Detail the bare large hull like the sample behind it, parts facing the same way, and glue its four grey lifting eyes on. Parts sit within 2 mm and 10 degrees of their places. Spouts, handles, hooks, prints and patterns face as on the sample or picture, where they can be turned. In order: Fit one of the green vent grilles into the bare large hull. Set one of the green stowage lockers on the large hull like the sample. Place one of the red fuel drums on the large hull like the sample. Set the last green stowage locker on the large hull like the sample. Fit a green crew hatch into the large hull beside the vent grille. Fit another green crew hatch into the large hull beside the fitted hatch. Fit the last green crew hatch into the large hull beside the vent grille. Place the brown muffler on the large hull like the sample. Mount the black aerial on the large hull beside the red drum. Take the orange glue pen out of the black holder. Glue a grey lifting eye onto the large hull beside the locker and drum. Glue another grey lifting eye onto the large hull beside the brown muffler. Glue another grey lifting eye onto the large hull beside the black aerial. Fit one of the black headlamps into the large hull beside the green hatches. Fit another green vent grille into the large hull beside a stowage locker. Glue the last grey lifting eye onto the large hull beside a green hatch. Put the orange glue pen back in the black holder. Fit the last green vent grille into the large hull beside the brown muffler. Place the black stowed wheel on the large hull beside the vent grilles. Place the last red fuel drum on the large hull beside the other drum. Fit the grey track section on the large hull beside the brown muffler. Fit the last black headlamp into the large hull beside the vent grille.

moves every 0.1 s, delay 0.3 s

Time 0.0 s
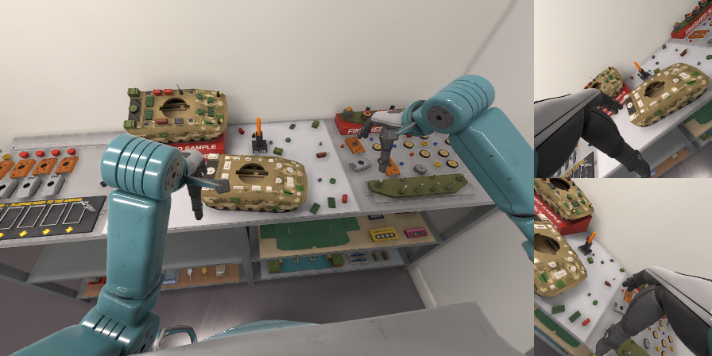C551 R561599352500600500487500599096t515488623i523605624m506606625e605580276 L459599322500600500512500401096t515512623i521394624m504394625e438605258 E493551

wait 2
Ri501500500
Ri502500500m501500500
Rm502500500
Rm502500500
hold
Ri501500500
hold
Ri501498501
R499506501t500505501i500491501m500494500 L494502501
R499515502500501500500t500511501i500486501m500488500 L485504501500501500500e486502497
R497527504500503500500t500512501i500488500m500488500 L473508502500502500500e466501496
R496537505500504500500t500513500i500490499m500488500 L463511504500503500500e448498494
R495545506500505500500t500506500i500496500m500495500 L455512505500504500500e440494489
R495549507500505500500t500505500i500496500m500495500 L451513505500504500500e448494482
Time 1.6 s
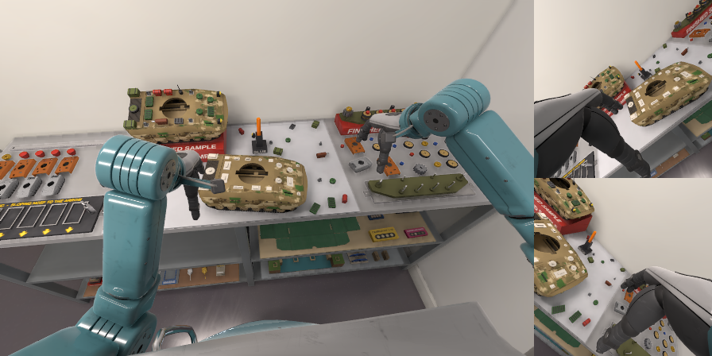C551 R560601353500600500488500599091t515493624i524596626m506601625e605581276 L456600322500600500512500401096t515512623i521394624m504394625e435606257 E493551

R496551507500505500500m500499500 L449514504500503500500e461496478
R496552507501505500500t500509500i500495500m500496500 L449515504500503500500
R496553507501505500500t500502500i500499500 L449515505500504500500
R495552507500505500500t500507500i500497500m500496500 L448515505500504500500
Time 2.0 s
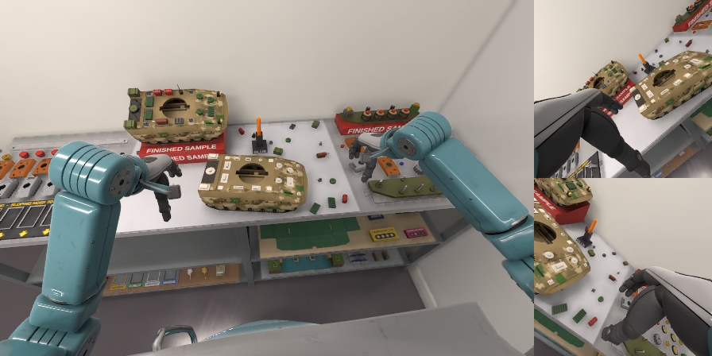C551 R559619355500600500494500600070t515504624i524588625m506590625e601588272 L439605324500600500507500400096t515512623i521394624m504394625e414604253 E493551

R495549506500505500500t500498500i500502500m500499500 L448515505500504500500
R495543506501504500500 L449515505500504500500
R497536505501503499500 L449514505501503500500
R498527504500503500500 L449514505501503500500
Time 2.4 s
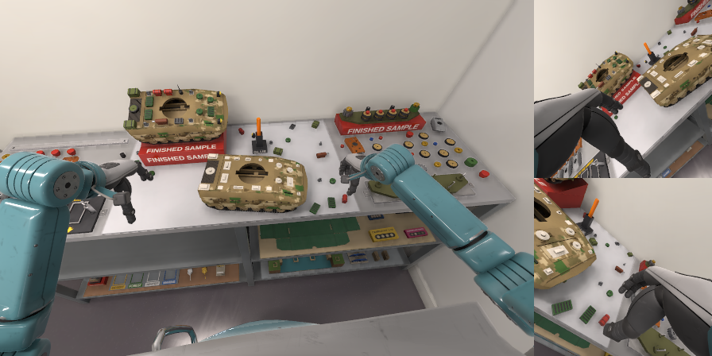C551 R557641358500600500502500600061t515509624i524584625m506587625e593595270 L417611326500600500501500400096t515512623i521394624m504394625e401602244 E493551

R499517503500502500500 L452514504500503500500
R499507501 L456513504500503501500
L464510504500503501500
L473507503
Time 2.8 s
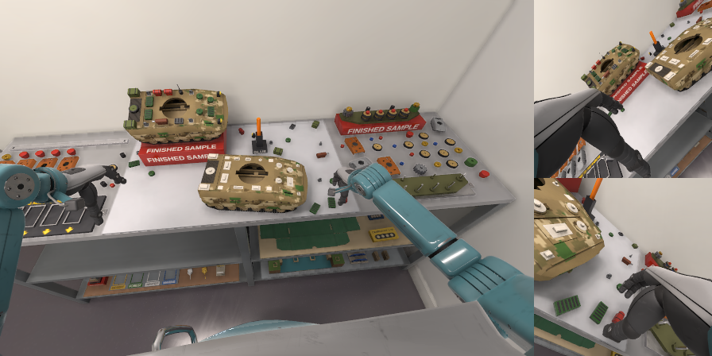C551 R556656360500600500507500600063t515508624i524586625m506586625e585599271 L396617329500600500496500400096t515512623i521394624m504394625e392598239 E493551

L483504502500501500500
L492502500
hold
hold
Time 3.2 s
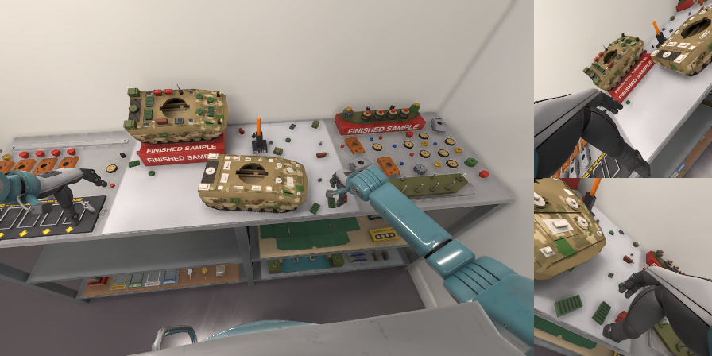C551 R555658361500600500507500600064t515508624i524586625m506586625e584600271 L381621330500600500492500400096t515512623i521394624m504394625e387594239 E493551

hold
R496510501t500503500i500497500m500497500
R494520501t500505500i500495500m500495500
R494525501i500495500
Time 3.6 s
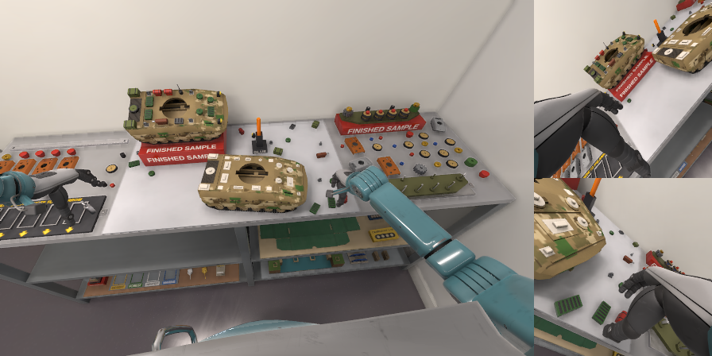C551 R555658361500600500507500600064t515508624i524586625m506586625e584600271 L378622330500600500492500400096t515512623i521394624m504394625e387594239 E493551

R498523501t500504500i500496500m500495500
R500519500t500506500i500497500
R500513500t500501500
R500506500t500506500i500496500m500497500
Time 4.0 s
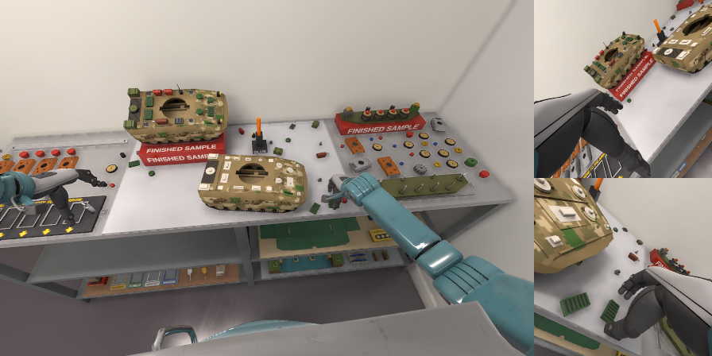C551 R553666361500600500507500600055t515512624i524581625m506582625e581601271 L379622330500600500492500400096t515512623i521394624m504394625e387594239 E493551

Rt500499500i500499500m501500500
Ri500501500
hold
Ri500501500
Rt499505500i500495500m500495500
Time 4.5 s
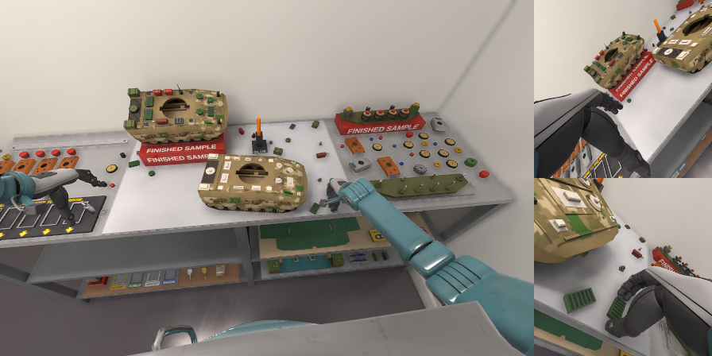C551 R553670361500600500507500600049t516515624i524579625m506579625e578602272 L379622330500600500492500400096t515512623i521394624m504394625e387594239 E493551

hold
Ri500495500
Rt500505500i500495500m500495500
Rt500505500i500495500m500495500
Rt500506500i500495500m500495500
Ri500495500m500495500
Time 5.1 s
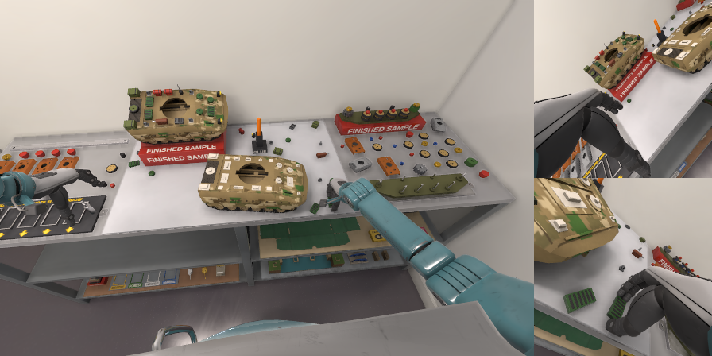C551 R553670361500600500507500600043t515517625i524575625m507574625e578602272 L379622330500600500492500400096t515512623i521394624m504394625e387594239 E493551

Rt500502500i500494500m499500500
Rt501507498i500498499m500498499
Rt501513498i499497499m500496499
Rt501517497i499495498m500494498
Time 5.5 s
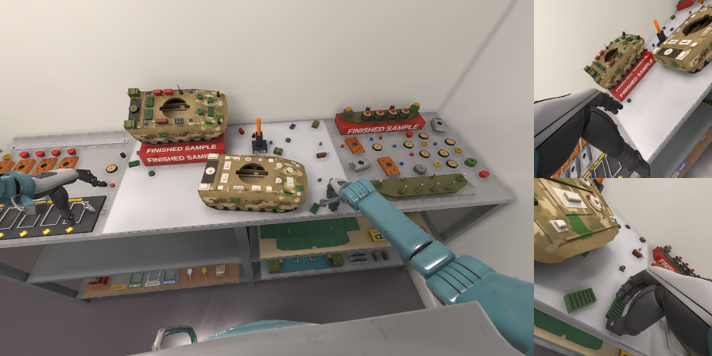C551 R553670361500600500507500600038t515517625i524570626m507570626e578601272 L379622330500600500492500400096t515512623i521394624m504394625e387594239 E493551

hold
Ri499493499m500493498
hold
hold
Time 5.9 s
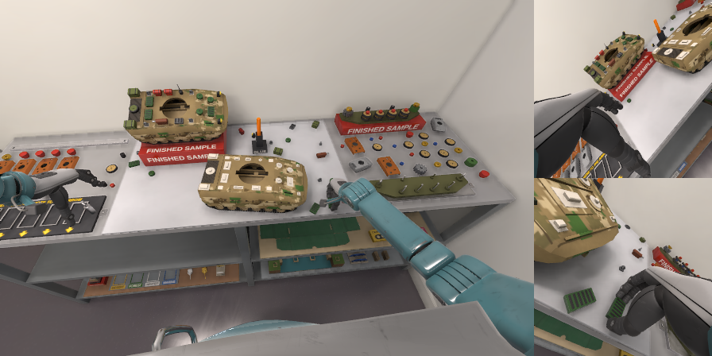C551 R553670361500600500507500600036t515519624i524570625m506570625e578602272 L379622330500600500492500400096t515512623i521394624m504394625e387594239 E493551

R498491500
R495481501
R488470503500499503500
R480464504500499506500
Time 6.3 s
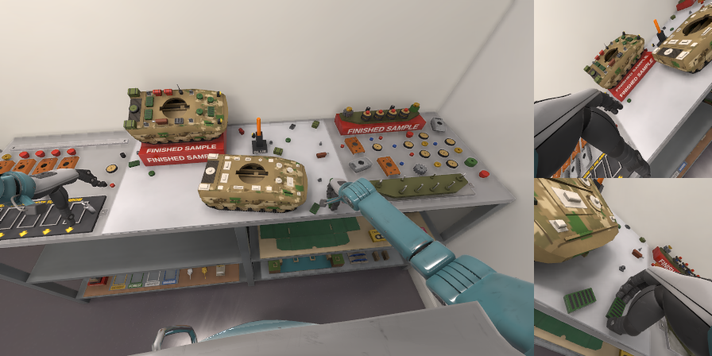C551 R553670361500600500507500600035t515519625i524569626m507569625e578602272 L379622330500600500492500400096t515512623i521394624m504394625e387594239 E493551

R472461505501500508500e501496507
R466461506501500508500
R461467507500500509500
R457473508500499509500
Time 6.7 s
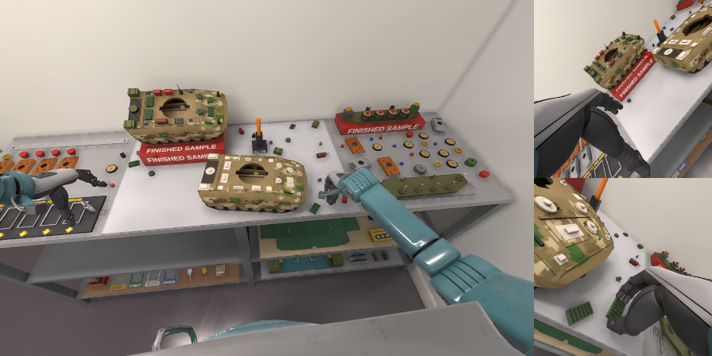C551 R548659362496600500506500600035t515519625i524570626m507569625e580601272 L379622330500600500492500400096t515512623i521394624m504394625e387594239 E493551

R457483508500500508500
R460490508501500507500
R467496506500500506500
R476499505500500504500
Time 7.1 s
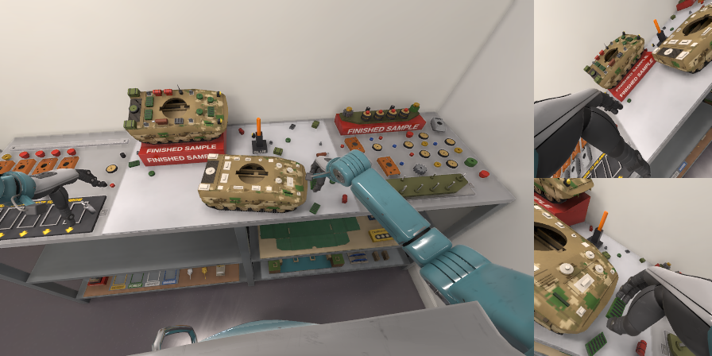C551 R532645365484599501506500600035t515519625i524570626m507569625e575600277 L378622330500600500492500400096t515512623i521394624m504394625e387594239 E493551

R486504503
R493507501501500501500
R498507500
hold
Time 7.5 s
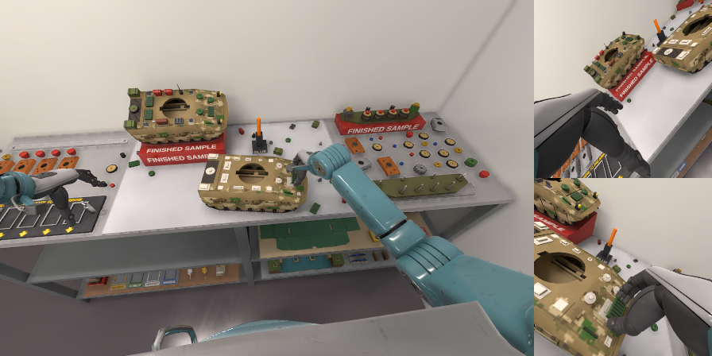C551 R518643368476597501506500600035t515519625i524570626m507569625e567600280 L379622330500600500492500400096t515512623i521394624m504394625e387594239 E493551

hold
hold
R500501501
R500502502
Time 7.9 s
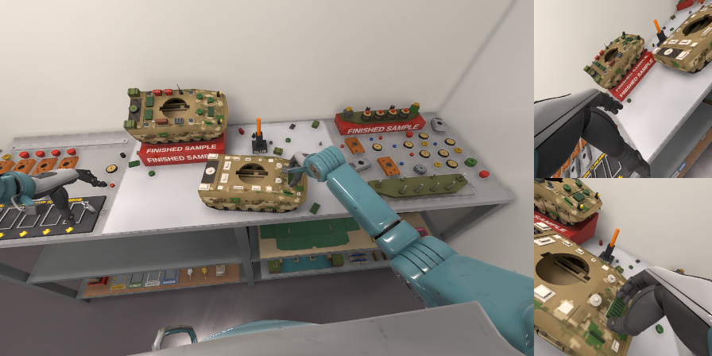C551 R516645368475597502506500600035t515519625i524570626m507569625e565601280 L379622330500600500492500400096t515512623i521394624m504394625e387594239 E493551

R500502502
R500502501
R499503500
R499504500
R499504500
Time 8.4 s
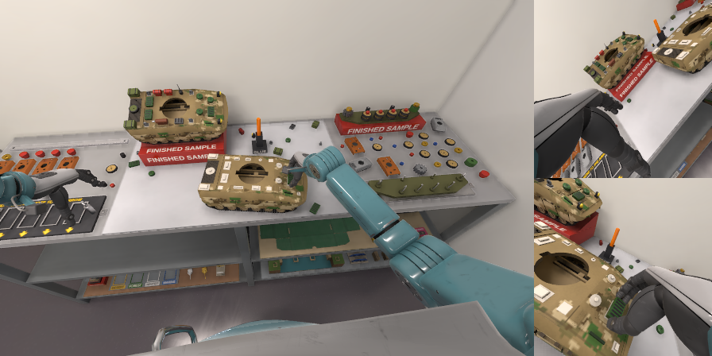C551 R516646369475597502506500600035t515519625i524570626m507569625e565601280 L379622330500600500492500400096t515512623i521394624m504394625e387594239 E493551

hold
hold
hold
R499502499t502517497i499492498m499492498
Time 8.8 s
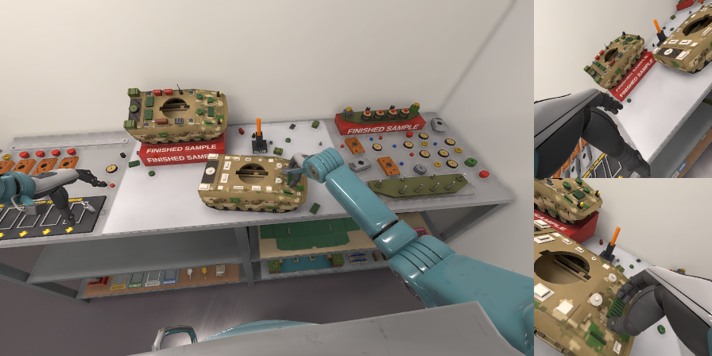C551 R516647369475597502506500600035t515519625i524569626m507569625e564601280 L379622330500600500492500400096t515512623i521394624m504394625e387594239 E493551

R499504499
R499505500
R499506500m500492497
hold
hold
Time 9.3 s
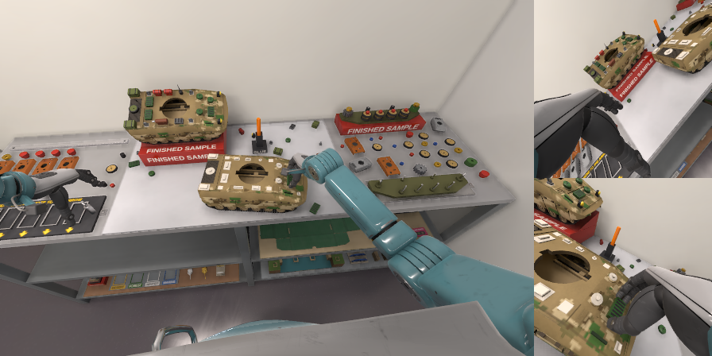C551 R516647369475597502506499600035t515519625i524569626m506569625e564601280 L378622330500600500492500400096t515512623i521394624m504394625e387594239 E493551

hold
Rt501517497m499493498 L501500500
Rt500508499i500496499m500497499 L503499493
R500503499t500499500i500501500m501500500 L505498484
R501502499m500501500 L507496476e502506477
R501501499t500498500i500502500m500501500 L508495472
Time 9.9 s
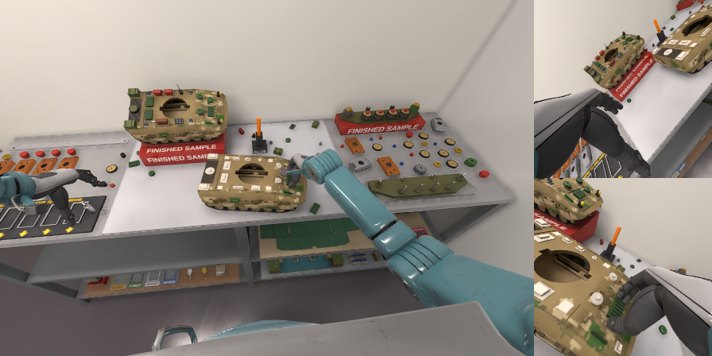C551 R515648369475597502506499600035t515519625i524569625m506569625e564601280 L379622330500600500492500400096t515512623i521394624m504394625e387594239 E493551

R502497499t500498500i500502500m500502500 L508496474500500500500
R504492499t500497500i500503500m500503500 L506496480
R508487499t500494500i500509500m500510500 L503498489
R514483498500499499500t500496500i500508500
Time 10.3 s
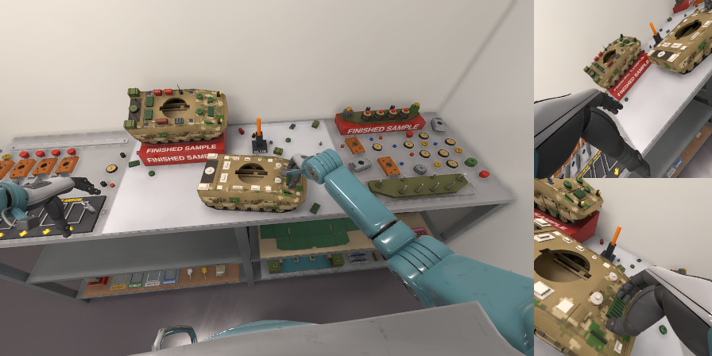C551 R515648369475597502506499600039t515517625i524571626m507571625e564601280 L381620321500600500492500400096t515512623i521394624m504394625e387595231 E493551

R525481496500496498500t500498500m500506500 L500500500
R536481494501494496500
R544483492501492495500t500501500
R548485491501491494500e544487492
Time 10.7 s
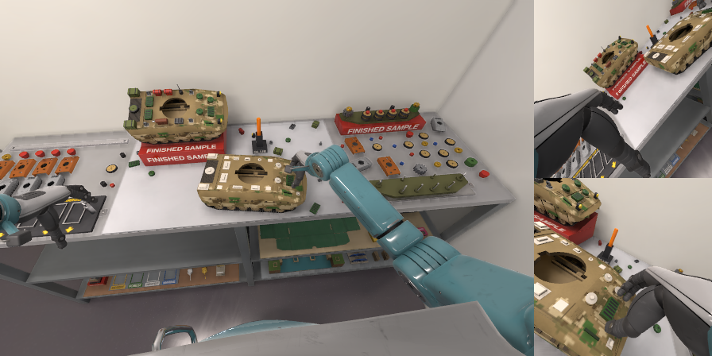C551 R519643368475597502506500600051t515513625i524579626m507579625e567600280 L383620316500600500492500400096t515512623i521394624m504394625e387596225 E493551

R549485491501491494500
R549485490501491495500
R549485490501491495500
R549485491501491494500
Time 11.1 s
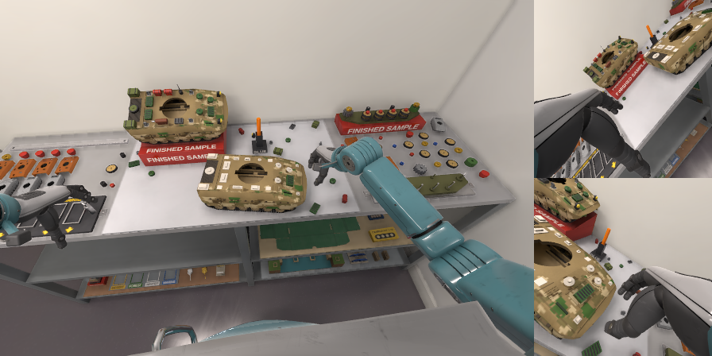C551 R536636365482598501495498600053t515513625i524581626m507581625e582597277 L383619316500600500492500400096t515512623i521394624m504394625e387596225 E493551

R549485491500492494500
R548486491500492494500
R545487491500492495500
R539488492499493496500
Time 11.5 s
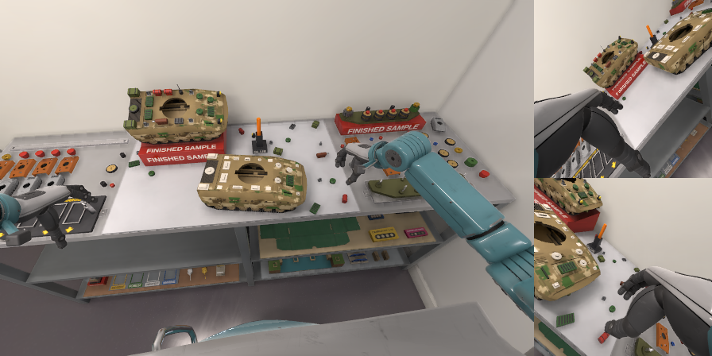C551 R557629361490599501482497598052t515513625i524581626m507581625e599589272 L383619316500600500492500400096t515512623i521394624m504394625e387596225 E493551

R531490494499494496500
R523493496500496497500
R513497498
hold
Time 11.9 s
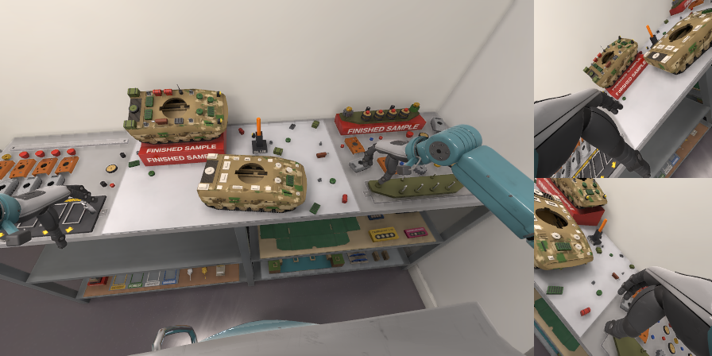C551 R575624357497600500471499596052t515513625i524581626m507581625e611579267 L383619316500600500492500400096t515512623i521394624m504394625e387596225 E493551

hold
hold
B503500500
B513501498
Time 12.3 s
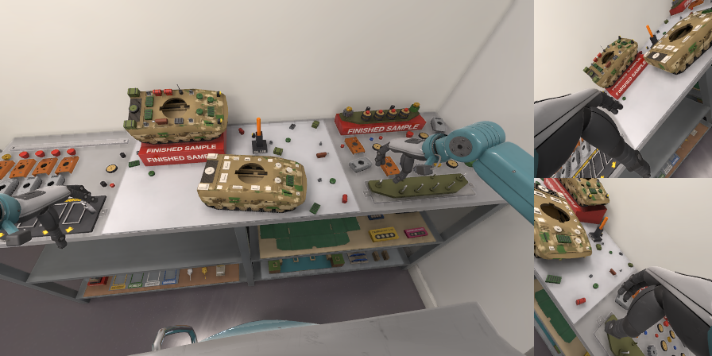C551 R582622356500600501467499595052t515513625i524581626m507581625e615575265 L383619316500600500492500400096t515512623i521394624m504394625e387596225 E493551

B528502497
B541502495
B551503494
B558503493
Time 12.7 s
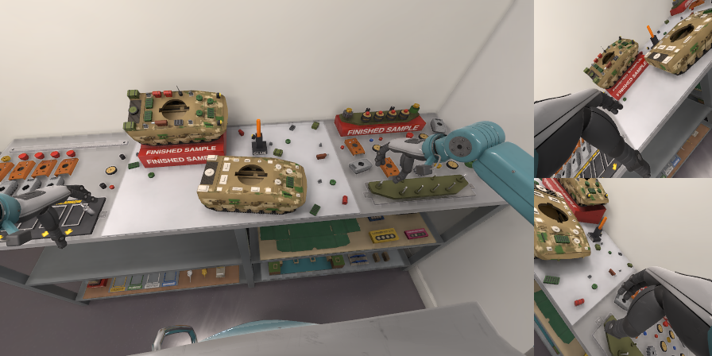C551 R582622356500600501467499595052t515513625i524581626m507581625e615576265 L383619316500600500492500400096t515512623i521394624m504394625e387596225 E493551

B560503493
B558503493
B552503494
B543503495
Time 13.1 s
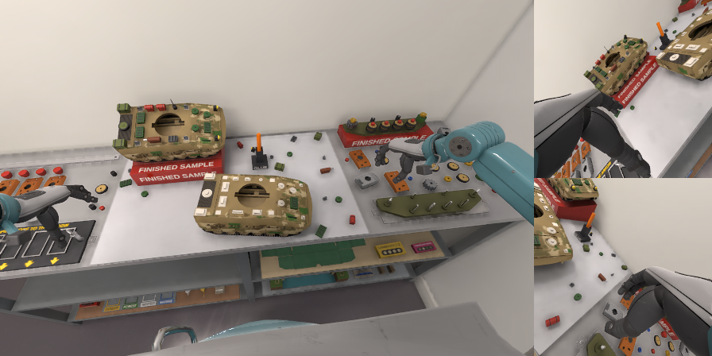C551 R582622356500600501468499595052t515513625i524581626m507581625e615576262 L383619316500600500492500400096t515512623i521394624m504394625e388596222 E493551

B531502497
B518501498
hold
hold
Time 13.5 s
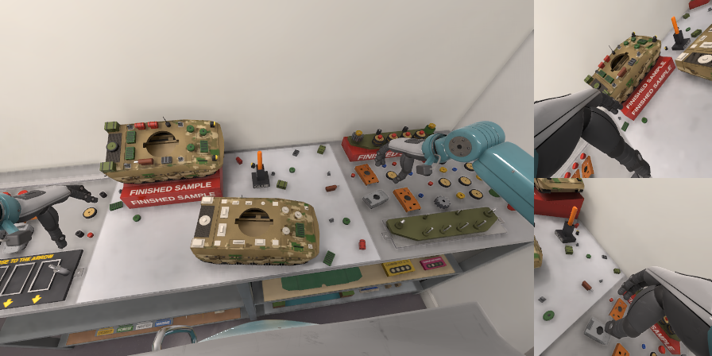C551 R582622355500600500468500595052t515513625i524581626m507581625e615575263 L383620315500600500492500400096t515512623i521394624m504394625e388596223 E493551

hold
hold
hold
hold
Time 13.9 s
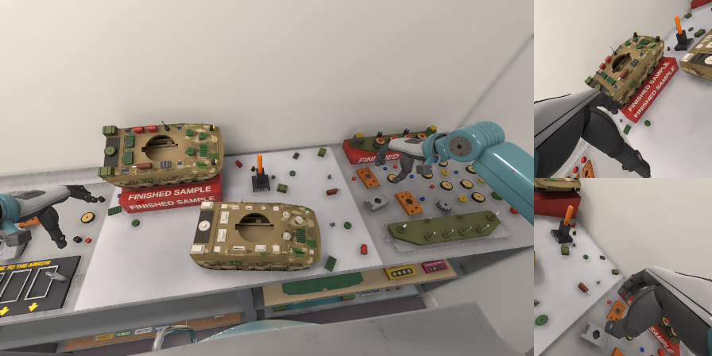C551 R582622356500600500468499595052t515513625i524581626m507581625e614576266 L383619316500600500492500400096t515512623i521394624m504394625e387596226 E493551

hold
hold
hold
hold
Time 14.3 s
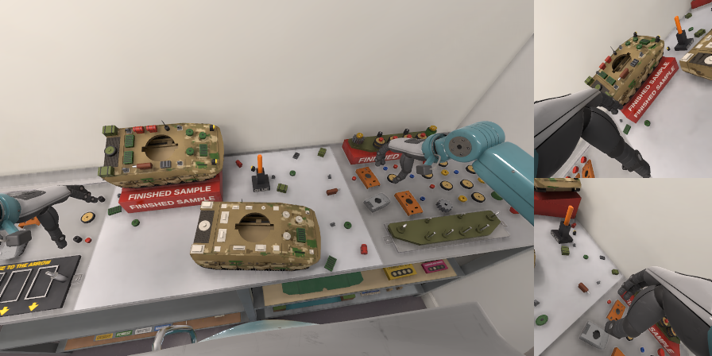C551 R582622356500600500468500595052t515513625i524581626m507581625e615576265 L383619316500600500492500400096t515512623i521394624m504394625e387596225 E493551

hold
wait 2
R500499500e501503501 L500499500e498503501
Re502504501 Le497506502
Re503505501 Le497507502
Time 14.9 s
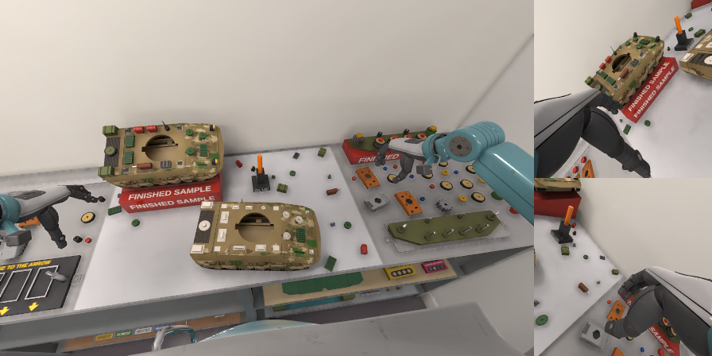C551 R582622356500600500468499595052t515513625i524581626m507581625e615576265 L383619316500600500492500400096t515512623i521394624m504394625e387596225 E493551

Re502504501 Le497506503
Re502505501 Le497507503
Re503506502 Le496508503
Re503507502 Le495509504
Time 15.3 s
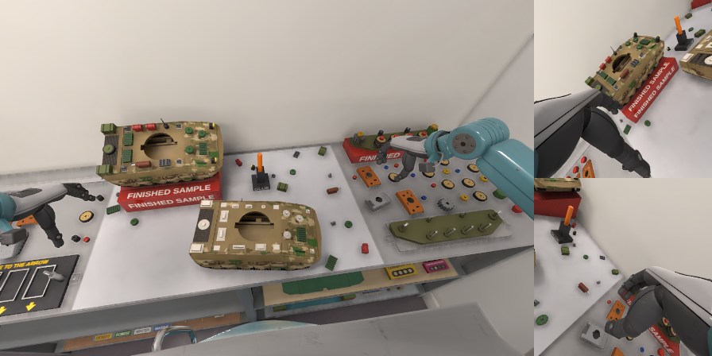C551 R582619355500600500468499595052t515513625i524581626m507581625e615574265 L383617315500600500492500400096t515512623i521394624m504394625e387595226 E493551

Re503508502 Le495510505
Re503509502 Le494510505
Re504509503 Le494511506
Re504510503 Le493512507
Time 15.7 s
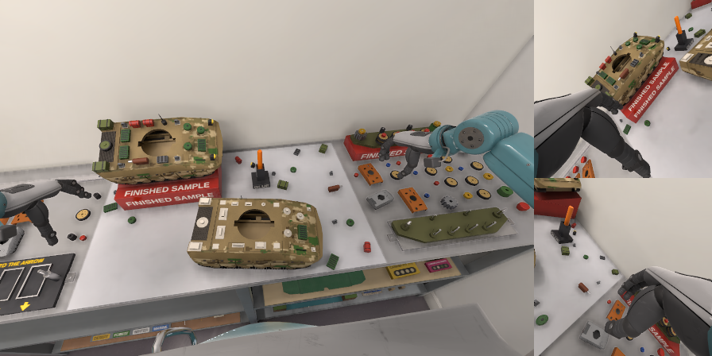C551 R582615355500600500468499595052t515513625i524581626m507581625e616572265 L383612315500600500492500400096t515512623i521394624m504394625e385594226 E493551

Re504510503 Le493512507
Re503511504 L500499500e493512508
R500499500e503511504 Le493513508
Re504512504 Le492513509
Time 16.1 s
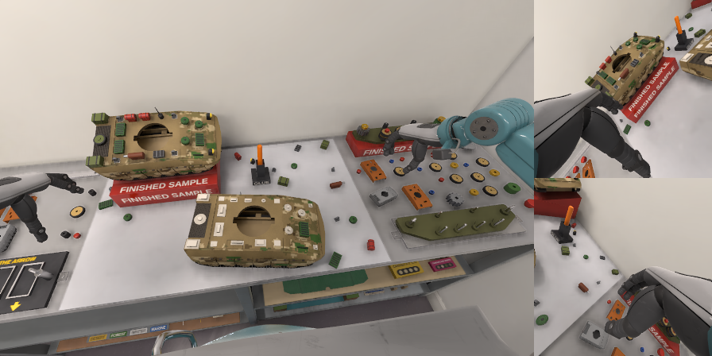C551 R582608354500600500468500595052t515513625i524581626m507581625e618569265 L383605314500600500492500400096t515512623i521394624m504394625e383592227 E493551

Re504512504 Le492513509
Re503512505 Le492512509
Re503511505 Le492512509
Re503512505 Le492512510
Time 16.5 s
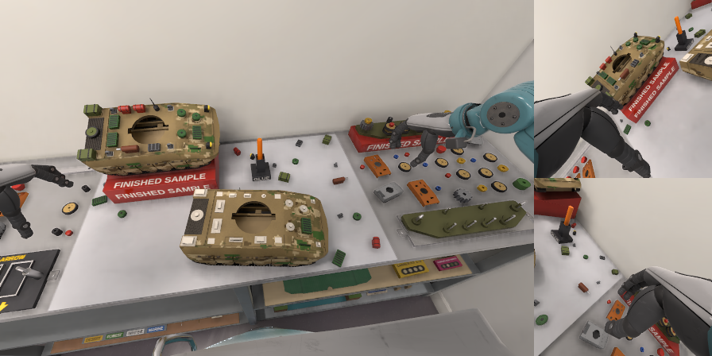C551 R582599352500600501468499595052t515513625i524581626m507581625e620566265 L383597312500600500492500400096t515512623i521394624m504394625e380589229 E493551

Re503513505 Le492512510
Re502513506 Le492511511
Re502512506 Le492510510
Re502512506 Le492509510
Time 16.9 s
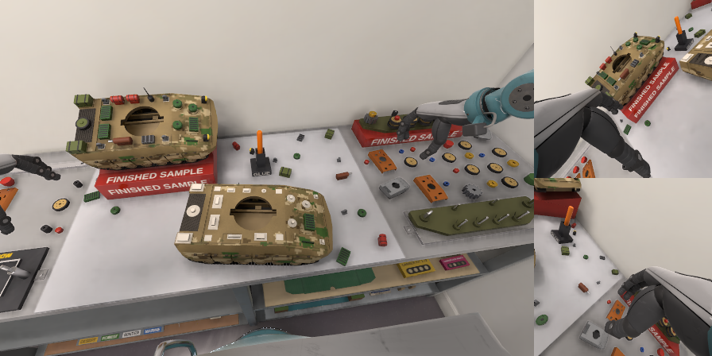C551 R583591350500600501467499595052t515513625i524581626m507581625e621562265 L384588310500600500492500400096t515512623i521394624m504394625e377585231 E493551

Re502512506 Le492509510
R500500500e501513506 Le492509511
Re501513507 Le492509511
Re501513507 Le492508511
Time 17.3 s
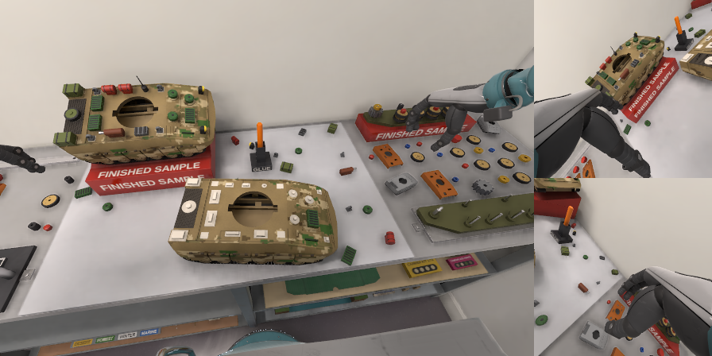C551 R583582347500600501468499595052t515513625i524581626m507581625e623558264 L384579307500600500492500400096t515512623i521394624m504394625e374580233 E493551

Re501513507 Le492508510
Re500514508 Le492507510
Re500514508 Le492507510
Re500514509 Le492506510
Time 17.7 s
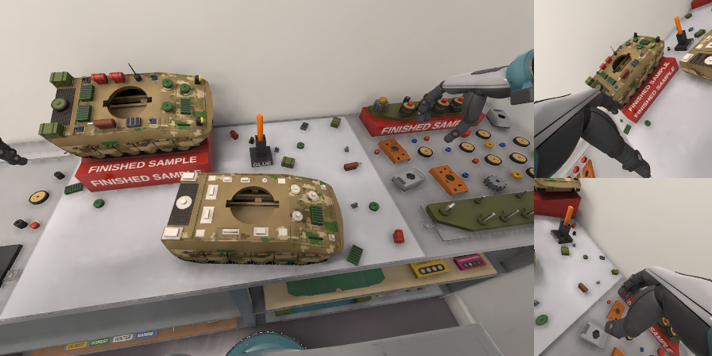C551 R583573344500600501468499595052t515513625i524581626m507581625e623555264 L384570304500600500492500400096t515512623i521394624m504394625e371575234 E493551

Re500514509 Le492506510
Re499515510 L500501500e492505509
Re499516511 Le492505509
R500501500e498517512 Le492504509
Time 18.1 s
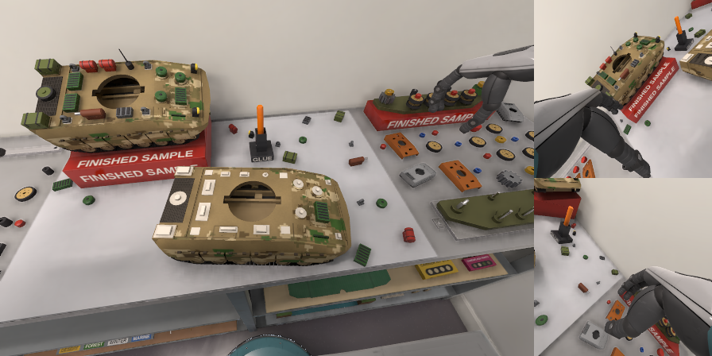C551 R584564341500600501468499595052t515513625i524581626m507581625e624552264 L385561301500600500492500400096t515512623i521394624m504394625e368569235 E493551

Re498517513 Le493504509
Re497516514 Le493503508
Re497516514 Le493503507
Re497514513 Le494502505
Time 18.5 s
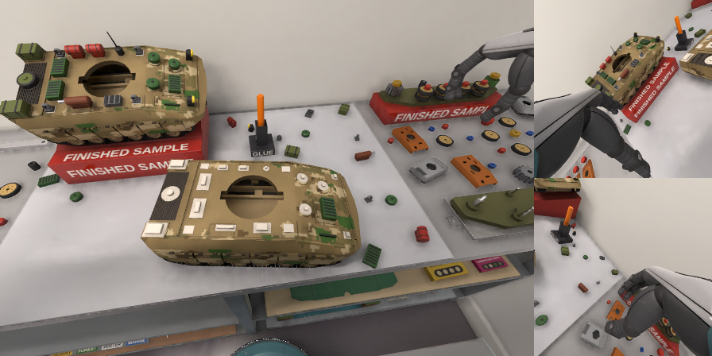C551 R584555337500600501468499595052t515513625i524581626m507581625e624549265 L385552297500600500492500400096t515512623i521394624m504394625e365562235 E493551

Re497512512 Le495501504
Re497510510 Le496501503
R500501500e497509510 L500501500e497502503
Re498508509 Le498502502
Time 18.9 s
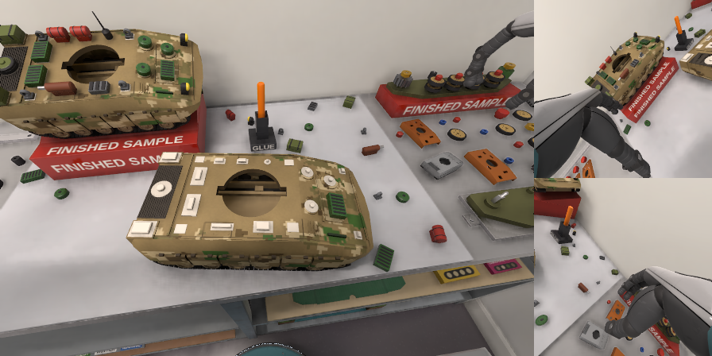C551 R585546333500600501468499595052t515513625i524581626m507581625e623546267 L386543293500600500492500400096t515512623i521394624m504394625e363554234 E493551

Re498507508 Le498501502
Re498506507 Le498501502
hold
Re499504504 L500501501e499501501
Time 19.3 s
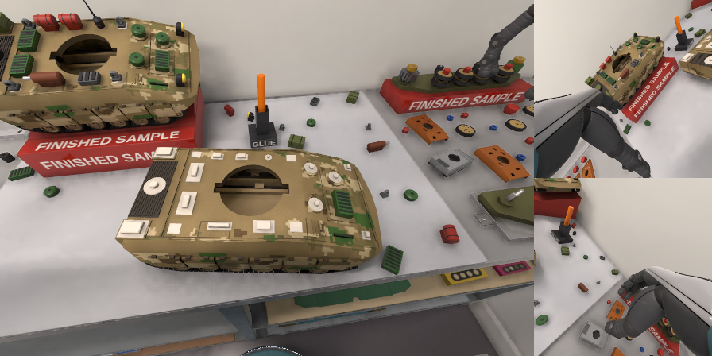C551 R585541330500600500468499595052t515513625i524581626m507581625e623545268 L386538290500600500492500400096t515512623i521394624m504394625e362549233 E493551

R500501500 Le499501501
hold
hold
L500500499
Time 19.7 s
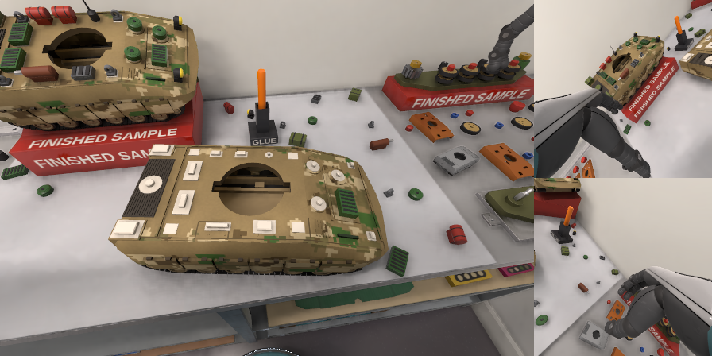C551 R585538329500600501468499595052t515513625i524581626m507581625e622544269 L386535289500600500492500400096t515512623i521394624m504394625e362546232 E493551

hold
hold
hold
hold
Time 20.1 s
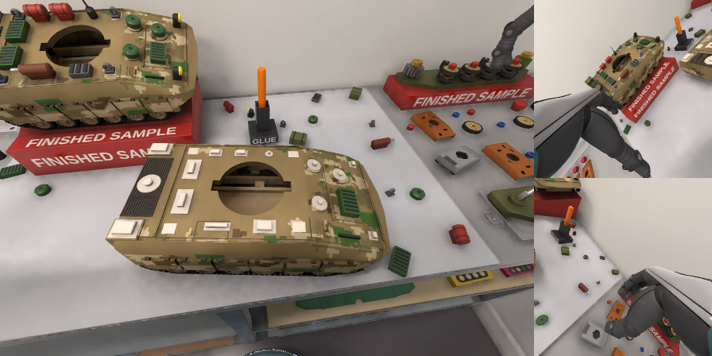C551 R585537329500600500468499595052t515513625i524581626m507581625e622543269 L386534289500600500492500400096t515512623i521394624m504394625e361545232 E493551

E507488
E521464
E536439
E542429
E535441
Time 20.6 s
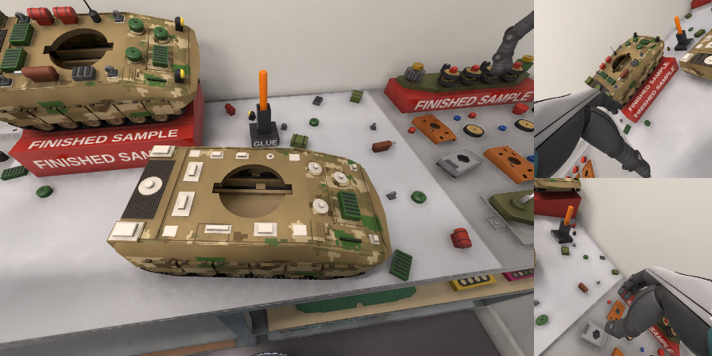C550 R587538327500600500469499595052t515513625i524581626m507581625e623544267 L387535290500600500490500400096t515512623i521394624m504394625e361546233 E493550

hold
hold
hold
hold
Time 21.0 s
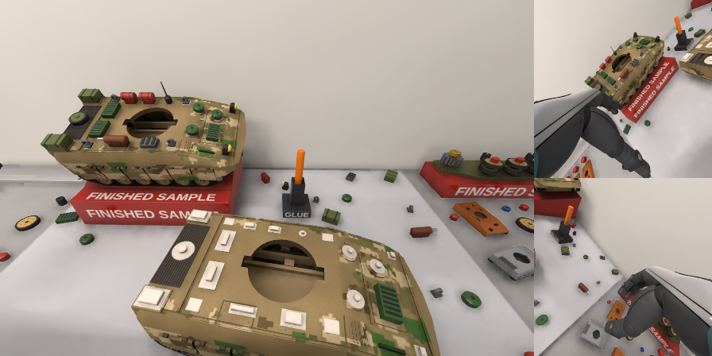C534 R601543308500600500484499599052t515513625i524581626m507581625e627549243 L398540303500600500475500403096t515512623i521394624m504394625e363551251 E502535

hold
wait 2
R492504504500502500500t500501500i500499500m500499500e500499501
R483509508500505500500e500497501
R474513513500507500500e499496505
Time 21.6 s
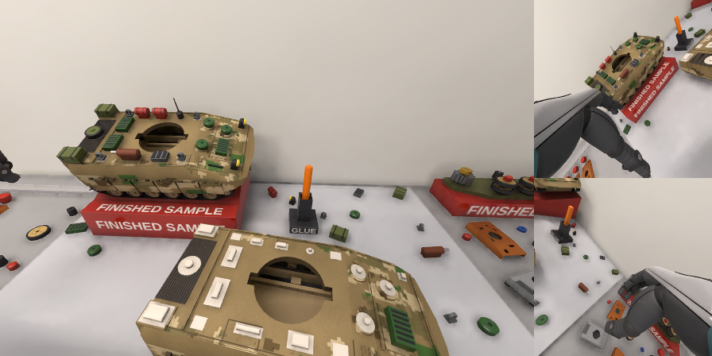C532 R602544306500600500486499599052t515513625i524581626m507581625e627550241 L399541304500600500473500404096t515512623i521394624m504394625e364552253 E504533

R468517516500509500500e495500515
R463520519500510500500e490506526
R459522521500511500500e487505531
R457522521500512500500e486501531
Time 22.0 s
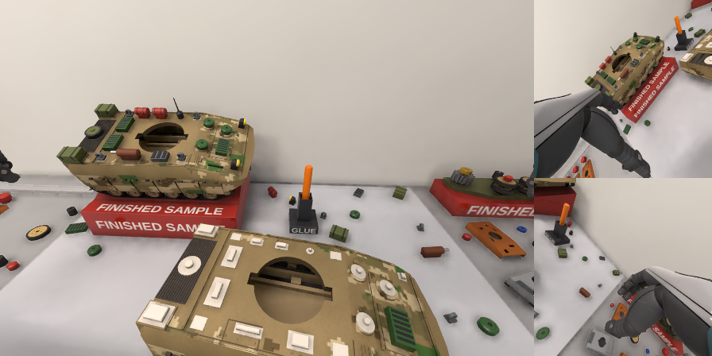C532 R594548310500600500494500600051t515514625i524580626m507580625e627549242 L399541304500600500473500404096t515512623i521394624m504394625e364552253 E504533

R457522521500512500500e484498532
R458522521500512501500e481497533
R458523521501512501500e478496533
R458523521501512500500e475492533
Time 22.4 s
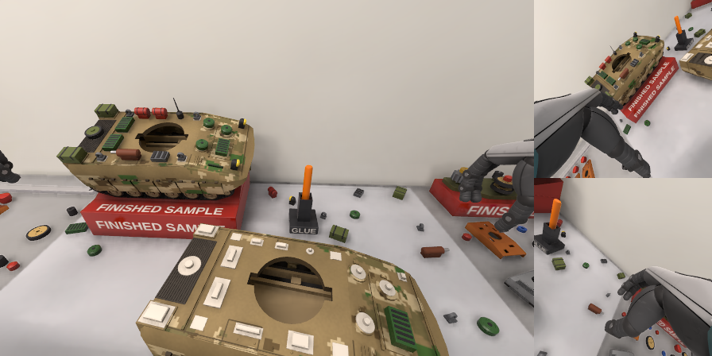C532 R577557319500600500510500599051t515514625i524580626m507580625e622550254 L399541304500600500473500404096t515512623i521394624m504394625e364552253 E504533

R458522520500512500500e473487532
R458522520500512500500e470487532
R459522520500512500500e467489531
R462521519500511500500e468492527
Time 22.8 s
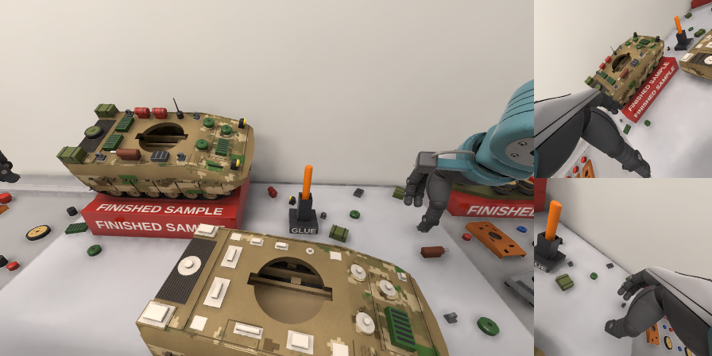C532 R560566327500600500527500596051t515514625i524580626m507580625e613548268 L399541304500600500473500404096t515512623i521394624m504394625e364552253 E504533

R467518516501509500500e469491522
R474514512501507500500e475495516
R481510509500505501500
R489506505500503501500
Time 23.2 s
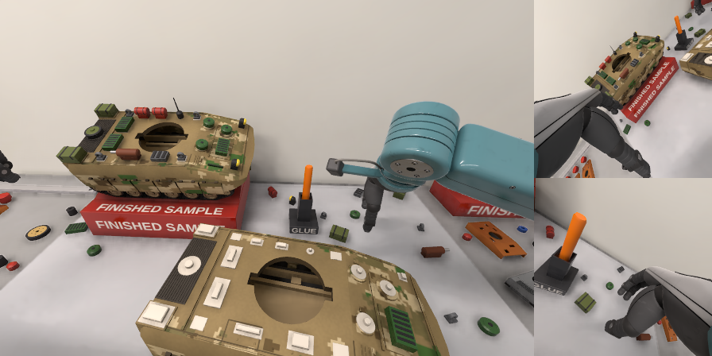C532 R544575335500600499543500590051t515514625i524580626m507580625e599543281 L399541304500600500473500404096t515512623i521394624m504394625e364552253 E504533

hold
R500500500
hold
hold
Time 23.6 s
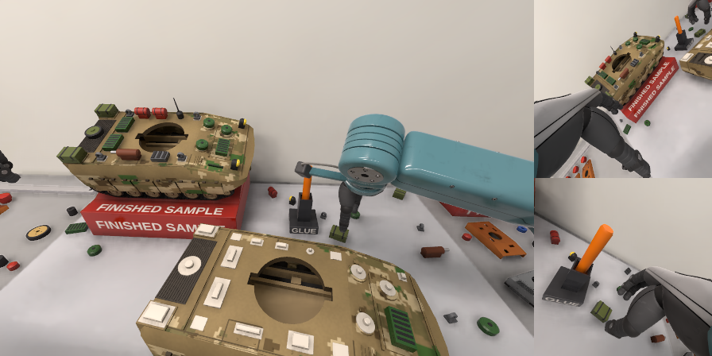C532 R536579339500600500549500587051t515514625i524580626m507580625e590542286 L399541304500600500473500404096t515512623i521394624m504394625e364552253 E504533

R497509503t500505500i500495500m500495500
R495519505500499500500
R495524504i500495500m500495500
R498523501t500500499i500499500m499500500
R499518500t500505499i500497500m500498500
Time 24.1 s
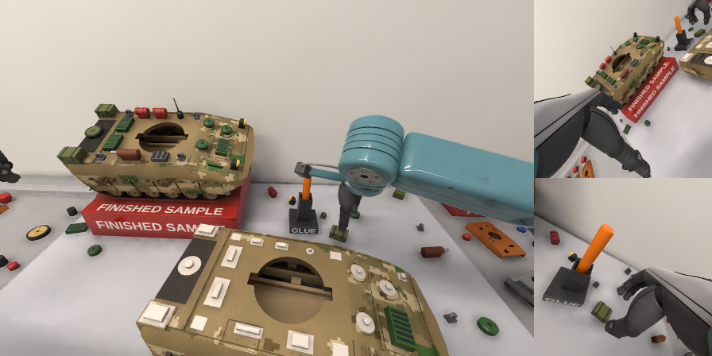C532 R536580339500600500549500587049t515515625i524579626m507579625e590543287 L399541304500600500473500404096t515512623i521394624m504394625e364552253 E504533

R500512500t500502500m500498500
R500505500t500503500m500498500
Rt500508499i499495499m500495499
Rt500501500i500499500m500499500
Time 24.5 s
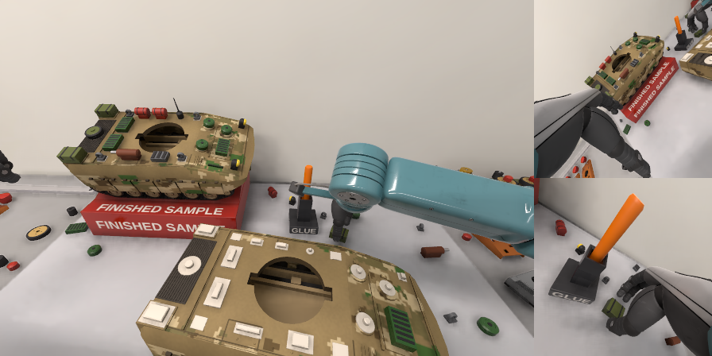C532 R535589340500600500548500588041t515519624i524574626m506575625e589548287 L399541304500600500473500404096t515512623i521394624m504394625e364552253 E504533

Rt500499500i500501500
hold
Rt500503500i500495500m500496500
Ri500495500
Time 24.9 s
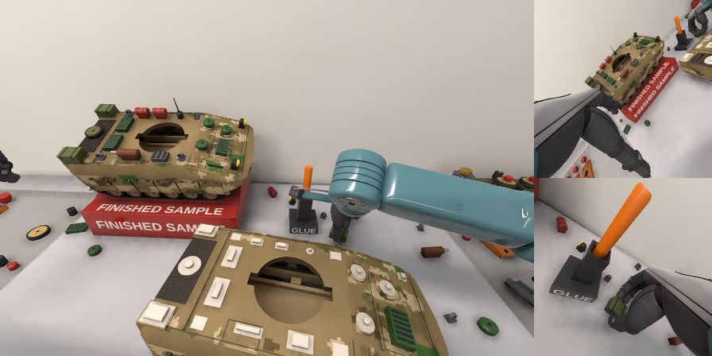C532 R535591340500600500548500588031t515525624i523570625m507571625e589549287 L399541304500600500473500404096t515512623i521394624m504394625e364552253 E504533

Ri500495500m500495500
Rt500503500i500495500m500496500
Rt500503500i500495500m500496500
Ri500495500m500495500
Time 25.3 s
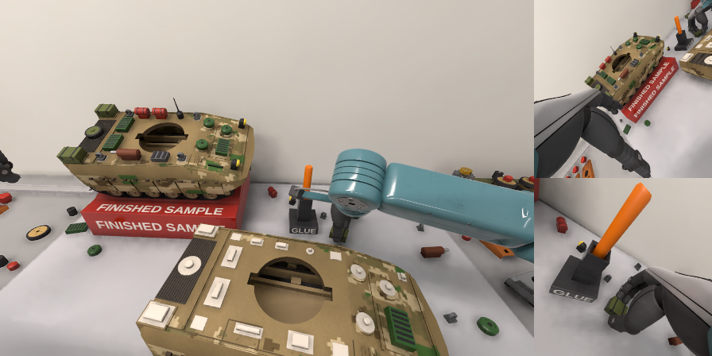C532 R535591340500600500548500588029t515525624i524568625m507569625e589549287 L399541304500600500473500404096t515512623i521394624m504394625e364552253 E504533

Rt499500500i500499500m499500500
Rt501510497i499495498m500497498
R500501500t502520494i499491497m499493497
Rt503526491i498488495m500489495
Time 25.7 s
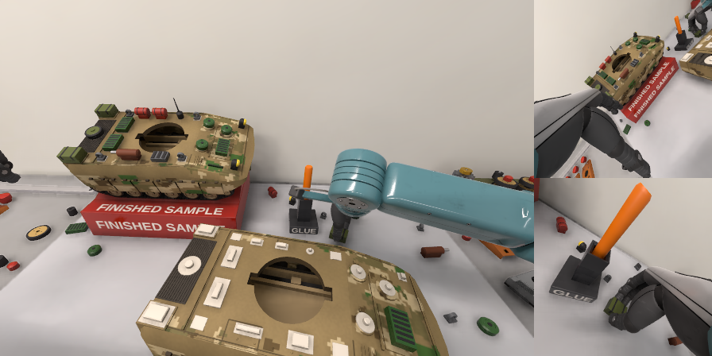C532 R535590340500600500548500588024t515526624i524564626m507565625e589549287 L399541304500600500473500404096t515512623i521394624m504394625e364552253 E504533

Ri498487496
Rm500489496
Rm499489496
hold
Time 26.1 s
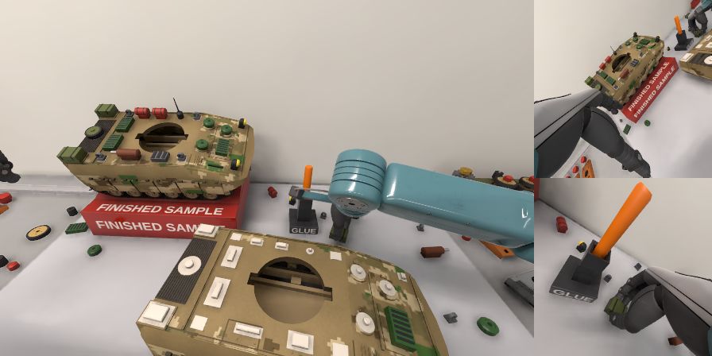C532 R535591340500600500548500588021t515528624i524564625m506564625e589549287 L399541304500600500473500404096t515512623i521394624m504394625e364552253 E504533

hold
R497491498t503526491i498486495m499488495
R494481495
R486472489500498500500e494481504 L500500500
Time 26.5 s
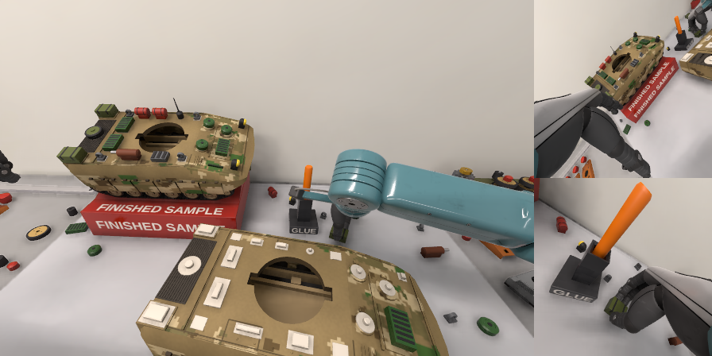C532 R535591340500600500548500588020t515529624i524564625m506564625e589549287 L399541304500600500473500404096t515512623i521394624m504394625e364552253 E504533

R479469484500496500500e490468505
R473466479500495500500e487457504
R469465476500494500500e482452502
R467466475499494500500e479450499
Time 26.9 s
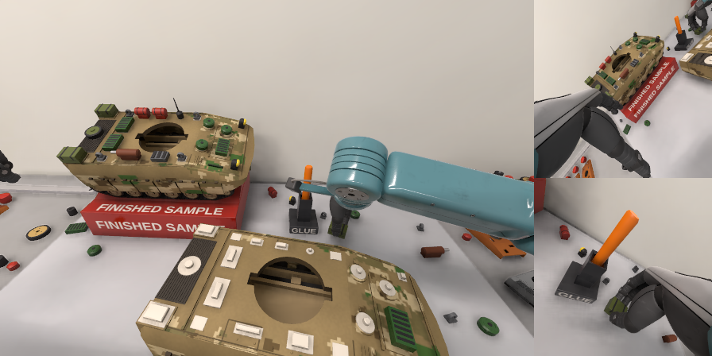C532 R532584338500600500547500588020t515529624i524564625m506564625e588545288 L399541304500600500473500404096t515512623i521394624m504394625e364552253 E504533

R464468476499495500500e475452497
R460472479500495500500e469460498
R456477482500494500500e463466497
R452483486499494500500e461477499
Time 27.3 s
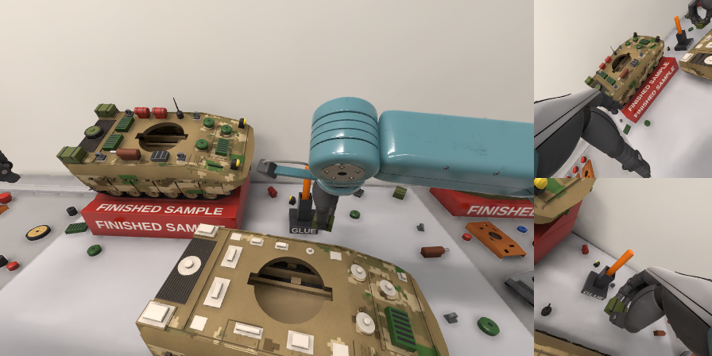C532 R520570328500600500540500592020t515529624i524564625m506564625e581526288 L399541304500600500473500404096t515512623i521394624m504394625e364552253 E504533

R450487489500495500500e456485500
R448493492500494501500e456494501
R448496495500494501500
R452500498500495500500
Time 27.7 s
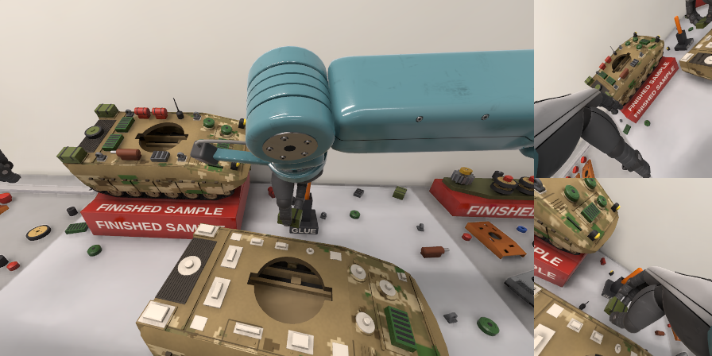C532 R502560321500600500532500595020t515529624i524564625m506564625e566512288 L399541304500600500473500404096t515512623i521394624m504394625e364552253 E504533

R457501500500495500500
R466503500
R475503501501497501500
R487506501
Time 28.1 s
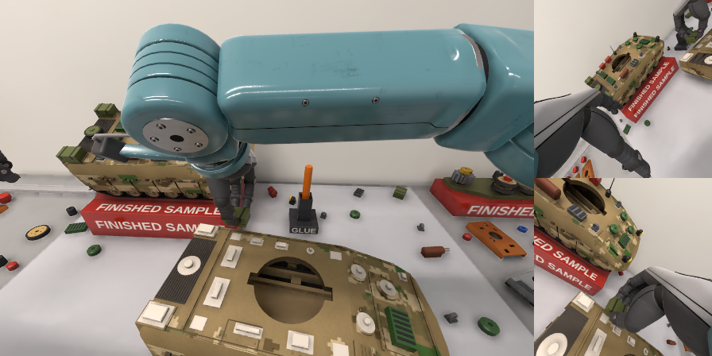C532 R481558318501600500525500597020t515529624i524564625m506564625e547510287 L399541304500600500473500404096t515512623i521394624m504394625e364552253 E504533

R496508500
R500506500
hold
R500500500
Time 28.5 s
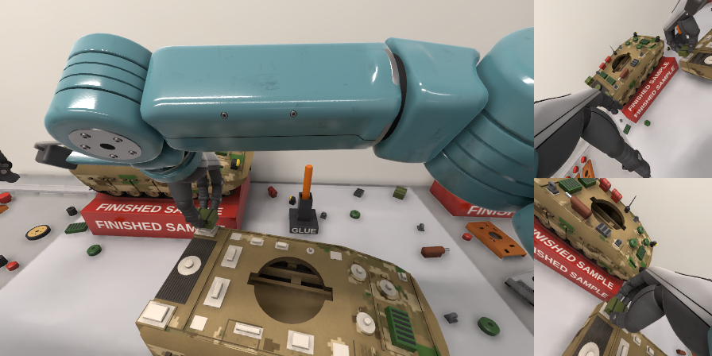C532 R470559318500600500521500598020t515529624i524564625m506564625e538512287 L399541304500600500473500404096t515512623i521394624m504394625e364552253 E504533

hold
Rt502526491i498485495
R500501500t502527490m500487495
R500503501
R500505501
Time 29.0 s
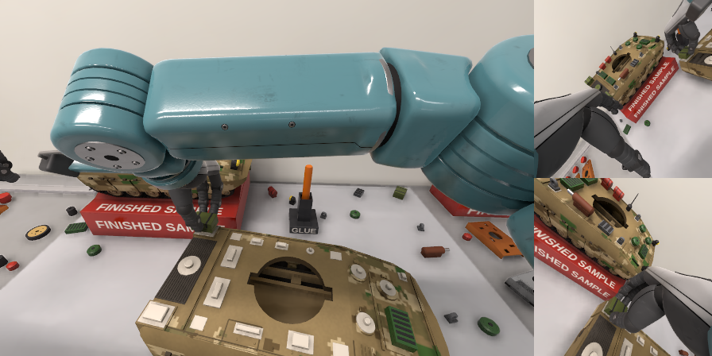C532 R470561318500600500521500598020t515529624i524564625m506564625e538513287 L399541304500600500473500404096t515512623i521394624m504394625e364552253 E504533

R500506500
R500506500
R500505500
R500506500e500500500
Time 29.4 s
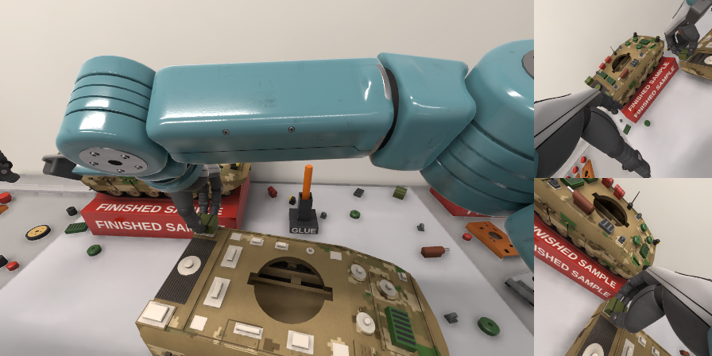C532 R470562319500600500521500598020t515529624i524563625m507564625e538514287 L399541304500600500473500404096t515512623i521394624m504394625e364552253 E504533

R500508499
R500509499
R500509499
R500510499
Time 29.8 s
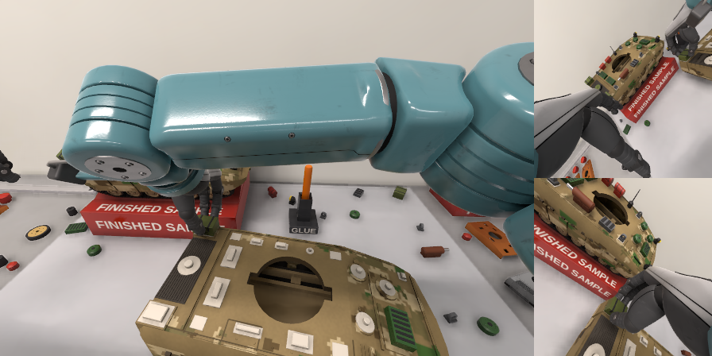C532 R470564319500600501521499598020t515529624i524563625m507564625e538514288 L399541304500600500473500404096t515512623i521394624m504394625e364552253 E504533

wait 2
R500507499t501514496i499492498m499493498
R500505499t500501500i500499500m500499500
R500504499t500499500i500501500m500501500
R500503499t500499500i500502500m500502500
R499499499t500498500i500502500m500502500
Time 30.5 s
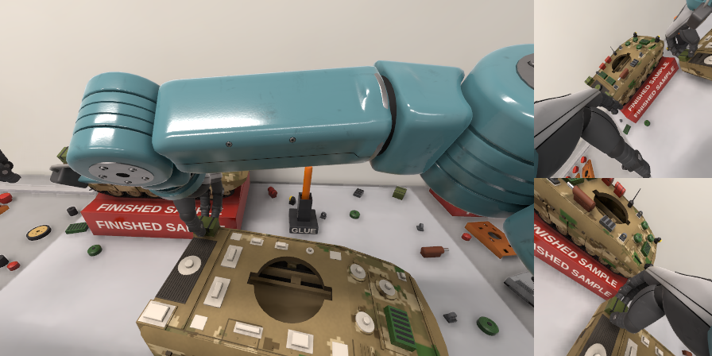C532 R470564319499600501521499598020t515529624i524563625m507564625e538514288 L399541305500600500473500404096t515512623i521394624m504394625e364552253 E504533

R501493499t500498500i500502500m500502500
R507487500t500492500i500509500m500509500
R517483501500498500500i499509499
R531482502500493500500m500506500
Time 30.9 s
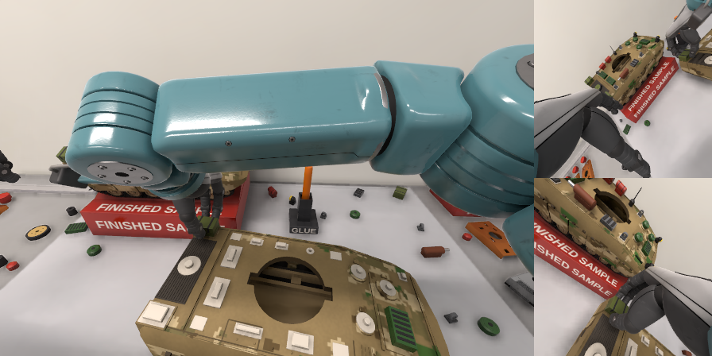C532 R470564319500600500521500598025t515526624i524566626m506567625e538514288 L399541304500600500473500404096t515512623i521394624m504394625e364552253 E504533

R544482502499487500500i500502500e555491501
R552484502499484500500e565494498
R555485501500483500500e568500494
R556486501500483500500e568505489
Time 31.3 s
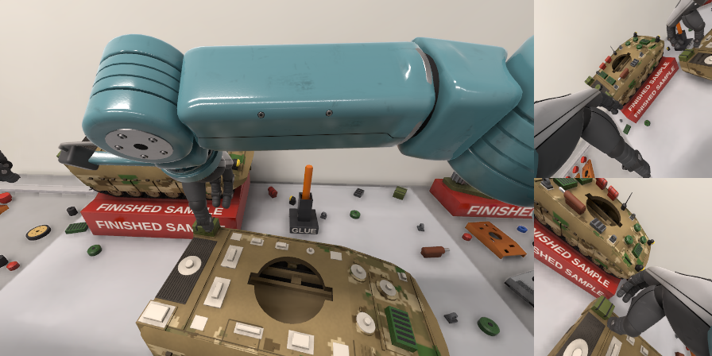C532 R477558319500600500516500599041t515519624i523575625m507575625e546512288 L399541304500600500473500404096t515512623i521394624m504394625e364552253 E504533

R557488501500483499500
R557491499499483499500
R557493496499483500500
R557497492499482500500
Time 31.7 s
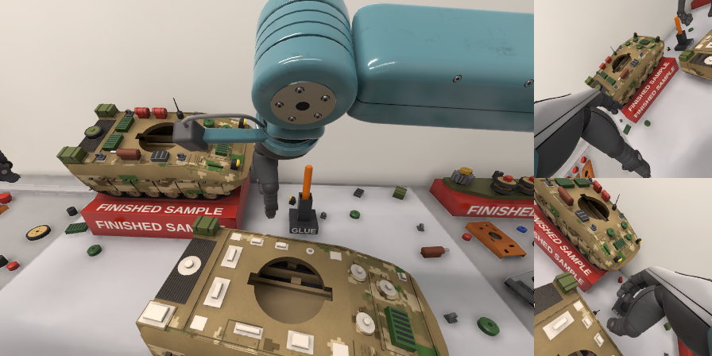C532 R499551320499600501492499600041t515519624i524575625m507575625e574511285 L399541304500600500473500404096t515512623i521394624m504394625e364552253 E504533

R557501488500482500500e555521464
R555505483500483499500e550521459
R552509478500483499500e545522455
R549515474499483499500
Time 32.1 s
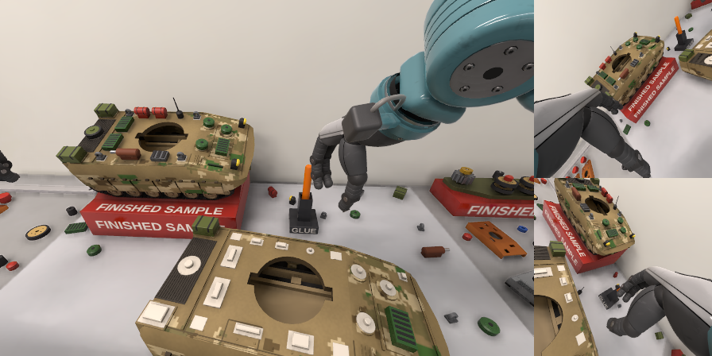C532 R522548318499600500468500595041t515519624i524575625m507575625e599519275 L399541304500600500473500404096t515512623i521394624m504394625e364552253 E504533

R547517472499483500500
R544521468499483500500
R541523466500482500500
R538525464500482499500
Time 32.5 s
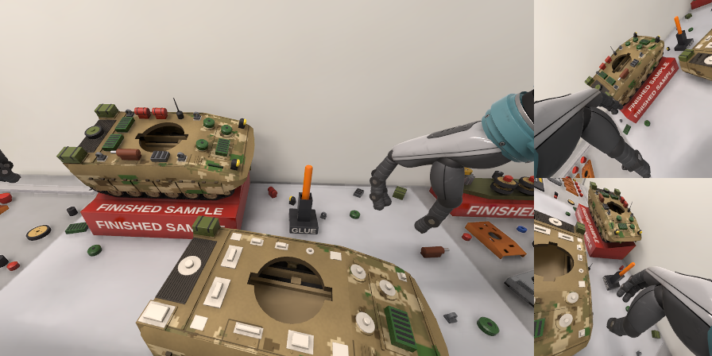C532 R544552309500600501445499584041t515519624i524575625m507575625e619528257 L399541304500600500473500404096t515512623i521394624m504394625e364552253 E504533

R536526464499483499500
R536527463499483499500
R535527464499482500500
R533525466500483500500
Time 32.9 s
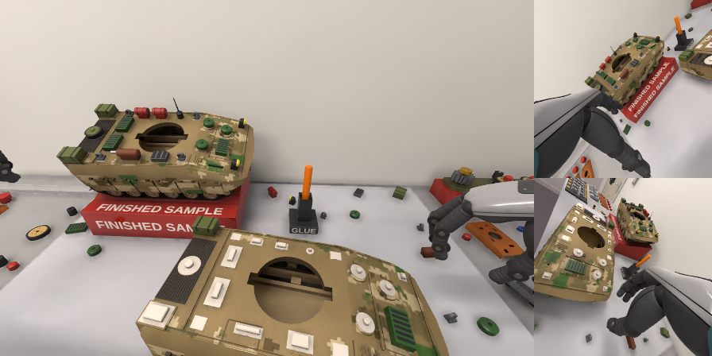C532 R562561295500600501426499567041t515519624i524575625m507575625e629538233 L399541304500600500473500404096t515512623i521394624m504394625e364552253 E504533

R530522470500485500500e495507460
R524517476500488499500
R517513482500491499500
R509508490
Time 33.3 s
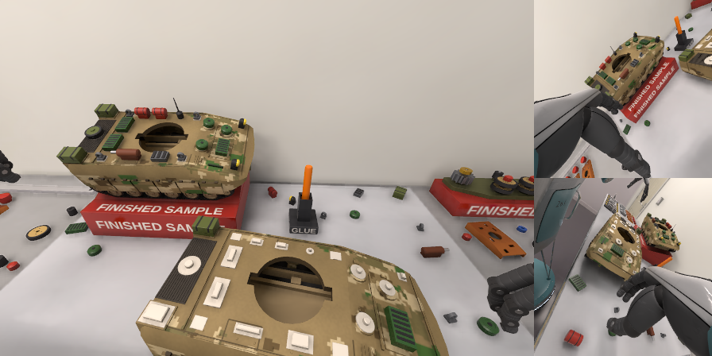C532 R576572280499600500412499548041t515519624i524575625m507575625e630542209 L399541304500600500473500404096t515512623i521394624m504394625e364552253 E504533

hold
R501500500
hold
hold
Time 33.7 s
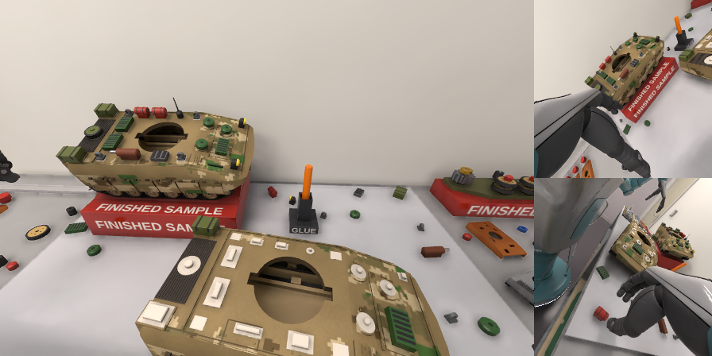C532 R583578272500600501407499536041t515519624i524575625m507575625e628543200 L399541304500600500473500404096t515512623i521394624m504394625e364552253 E504533

R499509497t500505501i500495500m500495500
R498519495500501500500
R499524495i500495500m500495500
R500523498t500501500i500499500m500499500
R500518500t501508498i499495499m500496499
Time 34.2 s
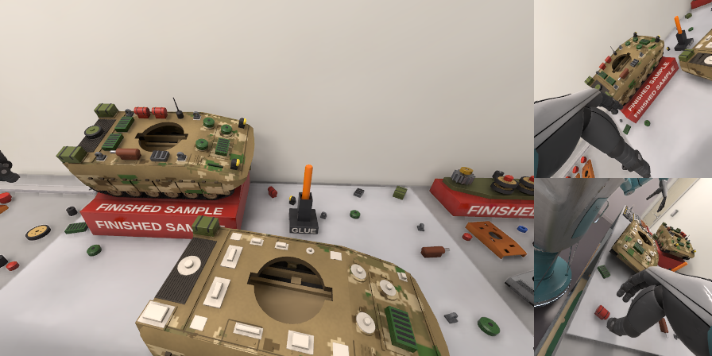C532 R584579271500600500407500536040t515519624i524574625m507574625e627543199 L399541304500600500473500404096t515512623i521394624m504394625e364552253 E504533

R500512500t500503500i500498500m500498500
Rt501507499i500497500m500497500
Rt500498501i500501501m500500501
R500500500t500498500i500501500
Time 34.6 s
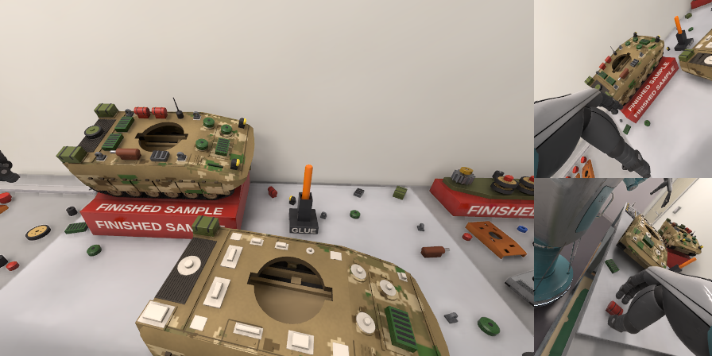C532 R583588270500600500407500537030t515524624i524569625m507569625e627543196 L399541304500600500473500404096t515512623i521394624m504394625e364552253 E504533

Ri500501500
hold
Rt500505500i500495500m500494500
Rt500505500
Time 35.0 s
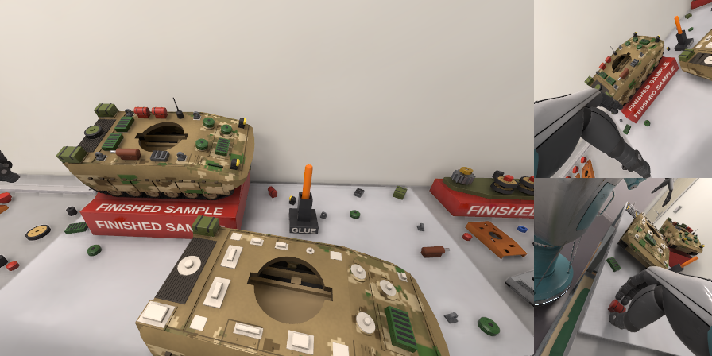C532 R583590270500600500407500537026t515527624i524568626m507568625e627543196 L399541304500600500473500404096t515512623i521394624m504394625e364552253 E504533

Ri500494500m500494500
Rt500504500i500494500m500494500
Rt500503500i500494500m500494500
Rt500501500i500494500m500494500
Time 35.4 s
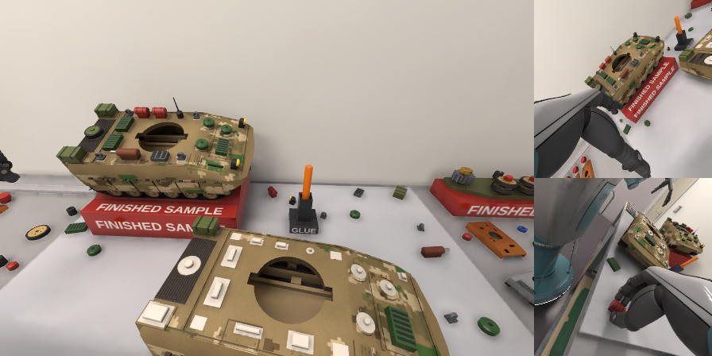C532 R583590270500600500407500537019t515530624i524564626m507563626e627543196 L399541304500600500473500404096t515512623i521394624m504394625e364552253 E504533

Rt500504499i500498499m500498499
Rt501511497i499497498m499497497
Rt502517494i499495497m499495496
Rm499494497
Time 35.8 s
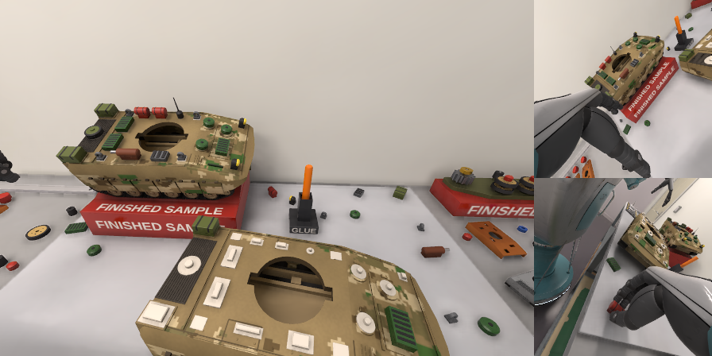C532 R583590270500600500407500537014t515530625i524559626m507558626e627543196 L399541304500600500473500404096t515512623i521394624m504394625e364552253 E504533

Rt501515495i499492498m500492497
hold
Rt501514496i498491497
hold
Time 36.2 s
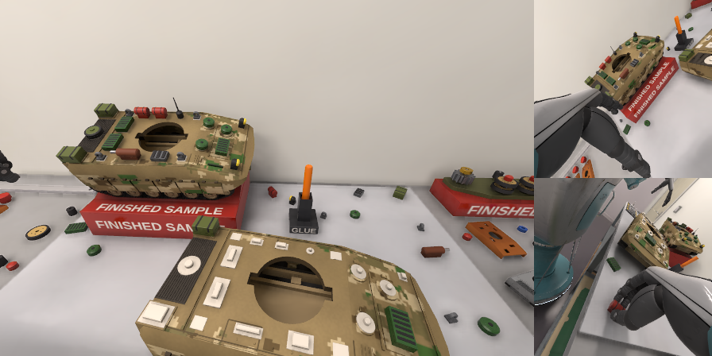C532 R583590270500600500407500537012t516533624i524560625m506559625e627543196 L399541304500600500473500404096t515512623i521394624m504394625e364552253 E504533

hold
R497491504t502519494i498491497m499491496
R494481509500502500500t502521493
R489473517500507500500i498490497m499490496
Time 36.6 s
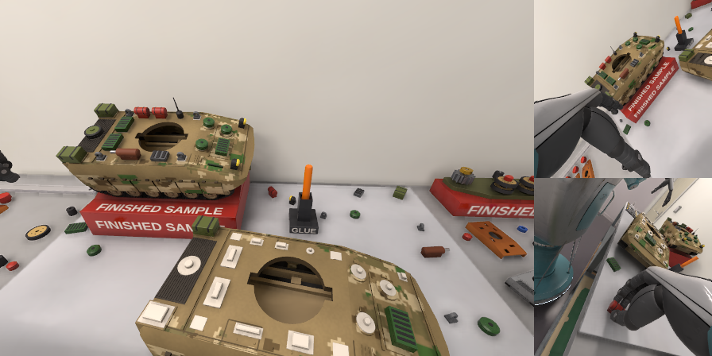C532 R583590270500600500407500537012t515532624i524559625m507558625e627543196 L399541304500600500473500404096t515512623i521394624m504394625e364552253 E504533

R484469524500513500500m499490495
R480466530500517500500
R478466533500519500500
R478467534500519500500
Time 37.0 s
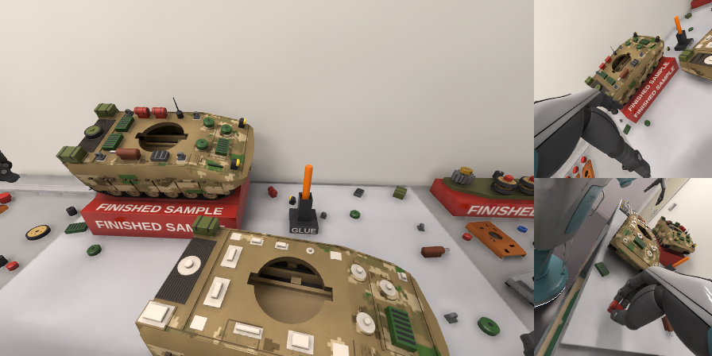C532 R580581275500600500410500543011t516533624i524559626m507558626e628542201 L399541304500600500473500404096t515512623i521394624m504394625e364552253 E504533

R478468534500519501500
R476469533500519501500
R473471533500520500500e493486551 Le500501500
R469474532501520500500
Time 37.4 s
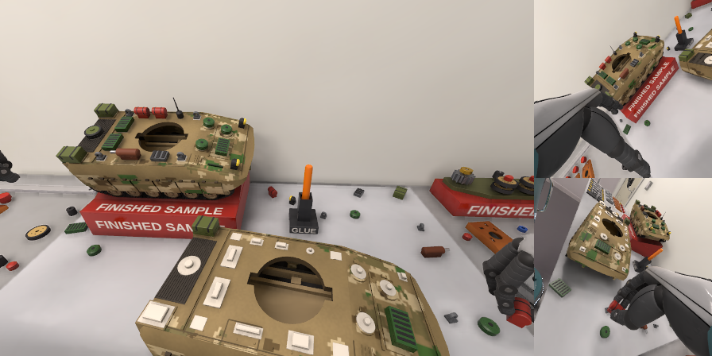C532 R571567289501600500424501565011t515533624i524559626m506558625e630541217 L399541304500600500473500404096t515512623i521394624m504394625e364552253 E504533

R465476529501519500500
R460481525500519501500
R456486521500519500500
R452492517500519500500
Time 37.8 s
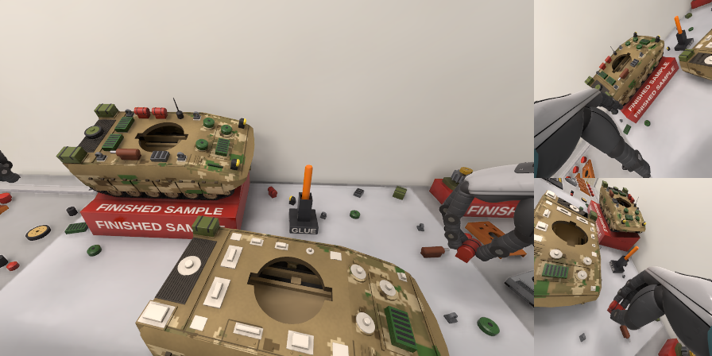C532 R560556302500600500445500583011t515533624i524559626m506558625e627535239 L399541304500600500473500404096t515512623i521394624m504394625e364552253 E504533

R450497512501519500500e462475545
R449502507501519501500e457475540
R449506503501519501500e453477537
R449510500500519500500
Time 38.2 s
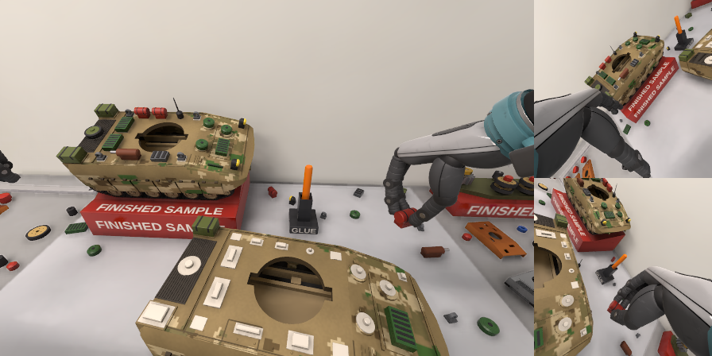C532 R541551311500600499469501595011t515533624i524559626m506558625e616527261 L399541304500600500473500404096t515512623i521394624m504394625e364552253 E504533

R450511498500519500500
R453512496500518501500
R457512496501517501500
R465510496501514500500e455486510
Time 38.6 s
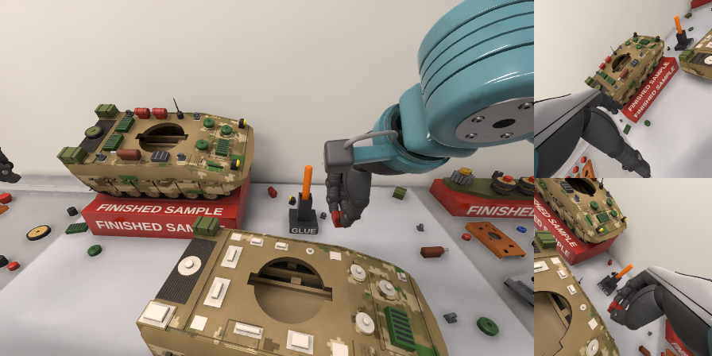C532 R520554312501600499496501600011t515533624i524559626m506558625e596517278 L399541305500600500473500404096t515512623i521394624m504394625e364552253 E504533

R473508497500510500500e465481501
R486508499
R495508500500502501500
R500507500
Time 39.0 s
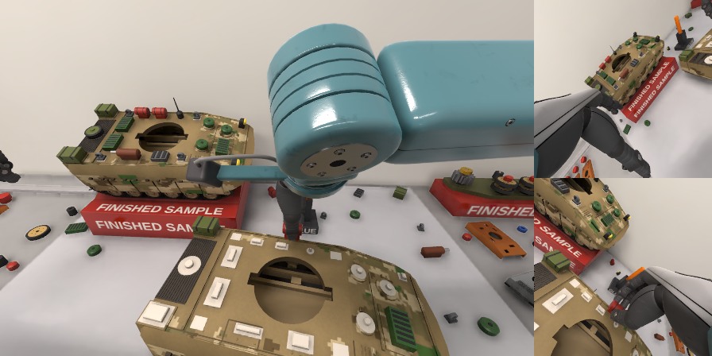C532 R503558310501600500518500598011t515533624i524559626m506558625e574512286 L399541304500600500473500404096t515512623i521394624m504394625e364552253 E504533

hold
hold
hold
R501500501
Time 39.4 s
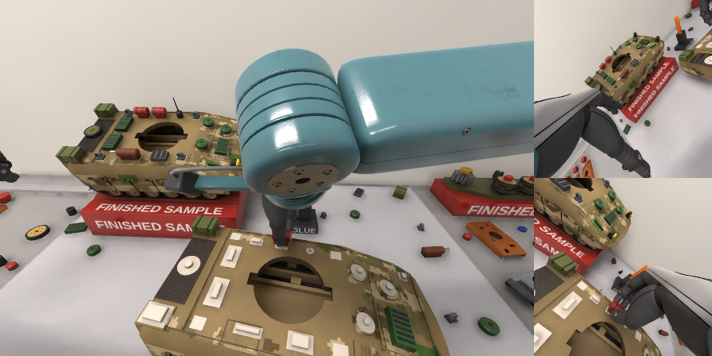C532 R501561310500600500521500598011t515533624i524559626m506558625e569510286 L399541304500600500473500404096t515512623i521394624m504394625e364552253 E504533

R501501502
R500502502
R500503501
R500504500
R500504500
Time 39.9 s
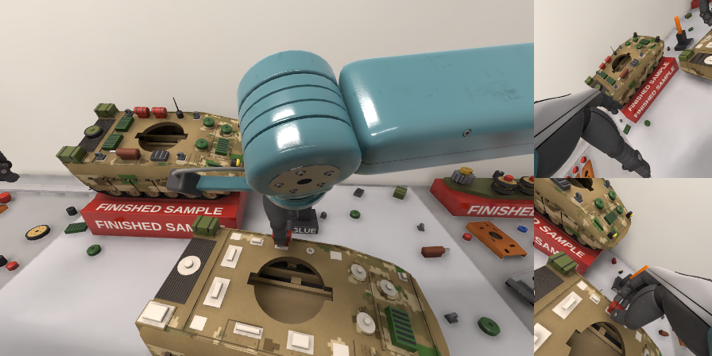C532 R501561311500600500521500598011t515533624i524559626m506558625e569510286 L399541304500600500473500404096t515512623i521394624m504394625e364552253 E504533

R500503500
hold
Rt501520493i498489496m499491496
hold
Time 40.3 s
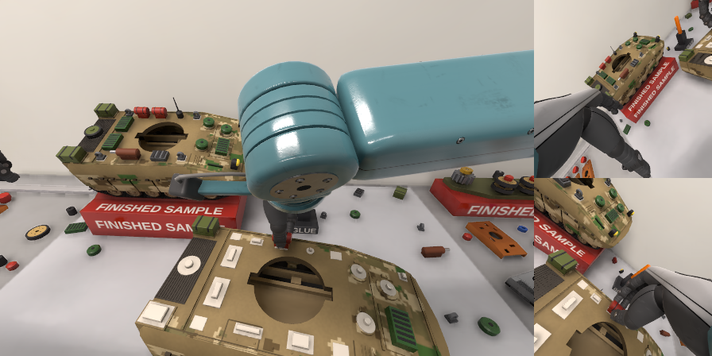C532 R501562311500600500521500598011t515533624i524559626m506558625e569511286 L399541304500600500473500404096t515512623i521394624m504394625e364552253 E504533

hold
R500502499
R500504499
R500506500
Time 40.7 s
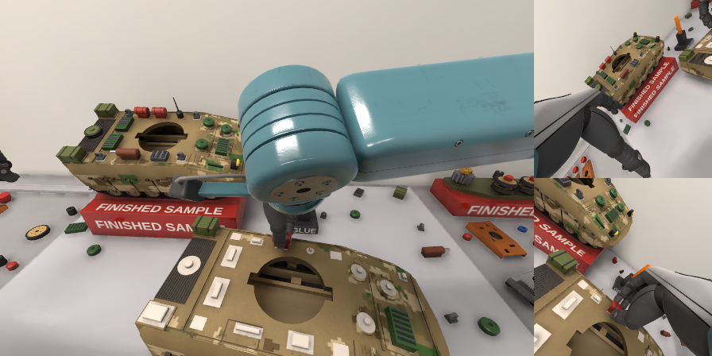C532 R501563311500600500521500598011t515533624i523559626m506558625e569511287 L399541304500600500473500404096t515512623i521394624m504394625e364552253 E504533

R500507500
hold
hold
R500503499t501515495i499492497m500493497
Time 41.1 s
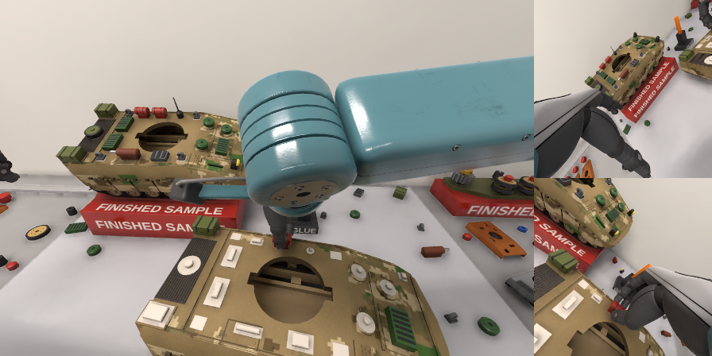C532 R501563311500600500521500598011t515533624i523559626m506558625e569511287 L399541304500600500473500404096t515512623i521394624m504394625e364552253 E504533

R500502499t500505499i500497499m500497499
Rt500499500i500501500m500501500
R500501500t500499500i500501500m500501500
R500497500t500498500i499502500m500502500
R501492500t500498500i500502500m500502500
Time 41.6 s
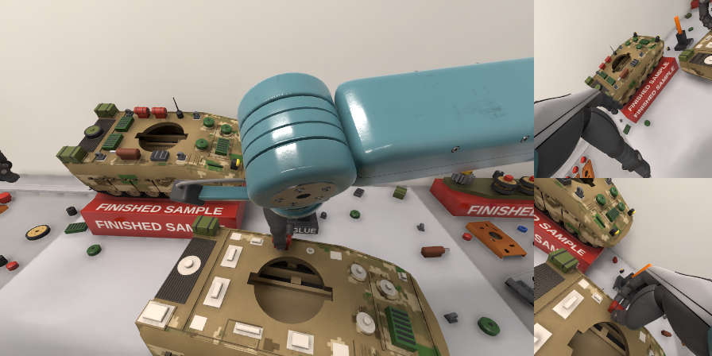C532 R501563311500600500521500598012t515532624i524559626m506559626e569511287 L399541304500600500473500404096t515512623i521394624m504394625e364552253 E504533

R506488504t500495500i500507500m500507500
R514487510500501500500t500490500i500512500m500512500
R525493519500503500500t501485500i500515500m500516500
R535501527500505500500t501483500i500517500m500517500
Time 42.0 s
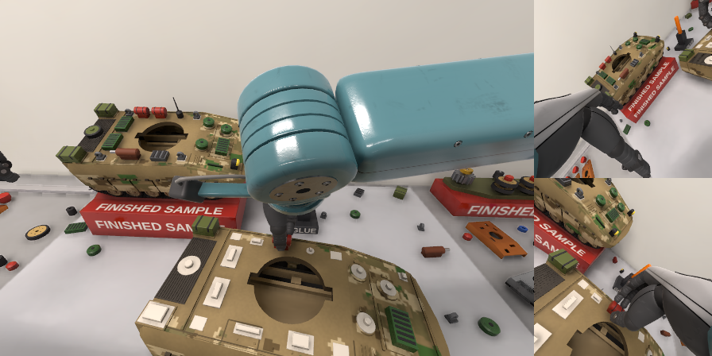C532 R501562311500600500521500598016t514530624i523561626m506561626e569511286 L399541304500600500473500404096t515512623i521394624m504394625e364552253 E504533

R542508531500506500500m500513500e532509493
R544510533500507500500
R545511533500507500500
R545512533500507499500
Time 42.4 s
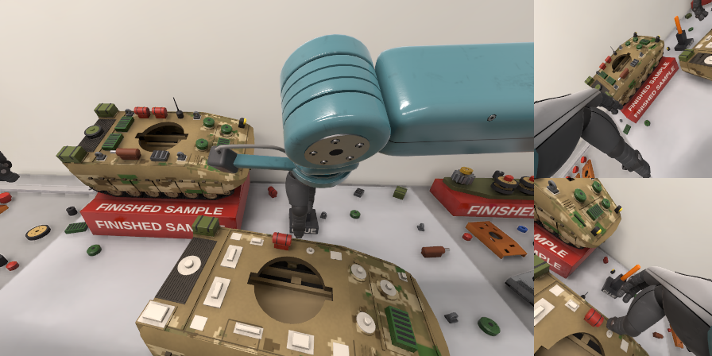C532 R510559318500600500525500597046t515516624i523577626m506577626e577512285 L399541304500600500473500404096t515512623i521394624m504394625e364552253 E504533

R545511534500507500500
R544510533501507500500
R544511533501507500500e517510493
R544511533501507499500e513508494
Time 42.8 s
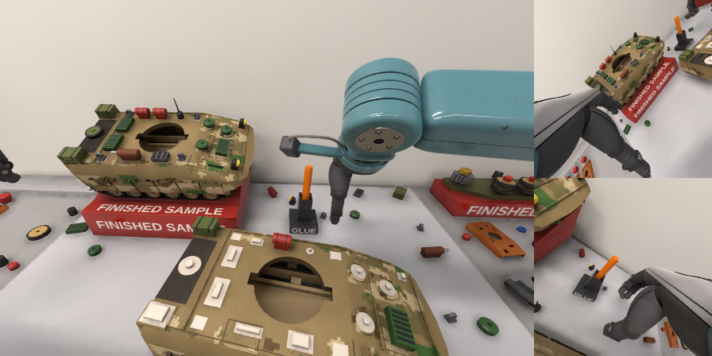C532 R529564332500600499534501594060t515509624i523584626m506585626e589518282 L399541305500600500473500404096t515512623i521394624m504394625e364552253 E504533

R545511534500507499500e510509496
R545511533500507500500e507509498
R544511533501507500500
R544510533501506500500
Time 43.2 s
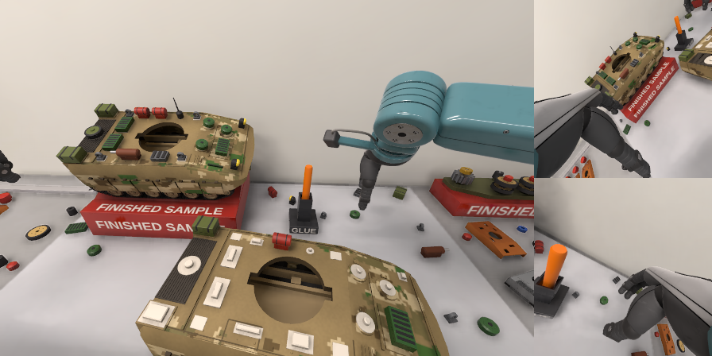C532 R547568346500600500543500590060t515509624i523584626m506585626e596522279 L399541304500600500473500404096t515512623i521394624m504394625e364552253 E504533

R544511533501506500500
R544511533501507500500
R540510531500506499500
R535508528500506499500
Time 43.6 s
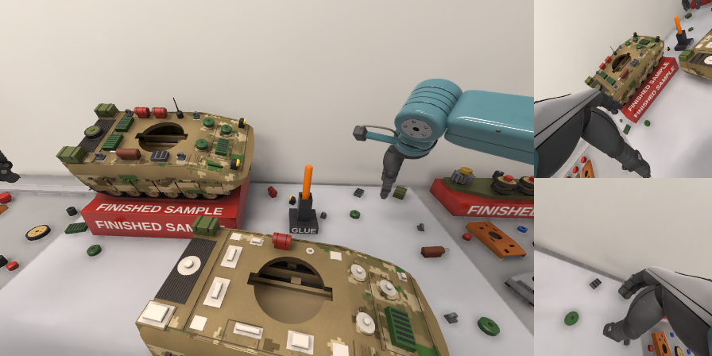C532 R566573359500600499552501585060t515509624i523584626m506585626e598526279 L399541304500600500473500404096t515512623i521394624m504394625e364552253 E504533

R528506522501505500500
R521505516501503500500
R511503509
hold
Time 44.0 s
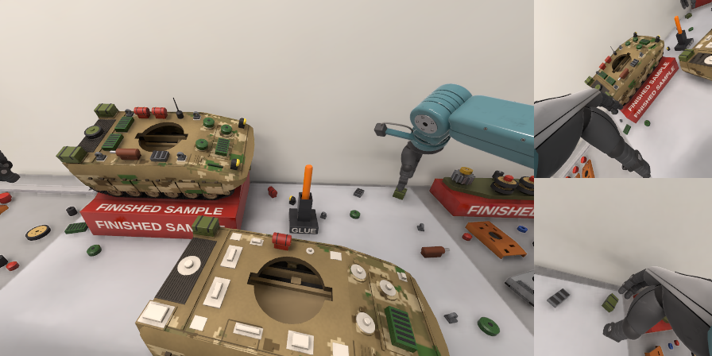C532 R584577372500600499560501580060t515509624i523584626m506585626e594531283 L399541304500600500473500404096t515512623i521394624m504394625e364552253 E504533

hold
hold
R500500500
R498505501500501500500t500506500i500496499m501495499
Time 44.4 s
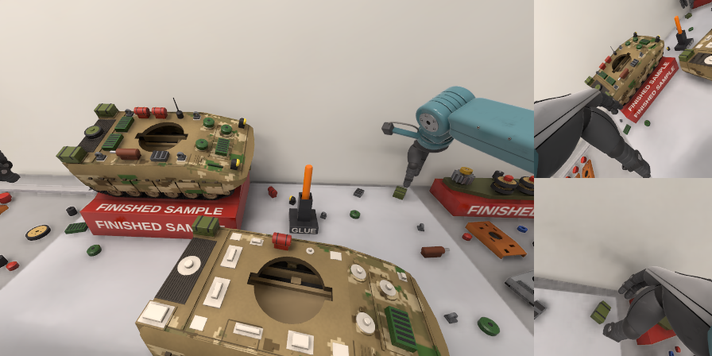C532 R589579377500600499562501579060t515509624i523584626m506585626e590533285 L399541304500600500473500404096t515512623i521394624m504394625e364552253 E504533

R495514504
R494522505500501500500i500495500m500495500
R497524503t500501500i500499500m500499500e497509501
R499520500t500508499i500496500m500496499e500506500
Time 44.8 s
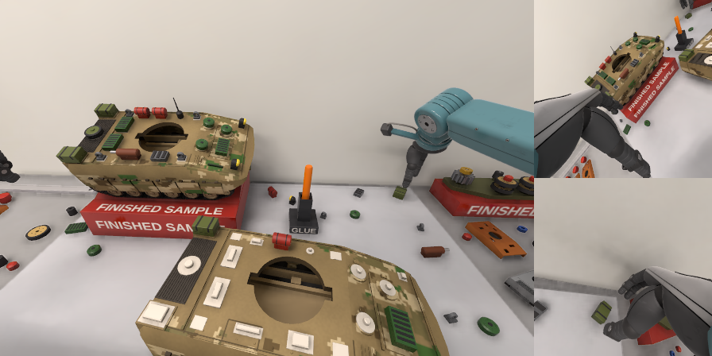C532 R589580377500600500562500578056t515511624i523582625m506582625e590533286 L399541304500600500473500404096t515512623i521394624m504394625e364552253 E504533

R500515499t500501500i500499500m500499500e501505500
R500509500t500508500i500495500m500495500
R500505500t500498500i501500500m500500501
hold
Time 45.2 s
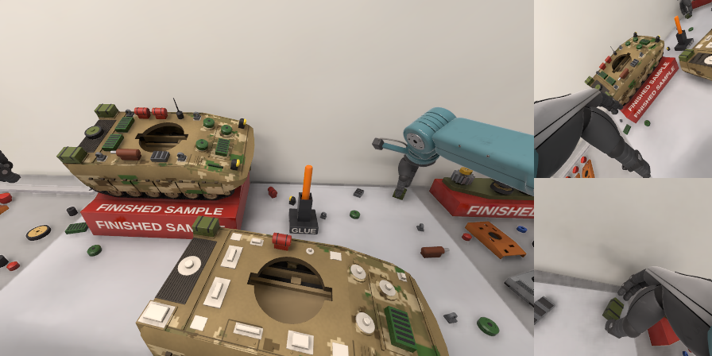C532 R588589378500600500563500578046t516517624i523578625m506578625e589537287 L399541304500600500473500404096t515512623i521394624m504394625e364552253 E504533

Ri500502500
hold
Rt500502500i500497500m500497500
Rt500505500i500495500m500495499
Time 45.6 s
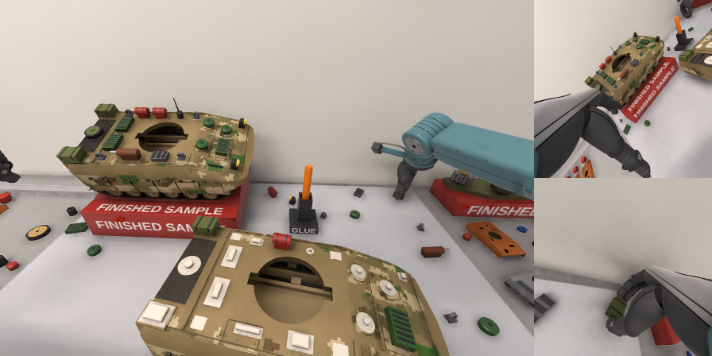C532 R588591378500600500563500578045t515517624i524577625m506577625e589538287 L399541304500600500473500404096t515512623i521394624m504394625e364552253 E504533

Rm500495499
Rt500504500i500495500m500495500
Rt500503500i500496500m500496500
Rt500503500i500496500m500496500
Rt500498500i500496500m500495500
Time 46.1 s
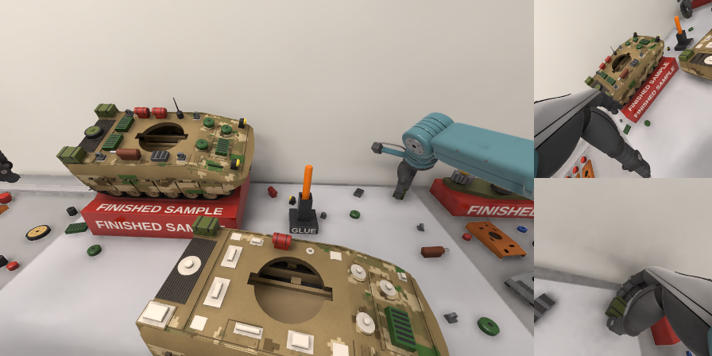C532 R588591378500600500563500578038t515520624i524573625m506573625e589538287 L399541304500600500473500404096t515512623i521394624m504394625e364552253 E504533

Rt500504500i500498500m500498500
Rt501515497i499495499m500495498
Rt502526493i499491497m499492496
Rt502526493i498489497m499490496
Rt502526493i498487497m499487496
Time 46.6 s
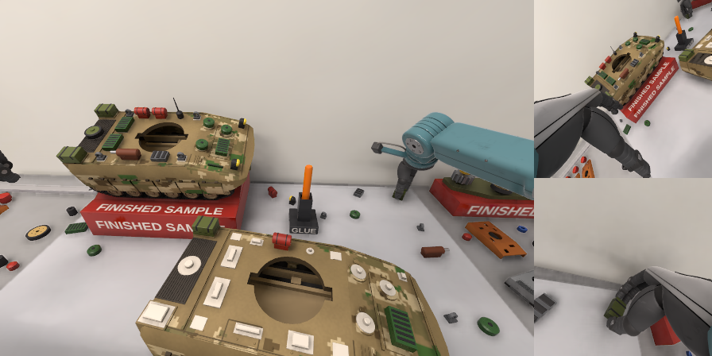C532 R588591378500600500563500578033t515520624i524569625m506569625e589538287 L399541304500600500473500404096t515512623i521394624m504394625e364552253 E504533

Rt502525493
hold
Ri499486496
hold
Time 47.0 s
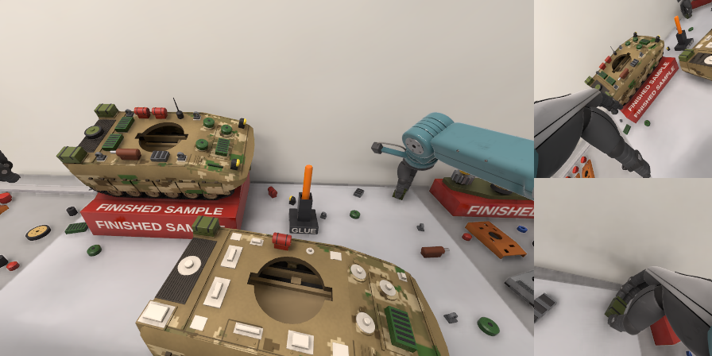C532 R588591378500600500563500578030t516524624i523569625m506569625e589538287 L399541304500600500473500404096t515512623i521394624m504394625e364552253 E504533

R498495499t502527492i499485496m500486495
R494487496
R486480490500496500500
R477476482500490500500
R470476477500485500500
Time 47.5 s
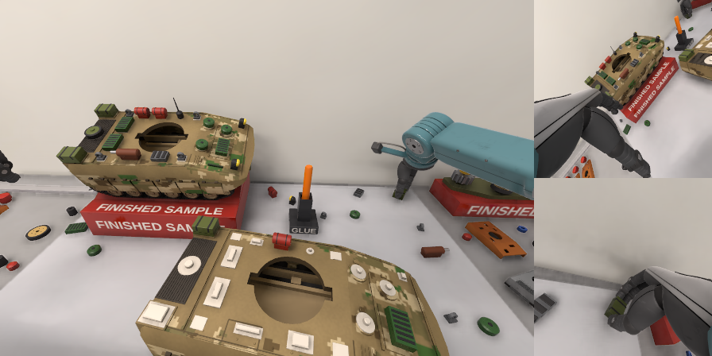C532 R587590378500600500563500578030t516524624i524569625m506569625e589538287 L399541304500600500473500404096t515512623i521394624m504394625e364552253 E504533

R466476474500483500500
R464477474500482500500e516485485
R464478473499481500500e512486488
R464478472499481501500e510487489
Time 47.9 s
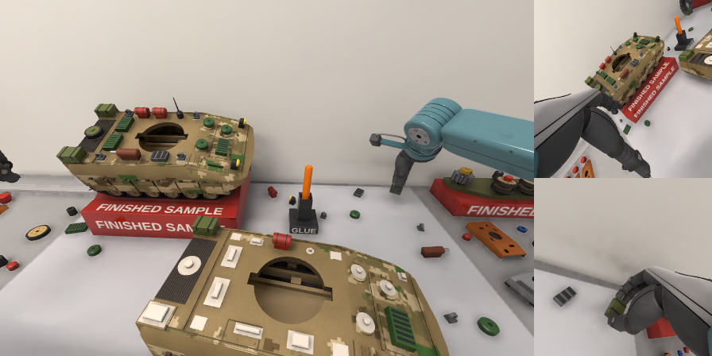C532 R579581371500600500553500585030t516523624i524568625m506568625e595533283 L399541304500600500473500404096t515512623i521394624m504394625e364552253 E504533

R463479472499481501500
R463479473500481500500
R463480473499482500500
R463480473499482500500
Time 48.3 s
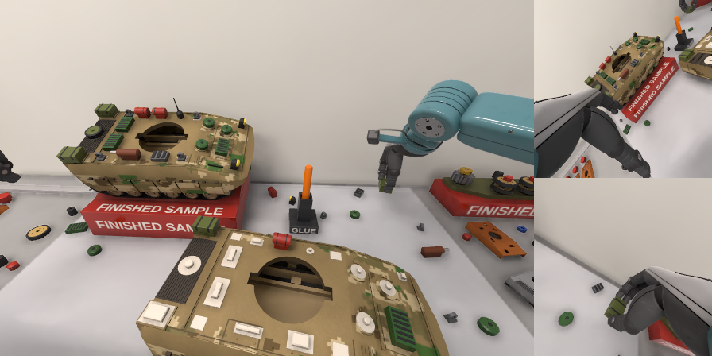C532 R564572360500600500528500596030t516523624i524568625m506568625e601527277 L399541304500600500473500404096t515512623i521394624m504394625e364552253 E504533

R462482472499481501500
R462483471500481501500e499491498
R462485471500482500500e496490500
R461487471500482500500e493491502
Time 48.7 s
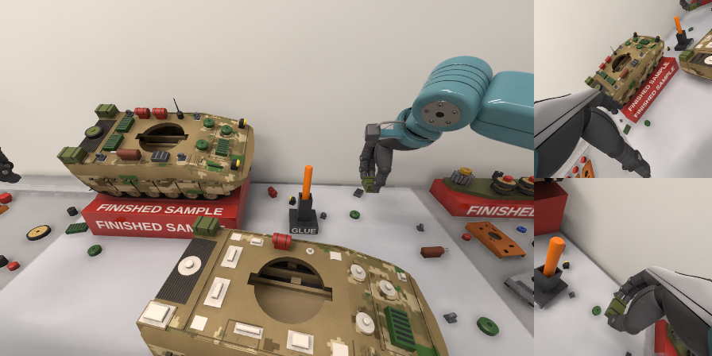C532 R548563349501600500502500600030t516523624i524568625m506568625e602524275 L399541305500600500473500404096t515512623i521394624m504394625e364552253 E504533

R460489471499482500500e491493504
R460491471499481501500e490493505
R460493471499481500500
R460495470500482500500
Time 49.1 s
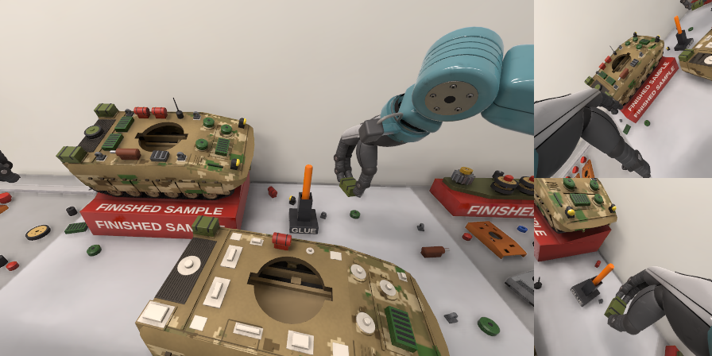C532 R532557336501600501476500597030t516523624i524568625m506568625e600520275 L399541304500600500473500404096t515512623i521394624m504394625e364552253 E504533

R460497470500482501500
R460499470499482501500
R460501470499482500500
R459503470500481500500t502528491
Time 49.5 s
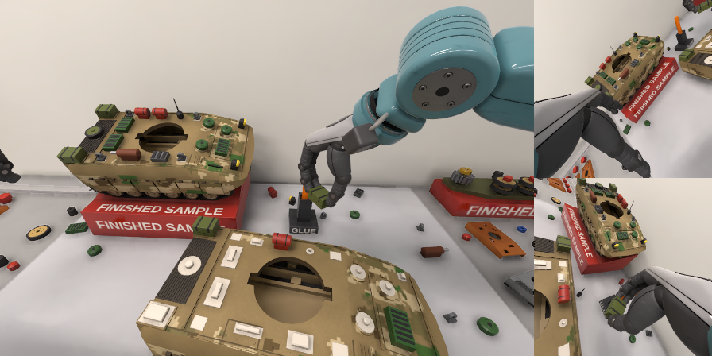C532 R515554324501600500451500587030t516523624i524568625m506568625e595517278 L399541305500600500473500404096t515512623i521394624m504394625e364552253 E504533

R460504470500481501500e476498510
R461505470500482501500
R461505470500482500500
R460506470500481500500
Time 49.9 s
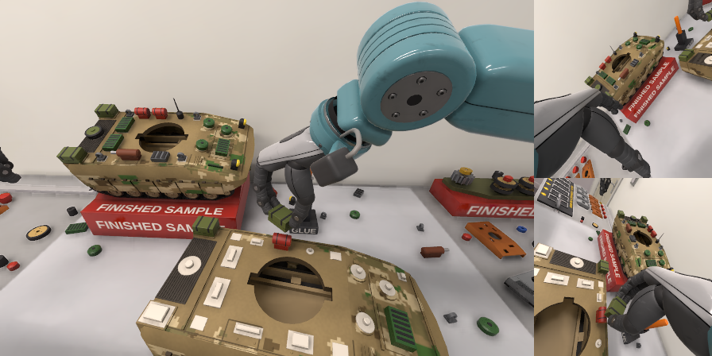C532 R498554312500600500429500571030t516523624i524568625m506568625e587517283 L399541305500600500473500404096t515512623i521394624m504394625e364552253 E504533

R459506471499481500500
R461505472499482501500
R464505473500484501500e468500506
R469504476500486501500
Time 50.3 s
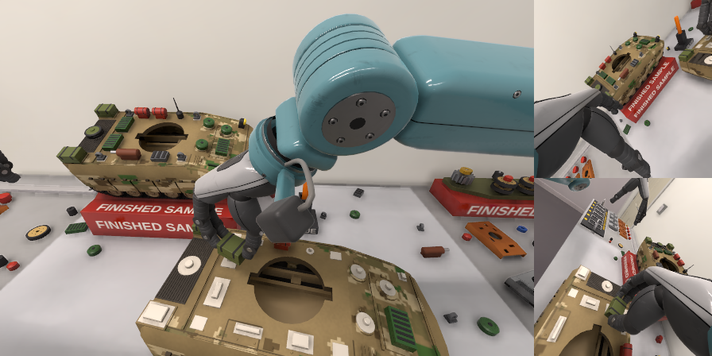C532 R482556299500600500413500549030t515523624i524568625m506568625e575517287 L399541304500600500473500404096t515512623i521394624m504394625e364552253 E504533

R475503481500489500500
R484505488500492500500
R493508495
R499507499
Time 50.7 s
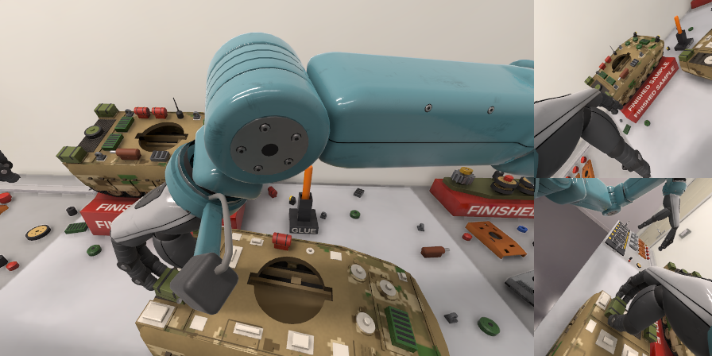C532 R467558288500600500404500527030t515523624i524568625m506568625e562517290 L399541304500600500473500404096t515512623i521394624m504394625e364552253 E504533

R501504500
hold
hold
hold
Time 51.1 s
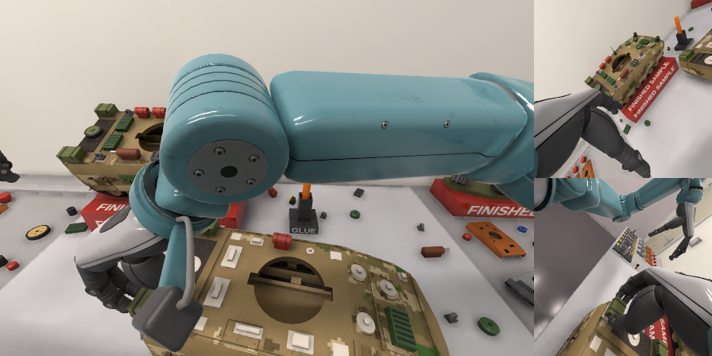C532 R462560284500600500402500520030t515523624i524568625m506568625e558519291 L399541304500600500473500404096t515512623i521394624m504394625e364552253 E504533

R499502501
R499505502t502529491
R499506501
R500506500
R500505500
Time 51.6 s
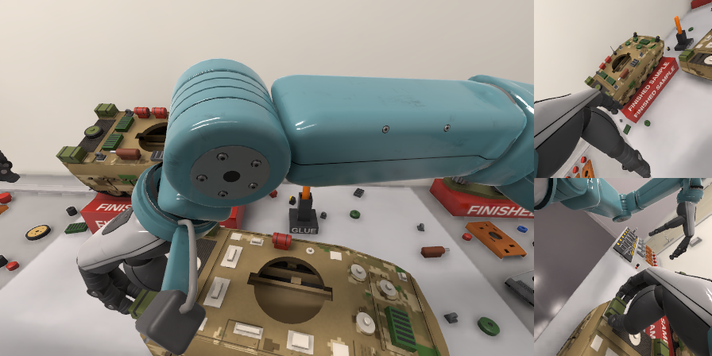C532 R462561285500600500402500521030t515523624i524568625m506568625e558519291 L399541304500600500473500404096t515512623i521394624m504394625e364552253 E504533

R500504500
R500506500
R500507500
R500508500
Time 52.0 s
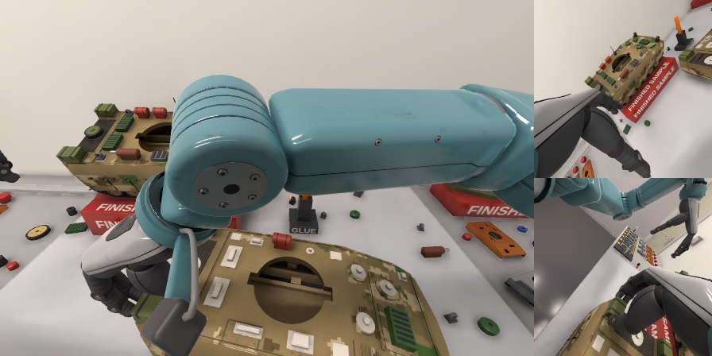C532 R462563285500600500402500521030t515523624i524568625m506569625e558520292 L399541304500600500473500404096t515512623i521394624m504394625e364552253 E504533

R500510500
hold
hold
R500507500t502522493i499489497m499489496
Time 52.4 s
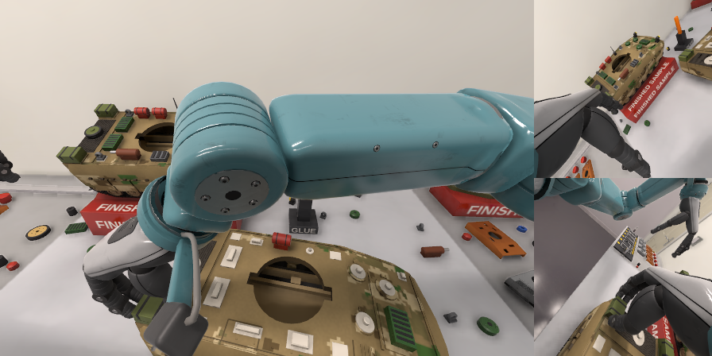C532 R462564285499600500402499521030t515523624i524568625m506568625e558521292 L399541304500600500473500404096t515512623i521394624m504394625e364552253 E504533

R500504500t501508498i500496499m500496499
Rt500499500i500501500m500501500
R501503500t500499500i500502500
R501498500t500499500i500502500m500502500
R500490500t500499500i500502500m500502500
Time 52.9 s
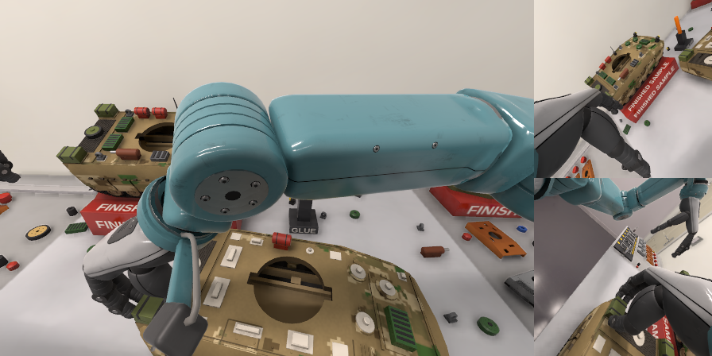C532 R462564285500600500402500521031t515522624i524568625m506568625e558521292 L399541304500600500473500404096t515512623i521394624m504394625e364552253 E504533

R500482500t500495500i500505500m500505500
R500478500t500493500i500508500m500508500
R500478500t500495500
R500481500
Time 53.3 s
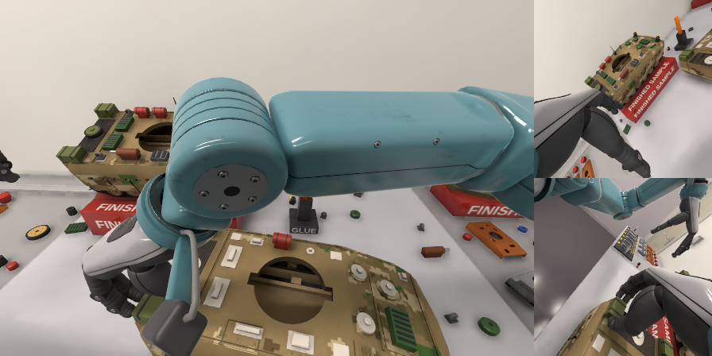C532 R462563285500600500402500521036t515520624i524571625m506571625e558520292 L399541304500600500473500404096t515512623i521394624m504394625e364552253 E504533

R500488500m500501500
Rt501500500
hold
hold
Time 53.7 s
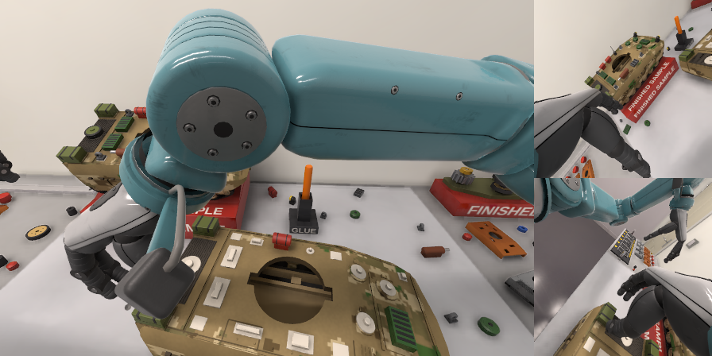C532 R462554285500600500402500521049t514515624i524578625m506578625e557517290 L399541304500600500473500404096t515512623i521394624m504394625e364552253 E504533

Ri499501500m500499500
Rt500494501i498508501m499490497
Rt500484501i495517501m499472479
Rt500478500i493523499m499467459
Rt500481498i494516498m500477460
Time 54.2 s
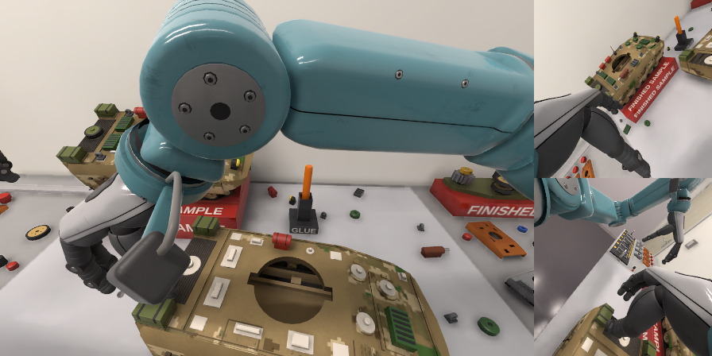C532 R462553285500600500402500521049t515515624i524579625m506578625e557516290 L399541304500600500473500404096t515512623i521394624m504394625e364552253 E504533

Rt500487497i496510497m500492471
Rm501498490
Rt500497499i499503499m501499494
Rm501500497
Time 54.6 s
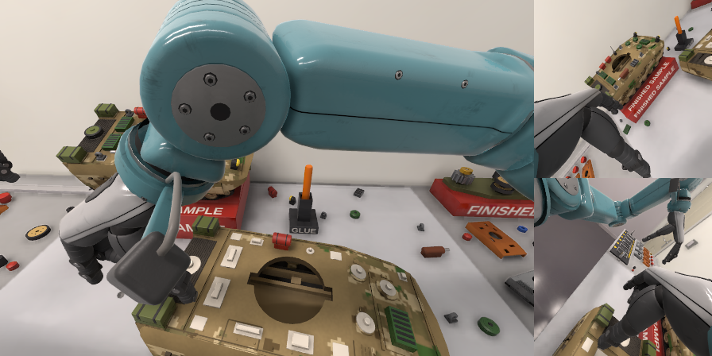C532 R462553285500600500402500521066t515493624i517602625m505544584e557516290 L399541304500600500473500404096t515512623i521394624m504394625e364552253 E504533

hold
hold
hold
R510496501500499500500t500511502i500490502e510496498
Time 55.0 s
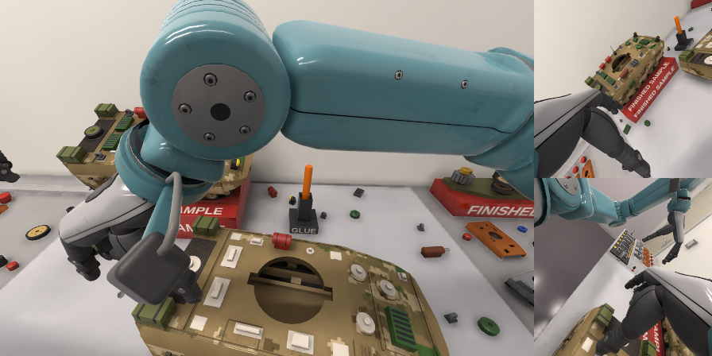C532 R462553285500600500402500521072t515488623i515606624m507543575e557516290 L399541304500600500473500404096t515512623i521394624m504394625e364552253 E504533

R521492502500498500500t500515501i500484501
R533487503500497500500t500516497i500484498
R541485503500496500500t500513491i500488491
R548482505500495500500t500513484i500489484
R552481505500495500500t501510486i501491485
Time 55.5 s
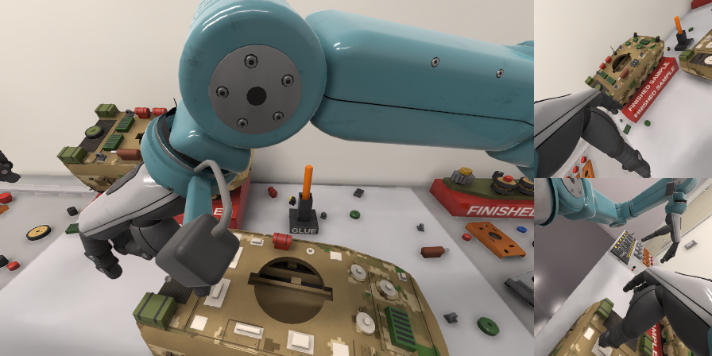C532 R468551286500600500402500519054t515500624i515593625m507544575e561516290 L399541304500600500473500404096t515512623i521394624m504394625e364552253 E504533

R553482505499495499500t500505491i500497492
R553485505499494499500t500501498i500500501e542508485
R554490505500494499500t500506498i500495500m500500497
R556494505500494499500t500502500i500497499m500500499
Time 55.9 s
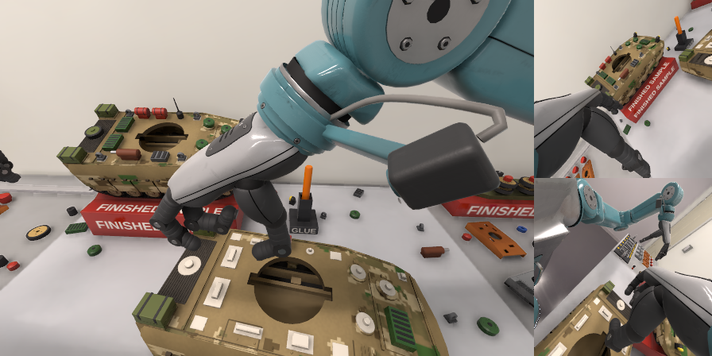C532 R488543287499600501401499512031t516515609i516578609m507544575e578519287 L399541304500600500473500404096t515512623i521394624m504394625e364552253 E504533

R556500505500495499500t500505499i501494497m500500498
R555506505499495500500t500498500i500502499m500500501
R554512505499495500500e536519473
R553518505500494499500
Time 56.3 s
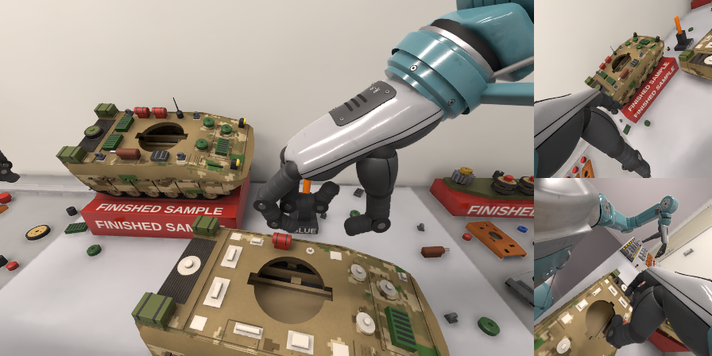C532 R511539289499600500400499504026t516519607i516575608m507544573e595523280 L399541304500600500473500404096t515512623i521394624m504394625e364552253 E504533

R551524505500494499500
R548529505500494499500
R545532505500495499500
R543535504500495499500
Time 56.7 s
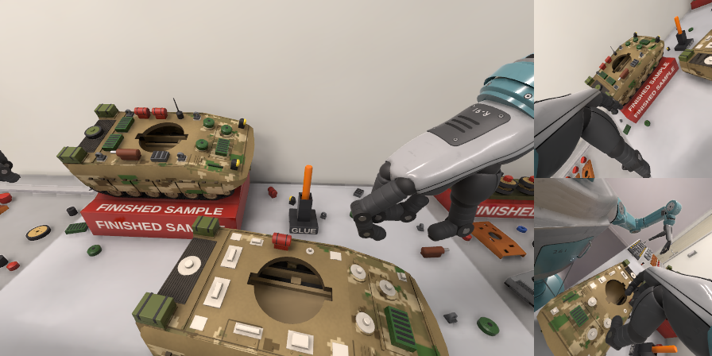C532 R533546291499600500400499496028t516517607i516577608m507544574e610532270 L399541304500600500473500404096t515512623i521394624m504394625e364552253 E504533

R542537503500495499500
R541537503500495499500
R540537504500494500500
R540537504500494500500
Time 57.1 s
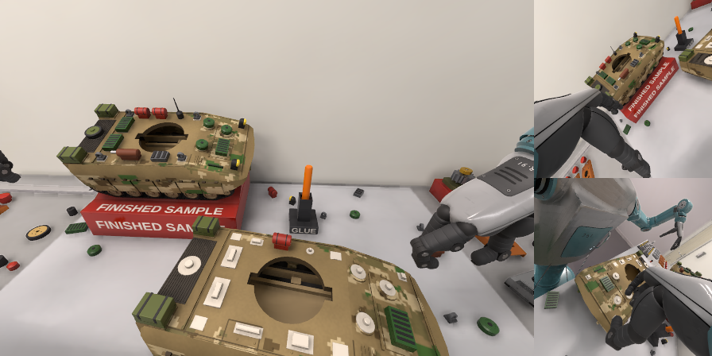C532 R552559293499600500401499489029t516517607i516577608m507544574e620542257 L399541304500600500473500404096t515512623i521394624m504394625e364552253 E504533

R538535503500495499500
R533531503500496499500e505502485
R526524503500497499500
R519517502500497499500
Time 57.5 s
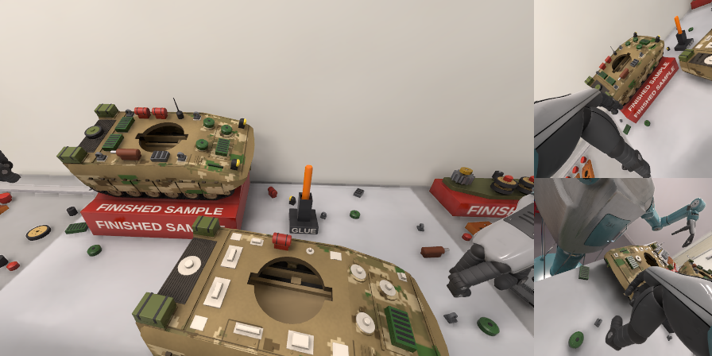C532 R569575294499600500402499481029t516517607i516577608m507544574e626547246 L399541304500600500473500404096t515512623i521394624m504394625e364552253 E504533

R511510501
hold
hold
hold
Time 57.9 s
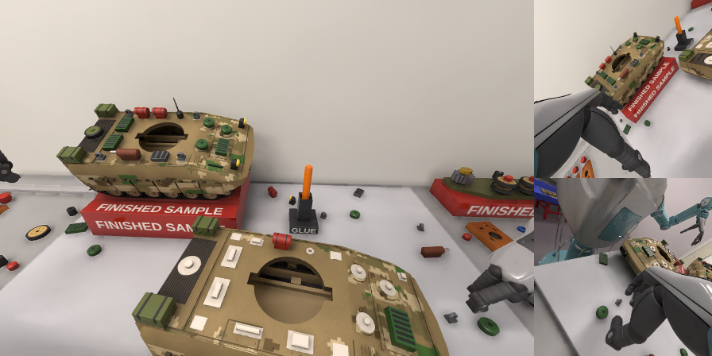C532 R579584295500600500403500476029t516517607i516577608m507544574e627548241 L399541304500600500473500404096t515512623i521394624m504394625e364552253 E504533

hold
R501509497t500504500i500497500
R501519494t501505500i501495500
R501524495i501495500
R500523498t500503499i500497499
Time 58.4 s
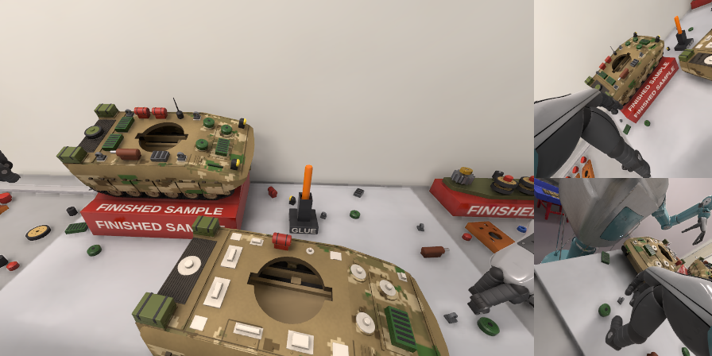C532 R579585295500600500403500476029t516517607i516577608m507544574e627548241 L399541304500600500473500404096t515512623i521394624m504394625e364552253 E504533

R500518500t500499500i500498500
R500512500t500499499i500497499
Rt500505498i501492497m500500498
Rt500501500i500499500m500500501
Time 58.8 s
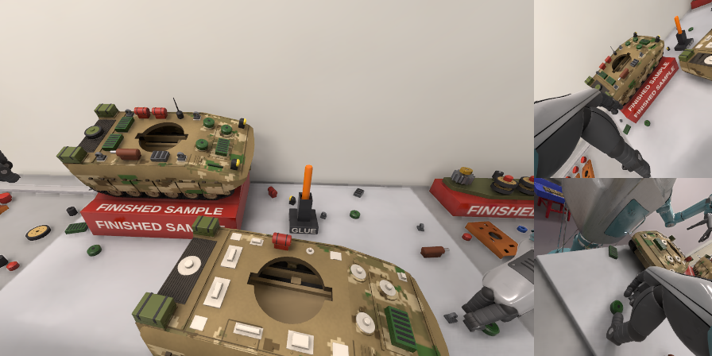C532 R579594293500600500403500476021t516522607i517572607m507544574e628550238 L399541304500600500473500404096t515512623i521394624m504394625e364552253 E504533

R500500500i499503501m500500501
Ri499505502
hold
Rt501505500i501495500
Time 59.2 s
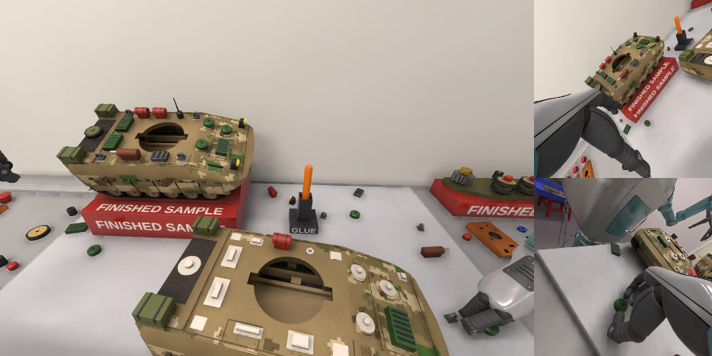C532 R580596293500600500403500476017t516524606i517568606m507544574e628550238 L399541304500600500473500404096t515512623i521394624m504394625e364552253 E504533

Rt501505500i501495500
Ri501495500
Ri500495500
Rt500501500i500495500
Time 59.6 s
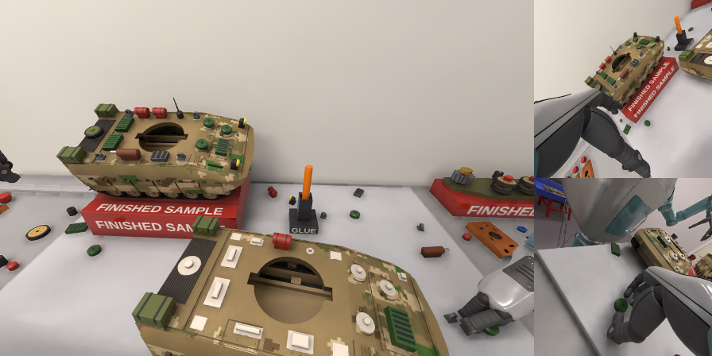C532 R580596293500600500403500476017t517524607i517569608m507544574e628550238 L399541304500600500473500404096t515512623i521394624m504394625e364552253 E504533

Rt500502500i500495500
Rt500499499i500499499
Rt500502498i500498498m500500498
Rt500504498i501496498m500500497
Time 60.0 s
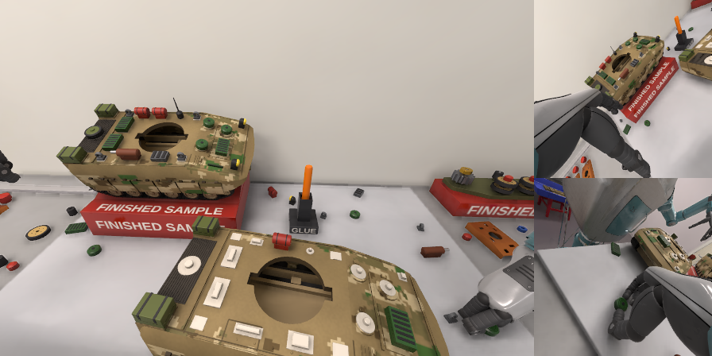C532 R580596293500600500403500476012t517527607i518564608m507544574e628550238 L399541304500600500473500404096t515512623i521394624m504394625e364552253 E504533

R500501500t501505498i501495498m500500497
Rt501506499i501494498m500500497
Ri501493498m500500497
Rm500500497
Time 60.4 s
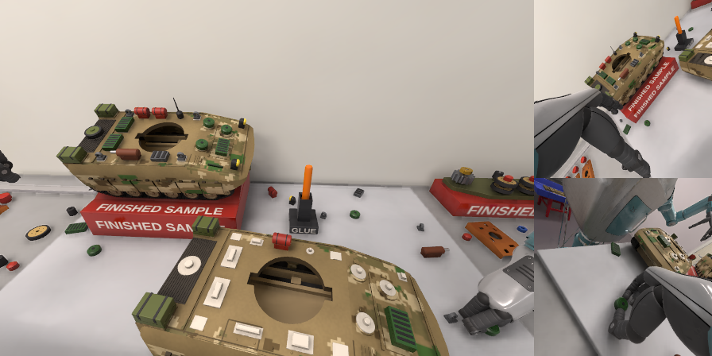C532 R580596293500600500403500476010t517528606i518563607m507544572e628550238 L399541304500600500473500404096t515512623i521394624m504394625e364552253 E504533

Rt500505498m500500497
Ri501493497m500500497
hold
Rm500500497
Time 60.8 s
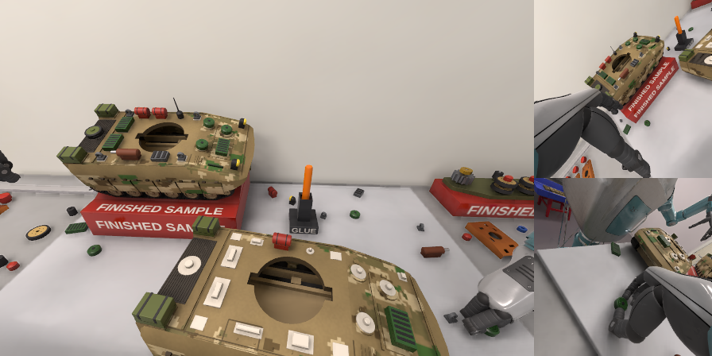C532 R580596294500600500403500476009t518529606i518563608m507544569e628550238 L399541304500600500473500404096t515512623i521394624m504394625e364552253 E504533

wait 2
R498492500m500501498
R495483500500500501500
R488474500501497502500
R481469501501494504500
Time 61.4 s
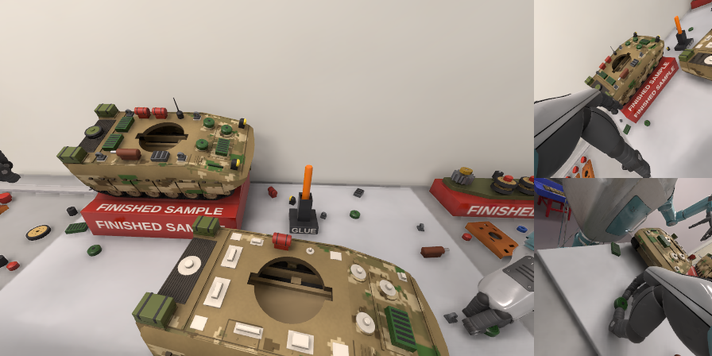C532 R580596294500600500403500476009t518529606i518563608m507544565e628550238 L399541304500600500473500404096t515512623i521394624m504394625e364552253 E504533

R474465501502492506500
R469465501502491507500
R464467501502491507500
R460472502502491507500
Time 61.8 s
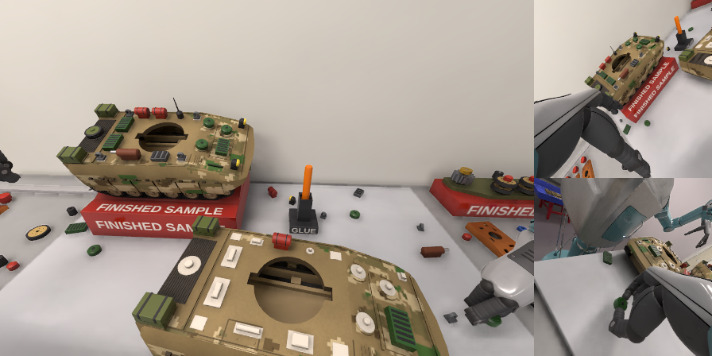C532 R575587294497600501404498472010t518529607i518563608m507545563e627550241 L399541304500600500473500404096t515512623i521394624m504394625e364552253 E504533

R457479502502491507500e487499528
R456484502503491507500
R459490501503492506500
R463495501503493506500
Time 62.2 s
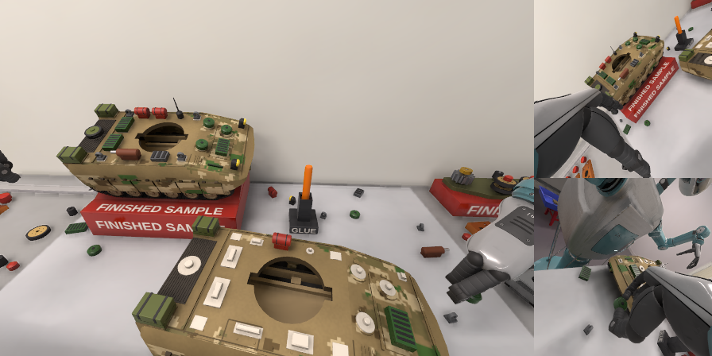C532 R560573294488599503409490460010t518529607i518563608m507545563e623550251 L399541304500600500473500404096t515512623i521394624m504394625e364552253 E504533

R470498501502494505500
R478500501501496504500
R487504501501498502500
R494508501
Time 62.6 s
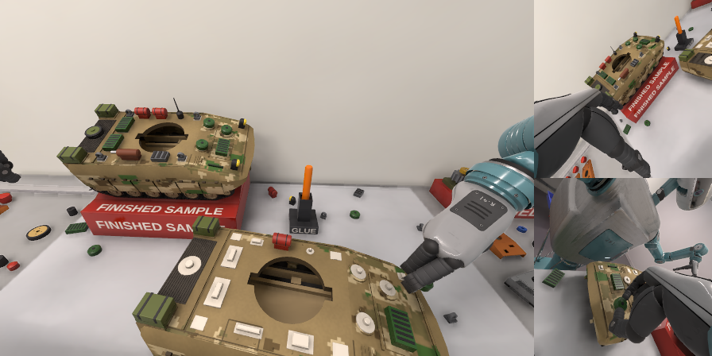C532 R542568295479598505416484449010t518529607i518563608m507545563e617551262 L399541304500600500473500404096t515512623i521394624m504394625e364552253 E504533

R498507500
hold
hold
hold
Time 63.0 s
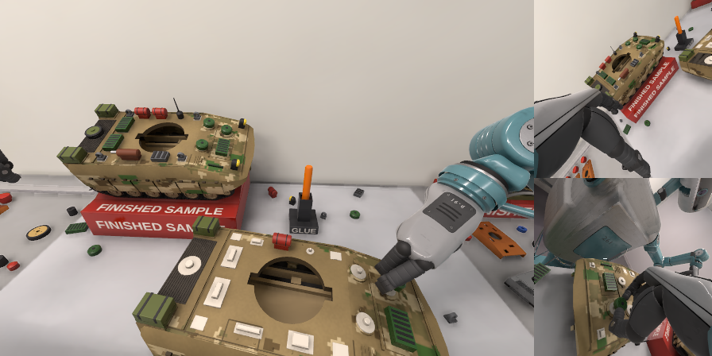C532 R536570296476597505418482445010t518529607i518563608m507545563e614552266 L399541304500600500473500404096t515512623i521394624m504394625e364552253 E504533

R501501501
R500502501
R500504501
R499505501
hold
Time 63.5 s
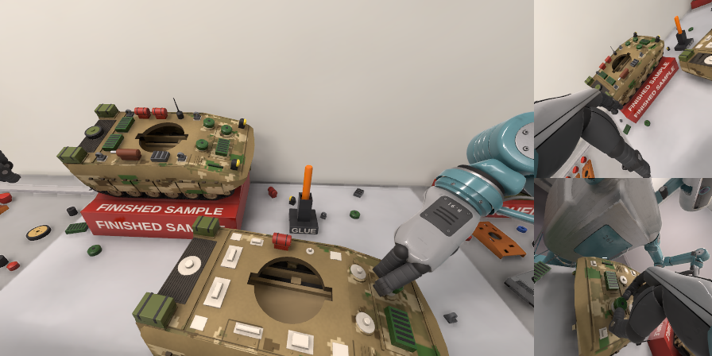C532 R536571296475597505418482445010t518529607i518563608m507545563e614553265 L399541304500600500473500404096t515512623i521394624m504394625e364552253 E504533

hold
hold
R499503500t500506497i502491495
R499505500i502490495
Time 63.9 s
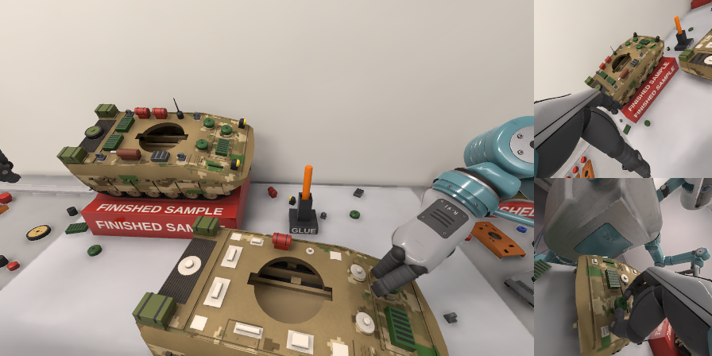C532 R536572296475597505418482445010t518529606i518563608m507545563e614554265 L399541304500600500473500404096t515512623i521394624m504394625e364552253 E504533

R499506500
R499507500
hold
R499506500
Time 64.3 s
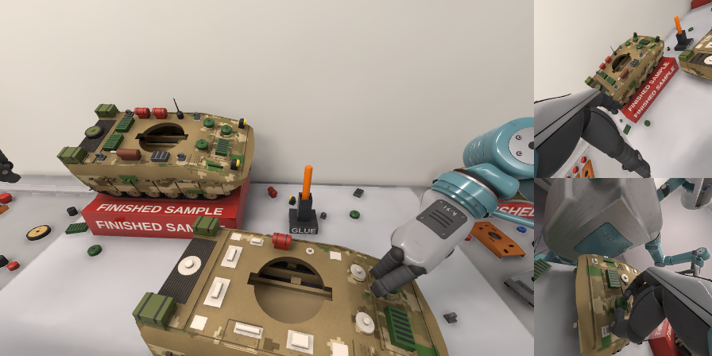C532 R535572296475597506418482445010t518530606i518563607m507545563e614554265 L399541305500600500473500404096t515512623i521394624m504394625e364552253 E504533

hold
hold
R500504499t500503499i501495498
R500502499t500500501i500499500
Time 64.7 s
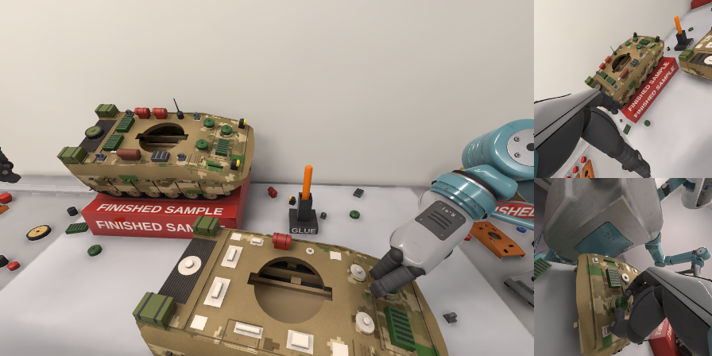C532 R535573296475597506418482445010t518530606i518563607m507545563e614554265 L399541305500600500473500404096t515512623i521394624m504394625e364552253 E504533

R500501499t500499500i500501500
R500500499t500498500i500501500
R501498499t500497501i500502500e501495500
R502494499t500496501i500503500
R502491500t499493501i499508500m500499504
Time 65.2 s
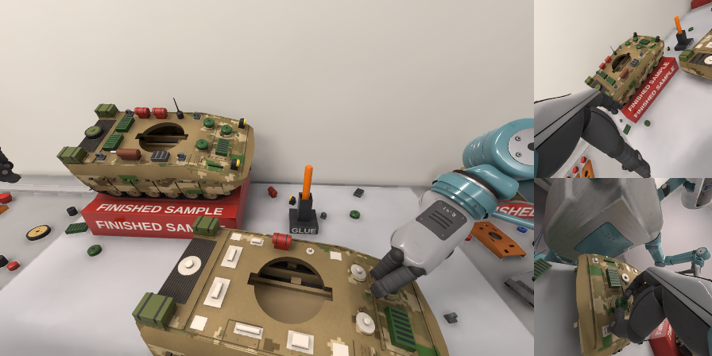C532 R535572296475597505418482445010t518529606i518564607m507545563e614554265 L399541304500600500473500404096t515512623i521394624m504394625e364552253 E504533

R502491500i499506500m500498507
R501494500t499497499m500498508
Rm500500506
Rm500501504
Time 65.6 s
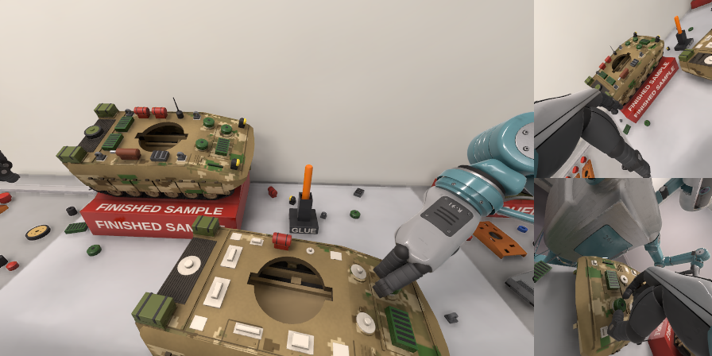C532 R536570296475597505418482445017t518525607i518568607m507544564e614552265 L399541304500600500473500404096t515512623i521394624m504394625e364552253 E504533

Rm500501503
hold
R500500500500498500500t500505500i500495500
R500500499501495500500
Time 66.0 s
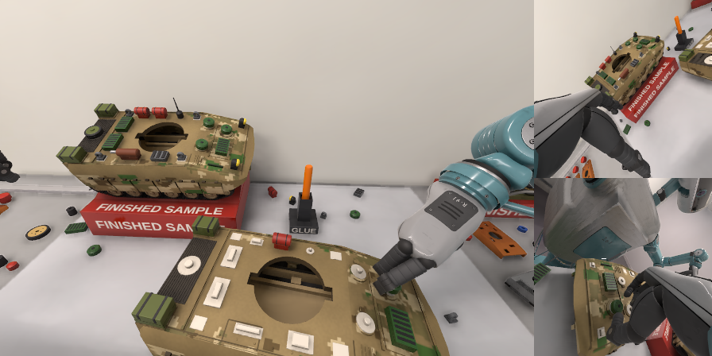C532 R536569296475597505418482445021t517521606i517572607m507543572e614551265 L399541304500600500473500404096t515512623i521394624m504394625e364552253 E504533

R500501500502494500500
R500501500502493499500t501502500i501495500
R500501500502493499500i501495500
R499500499502493500500t501502500
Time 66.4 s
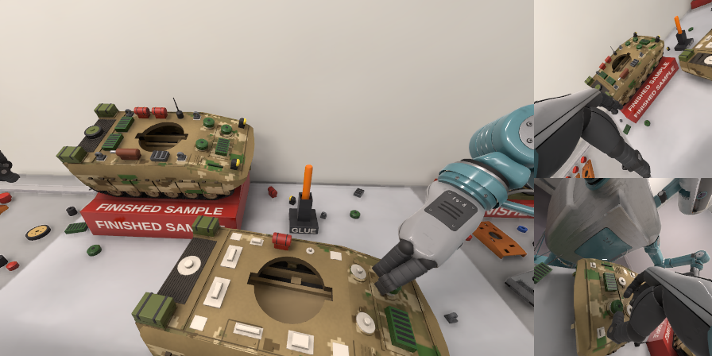C532 R536569295475597505420482443017t517525606i517569607m507544574e614552266 L399541304500600500473500404096t515512623i521394624m504394625e364552253 E504533

R499500499502493500500t500503500i500495500
R500501500501493499500t500504500i500495500
R500501500501493499500t500504500
R500501500502493500500t500504500i500495500
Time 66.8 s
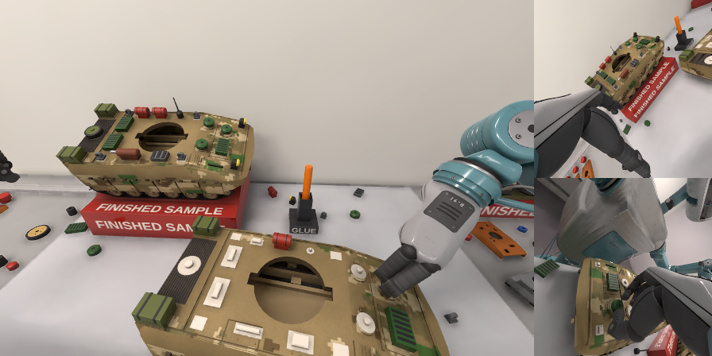C532 R536569295475597506426485435012t518527606i518563607m507544574e612552268 L399541304500600500473500404096t515512623i521394624m504394625e364552253 E504533

R499501499502495500500t500503500i500495500
R499504500t500503500
R499507500t500503500i500495500
R499511501t500504500i500496500
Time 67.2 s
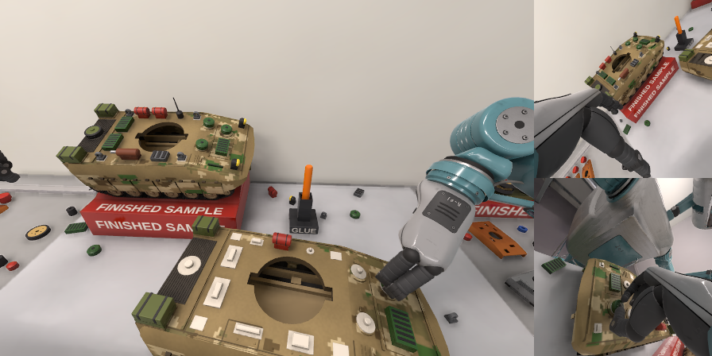C532 R536569295475597505433487427005t518532606i518558608m507544574e610552270 L399541304500600500473500404096t515512623i521394624m504394625e364552253 E504533

R499513501i500497501
R498514501t500502501
R498513501t501502502
hold
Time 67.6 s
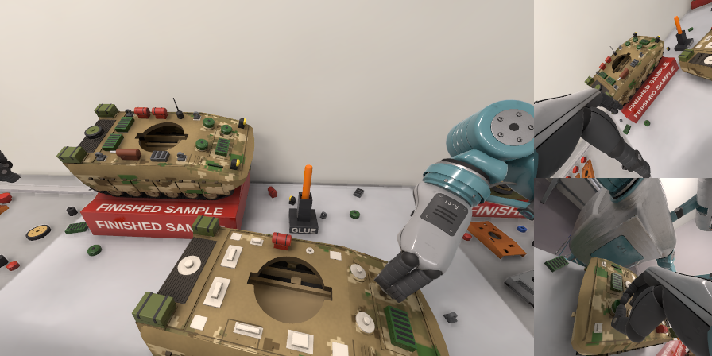C532 R536570295475597506435487425000t517536605i519552606m507544574e610553271 L399541304500600500473500404096t515512623i521394624m504394625e364552253 E504533

Rt500502502
hold
hold
R500508501t501493503i498513503
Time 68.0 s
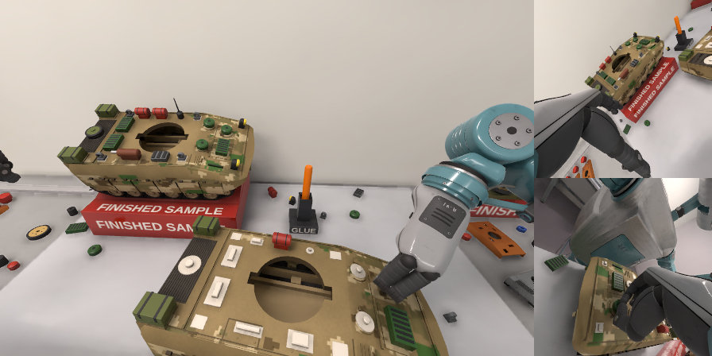C532 R536571295475597506434488426000t517539604i520550605m507544574e610553271 L399541305500600500473500404096t515512623i521394624m504394625e364552253 E504533

R501504501t500487502i497520503
R501500500t499477502i496527502
R501496500t498473502i496529500e501495499
R502493499t498483500i498517499e501493499
R503490500500500500500t500495500i500503500
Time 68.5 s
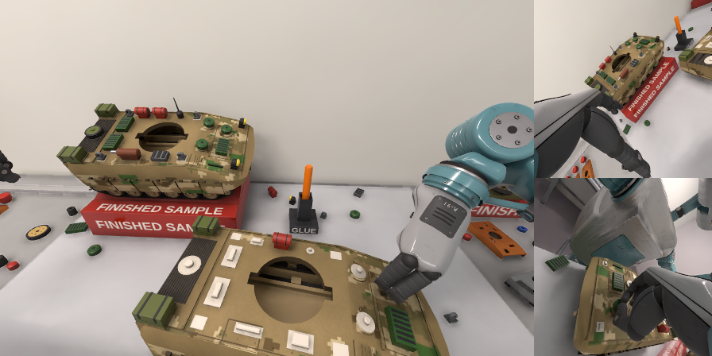C532 R536571295475597505435487425000t517536604i519558606m507544574e610553271 L399541304500600500473500404096t515512623i521394624m504394625e364552253 E504533

R505491507499501500500t500502499i500495501
R506492516499503500500
R507498525498509498500i500497500
R506504531496514497500
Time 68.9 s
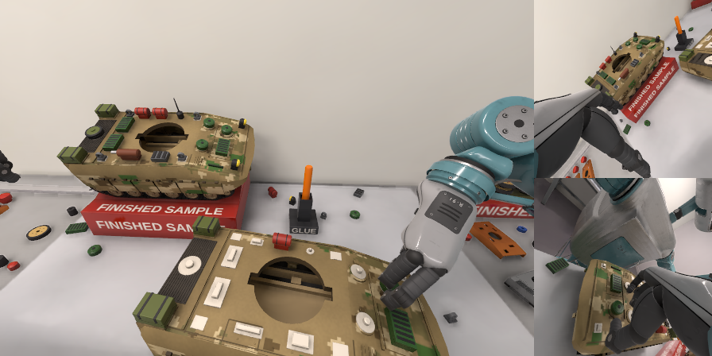C532 R537569295475597506434488425035t515514608i515583607m507544574e610551270 L399541304500600500473500404096t515512623i521394624m504394625e364552253 E504533

R506509533495517497500i500499500
R506510534496517497500
R506511534496517497500e495497505
R505511534497517496500
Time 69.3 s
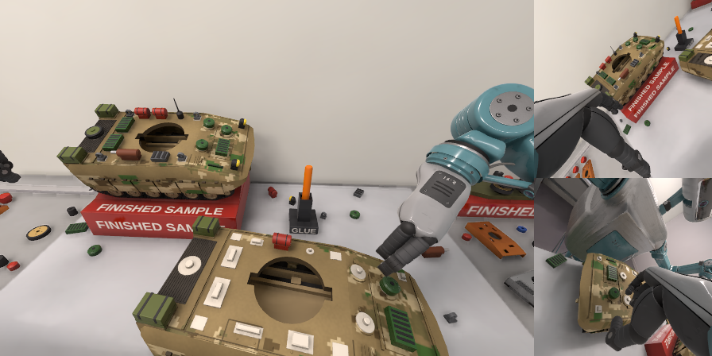C532 R540568304478597505426486434030t516516607i516578607m507544574e608550273 L399541304500600500473500404096t515512623i521394624m504394625e364552253 E504533

R505510533497518496500
R505510533497518496500
R506511534498518497500
R506511534498517497500
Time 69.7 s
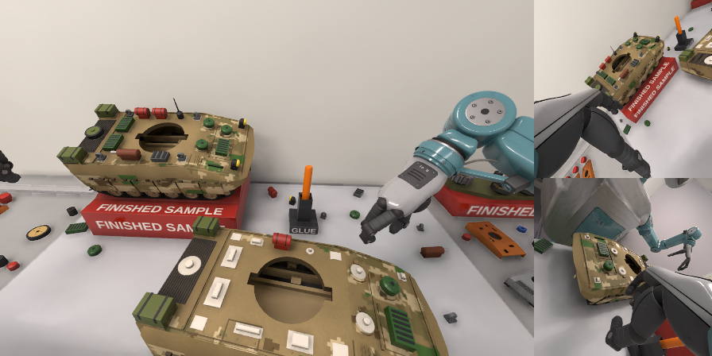C532 R542572319483599503412486455029t516516607i516577607m507544574e605550275 L399541304500600500473500404096t515512623i521394624m504394625e364552253 E504533

R506511533498517496500
R505510533498517496500
R505510534499518496500
R505510534499518496500e487494510
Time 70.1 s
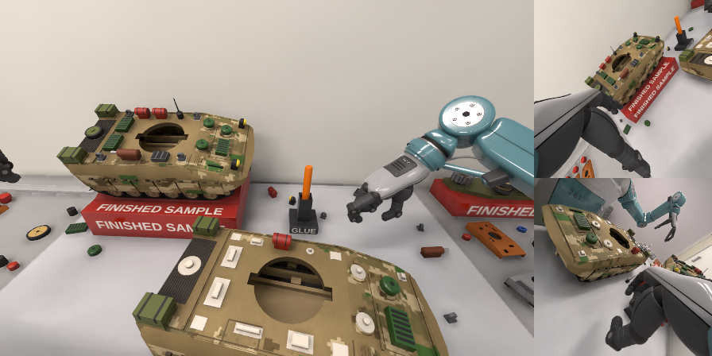C532 R545576333489599502403489479029t516516607i516577608m507544574e601550279 L399541304500600500473500404096t515512623i521394624m504394625e364552253 E504533

R505511533499517496500e486493510
R506510532499517496500
R505509528500515497500
R504507523500512497500
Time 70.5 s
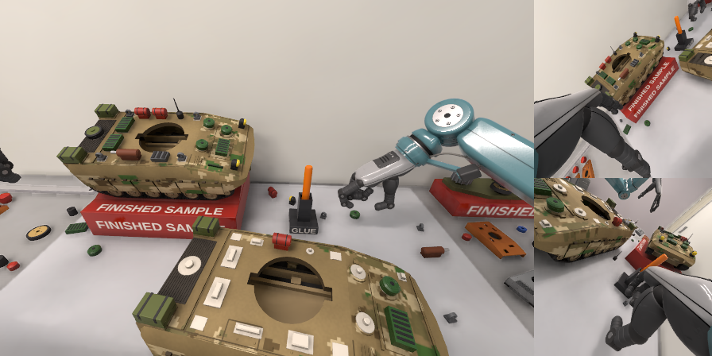C532 R547581346495600501400495505029t516516607i516577608m507544574e596548283 L399541304500600500473500404096t515512623i521394624m504394625e364552253 E504533

R502504513500507498500
hold
hold
R500500500
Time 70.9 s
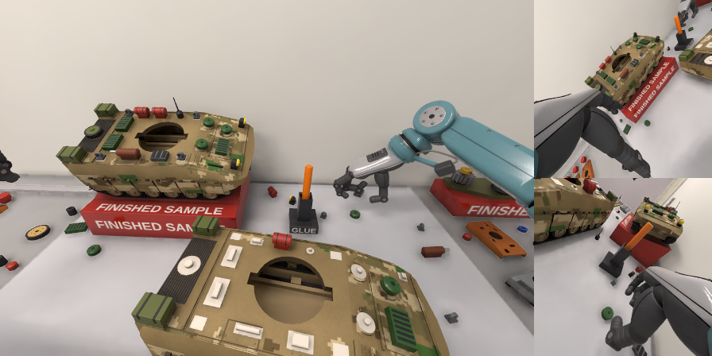C532 R550584358499600500403500526029t516516607i516577608m507544574e589546287 L399541304500600500473500404096t515512623i521394624m504394625e364552253 E504533

hold
hold
R500510497t501505500i501495500
R499519494
R500524495i501495500
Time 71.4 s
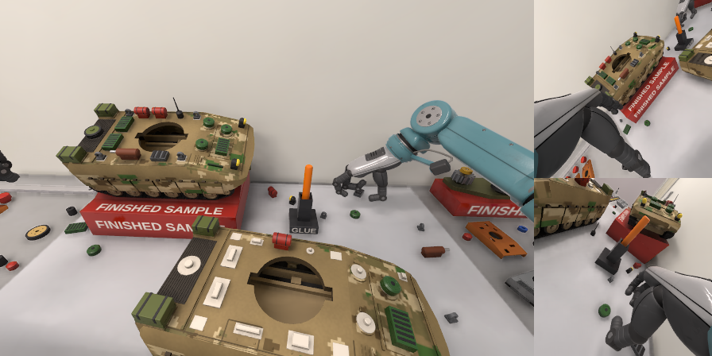C532 R550584359500600500404500528029t516516607i516577608m507544574e588546287 L399541304500600500473500404096t515512623i521394624m504394625e364552253 E504533

R500522498t500500499i500499500
R500517500t500505498i501494498m500500498
R500512500t500501500i500499500m499500500
R500506500t500503500i500495499m500500499
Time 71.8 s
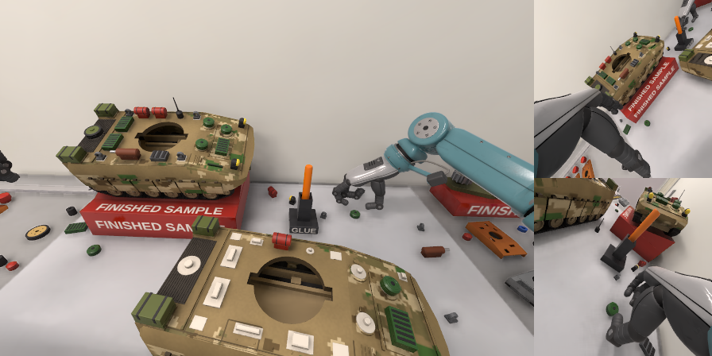C532 R550591358500600500404500528023t517521607i517573608m507544574e590550286 L399541304500600500473500404096t515512623i521394624m504394625e364552253 E504533

Rt500499501i499502501m500500501
hold
hold
Rt501504500i501495500
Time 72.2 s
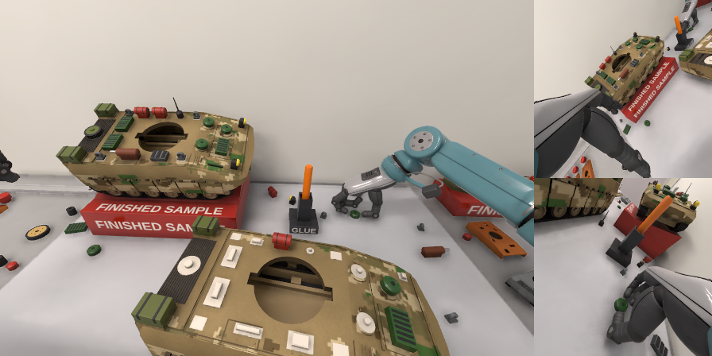C532 R550596357500600500404500528019t517523606i517570607m506544573e590553286 L399541304500600500473500404096t515512623i521394624m504394625e364552253 E504533

Rt501505500i501495500
Ri501495500
Rt500503500i500495500
Ri500495500
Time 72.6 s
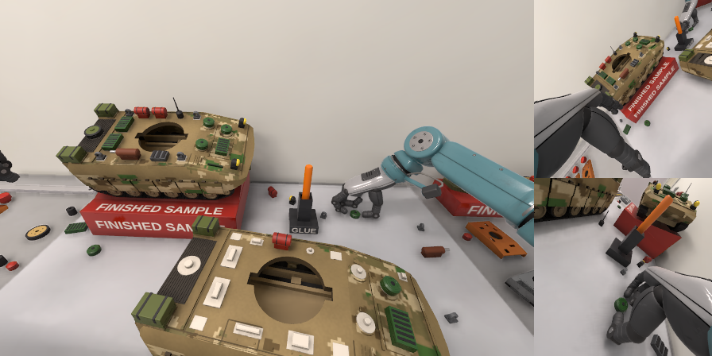C532 R550596358500600500404500528019t517523607i517570608m506544574e590553286 L399541304500600500473500404096t515512623i521394624m504394625e364552253 E504533

Rt500502500i500495500
Rt500499499i500499499
R500501500t500502498i500498498m500500498
Rt501505497i501496497m500500497
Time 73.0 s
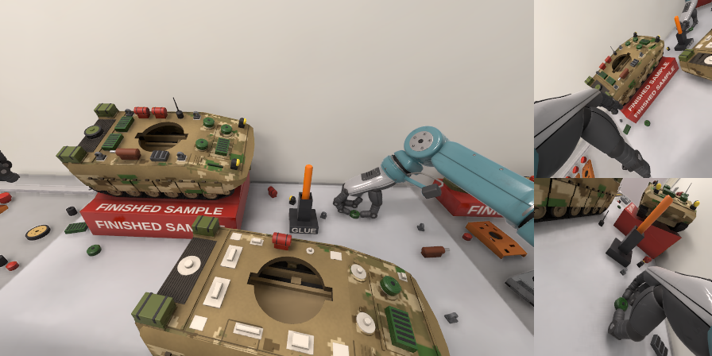C532 R550596358500600500404500528011t517528607i518564608m506544574e590553286 L399541304500600500473500404096t515512623i521394624m504394625e364552253 E504533

R500501500m500500497
R500501500t500506498i501494498m500500497
Rt500505499i501493498m500500497
Rm500500497
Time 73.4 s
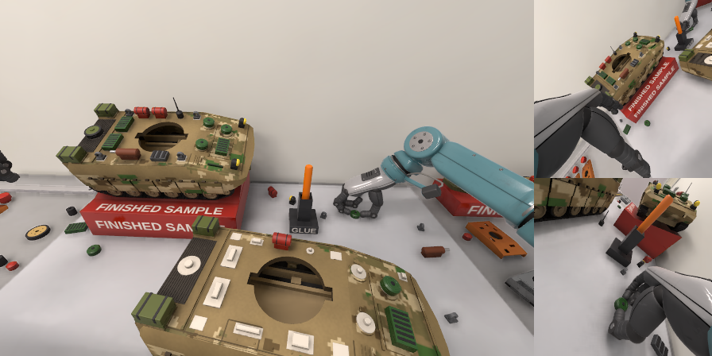C532 R550596358500600500404500528010t517528606i518563607m507544572e590553286 L399541304500600500473500404096t515512623i521394624m504394625e364552253 E504533

Rm500500497
hold
Rm500500497
hold
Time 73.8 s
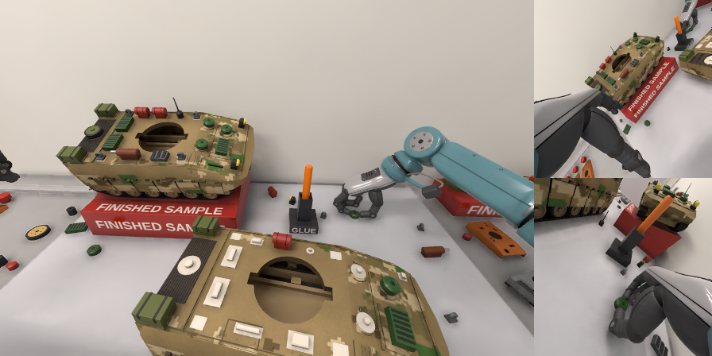C532 R550596358500600500404500528009t518529606i518563607m507544569e590553286 L399541304500600500473500404096t515512623i521394624m504394625e364552253 E504533

Rm500500497
hold
hold
R499492497m500501499
R497482493500499500500
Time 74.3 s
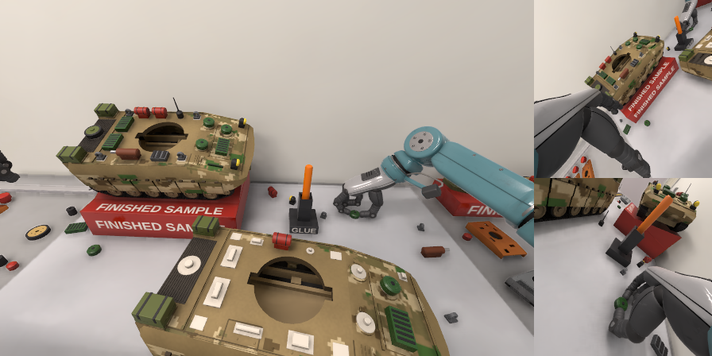C532 R550596358500600500404500528009t518529607i518563608m507544564e590553286 L399541304500600500473500404096t515512623i521394624m504394625e364552253 E504533

R494472484501495502500
R491469475501491504500
R489466467501488505500
R487465463501487506500
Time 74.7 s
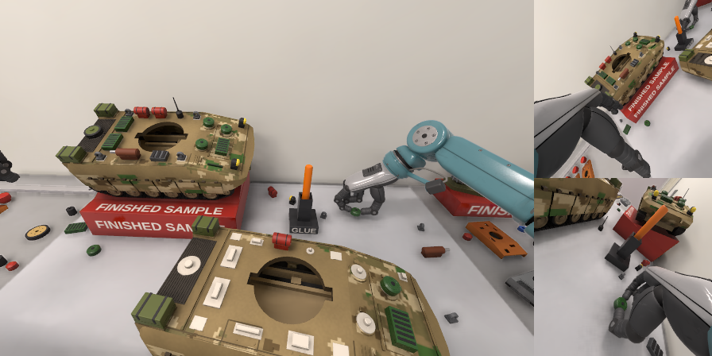C532 R549591356500600500404500527010t518529607i518563608m507545563e592551285 L399541304500600500473500404096t515512623i521394624m504394625e364552253 E504533

R485467460502486506500e519494486
R485472457502486506500e518495486
R484477454502486506500e517499486
R483481452502486506500e515502487
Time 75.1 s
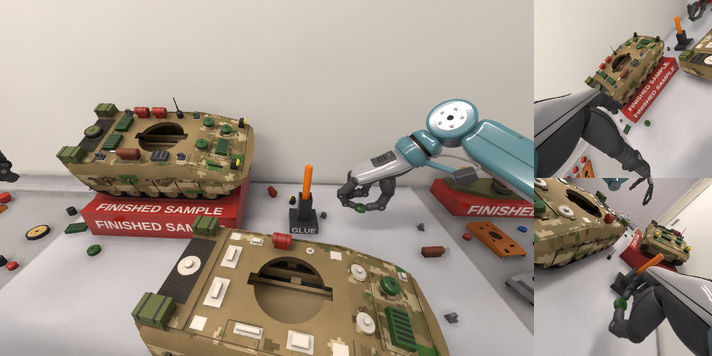C532 R544577342493600502401492510010t518529607i518563608m507545563e599549281 L399541304500600500473500404096t515512623i521394624m504394625e364552253 E504533

R482486451502486506500e514504487
R482490451503487505500e512504487
R483494454503488505500e511505488
R484497459502489505500e508505491
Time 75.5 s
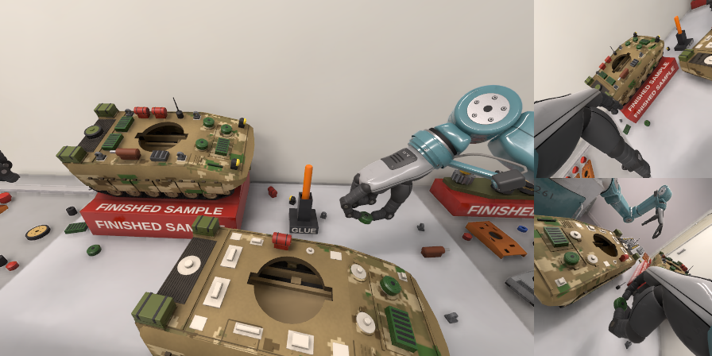C532 R536568323484599504402485490010t518529607i518563608m507545563e606548274 L399541304500600500473500404096t515512623i521394624m504394625e364552253 E504533

R488500468501491504500e506505493
R491501477501493503500
R494504487
R496507496
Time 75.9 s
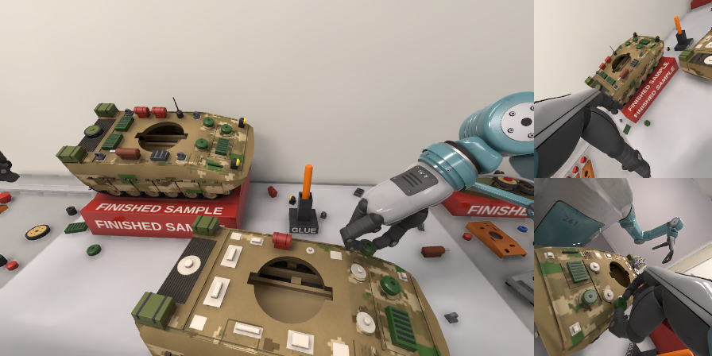C532 R529565304477597505406480473010t518529607i518563608m507545563e611550269 L399541304500600500473500404096t515512623i521394624m504394625e364552253 E504533

R498507500
hold
hold
hold
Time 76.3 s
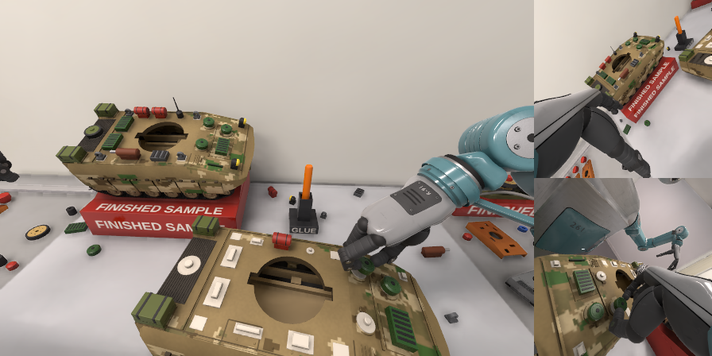C532 R527567300475597505408478469010t518529607i518563608m507545563e612552268 L399541304500600500473500404096t515512623i521394624m504394625e364552253 E504533

R500500501
R500502502
R500504501
R499504501
R499503500
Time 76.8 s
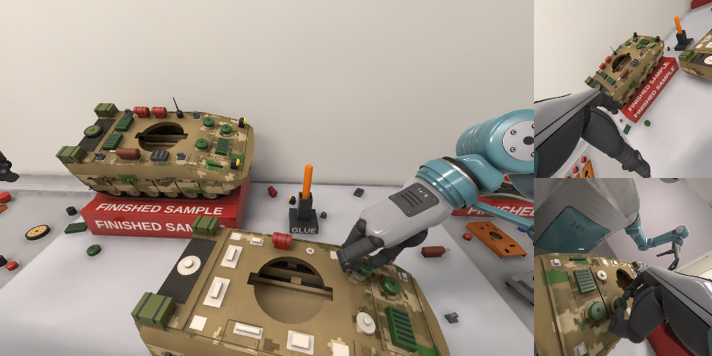C532 R527568300475597505408478469010t518529607i518563608m507545563e612552268 L399541304500600500473500404096t515512623i521394624m504394625e364552253 E504533

hold
R500502500
hold
hold
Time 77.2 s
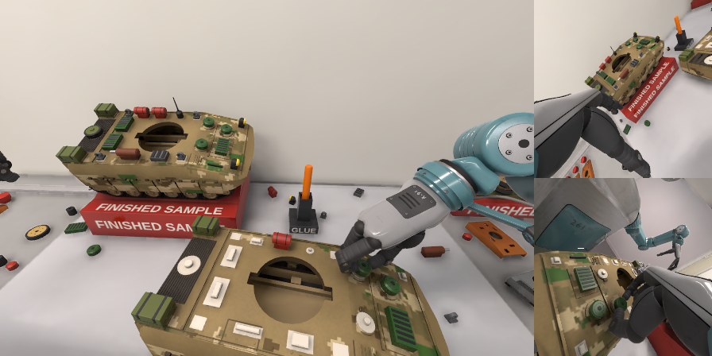C532 R527569300475597505408478469010t518529607i518563608m507545563e612553268 L399541304500600500473500404096t515512623i521394624m504394625e364552253 E504533

R501500499
R502498498
hold
R500500499
R499503500
R499504501
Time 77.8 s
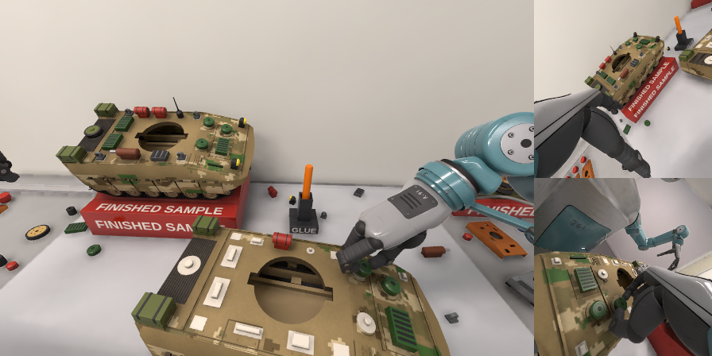C532 R527568300475597505408478469010t518529607i518563608m507545563e612553268 L399541304500600500473500404096t515512623i521394624m504394625e364552253 E504533

hold
R500503501t499505497
hold
hold
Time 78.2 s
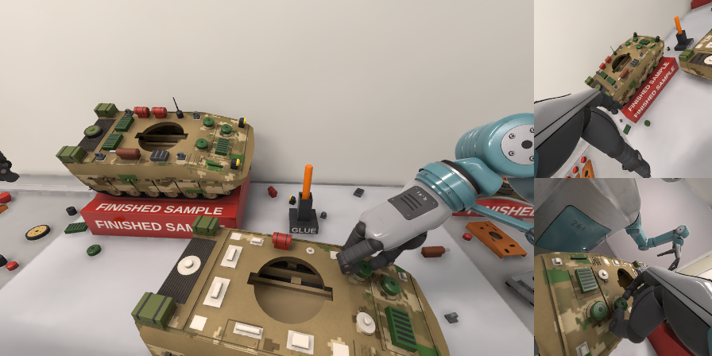C532 R527569300475597505408478469010t518529607i518563608m507545563e612553268 L399541304500600500473500404096t515512623i521394624m504394625e364552253 E504533

R501500501
R502497501
hold
R501500501
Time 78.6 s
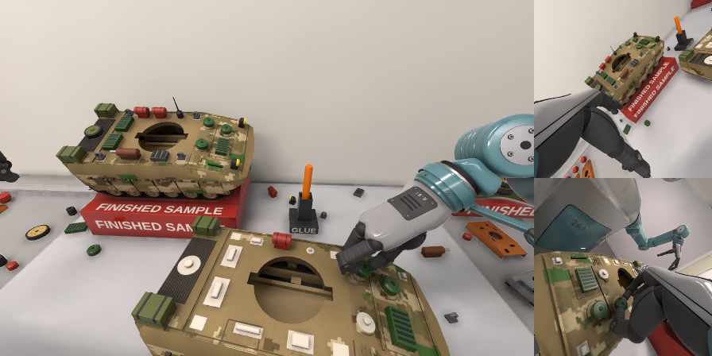C532 R527569300475597505408478469010t517530606i518563608m507545563e612553268 L399541304500600500473500404096t515512623i521394624m504394625e364552253 E504533

R500503500
R499504500
hold
R499504500
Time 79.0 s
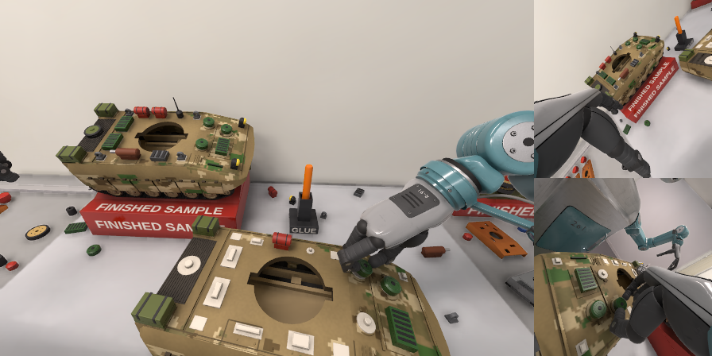C532 R527568300475597505408478469009t517530606i518564608m507545563e612553268 L399541304500600500473500404096t515512623i521394624m504394625e364552253 E504533

hold
hold
R499501499
R499498498
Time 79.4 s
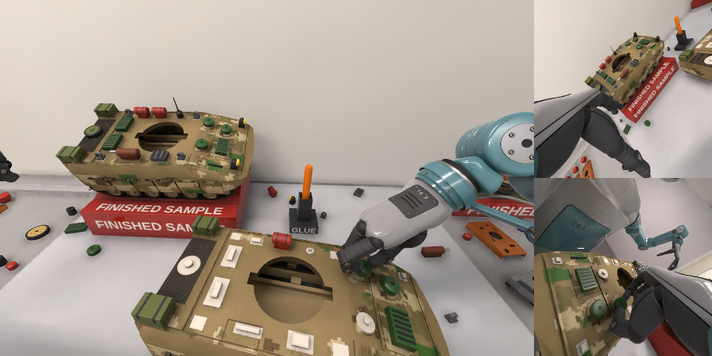C532 R527569300475597505408478469010t517530606i518564608m507545563e612553268 L399541304500600500473500404096t515512623i521394624m504394625e364552253 E504533

R498499498
R498500499
R498502499
R498504499
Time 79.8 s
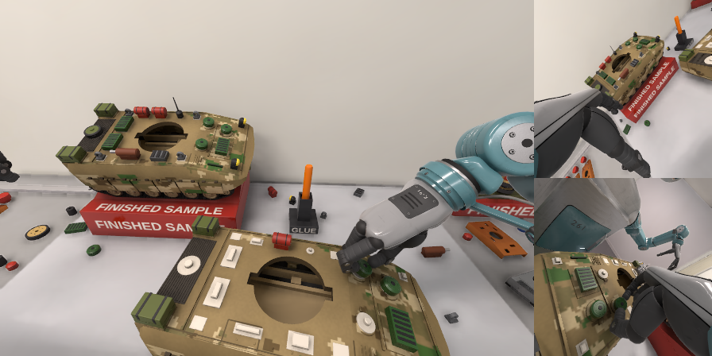C532 R527568300475597505407478469010t516530606i518563608m507545563e612553268 L399541304500600500473500404096t515512623i521394624m504394625e364552253 E504533

hold
hold
R498500500
R499498500
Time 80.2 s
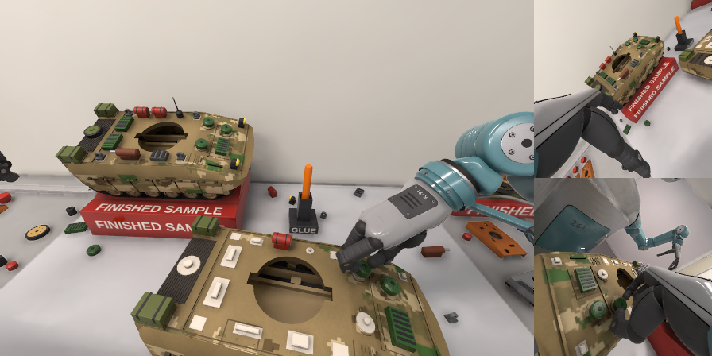C532 R527569300475597505408478469010t516530606i518563608m507545563e612553268 L399541304500600500473500404096t515512623i521394624m504394625e364552253 E504533

hold
R498500500
R498502500
R498503500
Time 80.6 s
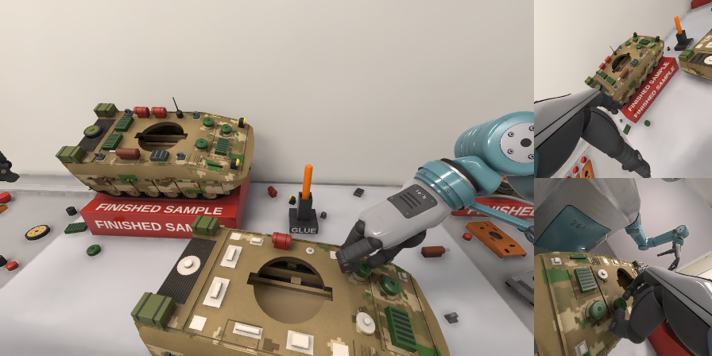C532 R527568300475597505408478469010t517529607i518563608m507545563e612553268 L399541304500600500473500404096t515512623i521394624m504394625e364552253 E504533

hold
R498503500
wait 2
R500501501
R501499501t501504498
hold
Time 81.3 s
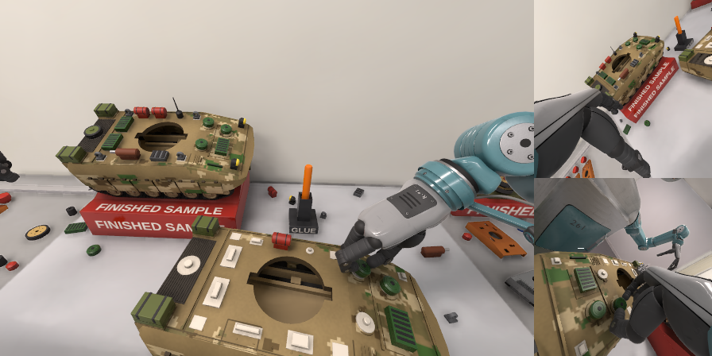C532 R527569300475597505408478469010t517529606i518563608m507545563e612553268 L399541304500600500473500404096t515512623i521394624m504394625e364552253 E504533

R501501501
R500502501
R500504501
hold
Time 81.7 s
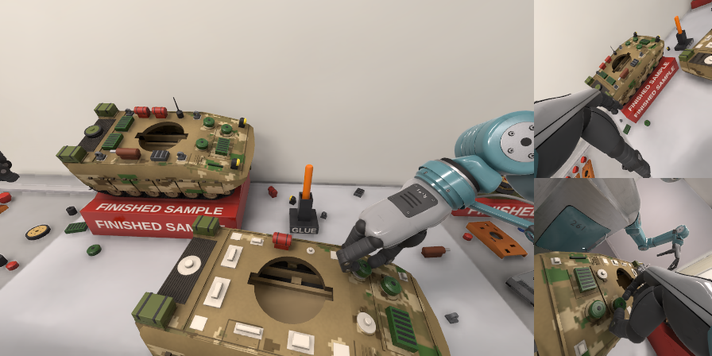C532 R527568300475597505408478469010t518529607i518563608m507545563e612553268 L399541304500600500473500404096t515512623i521394624m504394625e364552253 E504533

hold
hold
R500500501
R500498500
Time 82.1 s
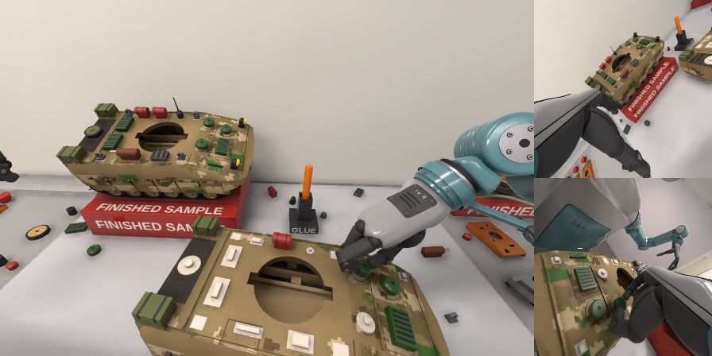C532 R527569301475597505408478469010t518530606i518563608m507545563e612553268 L399541304500600500473500404096t515512623i521394624m504394625e364552253 E504533

hold
R499500500
R499502500
R499503501
hold
R499503500
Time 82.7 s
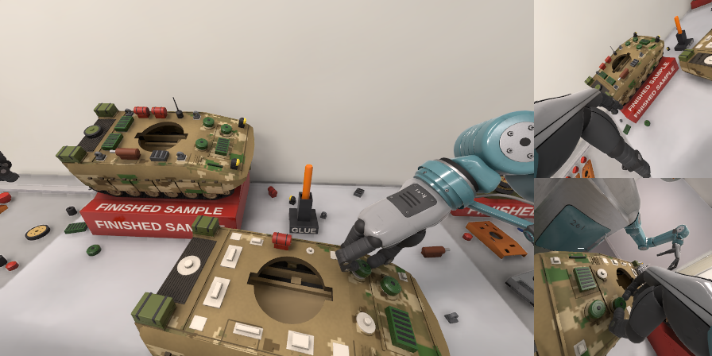C532 R527568301475597505408478469010t518529607i518563608m507545563e612553268 L399541304500600500473500404096t515512623i521394624m504394625e364552253 E504533

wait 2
R500501499
R502499497
hold
R501501498
R500503499
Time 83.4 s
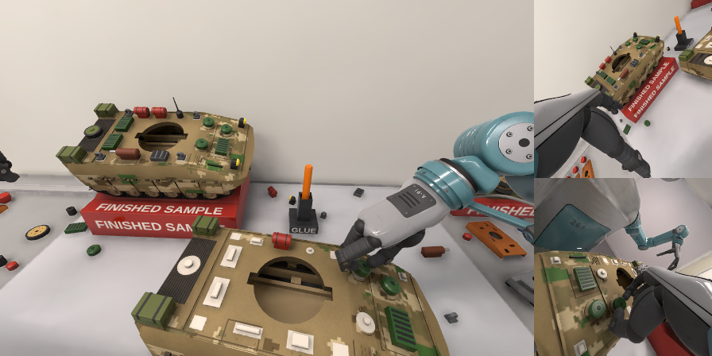C532 R527569301475597505408478469010t518529607i518563608m507545563e612553268 L399541304500600500473500404096t515512623i521394624m504394625e364552253 E504533

R500504499e501498499
hold
R500504499
hold
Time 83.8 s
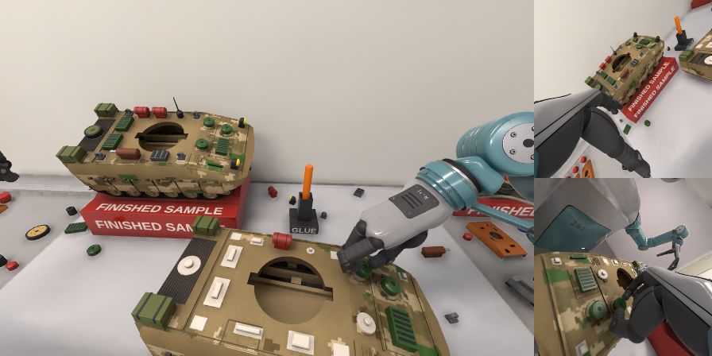C532 R527568300475597505408478469010t517529607i518563608m507545563e612553268 L399541304500600500473500404096t515512623i521394624m504394625e364552253 E504533

hold
R499505499t500505497i502490495
R499506499t500506497
R499508499
R499509499
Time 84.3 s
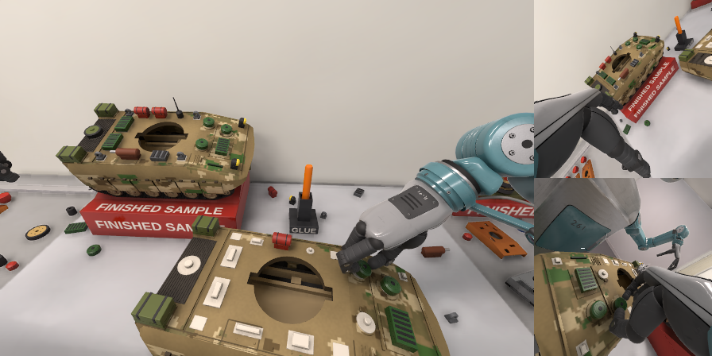C532 R527569300475597505408478469010t517530606i518563608m507545563e612553268 L399541304500600500473500404096t515512623i521394624m504394625e364552253 E504533

hold
R499508499
hold
hold
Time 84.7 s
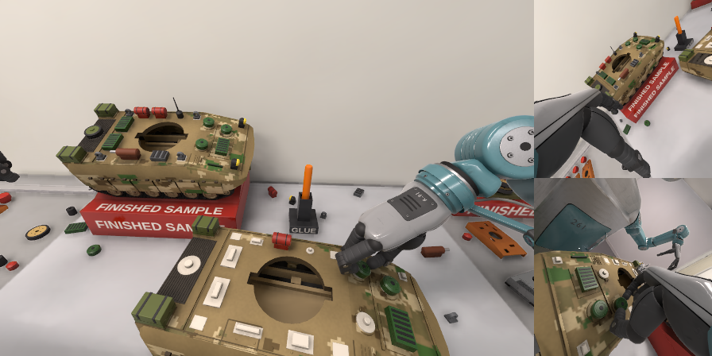C532 R527569300475597506408478469010t516530605i518564607m507545563e612553268 L399541304500600500473500404096t515512623i521394624m504394625e364552253 E504533

R499505499t501503500i501494498
R500503499t500500501i500499500
Rt500499500i500501500
R500502499t500498501i500502500
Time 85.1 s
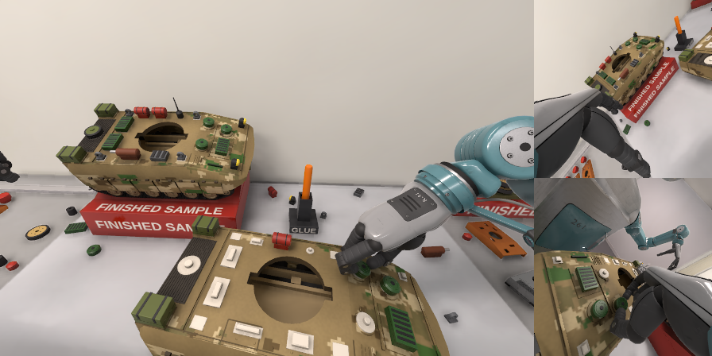C532 R527569300475597505408478469010t516530605i518564607m507545563e612553268 L399541304500600500473500404096t515512623i521394624m504394625e364552253 E504533

R500499499t500496501i500502500
R501495499t500496502i500503500
R502493500t500493501i499507500m500499504
R502493500i499506500m500498507
Rt500496499m500499509
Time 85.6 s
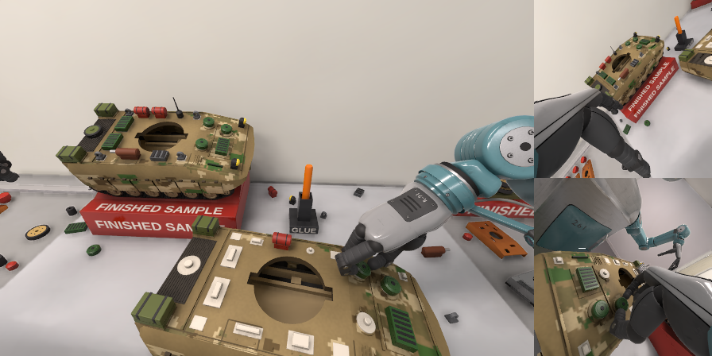C532 R527569300475597505408478469012t516528606i518566608m507545563e612553268 L399541304500600500473500404096t515512623i521394624m504394625e364552253 E504533

Rt501499499
R500500500m500501504
Rm500500502
Rm500500502
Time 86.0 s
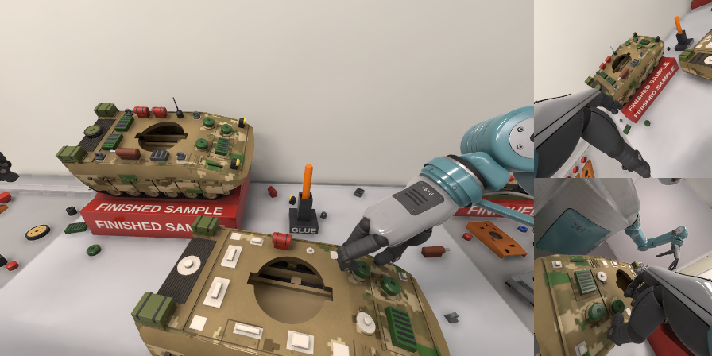C532 R528567300475597505408478469021t516521607i517572608m507543569e612552268 L399541304500600500473500404096t515512623i521394624m504394625e364552253 E504533

Rt501505500i501495500
hold
Ri500495500
Ri500495500
Rt500501500i501495500
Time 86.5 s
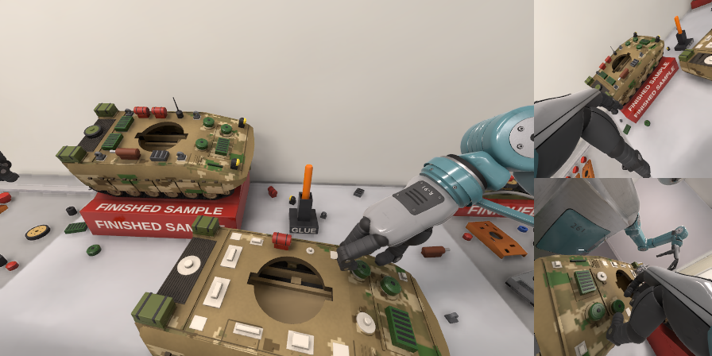C532 R528567300475597505408478469021t517522606i517572608m507543574e612552268 L399541304500600500473500404096t515512623i521394624m504394625e364552253 E504533

Rt500502500i501495500
Rt500503500i501495500
Rt500504500i500495500
Rt500504500i500495500
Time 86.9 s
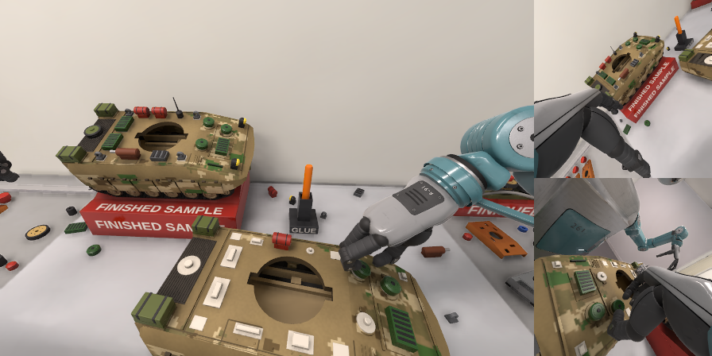C532 R528567300475597505408478469013t518527606i517565608m507543574e612552268 L399541304500600500473500404096t515512623i521394624m504394625e364552253 E504533

Rt500504500i500495500
Rt500503500i501495500
Rt500503500i500495500
Rt500503500i501495500
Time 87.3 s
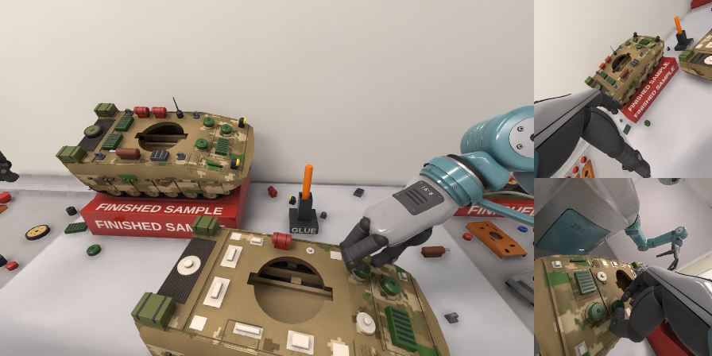C532 R528567300475597505408478469006t517530606i518559608m507543574e612552268 L399541304500600500473500404096t515512623i521394624m504394625e364552253 E504533

Rt500504500
Rt500504500
Rt500504500
Rt500503500
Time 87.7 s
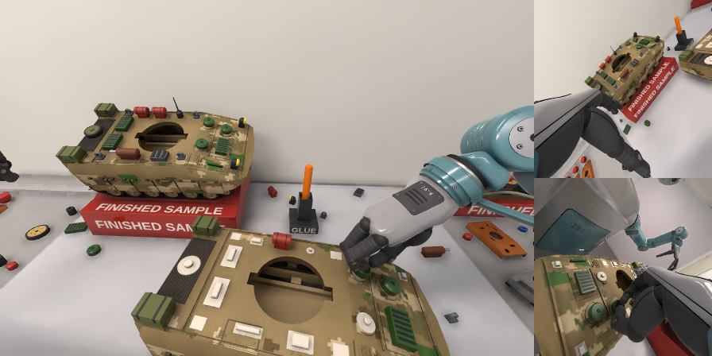C532 R528567300475597505408478469000t517534606i519553608m507543574e612552268 L399541304500600500473500404096t515512623i521394624m504394625e364552253 E504533

R500499500t500504500
Rt500505500
Rt500502498i500497498
Rm500500497
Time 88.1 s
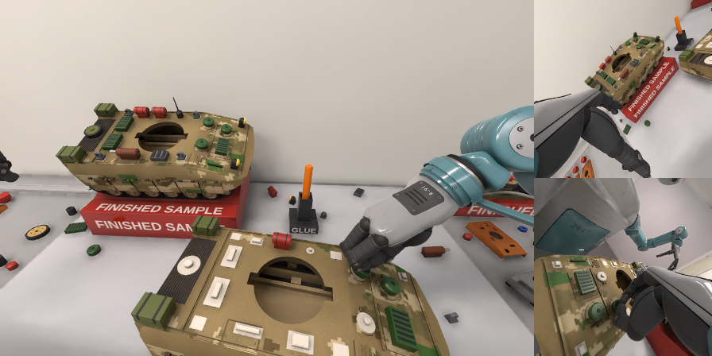C532 R528567300475597505408478469000t517538607i519552608m507543574e612552268 L399541304500600500473500404096t515512623i521394624m504394625e364552253 E504533

R499500501t501501498
Rm500500497
Rm500500497
R500501500
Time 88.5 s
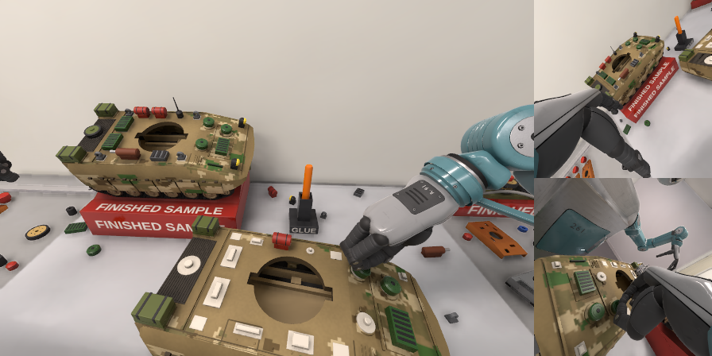C532 R528567300475597505408478469000t517540606i519551608m507544573e612552268 L399541304500600500473500404096t515512623i521394624m504394625e364552253 E504533

R499503500m500500498
R499506500
R499509500
R499511501t500502499i500499499m500500499
R499513501t501508497i501493497
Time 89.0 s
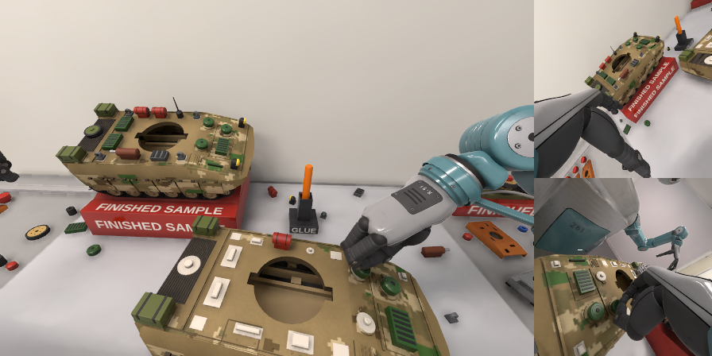C532 R527567300475597505408478469000t518539606i519551608m507544569e612552268 L399541304500600500473500404096t515512623i521394624m504394625e364552253 E504533

R499513501t502513494i502489494m500500498
R499513500t502516492i502486492m500500497
R499513500500499499500i502486492
Rm500500497
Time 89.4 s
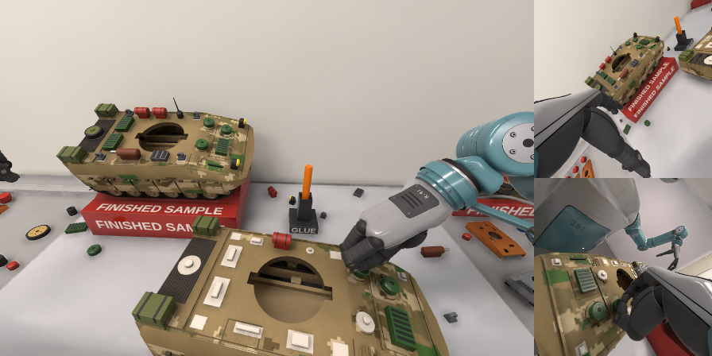C532 R527568300475597505408477469000t518540605i520551606m507544568e612553268 L399541304500600500473500404096t515512623i521394624m504394625e364552253 E504533

Rm500501498
Rm500501498
R498514501
R498515501
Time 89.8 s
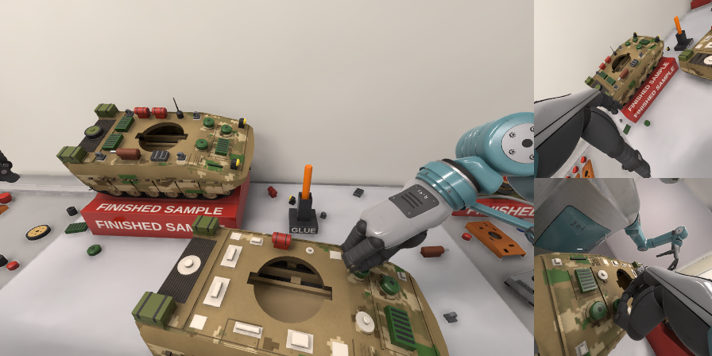C532 R527568300474596505408477469000t517541604i520550606m507544565e612553268 L399541304500600500473500404096t515512623i521394624m504394625e364552253 E504533

R498516501m500500499
hold
R498517501
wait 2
Lm500501500
Li498500500m500515500
Li496500500m500547485
Li495500500m501555465
Lm502543453
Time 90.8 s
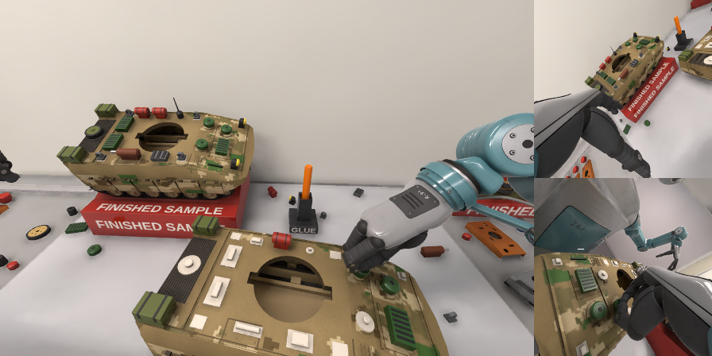C532 R527568300474596505408477468000t517541604i520550605m507545563e612553268 L399541304500600500473500404096t515512623i521394624m504394625e364552253 E504533

Li498500500m502519463
hold
Rt503514492i503487492
hold
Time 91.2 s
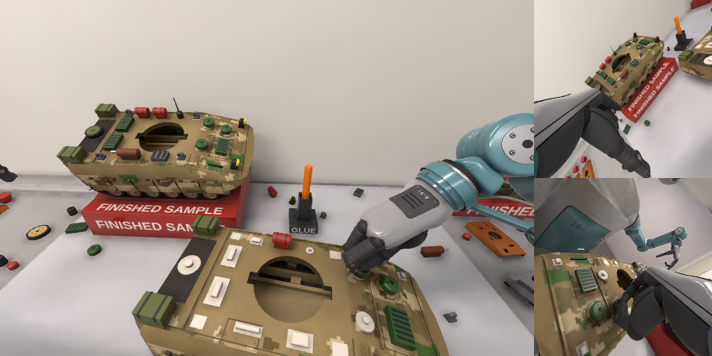C532 R527568300474596505408477468000t517541604i520550605m507545563e612553268 L399541304500600500473500404074t515512623i516395624m505451593e364552253 E504533

R498514501t502512493i502490494m500500501 L500506505500503500500t500495501i499505501e500503498
R500508501t501503498i501499499m500499505 L501514510500509500500t500489501i499511501e500507496
R501503501t500493502i499509502m499499510 L503522515500515500500t500488501i500511501e499509493
R502499500t500489502i498513503m499500508 L504526517500518500500t500489499i500512496e499508493
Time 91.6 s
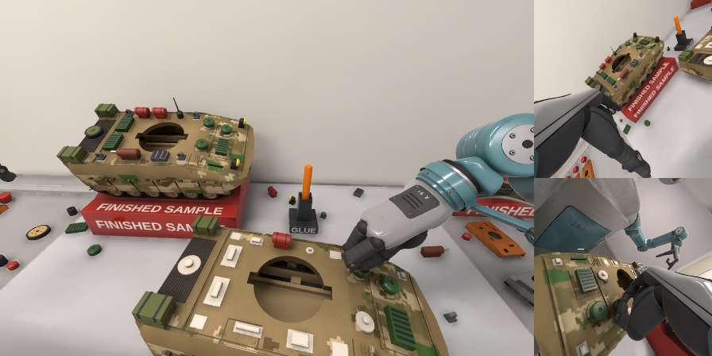C532 R527568300474596505408477468000t517540604i520550605m507545563e612553268 L399541304500600500473500404072t515512623i516395624m506456575e364552253 E504533

R503494499i498514504m499500506 L504527517500519500500t500489494i500513489e498505491
R503491499i498511503m500500502 L503527517500519500500t500488487i501514483e501507498
R506488499500501500500t500499501i499503501m500500502 L503528518500519500500t500488484i501509486e505512507
R511486501499503500500i500499500 L504528519500519500500t500496491i501503493
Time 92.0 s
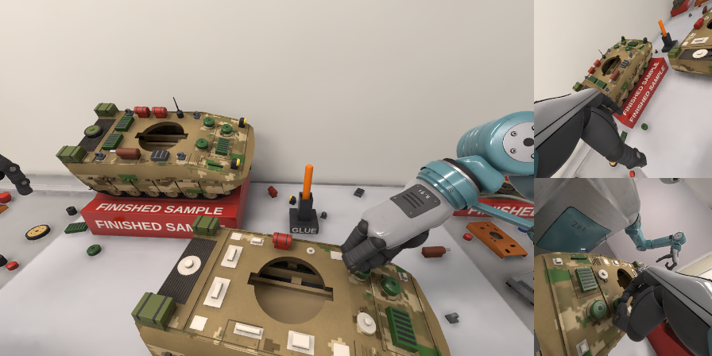C532 R528568300475597505408478468000t517536605i519557606m506544571e612553268 L400548309500600500456500410052t515500624i515408625m506456575e363555250 E504533

R518486502498507499500i500497499 L504528518500520500500t500497495i500499500
R522488502497512499500t500501500 L504528517500520500500t500496498i500503499m500500499
R525491502496516498500 L504528517500519500500t500499498i500501499
R526492502495518498500 L504528518501519500500t500499500i500502498
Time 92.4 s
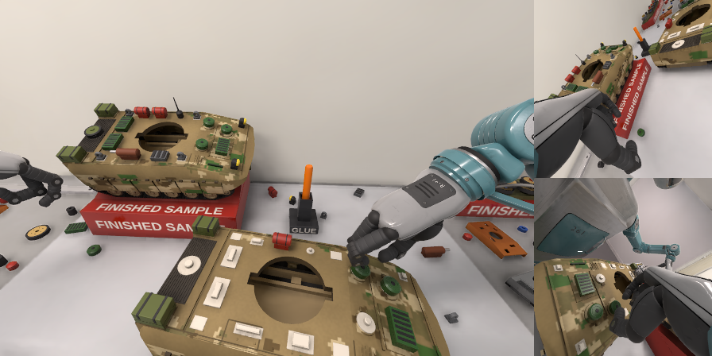C532 R530563300475597505407478470009t517531606i518566609m506544574e613551267 L402560317500600500433500426031t516486610i516423608m506456575e365559252 E504533

R526493502495518498500e515490476 L504528518501519500500t500500499i500499500
R526494502496518498500e514490475 L504528518500519500500
R526494502496518498500 L504526517500518501500
R526494503496518498500t500501500 L503523515500517501500e510501516
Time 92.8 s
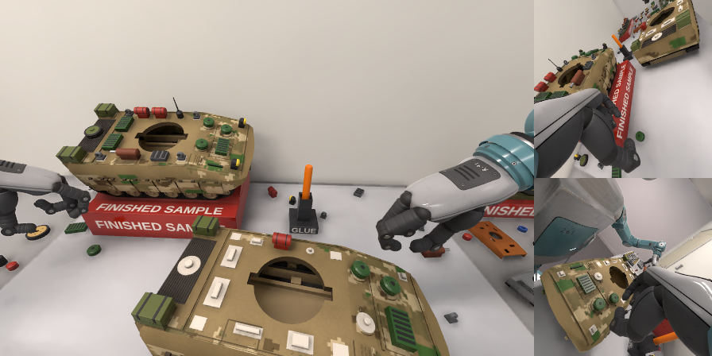C532 R540559301479598505403479491008t517531606i518564608m506544574e619548259 L403572324500600500415500448029t516484608i516424607m506456574e369565259 E504533

R526494503496518498500 L502517510500512500500e505497510
R526494502496518498500 L501508505
R526494502497518498500 L500502501501501500500
R526495502497518498500
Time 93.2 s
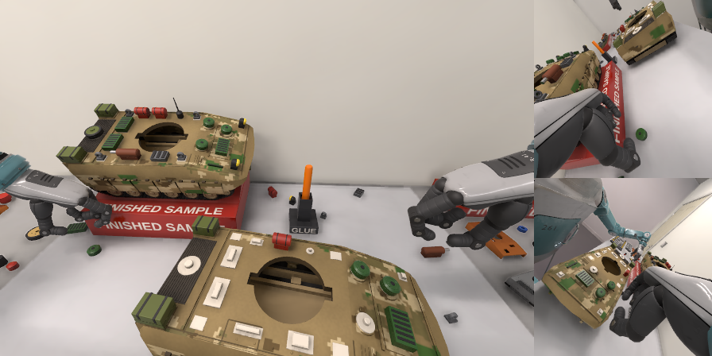C532 R551556301482598504403482518007t518532606i518564608m506544574e624544249 L405582331500600499404500472029t516483607i516423607m506456574e375568267 E504533

R526494503497518498500
R526494503497518498500
R526494502497518497500
R526494502497518497500
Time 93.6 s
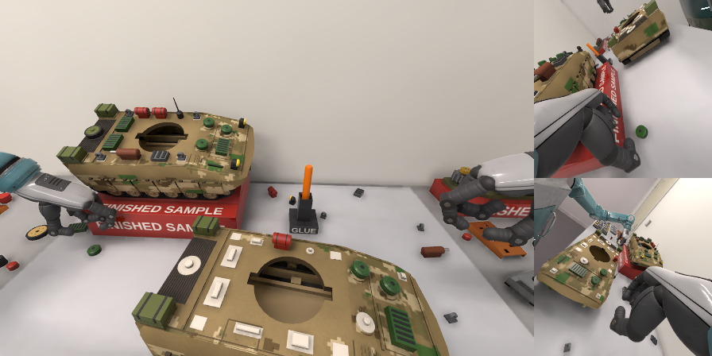C532 R562554302486599503411486544007t518532606i518564608m506544574e627542241 L405585332500600500403500477029t516483607i516423607m506456574e375568267 E504533

R527493503498519498500
R526493503498518498500
R526494502498518497500
R526494502498518497500
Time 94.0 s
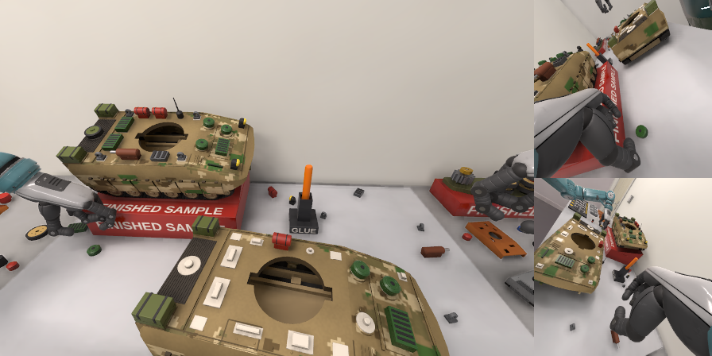C532 R574551303490599502425491566007t518532606i518564608m506544574e629541235 L405585332500600500403500476029t516483607i516423607m506456574e375568267 E504533

R526494503498518497500
R526494503499518497500
R526494503499519497500
R526494502499519497500
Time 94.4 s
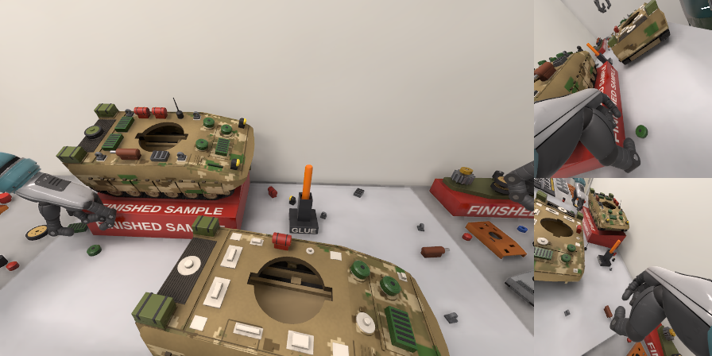C532 R585548304493600501445495583007t518532606i518564608m506544574e629540230 L405585332500600500403500476029t516483607i516423607m506456574e375568267 E504533

R525494502499517497500
R523494502499516498500
R517496502500512498500
R509498501500506499500
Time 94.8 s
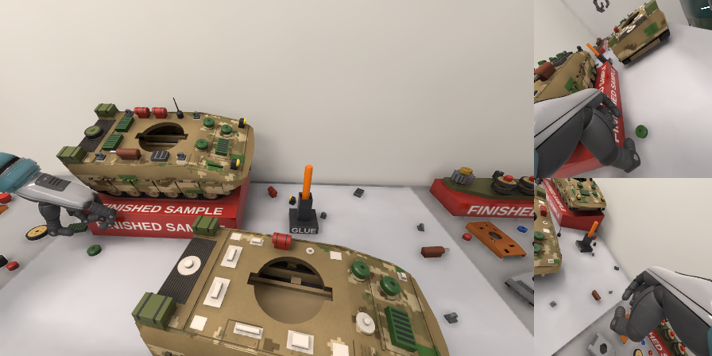C532 R596546305497600501469499595007t518532606i518564608m506544574e630539229 L405585332500600500403500476029t516483607i516423607m506456574e375568267 E504533

hold
hold
R499501500
L501502500t501496499i500503500
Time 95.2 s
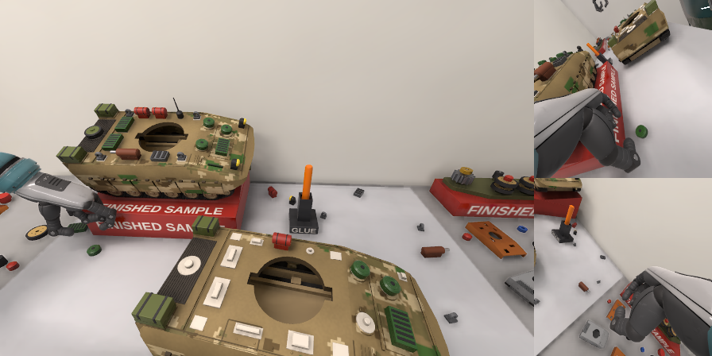C532 R603544306500600500486500599007t518532606i518564608m506544574e630539229 L405585332500600500403500476029t516483607i516423607m506456574e375568267 E504533

L501510496t501494499i500505500
L501518493
L501522494i500503499
L501522498t500501500i500501500
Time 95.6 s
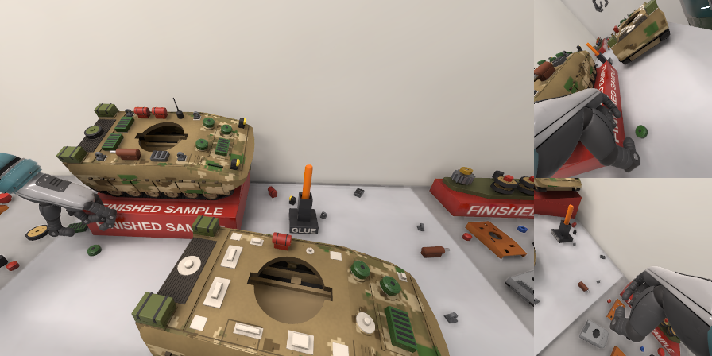C532 R603544306500600500486500599007t518532606i518564608m506544574e630539229 L405585332500600500403500476026t516482607i516424607m506456574e375568267 E504533

L500518500t500501500i501503500
L500512500t500495499i501508498m500500498
L500506500t500500501i500500501m500500501
Lt500500501i499498501m500500501
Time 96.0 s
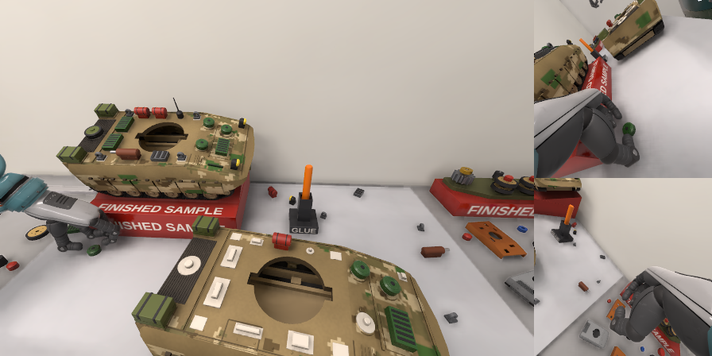C532 R603544306500600500486500599007t518532606i518564608m506544574e630539229 L406594330500600500403500476021t517478606i517428607m506456574e374571263 E504533

hold
Lt500501500i500498500
hold
Lt501495500i501505500
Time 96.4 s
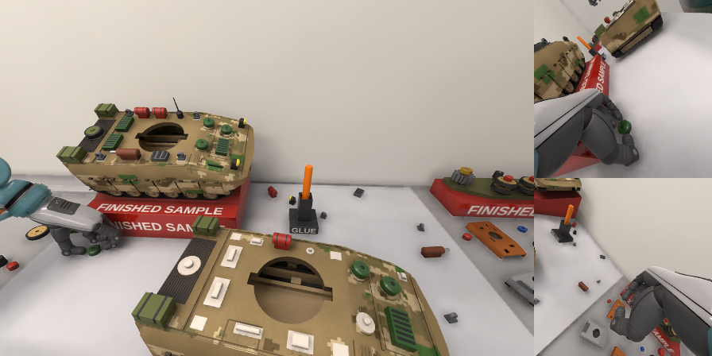C532 R603544306500600500486500599007t518532606i518564608m506544574e630539229 L406596330500600500403500476019t517477607i517430608m506456574e374572262 E504533

Lt501495500
hold
Li500505500
Lt500499500i500505500
Lt500498500i500505500
Lt500501499i500501499
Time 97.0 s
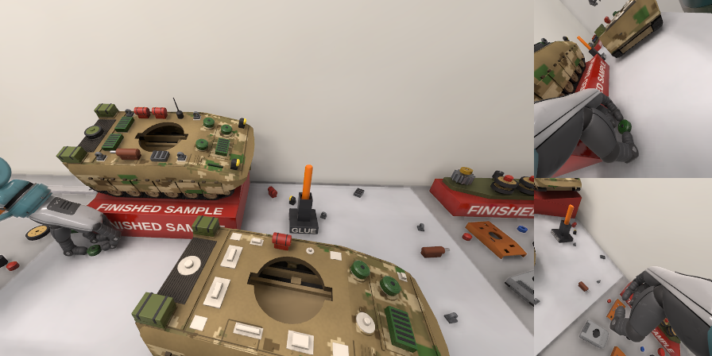C532 R603544306500600500486500599007t518532606i518564608m506544574e630539229 L406596330500600500403500476014t517473607i518433608m506456574e374572262 E504533

Lt500499498i500502498m500500499
L500501500t500496498i501504498m500500497
Lt500494498i501505498
L500501500m500500497
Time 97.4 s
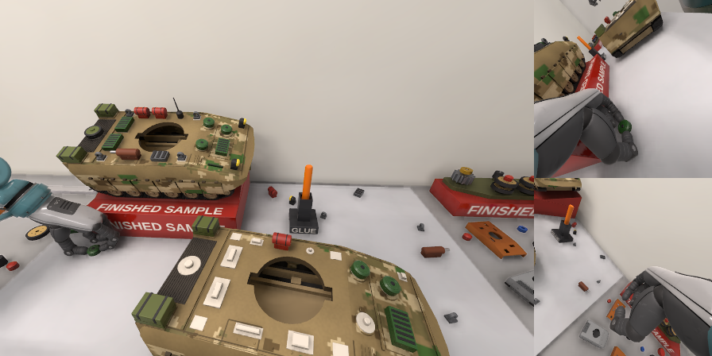C532 R603544306500600500486500599007t518532606i518564608m506544574e630539229 L406596330500600500403500476011t517473607i518437608m506456574e374572262 E504533

Lt501494498i501507497m500500497
L500501500m500500497
Lm500500497
hold
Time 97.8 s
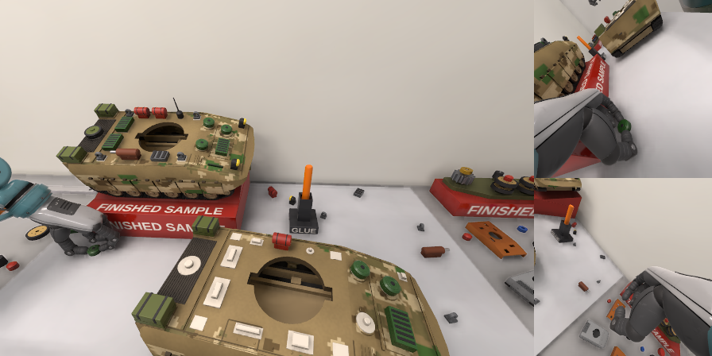C532 R603544306500600500486500599007t518532606i518564608m506544574e630539229 L406596330500600500403500476010t517471606i518437607m506456571e374573262 E504533

Lm500500497
hold
hold
Lm500500497
hold
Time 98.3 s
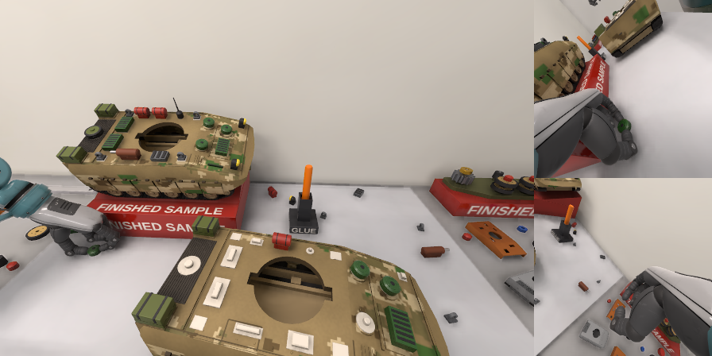C532 R603544306500600500486500599007t518532606i518564608m506544574e630539229 L406597330500600500403500476009t518471607i518437608m506456567e374573262 E504533

hold
L504492497m500499499
L510483493
L521474487500497502500
L531471481500495502500
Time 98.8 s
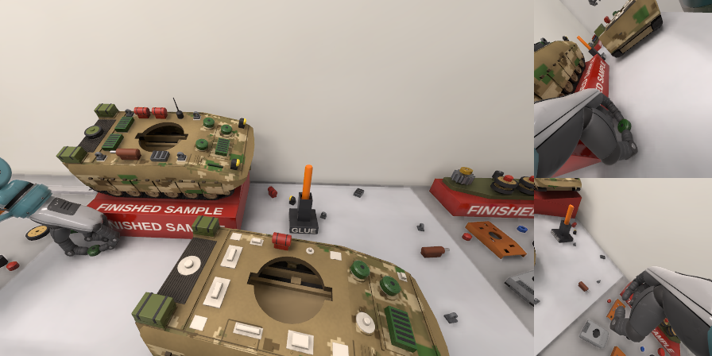C532 R603544306500600500486500599007t518532606i518564608m506544574e630539229 L406597330500600500403500476009t518471607i518437608m506456563e374573262 E504533

L538470476501493502500
L541471474501493502500
L542472473501493503500
L543473473500493503500
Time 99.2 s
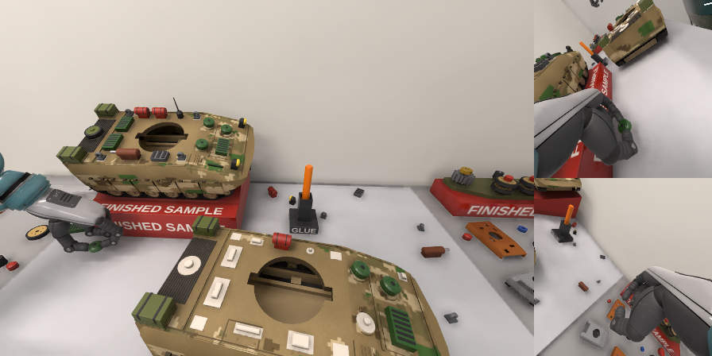C532 R603544306500600500486500599007t518532606i518564608m506544574e630539229 L413587325498600500404498473010t518471607i518437608m506455563e373571261 E504533

L544474473500493502500
L546475474501493502500
L547478475501492502500e517483531
L549480476501492502500e519474534
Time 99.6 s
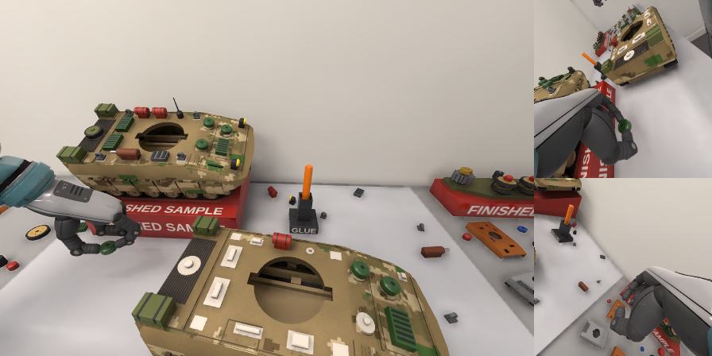C532 R603544306500600500486500599007t518532606i518564608m506544574e630539229 L431575314493600502407494463010t518471607i518437608m506455563e373568264 E504533

L550483477501493502500e525470537
L552486478501493502500e531465538
L553490479501492502500e537460536
L555493481501492502500e544457533
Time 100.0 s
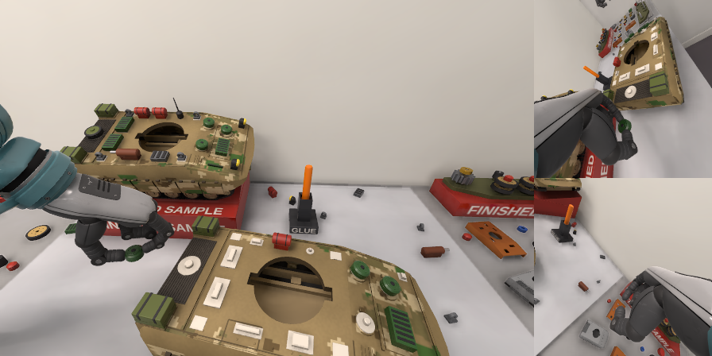C532 R603544306500600500486500599007t518532606i518564608m506544574e630539229 L450566303489599503412491453010t518471607i518437608m506455563e380561277 E504533

L555496483501493502500e551459529
L556498485502493502500e556457523
L556502486502493501500e560466518
L557504487502493501500e562468511
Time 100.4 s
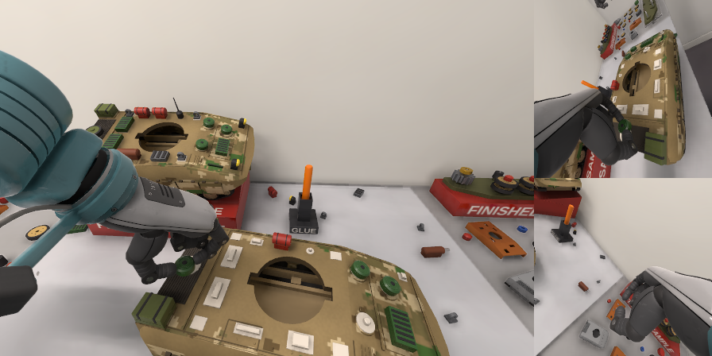C532 R603544306500600500486500599007t518532606i518564608m506544574e630539229 L472562295484599503418489444010t518471607i518437608m506455563e396545293 E504533

L557506488502493501500e560462502
L556506490502493502500e559462495
L552507491502493502500
L547506492501494501500
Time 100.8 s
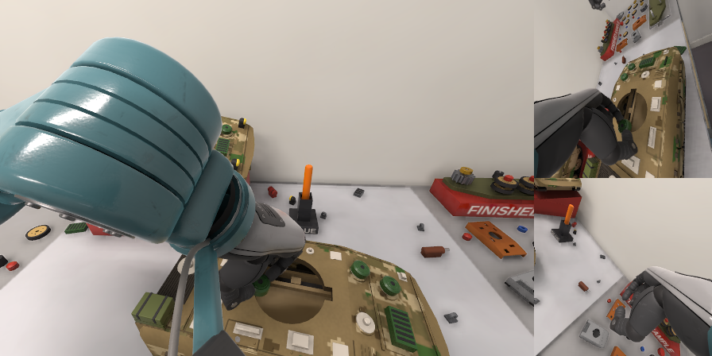C532 R603544306500600500486500599007t518532606i518564608m506544574e630539229 L495562289480598504425487435010t518471607i518437608m506455563e421529300 E504533

L538505493501495500500e541489490
L528504495501497500500e528485488
L514506497e514487491
L503508499e501494497
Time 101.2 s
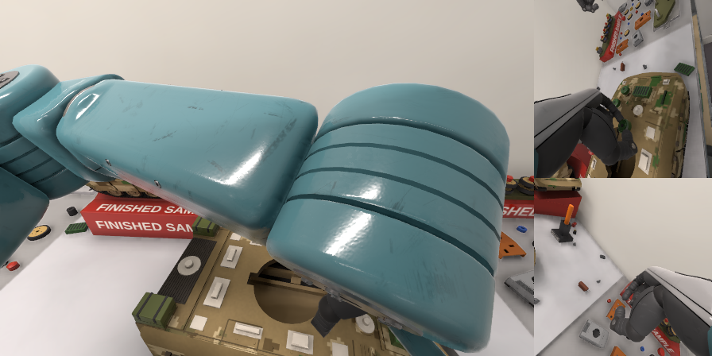C532 R603544306500600500486500599007t518532606i518564608m506544574e630539229 L516565285475597505432486428010t518471607i518437608m506455563e446518298 E504533

L499506500500500499500e497496499
L499502501e498499500
hold
hold
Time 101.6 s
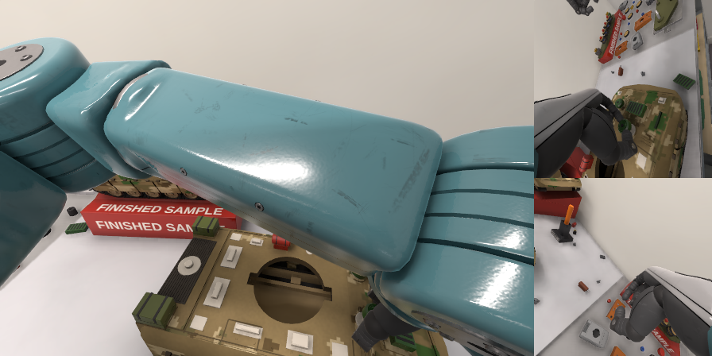C532 R603544306500600500486500599007t518532606i518564608m506544574e630539229 L524567283475597505434487426010t518471607i518437608m506455563e453513294 E504533

hold
L499501500
Le499493497
L499502499
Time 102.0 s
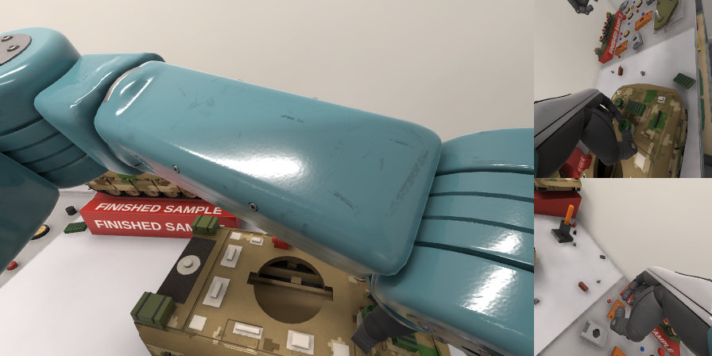C532 R603543306500600500486500599007t518532606i518564608m506544574e630539229 L523567283475597505434487426010t518471607i518437608m506455563e453512294 E504533

L499502500t499495497e500492496
L499504500e498495498
L498504501
hold
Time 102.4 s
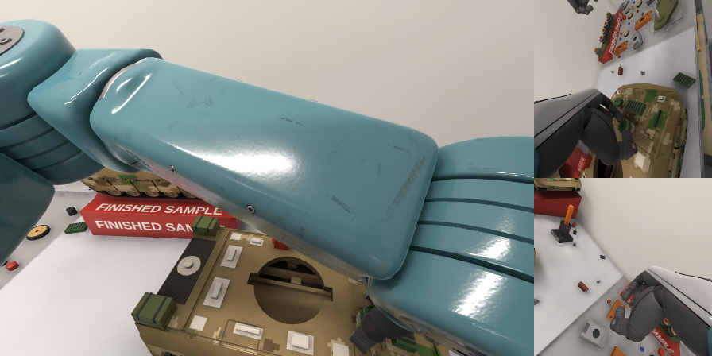C532 R603544306500600500486500599007t518532606i518564608m506544574e630539229 L523568283475597505434487426010t518471607i518437608m506455563e452511294 E504533

hold
hold
hold
L499503500t500494497i502510496
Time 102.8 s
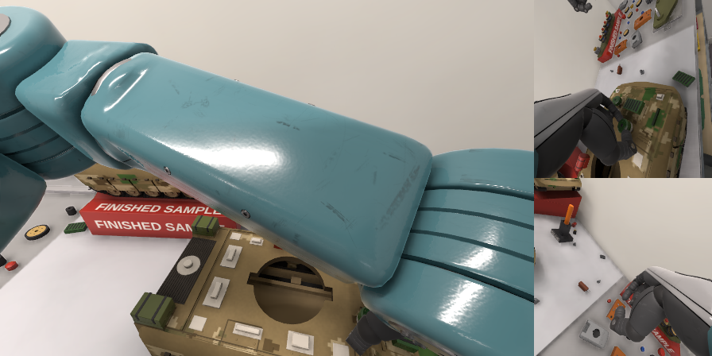C532 R603544306500600500486500599007t518532606i518564608m506544574e630539229 L523569283476597505434487426009t517470606i518437608m506455563e452509293 E504533

L499505500
L499506500
L498507500
hold
hold
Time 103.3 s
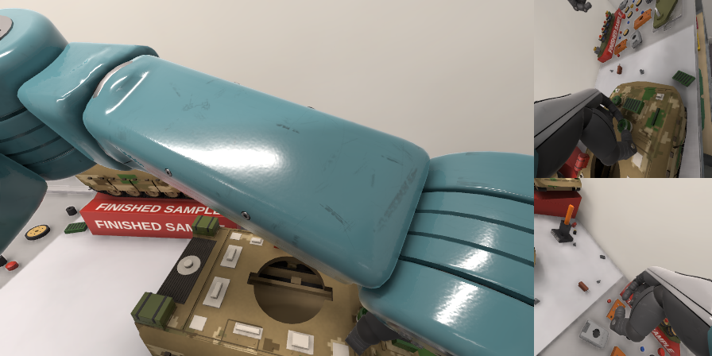C532 R603544306500600500486500599007t518532606i518564608m506544574e630539229 L523569283476597505434487426009t517470606i518437608m506455563e452510293 E504533

hold
Li501509497
L500502499t500497499i500504499
L501501499t500501500i500501500
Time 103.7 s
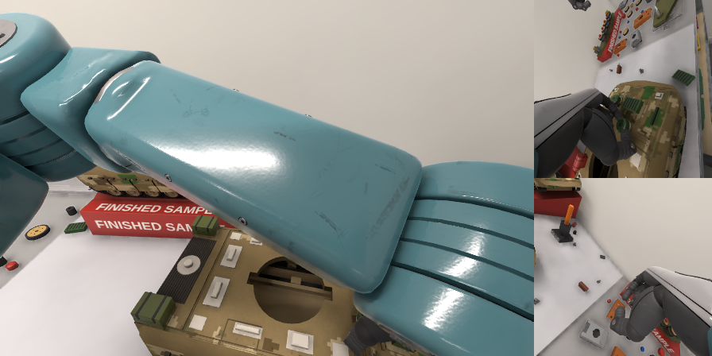C532 R603544306500600500486500599007t518532606i518564608m506544574e630539229 L522570284476597505434488426008t517470605i518437607m506455563e451510293 E504533

Li500499500
L501500500t500502500i500499500
L501497500t500503500i500498500
L502493499t500504500i500497500
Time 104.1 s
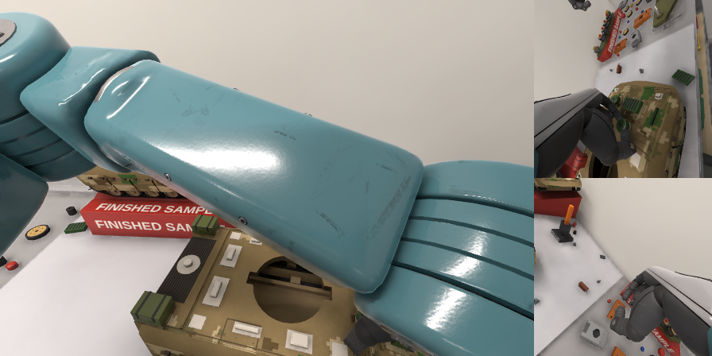C532 R603544306500600500486500599007t518532606i518564608m506544574e630539229 L522570283476597505434487426010t517470605i518436607m506455563e452510293 E504533

L503491499t500508501i500492500m500501505e503492495
L503491499t500506501i499494500m500501506e501489494
L501494500m500500506
Lm500500506
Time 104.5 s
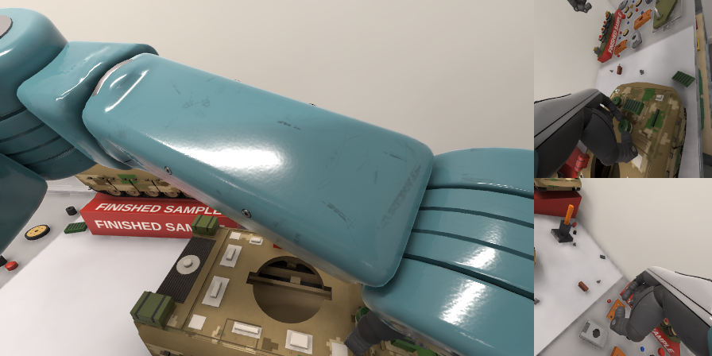C532 R603544306500600500486500599007t518532606i518564608m506544574e630539229 L523568283475597505434487426015t517474605i518433607m506455563e452510293 E504533

Lm500500505
Lm500500504
Lm500500502
Lt500495500i500505500
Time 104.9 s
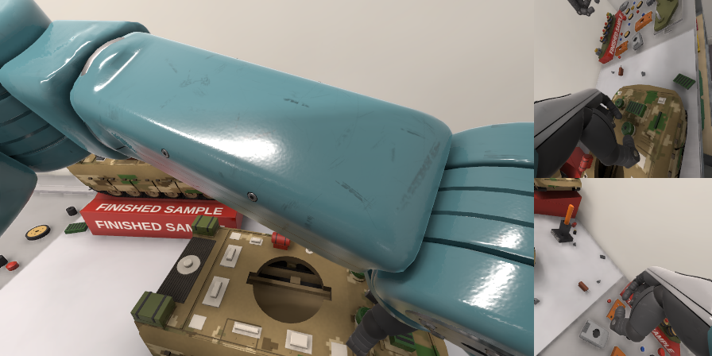C532 R603544306500600500486500599007t518532606i518564608m506544574e630539229 L523567283475597505434487426022t517479606i517428608m506456571e452507291 E504533

Lm500500501
Li501505500
Li501505500
Lt501498500i501505500
Li500505500
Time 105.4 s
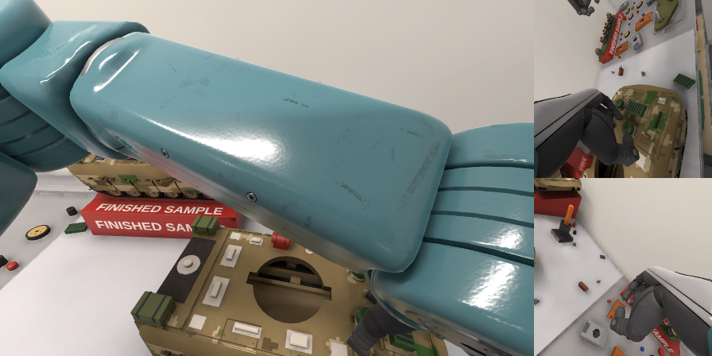C532 R603544306500600500486500599007t518532606i518564608m506544574e630539229 L523567283475597505434487426017t517476606i517431608m506456574e452507292 E504533

Lt500497500i500505500
Lt500496500i500505500
Lt500496500i501505500
Lt500496500i500505500
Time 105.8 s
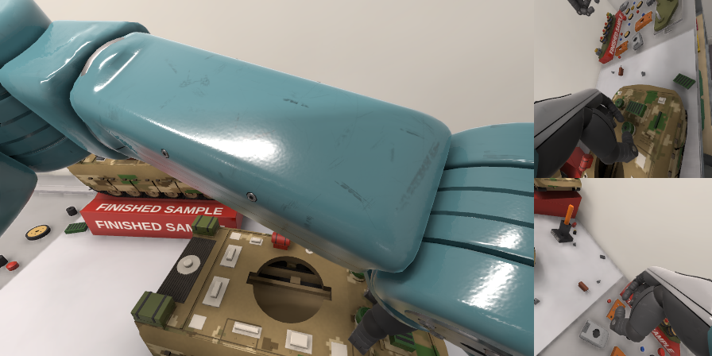C532 R603544306500600500486500599007t518532606i518564608m506544574e630539229 L523567283475597505434487426012t517473606i518437608m506456574e452507292 E504533

Lt500496500i500505500
Lt500496500i500505500
Lt500496500i500505500
Lt500496500i500504500
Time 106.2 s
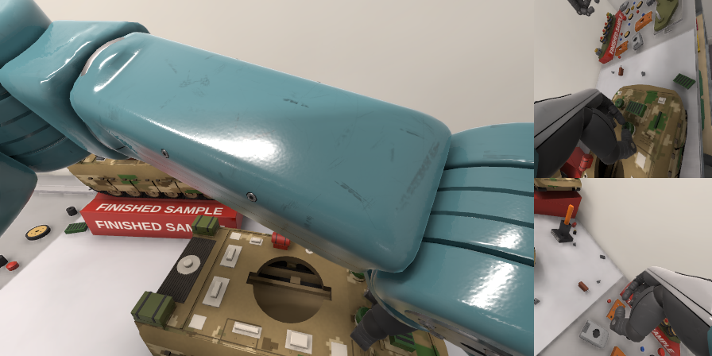C532 R603544306500600500486500599007t518532606i518564608m506544574e630539229 L523567283475597505434487426004t517469607i518443608m506456574e452507292 E504533

hold
Lt500497500
Lt500496499
Lt500496499
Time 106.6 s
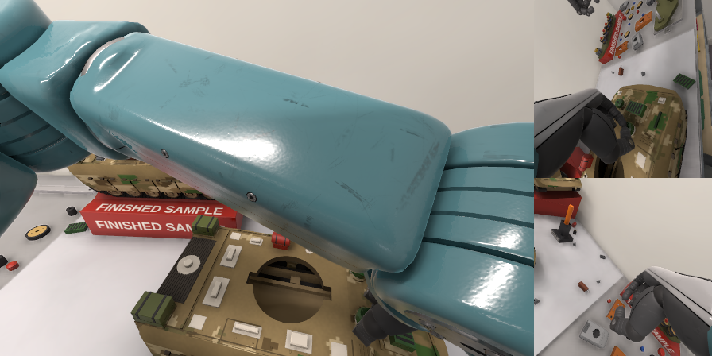C532 R603544306500600500486500599007t518532606i518564608m506544574e630539229 L523567283475597505434487426000t517464607i519448608m506456574e452507292 E504533

Lt500495499
Lt501499499i501502498m500500499
Lt501499499i501503498m500500497
Lt501499499
Lt500498499m500500497
Lm500500497
L500501500m500500497
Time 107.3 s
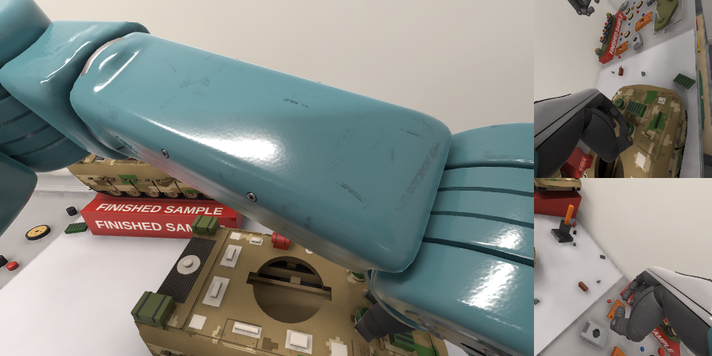C532 R603544306500600500486500599007t518532606i518564608m506544574e630539229 L523567283475597505434487426000t518460606i520449608m506456573e452507292 E504533

L499504501
L499507501
L498510500
L497512500t501493496i501507496
L497513501t502487493i502512493m500500499
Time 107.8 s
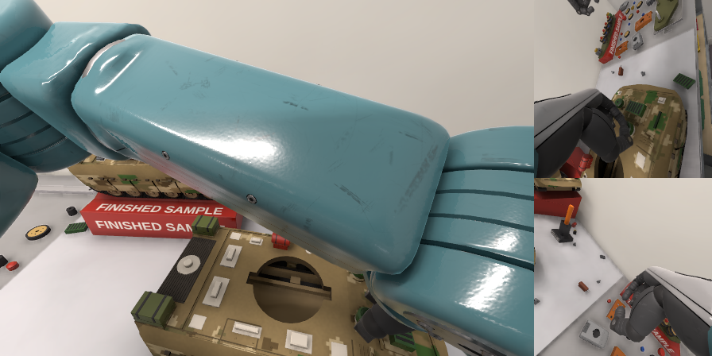C532 R603544306500600500486500599007t518532606i518564608m506544574e630539229 L523567283476597505434487426000t518461606i520449607m506456569e452507292 E504533

L497513501t503484491i503514491m500500497
L497513500i503513492
Lm500500497
Lm500500497
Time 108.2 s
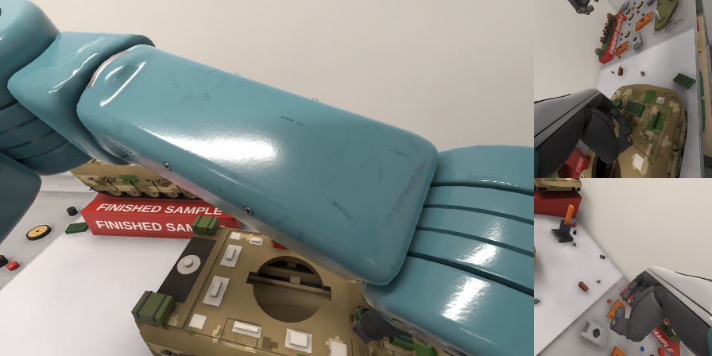C532 R603544306500600500486500599007t518532606i518564608m506544574e630539229 L523569284477597506434488426000t517460605i520450606m506456568e452508292 E504533

Lm500499498
Lm500499498
L496514501
L496515501
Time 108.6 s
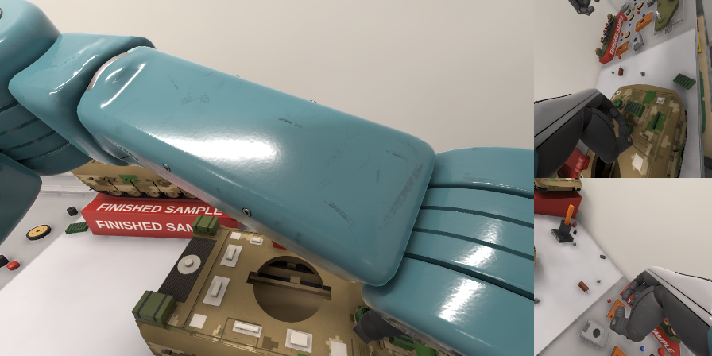C532 R603544306500600500486500599007t518532606i518564608m506544574e630539229 L524569284477597506434489426000t517460604i520450605m507456565e452508293 E504533

hold
L496516501
L496517501
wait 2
Rt500499501i500501502m500500501 Lt503484493
Rt501492509i499509511m500499511
Rt501478517i501525518m499514535
Rt500464516i504536514m499543548
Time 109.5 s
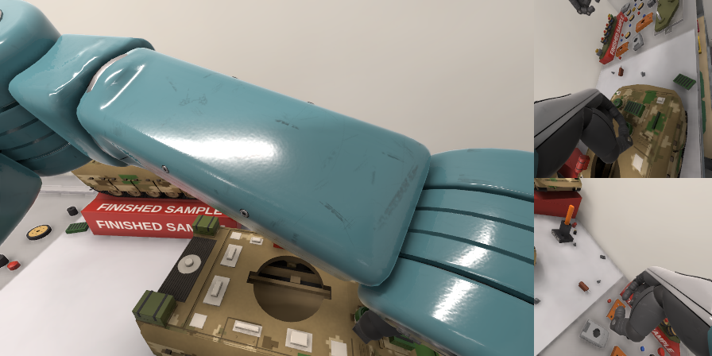C532 R603544306500600500486500599007t518532606i518564608m506544574e630539229 L524569284478597506434489426000t517460604i520450605m507455563e451509293 E504533

Rt498465508i504530505m501558539
Ri506517498m501543518
Rt498490498m501524501
Rt498495499m501512499 Lt503485493
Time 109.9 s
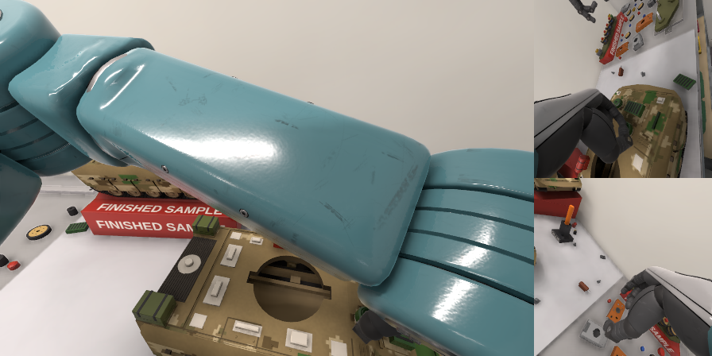C532 R603544306500600500486500599061t518505624i519596627m505566618e630539229 L524569284478597506434489426000t517460604i520450605m507455563e451509293 E504533

Li503512493
hold
hold
R496507506t500508502i500497501m500496500 L498511500
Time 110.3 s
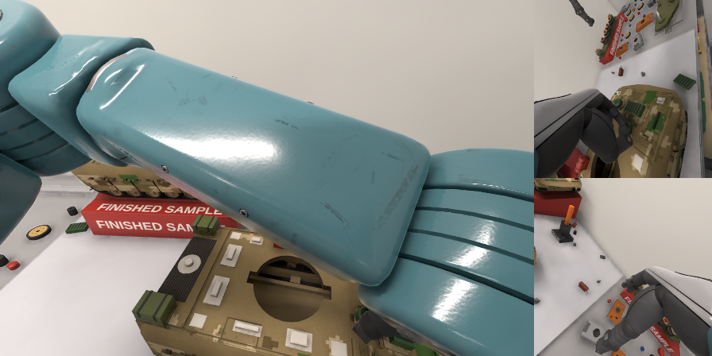C532 R603544306500600500486500599096t515489623i524603625m506604625e630539229 L524569284478597506434489426000t517460604i520450605m507455563e451509293 E504533

R491515510500501500500t500512502i500491501m500490500 L499505500t502491496i501505497m500501503
R486523515500502500500t500512501i500490500m500488500 L500501500t501501500i499495501m500501505
R482528518500502500500t500511500i500492499m500488500 L501497499t500507502i498489502m500501510
R478534521500502500500t500509500i500492499m500488500 L502493499i498489502
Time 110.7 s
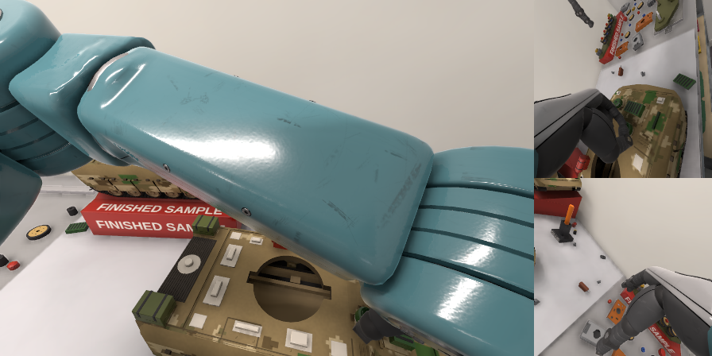C532 R602546307500600500486500599096t515491624i524602626m507604625e630539229 L524568284477597506434489426000t517460604i520450605m507455563e452509293 E504533

R476537523500502500500t500510500i500489500m500488500 L502490500
R476538523500503500500t500511500i500488500m500488500 L495487503m500500502e492486494
R476537522t500510500i500488500m500488500 L487484506500499500500m500500502
R478534520500502500500t500509500i500495500m500495500 L474482510500497498500
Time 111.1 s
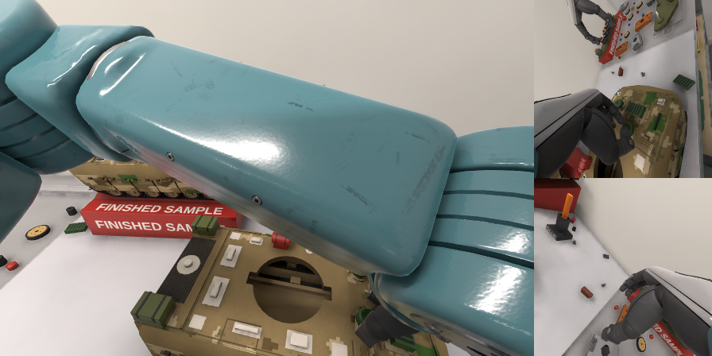C532 R594558314500600500489500599069t515505625i524589625m507588625e629541233 L524566283475597505434487426003t517466606i518440607m507457572e452508292 E504533

R481529518500502500500t500502500i500495500m500495500 L464482514500496497500
R485523515t500502500i500497500 L456482518501495497500
R489518511501501500500t500500499i500499500m500499500 L452482518501494498500
R494510506501501500500t501508499i500496500m500496499 L451483518500494497500e444500494
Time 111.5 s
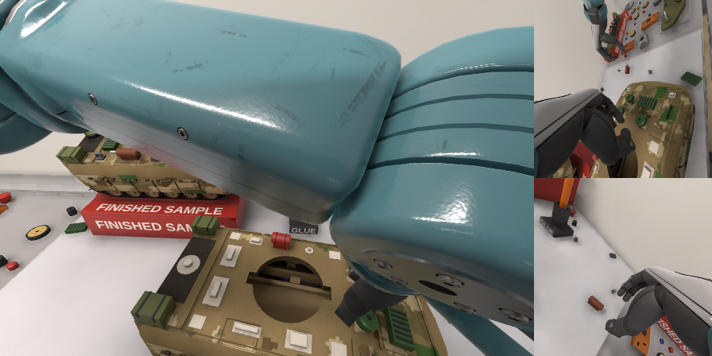C532 R585573323500600499492500600045t515517625i524577626m507577625e627545241 L517560286477597505436489424005t517467606i518438608m507457574e445503291 E504533

Rt500502500i500499500m500499500 L450484518500494497500
Rt500504499i500497499m500497499 L450485518500495497500
Rt500499500i500501500m500501500 L450486516500495498500
Rt500499500 L449487515500494498500
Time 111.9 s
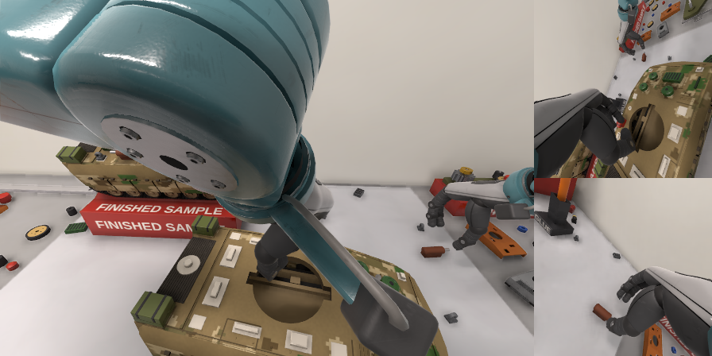C532 R581579327500600500494500600039t515520624i524574626m507573625e625548246 L497552294482598504442492419005t517467606i518438608m507457575e423503290 E504533

L448488513500494498500
L447490511500494497500e451516473
L446491510500494497500e453518469
L446492508500495497500e458520467
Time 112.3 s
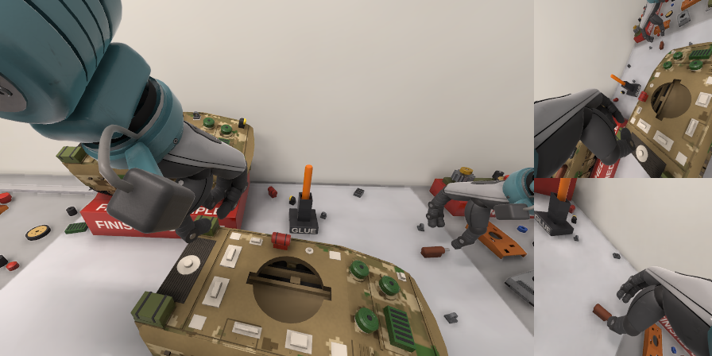C532 R581579327500600500494500600038t515520624i524574625m507573625e625548246 L476546300486599503448495415005t517467606i518438608m507457575e400508285 E504533

L446494507500495498500
L445496504500494498500
L445497503500494498500
L445498502500494497500
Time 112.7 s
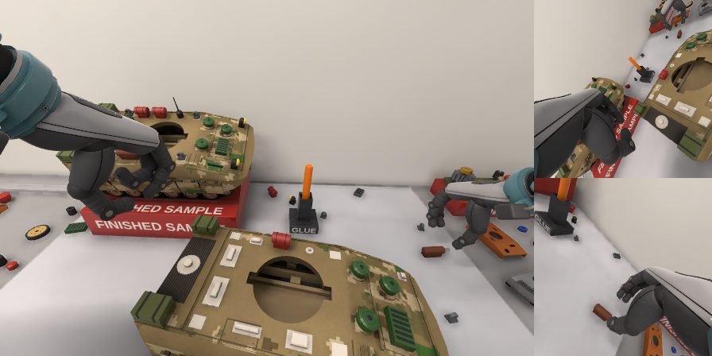C532 R581579327500600500494500600039t515520624i524574626m507574625e625548246 L454542304490600502455497411005t517467606i518438608m507457575e380515272 E504533

L445499501500494497500
L445499499499494497500
L446499499499494498500
L450500499499495498500
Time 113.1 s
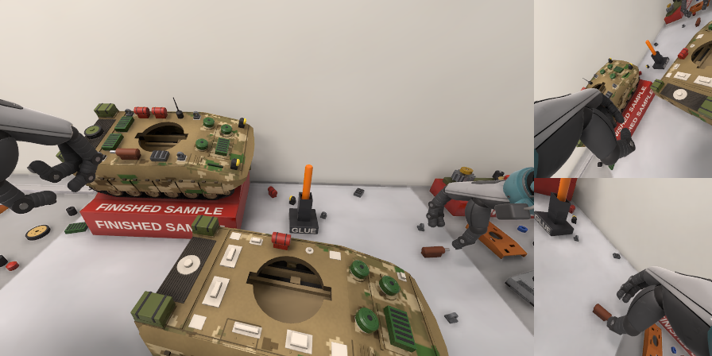C532 R581579327500600500494500600039t515520624i524574626m507574625e625548246 L431541305495600501462499407005t517467606i518438608m507457575e367526257 E504533

L456501499500496498500
L465500499500496499500
L474500499500497499500
L486500500
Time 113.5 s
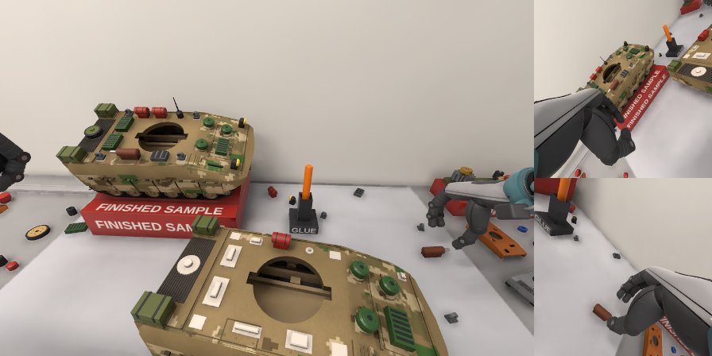C532 R581579327500600500494500600039t515520624i524574626m507574625e625548246 L409541304499600500469500405005t517467606i518438608m507457575e361535242 E504533

hold
hold
hold
hold
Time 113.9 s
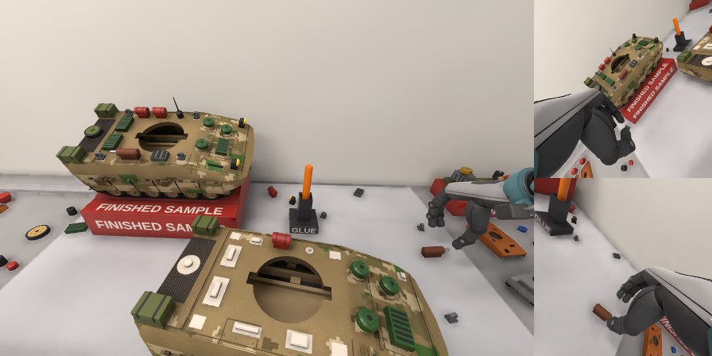C532 R581579327500600500494500600039t515520624i524574626m507574625e625548246 L400541304500600500472500404005t517467606i518438608m507457575e360539236 E504533

R496509500t500502500i500497500m500498500 L500500500
R494519499500499500500t500505500i500495500m500496500
R495524499i500495500m500496500
R498522500t500504500i500495500m500496500e501502497
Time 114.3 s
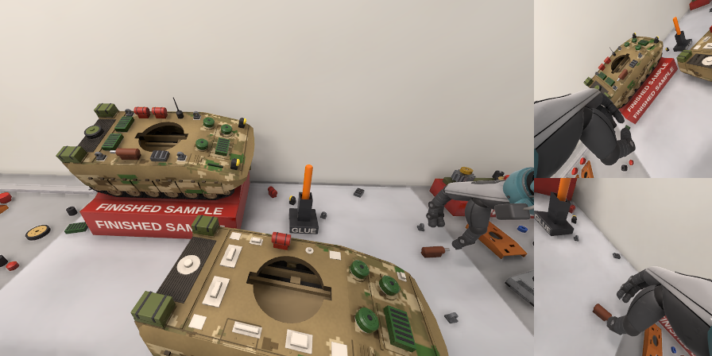C532 R581579327500600500494500600039t515520624i524574626m507574625e625548246 L400541304500600500472500404005t517467606i518438608m507457575e359538236 E504533

R499517500t500499500i500499500m499500500
R500511500t500507499i500496499m500497499
R500506500t500501500i500499500m500498500
R501502500t500505499i500497499
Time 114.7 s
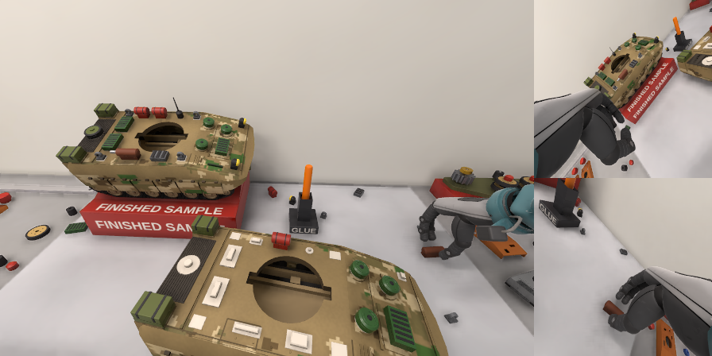C532 R579588327500600500493500600029t515525624i524568626m507569625e625550246 L400541304500600500472500404005t517467606i518438608m507457575e359538236 E504533

Rt501512497i499493499m500494499
R500500500t500501500i500499500m500499500
Rt500506499i500498500m500497499
Rt499497502i501499501m500497501
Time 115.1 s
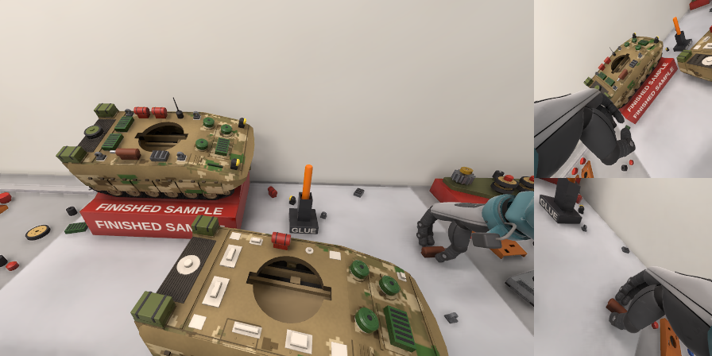C532 R579590327500600500493500600023t515528624i523565625m506567625e625550245 L400541304500600500472500404005t517467606i518438608m507457575e360538236 E504533

Rt499500502i501497501m500497501
Rt500500501i500496500m500497501
Rt500504500i500494500m500495500
Rt500505500i500494500m500495500
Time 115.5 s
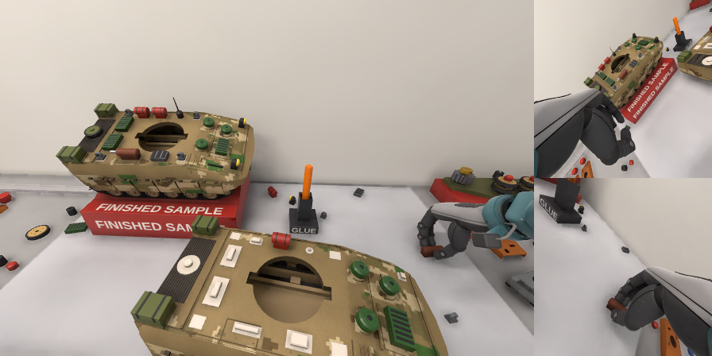C532 R579590327500600500493500600015t515533623i524562625m506563625e625550245 L400541304500600500472500404005t517467606i518438608m507457575e359538236 E504533

Rt500501500i500499500m500499500
Rt501507498i499497499m500498499
Rt501513495i498495497m500496497
Rt502517494i498492497m499493497
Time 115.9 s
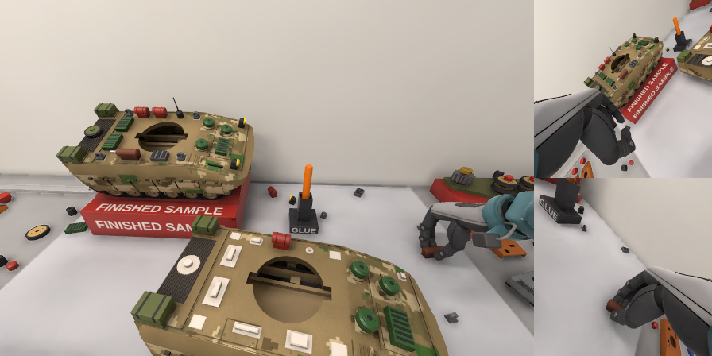C532 R579590327500600500493500600012t515532625i525558626m507560626e626550245 L400541304500600500472500404005t517467606i518438608m507457575e359539236 E504533

Rm499493497
Ri499491497m499492497
hold
hold
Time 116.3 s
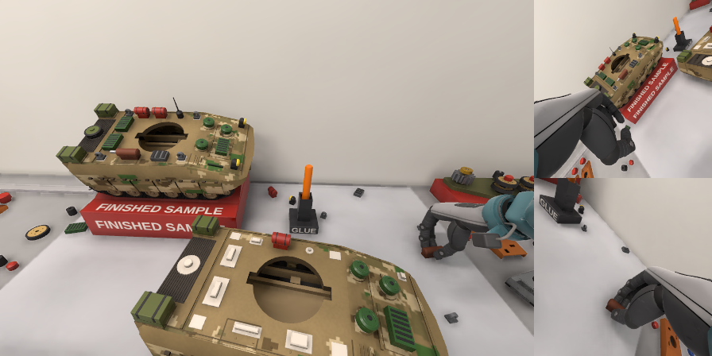C532 R579590327500600500493500600010t515534624i524559626m506560625e625550245 L400541304500600500472500404005t517467606i518438608m507457575e360538236 E504533

R500490500t502519493i498489496m500491496
R500479500500499500500t502520493
R500472500500492500500
R500471500500485500500m499490496
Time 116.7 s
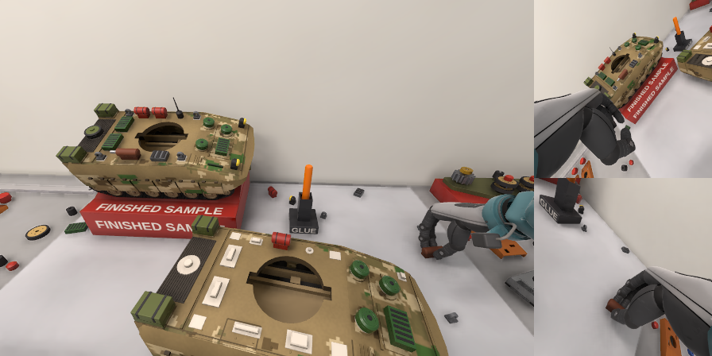C532 R579590327500600500493500600010t515534624i524558626m506559625e625550245 L400541304500600500472500404005t517467606i518438608m507457575e359538236 E504533

R500471500500482500500
R500472500500481500500
R498472499500481500500
R495473499500481500500
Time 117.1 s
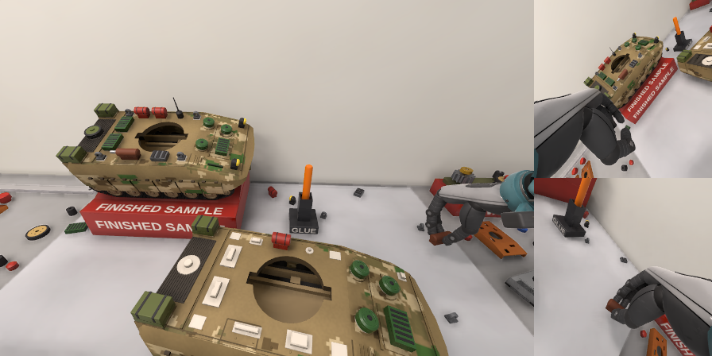C532 R579578327500600500479500598009t515534624i525558625m507559625e625548246 L400541304500600500472500404005t517467606i518438608m507457575e359538236 E504533

R490476498500481500500
R485479497500481500500
R479484495500481500500
R476488494499481500500
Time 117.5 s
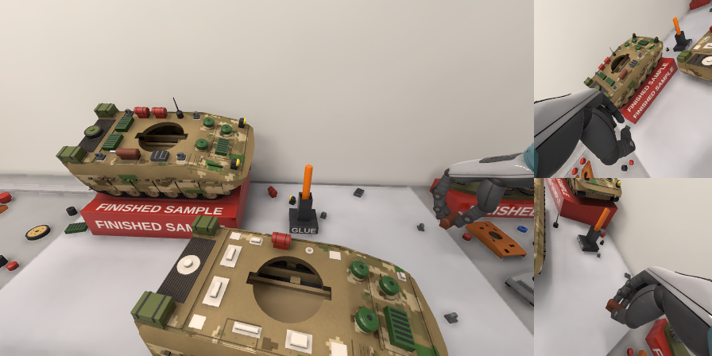C532 R578567327500600501453499588009t515534624i525558625m506559625e625546248 L400541304500600500472500404005t517467606i518438608m507457575e359539236 E504533

R475492494499481500500
R474494494500481500500e492497515
R473496494500482500500
R473498494500482500500
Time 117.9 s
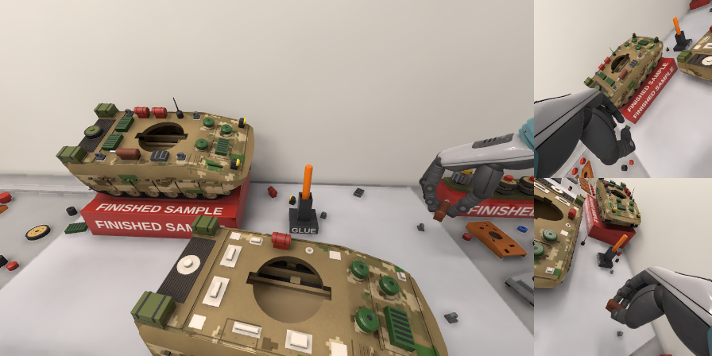C532 R569561325500600500431500572009t515534624i525558625m506559625e622544254 L400541304500600500472500404005t517467606i518438608m507457575e359539236 E504533

R473500494500481500500
R473500493500481500500
R473500493500481500500
R473500493500482500500
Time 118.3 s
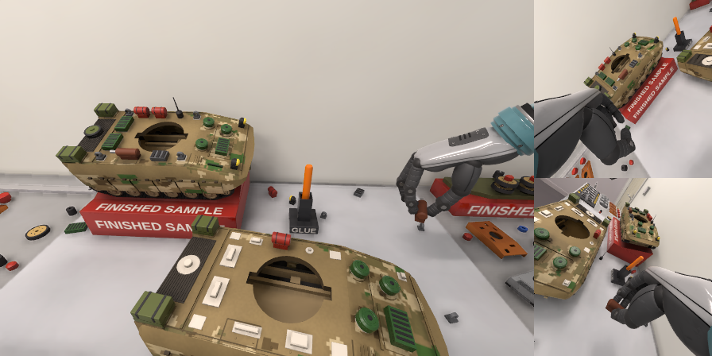C532 R558559322500600500414500551009t515534624i525558625m506559625e618544261 L400541304500600500472500404005t517467606i518438608m507457575e360538236 E504533

R473500493500482500500
R473500492500481500500
R474500491500481500500
R474500490499481500500
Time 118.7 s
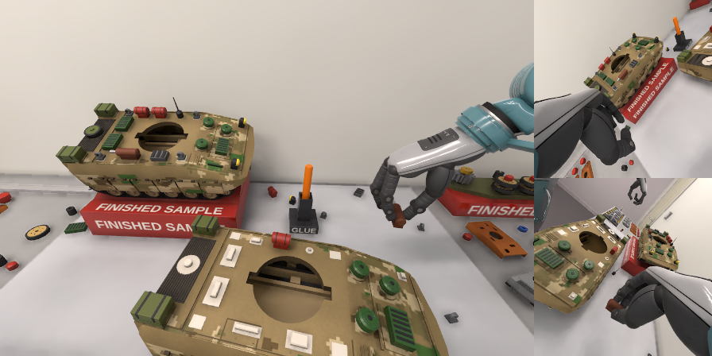C532 R546559319500600500403500526009t515534624i525558625m506559625e613545268 L400541304500600500472500404005t517467606i518438608m507457575e360538236 E504533

R474500489499481500500e483498515
R475500488500481500500
R475500487500482501500
R476500487500482501500
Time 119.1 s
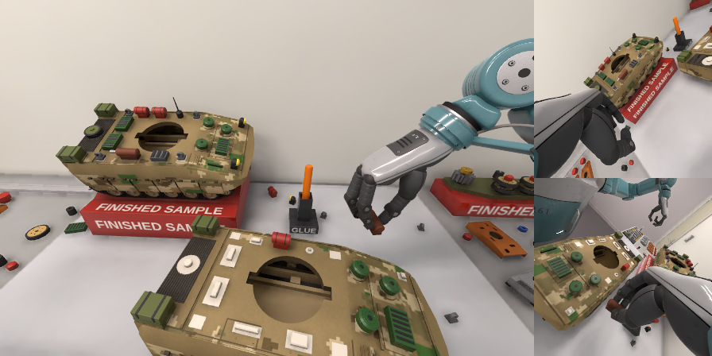C532 R535559315500600500400500499009t515534624i525558625m506559625e605545276 L400541304500600500472500404005t517467606i518438608m507457575e359538236 E504533

R476500486500481500500
R476500485500481500500
R477500484500481500500
R478500484500481500500
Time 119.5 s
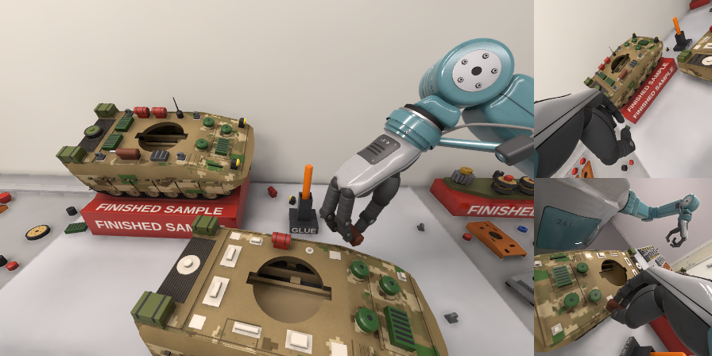C532 R525559310500600500404500472009t515534624i525558625m506559625e598545282 L400541304500600500472500404005t517467606i518438608m507457575e359538236 E504533

R478500483500481500500
R478500482500481500500
R479500482500482500500
R479500482500482500500e476496508
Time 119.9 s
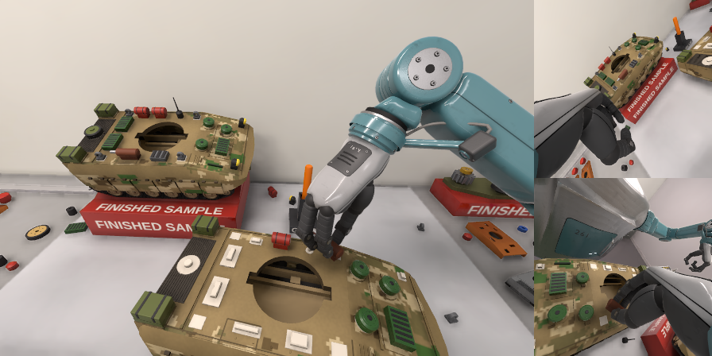C532 R515559303500600500415500447009t515534624i525558625m506559625e588545287 L400541304500600500472500404005t517467606i518438608m507457575e359538236 E504533

R479500482500481500500
R479500481500481500500
R479500481499481500500t503520492i497488495m499490495e474493507
R479500482500481500500e476487505
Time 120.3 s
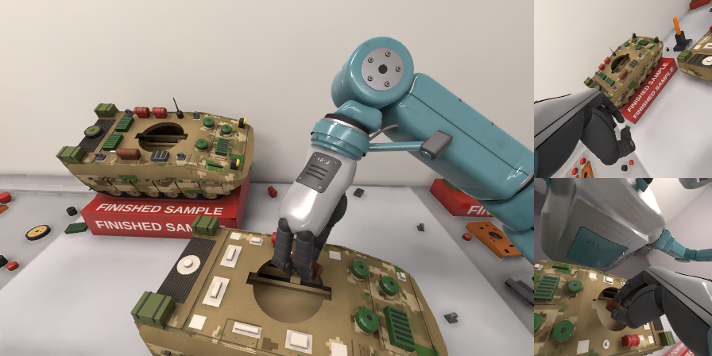C532 R506559296500600500433500426009t515534624i525558625m506559625e578545292 L400541304500600500472500404005t517467606i518438608m507457575e359539236 E504533

R479500482500482500500e475484504
R479499482500482500500e476483502
R480500483500483500500e476483501
R483501485500485501500e479485500
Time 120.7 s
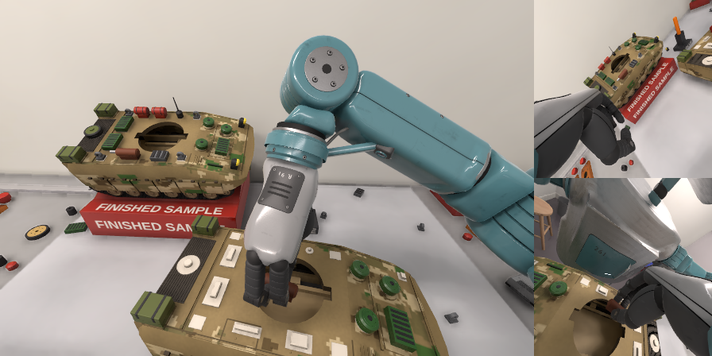C532 R498559288500600500456500410009t515534624i524558625m506559625e567542294 L400541304500600500472500404005t517467606i518438608m507457575e360539236 E504533

R490504491500491501500e488493500
R496507497
R500506500500499500500
hold
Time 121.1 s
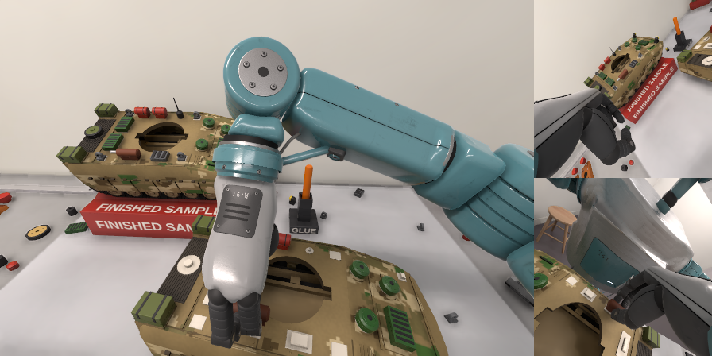C532 R490560281500600500477500403009t515534624i524558625m506559625e557535295 L400541304500600500472500404005t517467606i518438608m507457575e360538236 E504533

hold
R500500500
hold
R500501500
R500503499
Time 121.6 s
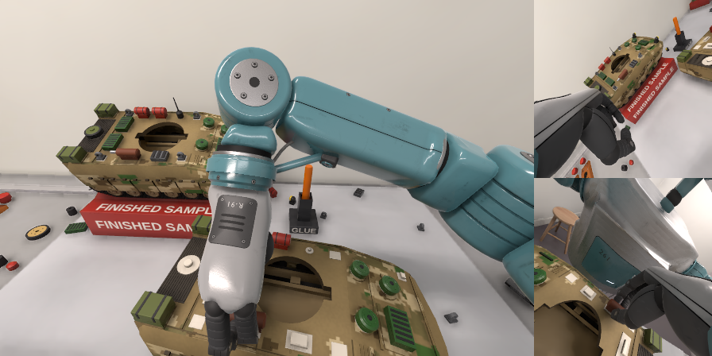C532 R489561281500600500479500402009t515534624i524558625m506559625e556535295 L400541304500600500472500404005t517467606i518438608m507457575e359538236 E504533

R501504499
R501505500
R500504500
hold
hold
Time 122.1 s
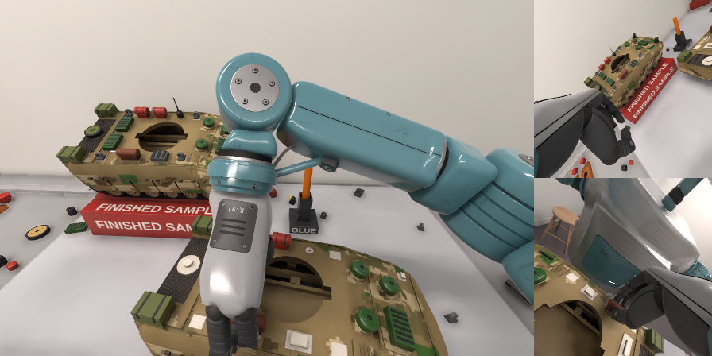C532 R490563281500600500479500402009t515534624i524558625m506559625e557536295 L400541304500600500472500404005t517467606i518438608m507457575e359539236 E504533

hold
R500503500
R500505500
R500506501
R500506501
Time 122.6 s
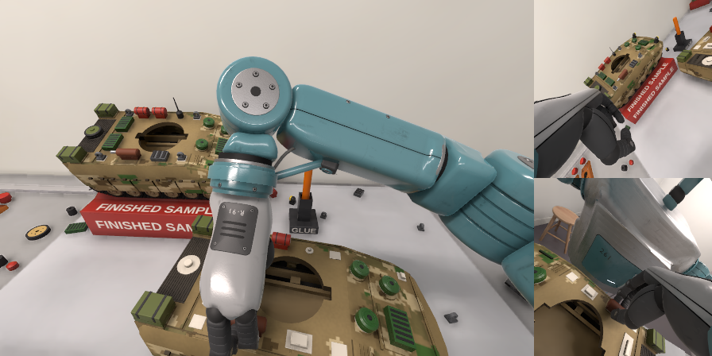C532 R490563281500600500479500402009t515534624i524558625m506558625e557537295 L400541304500600500472500404005t517467606i518438608m507457575e359539236 E504533

hold
Rt502520493i498489496m500492496
hold
hold
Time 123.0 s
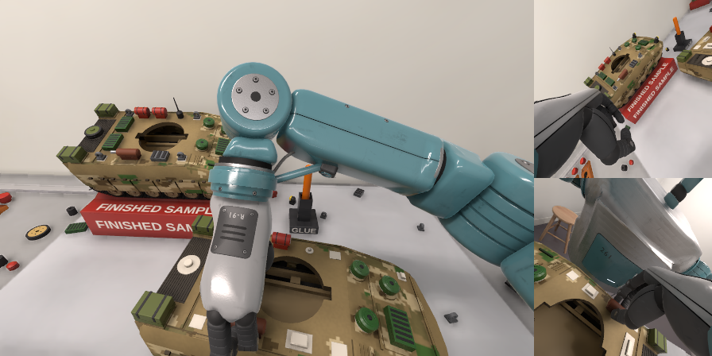C532 R489564281499600500479500402009t515534624i524558625m506558625e557538295 L400541304500600500472500404005t517467606i518438608m507457575e360539236 E504533

Lt500501501i500499502
Lt501508509i498490511m499499509
Lt501520516i499475517m498486534
Lt499537516i502464514m498462547
Lt499536509i506468506m498445539
Lt498525501i506484500m500454518
Lt498511498i505492499m502470504
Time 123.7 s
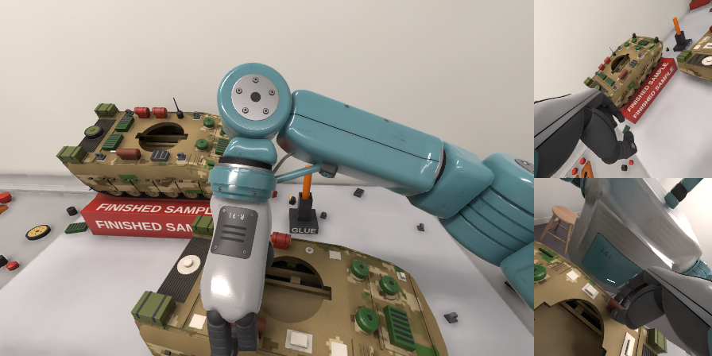C532 R489564281499600500479500402009t515534624i524558625m506558624e557538295 L400541304500600500472500404018t518475615i516427619m506456587e360539236 E504533

Lm502486500
hold
hold
R501503500t501511497i499494498m500496498 L502490505500496500500t500495501i500510501m501506499
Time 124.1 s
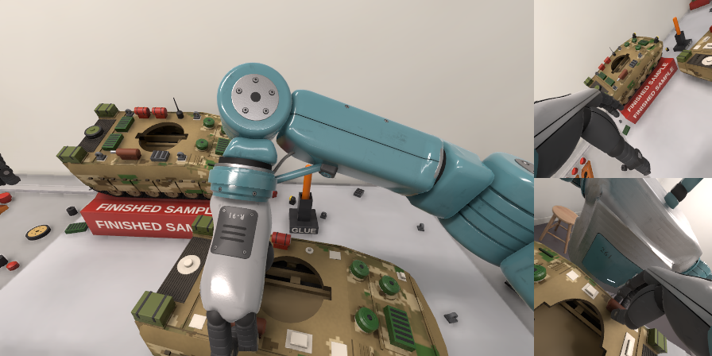C532 R489564281499600500479500402009t515534624i524558625m506558624e557537295 L400541304500600500472500404096t516510624i522397625m505400626e360539236 E504533

R501502500t501500500i500499500m500499500 L506480510500492500500t500489501i500515501m501512499
R501501501t500499500i500501500m500501500 L517474516500489500500t500488501i500514501m500512500
R500500501t500499500i500502500m500502500 L528473519500486500500t500487500i500512500m500512500e514471538
R501497501t500498500i500502500m500502500 L540475522500484501500t500488500i500512500m500513500e519465541
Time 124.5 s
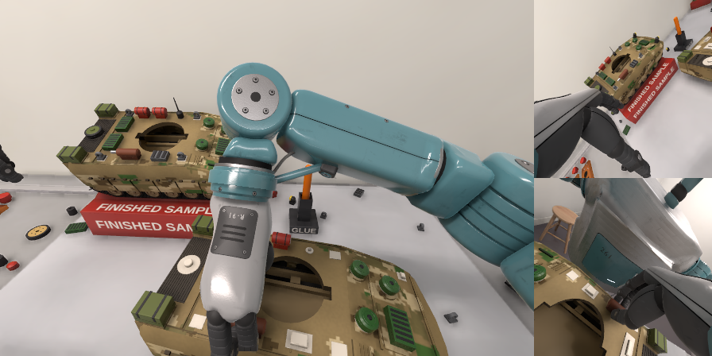C532 R490564281500600500479500402010t515534624i524558625m506558624e557537295 L400540305500600500474500403096t515511623i524396625m506395625e360538238 E504533

R502492500500501500500t500497500i500503500m500503500 L547480523500483501500t500488500i500512500m500512500
R506486501t500494500i500508500m500507500 L550486523500483500500t500488500i500512500m500512500
R512483503500503500500i500507500m500506500 L552490521500482500500t500489500i500505500m500511500e534468539
R519486504500509500500 L553492519500482500500t500492500i500505500m500505500e539463532
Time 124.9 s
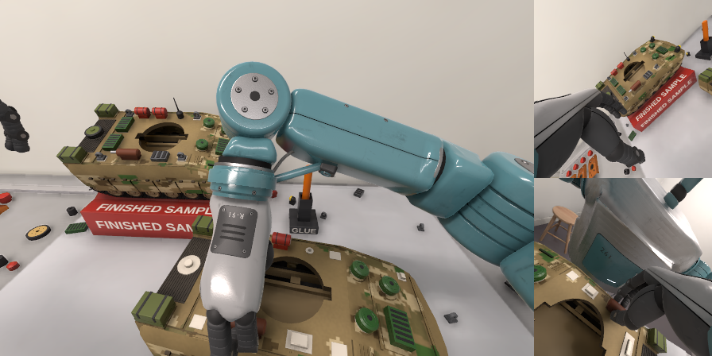C532 R490564281500600500479500402014t515532624i524560626m506561625e557537295 L411529312500600500493500400067t515495624i524415625m507411625e365527253 E504533

R524490505500516500500 L555493518501482500500t500498500m500505500e544459525
R526493506500519500500 L555495516501483500500t500498500m500502500e548462522
R527495506499519500500 L555496514501483500500t500495499i500503499m500504499e553467521
R527497506499519500500 L555497512500482499500t500499500i500501500m500501500e558468516
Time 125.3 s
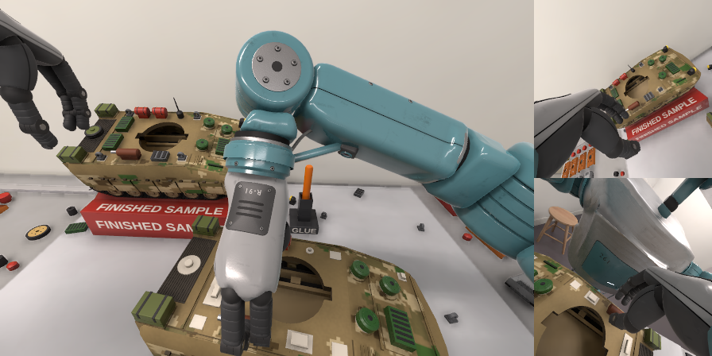C532 R494558282500600500473500404026t515526624i524567626m507567625e562534294 L432524321500600499518499402043t515482625i524425625m506425625e380512269 E504533

R527497506500519500500 L556498511500482499500t500495500i500503500m500502500e562473513
R526497506500519500500e538497485 L557499509501483500500t500501500i500499500m500499500e565477509
R526497506500519500500 L557501508501483500500i500499500m500499500e569482506
R527497506500519500500 L557503507501483500500e570491505
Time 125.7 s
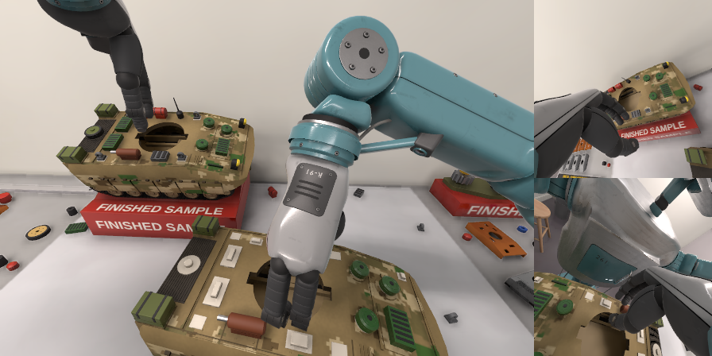C532 R505556284500600500448500415027t515526624i524568626m507567625e578534291 L455522327500600499543499410036t515479624i524428625m506428625e402497278 E504533

R527497506500519500500 L556508506500483500500e570503506
R526497506500519500500 L552520504500483500500
R526497506500519500500 L545530502501483500500
R526497506500519500500 L532541499501483500500
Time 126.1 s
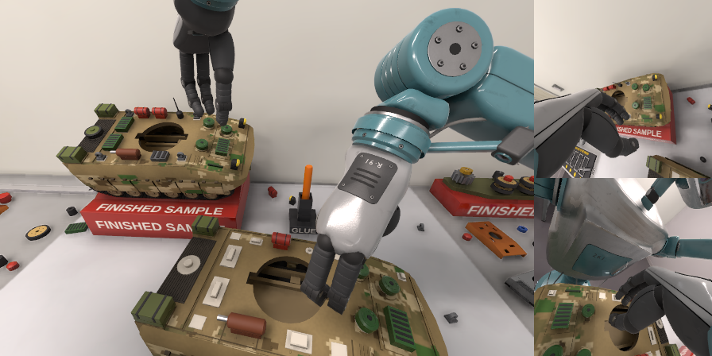C532 R516554287500600500426500432027t515526624i524568626m507567625e593533284 L479522331500600500564500424037t515479624i524427625m506427625e430490281 E504533

R527497506500519500500 L520550497500482500500
R526497506500519500500 L507555495500482500500
R526497506500519500500 L500556494500483499500
R526497506500519499500 L495556493500484499500
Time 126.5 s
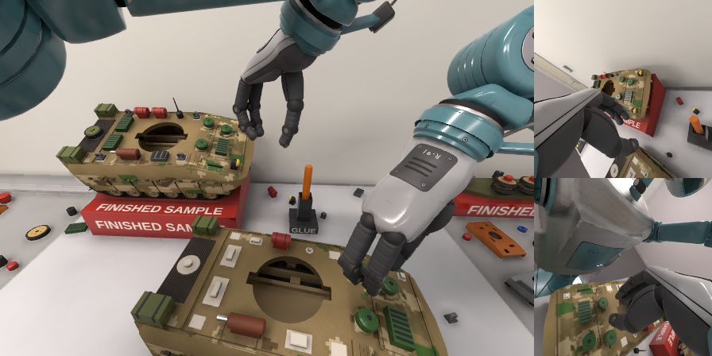C532 R527553289500600500411500455027t515526624i524568626m507567625e605534275 L497534332500600500581500442038t515480624i524427625m506427625e454497284 E504533

R527497506500519499500 L493555493500485500500
R527497506500519500500 L493551494500490500500
R526497506500519500500 L494546494e489534517
R526497506500519500500 L495537495e490533516
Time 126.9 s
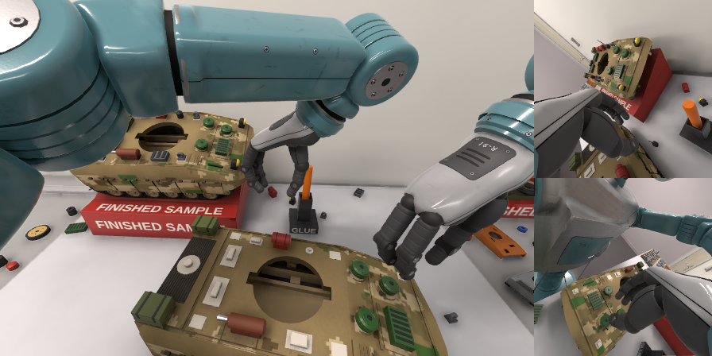C532 R539552292500600500402500482027t515526624i524568626m507567625e615534264 L498557329500600500593500464038t515480624i524427625m506427625e456508291 E504533

R526497506500519500500 L497527496e493524510
R527497506500519500500 L499514498
R527496505500519500500 L499505499
R527497506500519500500
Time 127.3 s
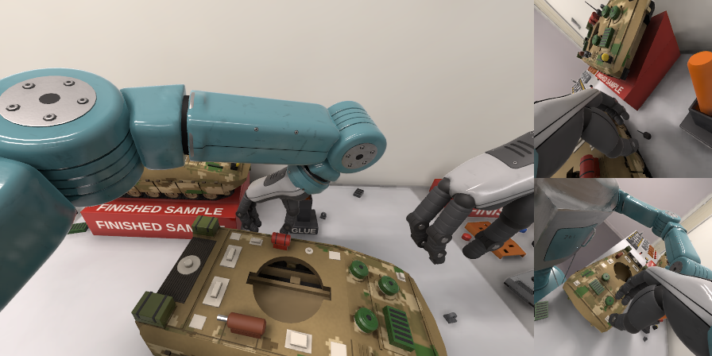C532 R550551294500600500400500509027t515526624i524568626m507567625e622535254 L496577327500600500596500472038t515480624i524427625m506427625e453520297 E504533

R526497506500519500500
R526497506500519499500
R527497506500519499500
R527497506500519500500
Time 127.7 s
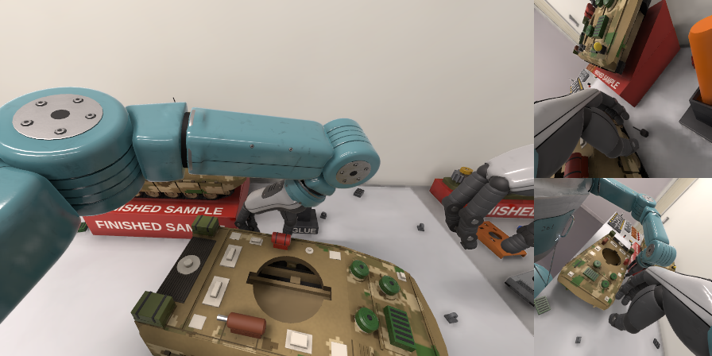C532 R561549296499600500407499536027t515526624i524568626m507567625e626536244 L495580326500600500596500472038t515480624i524427625m506427625e452523298 E504533

R527497506500519500500
R526497506500519500500
R526497506500519500500
R526497506500519500500
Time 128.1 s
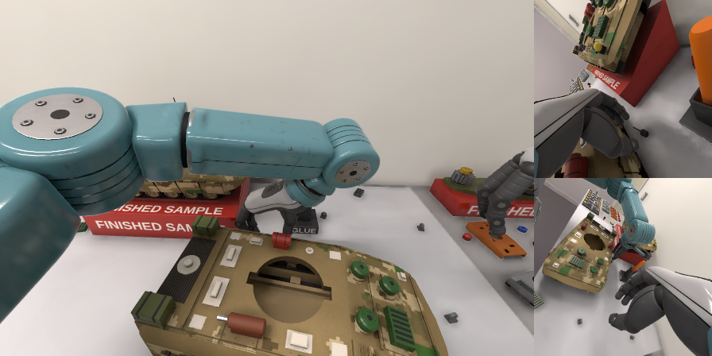C532 R572548299500600500420500561027t515526624i524568626m507567625e628536237 L495580326500600500596500472038t515480624i524427625m506427625e452523298 E504533

R527496506500519499500
R526496506500519499500
R526497506500519500500
R526497506500519500500
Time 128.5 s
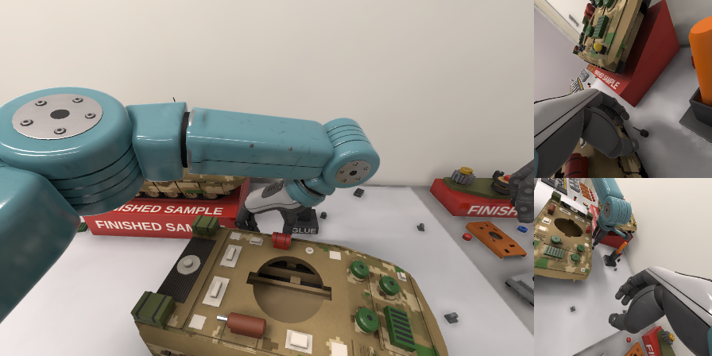C532 R583547301499600500440500580027t515526624i524568626m507567625e629537231 L495580326500600500596500472038t515480624i524427625m506427625e452523298 E504533

R526497505500519500500
R525497505500518499500
R522498505500516499500
R513499503500510500500
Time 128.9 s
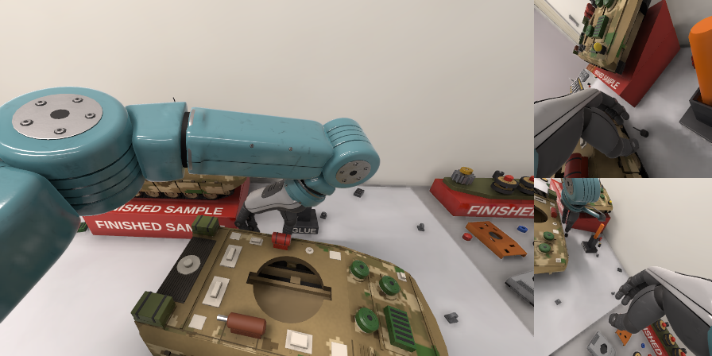C532 R594545304499600500464500593027t515526624i524568626m506567625e630537229 L495580326500600500596500472038t515480624i524427625m506427625e452523298 E504533

R505500501
hold
hold
L502509505t500498500i500502500m500502500
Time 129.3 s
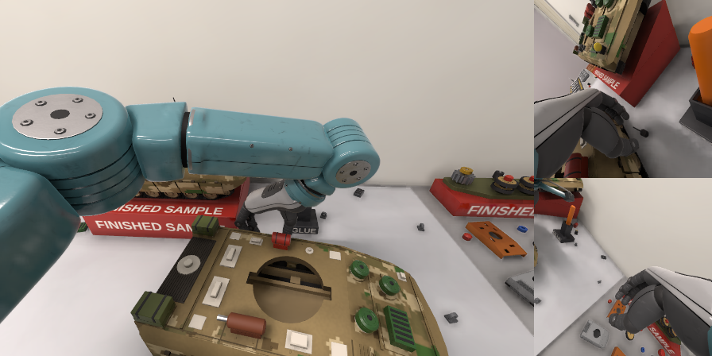C532 R603544306500600500486500599027t515526624i524568626m506567625e630537228 L495580326500600500596500472038t515480624i524427625m506427625e452523298 E504533

L503519509t500495500i500504500m500504500e505517503
L502524507i500504500e503524505
L501523502t500496500i500504500m500504500
L500518500t500499500i500501500m500501500
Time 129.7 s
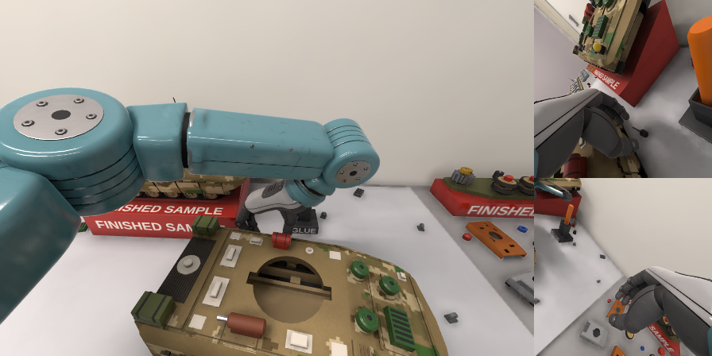C532 R603544306500600500486500599027t515526624i524568626m506567625e630537228 L496581327500600500596500472037t515479624i524427625m506427625e453524298 E504533

R500499500 L500512500t500494499i500503500m500503500
L500506500t500499500i500502500m500501500
Lt500495499i500503499m500502499
Lt501486497i499508498m500507498
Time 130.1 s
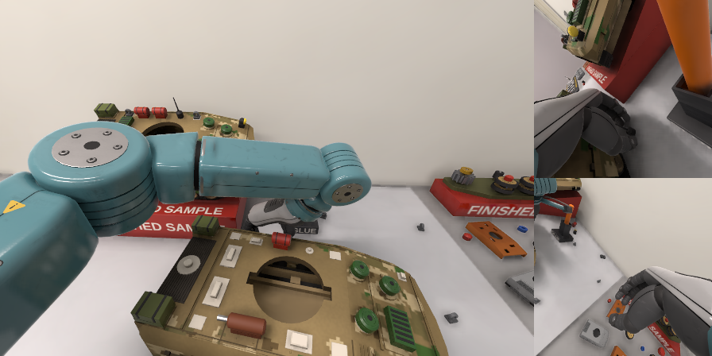C532 R603544306500600500486500599027t515526624i524568626m506567625e630537228 L496590328500600500596500472028t515475624i524432625m506431625e453531300 E504533

Lt502479493i499511497m499510496
Lt501484495m499508498
L500500500t499510503i501495502m500496503
L500501500t499508503i500497501m501497502
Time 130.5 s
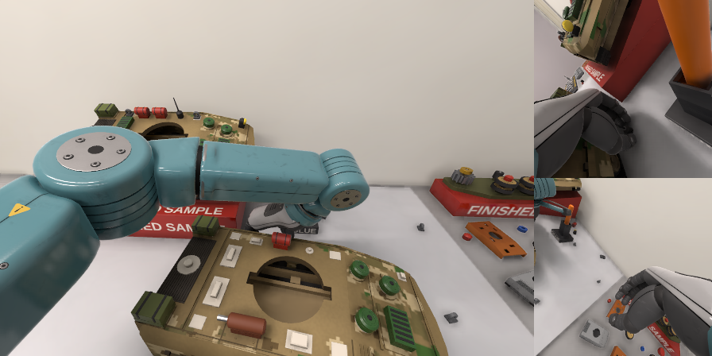C532 R603544306500600500486500599027t515526624i524568626m506567625e630537228 L496592329500600500596500472019t516469623i523436624m506434624e453532300 E504533

Lt499503501i500499500m501499500
Lt500493499i500503500m500504499
Lt500494499i500502500
Lt500494499i500502500
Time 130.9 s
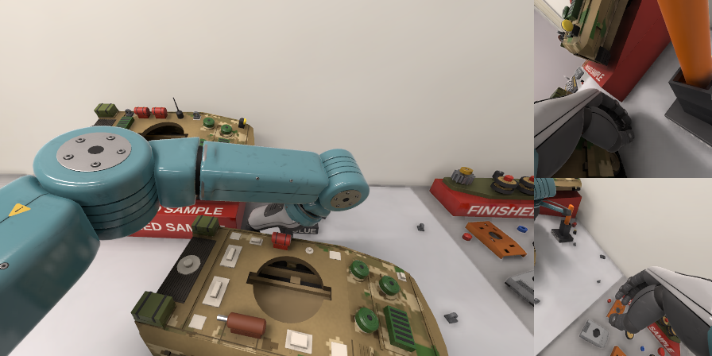C532 R603544306500600500486500599027t515526624i524568626m506567625e630537228 L496592329500600500596500472014t516466623i523438625m506437625e453532300 E504533

Lt500496499i500502500
Lt500495498i499503499m500503499
Lt500496499
Lt500496499i499504499m500504499
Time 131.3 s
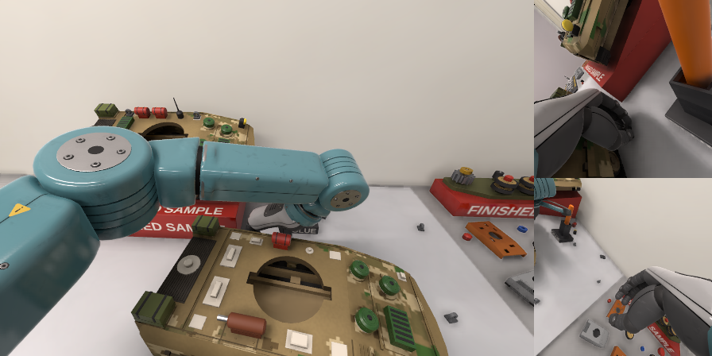C532 R603544306500600500486500599027t515526624i524568626m506567625e630537228 L496592329500600500596500472008t516462623i524439625m506439624e453532300 E504533

hold
L501499499
L502492499t500495498
L504483499500501500500t500496499i500502500
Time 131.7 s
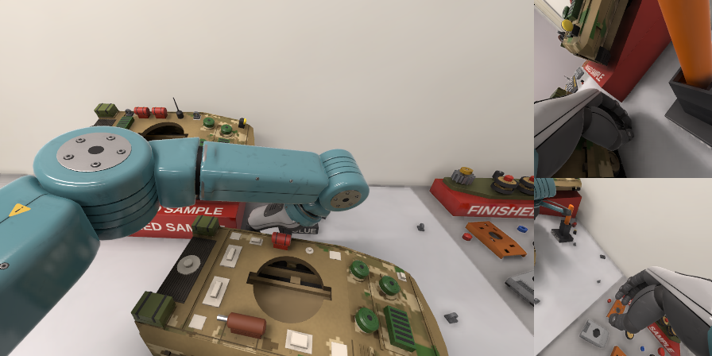C532 R603544306500600500486500599027t515526624i524568626m506567625e630537228 L496592329500600500596500472007t516462623i523440624m506440624e453532300 E504533

L508477499500507500500t500497500i500501500m500502500
L511475499500513500500
L512476499500516500500t500496499
L513477498500517500500i500502500m500503499
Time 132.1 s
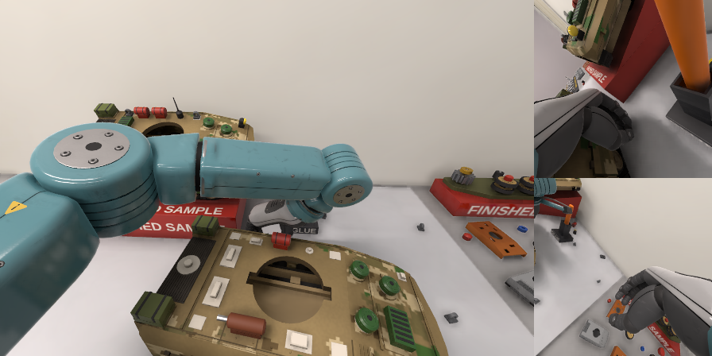C532 R603544306500600500486500599027t515526624i524568626m506567625e630537228 L497589328500600500596500472007t516462623i523441625m506440624e454531299 E504533

L514478498500517500500m500504499
L514478497500517500500e501482494
L514478496500517500500t500495499i500503499
L514478494500518500500
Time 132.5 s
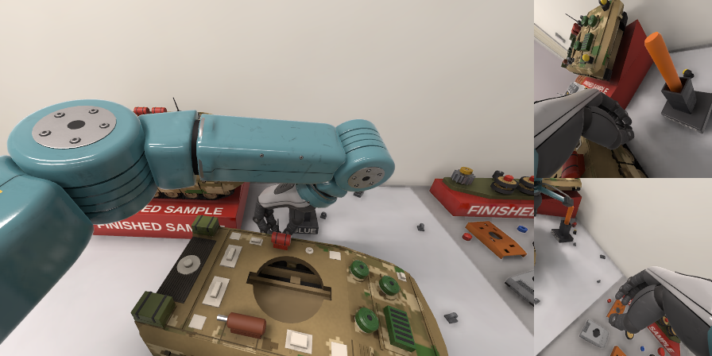C532 R603544306500600500486500599027t515526624i524568626m506567625e630537228 L502579328500600500588500452007t516462624i523440625m506440625e455525298 E504533

L514480491500518500500
L511481488500517500500
L508483483500517500500
L506487479500517499500
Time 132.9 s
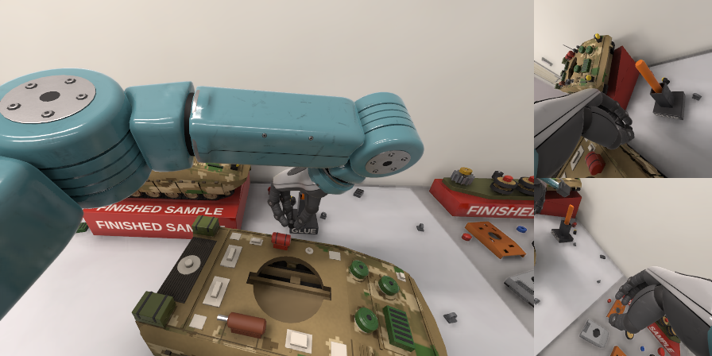C532 R603544306500600500486500599027t515526624i524568626m506567625e630537228 L508570326500600500573500432007t516463624i524441625m506441625e455518296 E504533

L503491477500517499500e487484496
L501494475500517500500e486479493
L498497476500516500500e487479492
L498500479499514500500e489482492
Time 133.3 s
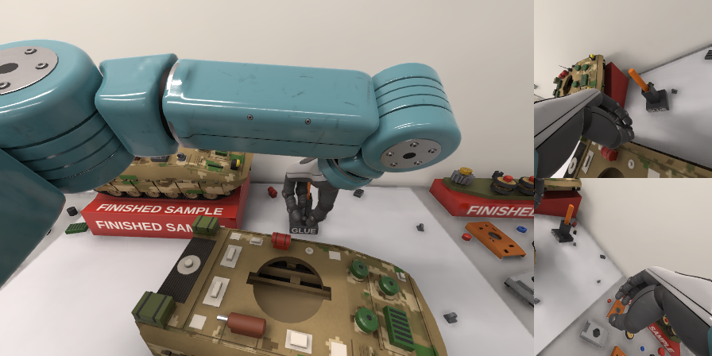C532 R603544306500600500486500599027t515526624i524568626m506567625e630537228 L512563319500600500554500416007t516463624i524442625m506441625e452514295 E504533

L498504488499508500500
L499507496
L500506500
hold
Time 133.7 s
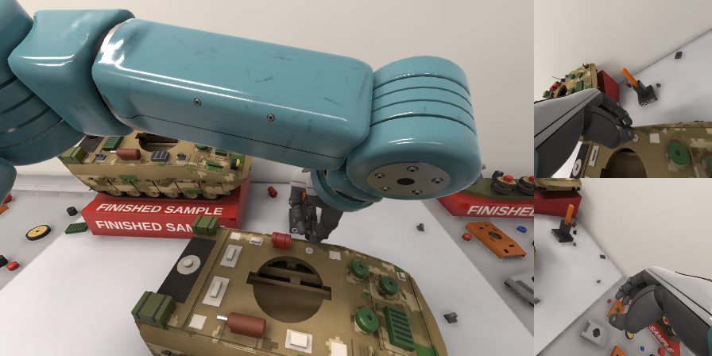C532 R603544306500600500486500599027t515526624i524568626m506567625e630537228 L511561309500600500533500406007t516463624i524442625m506441625e447505291 E504533

hold
hold
L501501499
L501502497
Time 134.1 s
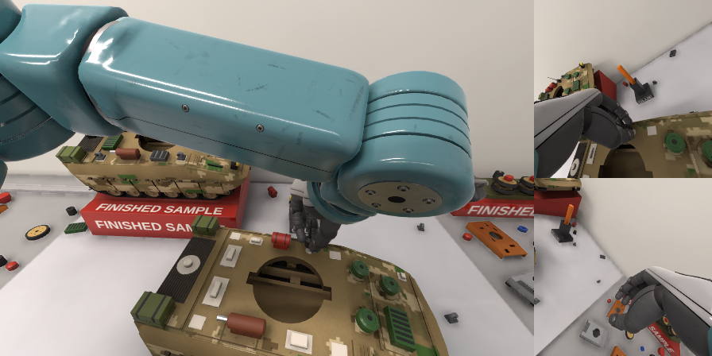C532 R603544306500600500486500599027t515526624i524568626m506567625e630537228 L511563308500600500531500405007t516463624i524442625m506441625e447505291 E504533

L501502498
L501502499
L500504500
L500505500
Lt500494498m500504498
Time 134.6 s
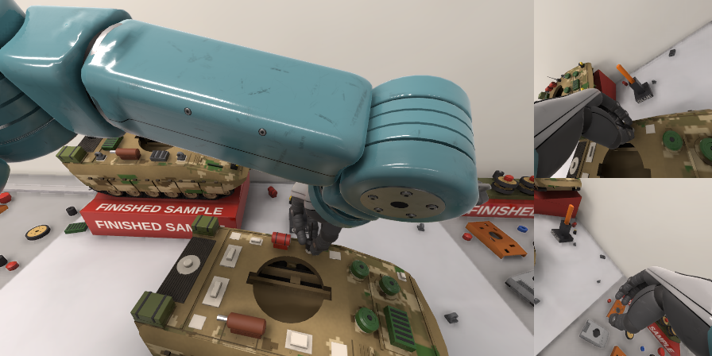C532 R603544306500600500486500599027t515526624i524568626m506567625e630537228 L511564308500600500531500405007t516463624i524442625m506441625e447505292 E504533

hold
hold
L500503500t500491497i499503499m500506498
L500504500i499504499
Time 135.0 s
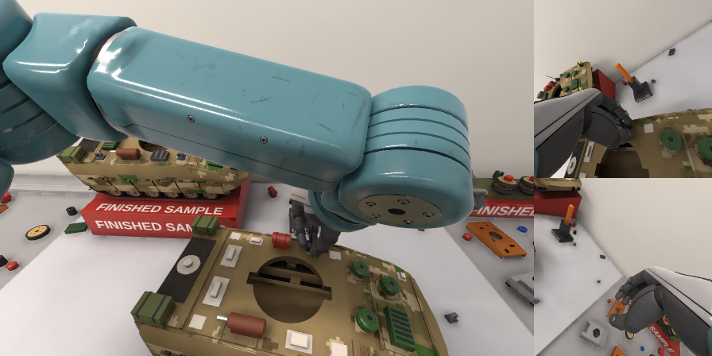C532 R603544306500600500486500599027t515526624i524568626m506567625e630537228 L512565308500600500531500405007t516463624i524442625m506441625e448506292 E504533

L500505500t500490497
L500505500t501488496i499505499m499507497
L500505500t501487495
Lt501486495i499506498m499508496
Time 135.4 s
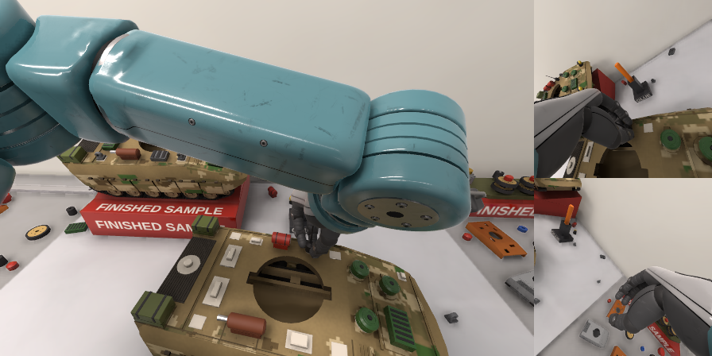C532 R603544306500600500486500599027t515526624i524568626m506567625e630537228 L512565308500600500531500405006t516462624i524442625m507441625e448506292 E504533

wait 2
L500503499t500493498i499502499m500504499
L500502500t500500499i500499500m500500501
L500502500t500501500i500499500m500499500
L500501500t500502500i500498500m500498500
L500497500t500502500i500498500m500497499
L500491500t500503500i500497500m500497500
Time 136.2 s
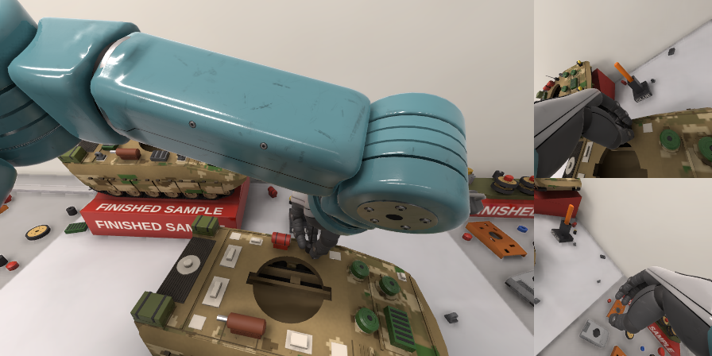C532 R603544306500600500486500599027t515526624i524568626m506567625e630537228 L512566308500600500531500405007t515463623i524441625m506441625e448506292 E504533

L500483500t500510500i500491500m500490500
L500478500t500515501i500486501m500486501
L500476503t500516501i500485501m500486501
L500477507500501500500m500492500
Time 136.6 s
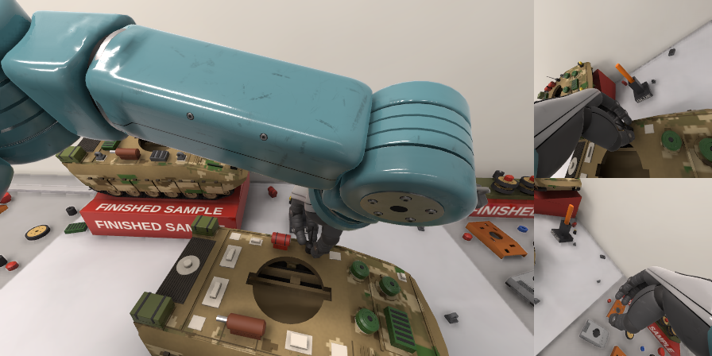C532 R603544306500600500486500599027t515526624i524568626m506567625e630537228 L512563307500600500531500405012t515466624i524439625m506438624e447506292 E504533

L502480519500503500500t500506500e497494497
L503483531500506500500e496497499
L505488542500509500500
L505493548500512500500
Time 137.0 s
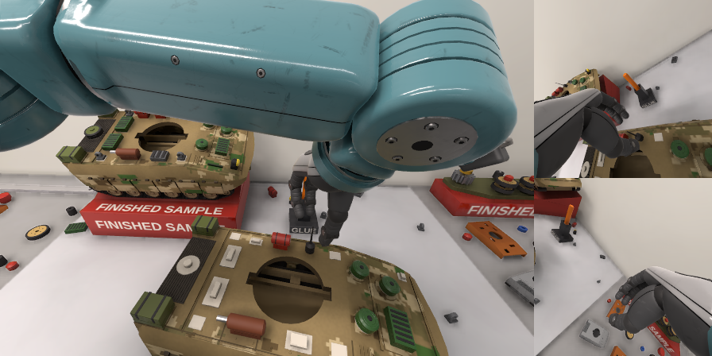C532 R603544306500600500486500599027t515526624i524568626m506567625e630537228 L512554310500600500530500404044t515482625i524423626m506423625e446502290 E504533

L505496550501512500500
L505498549501512500500
L505499544501511500500
L505500539501510499500
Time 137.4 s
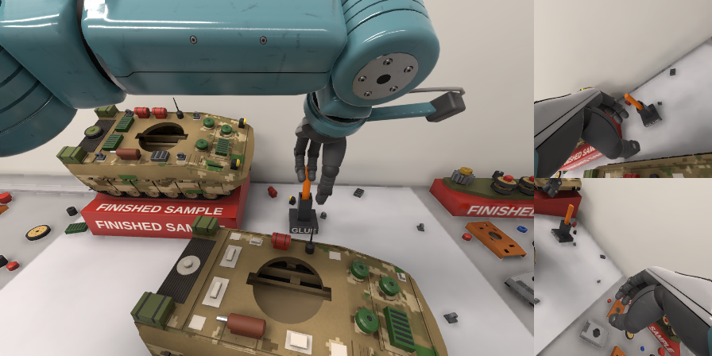C532 R603544306500600500486500599027t515526624i524568626m506567625e630537228 L514549327500600499516499401045t515483624i524423626m506423625e445504291 E504533

L504500531501508499500e508507503
L503500523500506500500
L502500512
hold
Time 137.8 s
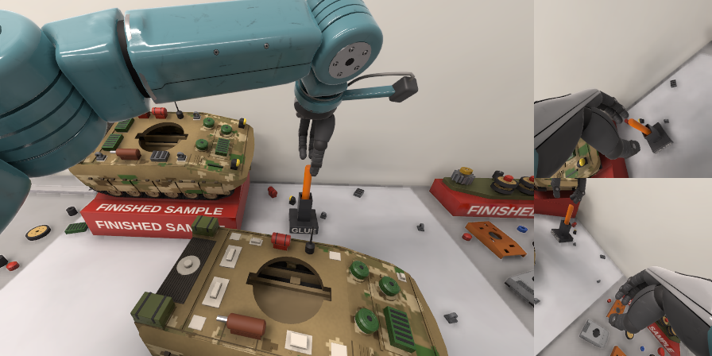C532 R603544306500600500486500599027t515526624i524568626m506567625e630537228 L515549345500600500502500400045t515483624i524423626m506423625e447510294 E504533

hold
hold
L500509500t500494500i500507499m500504500
L500518500e495515508
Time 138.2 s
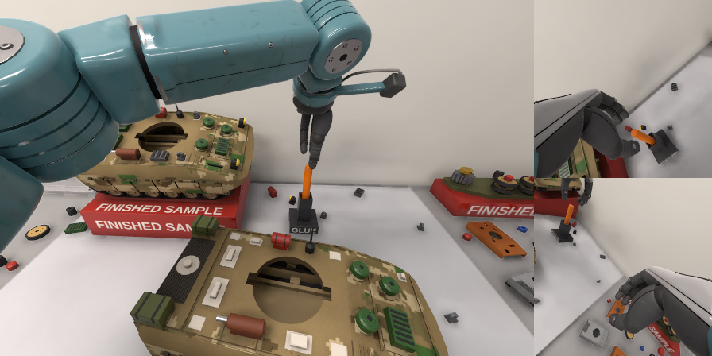C532 R603544306500600500486500599027t515526624i524568626m506567625e630537228 L516549349500600499498499400045t515483624i524423626m506423625e450511294 E504533

L500526500m500504501
L500528500i500502500m501504500
L500525500t500497499i500501500m500501500
L500519500t500499500m500502500
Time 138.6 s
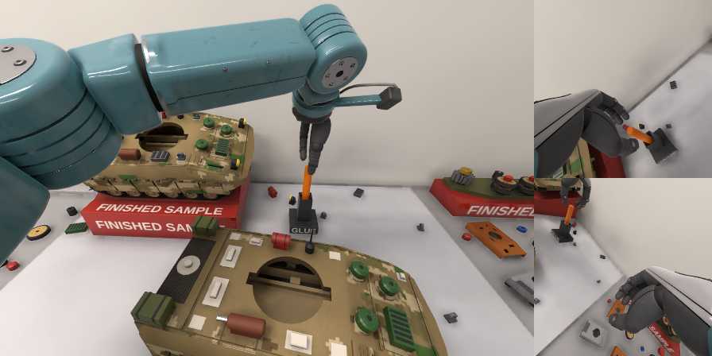C532 R603544306500600500486500599027t515526624i524568626m506567625e630538228 L516554350500600500498500400036t515478624i524428625m506426625e449514296 E504533

L500513500t500496500i500501500m500502500
L500507500t500501500i500500501m500501500
L500503500t500501500
hold
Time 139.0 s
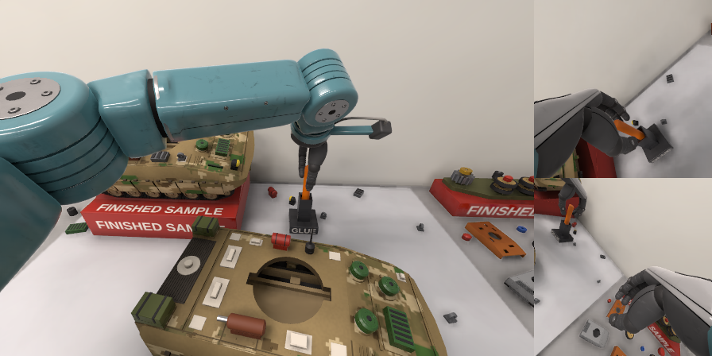C532 R603545306500600500486500599027t515526624i524568626m506567625e630537228 L516563349500600500498500400032t515476624i524430625m506429625e447520298 E504533

Li500500499
Li500500499
hold
Lt500496500i500504500m500505500
hold
Lt500496500m500505500
Lt500497500i500504500m500505500
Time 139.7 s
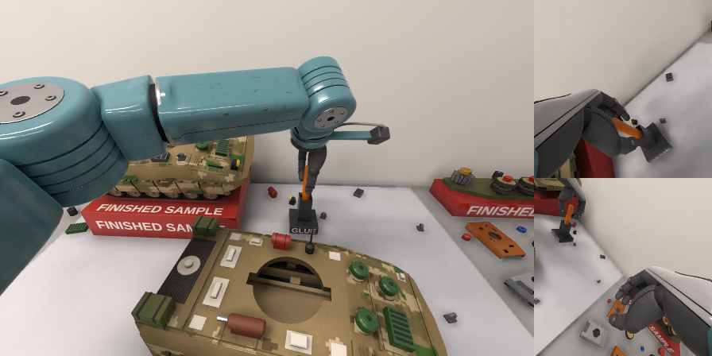C532 R603544306500600500486500599027t515526624i524568626m506567625e630537228 L516565350500600500498500400032t515476624i524430625m506429625e447521299 E504533

Lt500497500i500504500m500505500
Lt500497500i500504500m500505500
Lt500496500i500504500m500505500
Li500504500m500505500
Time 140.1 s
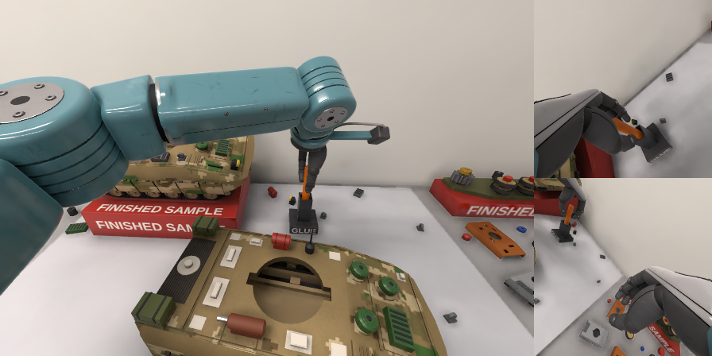C532 R603544306500600500486500599027t515526624i524568626m506567625e630537228 L516565350500600500498500400023t515472624i524434625m506435625e447521298 E504533

Lt500496500i500504500m500505500
Lt500496500i500505500m500505500
Lt499501500i500505500m500500499
Li500505500m500499499
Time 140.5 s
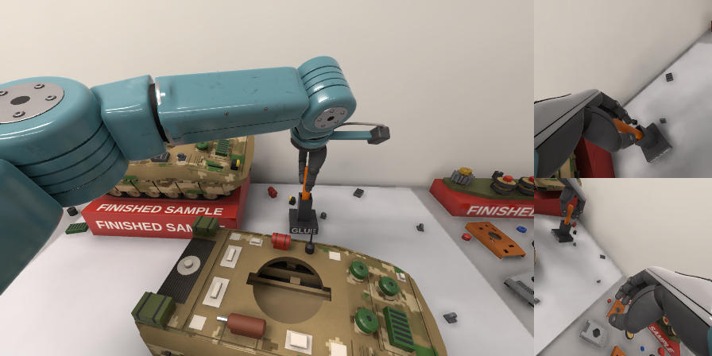C532 R603544306500600500486500599027t515526624i524568626m506567625e630537228 L516565350500600500498500400013t516468624i524439625m506441625e447521298 E504533

Lt500495499i500501500m500503499
Lt501489498i499501499m500506499
hold
Lt501490497i499503498m500505498
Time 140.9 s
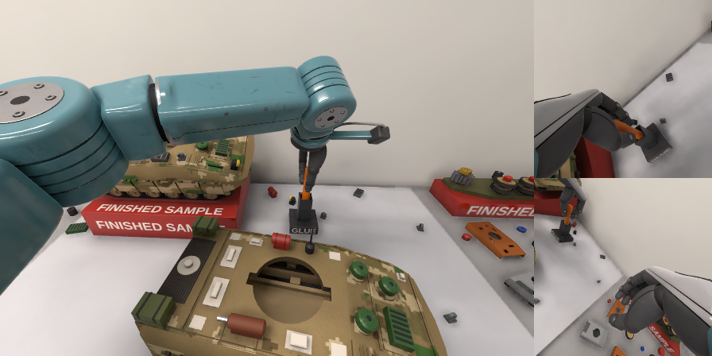C532 R603544306500600500486500599027t515526624i524568626m506567625e630537228 L516564350500600500498500400011t515470625i524444626m506443625e447521299 E504533

Lt501490497m500506497
hold
Li499504499m499506497
hold
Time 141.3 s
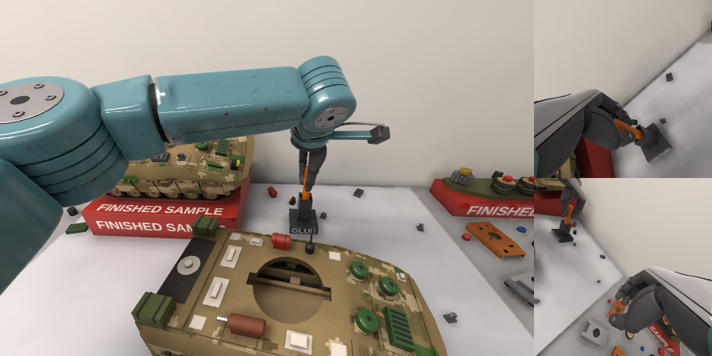C532 R603544306500600500486500599027t515526624i524568626m506567625e630537228 L516564350500600500498500400009t515467625i524443625m507444626e447521299 E504533

Lt501489497
hold
Rt500496501i499506501m500497498
Rt500485502i497518502m499484487
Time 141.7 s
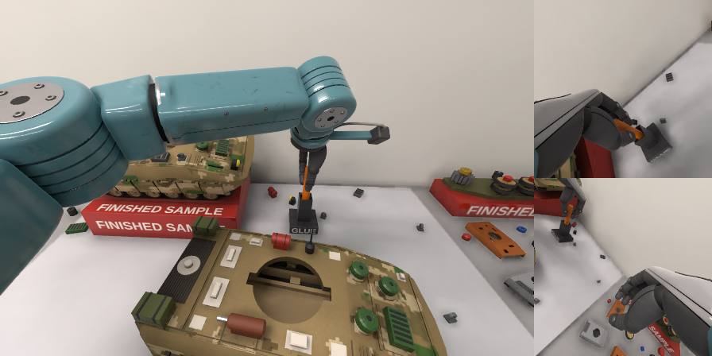C532 R603544306500600500486500599027t515526624i524568626m506567625e630537228 L516565350500600500498500400008t516467624i523443625m506444625e447521299 E504533

Rt500472501i494529500m499477469
Rt500469499i495529498m499481458
Rt500476497i494520496m501492465
Rt500486497i496510497m501498483
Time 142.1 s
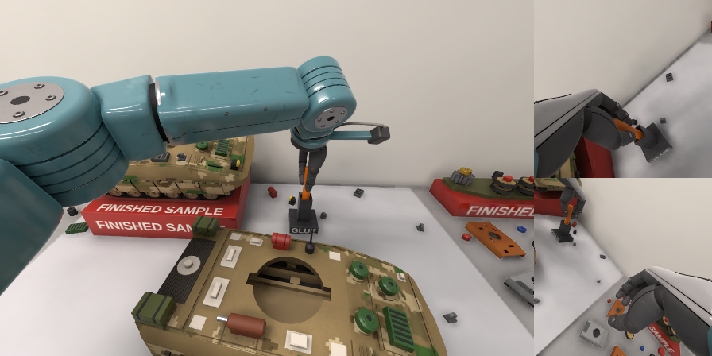C532 R603544306500600500486500599032t515522625i523575627m506562621e630537228 L516565350500600500498500400008t516467624i523443625m506444625e447521299 E504533

Rm501499494
Rm500500496
hold
R499501501500499500500t500502501i499497501m500501498
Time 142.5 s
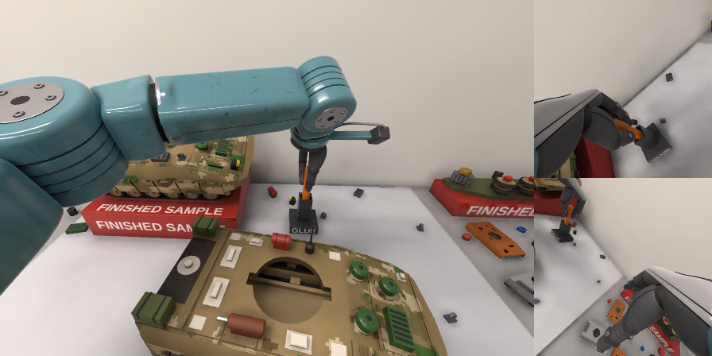C532 R603544306500600500486500599068t515490624i516602625m506544578e630537228 L516565350500600500498500400008t516467624i523443625m506444625e447521299 E504533

R497507507500495500500t500508501i499492500 L500497500
R494514515500489500500t500511501i500489500 L500492500
R491520520500484500500t500513501i500490497 L500485500
R490522523500482500500t500510501i500490490 L500480500
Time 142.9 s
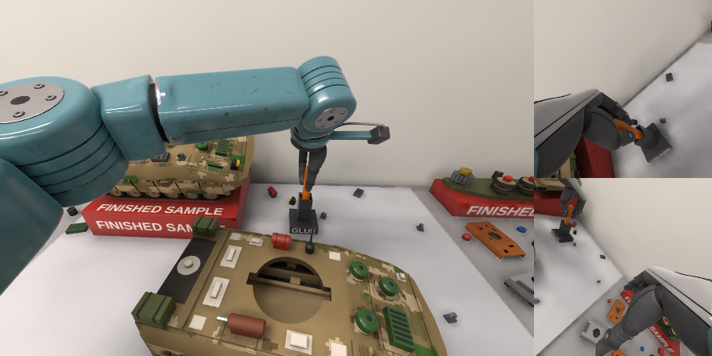C532 R603545306500600500485500599070t515488623i515602625m506544574e630537228 L516565350500600500498500400008t516467624i523443625m506444625e447521299 E504533

R489523524500481500500i501488482e498501516 L500475500
R490523524501481500500t500502497i501490485e497500517 L499474499
R490523524501481500500t500504493i501491491 L494477495t500489497m500507497e494487495
R489523524500481500500t500509486i500497498 L489482489e486486496
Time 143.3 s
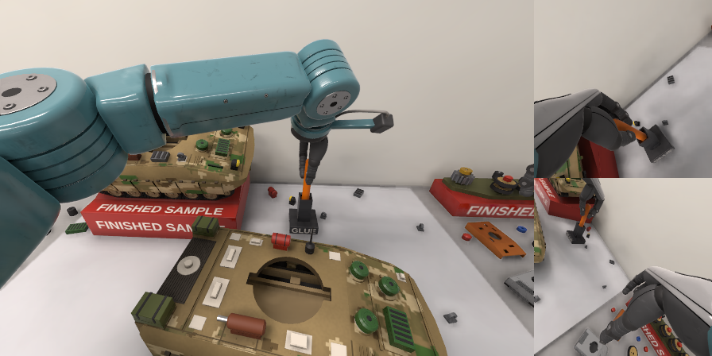C532 R600552313500600499466500594048t515502626i515587622m506544574e629538233 L516559350500600500498500400008t516467624i523443625m506444625e447518298 E504533

R489523524500481500500t501511484i501496500 L479486480
R489523523501481500500t501511487i500498500 L472490472
R489523523501481500500t500504498i500499500 L466492466t500488496i499505498
R489523524500481500500t499501502i500496499m500500499 L463494463500500500500t500487496i499506498m499508496
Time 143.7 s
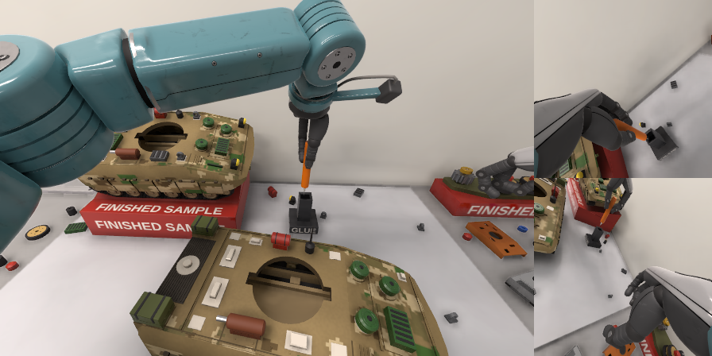C532 R595561323500600500441500581036t515509619i516575607m506544574e627538241 L514549347500600500498500400008t516467625i523443625m506444626e445512296 E504533

R489523524500481500500t500502498i500499500m500499500 L462494463
R489523524500481499500t500501496m500500501 L463495464e459492489
R490523524501482499500t501500497m500500501 L467495466
R490522523501482500500t501502499i500501500 L470496470
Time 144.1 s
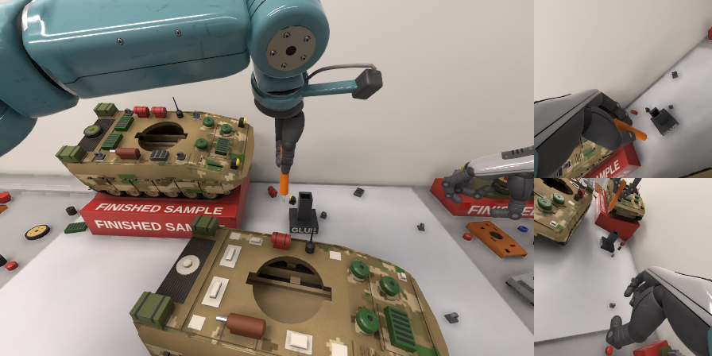C532 R591570333499600500421500562026t516517610i517573607m506544574e622541254 L501545334500600501498501400008t516466624i523443625m506444626e429508294 E504533

R491521521500483500500t500504499i500497499m500500499 L476497476
R492517518500486499500t500502500i500501500 L482497483
R496509510501492499500t500501500i500498500 L490498490
R499503503i500502500
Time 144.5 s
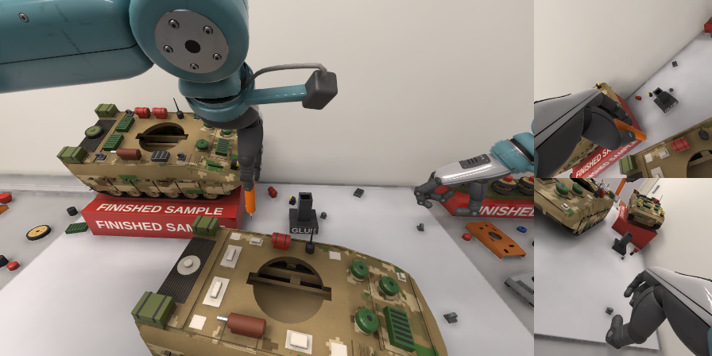C532 R587581343499600500408500539024t516519607i517572607m506544575e613544268 L487544320500600501498501400008t516466624i524443625m506444625e413507290 E504533

R501500500500500500500i500501500m500500501
hold
hold
hold
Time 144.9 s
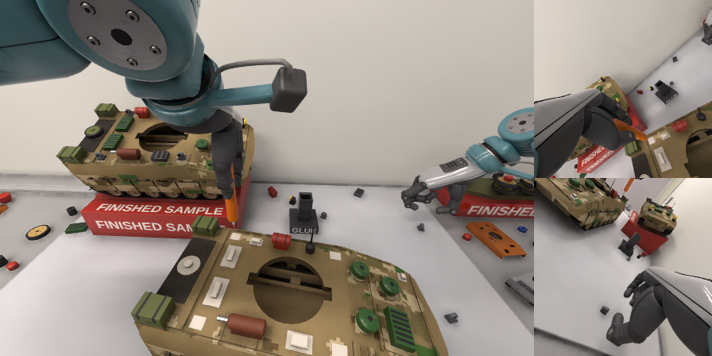C532 R584585348500600500403500526021t516521606i517571607m506543574e605545276 L482543315500600500498500400008t516466624i524443625m506444625e408506288 E504533

R500509496t501505500i501495500
R499518493
R499523495
R499521498i500497500
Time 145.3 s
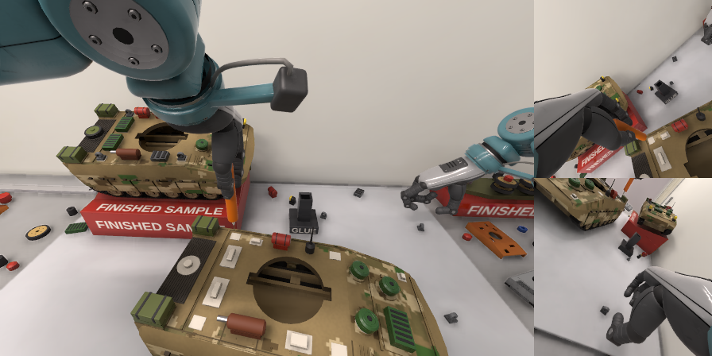C532 R584585348500600500403500526022t516521606i517572607m506543575e605545276 L482543315500600500498500400008t516466624i524443625m506444625e409506288 E504533

R500517500t500501500
R501511500t500502500
R500506500t500499500i500499500m500500499
Rt500503499i501495499m500500497
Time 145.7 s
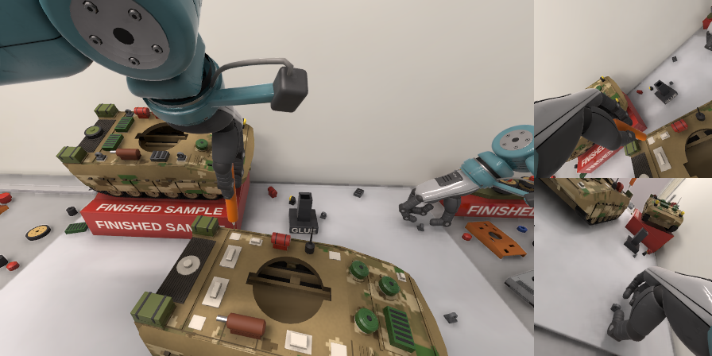C532 R584593346500600500403500526014t517526606i518567607m506543575e607550273 L482543315500600500498500400008t516466624i524443625m506444625e409506288 E504533

Rt500500499i500499500m500500499
Rt500504499i500497499m500500499
Rt500500501i499502501m500500502
Rt500503501i500496501
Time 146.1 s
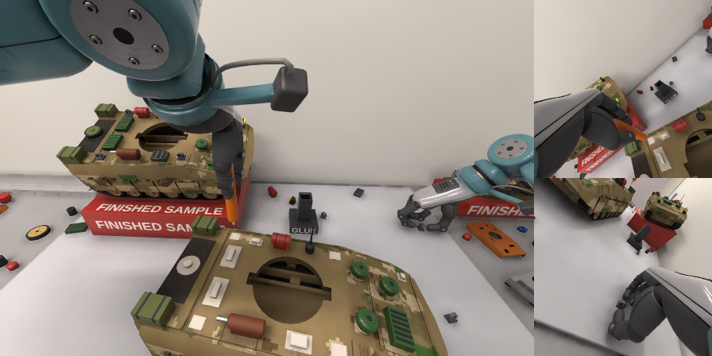C532 R584596346500600500403500526012t517527606i518565607m506543574e607551273 L482543315500600500498500400008t516466624i524443625m506444625e409506288 E504533

Rt500503501
Rt500504500
Rt500504500i500495500
Ri501495500 Lt499488496i499505498m500508496
Rt500502500i501495500
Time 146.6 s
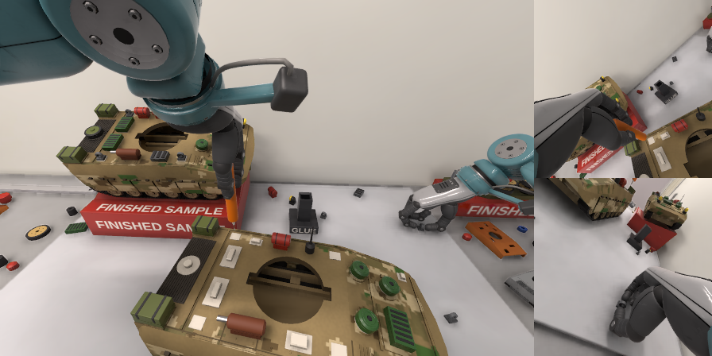C532 R584596346500600500403500526006t517531607i518561608m506543574e607551273 L482543315500600500498500400008t516466624i524443625m506444625e409506288 E504533

Rt500502500i501495500
Rt500500499i500498499
Rt501502497i501497497m500500498
Rt501505497i501495496m500500497
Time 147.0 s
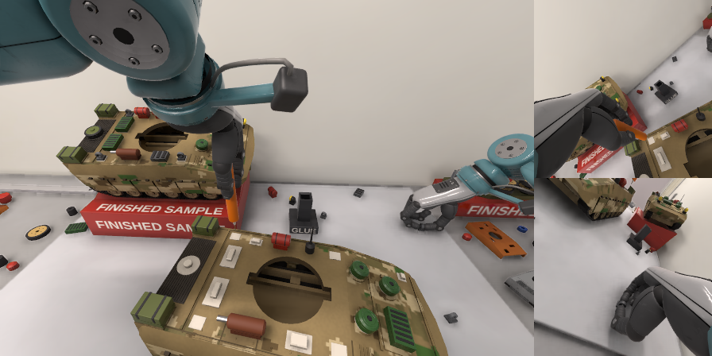C532 R584596346500600500403500526001t517534607i519557609m506543574e607551273 L482543315500600500498500400008t515467624i524443625m506444625e409506288 E504533

Rt501505497m500500497
Rt501506497i501493497m500500497
Rm500500497
Rm500500497
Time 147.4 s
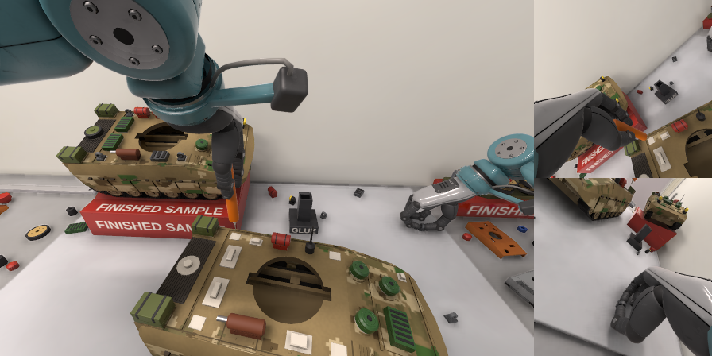C532 R584596346500600500403500526001t518534606i519556608m506543572e607551273 L482543315500600500498500400008t515467624i524443625m506444625e409506288 E504533

hold
Rt500506497m500500497 L500501500
L500503500
L500506500
Rm500500497 L500507500
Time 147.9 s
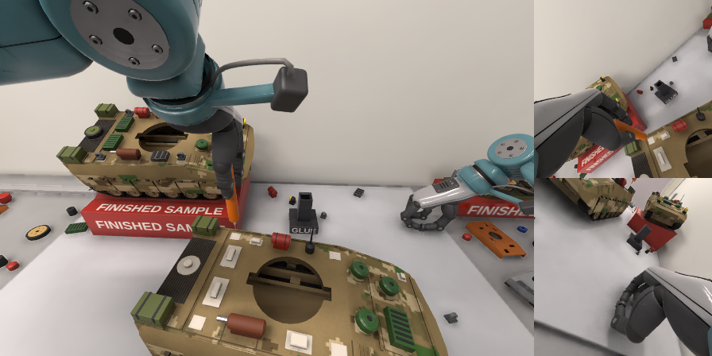C532 R584596346500600500403500526001t518534606i519556608m506544569e607551273 L482543315500600500498500400008t515467624i524443625m506444625e409506288 E504533

L500507500
L500506500
Rm500501498 L500505500
hold
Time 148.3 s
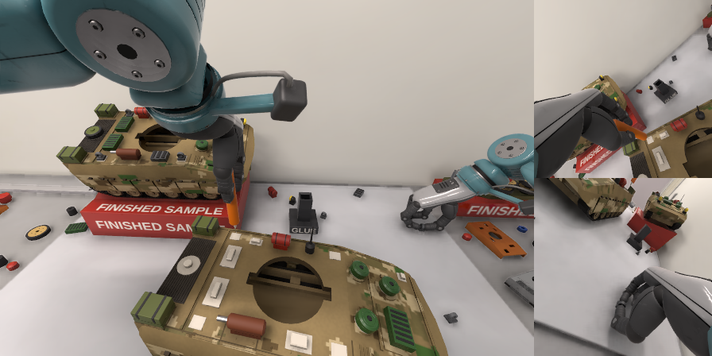C532 R584596346500600500403500526001t518534607i519556609m506544566e607551273 L482545315500600500498500400008t515467624i524443625m506444625e408507289 E504533

hold
R496491500e501493501 L500499500
R490482499500501500500e503489498 L500496500
R479474499500507500500 L500490500t501487496i499504499m499509495
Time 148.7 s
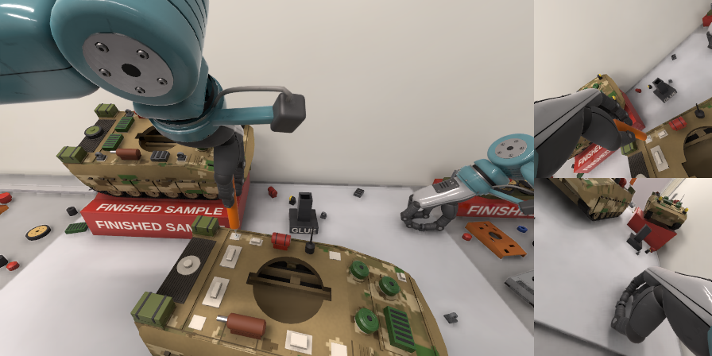C532 R584596346500600500403500526002t518534607i519556609m506544563e607551273 L482547315500600500498500400008t515467624i523443625m506444625e408508289 E504533

R470472498500513500500 L499486500
R464471498500517500500 L492483500
R462472498500518500500 L483483501
R460473498500518501500 L468485502500501500500e472500485
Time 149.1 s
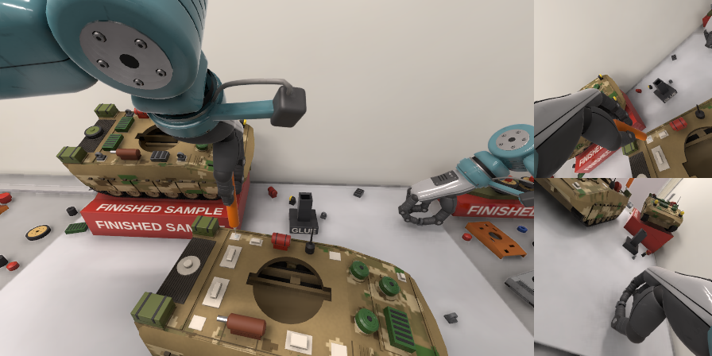C532 R580590346500600500405500530002t517534607i519556609m506545563e609548272 L482545315500600500498500400008t515467624i523443625m506444625e408507289 E504533

R460474497500519501500 L455488502500502500500
R459475496500519500500e496483504 L447490502500503500500
R458476496500519500500e493480506 L445491502500503500500
R457479494500519501500 L444493503500503500500
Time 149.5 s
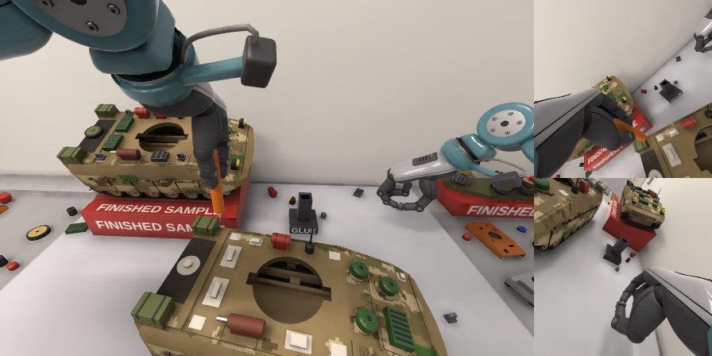C532 R564578345500600500415500552002t517534607i519556609m506545563e611543270 L475538316500600500497500400008t516467624i523443625m506444625e402506285 E504533

R457482492500519501500 L444493503500503500500
R456484490500519501500 L443492503500503501500
R456486488500519501500 L443492503500503501500
R456489486500519501500 L443493503e476517472
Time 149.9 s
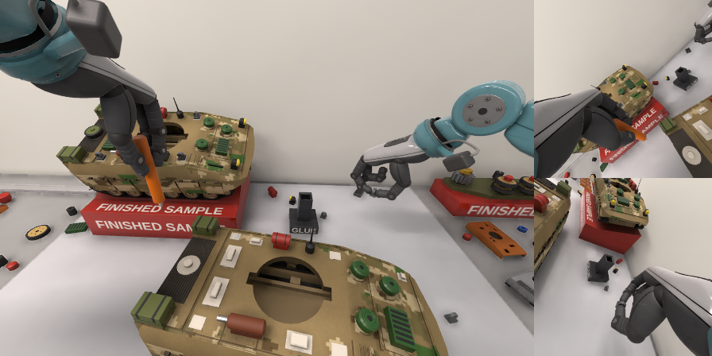C532 R547568343500600500432500573002t517534607i519556609m506545563e608536273 L452534317500600500493500400008t515467624i523443625m506444625e384513275 E504533

R456492485500519500500 L445493503500502500500e479514471
R456495483500519500500 L449493502500503500500
R456498481500519500500e463482517 L454494502
R457501480499519500500e459482516 L463495502500502501500
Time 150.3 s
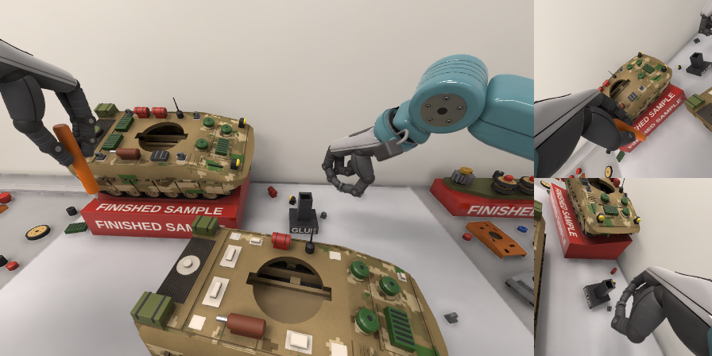C532 R529562338500600500454500589002t517534607i519556609m506545563e600529278 L428531318500600500489500401008t516467624i523443625m506444625e371521263 E504533

R457502479500518501500e455482514 L473496501
R458505478500518501500e453488513 L485498501
R459506477500519501500e451491511 L495499500
R461506478500518500500e448492508
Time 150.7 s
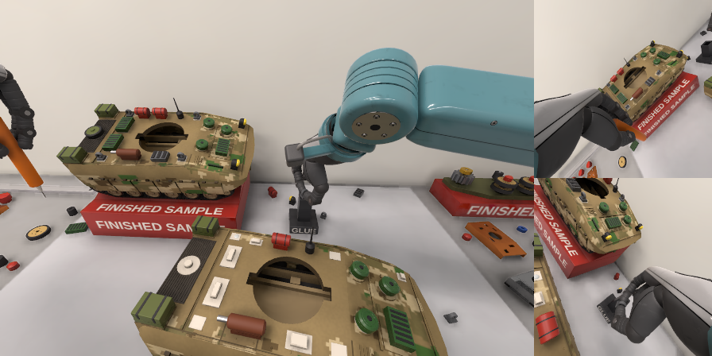C532 R510561331500600500480500598002t517534607i519556609m506545563e585522285 L409529319500600500485500401008t515467624i523443625m506444625e366526255 E504533

R463506479500517500500e450492504
R469506483500514500500t502506497
R478505487500510500500
R488507493500506500500
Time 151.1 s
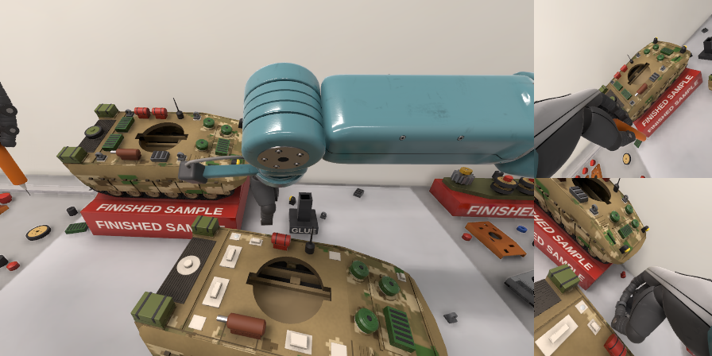C532 R493564322500600500506500600002t517534607i519556609m506545563e565517290 L405528319500600500485500401008t516467624i523443625m506444625e365527253 E504533

R496509497
R500509500
R500505501
R500502501
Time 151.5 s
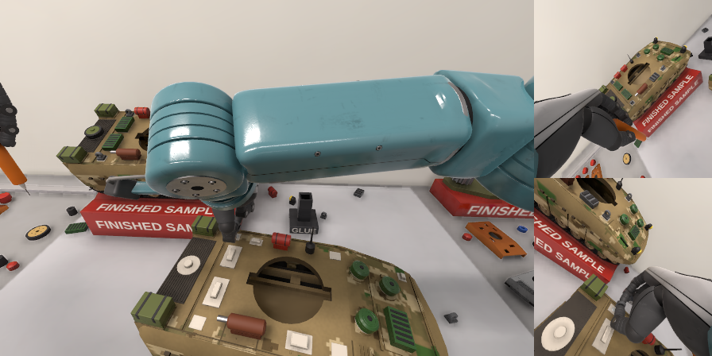C532 R483566316500600500521499598002t519534607i519556609m506545563e551516290 L405528319500600500485500401008t516467624i523443625m506444625e365527253 E504533

R500501500
hold
hold
hold
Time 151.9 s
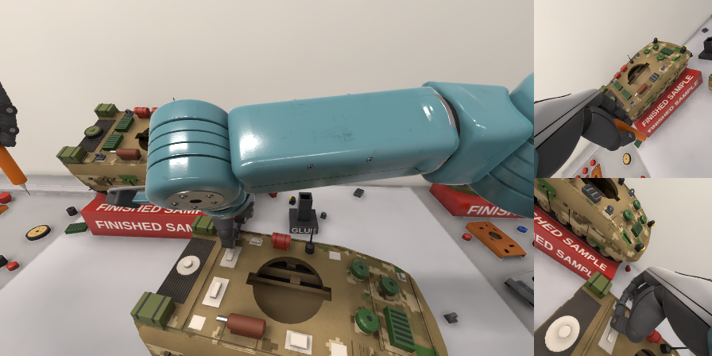C532 R483569316500600500522500598002t519534607i519556609m506545563e551518291 L405528319500600500485500401008t516467624i523443625m506444625e365527253 E504533

hold
R500501499 Lt499488496
R500503499
R500504500
R500503500
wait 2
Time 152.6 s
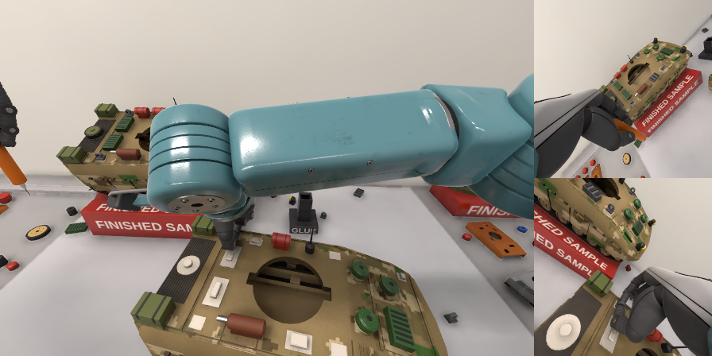C532 R483570316500600500522500598002t519534607i519556609m506545563e551518291 L405528319500600500485500401008t515467624i523443625m506444625e365527253 E504533

R500500500t500503499i500497498
R500499500t499500500i500499500
R500498500t500499500i500501500
R500497500t500498500i500502500
R500493500t500497500i500503500
R501490500t500498500i499505500m500499504
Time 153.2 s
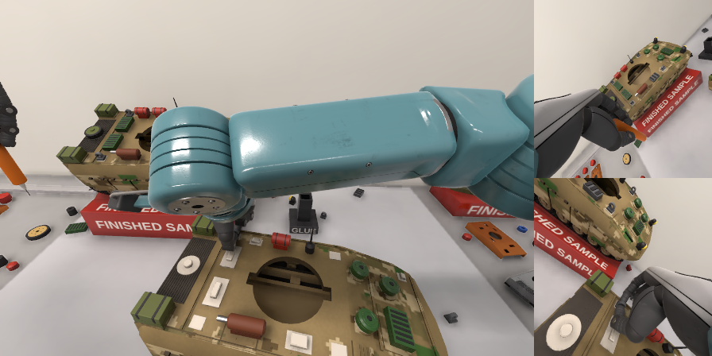C532 R483570316500600500521500598002t518533607i519556609m506545563e551518291 L405528319500600500485500401008t515467624i523443625m506444625e365527253 E504533

R506485500500499500500t499501500m500498507
R512483500500496500500i499502499m500499509
R515485500500490500500
R516489501500484500500m500501505
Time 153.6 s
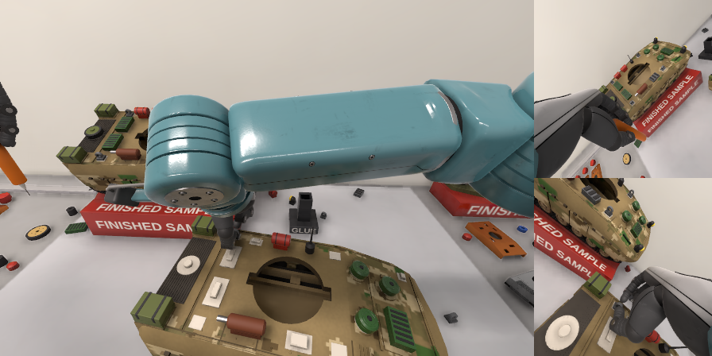C532 R483567316500600500521500598006t518531607i519559609m506544563e551517291 L405528319500600500485500401008t515467624i523443625m506444625e365527253 E504533

R516491501500481500500m500500502
R517492501500481500500m500500502
R517493501500481500500e533503495
R517493501499481500500e533502493
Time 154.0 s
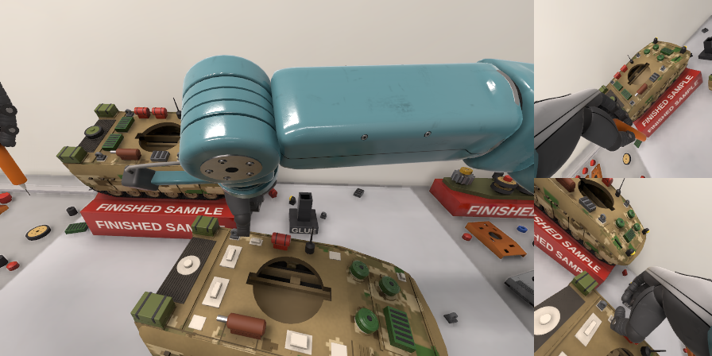C532 R489561316500600500508500600005t517532607i518561608m506543572e560515290 L405528319500600500485500401008t515467624i523443625m506444625e365527253 E504533

R517493501499481500500e533506493
R517493501500481500500
R518494501500481500500
R518494500500481500500
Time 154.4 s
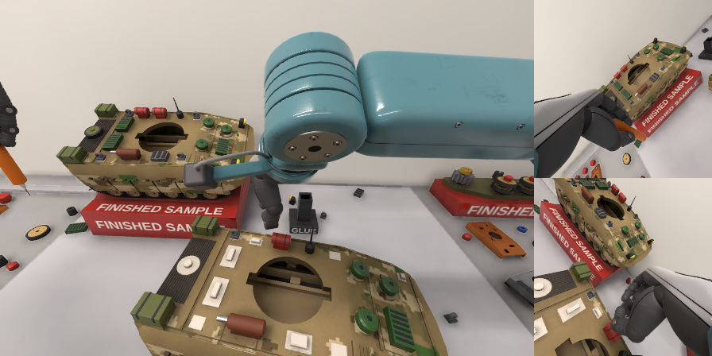C532 R496558316500600500481500598005t517533607i518561608m506543574e574516288 L405528319500600500485500401008t515467624i523443625m506444625e365527253 E504533

R518495500500480500500
R517495501500480500500
R518495501499481500500
R518496500499481500500
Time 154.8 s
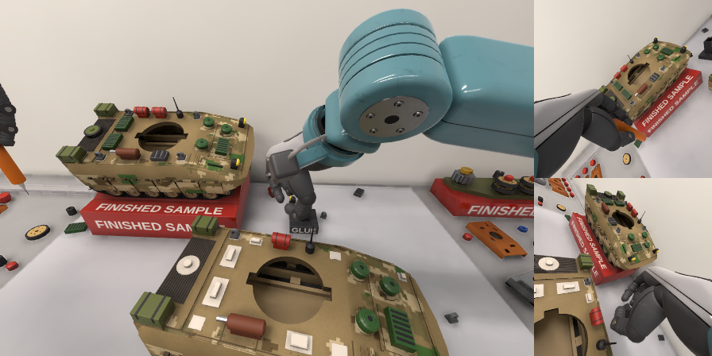C532 R503555316500600500455500589005t517533607i518561608m506543574e586520284 L405528319500600500485500401008t515467624i523443625m506444625e365527253 E504533

R518497499500481500500
R518499499500481500500e516509491
R518499498500481500500
R518500498500481500500 L501499499500501500500
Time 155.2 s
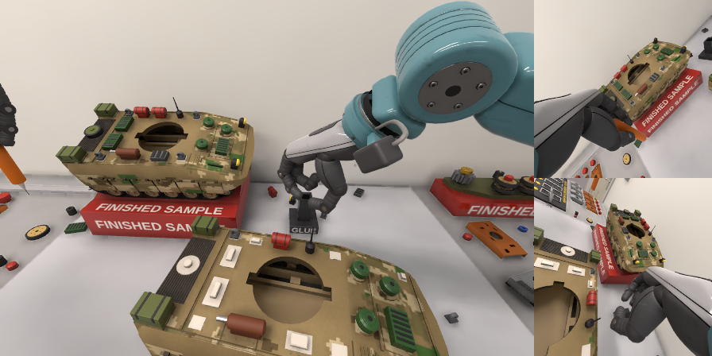C532 R510553316500600500431500573005t517533607i518561608m506543574e595525281 L405528319500600500485500401008t515467624i523443625m506444625e365527253 E504533

R518502498500480499500 L509498496500506500500
R518503497500480499500 L519495491500511500500
R518503496500481500500 L527494486499515500500
R518504496500481500500 L531494483499518500500
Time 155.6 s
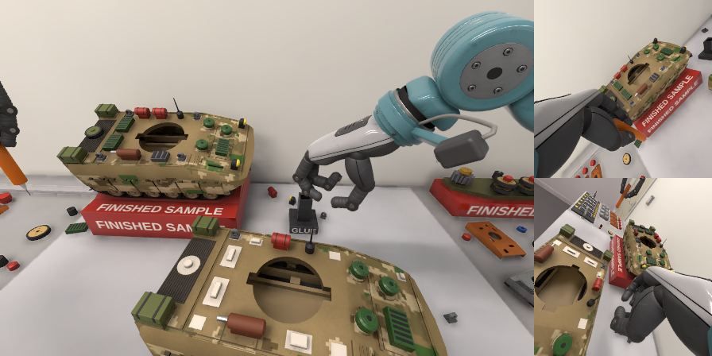C532 R518553316499600500414499551005t517533607i518561608m506543574e601530278 L406528319500600500485500401008t515467624i523443625m506444625e365527253 E504533

R517506496500481500500 L533495483500519500500
R517506496500481500500 L533496483500519500500
R517507495500481499500 L534497483500519499500
R516507495500480499500 L534500482500520499500
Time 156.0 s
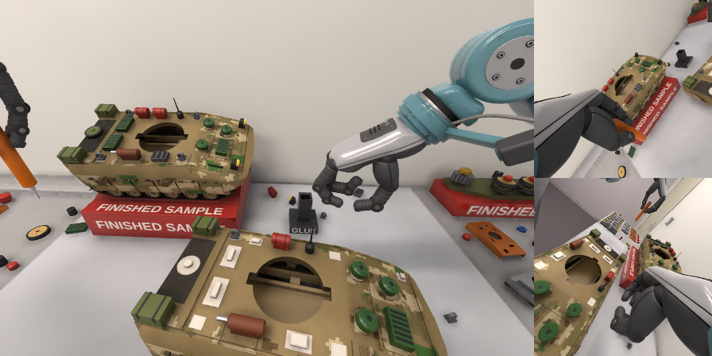C532 R525554314499600500403499526005t517533607i518561608m506543574e604535276 L416526314500600500465500406008t515467624i523443625m506444625e366525255 E504533

R515508494500480500500e502505499 L533502482499520500500
R515508494500481500500 L533504483499519500500e506494508
R516508494500481499500 L533505483500519499500
R515509494500481499500 L533507483500519499500
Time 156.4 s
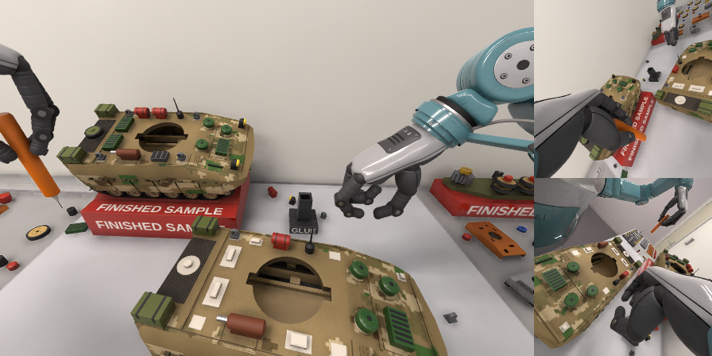C532 R532557312500600500400500498005t517533607i518561608m506543574e606539275 L430525306500600501441500420008t515467624i523443625m506444625e368524258 E504533

R514510494499481500500 L532510483500519500500
R514510494499481500500 L532511484500519500500
R513510494500481500500 L532512483499519500500
R513511493500481499500 L531513484499519499500
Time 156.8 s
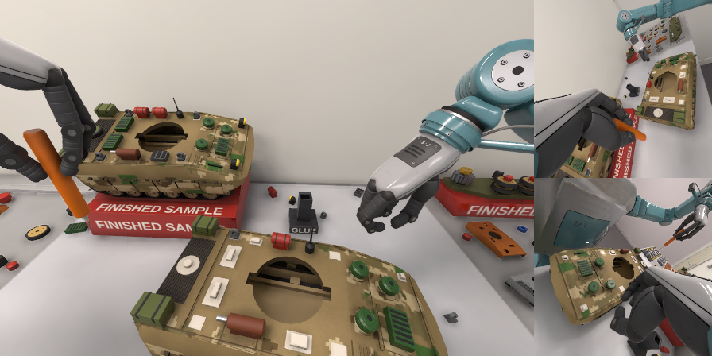C532 R539560310500600500405500470005t517533607i518561608m506543574e606541275 L444527299500600500421500439008t515467624i523443625m506444625e371521262 E504533

R513511494500481499500 L530515484500519499500e511498514
R513511494500481500500 L530516484500519500500
R513511493500481500500 L530517484500519500500
R513512493500480500500e501499500 L529519486499519499500
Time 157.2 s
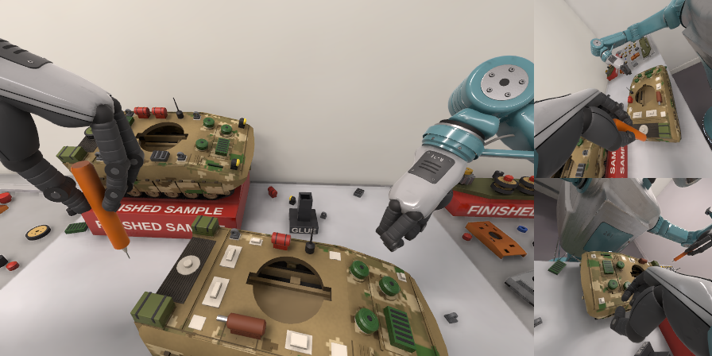C532 R545565307500600500416500445005t517533607i518561608m506543574e606544276 L457532292500600500407500463008t515467624i523443625m506444625e375521269 E504533

R512512493500480499500e502494499 L524517488500516499500
R512511493500481499500e502493499 L519513490500513500500
R512511493500481500500e502494498 L511507493500508500500
R512512493500481500500e502494498
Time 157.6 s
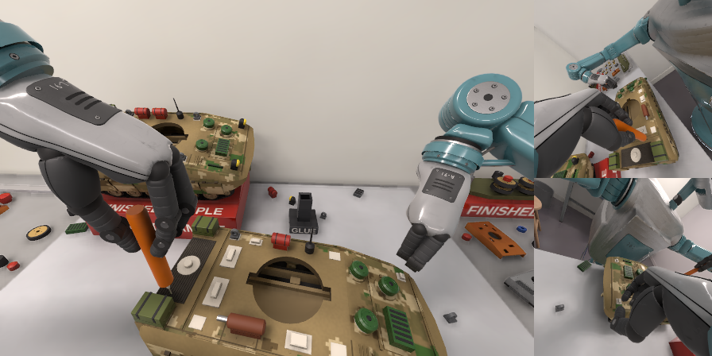C532 R550570304499600500435499424005t517533607i518561608m506543574e605546276 L469539286500600500401500490008t515467624i523443625m506444625e381521276 E504533

R512512493500481500500e502494498 L500500500
R512512492500481500500e502496498
R512512493500481500500e502493498
R512512493500481499500e502490498
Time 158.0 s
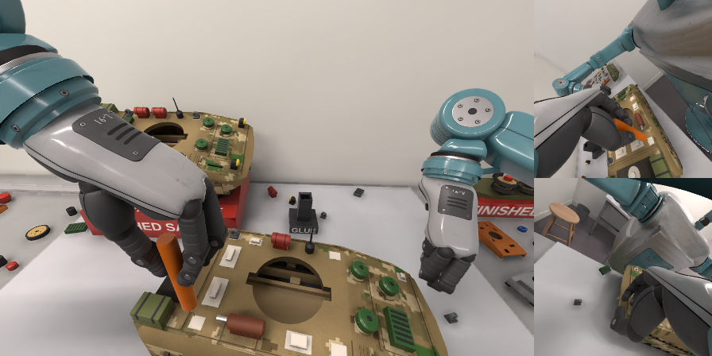C532 R555574301500600500458500409005t517533607i518561608m506543574e606543275 L475543283500600500400500503008t515467624i523443625m506444625e385522280 E504533

R512512493500481499500e503487496
R512511493500481500500e503489496
R512511493500481500500e503491496
R511511494500483500500e502492497
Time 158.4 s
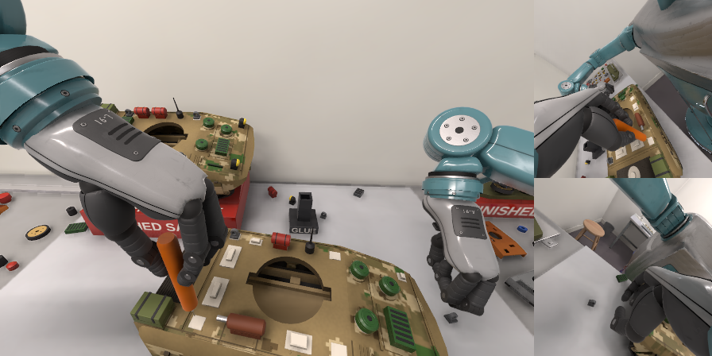C532 R560579298500600500485500401005t517533607i518561608m506543574e607540274 L475543283500600500400500502008t515467624i523443625m506444625e385522280 E504533

R507507496500489500500
hold
Lt501488497i499505498
hold
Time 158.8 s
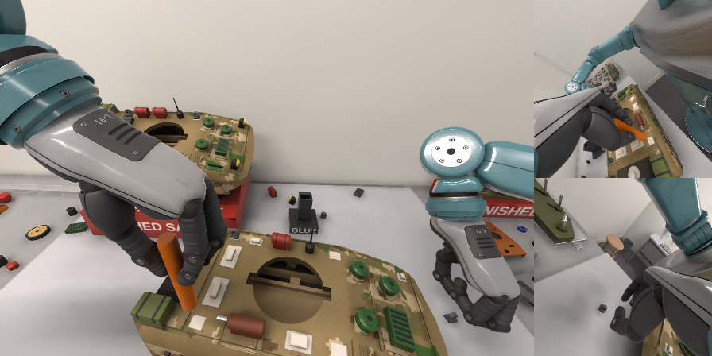C532 R565584296500600500512500401005t517533607i518561608m506543574e608536272 L475543283500600500400500502008t515467624i523443625m506444625e385522280 E504533

hold
R503509501t500496500i499505500e501499499
R507518502500501500500e502498498
R506522501t500496500e502499498
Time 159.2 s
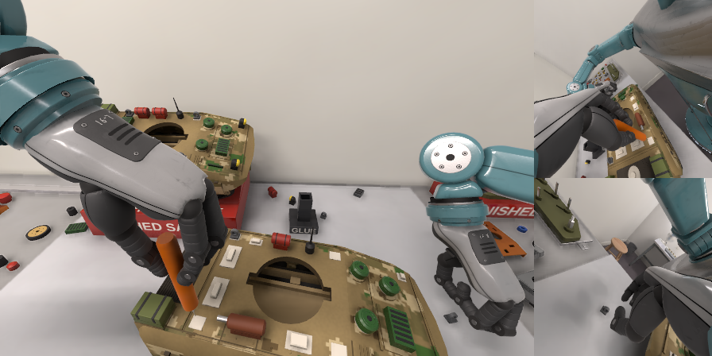C532 R566585295500600500516500401005t517533607i518561608m506543574e609536272 L475543283500600500400500502008t515467625i523444625m506445625e385522280 E504533

R502521500i500501500e500499500
R500516500e499500501
R500511500e499501501
R500506500
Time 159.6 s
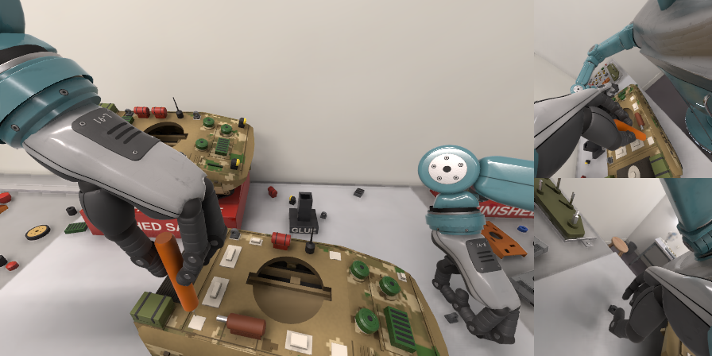C532 R568591295500600500515500401010t517529607i517566608m506543574e609535271 L475543283500600500400500502008t515467625i523444625m506445625e385522280 E504533

hold
hold
hold
Rt500505500i500495500
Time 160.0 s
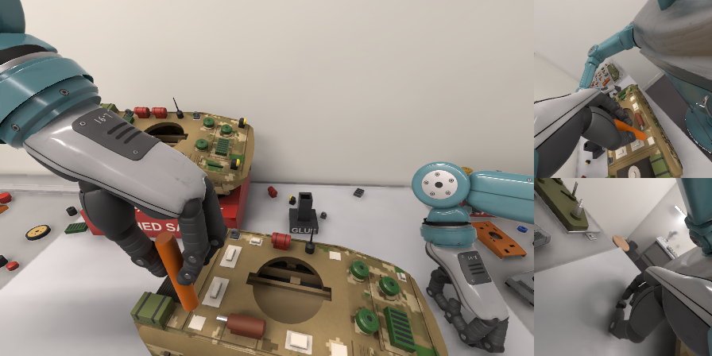C532 R568596295500600500515500401011t517528607i517566608m506543574e609536272 L475543283500600500400500502008t515467625i523444625m506445625e385522280 E504533

hold
Ri500495500
Ri501495500
Rt500501500i501495500
Rt500502500i501495500
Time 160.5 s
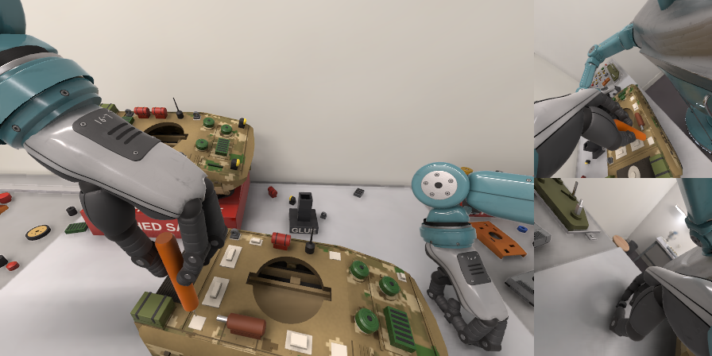C532 R568596295500600500515500401005t517532607i518562608m506543574e609536272 L475543283500600500400500502008t515467625i523444625m506445625e385522280 E504533

Rt500503500i500495500
Rt500502500i500497500
Rt500501498i500498498
Rt501503497i501496497m500500497
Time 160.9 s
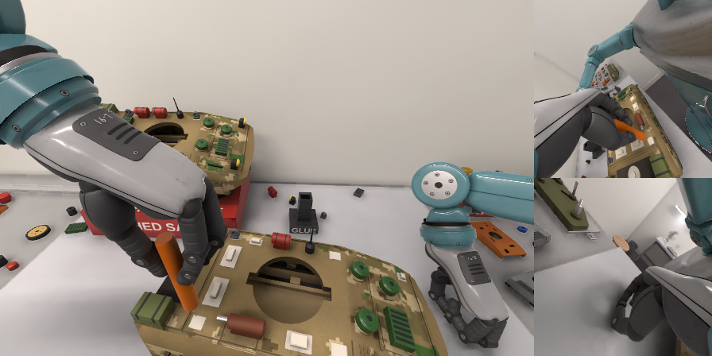C532 R568596295500600500515500401001t517534607i519557608m506543574e609536272 L475543283500600500400500502008t515467625i523444625m506445625e385522280 E504533

Rt501505496i501494496
Ri501495497m500500497
Rt500506497i501493497m500500497
Rm500500497
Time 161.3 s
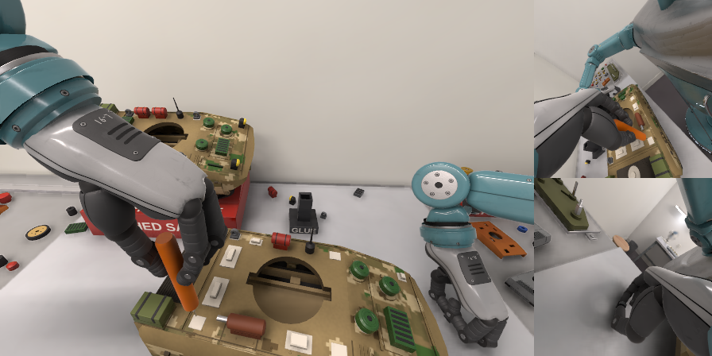C532 R568596295500600500515500401001t518534607i519556608m507543573e609536272 L475543283500600500400500502008t515467625i523444625m506445625e385522280 E504533

Rm500500497 Lt500487496m500508496
hold
Rm500500497
hold
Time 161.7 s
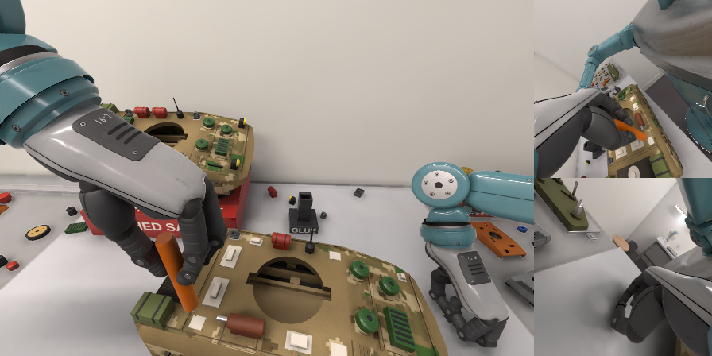C532 R568596295500600500515500401001t518534607i518556608m507543569e609536272 L475543283500600500400500502008t515467625i523444625m506445625e385522280 E504533

L501503500
Rm500500497 L501507499
L500508499
L500507500
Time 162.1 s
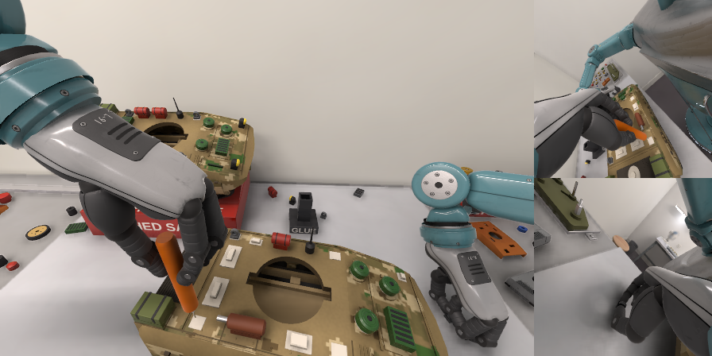C532 R568596295500600500515500401001t518534607i518556609m507543566e609536272 L475543283500600500400500502008t515467625i523444625m506444625e385522280 E504533

Rm500501499 L500505501
L500504500
L500503500
hold
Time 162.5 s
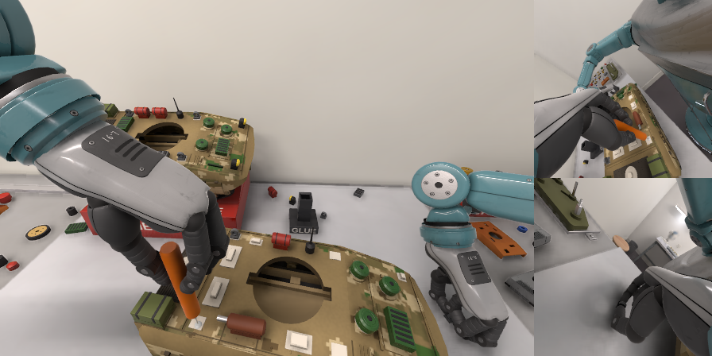C532 R568596295500600500515500401001t518534607i518556609m507543563e609536272 L475546283500600500400500502008t515467625i523444625m506444625e384523280 E504533

L500501500
hold
hold
R497491498 L500499500
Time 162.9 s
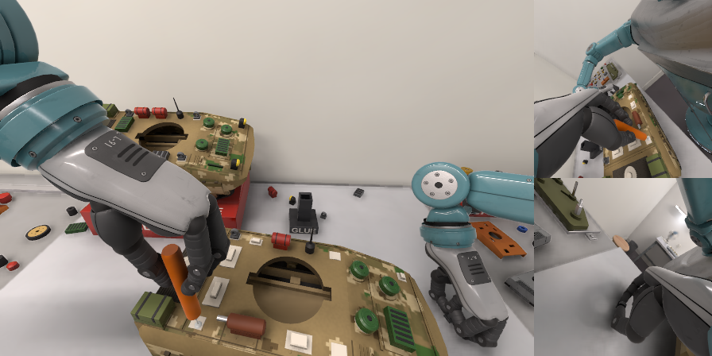C532 R568596295500600500515500401002t517534607i518556609m507544563e609536272 L475547283500600500400500502008t515467625i523444625m506444625e384524280 E504533

R493481495e498484499 L500496500
R485471488500502500500e497476498 L500490500
R478466482500504500500e496476498 L499486500
R472463478500505500500 L493484503500498500500
R469462477500505500500 L486483507500496500500
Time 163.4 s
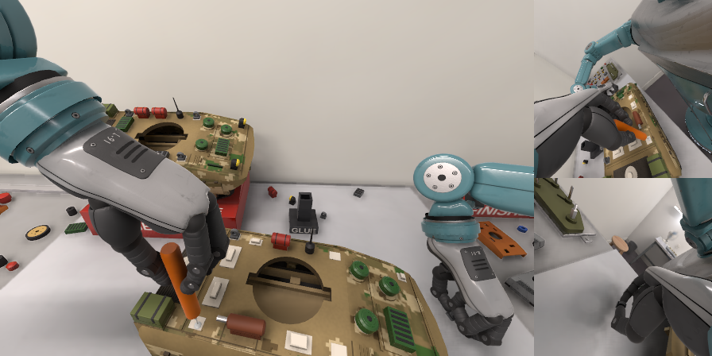C532 R566591294500600500514500401002t517534607i518556609m507544563e608533272 L475546283500600500400500502008t515467625i523444625m506444625e384524280 E504533

R468462475499505500500 L476485512500490500500
R467463474499505500500e489477502 L468490515500485500500e478502476
R465464475500505501500 L464493517500482500500
R463465476500505501500 L463494517500481500500
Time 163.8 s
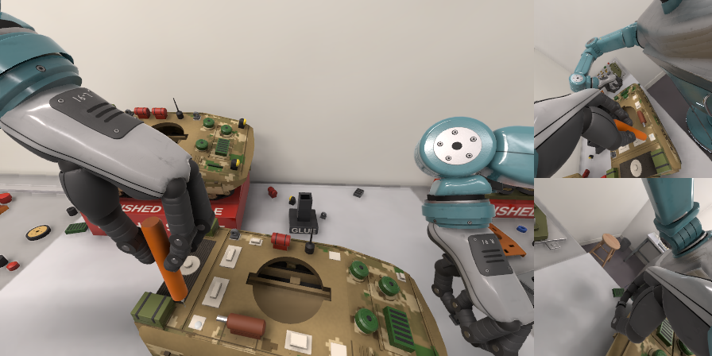C532 R554576285500600501508501400002t517534607i518556609m507544563e606524271 L471539285500600500400500498008t515467625i523444625m506444625e384522279 E504533

R460468478499505501500 L463495518500481501500
R456472482499505500500 L463495518500481501500
R451478487499505500500 L464495518500481500500
R448485492499505501500 L464495517501482500500
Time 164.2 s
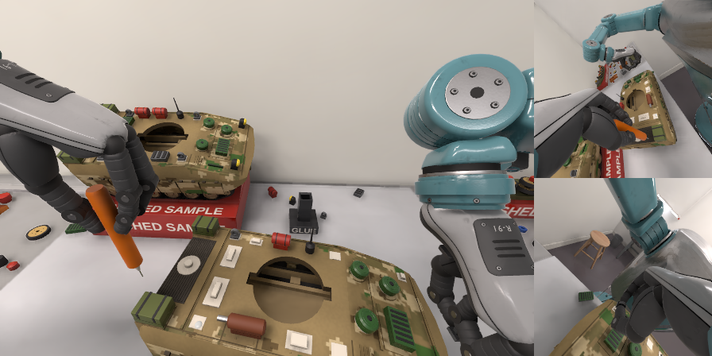C532 R539561275500600501501501400002t517534607i518556609m507544563e601514272 L456536292500600500404500472008t515467625i523444625m506444625e375524269 E504533

R446493499500505501500e458497520 L464495518501482500500
R445500504500505501500e455511525 L463495518500481501500
R446508509500505501500e453518525 L463495518500481501500
R448513514500505501500e455518520 L464495518500482500500
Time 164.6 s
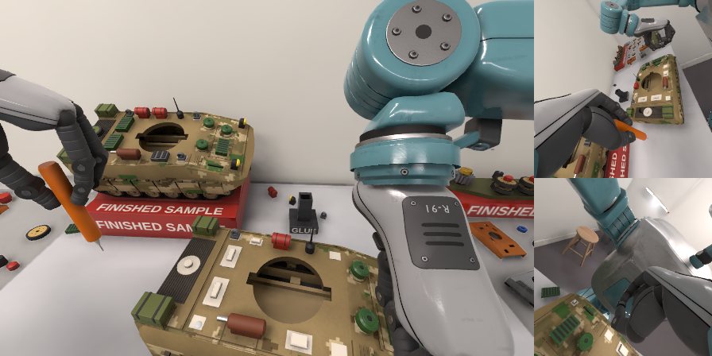C532 R519552270501600500494500400002t517534607i518556609m507544563e586507278 L441534299500600500415500448008t515467625i523444625m506444625e369527261 E504533

R450517517500505501500e455522517 L464495517500482500500e497502493
R451520519500505501500 L464495517500481501500e496501490
R456520519500505501500i501493495m500501500 L464495518501481501500
R462518517501504501500 L463495517501482500500
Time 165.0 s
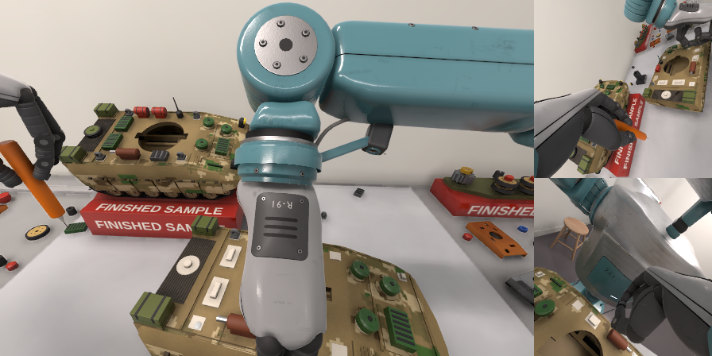C532 R497555274501600500487500401002t517534607i518556609m507544563e567512287 L425531306501600500432500427008t515467625i523444625m506444625e366529255 E504533

R469515514501503501500 L464495517500482500500
R477512511501503500500 L466496517500482501500
R488511506 L471496514500485501500i500504499
R496511502e499503500 L478497511500488501500
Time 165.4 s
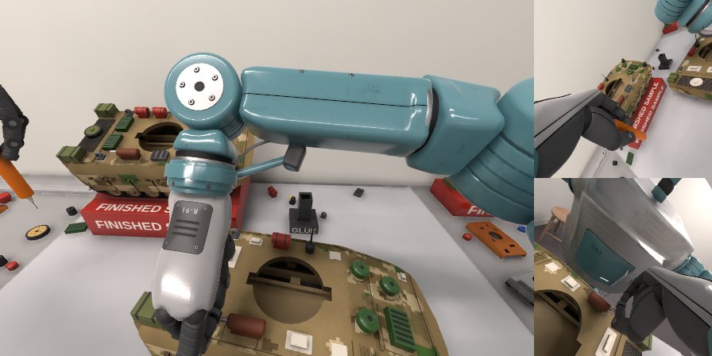C532 R479563280500600499481499402002t517534607i519556608m507545563e550519291 L410530314501600500453500412008t515467625i523444625m506444625e364529252 E504533

R500509501e503501500 L488498506
R501505501 L496499502501498500500
hold
R500501500 L500500500
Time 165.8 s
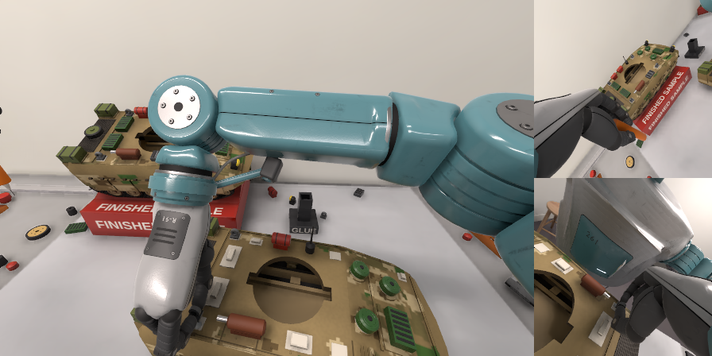C532 R474568283500600500478500402002t517533607i519556608m507545563e543523292 L399528319500600499472499404008t515467625i524443625m506444625e364529252 E504533

hold
hold
hold
R500499499
R500499498
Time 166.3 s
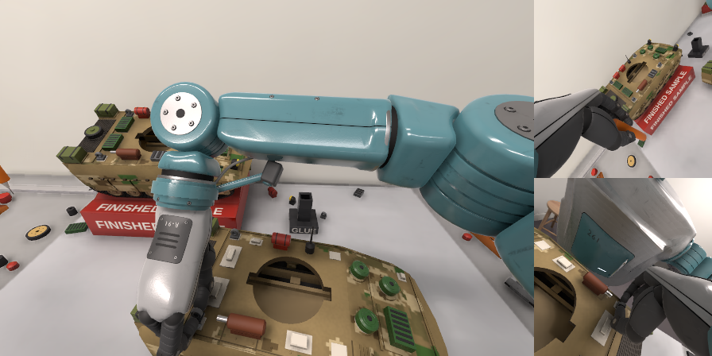C532 R474569283500600500479500402002t517533607i519556608m507545563e544523292 L398528319500600500473500404008t515467625i524444625m506444625e364529252 E504533

R500500499
R500502500
R500504500
R500504500e500507502
hold
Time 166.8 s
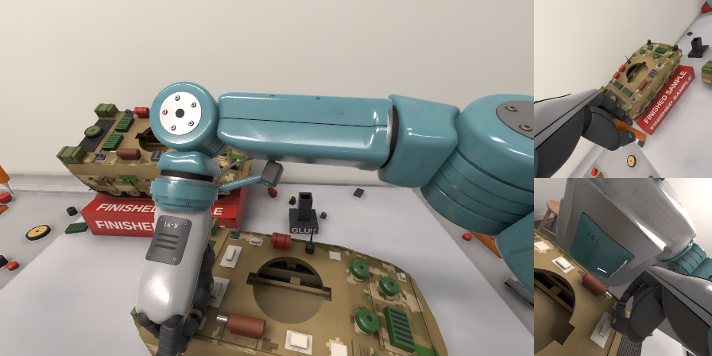C532 R474569282500600500478500402002t517533607i519556608m507545563e544523292 L398528319500600500473500404008t515467625i524444625m506444625e364529252 E504533

hold
hold
Rt500505498i501495498
R500499500t500502499i500498499
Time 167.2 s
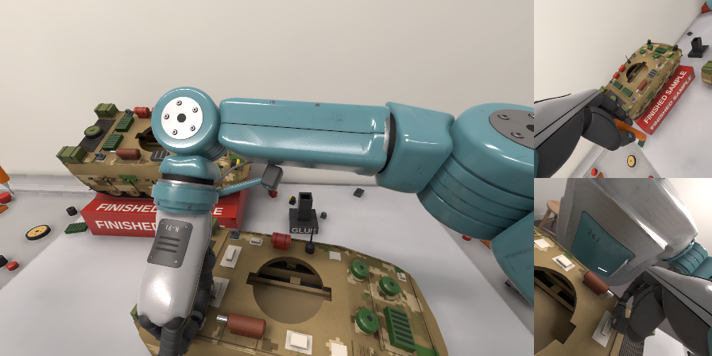C532 R474570282500600500478500402002t517533607i519556608m507545563e544525292 L398528319500600500473500404008t515467625i524444625m506444625e364529252 E504533

R500498500t500499500i500501500
R500497500t500498500i500502500
R500493500t500497501i500503500
R501490500t500498500i499505500m500499503
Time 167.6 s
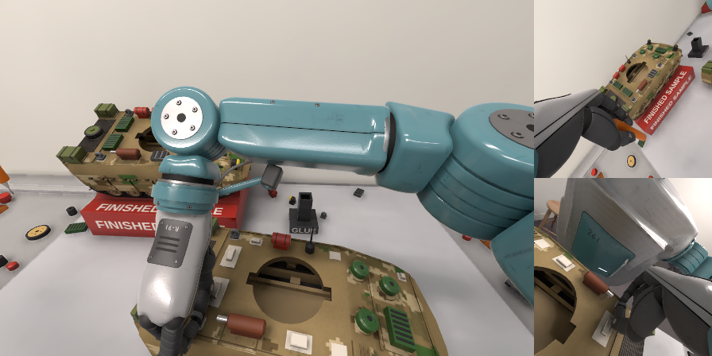C532 R474569282500600500479500402002t517533607i519556608m507545563e544524292 L398528319500600500473500404008t515467625i524444625m506444625e364529252 E504533

R507486501500502500500t500501499m500499506
R514483502500504500500 L502500499
R521485504500509500500m500500506 L510500497
R526489505500515500500m500500506e538492499 L520500494
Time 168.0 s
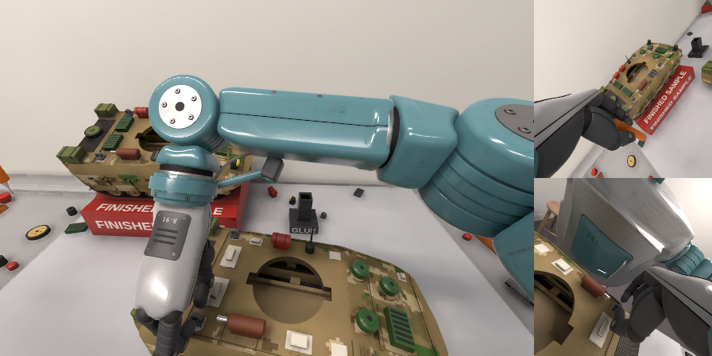C532 R475566282500600500478500402007t517531607i518560608m507545564e544523292 L398528319500600500472500404008t515467625i524444625m506444625e364529252 E504533

R530493505500519500500e547491496 L533500490
R531494505500520500500e546493494 L542499486
R531495506499519500500e545496492 L548500484
R530495506499519500500e543495489 L551499484e510486515
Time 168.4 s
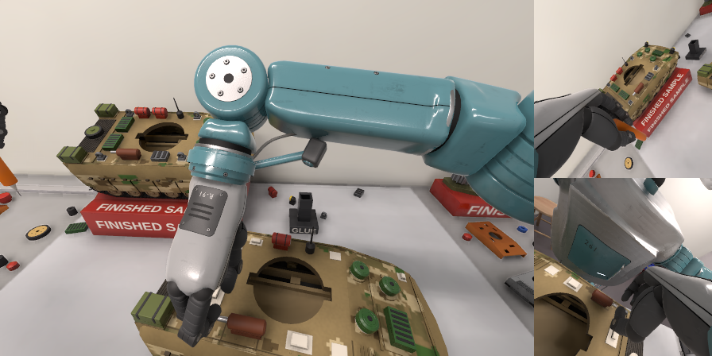C532 R484561284500600500463500407005t517532606i518562608m507544572e555521292 L404528318500600500473500404008t515467625i524444625m506444625e365529252 E504533

R530497505500519500500e542496486 L553501484e512484517
R530496505500519500500e541496484 L553499483e516479519
R531496505500519500500e539498482 L552500483e519480522
R531496506500519500500e538498480 L553500485e524477524
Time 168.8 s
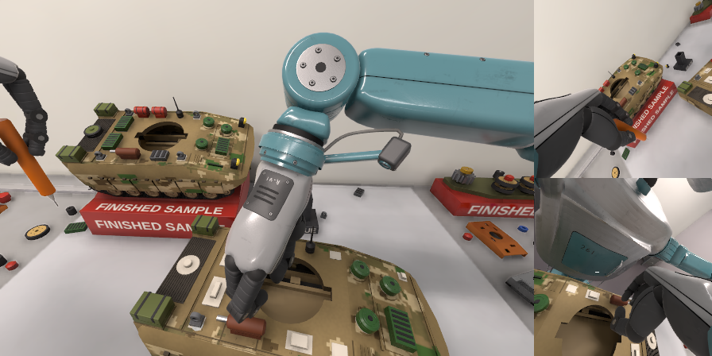C532 R497558286500600500438500421005t517532606i518562608m507544573e574518288 L424528311500600500473500404008t515467625i524444625m506444625e367525257 E504533

R531496506500519500500e536499478 L554500488e529475525
R530495506500519500500e533499477 L554500490e534474525
R530496506500519500500e531500476 L554500493e538475525
R530496506500519500500e530501474 L555500496e542476524
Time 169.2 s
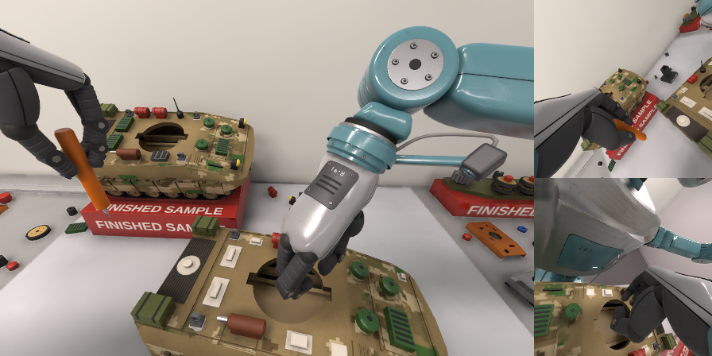C532 R509557289500600500419500441005t517532606i518562608m507544573e590517281 L446528305500600500473500404008t515467625i524444625m506444625e375516266 E504533

R530496505500519500500e528502473 L556500498t501487496i498504498e545478522
R531496505499519500500e526503473 L555500501e547480519
R530496506500519500500 L555500504e550482516
R530495506500519500500 L555500504
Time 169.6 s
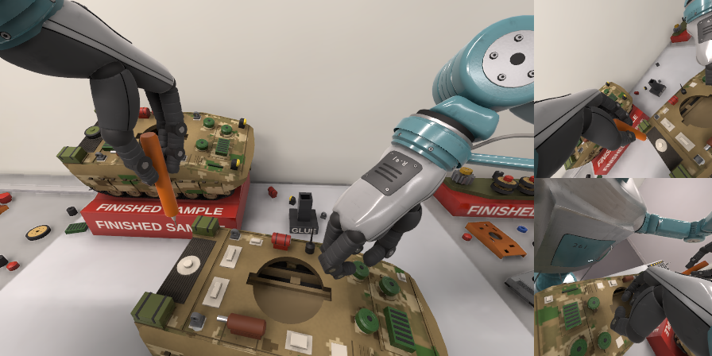C532 R522555291499600500406500466005t517532606i518562608m507544573e604517270 L469528302500600500473500404008t515467625i524444625m506444625e391506276 E504533

R530496505500519499500 L555501505
R531496506500519499500 L554502505
R530496505500519500500 L553506505500501500500
R530496505500519500500 L551512504
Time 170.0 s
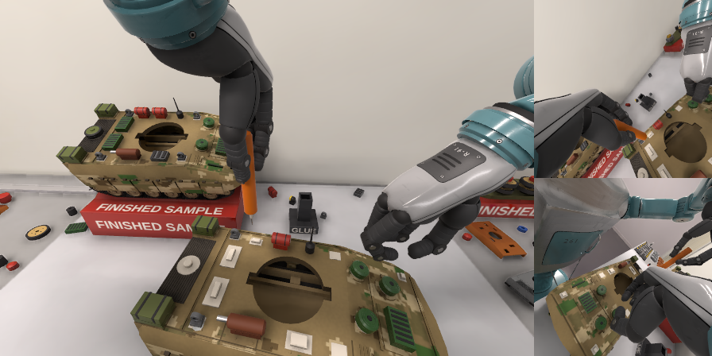C532 R535554293499600500400499493005t517532606i518562608m507544574e614519259 L492528303500600500473500404008t516467625i523443625m506444625e412498284 E504533

R530495506500519500500 L542521504e537502503
R530496506500519500500 L530527503e526506504
R530496506500519499500 L516527501
R530496505500519499500 L507524501
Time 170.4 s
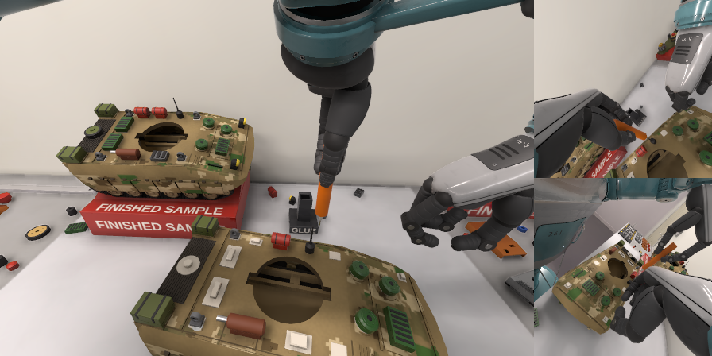C532 R547552296500600500402499521005t517532606i518562608m507544574e621522248 L514532305499600499472499404008t516467625i523443625m506444625e433496287 E504533

R530495506500519500500 L501515501
R530495505500519500500
R530496505500519499500
R530496506500519499500
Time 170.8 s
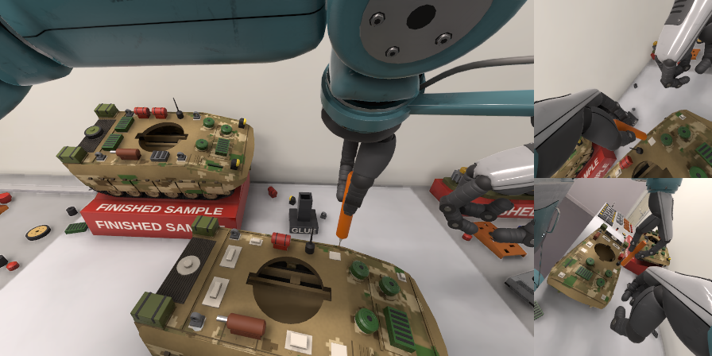C532 R560550298500600500412500547005t517532606i518562608m507544574e626526239 L521542306499600500472500404008t516467625i523443625m506444625e441500289 E504533

R530496506500519500500
R531496506500519500500
R531496505500519499500
R530495506500519499500
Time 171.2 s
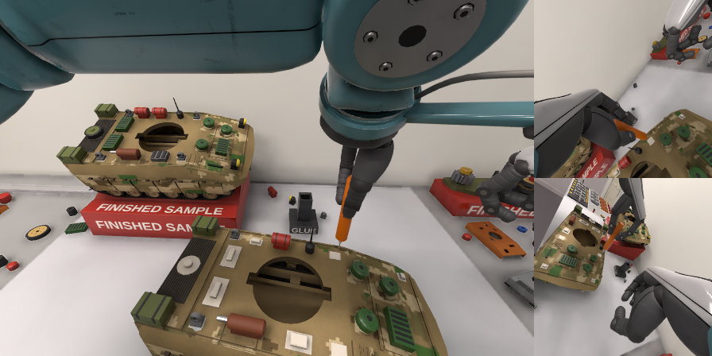C532 R573548300500600500428500569005t517532606i518562608m507544574e628530233 L520543306500600500472500404008t516467625i523443625m506444625e440500289 E504533

R530495506500519500500
R530496506500519500500
R530496505500519500500
R529496505500519499500
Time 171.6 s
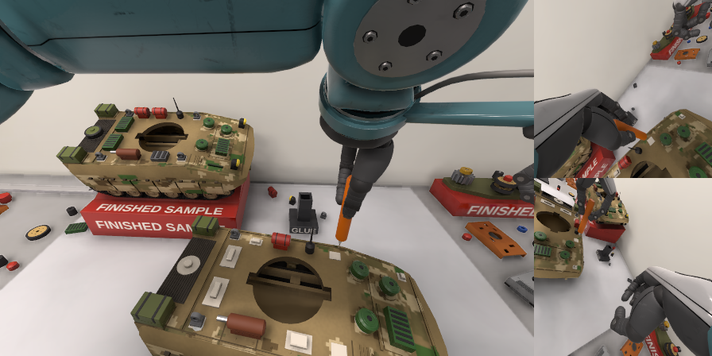C532 R586547303500600500450500586005t517532606i518562608m507544574e629533228 L520543306500600500472500404008t516467625i523443625m506444625e440500289 E504533

R528496505500518499500
R524497505500515499500
R514498503500509500500
R505499501
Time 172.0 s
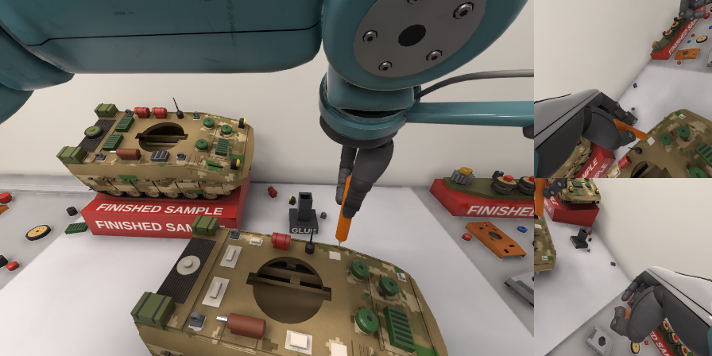C532 R598545305500600500475500597005t517532606i518562608m507544574e630534226 L520543306500600500472500404008t516467625i523443625m506444625e440500289 E504533

hold
hold
hold
L499504499
L497507499t499487496i500504499m500509496
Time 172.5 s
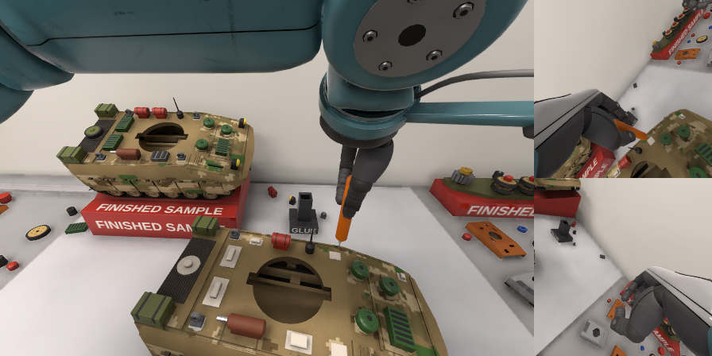C532 R603544306499600500486500599005t517532606i518562608m507544574e630535226 L520543306500600500472500404008t516467625i523443625m506444625e440500289 E504533

L497508499
L499506500
L500506500
L500505500
hold
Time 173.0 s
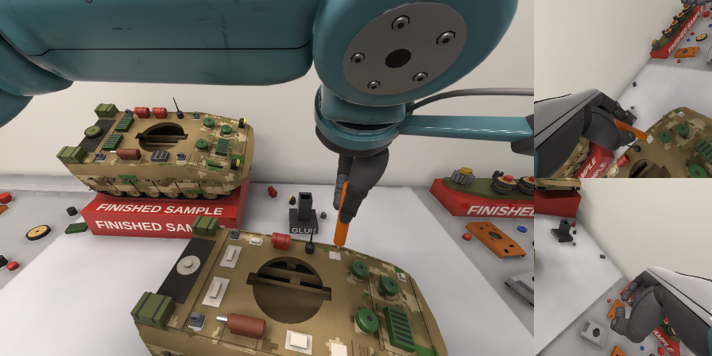C532 R603544306500600500486500599005t517532606i518562608m507544574e630535226 L520545305500600500472500404008t516467625i524443625m507444625e440501290 E504533

hold
R492505505500502500500t500495500i499504500 L500499500
R484509511500503500500 L500496500
R475514518500505500500t500496500 L500491500
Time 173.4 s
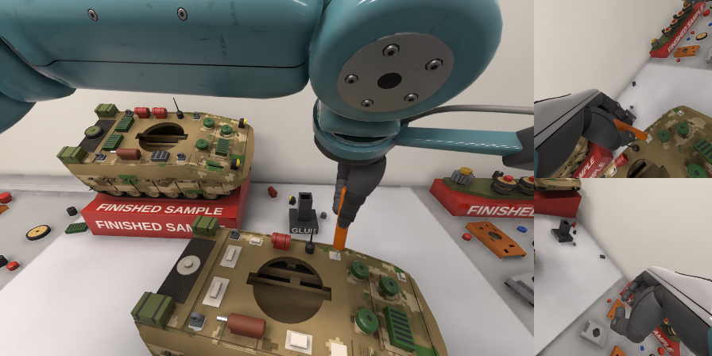C532 R603544306500600500486500599005t517532606i518562608m507544574e630535226 L520547306500600500472500404008t515467624i524443625m507444625e440502291 E504533

R468518522500506500500i500502500 L499486500
R463521525500507500500e493485524 L494483499
R460522527500507500500e491482528 L486483498
R459522528501508500500 L473483496t500487496m498510495
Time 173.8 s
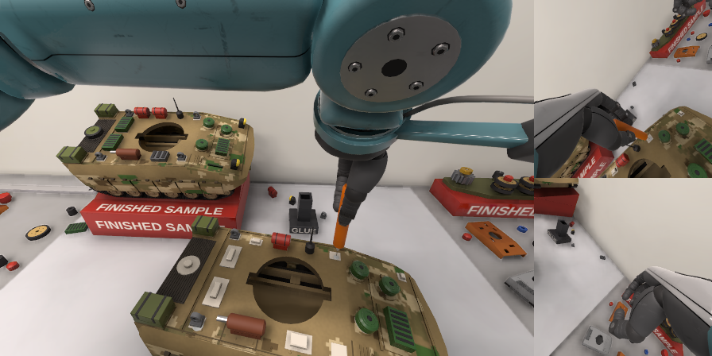C532 R597547310500600500490500600012t517528606i517565608m507544574e629533229 L520545305500600500472500404008t515467625i524443625m507444625e440501290 E504533

R458523528501508500500 L463483494e464492493
R459523528501508500500 L455485492
R459522528500508500500 L452487492
R460523529500508500500 L450488495
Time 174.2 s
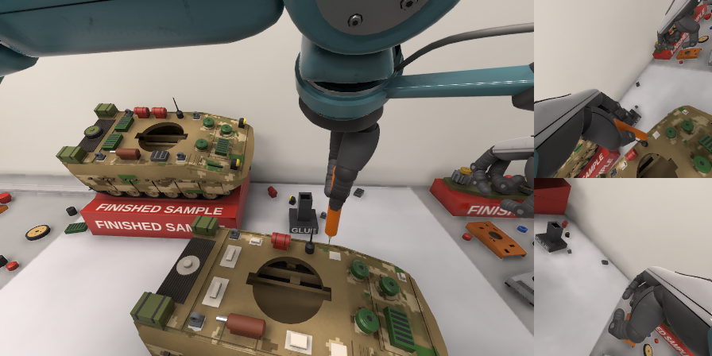C532 R581556321500600500501500600012t517528606i517566608m507544574e625526241 L514538304500600500472500404008t515467624i524443625m507444625e434499289 E504533

R460523529501508500500e469492542 L449489499
R459523528501508500500e465493541 L449491504
R459522528501508500500e462497540 L449493508
R459522528501508501500e459503538 L450495511
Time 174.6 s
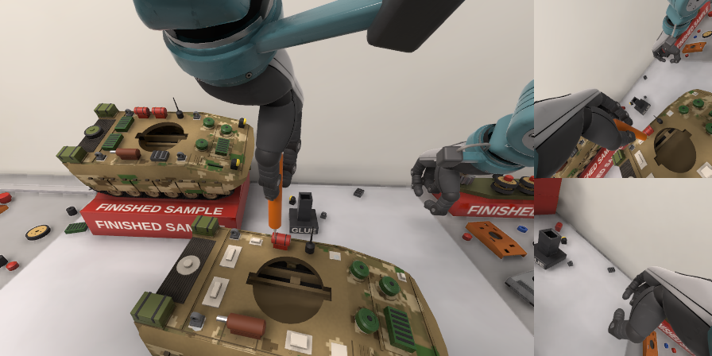C532 R564566333500600499512501599012t517528606i517566608m507544574e615522259 L494532302500600500472500404007t515467624i524443625m505445625e415498285 E504533

R461523527500507501500e458506535 L451497514
R464521525500507500500 L452497517
R468518522501506500500 L453498519e468519483
R474514518501505500500 L457498519e473517484
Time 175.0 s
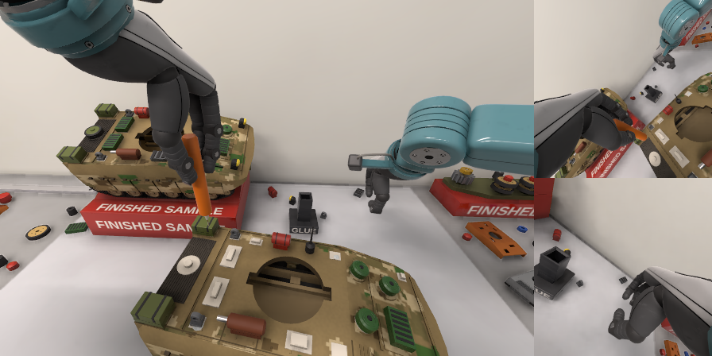C532 R547576345500600500524500597012t517528606i517566608m507544574e600520276 L473529304500600500472500404007t515466624i524443625m505445625e396504280 E504533

R481510513501503500500 L463499517e479514486
R490506507 L471500514
L479500510
R500500500 L489500505
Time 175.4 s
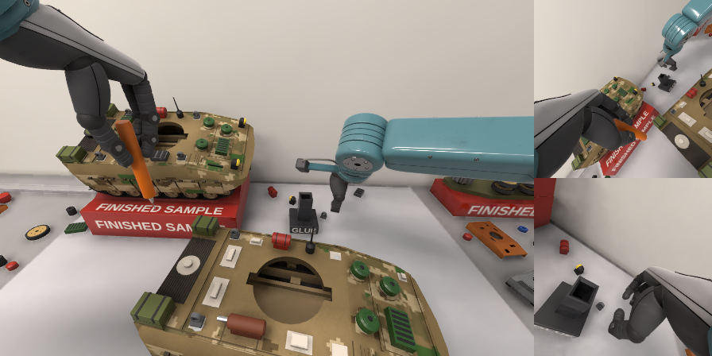C532 R534583354500600500532500595012t517528606i517566608m507544574e584523287 L454528312500600500472500404007t515466624i524443625m505445625e383512273 E504533

hold
R500500500500501500500
hold
hold
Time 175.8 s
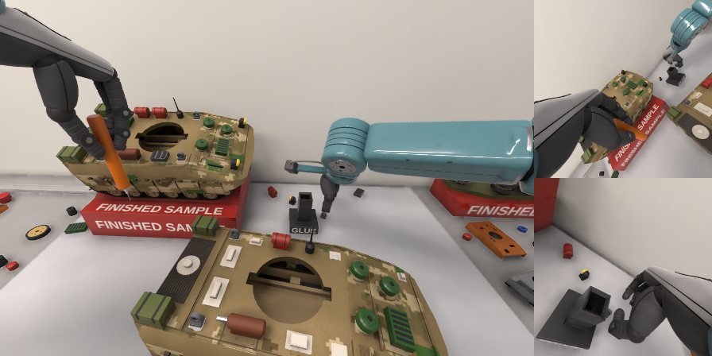C532 R531585356500600500533500594012t517528606i517566608m507544574e581525288 L444528316500600500472500404007t515466624i524443625m505445625e378516270 E504533

R500509500
R499518500
R499523500500499500500
R500521500
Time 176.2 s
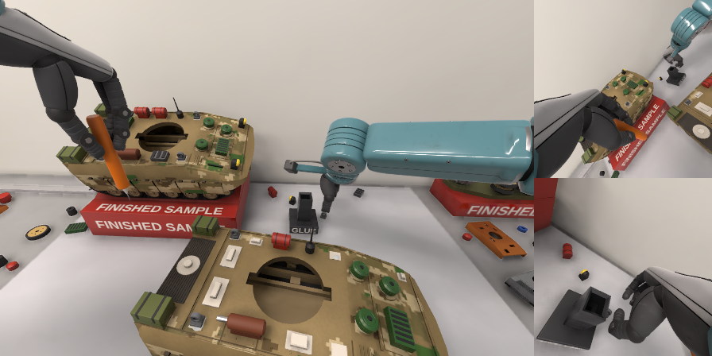C532 R531585356500600500534500594012t517528606i517566608m507544574e580525288 L444528316500600500472500404007t515466624i524443625m505445625e378516270 E504533

R500517499
R500512499
R500506500
hold
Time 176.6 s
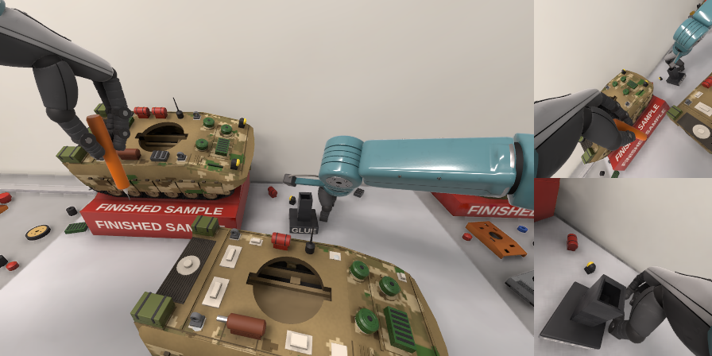C532 R531593356500600500534500594012t517528606i517566608m507544574e580529289 L444528316500600500472500404007t515466624i524443625m505445625e378516270 E504533

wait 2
Rt500505500i500495500
hold
Ri500495500
Ri501494500
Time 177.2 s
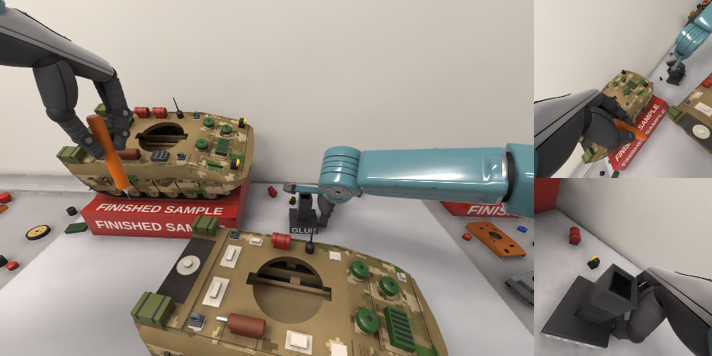C532 R531596356500600500533500594012t517528606i517566608m507544574e580531290 L444528316500600500472500404007t515466624i524443625m505445625e378516270 E504533

Rt500501500i501495500
Rt500501500i501494500
Rt500502500i500494500
Rt500503500i500497500
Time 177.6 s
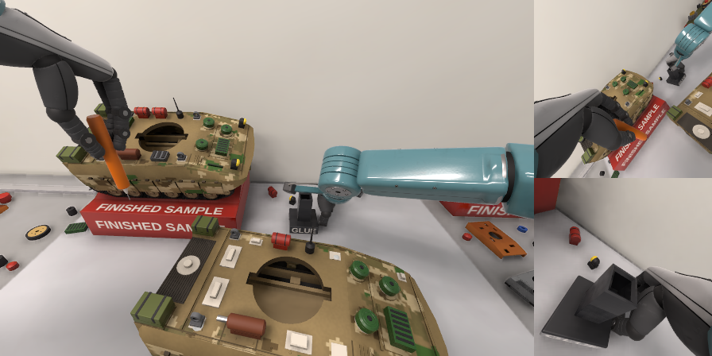C532 R531596356500600500533500594005t517533606i518561608m507544574e580531290 L444528316500600500472500404007t515466624i524443625m505445625e378516270 E504533

Rt500501498i500498498
Rt501504497i501497497m500500498
Rt501505496i501495496m500500497
hold
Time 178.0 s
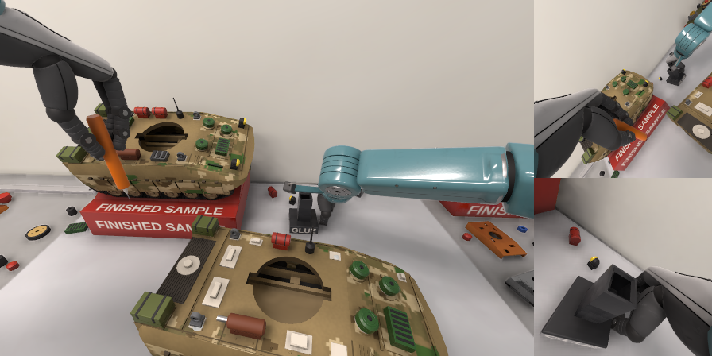C532 R531596356500600500533500594002t517533607i518556609m507544574e580531290 L444528316500600500472500404007t515466624i524443625m505445625e378516270 E504533

Rt501506497i501493496m500500497
Rm500500497
Rm500500497
hold
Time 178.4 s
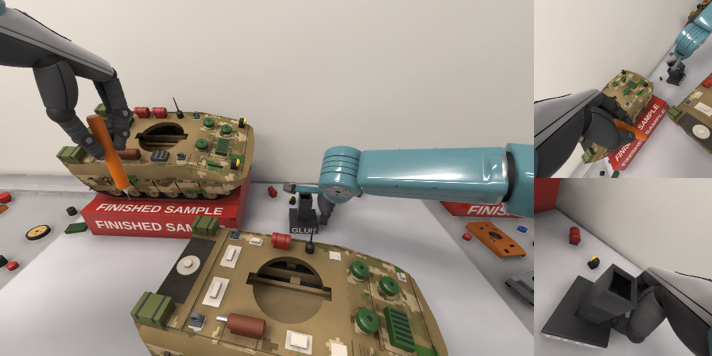C532 R531596356500600500533500594002t518534606i518556608m507544571e580531290 L444528316500600500472500404007t515466624i524443625m505445625e378516270 E504533

Ri501493497m500500497
R500499500
R499491497
R499480493m500500497e503486496
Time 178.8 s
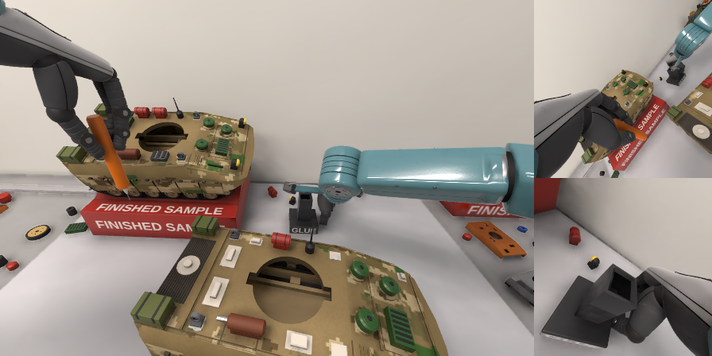C532 R531596356500600500533500594002t518534607i518556608m507544568e580531290 L444528316500600500472500404007t515466624i524443625m505445625e378516270 E504533

R497470484500498500500e506479493
R496465476500496500500
R494463469500495500500
R493462464499495500500
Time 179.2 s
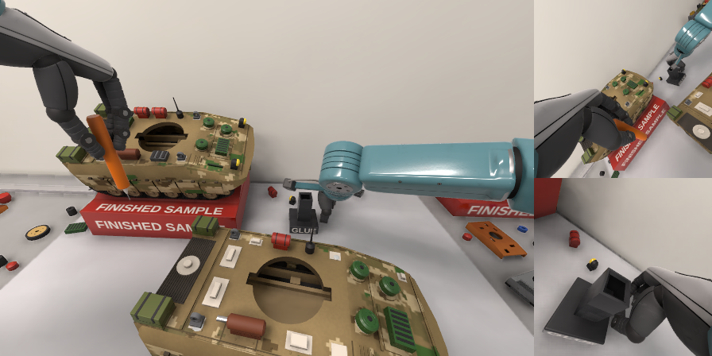C532 R530592354500600500533500594002t518534607i518556609m507544565e581528289 L444528316500600500472500404007t515466624i524443625m505445625e378516270 E504533

R492465459499494500500
R492470455499494500500e510478485
R491477451499494500500e509479485
R490483450499494500500e506482487
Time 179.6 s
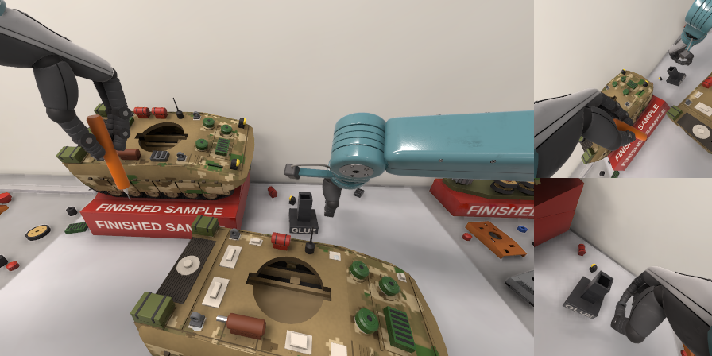C532 R528577342500600500527500596002t518534607i518556609m507544563e586519284 L444528316500600500472500404007t515466624i524443625m505445625e378516270 E504533

R491489452500495500500
R492494457500496500500
R493498465499496500500
R495500474
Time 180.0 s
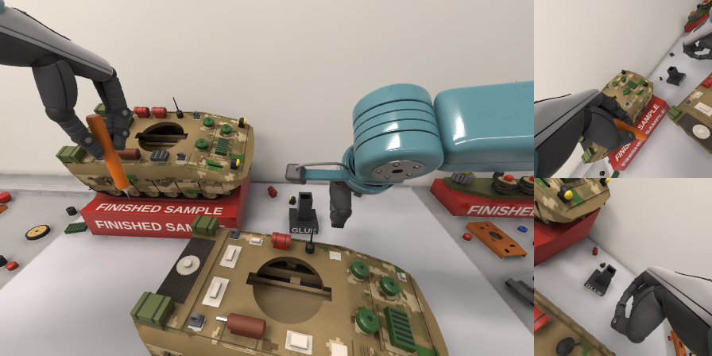C532 R524567323500600500519500598002t518534607i518556609m507544563e590511278 L444528316500600500472500404007t515466624i524443625m505445625e378516270 E504533

R497505486
R498509495499499500500
R499509500
R500506500
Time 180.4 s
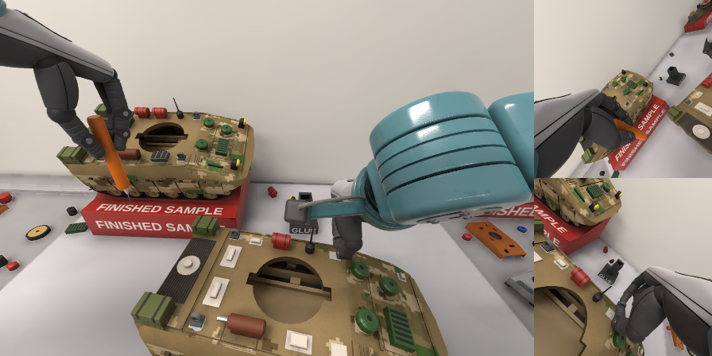C532 R522566308500600501514499599002t518534607i518556609m507544563e591508276 L444528316500600500472500404007t515466624i524443625m505445625e378516270 E504533

Li498505498m500508496
hold
hold
hold
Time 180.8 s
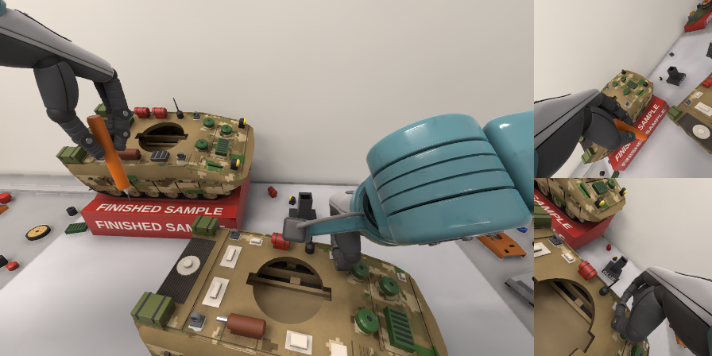C532 R521569306500600500513500599002t518534607i518556609m507544563e591509277 L444528316500600500472500404007t515466624i524443625m505445625e378516270 E504533

R500501500
R500503500
R500504500
hold
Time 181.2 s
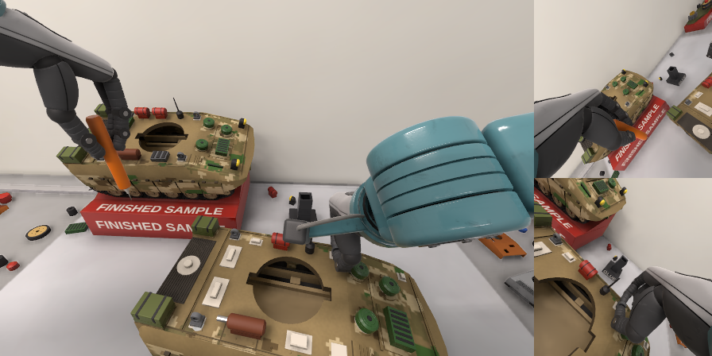C532 R521569306500600500513500599002t518534607i518556609m507544563e591509277 L444528316500600500472500404008t515467624i523443625m506445625e378516270 E504533

hold
Rt500504498i501495497m500501500 L492500501
R500499500t500501499i500498499m500501500 L485500501
R499498500t500499500i500501500m500499500 L478500501
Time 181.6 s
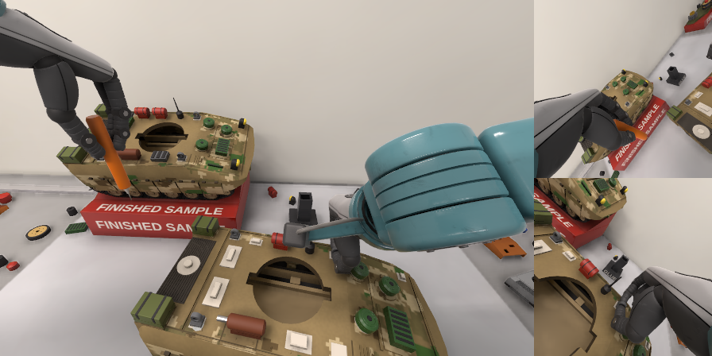C532 R521570307500600500513500599002t518534607i518556609m507544563e591510277 L444528316500600500472500404008t515467624i523443625m506445625e378516270 E504533

R500497500t500498500i500502500m500499500 L475500502
R500494500t500497500i500503500 L477500502
R500490501i499505500m500500503 L482500501
R499487507t500501500m500500506 L490499500
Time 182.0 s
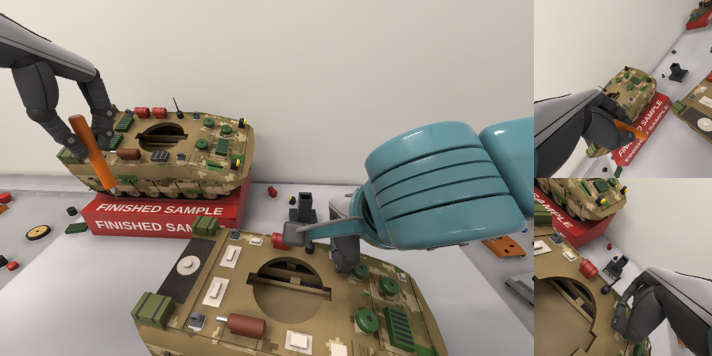C532 R521569306500600500513500599002t518533607i518556609m507544563e591510277 L437528317500600500472500404008t515467624i523443625m506445625e375518267 E504533

R498486514500499500500i500502499m499500508e499494497 L496499500
R496489527500493500500
R495492538500488500500m500500505
R494496547500484500500m500500502
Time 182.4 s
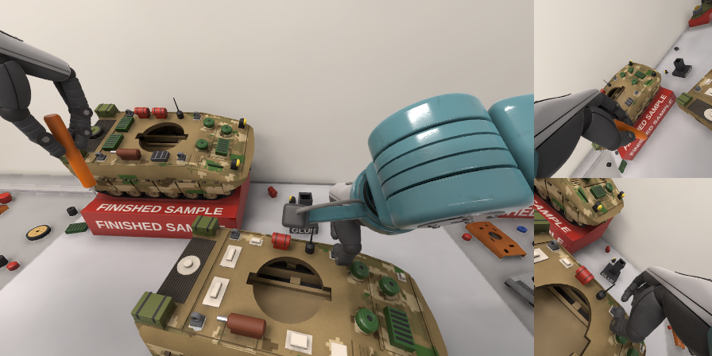C532 R521565308500600500513500599006t518532607i518561609m507544567e591509276 L431528317500600500472500404008t515467624i523443625m506445625e372521264 E504533

R494498550501483500500m500500502e497513509
R493500551501482500500m500500502e494512510
R493500551501482500500
R493500551501482501500m500500501 L500501500t499487496i500504499
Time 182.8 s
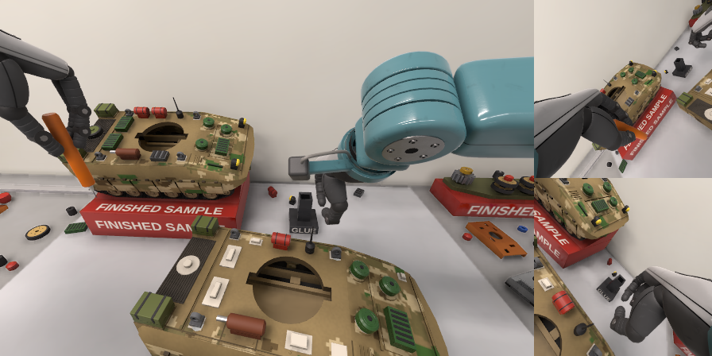C532 R519562324500600499495501600005t518533607i518561608m506544573e591511278 L431528317500600500472500404008t515467624i523443625m506445625e372521264 E504533

R493502551501482501500
R493506550500482500500
R493511548501482500500
R494521544501482501500
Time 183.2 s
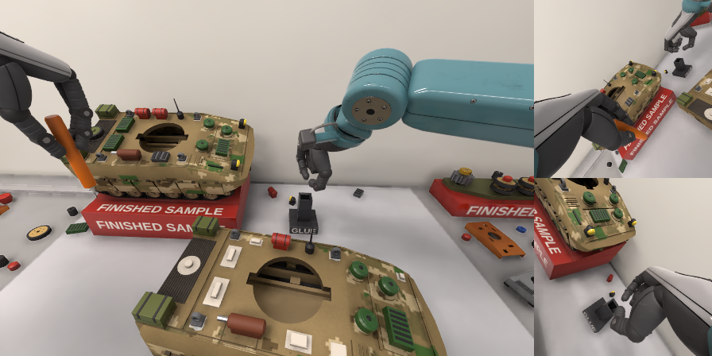C532 R516562346500600499470501595005t518533607i518561608m506543574e587517283 L431529317500600500472500404008t515466624i524443625m506445625e372521264 E504533

R495531537501483501500
R496537525501484500500
R497537514501486500500
R499532506501488500500
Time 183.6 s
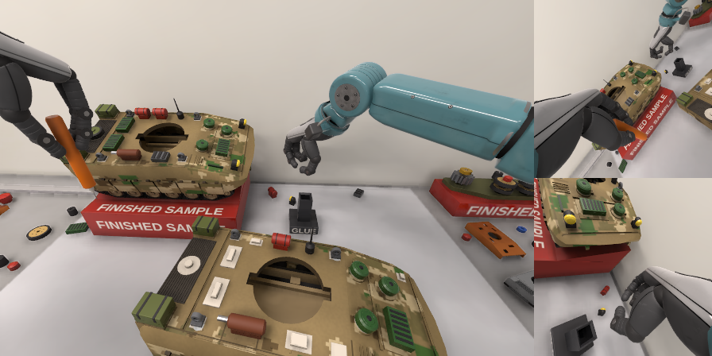C532 R514568365500600499446500584005t518533607i518561608m506543574e576527290 L431529317500600500472500404007t515466624i524443625m506445625e372521264 E504533

R500525502500491500500e497513502
R499513500
R500504500
hold
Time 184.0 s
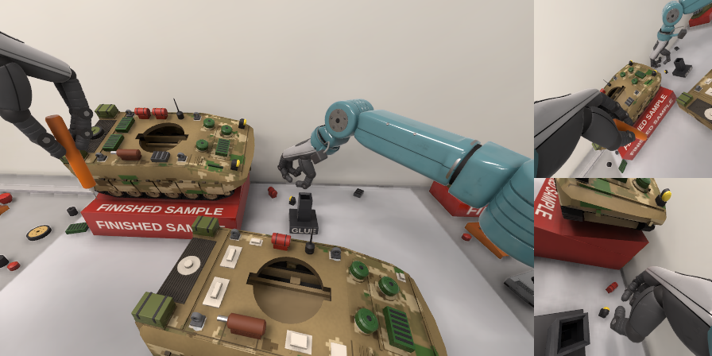C532 R513583371500600500431500573005t518533607i518561608m506543574e569538294 L431529317500600500472500404007t515466624i524443625m506445625e372521264 E504533

hold
R500501500
Li499505498
R500502500t500497500i499503500
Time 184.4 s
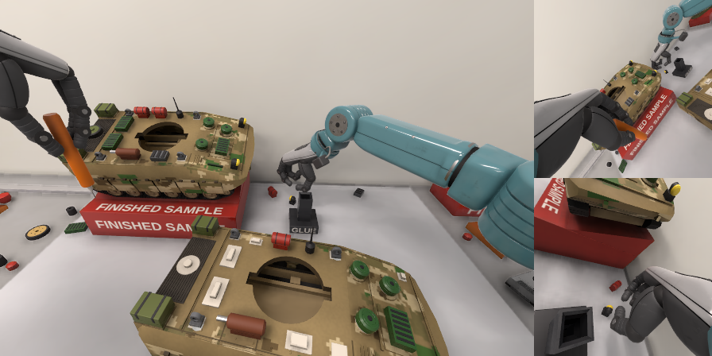C532 R513584370500600500430500571005t518533607i518561608m506543574e568539294 L431528317500600500472500404007t515466624i524443625m506445625e372521264 E504533

R499509499t500494500i499506500
R499518499i499506500
R500523500500501500500
R500522500
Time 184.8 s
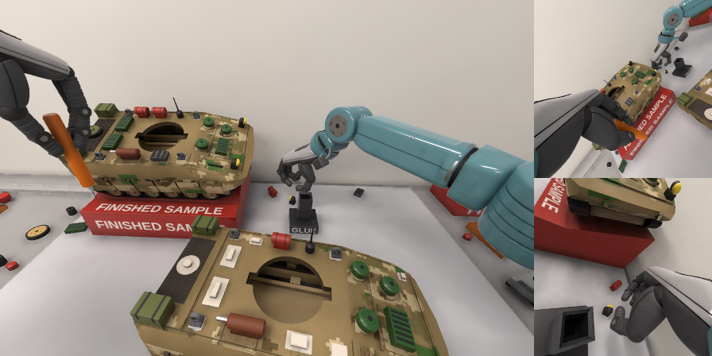C532 R513585370500600500430500571007t518532607i518563608m506543574e569539294 L431528317500600500472500404007t515466624i524444625m506445625e372521264 E504533

R500517500
R500512500
R500506500
hold
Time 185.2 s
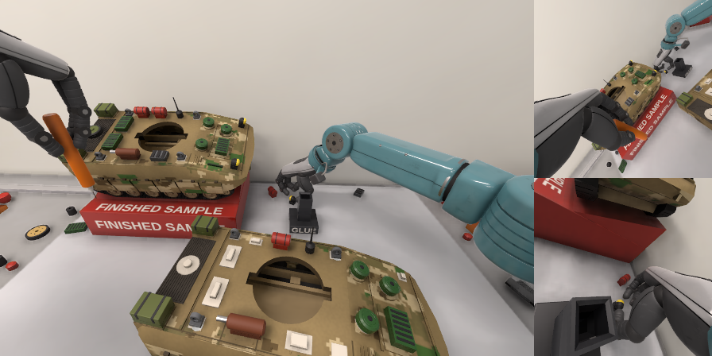C532 R512594370500600500430500572014t518527607i517568608m506543574e569543294 L431528317500600500472500404007t515466624i524444625m506445625e372521264 E504533

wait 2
Rt500505500i501495500
hold
Ri501495500
Ri500495500
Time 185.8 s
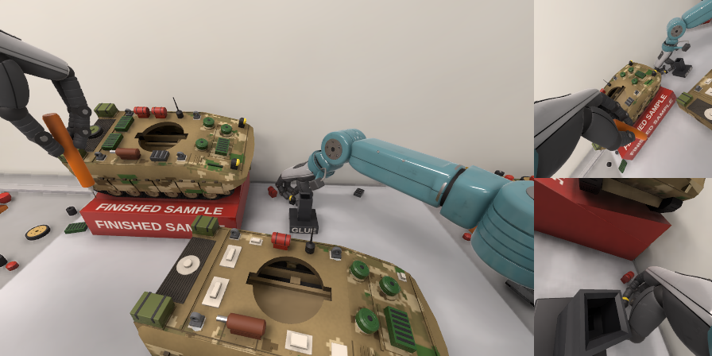C532 R512596370500600500430500572014t518527607i517568608m506543574e569545294 L431528317500600500472500404007t515466624i524444625m506445625e372521264 E504533

Ri500495500
Rt500501500i500495500
Rt500499499i500499499
Rt500501498i500498498m500500499
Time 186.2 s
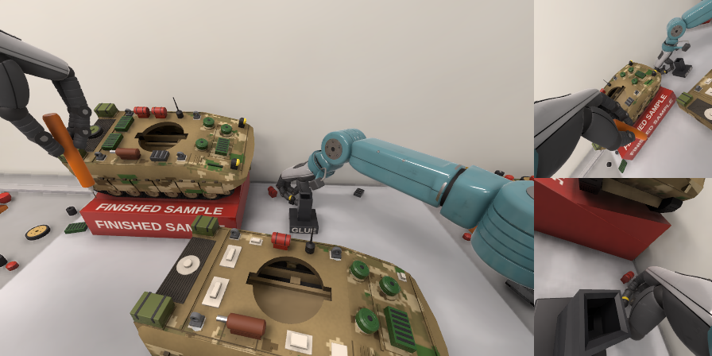C532 R513596370500600500430500572006t518532607i518562608m506543574e569545294 L431528317500600500472500404007t515466624i524444625m506445625e372521264 E504533

Rt500503498i501497498m500500497
Rt501505498i501496498
Rm500500497
Rt500505498i501494498m500500497
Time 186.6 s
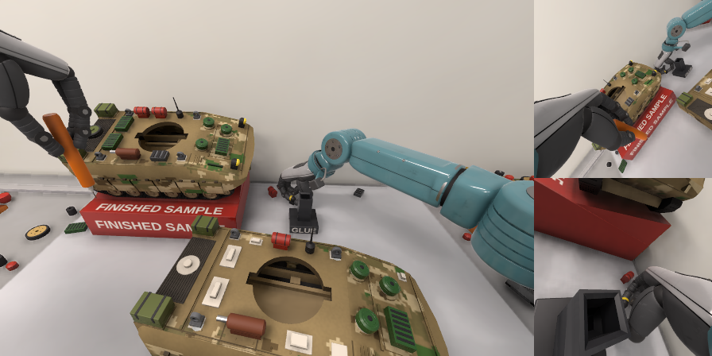C532 R513596370500600500430500572005t518531606i518559608m506543574e569545294 L431528317500600500472500404007t515466624i524444625m506445625e372521264 E504533

Rm500500497
Rm500500497
Ri501494497m500500497
R500498500 Lt501487496
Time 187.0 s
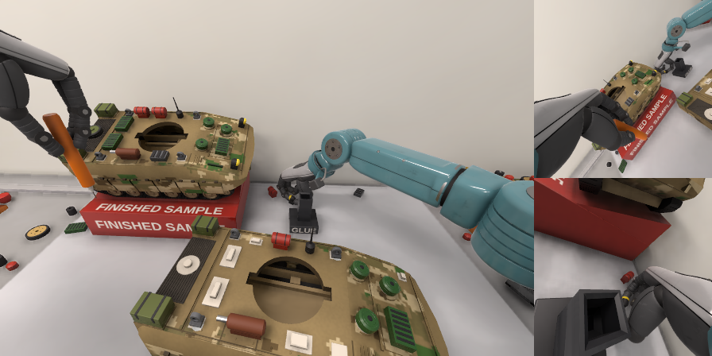C532 R513596370500600500430500572003t518533606i519559607m506544570e569545294 L431528317500600500472500404007t515466624i524444625m506445625e372521264 E504533

R500489500m500500497
R500479500501502500500
R500475500501508501500
R501475500500515501500m500501498
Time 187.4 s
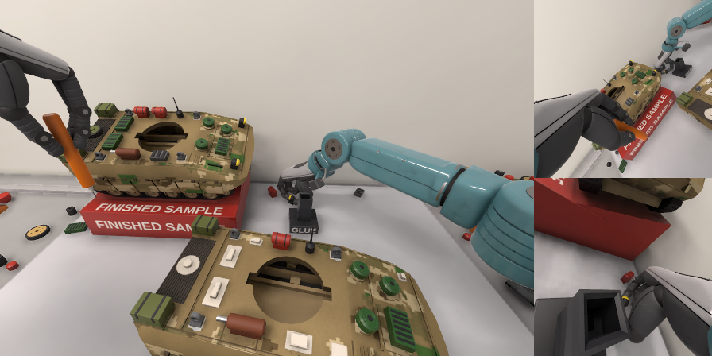C532 R513596370500600500430500572003t518534606i519559608m506544567e569545294 L431528317500600500472500404007t515466624i524444625m506445625e372521264 E504533

R501476500500519502500e506477497
R501476499500519502500
R503477497500519502500
R505478495499519502500
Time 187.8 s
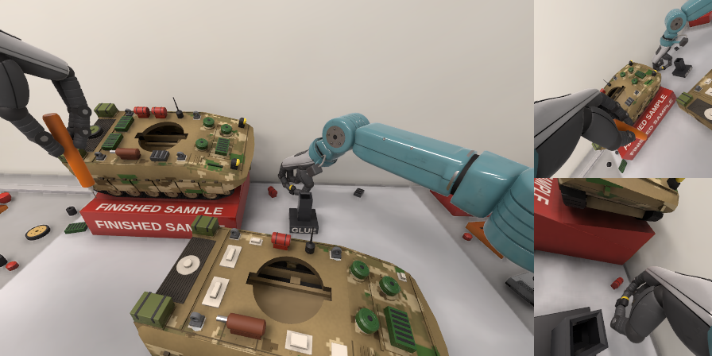C532 R513586370499600500439499579003t518534606i519559608m506544564e571539293 L431528317500600500472500404007t515467624i524443625m506445625e372521264 E504533

R509481491499520502500
R512485487499520502500
R515489485500519502500
R515492484499519502500e515483490
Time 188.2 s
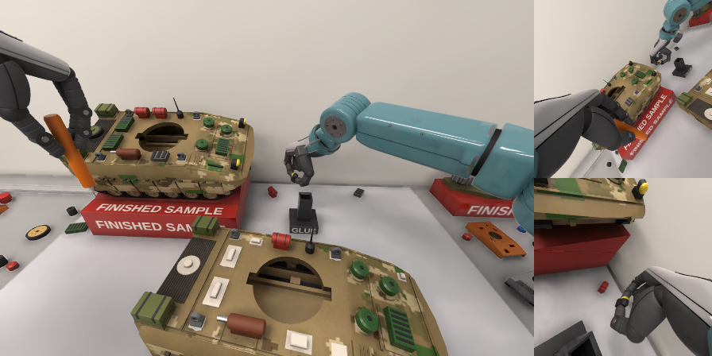C532 R514577369496600501463498593003t518534606i519559608m506545563e573531292 L431528317500600500472500404007t515467624i524443625m506445625e372521264 E504533

R516495483499519502500e513487492
R516496482498519502500e513488491
R516498482498519502500
R517499483498520502500
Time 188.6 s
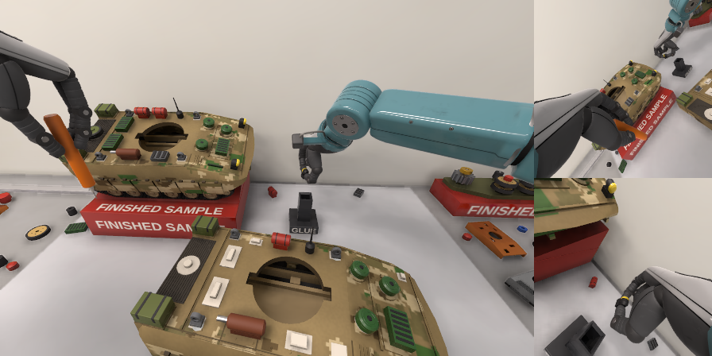C532 R519572363494600502490498599003t518534606i519559608m506545563e579524288 L431528317500600500472500404007t515467624i524443625m506445625e372521264 E504533

R516500483499520502500
R516500482498519502500
R515500481498519502500
R514500481498519502500
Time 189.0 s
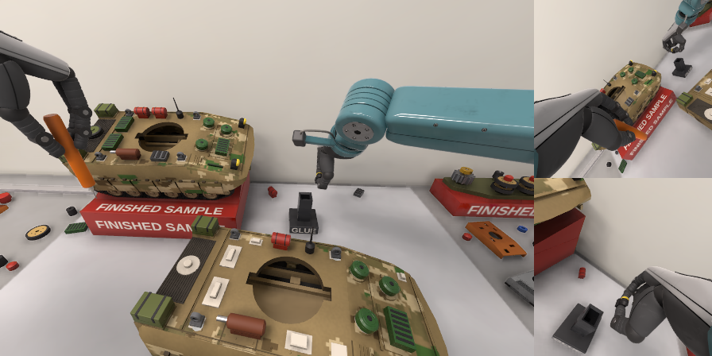C532 R526571356491600502518500598003t518534606i519559608m506545563e584520285 L431528317500600500472500404007t515467624i524443625m506445625e372521264 E504533

R513500480498519502500
R513500480497519502500
R512500479497519502500e505493494
R511500478497519502500e504494495
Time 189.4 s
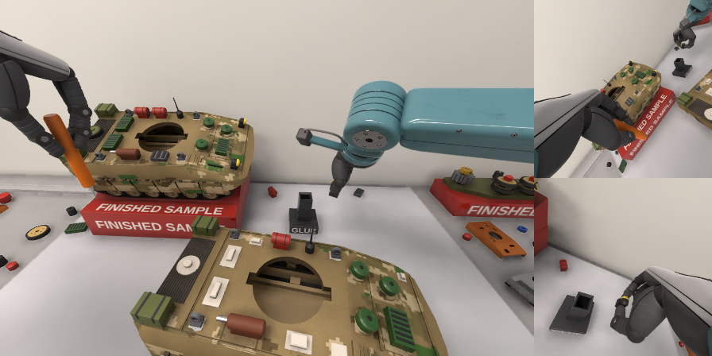C532 R532571348488599503544502590003t518534606i519559608m506545563e588518283 L431528317500600500472500404007t515467624i524443625m506445625e372521264 E504533

R510500478497519502500e502494496
R510501479497519502500
R509499478497519502500
R508500477497519503500t500504499i501493496
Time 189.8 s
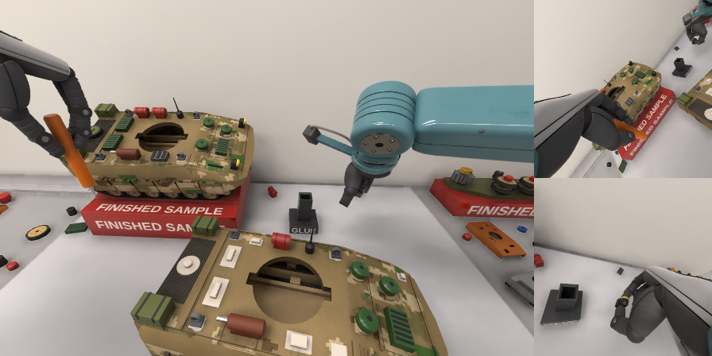C532 R537570339486599503567507574003t518534606i519559608m506545563e590516281 L431528317500600500472500404007t515467624i524443625m506445625e372521264 E504533

R506500477497519503500
R506501477497518502500
R505500477496518502500e500492496
R505500477496519502500e498486494
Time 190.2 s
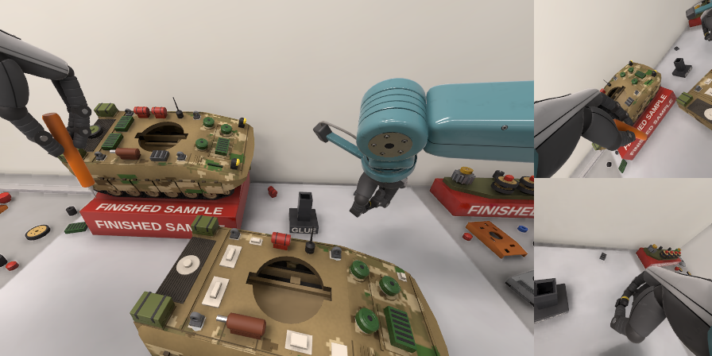C532 R541570330483598504584512553003t518534606i519559608m506545563e591515279 L431528317500600500472500404007t515467624i524443625m506445625e372521264 E504533

R504500476496519502500e497478490
R504500476496519503500e498481490
R503500476496519503500e499483490
R503500477496518503500e500487491
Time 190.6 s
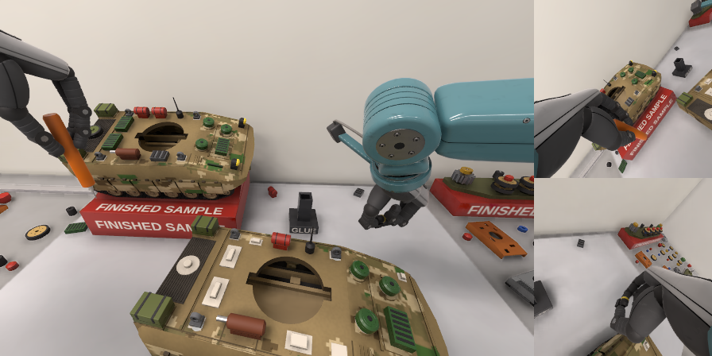C532 R543571320481598504594517528003t518533606i518558608m506545563e592512278 L431528317500600500472500404007t515467624i524443625m506445625e372521264 E504533

R503500477496518502500e502492493
R504500476495518502500e503492492
R504500477495518502500e501486489
R503500479496516503500e495477484
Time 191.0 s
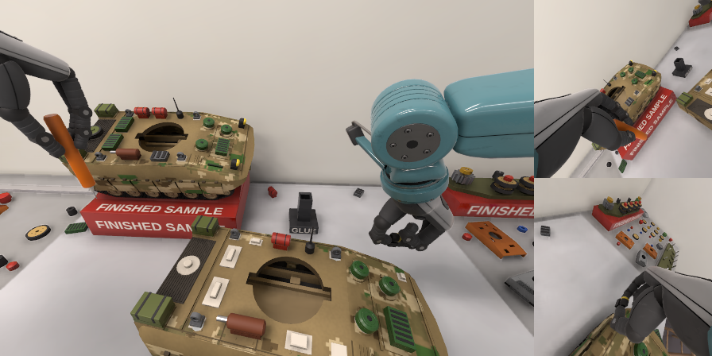C532 R544571310478597505597522500003t518533606i518558608m506545563e591505273 L431528317500600500472500404007t515467624i524443625m506445625e372521264 E504533

R500504487498510502500e492481489
R499507496499504501500e493492497
R499506501e496498501
hold
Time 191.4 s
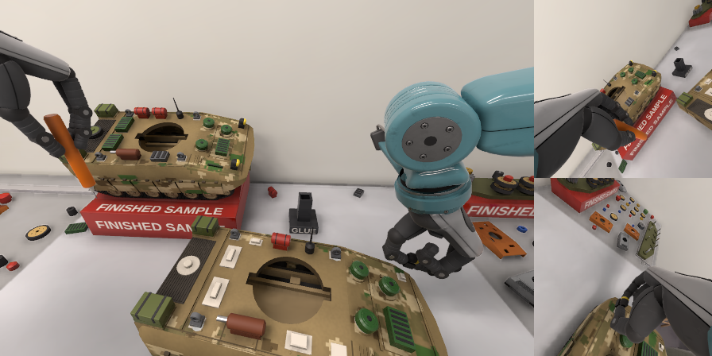C532 R546571301476597505593525475003t518533606i518558608m506545563e591499269 L431528317500600500472500404007t515467624i524443625m506445625e372521264 E504533

R500500500
hold
hold
R499501500
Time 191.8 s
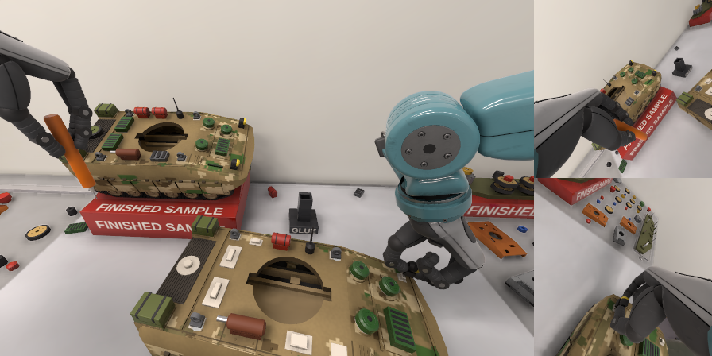C532 R545573300475597505592526471003t518533606i518558608m506545563e589496268 L431528317500600500472500404007t515467624i524443625m506445625e372521264 E504533

R498501499
R498502500
R499502500e495497500
R499503500
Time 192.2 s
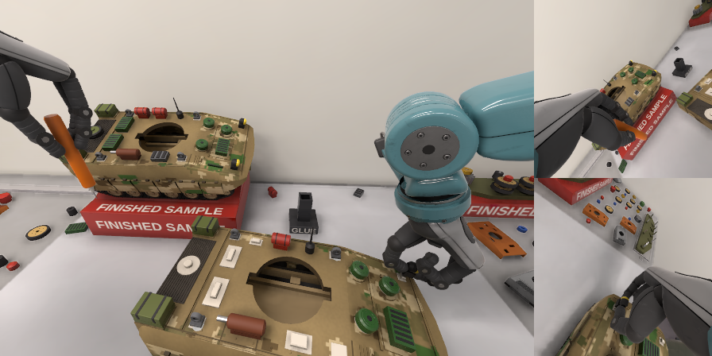C532 R545573300475597505592526471003t518533606i518558608m506545563e589496268 L431528317500600500472500404007t515467624i524443625m506445625e372521264 E504533

R499504500
hold
hold
hold
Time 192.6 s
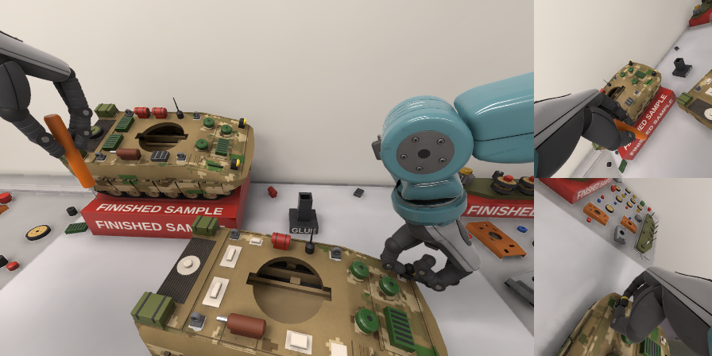C532 R545574300475597505592525471003t518533606i518558608m506545563e588496268 L431528317500600500472500404007t515467624i524443625m506445625e372521264 E504533

R499502500t501507497i502491496
R499504500t501509496i502490495e495497500
R499505501
R499504501i502489494
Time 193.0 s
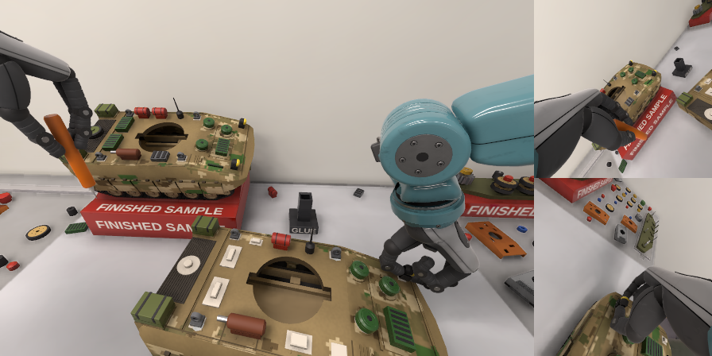C532 R545575300475597505592525471003t518533606i518558608m506545563e588496268 L431528317500600500472500404007t515467624i524443625m506445625e372521264 E504533

R499505501t501510496
hold
hold
hold
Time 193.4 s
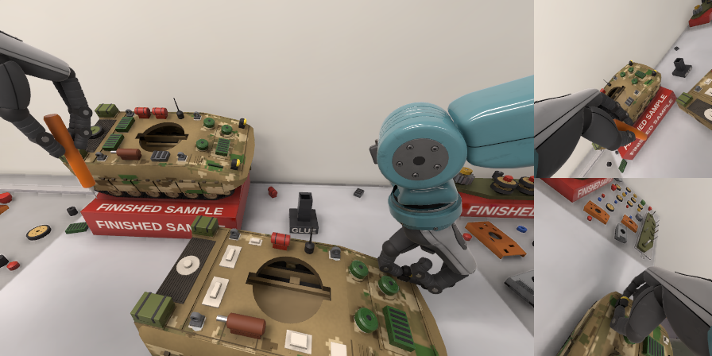C532 R544576300475597506592525471003t518533607i520558607m506545563e587495269 L431528317500600500472500404007t515467624i524443625m506445625e372521264 E504533

hold
hold
Rt501510495i500491496
R502502500t501505498i500496498
R503501500t500500499i501500500
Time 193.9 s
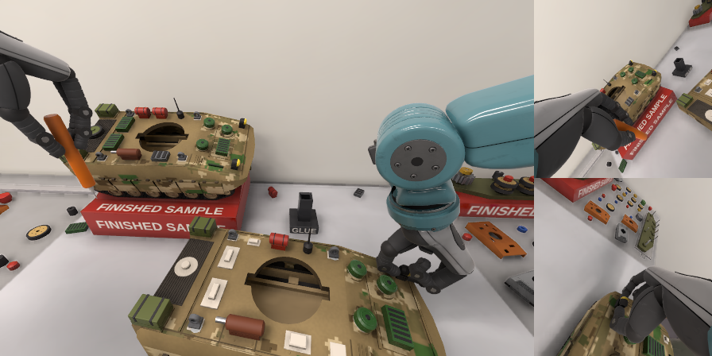C532 R544576300475597506592525471003t519532607i521557607m506545563e587495269 L431528317500600500472500404007t515467624i524443625m506445625e372521264 E504533

R503501500t500499500i500501500
R503499500t500498500i500502500
R504495499t500498500i500503499
R504490499t500496501i500504500
R504486499t499493499i499508500m500499504
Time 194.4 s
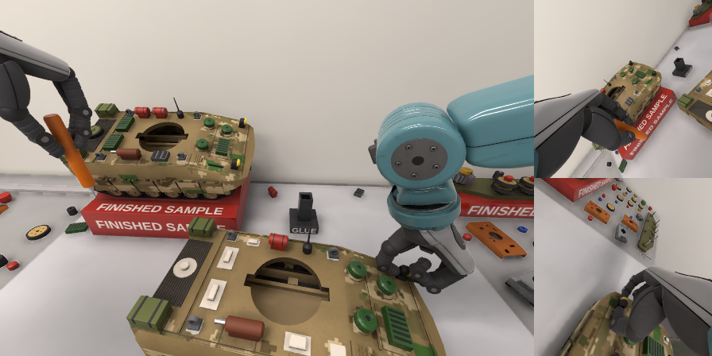C532 R544576300475597506592525471005t519531607i521558607m506545563e587495268 L431528317500600500472500404007t515467624i524443625m506445625e372521264 E504533

R503486499i498508501m500499507
R502492499t499499499i498506501m500498507
R501497500t499502499i497502500m500500506
Ri498501500m500500504
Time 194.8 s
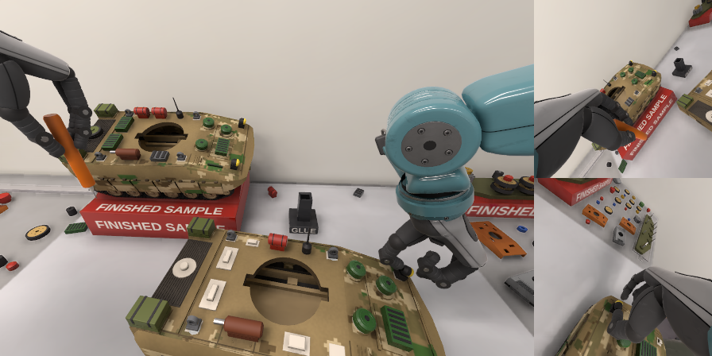C532 R545571299475597505592525471014t518525608i520564607m506544565e588494266 L431528317500600500472500404007t515467624i524443625m506445625e372521264 E504533

Rm500501503
hold
Rt500505500i500495500m500500501
R499500501501498500500
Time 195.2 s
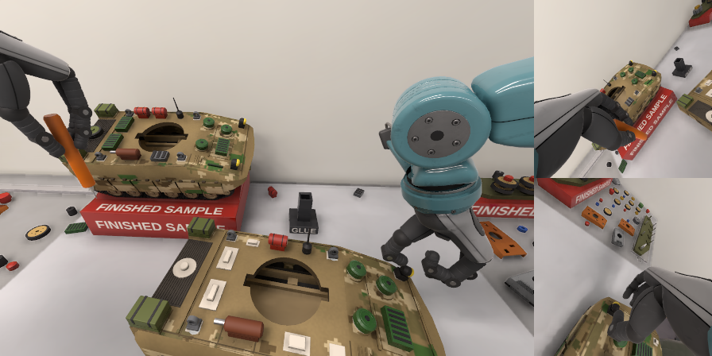C532 R546570299475597505592526471015t517526606i517568607m506543573e589493265 L431528317500600500472500404007t515467624i524443625m506445625e372521264 E504533

R498500501501496499500t501504500
R498500501501495499500t501502500i501495500
R499500501501496500500i501495500
R499500502501496500500t500502500i501495500
R499501501501497500500t499503500i500495500
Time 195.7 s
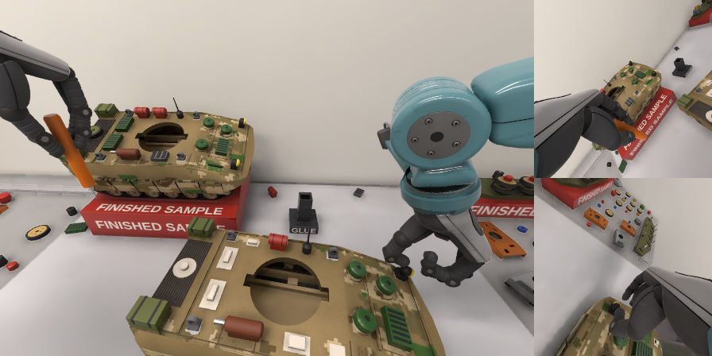C532 R545570300475597506593525474009t517530606i518564608m506543574e588493265 L431528317500600500472500404007t515467624i524443625m506445625e372521264 E504533

R498504501t500504500i500495500
R498506501t500504500i500495500e496499502
R499508501t500503500i500495500
R498509500t500503500i500497501
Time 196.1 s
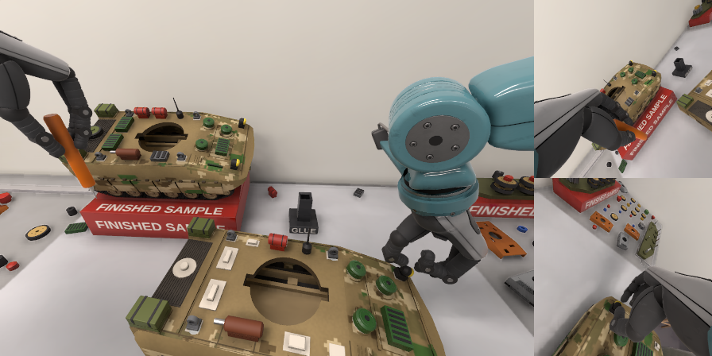C532 R545570300475597505595525479004t518532606i519558608m506543574e588493266 L431528317500600500472500404007t515467624i524443625m506445625e372521264 E504533

R498511500t500501498i500499500
R498512500t500502498m500500499
Rm500500498
hold
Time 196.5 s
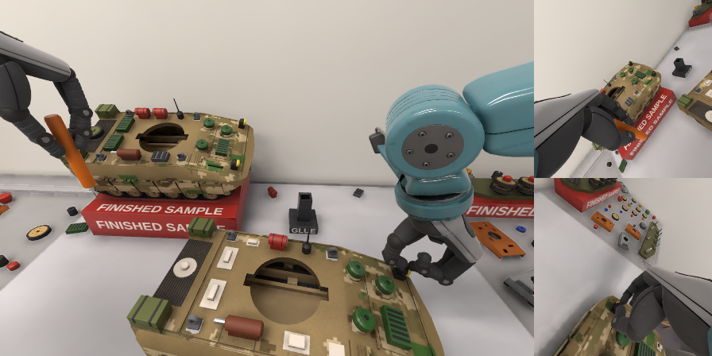C532 R545571301476597506595525480000t517535606i519553606m506543574e587493266 L431528317500600500472500404007t515467624i524443625m506445625e372521264 E504533

Rm500500498
hold
hold
R499512500
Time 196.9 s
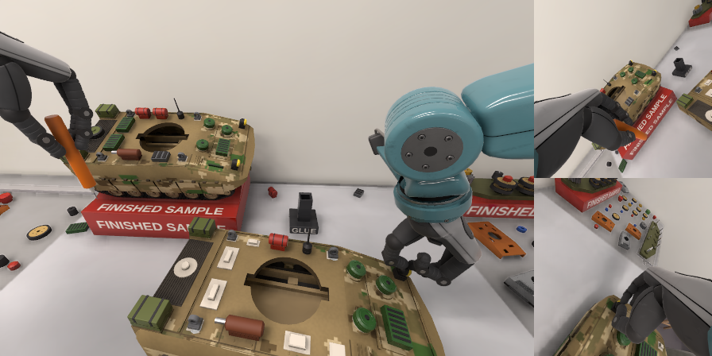C532 R544572301475597507595525480000t517536604i520552604m507543572e588493267 L431528317500600500472500404007t515467624i524443625m506445625e372521264 E504533

R499515500
R499516500
R499516500
hold
R499517500
hold
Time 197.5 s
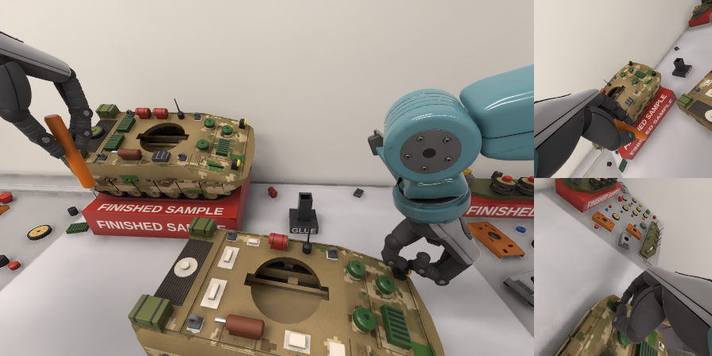C532 R544572301476597507595525480000t517536604i520552603m507543571e587494267 L431528317500600500472500404007t515467624i524443625m506445625e372521265 E504533

hold
R501511500t500500502
R502505499t501499502i499504504m500500501
R503501499t500497503i498508505m500500502
R503497499t500496502i498510504
R503492499t500496502i498510504m500500502
R502487499
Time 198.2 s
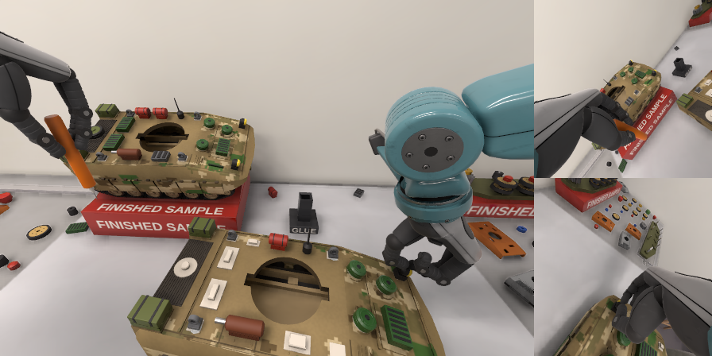C532 R545572300475597506595525480000t517536604i520552604m507543571e588493266 L431528317500600500472500404007t515467624i524443625m506445625e372521264 E504533

R500483500i500501500
R499482501
R498489501t500501500
R499496500
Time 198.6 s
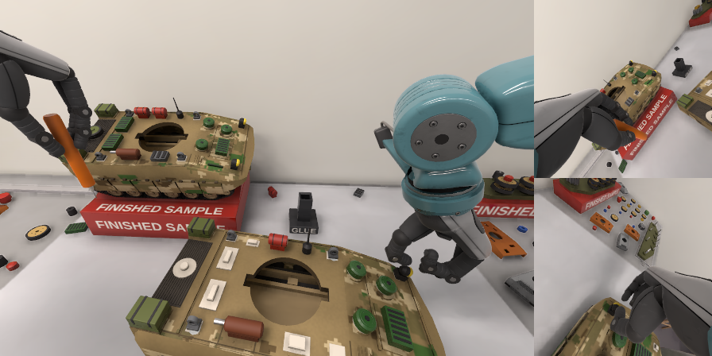C532 R546569300475597506595525480006t517532606i518563608m507543574e589493264 L431528317500600500472500404007t515467624i524443625m506445625e372521264 E504533

R500500500
hold
hold
hold
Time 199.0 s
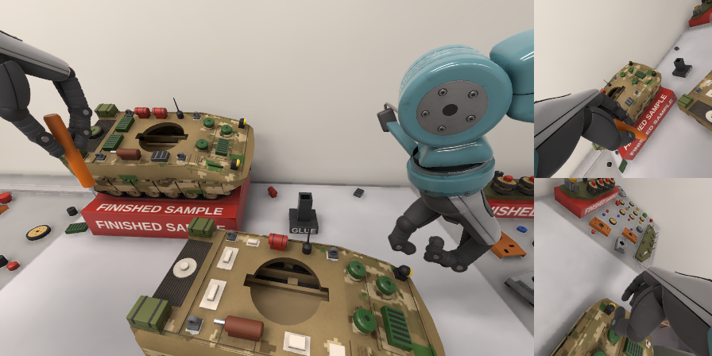C532 R545564300475597506595525480005t517532606i518562608m507543574e589491263 L431528317500600500472500404007t515467624i524443625m506445625e372521264 E504533

hold
Rt501497504i499504506m499500504
Rt500485514i498517515m499505522
Rt500469518i502532517m498527543
Rt499462512i503537509m499549544
Rt498472504i505526502m498555529
Rt498484499i505512499m503536509
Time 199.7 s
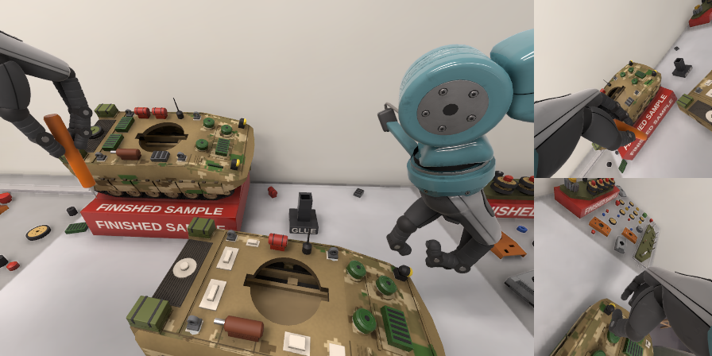C532 R545564300475597506595525480019t518524616i516573619m506544587e589491263 L431528317500600500472500404007t515467624i524443625m506445625e372521264 E504533

Rt498493499i504504500m502520501
Rt499496499m502509500
hold
R500499500500499500500t500503501i501497501m500496500
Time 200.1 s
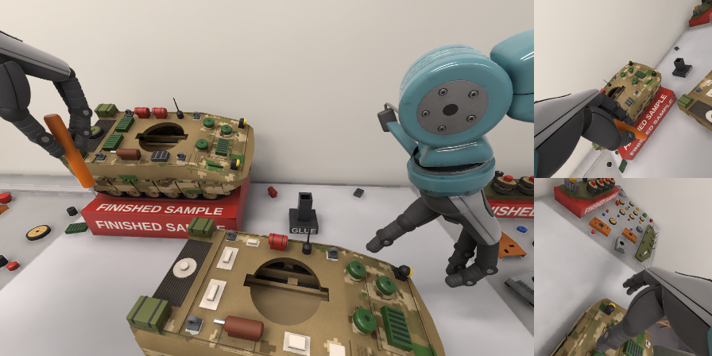C532 R545564300475597506595525480096t516490624i522605624m505599625e589491263 L431528317500600500472500404007t515467624i524443625m506445625e372521264 E504533

R500490500501494499500t500509502i500492501m500489500
R500480500503488498500t500512501i500489500m500489499
R500474500504483498500t500512500m500488500e509500492
R500472500504482498500t500510499i500496498m500488500
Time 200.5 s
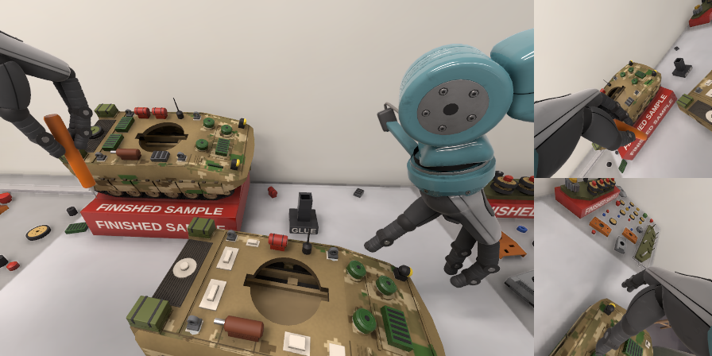C532 R545563300475597505595525481096t515489623i524602625m506603625e589491263 L431528317500600500472500404007t515467624i524443625m506445625e372521264 E504533

R500471500504482498500t500510500i500494499m500489500
R499470500504482498500t500506500i500495500m500495500
R500471500504481498500t500506500i500495500m500497500
R500471500504481498500t500503500i500495500
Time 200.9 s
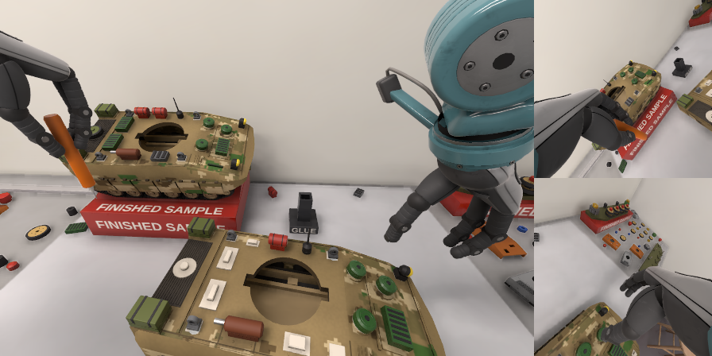C532 R545552300477597505597523505071t515504624i523592625m506588625e591490259 L431528317500600500472500404007t515467624i524443625m506445625e372521264 E504533

R500471500504482498500t500504500i500498500m500497500e509501492
R499471500504482498500t500511499i500494500m500493499e510505496
R500471501504482498500t500502500i500499500m500499500
R501471500503482498500t500498500i500499500m500502500
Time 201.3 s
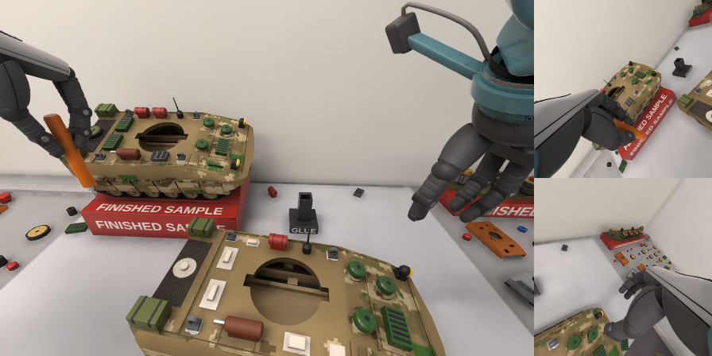C532 R545540300478598505593519532059t515510624i523585625m506583625e594489254 L431528317500600500472500404007t515467624i524443625m506445625e372521264 E504533

R503471499503481498500
R506473499504481498500
R514478499504482499500
R521484499503482499500t500499500
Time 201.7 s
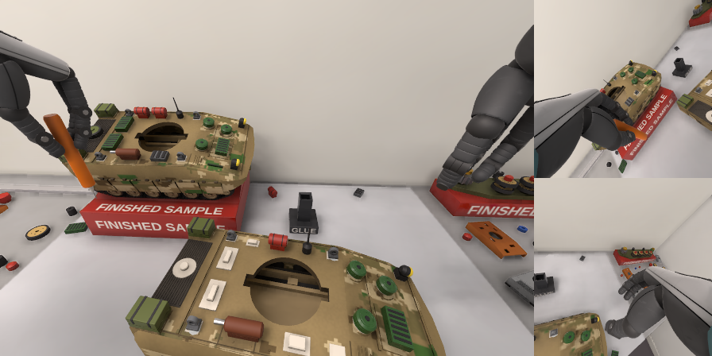C532 R545527300480598504581514556054t515513624i523583625m506582625e598490252 L431528317500600500472500404007t515467624i524443625m506445625e372521264 E504533

R526492498503481498500e527524492
R528497498503481498500
R529500499503482498500
R529500498503482498500
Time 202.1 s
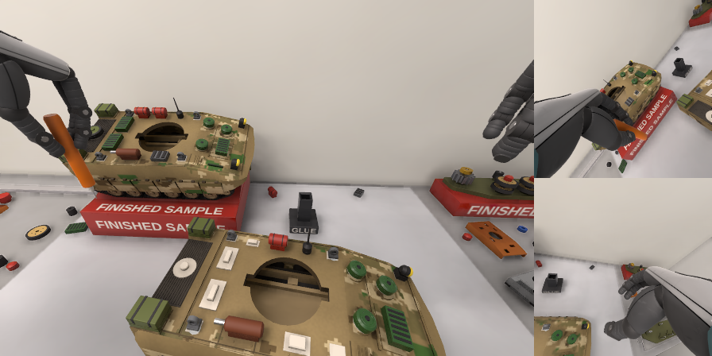C532 R552519299481598504564509577057t515511624i523583625m506583625e605493247 L431528317500600500472500404007t515467624i524443625m506445625e372521264 E504533

R529500498503481498500e523531489
R530501498503481498500
R530501498503481498500
R529500497503481498500
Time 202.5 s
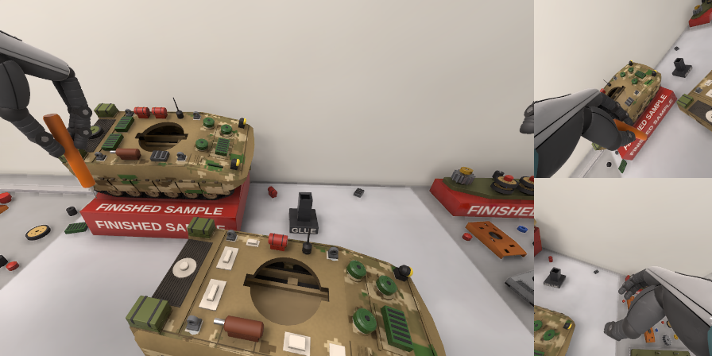C532 R564518298483598504541504591057t515511624i523583625m506583625e616505242 L431528317500600500472500404007t515467624i524443625m506445625e372521264 E504533

R528499497503481498500
R528500498502482498500
R529500498502482498500
R528500497502481498500
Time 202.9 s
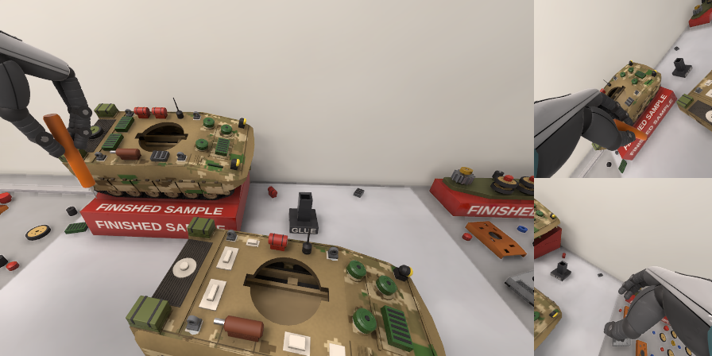C532 R576519298484599504515499599057t515511624i523583625m506583625e624517237 L431528317500600500472500404007t515467624i524443625m506445625e372521264 E504533

R522500492503481498500
R513500486503481498500
R498500482502481498500
R485500481502481498500
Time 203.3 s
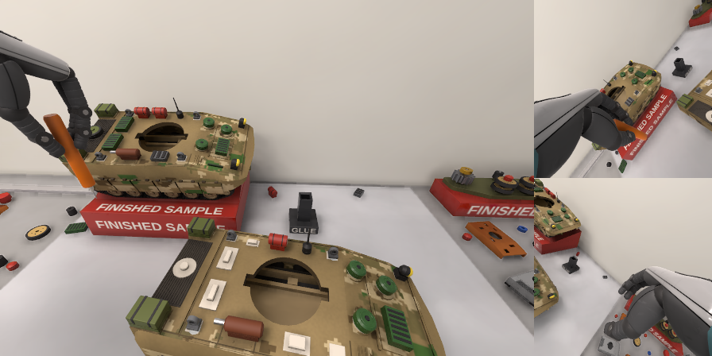C532 R588519296486599503488495599057t515511624i523583625m506583625e627524231 L431528317500600500472500404007t515467624i524443625m506445625e372521264 E504533

R477500482502481498500
R476500483502481499500
R476500483501481499500
R476500482501482498500
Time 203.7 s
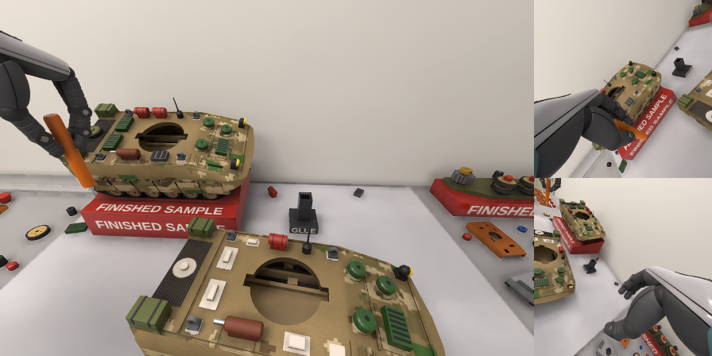C532 R586519289488599503461492592057t515511624i523583625m506583625e628528228 L431528317500600500472500404007t515467624i524443625m506445625e372521264 E504533

R476500482502482498500
R476500483502481499500
R476500483501481499500
R476500483501481499500
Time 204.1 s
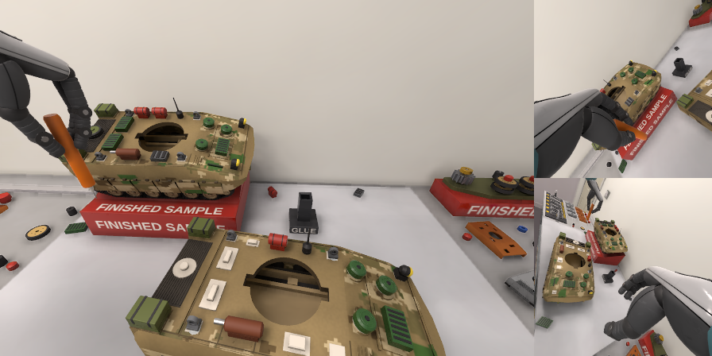C532 R576519281490599503438492578057t515511624i523583625m506583625e628527228 L431528317500600500472500404007t515467624i524443625m506445625e372521264 E504533

R477500483501481499500
R477501483501481499500
R477504483501481499500
R478509484501481499500
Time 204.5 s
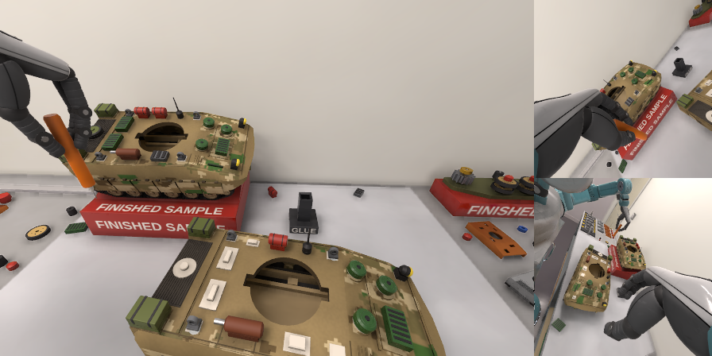C532 R566519274491600502419491558057t515511624i523583625m506583625e628526230 L431528317500600500472500404007t515467624i524443625m506445625e372521264 E504533

R483516488501481499500
R489523492501481499500
R495527496501481499500
R498528498501481499500
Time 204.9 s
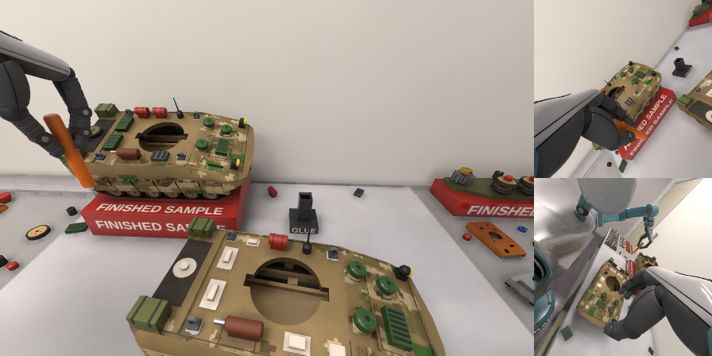C532 R557521268493600502406492533057t515511624i523583625m506583625e627524233 L431528317500600500472500404007t515467624i524443625m506445625e372521264 E504533

R499529500501481499500
R500529500500482499500
R500530500500482499500e500505500
R500529500501481498500
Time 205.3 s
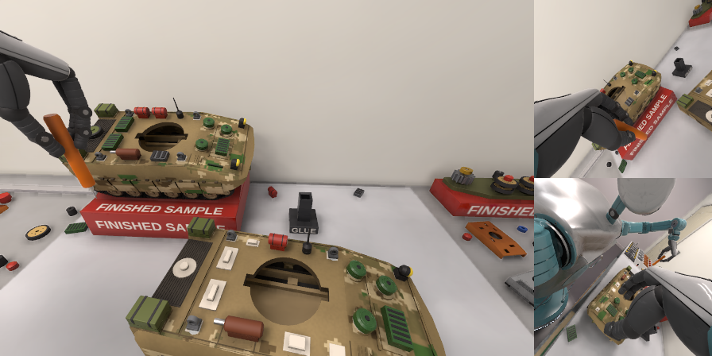C532 R555532266494600502400493506057t515511624i523583625m506583625e627528234 L431528317500600500472500404007t515467624i524443625m506445625e372521264 E504533

R500529500501481498500
R500529501501481499500
R500530500501481499500
R500529500501481499500
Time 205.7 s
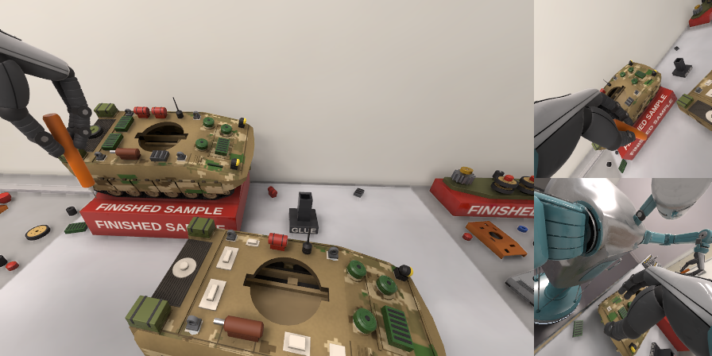C532 R555544266495600501402496479057t515511624i523583625m506583625e628531234 L431528317500600500472500404007t515467624i524443625m506445625e372521264 E504533

R500529500500481498500
R500529500500481498500
R500529500500481499500
R500529500500482499500
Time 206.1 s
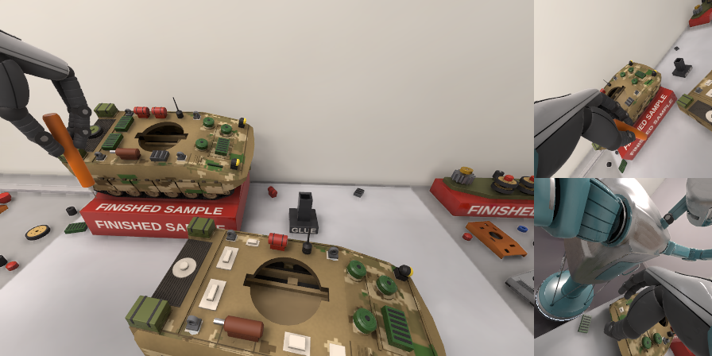C532 R555557266496600501412497453057t515511624i523583625m506583625e627533238 L431528317500600500472500404007t515467624i524443625m506445625e372521264 E504533

R500529500500482499500
R499528500501481499500e494502516
R499527500501482499500
R500523500500485499500
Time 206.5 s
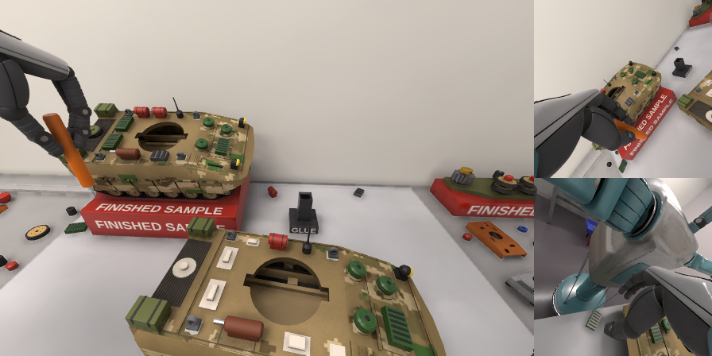C532 R555569266498600500427499431057t515511624i523583625m506583625e626536244 L431528317500600500472500404007t515467624i524443625m506445625e372521264 E504533

R500514500500491499500
R500505501
hold
hold
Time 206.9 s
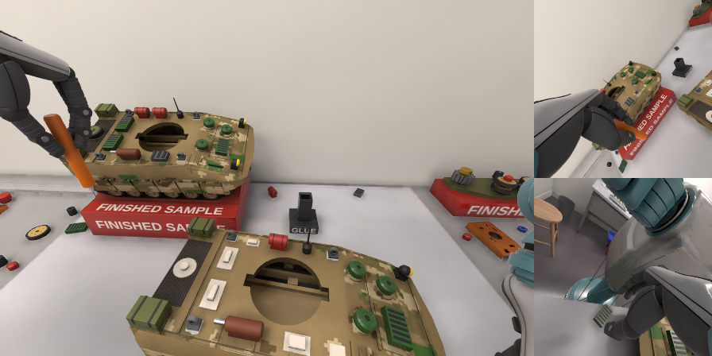C532 R555580266499600499446499416057t515511624i523583625m506583625e624538250 L431528317500600500472500404007t515467624i524443625m506445625e372521264 E504533

hold
R500509499t500502500i500499500m500499500
R500519499t500508500i500496500m500497500
R500524500t500503500i500499500m500499500
R500522500t500508500i500496500m500496500
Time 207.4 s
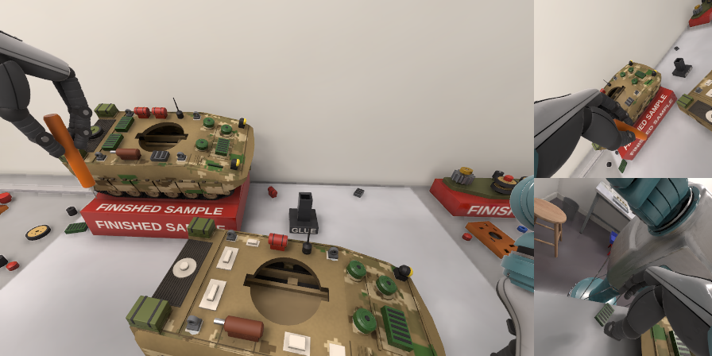C532 R555580266500600500447500415057t515511624i523583625m506583625e623538251 L431528317500600500472500404007t515467624i524443625m506445625e372521264 E504533

R500517500t500497500i501500500m501500500
R500511500
R500506500m500501500
Ri500501500
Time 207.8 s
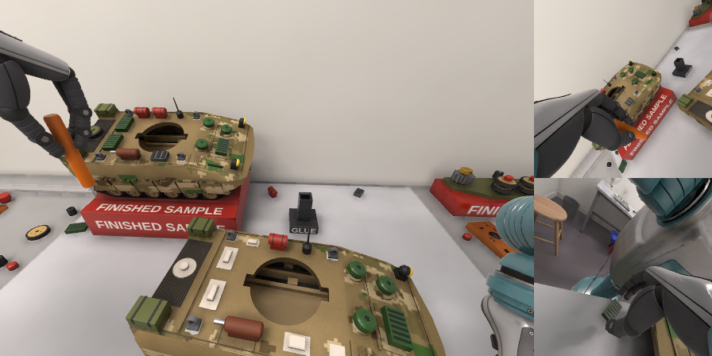C532 R555589266500600500447500415050t515516624i523580625m506581625e623542251 L431528317500600500472500404007t515467624i524443625m506445625e372521264 E504533

hold
hold
Rt500505500i500495500m500496500
hold
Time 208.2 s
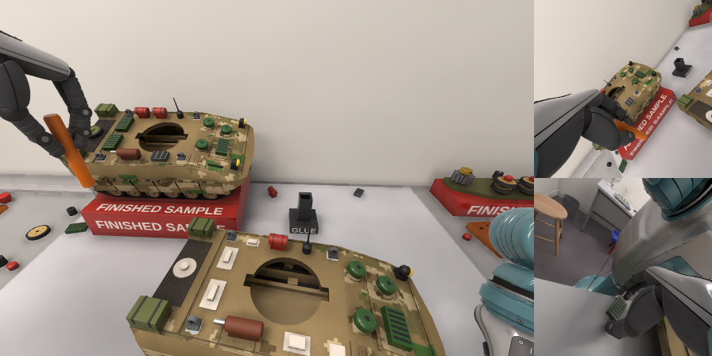C532 R555592266500600500447500415052t515514624i524581625m507580625e624543251 L431528317500600500472500404007t515467624i524443625m506445625e372521264 E504533

R500500501i500495500m500495500
Rt500505500i500495500m500496500
Rt500505500i500495500m500496500
Ri500495500m500496500
Rt500505500i500495500m500496500
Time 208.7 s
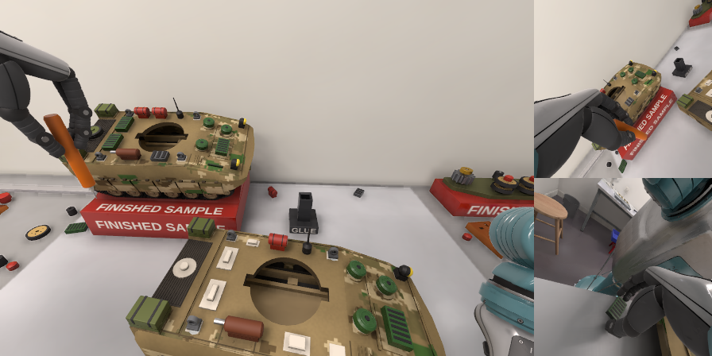C532 R555592266500600500447500415045t515516624i524576625m506576625e623543251 L431528317500600500472500404007t515467624i524443625m506445625e372521264 E504533

Rt500500499i500499500m500496501
Rm500496501
Rm500495500
Rm500494500
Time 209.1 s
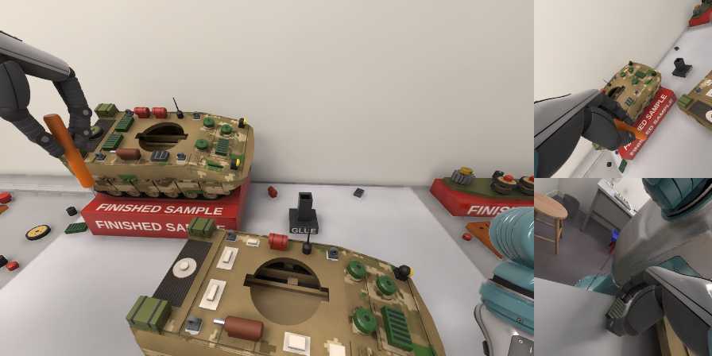C532 R555592266500600500447500415039t515517625i524571626m506571625e623543251 L431528317500600500472500404007t515467624i524443625m506445625e372521264 E504533

Rt500501501m500497500 Lt501487496i498506498m500507497
Rt500506500i499497499m500498499
Rt501512499i499494499m500496498
Rt501515498i499493499m500494498
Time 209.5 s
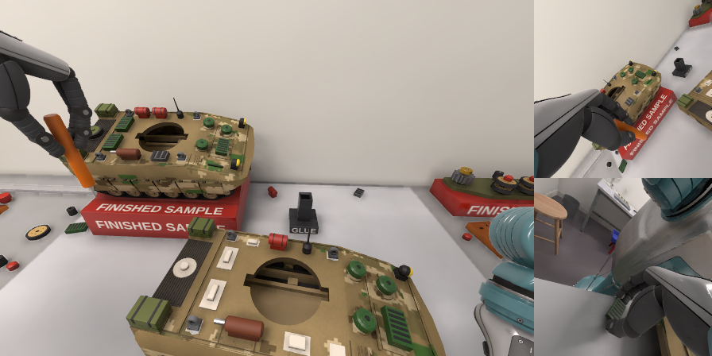C532 R555592266500600500447500415039t515516624i524571626m507568626e624543251 L431528317500600500472500404007t515467624i524443625m506445625e372521264 E504533

Rm500493498
Rt501514498i499493499m499492498
hold
hold
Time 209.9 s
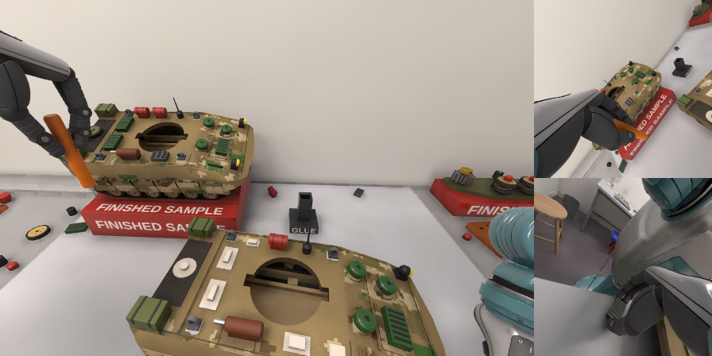C532 R555592266500600500447500415036t515518624i524570625m507568625e624543251 L431528317500600500472500404008t516467624i523443625m506445625e372521264 E504533

R505493503
R511486508500502500500
R522487515500508500500
R530492522500514500500
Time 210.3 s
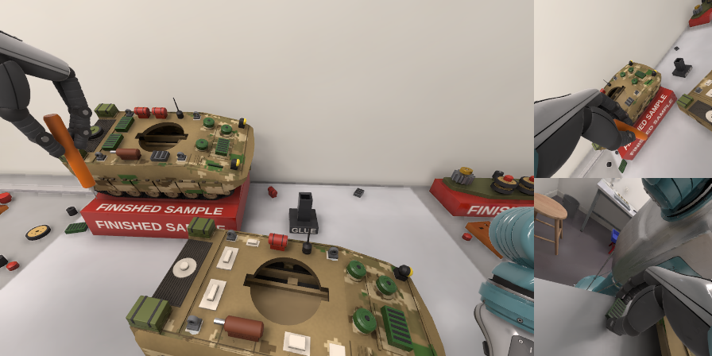C532 R555592266500600500447500415036t515518624i523570626m506568626e623543251 L431528317500600500472500404008t516467624i523443625m506445625e372521264 E504533

R532497529500517500500
R528500534500518500500
R520502539500519499500e499498503
R512502543500519499500e496497512
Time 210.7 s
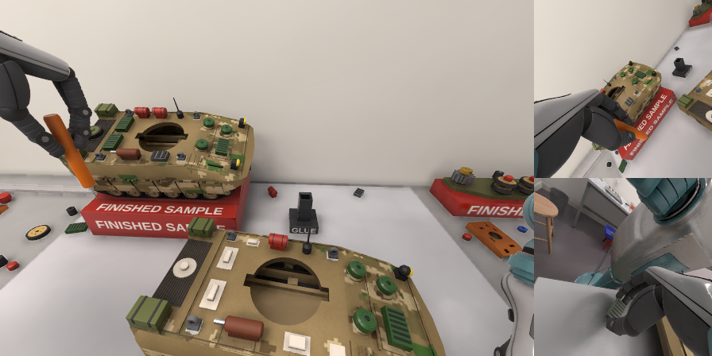C532 R565587273499600500435500424036t515518624i523569626m506567626e626542245 L431528317500600500472500404008t516467624i523443625m506445625e372521264 E504533

R505502544500518499500e493498518
R500503542500517500500t500515497e492499519
R498502535501515500500
R497502527501511500500
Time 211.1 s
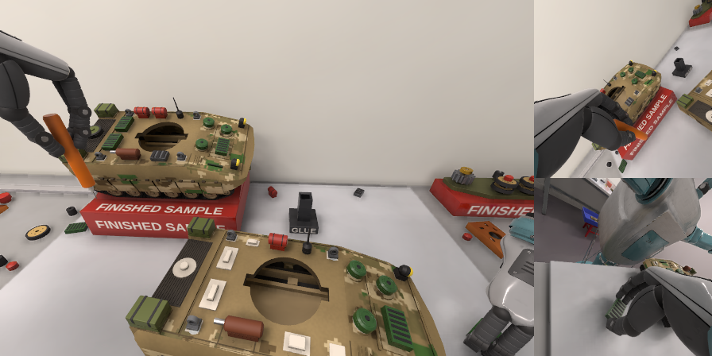C532 R572587290500600499417499444036t515518624i523569626m506567626e626541246 L431528317500600500472500404008t516467624i523443625m506445625e372521264 E504533

R498501515501506500500
hold
hold
hold
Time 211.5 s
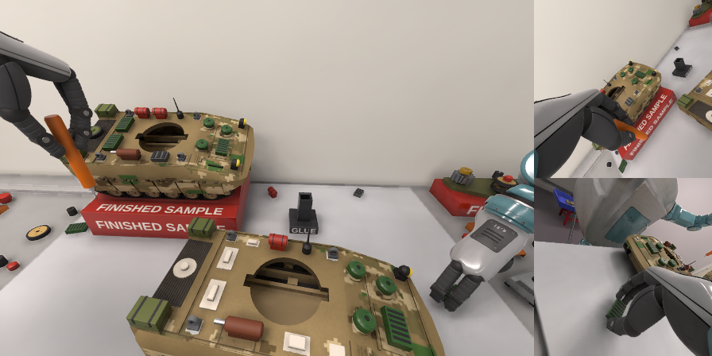C532 R571589303499600499408499460035t515518624i523570626m506568626e623542253 L431528317500600500472500404008t516467624i523443625m506445625e372521264 E504533

hold
R499504500t500512498i500494499m500494498
R499508500t500510499i500495499m500495499
R500509500t500509499
R500507500t500508499i500496499m500496499
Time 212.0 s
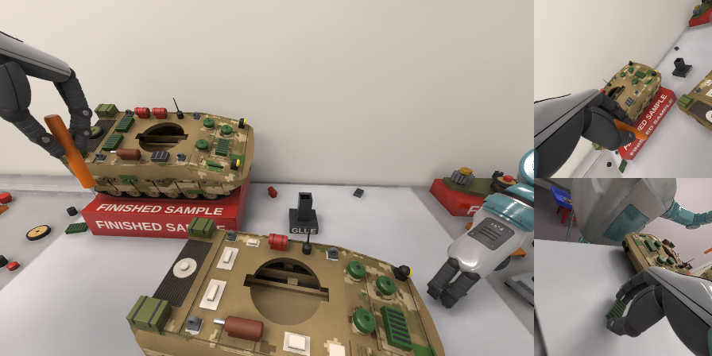C532 R571589304499600500408500461035t515518624i523570626m506568626e622542253 L431528317500600500472500404008t516467624i523443625m506445625e372521264 E504533

R500505500m500496498 Li499505498m500508496
R500503500t500508499i500497499
Rt501507499m500497499
hold
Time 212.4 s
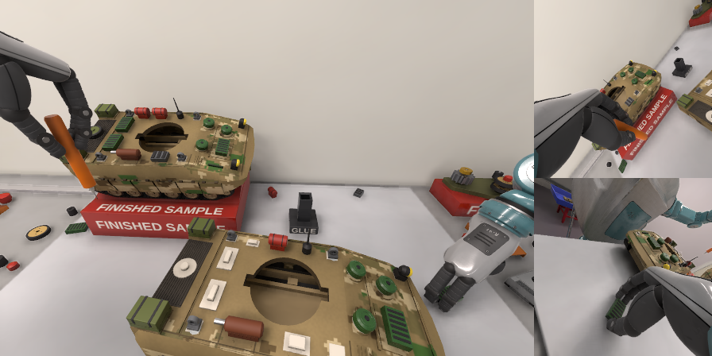C532 R571592304499600500408500461036t514518624i524569626m506568626e622543253 L431528317500600500472500404008t516467624i523443625m506445625e372521264 E504533

hold
R500500500
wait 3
Rt500504500i499498500m500498500
Rt500501500i500499500m500499500
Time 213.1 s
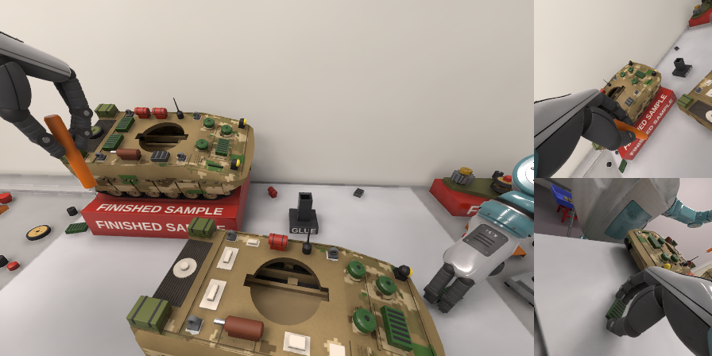C532 R571592304499600500408500461037t514517624i524569625m506568626e622543253 L431528317500600500472500404008t516467624i523443625m506445625e372521264 E504533

Rt500499500i500501500m500501500
Rt500499500i500502500m500502500
Rt500498500i500503500m500503500
Rt500498500i500503500m500504500
Rt500493500i500509500m500512500
Rt501486499i500514500m500518499
Rm500520499
Rt501495500m500515499
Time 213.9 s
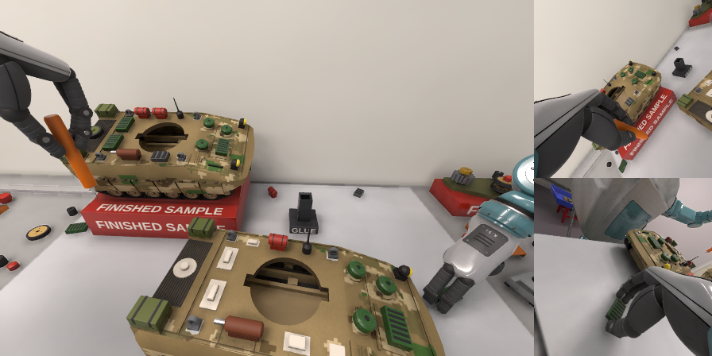C532 R571592304499600500408500461043t514515624i524573625m506571626e622543253 L431528317500600500472500404008t516467624i523443625m506445625e372521264 E504533

Rt500502500m500502500
Rt500505501m500496501
hold
Rt500502500m500497500
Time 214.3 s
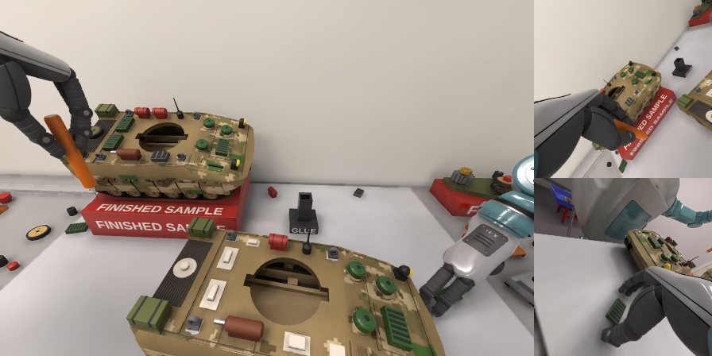C532 R571592304499600500408500461071t515503624i524586626m506592625e622543253 L431528317500600500472500404008t516467624i523443625m506445625e372521264 E504533

R500498500
R501492500m500498500
R500485500m500499500 Lt499487496i499504499
R500482500
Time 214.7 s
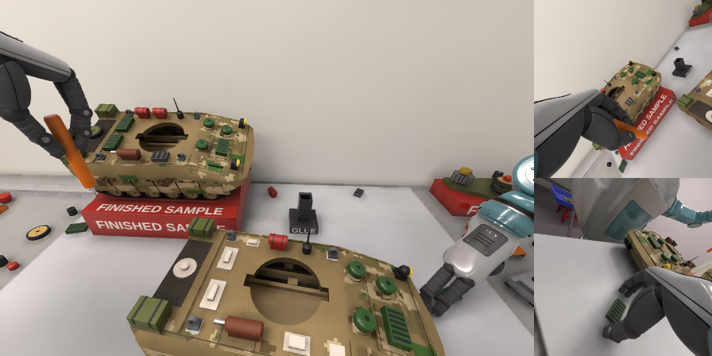C532 R571592304499600500408499461065t515507625i524586625m506587625e622543253 L431528317500600500472500404008t516467624i523443625m506445625e372521264 E504533

R500482500
R500481500
R500484500
R500491500
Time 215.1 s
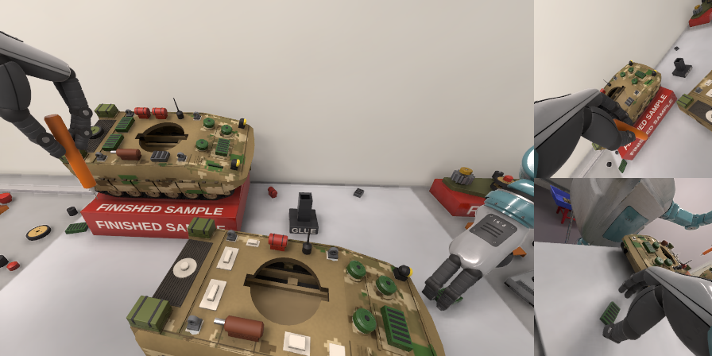C532 R571586304499600500408500461064t515507624i524586625m506586625e622541253 L431528317500600500472500404008t515466624i523443625m506445625e372521264 E504533

hold
hold
R500500500500508500500t500502500i499499500m500498500 L490500501
R501500500500515500500t500505500i499495500m500495500 L479500501
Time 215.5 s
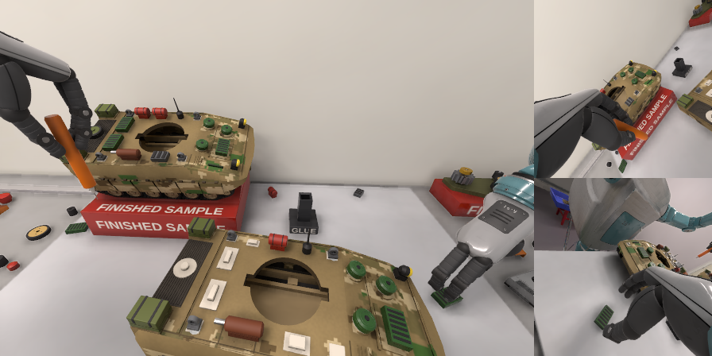C532 R571581304499600500408500461064t515507624i524586625m506586625e622540254 L431528317500600500472500404008t515466624i523443625m506445625e372521264 E504533

R501500500500519500500t500505500 L467500502
R501500500500519500500t500505500i500495500m500495500 L461499502
R501500501500519500500t500501500i501500500m500499500 L458500503
R501500501500519500500t500504500i500498500m500498500 L460500503
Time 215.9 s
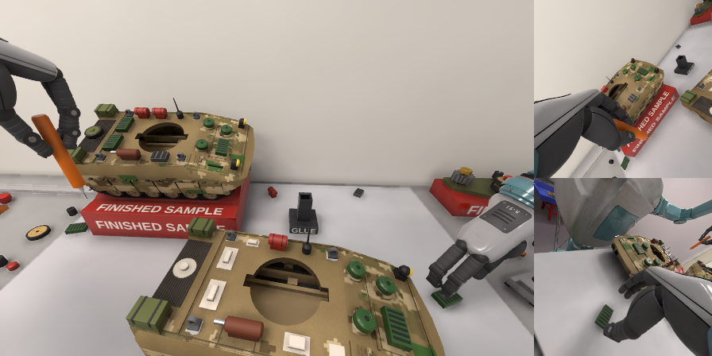C532 R572581304500600500403500474058t515510624i524583626m506583625e623540251 L425528318500600500472500404008t515466624i523443625m506445625e371523262 E504533

R501500501500519500500t500501500i500498500m500498500 L467500502
R501500500500519500500t500502500i500498500 L475500501
R502500500500519500500t500505500i500497500m500497500 L487500501
R502500500500519500500t500502500i500499500m500499500
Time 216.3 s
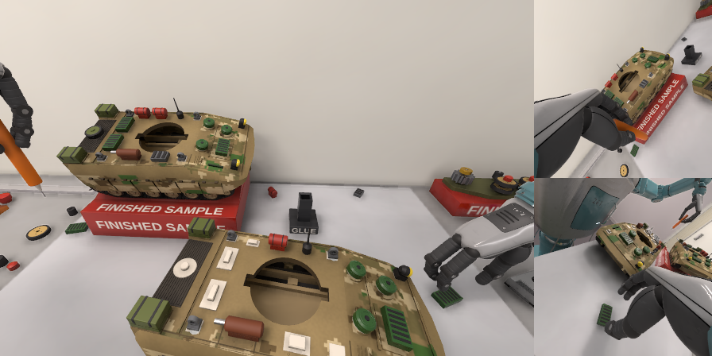C532 R572581304500600500400500502052t515514624i524581626m506580625e626541245 L409528319500600500472500404008t515466624i523443625m506445625e366527256 E504533

R501500501500519500500t500501500 L500500500
R501500501500519500500t500498500m500501500
R501500501500519500500
R501500500500519500500t500499500
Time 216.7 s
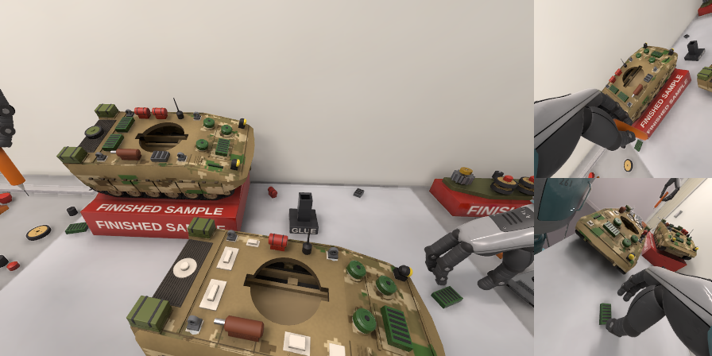C532 R573581304500600500404500529046t515517624i524578626m506578625e628541238 L404528319500600500472500404008t515466624i523443625m506445625e365529254 E504533

R501500500500519500500
R501500500500519500500
R501500501501519501500
R501500501501519500500
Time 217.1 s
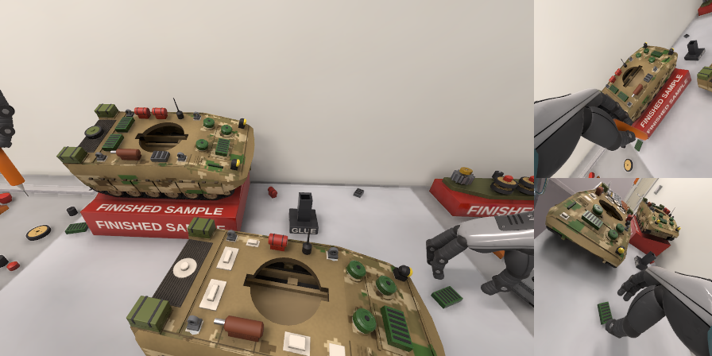C532 R573581305500600500416500554048t515515624i524578626m506578625e629541233 L404528319500600500472500404008t515466624i523443625m506445625e365529254 E504533

R501500500500519500500 Lm499509495
R501500500500519500500
R501500501500519500500
R501500501500519500500
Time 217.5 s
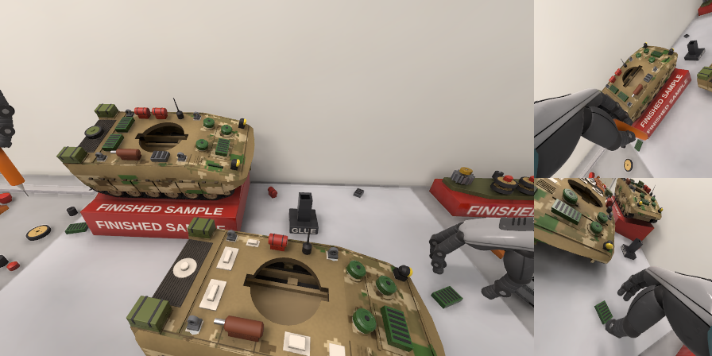C532 R573581305500600500434500575048t515515624i524578626m506578625e630541229 L404528319500600500472500404008t515466624i523443625m506445625e365529254 E504533

R501500501500519500500
R501500500500518500500
R501500500500512501500
hold
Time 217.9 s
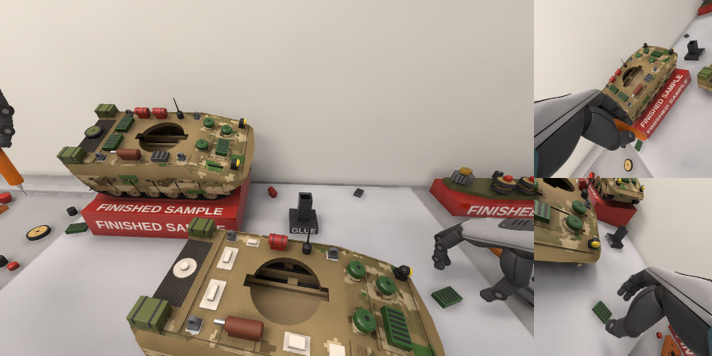C532 R574581305500600500457500590048t515515624i524578626m506578625e630541228 L404528319500600500472500404008t515466624i523443625m505445625e365529254 E504533

hold
hold
R496509498t500505500i500495500m500495500
R492519497
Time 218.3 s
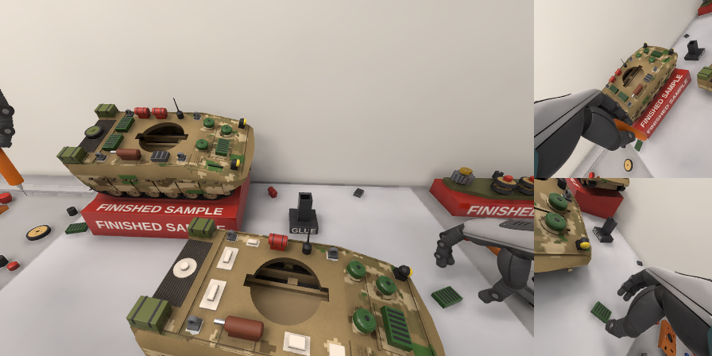C532 R574581305499600501470499595048t515515624i524578626m506578625e630541228 L404528319500600500472500404008t515466624i523443625m505445625e365529254 E504533

R494524498t500505500i500495500m500495500
R497522499t500501500i500499500m500499500
R500517500t500503500i500498500m500498500
R500512500t500501500i500498500
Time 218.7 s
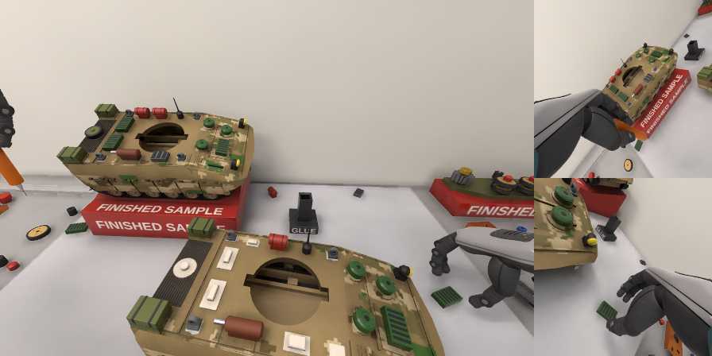C532 R572586305499600500470499595040t515519624i524574626m506574625e630542228 L404528319500600500472500404008t515466624i523443625m505445625e365529254 E504533

R500506500t500502500
R500502500t500505499i500497499m500497499
Rt500502500i500499500m500499500
Rt500501500
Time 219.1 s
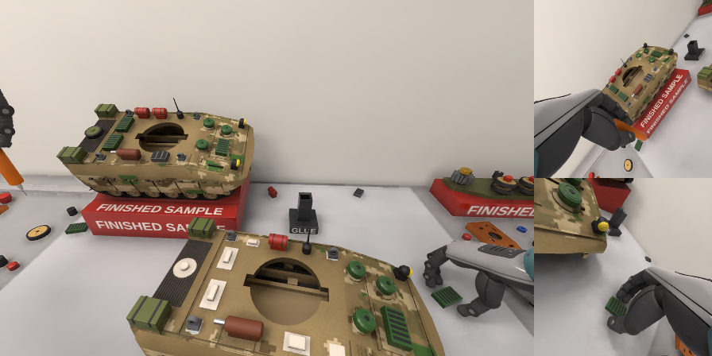C532 R572592305499600500470499595036t515521624i524572626m506572625e630543228 L404528319500600500472500404008t515466624i523443625m505445625e365529254 E504533

Ri500501500
R500501501500500499500t500505500i500495500m500495500
hold
R500500500500500500500m500495500
Rt500506500i500495500m500495500
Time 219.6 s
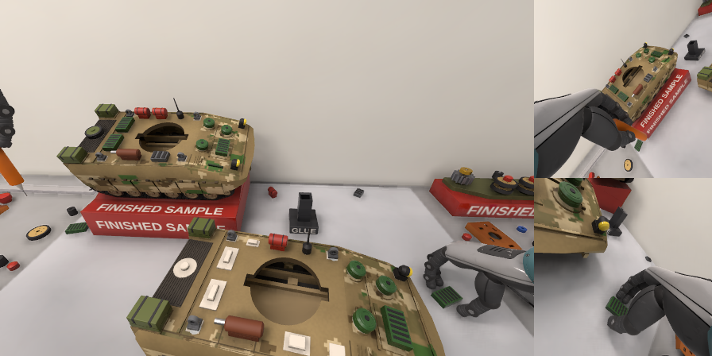C532 R572592304499600500470500595034t515522624i524571625m506571625e630543228 L404528319500600500472500404008t515466624i523443625m505445625e365529254 E504533

Rt500506500i500495500m500495500
Rt500506500i500495500m500495500
Rt500507500i500495500m500495500
Rt500505499i500499500m500499500
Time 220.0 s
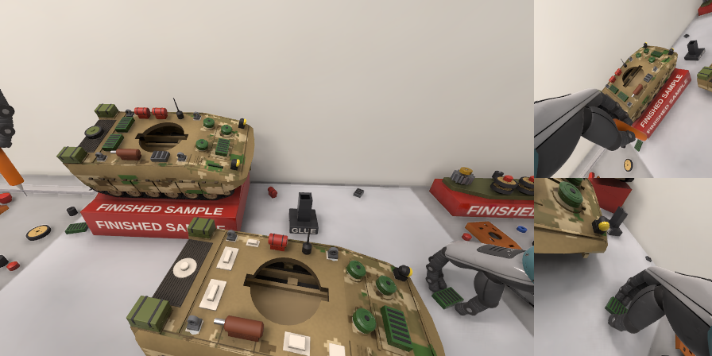C532 R572592304500600500470500595025t515525625i524564625m506564625e630543228 L404528319500600500472500404008t515466624i523443625m505445625e365529254 E504533

Rt501511497i499497498m500498498
Rt501516495i499495498m500495497
Ri499494498
Ri499492498m500493497
hold
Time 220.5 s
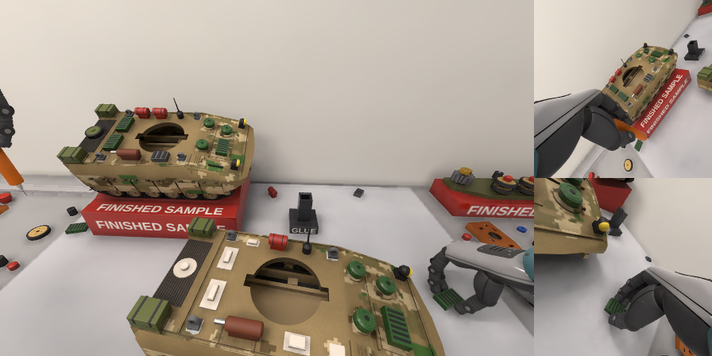C532 R572592304500600500470500595021t515526625i524562626m506562626e630543228 L404528319500600500472500404008t515466624i523443625m505445625e365529254 E504533

hold
R500490500
R500478500500499500500
R500465500500495500500
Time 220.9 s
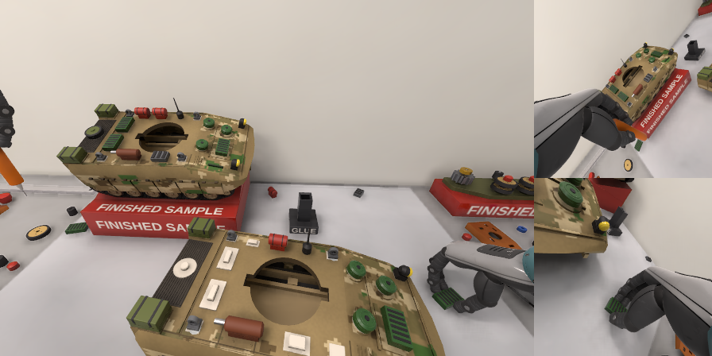C532 R572592304500600500470500595019t515528624i524562625m507562625e630543228 L404528319500600500472500404008t515466624i523443625m505445625e365529254 E504533

R500456500500490500500
R497449500500487500500
R491448498500486500500
R478455494500485500500
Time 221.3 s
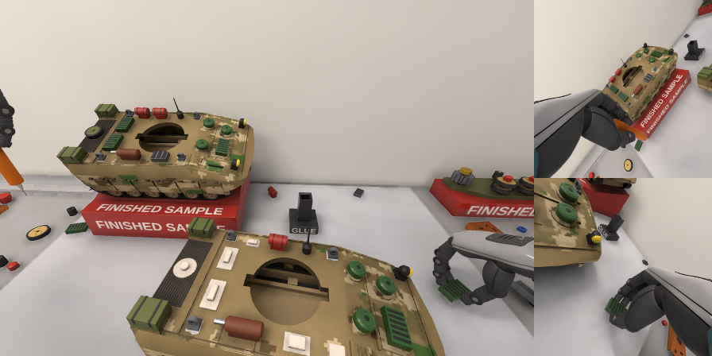C532 R572584304500600500467500594019t515528624i524562625m507562625e630542228 L404528319500600500472500404008t515466624i523443625m505445625e365529254 E504533

R464466491500485500500e494485527
R454479488500485500500
R449489487499486500500
R446496487499486500500
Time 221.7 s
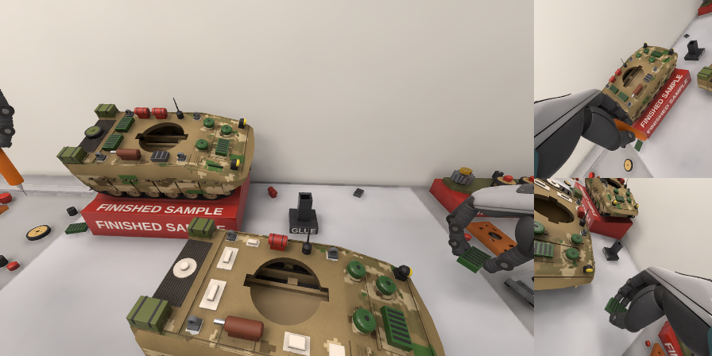C532 R568563303500600500449499586019t515528624i524562625m507562625e629538234 L404528319500600500472500404008t515466624i523443625m505445625e365529254 E504533

R445499488500486500500
R445500491500485501500e477487540
R445500495500485501500t502514497e474486540
R445500499500486501500
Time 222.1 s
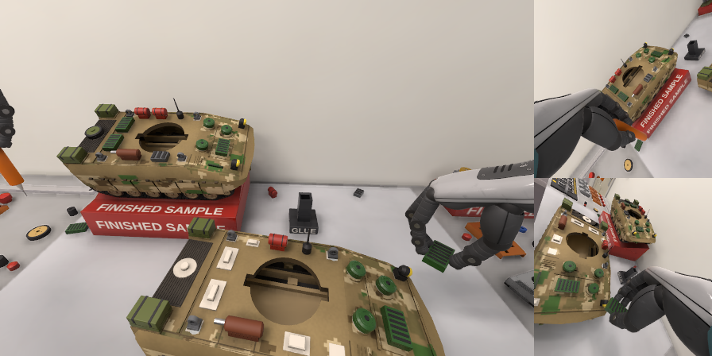C532 R547557298500600500432500574019t515528624i524562625m507562625e624533248 L404528319500600500472500404008t515466624i523443625m505445625e365529254 E504533

R444500502500486501500
R445501507500485500500
R446500511500485500500
R446500513500486501500e454498533
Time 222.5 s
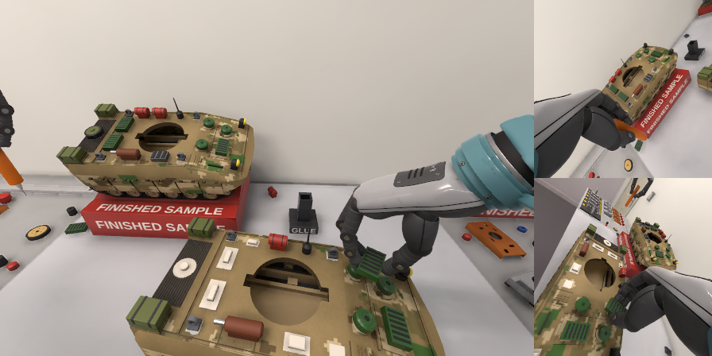C532 R524557296500600500418500558019t515528625i524561625m507562625e612527266 L404528319500600500472500404008t515466624i523443625m505445625e365529254 E504533

R447501514501486501500e452498528
R451503513501487501500e455501523
R457504512500488501500e460504518
R469508509500491500500
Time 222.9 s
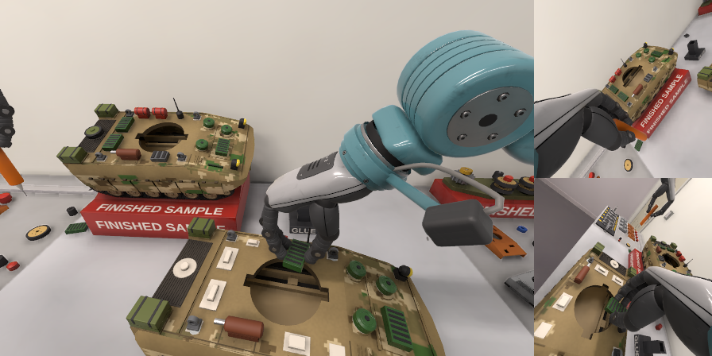C532 R501557300500600499408501539019t515528625i524561625m507562625e593525282 L404528319500600500472500404008t515466624i523443625m505445625e365529254 E504533

R480510507501493500500
R490511503501496501500
R497510501
R500507500
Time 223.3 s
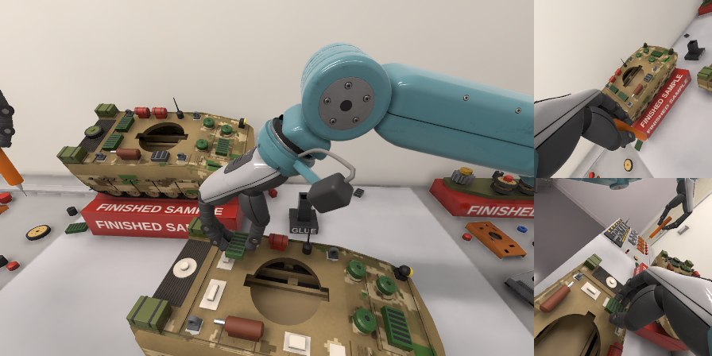C532 R483559304501600499403501523019t515528625i524562625m507562625e576526290 L404528319500600500472500404008t515466624i523443625m505445625e365529254 E504533

hold
hold
hold
R499500500
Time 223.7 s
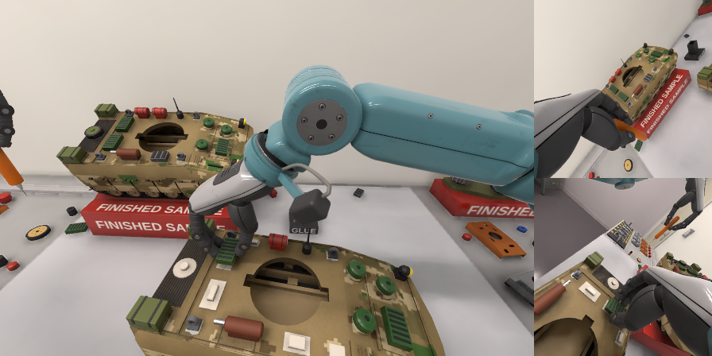C532 R481563305500600500402500519019t515528625i524562625m507562625e574529291 L404528319500600500472500404008t515466624i523443625m505445625e365529254 E504533

hold
R499501499
R499502500 Lt499488496
R499504500
R500505500
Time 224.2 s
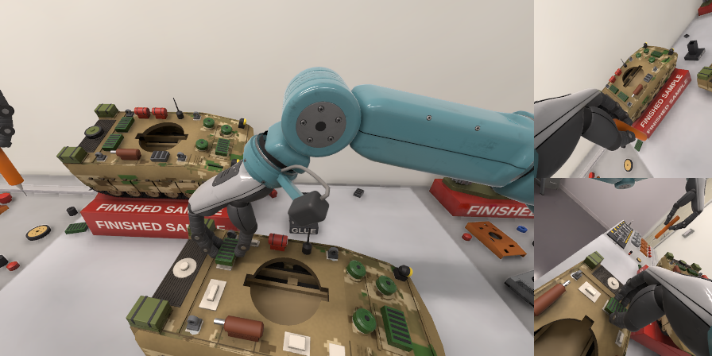C532 R480563305500600500402500520019t515528625i524562625m507562625e574529291 L404528319500600500472500404008t515466624i523443625m505445625e365529254 E504533

hold
hold
hold
R500503500t503517495i499492497m499493497
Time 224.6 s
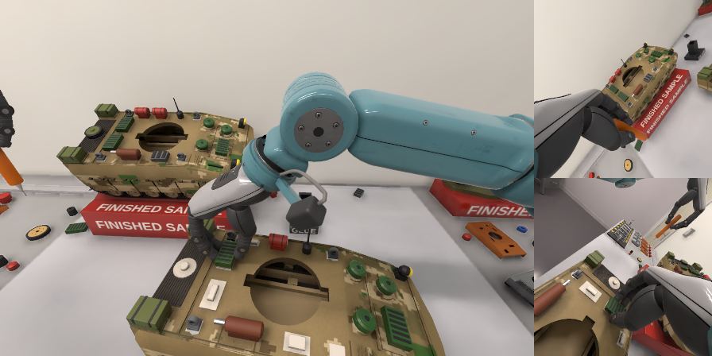C532 R480565305500600500402500520019t515528625i524561625m507562625e574530292 L404528319500600500472500404008t515466624i523443625m505445625e365529254 E504533

R500505500
R500506500
R500507500
hold
hold
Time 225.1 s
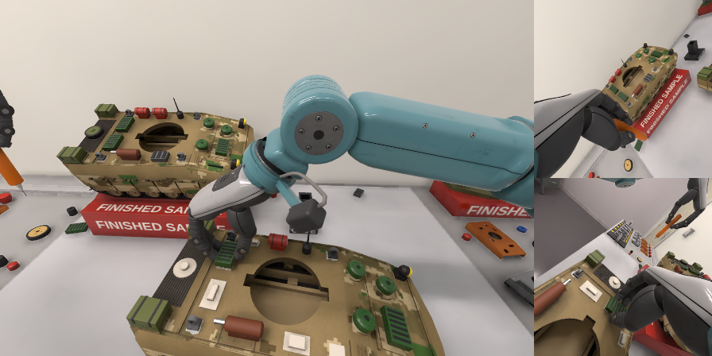C532 R480565305499600500402499520019t516528625i524561625m506562625e574530292 L404528319500600500472500404008t515466624i523443625m505445625e365529254 E504533

R501504500
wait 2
R500503500t501509498i499496499m500496499
R500502500t500499500i500499500m500499500
Ri500501500m500501500
R501501500t500499500i500502500m500502500
R501497500t500499500i500503500m500503500
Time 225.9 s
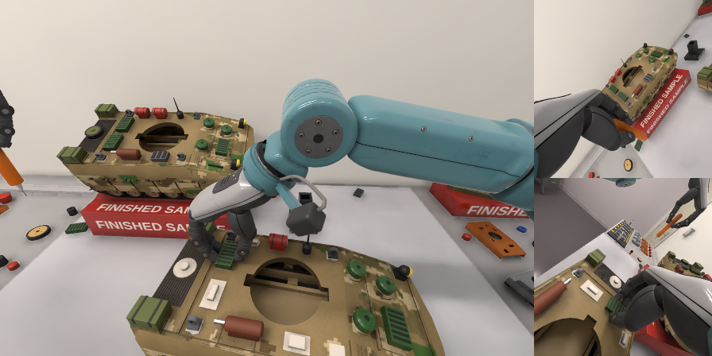C532 R480566305499600500402499520020t516527625i524562625m506562625e574531292 L404528319500600500472500404008t515466624i523443625m505445625e365529254 E504533

R502492500t500498500i500503500m500503500
R507486499t500494500i500509500m500508500
R515482498500502500500t500496500i500508500
R528480497500507500500
R540481495500512500500e535486483
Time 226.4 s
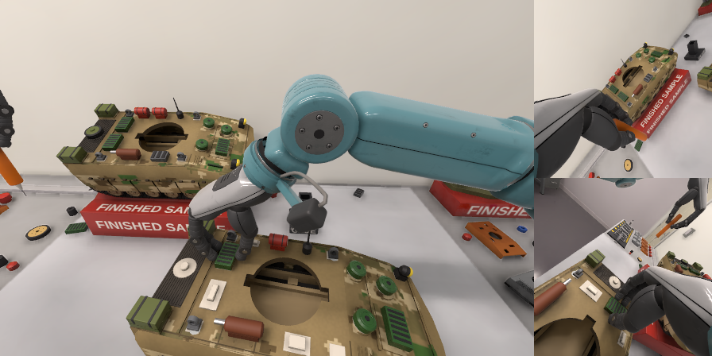C532 R480564305500600500402500520025t516525625i524565625m506565625e574530291 L404528319500600500472500404008t515466624i523443625m505445625e365529254 E504533

R549482494500515500500e542486477
R552482494500516500500i499500500e544490473
R553483494499517500500e543493470
R554485494499517499500
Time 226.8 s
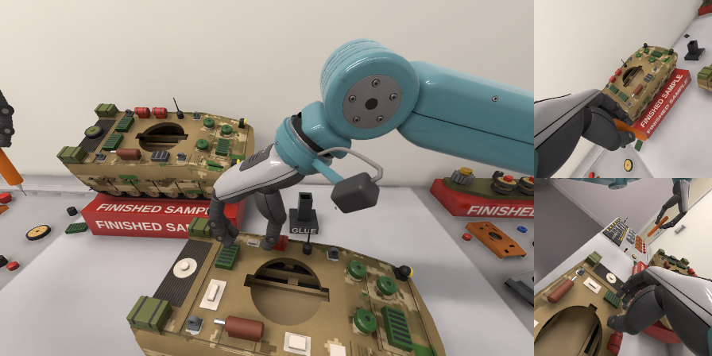C532 R491557304500600500404500529036t516521625i524573625m506572625e584526287 L404528319500600500472500404008t515466624i523443625m505445625e365529254 E504533

R554487494499517499500
R554487494500516500500
R555488493500516500500
R555490494500517499500
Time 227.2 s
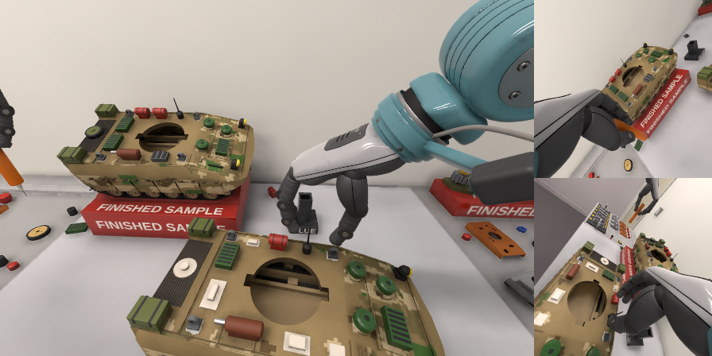C532 R513550301499600500414499551036t516521625i524573625m506572625e602523275 L404528319500600500472500404008t515466624i523443625m505445625e365529254 E504533

R555492494499517499500e527505458
R555493494499516499500
R555495493500516499500
R555496494500517499500
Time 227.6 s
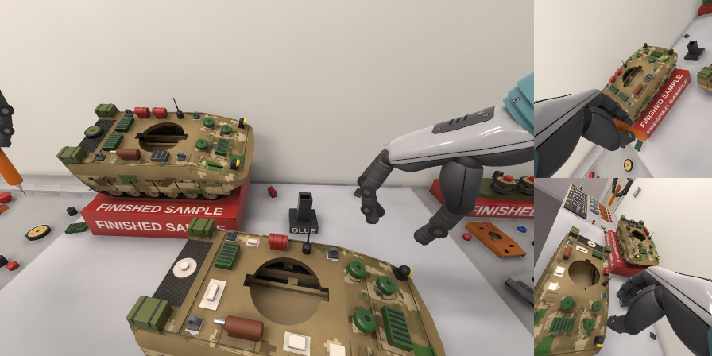C532 R536545299499600501429499570036t516521625i523573625m506572625e617525259 L404528319500600500472500404008t515466624i523443625m505445625e365529254 E504533

R556497494500517500500
R556498494499516500500
R556499493499516499500
R555500494500516499500
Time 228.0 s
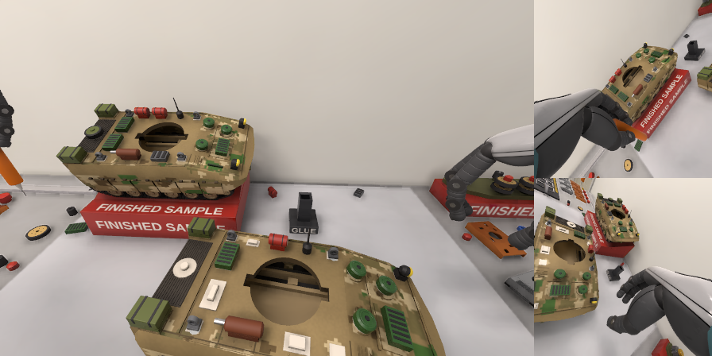C532 R559542296500600500447499585036t516521625i523573625m506572625e626529241 L404528319500600500472500404008t515466624i523443625m505445625e365529254 E504533

R551500494500516499500
R545500495500514499500
R536500496500511499500
R527500497500508500500
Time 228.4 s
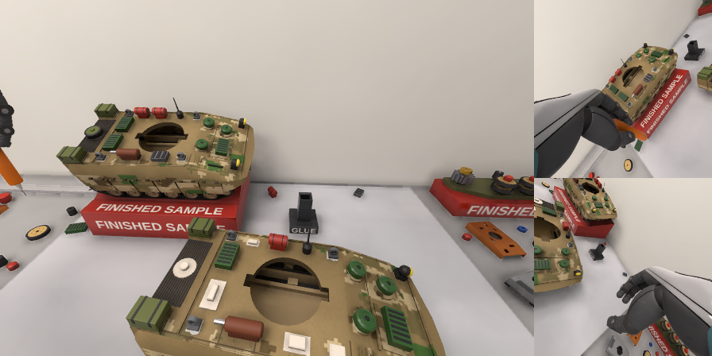C532 R583542293499600500469500595036t516521625i523573625m506572625e630536226 L404528319500600500472500404008t515466624i523443625m505445625e365529254 E504533

R515500498
hold
hold
hold
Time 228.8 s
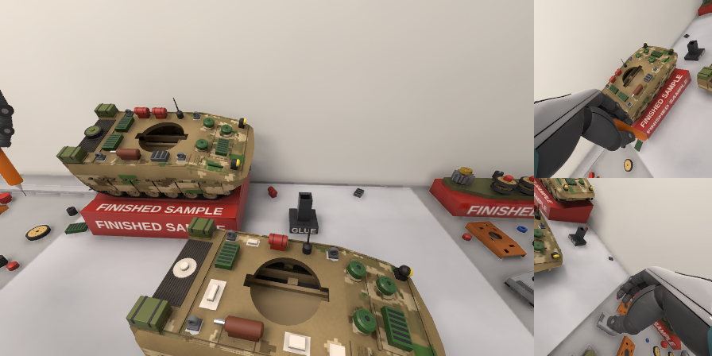C532 R598542291500600500485500599036t516521625i523573625m506572625e630539218 L404528319500600500472500404008t515466624i523443625m505445625e365529254 E504533

hold
hold
B500505505
B499514514
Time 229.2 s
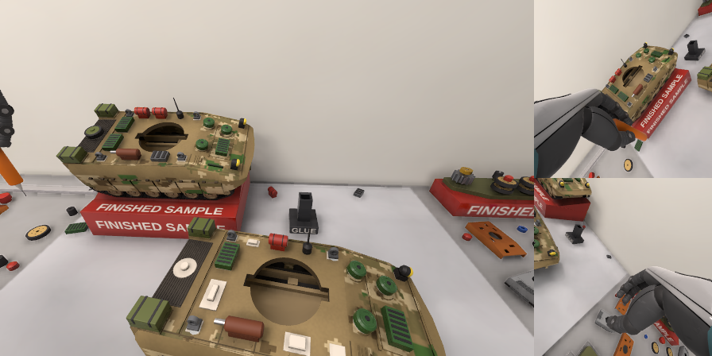C532 R600542291500600500486500599036t516521625i523573625m506572625e630539218 L404528319500600500472500404008t515466624i523443625m505445625e365529254 E504533

B497525525
B496534535
B495543544
B494550551
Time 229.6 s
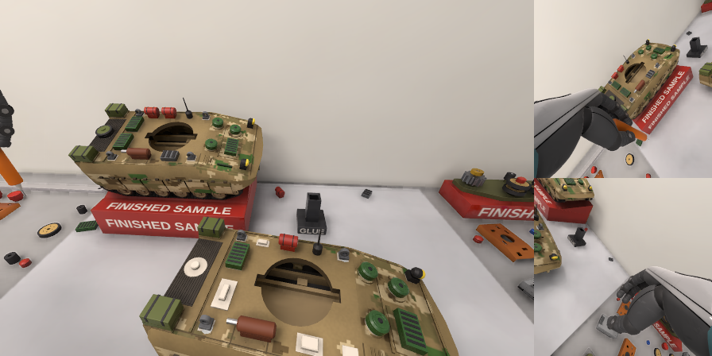C532 R600542291499600500486500599036t516521625i523573625m506572625e631539216 L404528319499600500472500404008t515466624i523443625m505445625e366529255 E504533

B492556558
B491561563
B491565567
B491567569
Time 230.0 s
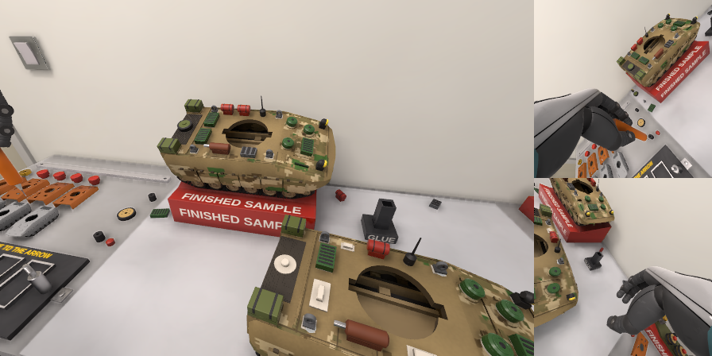C532 R600542291500600500486500599036t516521625i523573625m506572625e633539215 L404528319500600500472500404008t515466624i523443625m505445625e369529256 E504533

B490567569
B490566568
B490564566
R500500500500501500500 B491560562
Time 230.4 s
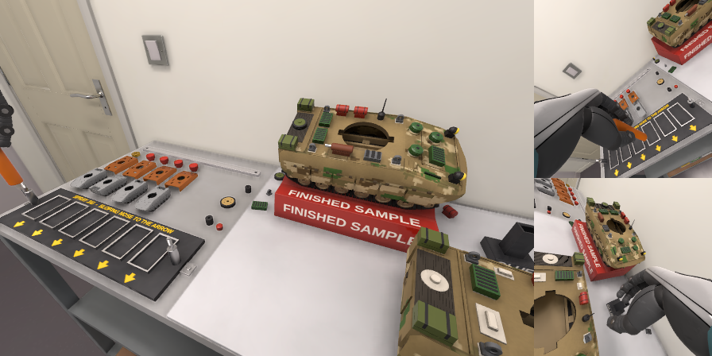C532 R600542291500600500486500599036t516521625i523573625m506572625e635539214 L404528319500600500472500404008t515466624i523443625m505445625e370529257 E504533

B493554556
B494548549
L502499500 B495540542
B496531533
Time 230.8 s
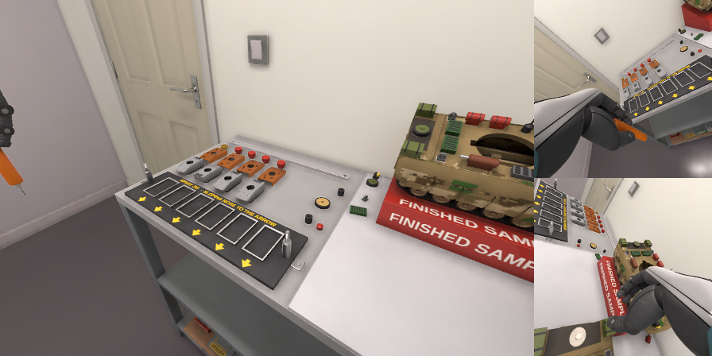C532 R600542291500600500486500599036t516521625i523573625m506572625e634539215 L404528319500600500472500404008t515466624i523443625m505445625e370529256 E504533

B498522523
B499512512
R502501500
hold
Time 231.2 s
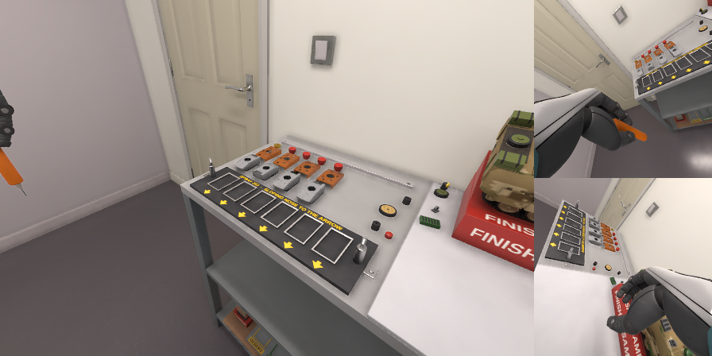C532 R600542291500600500487500599036t516521625i523573625m506572625e632539217 L404528319500600500472500404008t515466624i523443625m505445625e367529255 E504533

hold
hold
hold
hold
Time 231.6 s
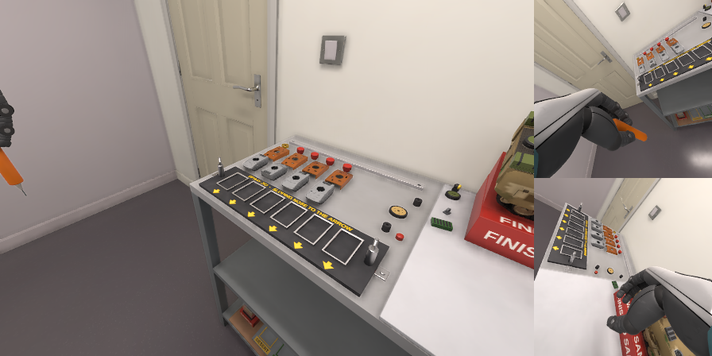C532 R600542291500600500487500599036t516521625i523573625m506572625e630539218 L404528319500600500472500404008t515466624i523443625m505445625e365529254 E504533

hold
E495499
E477496
E450491
E418485
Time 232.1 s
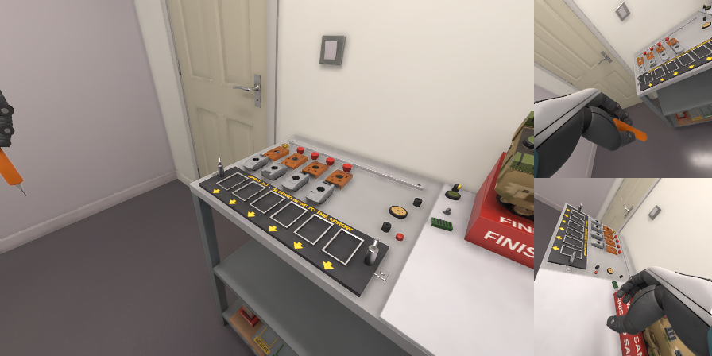C532 R600542291500600500486500599036t516521625i523573625m506572625e630539218 L404528319500600500472500404008t515466624i523443625m505445625e365529254 E504533

E388480
E364476
E348474
E342473
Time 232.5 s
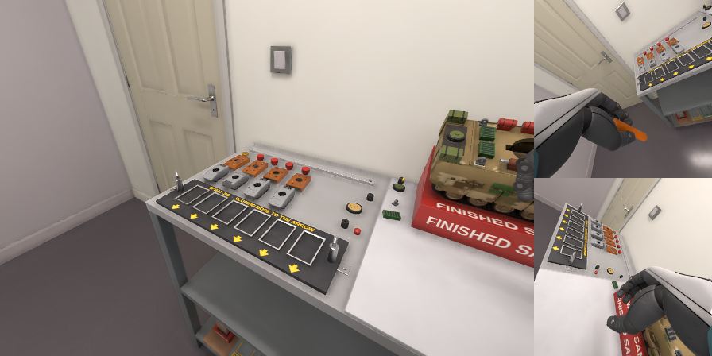C530 R582543313500600500464500593036t516521625i523573625m506572625e629540249 L385529295500600500495500400008t515466624i523443625m505445625e363530223 E490530

E345473
E358475
E379479
E408484
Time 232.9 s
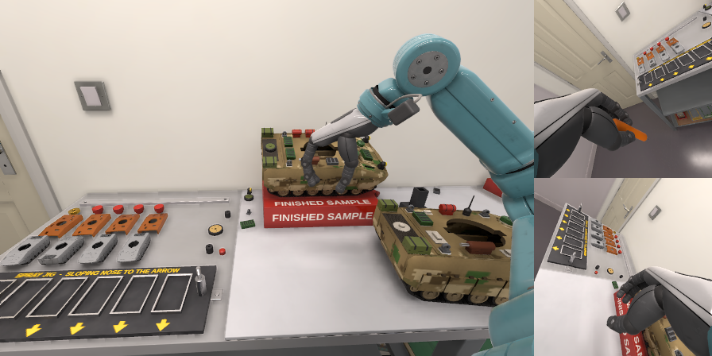C524 R513545348500600500415500553036t516521625i523573625m506572625e588542325 L367532214500600500556500417008t515466624i523443625m505445625e392532143 E453524

E441490
hold
hold
hold
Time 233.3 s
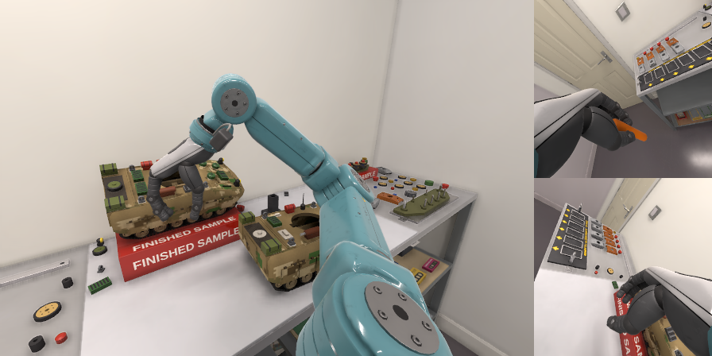C518 R451548341500600500400500504036t516521625i523573625m506572625e529544358 L389534153500600500589500455008t515466624i523443625m505445625e446534103 E424519

hold
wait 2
Li499505498
Rt500498500i500503501m500499500
Rt499490501i498512502m499487492
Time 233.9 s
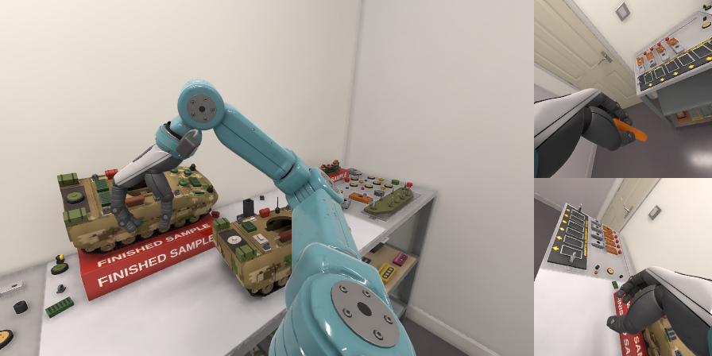C518 R443548337500600500400500497036t516521625i523573625m506572625e519545360 L394534146500600500592500461008t515466624i523443625m505445625e455535100 E420518

Rt499478501i496520502m499475475
Rt500474500i493526499m499476461
Rt500476497i494520497m501486460
Ri496513496
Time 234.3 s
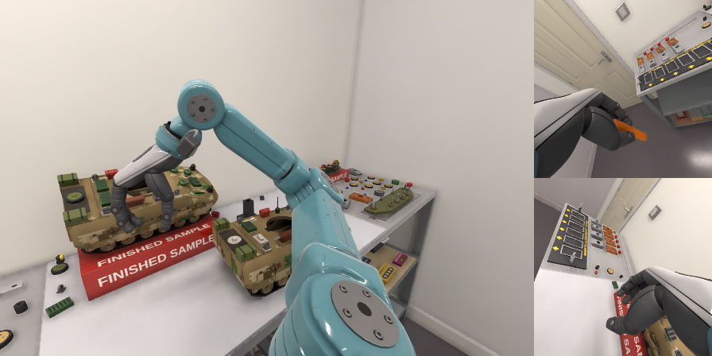C518 R443548337500600500400500497041t515516625i523580627m506564621e519545360 L394534146500600500592500461008t515467624i523443625m505445625e455535100 E420518

Ri498506498
Rm500499496
hold
hold
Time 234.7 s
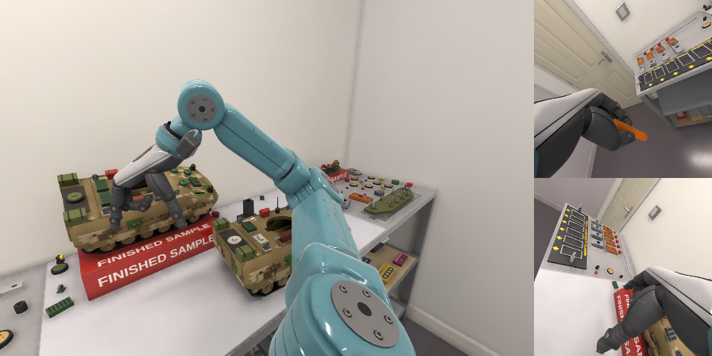C518 R443548337500600500400500497070t515490623i516603625m506545577e519545360 L394534146500600500592500461008t515467624i523443625m505445625e455535100 E420518

hold
R492500493500504499500t501504501i500499500
R482500485501508498500t501512502i500494502
R471500476501512497500t501515501i500489502
R464500471502516497500t500514496i500485499
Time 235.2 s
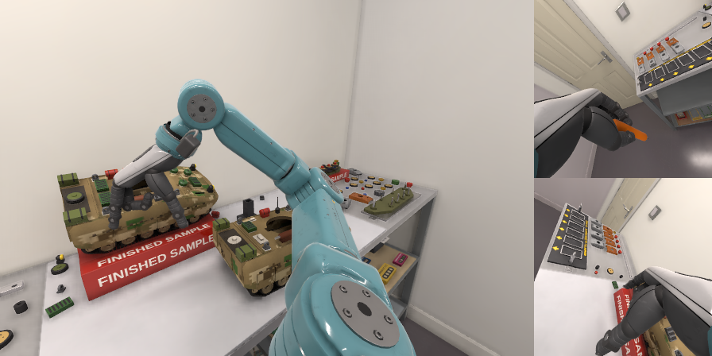C518 R443548337500600500400500497072t515488623i515606624m506544575e519545360 L394534146500600500592500461008t515467624i523443625m505445625e455535100 E420518

R459501468502518496500t500511492i500488497
R457502467502518496500t500512484i500491491
R455504470503518497500t500510486i500490484e440481479
R453507474503519497500t501510490i501489486e447479474
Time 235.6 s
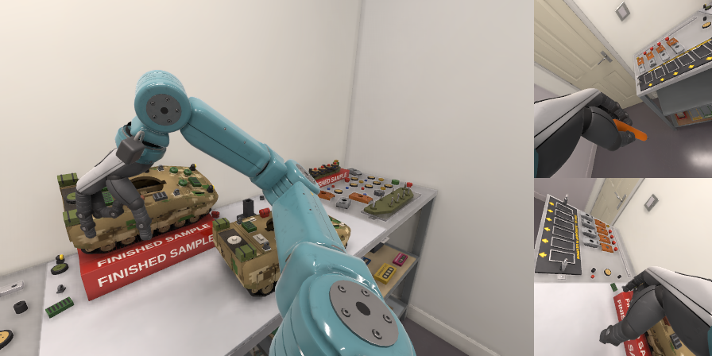C518 R433548329504600501401504514051t516503624i515594626m506544575e504540360 L394534146500600500592500462008t515467624i523443625m505445625e455535100 E420518

R452513482503519497500t500504496i501491491e454481473 Le501499500
R452520492504519497500t500503498i500497497e462485474
R456526507504518497500t500502499i500497499e470493478
R462529519504518498500i500498499m500500499e476500483
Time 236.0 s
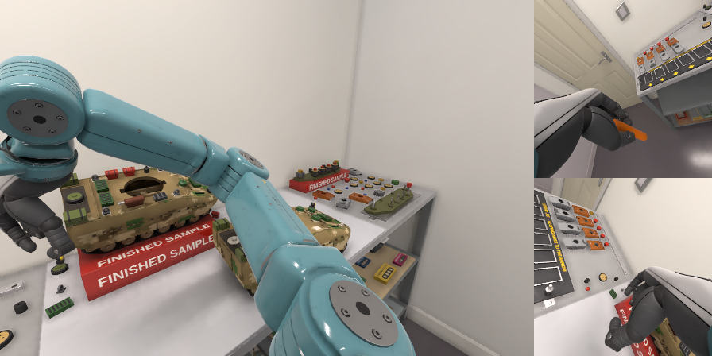C518 R414550316511599502409509540030t516516608i516579610m506544575e479532352 L394534146500600500592500461008t515467624i523443625m505445625e455535100 E420518

R469533529504518498500t500501500i500498500m501500500e481508488
R474534536505518497500t500501500i500498500m500500499e483511490
R480534540505519497500t500504499i501495499m500500497e487511492
R484534542505518498500t501500500i500501500m500500501e487513493
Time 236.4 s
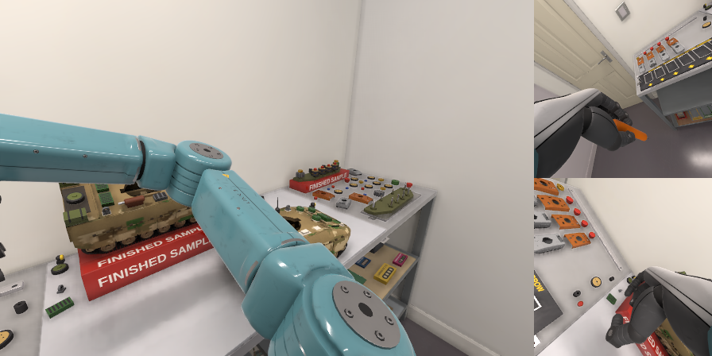C518 R396559318517599504423510563024t516520606i516574607m506544574e465528342 L394534146500600500592500462008t515467624i523443625m505445625e455534100 E420518

R485533543506518498500t500499500i500502500m500500501
R486533543506518497500
R486531540506517497500
R488528537505515498500
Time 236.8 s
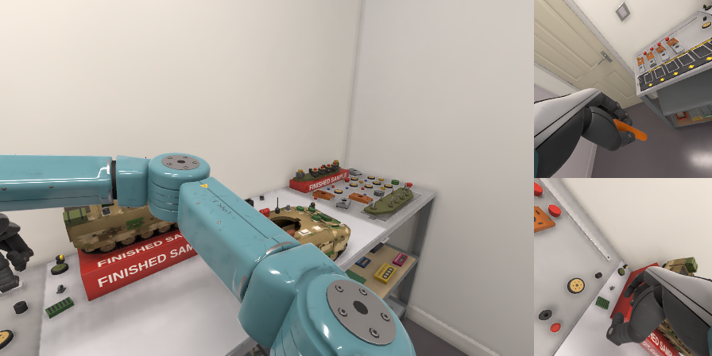C518 R387573333522597506443508582020t517522606i517571607m506544572e458532338 L394534146500600500592500461008t515467624i523443625m505445625e455534100 E420518

R490523530505512499500
R493518523504509499500
R496510513
hold
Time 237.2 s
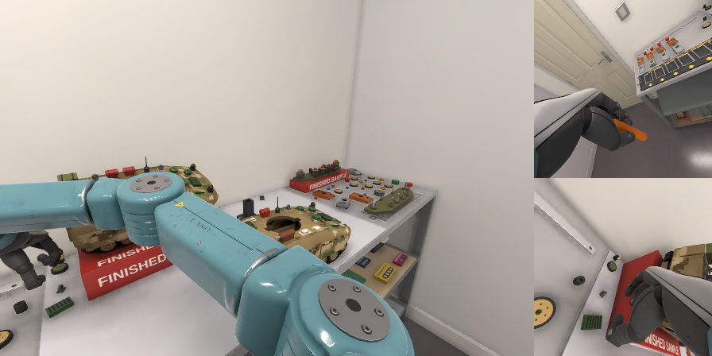C518 R382585349528596507465503594023t516520606i517574607m506544574e450539331 L394534146500600500592500461008t515467624i523443625m505445625e455534100 E420518

hold
R501501501
R500501501500501500500
hold
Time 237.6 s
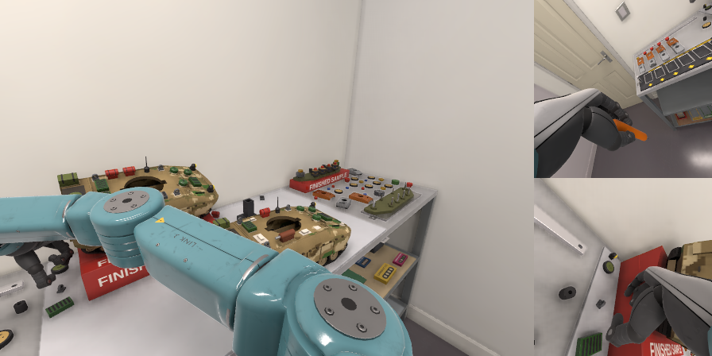C518 R380590355530595508473500596023t516520606i517574607m506544574e446542325 L394534146500600500592500461008t515467624i523443625m505445625e455534100 E420518

R500500500500500500500
R499505499500500500500t500505500i500495500
R495513499500502500500
R494521499500503500500t501504500
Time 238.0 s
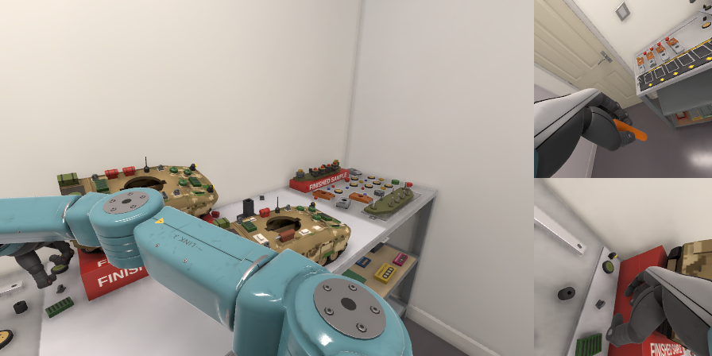C518 R380590355530595508473500596023t516520606i517574607m506544574e446542325 L394534146500600500592500461008t515467624i523443625m505445625e455534100 E420518

R496523499t501502500i501496500
R499520500i500497500
R500514500t500502500
R500508500t500499500i500499500
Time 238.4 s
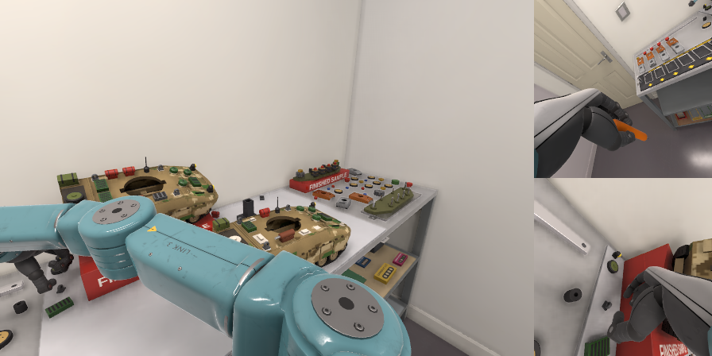C518 R378595355530595507475500597017t517524606i517569607m506544574e443546322 L394534146500600500592500462008t515467624i523443625m505445625e455534100 E420518

Rt500502499i501496499m500500498
Rt500499500i500499500m501500500
Rt500504499i500497499m500500499
R500500500t500501501i499502501m500500501
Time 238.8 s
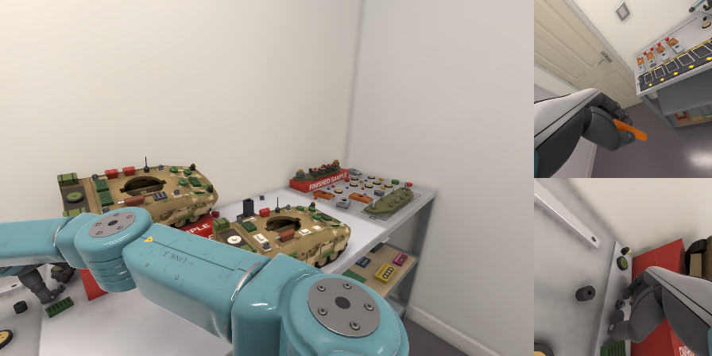C518 R378601355530595507476500597014t517526606i517567607m506544574e443549321 L394534146500600500592500461008t515467624i523443625m505445625e455534100 E420518

Rt500502501i500498501
Rt500504501i500496501m500500501
hold
Rt501504500i501495500
Rt501503500i501495500
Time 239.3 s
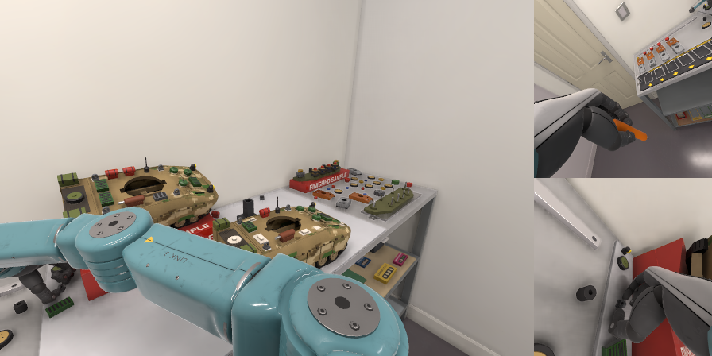C518 R378601355530595507476500597011t517528607i518565608m506543574e443549321 L394534146500600500592500461008t515467624i523443625m505445625e455534100 E420518

Rt500503500i501495500
Ri501495500
Rt500499498i500498498
Rt500502497i500497497m500500498
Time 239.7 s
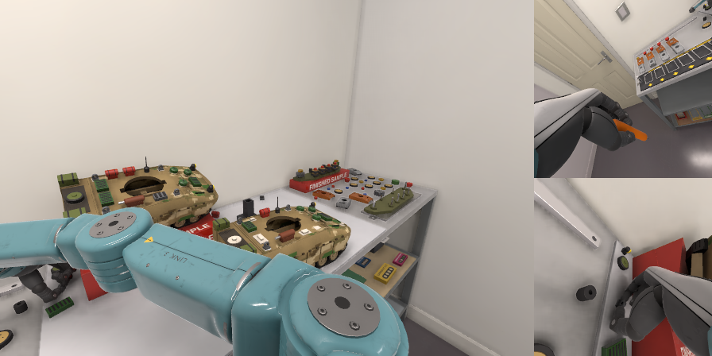C518 R378601355530595507476500597003t518533607i519559608m506543574e443549321 L394534146500600500592500461008t515467624i523443625m505445625e455534100 E420518

Rt501505496i501495496m500500497
Rt501505498i501496498m500500497
Rt500505498i501494497m500500497
Rm500500497
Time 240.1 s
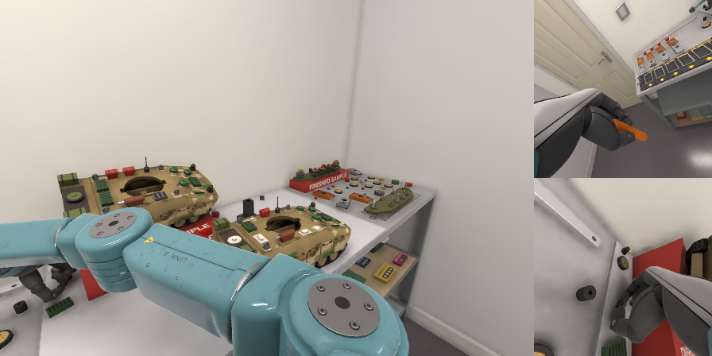C518 R378601355530595507476500597003t518532606i518557608m506543573e443549321 L394534146500600500592500461008t515467624i523443625m505445625e455534100 E420518

Rm500500497
hold
Rm500500497
R501495499
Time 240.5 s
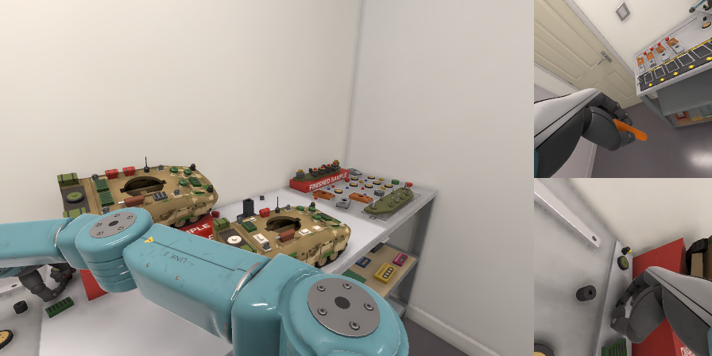C518 R378601355530595507476500597003t518533606i518558608m506544569e443549321 L394534146500600500592500461008t515467624i523443625m505445625e455534100 E420518

R503486496
R506476491499496501500m500500497
R510469485496490502500e521476530
R514466482494485502500
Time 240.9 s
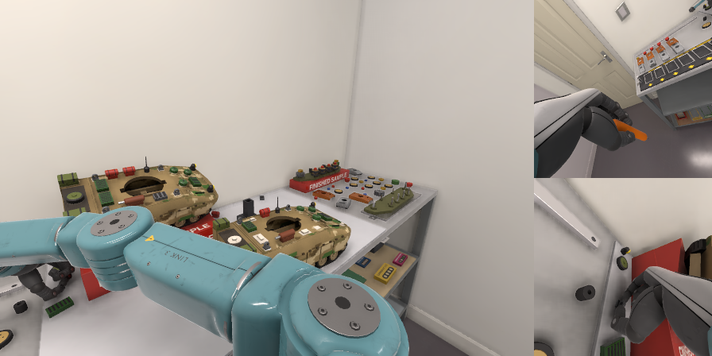C518 R379600355530595507476500597002t517533606i519557607m506544566e443549321 L394534146500600500592500461008t515467624i523443625m505445625e455534100 E420518

R517465479494483502500t501505497i501494498m500501499
R517465477494483502500
R517465476494483502500
R517466476494483503500
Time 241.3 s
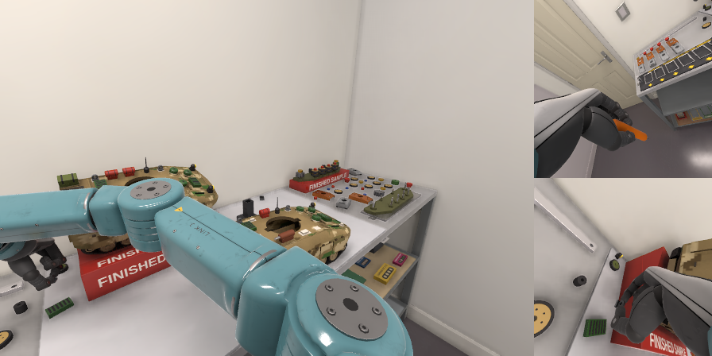C518 R383588348526596507461504592001t518534606i519556607m506544564e451541332 L394534146500600500592500461008t515467624i523443625m505445625e455534100 E420518

R518467476495482503500e524485516
R520467478495482503500
R522467479495482502500
R526468482495483502500
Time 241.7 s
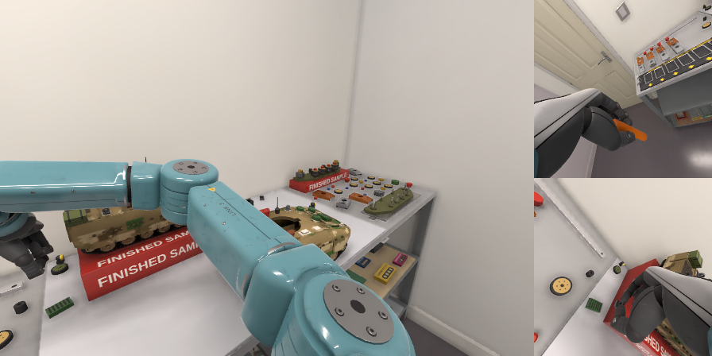C518 R390573338520598506439508579001t518534606i519556608m506545563e461535342 L394534146500600500592500461008t515467624i523443625m505445625e455534100 E420518

R529471485496483503500
R533474490496482503500
R537477494496482503500
R540480499496482503500
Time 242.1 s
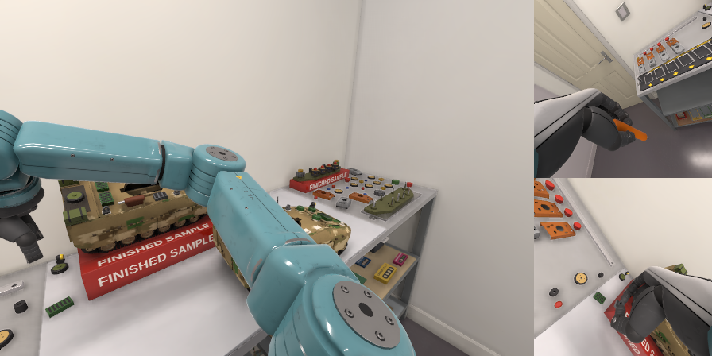C518 R400560330515599504421509560001t518534606i519556608m506545563e472530348 L394534146500600500592500461008t515467624i523443625m505445625e455534100 E420518

R541484503497482503500
R541488507497482503500
R542492511497482503500
R542495514497483503500
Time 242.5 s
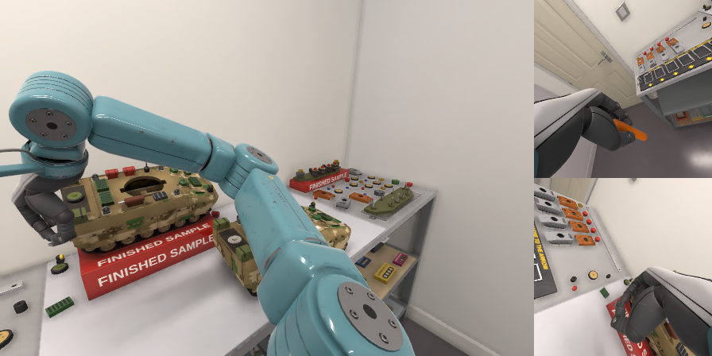C518 R415550328508600503407507537001t518534606i519556608m506545563e486531355 L394534146500600500592500461008t515467624i523443625m505445625e455534100 E420518

R540497515498483503500
R535498514499485502500
R528499512499488502500
R519500508499492501500
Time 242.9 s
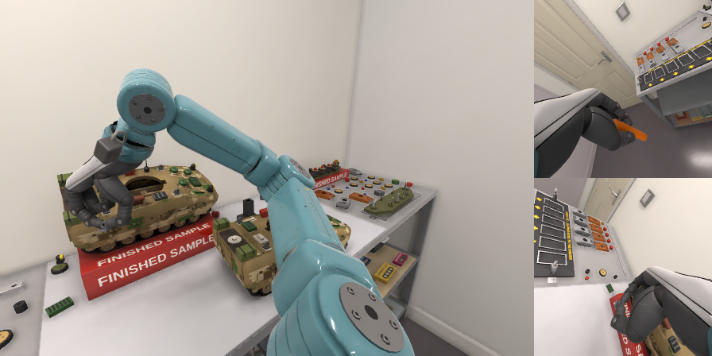C518 R432547332503600501401502512001t518534606i519556608m506545563e504538360 L394534146500600500592500461008t515467624i523443625m505445625e455534100 E420518

R508500504
hold
R499500500
hold
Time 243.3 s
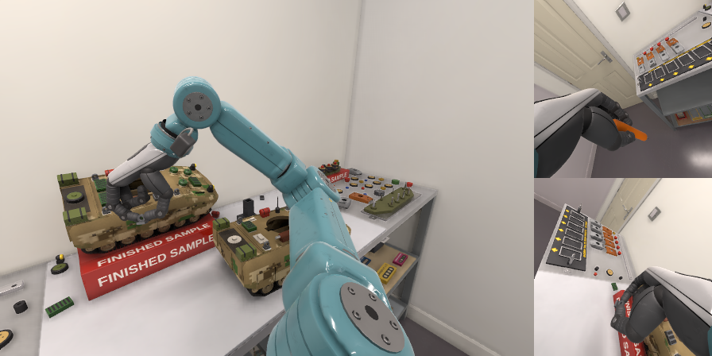C518 R442547337499600500400499497001t518534606i519556608m506545563e518544360 L394534146500600500592500461008t515467624i523443625m505445625e455534100 E420518

B500499499
B499497493
R500500500500499500500 B497492483
B494485470
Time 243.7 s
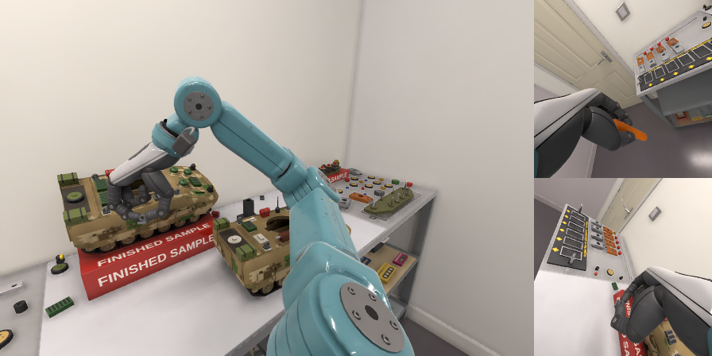C518 R442547337500600500400500497001t518534606i519556608m506545563e518544360 L394534146500600500592500461008t515467624i523443625m505445625e455534100 E420518

B491479458
B489475447
B488471439
B486468432
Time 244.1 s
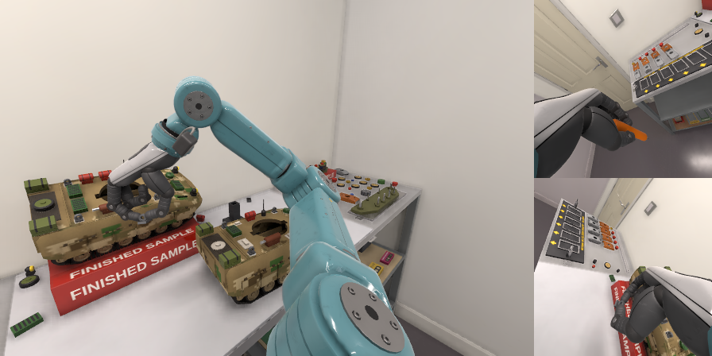C518 R442547337500600500400500496001t518534606i519556608m506545563e515544359 L394534146500600500592500461008t515467624i523443625m505445625e457534098 E420518

Rt500504499i501493496 B485466427
B484465424
B484465424
B484465425
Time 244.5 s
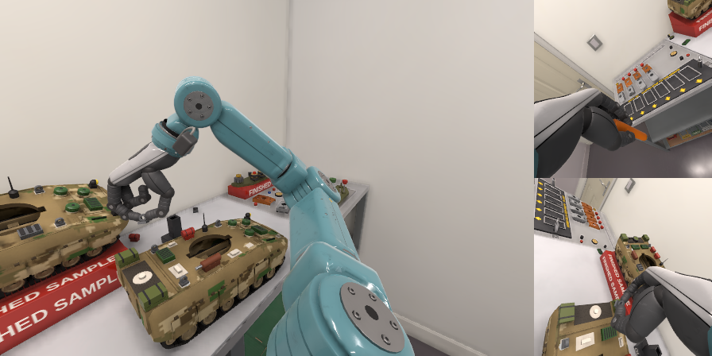C518 R442547337500600500400500496001t518534606i519556608m506545563e513544358 L394534146500600500592500461008t515467624i523443625m505445625e458534097 E420518

B485467429
B486469435
B488473443
B491478452
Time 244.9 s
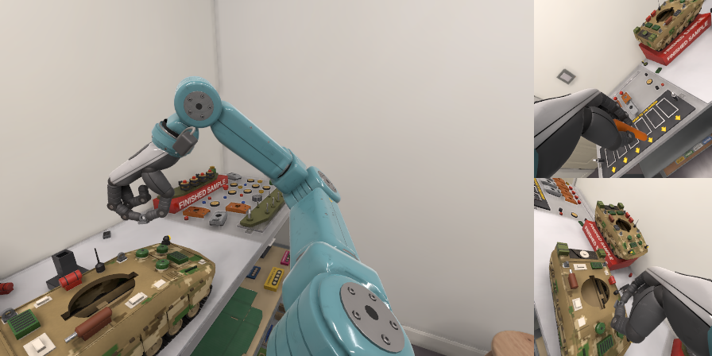C518 R442547337500600500400500496002t518534607i519556608m506545563e513544358 L394534146500600500592500461008t515467624i523443625m505445625e458534096 E420518

B493483462
B495488474
B498494487
hold
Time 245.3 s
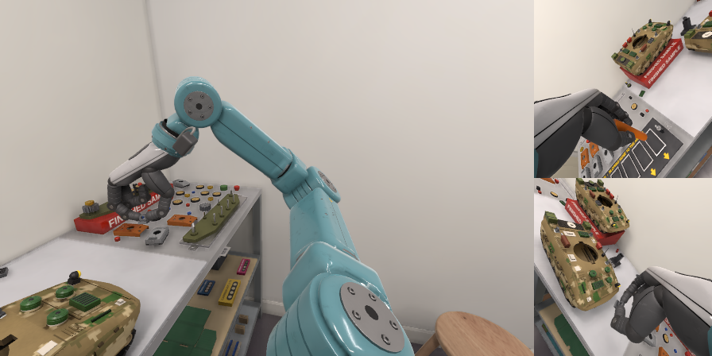C518 R442547337500600500400500496002t518534607i519556608m506545563e515544359 L394534146500600499592500462008t515467624i523443625m505445625e456534098 E420518

hold
hold
hold
hold
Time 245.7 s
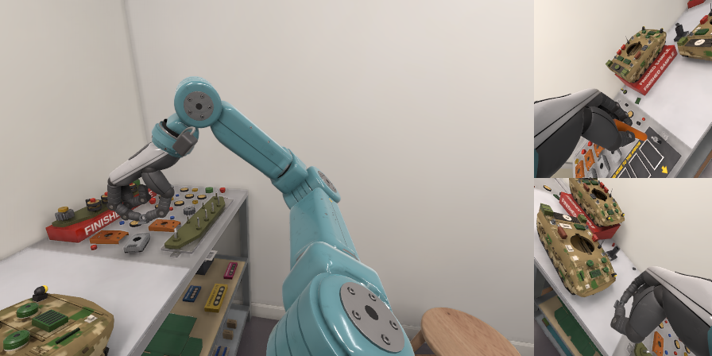C518 R442547337500600500400500496002t518534607i519556608m506545563e518544360 L394534146500600500592500462008t515467624i523443625m505445625e455534100 E420518

hold
E503500
E519500
E547501
E580501
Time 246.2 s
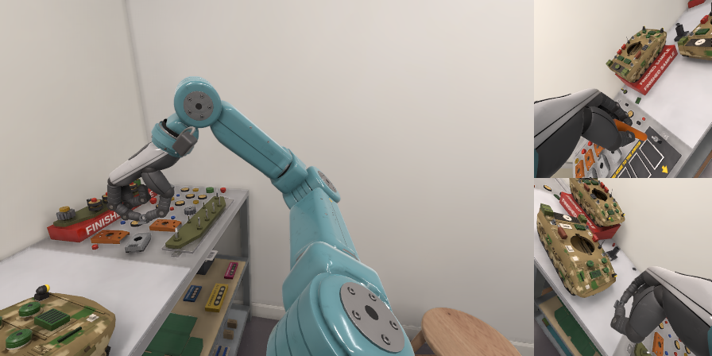C518 R442547337500600500400500496002t518534607i519556608m506545563e518544360 L394534146500600500592500461008t515467624i523443625m505445625e455534100 E420518

E611502
E632503
E641503
E636503
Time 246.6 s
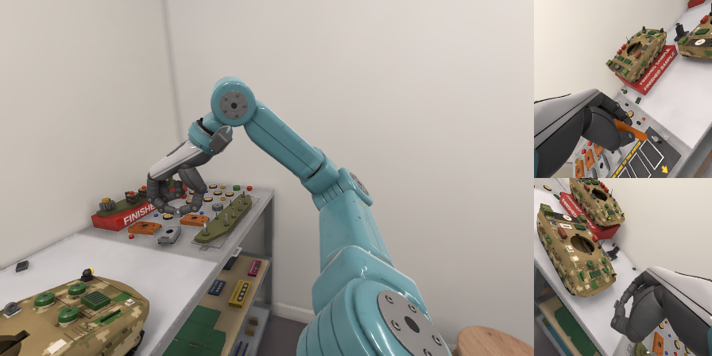C518 R461547344500600500401500512002t518534607i519556608m506545563e539544355 L383534163500600500585500447008t515467624i523443625m505445625e435534108 E429518

E619502
E590502
E554501
hold
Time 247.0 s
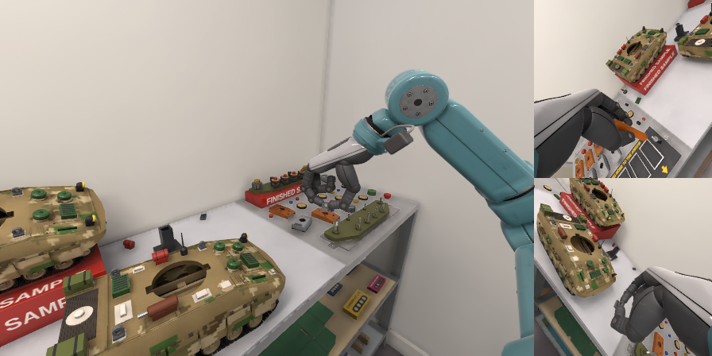C519 R531547343500600500424500565002t518534607i519556608m506545563e602544309 L366534235500600500542500409008t515467624i523443625m505445625e380534160 E462519

hold
hold
hold
hold
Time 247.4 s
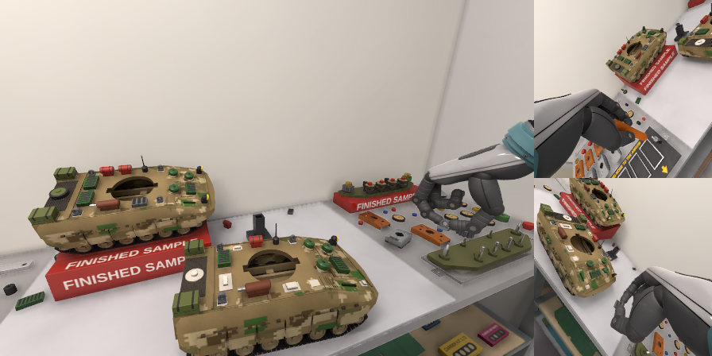C519 R564546327500600500447500585002t518534607i519556608m506545563e622544273 L375533274500600500512500401008t515467624i523443625m505445625e366534198 E480519

hold
R499501508 L510499504500502500500
R498503517 L522499508500504500500
R497505526 L535498514500505500500
R497505529 L544498517500507500500
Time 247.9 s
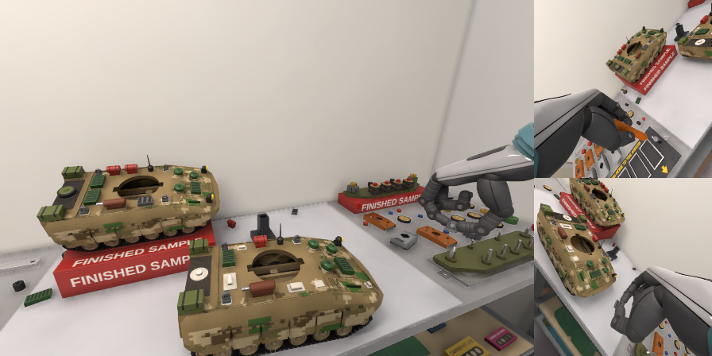C519 R565546326500600500448500585002t518534607i519556608m506545563e623544272 L376533275500600500511500401008t515467624i523443625m505445625e365534200 E481519

R497504526 L551497519500508500500
R497504520 L553497519500509500500e507484528
R498502511 L554497520500509499500e509483529
R500501504 L554497520500509499500e511483530
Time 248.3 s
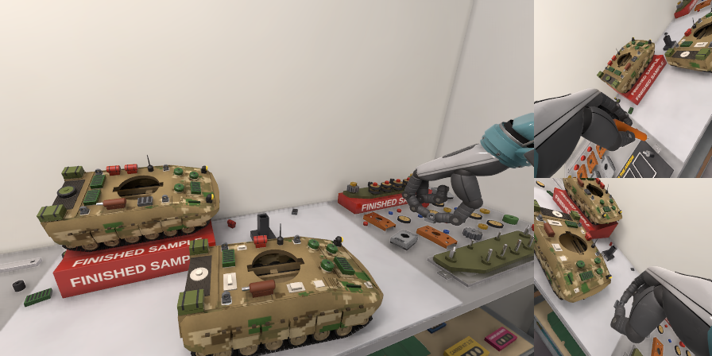C519 R564548337500600500448500585002t518534607i519556608m506545563e620542276 L391533281499600500502500400008t515467624i523443625m505445625e366531206 E481519

L554498520500508499500
L554499520500508500500
L554500520501509500500
L554502520501509499500
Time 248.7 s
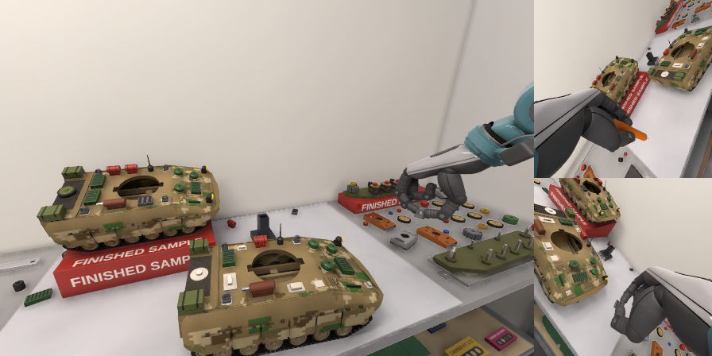C519 R564549341500600500448500585002t518534607i519556608m506545563e619541279 L414531289500600499490499401008t515467624i523443625m505445625e370524219 E481519

L554503520500509499500
L554504520500509500500e527487533
L554505520500509500500
L553506519501508499500
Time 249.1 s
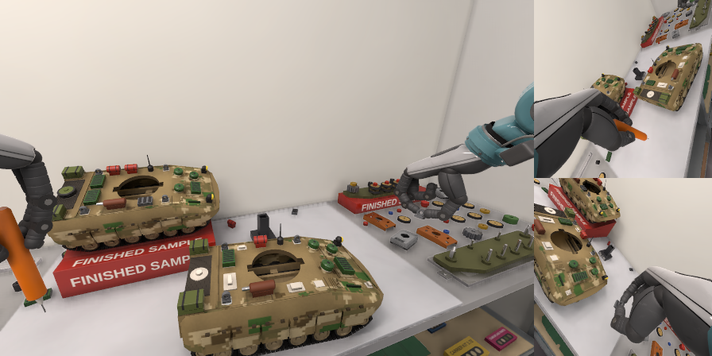C519 R564549341500600500448500585002t518534607i519556608m506545563e619541279 L437532298500600500478500403008t515467624i523443625m505445625e378518234 E481519

L553509520501508499500
L553510520501509500500
L553511519500509500500e537497527
L553512519500509499500
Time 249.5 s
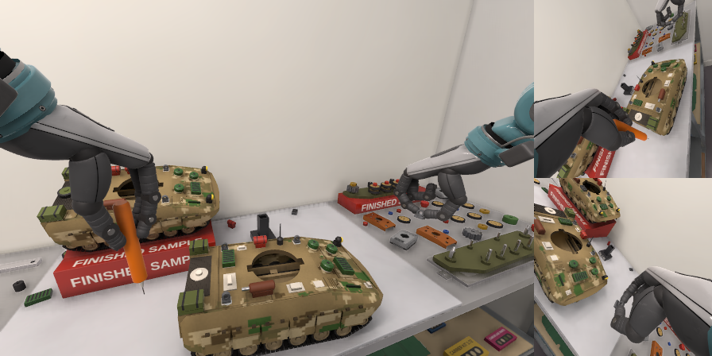C519 R564549341500600500448500585002t518534607i519556608m506545563e619541279 L459534306500600500466500406008t515467624i523443625m505445625e390514248 E481519

L552513520501509499500
L552513520501509500500
L553513519501508500500
L552514518500508499500e547501515
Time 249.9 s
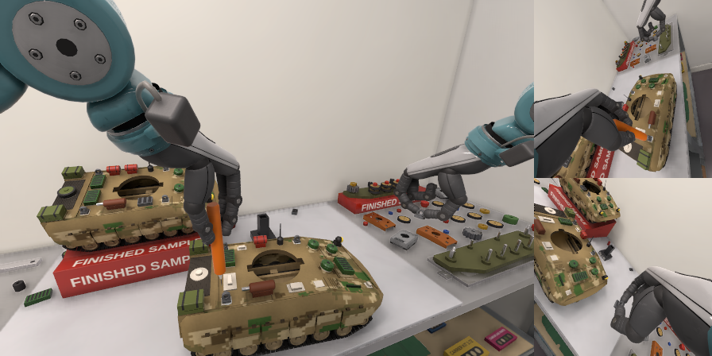C519 R564549341500600500448500585002t518534607i519556608m506545563e619541279 L481539314500600499454499411008t515467624i523443625m505445625e406513260 E481519

L548513518500508499500t501488497e545494507
L543511517501507499500e542494503
L534508513501506500500e535501503
L525507510501504500500e528505504
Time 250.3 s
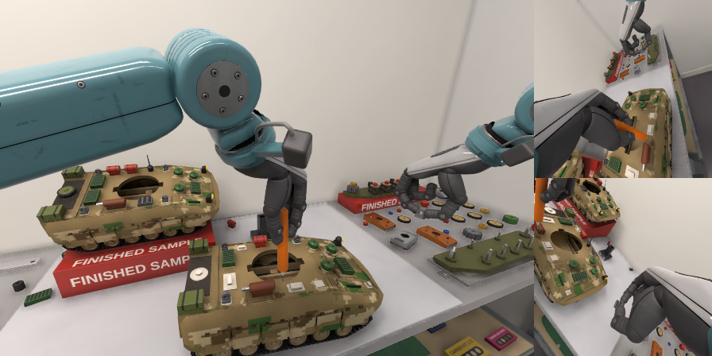C519 R564549341500600500448500585002t518534607i519556608m506545563e619541279 L503545322500600499443499418008t515467624i523443625m505445625e425515269 E481519

L513503506
Rt500506497i501494497 L504501502501501499500
hold
hold
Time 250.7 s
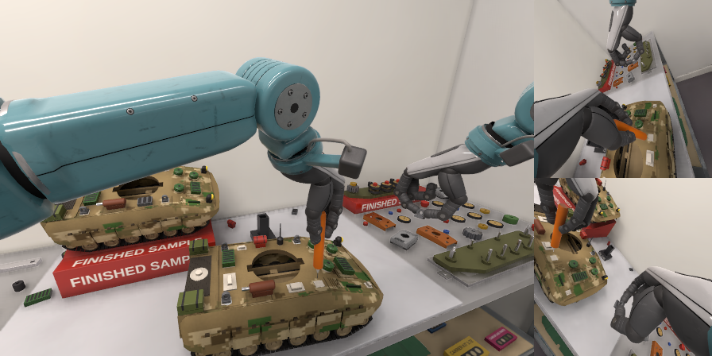C519 R564549341500600500448500585002t518534607i519556608m506545563e619541279 L516548327499600500437499422008t515467625i523443625m505445625e440515270 E481519

R500500500
L500501500
L500504500
L500507500
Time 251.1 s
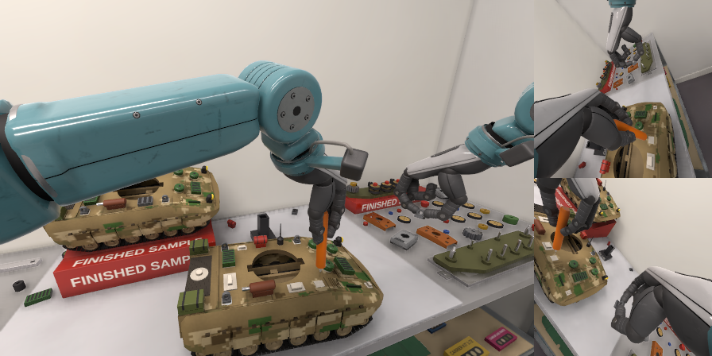C519 R564549341500600500448500585001t518534606i519556608m506545563e619541279 L517548328500600500437500423008t515467625i523443625m505445625e441515271 E481519

L500507500
L500506500
L500505500
L500504500
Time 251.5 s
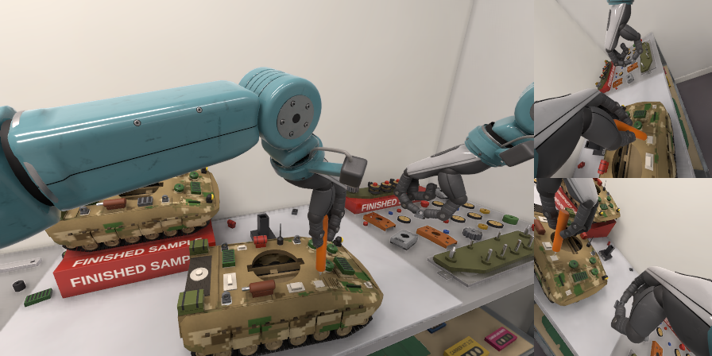C519 R564549341500600500448500585001t518534606i519556608m506545563e619541279 L517550328500600500437500422008t515467625i523443625m505445625e441516271 E481519

hold
Lt499488496
hold
hold
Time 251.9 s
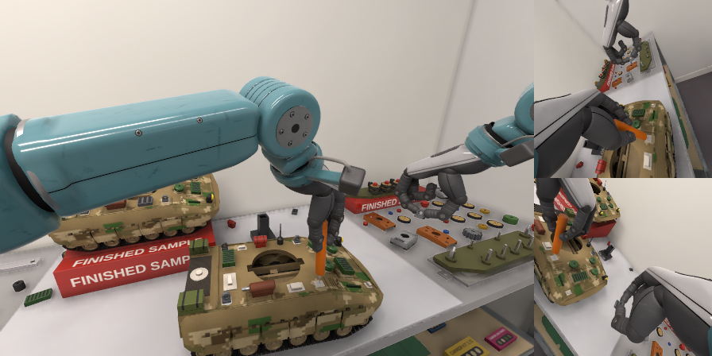C519 R564549341500600500448500585001t518534606i519556608m506545563e619541279 L517552328500600500437500422008t515467625i523443625m505445625e440517272 E481519

R492503498501494500500 L500498500
R484507495503488500500 L500495500
R479510494504485500500 L500490500
R477510494504484501500 L499486499
R477510494505483500500 L493483497e497487494
R477511493505482500500 L484483494e487482491
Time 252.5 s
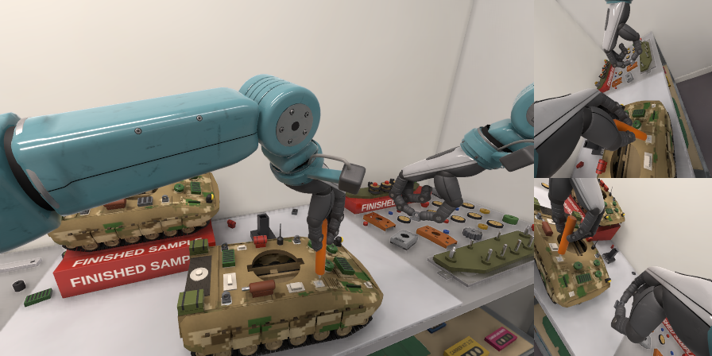C519 R561550340500600502441498581001t518534606i519556608m506545563e619541279 L517551328500600500437500422008t515467624i523443625m505445625e440517271 E481519

R476511493505482500500 L470485488e470483490
R476510494504483499500 L458488483e455492491
R476510494504483499500 L450490481
R477511493504483499500 L447492480
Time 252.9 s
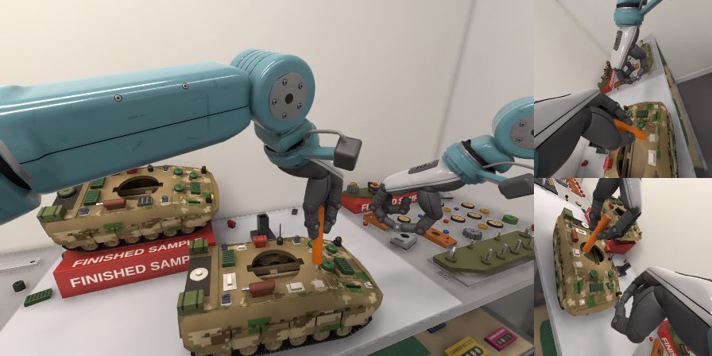C519 R551555338499600509423494564001t518534606i519556608m506545563e619542279 L514545326500600500437500423008t515467624i523443625m505445625e438512269 E481519

R477511493505483499500 L447492479
R477510493505483498500 L447492479
R477510494505483498500 L446493479e455503476
R477510494505483498500t501505498 L446493480499500501500e458503473
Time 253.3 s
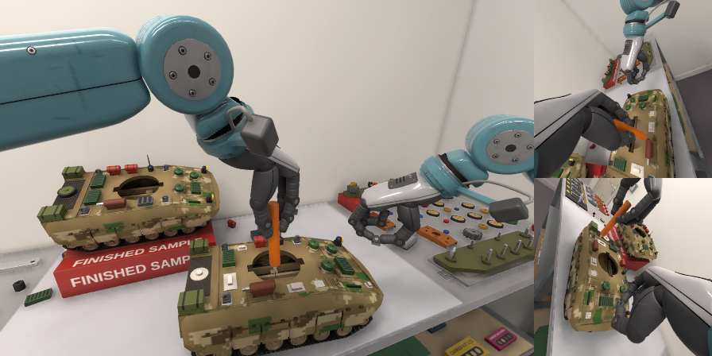C519 R541559335497599514410491542001t518534606i519556608m506545563e617542282 L494540319501600501437501422008t515467624i523443625m505445625e418510264 E481519

R477510494505483497500 L447492480e462504472
R477510494505483497500 L448492479
R477511494505483497500e490496513 L451493481
R477511494505484497500 L456494483
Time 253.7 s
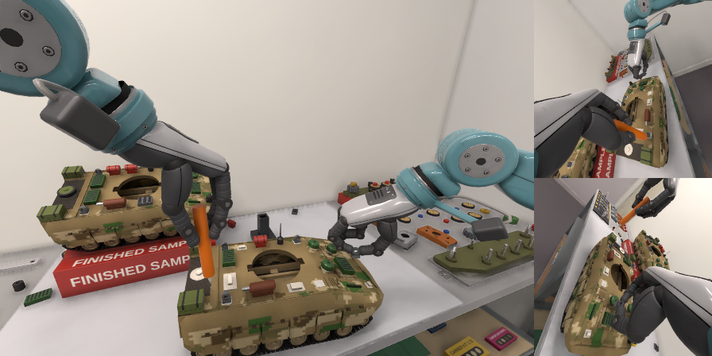C519 R531563333496598521402492518001t518534606i519556608m506545563e615542286 L472537310500600501437501422008t515467624i523443625m505445625e398511254 E481519

R479509494505485497500 L466495486
R482510494504487497500 L475496490
R489510497502492498500 L487498495
R496511499501497499500 L495499499
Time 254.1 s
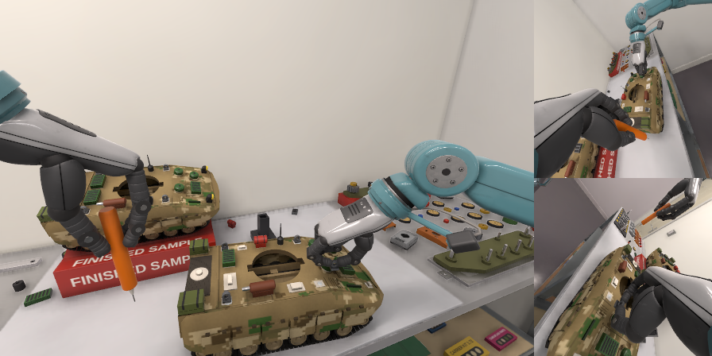C519 R522567330495596527400496494001t518534606i519556608m506545563e610541292 L452534302500600500437501422008t515467624i523443625m505445625e384515243 E481519

R500508500
R501505500
R500502500
hold
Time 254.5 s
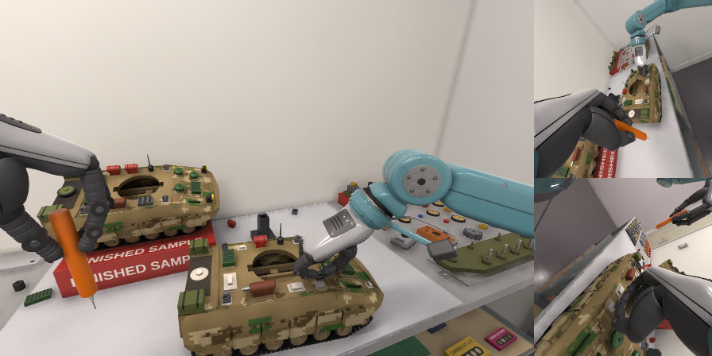C519 R516572329494595530402500481001t518534606i519556608m506545563e606541296 L445533299500600500437500423008t515467624i523443625m505445625e381517239 E481519

R500500500
hold
hold
R501500500
R502501501
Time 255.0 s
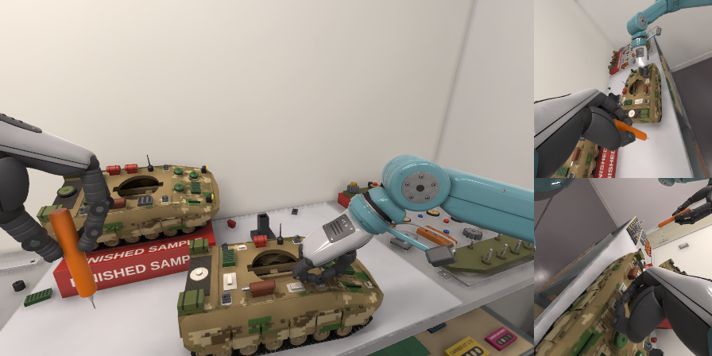C519 R516573329494595530402500481001t518534606i519556608m506545563e607542295 L445533299500600500437500422008t515467624i523443625m505445625e381517239 E481519

hold
R500502500
R500503500
R500504500
hold
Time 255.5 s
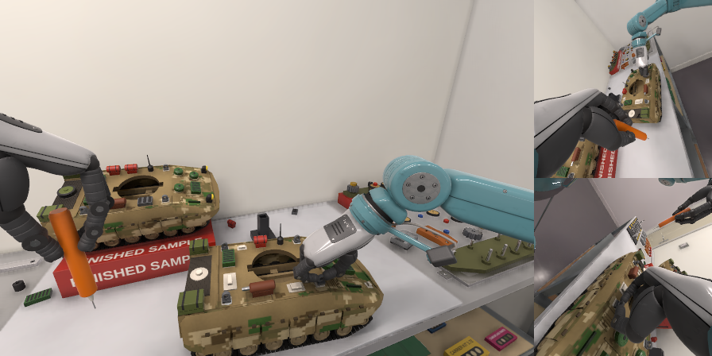C519 R517573329494595530402500481001t518534606i519556608m506545563e607542295 L445533299500600500437500422008t515467624i523443625m505445625e381517239 E481519

R500503500
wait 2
Rt501502499i501497499
R500502500t500500501i500499500
R500500500t500499500i500501500
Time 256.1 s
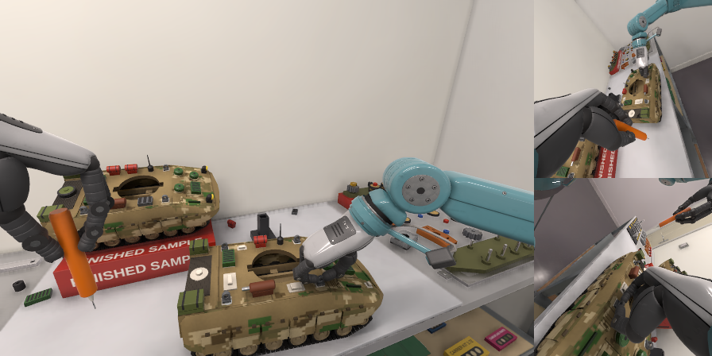C519 R517574329494595530402500481002t518534607i519556608m506545563e607543295 L445533299500600500437500422008t515467624i523443625m505445625e381517239 E481519

R500499500t500498500i500502500
R500495500t500498500i500502500
R501490500t500497500i500503500
R505485501500501500500
R510481503499503500500t500500499i499503500m500499504
R516482505497508502500m500499507
R520485506495514504500t500502500m500498507
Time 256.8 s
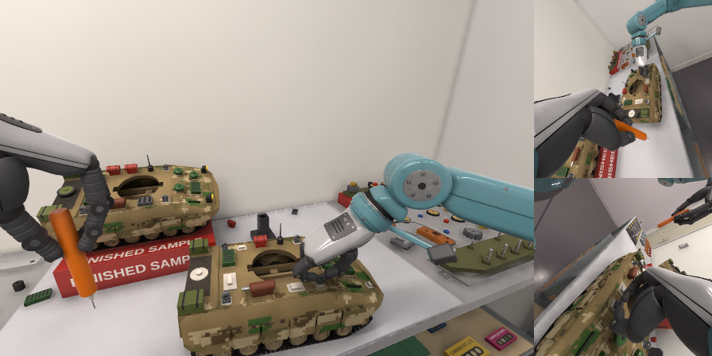C519 R517572329494595530402500481006t518531607i519559608m506545563e607542295 L445533299500600500437500422008t515467624i523443625m505445625e381517239 E481519

R523488506494518504500i500501500m500500506
R524489506495518504500m500500505
R523490506495518503500m500500502
R524490506495518503500m500501502
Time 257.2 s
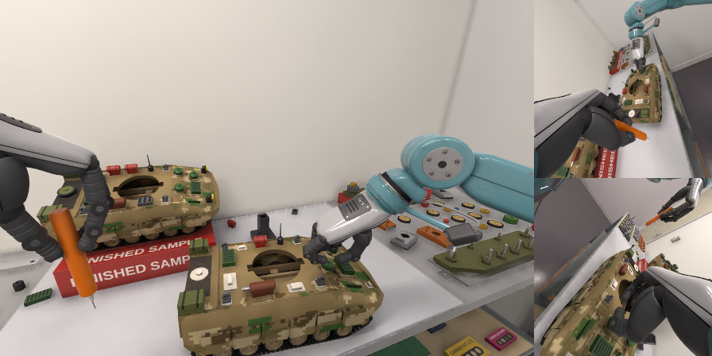C519 R523565331495596527400497492007t518531606i518562608m506543569e610541292 L445533299500600500437500422008t515467624i523443625m505445625e381517239 E481519

R524491507494518503500
R524491507494519502500
R524491507495519502500
R523490507495518502500
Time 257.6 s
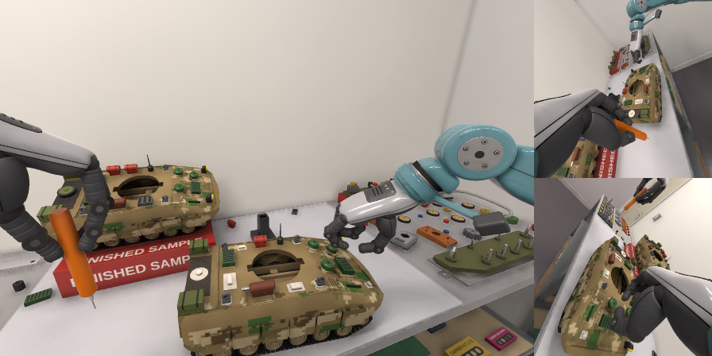C519 R533560333496598521402492519006t518532607i518562608m506543573e615542286 L445533299500600500437500422008t515467624i523443625m505445625e381517239 E481519

R524491506495518501500
R524491507495518501500
R523491507495519501500
R523491507495519500500
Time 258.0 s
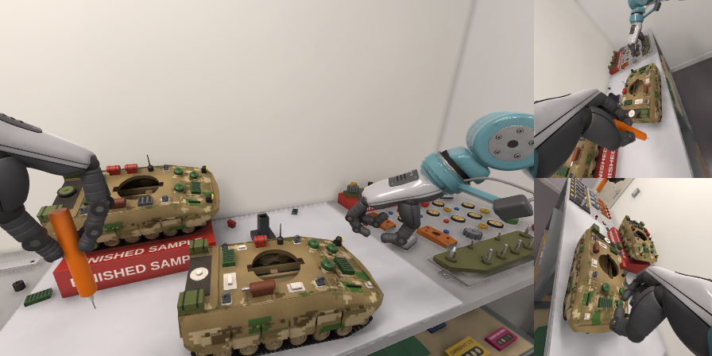C519 R543557336497599514411491545007t518532607i518562608m507544574e618542281 L445533299500600500437500422008t515467624i523443625m505445625e381517239 E481519

R524491506495518500500
R524490506496518500500
R523491506496518499500
R519492506496516499500
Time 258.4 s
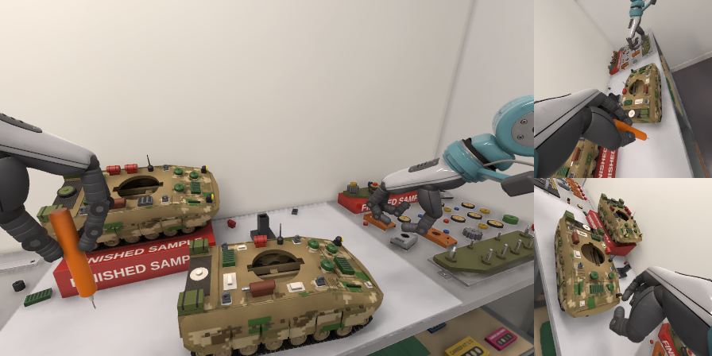C519 R553553338499600507427494568007t518532607i518562608m507544574e619542279 L445533299500600500437500422008t515467624i523443625m505445625e381517239 E481519

R512495504497509499500
hold
hold
hold
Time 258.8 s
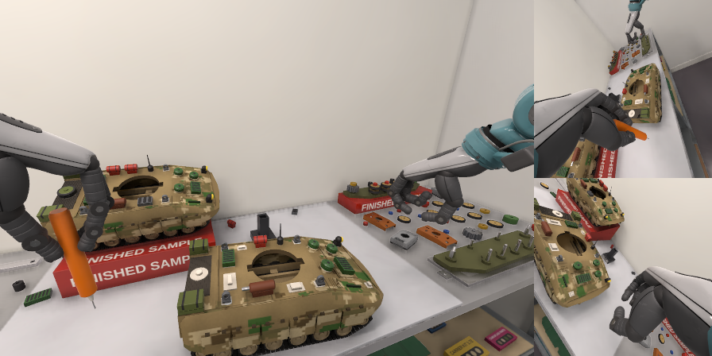C519 R563549340500600501446499584007t518532607i518562608m507544574e619542279 L445533299500600500437500422008t515467624i523443625m505445625e381517239 E481519

hold
hold
R499501500
hold
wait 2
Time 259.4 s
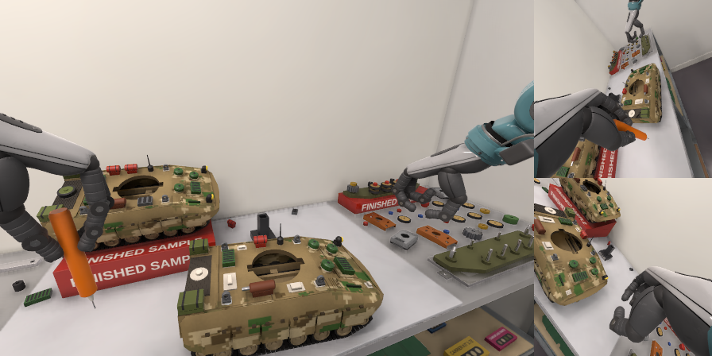C519 R564549341500600500448500585007t518532607i518562608m507544574e619541279 L445533299500600500437500422008t515467624i523443625m505445625e381517239 E481519

B503501496
B511502484
B523503467
B534505452
B542506440
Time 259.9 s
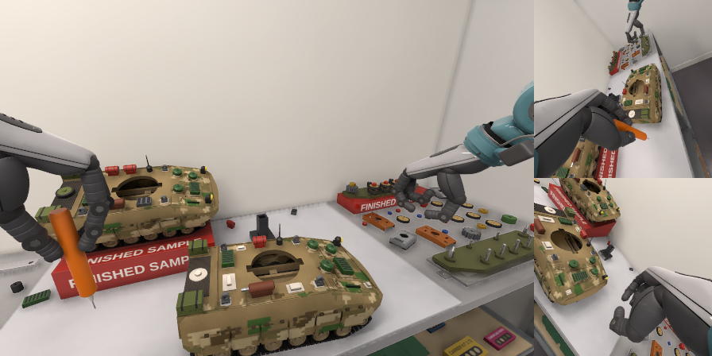C519 R563549341500600500448500585007t518532607i518562608m507544574e618542280 L445533299500600500437500422008t515467624i523443625m505445625e381517238 E481519

B547506434
B548505433
B544505438
B537504447
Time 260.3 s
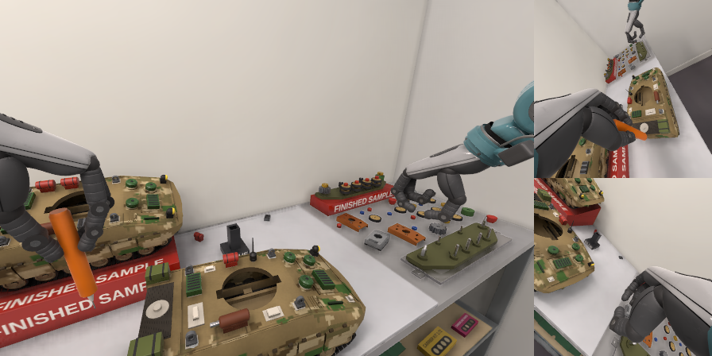C519 R564549341500600500448500585007t518532607i518562608m507544574e618541280 L445533299500600500437500422008t515467624i523443625m505445625e381517233 E481519

B527503460
B516502476
hold
hold
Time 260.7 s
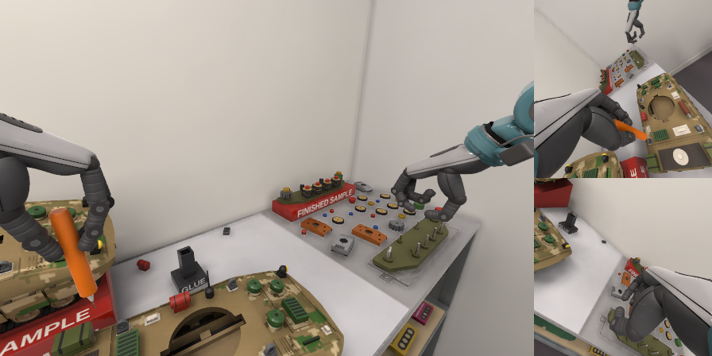C519 R564549341500600500448500585007t518532607i518562608m507544574e618541279 L445533299500600500437500422008t515467624i523443625m505445625e381517235 E481519

hold
hold
hold
hold
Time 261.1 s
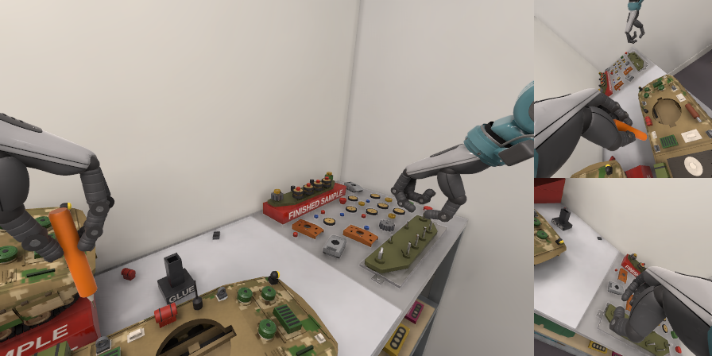C519 R564549341500600500448500585007t518532607i518562608m507544574e619541280 L445533299500600500437500422008t515467624i523443625m505445625e381517239 E481519

hold
E506502
E527511
E558525
E584536
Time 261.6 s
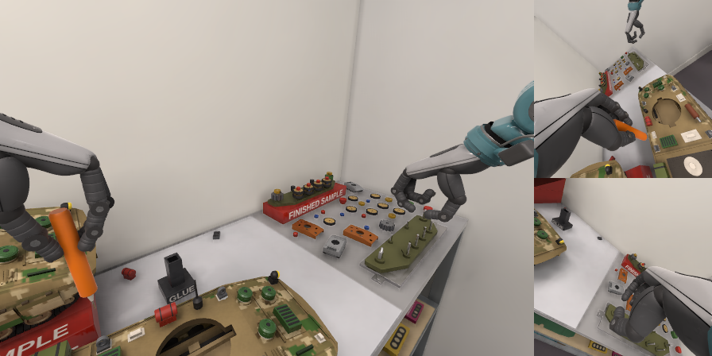C519 R564549341500600500448500585007t518532607i518562608m507544574e619541279 L445533299500600500437500422008t515467624i523443625m505445625e381517239 E481519

E593540
E579534
hold
hold
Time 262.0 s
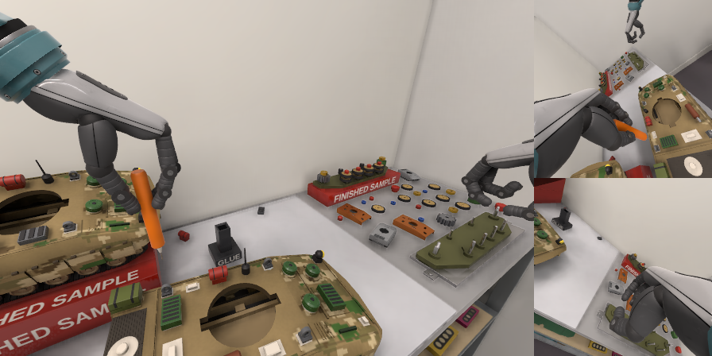C525 R589547321500600500470500595007t518532607i518562608m507544574e628539248 L464531310500600500420500440008t515467624i523443625m505445625e387515267 E495525

hold
hold
hold
hold
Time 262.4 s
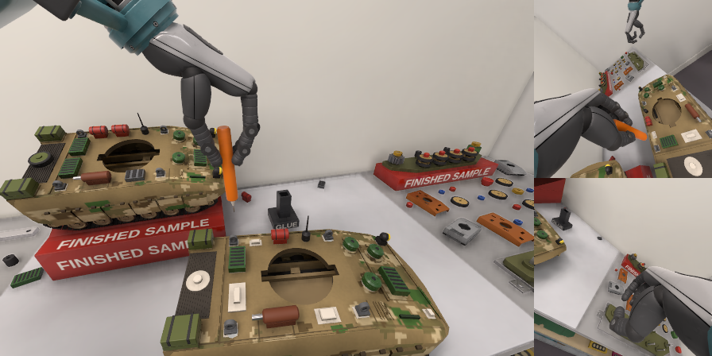C530 R608544299500600500492500600007t518532607i518562608m507544574e629537219 L483528315500600500409500459008t515467624i523443625m505445625e398513290 E507531

hold
L504504508500494500500
L508507517500488500500
L512510523500484500500
L513511525499482500500
L513511526499481500500
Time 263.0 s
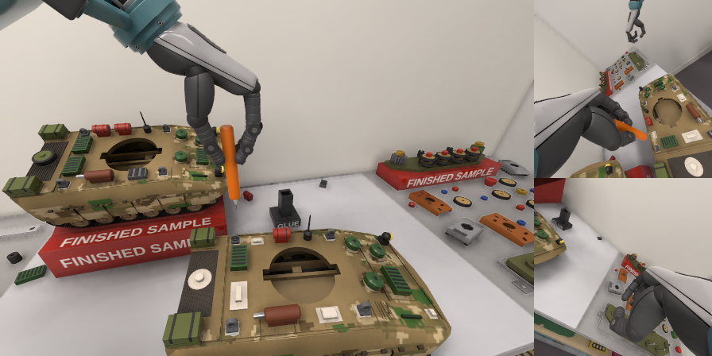C530 R608544298500600500492500600007t518532607i518562608m507544574e629537219 L484529316500600500410500457008t515467624i523443625m505445625e399512290 E508531

L512511526500481501500
L512511526501482501500
L513511526500482501500e520493504
L513511526500482500500
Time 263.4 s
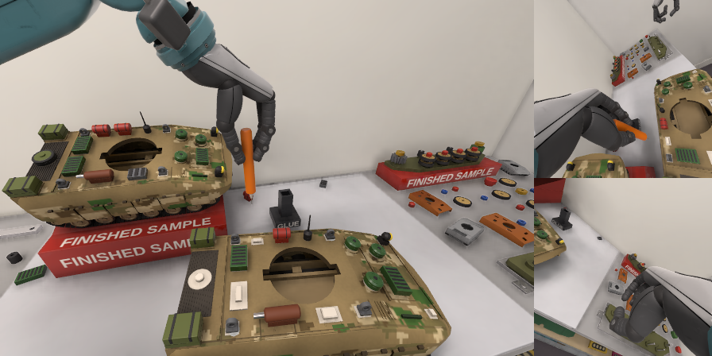C530 R608544298500600500492500600007t518532607i518562608m507544574e629537218 L489533326500600498423499436008t515467624i523443625m505445625e405511293 E508531

L513511525500481500500
L513512525500481500500
L513512526500481501500
L512511526501482501500
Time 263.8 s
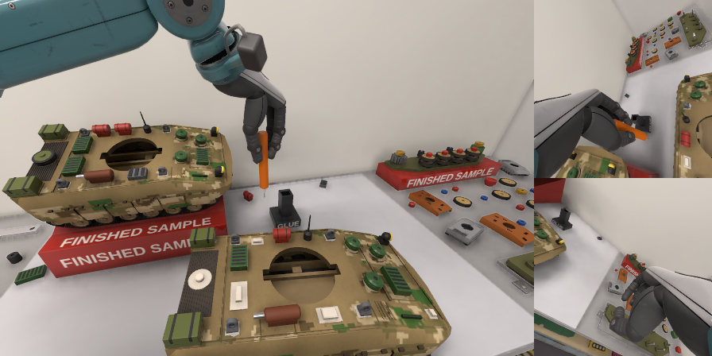C530 R608544298500600500492500600007t518532607i518562608m507544574e629537218 L494538337499600498443498418008t515467624i523443625m505445625e414509295 E508531

L513511526501482501500
L513511526500482501500
L513511525500482501500
L511510523500483501500
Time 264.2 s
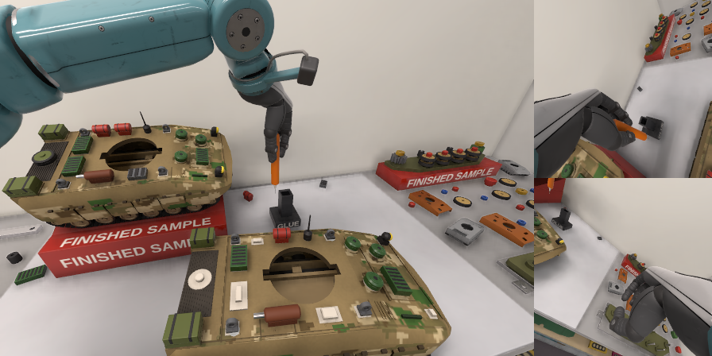C530 R608544298500600500492500600007t518532607i518562608m507544574e629537218 L499543348499600497467497406008t515467624i523443625m505445625e426509298 E508531

L509508520501486500500
L506505512501492500500e519501498
L502502504
hold
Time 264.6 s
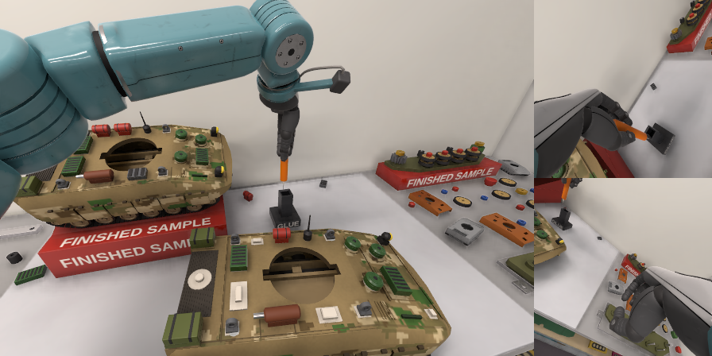C530 R608544298500600500492500600007t518532607i518562608m507544574e629537218 L504547358498600496493496400008t515467624i523443625m505445625e441511299 E508531

L500500500500500500500
hold
hold
hold
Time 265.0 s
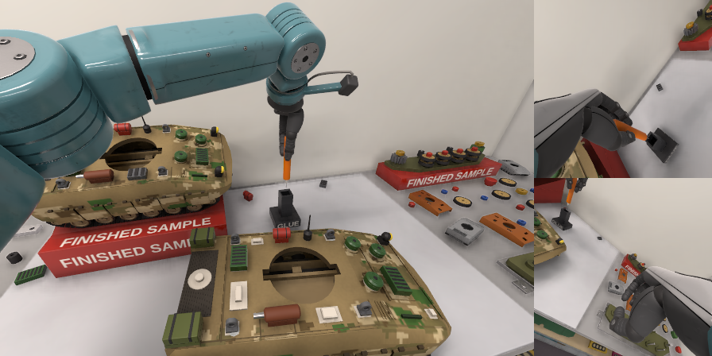C530 R608544298500600500492500600007t518532607i518562608m507544574e629537219 L506548361498600497500497400008t515467624i523443625m505445625e446511299 E508531

L500505500501500500500
L500510500
L500514500501500501500
L500515499
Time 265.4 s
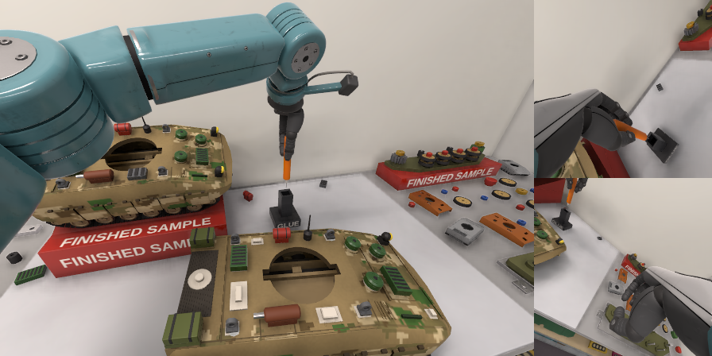C530 R608544298500600500492500600007t518532607i518562608m507544574e629537218 L506549361498600497500497400008t515467624i523443625m505445625e446511299 E508531

L500516499
L500517500
L500517500
L500515500
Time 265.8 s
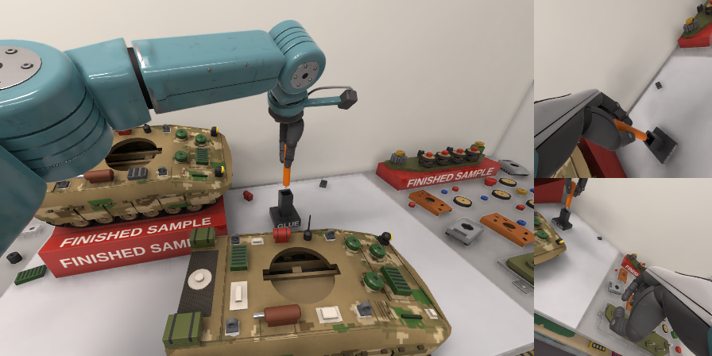C530 R608544298500600500492500600007t518532607i518562608m507544574e629537218 L506554361497600498500498400008t515467624i523443625m505445625e445513300 E508531

L500513500
L500512500
L500508500
L500505500
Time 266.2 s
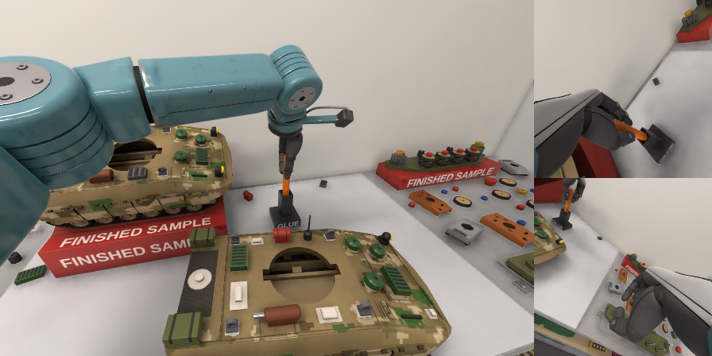C530 R608544298500600500492500600007t518532607i518562608m507544574e629537218 L506560361497600498500498400008t515467624i523443625m505445625e443516301 E508531

hold
hold
hold
Lt500493498i500502499m500504498
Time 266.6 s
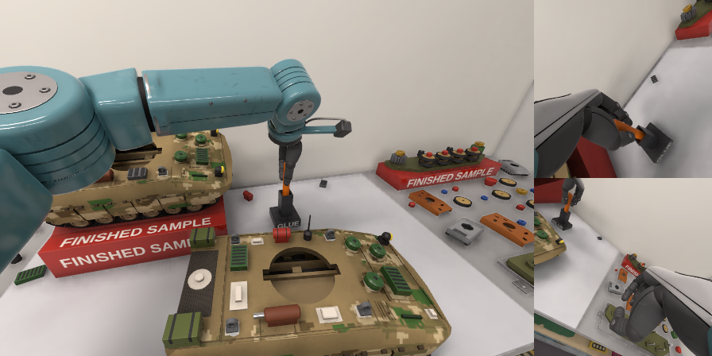C530 R608544298500600500492500600007t518532607i518562608m507544574e629537218 L506564361497600498500498400008t515467624i523443625m505445625e443517302 E508531

Lt499500500i500501500m500501500
Lt500501500i500499500m500499500
Lt500502500i500498500m500498500
Lt500502500i500497500m500498500
Lt500502500i500497500m500497500
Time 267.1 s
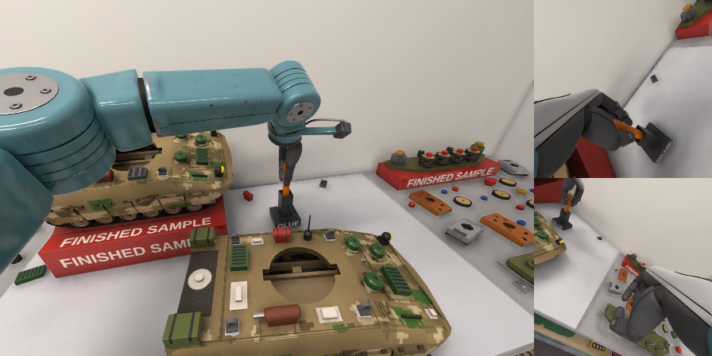C530 R608544298500600500492500600007t518532607i518562608m507544574e629537218 L506564361497600498500498400009t515467625i524443625m505445625e443517302 E508531

Lt500507500i500491500m500489500
Lt500512500i500486500m500484500
Lt500514500i500483500m501483500
Lm501488500
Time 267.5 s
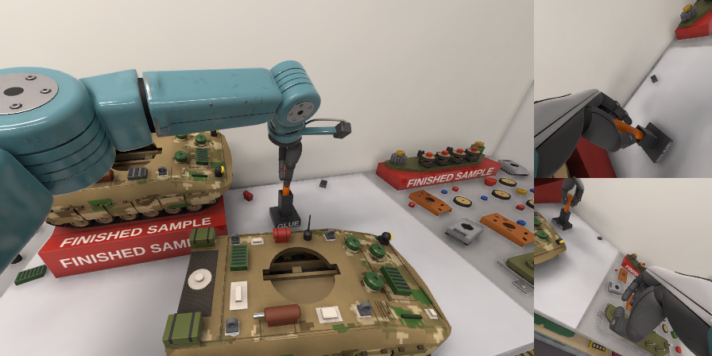C530 R608544298500600500492500600007t518532607i518562608m507544574e629537218 L506564361497600498500498400014t515470625i523440625m505442625e443517302 E508531

hold
hold
hold
Lt501500500
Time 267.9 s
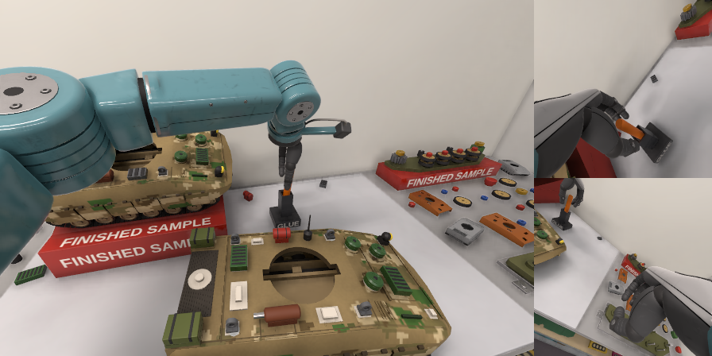C530 R608544298500600500492500600007t518532607i518562608m507544574e629537218 L506564361497600498500498400044t515483625i524424625m506424625e443517302 E508531

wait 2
L500497500
L500491500
L500483500
L500477500e504489495
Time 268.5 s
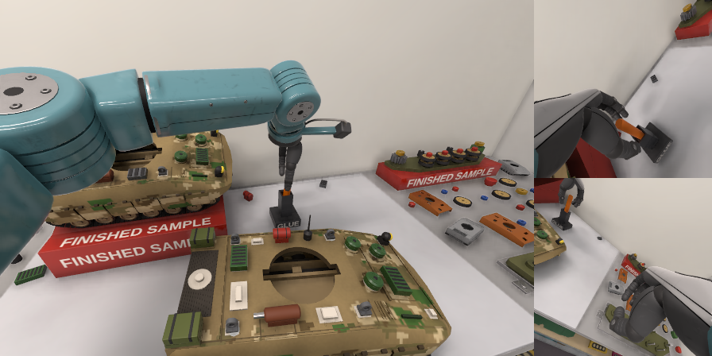C530 R608544298500600500492500600007t518532607i518562608m507544574e629537218 L506564361497600498500498400048t515485625i524422625m506422625e443517302 E508531

L500472500e506485493
L500470500
L501469500
L500471500
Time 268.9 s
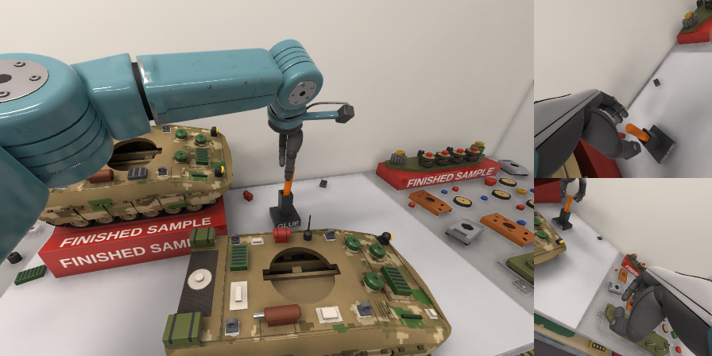C530 R608544298500600500492500600007t518532607i518562608m507544574e629537218 L506557361497600498500498400048t515485625i524422625m506422625e444515301 E508531

L497468499500498500500
L490462497501497500500
L477464492501496500500
L461475487500496500500
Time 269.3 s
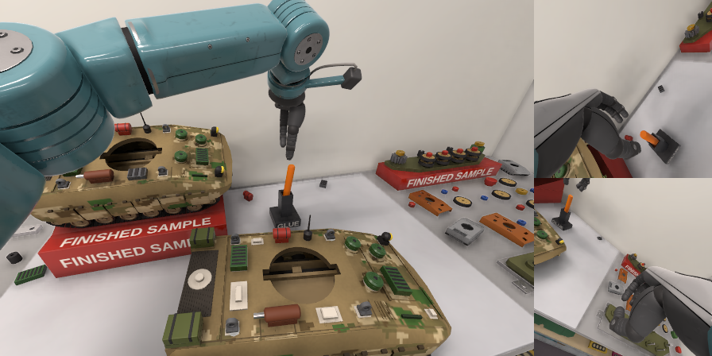C530 R608544298500600500492500600007t518532607i518562608m507544574e629537218 L506544361497600498500498400048t515485625i524422625m506422625e447510298 E508531

L450487484500495500500e447486494
L446495483500495500500e442491492
L446498482500496500500e443495489
L445500482500496500500e446498487
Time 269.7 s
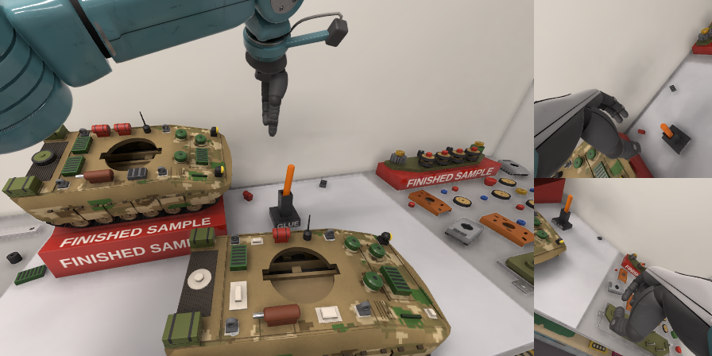C530 R608544298500600500492500600007t518532607i518562608m507544574e629537218 L494532357498600499506499400048t515485625i524422625m506422625e440504295 E508531

L445500482499496500500
L445500482499495500500
L446500482500495500500
L446500482500496500500
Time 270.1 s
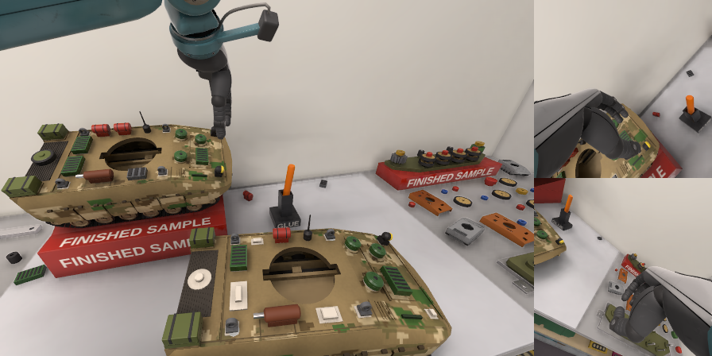C531 R608544298500600500492500600007t518532607i518562608m507544574e629537218 L471531350498600500512500401048t515485625i524422625m506422625e416501291 E508531

L446500482499496500500e458510476
L446500482499495500500e461511474
L446500482500495500500e464514474
L446500483500496500500e466518474
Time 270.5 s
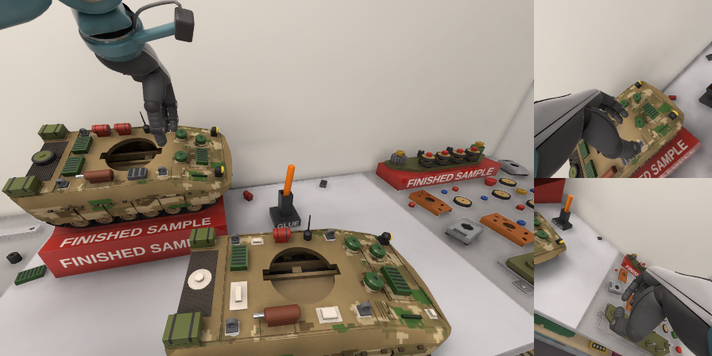C530 R608544298500600500492500600007t518532607i518562608m507544574e629537218 L449531342499600500518500402048t515485625i524422625m506422625e396505283 E508531

L445500482500496501500
L445500482500495501500
L446500482499495500500
L446500482499496500500
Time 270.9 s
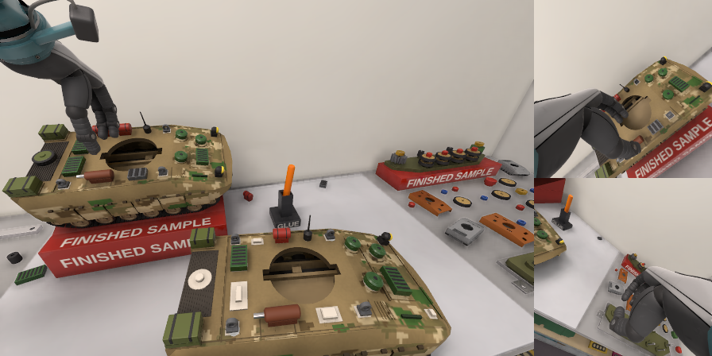C530 R608544298500600500492500600007t518532607i518562608m507544574e629537218 L426531335499600500525500403048t515485625i524422625m506422625e380511272 E508531

L446503482500496500500
L447507483500495500500
L451516484500495500500
L457529486500495501500
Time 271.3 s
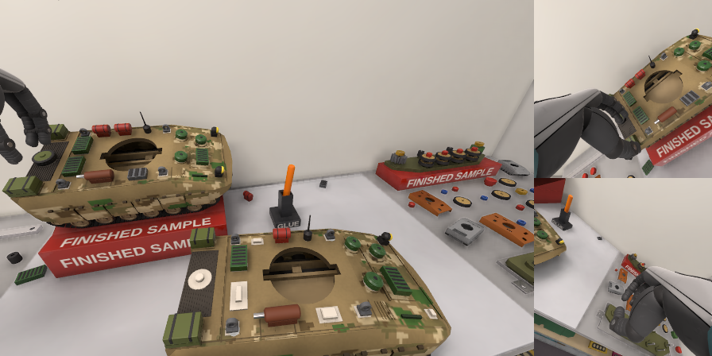C530 R608544298500600500492500600007t518532607i518562608m507544574e629537218 L403531327500600499531500405048t515485625i524422625m506422625e369521261 E508531

L468541489500496501500
L480550493500496500500
L490555497500496500500
L496557499500495500500
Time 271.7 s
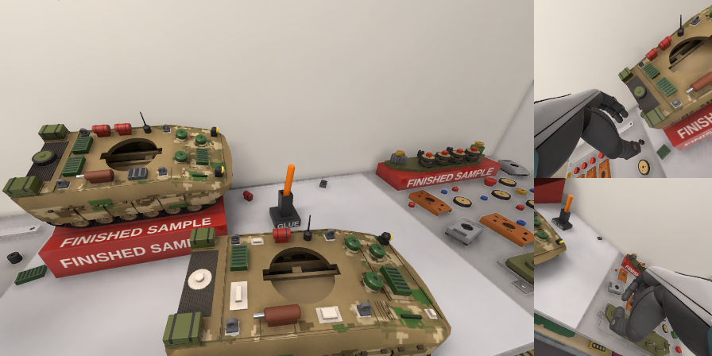C530 R608544298500600500492500600007t518532607i518562608m507544574e629537218 L384540321500600500537500407048t515485625i524422625m506422625e362534251 E508531

L500554500500495500500
L501550500500496500500
L500542500500497499500
L500533500500498499500
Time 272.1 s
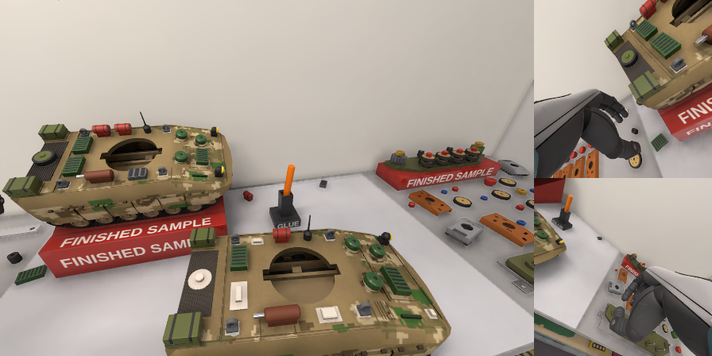C530 R608544298500600500492500600007t518532607i518562608m507544574e629537218 L380563320500600500543500410048t515485625i524422625m506422625e360546241 E508531

L500522500
hold
L500502500
hold
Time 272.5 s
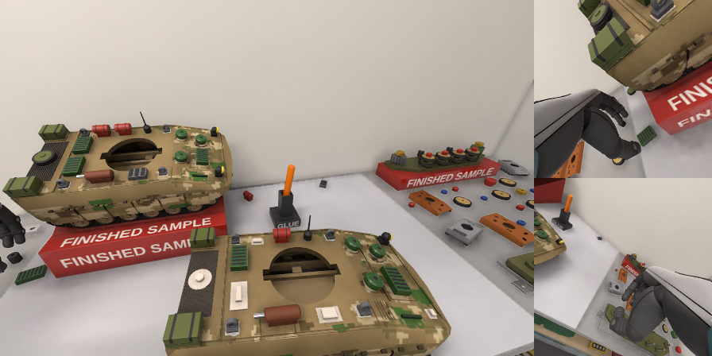C530 R608544298500600500492500600007t518532607i518562608m507544574e629537218 L380579320500600500547500412048t515485625i524422625m506422625e359550235 E508531

hold
L504510502500499500500t500494500i500505500m500505500
L506520503
L505524502m500505500
L502523501t500499499i500499500m500501500
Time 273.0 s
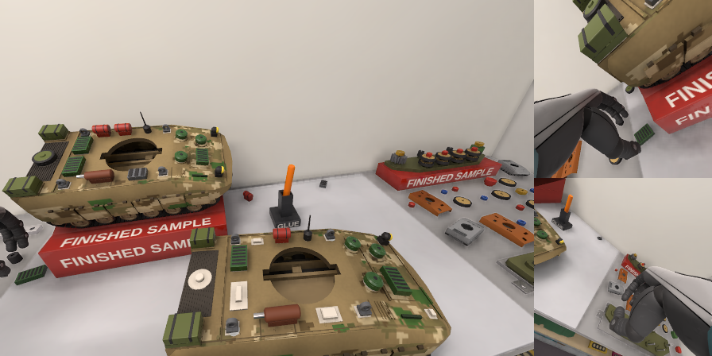C530 R608544298500600500492500600007t518532607i518562608m507544574e629537218 L380581320500600500547500412048t515485625i524422625m506422625e359551234 E508531

L500518500t500495499i500502500m500502499
L500512500t500498500m500502500e500504497
L500506500t500498500i500501500m500501500e500505498
Lt500494499i500503500m500504500
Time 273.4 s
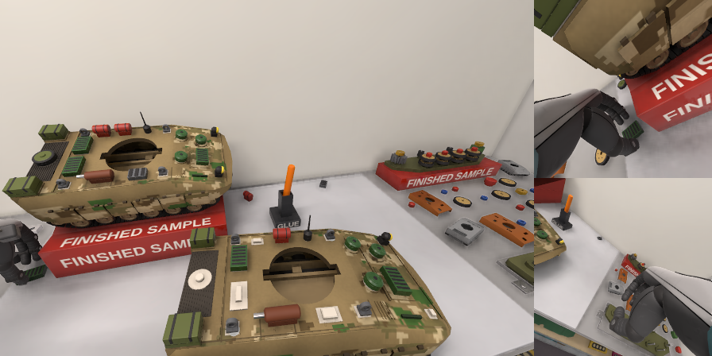C530 R608544298500600500492500600007t518532607i518562608m507544574e629537218 L382591321500600500548500412038t516479624i524425625m506427625e359550234 E508531

Lt500499500i501500500m500501500
L500501500t500495499i500502499m500502499
Lt500494499i500504499m500502499
Lt500491498i499505499m500504499
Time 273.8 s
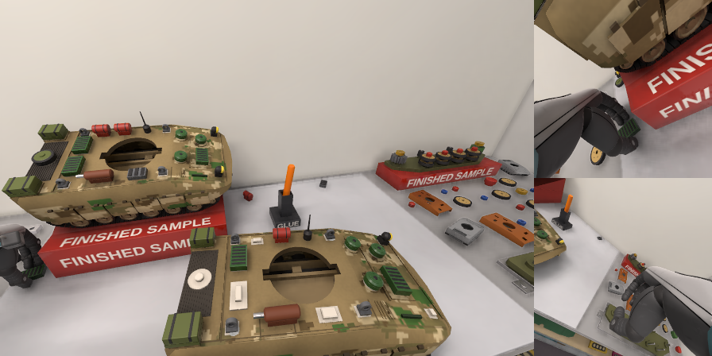C530 R608544298500600500492500600007t518532607i518562608m507544574e629537218 L382592320500600500547500412032t516476624i524428625m506430625e359551234 E508531

Lt501490498i499505500m500504499
Lt501492498i500504500m500504499
Li500504500m500504499
Lt500494499i500505499m500505499
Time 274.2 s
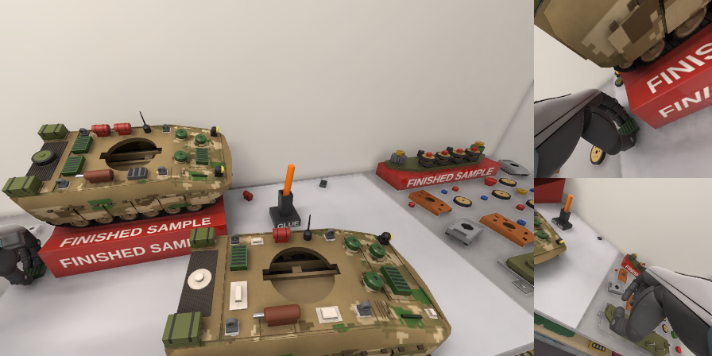C530 R608544298500600500492500600007t518532607i518562608m507544574e629537218 L382593320500600500548500412022t516469623i523432624m506432624e359551234 E508531

L500500500
Lt500493498
Lt500491498i499505499m499505499
hold
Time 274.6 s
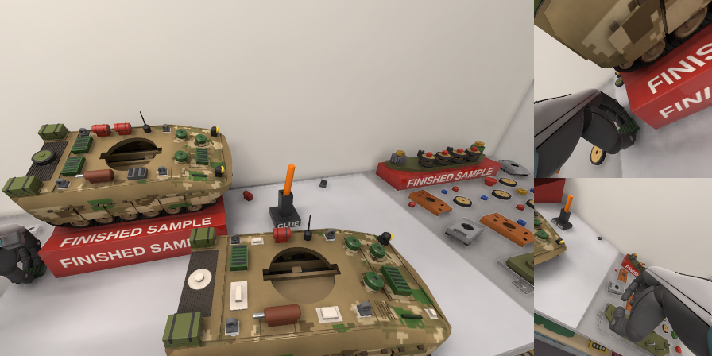C530 R608544298500600500492500600007t518532607i518562608m507544574e629537218 L382592320500600500548500412020t516469623i524433625m507434624e359551234 E508531

hold
L500489500
L500477500500502500500
L500463500500507500500
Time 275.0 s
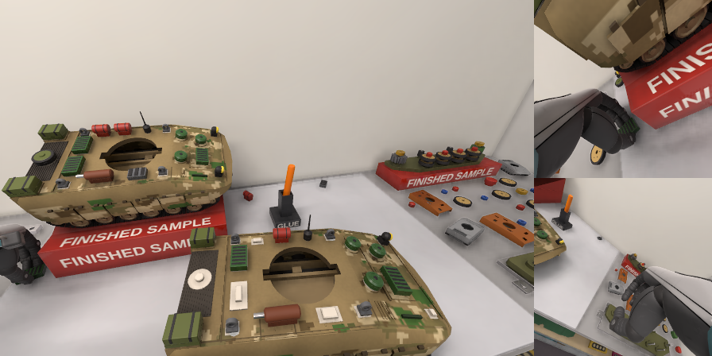C530 R608544298500600500492500600007t518532607i518562608m507544574e629537218 L382592320500600500548500412020t515469623i523434625m506434624e359551234 E508531

L500454500500512500500
L500447500500516500500
L500444500500517500500
L500443500500518500500
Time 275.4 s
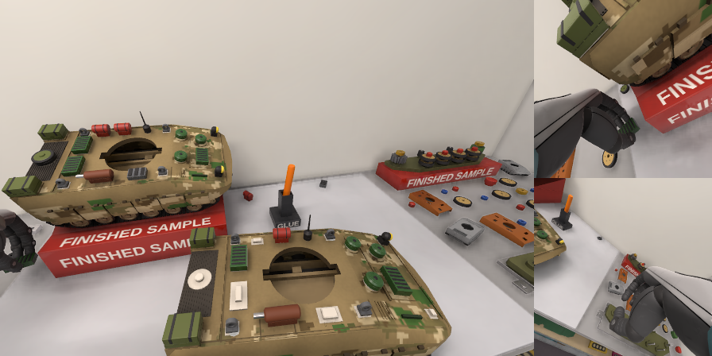C530 R608544298500600500492500600007t518532607i518562608m507544574e629537218 L382581320500600500542500409020t515469623i523434625m506434625e359551234 E508531

L500443500500518500500
L503443500500518500500
L508444499500518500500
L518449496500518500500
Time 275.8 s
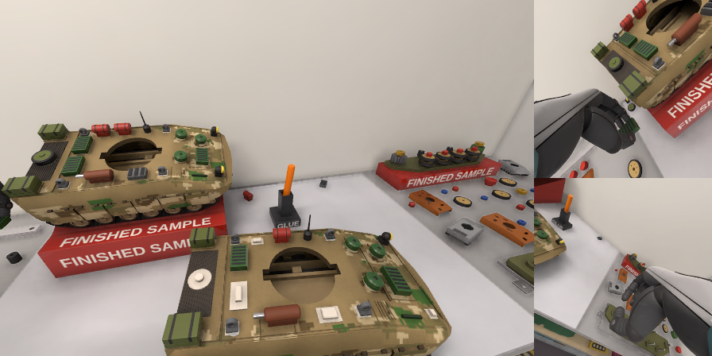C530 R608544298500600500492500600007t518532607i518562608m507544574e629537218 L382558320500600500518500402020t515469623i523434625m506434625e359547238 E508531

L529456492500518500500
L541468489500518501500
L549481488500518501500
L554491487499518500500
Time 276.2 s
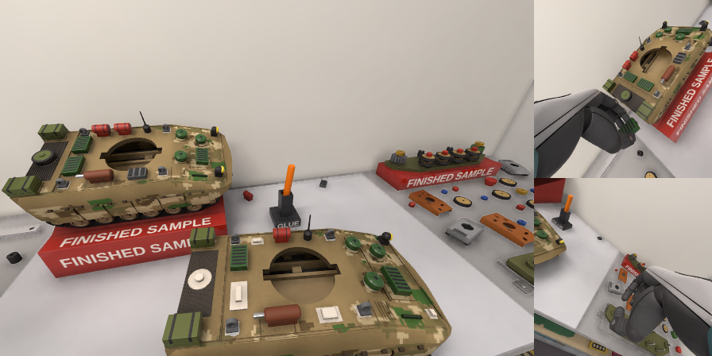C530 R608544298500600500492500600007t518532607i518562608m507544574e629537218 L387536319501600500492500400020t515469623i523434625m506434625e361538247 E508531

L555497486499517499500e505487508
L555500486500517499500
L555500486500518499500
L556501487500518499500
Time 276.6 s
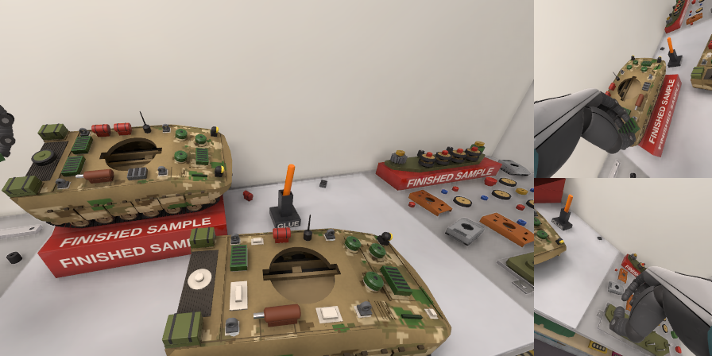C530 R608544298500600500492500600007t518532607i518562608m507544574e629537218 L408528314500600500466500406020t515469623i523434625m506434625e364531254 E508531

L556501487500518499500
L556501486499518500500
L556500486499518500500e516481520
L556501486500518499500e520479520
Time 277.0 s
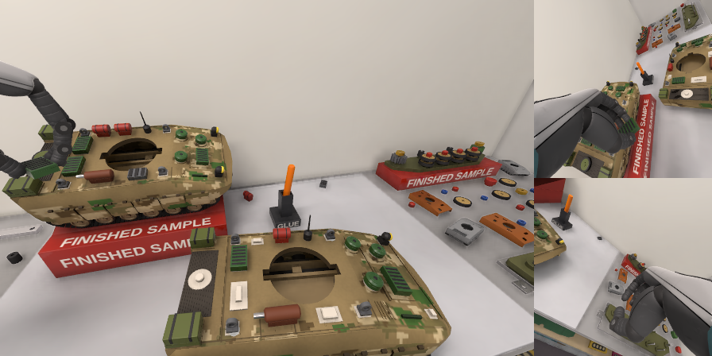C531 R608544298500600500492501600007t518532607i518562608m507544574e629537218 L431528308500600500443500418020t515469623i523434625m506434625e367525259 E508531

L555500486500518499500e523480522
L555501486500518499500e527482525
L555505487500518499500e529484525
L552514487500518499500
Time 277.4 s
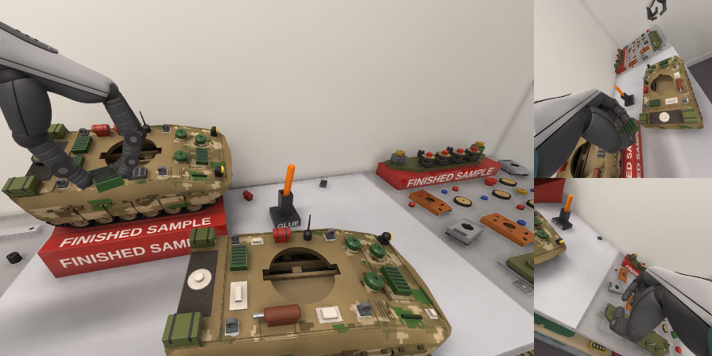C530 R608544298500600500492500600007t518532607i518562608m507544574e629537218 L454528302499600500424500435020t515469623i523434625m506434625e374517268 E508531

L547524488500518499500
L536537491500518499500
L525547495500518499500e509518519
L513550497500516499500e502523514
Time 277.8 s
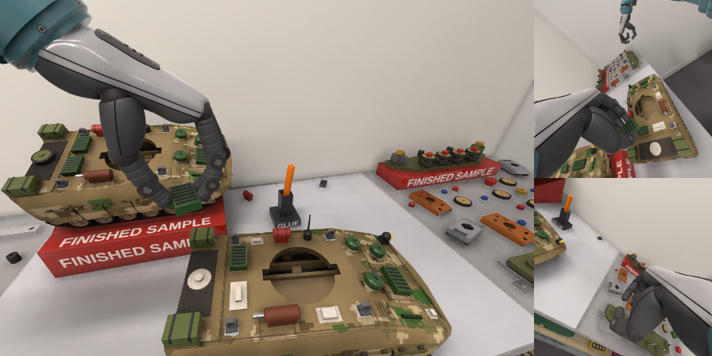C530 R608544298500600500492500600007t518532607i518562608m507544574e629537219 L476532296499600500410499457020t515469623i523434625m506434625e386510278 E508531

L505546498500515499500e498524510
L501538500500512500500
L500529500500509500500
L500520500
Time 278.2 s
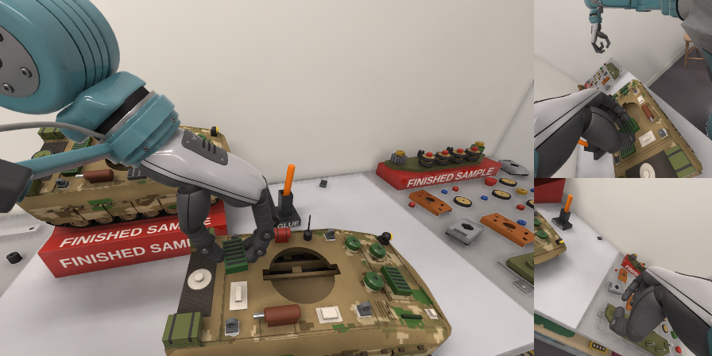C530 R608544298500600500492500600007t518532607i518562608m507544574e629537218 L486551294500600500402500480020t515469623i523434625m506434625e391516287 E508531

L500513500
L499506500500500500500
L500502500
hold
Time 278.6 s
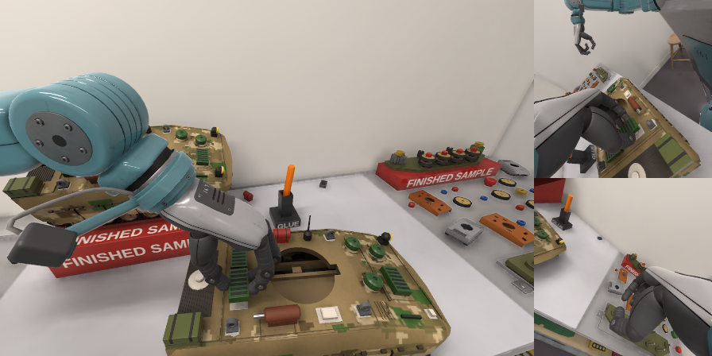C531 R608545298500600499492501600007t518532607i518562608m507544574e629537218 L486562294500600500400500491020t515469623i523434625m506434625e391524289 E508531

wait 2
L499501499
L498503499
L498503499
L499503500t499490497i500505499m500506498
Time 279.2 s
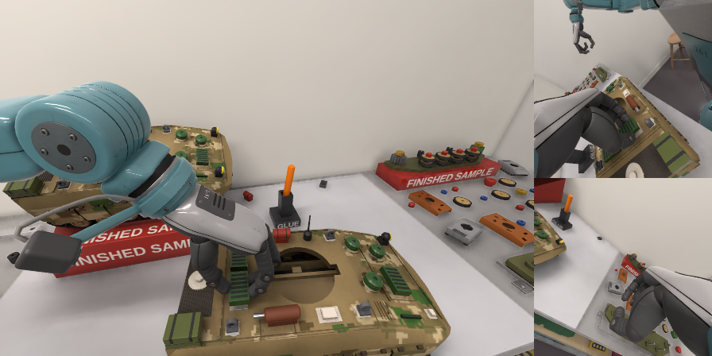C530 R608545298500600500492500600007t518532607i518562608m507544574e629537218 L486563294500600500400500491020t515469623i523434625m506434625e390525290 E508531

L500504500
L500504500
L500503500
hold
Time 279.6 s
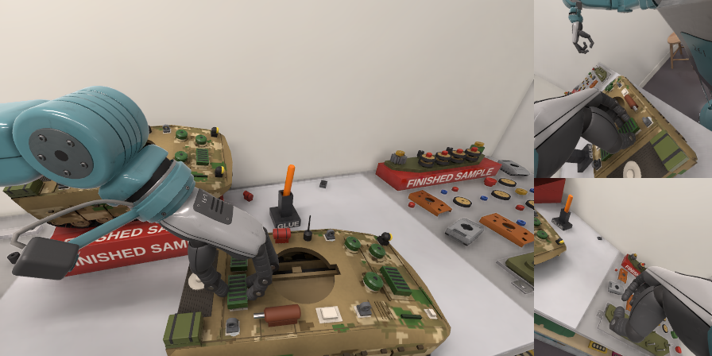C530 R608545298500600500492500600007t518532607i518562608m507544574e629537218 L485564294500600500400500491020t515469623i523434625m506434625e390526289 E508531

hold
L500503500t501489497i499505499
L500504500t501488497i499506499m500507498
L500506500
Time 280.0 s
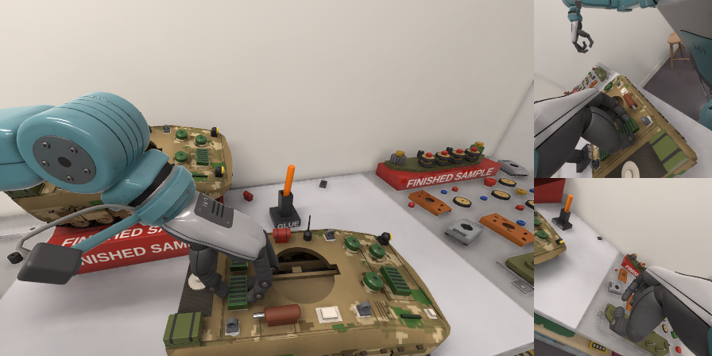C530 R608545298500600500492500600007t518532607i518562608m507544574e629537218 L485565294500600500400500491019t514469623i524434625m506434625e390526290 E508531

L499507500
L499506500
hold
hold
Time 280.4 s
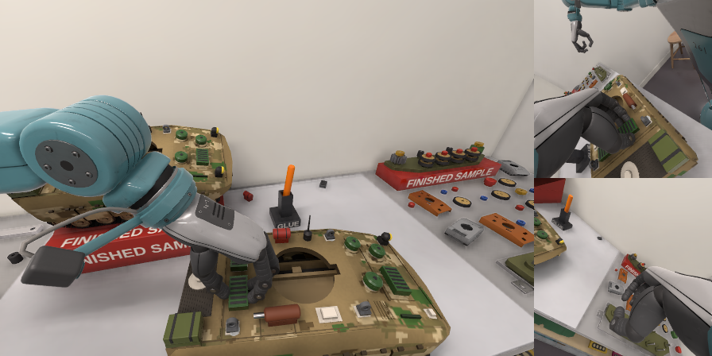C530 R608545298500600500492500600007t518532607i518562608m507544574e629537219 L485566294501600500400501491019t514469624i523434625m506435624e390526290 E508531

L499503499t501491498i500504499m500505499
L499502499t501497499i500502499m500502499
Lt500501500i500499500m500499500
L499501499t500502500i500499500m500499500
L499497499t500503500i500498500m500498500
L499492500t500504500i500498500m500498500
L495485502t500507500i500494500m500495500
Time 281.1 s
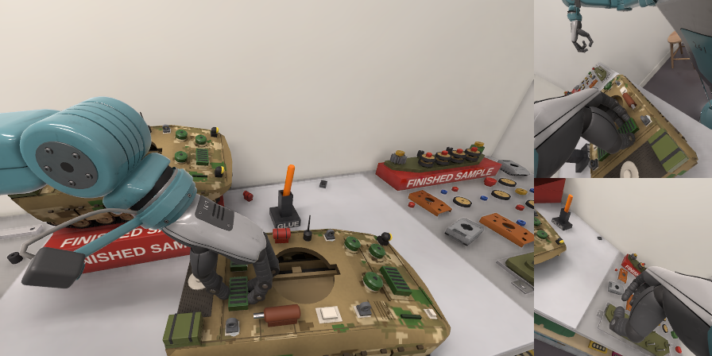C530 R608545298500600500492500600007t518532607i518562608m507544574e629537218 L485566294501600500400501491020t514469623i523433625m506433625e390527290 E508531

L490479505500499500500t501509501i500493500m500492500
Re500501500 L478477510500496500500t501508501i500495500m500494500e484495485
L467477515500494500500t501506501m500497500e477499479
L458478518500492500500e473503474
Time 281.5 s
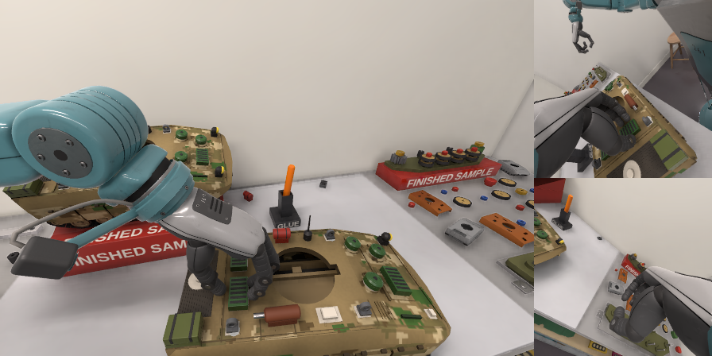C530 R608545298500600500492500600007t518532607i518562608m507544574e629537218 L484563294500600500400500491027t514473623i523430625m506430625e389526289 E508531

L455479518500492500500e474506474
L453479517500491500500e478505474
L452478516500491501500
L451479514500491501500
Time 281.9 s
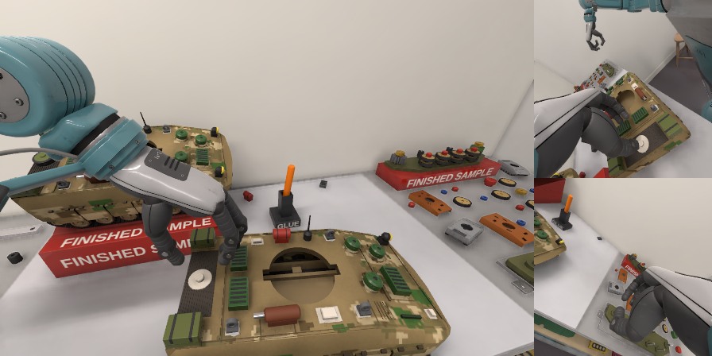C530 R608544298500600500492500600007t518532607i518562608m507544574e629537219 L472553299501600500401501483041t515481624i523425625m506424625e381525281 E508531

L452479514500492501500
L452479513500491501500
L451479513500491500500
L451479513500491500500
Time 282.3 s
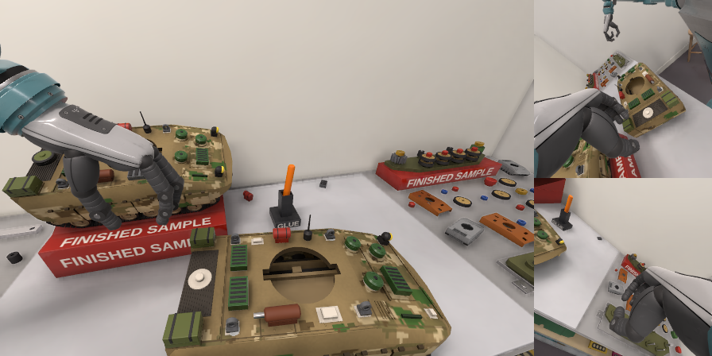C530 R608544298500600500492500600007t518532607i518562608m507544574e629537219 L452544306501600500404501471042t515481625i523425625m506424625e372528270 E508531

L451480513500491501500
L450483513500491501500
L449487513500492501500e496500490
L448492514500492501500e497498492
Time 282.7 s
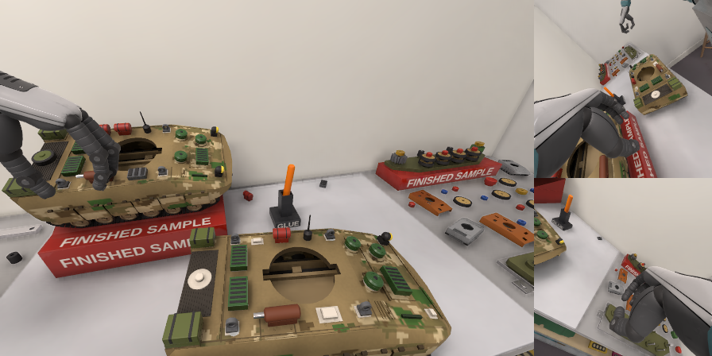C530 R608544298500600500492500600007t518532607i518562608m507544574e629537218 L432536311501600500409501459042t515481625i523425625m506424625e368530264 E508531

L448497515500491501500
L448504515500491501500
L449510515500491501500
L450516515500491501500
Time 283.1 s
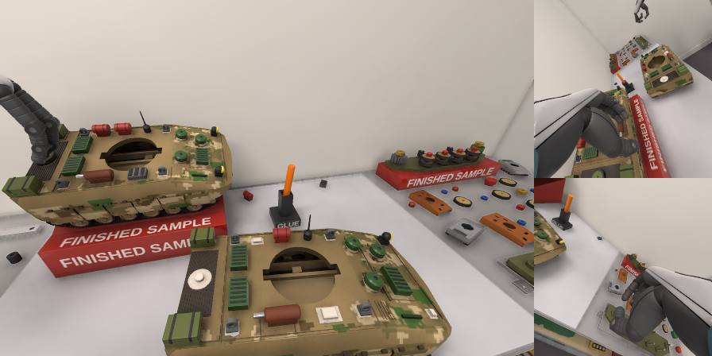C530 R608544298500600500492500600007t518532607i518562608m507544574e629537218 L410530317501600500414501449042t515481625i523425625m506424625e366530260 E508531

L452521516500491501500
L456526518500491501500
L460531521500491501500
L467536524500491501500
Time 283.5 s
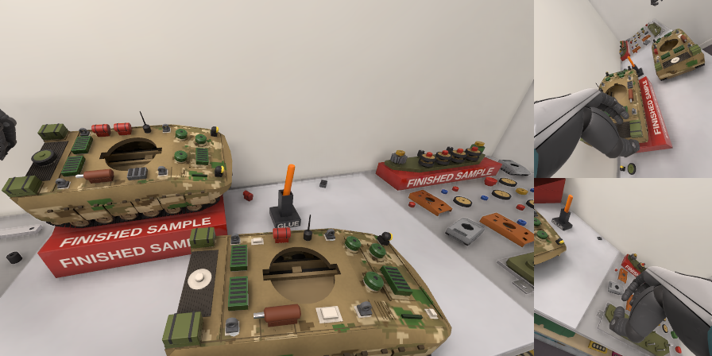C530 R608544298500600500492500600007t518532607i518562608m507544574e629537218 L389533323501600500422501438042t515481625i523425625m506424625e365532258 E508531

L475539527501491501500
L485541530501491501500
L493542532500491500500
L501543533500491500500
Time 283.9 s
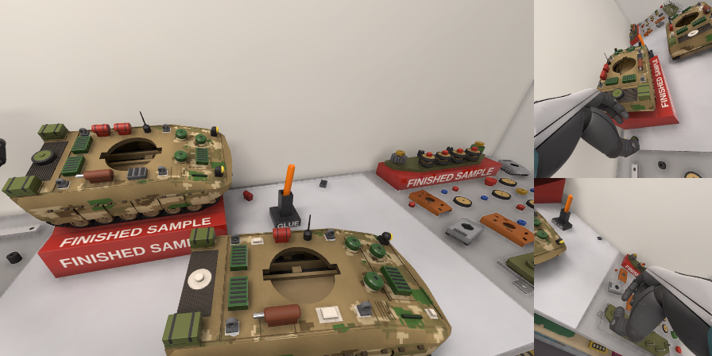C530 R608544298500600500492500600007t518532607i518562608m507544574e629537218 L372546331501600499430500429042t515481625i523425625m506424625e365535258 E508531

L507542533501492500500e504505511
L511538531501492500500e505503511
L511533527501493500500
L510527522501494500500
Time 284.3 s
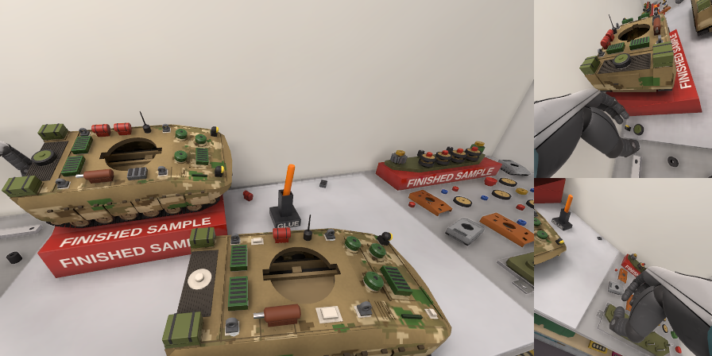C530 R608544298500600500492500600007t518532607i518562608m507544574e629537218 L368563344501600499440500420042t515481625i523425625m506424625e366538262 E508531

L507520516500496500500
L504511508
L502504503
hold
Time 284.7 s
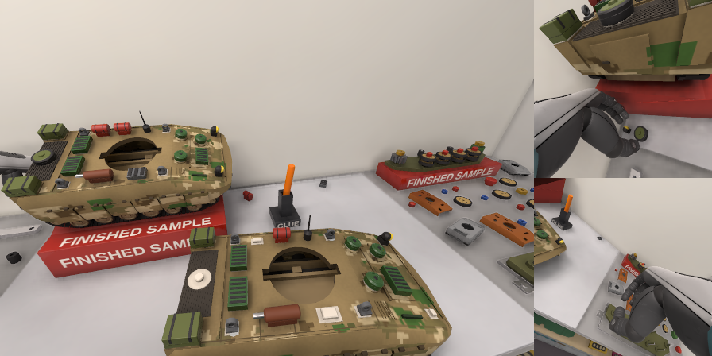C531 R608544298500600500492500600007t518532607i518562608m507544574e629537218 L372578355501600500448500414042t515481625i523425625m506424625e368539267 E508531

L500499500
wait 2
L500510500
L499520500
L499524500
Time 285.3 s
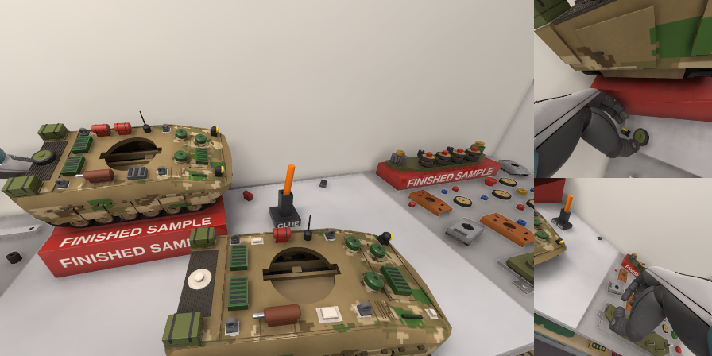C530 R608544298500600500492500600007t518532607i518562608m507544574e629537218 L373580357500600500449500414042t515481625i523425625m506424625e369540269 E508531

L500523500
L501518500
L500512500
L500506500
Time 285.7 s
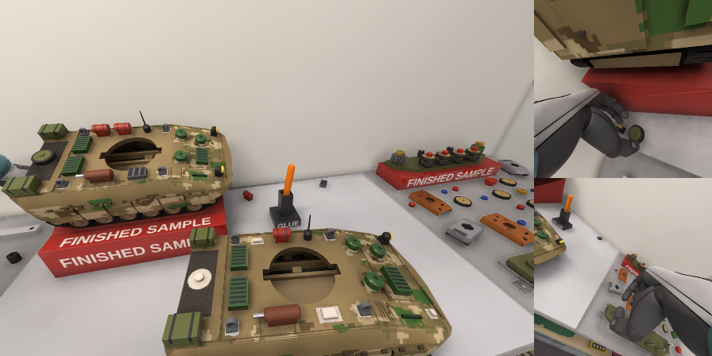C530 R608544298500600500492500600007t518532607i518562608m507544574e629537218 L373587358501600500450500414042t515481625i523425625m506424625e369542268 E508531

hold
hold
hold
Lt500494500i500504500m500504500
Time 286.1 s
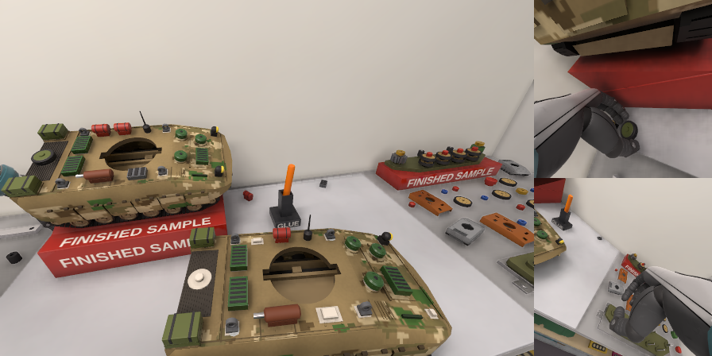C530 R608544298500600500492500600007t518532607i518562608m507544574e629537219 L373592358501600500450500414042t515482625i523425625m506424625e369543268 E508531

hold
Lt500494500i500504500m500504500
L501501501t500494499i500504500m500504500
Lt500493499i500504500m500504500
Li500504500m500504500
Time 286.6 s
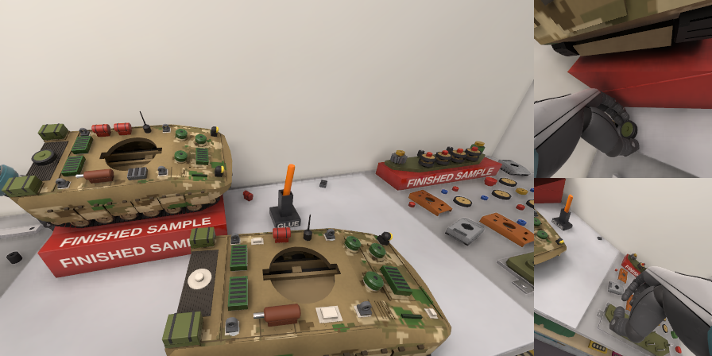C530 R608544298500600500492500600007t518532607i518562608m507544574e629537219 L372592357500600499450500414037t515480625i523429625m506428625e369544268 E508531

Li500504500m500504500
Lt500499500i500499500m501500500
Lt501495499i500501500m500501500
Lt501490498i500502499m500503499
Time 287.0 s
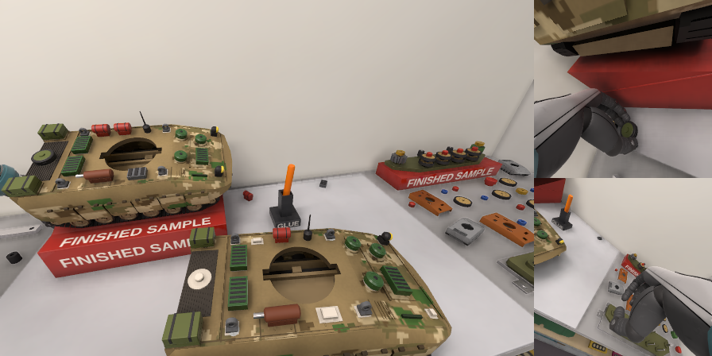C530 R608544298500600500492500600007t518532607i518562608m507544574e629537219 L373592358500600499450500414030t515477624i524432625m506432625e369543268 E508531

Lt501488498i500504499
Lt501490498m500504498
Lt501490498i499505499m500506498
hold
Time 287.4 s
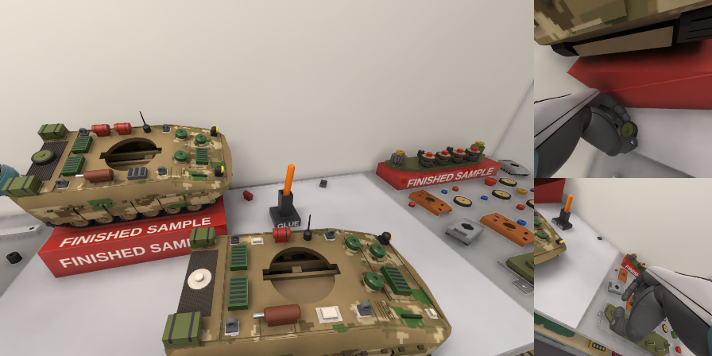C530 R608544298500600500492500600007t518532607i518562608m507544574e629537219 L373592358500600500449500414028t515475624i524432625m507432625e369543268 E508531

hold
L498490498
L496478496
L493465491
L490457485
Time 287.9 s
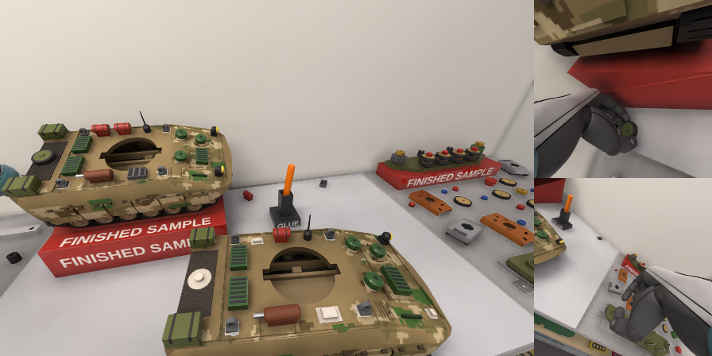C530 R608544298500600500492500600007t518532607i518562608m507544574e629537219 L373592357500600499449500414027t515475624i524433625m507432625e369543268 E508531

L487452481
L486450478
L487450476
L489450475e496488490
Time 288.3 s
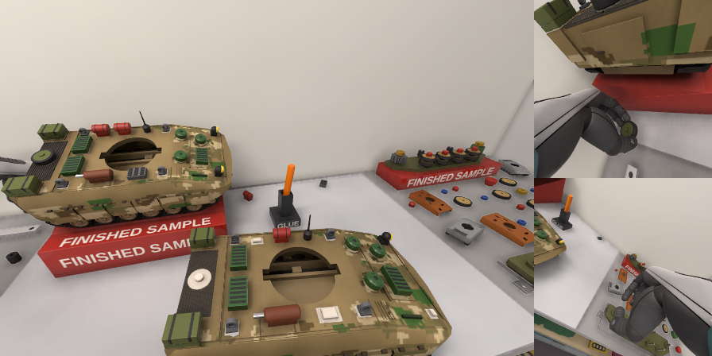C530 R608544298500600500492500600007t518532607i518562608m507544574e629537218 L369577353500600500449500414027t515475624i524433625m507432625e367541265 E508531

L496452472500502500500e498489490
L503455469500506500500e498491490
L514462466500512501500e497494491
L525468465499517500500
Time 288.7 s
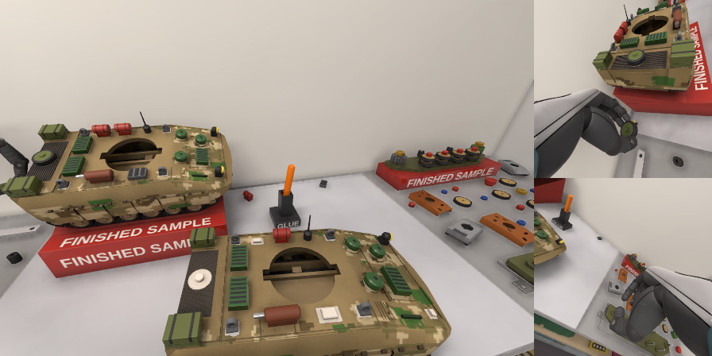C531 R608545298500600500492500600007t518532607i518562608m507544574e629537219 L365556343501600500449500414027t515475624i524433625m507432625e366537261 E508531

L535477464499519500500
L541486466500520500500
L546494469500520500500
L549498472499520499500
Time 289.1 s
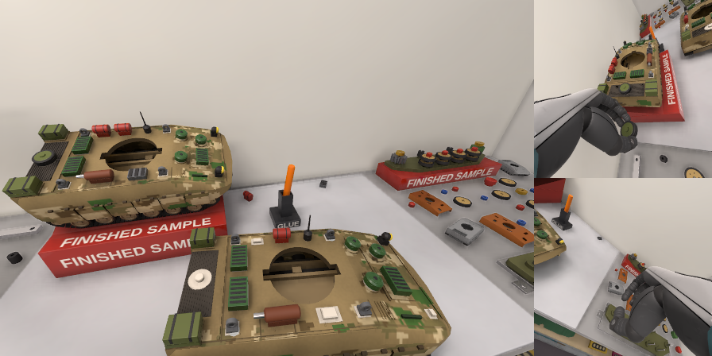C530 R608544298500600500492500600007t518532607i518562608m507544574e629537218 L372541329500600500435500424027t515475624i524433625m507432625e364534257 E508531

L551503475499520499500
L553507478499519499500
L554511481499517499500
L555513484499514499500
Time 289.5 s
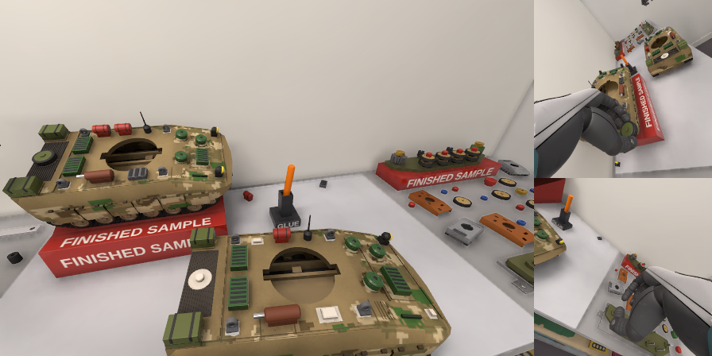C530 R608544298500600500492500600007t518532607i518562608m507544574e629537218 L390538316499600501416500445027t515475624i524433625m507432625e362536253 E508531

L555516486499508499500
L555517487
L555518488
Re500501500 L556519488e504494510
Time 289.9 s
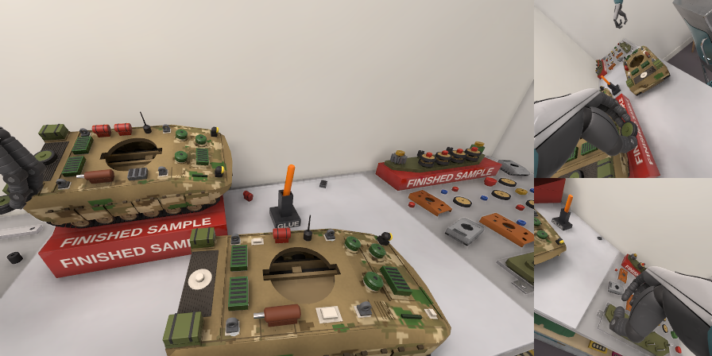C530 R608544298500600500492500600007t518532607i518562608m507544574e629537218 L412542308499600500406499465027t515475624i524433625m507432625e362537253 E508531

L556519489e507491514
L556518489
L556518491
L556517493
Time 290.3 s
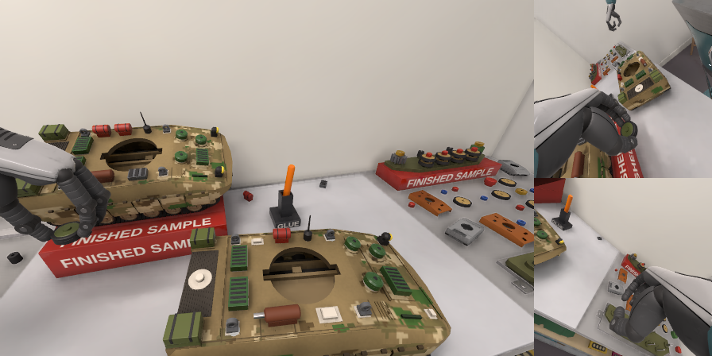C530 R608545298500600500492500600007t518532607i518562608m507544574e629537219 L434550303499600500406499466027t515475624i524433625m507432625e364536256 E508531

L553516495
L548514497
L539511500e521488526
L529509501
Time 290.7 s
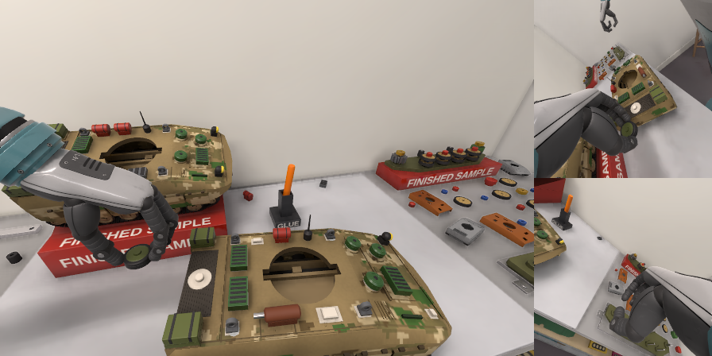C530 R608544298500600500492500600007t518532607i518562608m507544574e629537219 L457556300499600500406499466027t515475624i524433625m507432625e369531267 E508531

L516508501
L506509500
L501506500
L500503500
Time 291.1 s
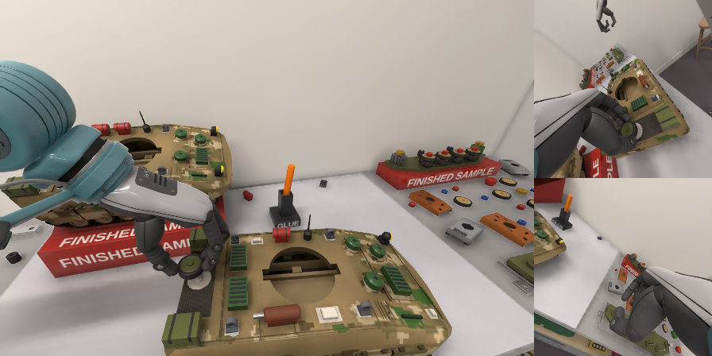C530 R608544298500600500492500600007t518532607i518562608m507544574e629537219 L471560300499600500406499466027t515475624i524433625m507432625e378525278 E508531

hold
hold
hold
L499502500
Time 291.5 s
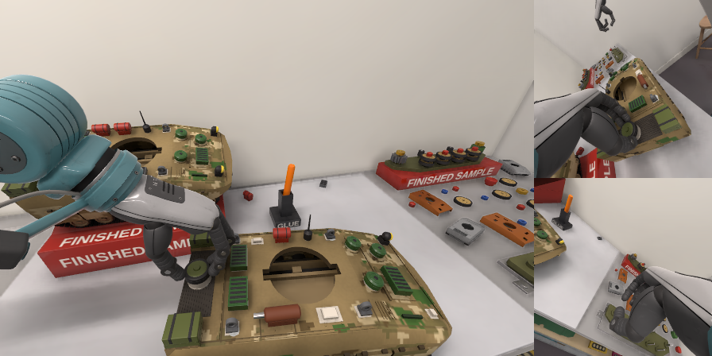C530 R608544298500600500492500600007t518532607i518562608m507544574e629537219 L472562300500600500406500466027t515475624i524433625m507432625e379526279 E508531

L499505500
L499506500
L500506500
hold
hold
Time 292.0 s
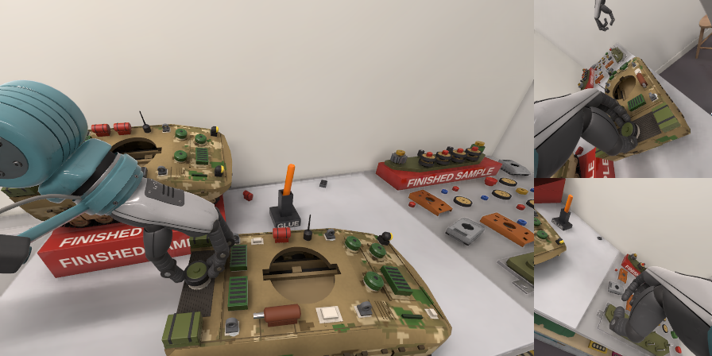C530 R608544298500600500492500600007t518532607i518562608m507544574e629537219 L471564300500600500406500466027t515475624i524433625m507432625e378527279 E508531

hold
L501500500
L501498500
hold
L501500500
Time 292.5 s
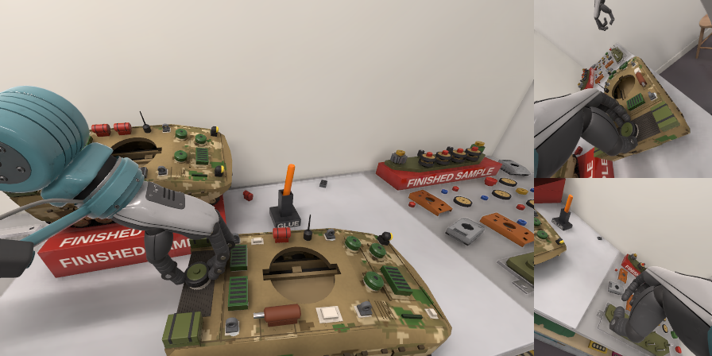C530 R608544298500600500492500600007t518532607i518562608m507544574e629537219 L471564300500600500406500466027t515475624i524433625m507433625e378527279 E508531

L500502500
L500504500
hold
hold
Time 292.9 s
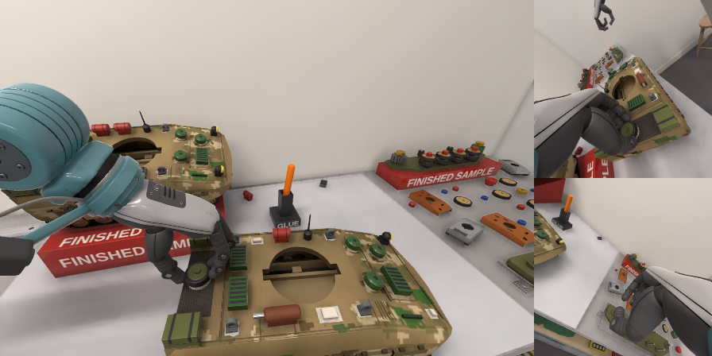C530 R608544298500600500492500600007t518532607i518562608m507544574e629537219 L472564300500600500406500466027t515475624i524433625m507433625e379527279 E508531

hold
L500502500t501485497i500506499m499507498
L500504500t501484496i500507498
L500505500m499508498
L500505500i499507498
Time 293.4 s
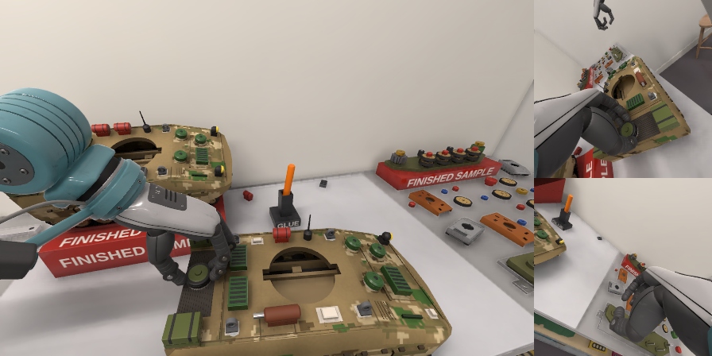C530 R608544298500600500492500600007t518532607i518562608m507544574e629537219 L472565300500600500406500466027t515475624i524433625m507433625e379527279 E508531

hold
hold
hold
L499503500t501489497i499505499m500505498
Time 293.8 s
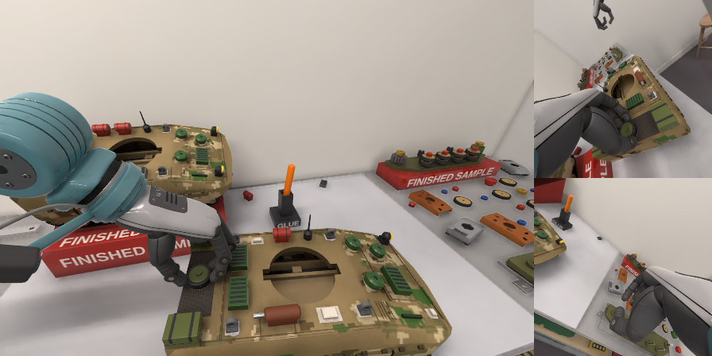C530 R608544298500600500492500600007t518532607i518562608m507544574e629537219 L472566300500600500406500466026t515475624i524434625m506433625e378528279 E508531

L499502500t500497500i500501500m500502500
L499501500t500501500i500499500m500499500
L499500500t500502500m500499500
L499497500t500502500i500499500m500498500
L499492500t500503500i500498500m500498500
L495486500t500506500i500494500m500494500
L488482499500499500500t500507500i499492500m500493500
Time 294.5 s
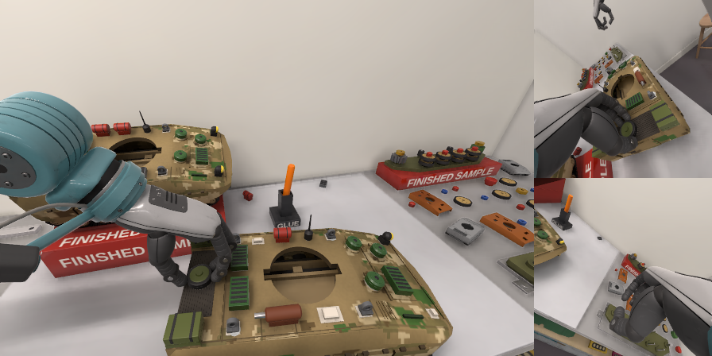C530 R608544298500600500492500600007t518532607i518562608m507544574e629537219 L472565300500600500406500466030t515476624i525432625m506431625e378528279 E508531

L475482498500493500500
L464484497500488500500
L455486496500485500500
L451488496500484500500m501500500
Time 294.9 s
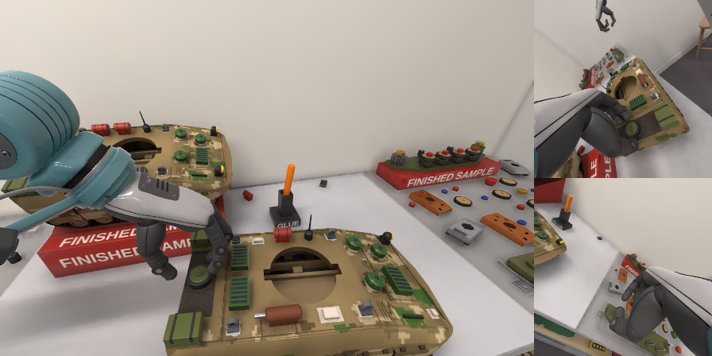C530 R608544298500600500492500600007t518532607i518562608m507544574e629537219 L469560300500600500406500465040t515481624i525426625m506426625e377527278 E508531

L449488496500483500500
L449488496500483501500
L449489496499483501500
L449489496499482501500
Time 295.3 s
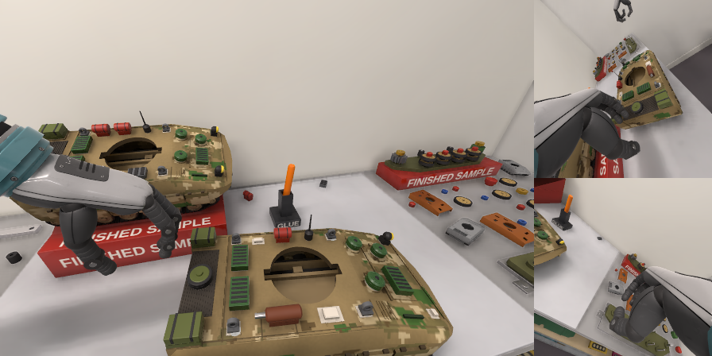C530 R608544298500600500492500600007t518532607i518562608m507544574e629537219 L452554298501600500415501447046t515484624i524423625m506423625e367531263 E508531

L449488496500482500500
L449488496500483500500
L449489496500483501500
L450489497500483501500e498513484
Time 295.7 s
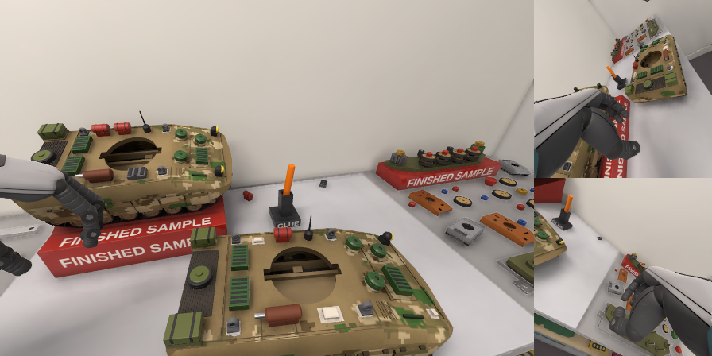C530 R608544298500600500492500600007t518532607i518562608m507544574e629537219 L431550296500600500431500428046t515484624i524423625m507423625e361539247 E508531

Re500498498 L454489497500485501500e499511489
L460491497499487501500e500508492
L468492498500489501500e500504494
L476495498500492501500
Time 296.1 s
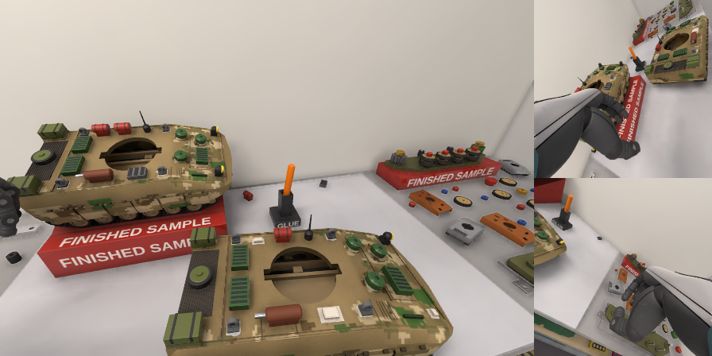C530 R608544298500600500492500600007t518532607i518562608m507544574e629537219 L410545295501600500451501413046t515484624i524423625m507423625e359545236 E508531

L487497500500496501500
L495499500500498500500
hold
hold
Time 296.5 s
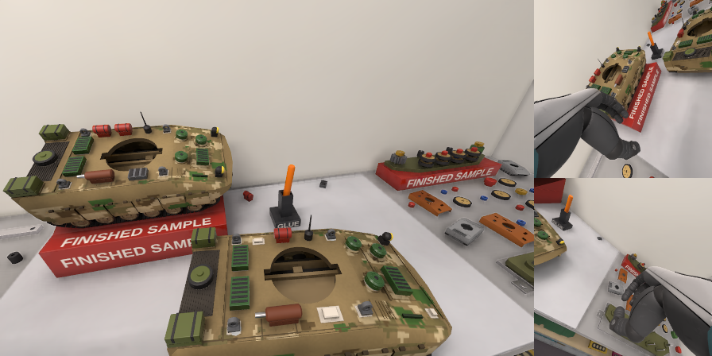C530 R608544298500600500492500600007t518532607i518562608m507544574e629537219 L396542294501600500465500406046t515484624i524423625m507423625e359548234 E508531

hold
B500499502
B499496508
B499492518
L501499500 B498488528
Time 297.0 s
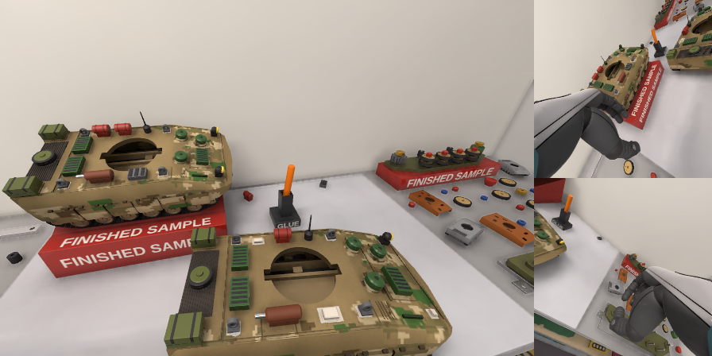C530 R608544298500600500492500600007t518532607i518562608m507544574e629537218 L394542294501600500467500406046t515484624i524423625m507423625e359548233 E508531

B498485537
B498481545
B498477552
B497474559
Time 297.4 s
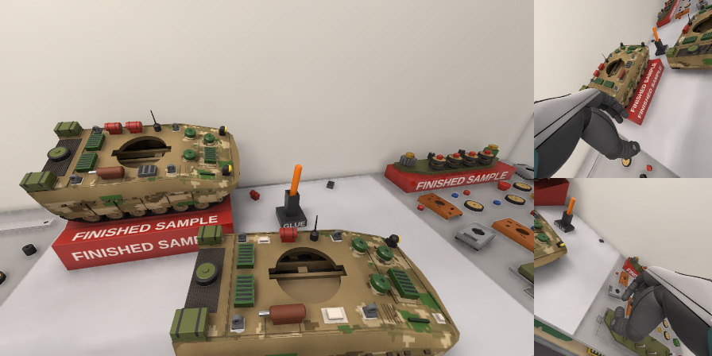C530 R608544298500600500492500600007t518532607i518562608m507544574e629537218 L394542294501600500467500406046t515484624i524423625m507423625e359548233 E508531

B497472565
B497470571
B497468575
B497466578
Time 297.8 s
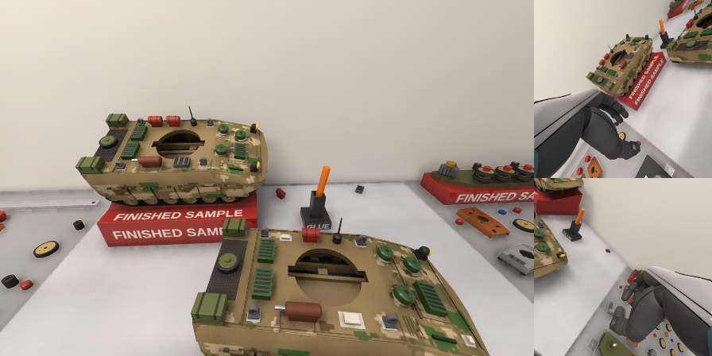C531 R608544298500600499492501600007t518532607i518562608m507544574e629537218 L394542294501600500467500406046t515484624i524423625m507423625e359548233 E508531

B497465580
B497465581
B496465581
B496466579
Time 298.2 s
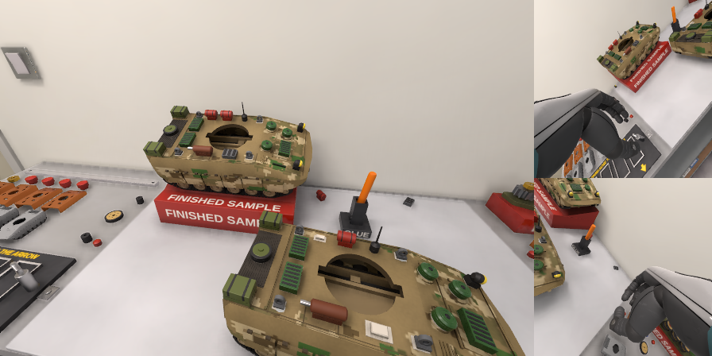C530 R608544298500600499492501600007t518532607i518562608m507544574e629537219 L394542294501600500467500406046t515484624i524423625m507423625e359548233 E508531

B497467577
B498468573
B497470569
B497473563
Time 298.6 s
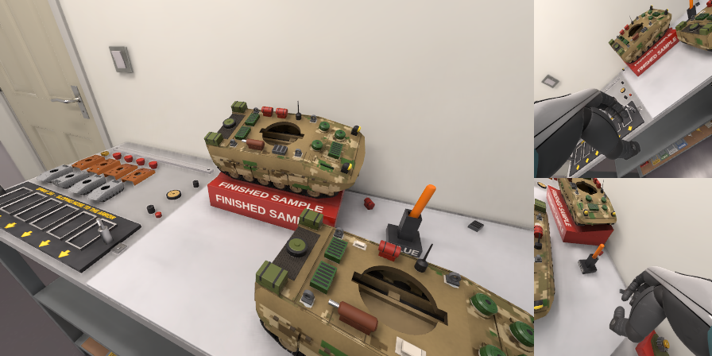C530 R608544298500600499492501600007t518532607i518562608m507544574e629537219 L394542294501600500467501406046t515484624i524423625m507423625e359548233 E508531

B497476557
B498479549
B498482541
B498486533
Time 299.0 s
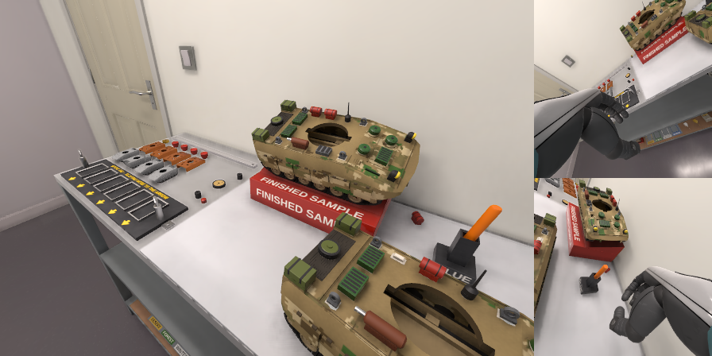C530 R608544298500600499492501600007t518532607i518562608m507544574e629537219 L394542294501600500467501406046t515484624i524423625m507423625e359548234 E508531

B498490524
B499494514
hold
hold
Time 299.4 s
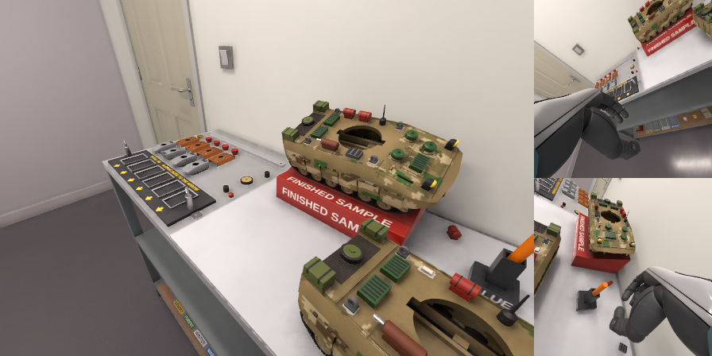C530 R608544298500600499492501600007t518532607i518562608m507544574e629537219 L394542294501600500467500406046t515484624i524423625m507423625e359548233 E508531

hold
hold
hold
E498500
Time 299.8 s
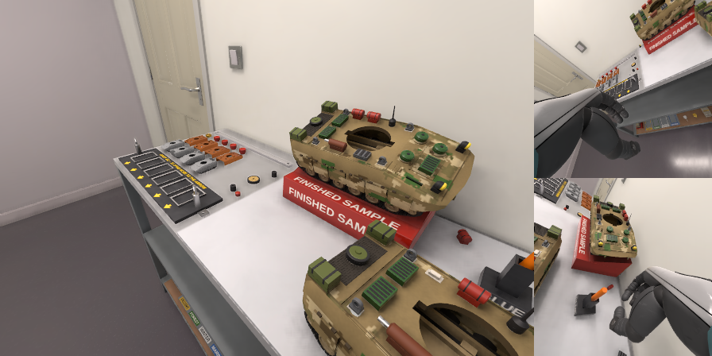C530 R608544298500600500492501600007t518532607i518562608m507544574e629537219 L394542294501600500467500406046t515484624i524423625m507423625e359548233 E508531

E481499
E452498
E417498
E388497
E371496
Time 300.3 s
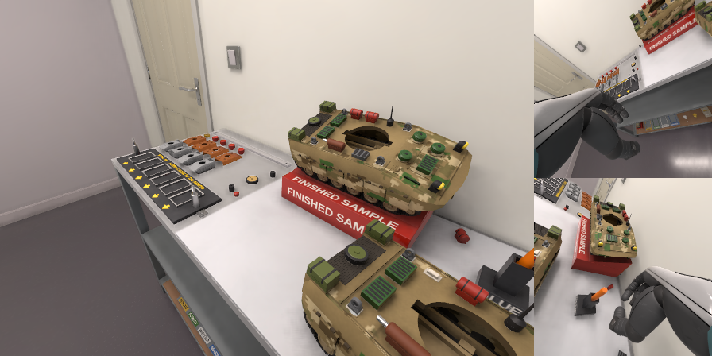C530 R607544300500600500490500600007t518532607i518562608m507544574e629537221 L393542292501600500468500405046t515484624i524423625m507423625e359548231 E507531

E369496
E383497
E411498
E447498
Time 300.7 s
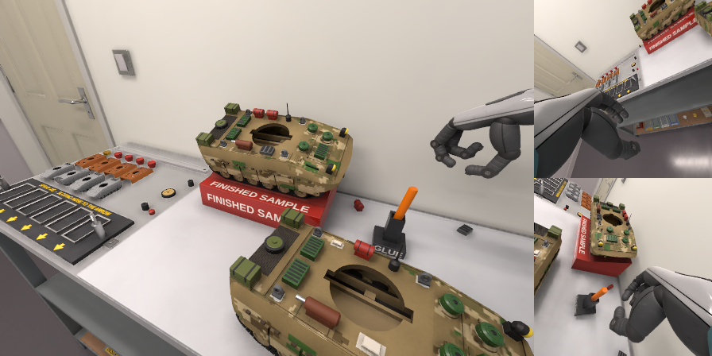C530 R567545339500600500451500587007t518532607i518562608m507544574e620537276 L376542245500600500510500400046t515484624i524423625m507423625e369548175 E483530

hold
hold
hold
hold
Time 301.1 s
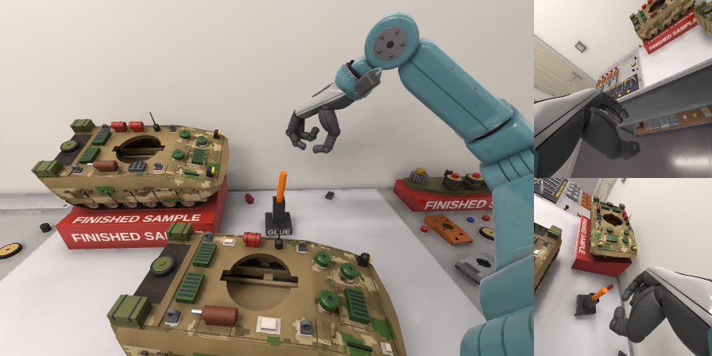C529 R514545359500600500419500558007t518532607i518562608m507544574e589537324 L379542194500600501550500413046t515484624i524423625m507423625e402549128 E458529

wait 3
Rt500496505i499505507m499500505
Rt500484514i499518515m499502522
Rt500469517i500533516m497531545
Rt498464512i505536509m498556545
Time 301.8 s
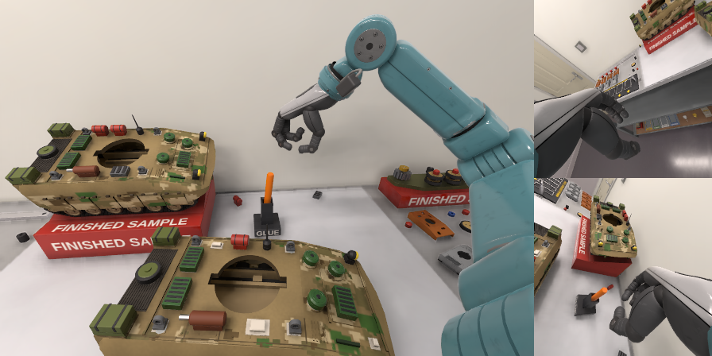C529 R510545360500600500417500556007t518532607i518562608m506544574e586538327 L381542190500600501553500415046t515484624i524423625m507423625e406549125 E456529

Rt499473503i505522502m501554527
Rt498485499i506508500m503534508
Rt498494498i503503499m503516500
hold
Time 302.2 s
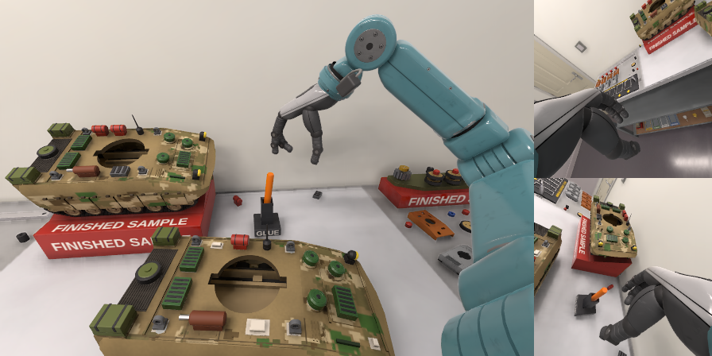C529 R510545360500600500417500556078t517498625i519600626m503581624e586538327 L381542190500600501553500415046t515484624i524423625m507423625e406549125 E456529

hold
hold
hold
hold
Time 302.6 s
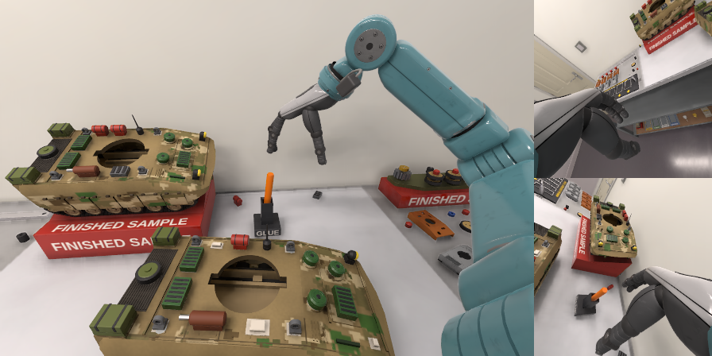C529 R510545360500600500417500556096t515489623i523605624m507605626e586538327 L381542190500600501553500415046t515484624i524423625m507423625e406549125 E456529

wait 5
R500500510501495501500t500511501i500491501m500495499
R499500520502490501500t500516501i500485501m500489499
R498502529502485501500t500516501i500486501m500488500
R496503533502483501500t500513500i501488500m500487500
R493505534503482502500t500514500i501488500m500487500
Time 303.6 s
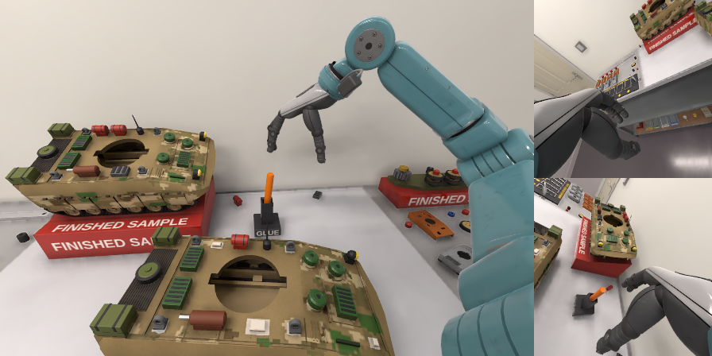C529 R510545362500600501415499552094t515493624i523600625m507603625e585538327 L380542190500600501553500415046t515484624i524423625m507423625e406549125 E456529

R491507533504482501500t500514500i500489500m500488500
R488511530504482501500t500513500i500488500m500488500
R484514527504482501500t500510500i500488500m500488500
R480519522504483501500t500502500i500495500m500488500
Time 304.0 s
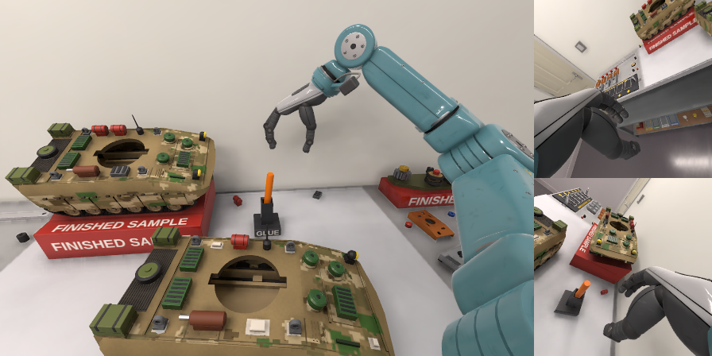C529 R508546376497600503405496530059t515511624i524583625m507587625e580537330 L381542190500600501553500415046t515484624i524423625m507423625e406549125 E456529

R478521517504483500500t500501500i500495500m500495500
R477523512504482500500t500502500m500496500
R476524508504482500500i500497500m499500500
R475525503504482500500t500501500i500499500m500498500
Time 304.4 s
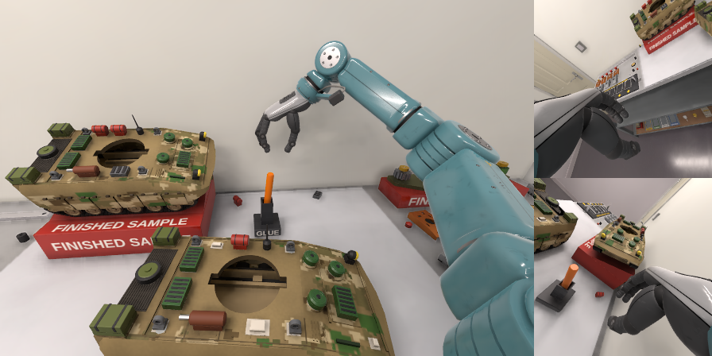C529 R501553386495600507400494505036t515521624i524572626m507572625e569537336 L381542190500600501553500415046t515484624i524423625m507423625e406549125 E456529

R475524500505482500500t500501500i500499500m500499500e478504505
R475524497505482500500i500500499e479504504
R475525496504483500500i500501500
R475526495504483499500i500501500
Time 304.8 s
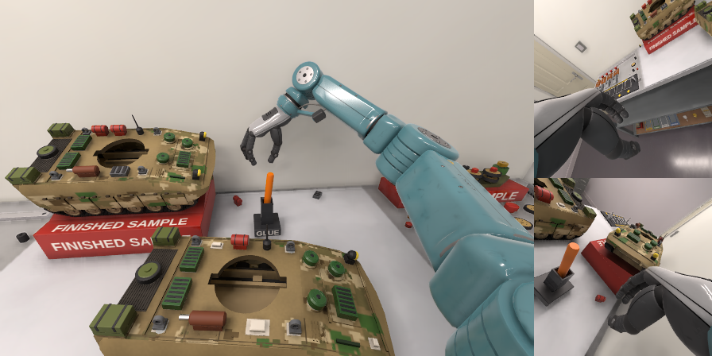C529 R490563389492599511403495478032t515523624i524570626m506571625e558539339 L381542190500600501553500415046t515484624i524423625m507423625e406549125 E456529

R476524494504483499500
R479521494504485499500
R484516495503488500500
R491510497502493500500
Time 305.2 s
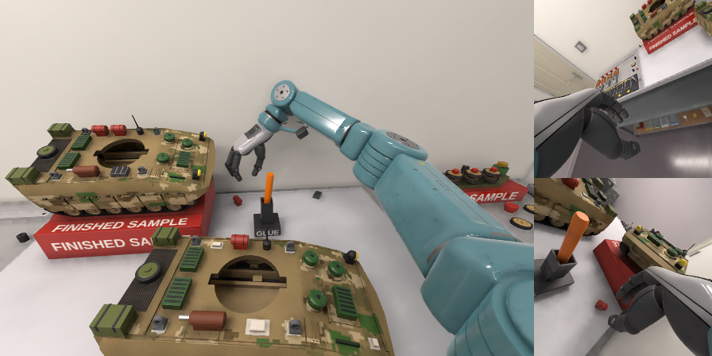C529 R480574388490598515411498454032t515523624i524570625m507570625e548542341 L380542190500600500553500415046t515484624i524423625m507423625e406549125 E456529

hold
hold
hold
hold
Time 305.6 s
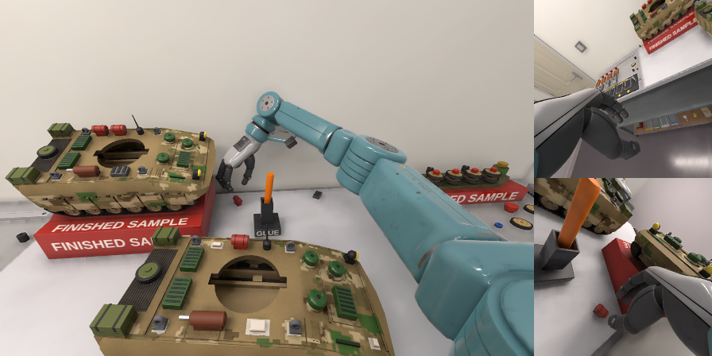C529 R474579386488598517419500442032t515523624i524570625m507570625e541544341 L380542190500600500553500415046t515484624i524423625m507423625e406549125 E456529

hold
R501499500
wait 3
R499510500500499500500t500502500i500499500
R499519500500498500500t501506499i500497499m500498499
R499524500t500501500i500499500m500499500
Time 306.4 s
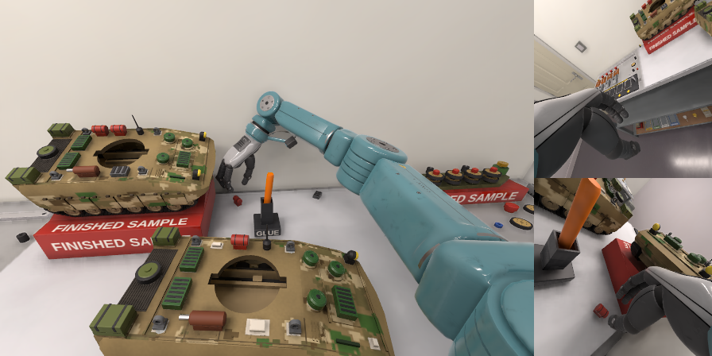C529 R474579386488598517419500442032t515523624i524570625m507570625e541544341 L380542190500600501553500415046t515484624i524423625m507423625e406549125 E456529

R500522500t500504500i500498500m500498500
R500518500t500499501i500500501m500499501
R500512500t500502500i500499500m500499500
R500506500t500499500
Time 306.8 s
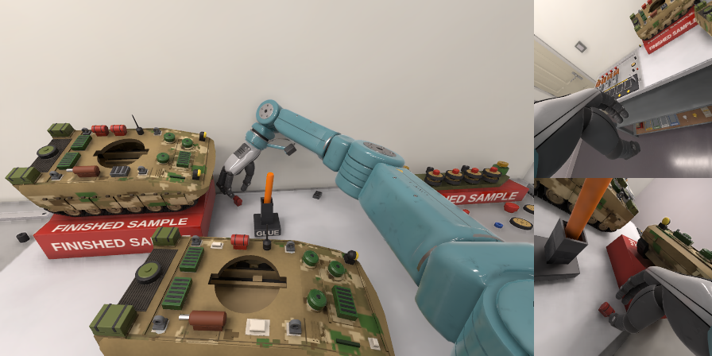C529 R474585386487598516420500440027t515527624i524568625m506569625e541547341 L380542190500600501553500415046t515484624i524423625m507423625e406549125 E456529

Rt500499500
hold
hold
Rt500505500i500496500m500496500
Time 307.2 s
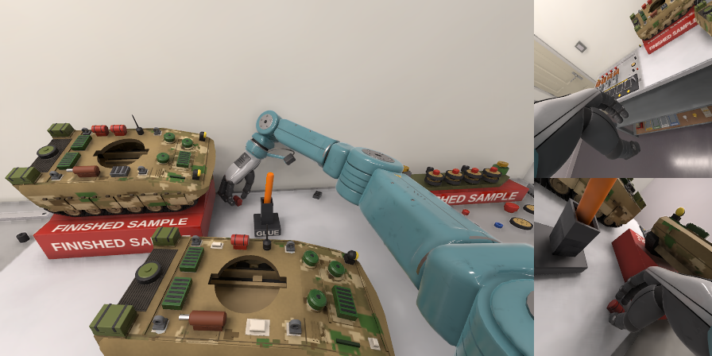C529 R474591386487598517420500440026t515527624i524568625m506568625e541550341 L380542190500600501553500415046t515484624i524423625m507423625e406549125 E456529

hold
Rt500505500i500496500m500496500
Rt500505500i500495500m500496500
Rt500504500m500496500
Rt500504500i500495500m500496500
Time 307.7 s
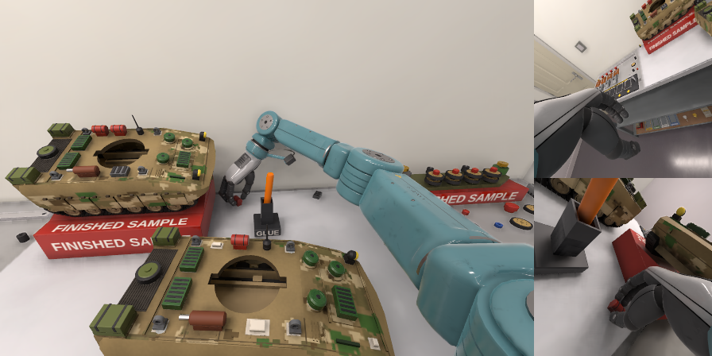C529 R474591386487598517420500440019t515530624i524564625m506564625e541550341 L380542190500600501553500415046t515484624i524423625m507423625e406549125 E456529

Rt500501500i500499500m500501500
Rt501507498i499497499m500498499
Rt501513496i499495498m500495498
Rt502517494i498493497m499493497
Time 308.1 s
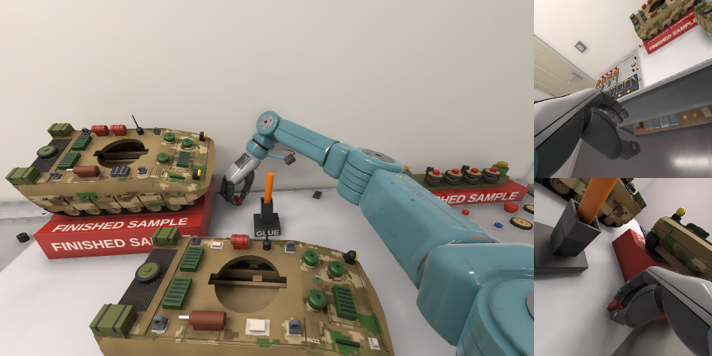C529 R474591386487598517420500440014t515532625i524561626m507561625e541550341 L380542190500600501553500415046t515484624i524423625m507423625e406549125 E456529

Ri499492497
Ri499491497m499492497
Rt501515495
hold
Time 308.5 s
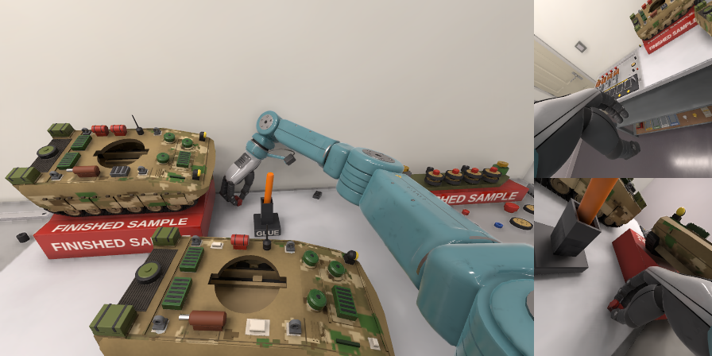C529 R474591386487598517420500440012t515535624i524561625m506561625e541550341 L380542190500600501553500415046t515484624i524423625m507423625e406549125 E456529

hold
R501491498t502519493i498490497m500491496
R503481493500499500500t502520492
R506471485500494500500i498489496e513486500
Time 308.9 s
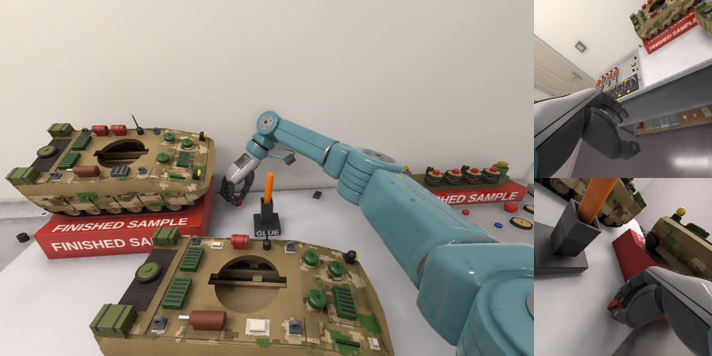C529 R474591386487598517420500440011t515534624i524561625m506561625e541550341 L380542190500600501553500415046t515484624i524423625m507423625e406549125 E456529

R509466478500489499500
R511463471499485499500
R513462467499484499500
R514463465499483499500
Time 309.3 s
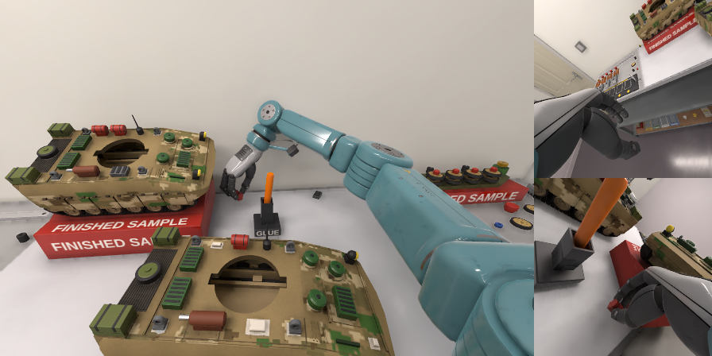C529 R476582382487598516423500436011t515535624i525560625m507561625e544547341 L381542190500600501553500415046t515484624i524423625m507423625e406549125 E456529

R512464462499483499500
R509469458499482500500
R505474454499482500500
R500481452499483500500e504494499
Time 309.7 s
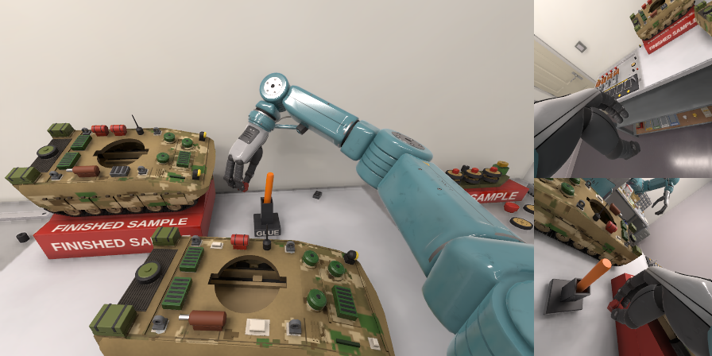C529 R481567368485598512440501420011t515535624i525560625m507561625e550541341 L381542190500600501553500415046t515484624i524423625m507423625e405549125 E456529

R495488449499483500500e502495499
R491496448499482500500
R488501449499482501500
R487505454499484501500
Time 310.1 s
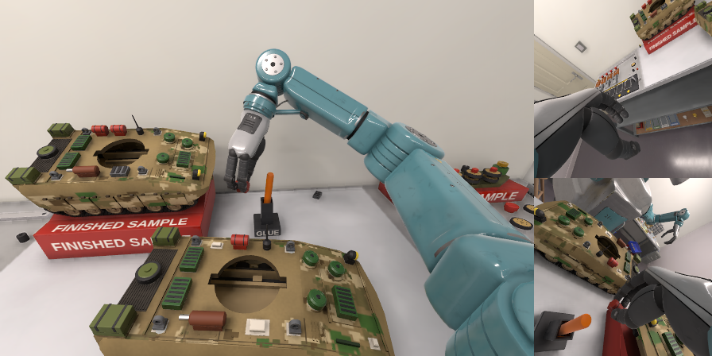C529 R482557349482598508461501408011t515535624i525560625m507561625e553539340 L380542190500600501553500415046t515484624i524423625m507423625e405549125 E456529

R488507460499486501500
R489507468499489501500
R491506477500492501500
R495508487
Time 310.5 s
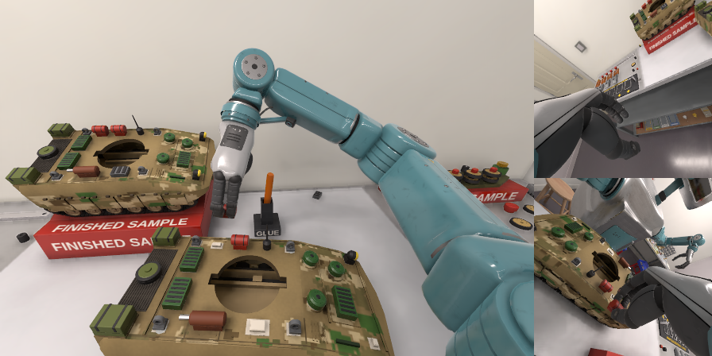C529 R478558328480598504485501401011t515535624i525560625m507561625e550539341 L380543190500600500553500415046t515484624i524423625m507423625e406549125 E456529

R498509496e501501500
R500507500499500500500
hold
hold
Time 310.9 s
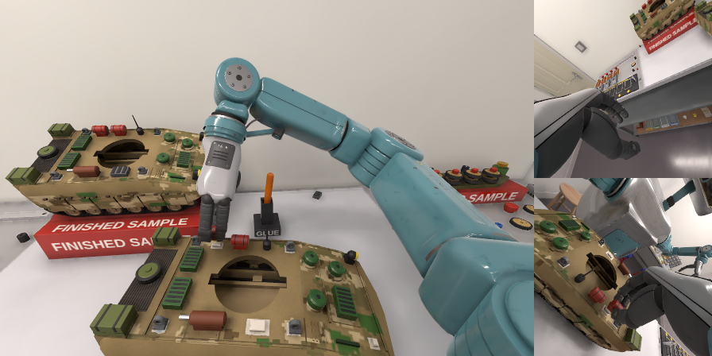C529 R475561320479598502494501400011t515535624i525560625m507561625e546541341 L380543190500600501553500415046t515484624i524423625m507423625e406549125 E456529

hold
R500502500
R500504500
R500505500
R501505501
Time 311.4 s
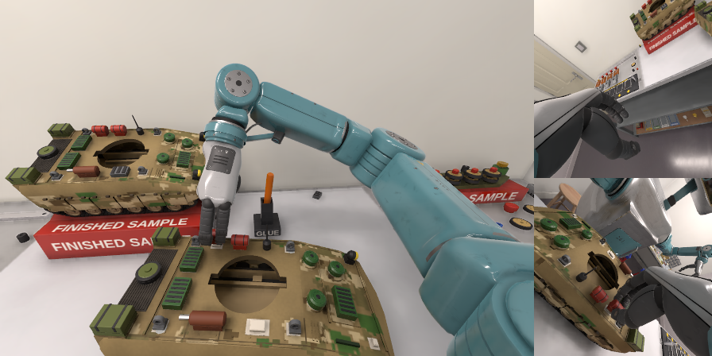C529 R475562320479598501494500400011t515535624i525560625m507561625e547541341 L380542190500600501553500415046t515484624i524423625m507423625e406549125 E456529

R501504500
R500502500
hold
hold
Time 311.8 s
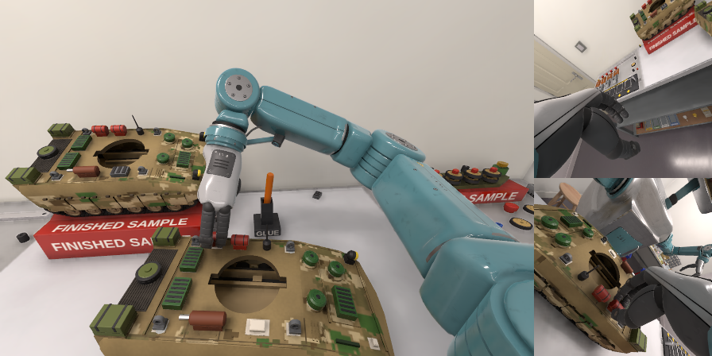C529 R475564320479598501494500400011t515535624i525560625m507561625e547542341 L380542190500600501553500415046t515484624i524423625m507423625e406549125 E456529

Rt503520493
hold
R500503500
R500505500
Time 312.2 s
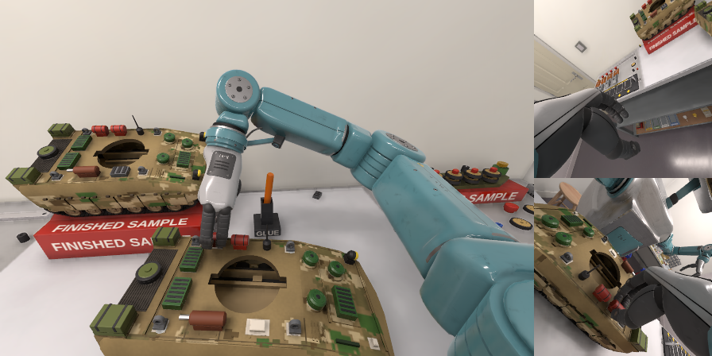C529 R475564320479598501494500400011t515534624i525560625m507560625e547542341 L380543190500600501553500415046t515484624i524423625m507423625e406549125 E456529

R501506500
R501507500
hold
hold
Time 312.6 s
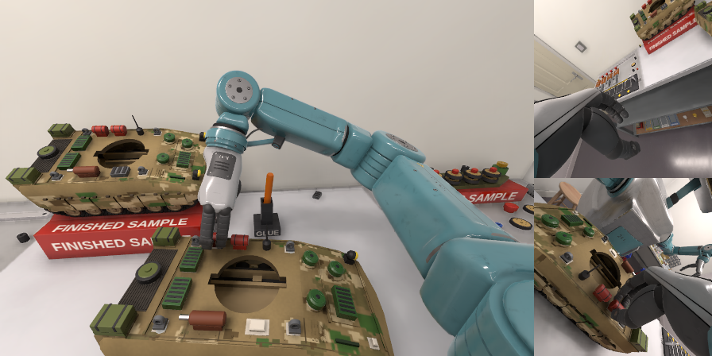C529 R474564320479598501494500400011t515534624i525560625m507560624e547542341 L380543190500600501553500415046t515484624i524423625m507423625e406549125 E456529

hold
R500503500t502511497i499495499m500496499
R500502500t501500500i500499500m500499500
Rt500499500i500501500m500501500
R500501501t500499500i500502500m500502500
R500497501t500499500i500502500m500503500
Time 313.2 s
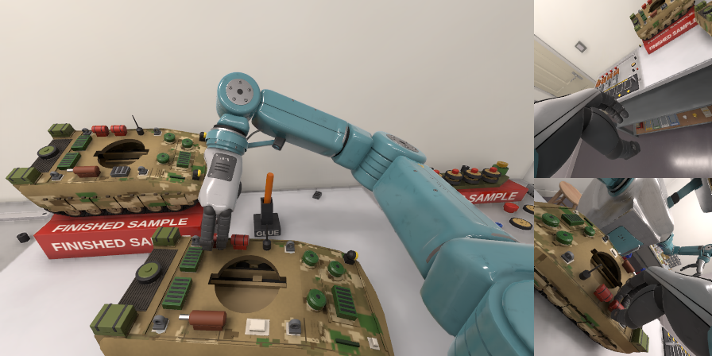C529 R475565320479598501494500400012t515533624i525560625m507560624e548543341 L380543190500600501553500415046t515484624i524423625m507423625e406549125 E456529

R501492501t500498500i500503500m500503500
R506487504t500491500i500509500m500509501
R512485509500503500500t500486500i500514500m500514501
R518487515498509499500i499511500m500511501
R523490518497515498500
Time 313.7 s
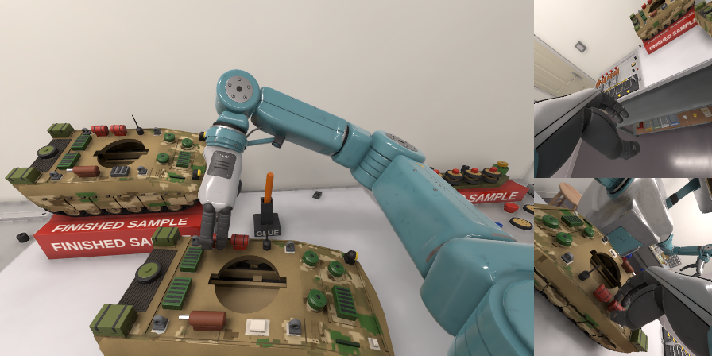C529 R475564320479598501494500400017t515531625i525563625m507563624e547542341 L380542190500600501553500415046t515484624i524423625m507423625e406549125 E456529

R525493520496518498500
R525495520496518498500i500501500e534497492
R525496521497518498500
R526497520497518498500
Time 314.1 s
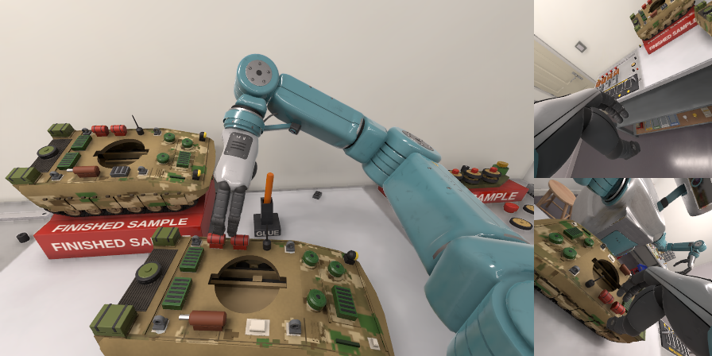C529 R482558326480598501483498402042t515518625i524575625m507576625e554541340 L380542190500600501553500415046t515484624i524423625m507423625e406549125 E456529

R526498521497519498500
R525499521497519498500
R524500522497519498500
R523502523497518498500
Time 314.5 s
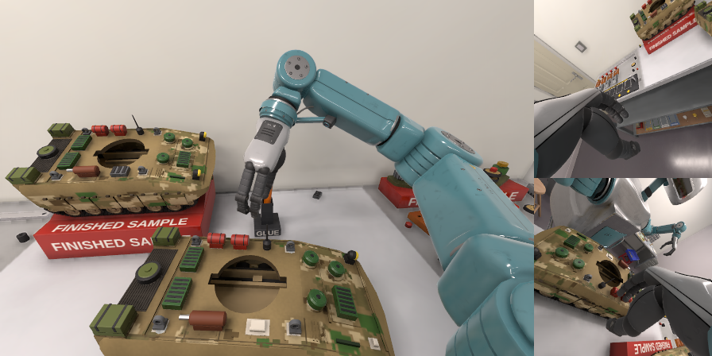C529 R493556334483599501457494410044t515517624i524576625m507576625e567540337 L380542190500600501553500415046t515484624i524423625m507423625e406549125 E456529

R523504524498518498500
R522505524498518498500
R521506525498519498500
R519507525498519498500
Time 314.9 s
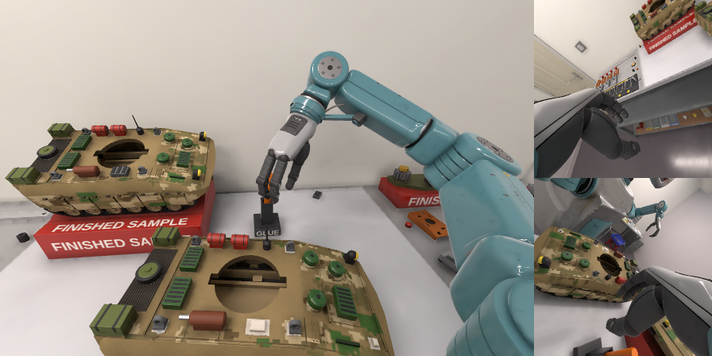C529 R503556343486599500434491425044t515517624i524576625m507576625e577541332 L380542190500600501553500415046t515484624i524423625m507423625e406549125 E456529

R518508526498519498500
R518509526498518498500
R517510526498518498500
R516511526499519498500
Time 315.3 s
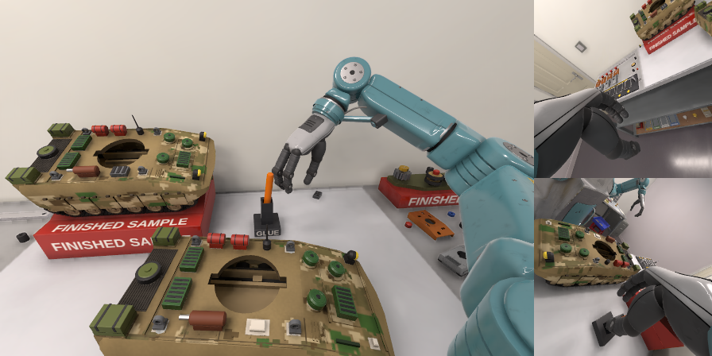C529 R512559354489599501416491446044t515517624i524576625m507576625e584542328 L380542190500600501553500415046t515484624i524423625m507423625e406549125 E456529

R515512526499519498500
R515513527499519498500
R514513527499519498500
R513514527499518498500
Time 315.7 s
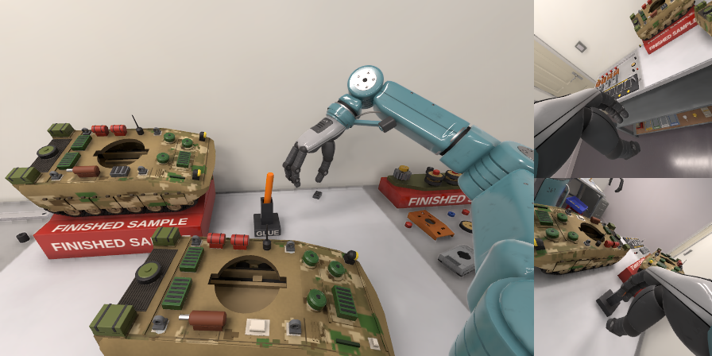C529 R519563364492600500405492470044t515517624i524576625m507576625e588542325 L380542190500600501553500415046t515484624i524423625m507423625e406549125 E456529

R512514527499518498500
R512515527500519498500
R511515527500519498500
R511515527500519498500
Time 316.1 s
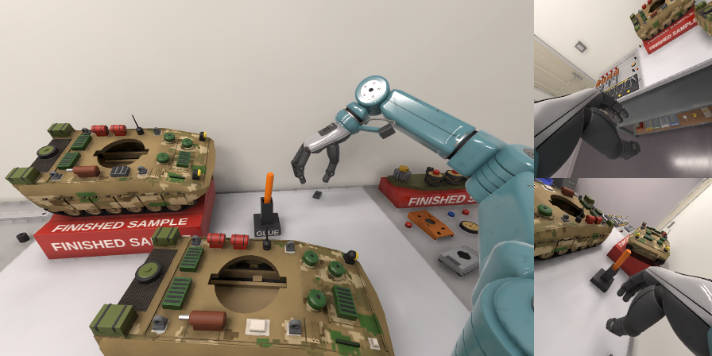C529 R525568376494600500400494497044t515517624i524576625m507576625e590543324 L380542190500600501553500415046t515484624i524423625m507423625e406549125 E456529

R511516527500519498500
R511515526500518498500
R510513523500516499500
R508511520500514499500
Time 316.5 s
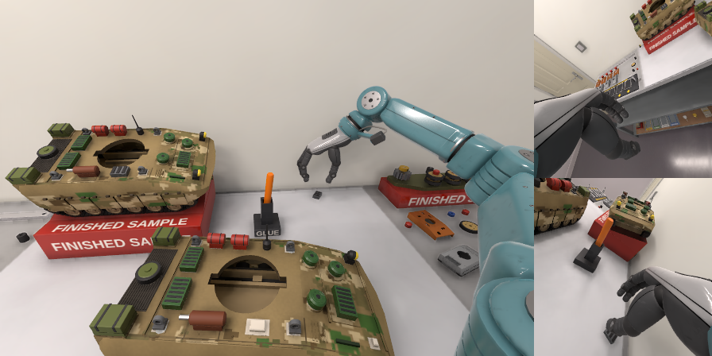C529 R530575387497600500403497524044t515517624i524576625m507576625e589543324 L380542190500600501553500415046t515484624i524423625m507423625e406549125 E456529

R505507512501509499500
hold
hold
hold
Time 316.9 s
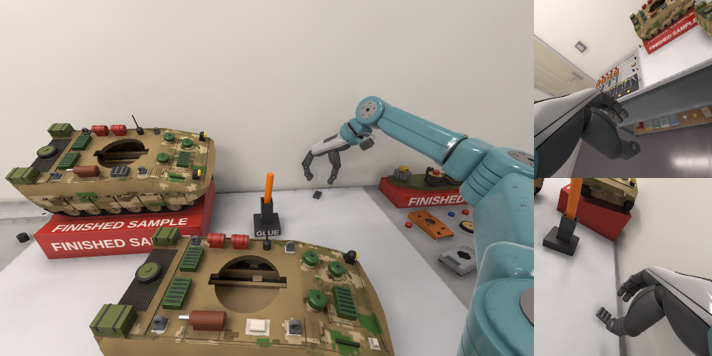C529 R534580397499600500412499547044t515517624i524576625m507576625e588544325 L380542190500600501553500415046t515484624i524423625m507423625e406549125 E456529

hold
R499510497500501500500t500503500i500497500m500497500
R497519494t500506500i500495500m500495500
R498524495m500495500
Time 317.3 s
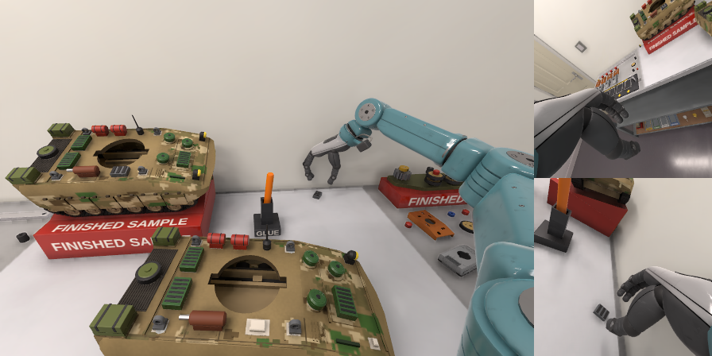C529 R535581398500600500413500549044t515517624i524576625m507576625e588544325 L380542190500600501553500415046t515484624i524423625m507423625e406549125 E456529

R499523498t500502500i500498500m500499500
R500519500t501505499i500498500m500497499
R500512500t500502500i500498500m500498500
R500506500t500505499i500497500m500497499
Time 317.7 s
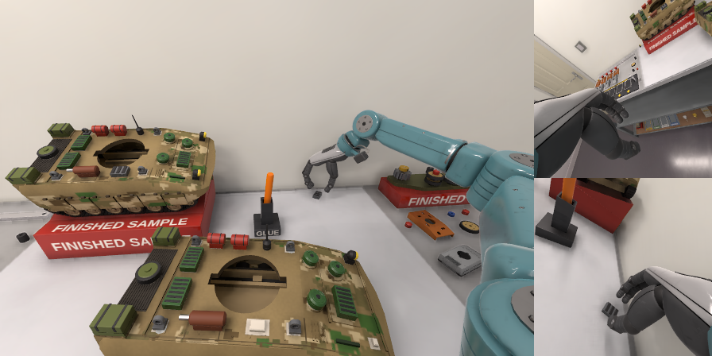C529 R534589396500600500413500550034t515522625i524572625m507571625e590544324 L380542190500600501553500415046t515484624i524423625m507423625e406549125 E456529

Rt501512498i499494499m499494499
Rt500499500i500499500m500500501
Ri500501500m500501501
hold
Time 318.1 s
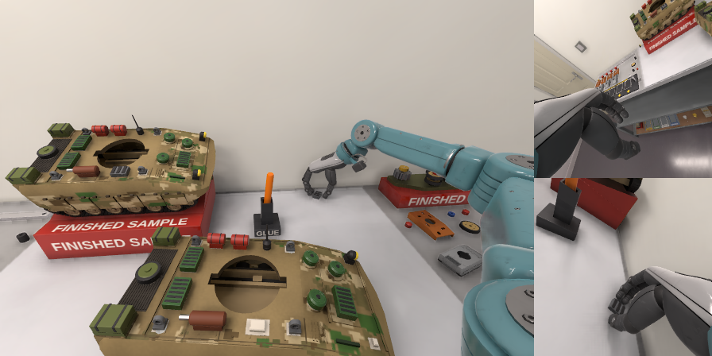C529 R534593396500600500413500550029t515526624i524569625m507569625e590545324 L380542190500600501553500415046t515484624i524423625m507423625e406549125 E456529

Rt500502501i500496500m500495500
Ri500496500m500495500
Ri500496500m500495500
Rt500506500i500496500m500495500
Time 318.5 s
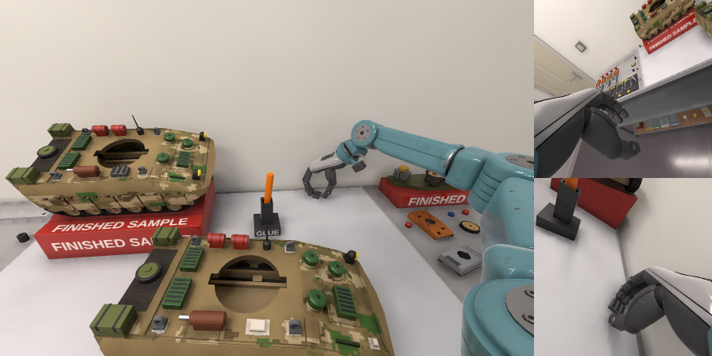C529 R534593396500600500413500550028t515526624i524569625m506568625e590545324 L380542190500600501553500415046t515484624i524423625m507423625e406549125 E456529

Rt500507499i500496500m500495500
Rt500507499i500496500m500495500
Rt500503499m500499500
Rt500508498i500499499m500498498
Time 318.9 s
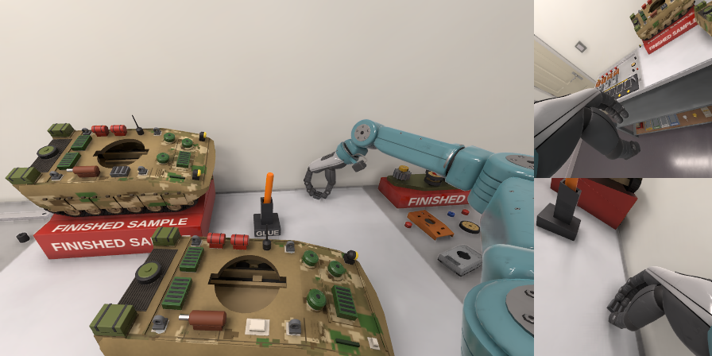C529 R534593396500600500413500550020t515528625i524563625m506562626e590545324 L380542190500600501553500415046t515484624i524423625m507423625e406549125 E456529

Rt501513497i499497499m500496498
Rt501517495i499495498m500494497
hold
Rt501514496i499494498m499492497
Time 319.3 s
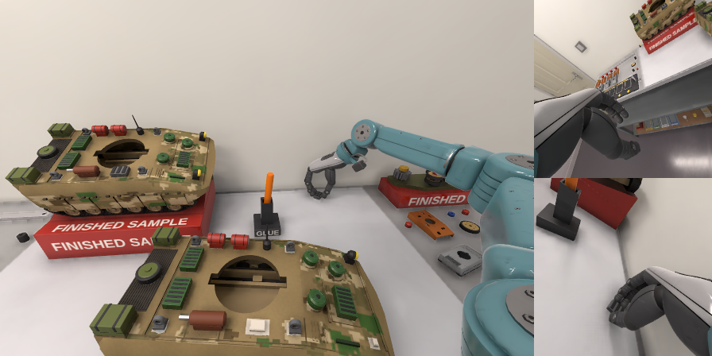C529 R534593396500600500413500550017t515529625i524562625m507560625e590545324 L380542190500600501553500415046t515484624i524423625m507423625e406549125 E456529

hold
hold
R499492495
R498482489500499500500
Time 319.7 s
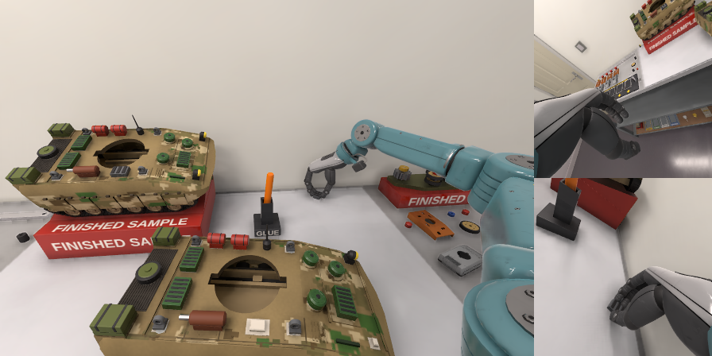C529 R534593396500600500413500550015t516531625i524562625m507560625e590545324 L380542190500600501553500415046t515484624i524423625m507423625e406549125 E456529

R497475480500493500500
R496475473500485500500
R495476469499481500500
R495477467499481500500
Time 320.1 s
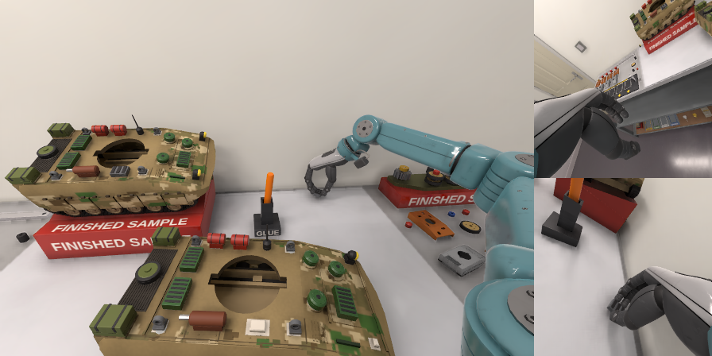C529 R534588393500600500413500549015t516531625i523562625m506560625e591544323 L380542190500600501553500415046t515484624i524423625m507423625e406549125 E456529

R495478466500481500500
R495478466500480500500
R495479466499480500500
R494480466499481500500
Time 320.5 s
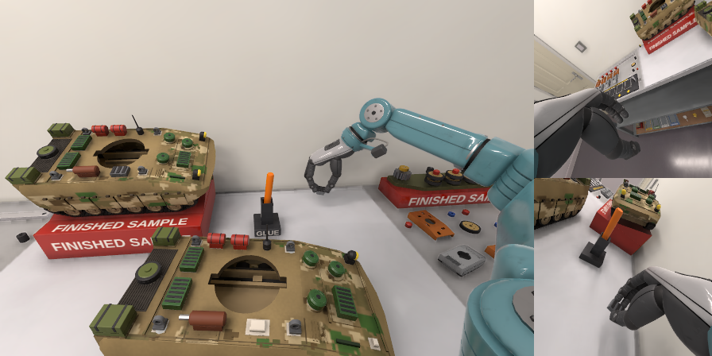C529 R532578380500600500403500525015t516531625i523562625m506560625e595542320 L380542190500600501553500415046t515484624i524423625m507423625e406549125 E456529

R494480465499481500500
R493481465499481500500
R492483465499481500500
R491485464500480500500
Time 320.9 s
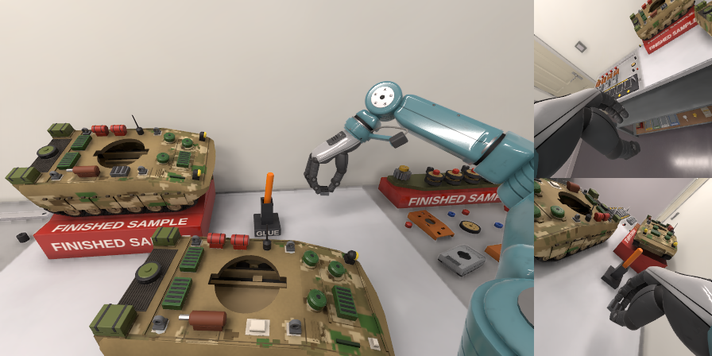C529 R529570366500600501400500497015t516531625i523562625m506560625e596541317 L380542190500600500553500415046t515484624i524423625m507423625e406549125 E456529

R490487463500480500500
R488488463499481500500
R487490464499481500500
R486491464499481500500
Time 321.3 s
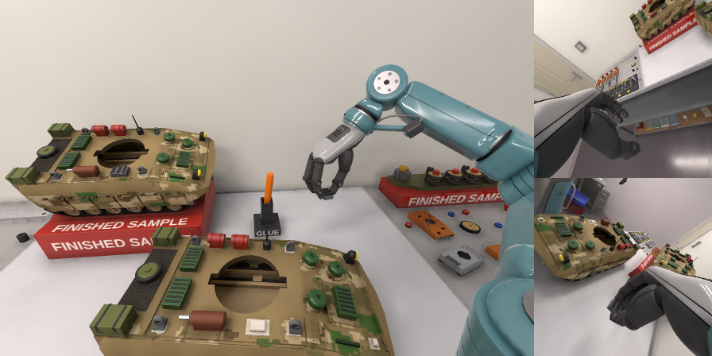C529 R526563351500600501405500469015t516531625i523562625m506560625e597541317 L380542190500600500553500415046t515484624i524423625m507423625e406549125 E456529

R485493464499481500500
R483495464499481500500
R482497464499481500500
R482498464500481500500
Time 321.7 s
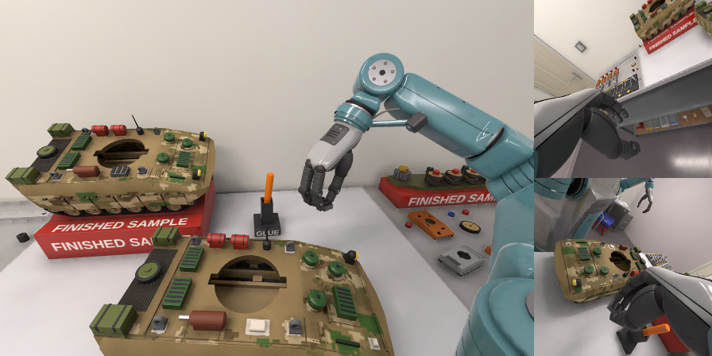C529 R520559335500600501417500444015t516531625i523562625m506560625e594541320 L380542190500600500553500415046t515484624i524423625m507423625e405549125 E456529

R481500464500481500500
R480502465499481500500e477499517
R479503466499481500500
R479504466499481501500
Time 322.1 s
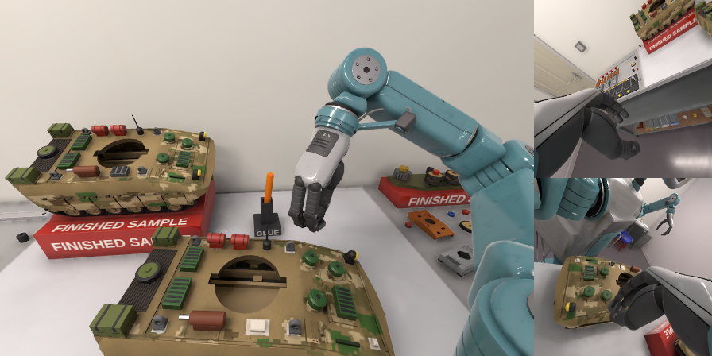C529 R513557320500600501436501423015t516531625i523562625m506560625e587542326 L380542190500600500553500415046t515484624i524423625m507423625e406549125 E456529

R478505466499480501500
R478505466500480500500
R478506467500481500500
R479506468500482500500
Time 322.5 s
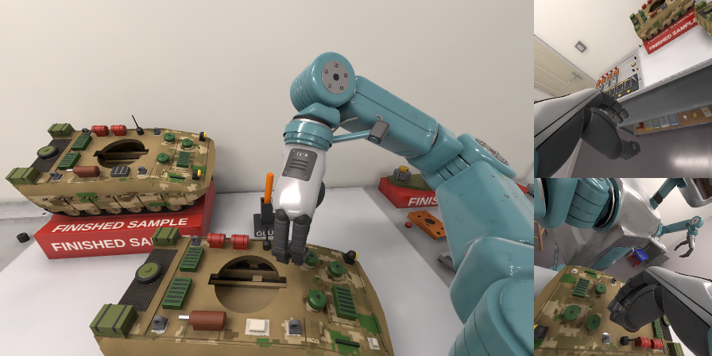C529 R504559306500600500459500409015t516531625i523562625m506560625e576542333 L380542190500600500553500415046t515484624i524423625m507423625e406549125 E456529

R482505472499484500500
R486505478499488500500e468499505
R492507488500493501500
R497508496t500514496
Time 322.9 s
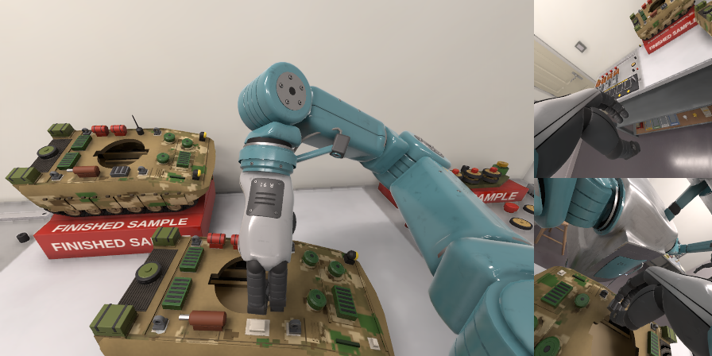C529 R495561292500600501486501401015t516531625i523562625m506560625e557543340 L380542190500600500553500415046t515484624i524423625m507423625e406549125 E456529

hold
R500502500
R500501500
hold
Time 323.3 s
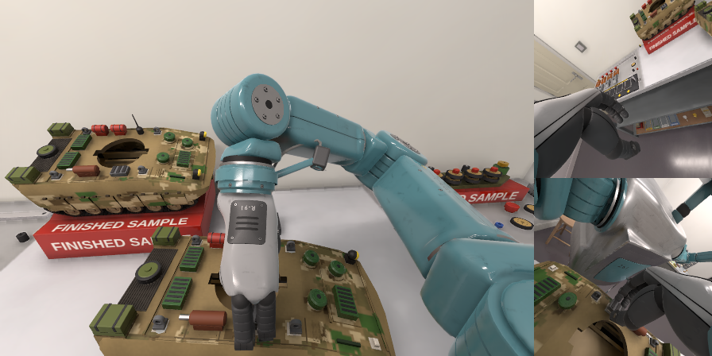C529 R492564288500600501495501400015t515531625i523562625m506560625e548543341 L381542190500600501553500415046t515484624i524423625m507423625e405549125 E456529

hold
R500502500
R499505499
R499506499
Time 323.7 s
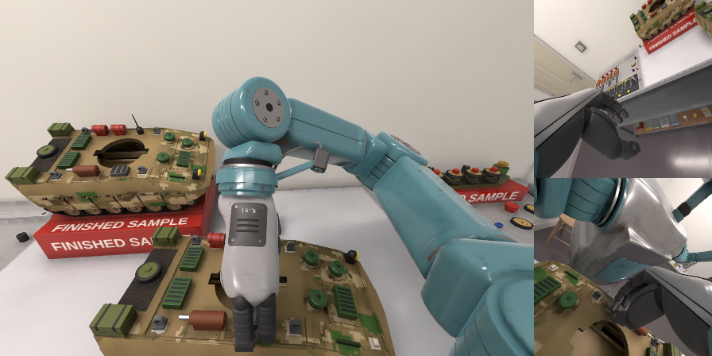C529 R492564288500600500494500400015t515531625i523562625m506560626e548543341 L381542190500600501553500415046t515484624i524423625m507423625e405549125 E456529

R500505500
R500503500
hold
hold
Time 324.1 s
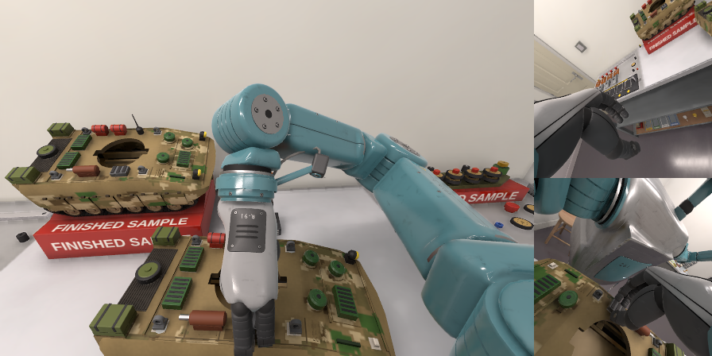C529 R492566287500600500494500400015t515531625i523562625m506560625e548544341 L381542190500600501553500415046t515484624i524423625m507423625e405549125 E456529

R499499500
R498497500
R498499500
R499501500
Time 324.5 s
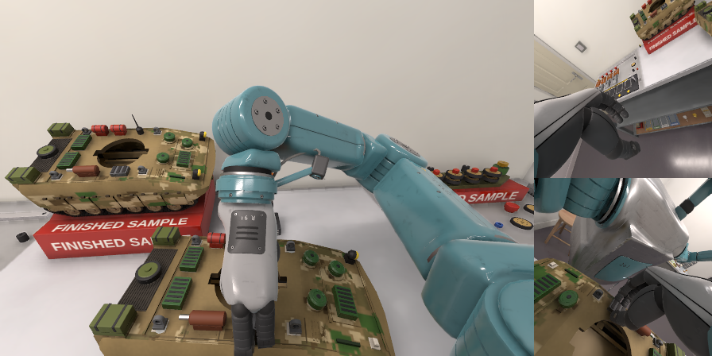C529 R492566287499600500494500400015t515531625i523562625m506560625e548544341 L381542190500600501553500415046t515484624i524423625m507423625e405549125 E456529

R500503500
R500504500
hold
hold
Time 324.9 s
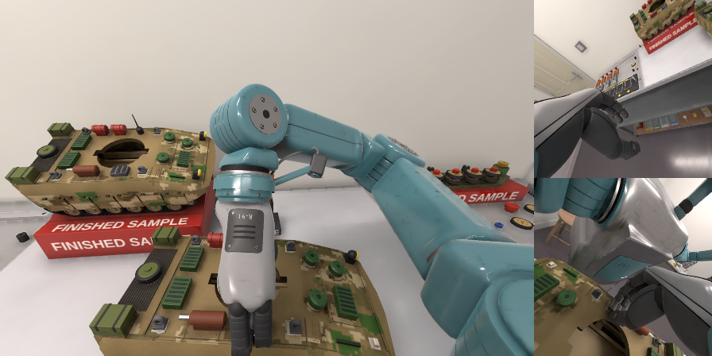C529 R492566287500600500494500400015t515531625i523562625m506560626e548544341 L381542190500600501553500415046t515484624i524423625m507423625e405549125 E456529

hold
R500503501t501515495i499494498m500491495
R500505501t501516495m500490495
R500506501
R500507501t502516495
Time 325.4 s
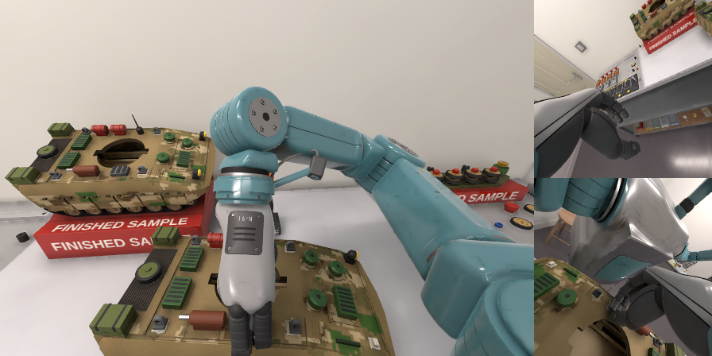C529 R492566287500600500494500400015t515531625i523561625m506560626e548544341 L381542190500600501553500415046t515484624i524423625m507423625e405549125 E456529

hold
hold
R500504501t501512497i500496499m499493497
R500502501t500504499i500499500m500498499
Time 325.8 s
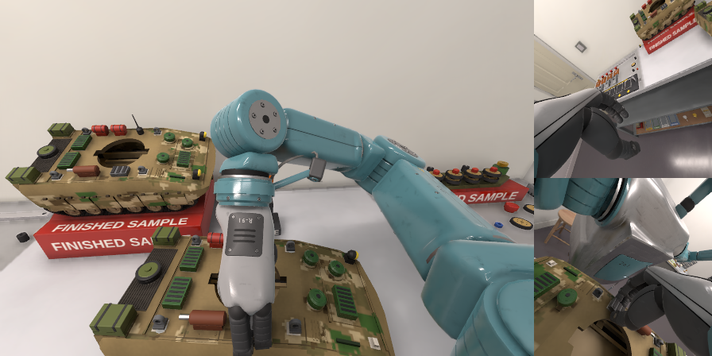C529 R492567287499600500494500400015t515531624i523561624m507560625e548545341 L381542190500600501553500415046t515484624i524423625m507423625e405549125 E456529

R500501501t500499500i500501500m500501500
R500500501t500499500i500501500m500501500
R501497500t500498500i500502500m500501500
R501492500t500498500i500502500m500502500
R500489500t500494500i500506500m500507500
R500489500i500506500m500508500
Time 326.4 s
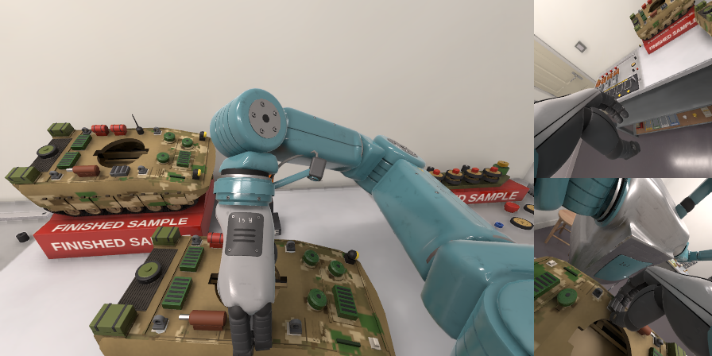C529 R492567287500600500494500400018t515529624i523563625m507562625e548545341 L381542190500600501553500415046t515484624i524423625m507423625e405549125 E456529

R500493500m499506500
Ri500502501
hold
hold
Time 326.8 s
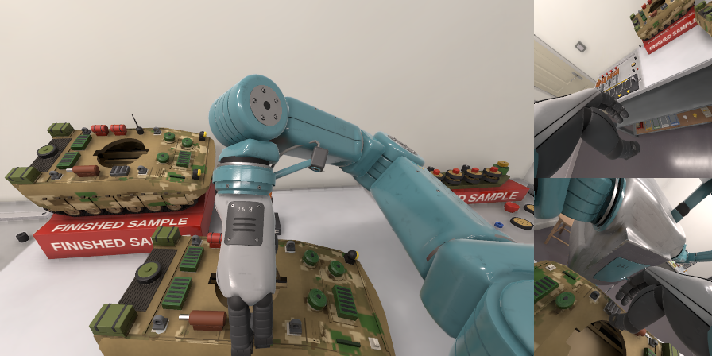C529 R492563287499600500494500400028t515524624i524568625m507568625e547543341 L381542190500600501553500415046t515484624i524423625m507423625e405549125 E456529

R500500501499500500500t501506500i500496500m500495500
R500501501498500500500i500494500
R501501501498500500500i500494500m500495500
R501501501498500500500t500505500i500494500m500495500
R501500501498500500500t500504500i500494500m500495500
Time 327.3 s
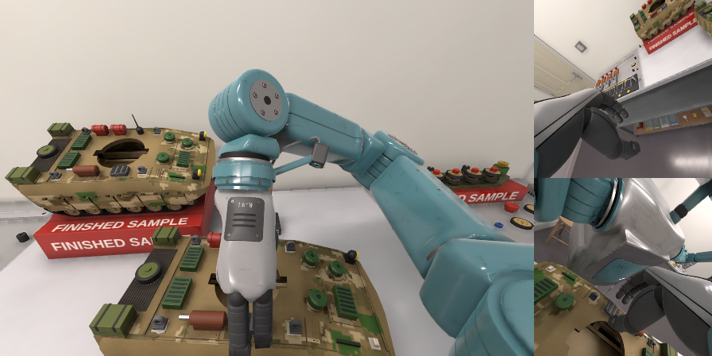C529 R492562287500600500494500400031t515524624i524569626m506569625e547543341 L381542190500600501553500415046t515484624i524423625m507423625e405549125 E456529

R501501502t500504500i500494500m500495500
R500501502498500500500t500504500i500494500m500495500
R500501501t500504500i500494500m500495500
R500503500t500505500i500494500m500495500
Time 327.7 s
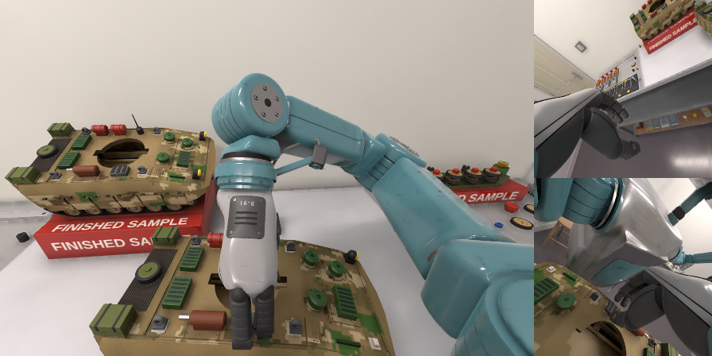C529 R492562288500600497494497400016t515531624i524561626m506562625e548544341 L381542190500600501553500415046t515484624i524423625m507423625e405549125 E456529

R501505500t500505500i500494500m500495500
R500509500t500505500m500495500
R500511501t500505500m500495500
R500512501t500506498i499497498m500498499
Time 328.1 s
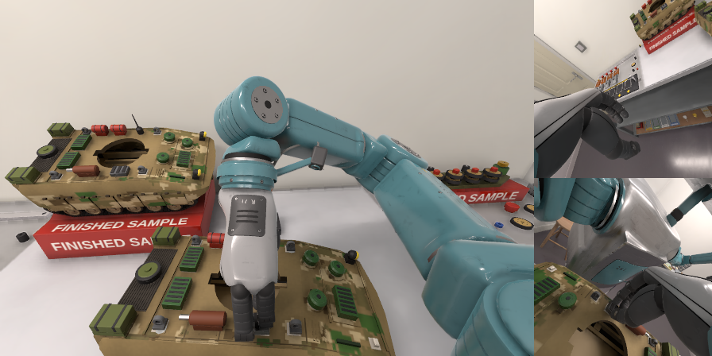C529 R492563288500600495494495400005t516535625i524554626m506557625e549545341 L381542190500600501553500415046t515484624i524423625m507423625e406549125 E456529

R500514502t501517493i498493496m499493496e505503499
Rt503528487i496487494m499489494
Rt504531485i495484493m499488493
R499514502m499491495
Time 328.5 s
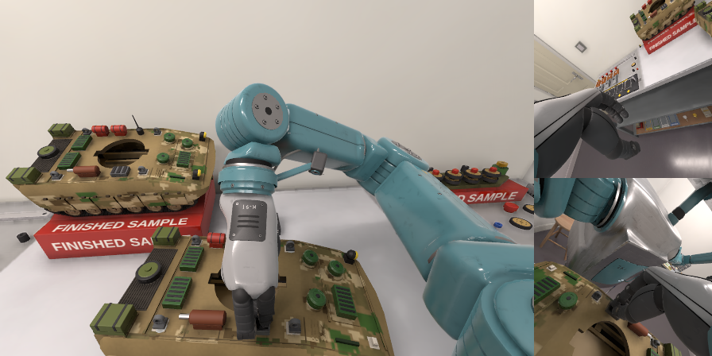C529 R492564288499600494494494400000t515539625i524549625m506551625e550546341 L380542190500600501553500415046t515484624i524423625m507423625e405549125 E456529

hold
hold
R501509501t504525488i496491495m501495497
R501504501t502512495i499499499m501503500
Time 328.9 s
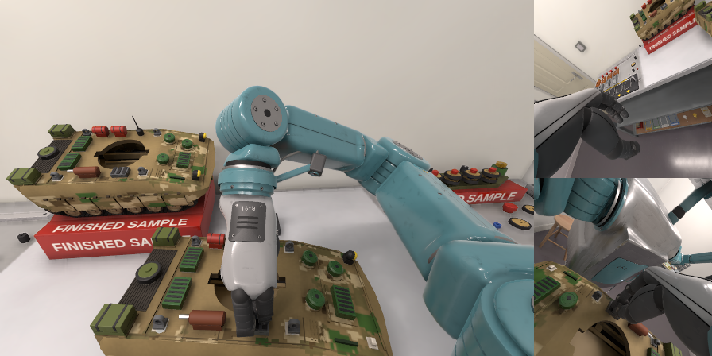C529 R492565288499600494494494400000t515541624i523546624m505545622e550545341 L380543190500600501553500415046t515484624i524423625m507423625e406549125 E456529

R501500501t501497499i500511501m501513503
R500497500t500491501i501513502m501514503
R500493499i501511501m501513503
R500489501i500508500
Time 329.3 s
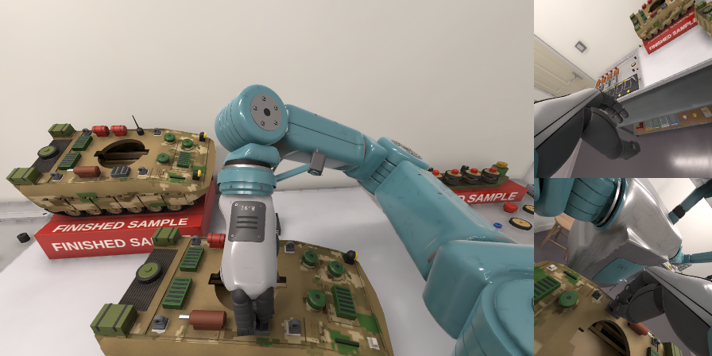C529 R492565288500600495494495400000t515542624i523547624m506546622e550545341 L380543190500600501553500415046t515484624i524423625m507423625e406549125 E456529

R502487506500502500500
R505485510500505500500
R507487514500511499500
R508491516500516499500
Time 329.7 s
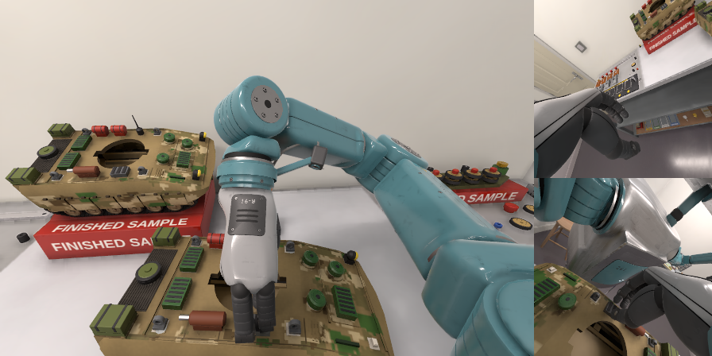C529 R492562288500600495494495400011t515534624i524559625m507560625e549544341 L380542190500600501553500415046t515484624i524423625m507423625e406549125 E456529

R508493517500519499500
R508494518501519499500
R508495518501519499500
R508495518500519499500
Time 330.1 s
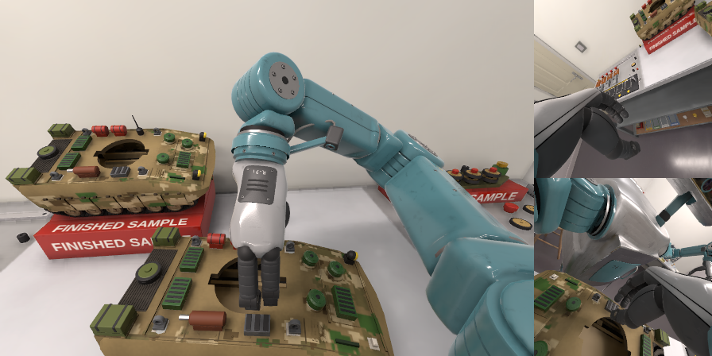C529 R495557294500600495480495402014t515533625i524562625m507561625e556542340 L380543190500600501553500415046t515484624i524423625m507423625e406549125 E456529

R508495518500519499500
R508495518501519499500
R508496518501519499500
R508496518501519500500
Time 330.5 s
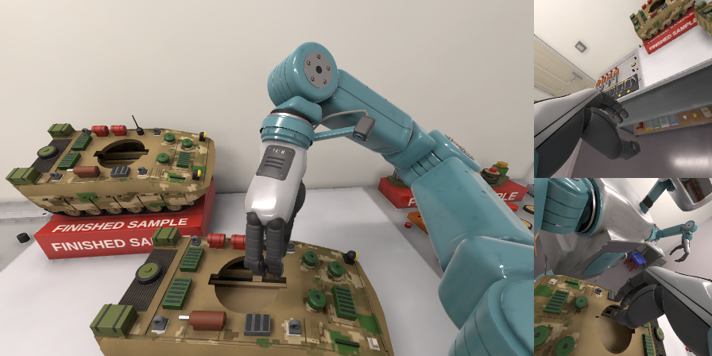C529 R498554301500600496454496411014t515533625i524562625m507561625e567541337 L380543190500600501553500415046t515484624i524423625m507423625e406549125 E456529

R508495518500519500500
R508495517500519499500
R508496517501519499500
R508496518501519499500
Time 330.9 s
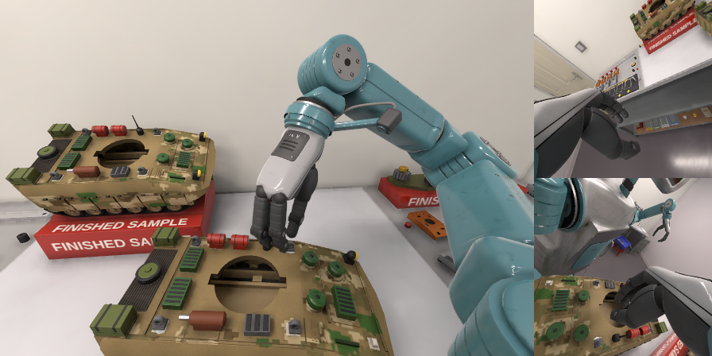C529 R502553309500600497431497427014t515533625i524562625m507561625e577541332 L380543190500600501553500415046t515484624i524423625m507423625e406549125 E456529

R509495518501519500500
R508495518501519500500
R508496518501519499500
R508496518500519499500
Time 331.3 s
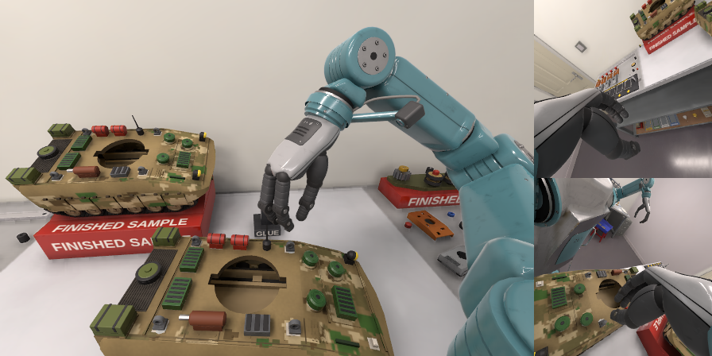C529 R505551316500600497414498449014t515533625i524562625m507561625e584540328 L380543190500600501553500415046t515484624i524423625m507423625e406549125 E456529

R508495518500519500500
R508495517501519500500
R508495517501519500500
R508495518501519499500
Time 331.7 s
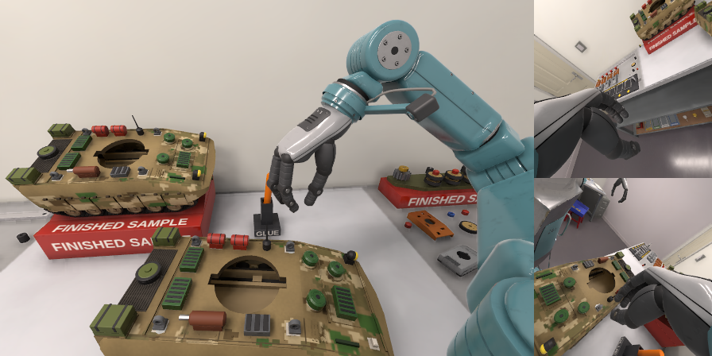C529 R508549324500600498403499475014t515533625i524562625m507561625e589540324 L380543190500600501553500415046t515484624i524423625m507423625e406549125 E456529

R509495518501519499500
R509496518501519500500
R508496518500519500500
R508495518500519500500
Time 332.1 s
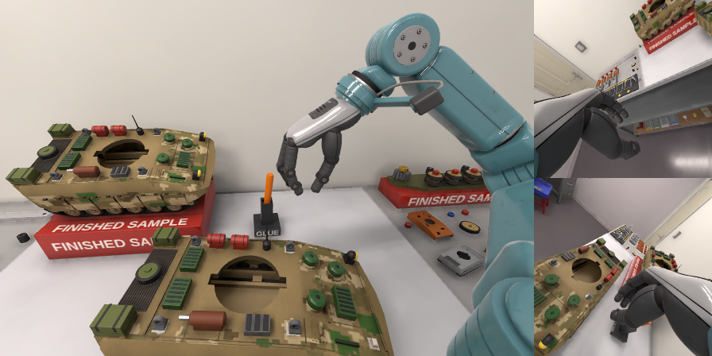C529 R512547331500600499400500502014t515533625i524562625m507561625e592540321 L380543190500600501553500415046t515484624i524423625m507423625e406549125 E456529

R507495518501519500500
R508496517501519500500
R508496517501518499500
R508496516501517499500
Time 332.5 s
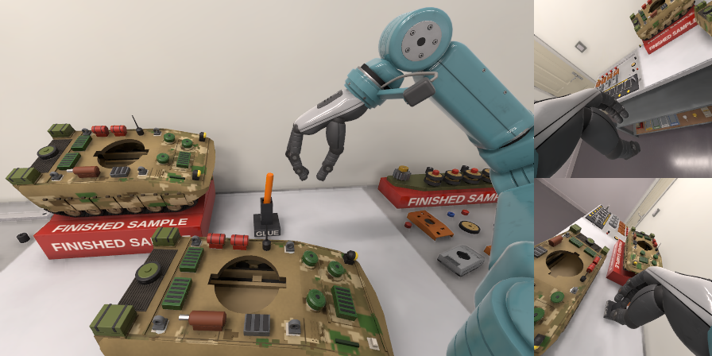C529 R515545339500600499404500529014t515533625i524562625m507561625e594540320 L380543190500600501553500415046t515484624i524423625m507423625e406549125 E456529

R504497510501511500500
R502499504
R500500501500500500500
hold
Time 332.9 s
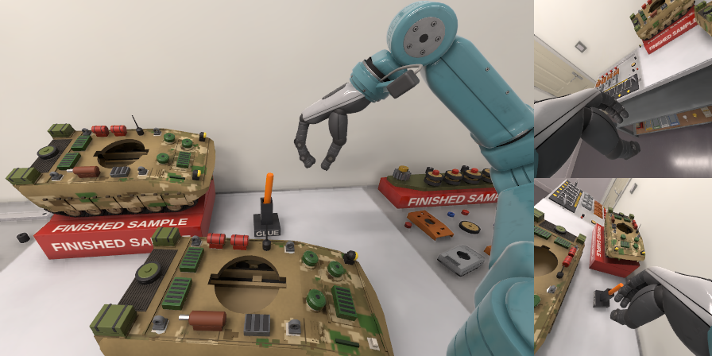C529 R519543346500600500415500553014t515533625i524562625m507561625e594539320 L380543190500600501553500415046t515484624i524423625m507423625e406549125 E456529

hold
hold
hold
B500502495
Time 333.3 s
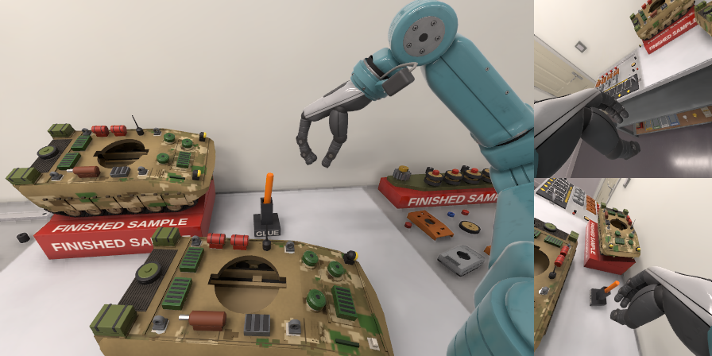C529 R519542347500600500417500556014t515533625i524562625m507561625e594539320 L380543190500600501553500415046t515484624i524423625m507423625e406549125 E456529

B501506487
B502510477
B503514468
B504517460
B505520452
B506523444
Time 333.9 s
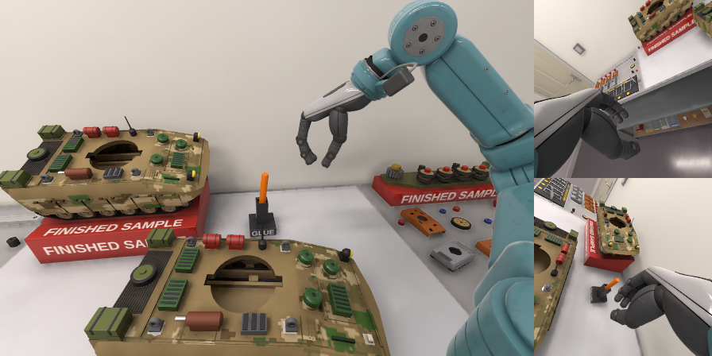C529 R519542347500600500417500556014t515533625i524562625m507561625e594539320 L380543190500600501553500415046t515484624i524423625m507423625e406549125 E456529

B506526438
B507529432
B508531427
B508532424
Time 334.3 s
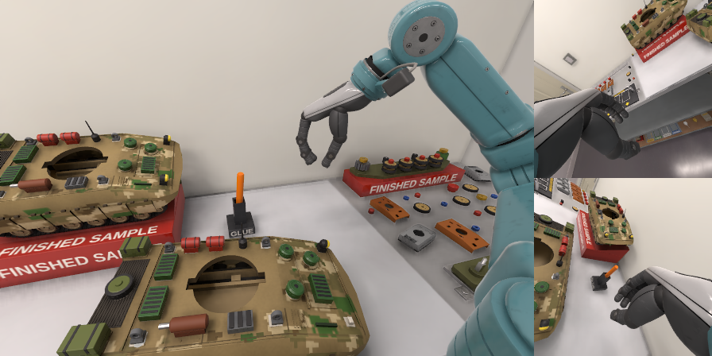C529 R519542347500600500417500556014t515533625i524562625m507561625e594539320 L380543190500600500553500415046t515484624i524423625m507423625e406549125 E456529

B509532421
B509533419
R500500500 B509534419
B509534420
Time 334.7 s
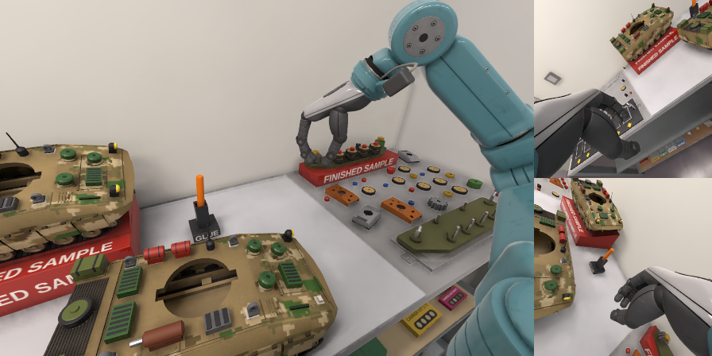C529 R519542347500600500417500556014t515533625i524562625m507561625e594539320 L380543190500600500553500415046t515484624i524423625m507423625e406549125 E456529

B509533421
B508531424
B507530428
B507528433
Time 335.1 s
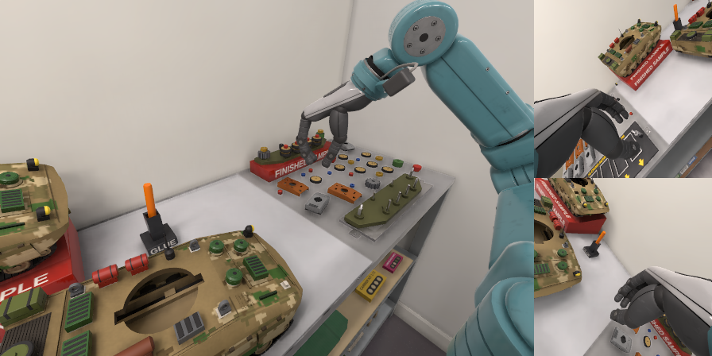C529 R519542347500600500417500556014t515533625i524562625m507561625e594540320 L380543190500600500553500415046t515484624i524423625m507423625e406549125 E456529

B506526439
B506523446
B505520453
B504516460
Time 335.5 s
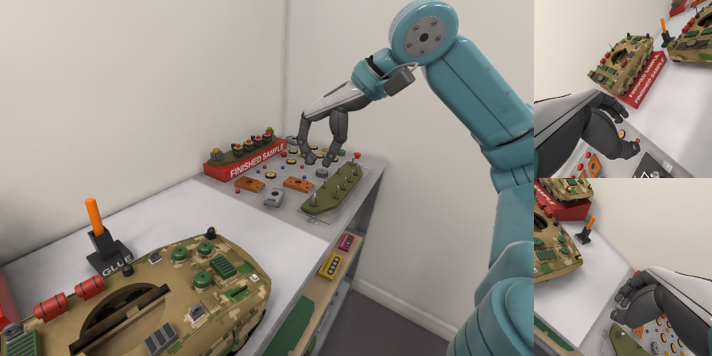C529 R519542347500600500417500556014t515533625i524562625m507561625e594540320 L380543190500600500553500415046t515484624i524423625m507423625e405549125 E456529

B502513469
B502509478
B501505488
hold
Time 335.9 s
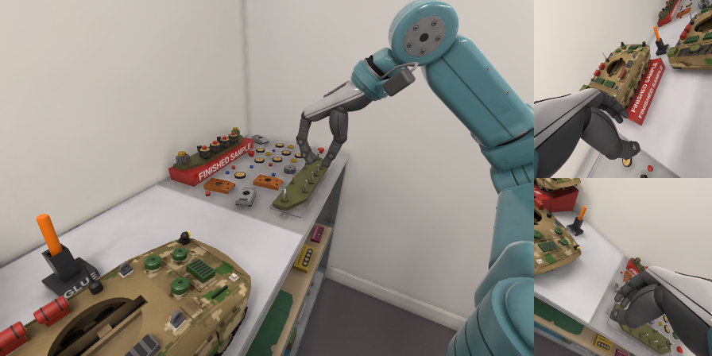C529 R519542347500600500417500556014t515533625i524562625m507561625e594539320 L380543190500600500553500415046t515484624i524423625m507423625e406549125 E456529

hold
hold
hold
hold
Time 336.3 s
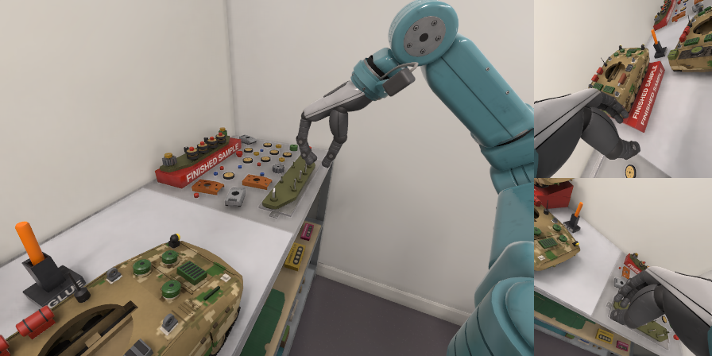C529 R519542347500600500417500556014t515533625i524562625m507561625e594539320 L380543190500600500553500415046t515484624i524423625m507423625e406549125 E456529

E513501
E539502
E573504
E604505
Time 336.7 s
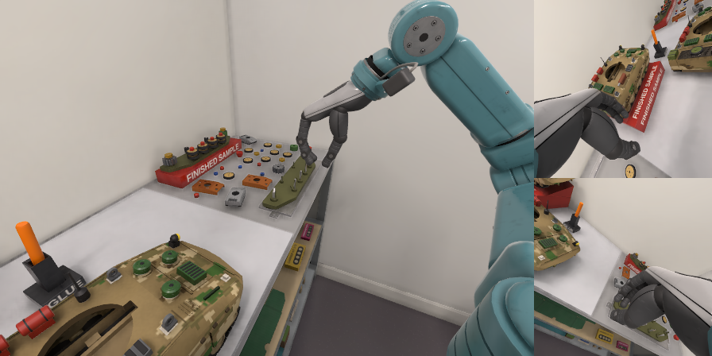C529 R519542347500600500417500556014t515533625i524562625m507561625e594539320 L380543190500600501553500415046t515484624i524423625m507423625e405549125 E456529

E625506
E632506
E624505
E601504
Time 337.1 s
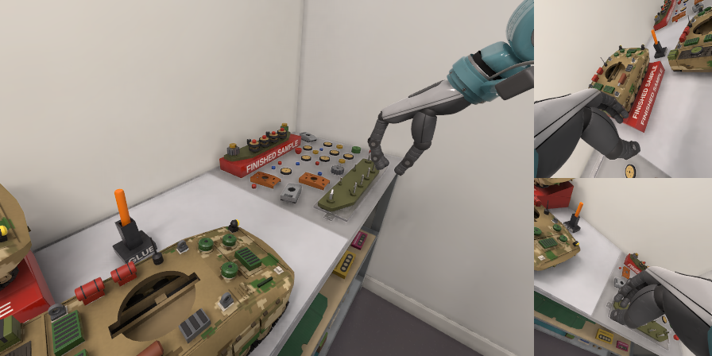C530 R556542333500600500439500579014t515533625i524562625m507561625e618539284 L375542228500600500523500403046t515484624i524423625m507423625e378548158 E475530

E567503
hold
hold
hold
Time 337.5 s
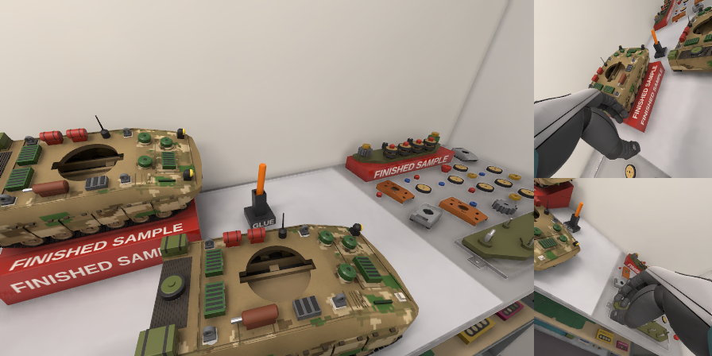C531 R599542290500600500486500599014t515533625i524562625m507561625e630539217 L390542287501600500473500404046t515484624i524423625m507423625e359548224 E504531

hold
hold
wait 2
Lt501501501i500498501m499501499
Lt500508501i498490502m499514492
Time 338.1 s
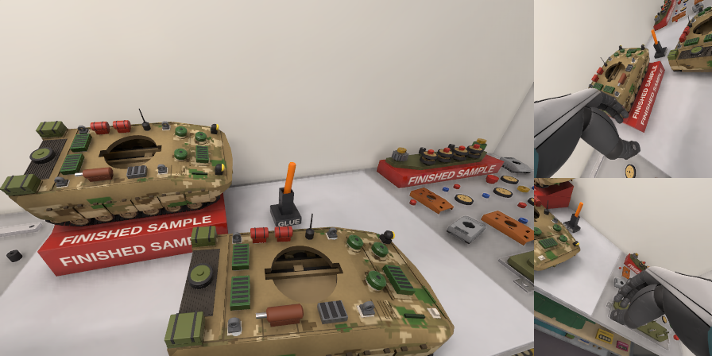C531 R604541281500600500494500600014t515533625i524562625m507561625e629539206 L395542295501600500465500406046t515484624i524423625m507423625e359548235 E508532

Lt500518501i495483501m498526477
Lt501522499i495477498m500530460
Lt500521498i494481497m501519458
Lt500512497m501508476
Li497496499m500503491
Lm500500496
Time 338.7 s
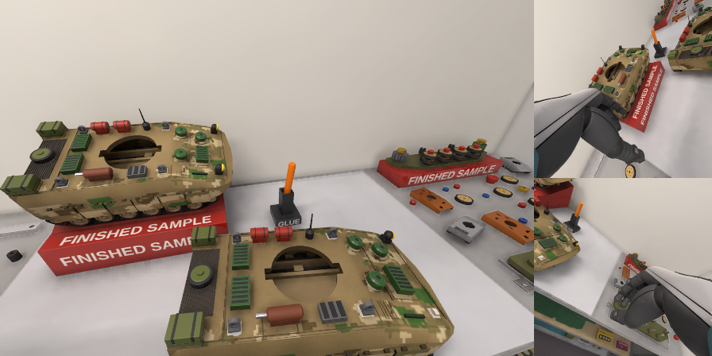C531 R604541281500600500494500600014t515533625i524562625m507561625e629539206 L395542295501600500465500406058t515500626i520406627m505449602e359548235 E508532

Lt500501500
hold
hold
L492500506t500491502i499503501
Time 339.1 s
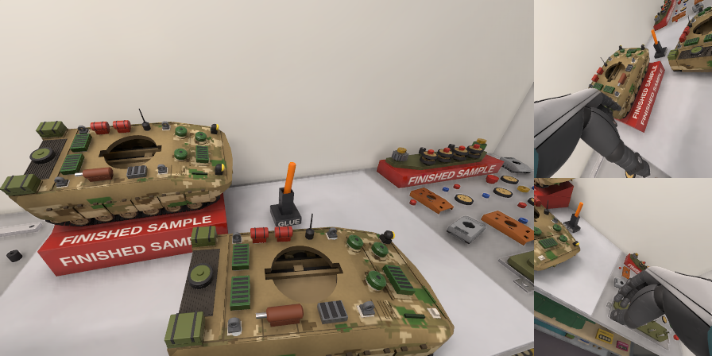C531 R604541281500600500494500600014t515533625i524562625m507561625e629539206 L395542295501600500465500406071t515511623i516394624m506457577e359548235 E508532

L482500512t500486501i499509501
L472501520t500484501i500512501
L466501525t500488500i500512500
L462503531t500488500i500510500
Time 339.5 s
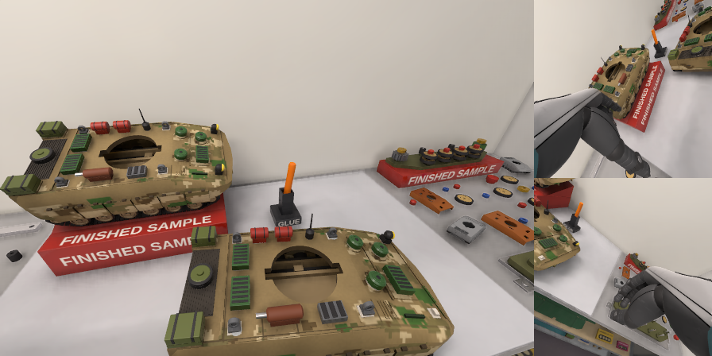C531 R604541281500600500494500600014t515533625i524562625m507561625e629539206 L394542296501600500465500406070t515511623i515396624m506456574e359548235 E508532

L462506535t500487500i500511500
L464510539t500487500i500512500
L468514542500499501500t500489500i500511500
L474518544t500491500i500512500
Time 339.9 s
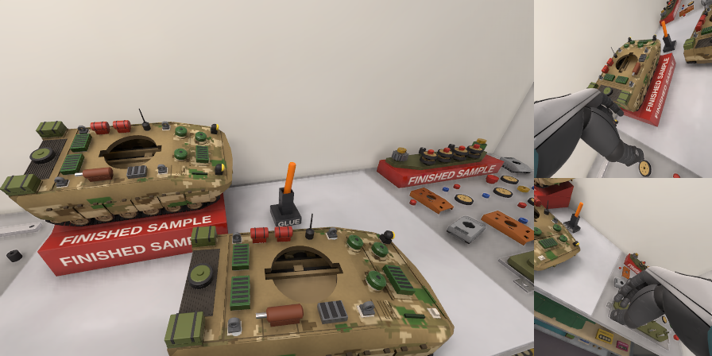C531 R604541281500600500494500600014t515533625i524562625m507561625e629539206 L381542306501600500465500406045t515493624i515411625m506456574e359546238 E508532

L480522545t500496500i500508500
L487526546i500505499m500500499
L494530546t500501500i500503500m500501500
L501532545t500497500i500503500m500500501
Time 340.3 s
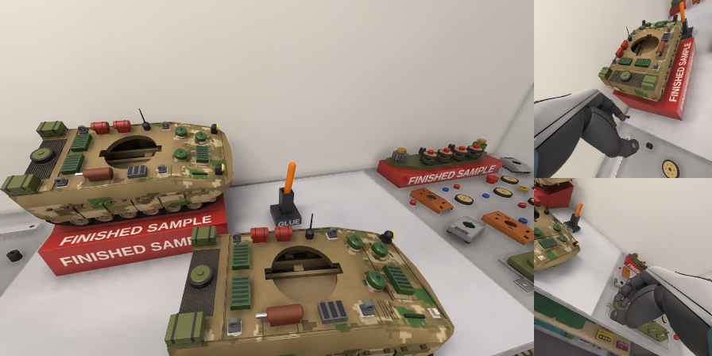C531 R604541281500600500494500600014t515533625i524562625m507561625e629539206 L368548323501600499466499406024t515479624i515425626m506456574e360541245 E508532

L506534543501499501500t501495499i501505499m501500500
L510534542t500498500i500502500m500499500e509497525
L512535541t500498500i500503500e512496527
L512531537t500493499i500507499m500500498
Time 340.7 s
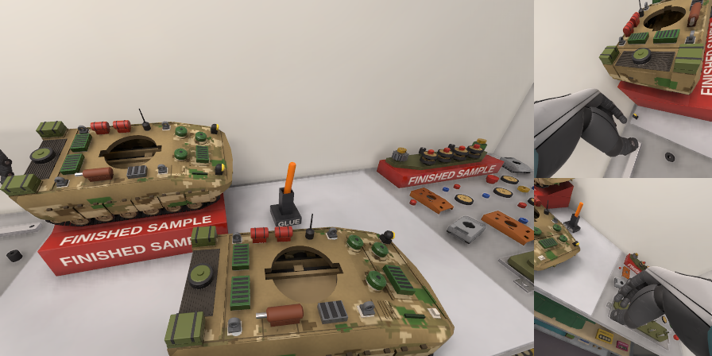C531 R604541281500600500494500600014t515533625i524562625m507561625e629539206 L364560342501600499466499406019t515478624i515430626m506457574e363538256 E508532

L511529533t500499500i500502500m500500501
L509523526i500498500m500500501
L507517520
L504509511
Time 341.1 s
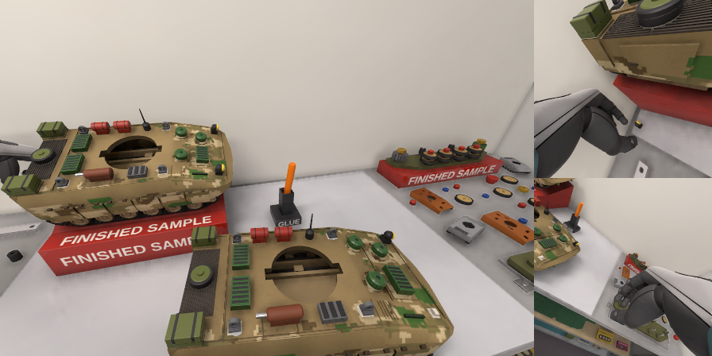C531 R604542282500600500494500600014t515533625i524562625m507561625e629539206 L368574358500600499467499406013t515473624i516435625m506456573e368537267 E508532

hold
hold
hold
L500508500
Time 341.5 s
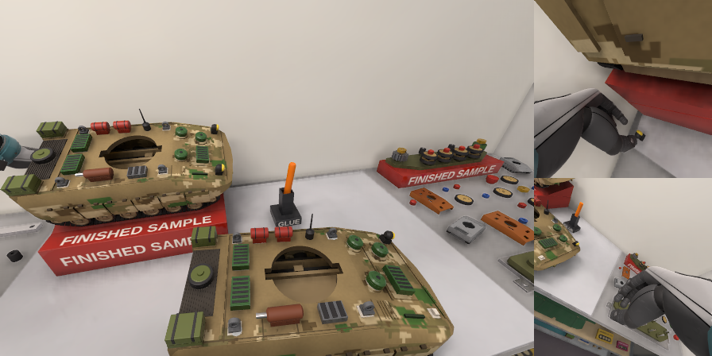C531 R604542282500600500494500600014t515533625i524562625m507561625e629539206 L371581367500600499467499406014t515473624i516433625m506456574e373539275 E508532

L500518500
L500524500
L500523500
L500518500
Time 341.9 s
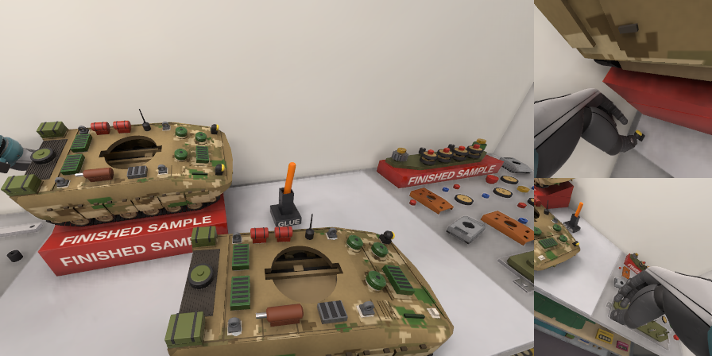C531 R604542282500600500494500600014t515533625i524562625m507561625e629539206 L371583367500600500467500406014t515474624i516433625m506456574e372539275 E508532

L500512500
L500506499
hold
Li499500500
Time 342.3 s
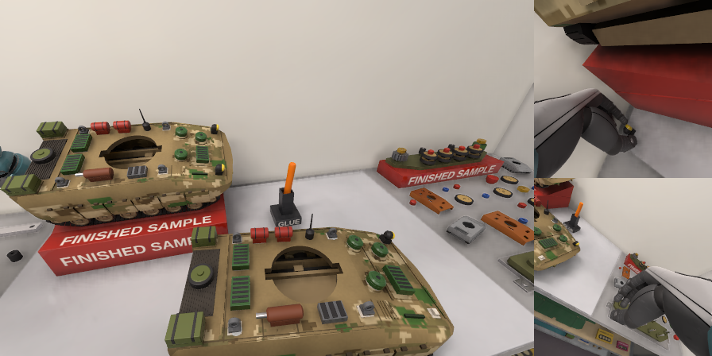C531 R604542282500600500494500600014t515533625i524562625m507561625e629539206 L371592367500600500467500406014t515474624i516433625m506456574e372542275 E508532

L500501500t500499500
Lt500495499i500504499m500500499
Lt501491498i501508498m500500497
Lt501491498i501508498
Li501506499m500500497
Lm500500497
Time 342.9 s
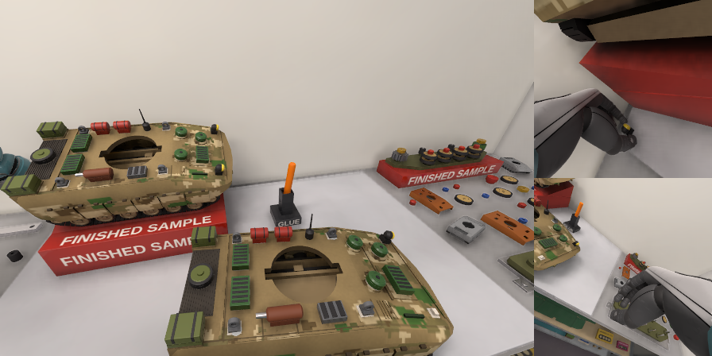C531 R604542282500600500494500600014t515533625i524562625m507561625e629539206 L371593367500600500467500406011t515471624i515434625m506456574e372543275 E508532

Li500503500m500500497
Lt500496499i500504499m500500497
Lm500500497
L500499499t500495499i500505499m500500497
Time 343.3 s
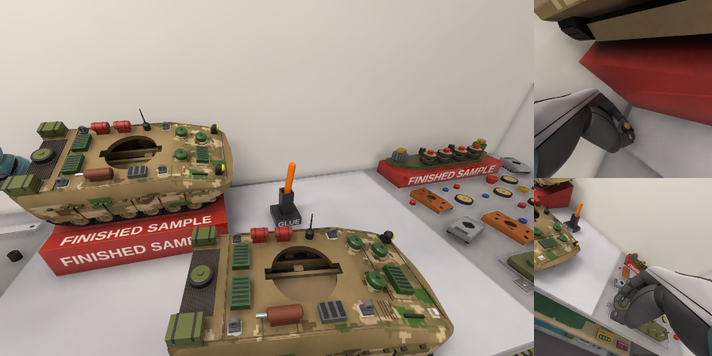C531 R604542282500600500494500600014t515533625i524562625m507561625e629539206 L371593367500600500467500406003t516466623i516439624m506456570e372543275 E508532

L498492495i501504499m500500497
L495484489m500500497
L491480477500503500500i501505499m500500497
L487481465500506500500m500499498
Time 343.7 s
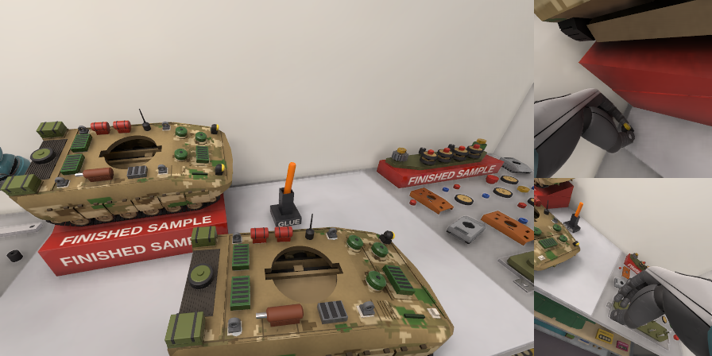C531 R604542282500600500494500600014t515533625i524562625m507561625e629539206 L371592366500600500467500406003t515466623i516440624m507456566e372543275 E508532

L483482457500508500500t501495499
L481483453500509500500
L481485450500509500500t501494499i500505498
L482486449499509499500i500506498
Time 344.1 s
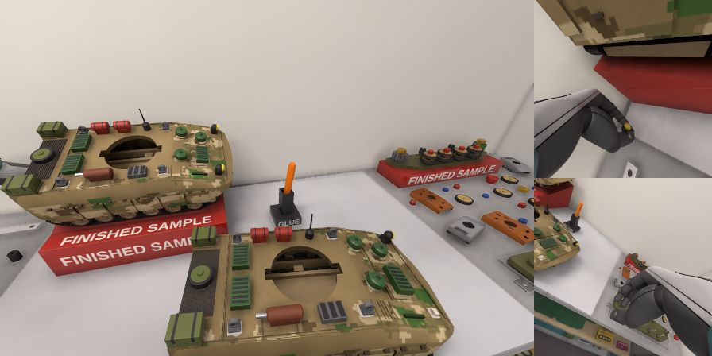C531 R604542282500600500494500600014t515533625i524562625m507561625e629539206 L367585355499600500462500408003t515465623i516440624m507455563e367541266 E508532

L487488448499510499500
Re500500501 L495490448499510500500e494511461
L508495449499510500500
L522500454499510499500
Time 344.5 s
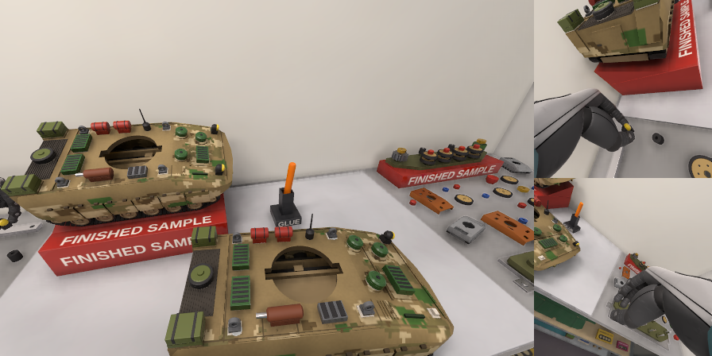C531 R604542282500600500494500600014t515533625i524562625m507561625e629539206 L359578335500600500450500413003t515465623i516440624m507455563e361542249 E508532

L535505462499510499500
L544509472499510499500
L550512481500509500500
L552514487500509499500e501506490
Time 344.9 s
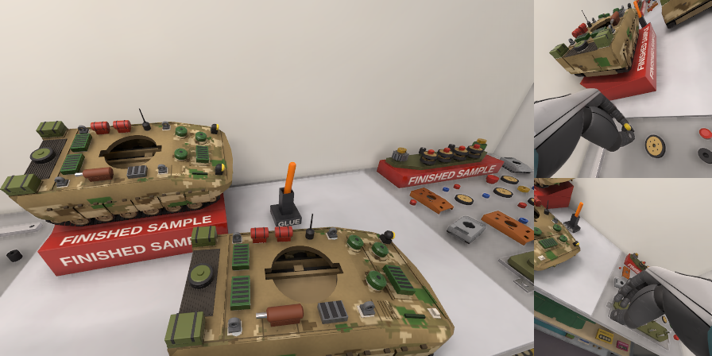C531 R604541281500600500494500600014t515533625i524562625m507561625e629538206 L364577315500600500438500421003t515465623i516440624m507455563e359547232 E508532

L553515491499510499500
L552515494499510499500
L549514495500509499500
L543512495500507499500
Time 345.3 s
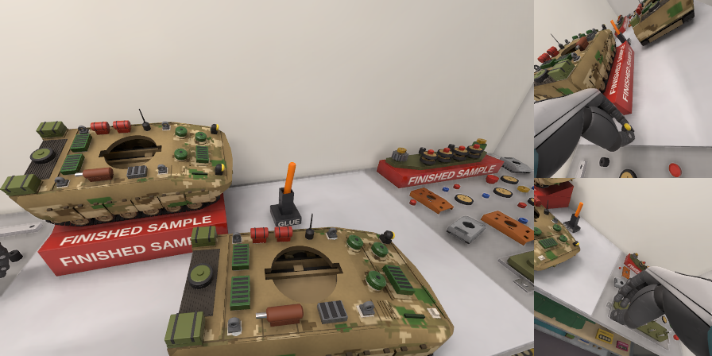C531 R604542282500600500494500600014t515533625i524562625m507561625e629539206 L384582307499600501429500430003t515465623i516440624m507455563e360550224 E508532

L534510496500506499500
L525508497500505500500
L514504498
hold
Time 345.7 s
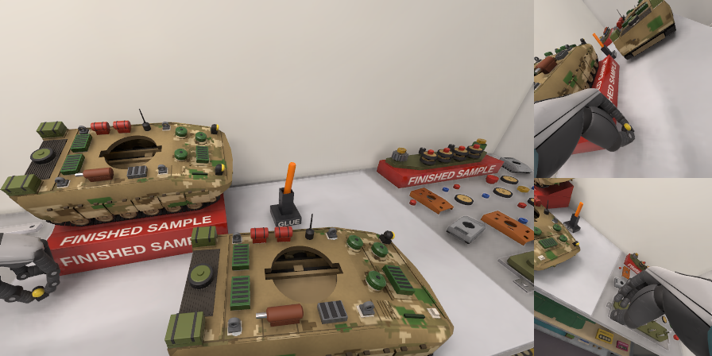C531 R604542282500600500494500600014t515533625i524562625m507561625e629538206 L404587305499600500421500439003t515465623i516440624m507455563e359549226 E508532

L500500500500500499500
hold
hold
L500504500i501505499e500504500
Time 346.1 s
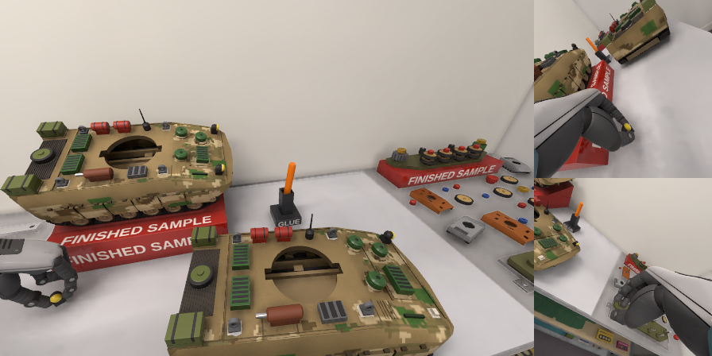C531 R604542282500600500494500600014t515533625i524562625m507561625e629538206 L409589304499600500419500442003t515465623i516440624m507455563e359548228 E508532

L500508500t501496499i500504499
L500509500i500503499
L500507500m500500501
L500505500
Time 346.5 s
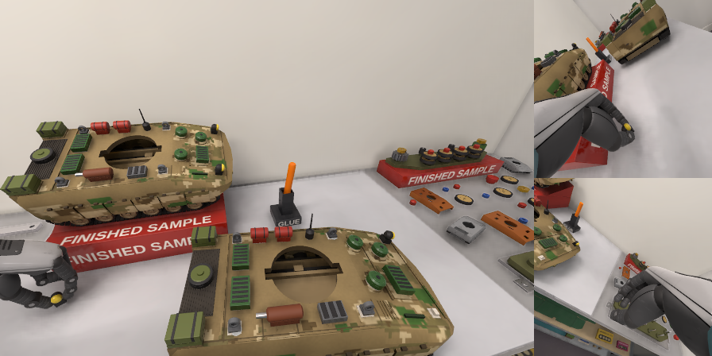C531 R604541281500600500494500600014t515533625i524562625m507561625e629538206 L409590304500600500419500442003t515465623i516440624m507455563e359548227 E508532

Lt501497499m500501502
hold
hold
Lt500498500i500502500
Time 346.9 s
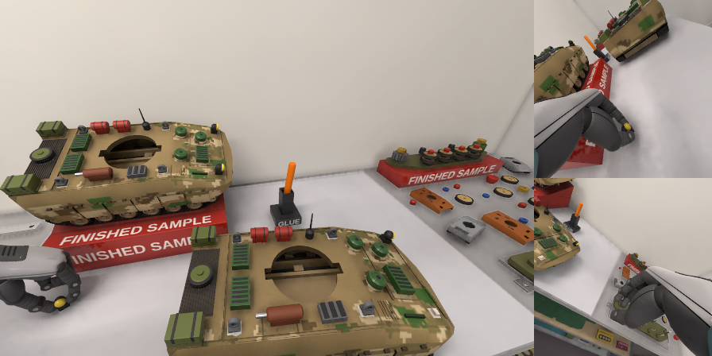C531 R604541281500600500494500600014t515533625i524562625m507561625e629538206 L409592304500600500419500442003t515465624i516440624m507455564e359549227 E508532

L500501500t499500500i500499500m500499499
Lt500501500
Lt500502500i500498500
Lt500503500i500498500
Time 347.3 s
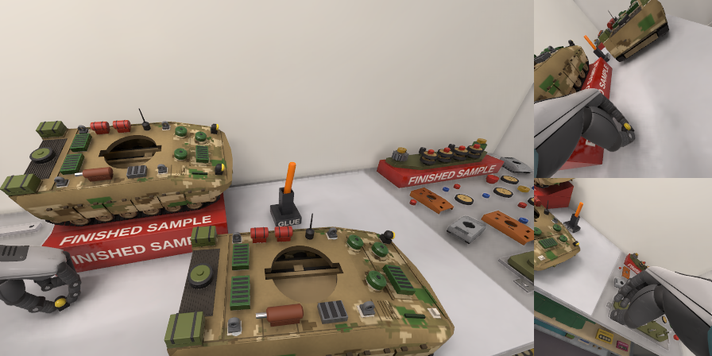C531 R604541281500600500494500600014t515533625i524562625m507561625e629538206 L409592304500600500419500442003t516466624i516439625m507456565e359549227 E508532

Lt500503500i500497500
Lt500512500i499489500m500502503
Lt500516501i499485501m500500504
Lt500517501i499484501m500500506
Lt500513500i500488500m499500506
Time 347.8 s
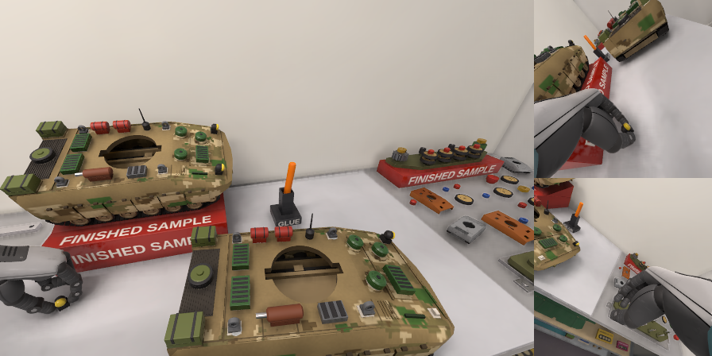C531 R604541281500600500494500600014t515533625i524562625m507561625e629538206 L409592304500600500419500442007t515468623i516437624m507455564e359549227 E508532

Li500491500m499500505
Lt500501500m500501504
Lt500495500i500502500
Li500505501m500500502
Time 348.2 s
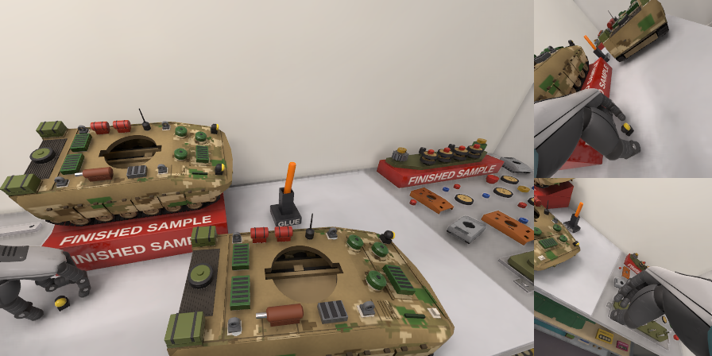C531 R604541281500600500494500600014t515533625i524562625m507561625e629538206 L409592304500600500419500442032t515486624i515421625m506456571e359549227 E508532

Lt500494500
Li500505500
Lt500499500i500503499
Lt500496500i501507499m500500497
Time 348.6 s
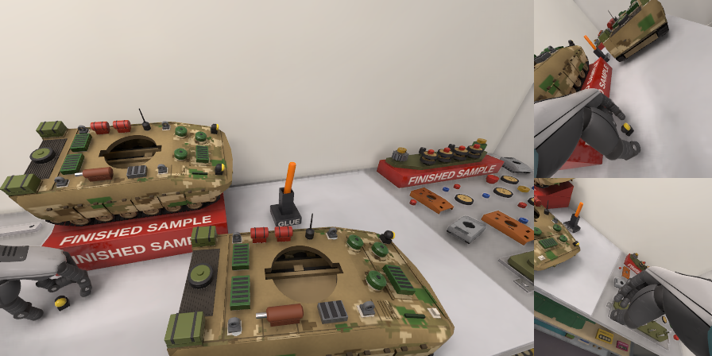C531 R604541281500600500494500600014t515533625i524562625m507561625e629538206 L409592304500600500419500442030t515483624i515421625m506456574e359549227 E508532

hold
Lt500496500m500500497
L500496500t500495500i500503500m500500497
L500489500m500500497
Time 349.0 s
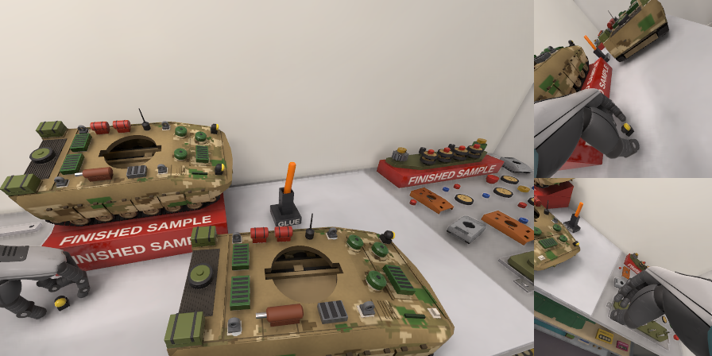C531 R604541281500600500494500600014t515533625i524562625m507561625e629538206 L409592304500600500419500442024t515480624i515426625m506456573e359549227 E508532

L501483500t500503500i500497500m500501503
L500481500m500501504
L500481501m500500505
L500481501i499499500
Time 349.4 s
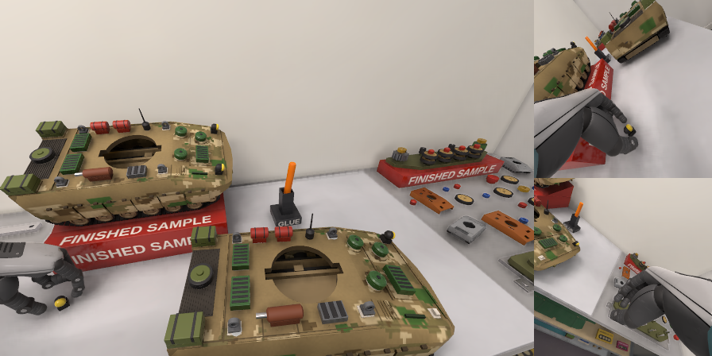C531 R604541281500600500494500600014t515533625i524562625m507561625e629538206 L409589304500600500419500442018t515476624i516429625m506456569e359548227 E508532

L500485500
hold
L500498500
hold
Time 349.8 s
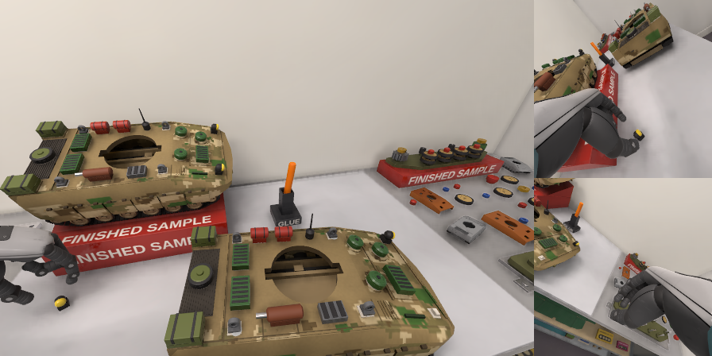C531 R604541281500600500494500600014t515533625i524562625m507561625e629538206 L409582304500600500419500442024t515480624i515426625m506457574e359548229 E508532

hold
L498492498500496500500
L495483496500492500500
L491473494500488500500e500505494
L489467493500486500500
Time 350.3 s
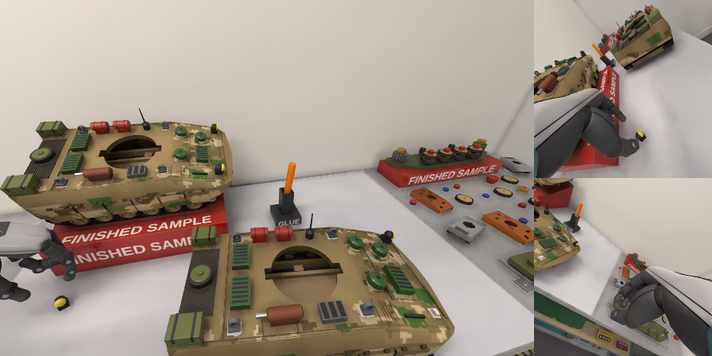C531 R604541281500600500494500600014t515533625i524562625m507561625e629538206 L409580304500600500419500442024t515480624i515426625m506457574e359548229 E508532

L488464492500484500500
L488463492499484500500
L488462492500483500500
L488462492500483500500
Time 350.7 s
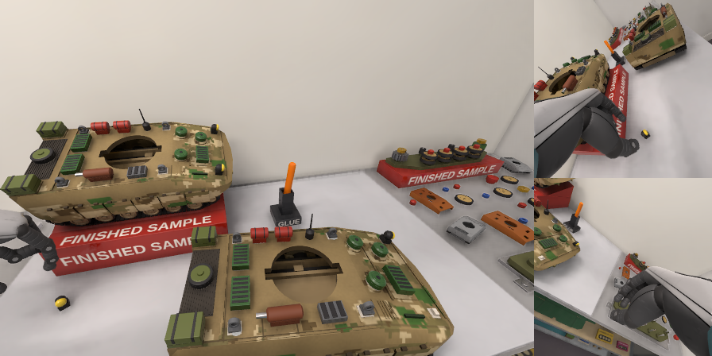C531 R604542282500600500494500600014t515533625i524562625m507561625e629538206 L406570302500600500429500430024t515481624i515426625m506457574e359549227 E508532

L488464492500484500500
L490467493500486500500
L491473495500488500500
L493479496499491501500
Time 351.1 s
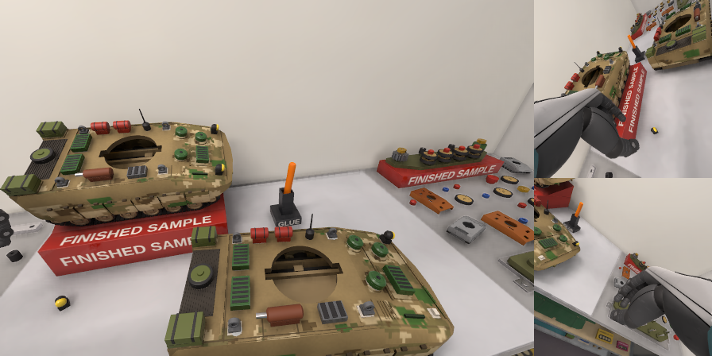C531 R604542282500600500494500600014t515533625i524562625m507561625e629538206 L400555299500600500448501415024t515481624i515426625m506457575e359548227 E508532

L496488497499495501500
L499496499500498500500e500501506
hold
hold
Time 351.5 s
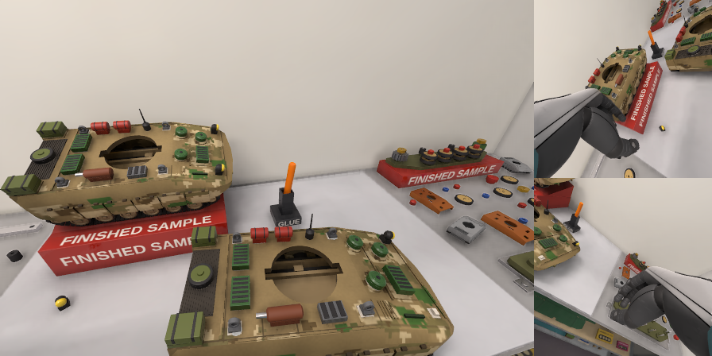C531 R604542282500600500494500600014t515533625i524562625m507561625e629538206 L396543296500600500464500407024t515481624i515426625m506457575e359545231 E508532

hold
B500496501
B498484502
B496468504
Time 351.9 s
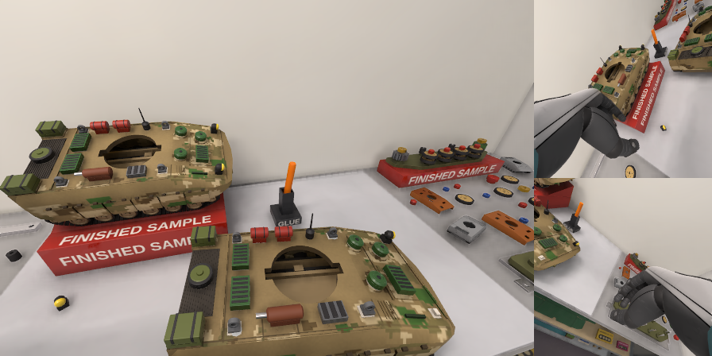C531 R604541281500600500494500600014t515533625i524562625m507561625e629538206 L396541296500600500465500406024t515481624i515426625m506457575e359545233 E508532

B495455506
B495450507
B496453506
B497463505
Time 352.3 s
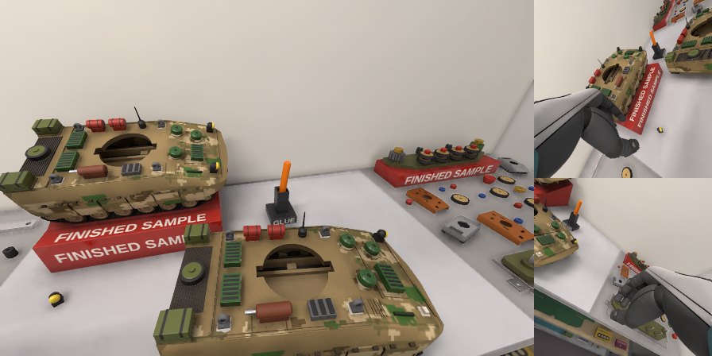C531 R604541281500600500494500600014t515533625i524562625m507561625e630538206 L396542296500600500465500406024t515481624i515426625m506457575e360545232 E509532

B498478503
hold
hold
hold
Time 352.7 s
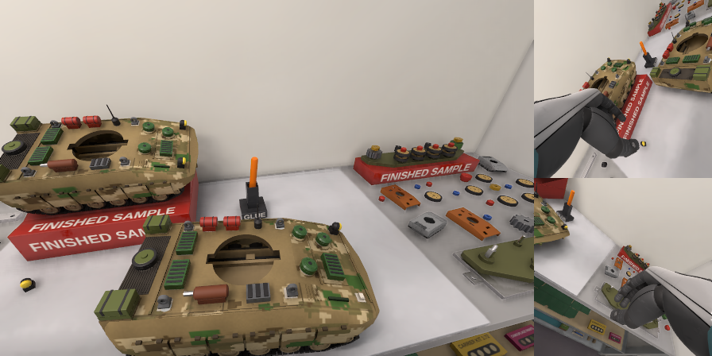C531 R604541281500600500494500600014t515533625i524562625m507561625e628538206 L396541296500600500465500406024t515481624i515426625m506457575e358545233 E508532

hold
hold
L500500500
hold
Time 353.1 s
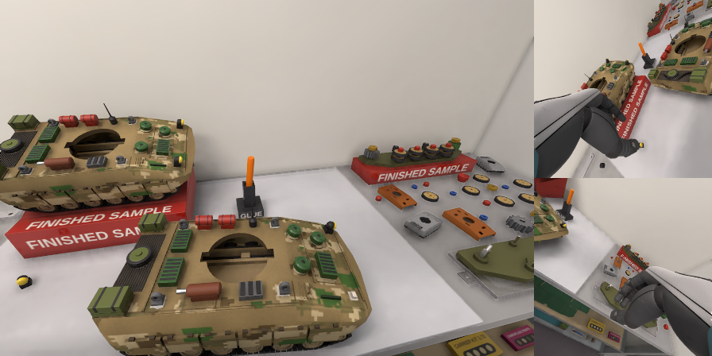C531 R604541281500600500494500600014t515533625i524562625m507561625e629538206 L396542296500600500465500406024t515481624i515426625m506457575e359545233 E508532

hold
hold
Lt500503501i500496501
Lt500512502i500488502
Lt500518501i500476500
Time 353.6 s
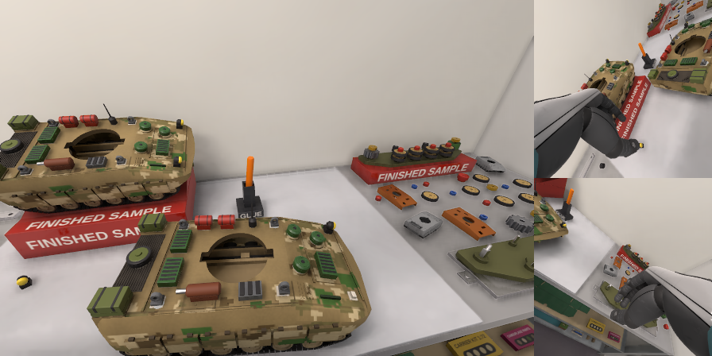C531 R604541281500600500494500600014t515533625i524562625m507561625e629538206 L396542296500600500465500406024t515481624i515426625m506457575e359545233 E508532

Lt500524499i500475498
Lt501518498i501484498
Lt501512498
Lt500508498i500496499
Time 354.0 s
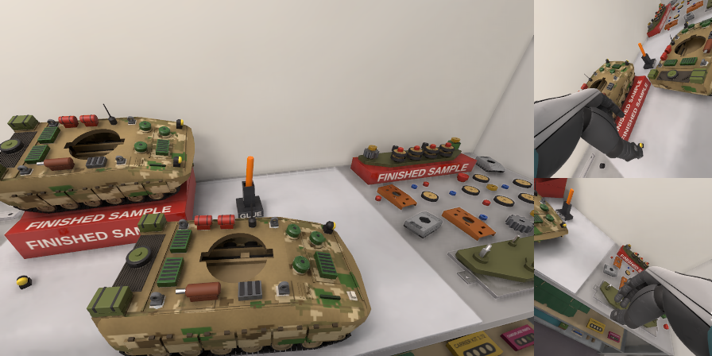C531 R604541281500600500494500600014t515533625i524562625m507561625e629538206 L396542296500600500465500406047t515494626i515408626m506457575e359545233 E508532

hold
Li500498499
L500501500t500494501i500502501
L498507504500502500500t500488502i500508502
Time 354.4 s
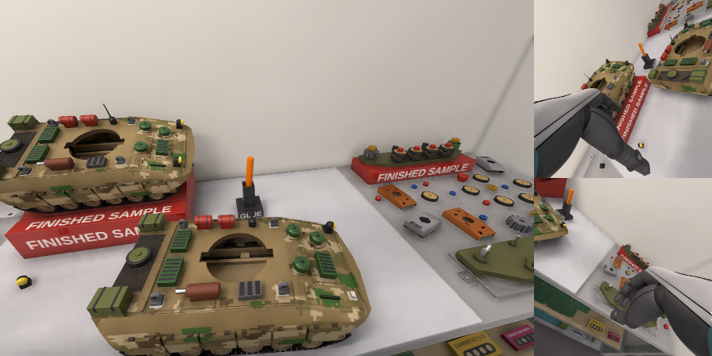C531 R604541281500600500494500600014t515533625i524562625m507561625e629538206 L396542296500600500465500406070t516511623i515396624m506457575e359545233 E508532

L495516508500505500500t500487501i500513501
L491527513500509500500t500489499i500515498
L489534516500511500500t500490493i500511494
L487540519500513500500t500489486i500511486
L486544521500514500500t500489484i501511485
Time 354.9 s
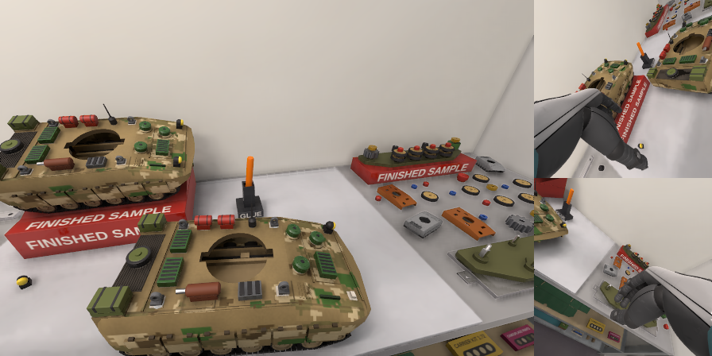C531 R604541281500600500494500600014t515533625i524562625m507561625e629538206 L395545297500600500462500407057t515502625i515403626m506456575e359546231 E508532

L485545522501514500500t500491488i501510489e500504500
L486545521501514500500t500498497i500500499e500503505
L487541520501513500500t500498499i500500501m500500497e499501508
L489536517500512500500t500498499i500502499m500500499
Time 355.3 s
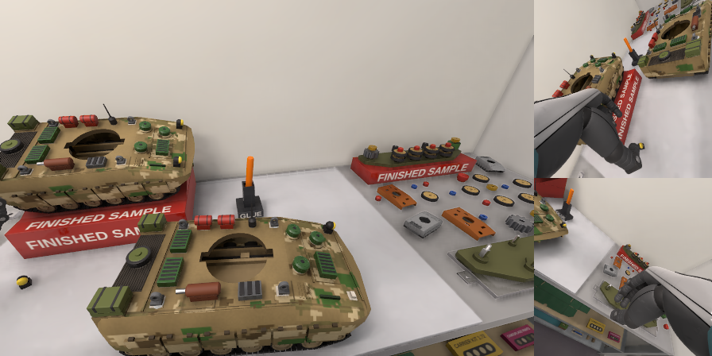C531 R604541281500600500494500600014t515533625i524562625m507561625e629538206 L390561305500600499446500416034t516488613i516420613m506456575e359547226 E508532

L491528514500509501500t500497498i500502497
L493522510500507501500i500502497m500500501
L496512506i500502499m500500501
L499504502501502500500t501498499i501504499m500500499
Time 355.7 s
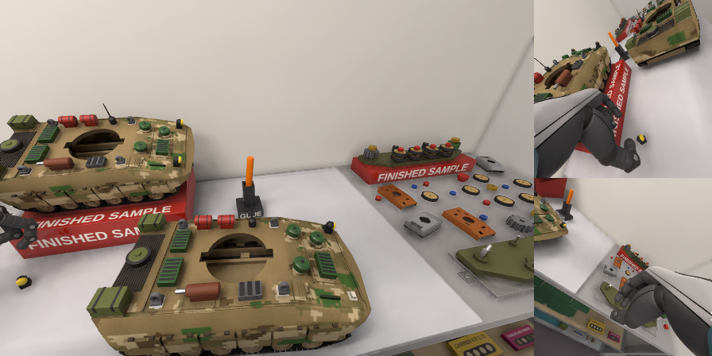C531 R604541281500600500494500600014t515533625i524562625m507561625e629538206 L385578313501600500431500428029t516483608i516423610m506456573e359548230 E508532

Lt500499499i500501500m500500501
Li500501500m500500501
Lt500499500i500499500m500500501
L501504499500501500500t501496500i501505500
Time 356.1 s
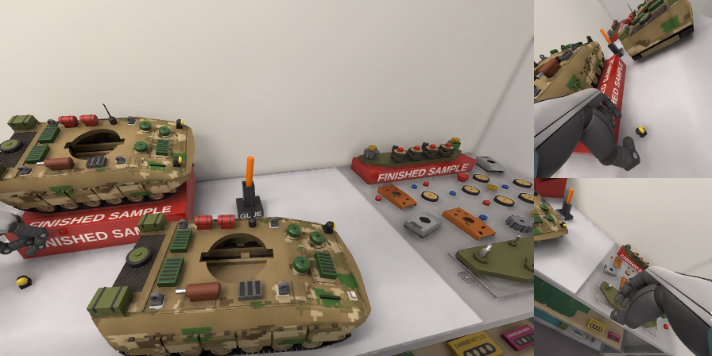C531 R604541281500600500494500600014t515533625i524562625m507561625e629538206 L383584316500600500426500432024t516481607i516427607m506457574e359547232 E508532

L504513496500503500500
L504521495500504500500t501495500
L502524497i500503500
L501522499
L501516499t500498500
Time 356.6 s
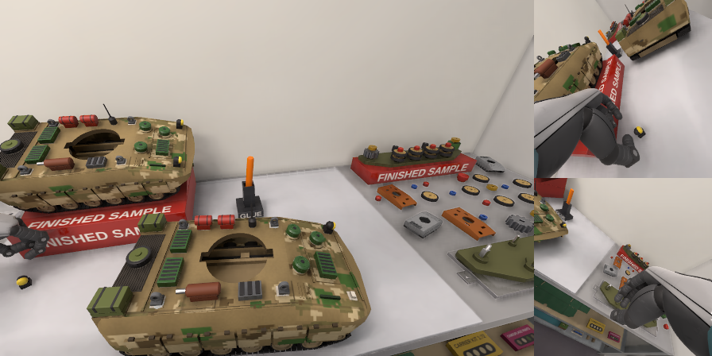C531 R604541281500600500494500600014t515533625i524562625m507561625e629538206 L384586315500600500425500434019t517477606i517430607m506457574e359547232 E508532

L500510499t500501500
Lt500500499i500503499m500500497
Lt500501500i500500501m500499500
Lt500498500i500502500m500500499
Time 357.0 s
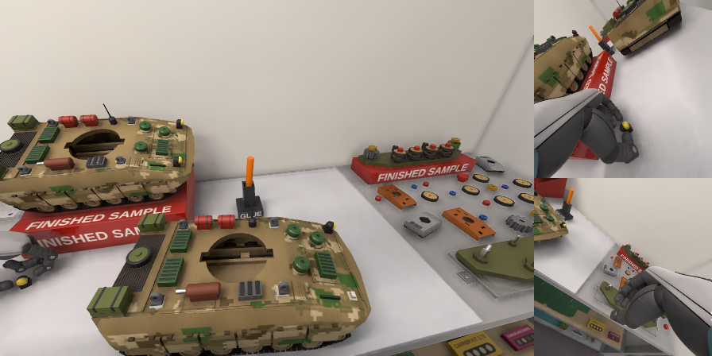C531 R604541281500600500494500600014t515533625i524562625m507561625e629538206 L384595314500600500423500436014t517474606i517433607m506457574e359548230 E508532

Lt500499501i500499501m500500502
Li500502500
Lt501495500i501505500m500500501
hold
Li500505500
Lt500497500i500505500
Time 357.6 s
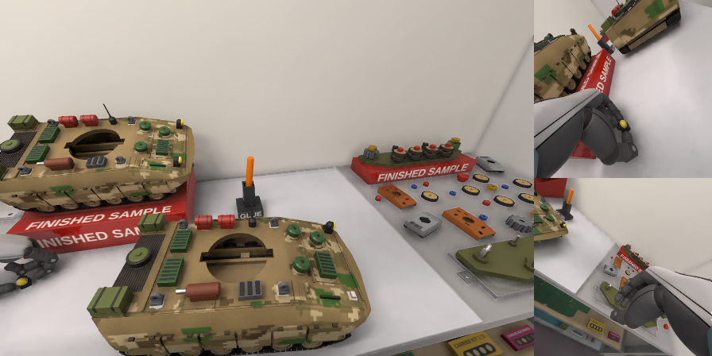C531 R604541281500600500494500600014t515533625i524562625m507561625e629538206 L384596314500600500424500436013t517473607i517434608m506457574e359548230 E508532

Li501505500
Lt500498500i501505500
Lt500501499i500501499
Lt500498498i500502498m500500498
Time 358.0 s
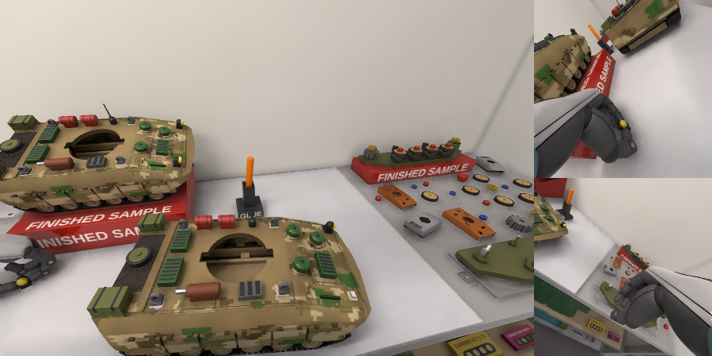C531 R604541281500600500494500600014t515533625i524562625m507561625e629538206 L384596314500600500424500436005t518468606i518440608m506457574e359548230 E508532

Lt501496497i501504497m500500497
Lm500500497
Lt500495498i501506497m500500497
Lm500500497
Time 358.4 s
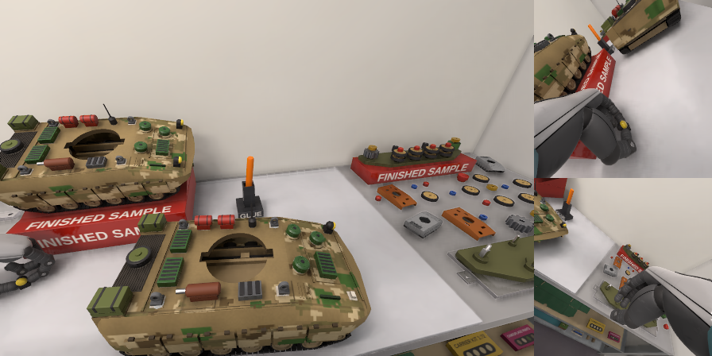C531 R604541281500600500494500600014t515533625i524562625m507561625e629538206 L384596314500600500424500436004t518468606i518442608m506456574e359548230 E508532

Lm500500497
Lm500500497
hold
L502496500m500500497
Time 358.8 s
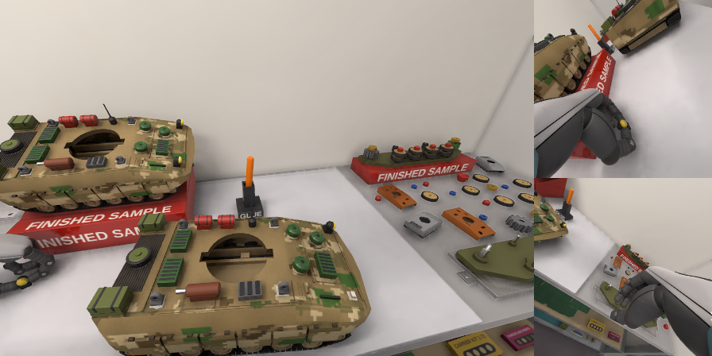C531 R604541281500600500494500600014t515533625i524562625m507561625e629538206 L384596314500600500424500436003t518467606i519442608m506456570e359548230 E508532

L507487500
L515477498500499500500m500500497
L526469497500495501500e499503501
L535466496499492502500
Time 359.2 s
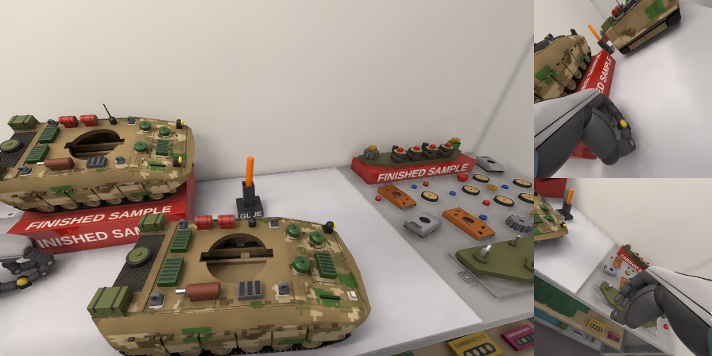C531 R604541281500600500494500600014t515533625i524562625m507561625e629538206 L385596314500600500424500436003t518467606i518442608m506456567e359548230 E508532

L541464495500491503500m500499498
L544465494500491503500
L546465494500490502500
L546465494500490502500
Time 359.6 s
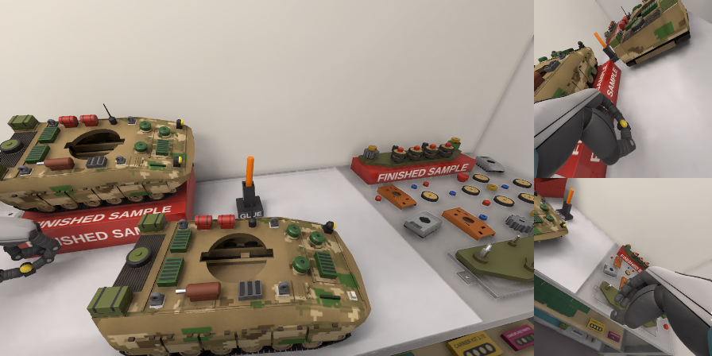C531 R604541281500600500494500600014t515533625i524562625m507561625e629538206 L394584313498600500428499431003t518467606i518442608m506456564e359548231 E508532

L546465494500490502500
L547466494500490502500
L547468495500490502500
L549470494500490502500
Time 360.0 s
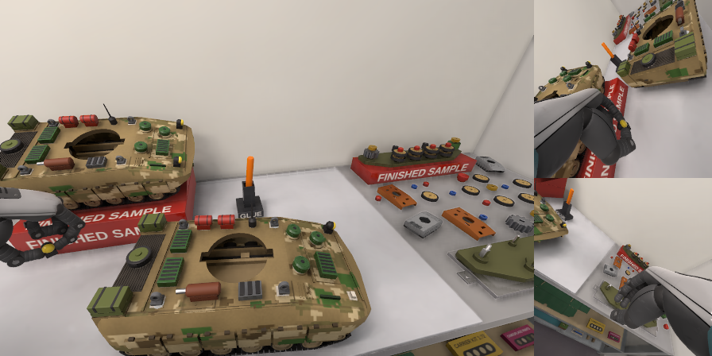C531 R604541281500600500494500600014t515533625i524562625m507561625e629538206 L413569311494600500438496422003t518467606i518442608m506455562e359544239 E508532

L551473494501490502500e526467553
L553477494501490502500e534460551
L554482493501490502500
L556488492501490502500
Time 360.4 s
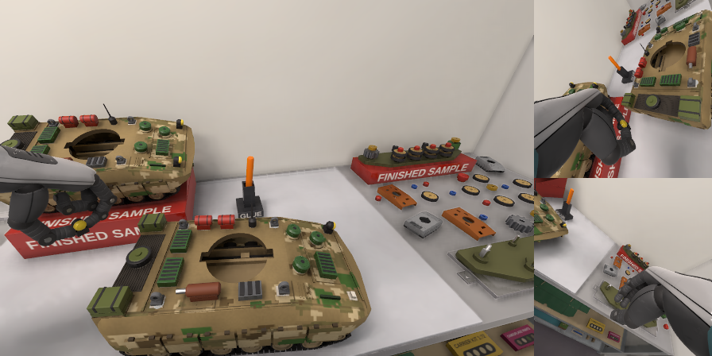C531 R604541281500600500494500600014t515533625i524562625m507561625e629538206 L432555308490599499450494414003t518467606i518442608m506455562e365535259 E508532

L557495493501490502500
L558501493501490502500e562465534
L557507492501491502500e565468526
L556512492501491502500
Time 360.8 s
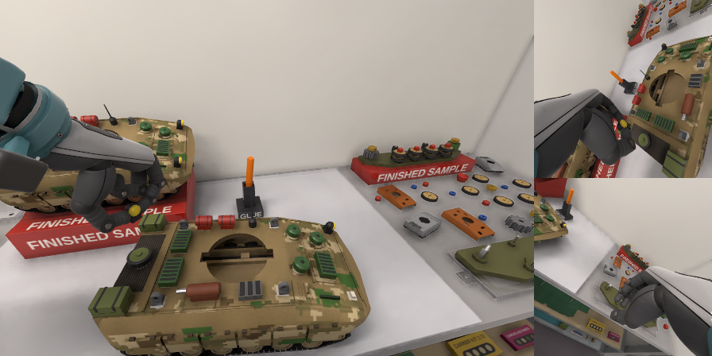C531 R604542282500600500494500600014t515533625i524562625m507561625e629538206 L455548305486599499463494407003t518467606i518442608m506455562e382519280 E508532

L555516493502491502500e570475512
L554521493502490502500e570479506
L553523493502490502500e569487503
L553524493502491502500
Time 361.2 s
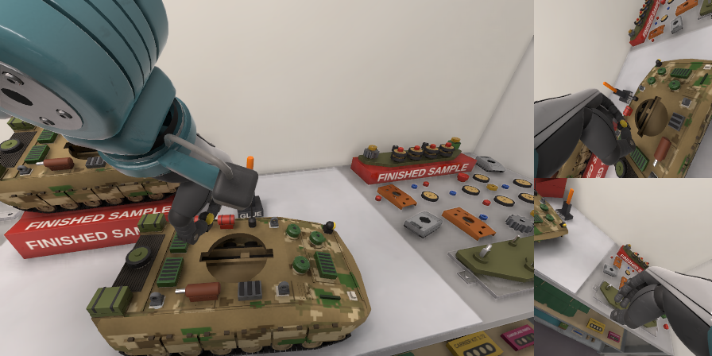C531 R604541281500600500494500600014t515533625i524562625m507561625e629538206 L478550302483598499476495403003t518467606i518442608m506455562e408506292 E508532

L553524493502491502500
L551523493502491502500
L546521494502492502500e559517494
L539519495502493502500
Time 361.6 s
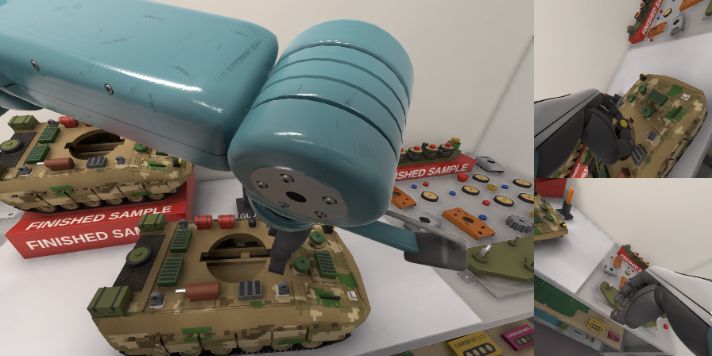C531 R604541281500600500494500600014t515533625i524562625m507561625e629538206 L500559300479598499491496401003t518467606i518442608m506455562e438500294 E508532

L531515495502495501500
L521512497501497500500
L508510499
L500508500
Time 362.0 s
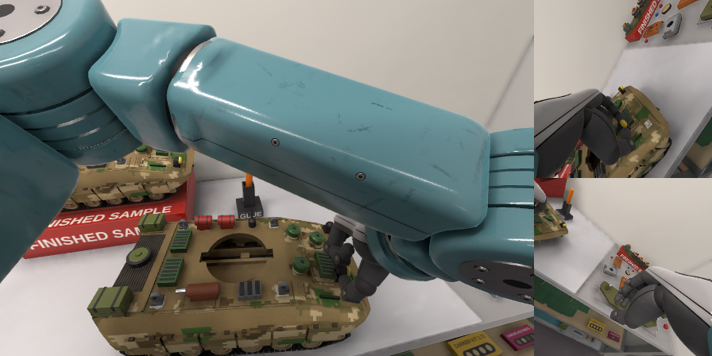C531 R604541281500600500494500600014t515533625i524562625m507561625e629538206 L520568297475597498503499400003t518467606i518442608m506455562e463506292 E508532

L498504500500500500500
hold
hold
L500502499
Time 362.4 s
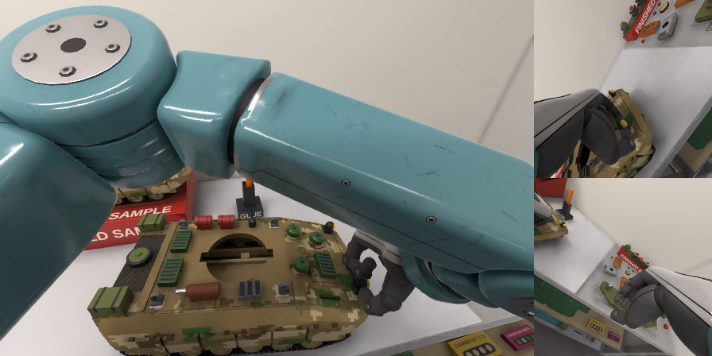C531 R604541281500600500494500600014t515533625i524562625m507561625e629538206 L525572296475597498506500400003t518467606i518442608m506455562e469509290 E508532

L499505499
L499506499
L499505500e500507504
L499503500
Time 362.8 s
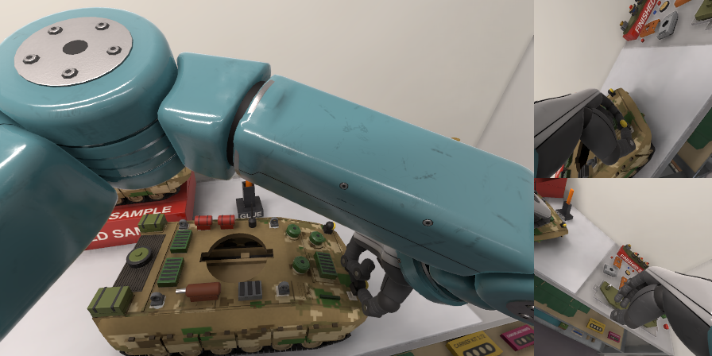C531 R604541281500600500494500600014t515533625i524562625m507561625e629538206 L525573296475597498506500400003t518467606i518442608m506455562e469510290 E508532

hold
hold
hold
L500502499t501493496i502509495m500500501
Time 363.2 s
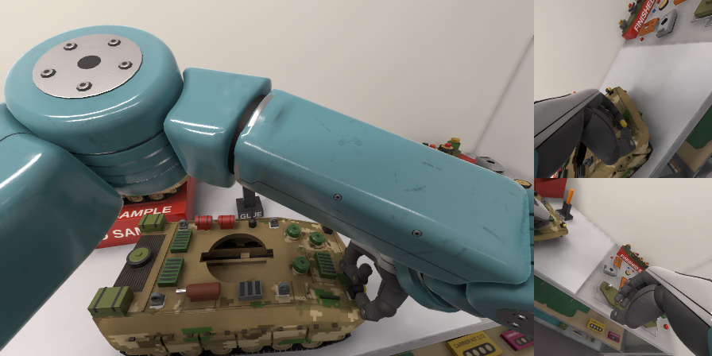C531 R604542282500600500494500600014t515533625i524562625m507561625e629538206 L524575296475597498506500400003t518467606i518442608m506455562e469512292 E508532

L499504499t501492496i502511495
L499505499
L499506499i502511494
Lm500500499
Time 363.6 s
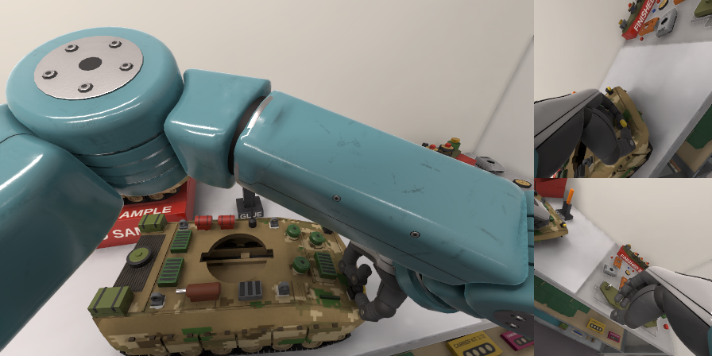C531 R604542282500600500494500600014t515533625i524562625m507561625e629538206 L524575296475597498506500400003t518466606i519442608m506455563e469512292 E508532

hold
hold
L500502500t500496498i500506497
L500501500t499500500i499500500m500500501
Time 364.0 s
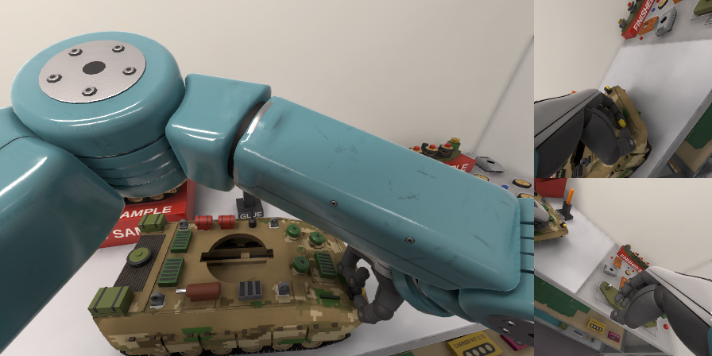C531 R604542282500600500494500600014t515533625i524562625m507561625e629538206 L524576296475597498506500400003t518466606i520442608m506455563e469512292 E508532

Lt500501500i500499500
L501499500t500502501i500498500
L502494500t500503501i500498500
L503489500t500504502i500497500
L504486500t499507500i499492500m500501504
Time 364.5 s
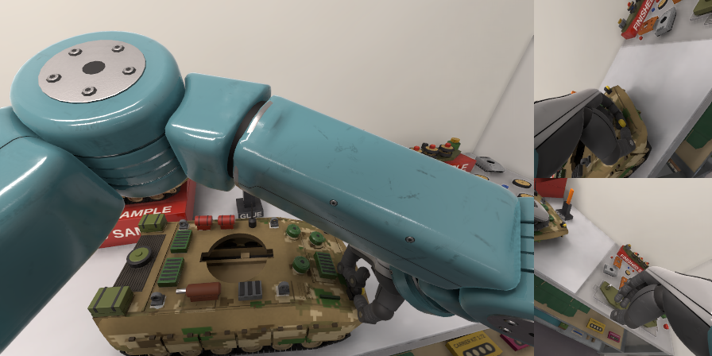C531 R604542282500600500494500600014t515533625i524562625m507561625e629538206 L524576296475597498506500400003t518466605i519441608m506455563e469512292 E508532

L504486500t500504500i499493500m500500506
L502491501t499503499i498496499m500500506
Lm500500506
Lm500501505
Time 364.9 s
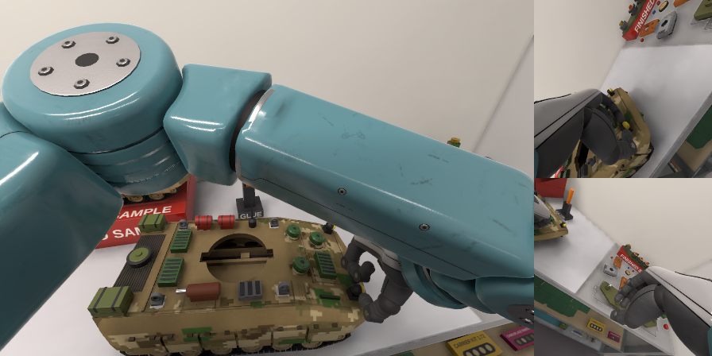C531 R604542282500600500494500600014t515533625i524562625m507561625e629538206 L525572296475597498506500400010t518471607i519437608m506456564e470511291 E508532

L500500500
Lm500500502
Lt501495500i501505500
hold
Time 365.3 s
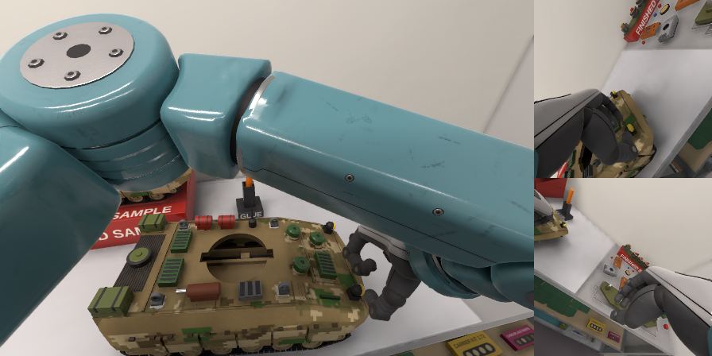C531 R604542282500600500494500600014t515533625i524562625m507561625e629538206 L525570296475597498506500400015t517474606i517433607m506456572e470510290 E508532

hold
Li500505500
Lt500499500
Lt499498500i500505500
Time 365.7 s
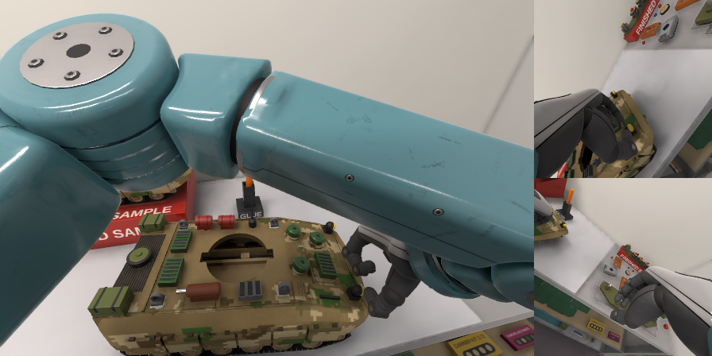C531 R604542282500600500494500600014t515533625i524562625m507561625e629538206 L525570296475597498506500400009t518470606i518437607m506456574e470510290 E508532

Lt500497500i501505500
Lt500496500i501505500
Lt500496500i500505500
Lt500497500i500505500
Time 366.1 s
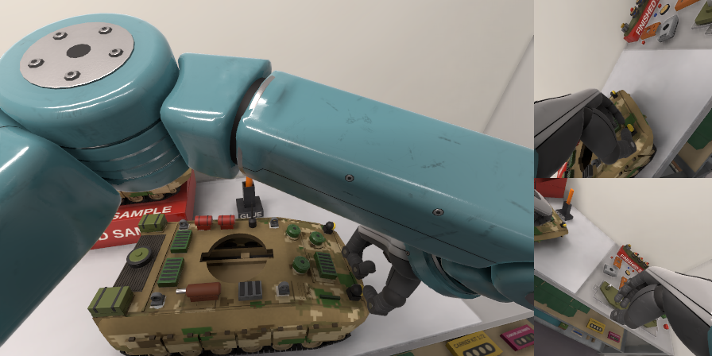C531 R604542282500600500494500600014t515533625i524562625m507561625e629538206 L525570296475597498506500400004t518468606i518441608m506456574e470510290 E508532

Lt500497500
Lt500497500
Lt500497500
Lt500496500
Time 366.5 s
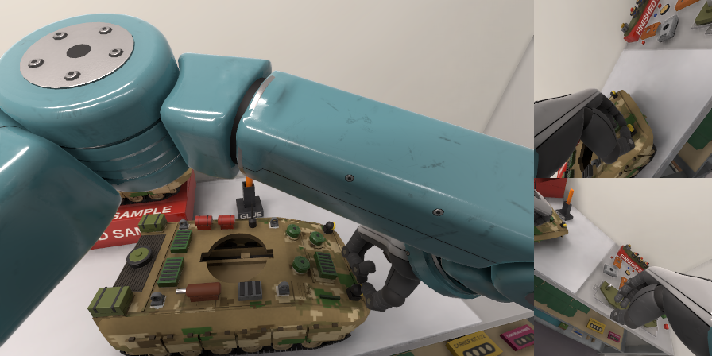C531 R604542282500600500494500600014t515533625i524562625m507561625e629538206 L525570296475597498506500400000t518464606i519447608m506456574e470510290 E508532

Lt500496500
Lt500500499
Lt500498498i500503498m500500499
Li501504498m500500497
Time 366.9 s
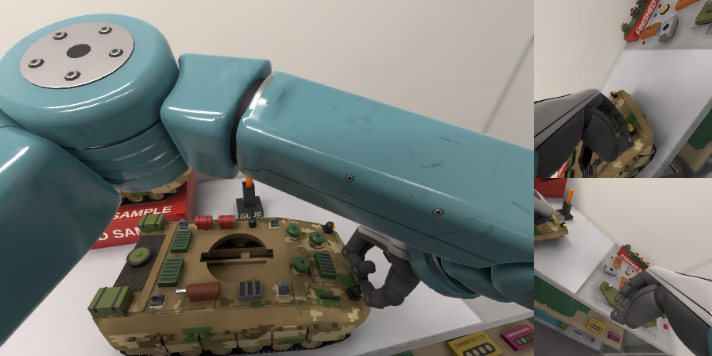C531 R604542282500600500494500600014t515533625i524562625m507561625e629538206 L525570296475597498506500400000t518461607i519448608m506456574e470510290 E508532

L499502500t501495498i501505497
L498504500t500498499i500502499m500500497
L498506500i500502499m500500497
L499509500m500500497
L499511500
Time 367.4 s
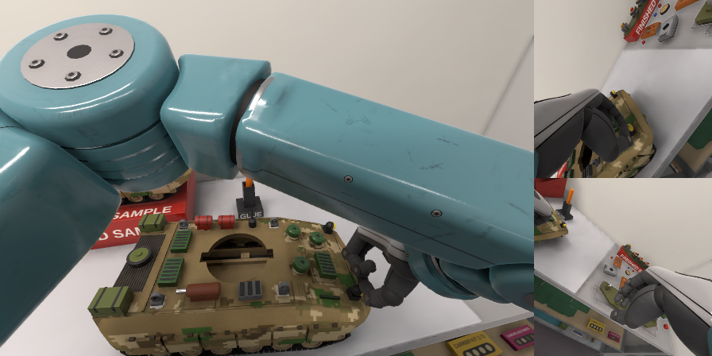C531 R604542282500600500494500600014t515533625i524562625m507561625e629538206 L525571296475597498506500400000t518460606i519449607m507456571e470510291 E508532

L498513499t501493497i501506497
L498513499t502487494i502511494m500500499
L498513499t503484493i503514493m500500497
Lt503485493
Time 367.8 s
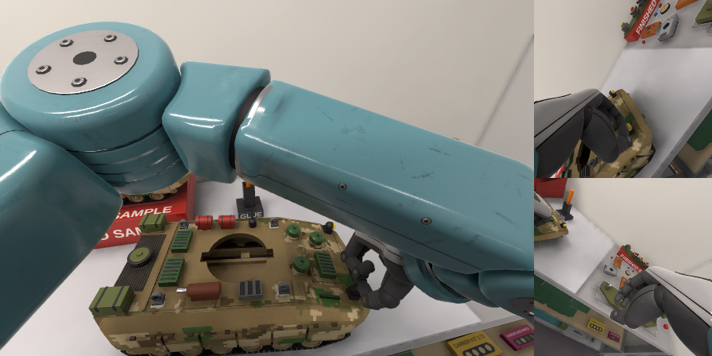C531 R604542282500600500494500600014t515533625i524562625m507561625e629539206 L525572297476597499506501400000t517460604i520450605m507456568e469511292 E508532

Lm500500497
Lm500499498
Lm500499498
L497513499
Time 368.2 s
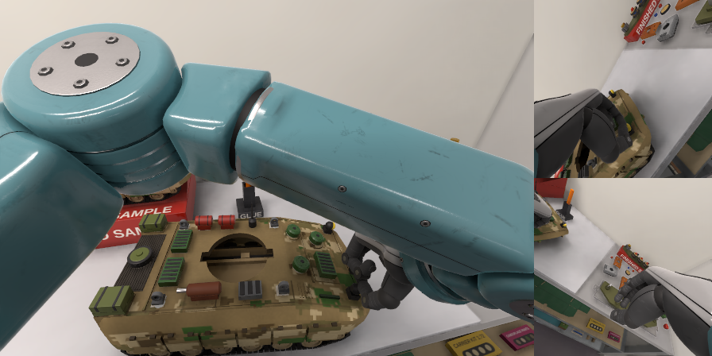C531 R604542282500600500494500600014t515533625i524562625m507561625e629539206 L525572297476597499507501400000t517460604i520450605m507456565e469511292 E508532

L497514499
L497515499
L497516499
hold
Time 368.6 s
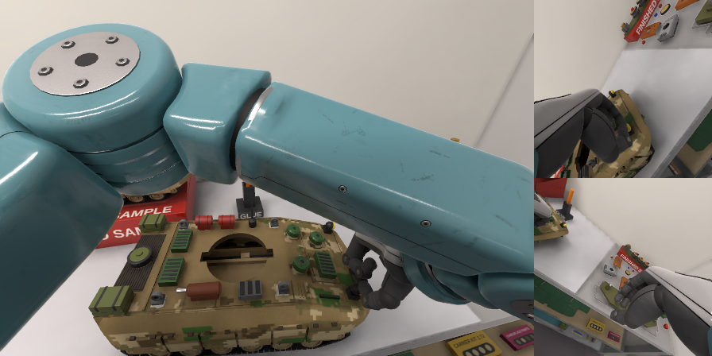C531 R604542282500600500494500600014t515533625i524562625m507561625e629539206 L525572297476597499507501400000t517460604i520450605m507455563e469511292 E508532

L497516499
Lt501502503i500499503m499501511
Lt501499503
hold
L497516499t500500503
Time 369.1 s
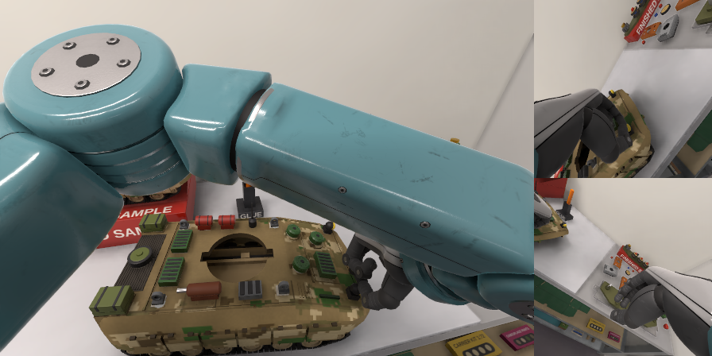C531 R604542282500600500494500600014t515533625i524562625m507561625e629539207 L525572297476597499507501400000t517460603i520450605m507455563e470511292 E508532

Lt501500503
L498512500t501510504i498487504
L499507500t501517504i497480504
L500501500t500524504i496472503
L501496499t500528503i496476500
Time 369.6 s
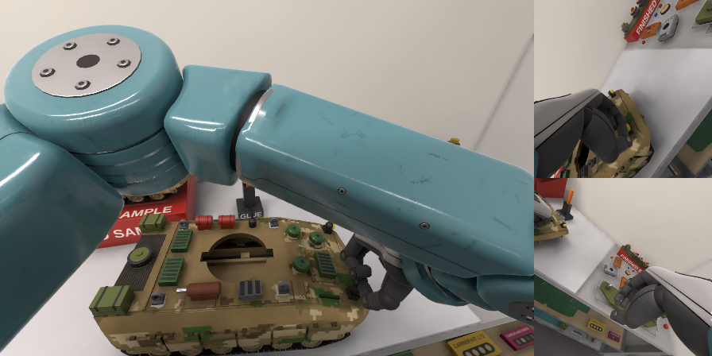C531 R604542282500600500494500600014t515533625i524562625m507561625e629539207 L525572297476597499507501400000t517460603i520449604m506456574e470511292 E508532

L502491499t499513501i498491500
L503490500t499502500i499500500
L501488500t499497499i500504500
L496485499e495490497
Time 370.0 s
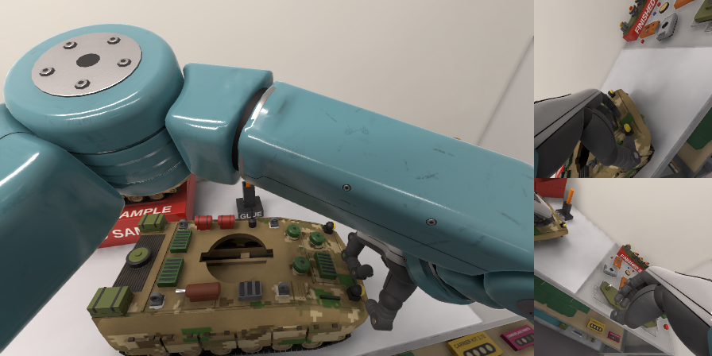C531 R604541281500600500494500600014t515533625i524562625m507561625e629538206 L526571296475597498506500400031t517485607i516420607m506456574e470511291 E508532

L488482498e487485498
L478481496t500499500i500501500e479478497
L469481494e471475497
L463481493e466476498
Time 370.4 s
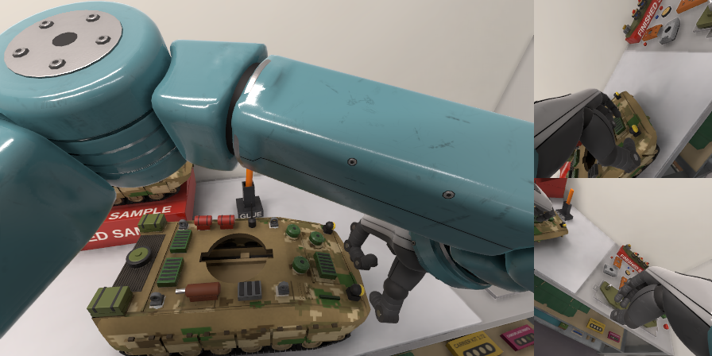C531 R604541281500600500494500600014t515533625i524562625m507561625e629538206 L525566296475597498506500400029t516483607i516423607m506456574e469509290 E508532

L462482493e465475494
L466484494e467477492
L472487495
L479490496
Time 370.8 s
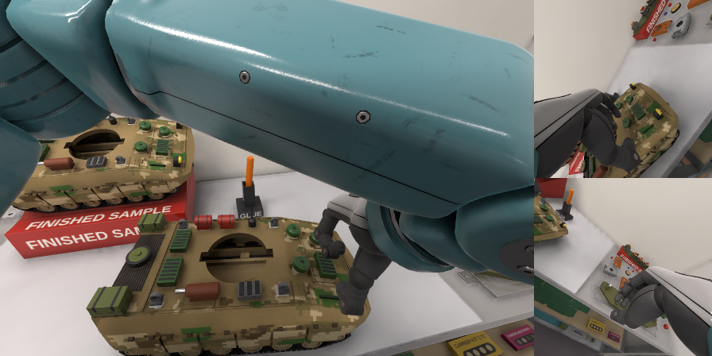C531 R604541281500600500494500600014t515533625i524562625m507561625e629539206 L512558293475597499506500400028t516483607i516424607m506456574e458499289 E508532

L486494498
L493497499
hold
hold
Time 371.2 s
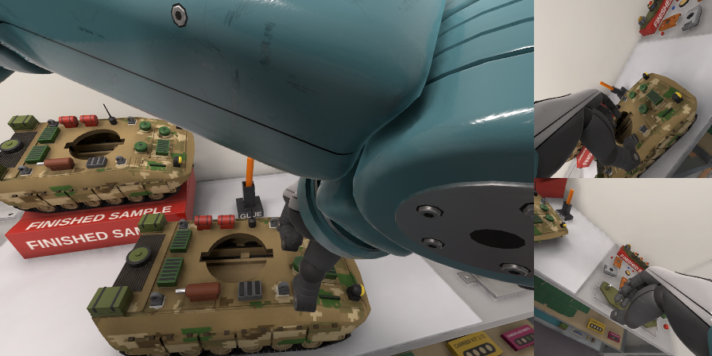C531 R604541281500600500494500600014t515533625i524562625m507561625e629538206 L501553291475597498506500400028t516483607i516424607m506456574e446492287 E508532

hold
L500506503501500495500t501494500i501505501
L499511505501500489500t501489500i501511501
L497515507500500487500t500496499i500503499m500500499
L497516506500500487500t500502500i500501500m501500500
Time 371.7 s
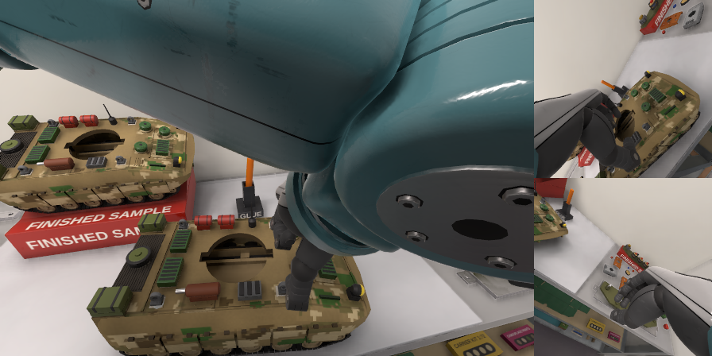C531 R604541281500600500494500600014t515533625i524562625m507561625e629538206 L500552291475597498506500400028t516483607i516424607m506456574e444492287 E508532

L498517505501500489500t500499500i500503500
L499518504501500491500t501500500m500500501
L500518503500500494500t501496500
L500517502t500497499i500501499
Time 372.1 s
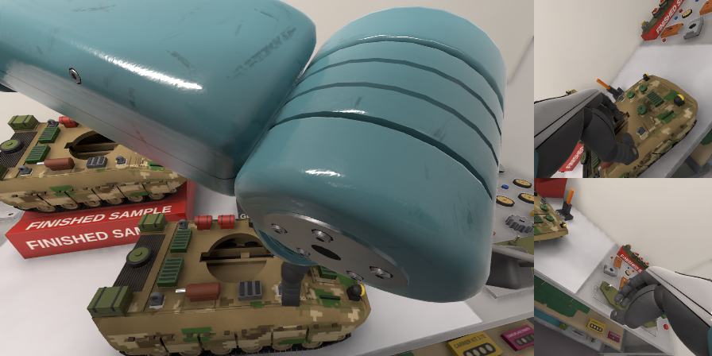C531 R604541281500600500494500600014t515533625i524562625m507561625e629538206 L500558293491600499506500400019t516477606i517429607m506456574e437495291 E508532

L500516500t500494498i501506497m500500498
L500515500t500499500i500501500m501500500
L500512500t500499500i500502500m501500500
L500509500t501495499i501505499m500500498
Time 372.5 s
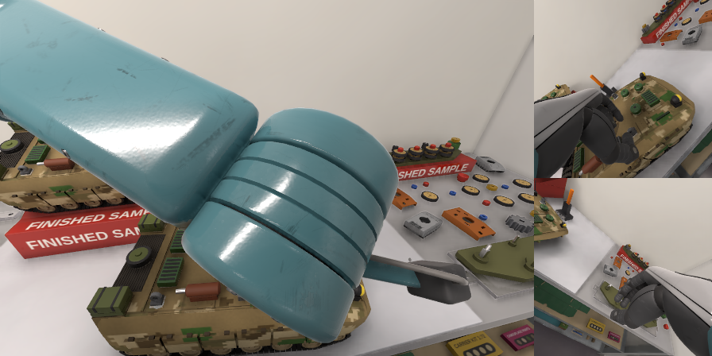C531 R604541281500600500494500600014t515533625i524562625m507561625e629538206 L500565295500600500506500400015t517475606i517434608m506456574e434499294 E508532

Lt500499500i500499500m499500501
Lt500501501
hold
hold
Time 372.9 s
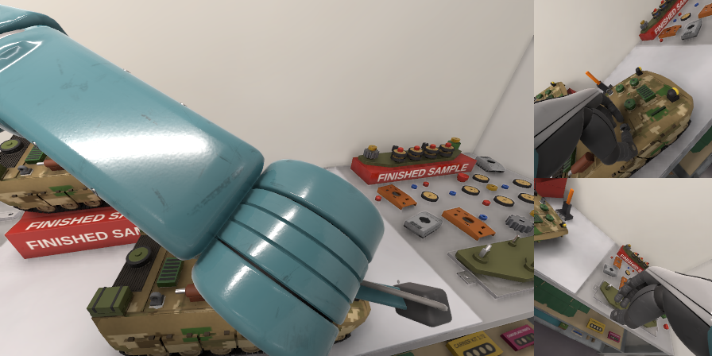C531 R604541281500600500494500600014t515533625i524562625m507561625e629538206 L500570295500600500506500400009t517471606i518437607m507456573e436502295 E508532

hold
Lt500495500i500504501
hold
Li500505500
Li501506500
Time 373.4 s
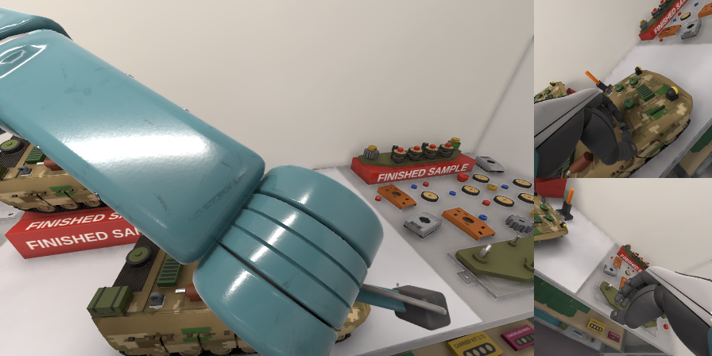C531 R604541281500600500494500600014t515533625i524562625m507561625e629538206 L500570295500600500506500400011t517472607i518435607m506456575e436502295 E508532

Lt500498500i501506500
Li501505500
Lt500498500i500506500
Lt500501499i500502499
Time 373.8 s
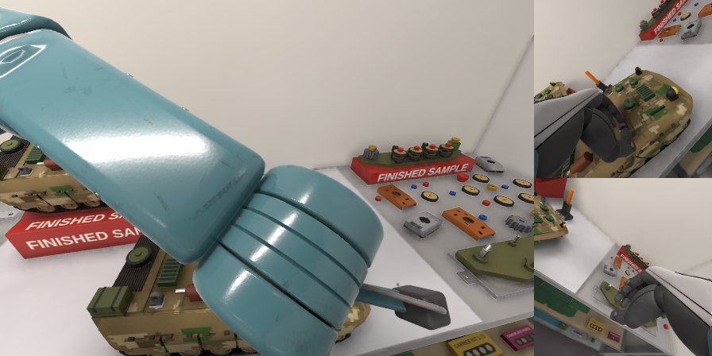C531 R604541281500600500494500600014t515533625i524562625m507561625e629538206 L500570295500600500506500400004t517467607i518440608m506457574e436502295 E508532

Lt501499498i501503497m500500498
Lt501496497i501505496m500500497
hold
Lt500495498i501507497m500500497
Lm500500497
Lm500500497
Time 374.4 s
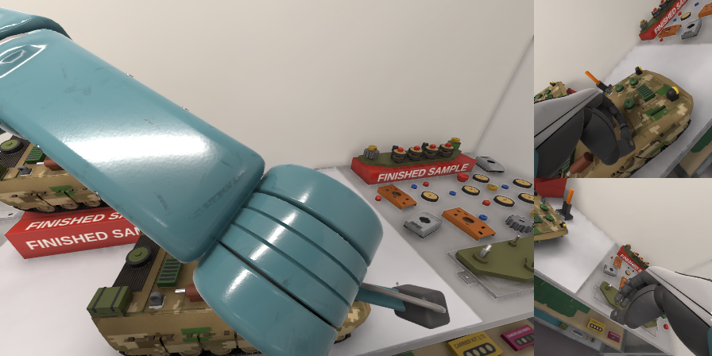C531 R604541281500600500494500600014t515533625i524562625m507561625e629538206 L500570295500600500506500400001t518466606i519444608m506456573e436502295 E508532

Lm500500497
hold
Lm500500497
L500500500
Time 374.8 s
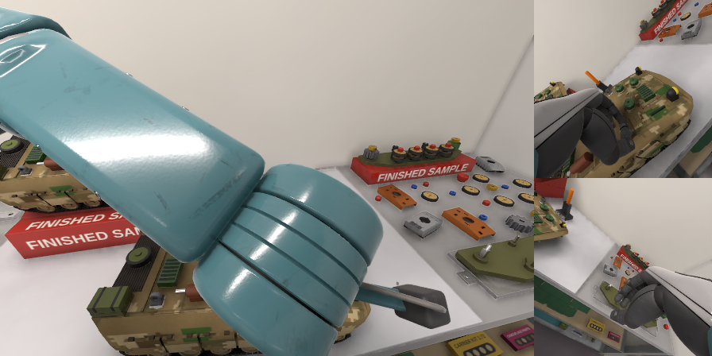C531 R604541281500600500494500600014t515533625i524562625m507561625e629538206 L500570295500600500506500400001t518466606i519444609m506456569e436502295 E508532

L500499500m500500497
hold
L500498500
Lm500499498
L500500500
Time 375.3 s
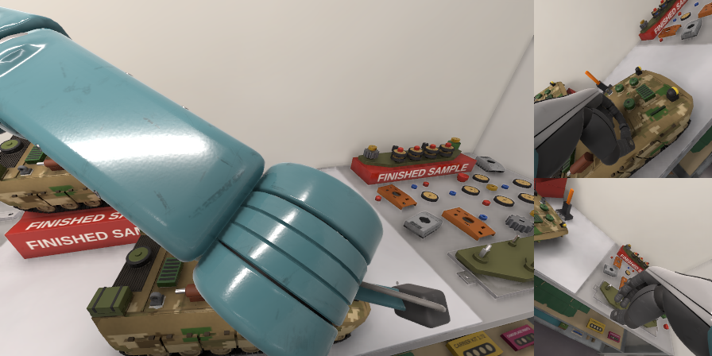C531 R604541281500600500494500600014t515533625i524562625m507561625e629538206 L500570295500600500506500400001t518466607i519444609m506456565e436502295 E508532

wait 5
L499499499
hold
hold
hold
Lt500497499i500503498
L500500500t499500500i500501500
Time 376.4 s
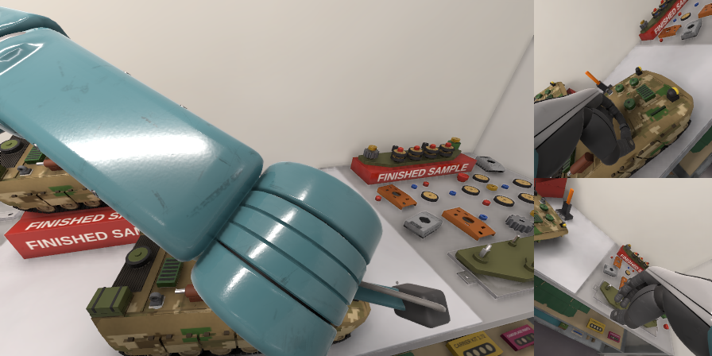C531 R604541281500600500494500600014t515533625i524562625m507561625e629538206 L500570295500600500506500400002t518466607i518444609m506455563e436502295 E508532

Lt500501500i500499500
Lt500502500i500498500
Lt500503500i500497500
L500501500t500506501i499492499m500501504
Lt500504500m500501506
Lt500500499i499497499m500500507
L500497500t500501499i500496500m500500506
L500492499i500497500m500500506
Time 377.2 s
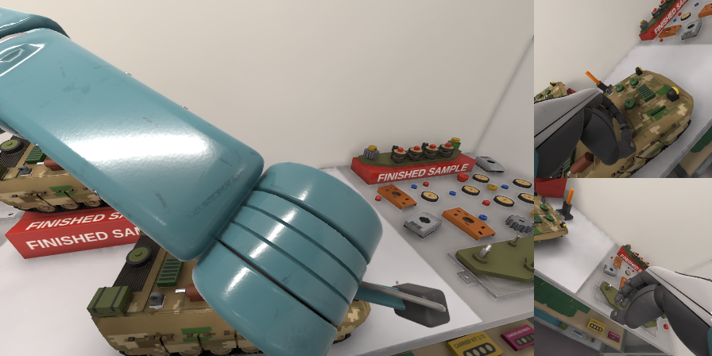C531 R604541281500600500494500600014t515533625i524562625m507561625e629538206 L500570295500600500506500400007t517470607i518440609m506456563e436502295 E508532

L500485500m500501503
L499479500m500500502
L497473502m500500501
L493469505
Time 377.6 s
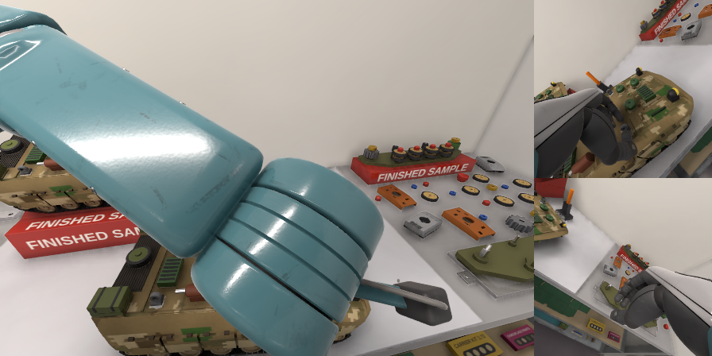C531 R604541281500600500494500600014t515533625i524562625m507561625e629538206 L500569295500600500506500400012t517472606i518434608m506456572e435501295 E508532

L486469509
L479472514
L477479516
L478486515
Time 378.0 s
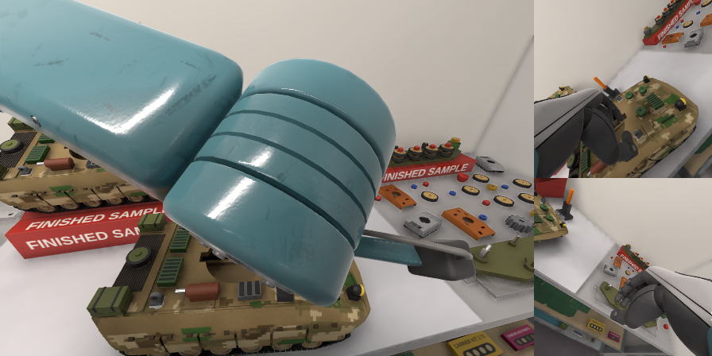C531 R604541281500600500494500600014t515533625i524562625m507561625e629538206 L498558296500600500506500400013t517473606i518433608m506457574e431498292 E508532

L485493510
hold
L499500501
hold
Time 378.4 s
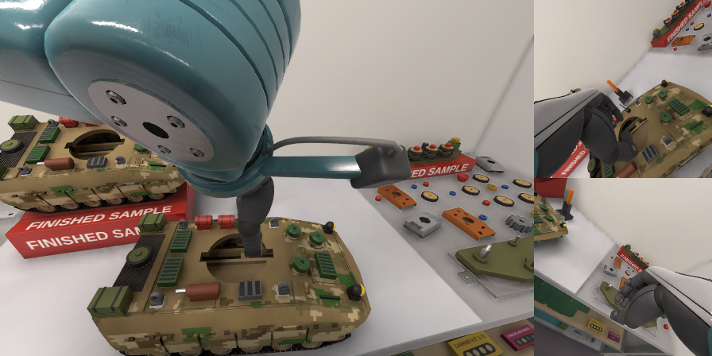C531 R604541281500600500494500600014t515533625i524562625m507561625e629538206 L490549302501600500506499400013t517473606i518433608m506457574e419498291 E508532

hold
hold
hold
hold
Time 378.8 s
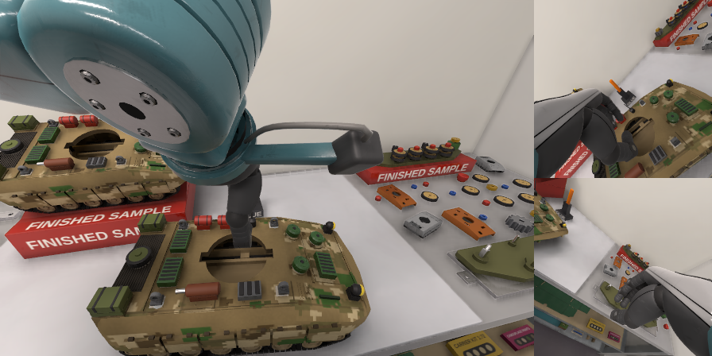C531 R604541281500600500494500600014t515533625i524562625m507561625e629538206 L488548303500600500506500400013t517473606i518433608m506457574e417498290 E508532

hold
hold
hold
hold
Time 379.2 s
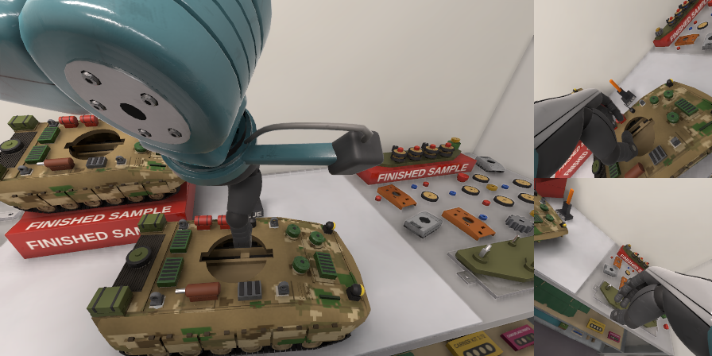C531 R604541281500600500494500600014t515533625i524562625m507561625e629538206 L488548303500600500506500400013t517473606i518433608m506457574e417498290 E508532

hold
hold
hold
hold
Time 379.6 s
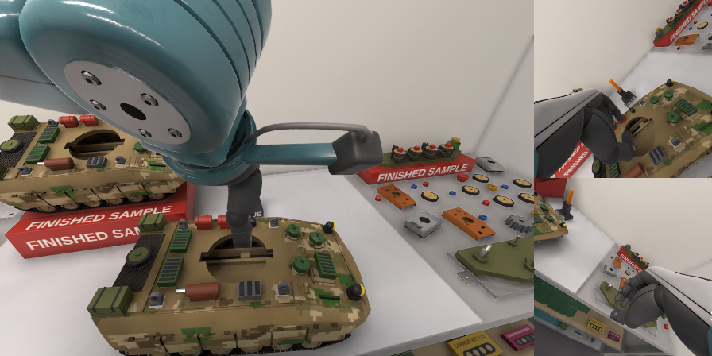C531 R604541281500600500494500600014t515533625i524562625m507561625e629538206 L488548303500600500506500400013t517473606i518433608m506457574e417498290 E508532

done
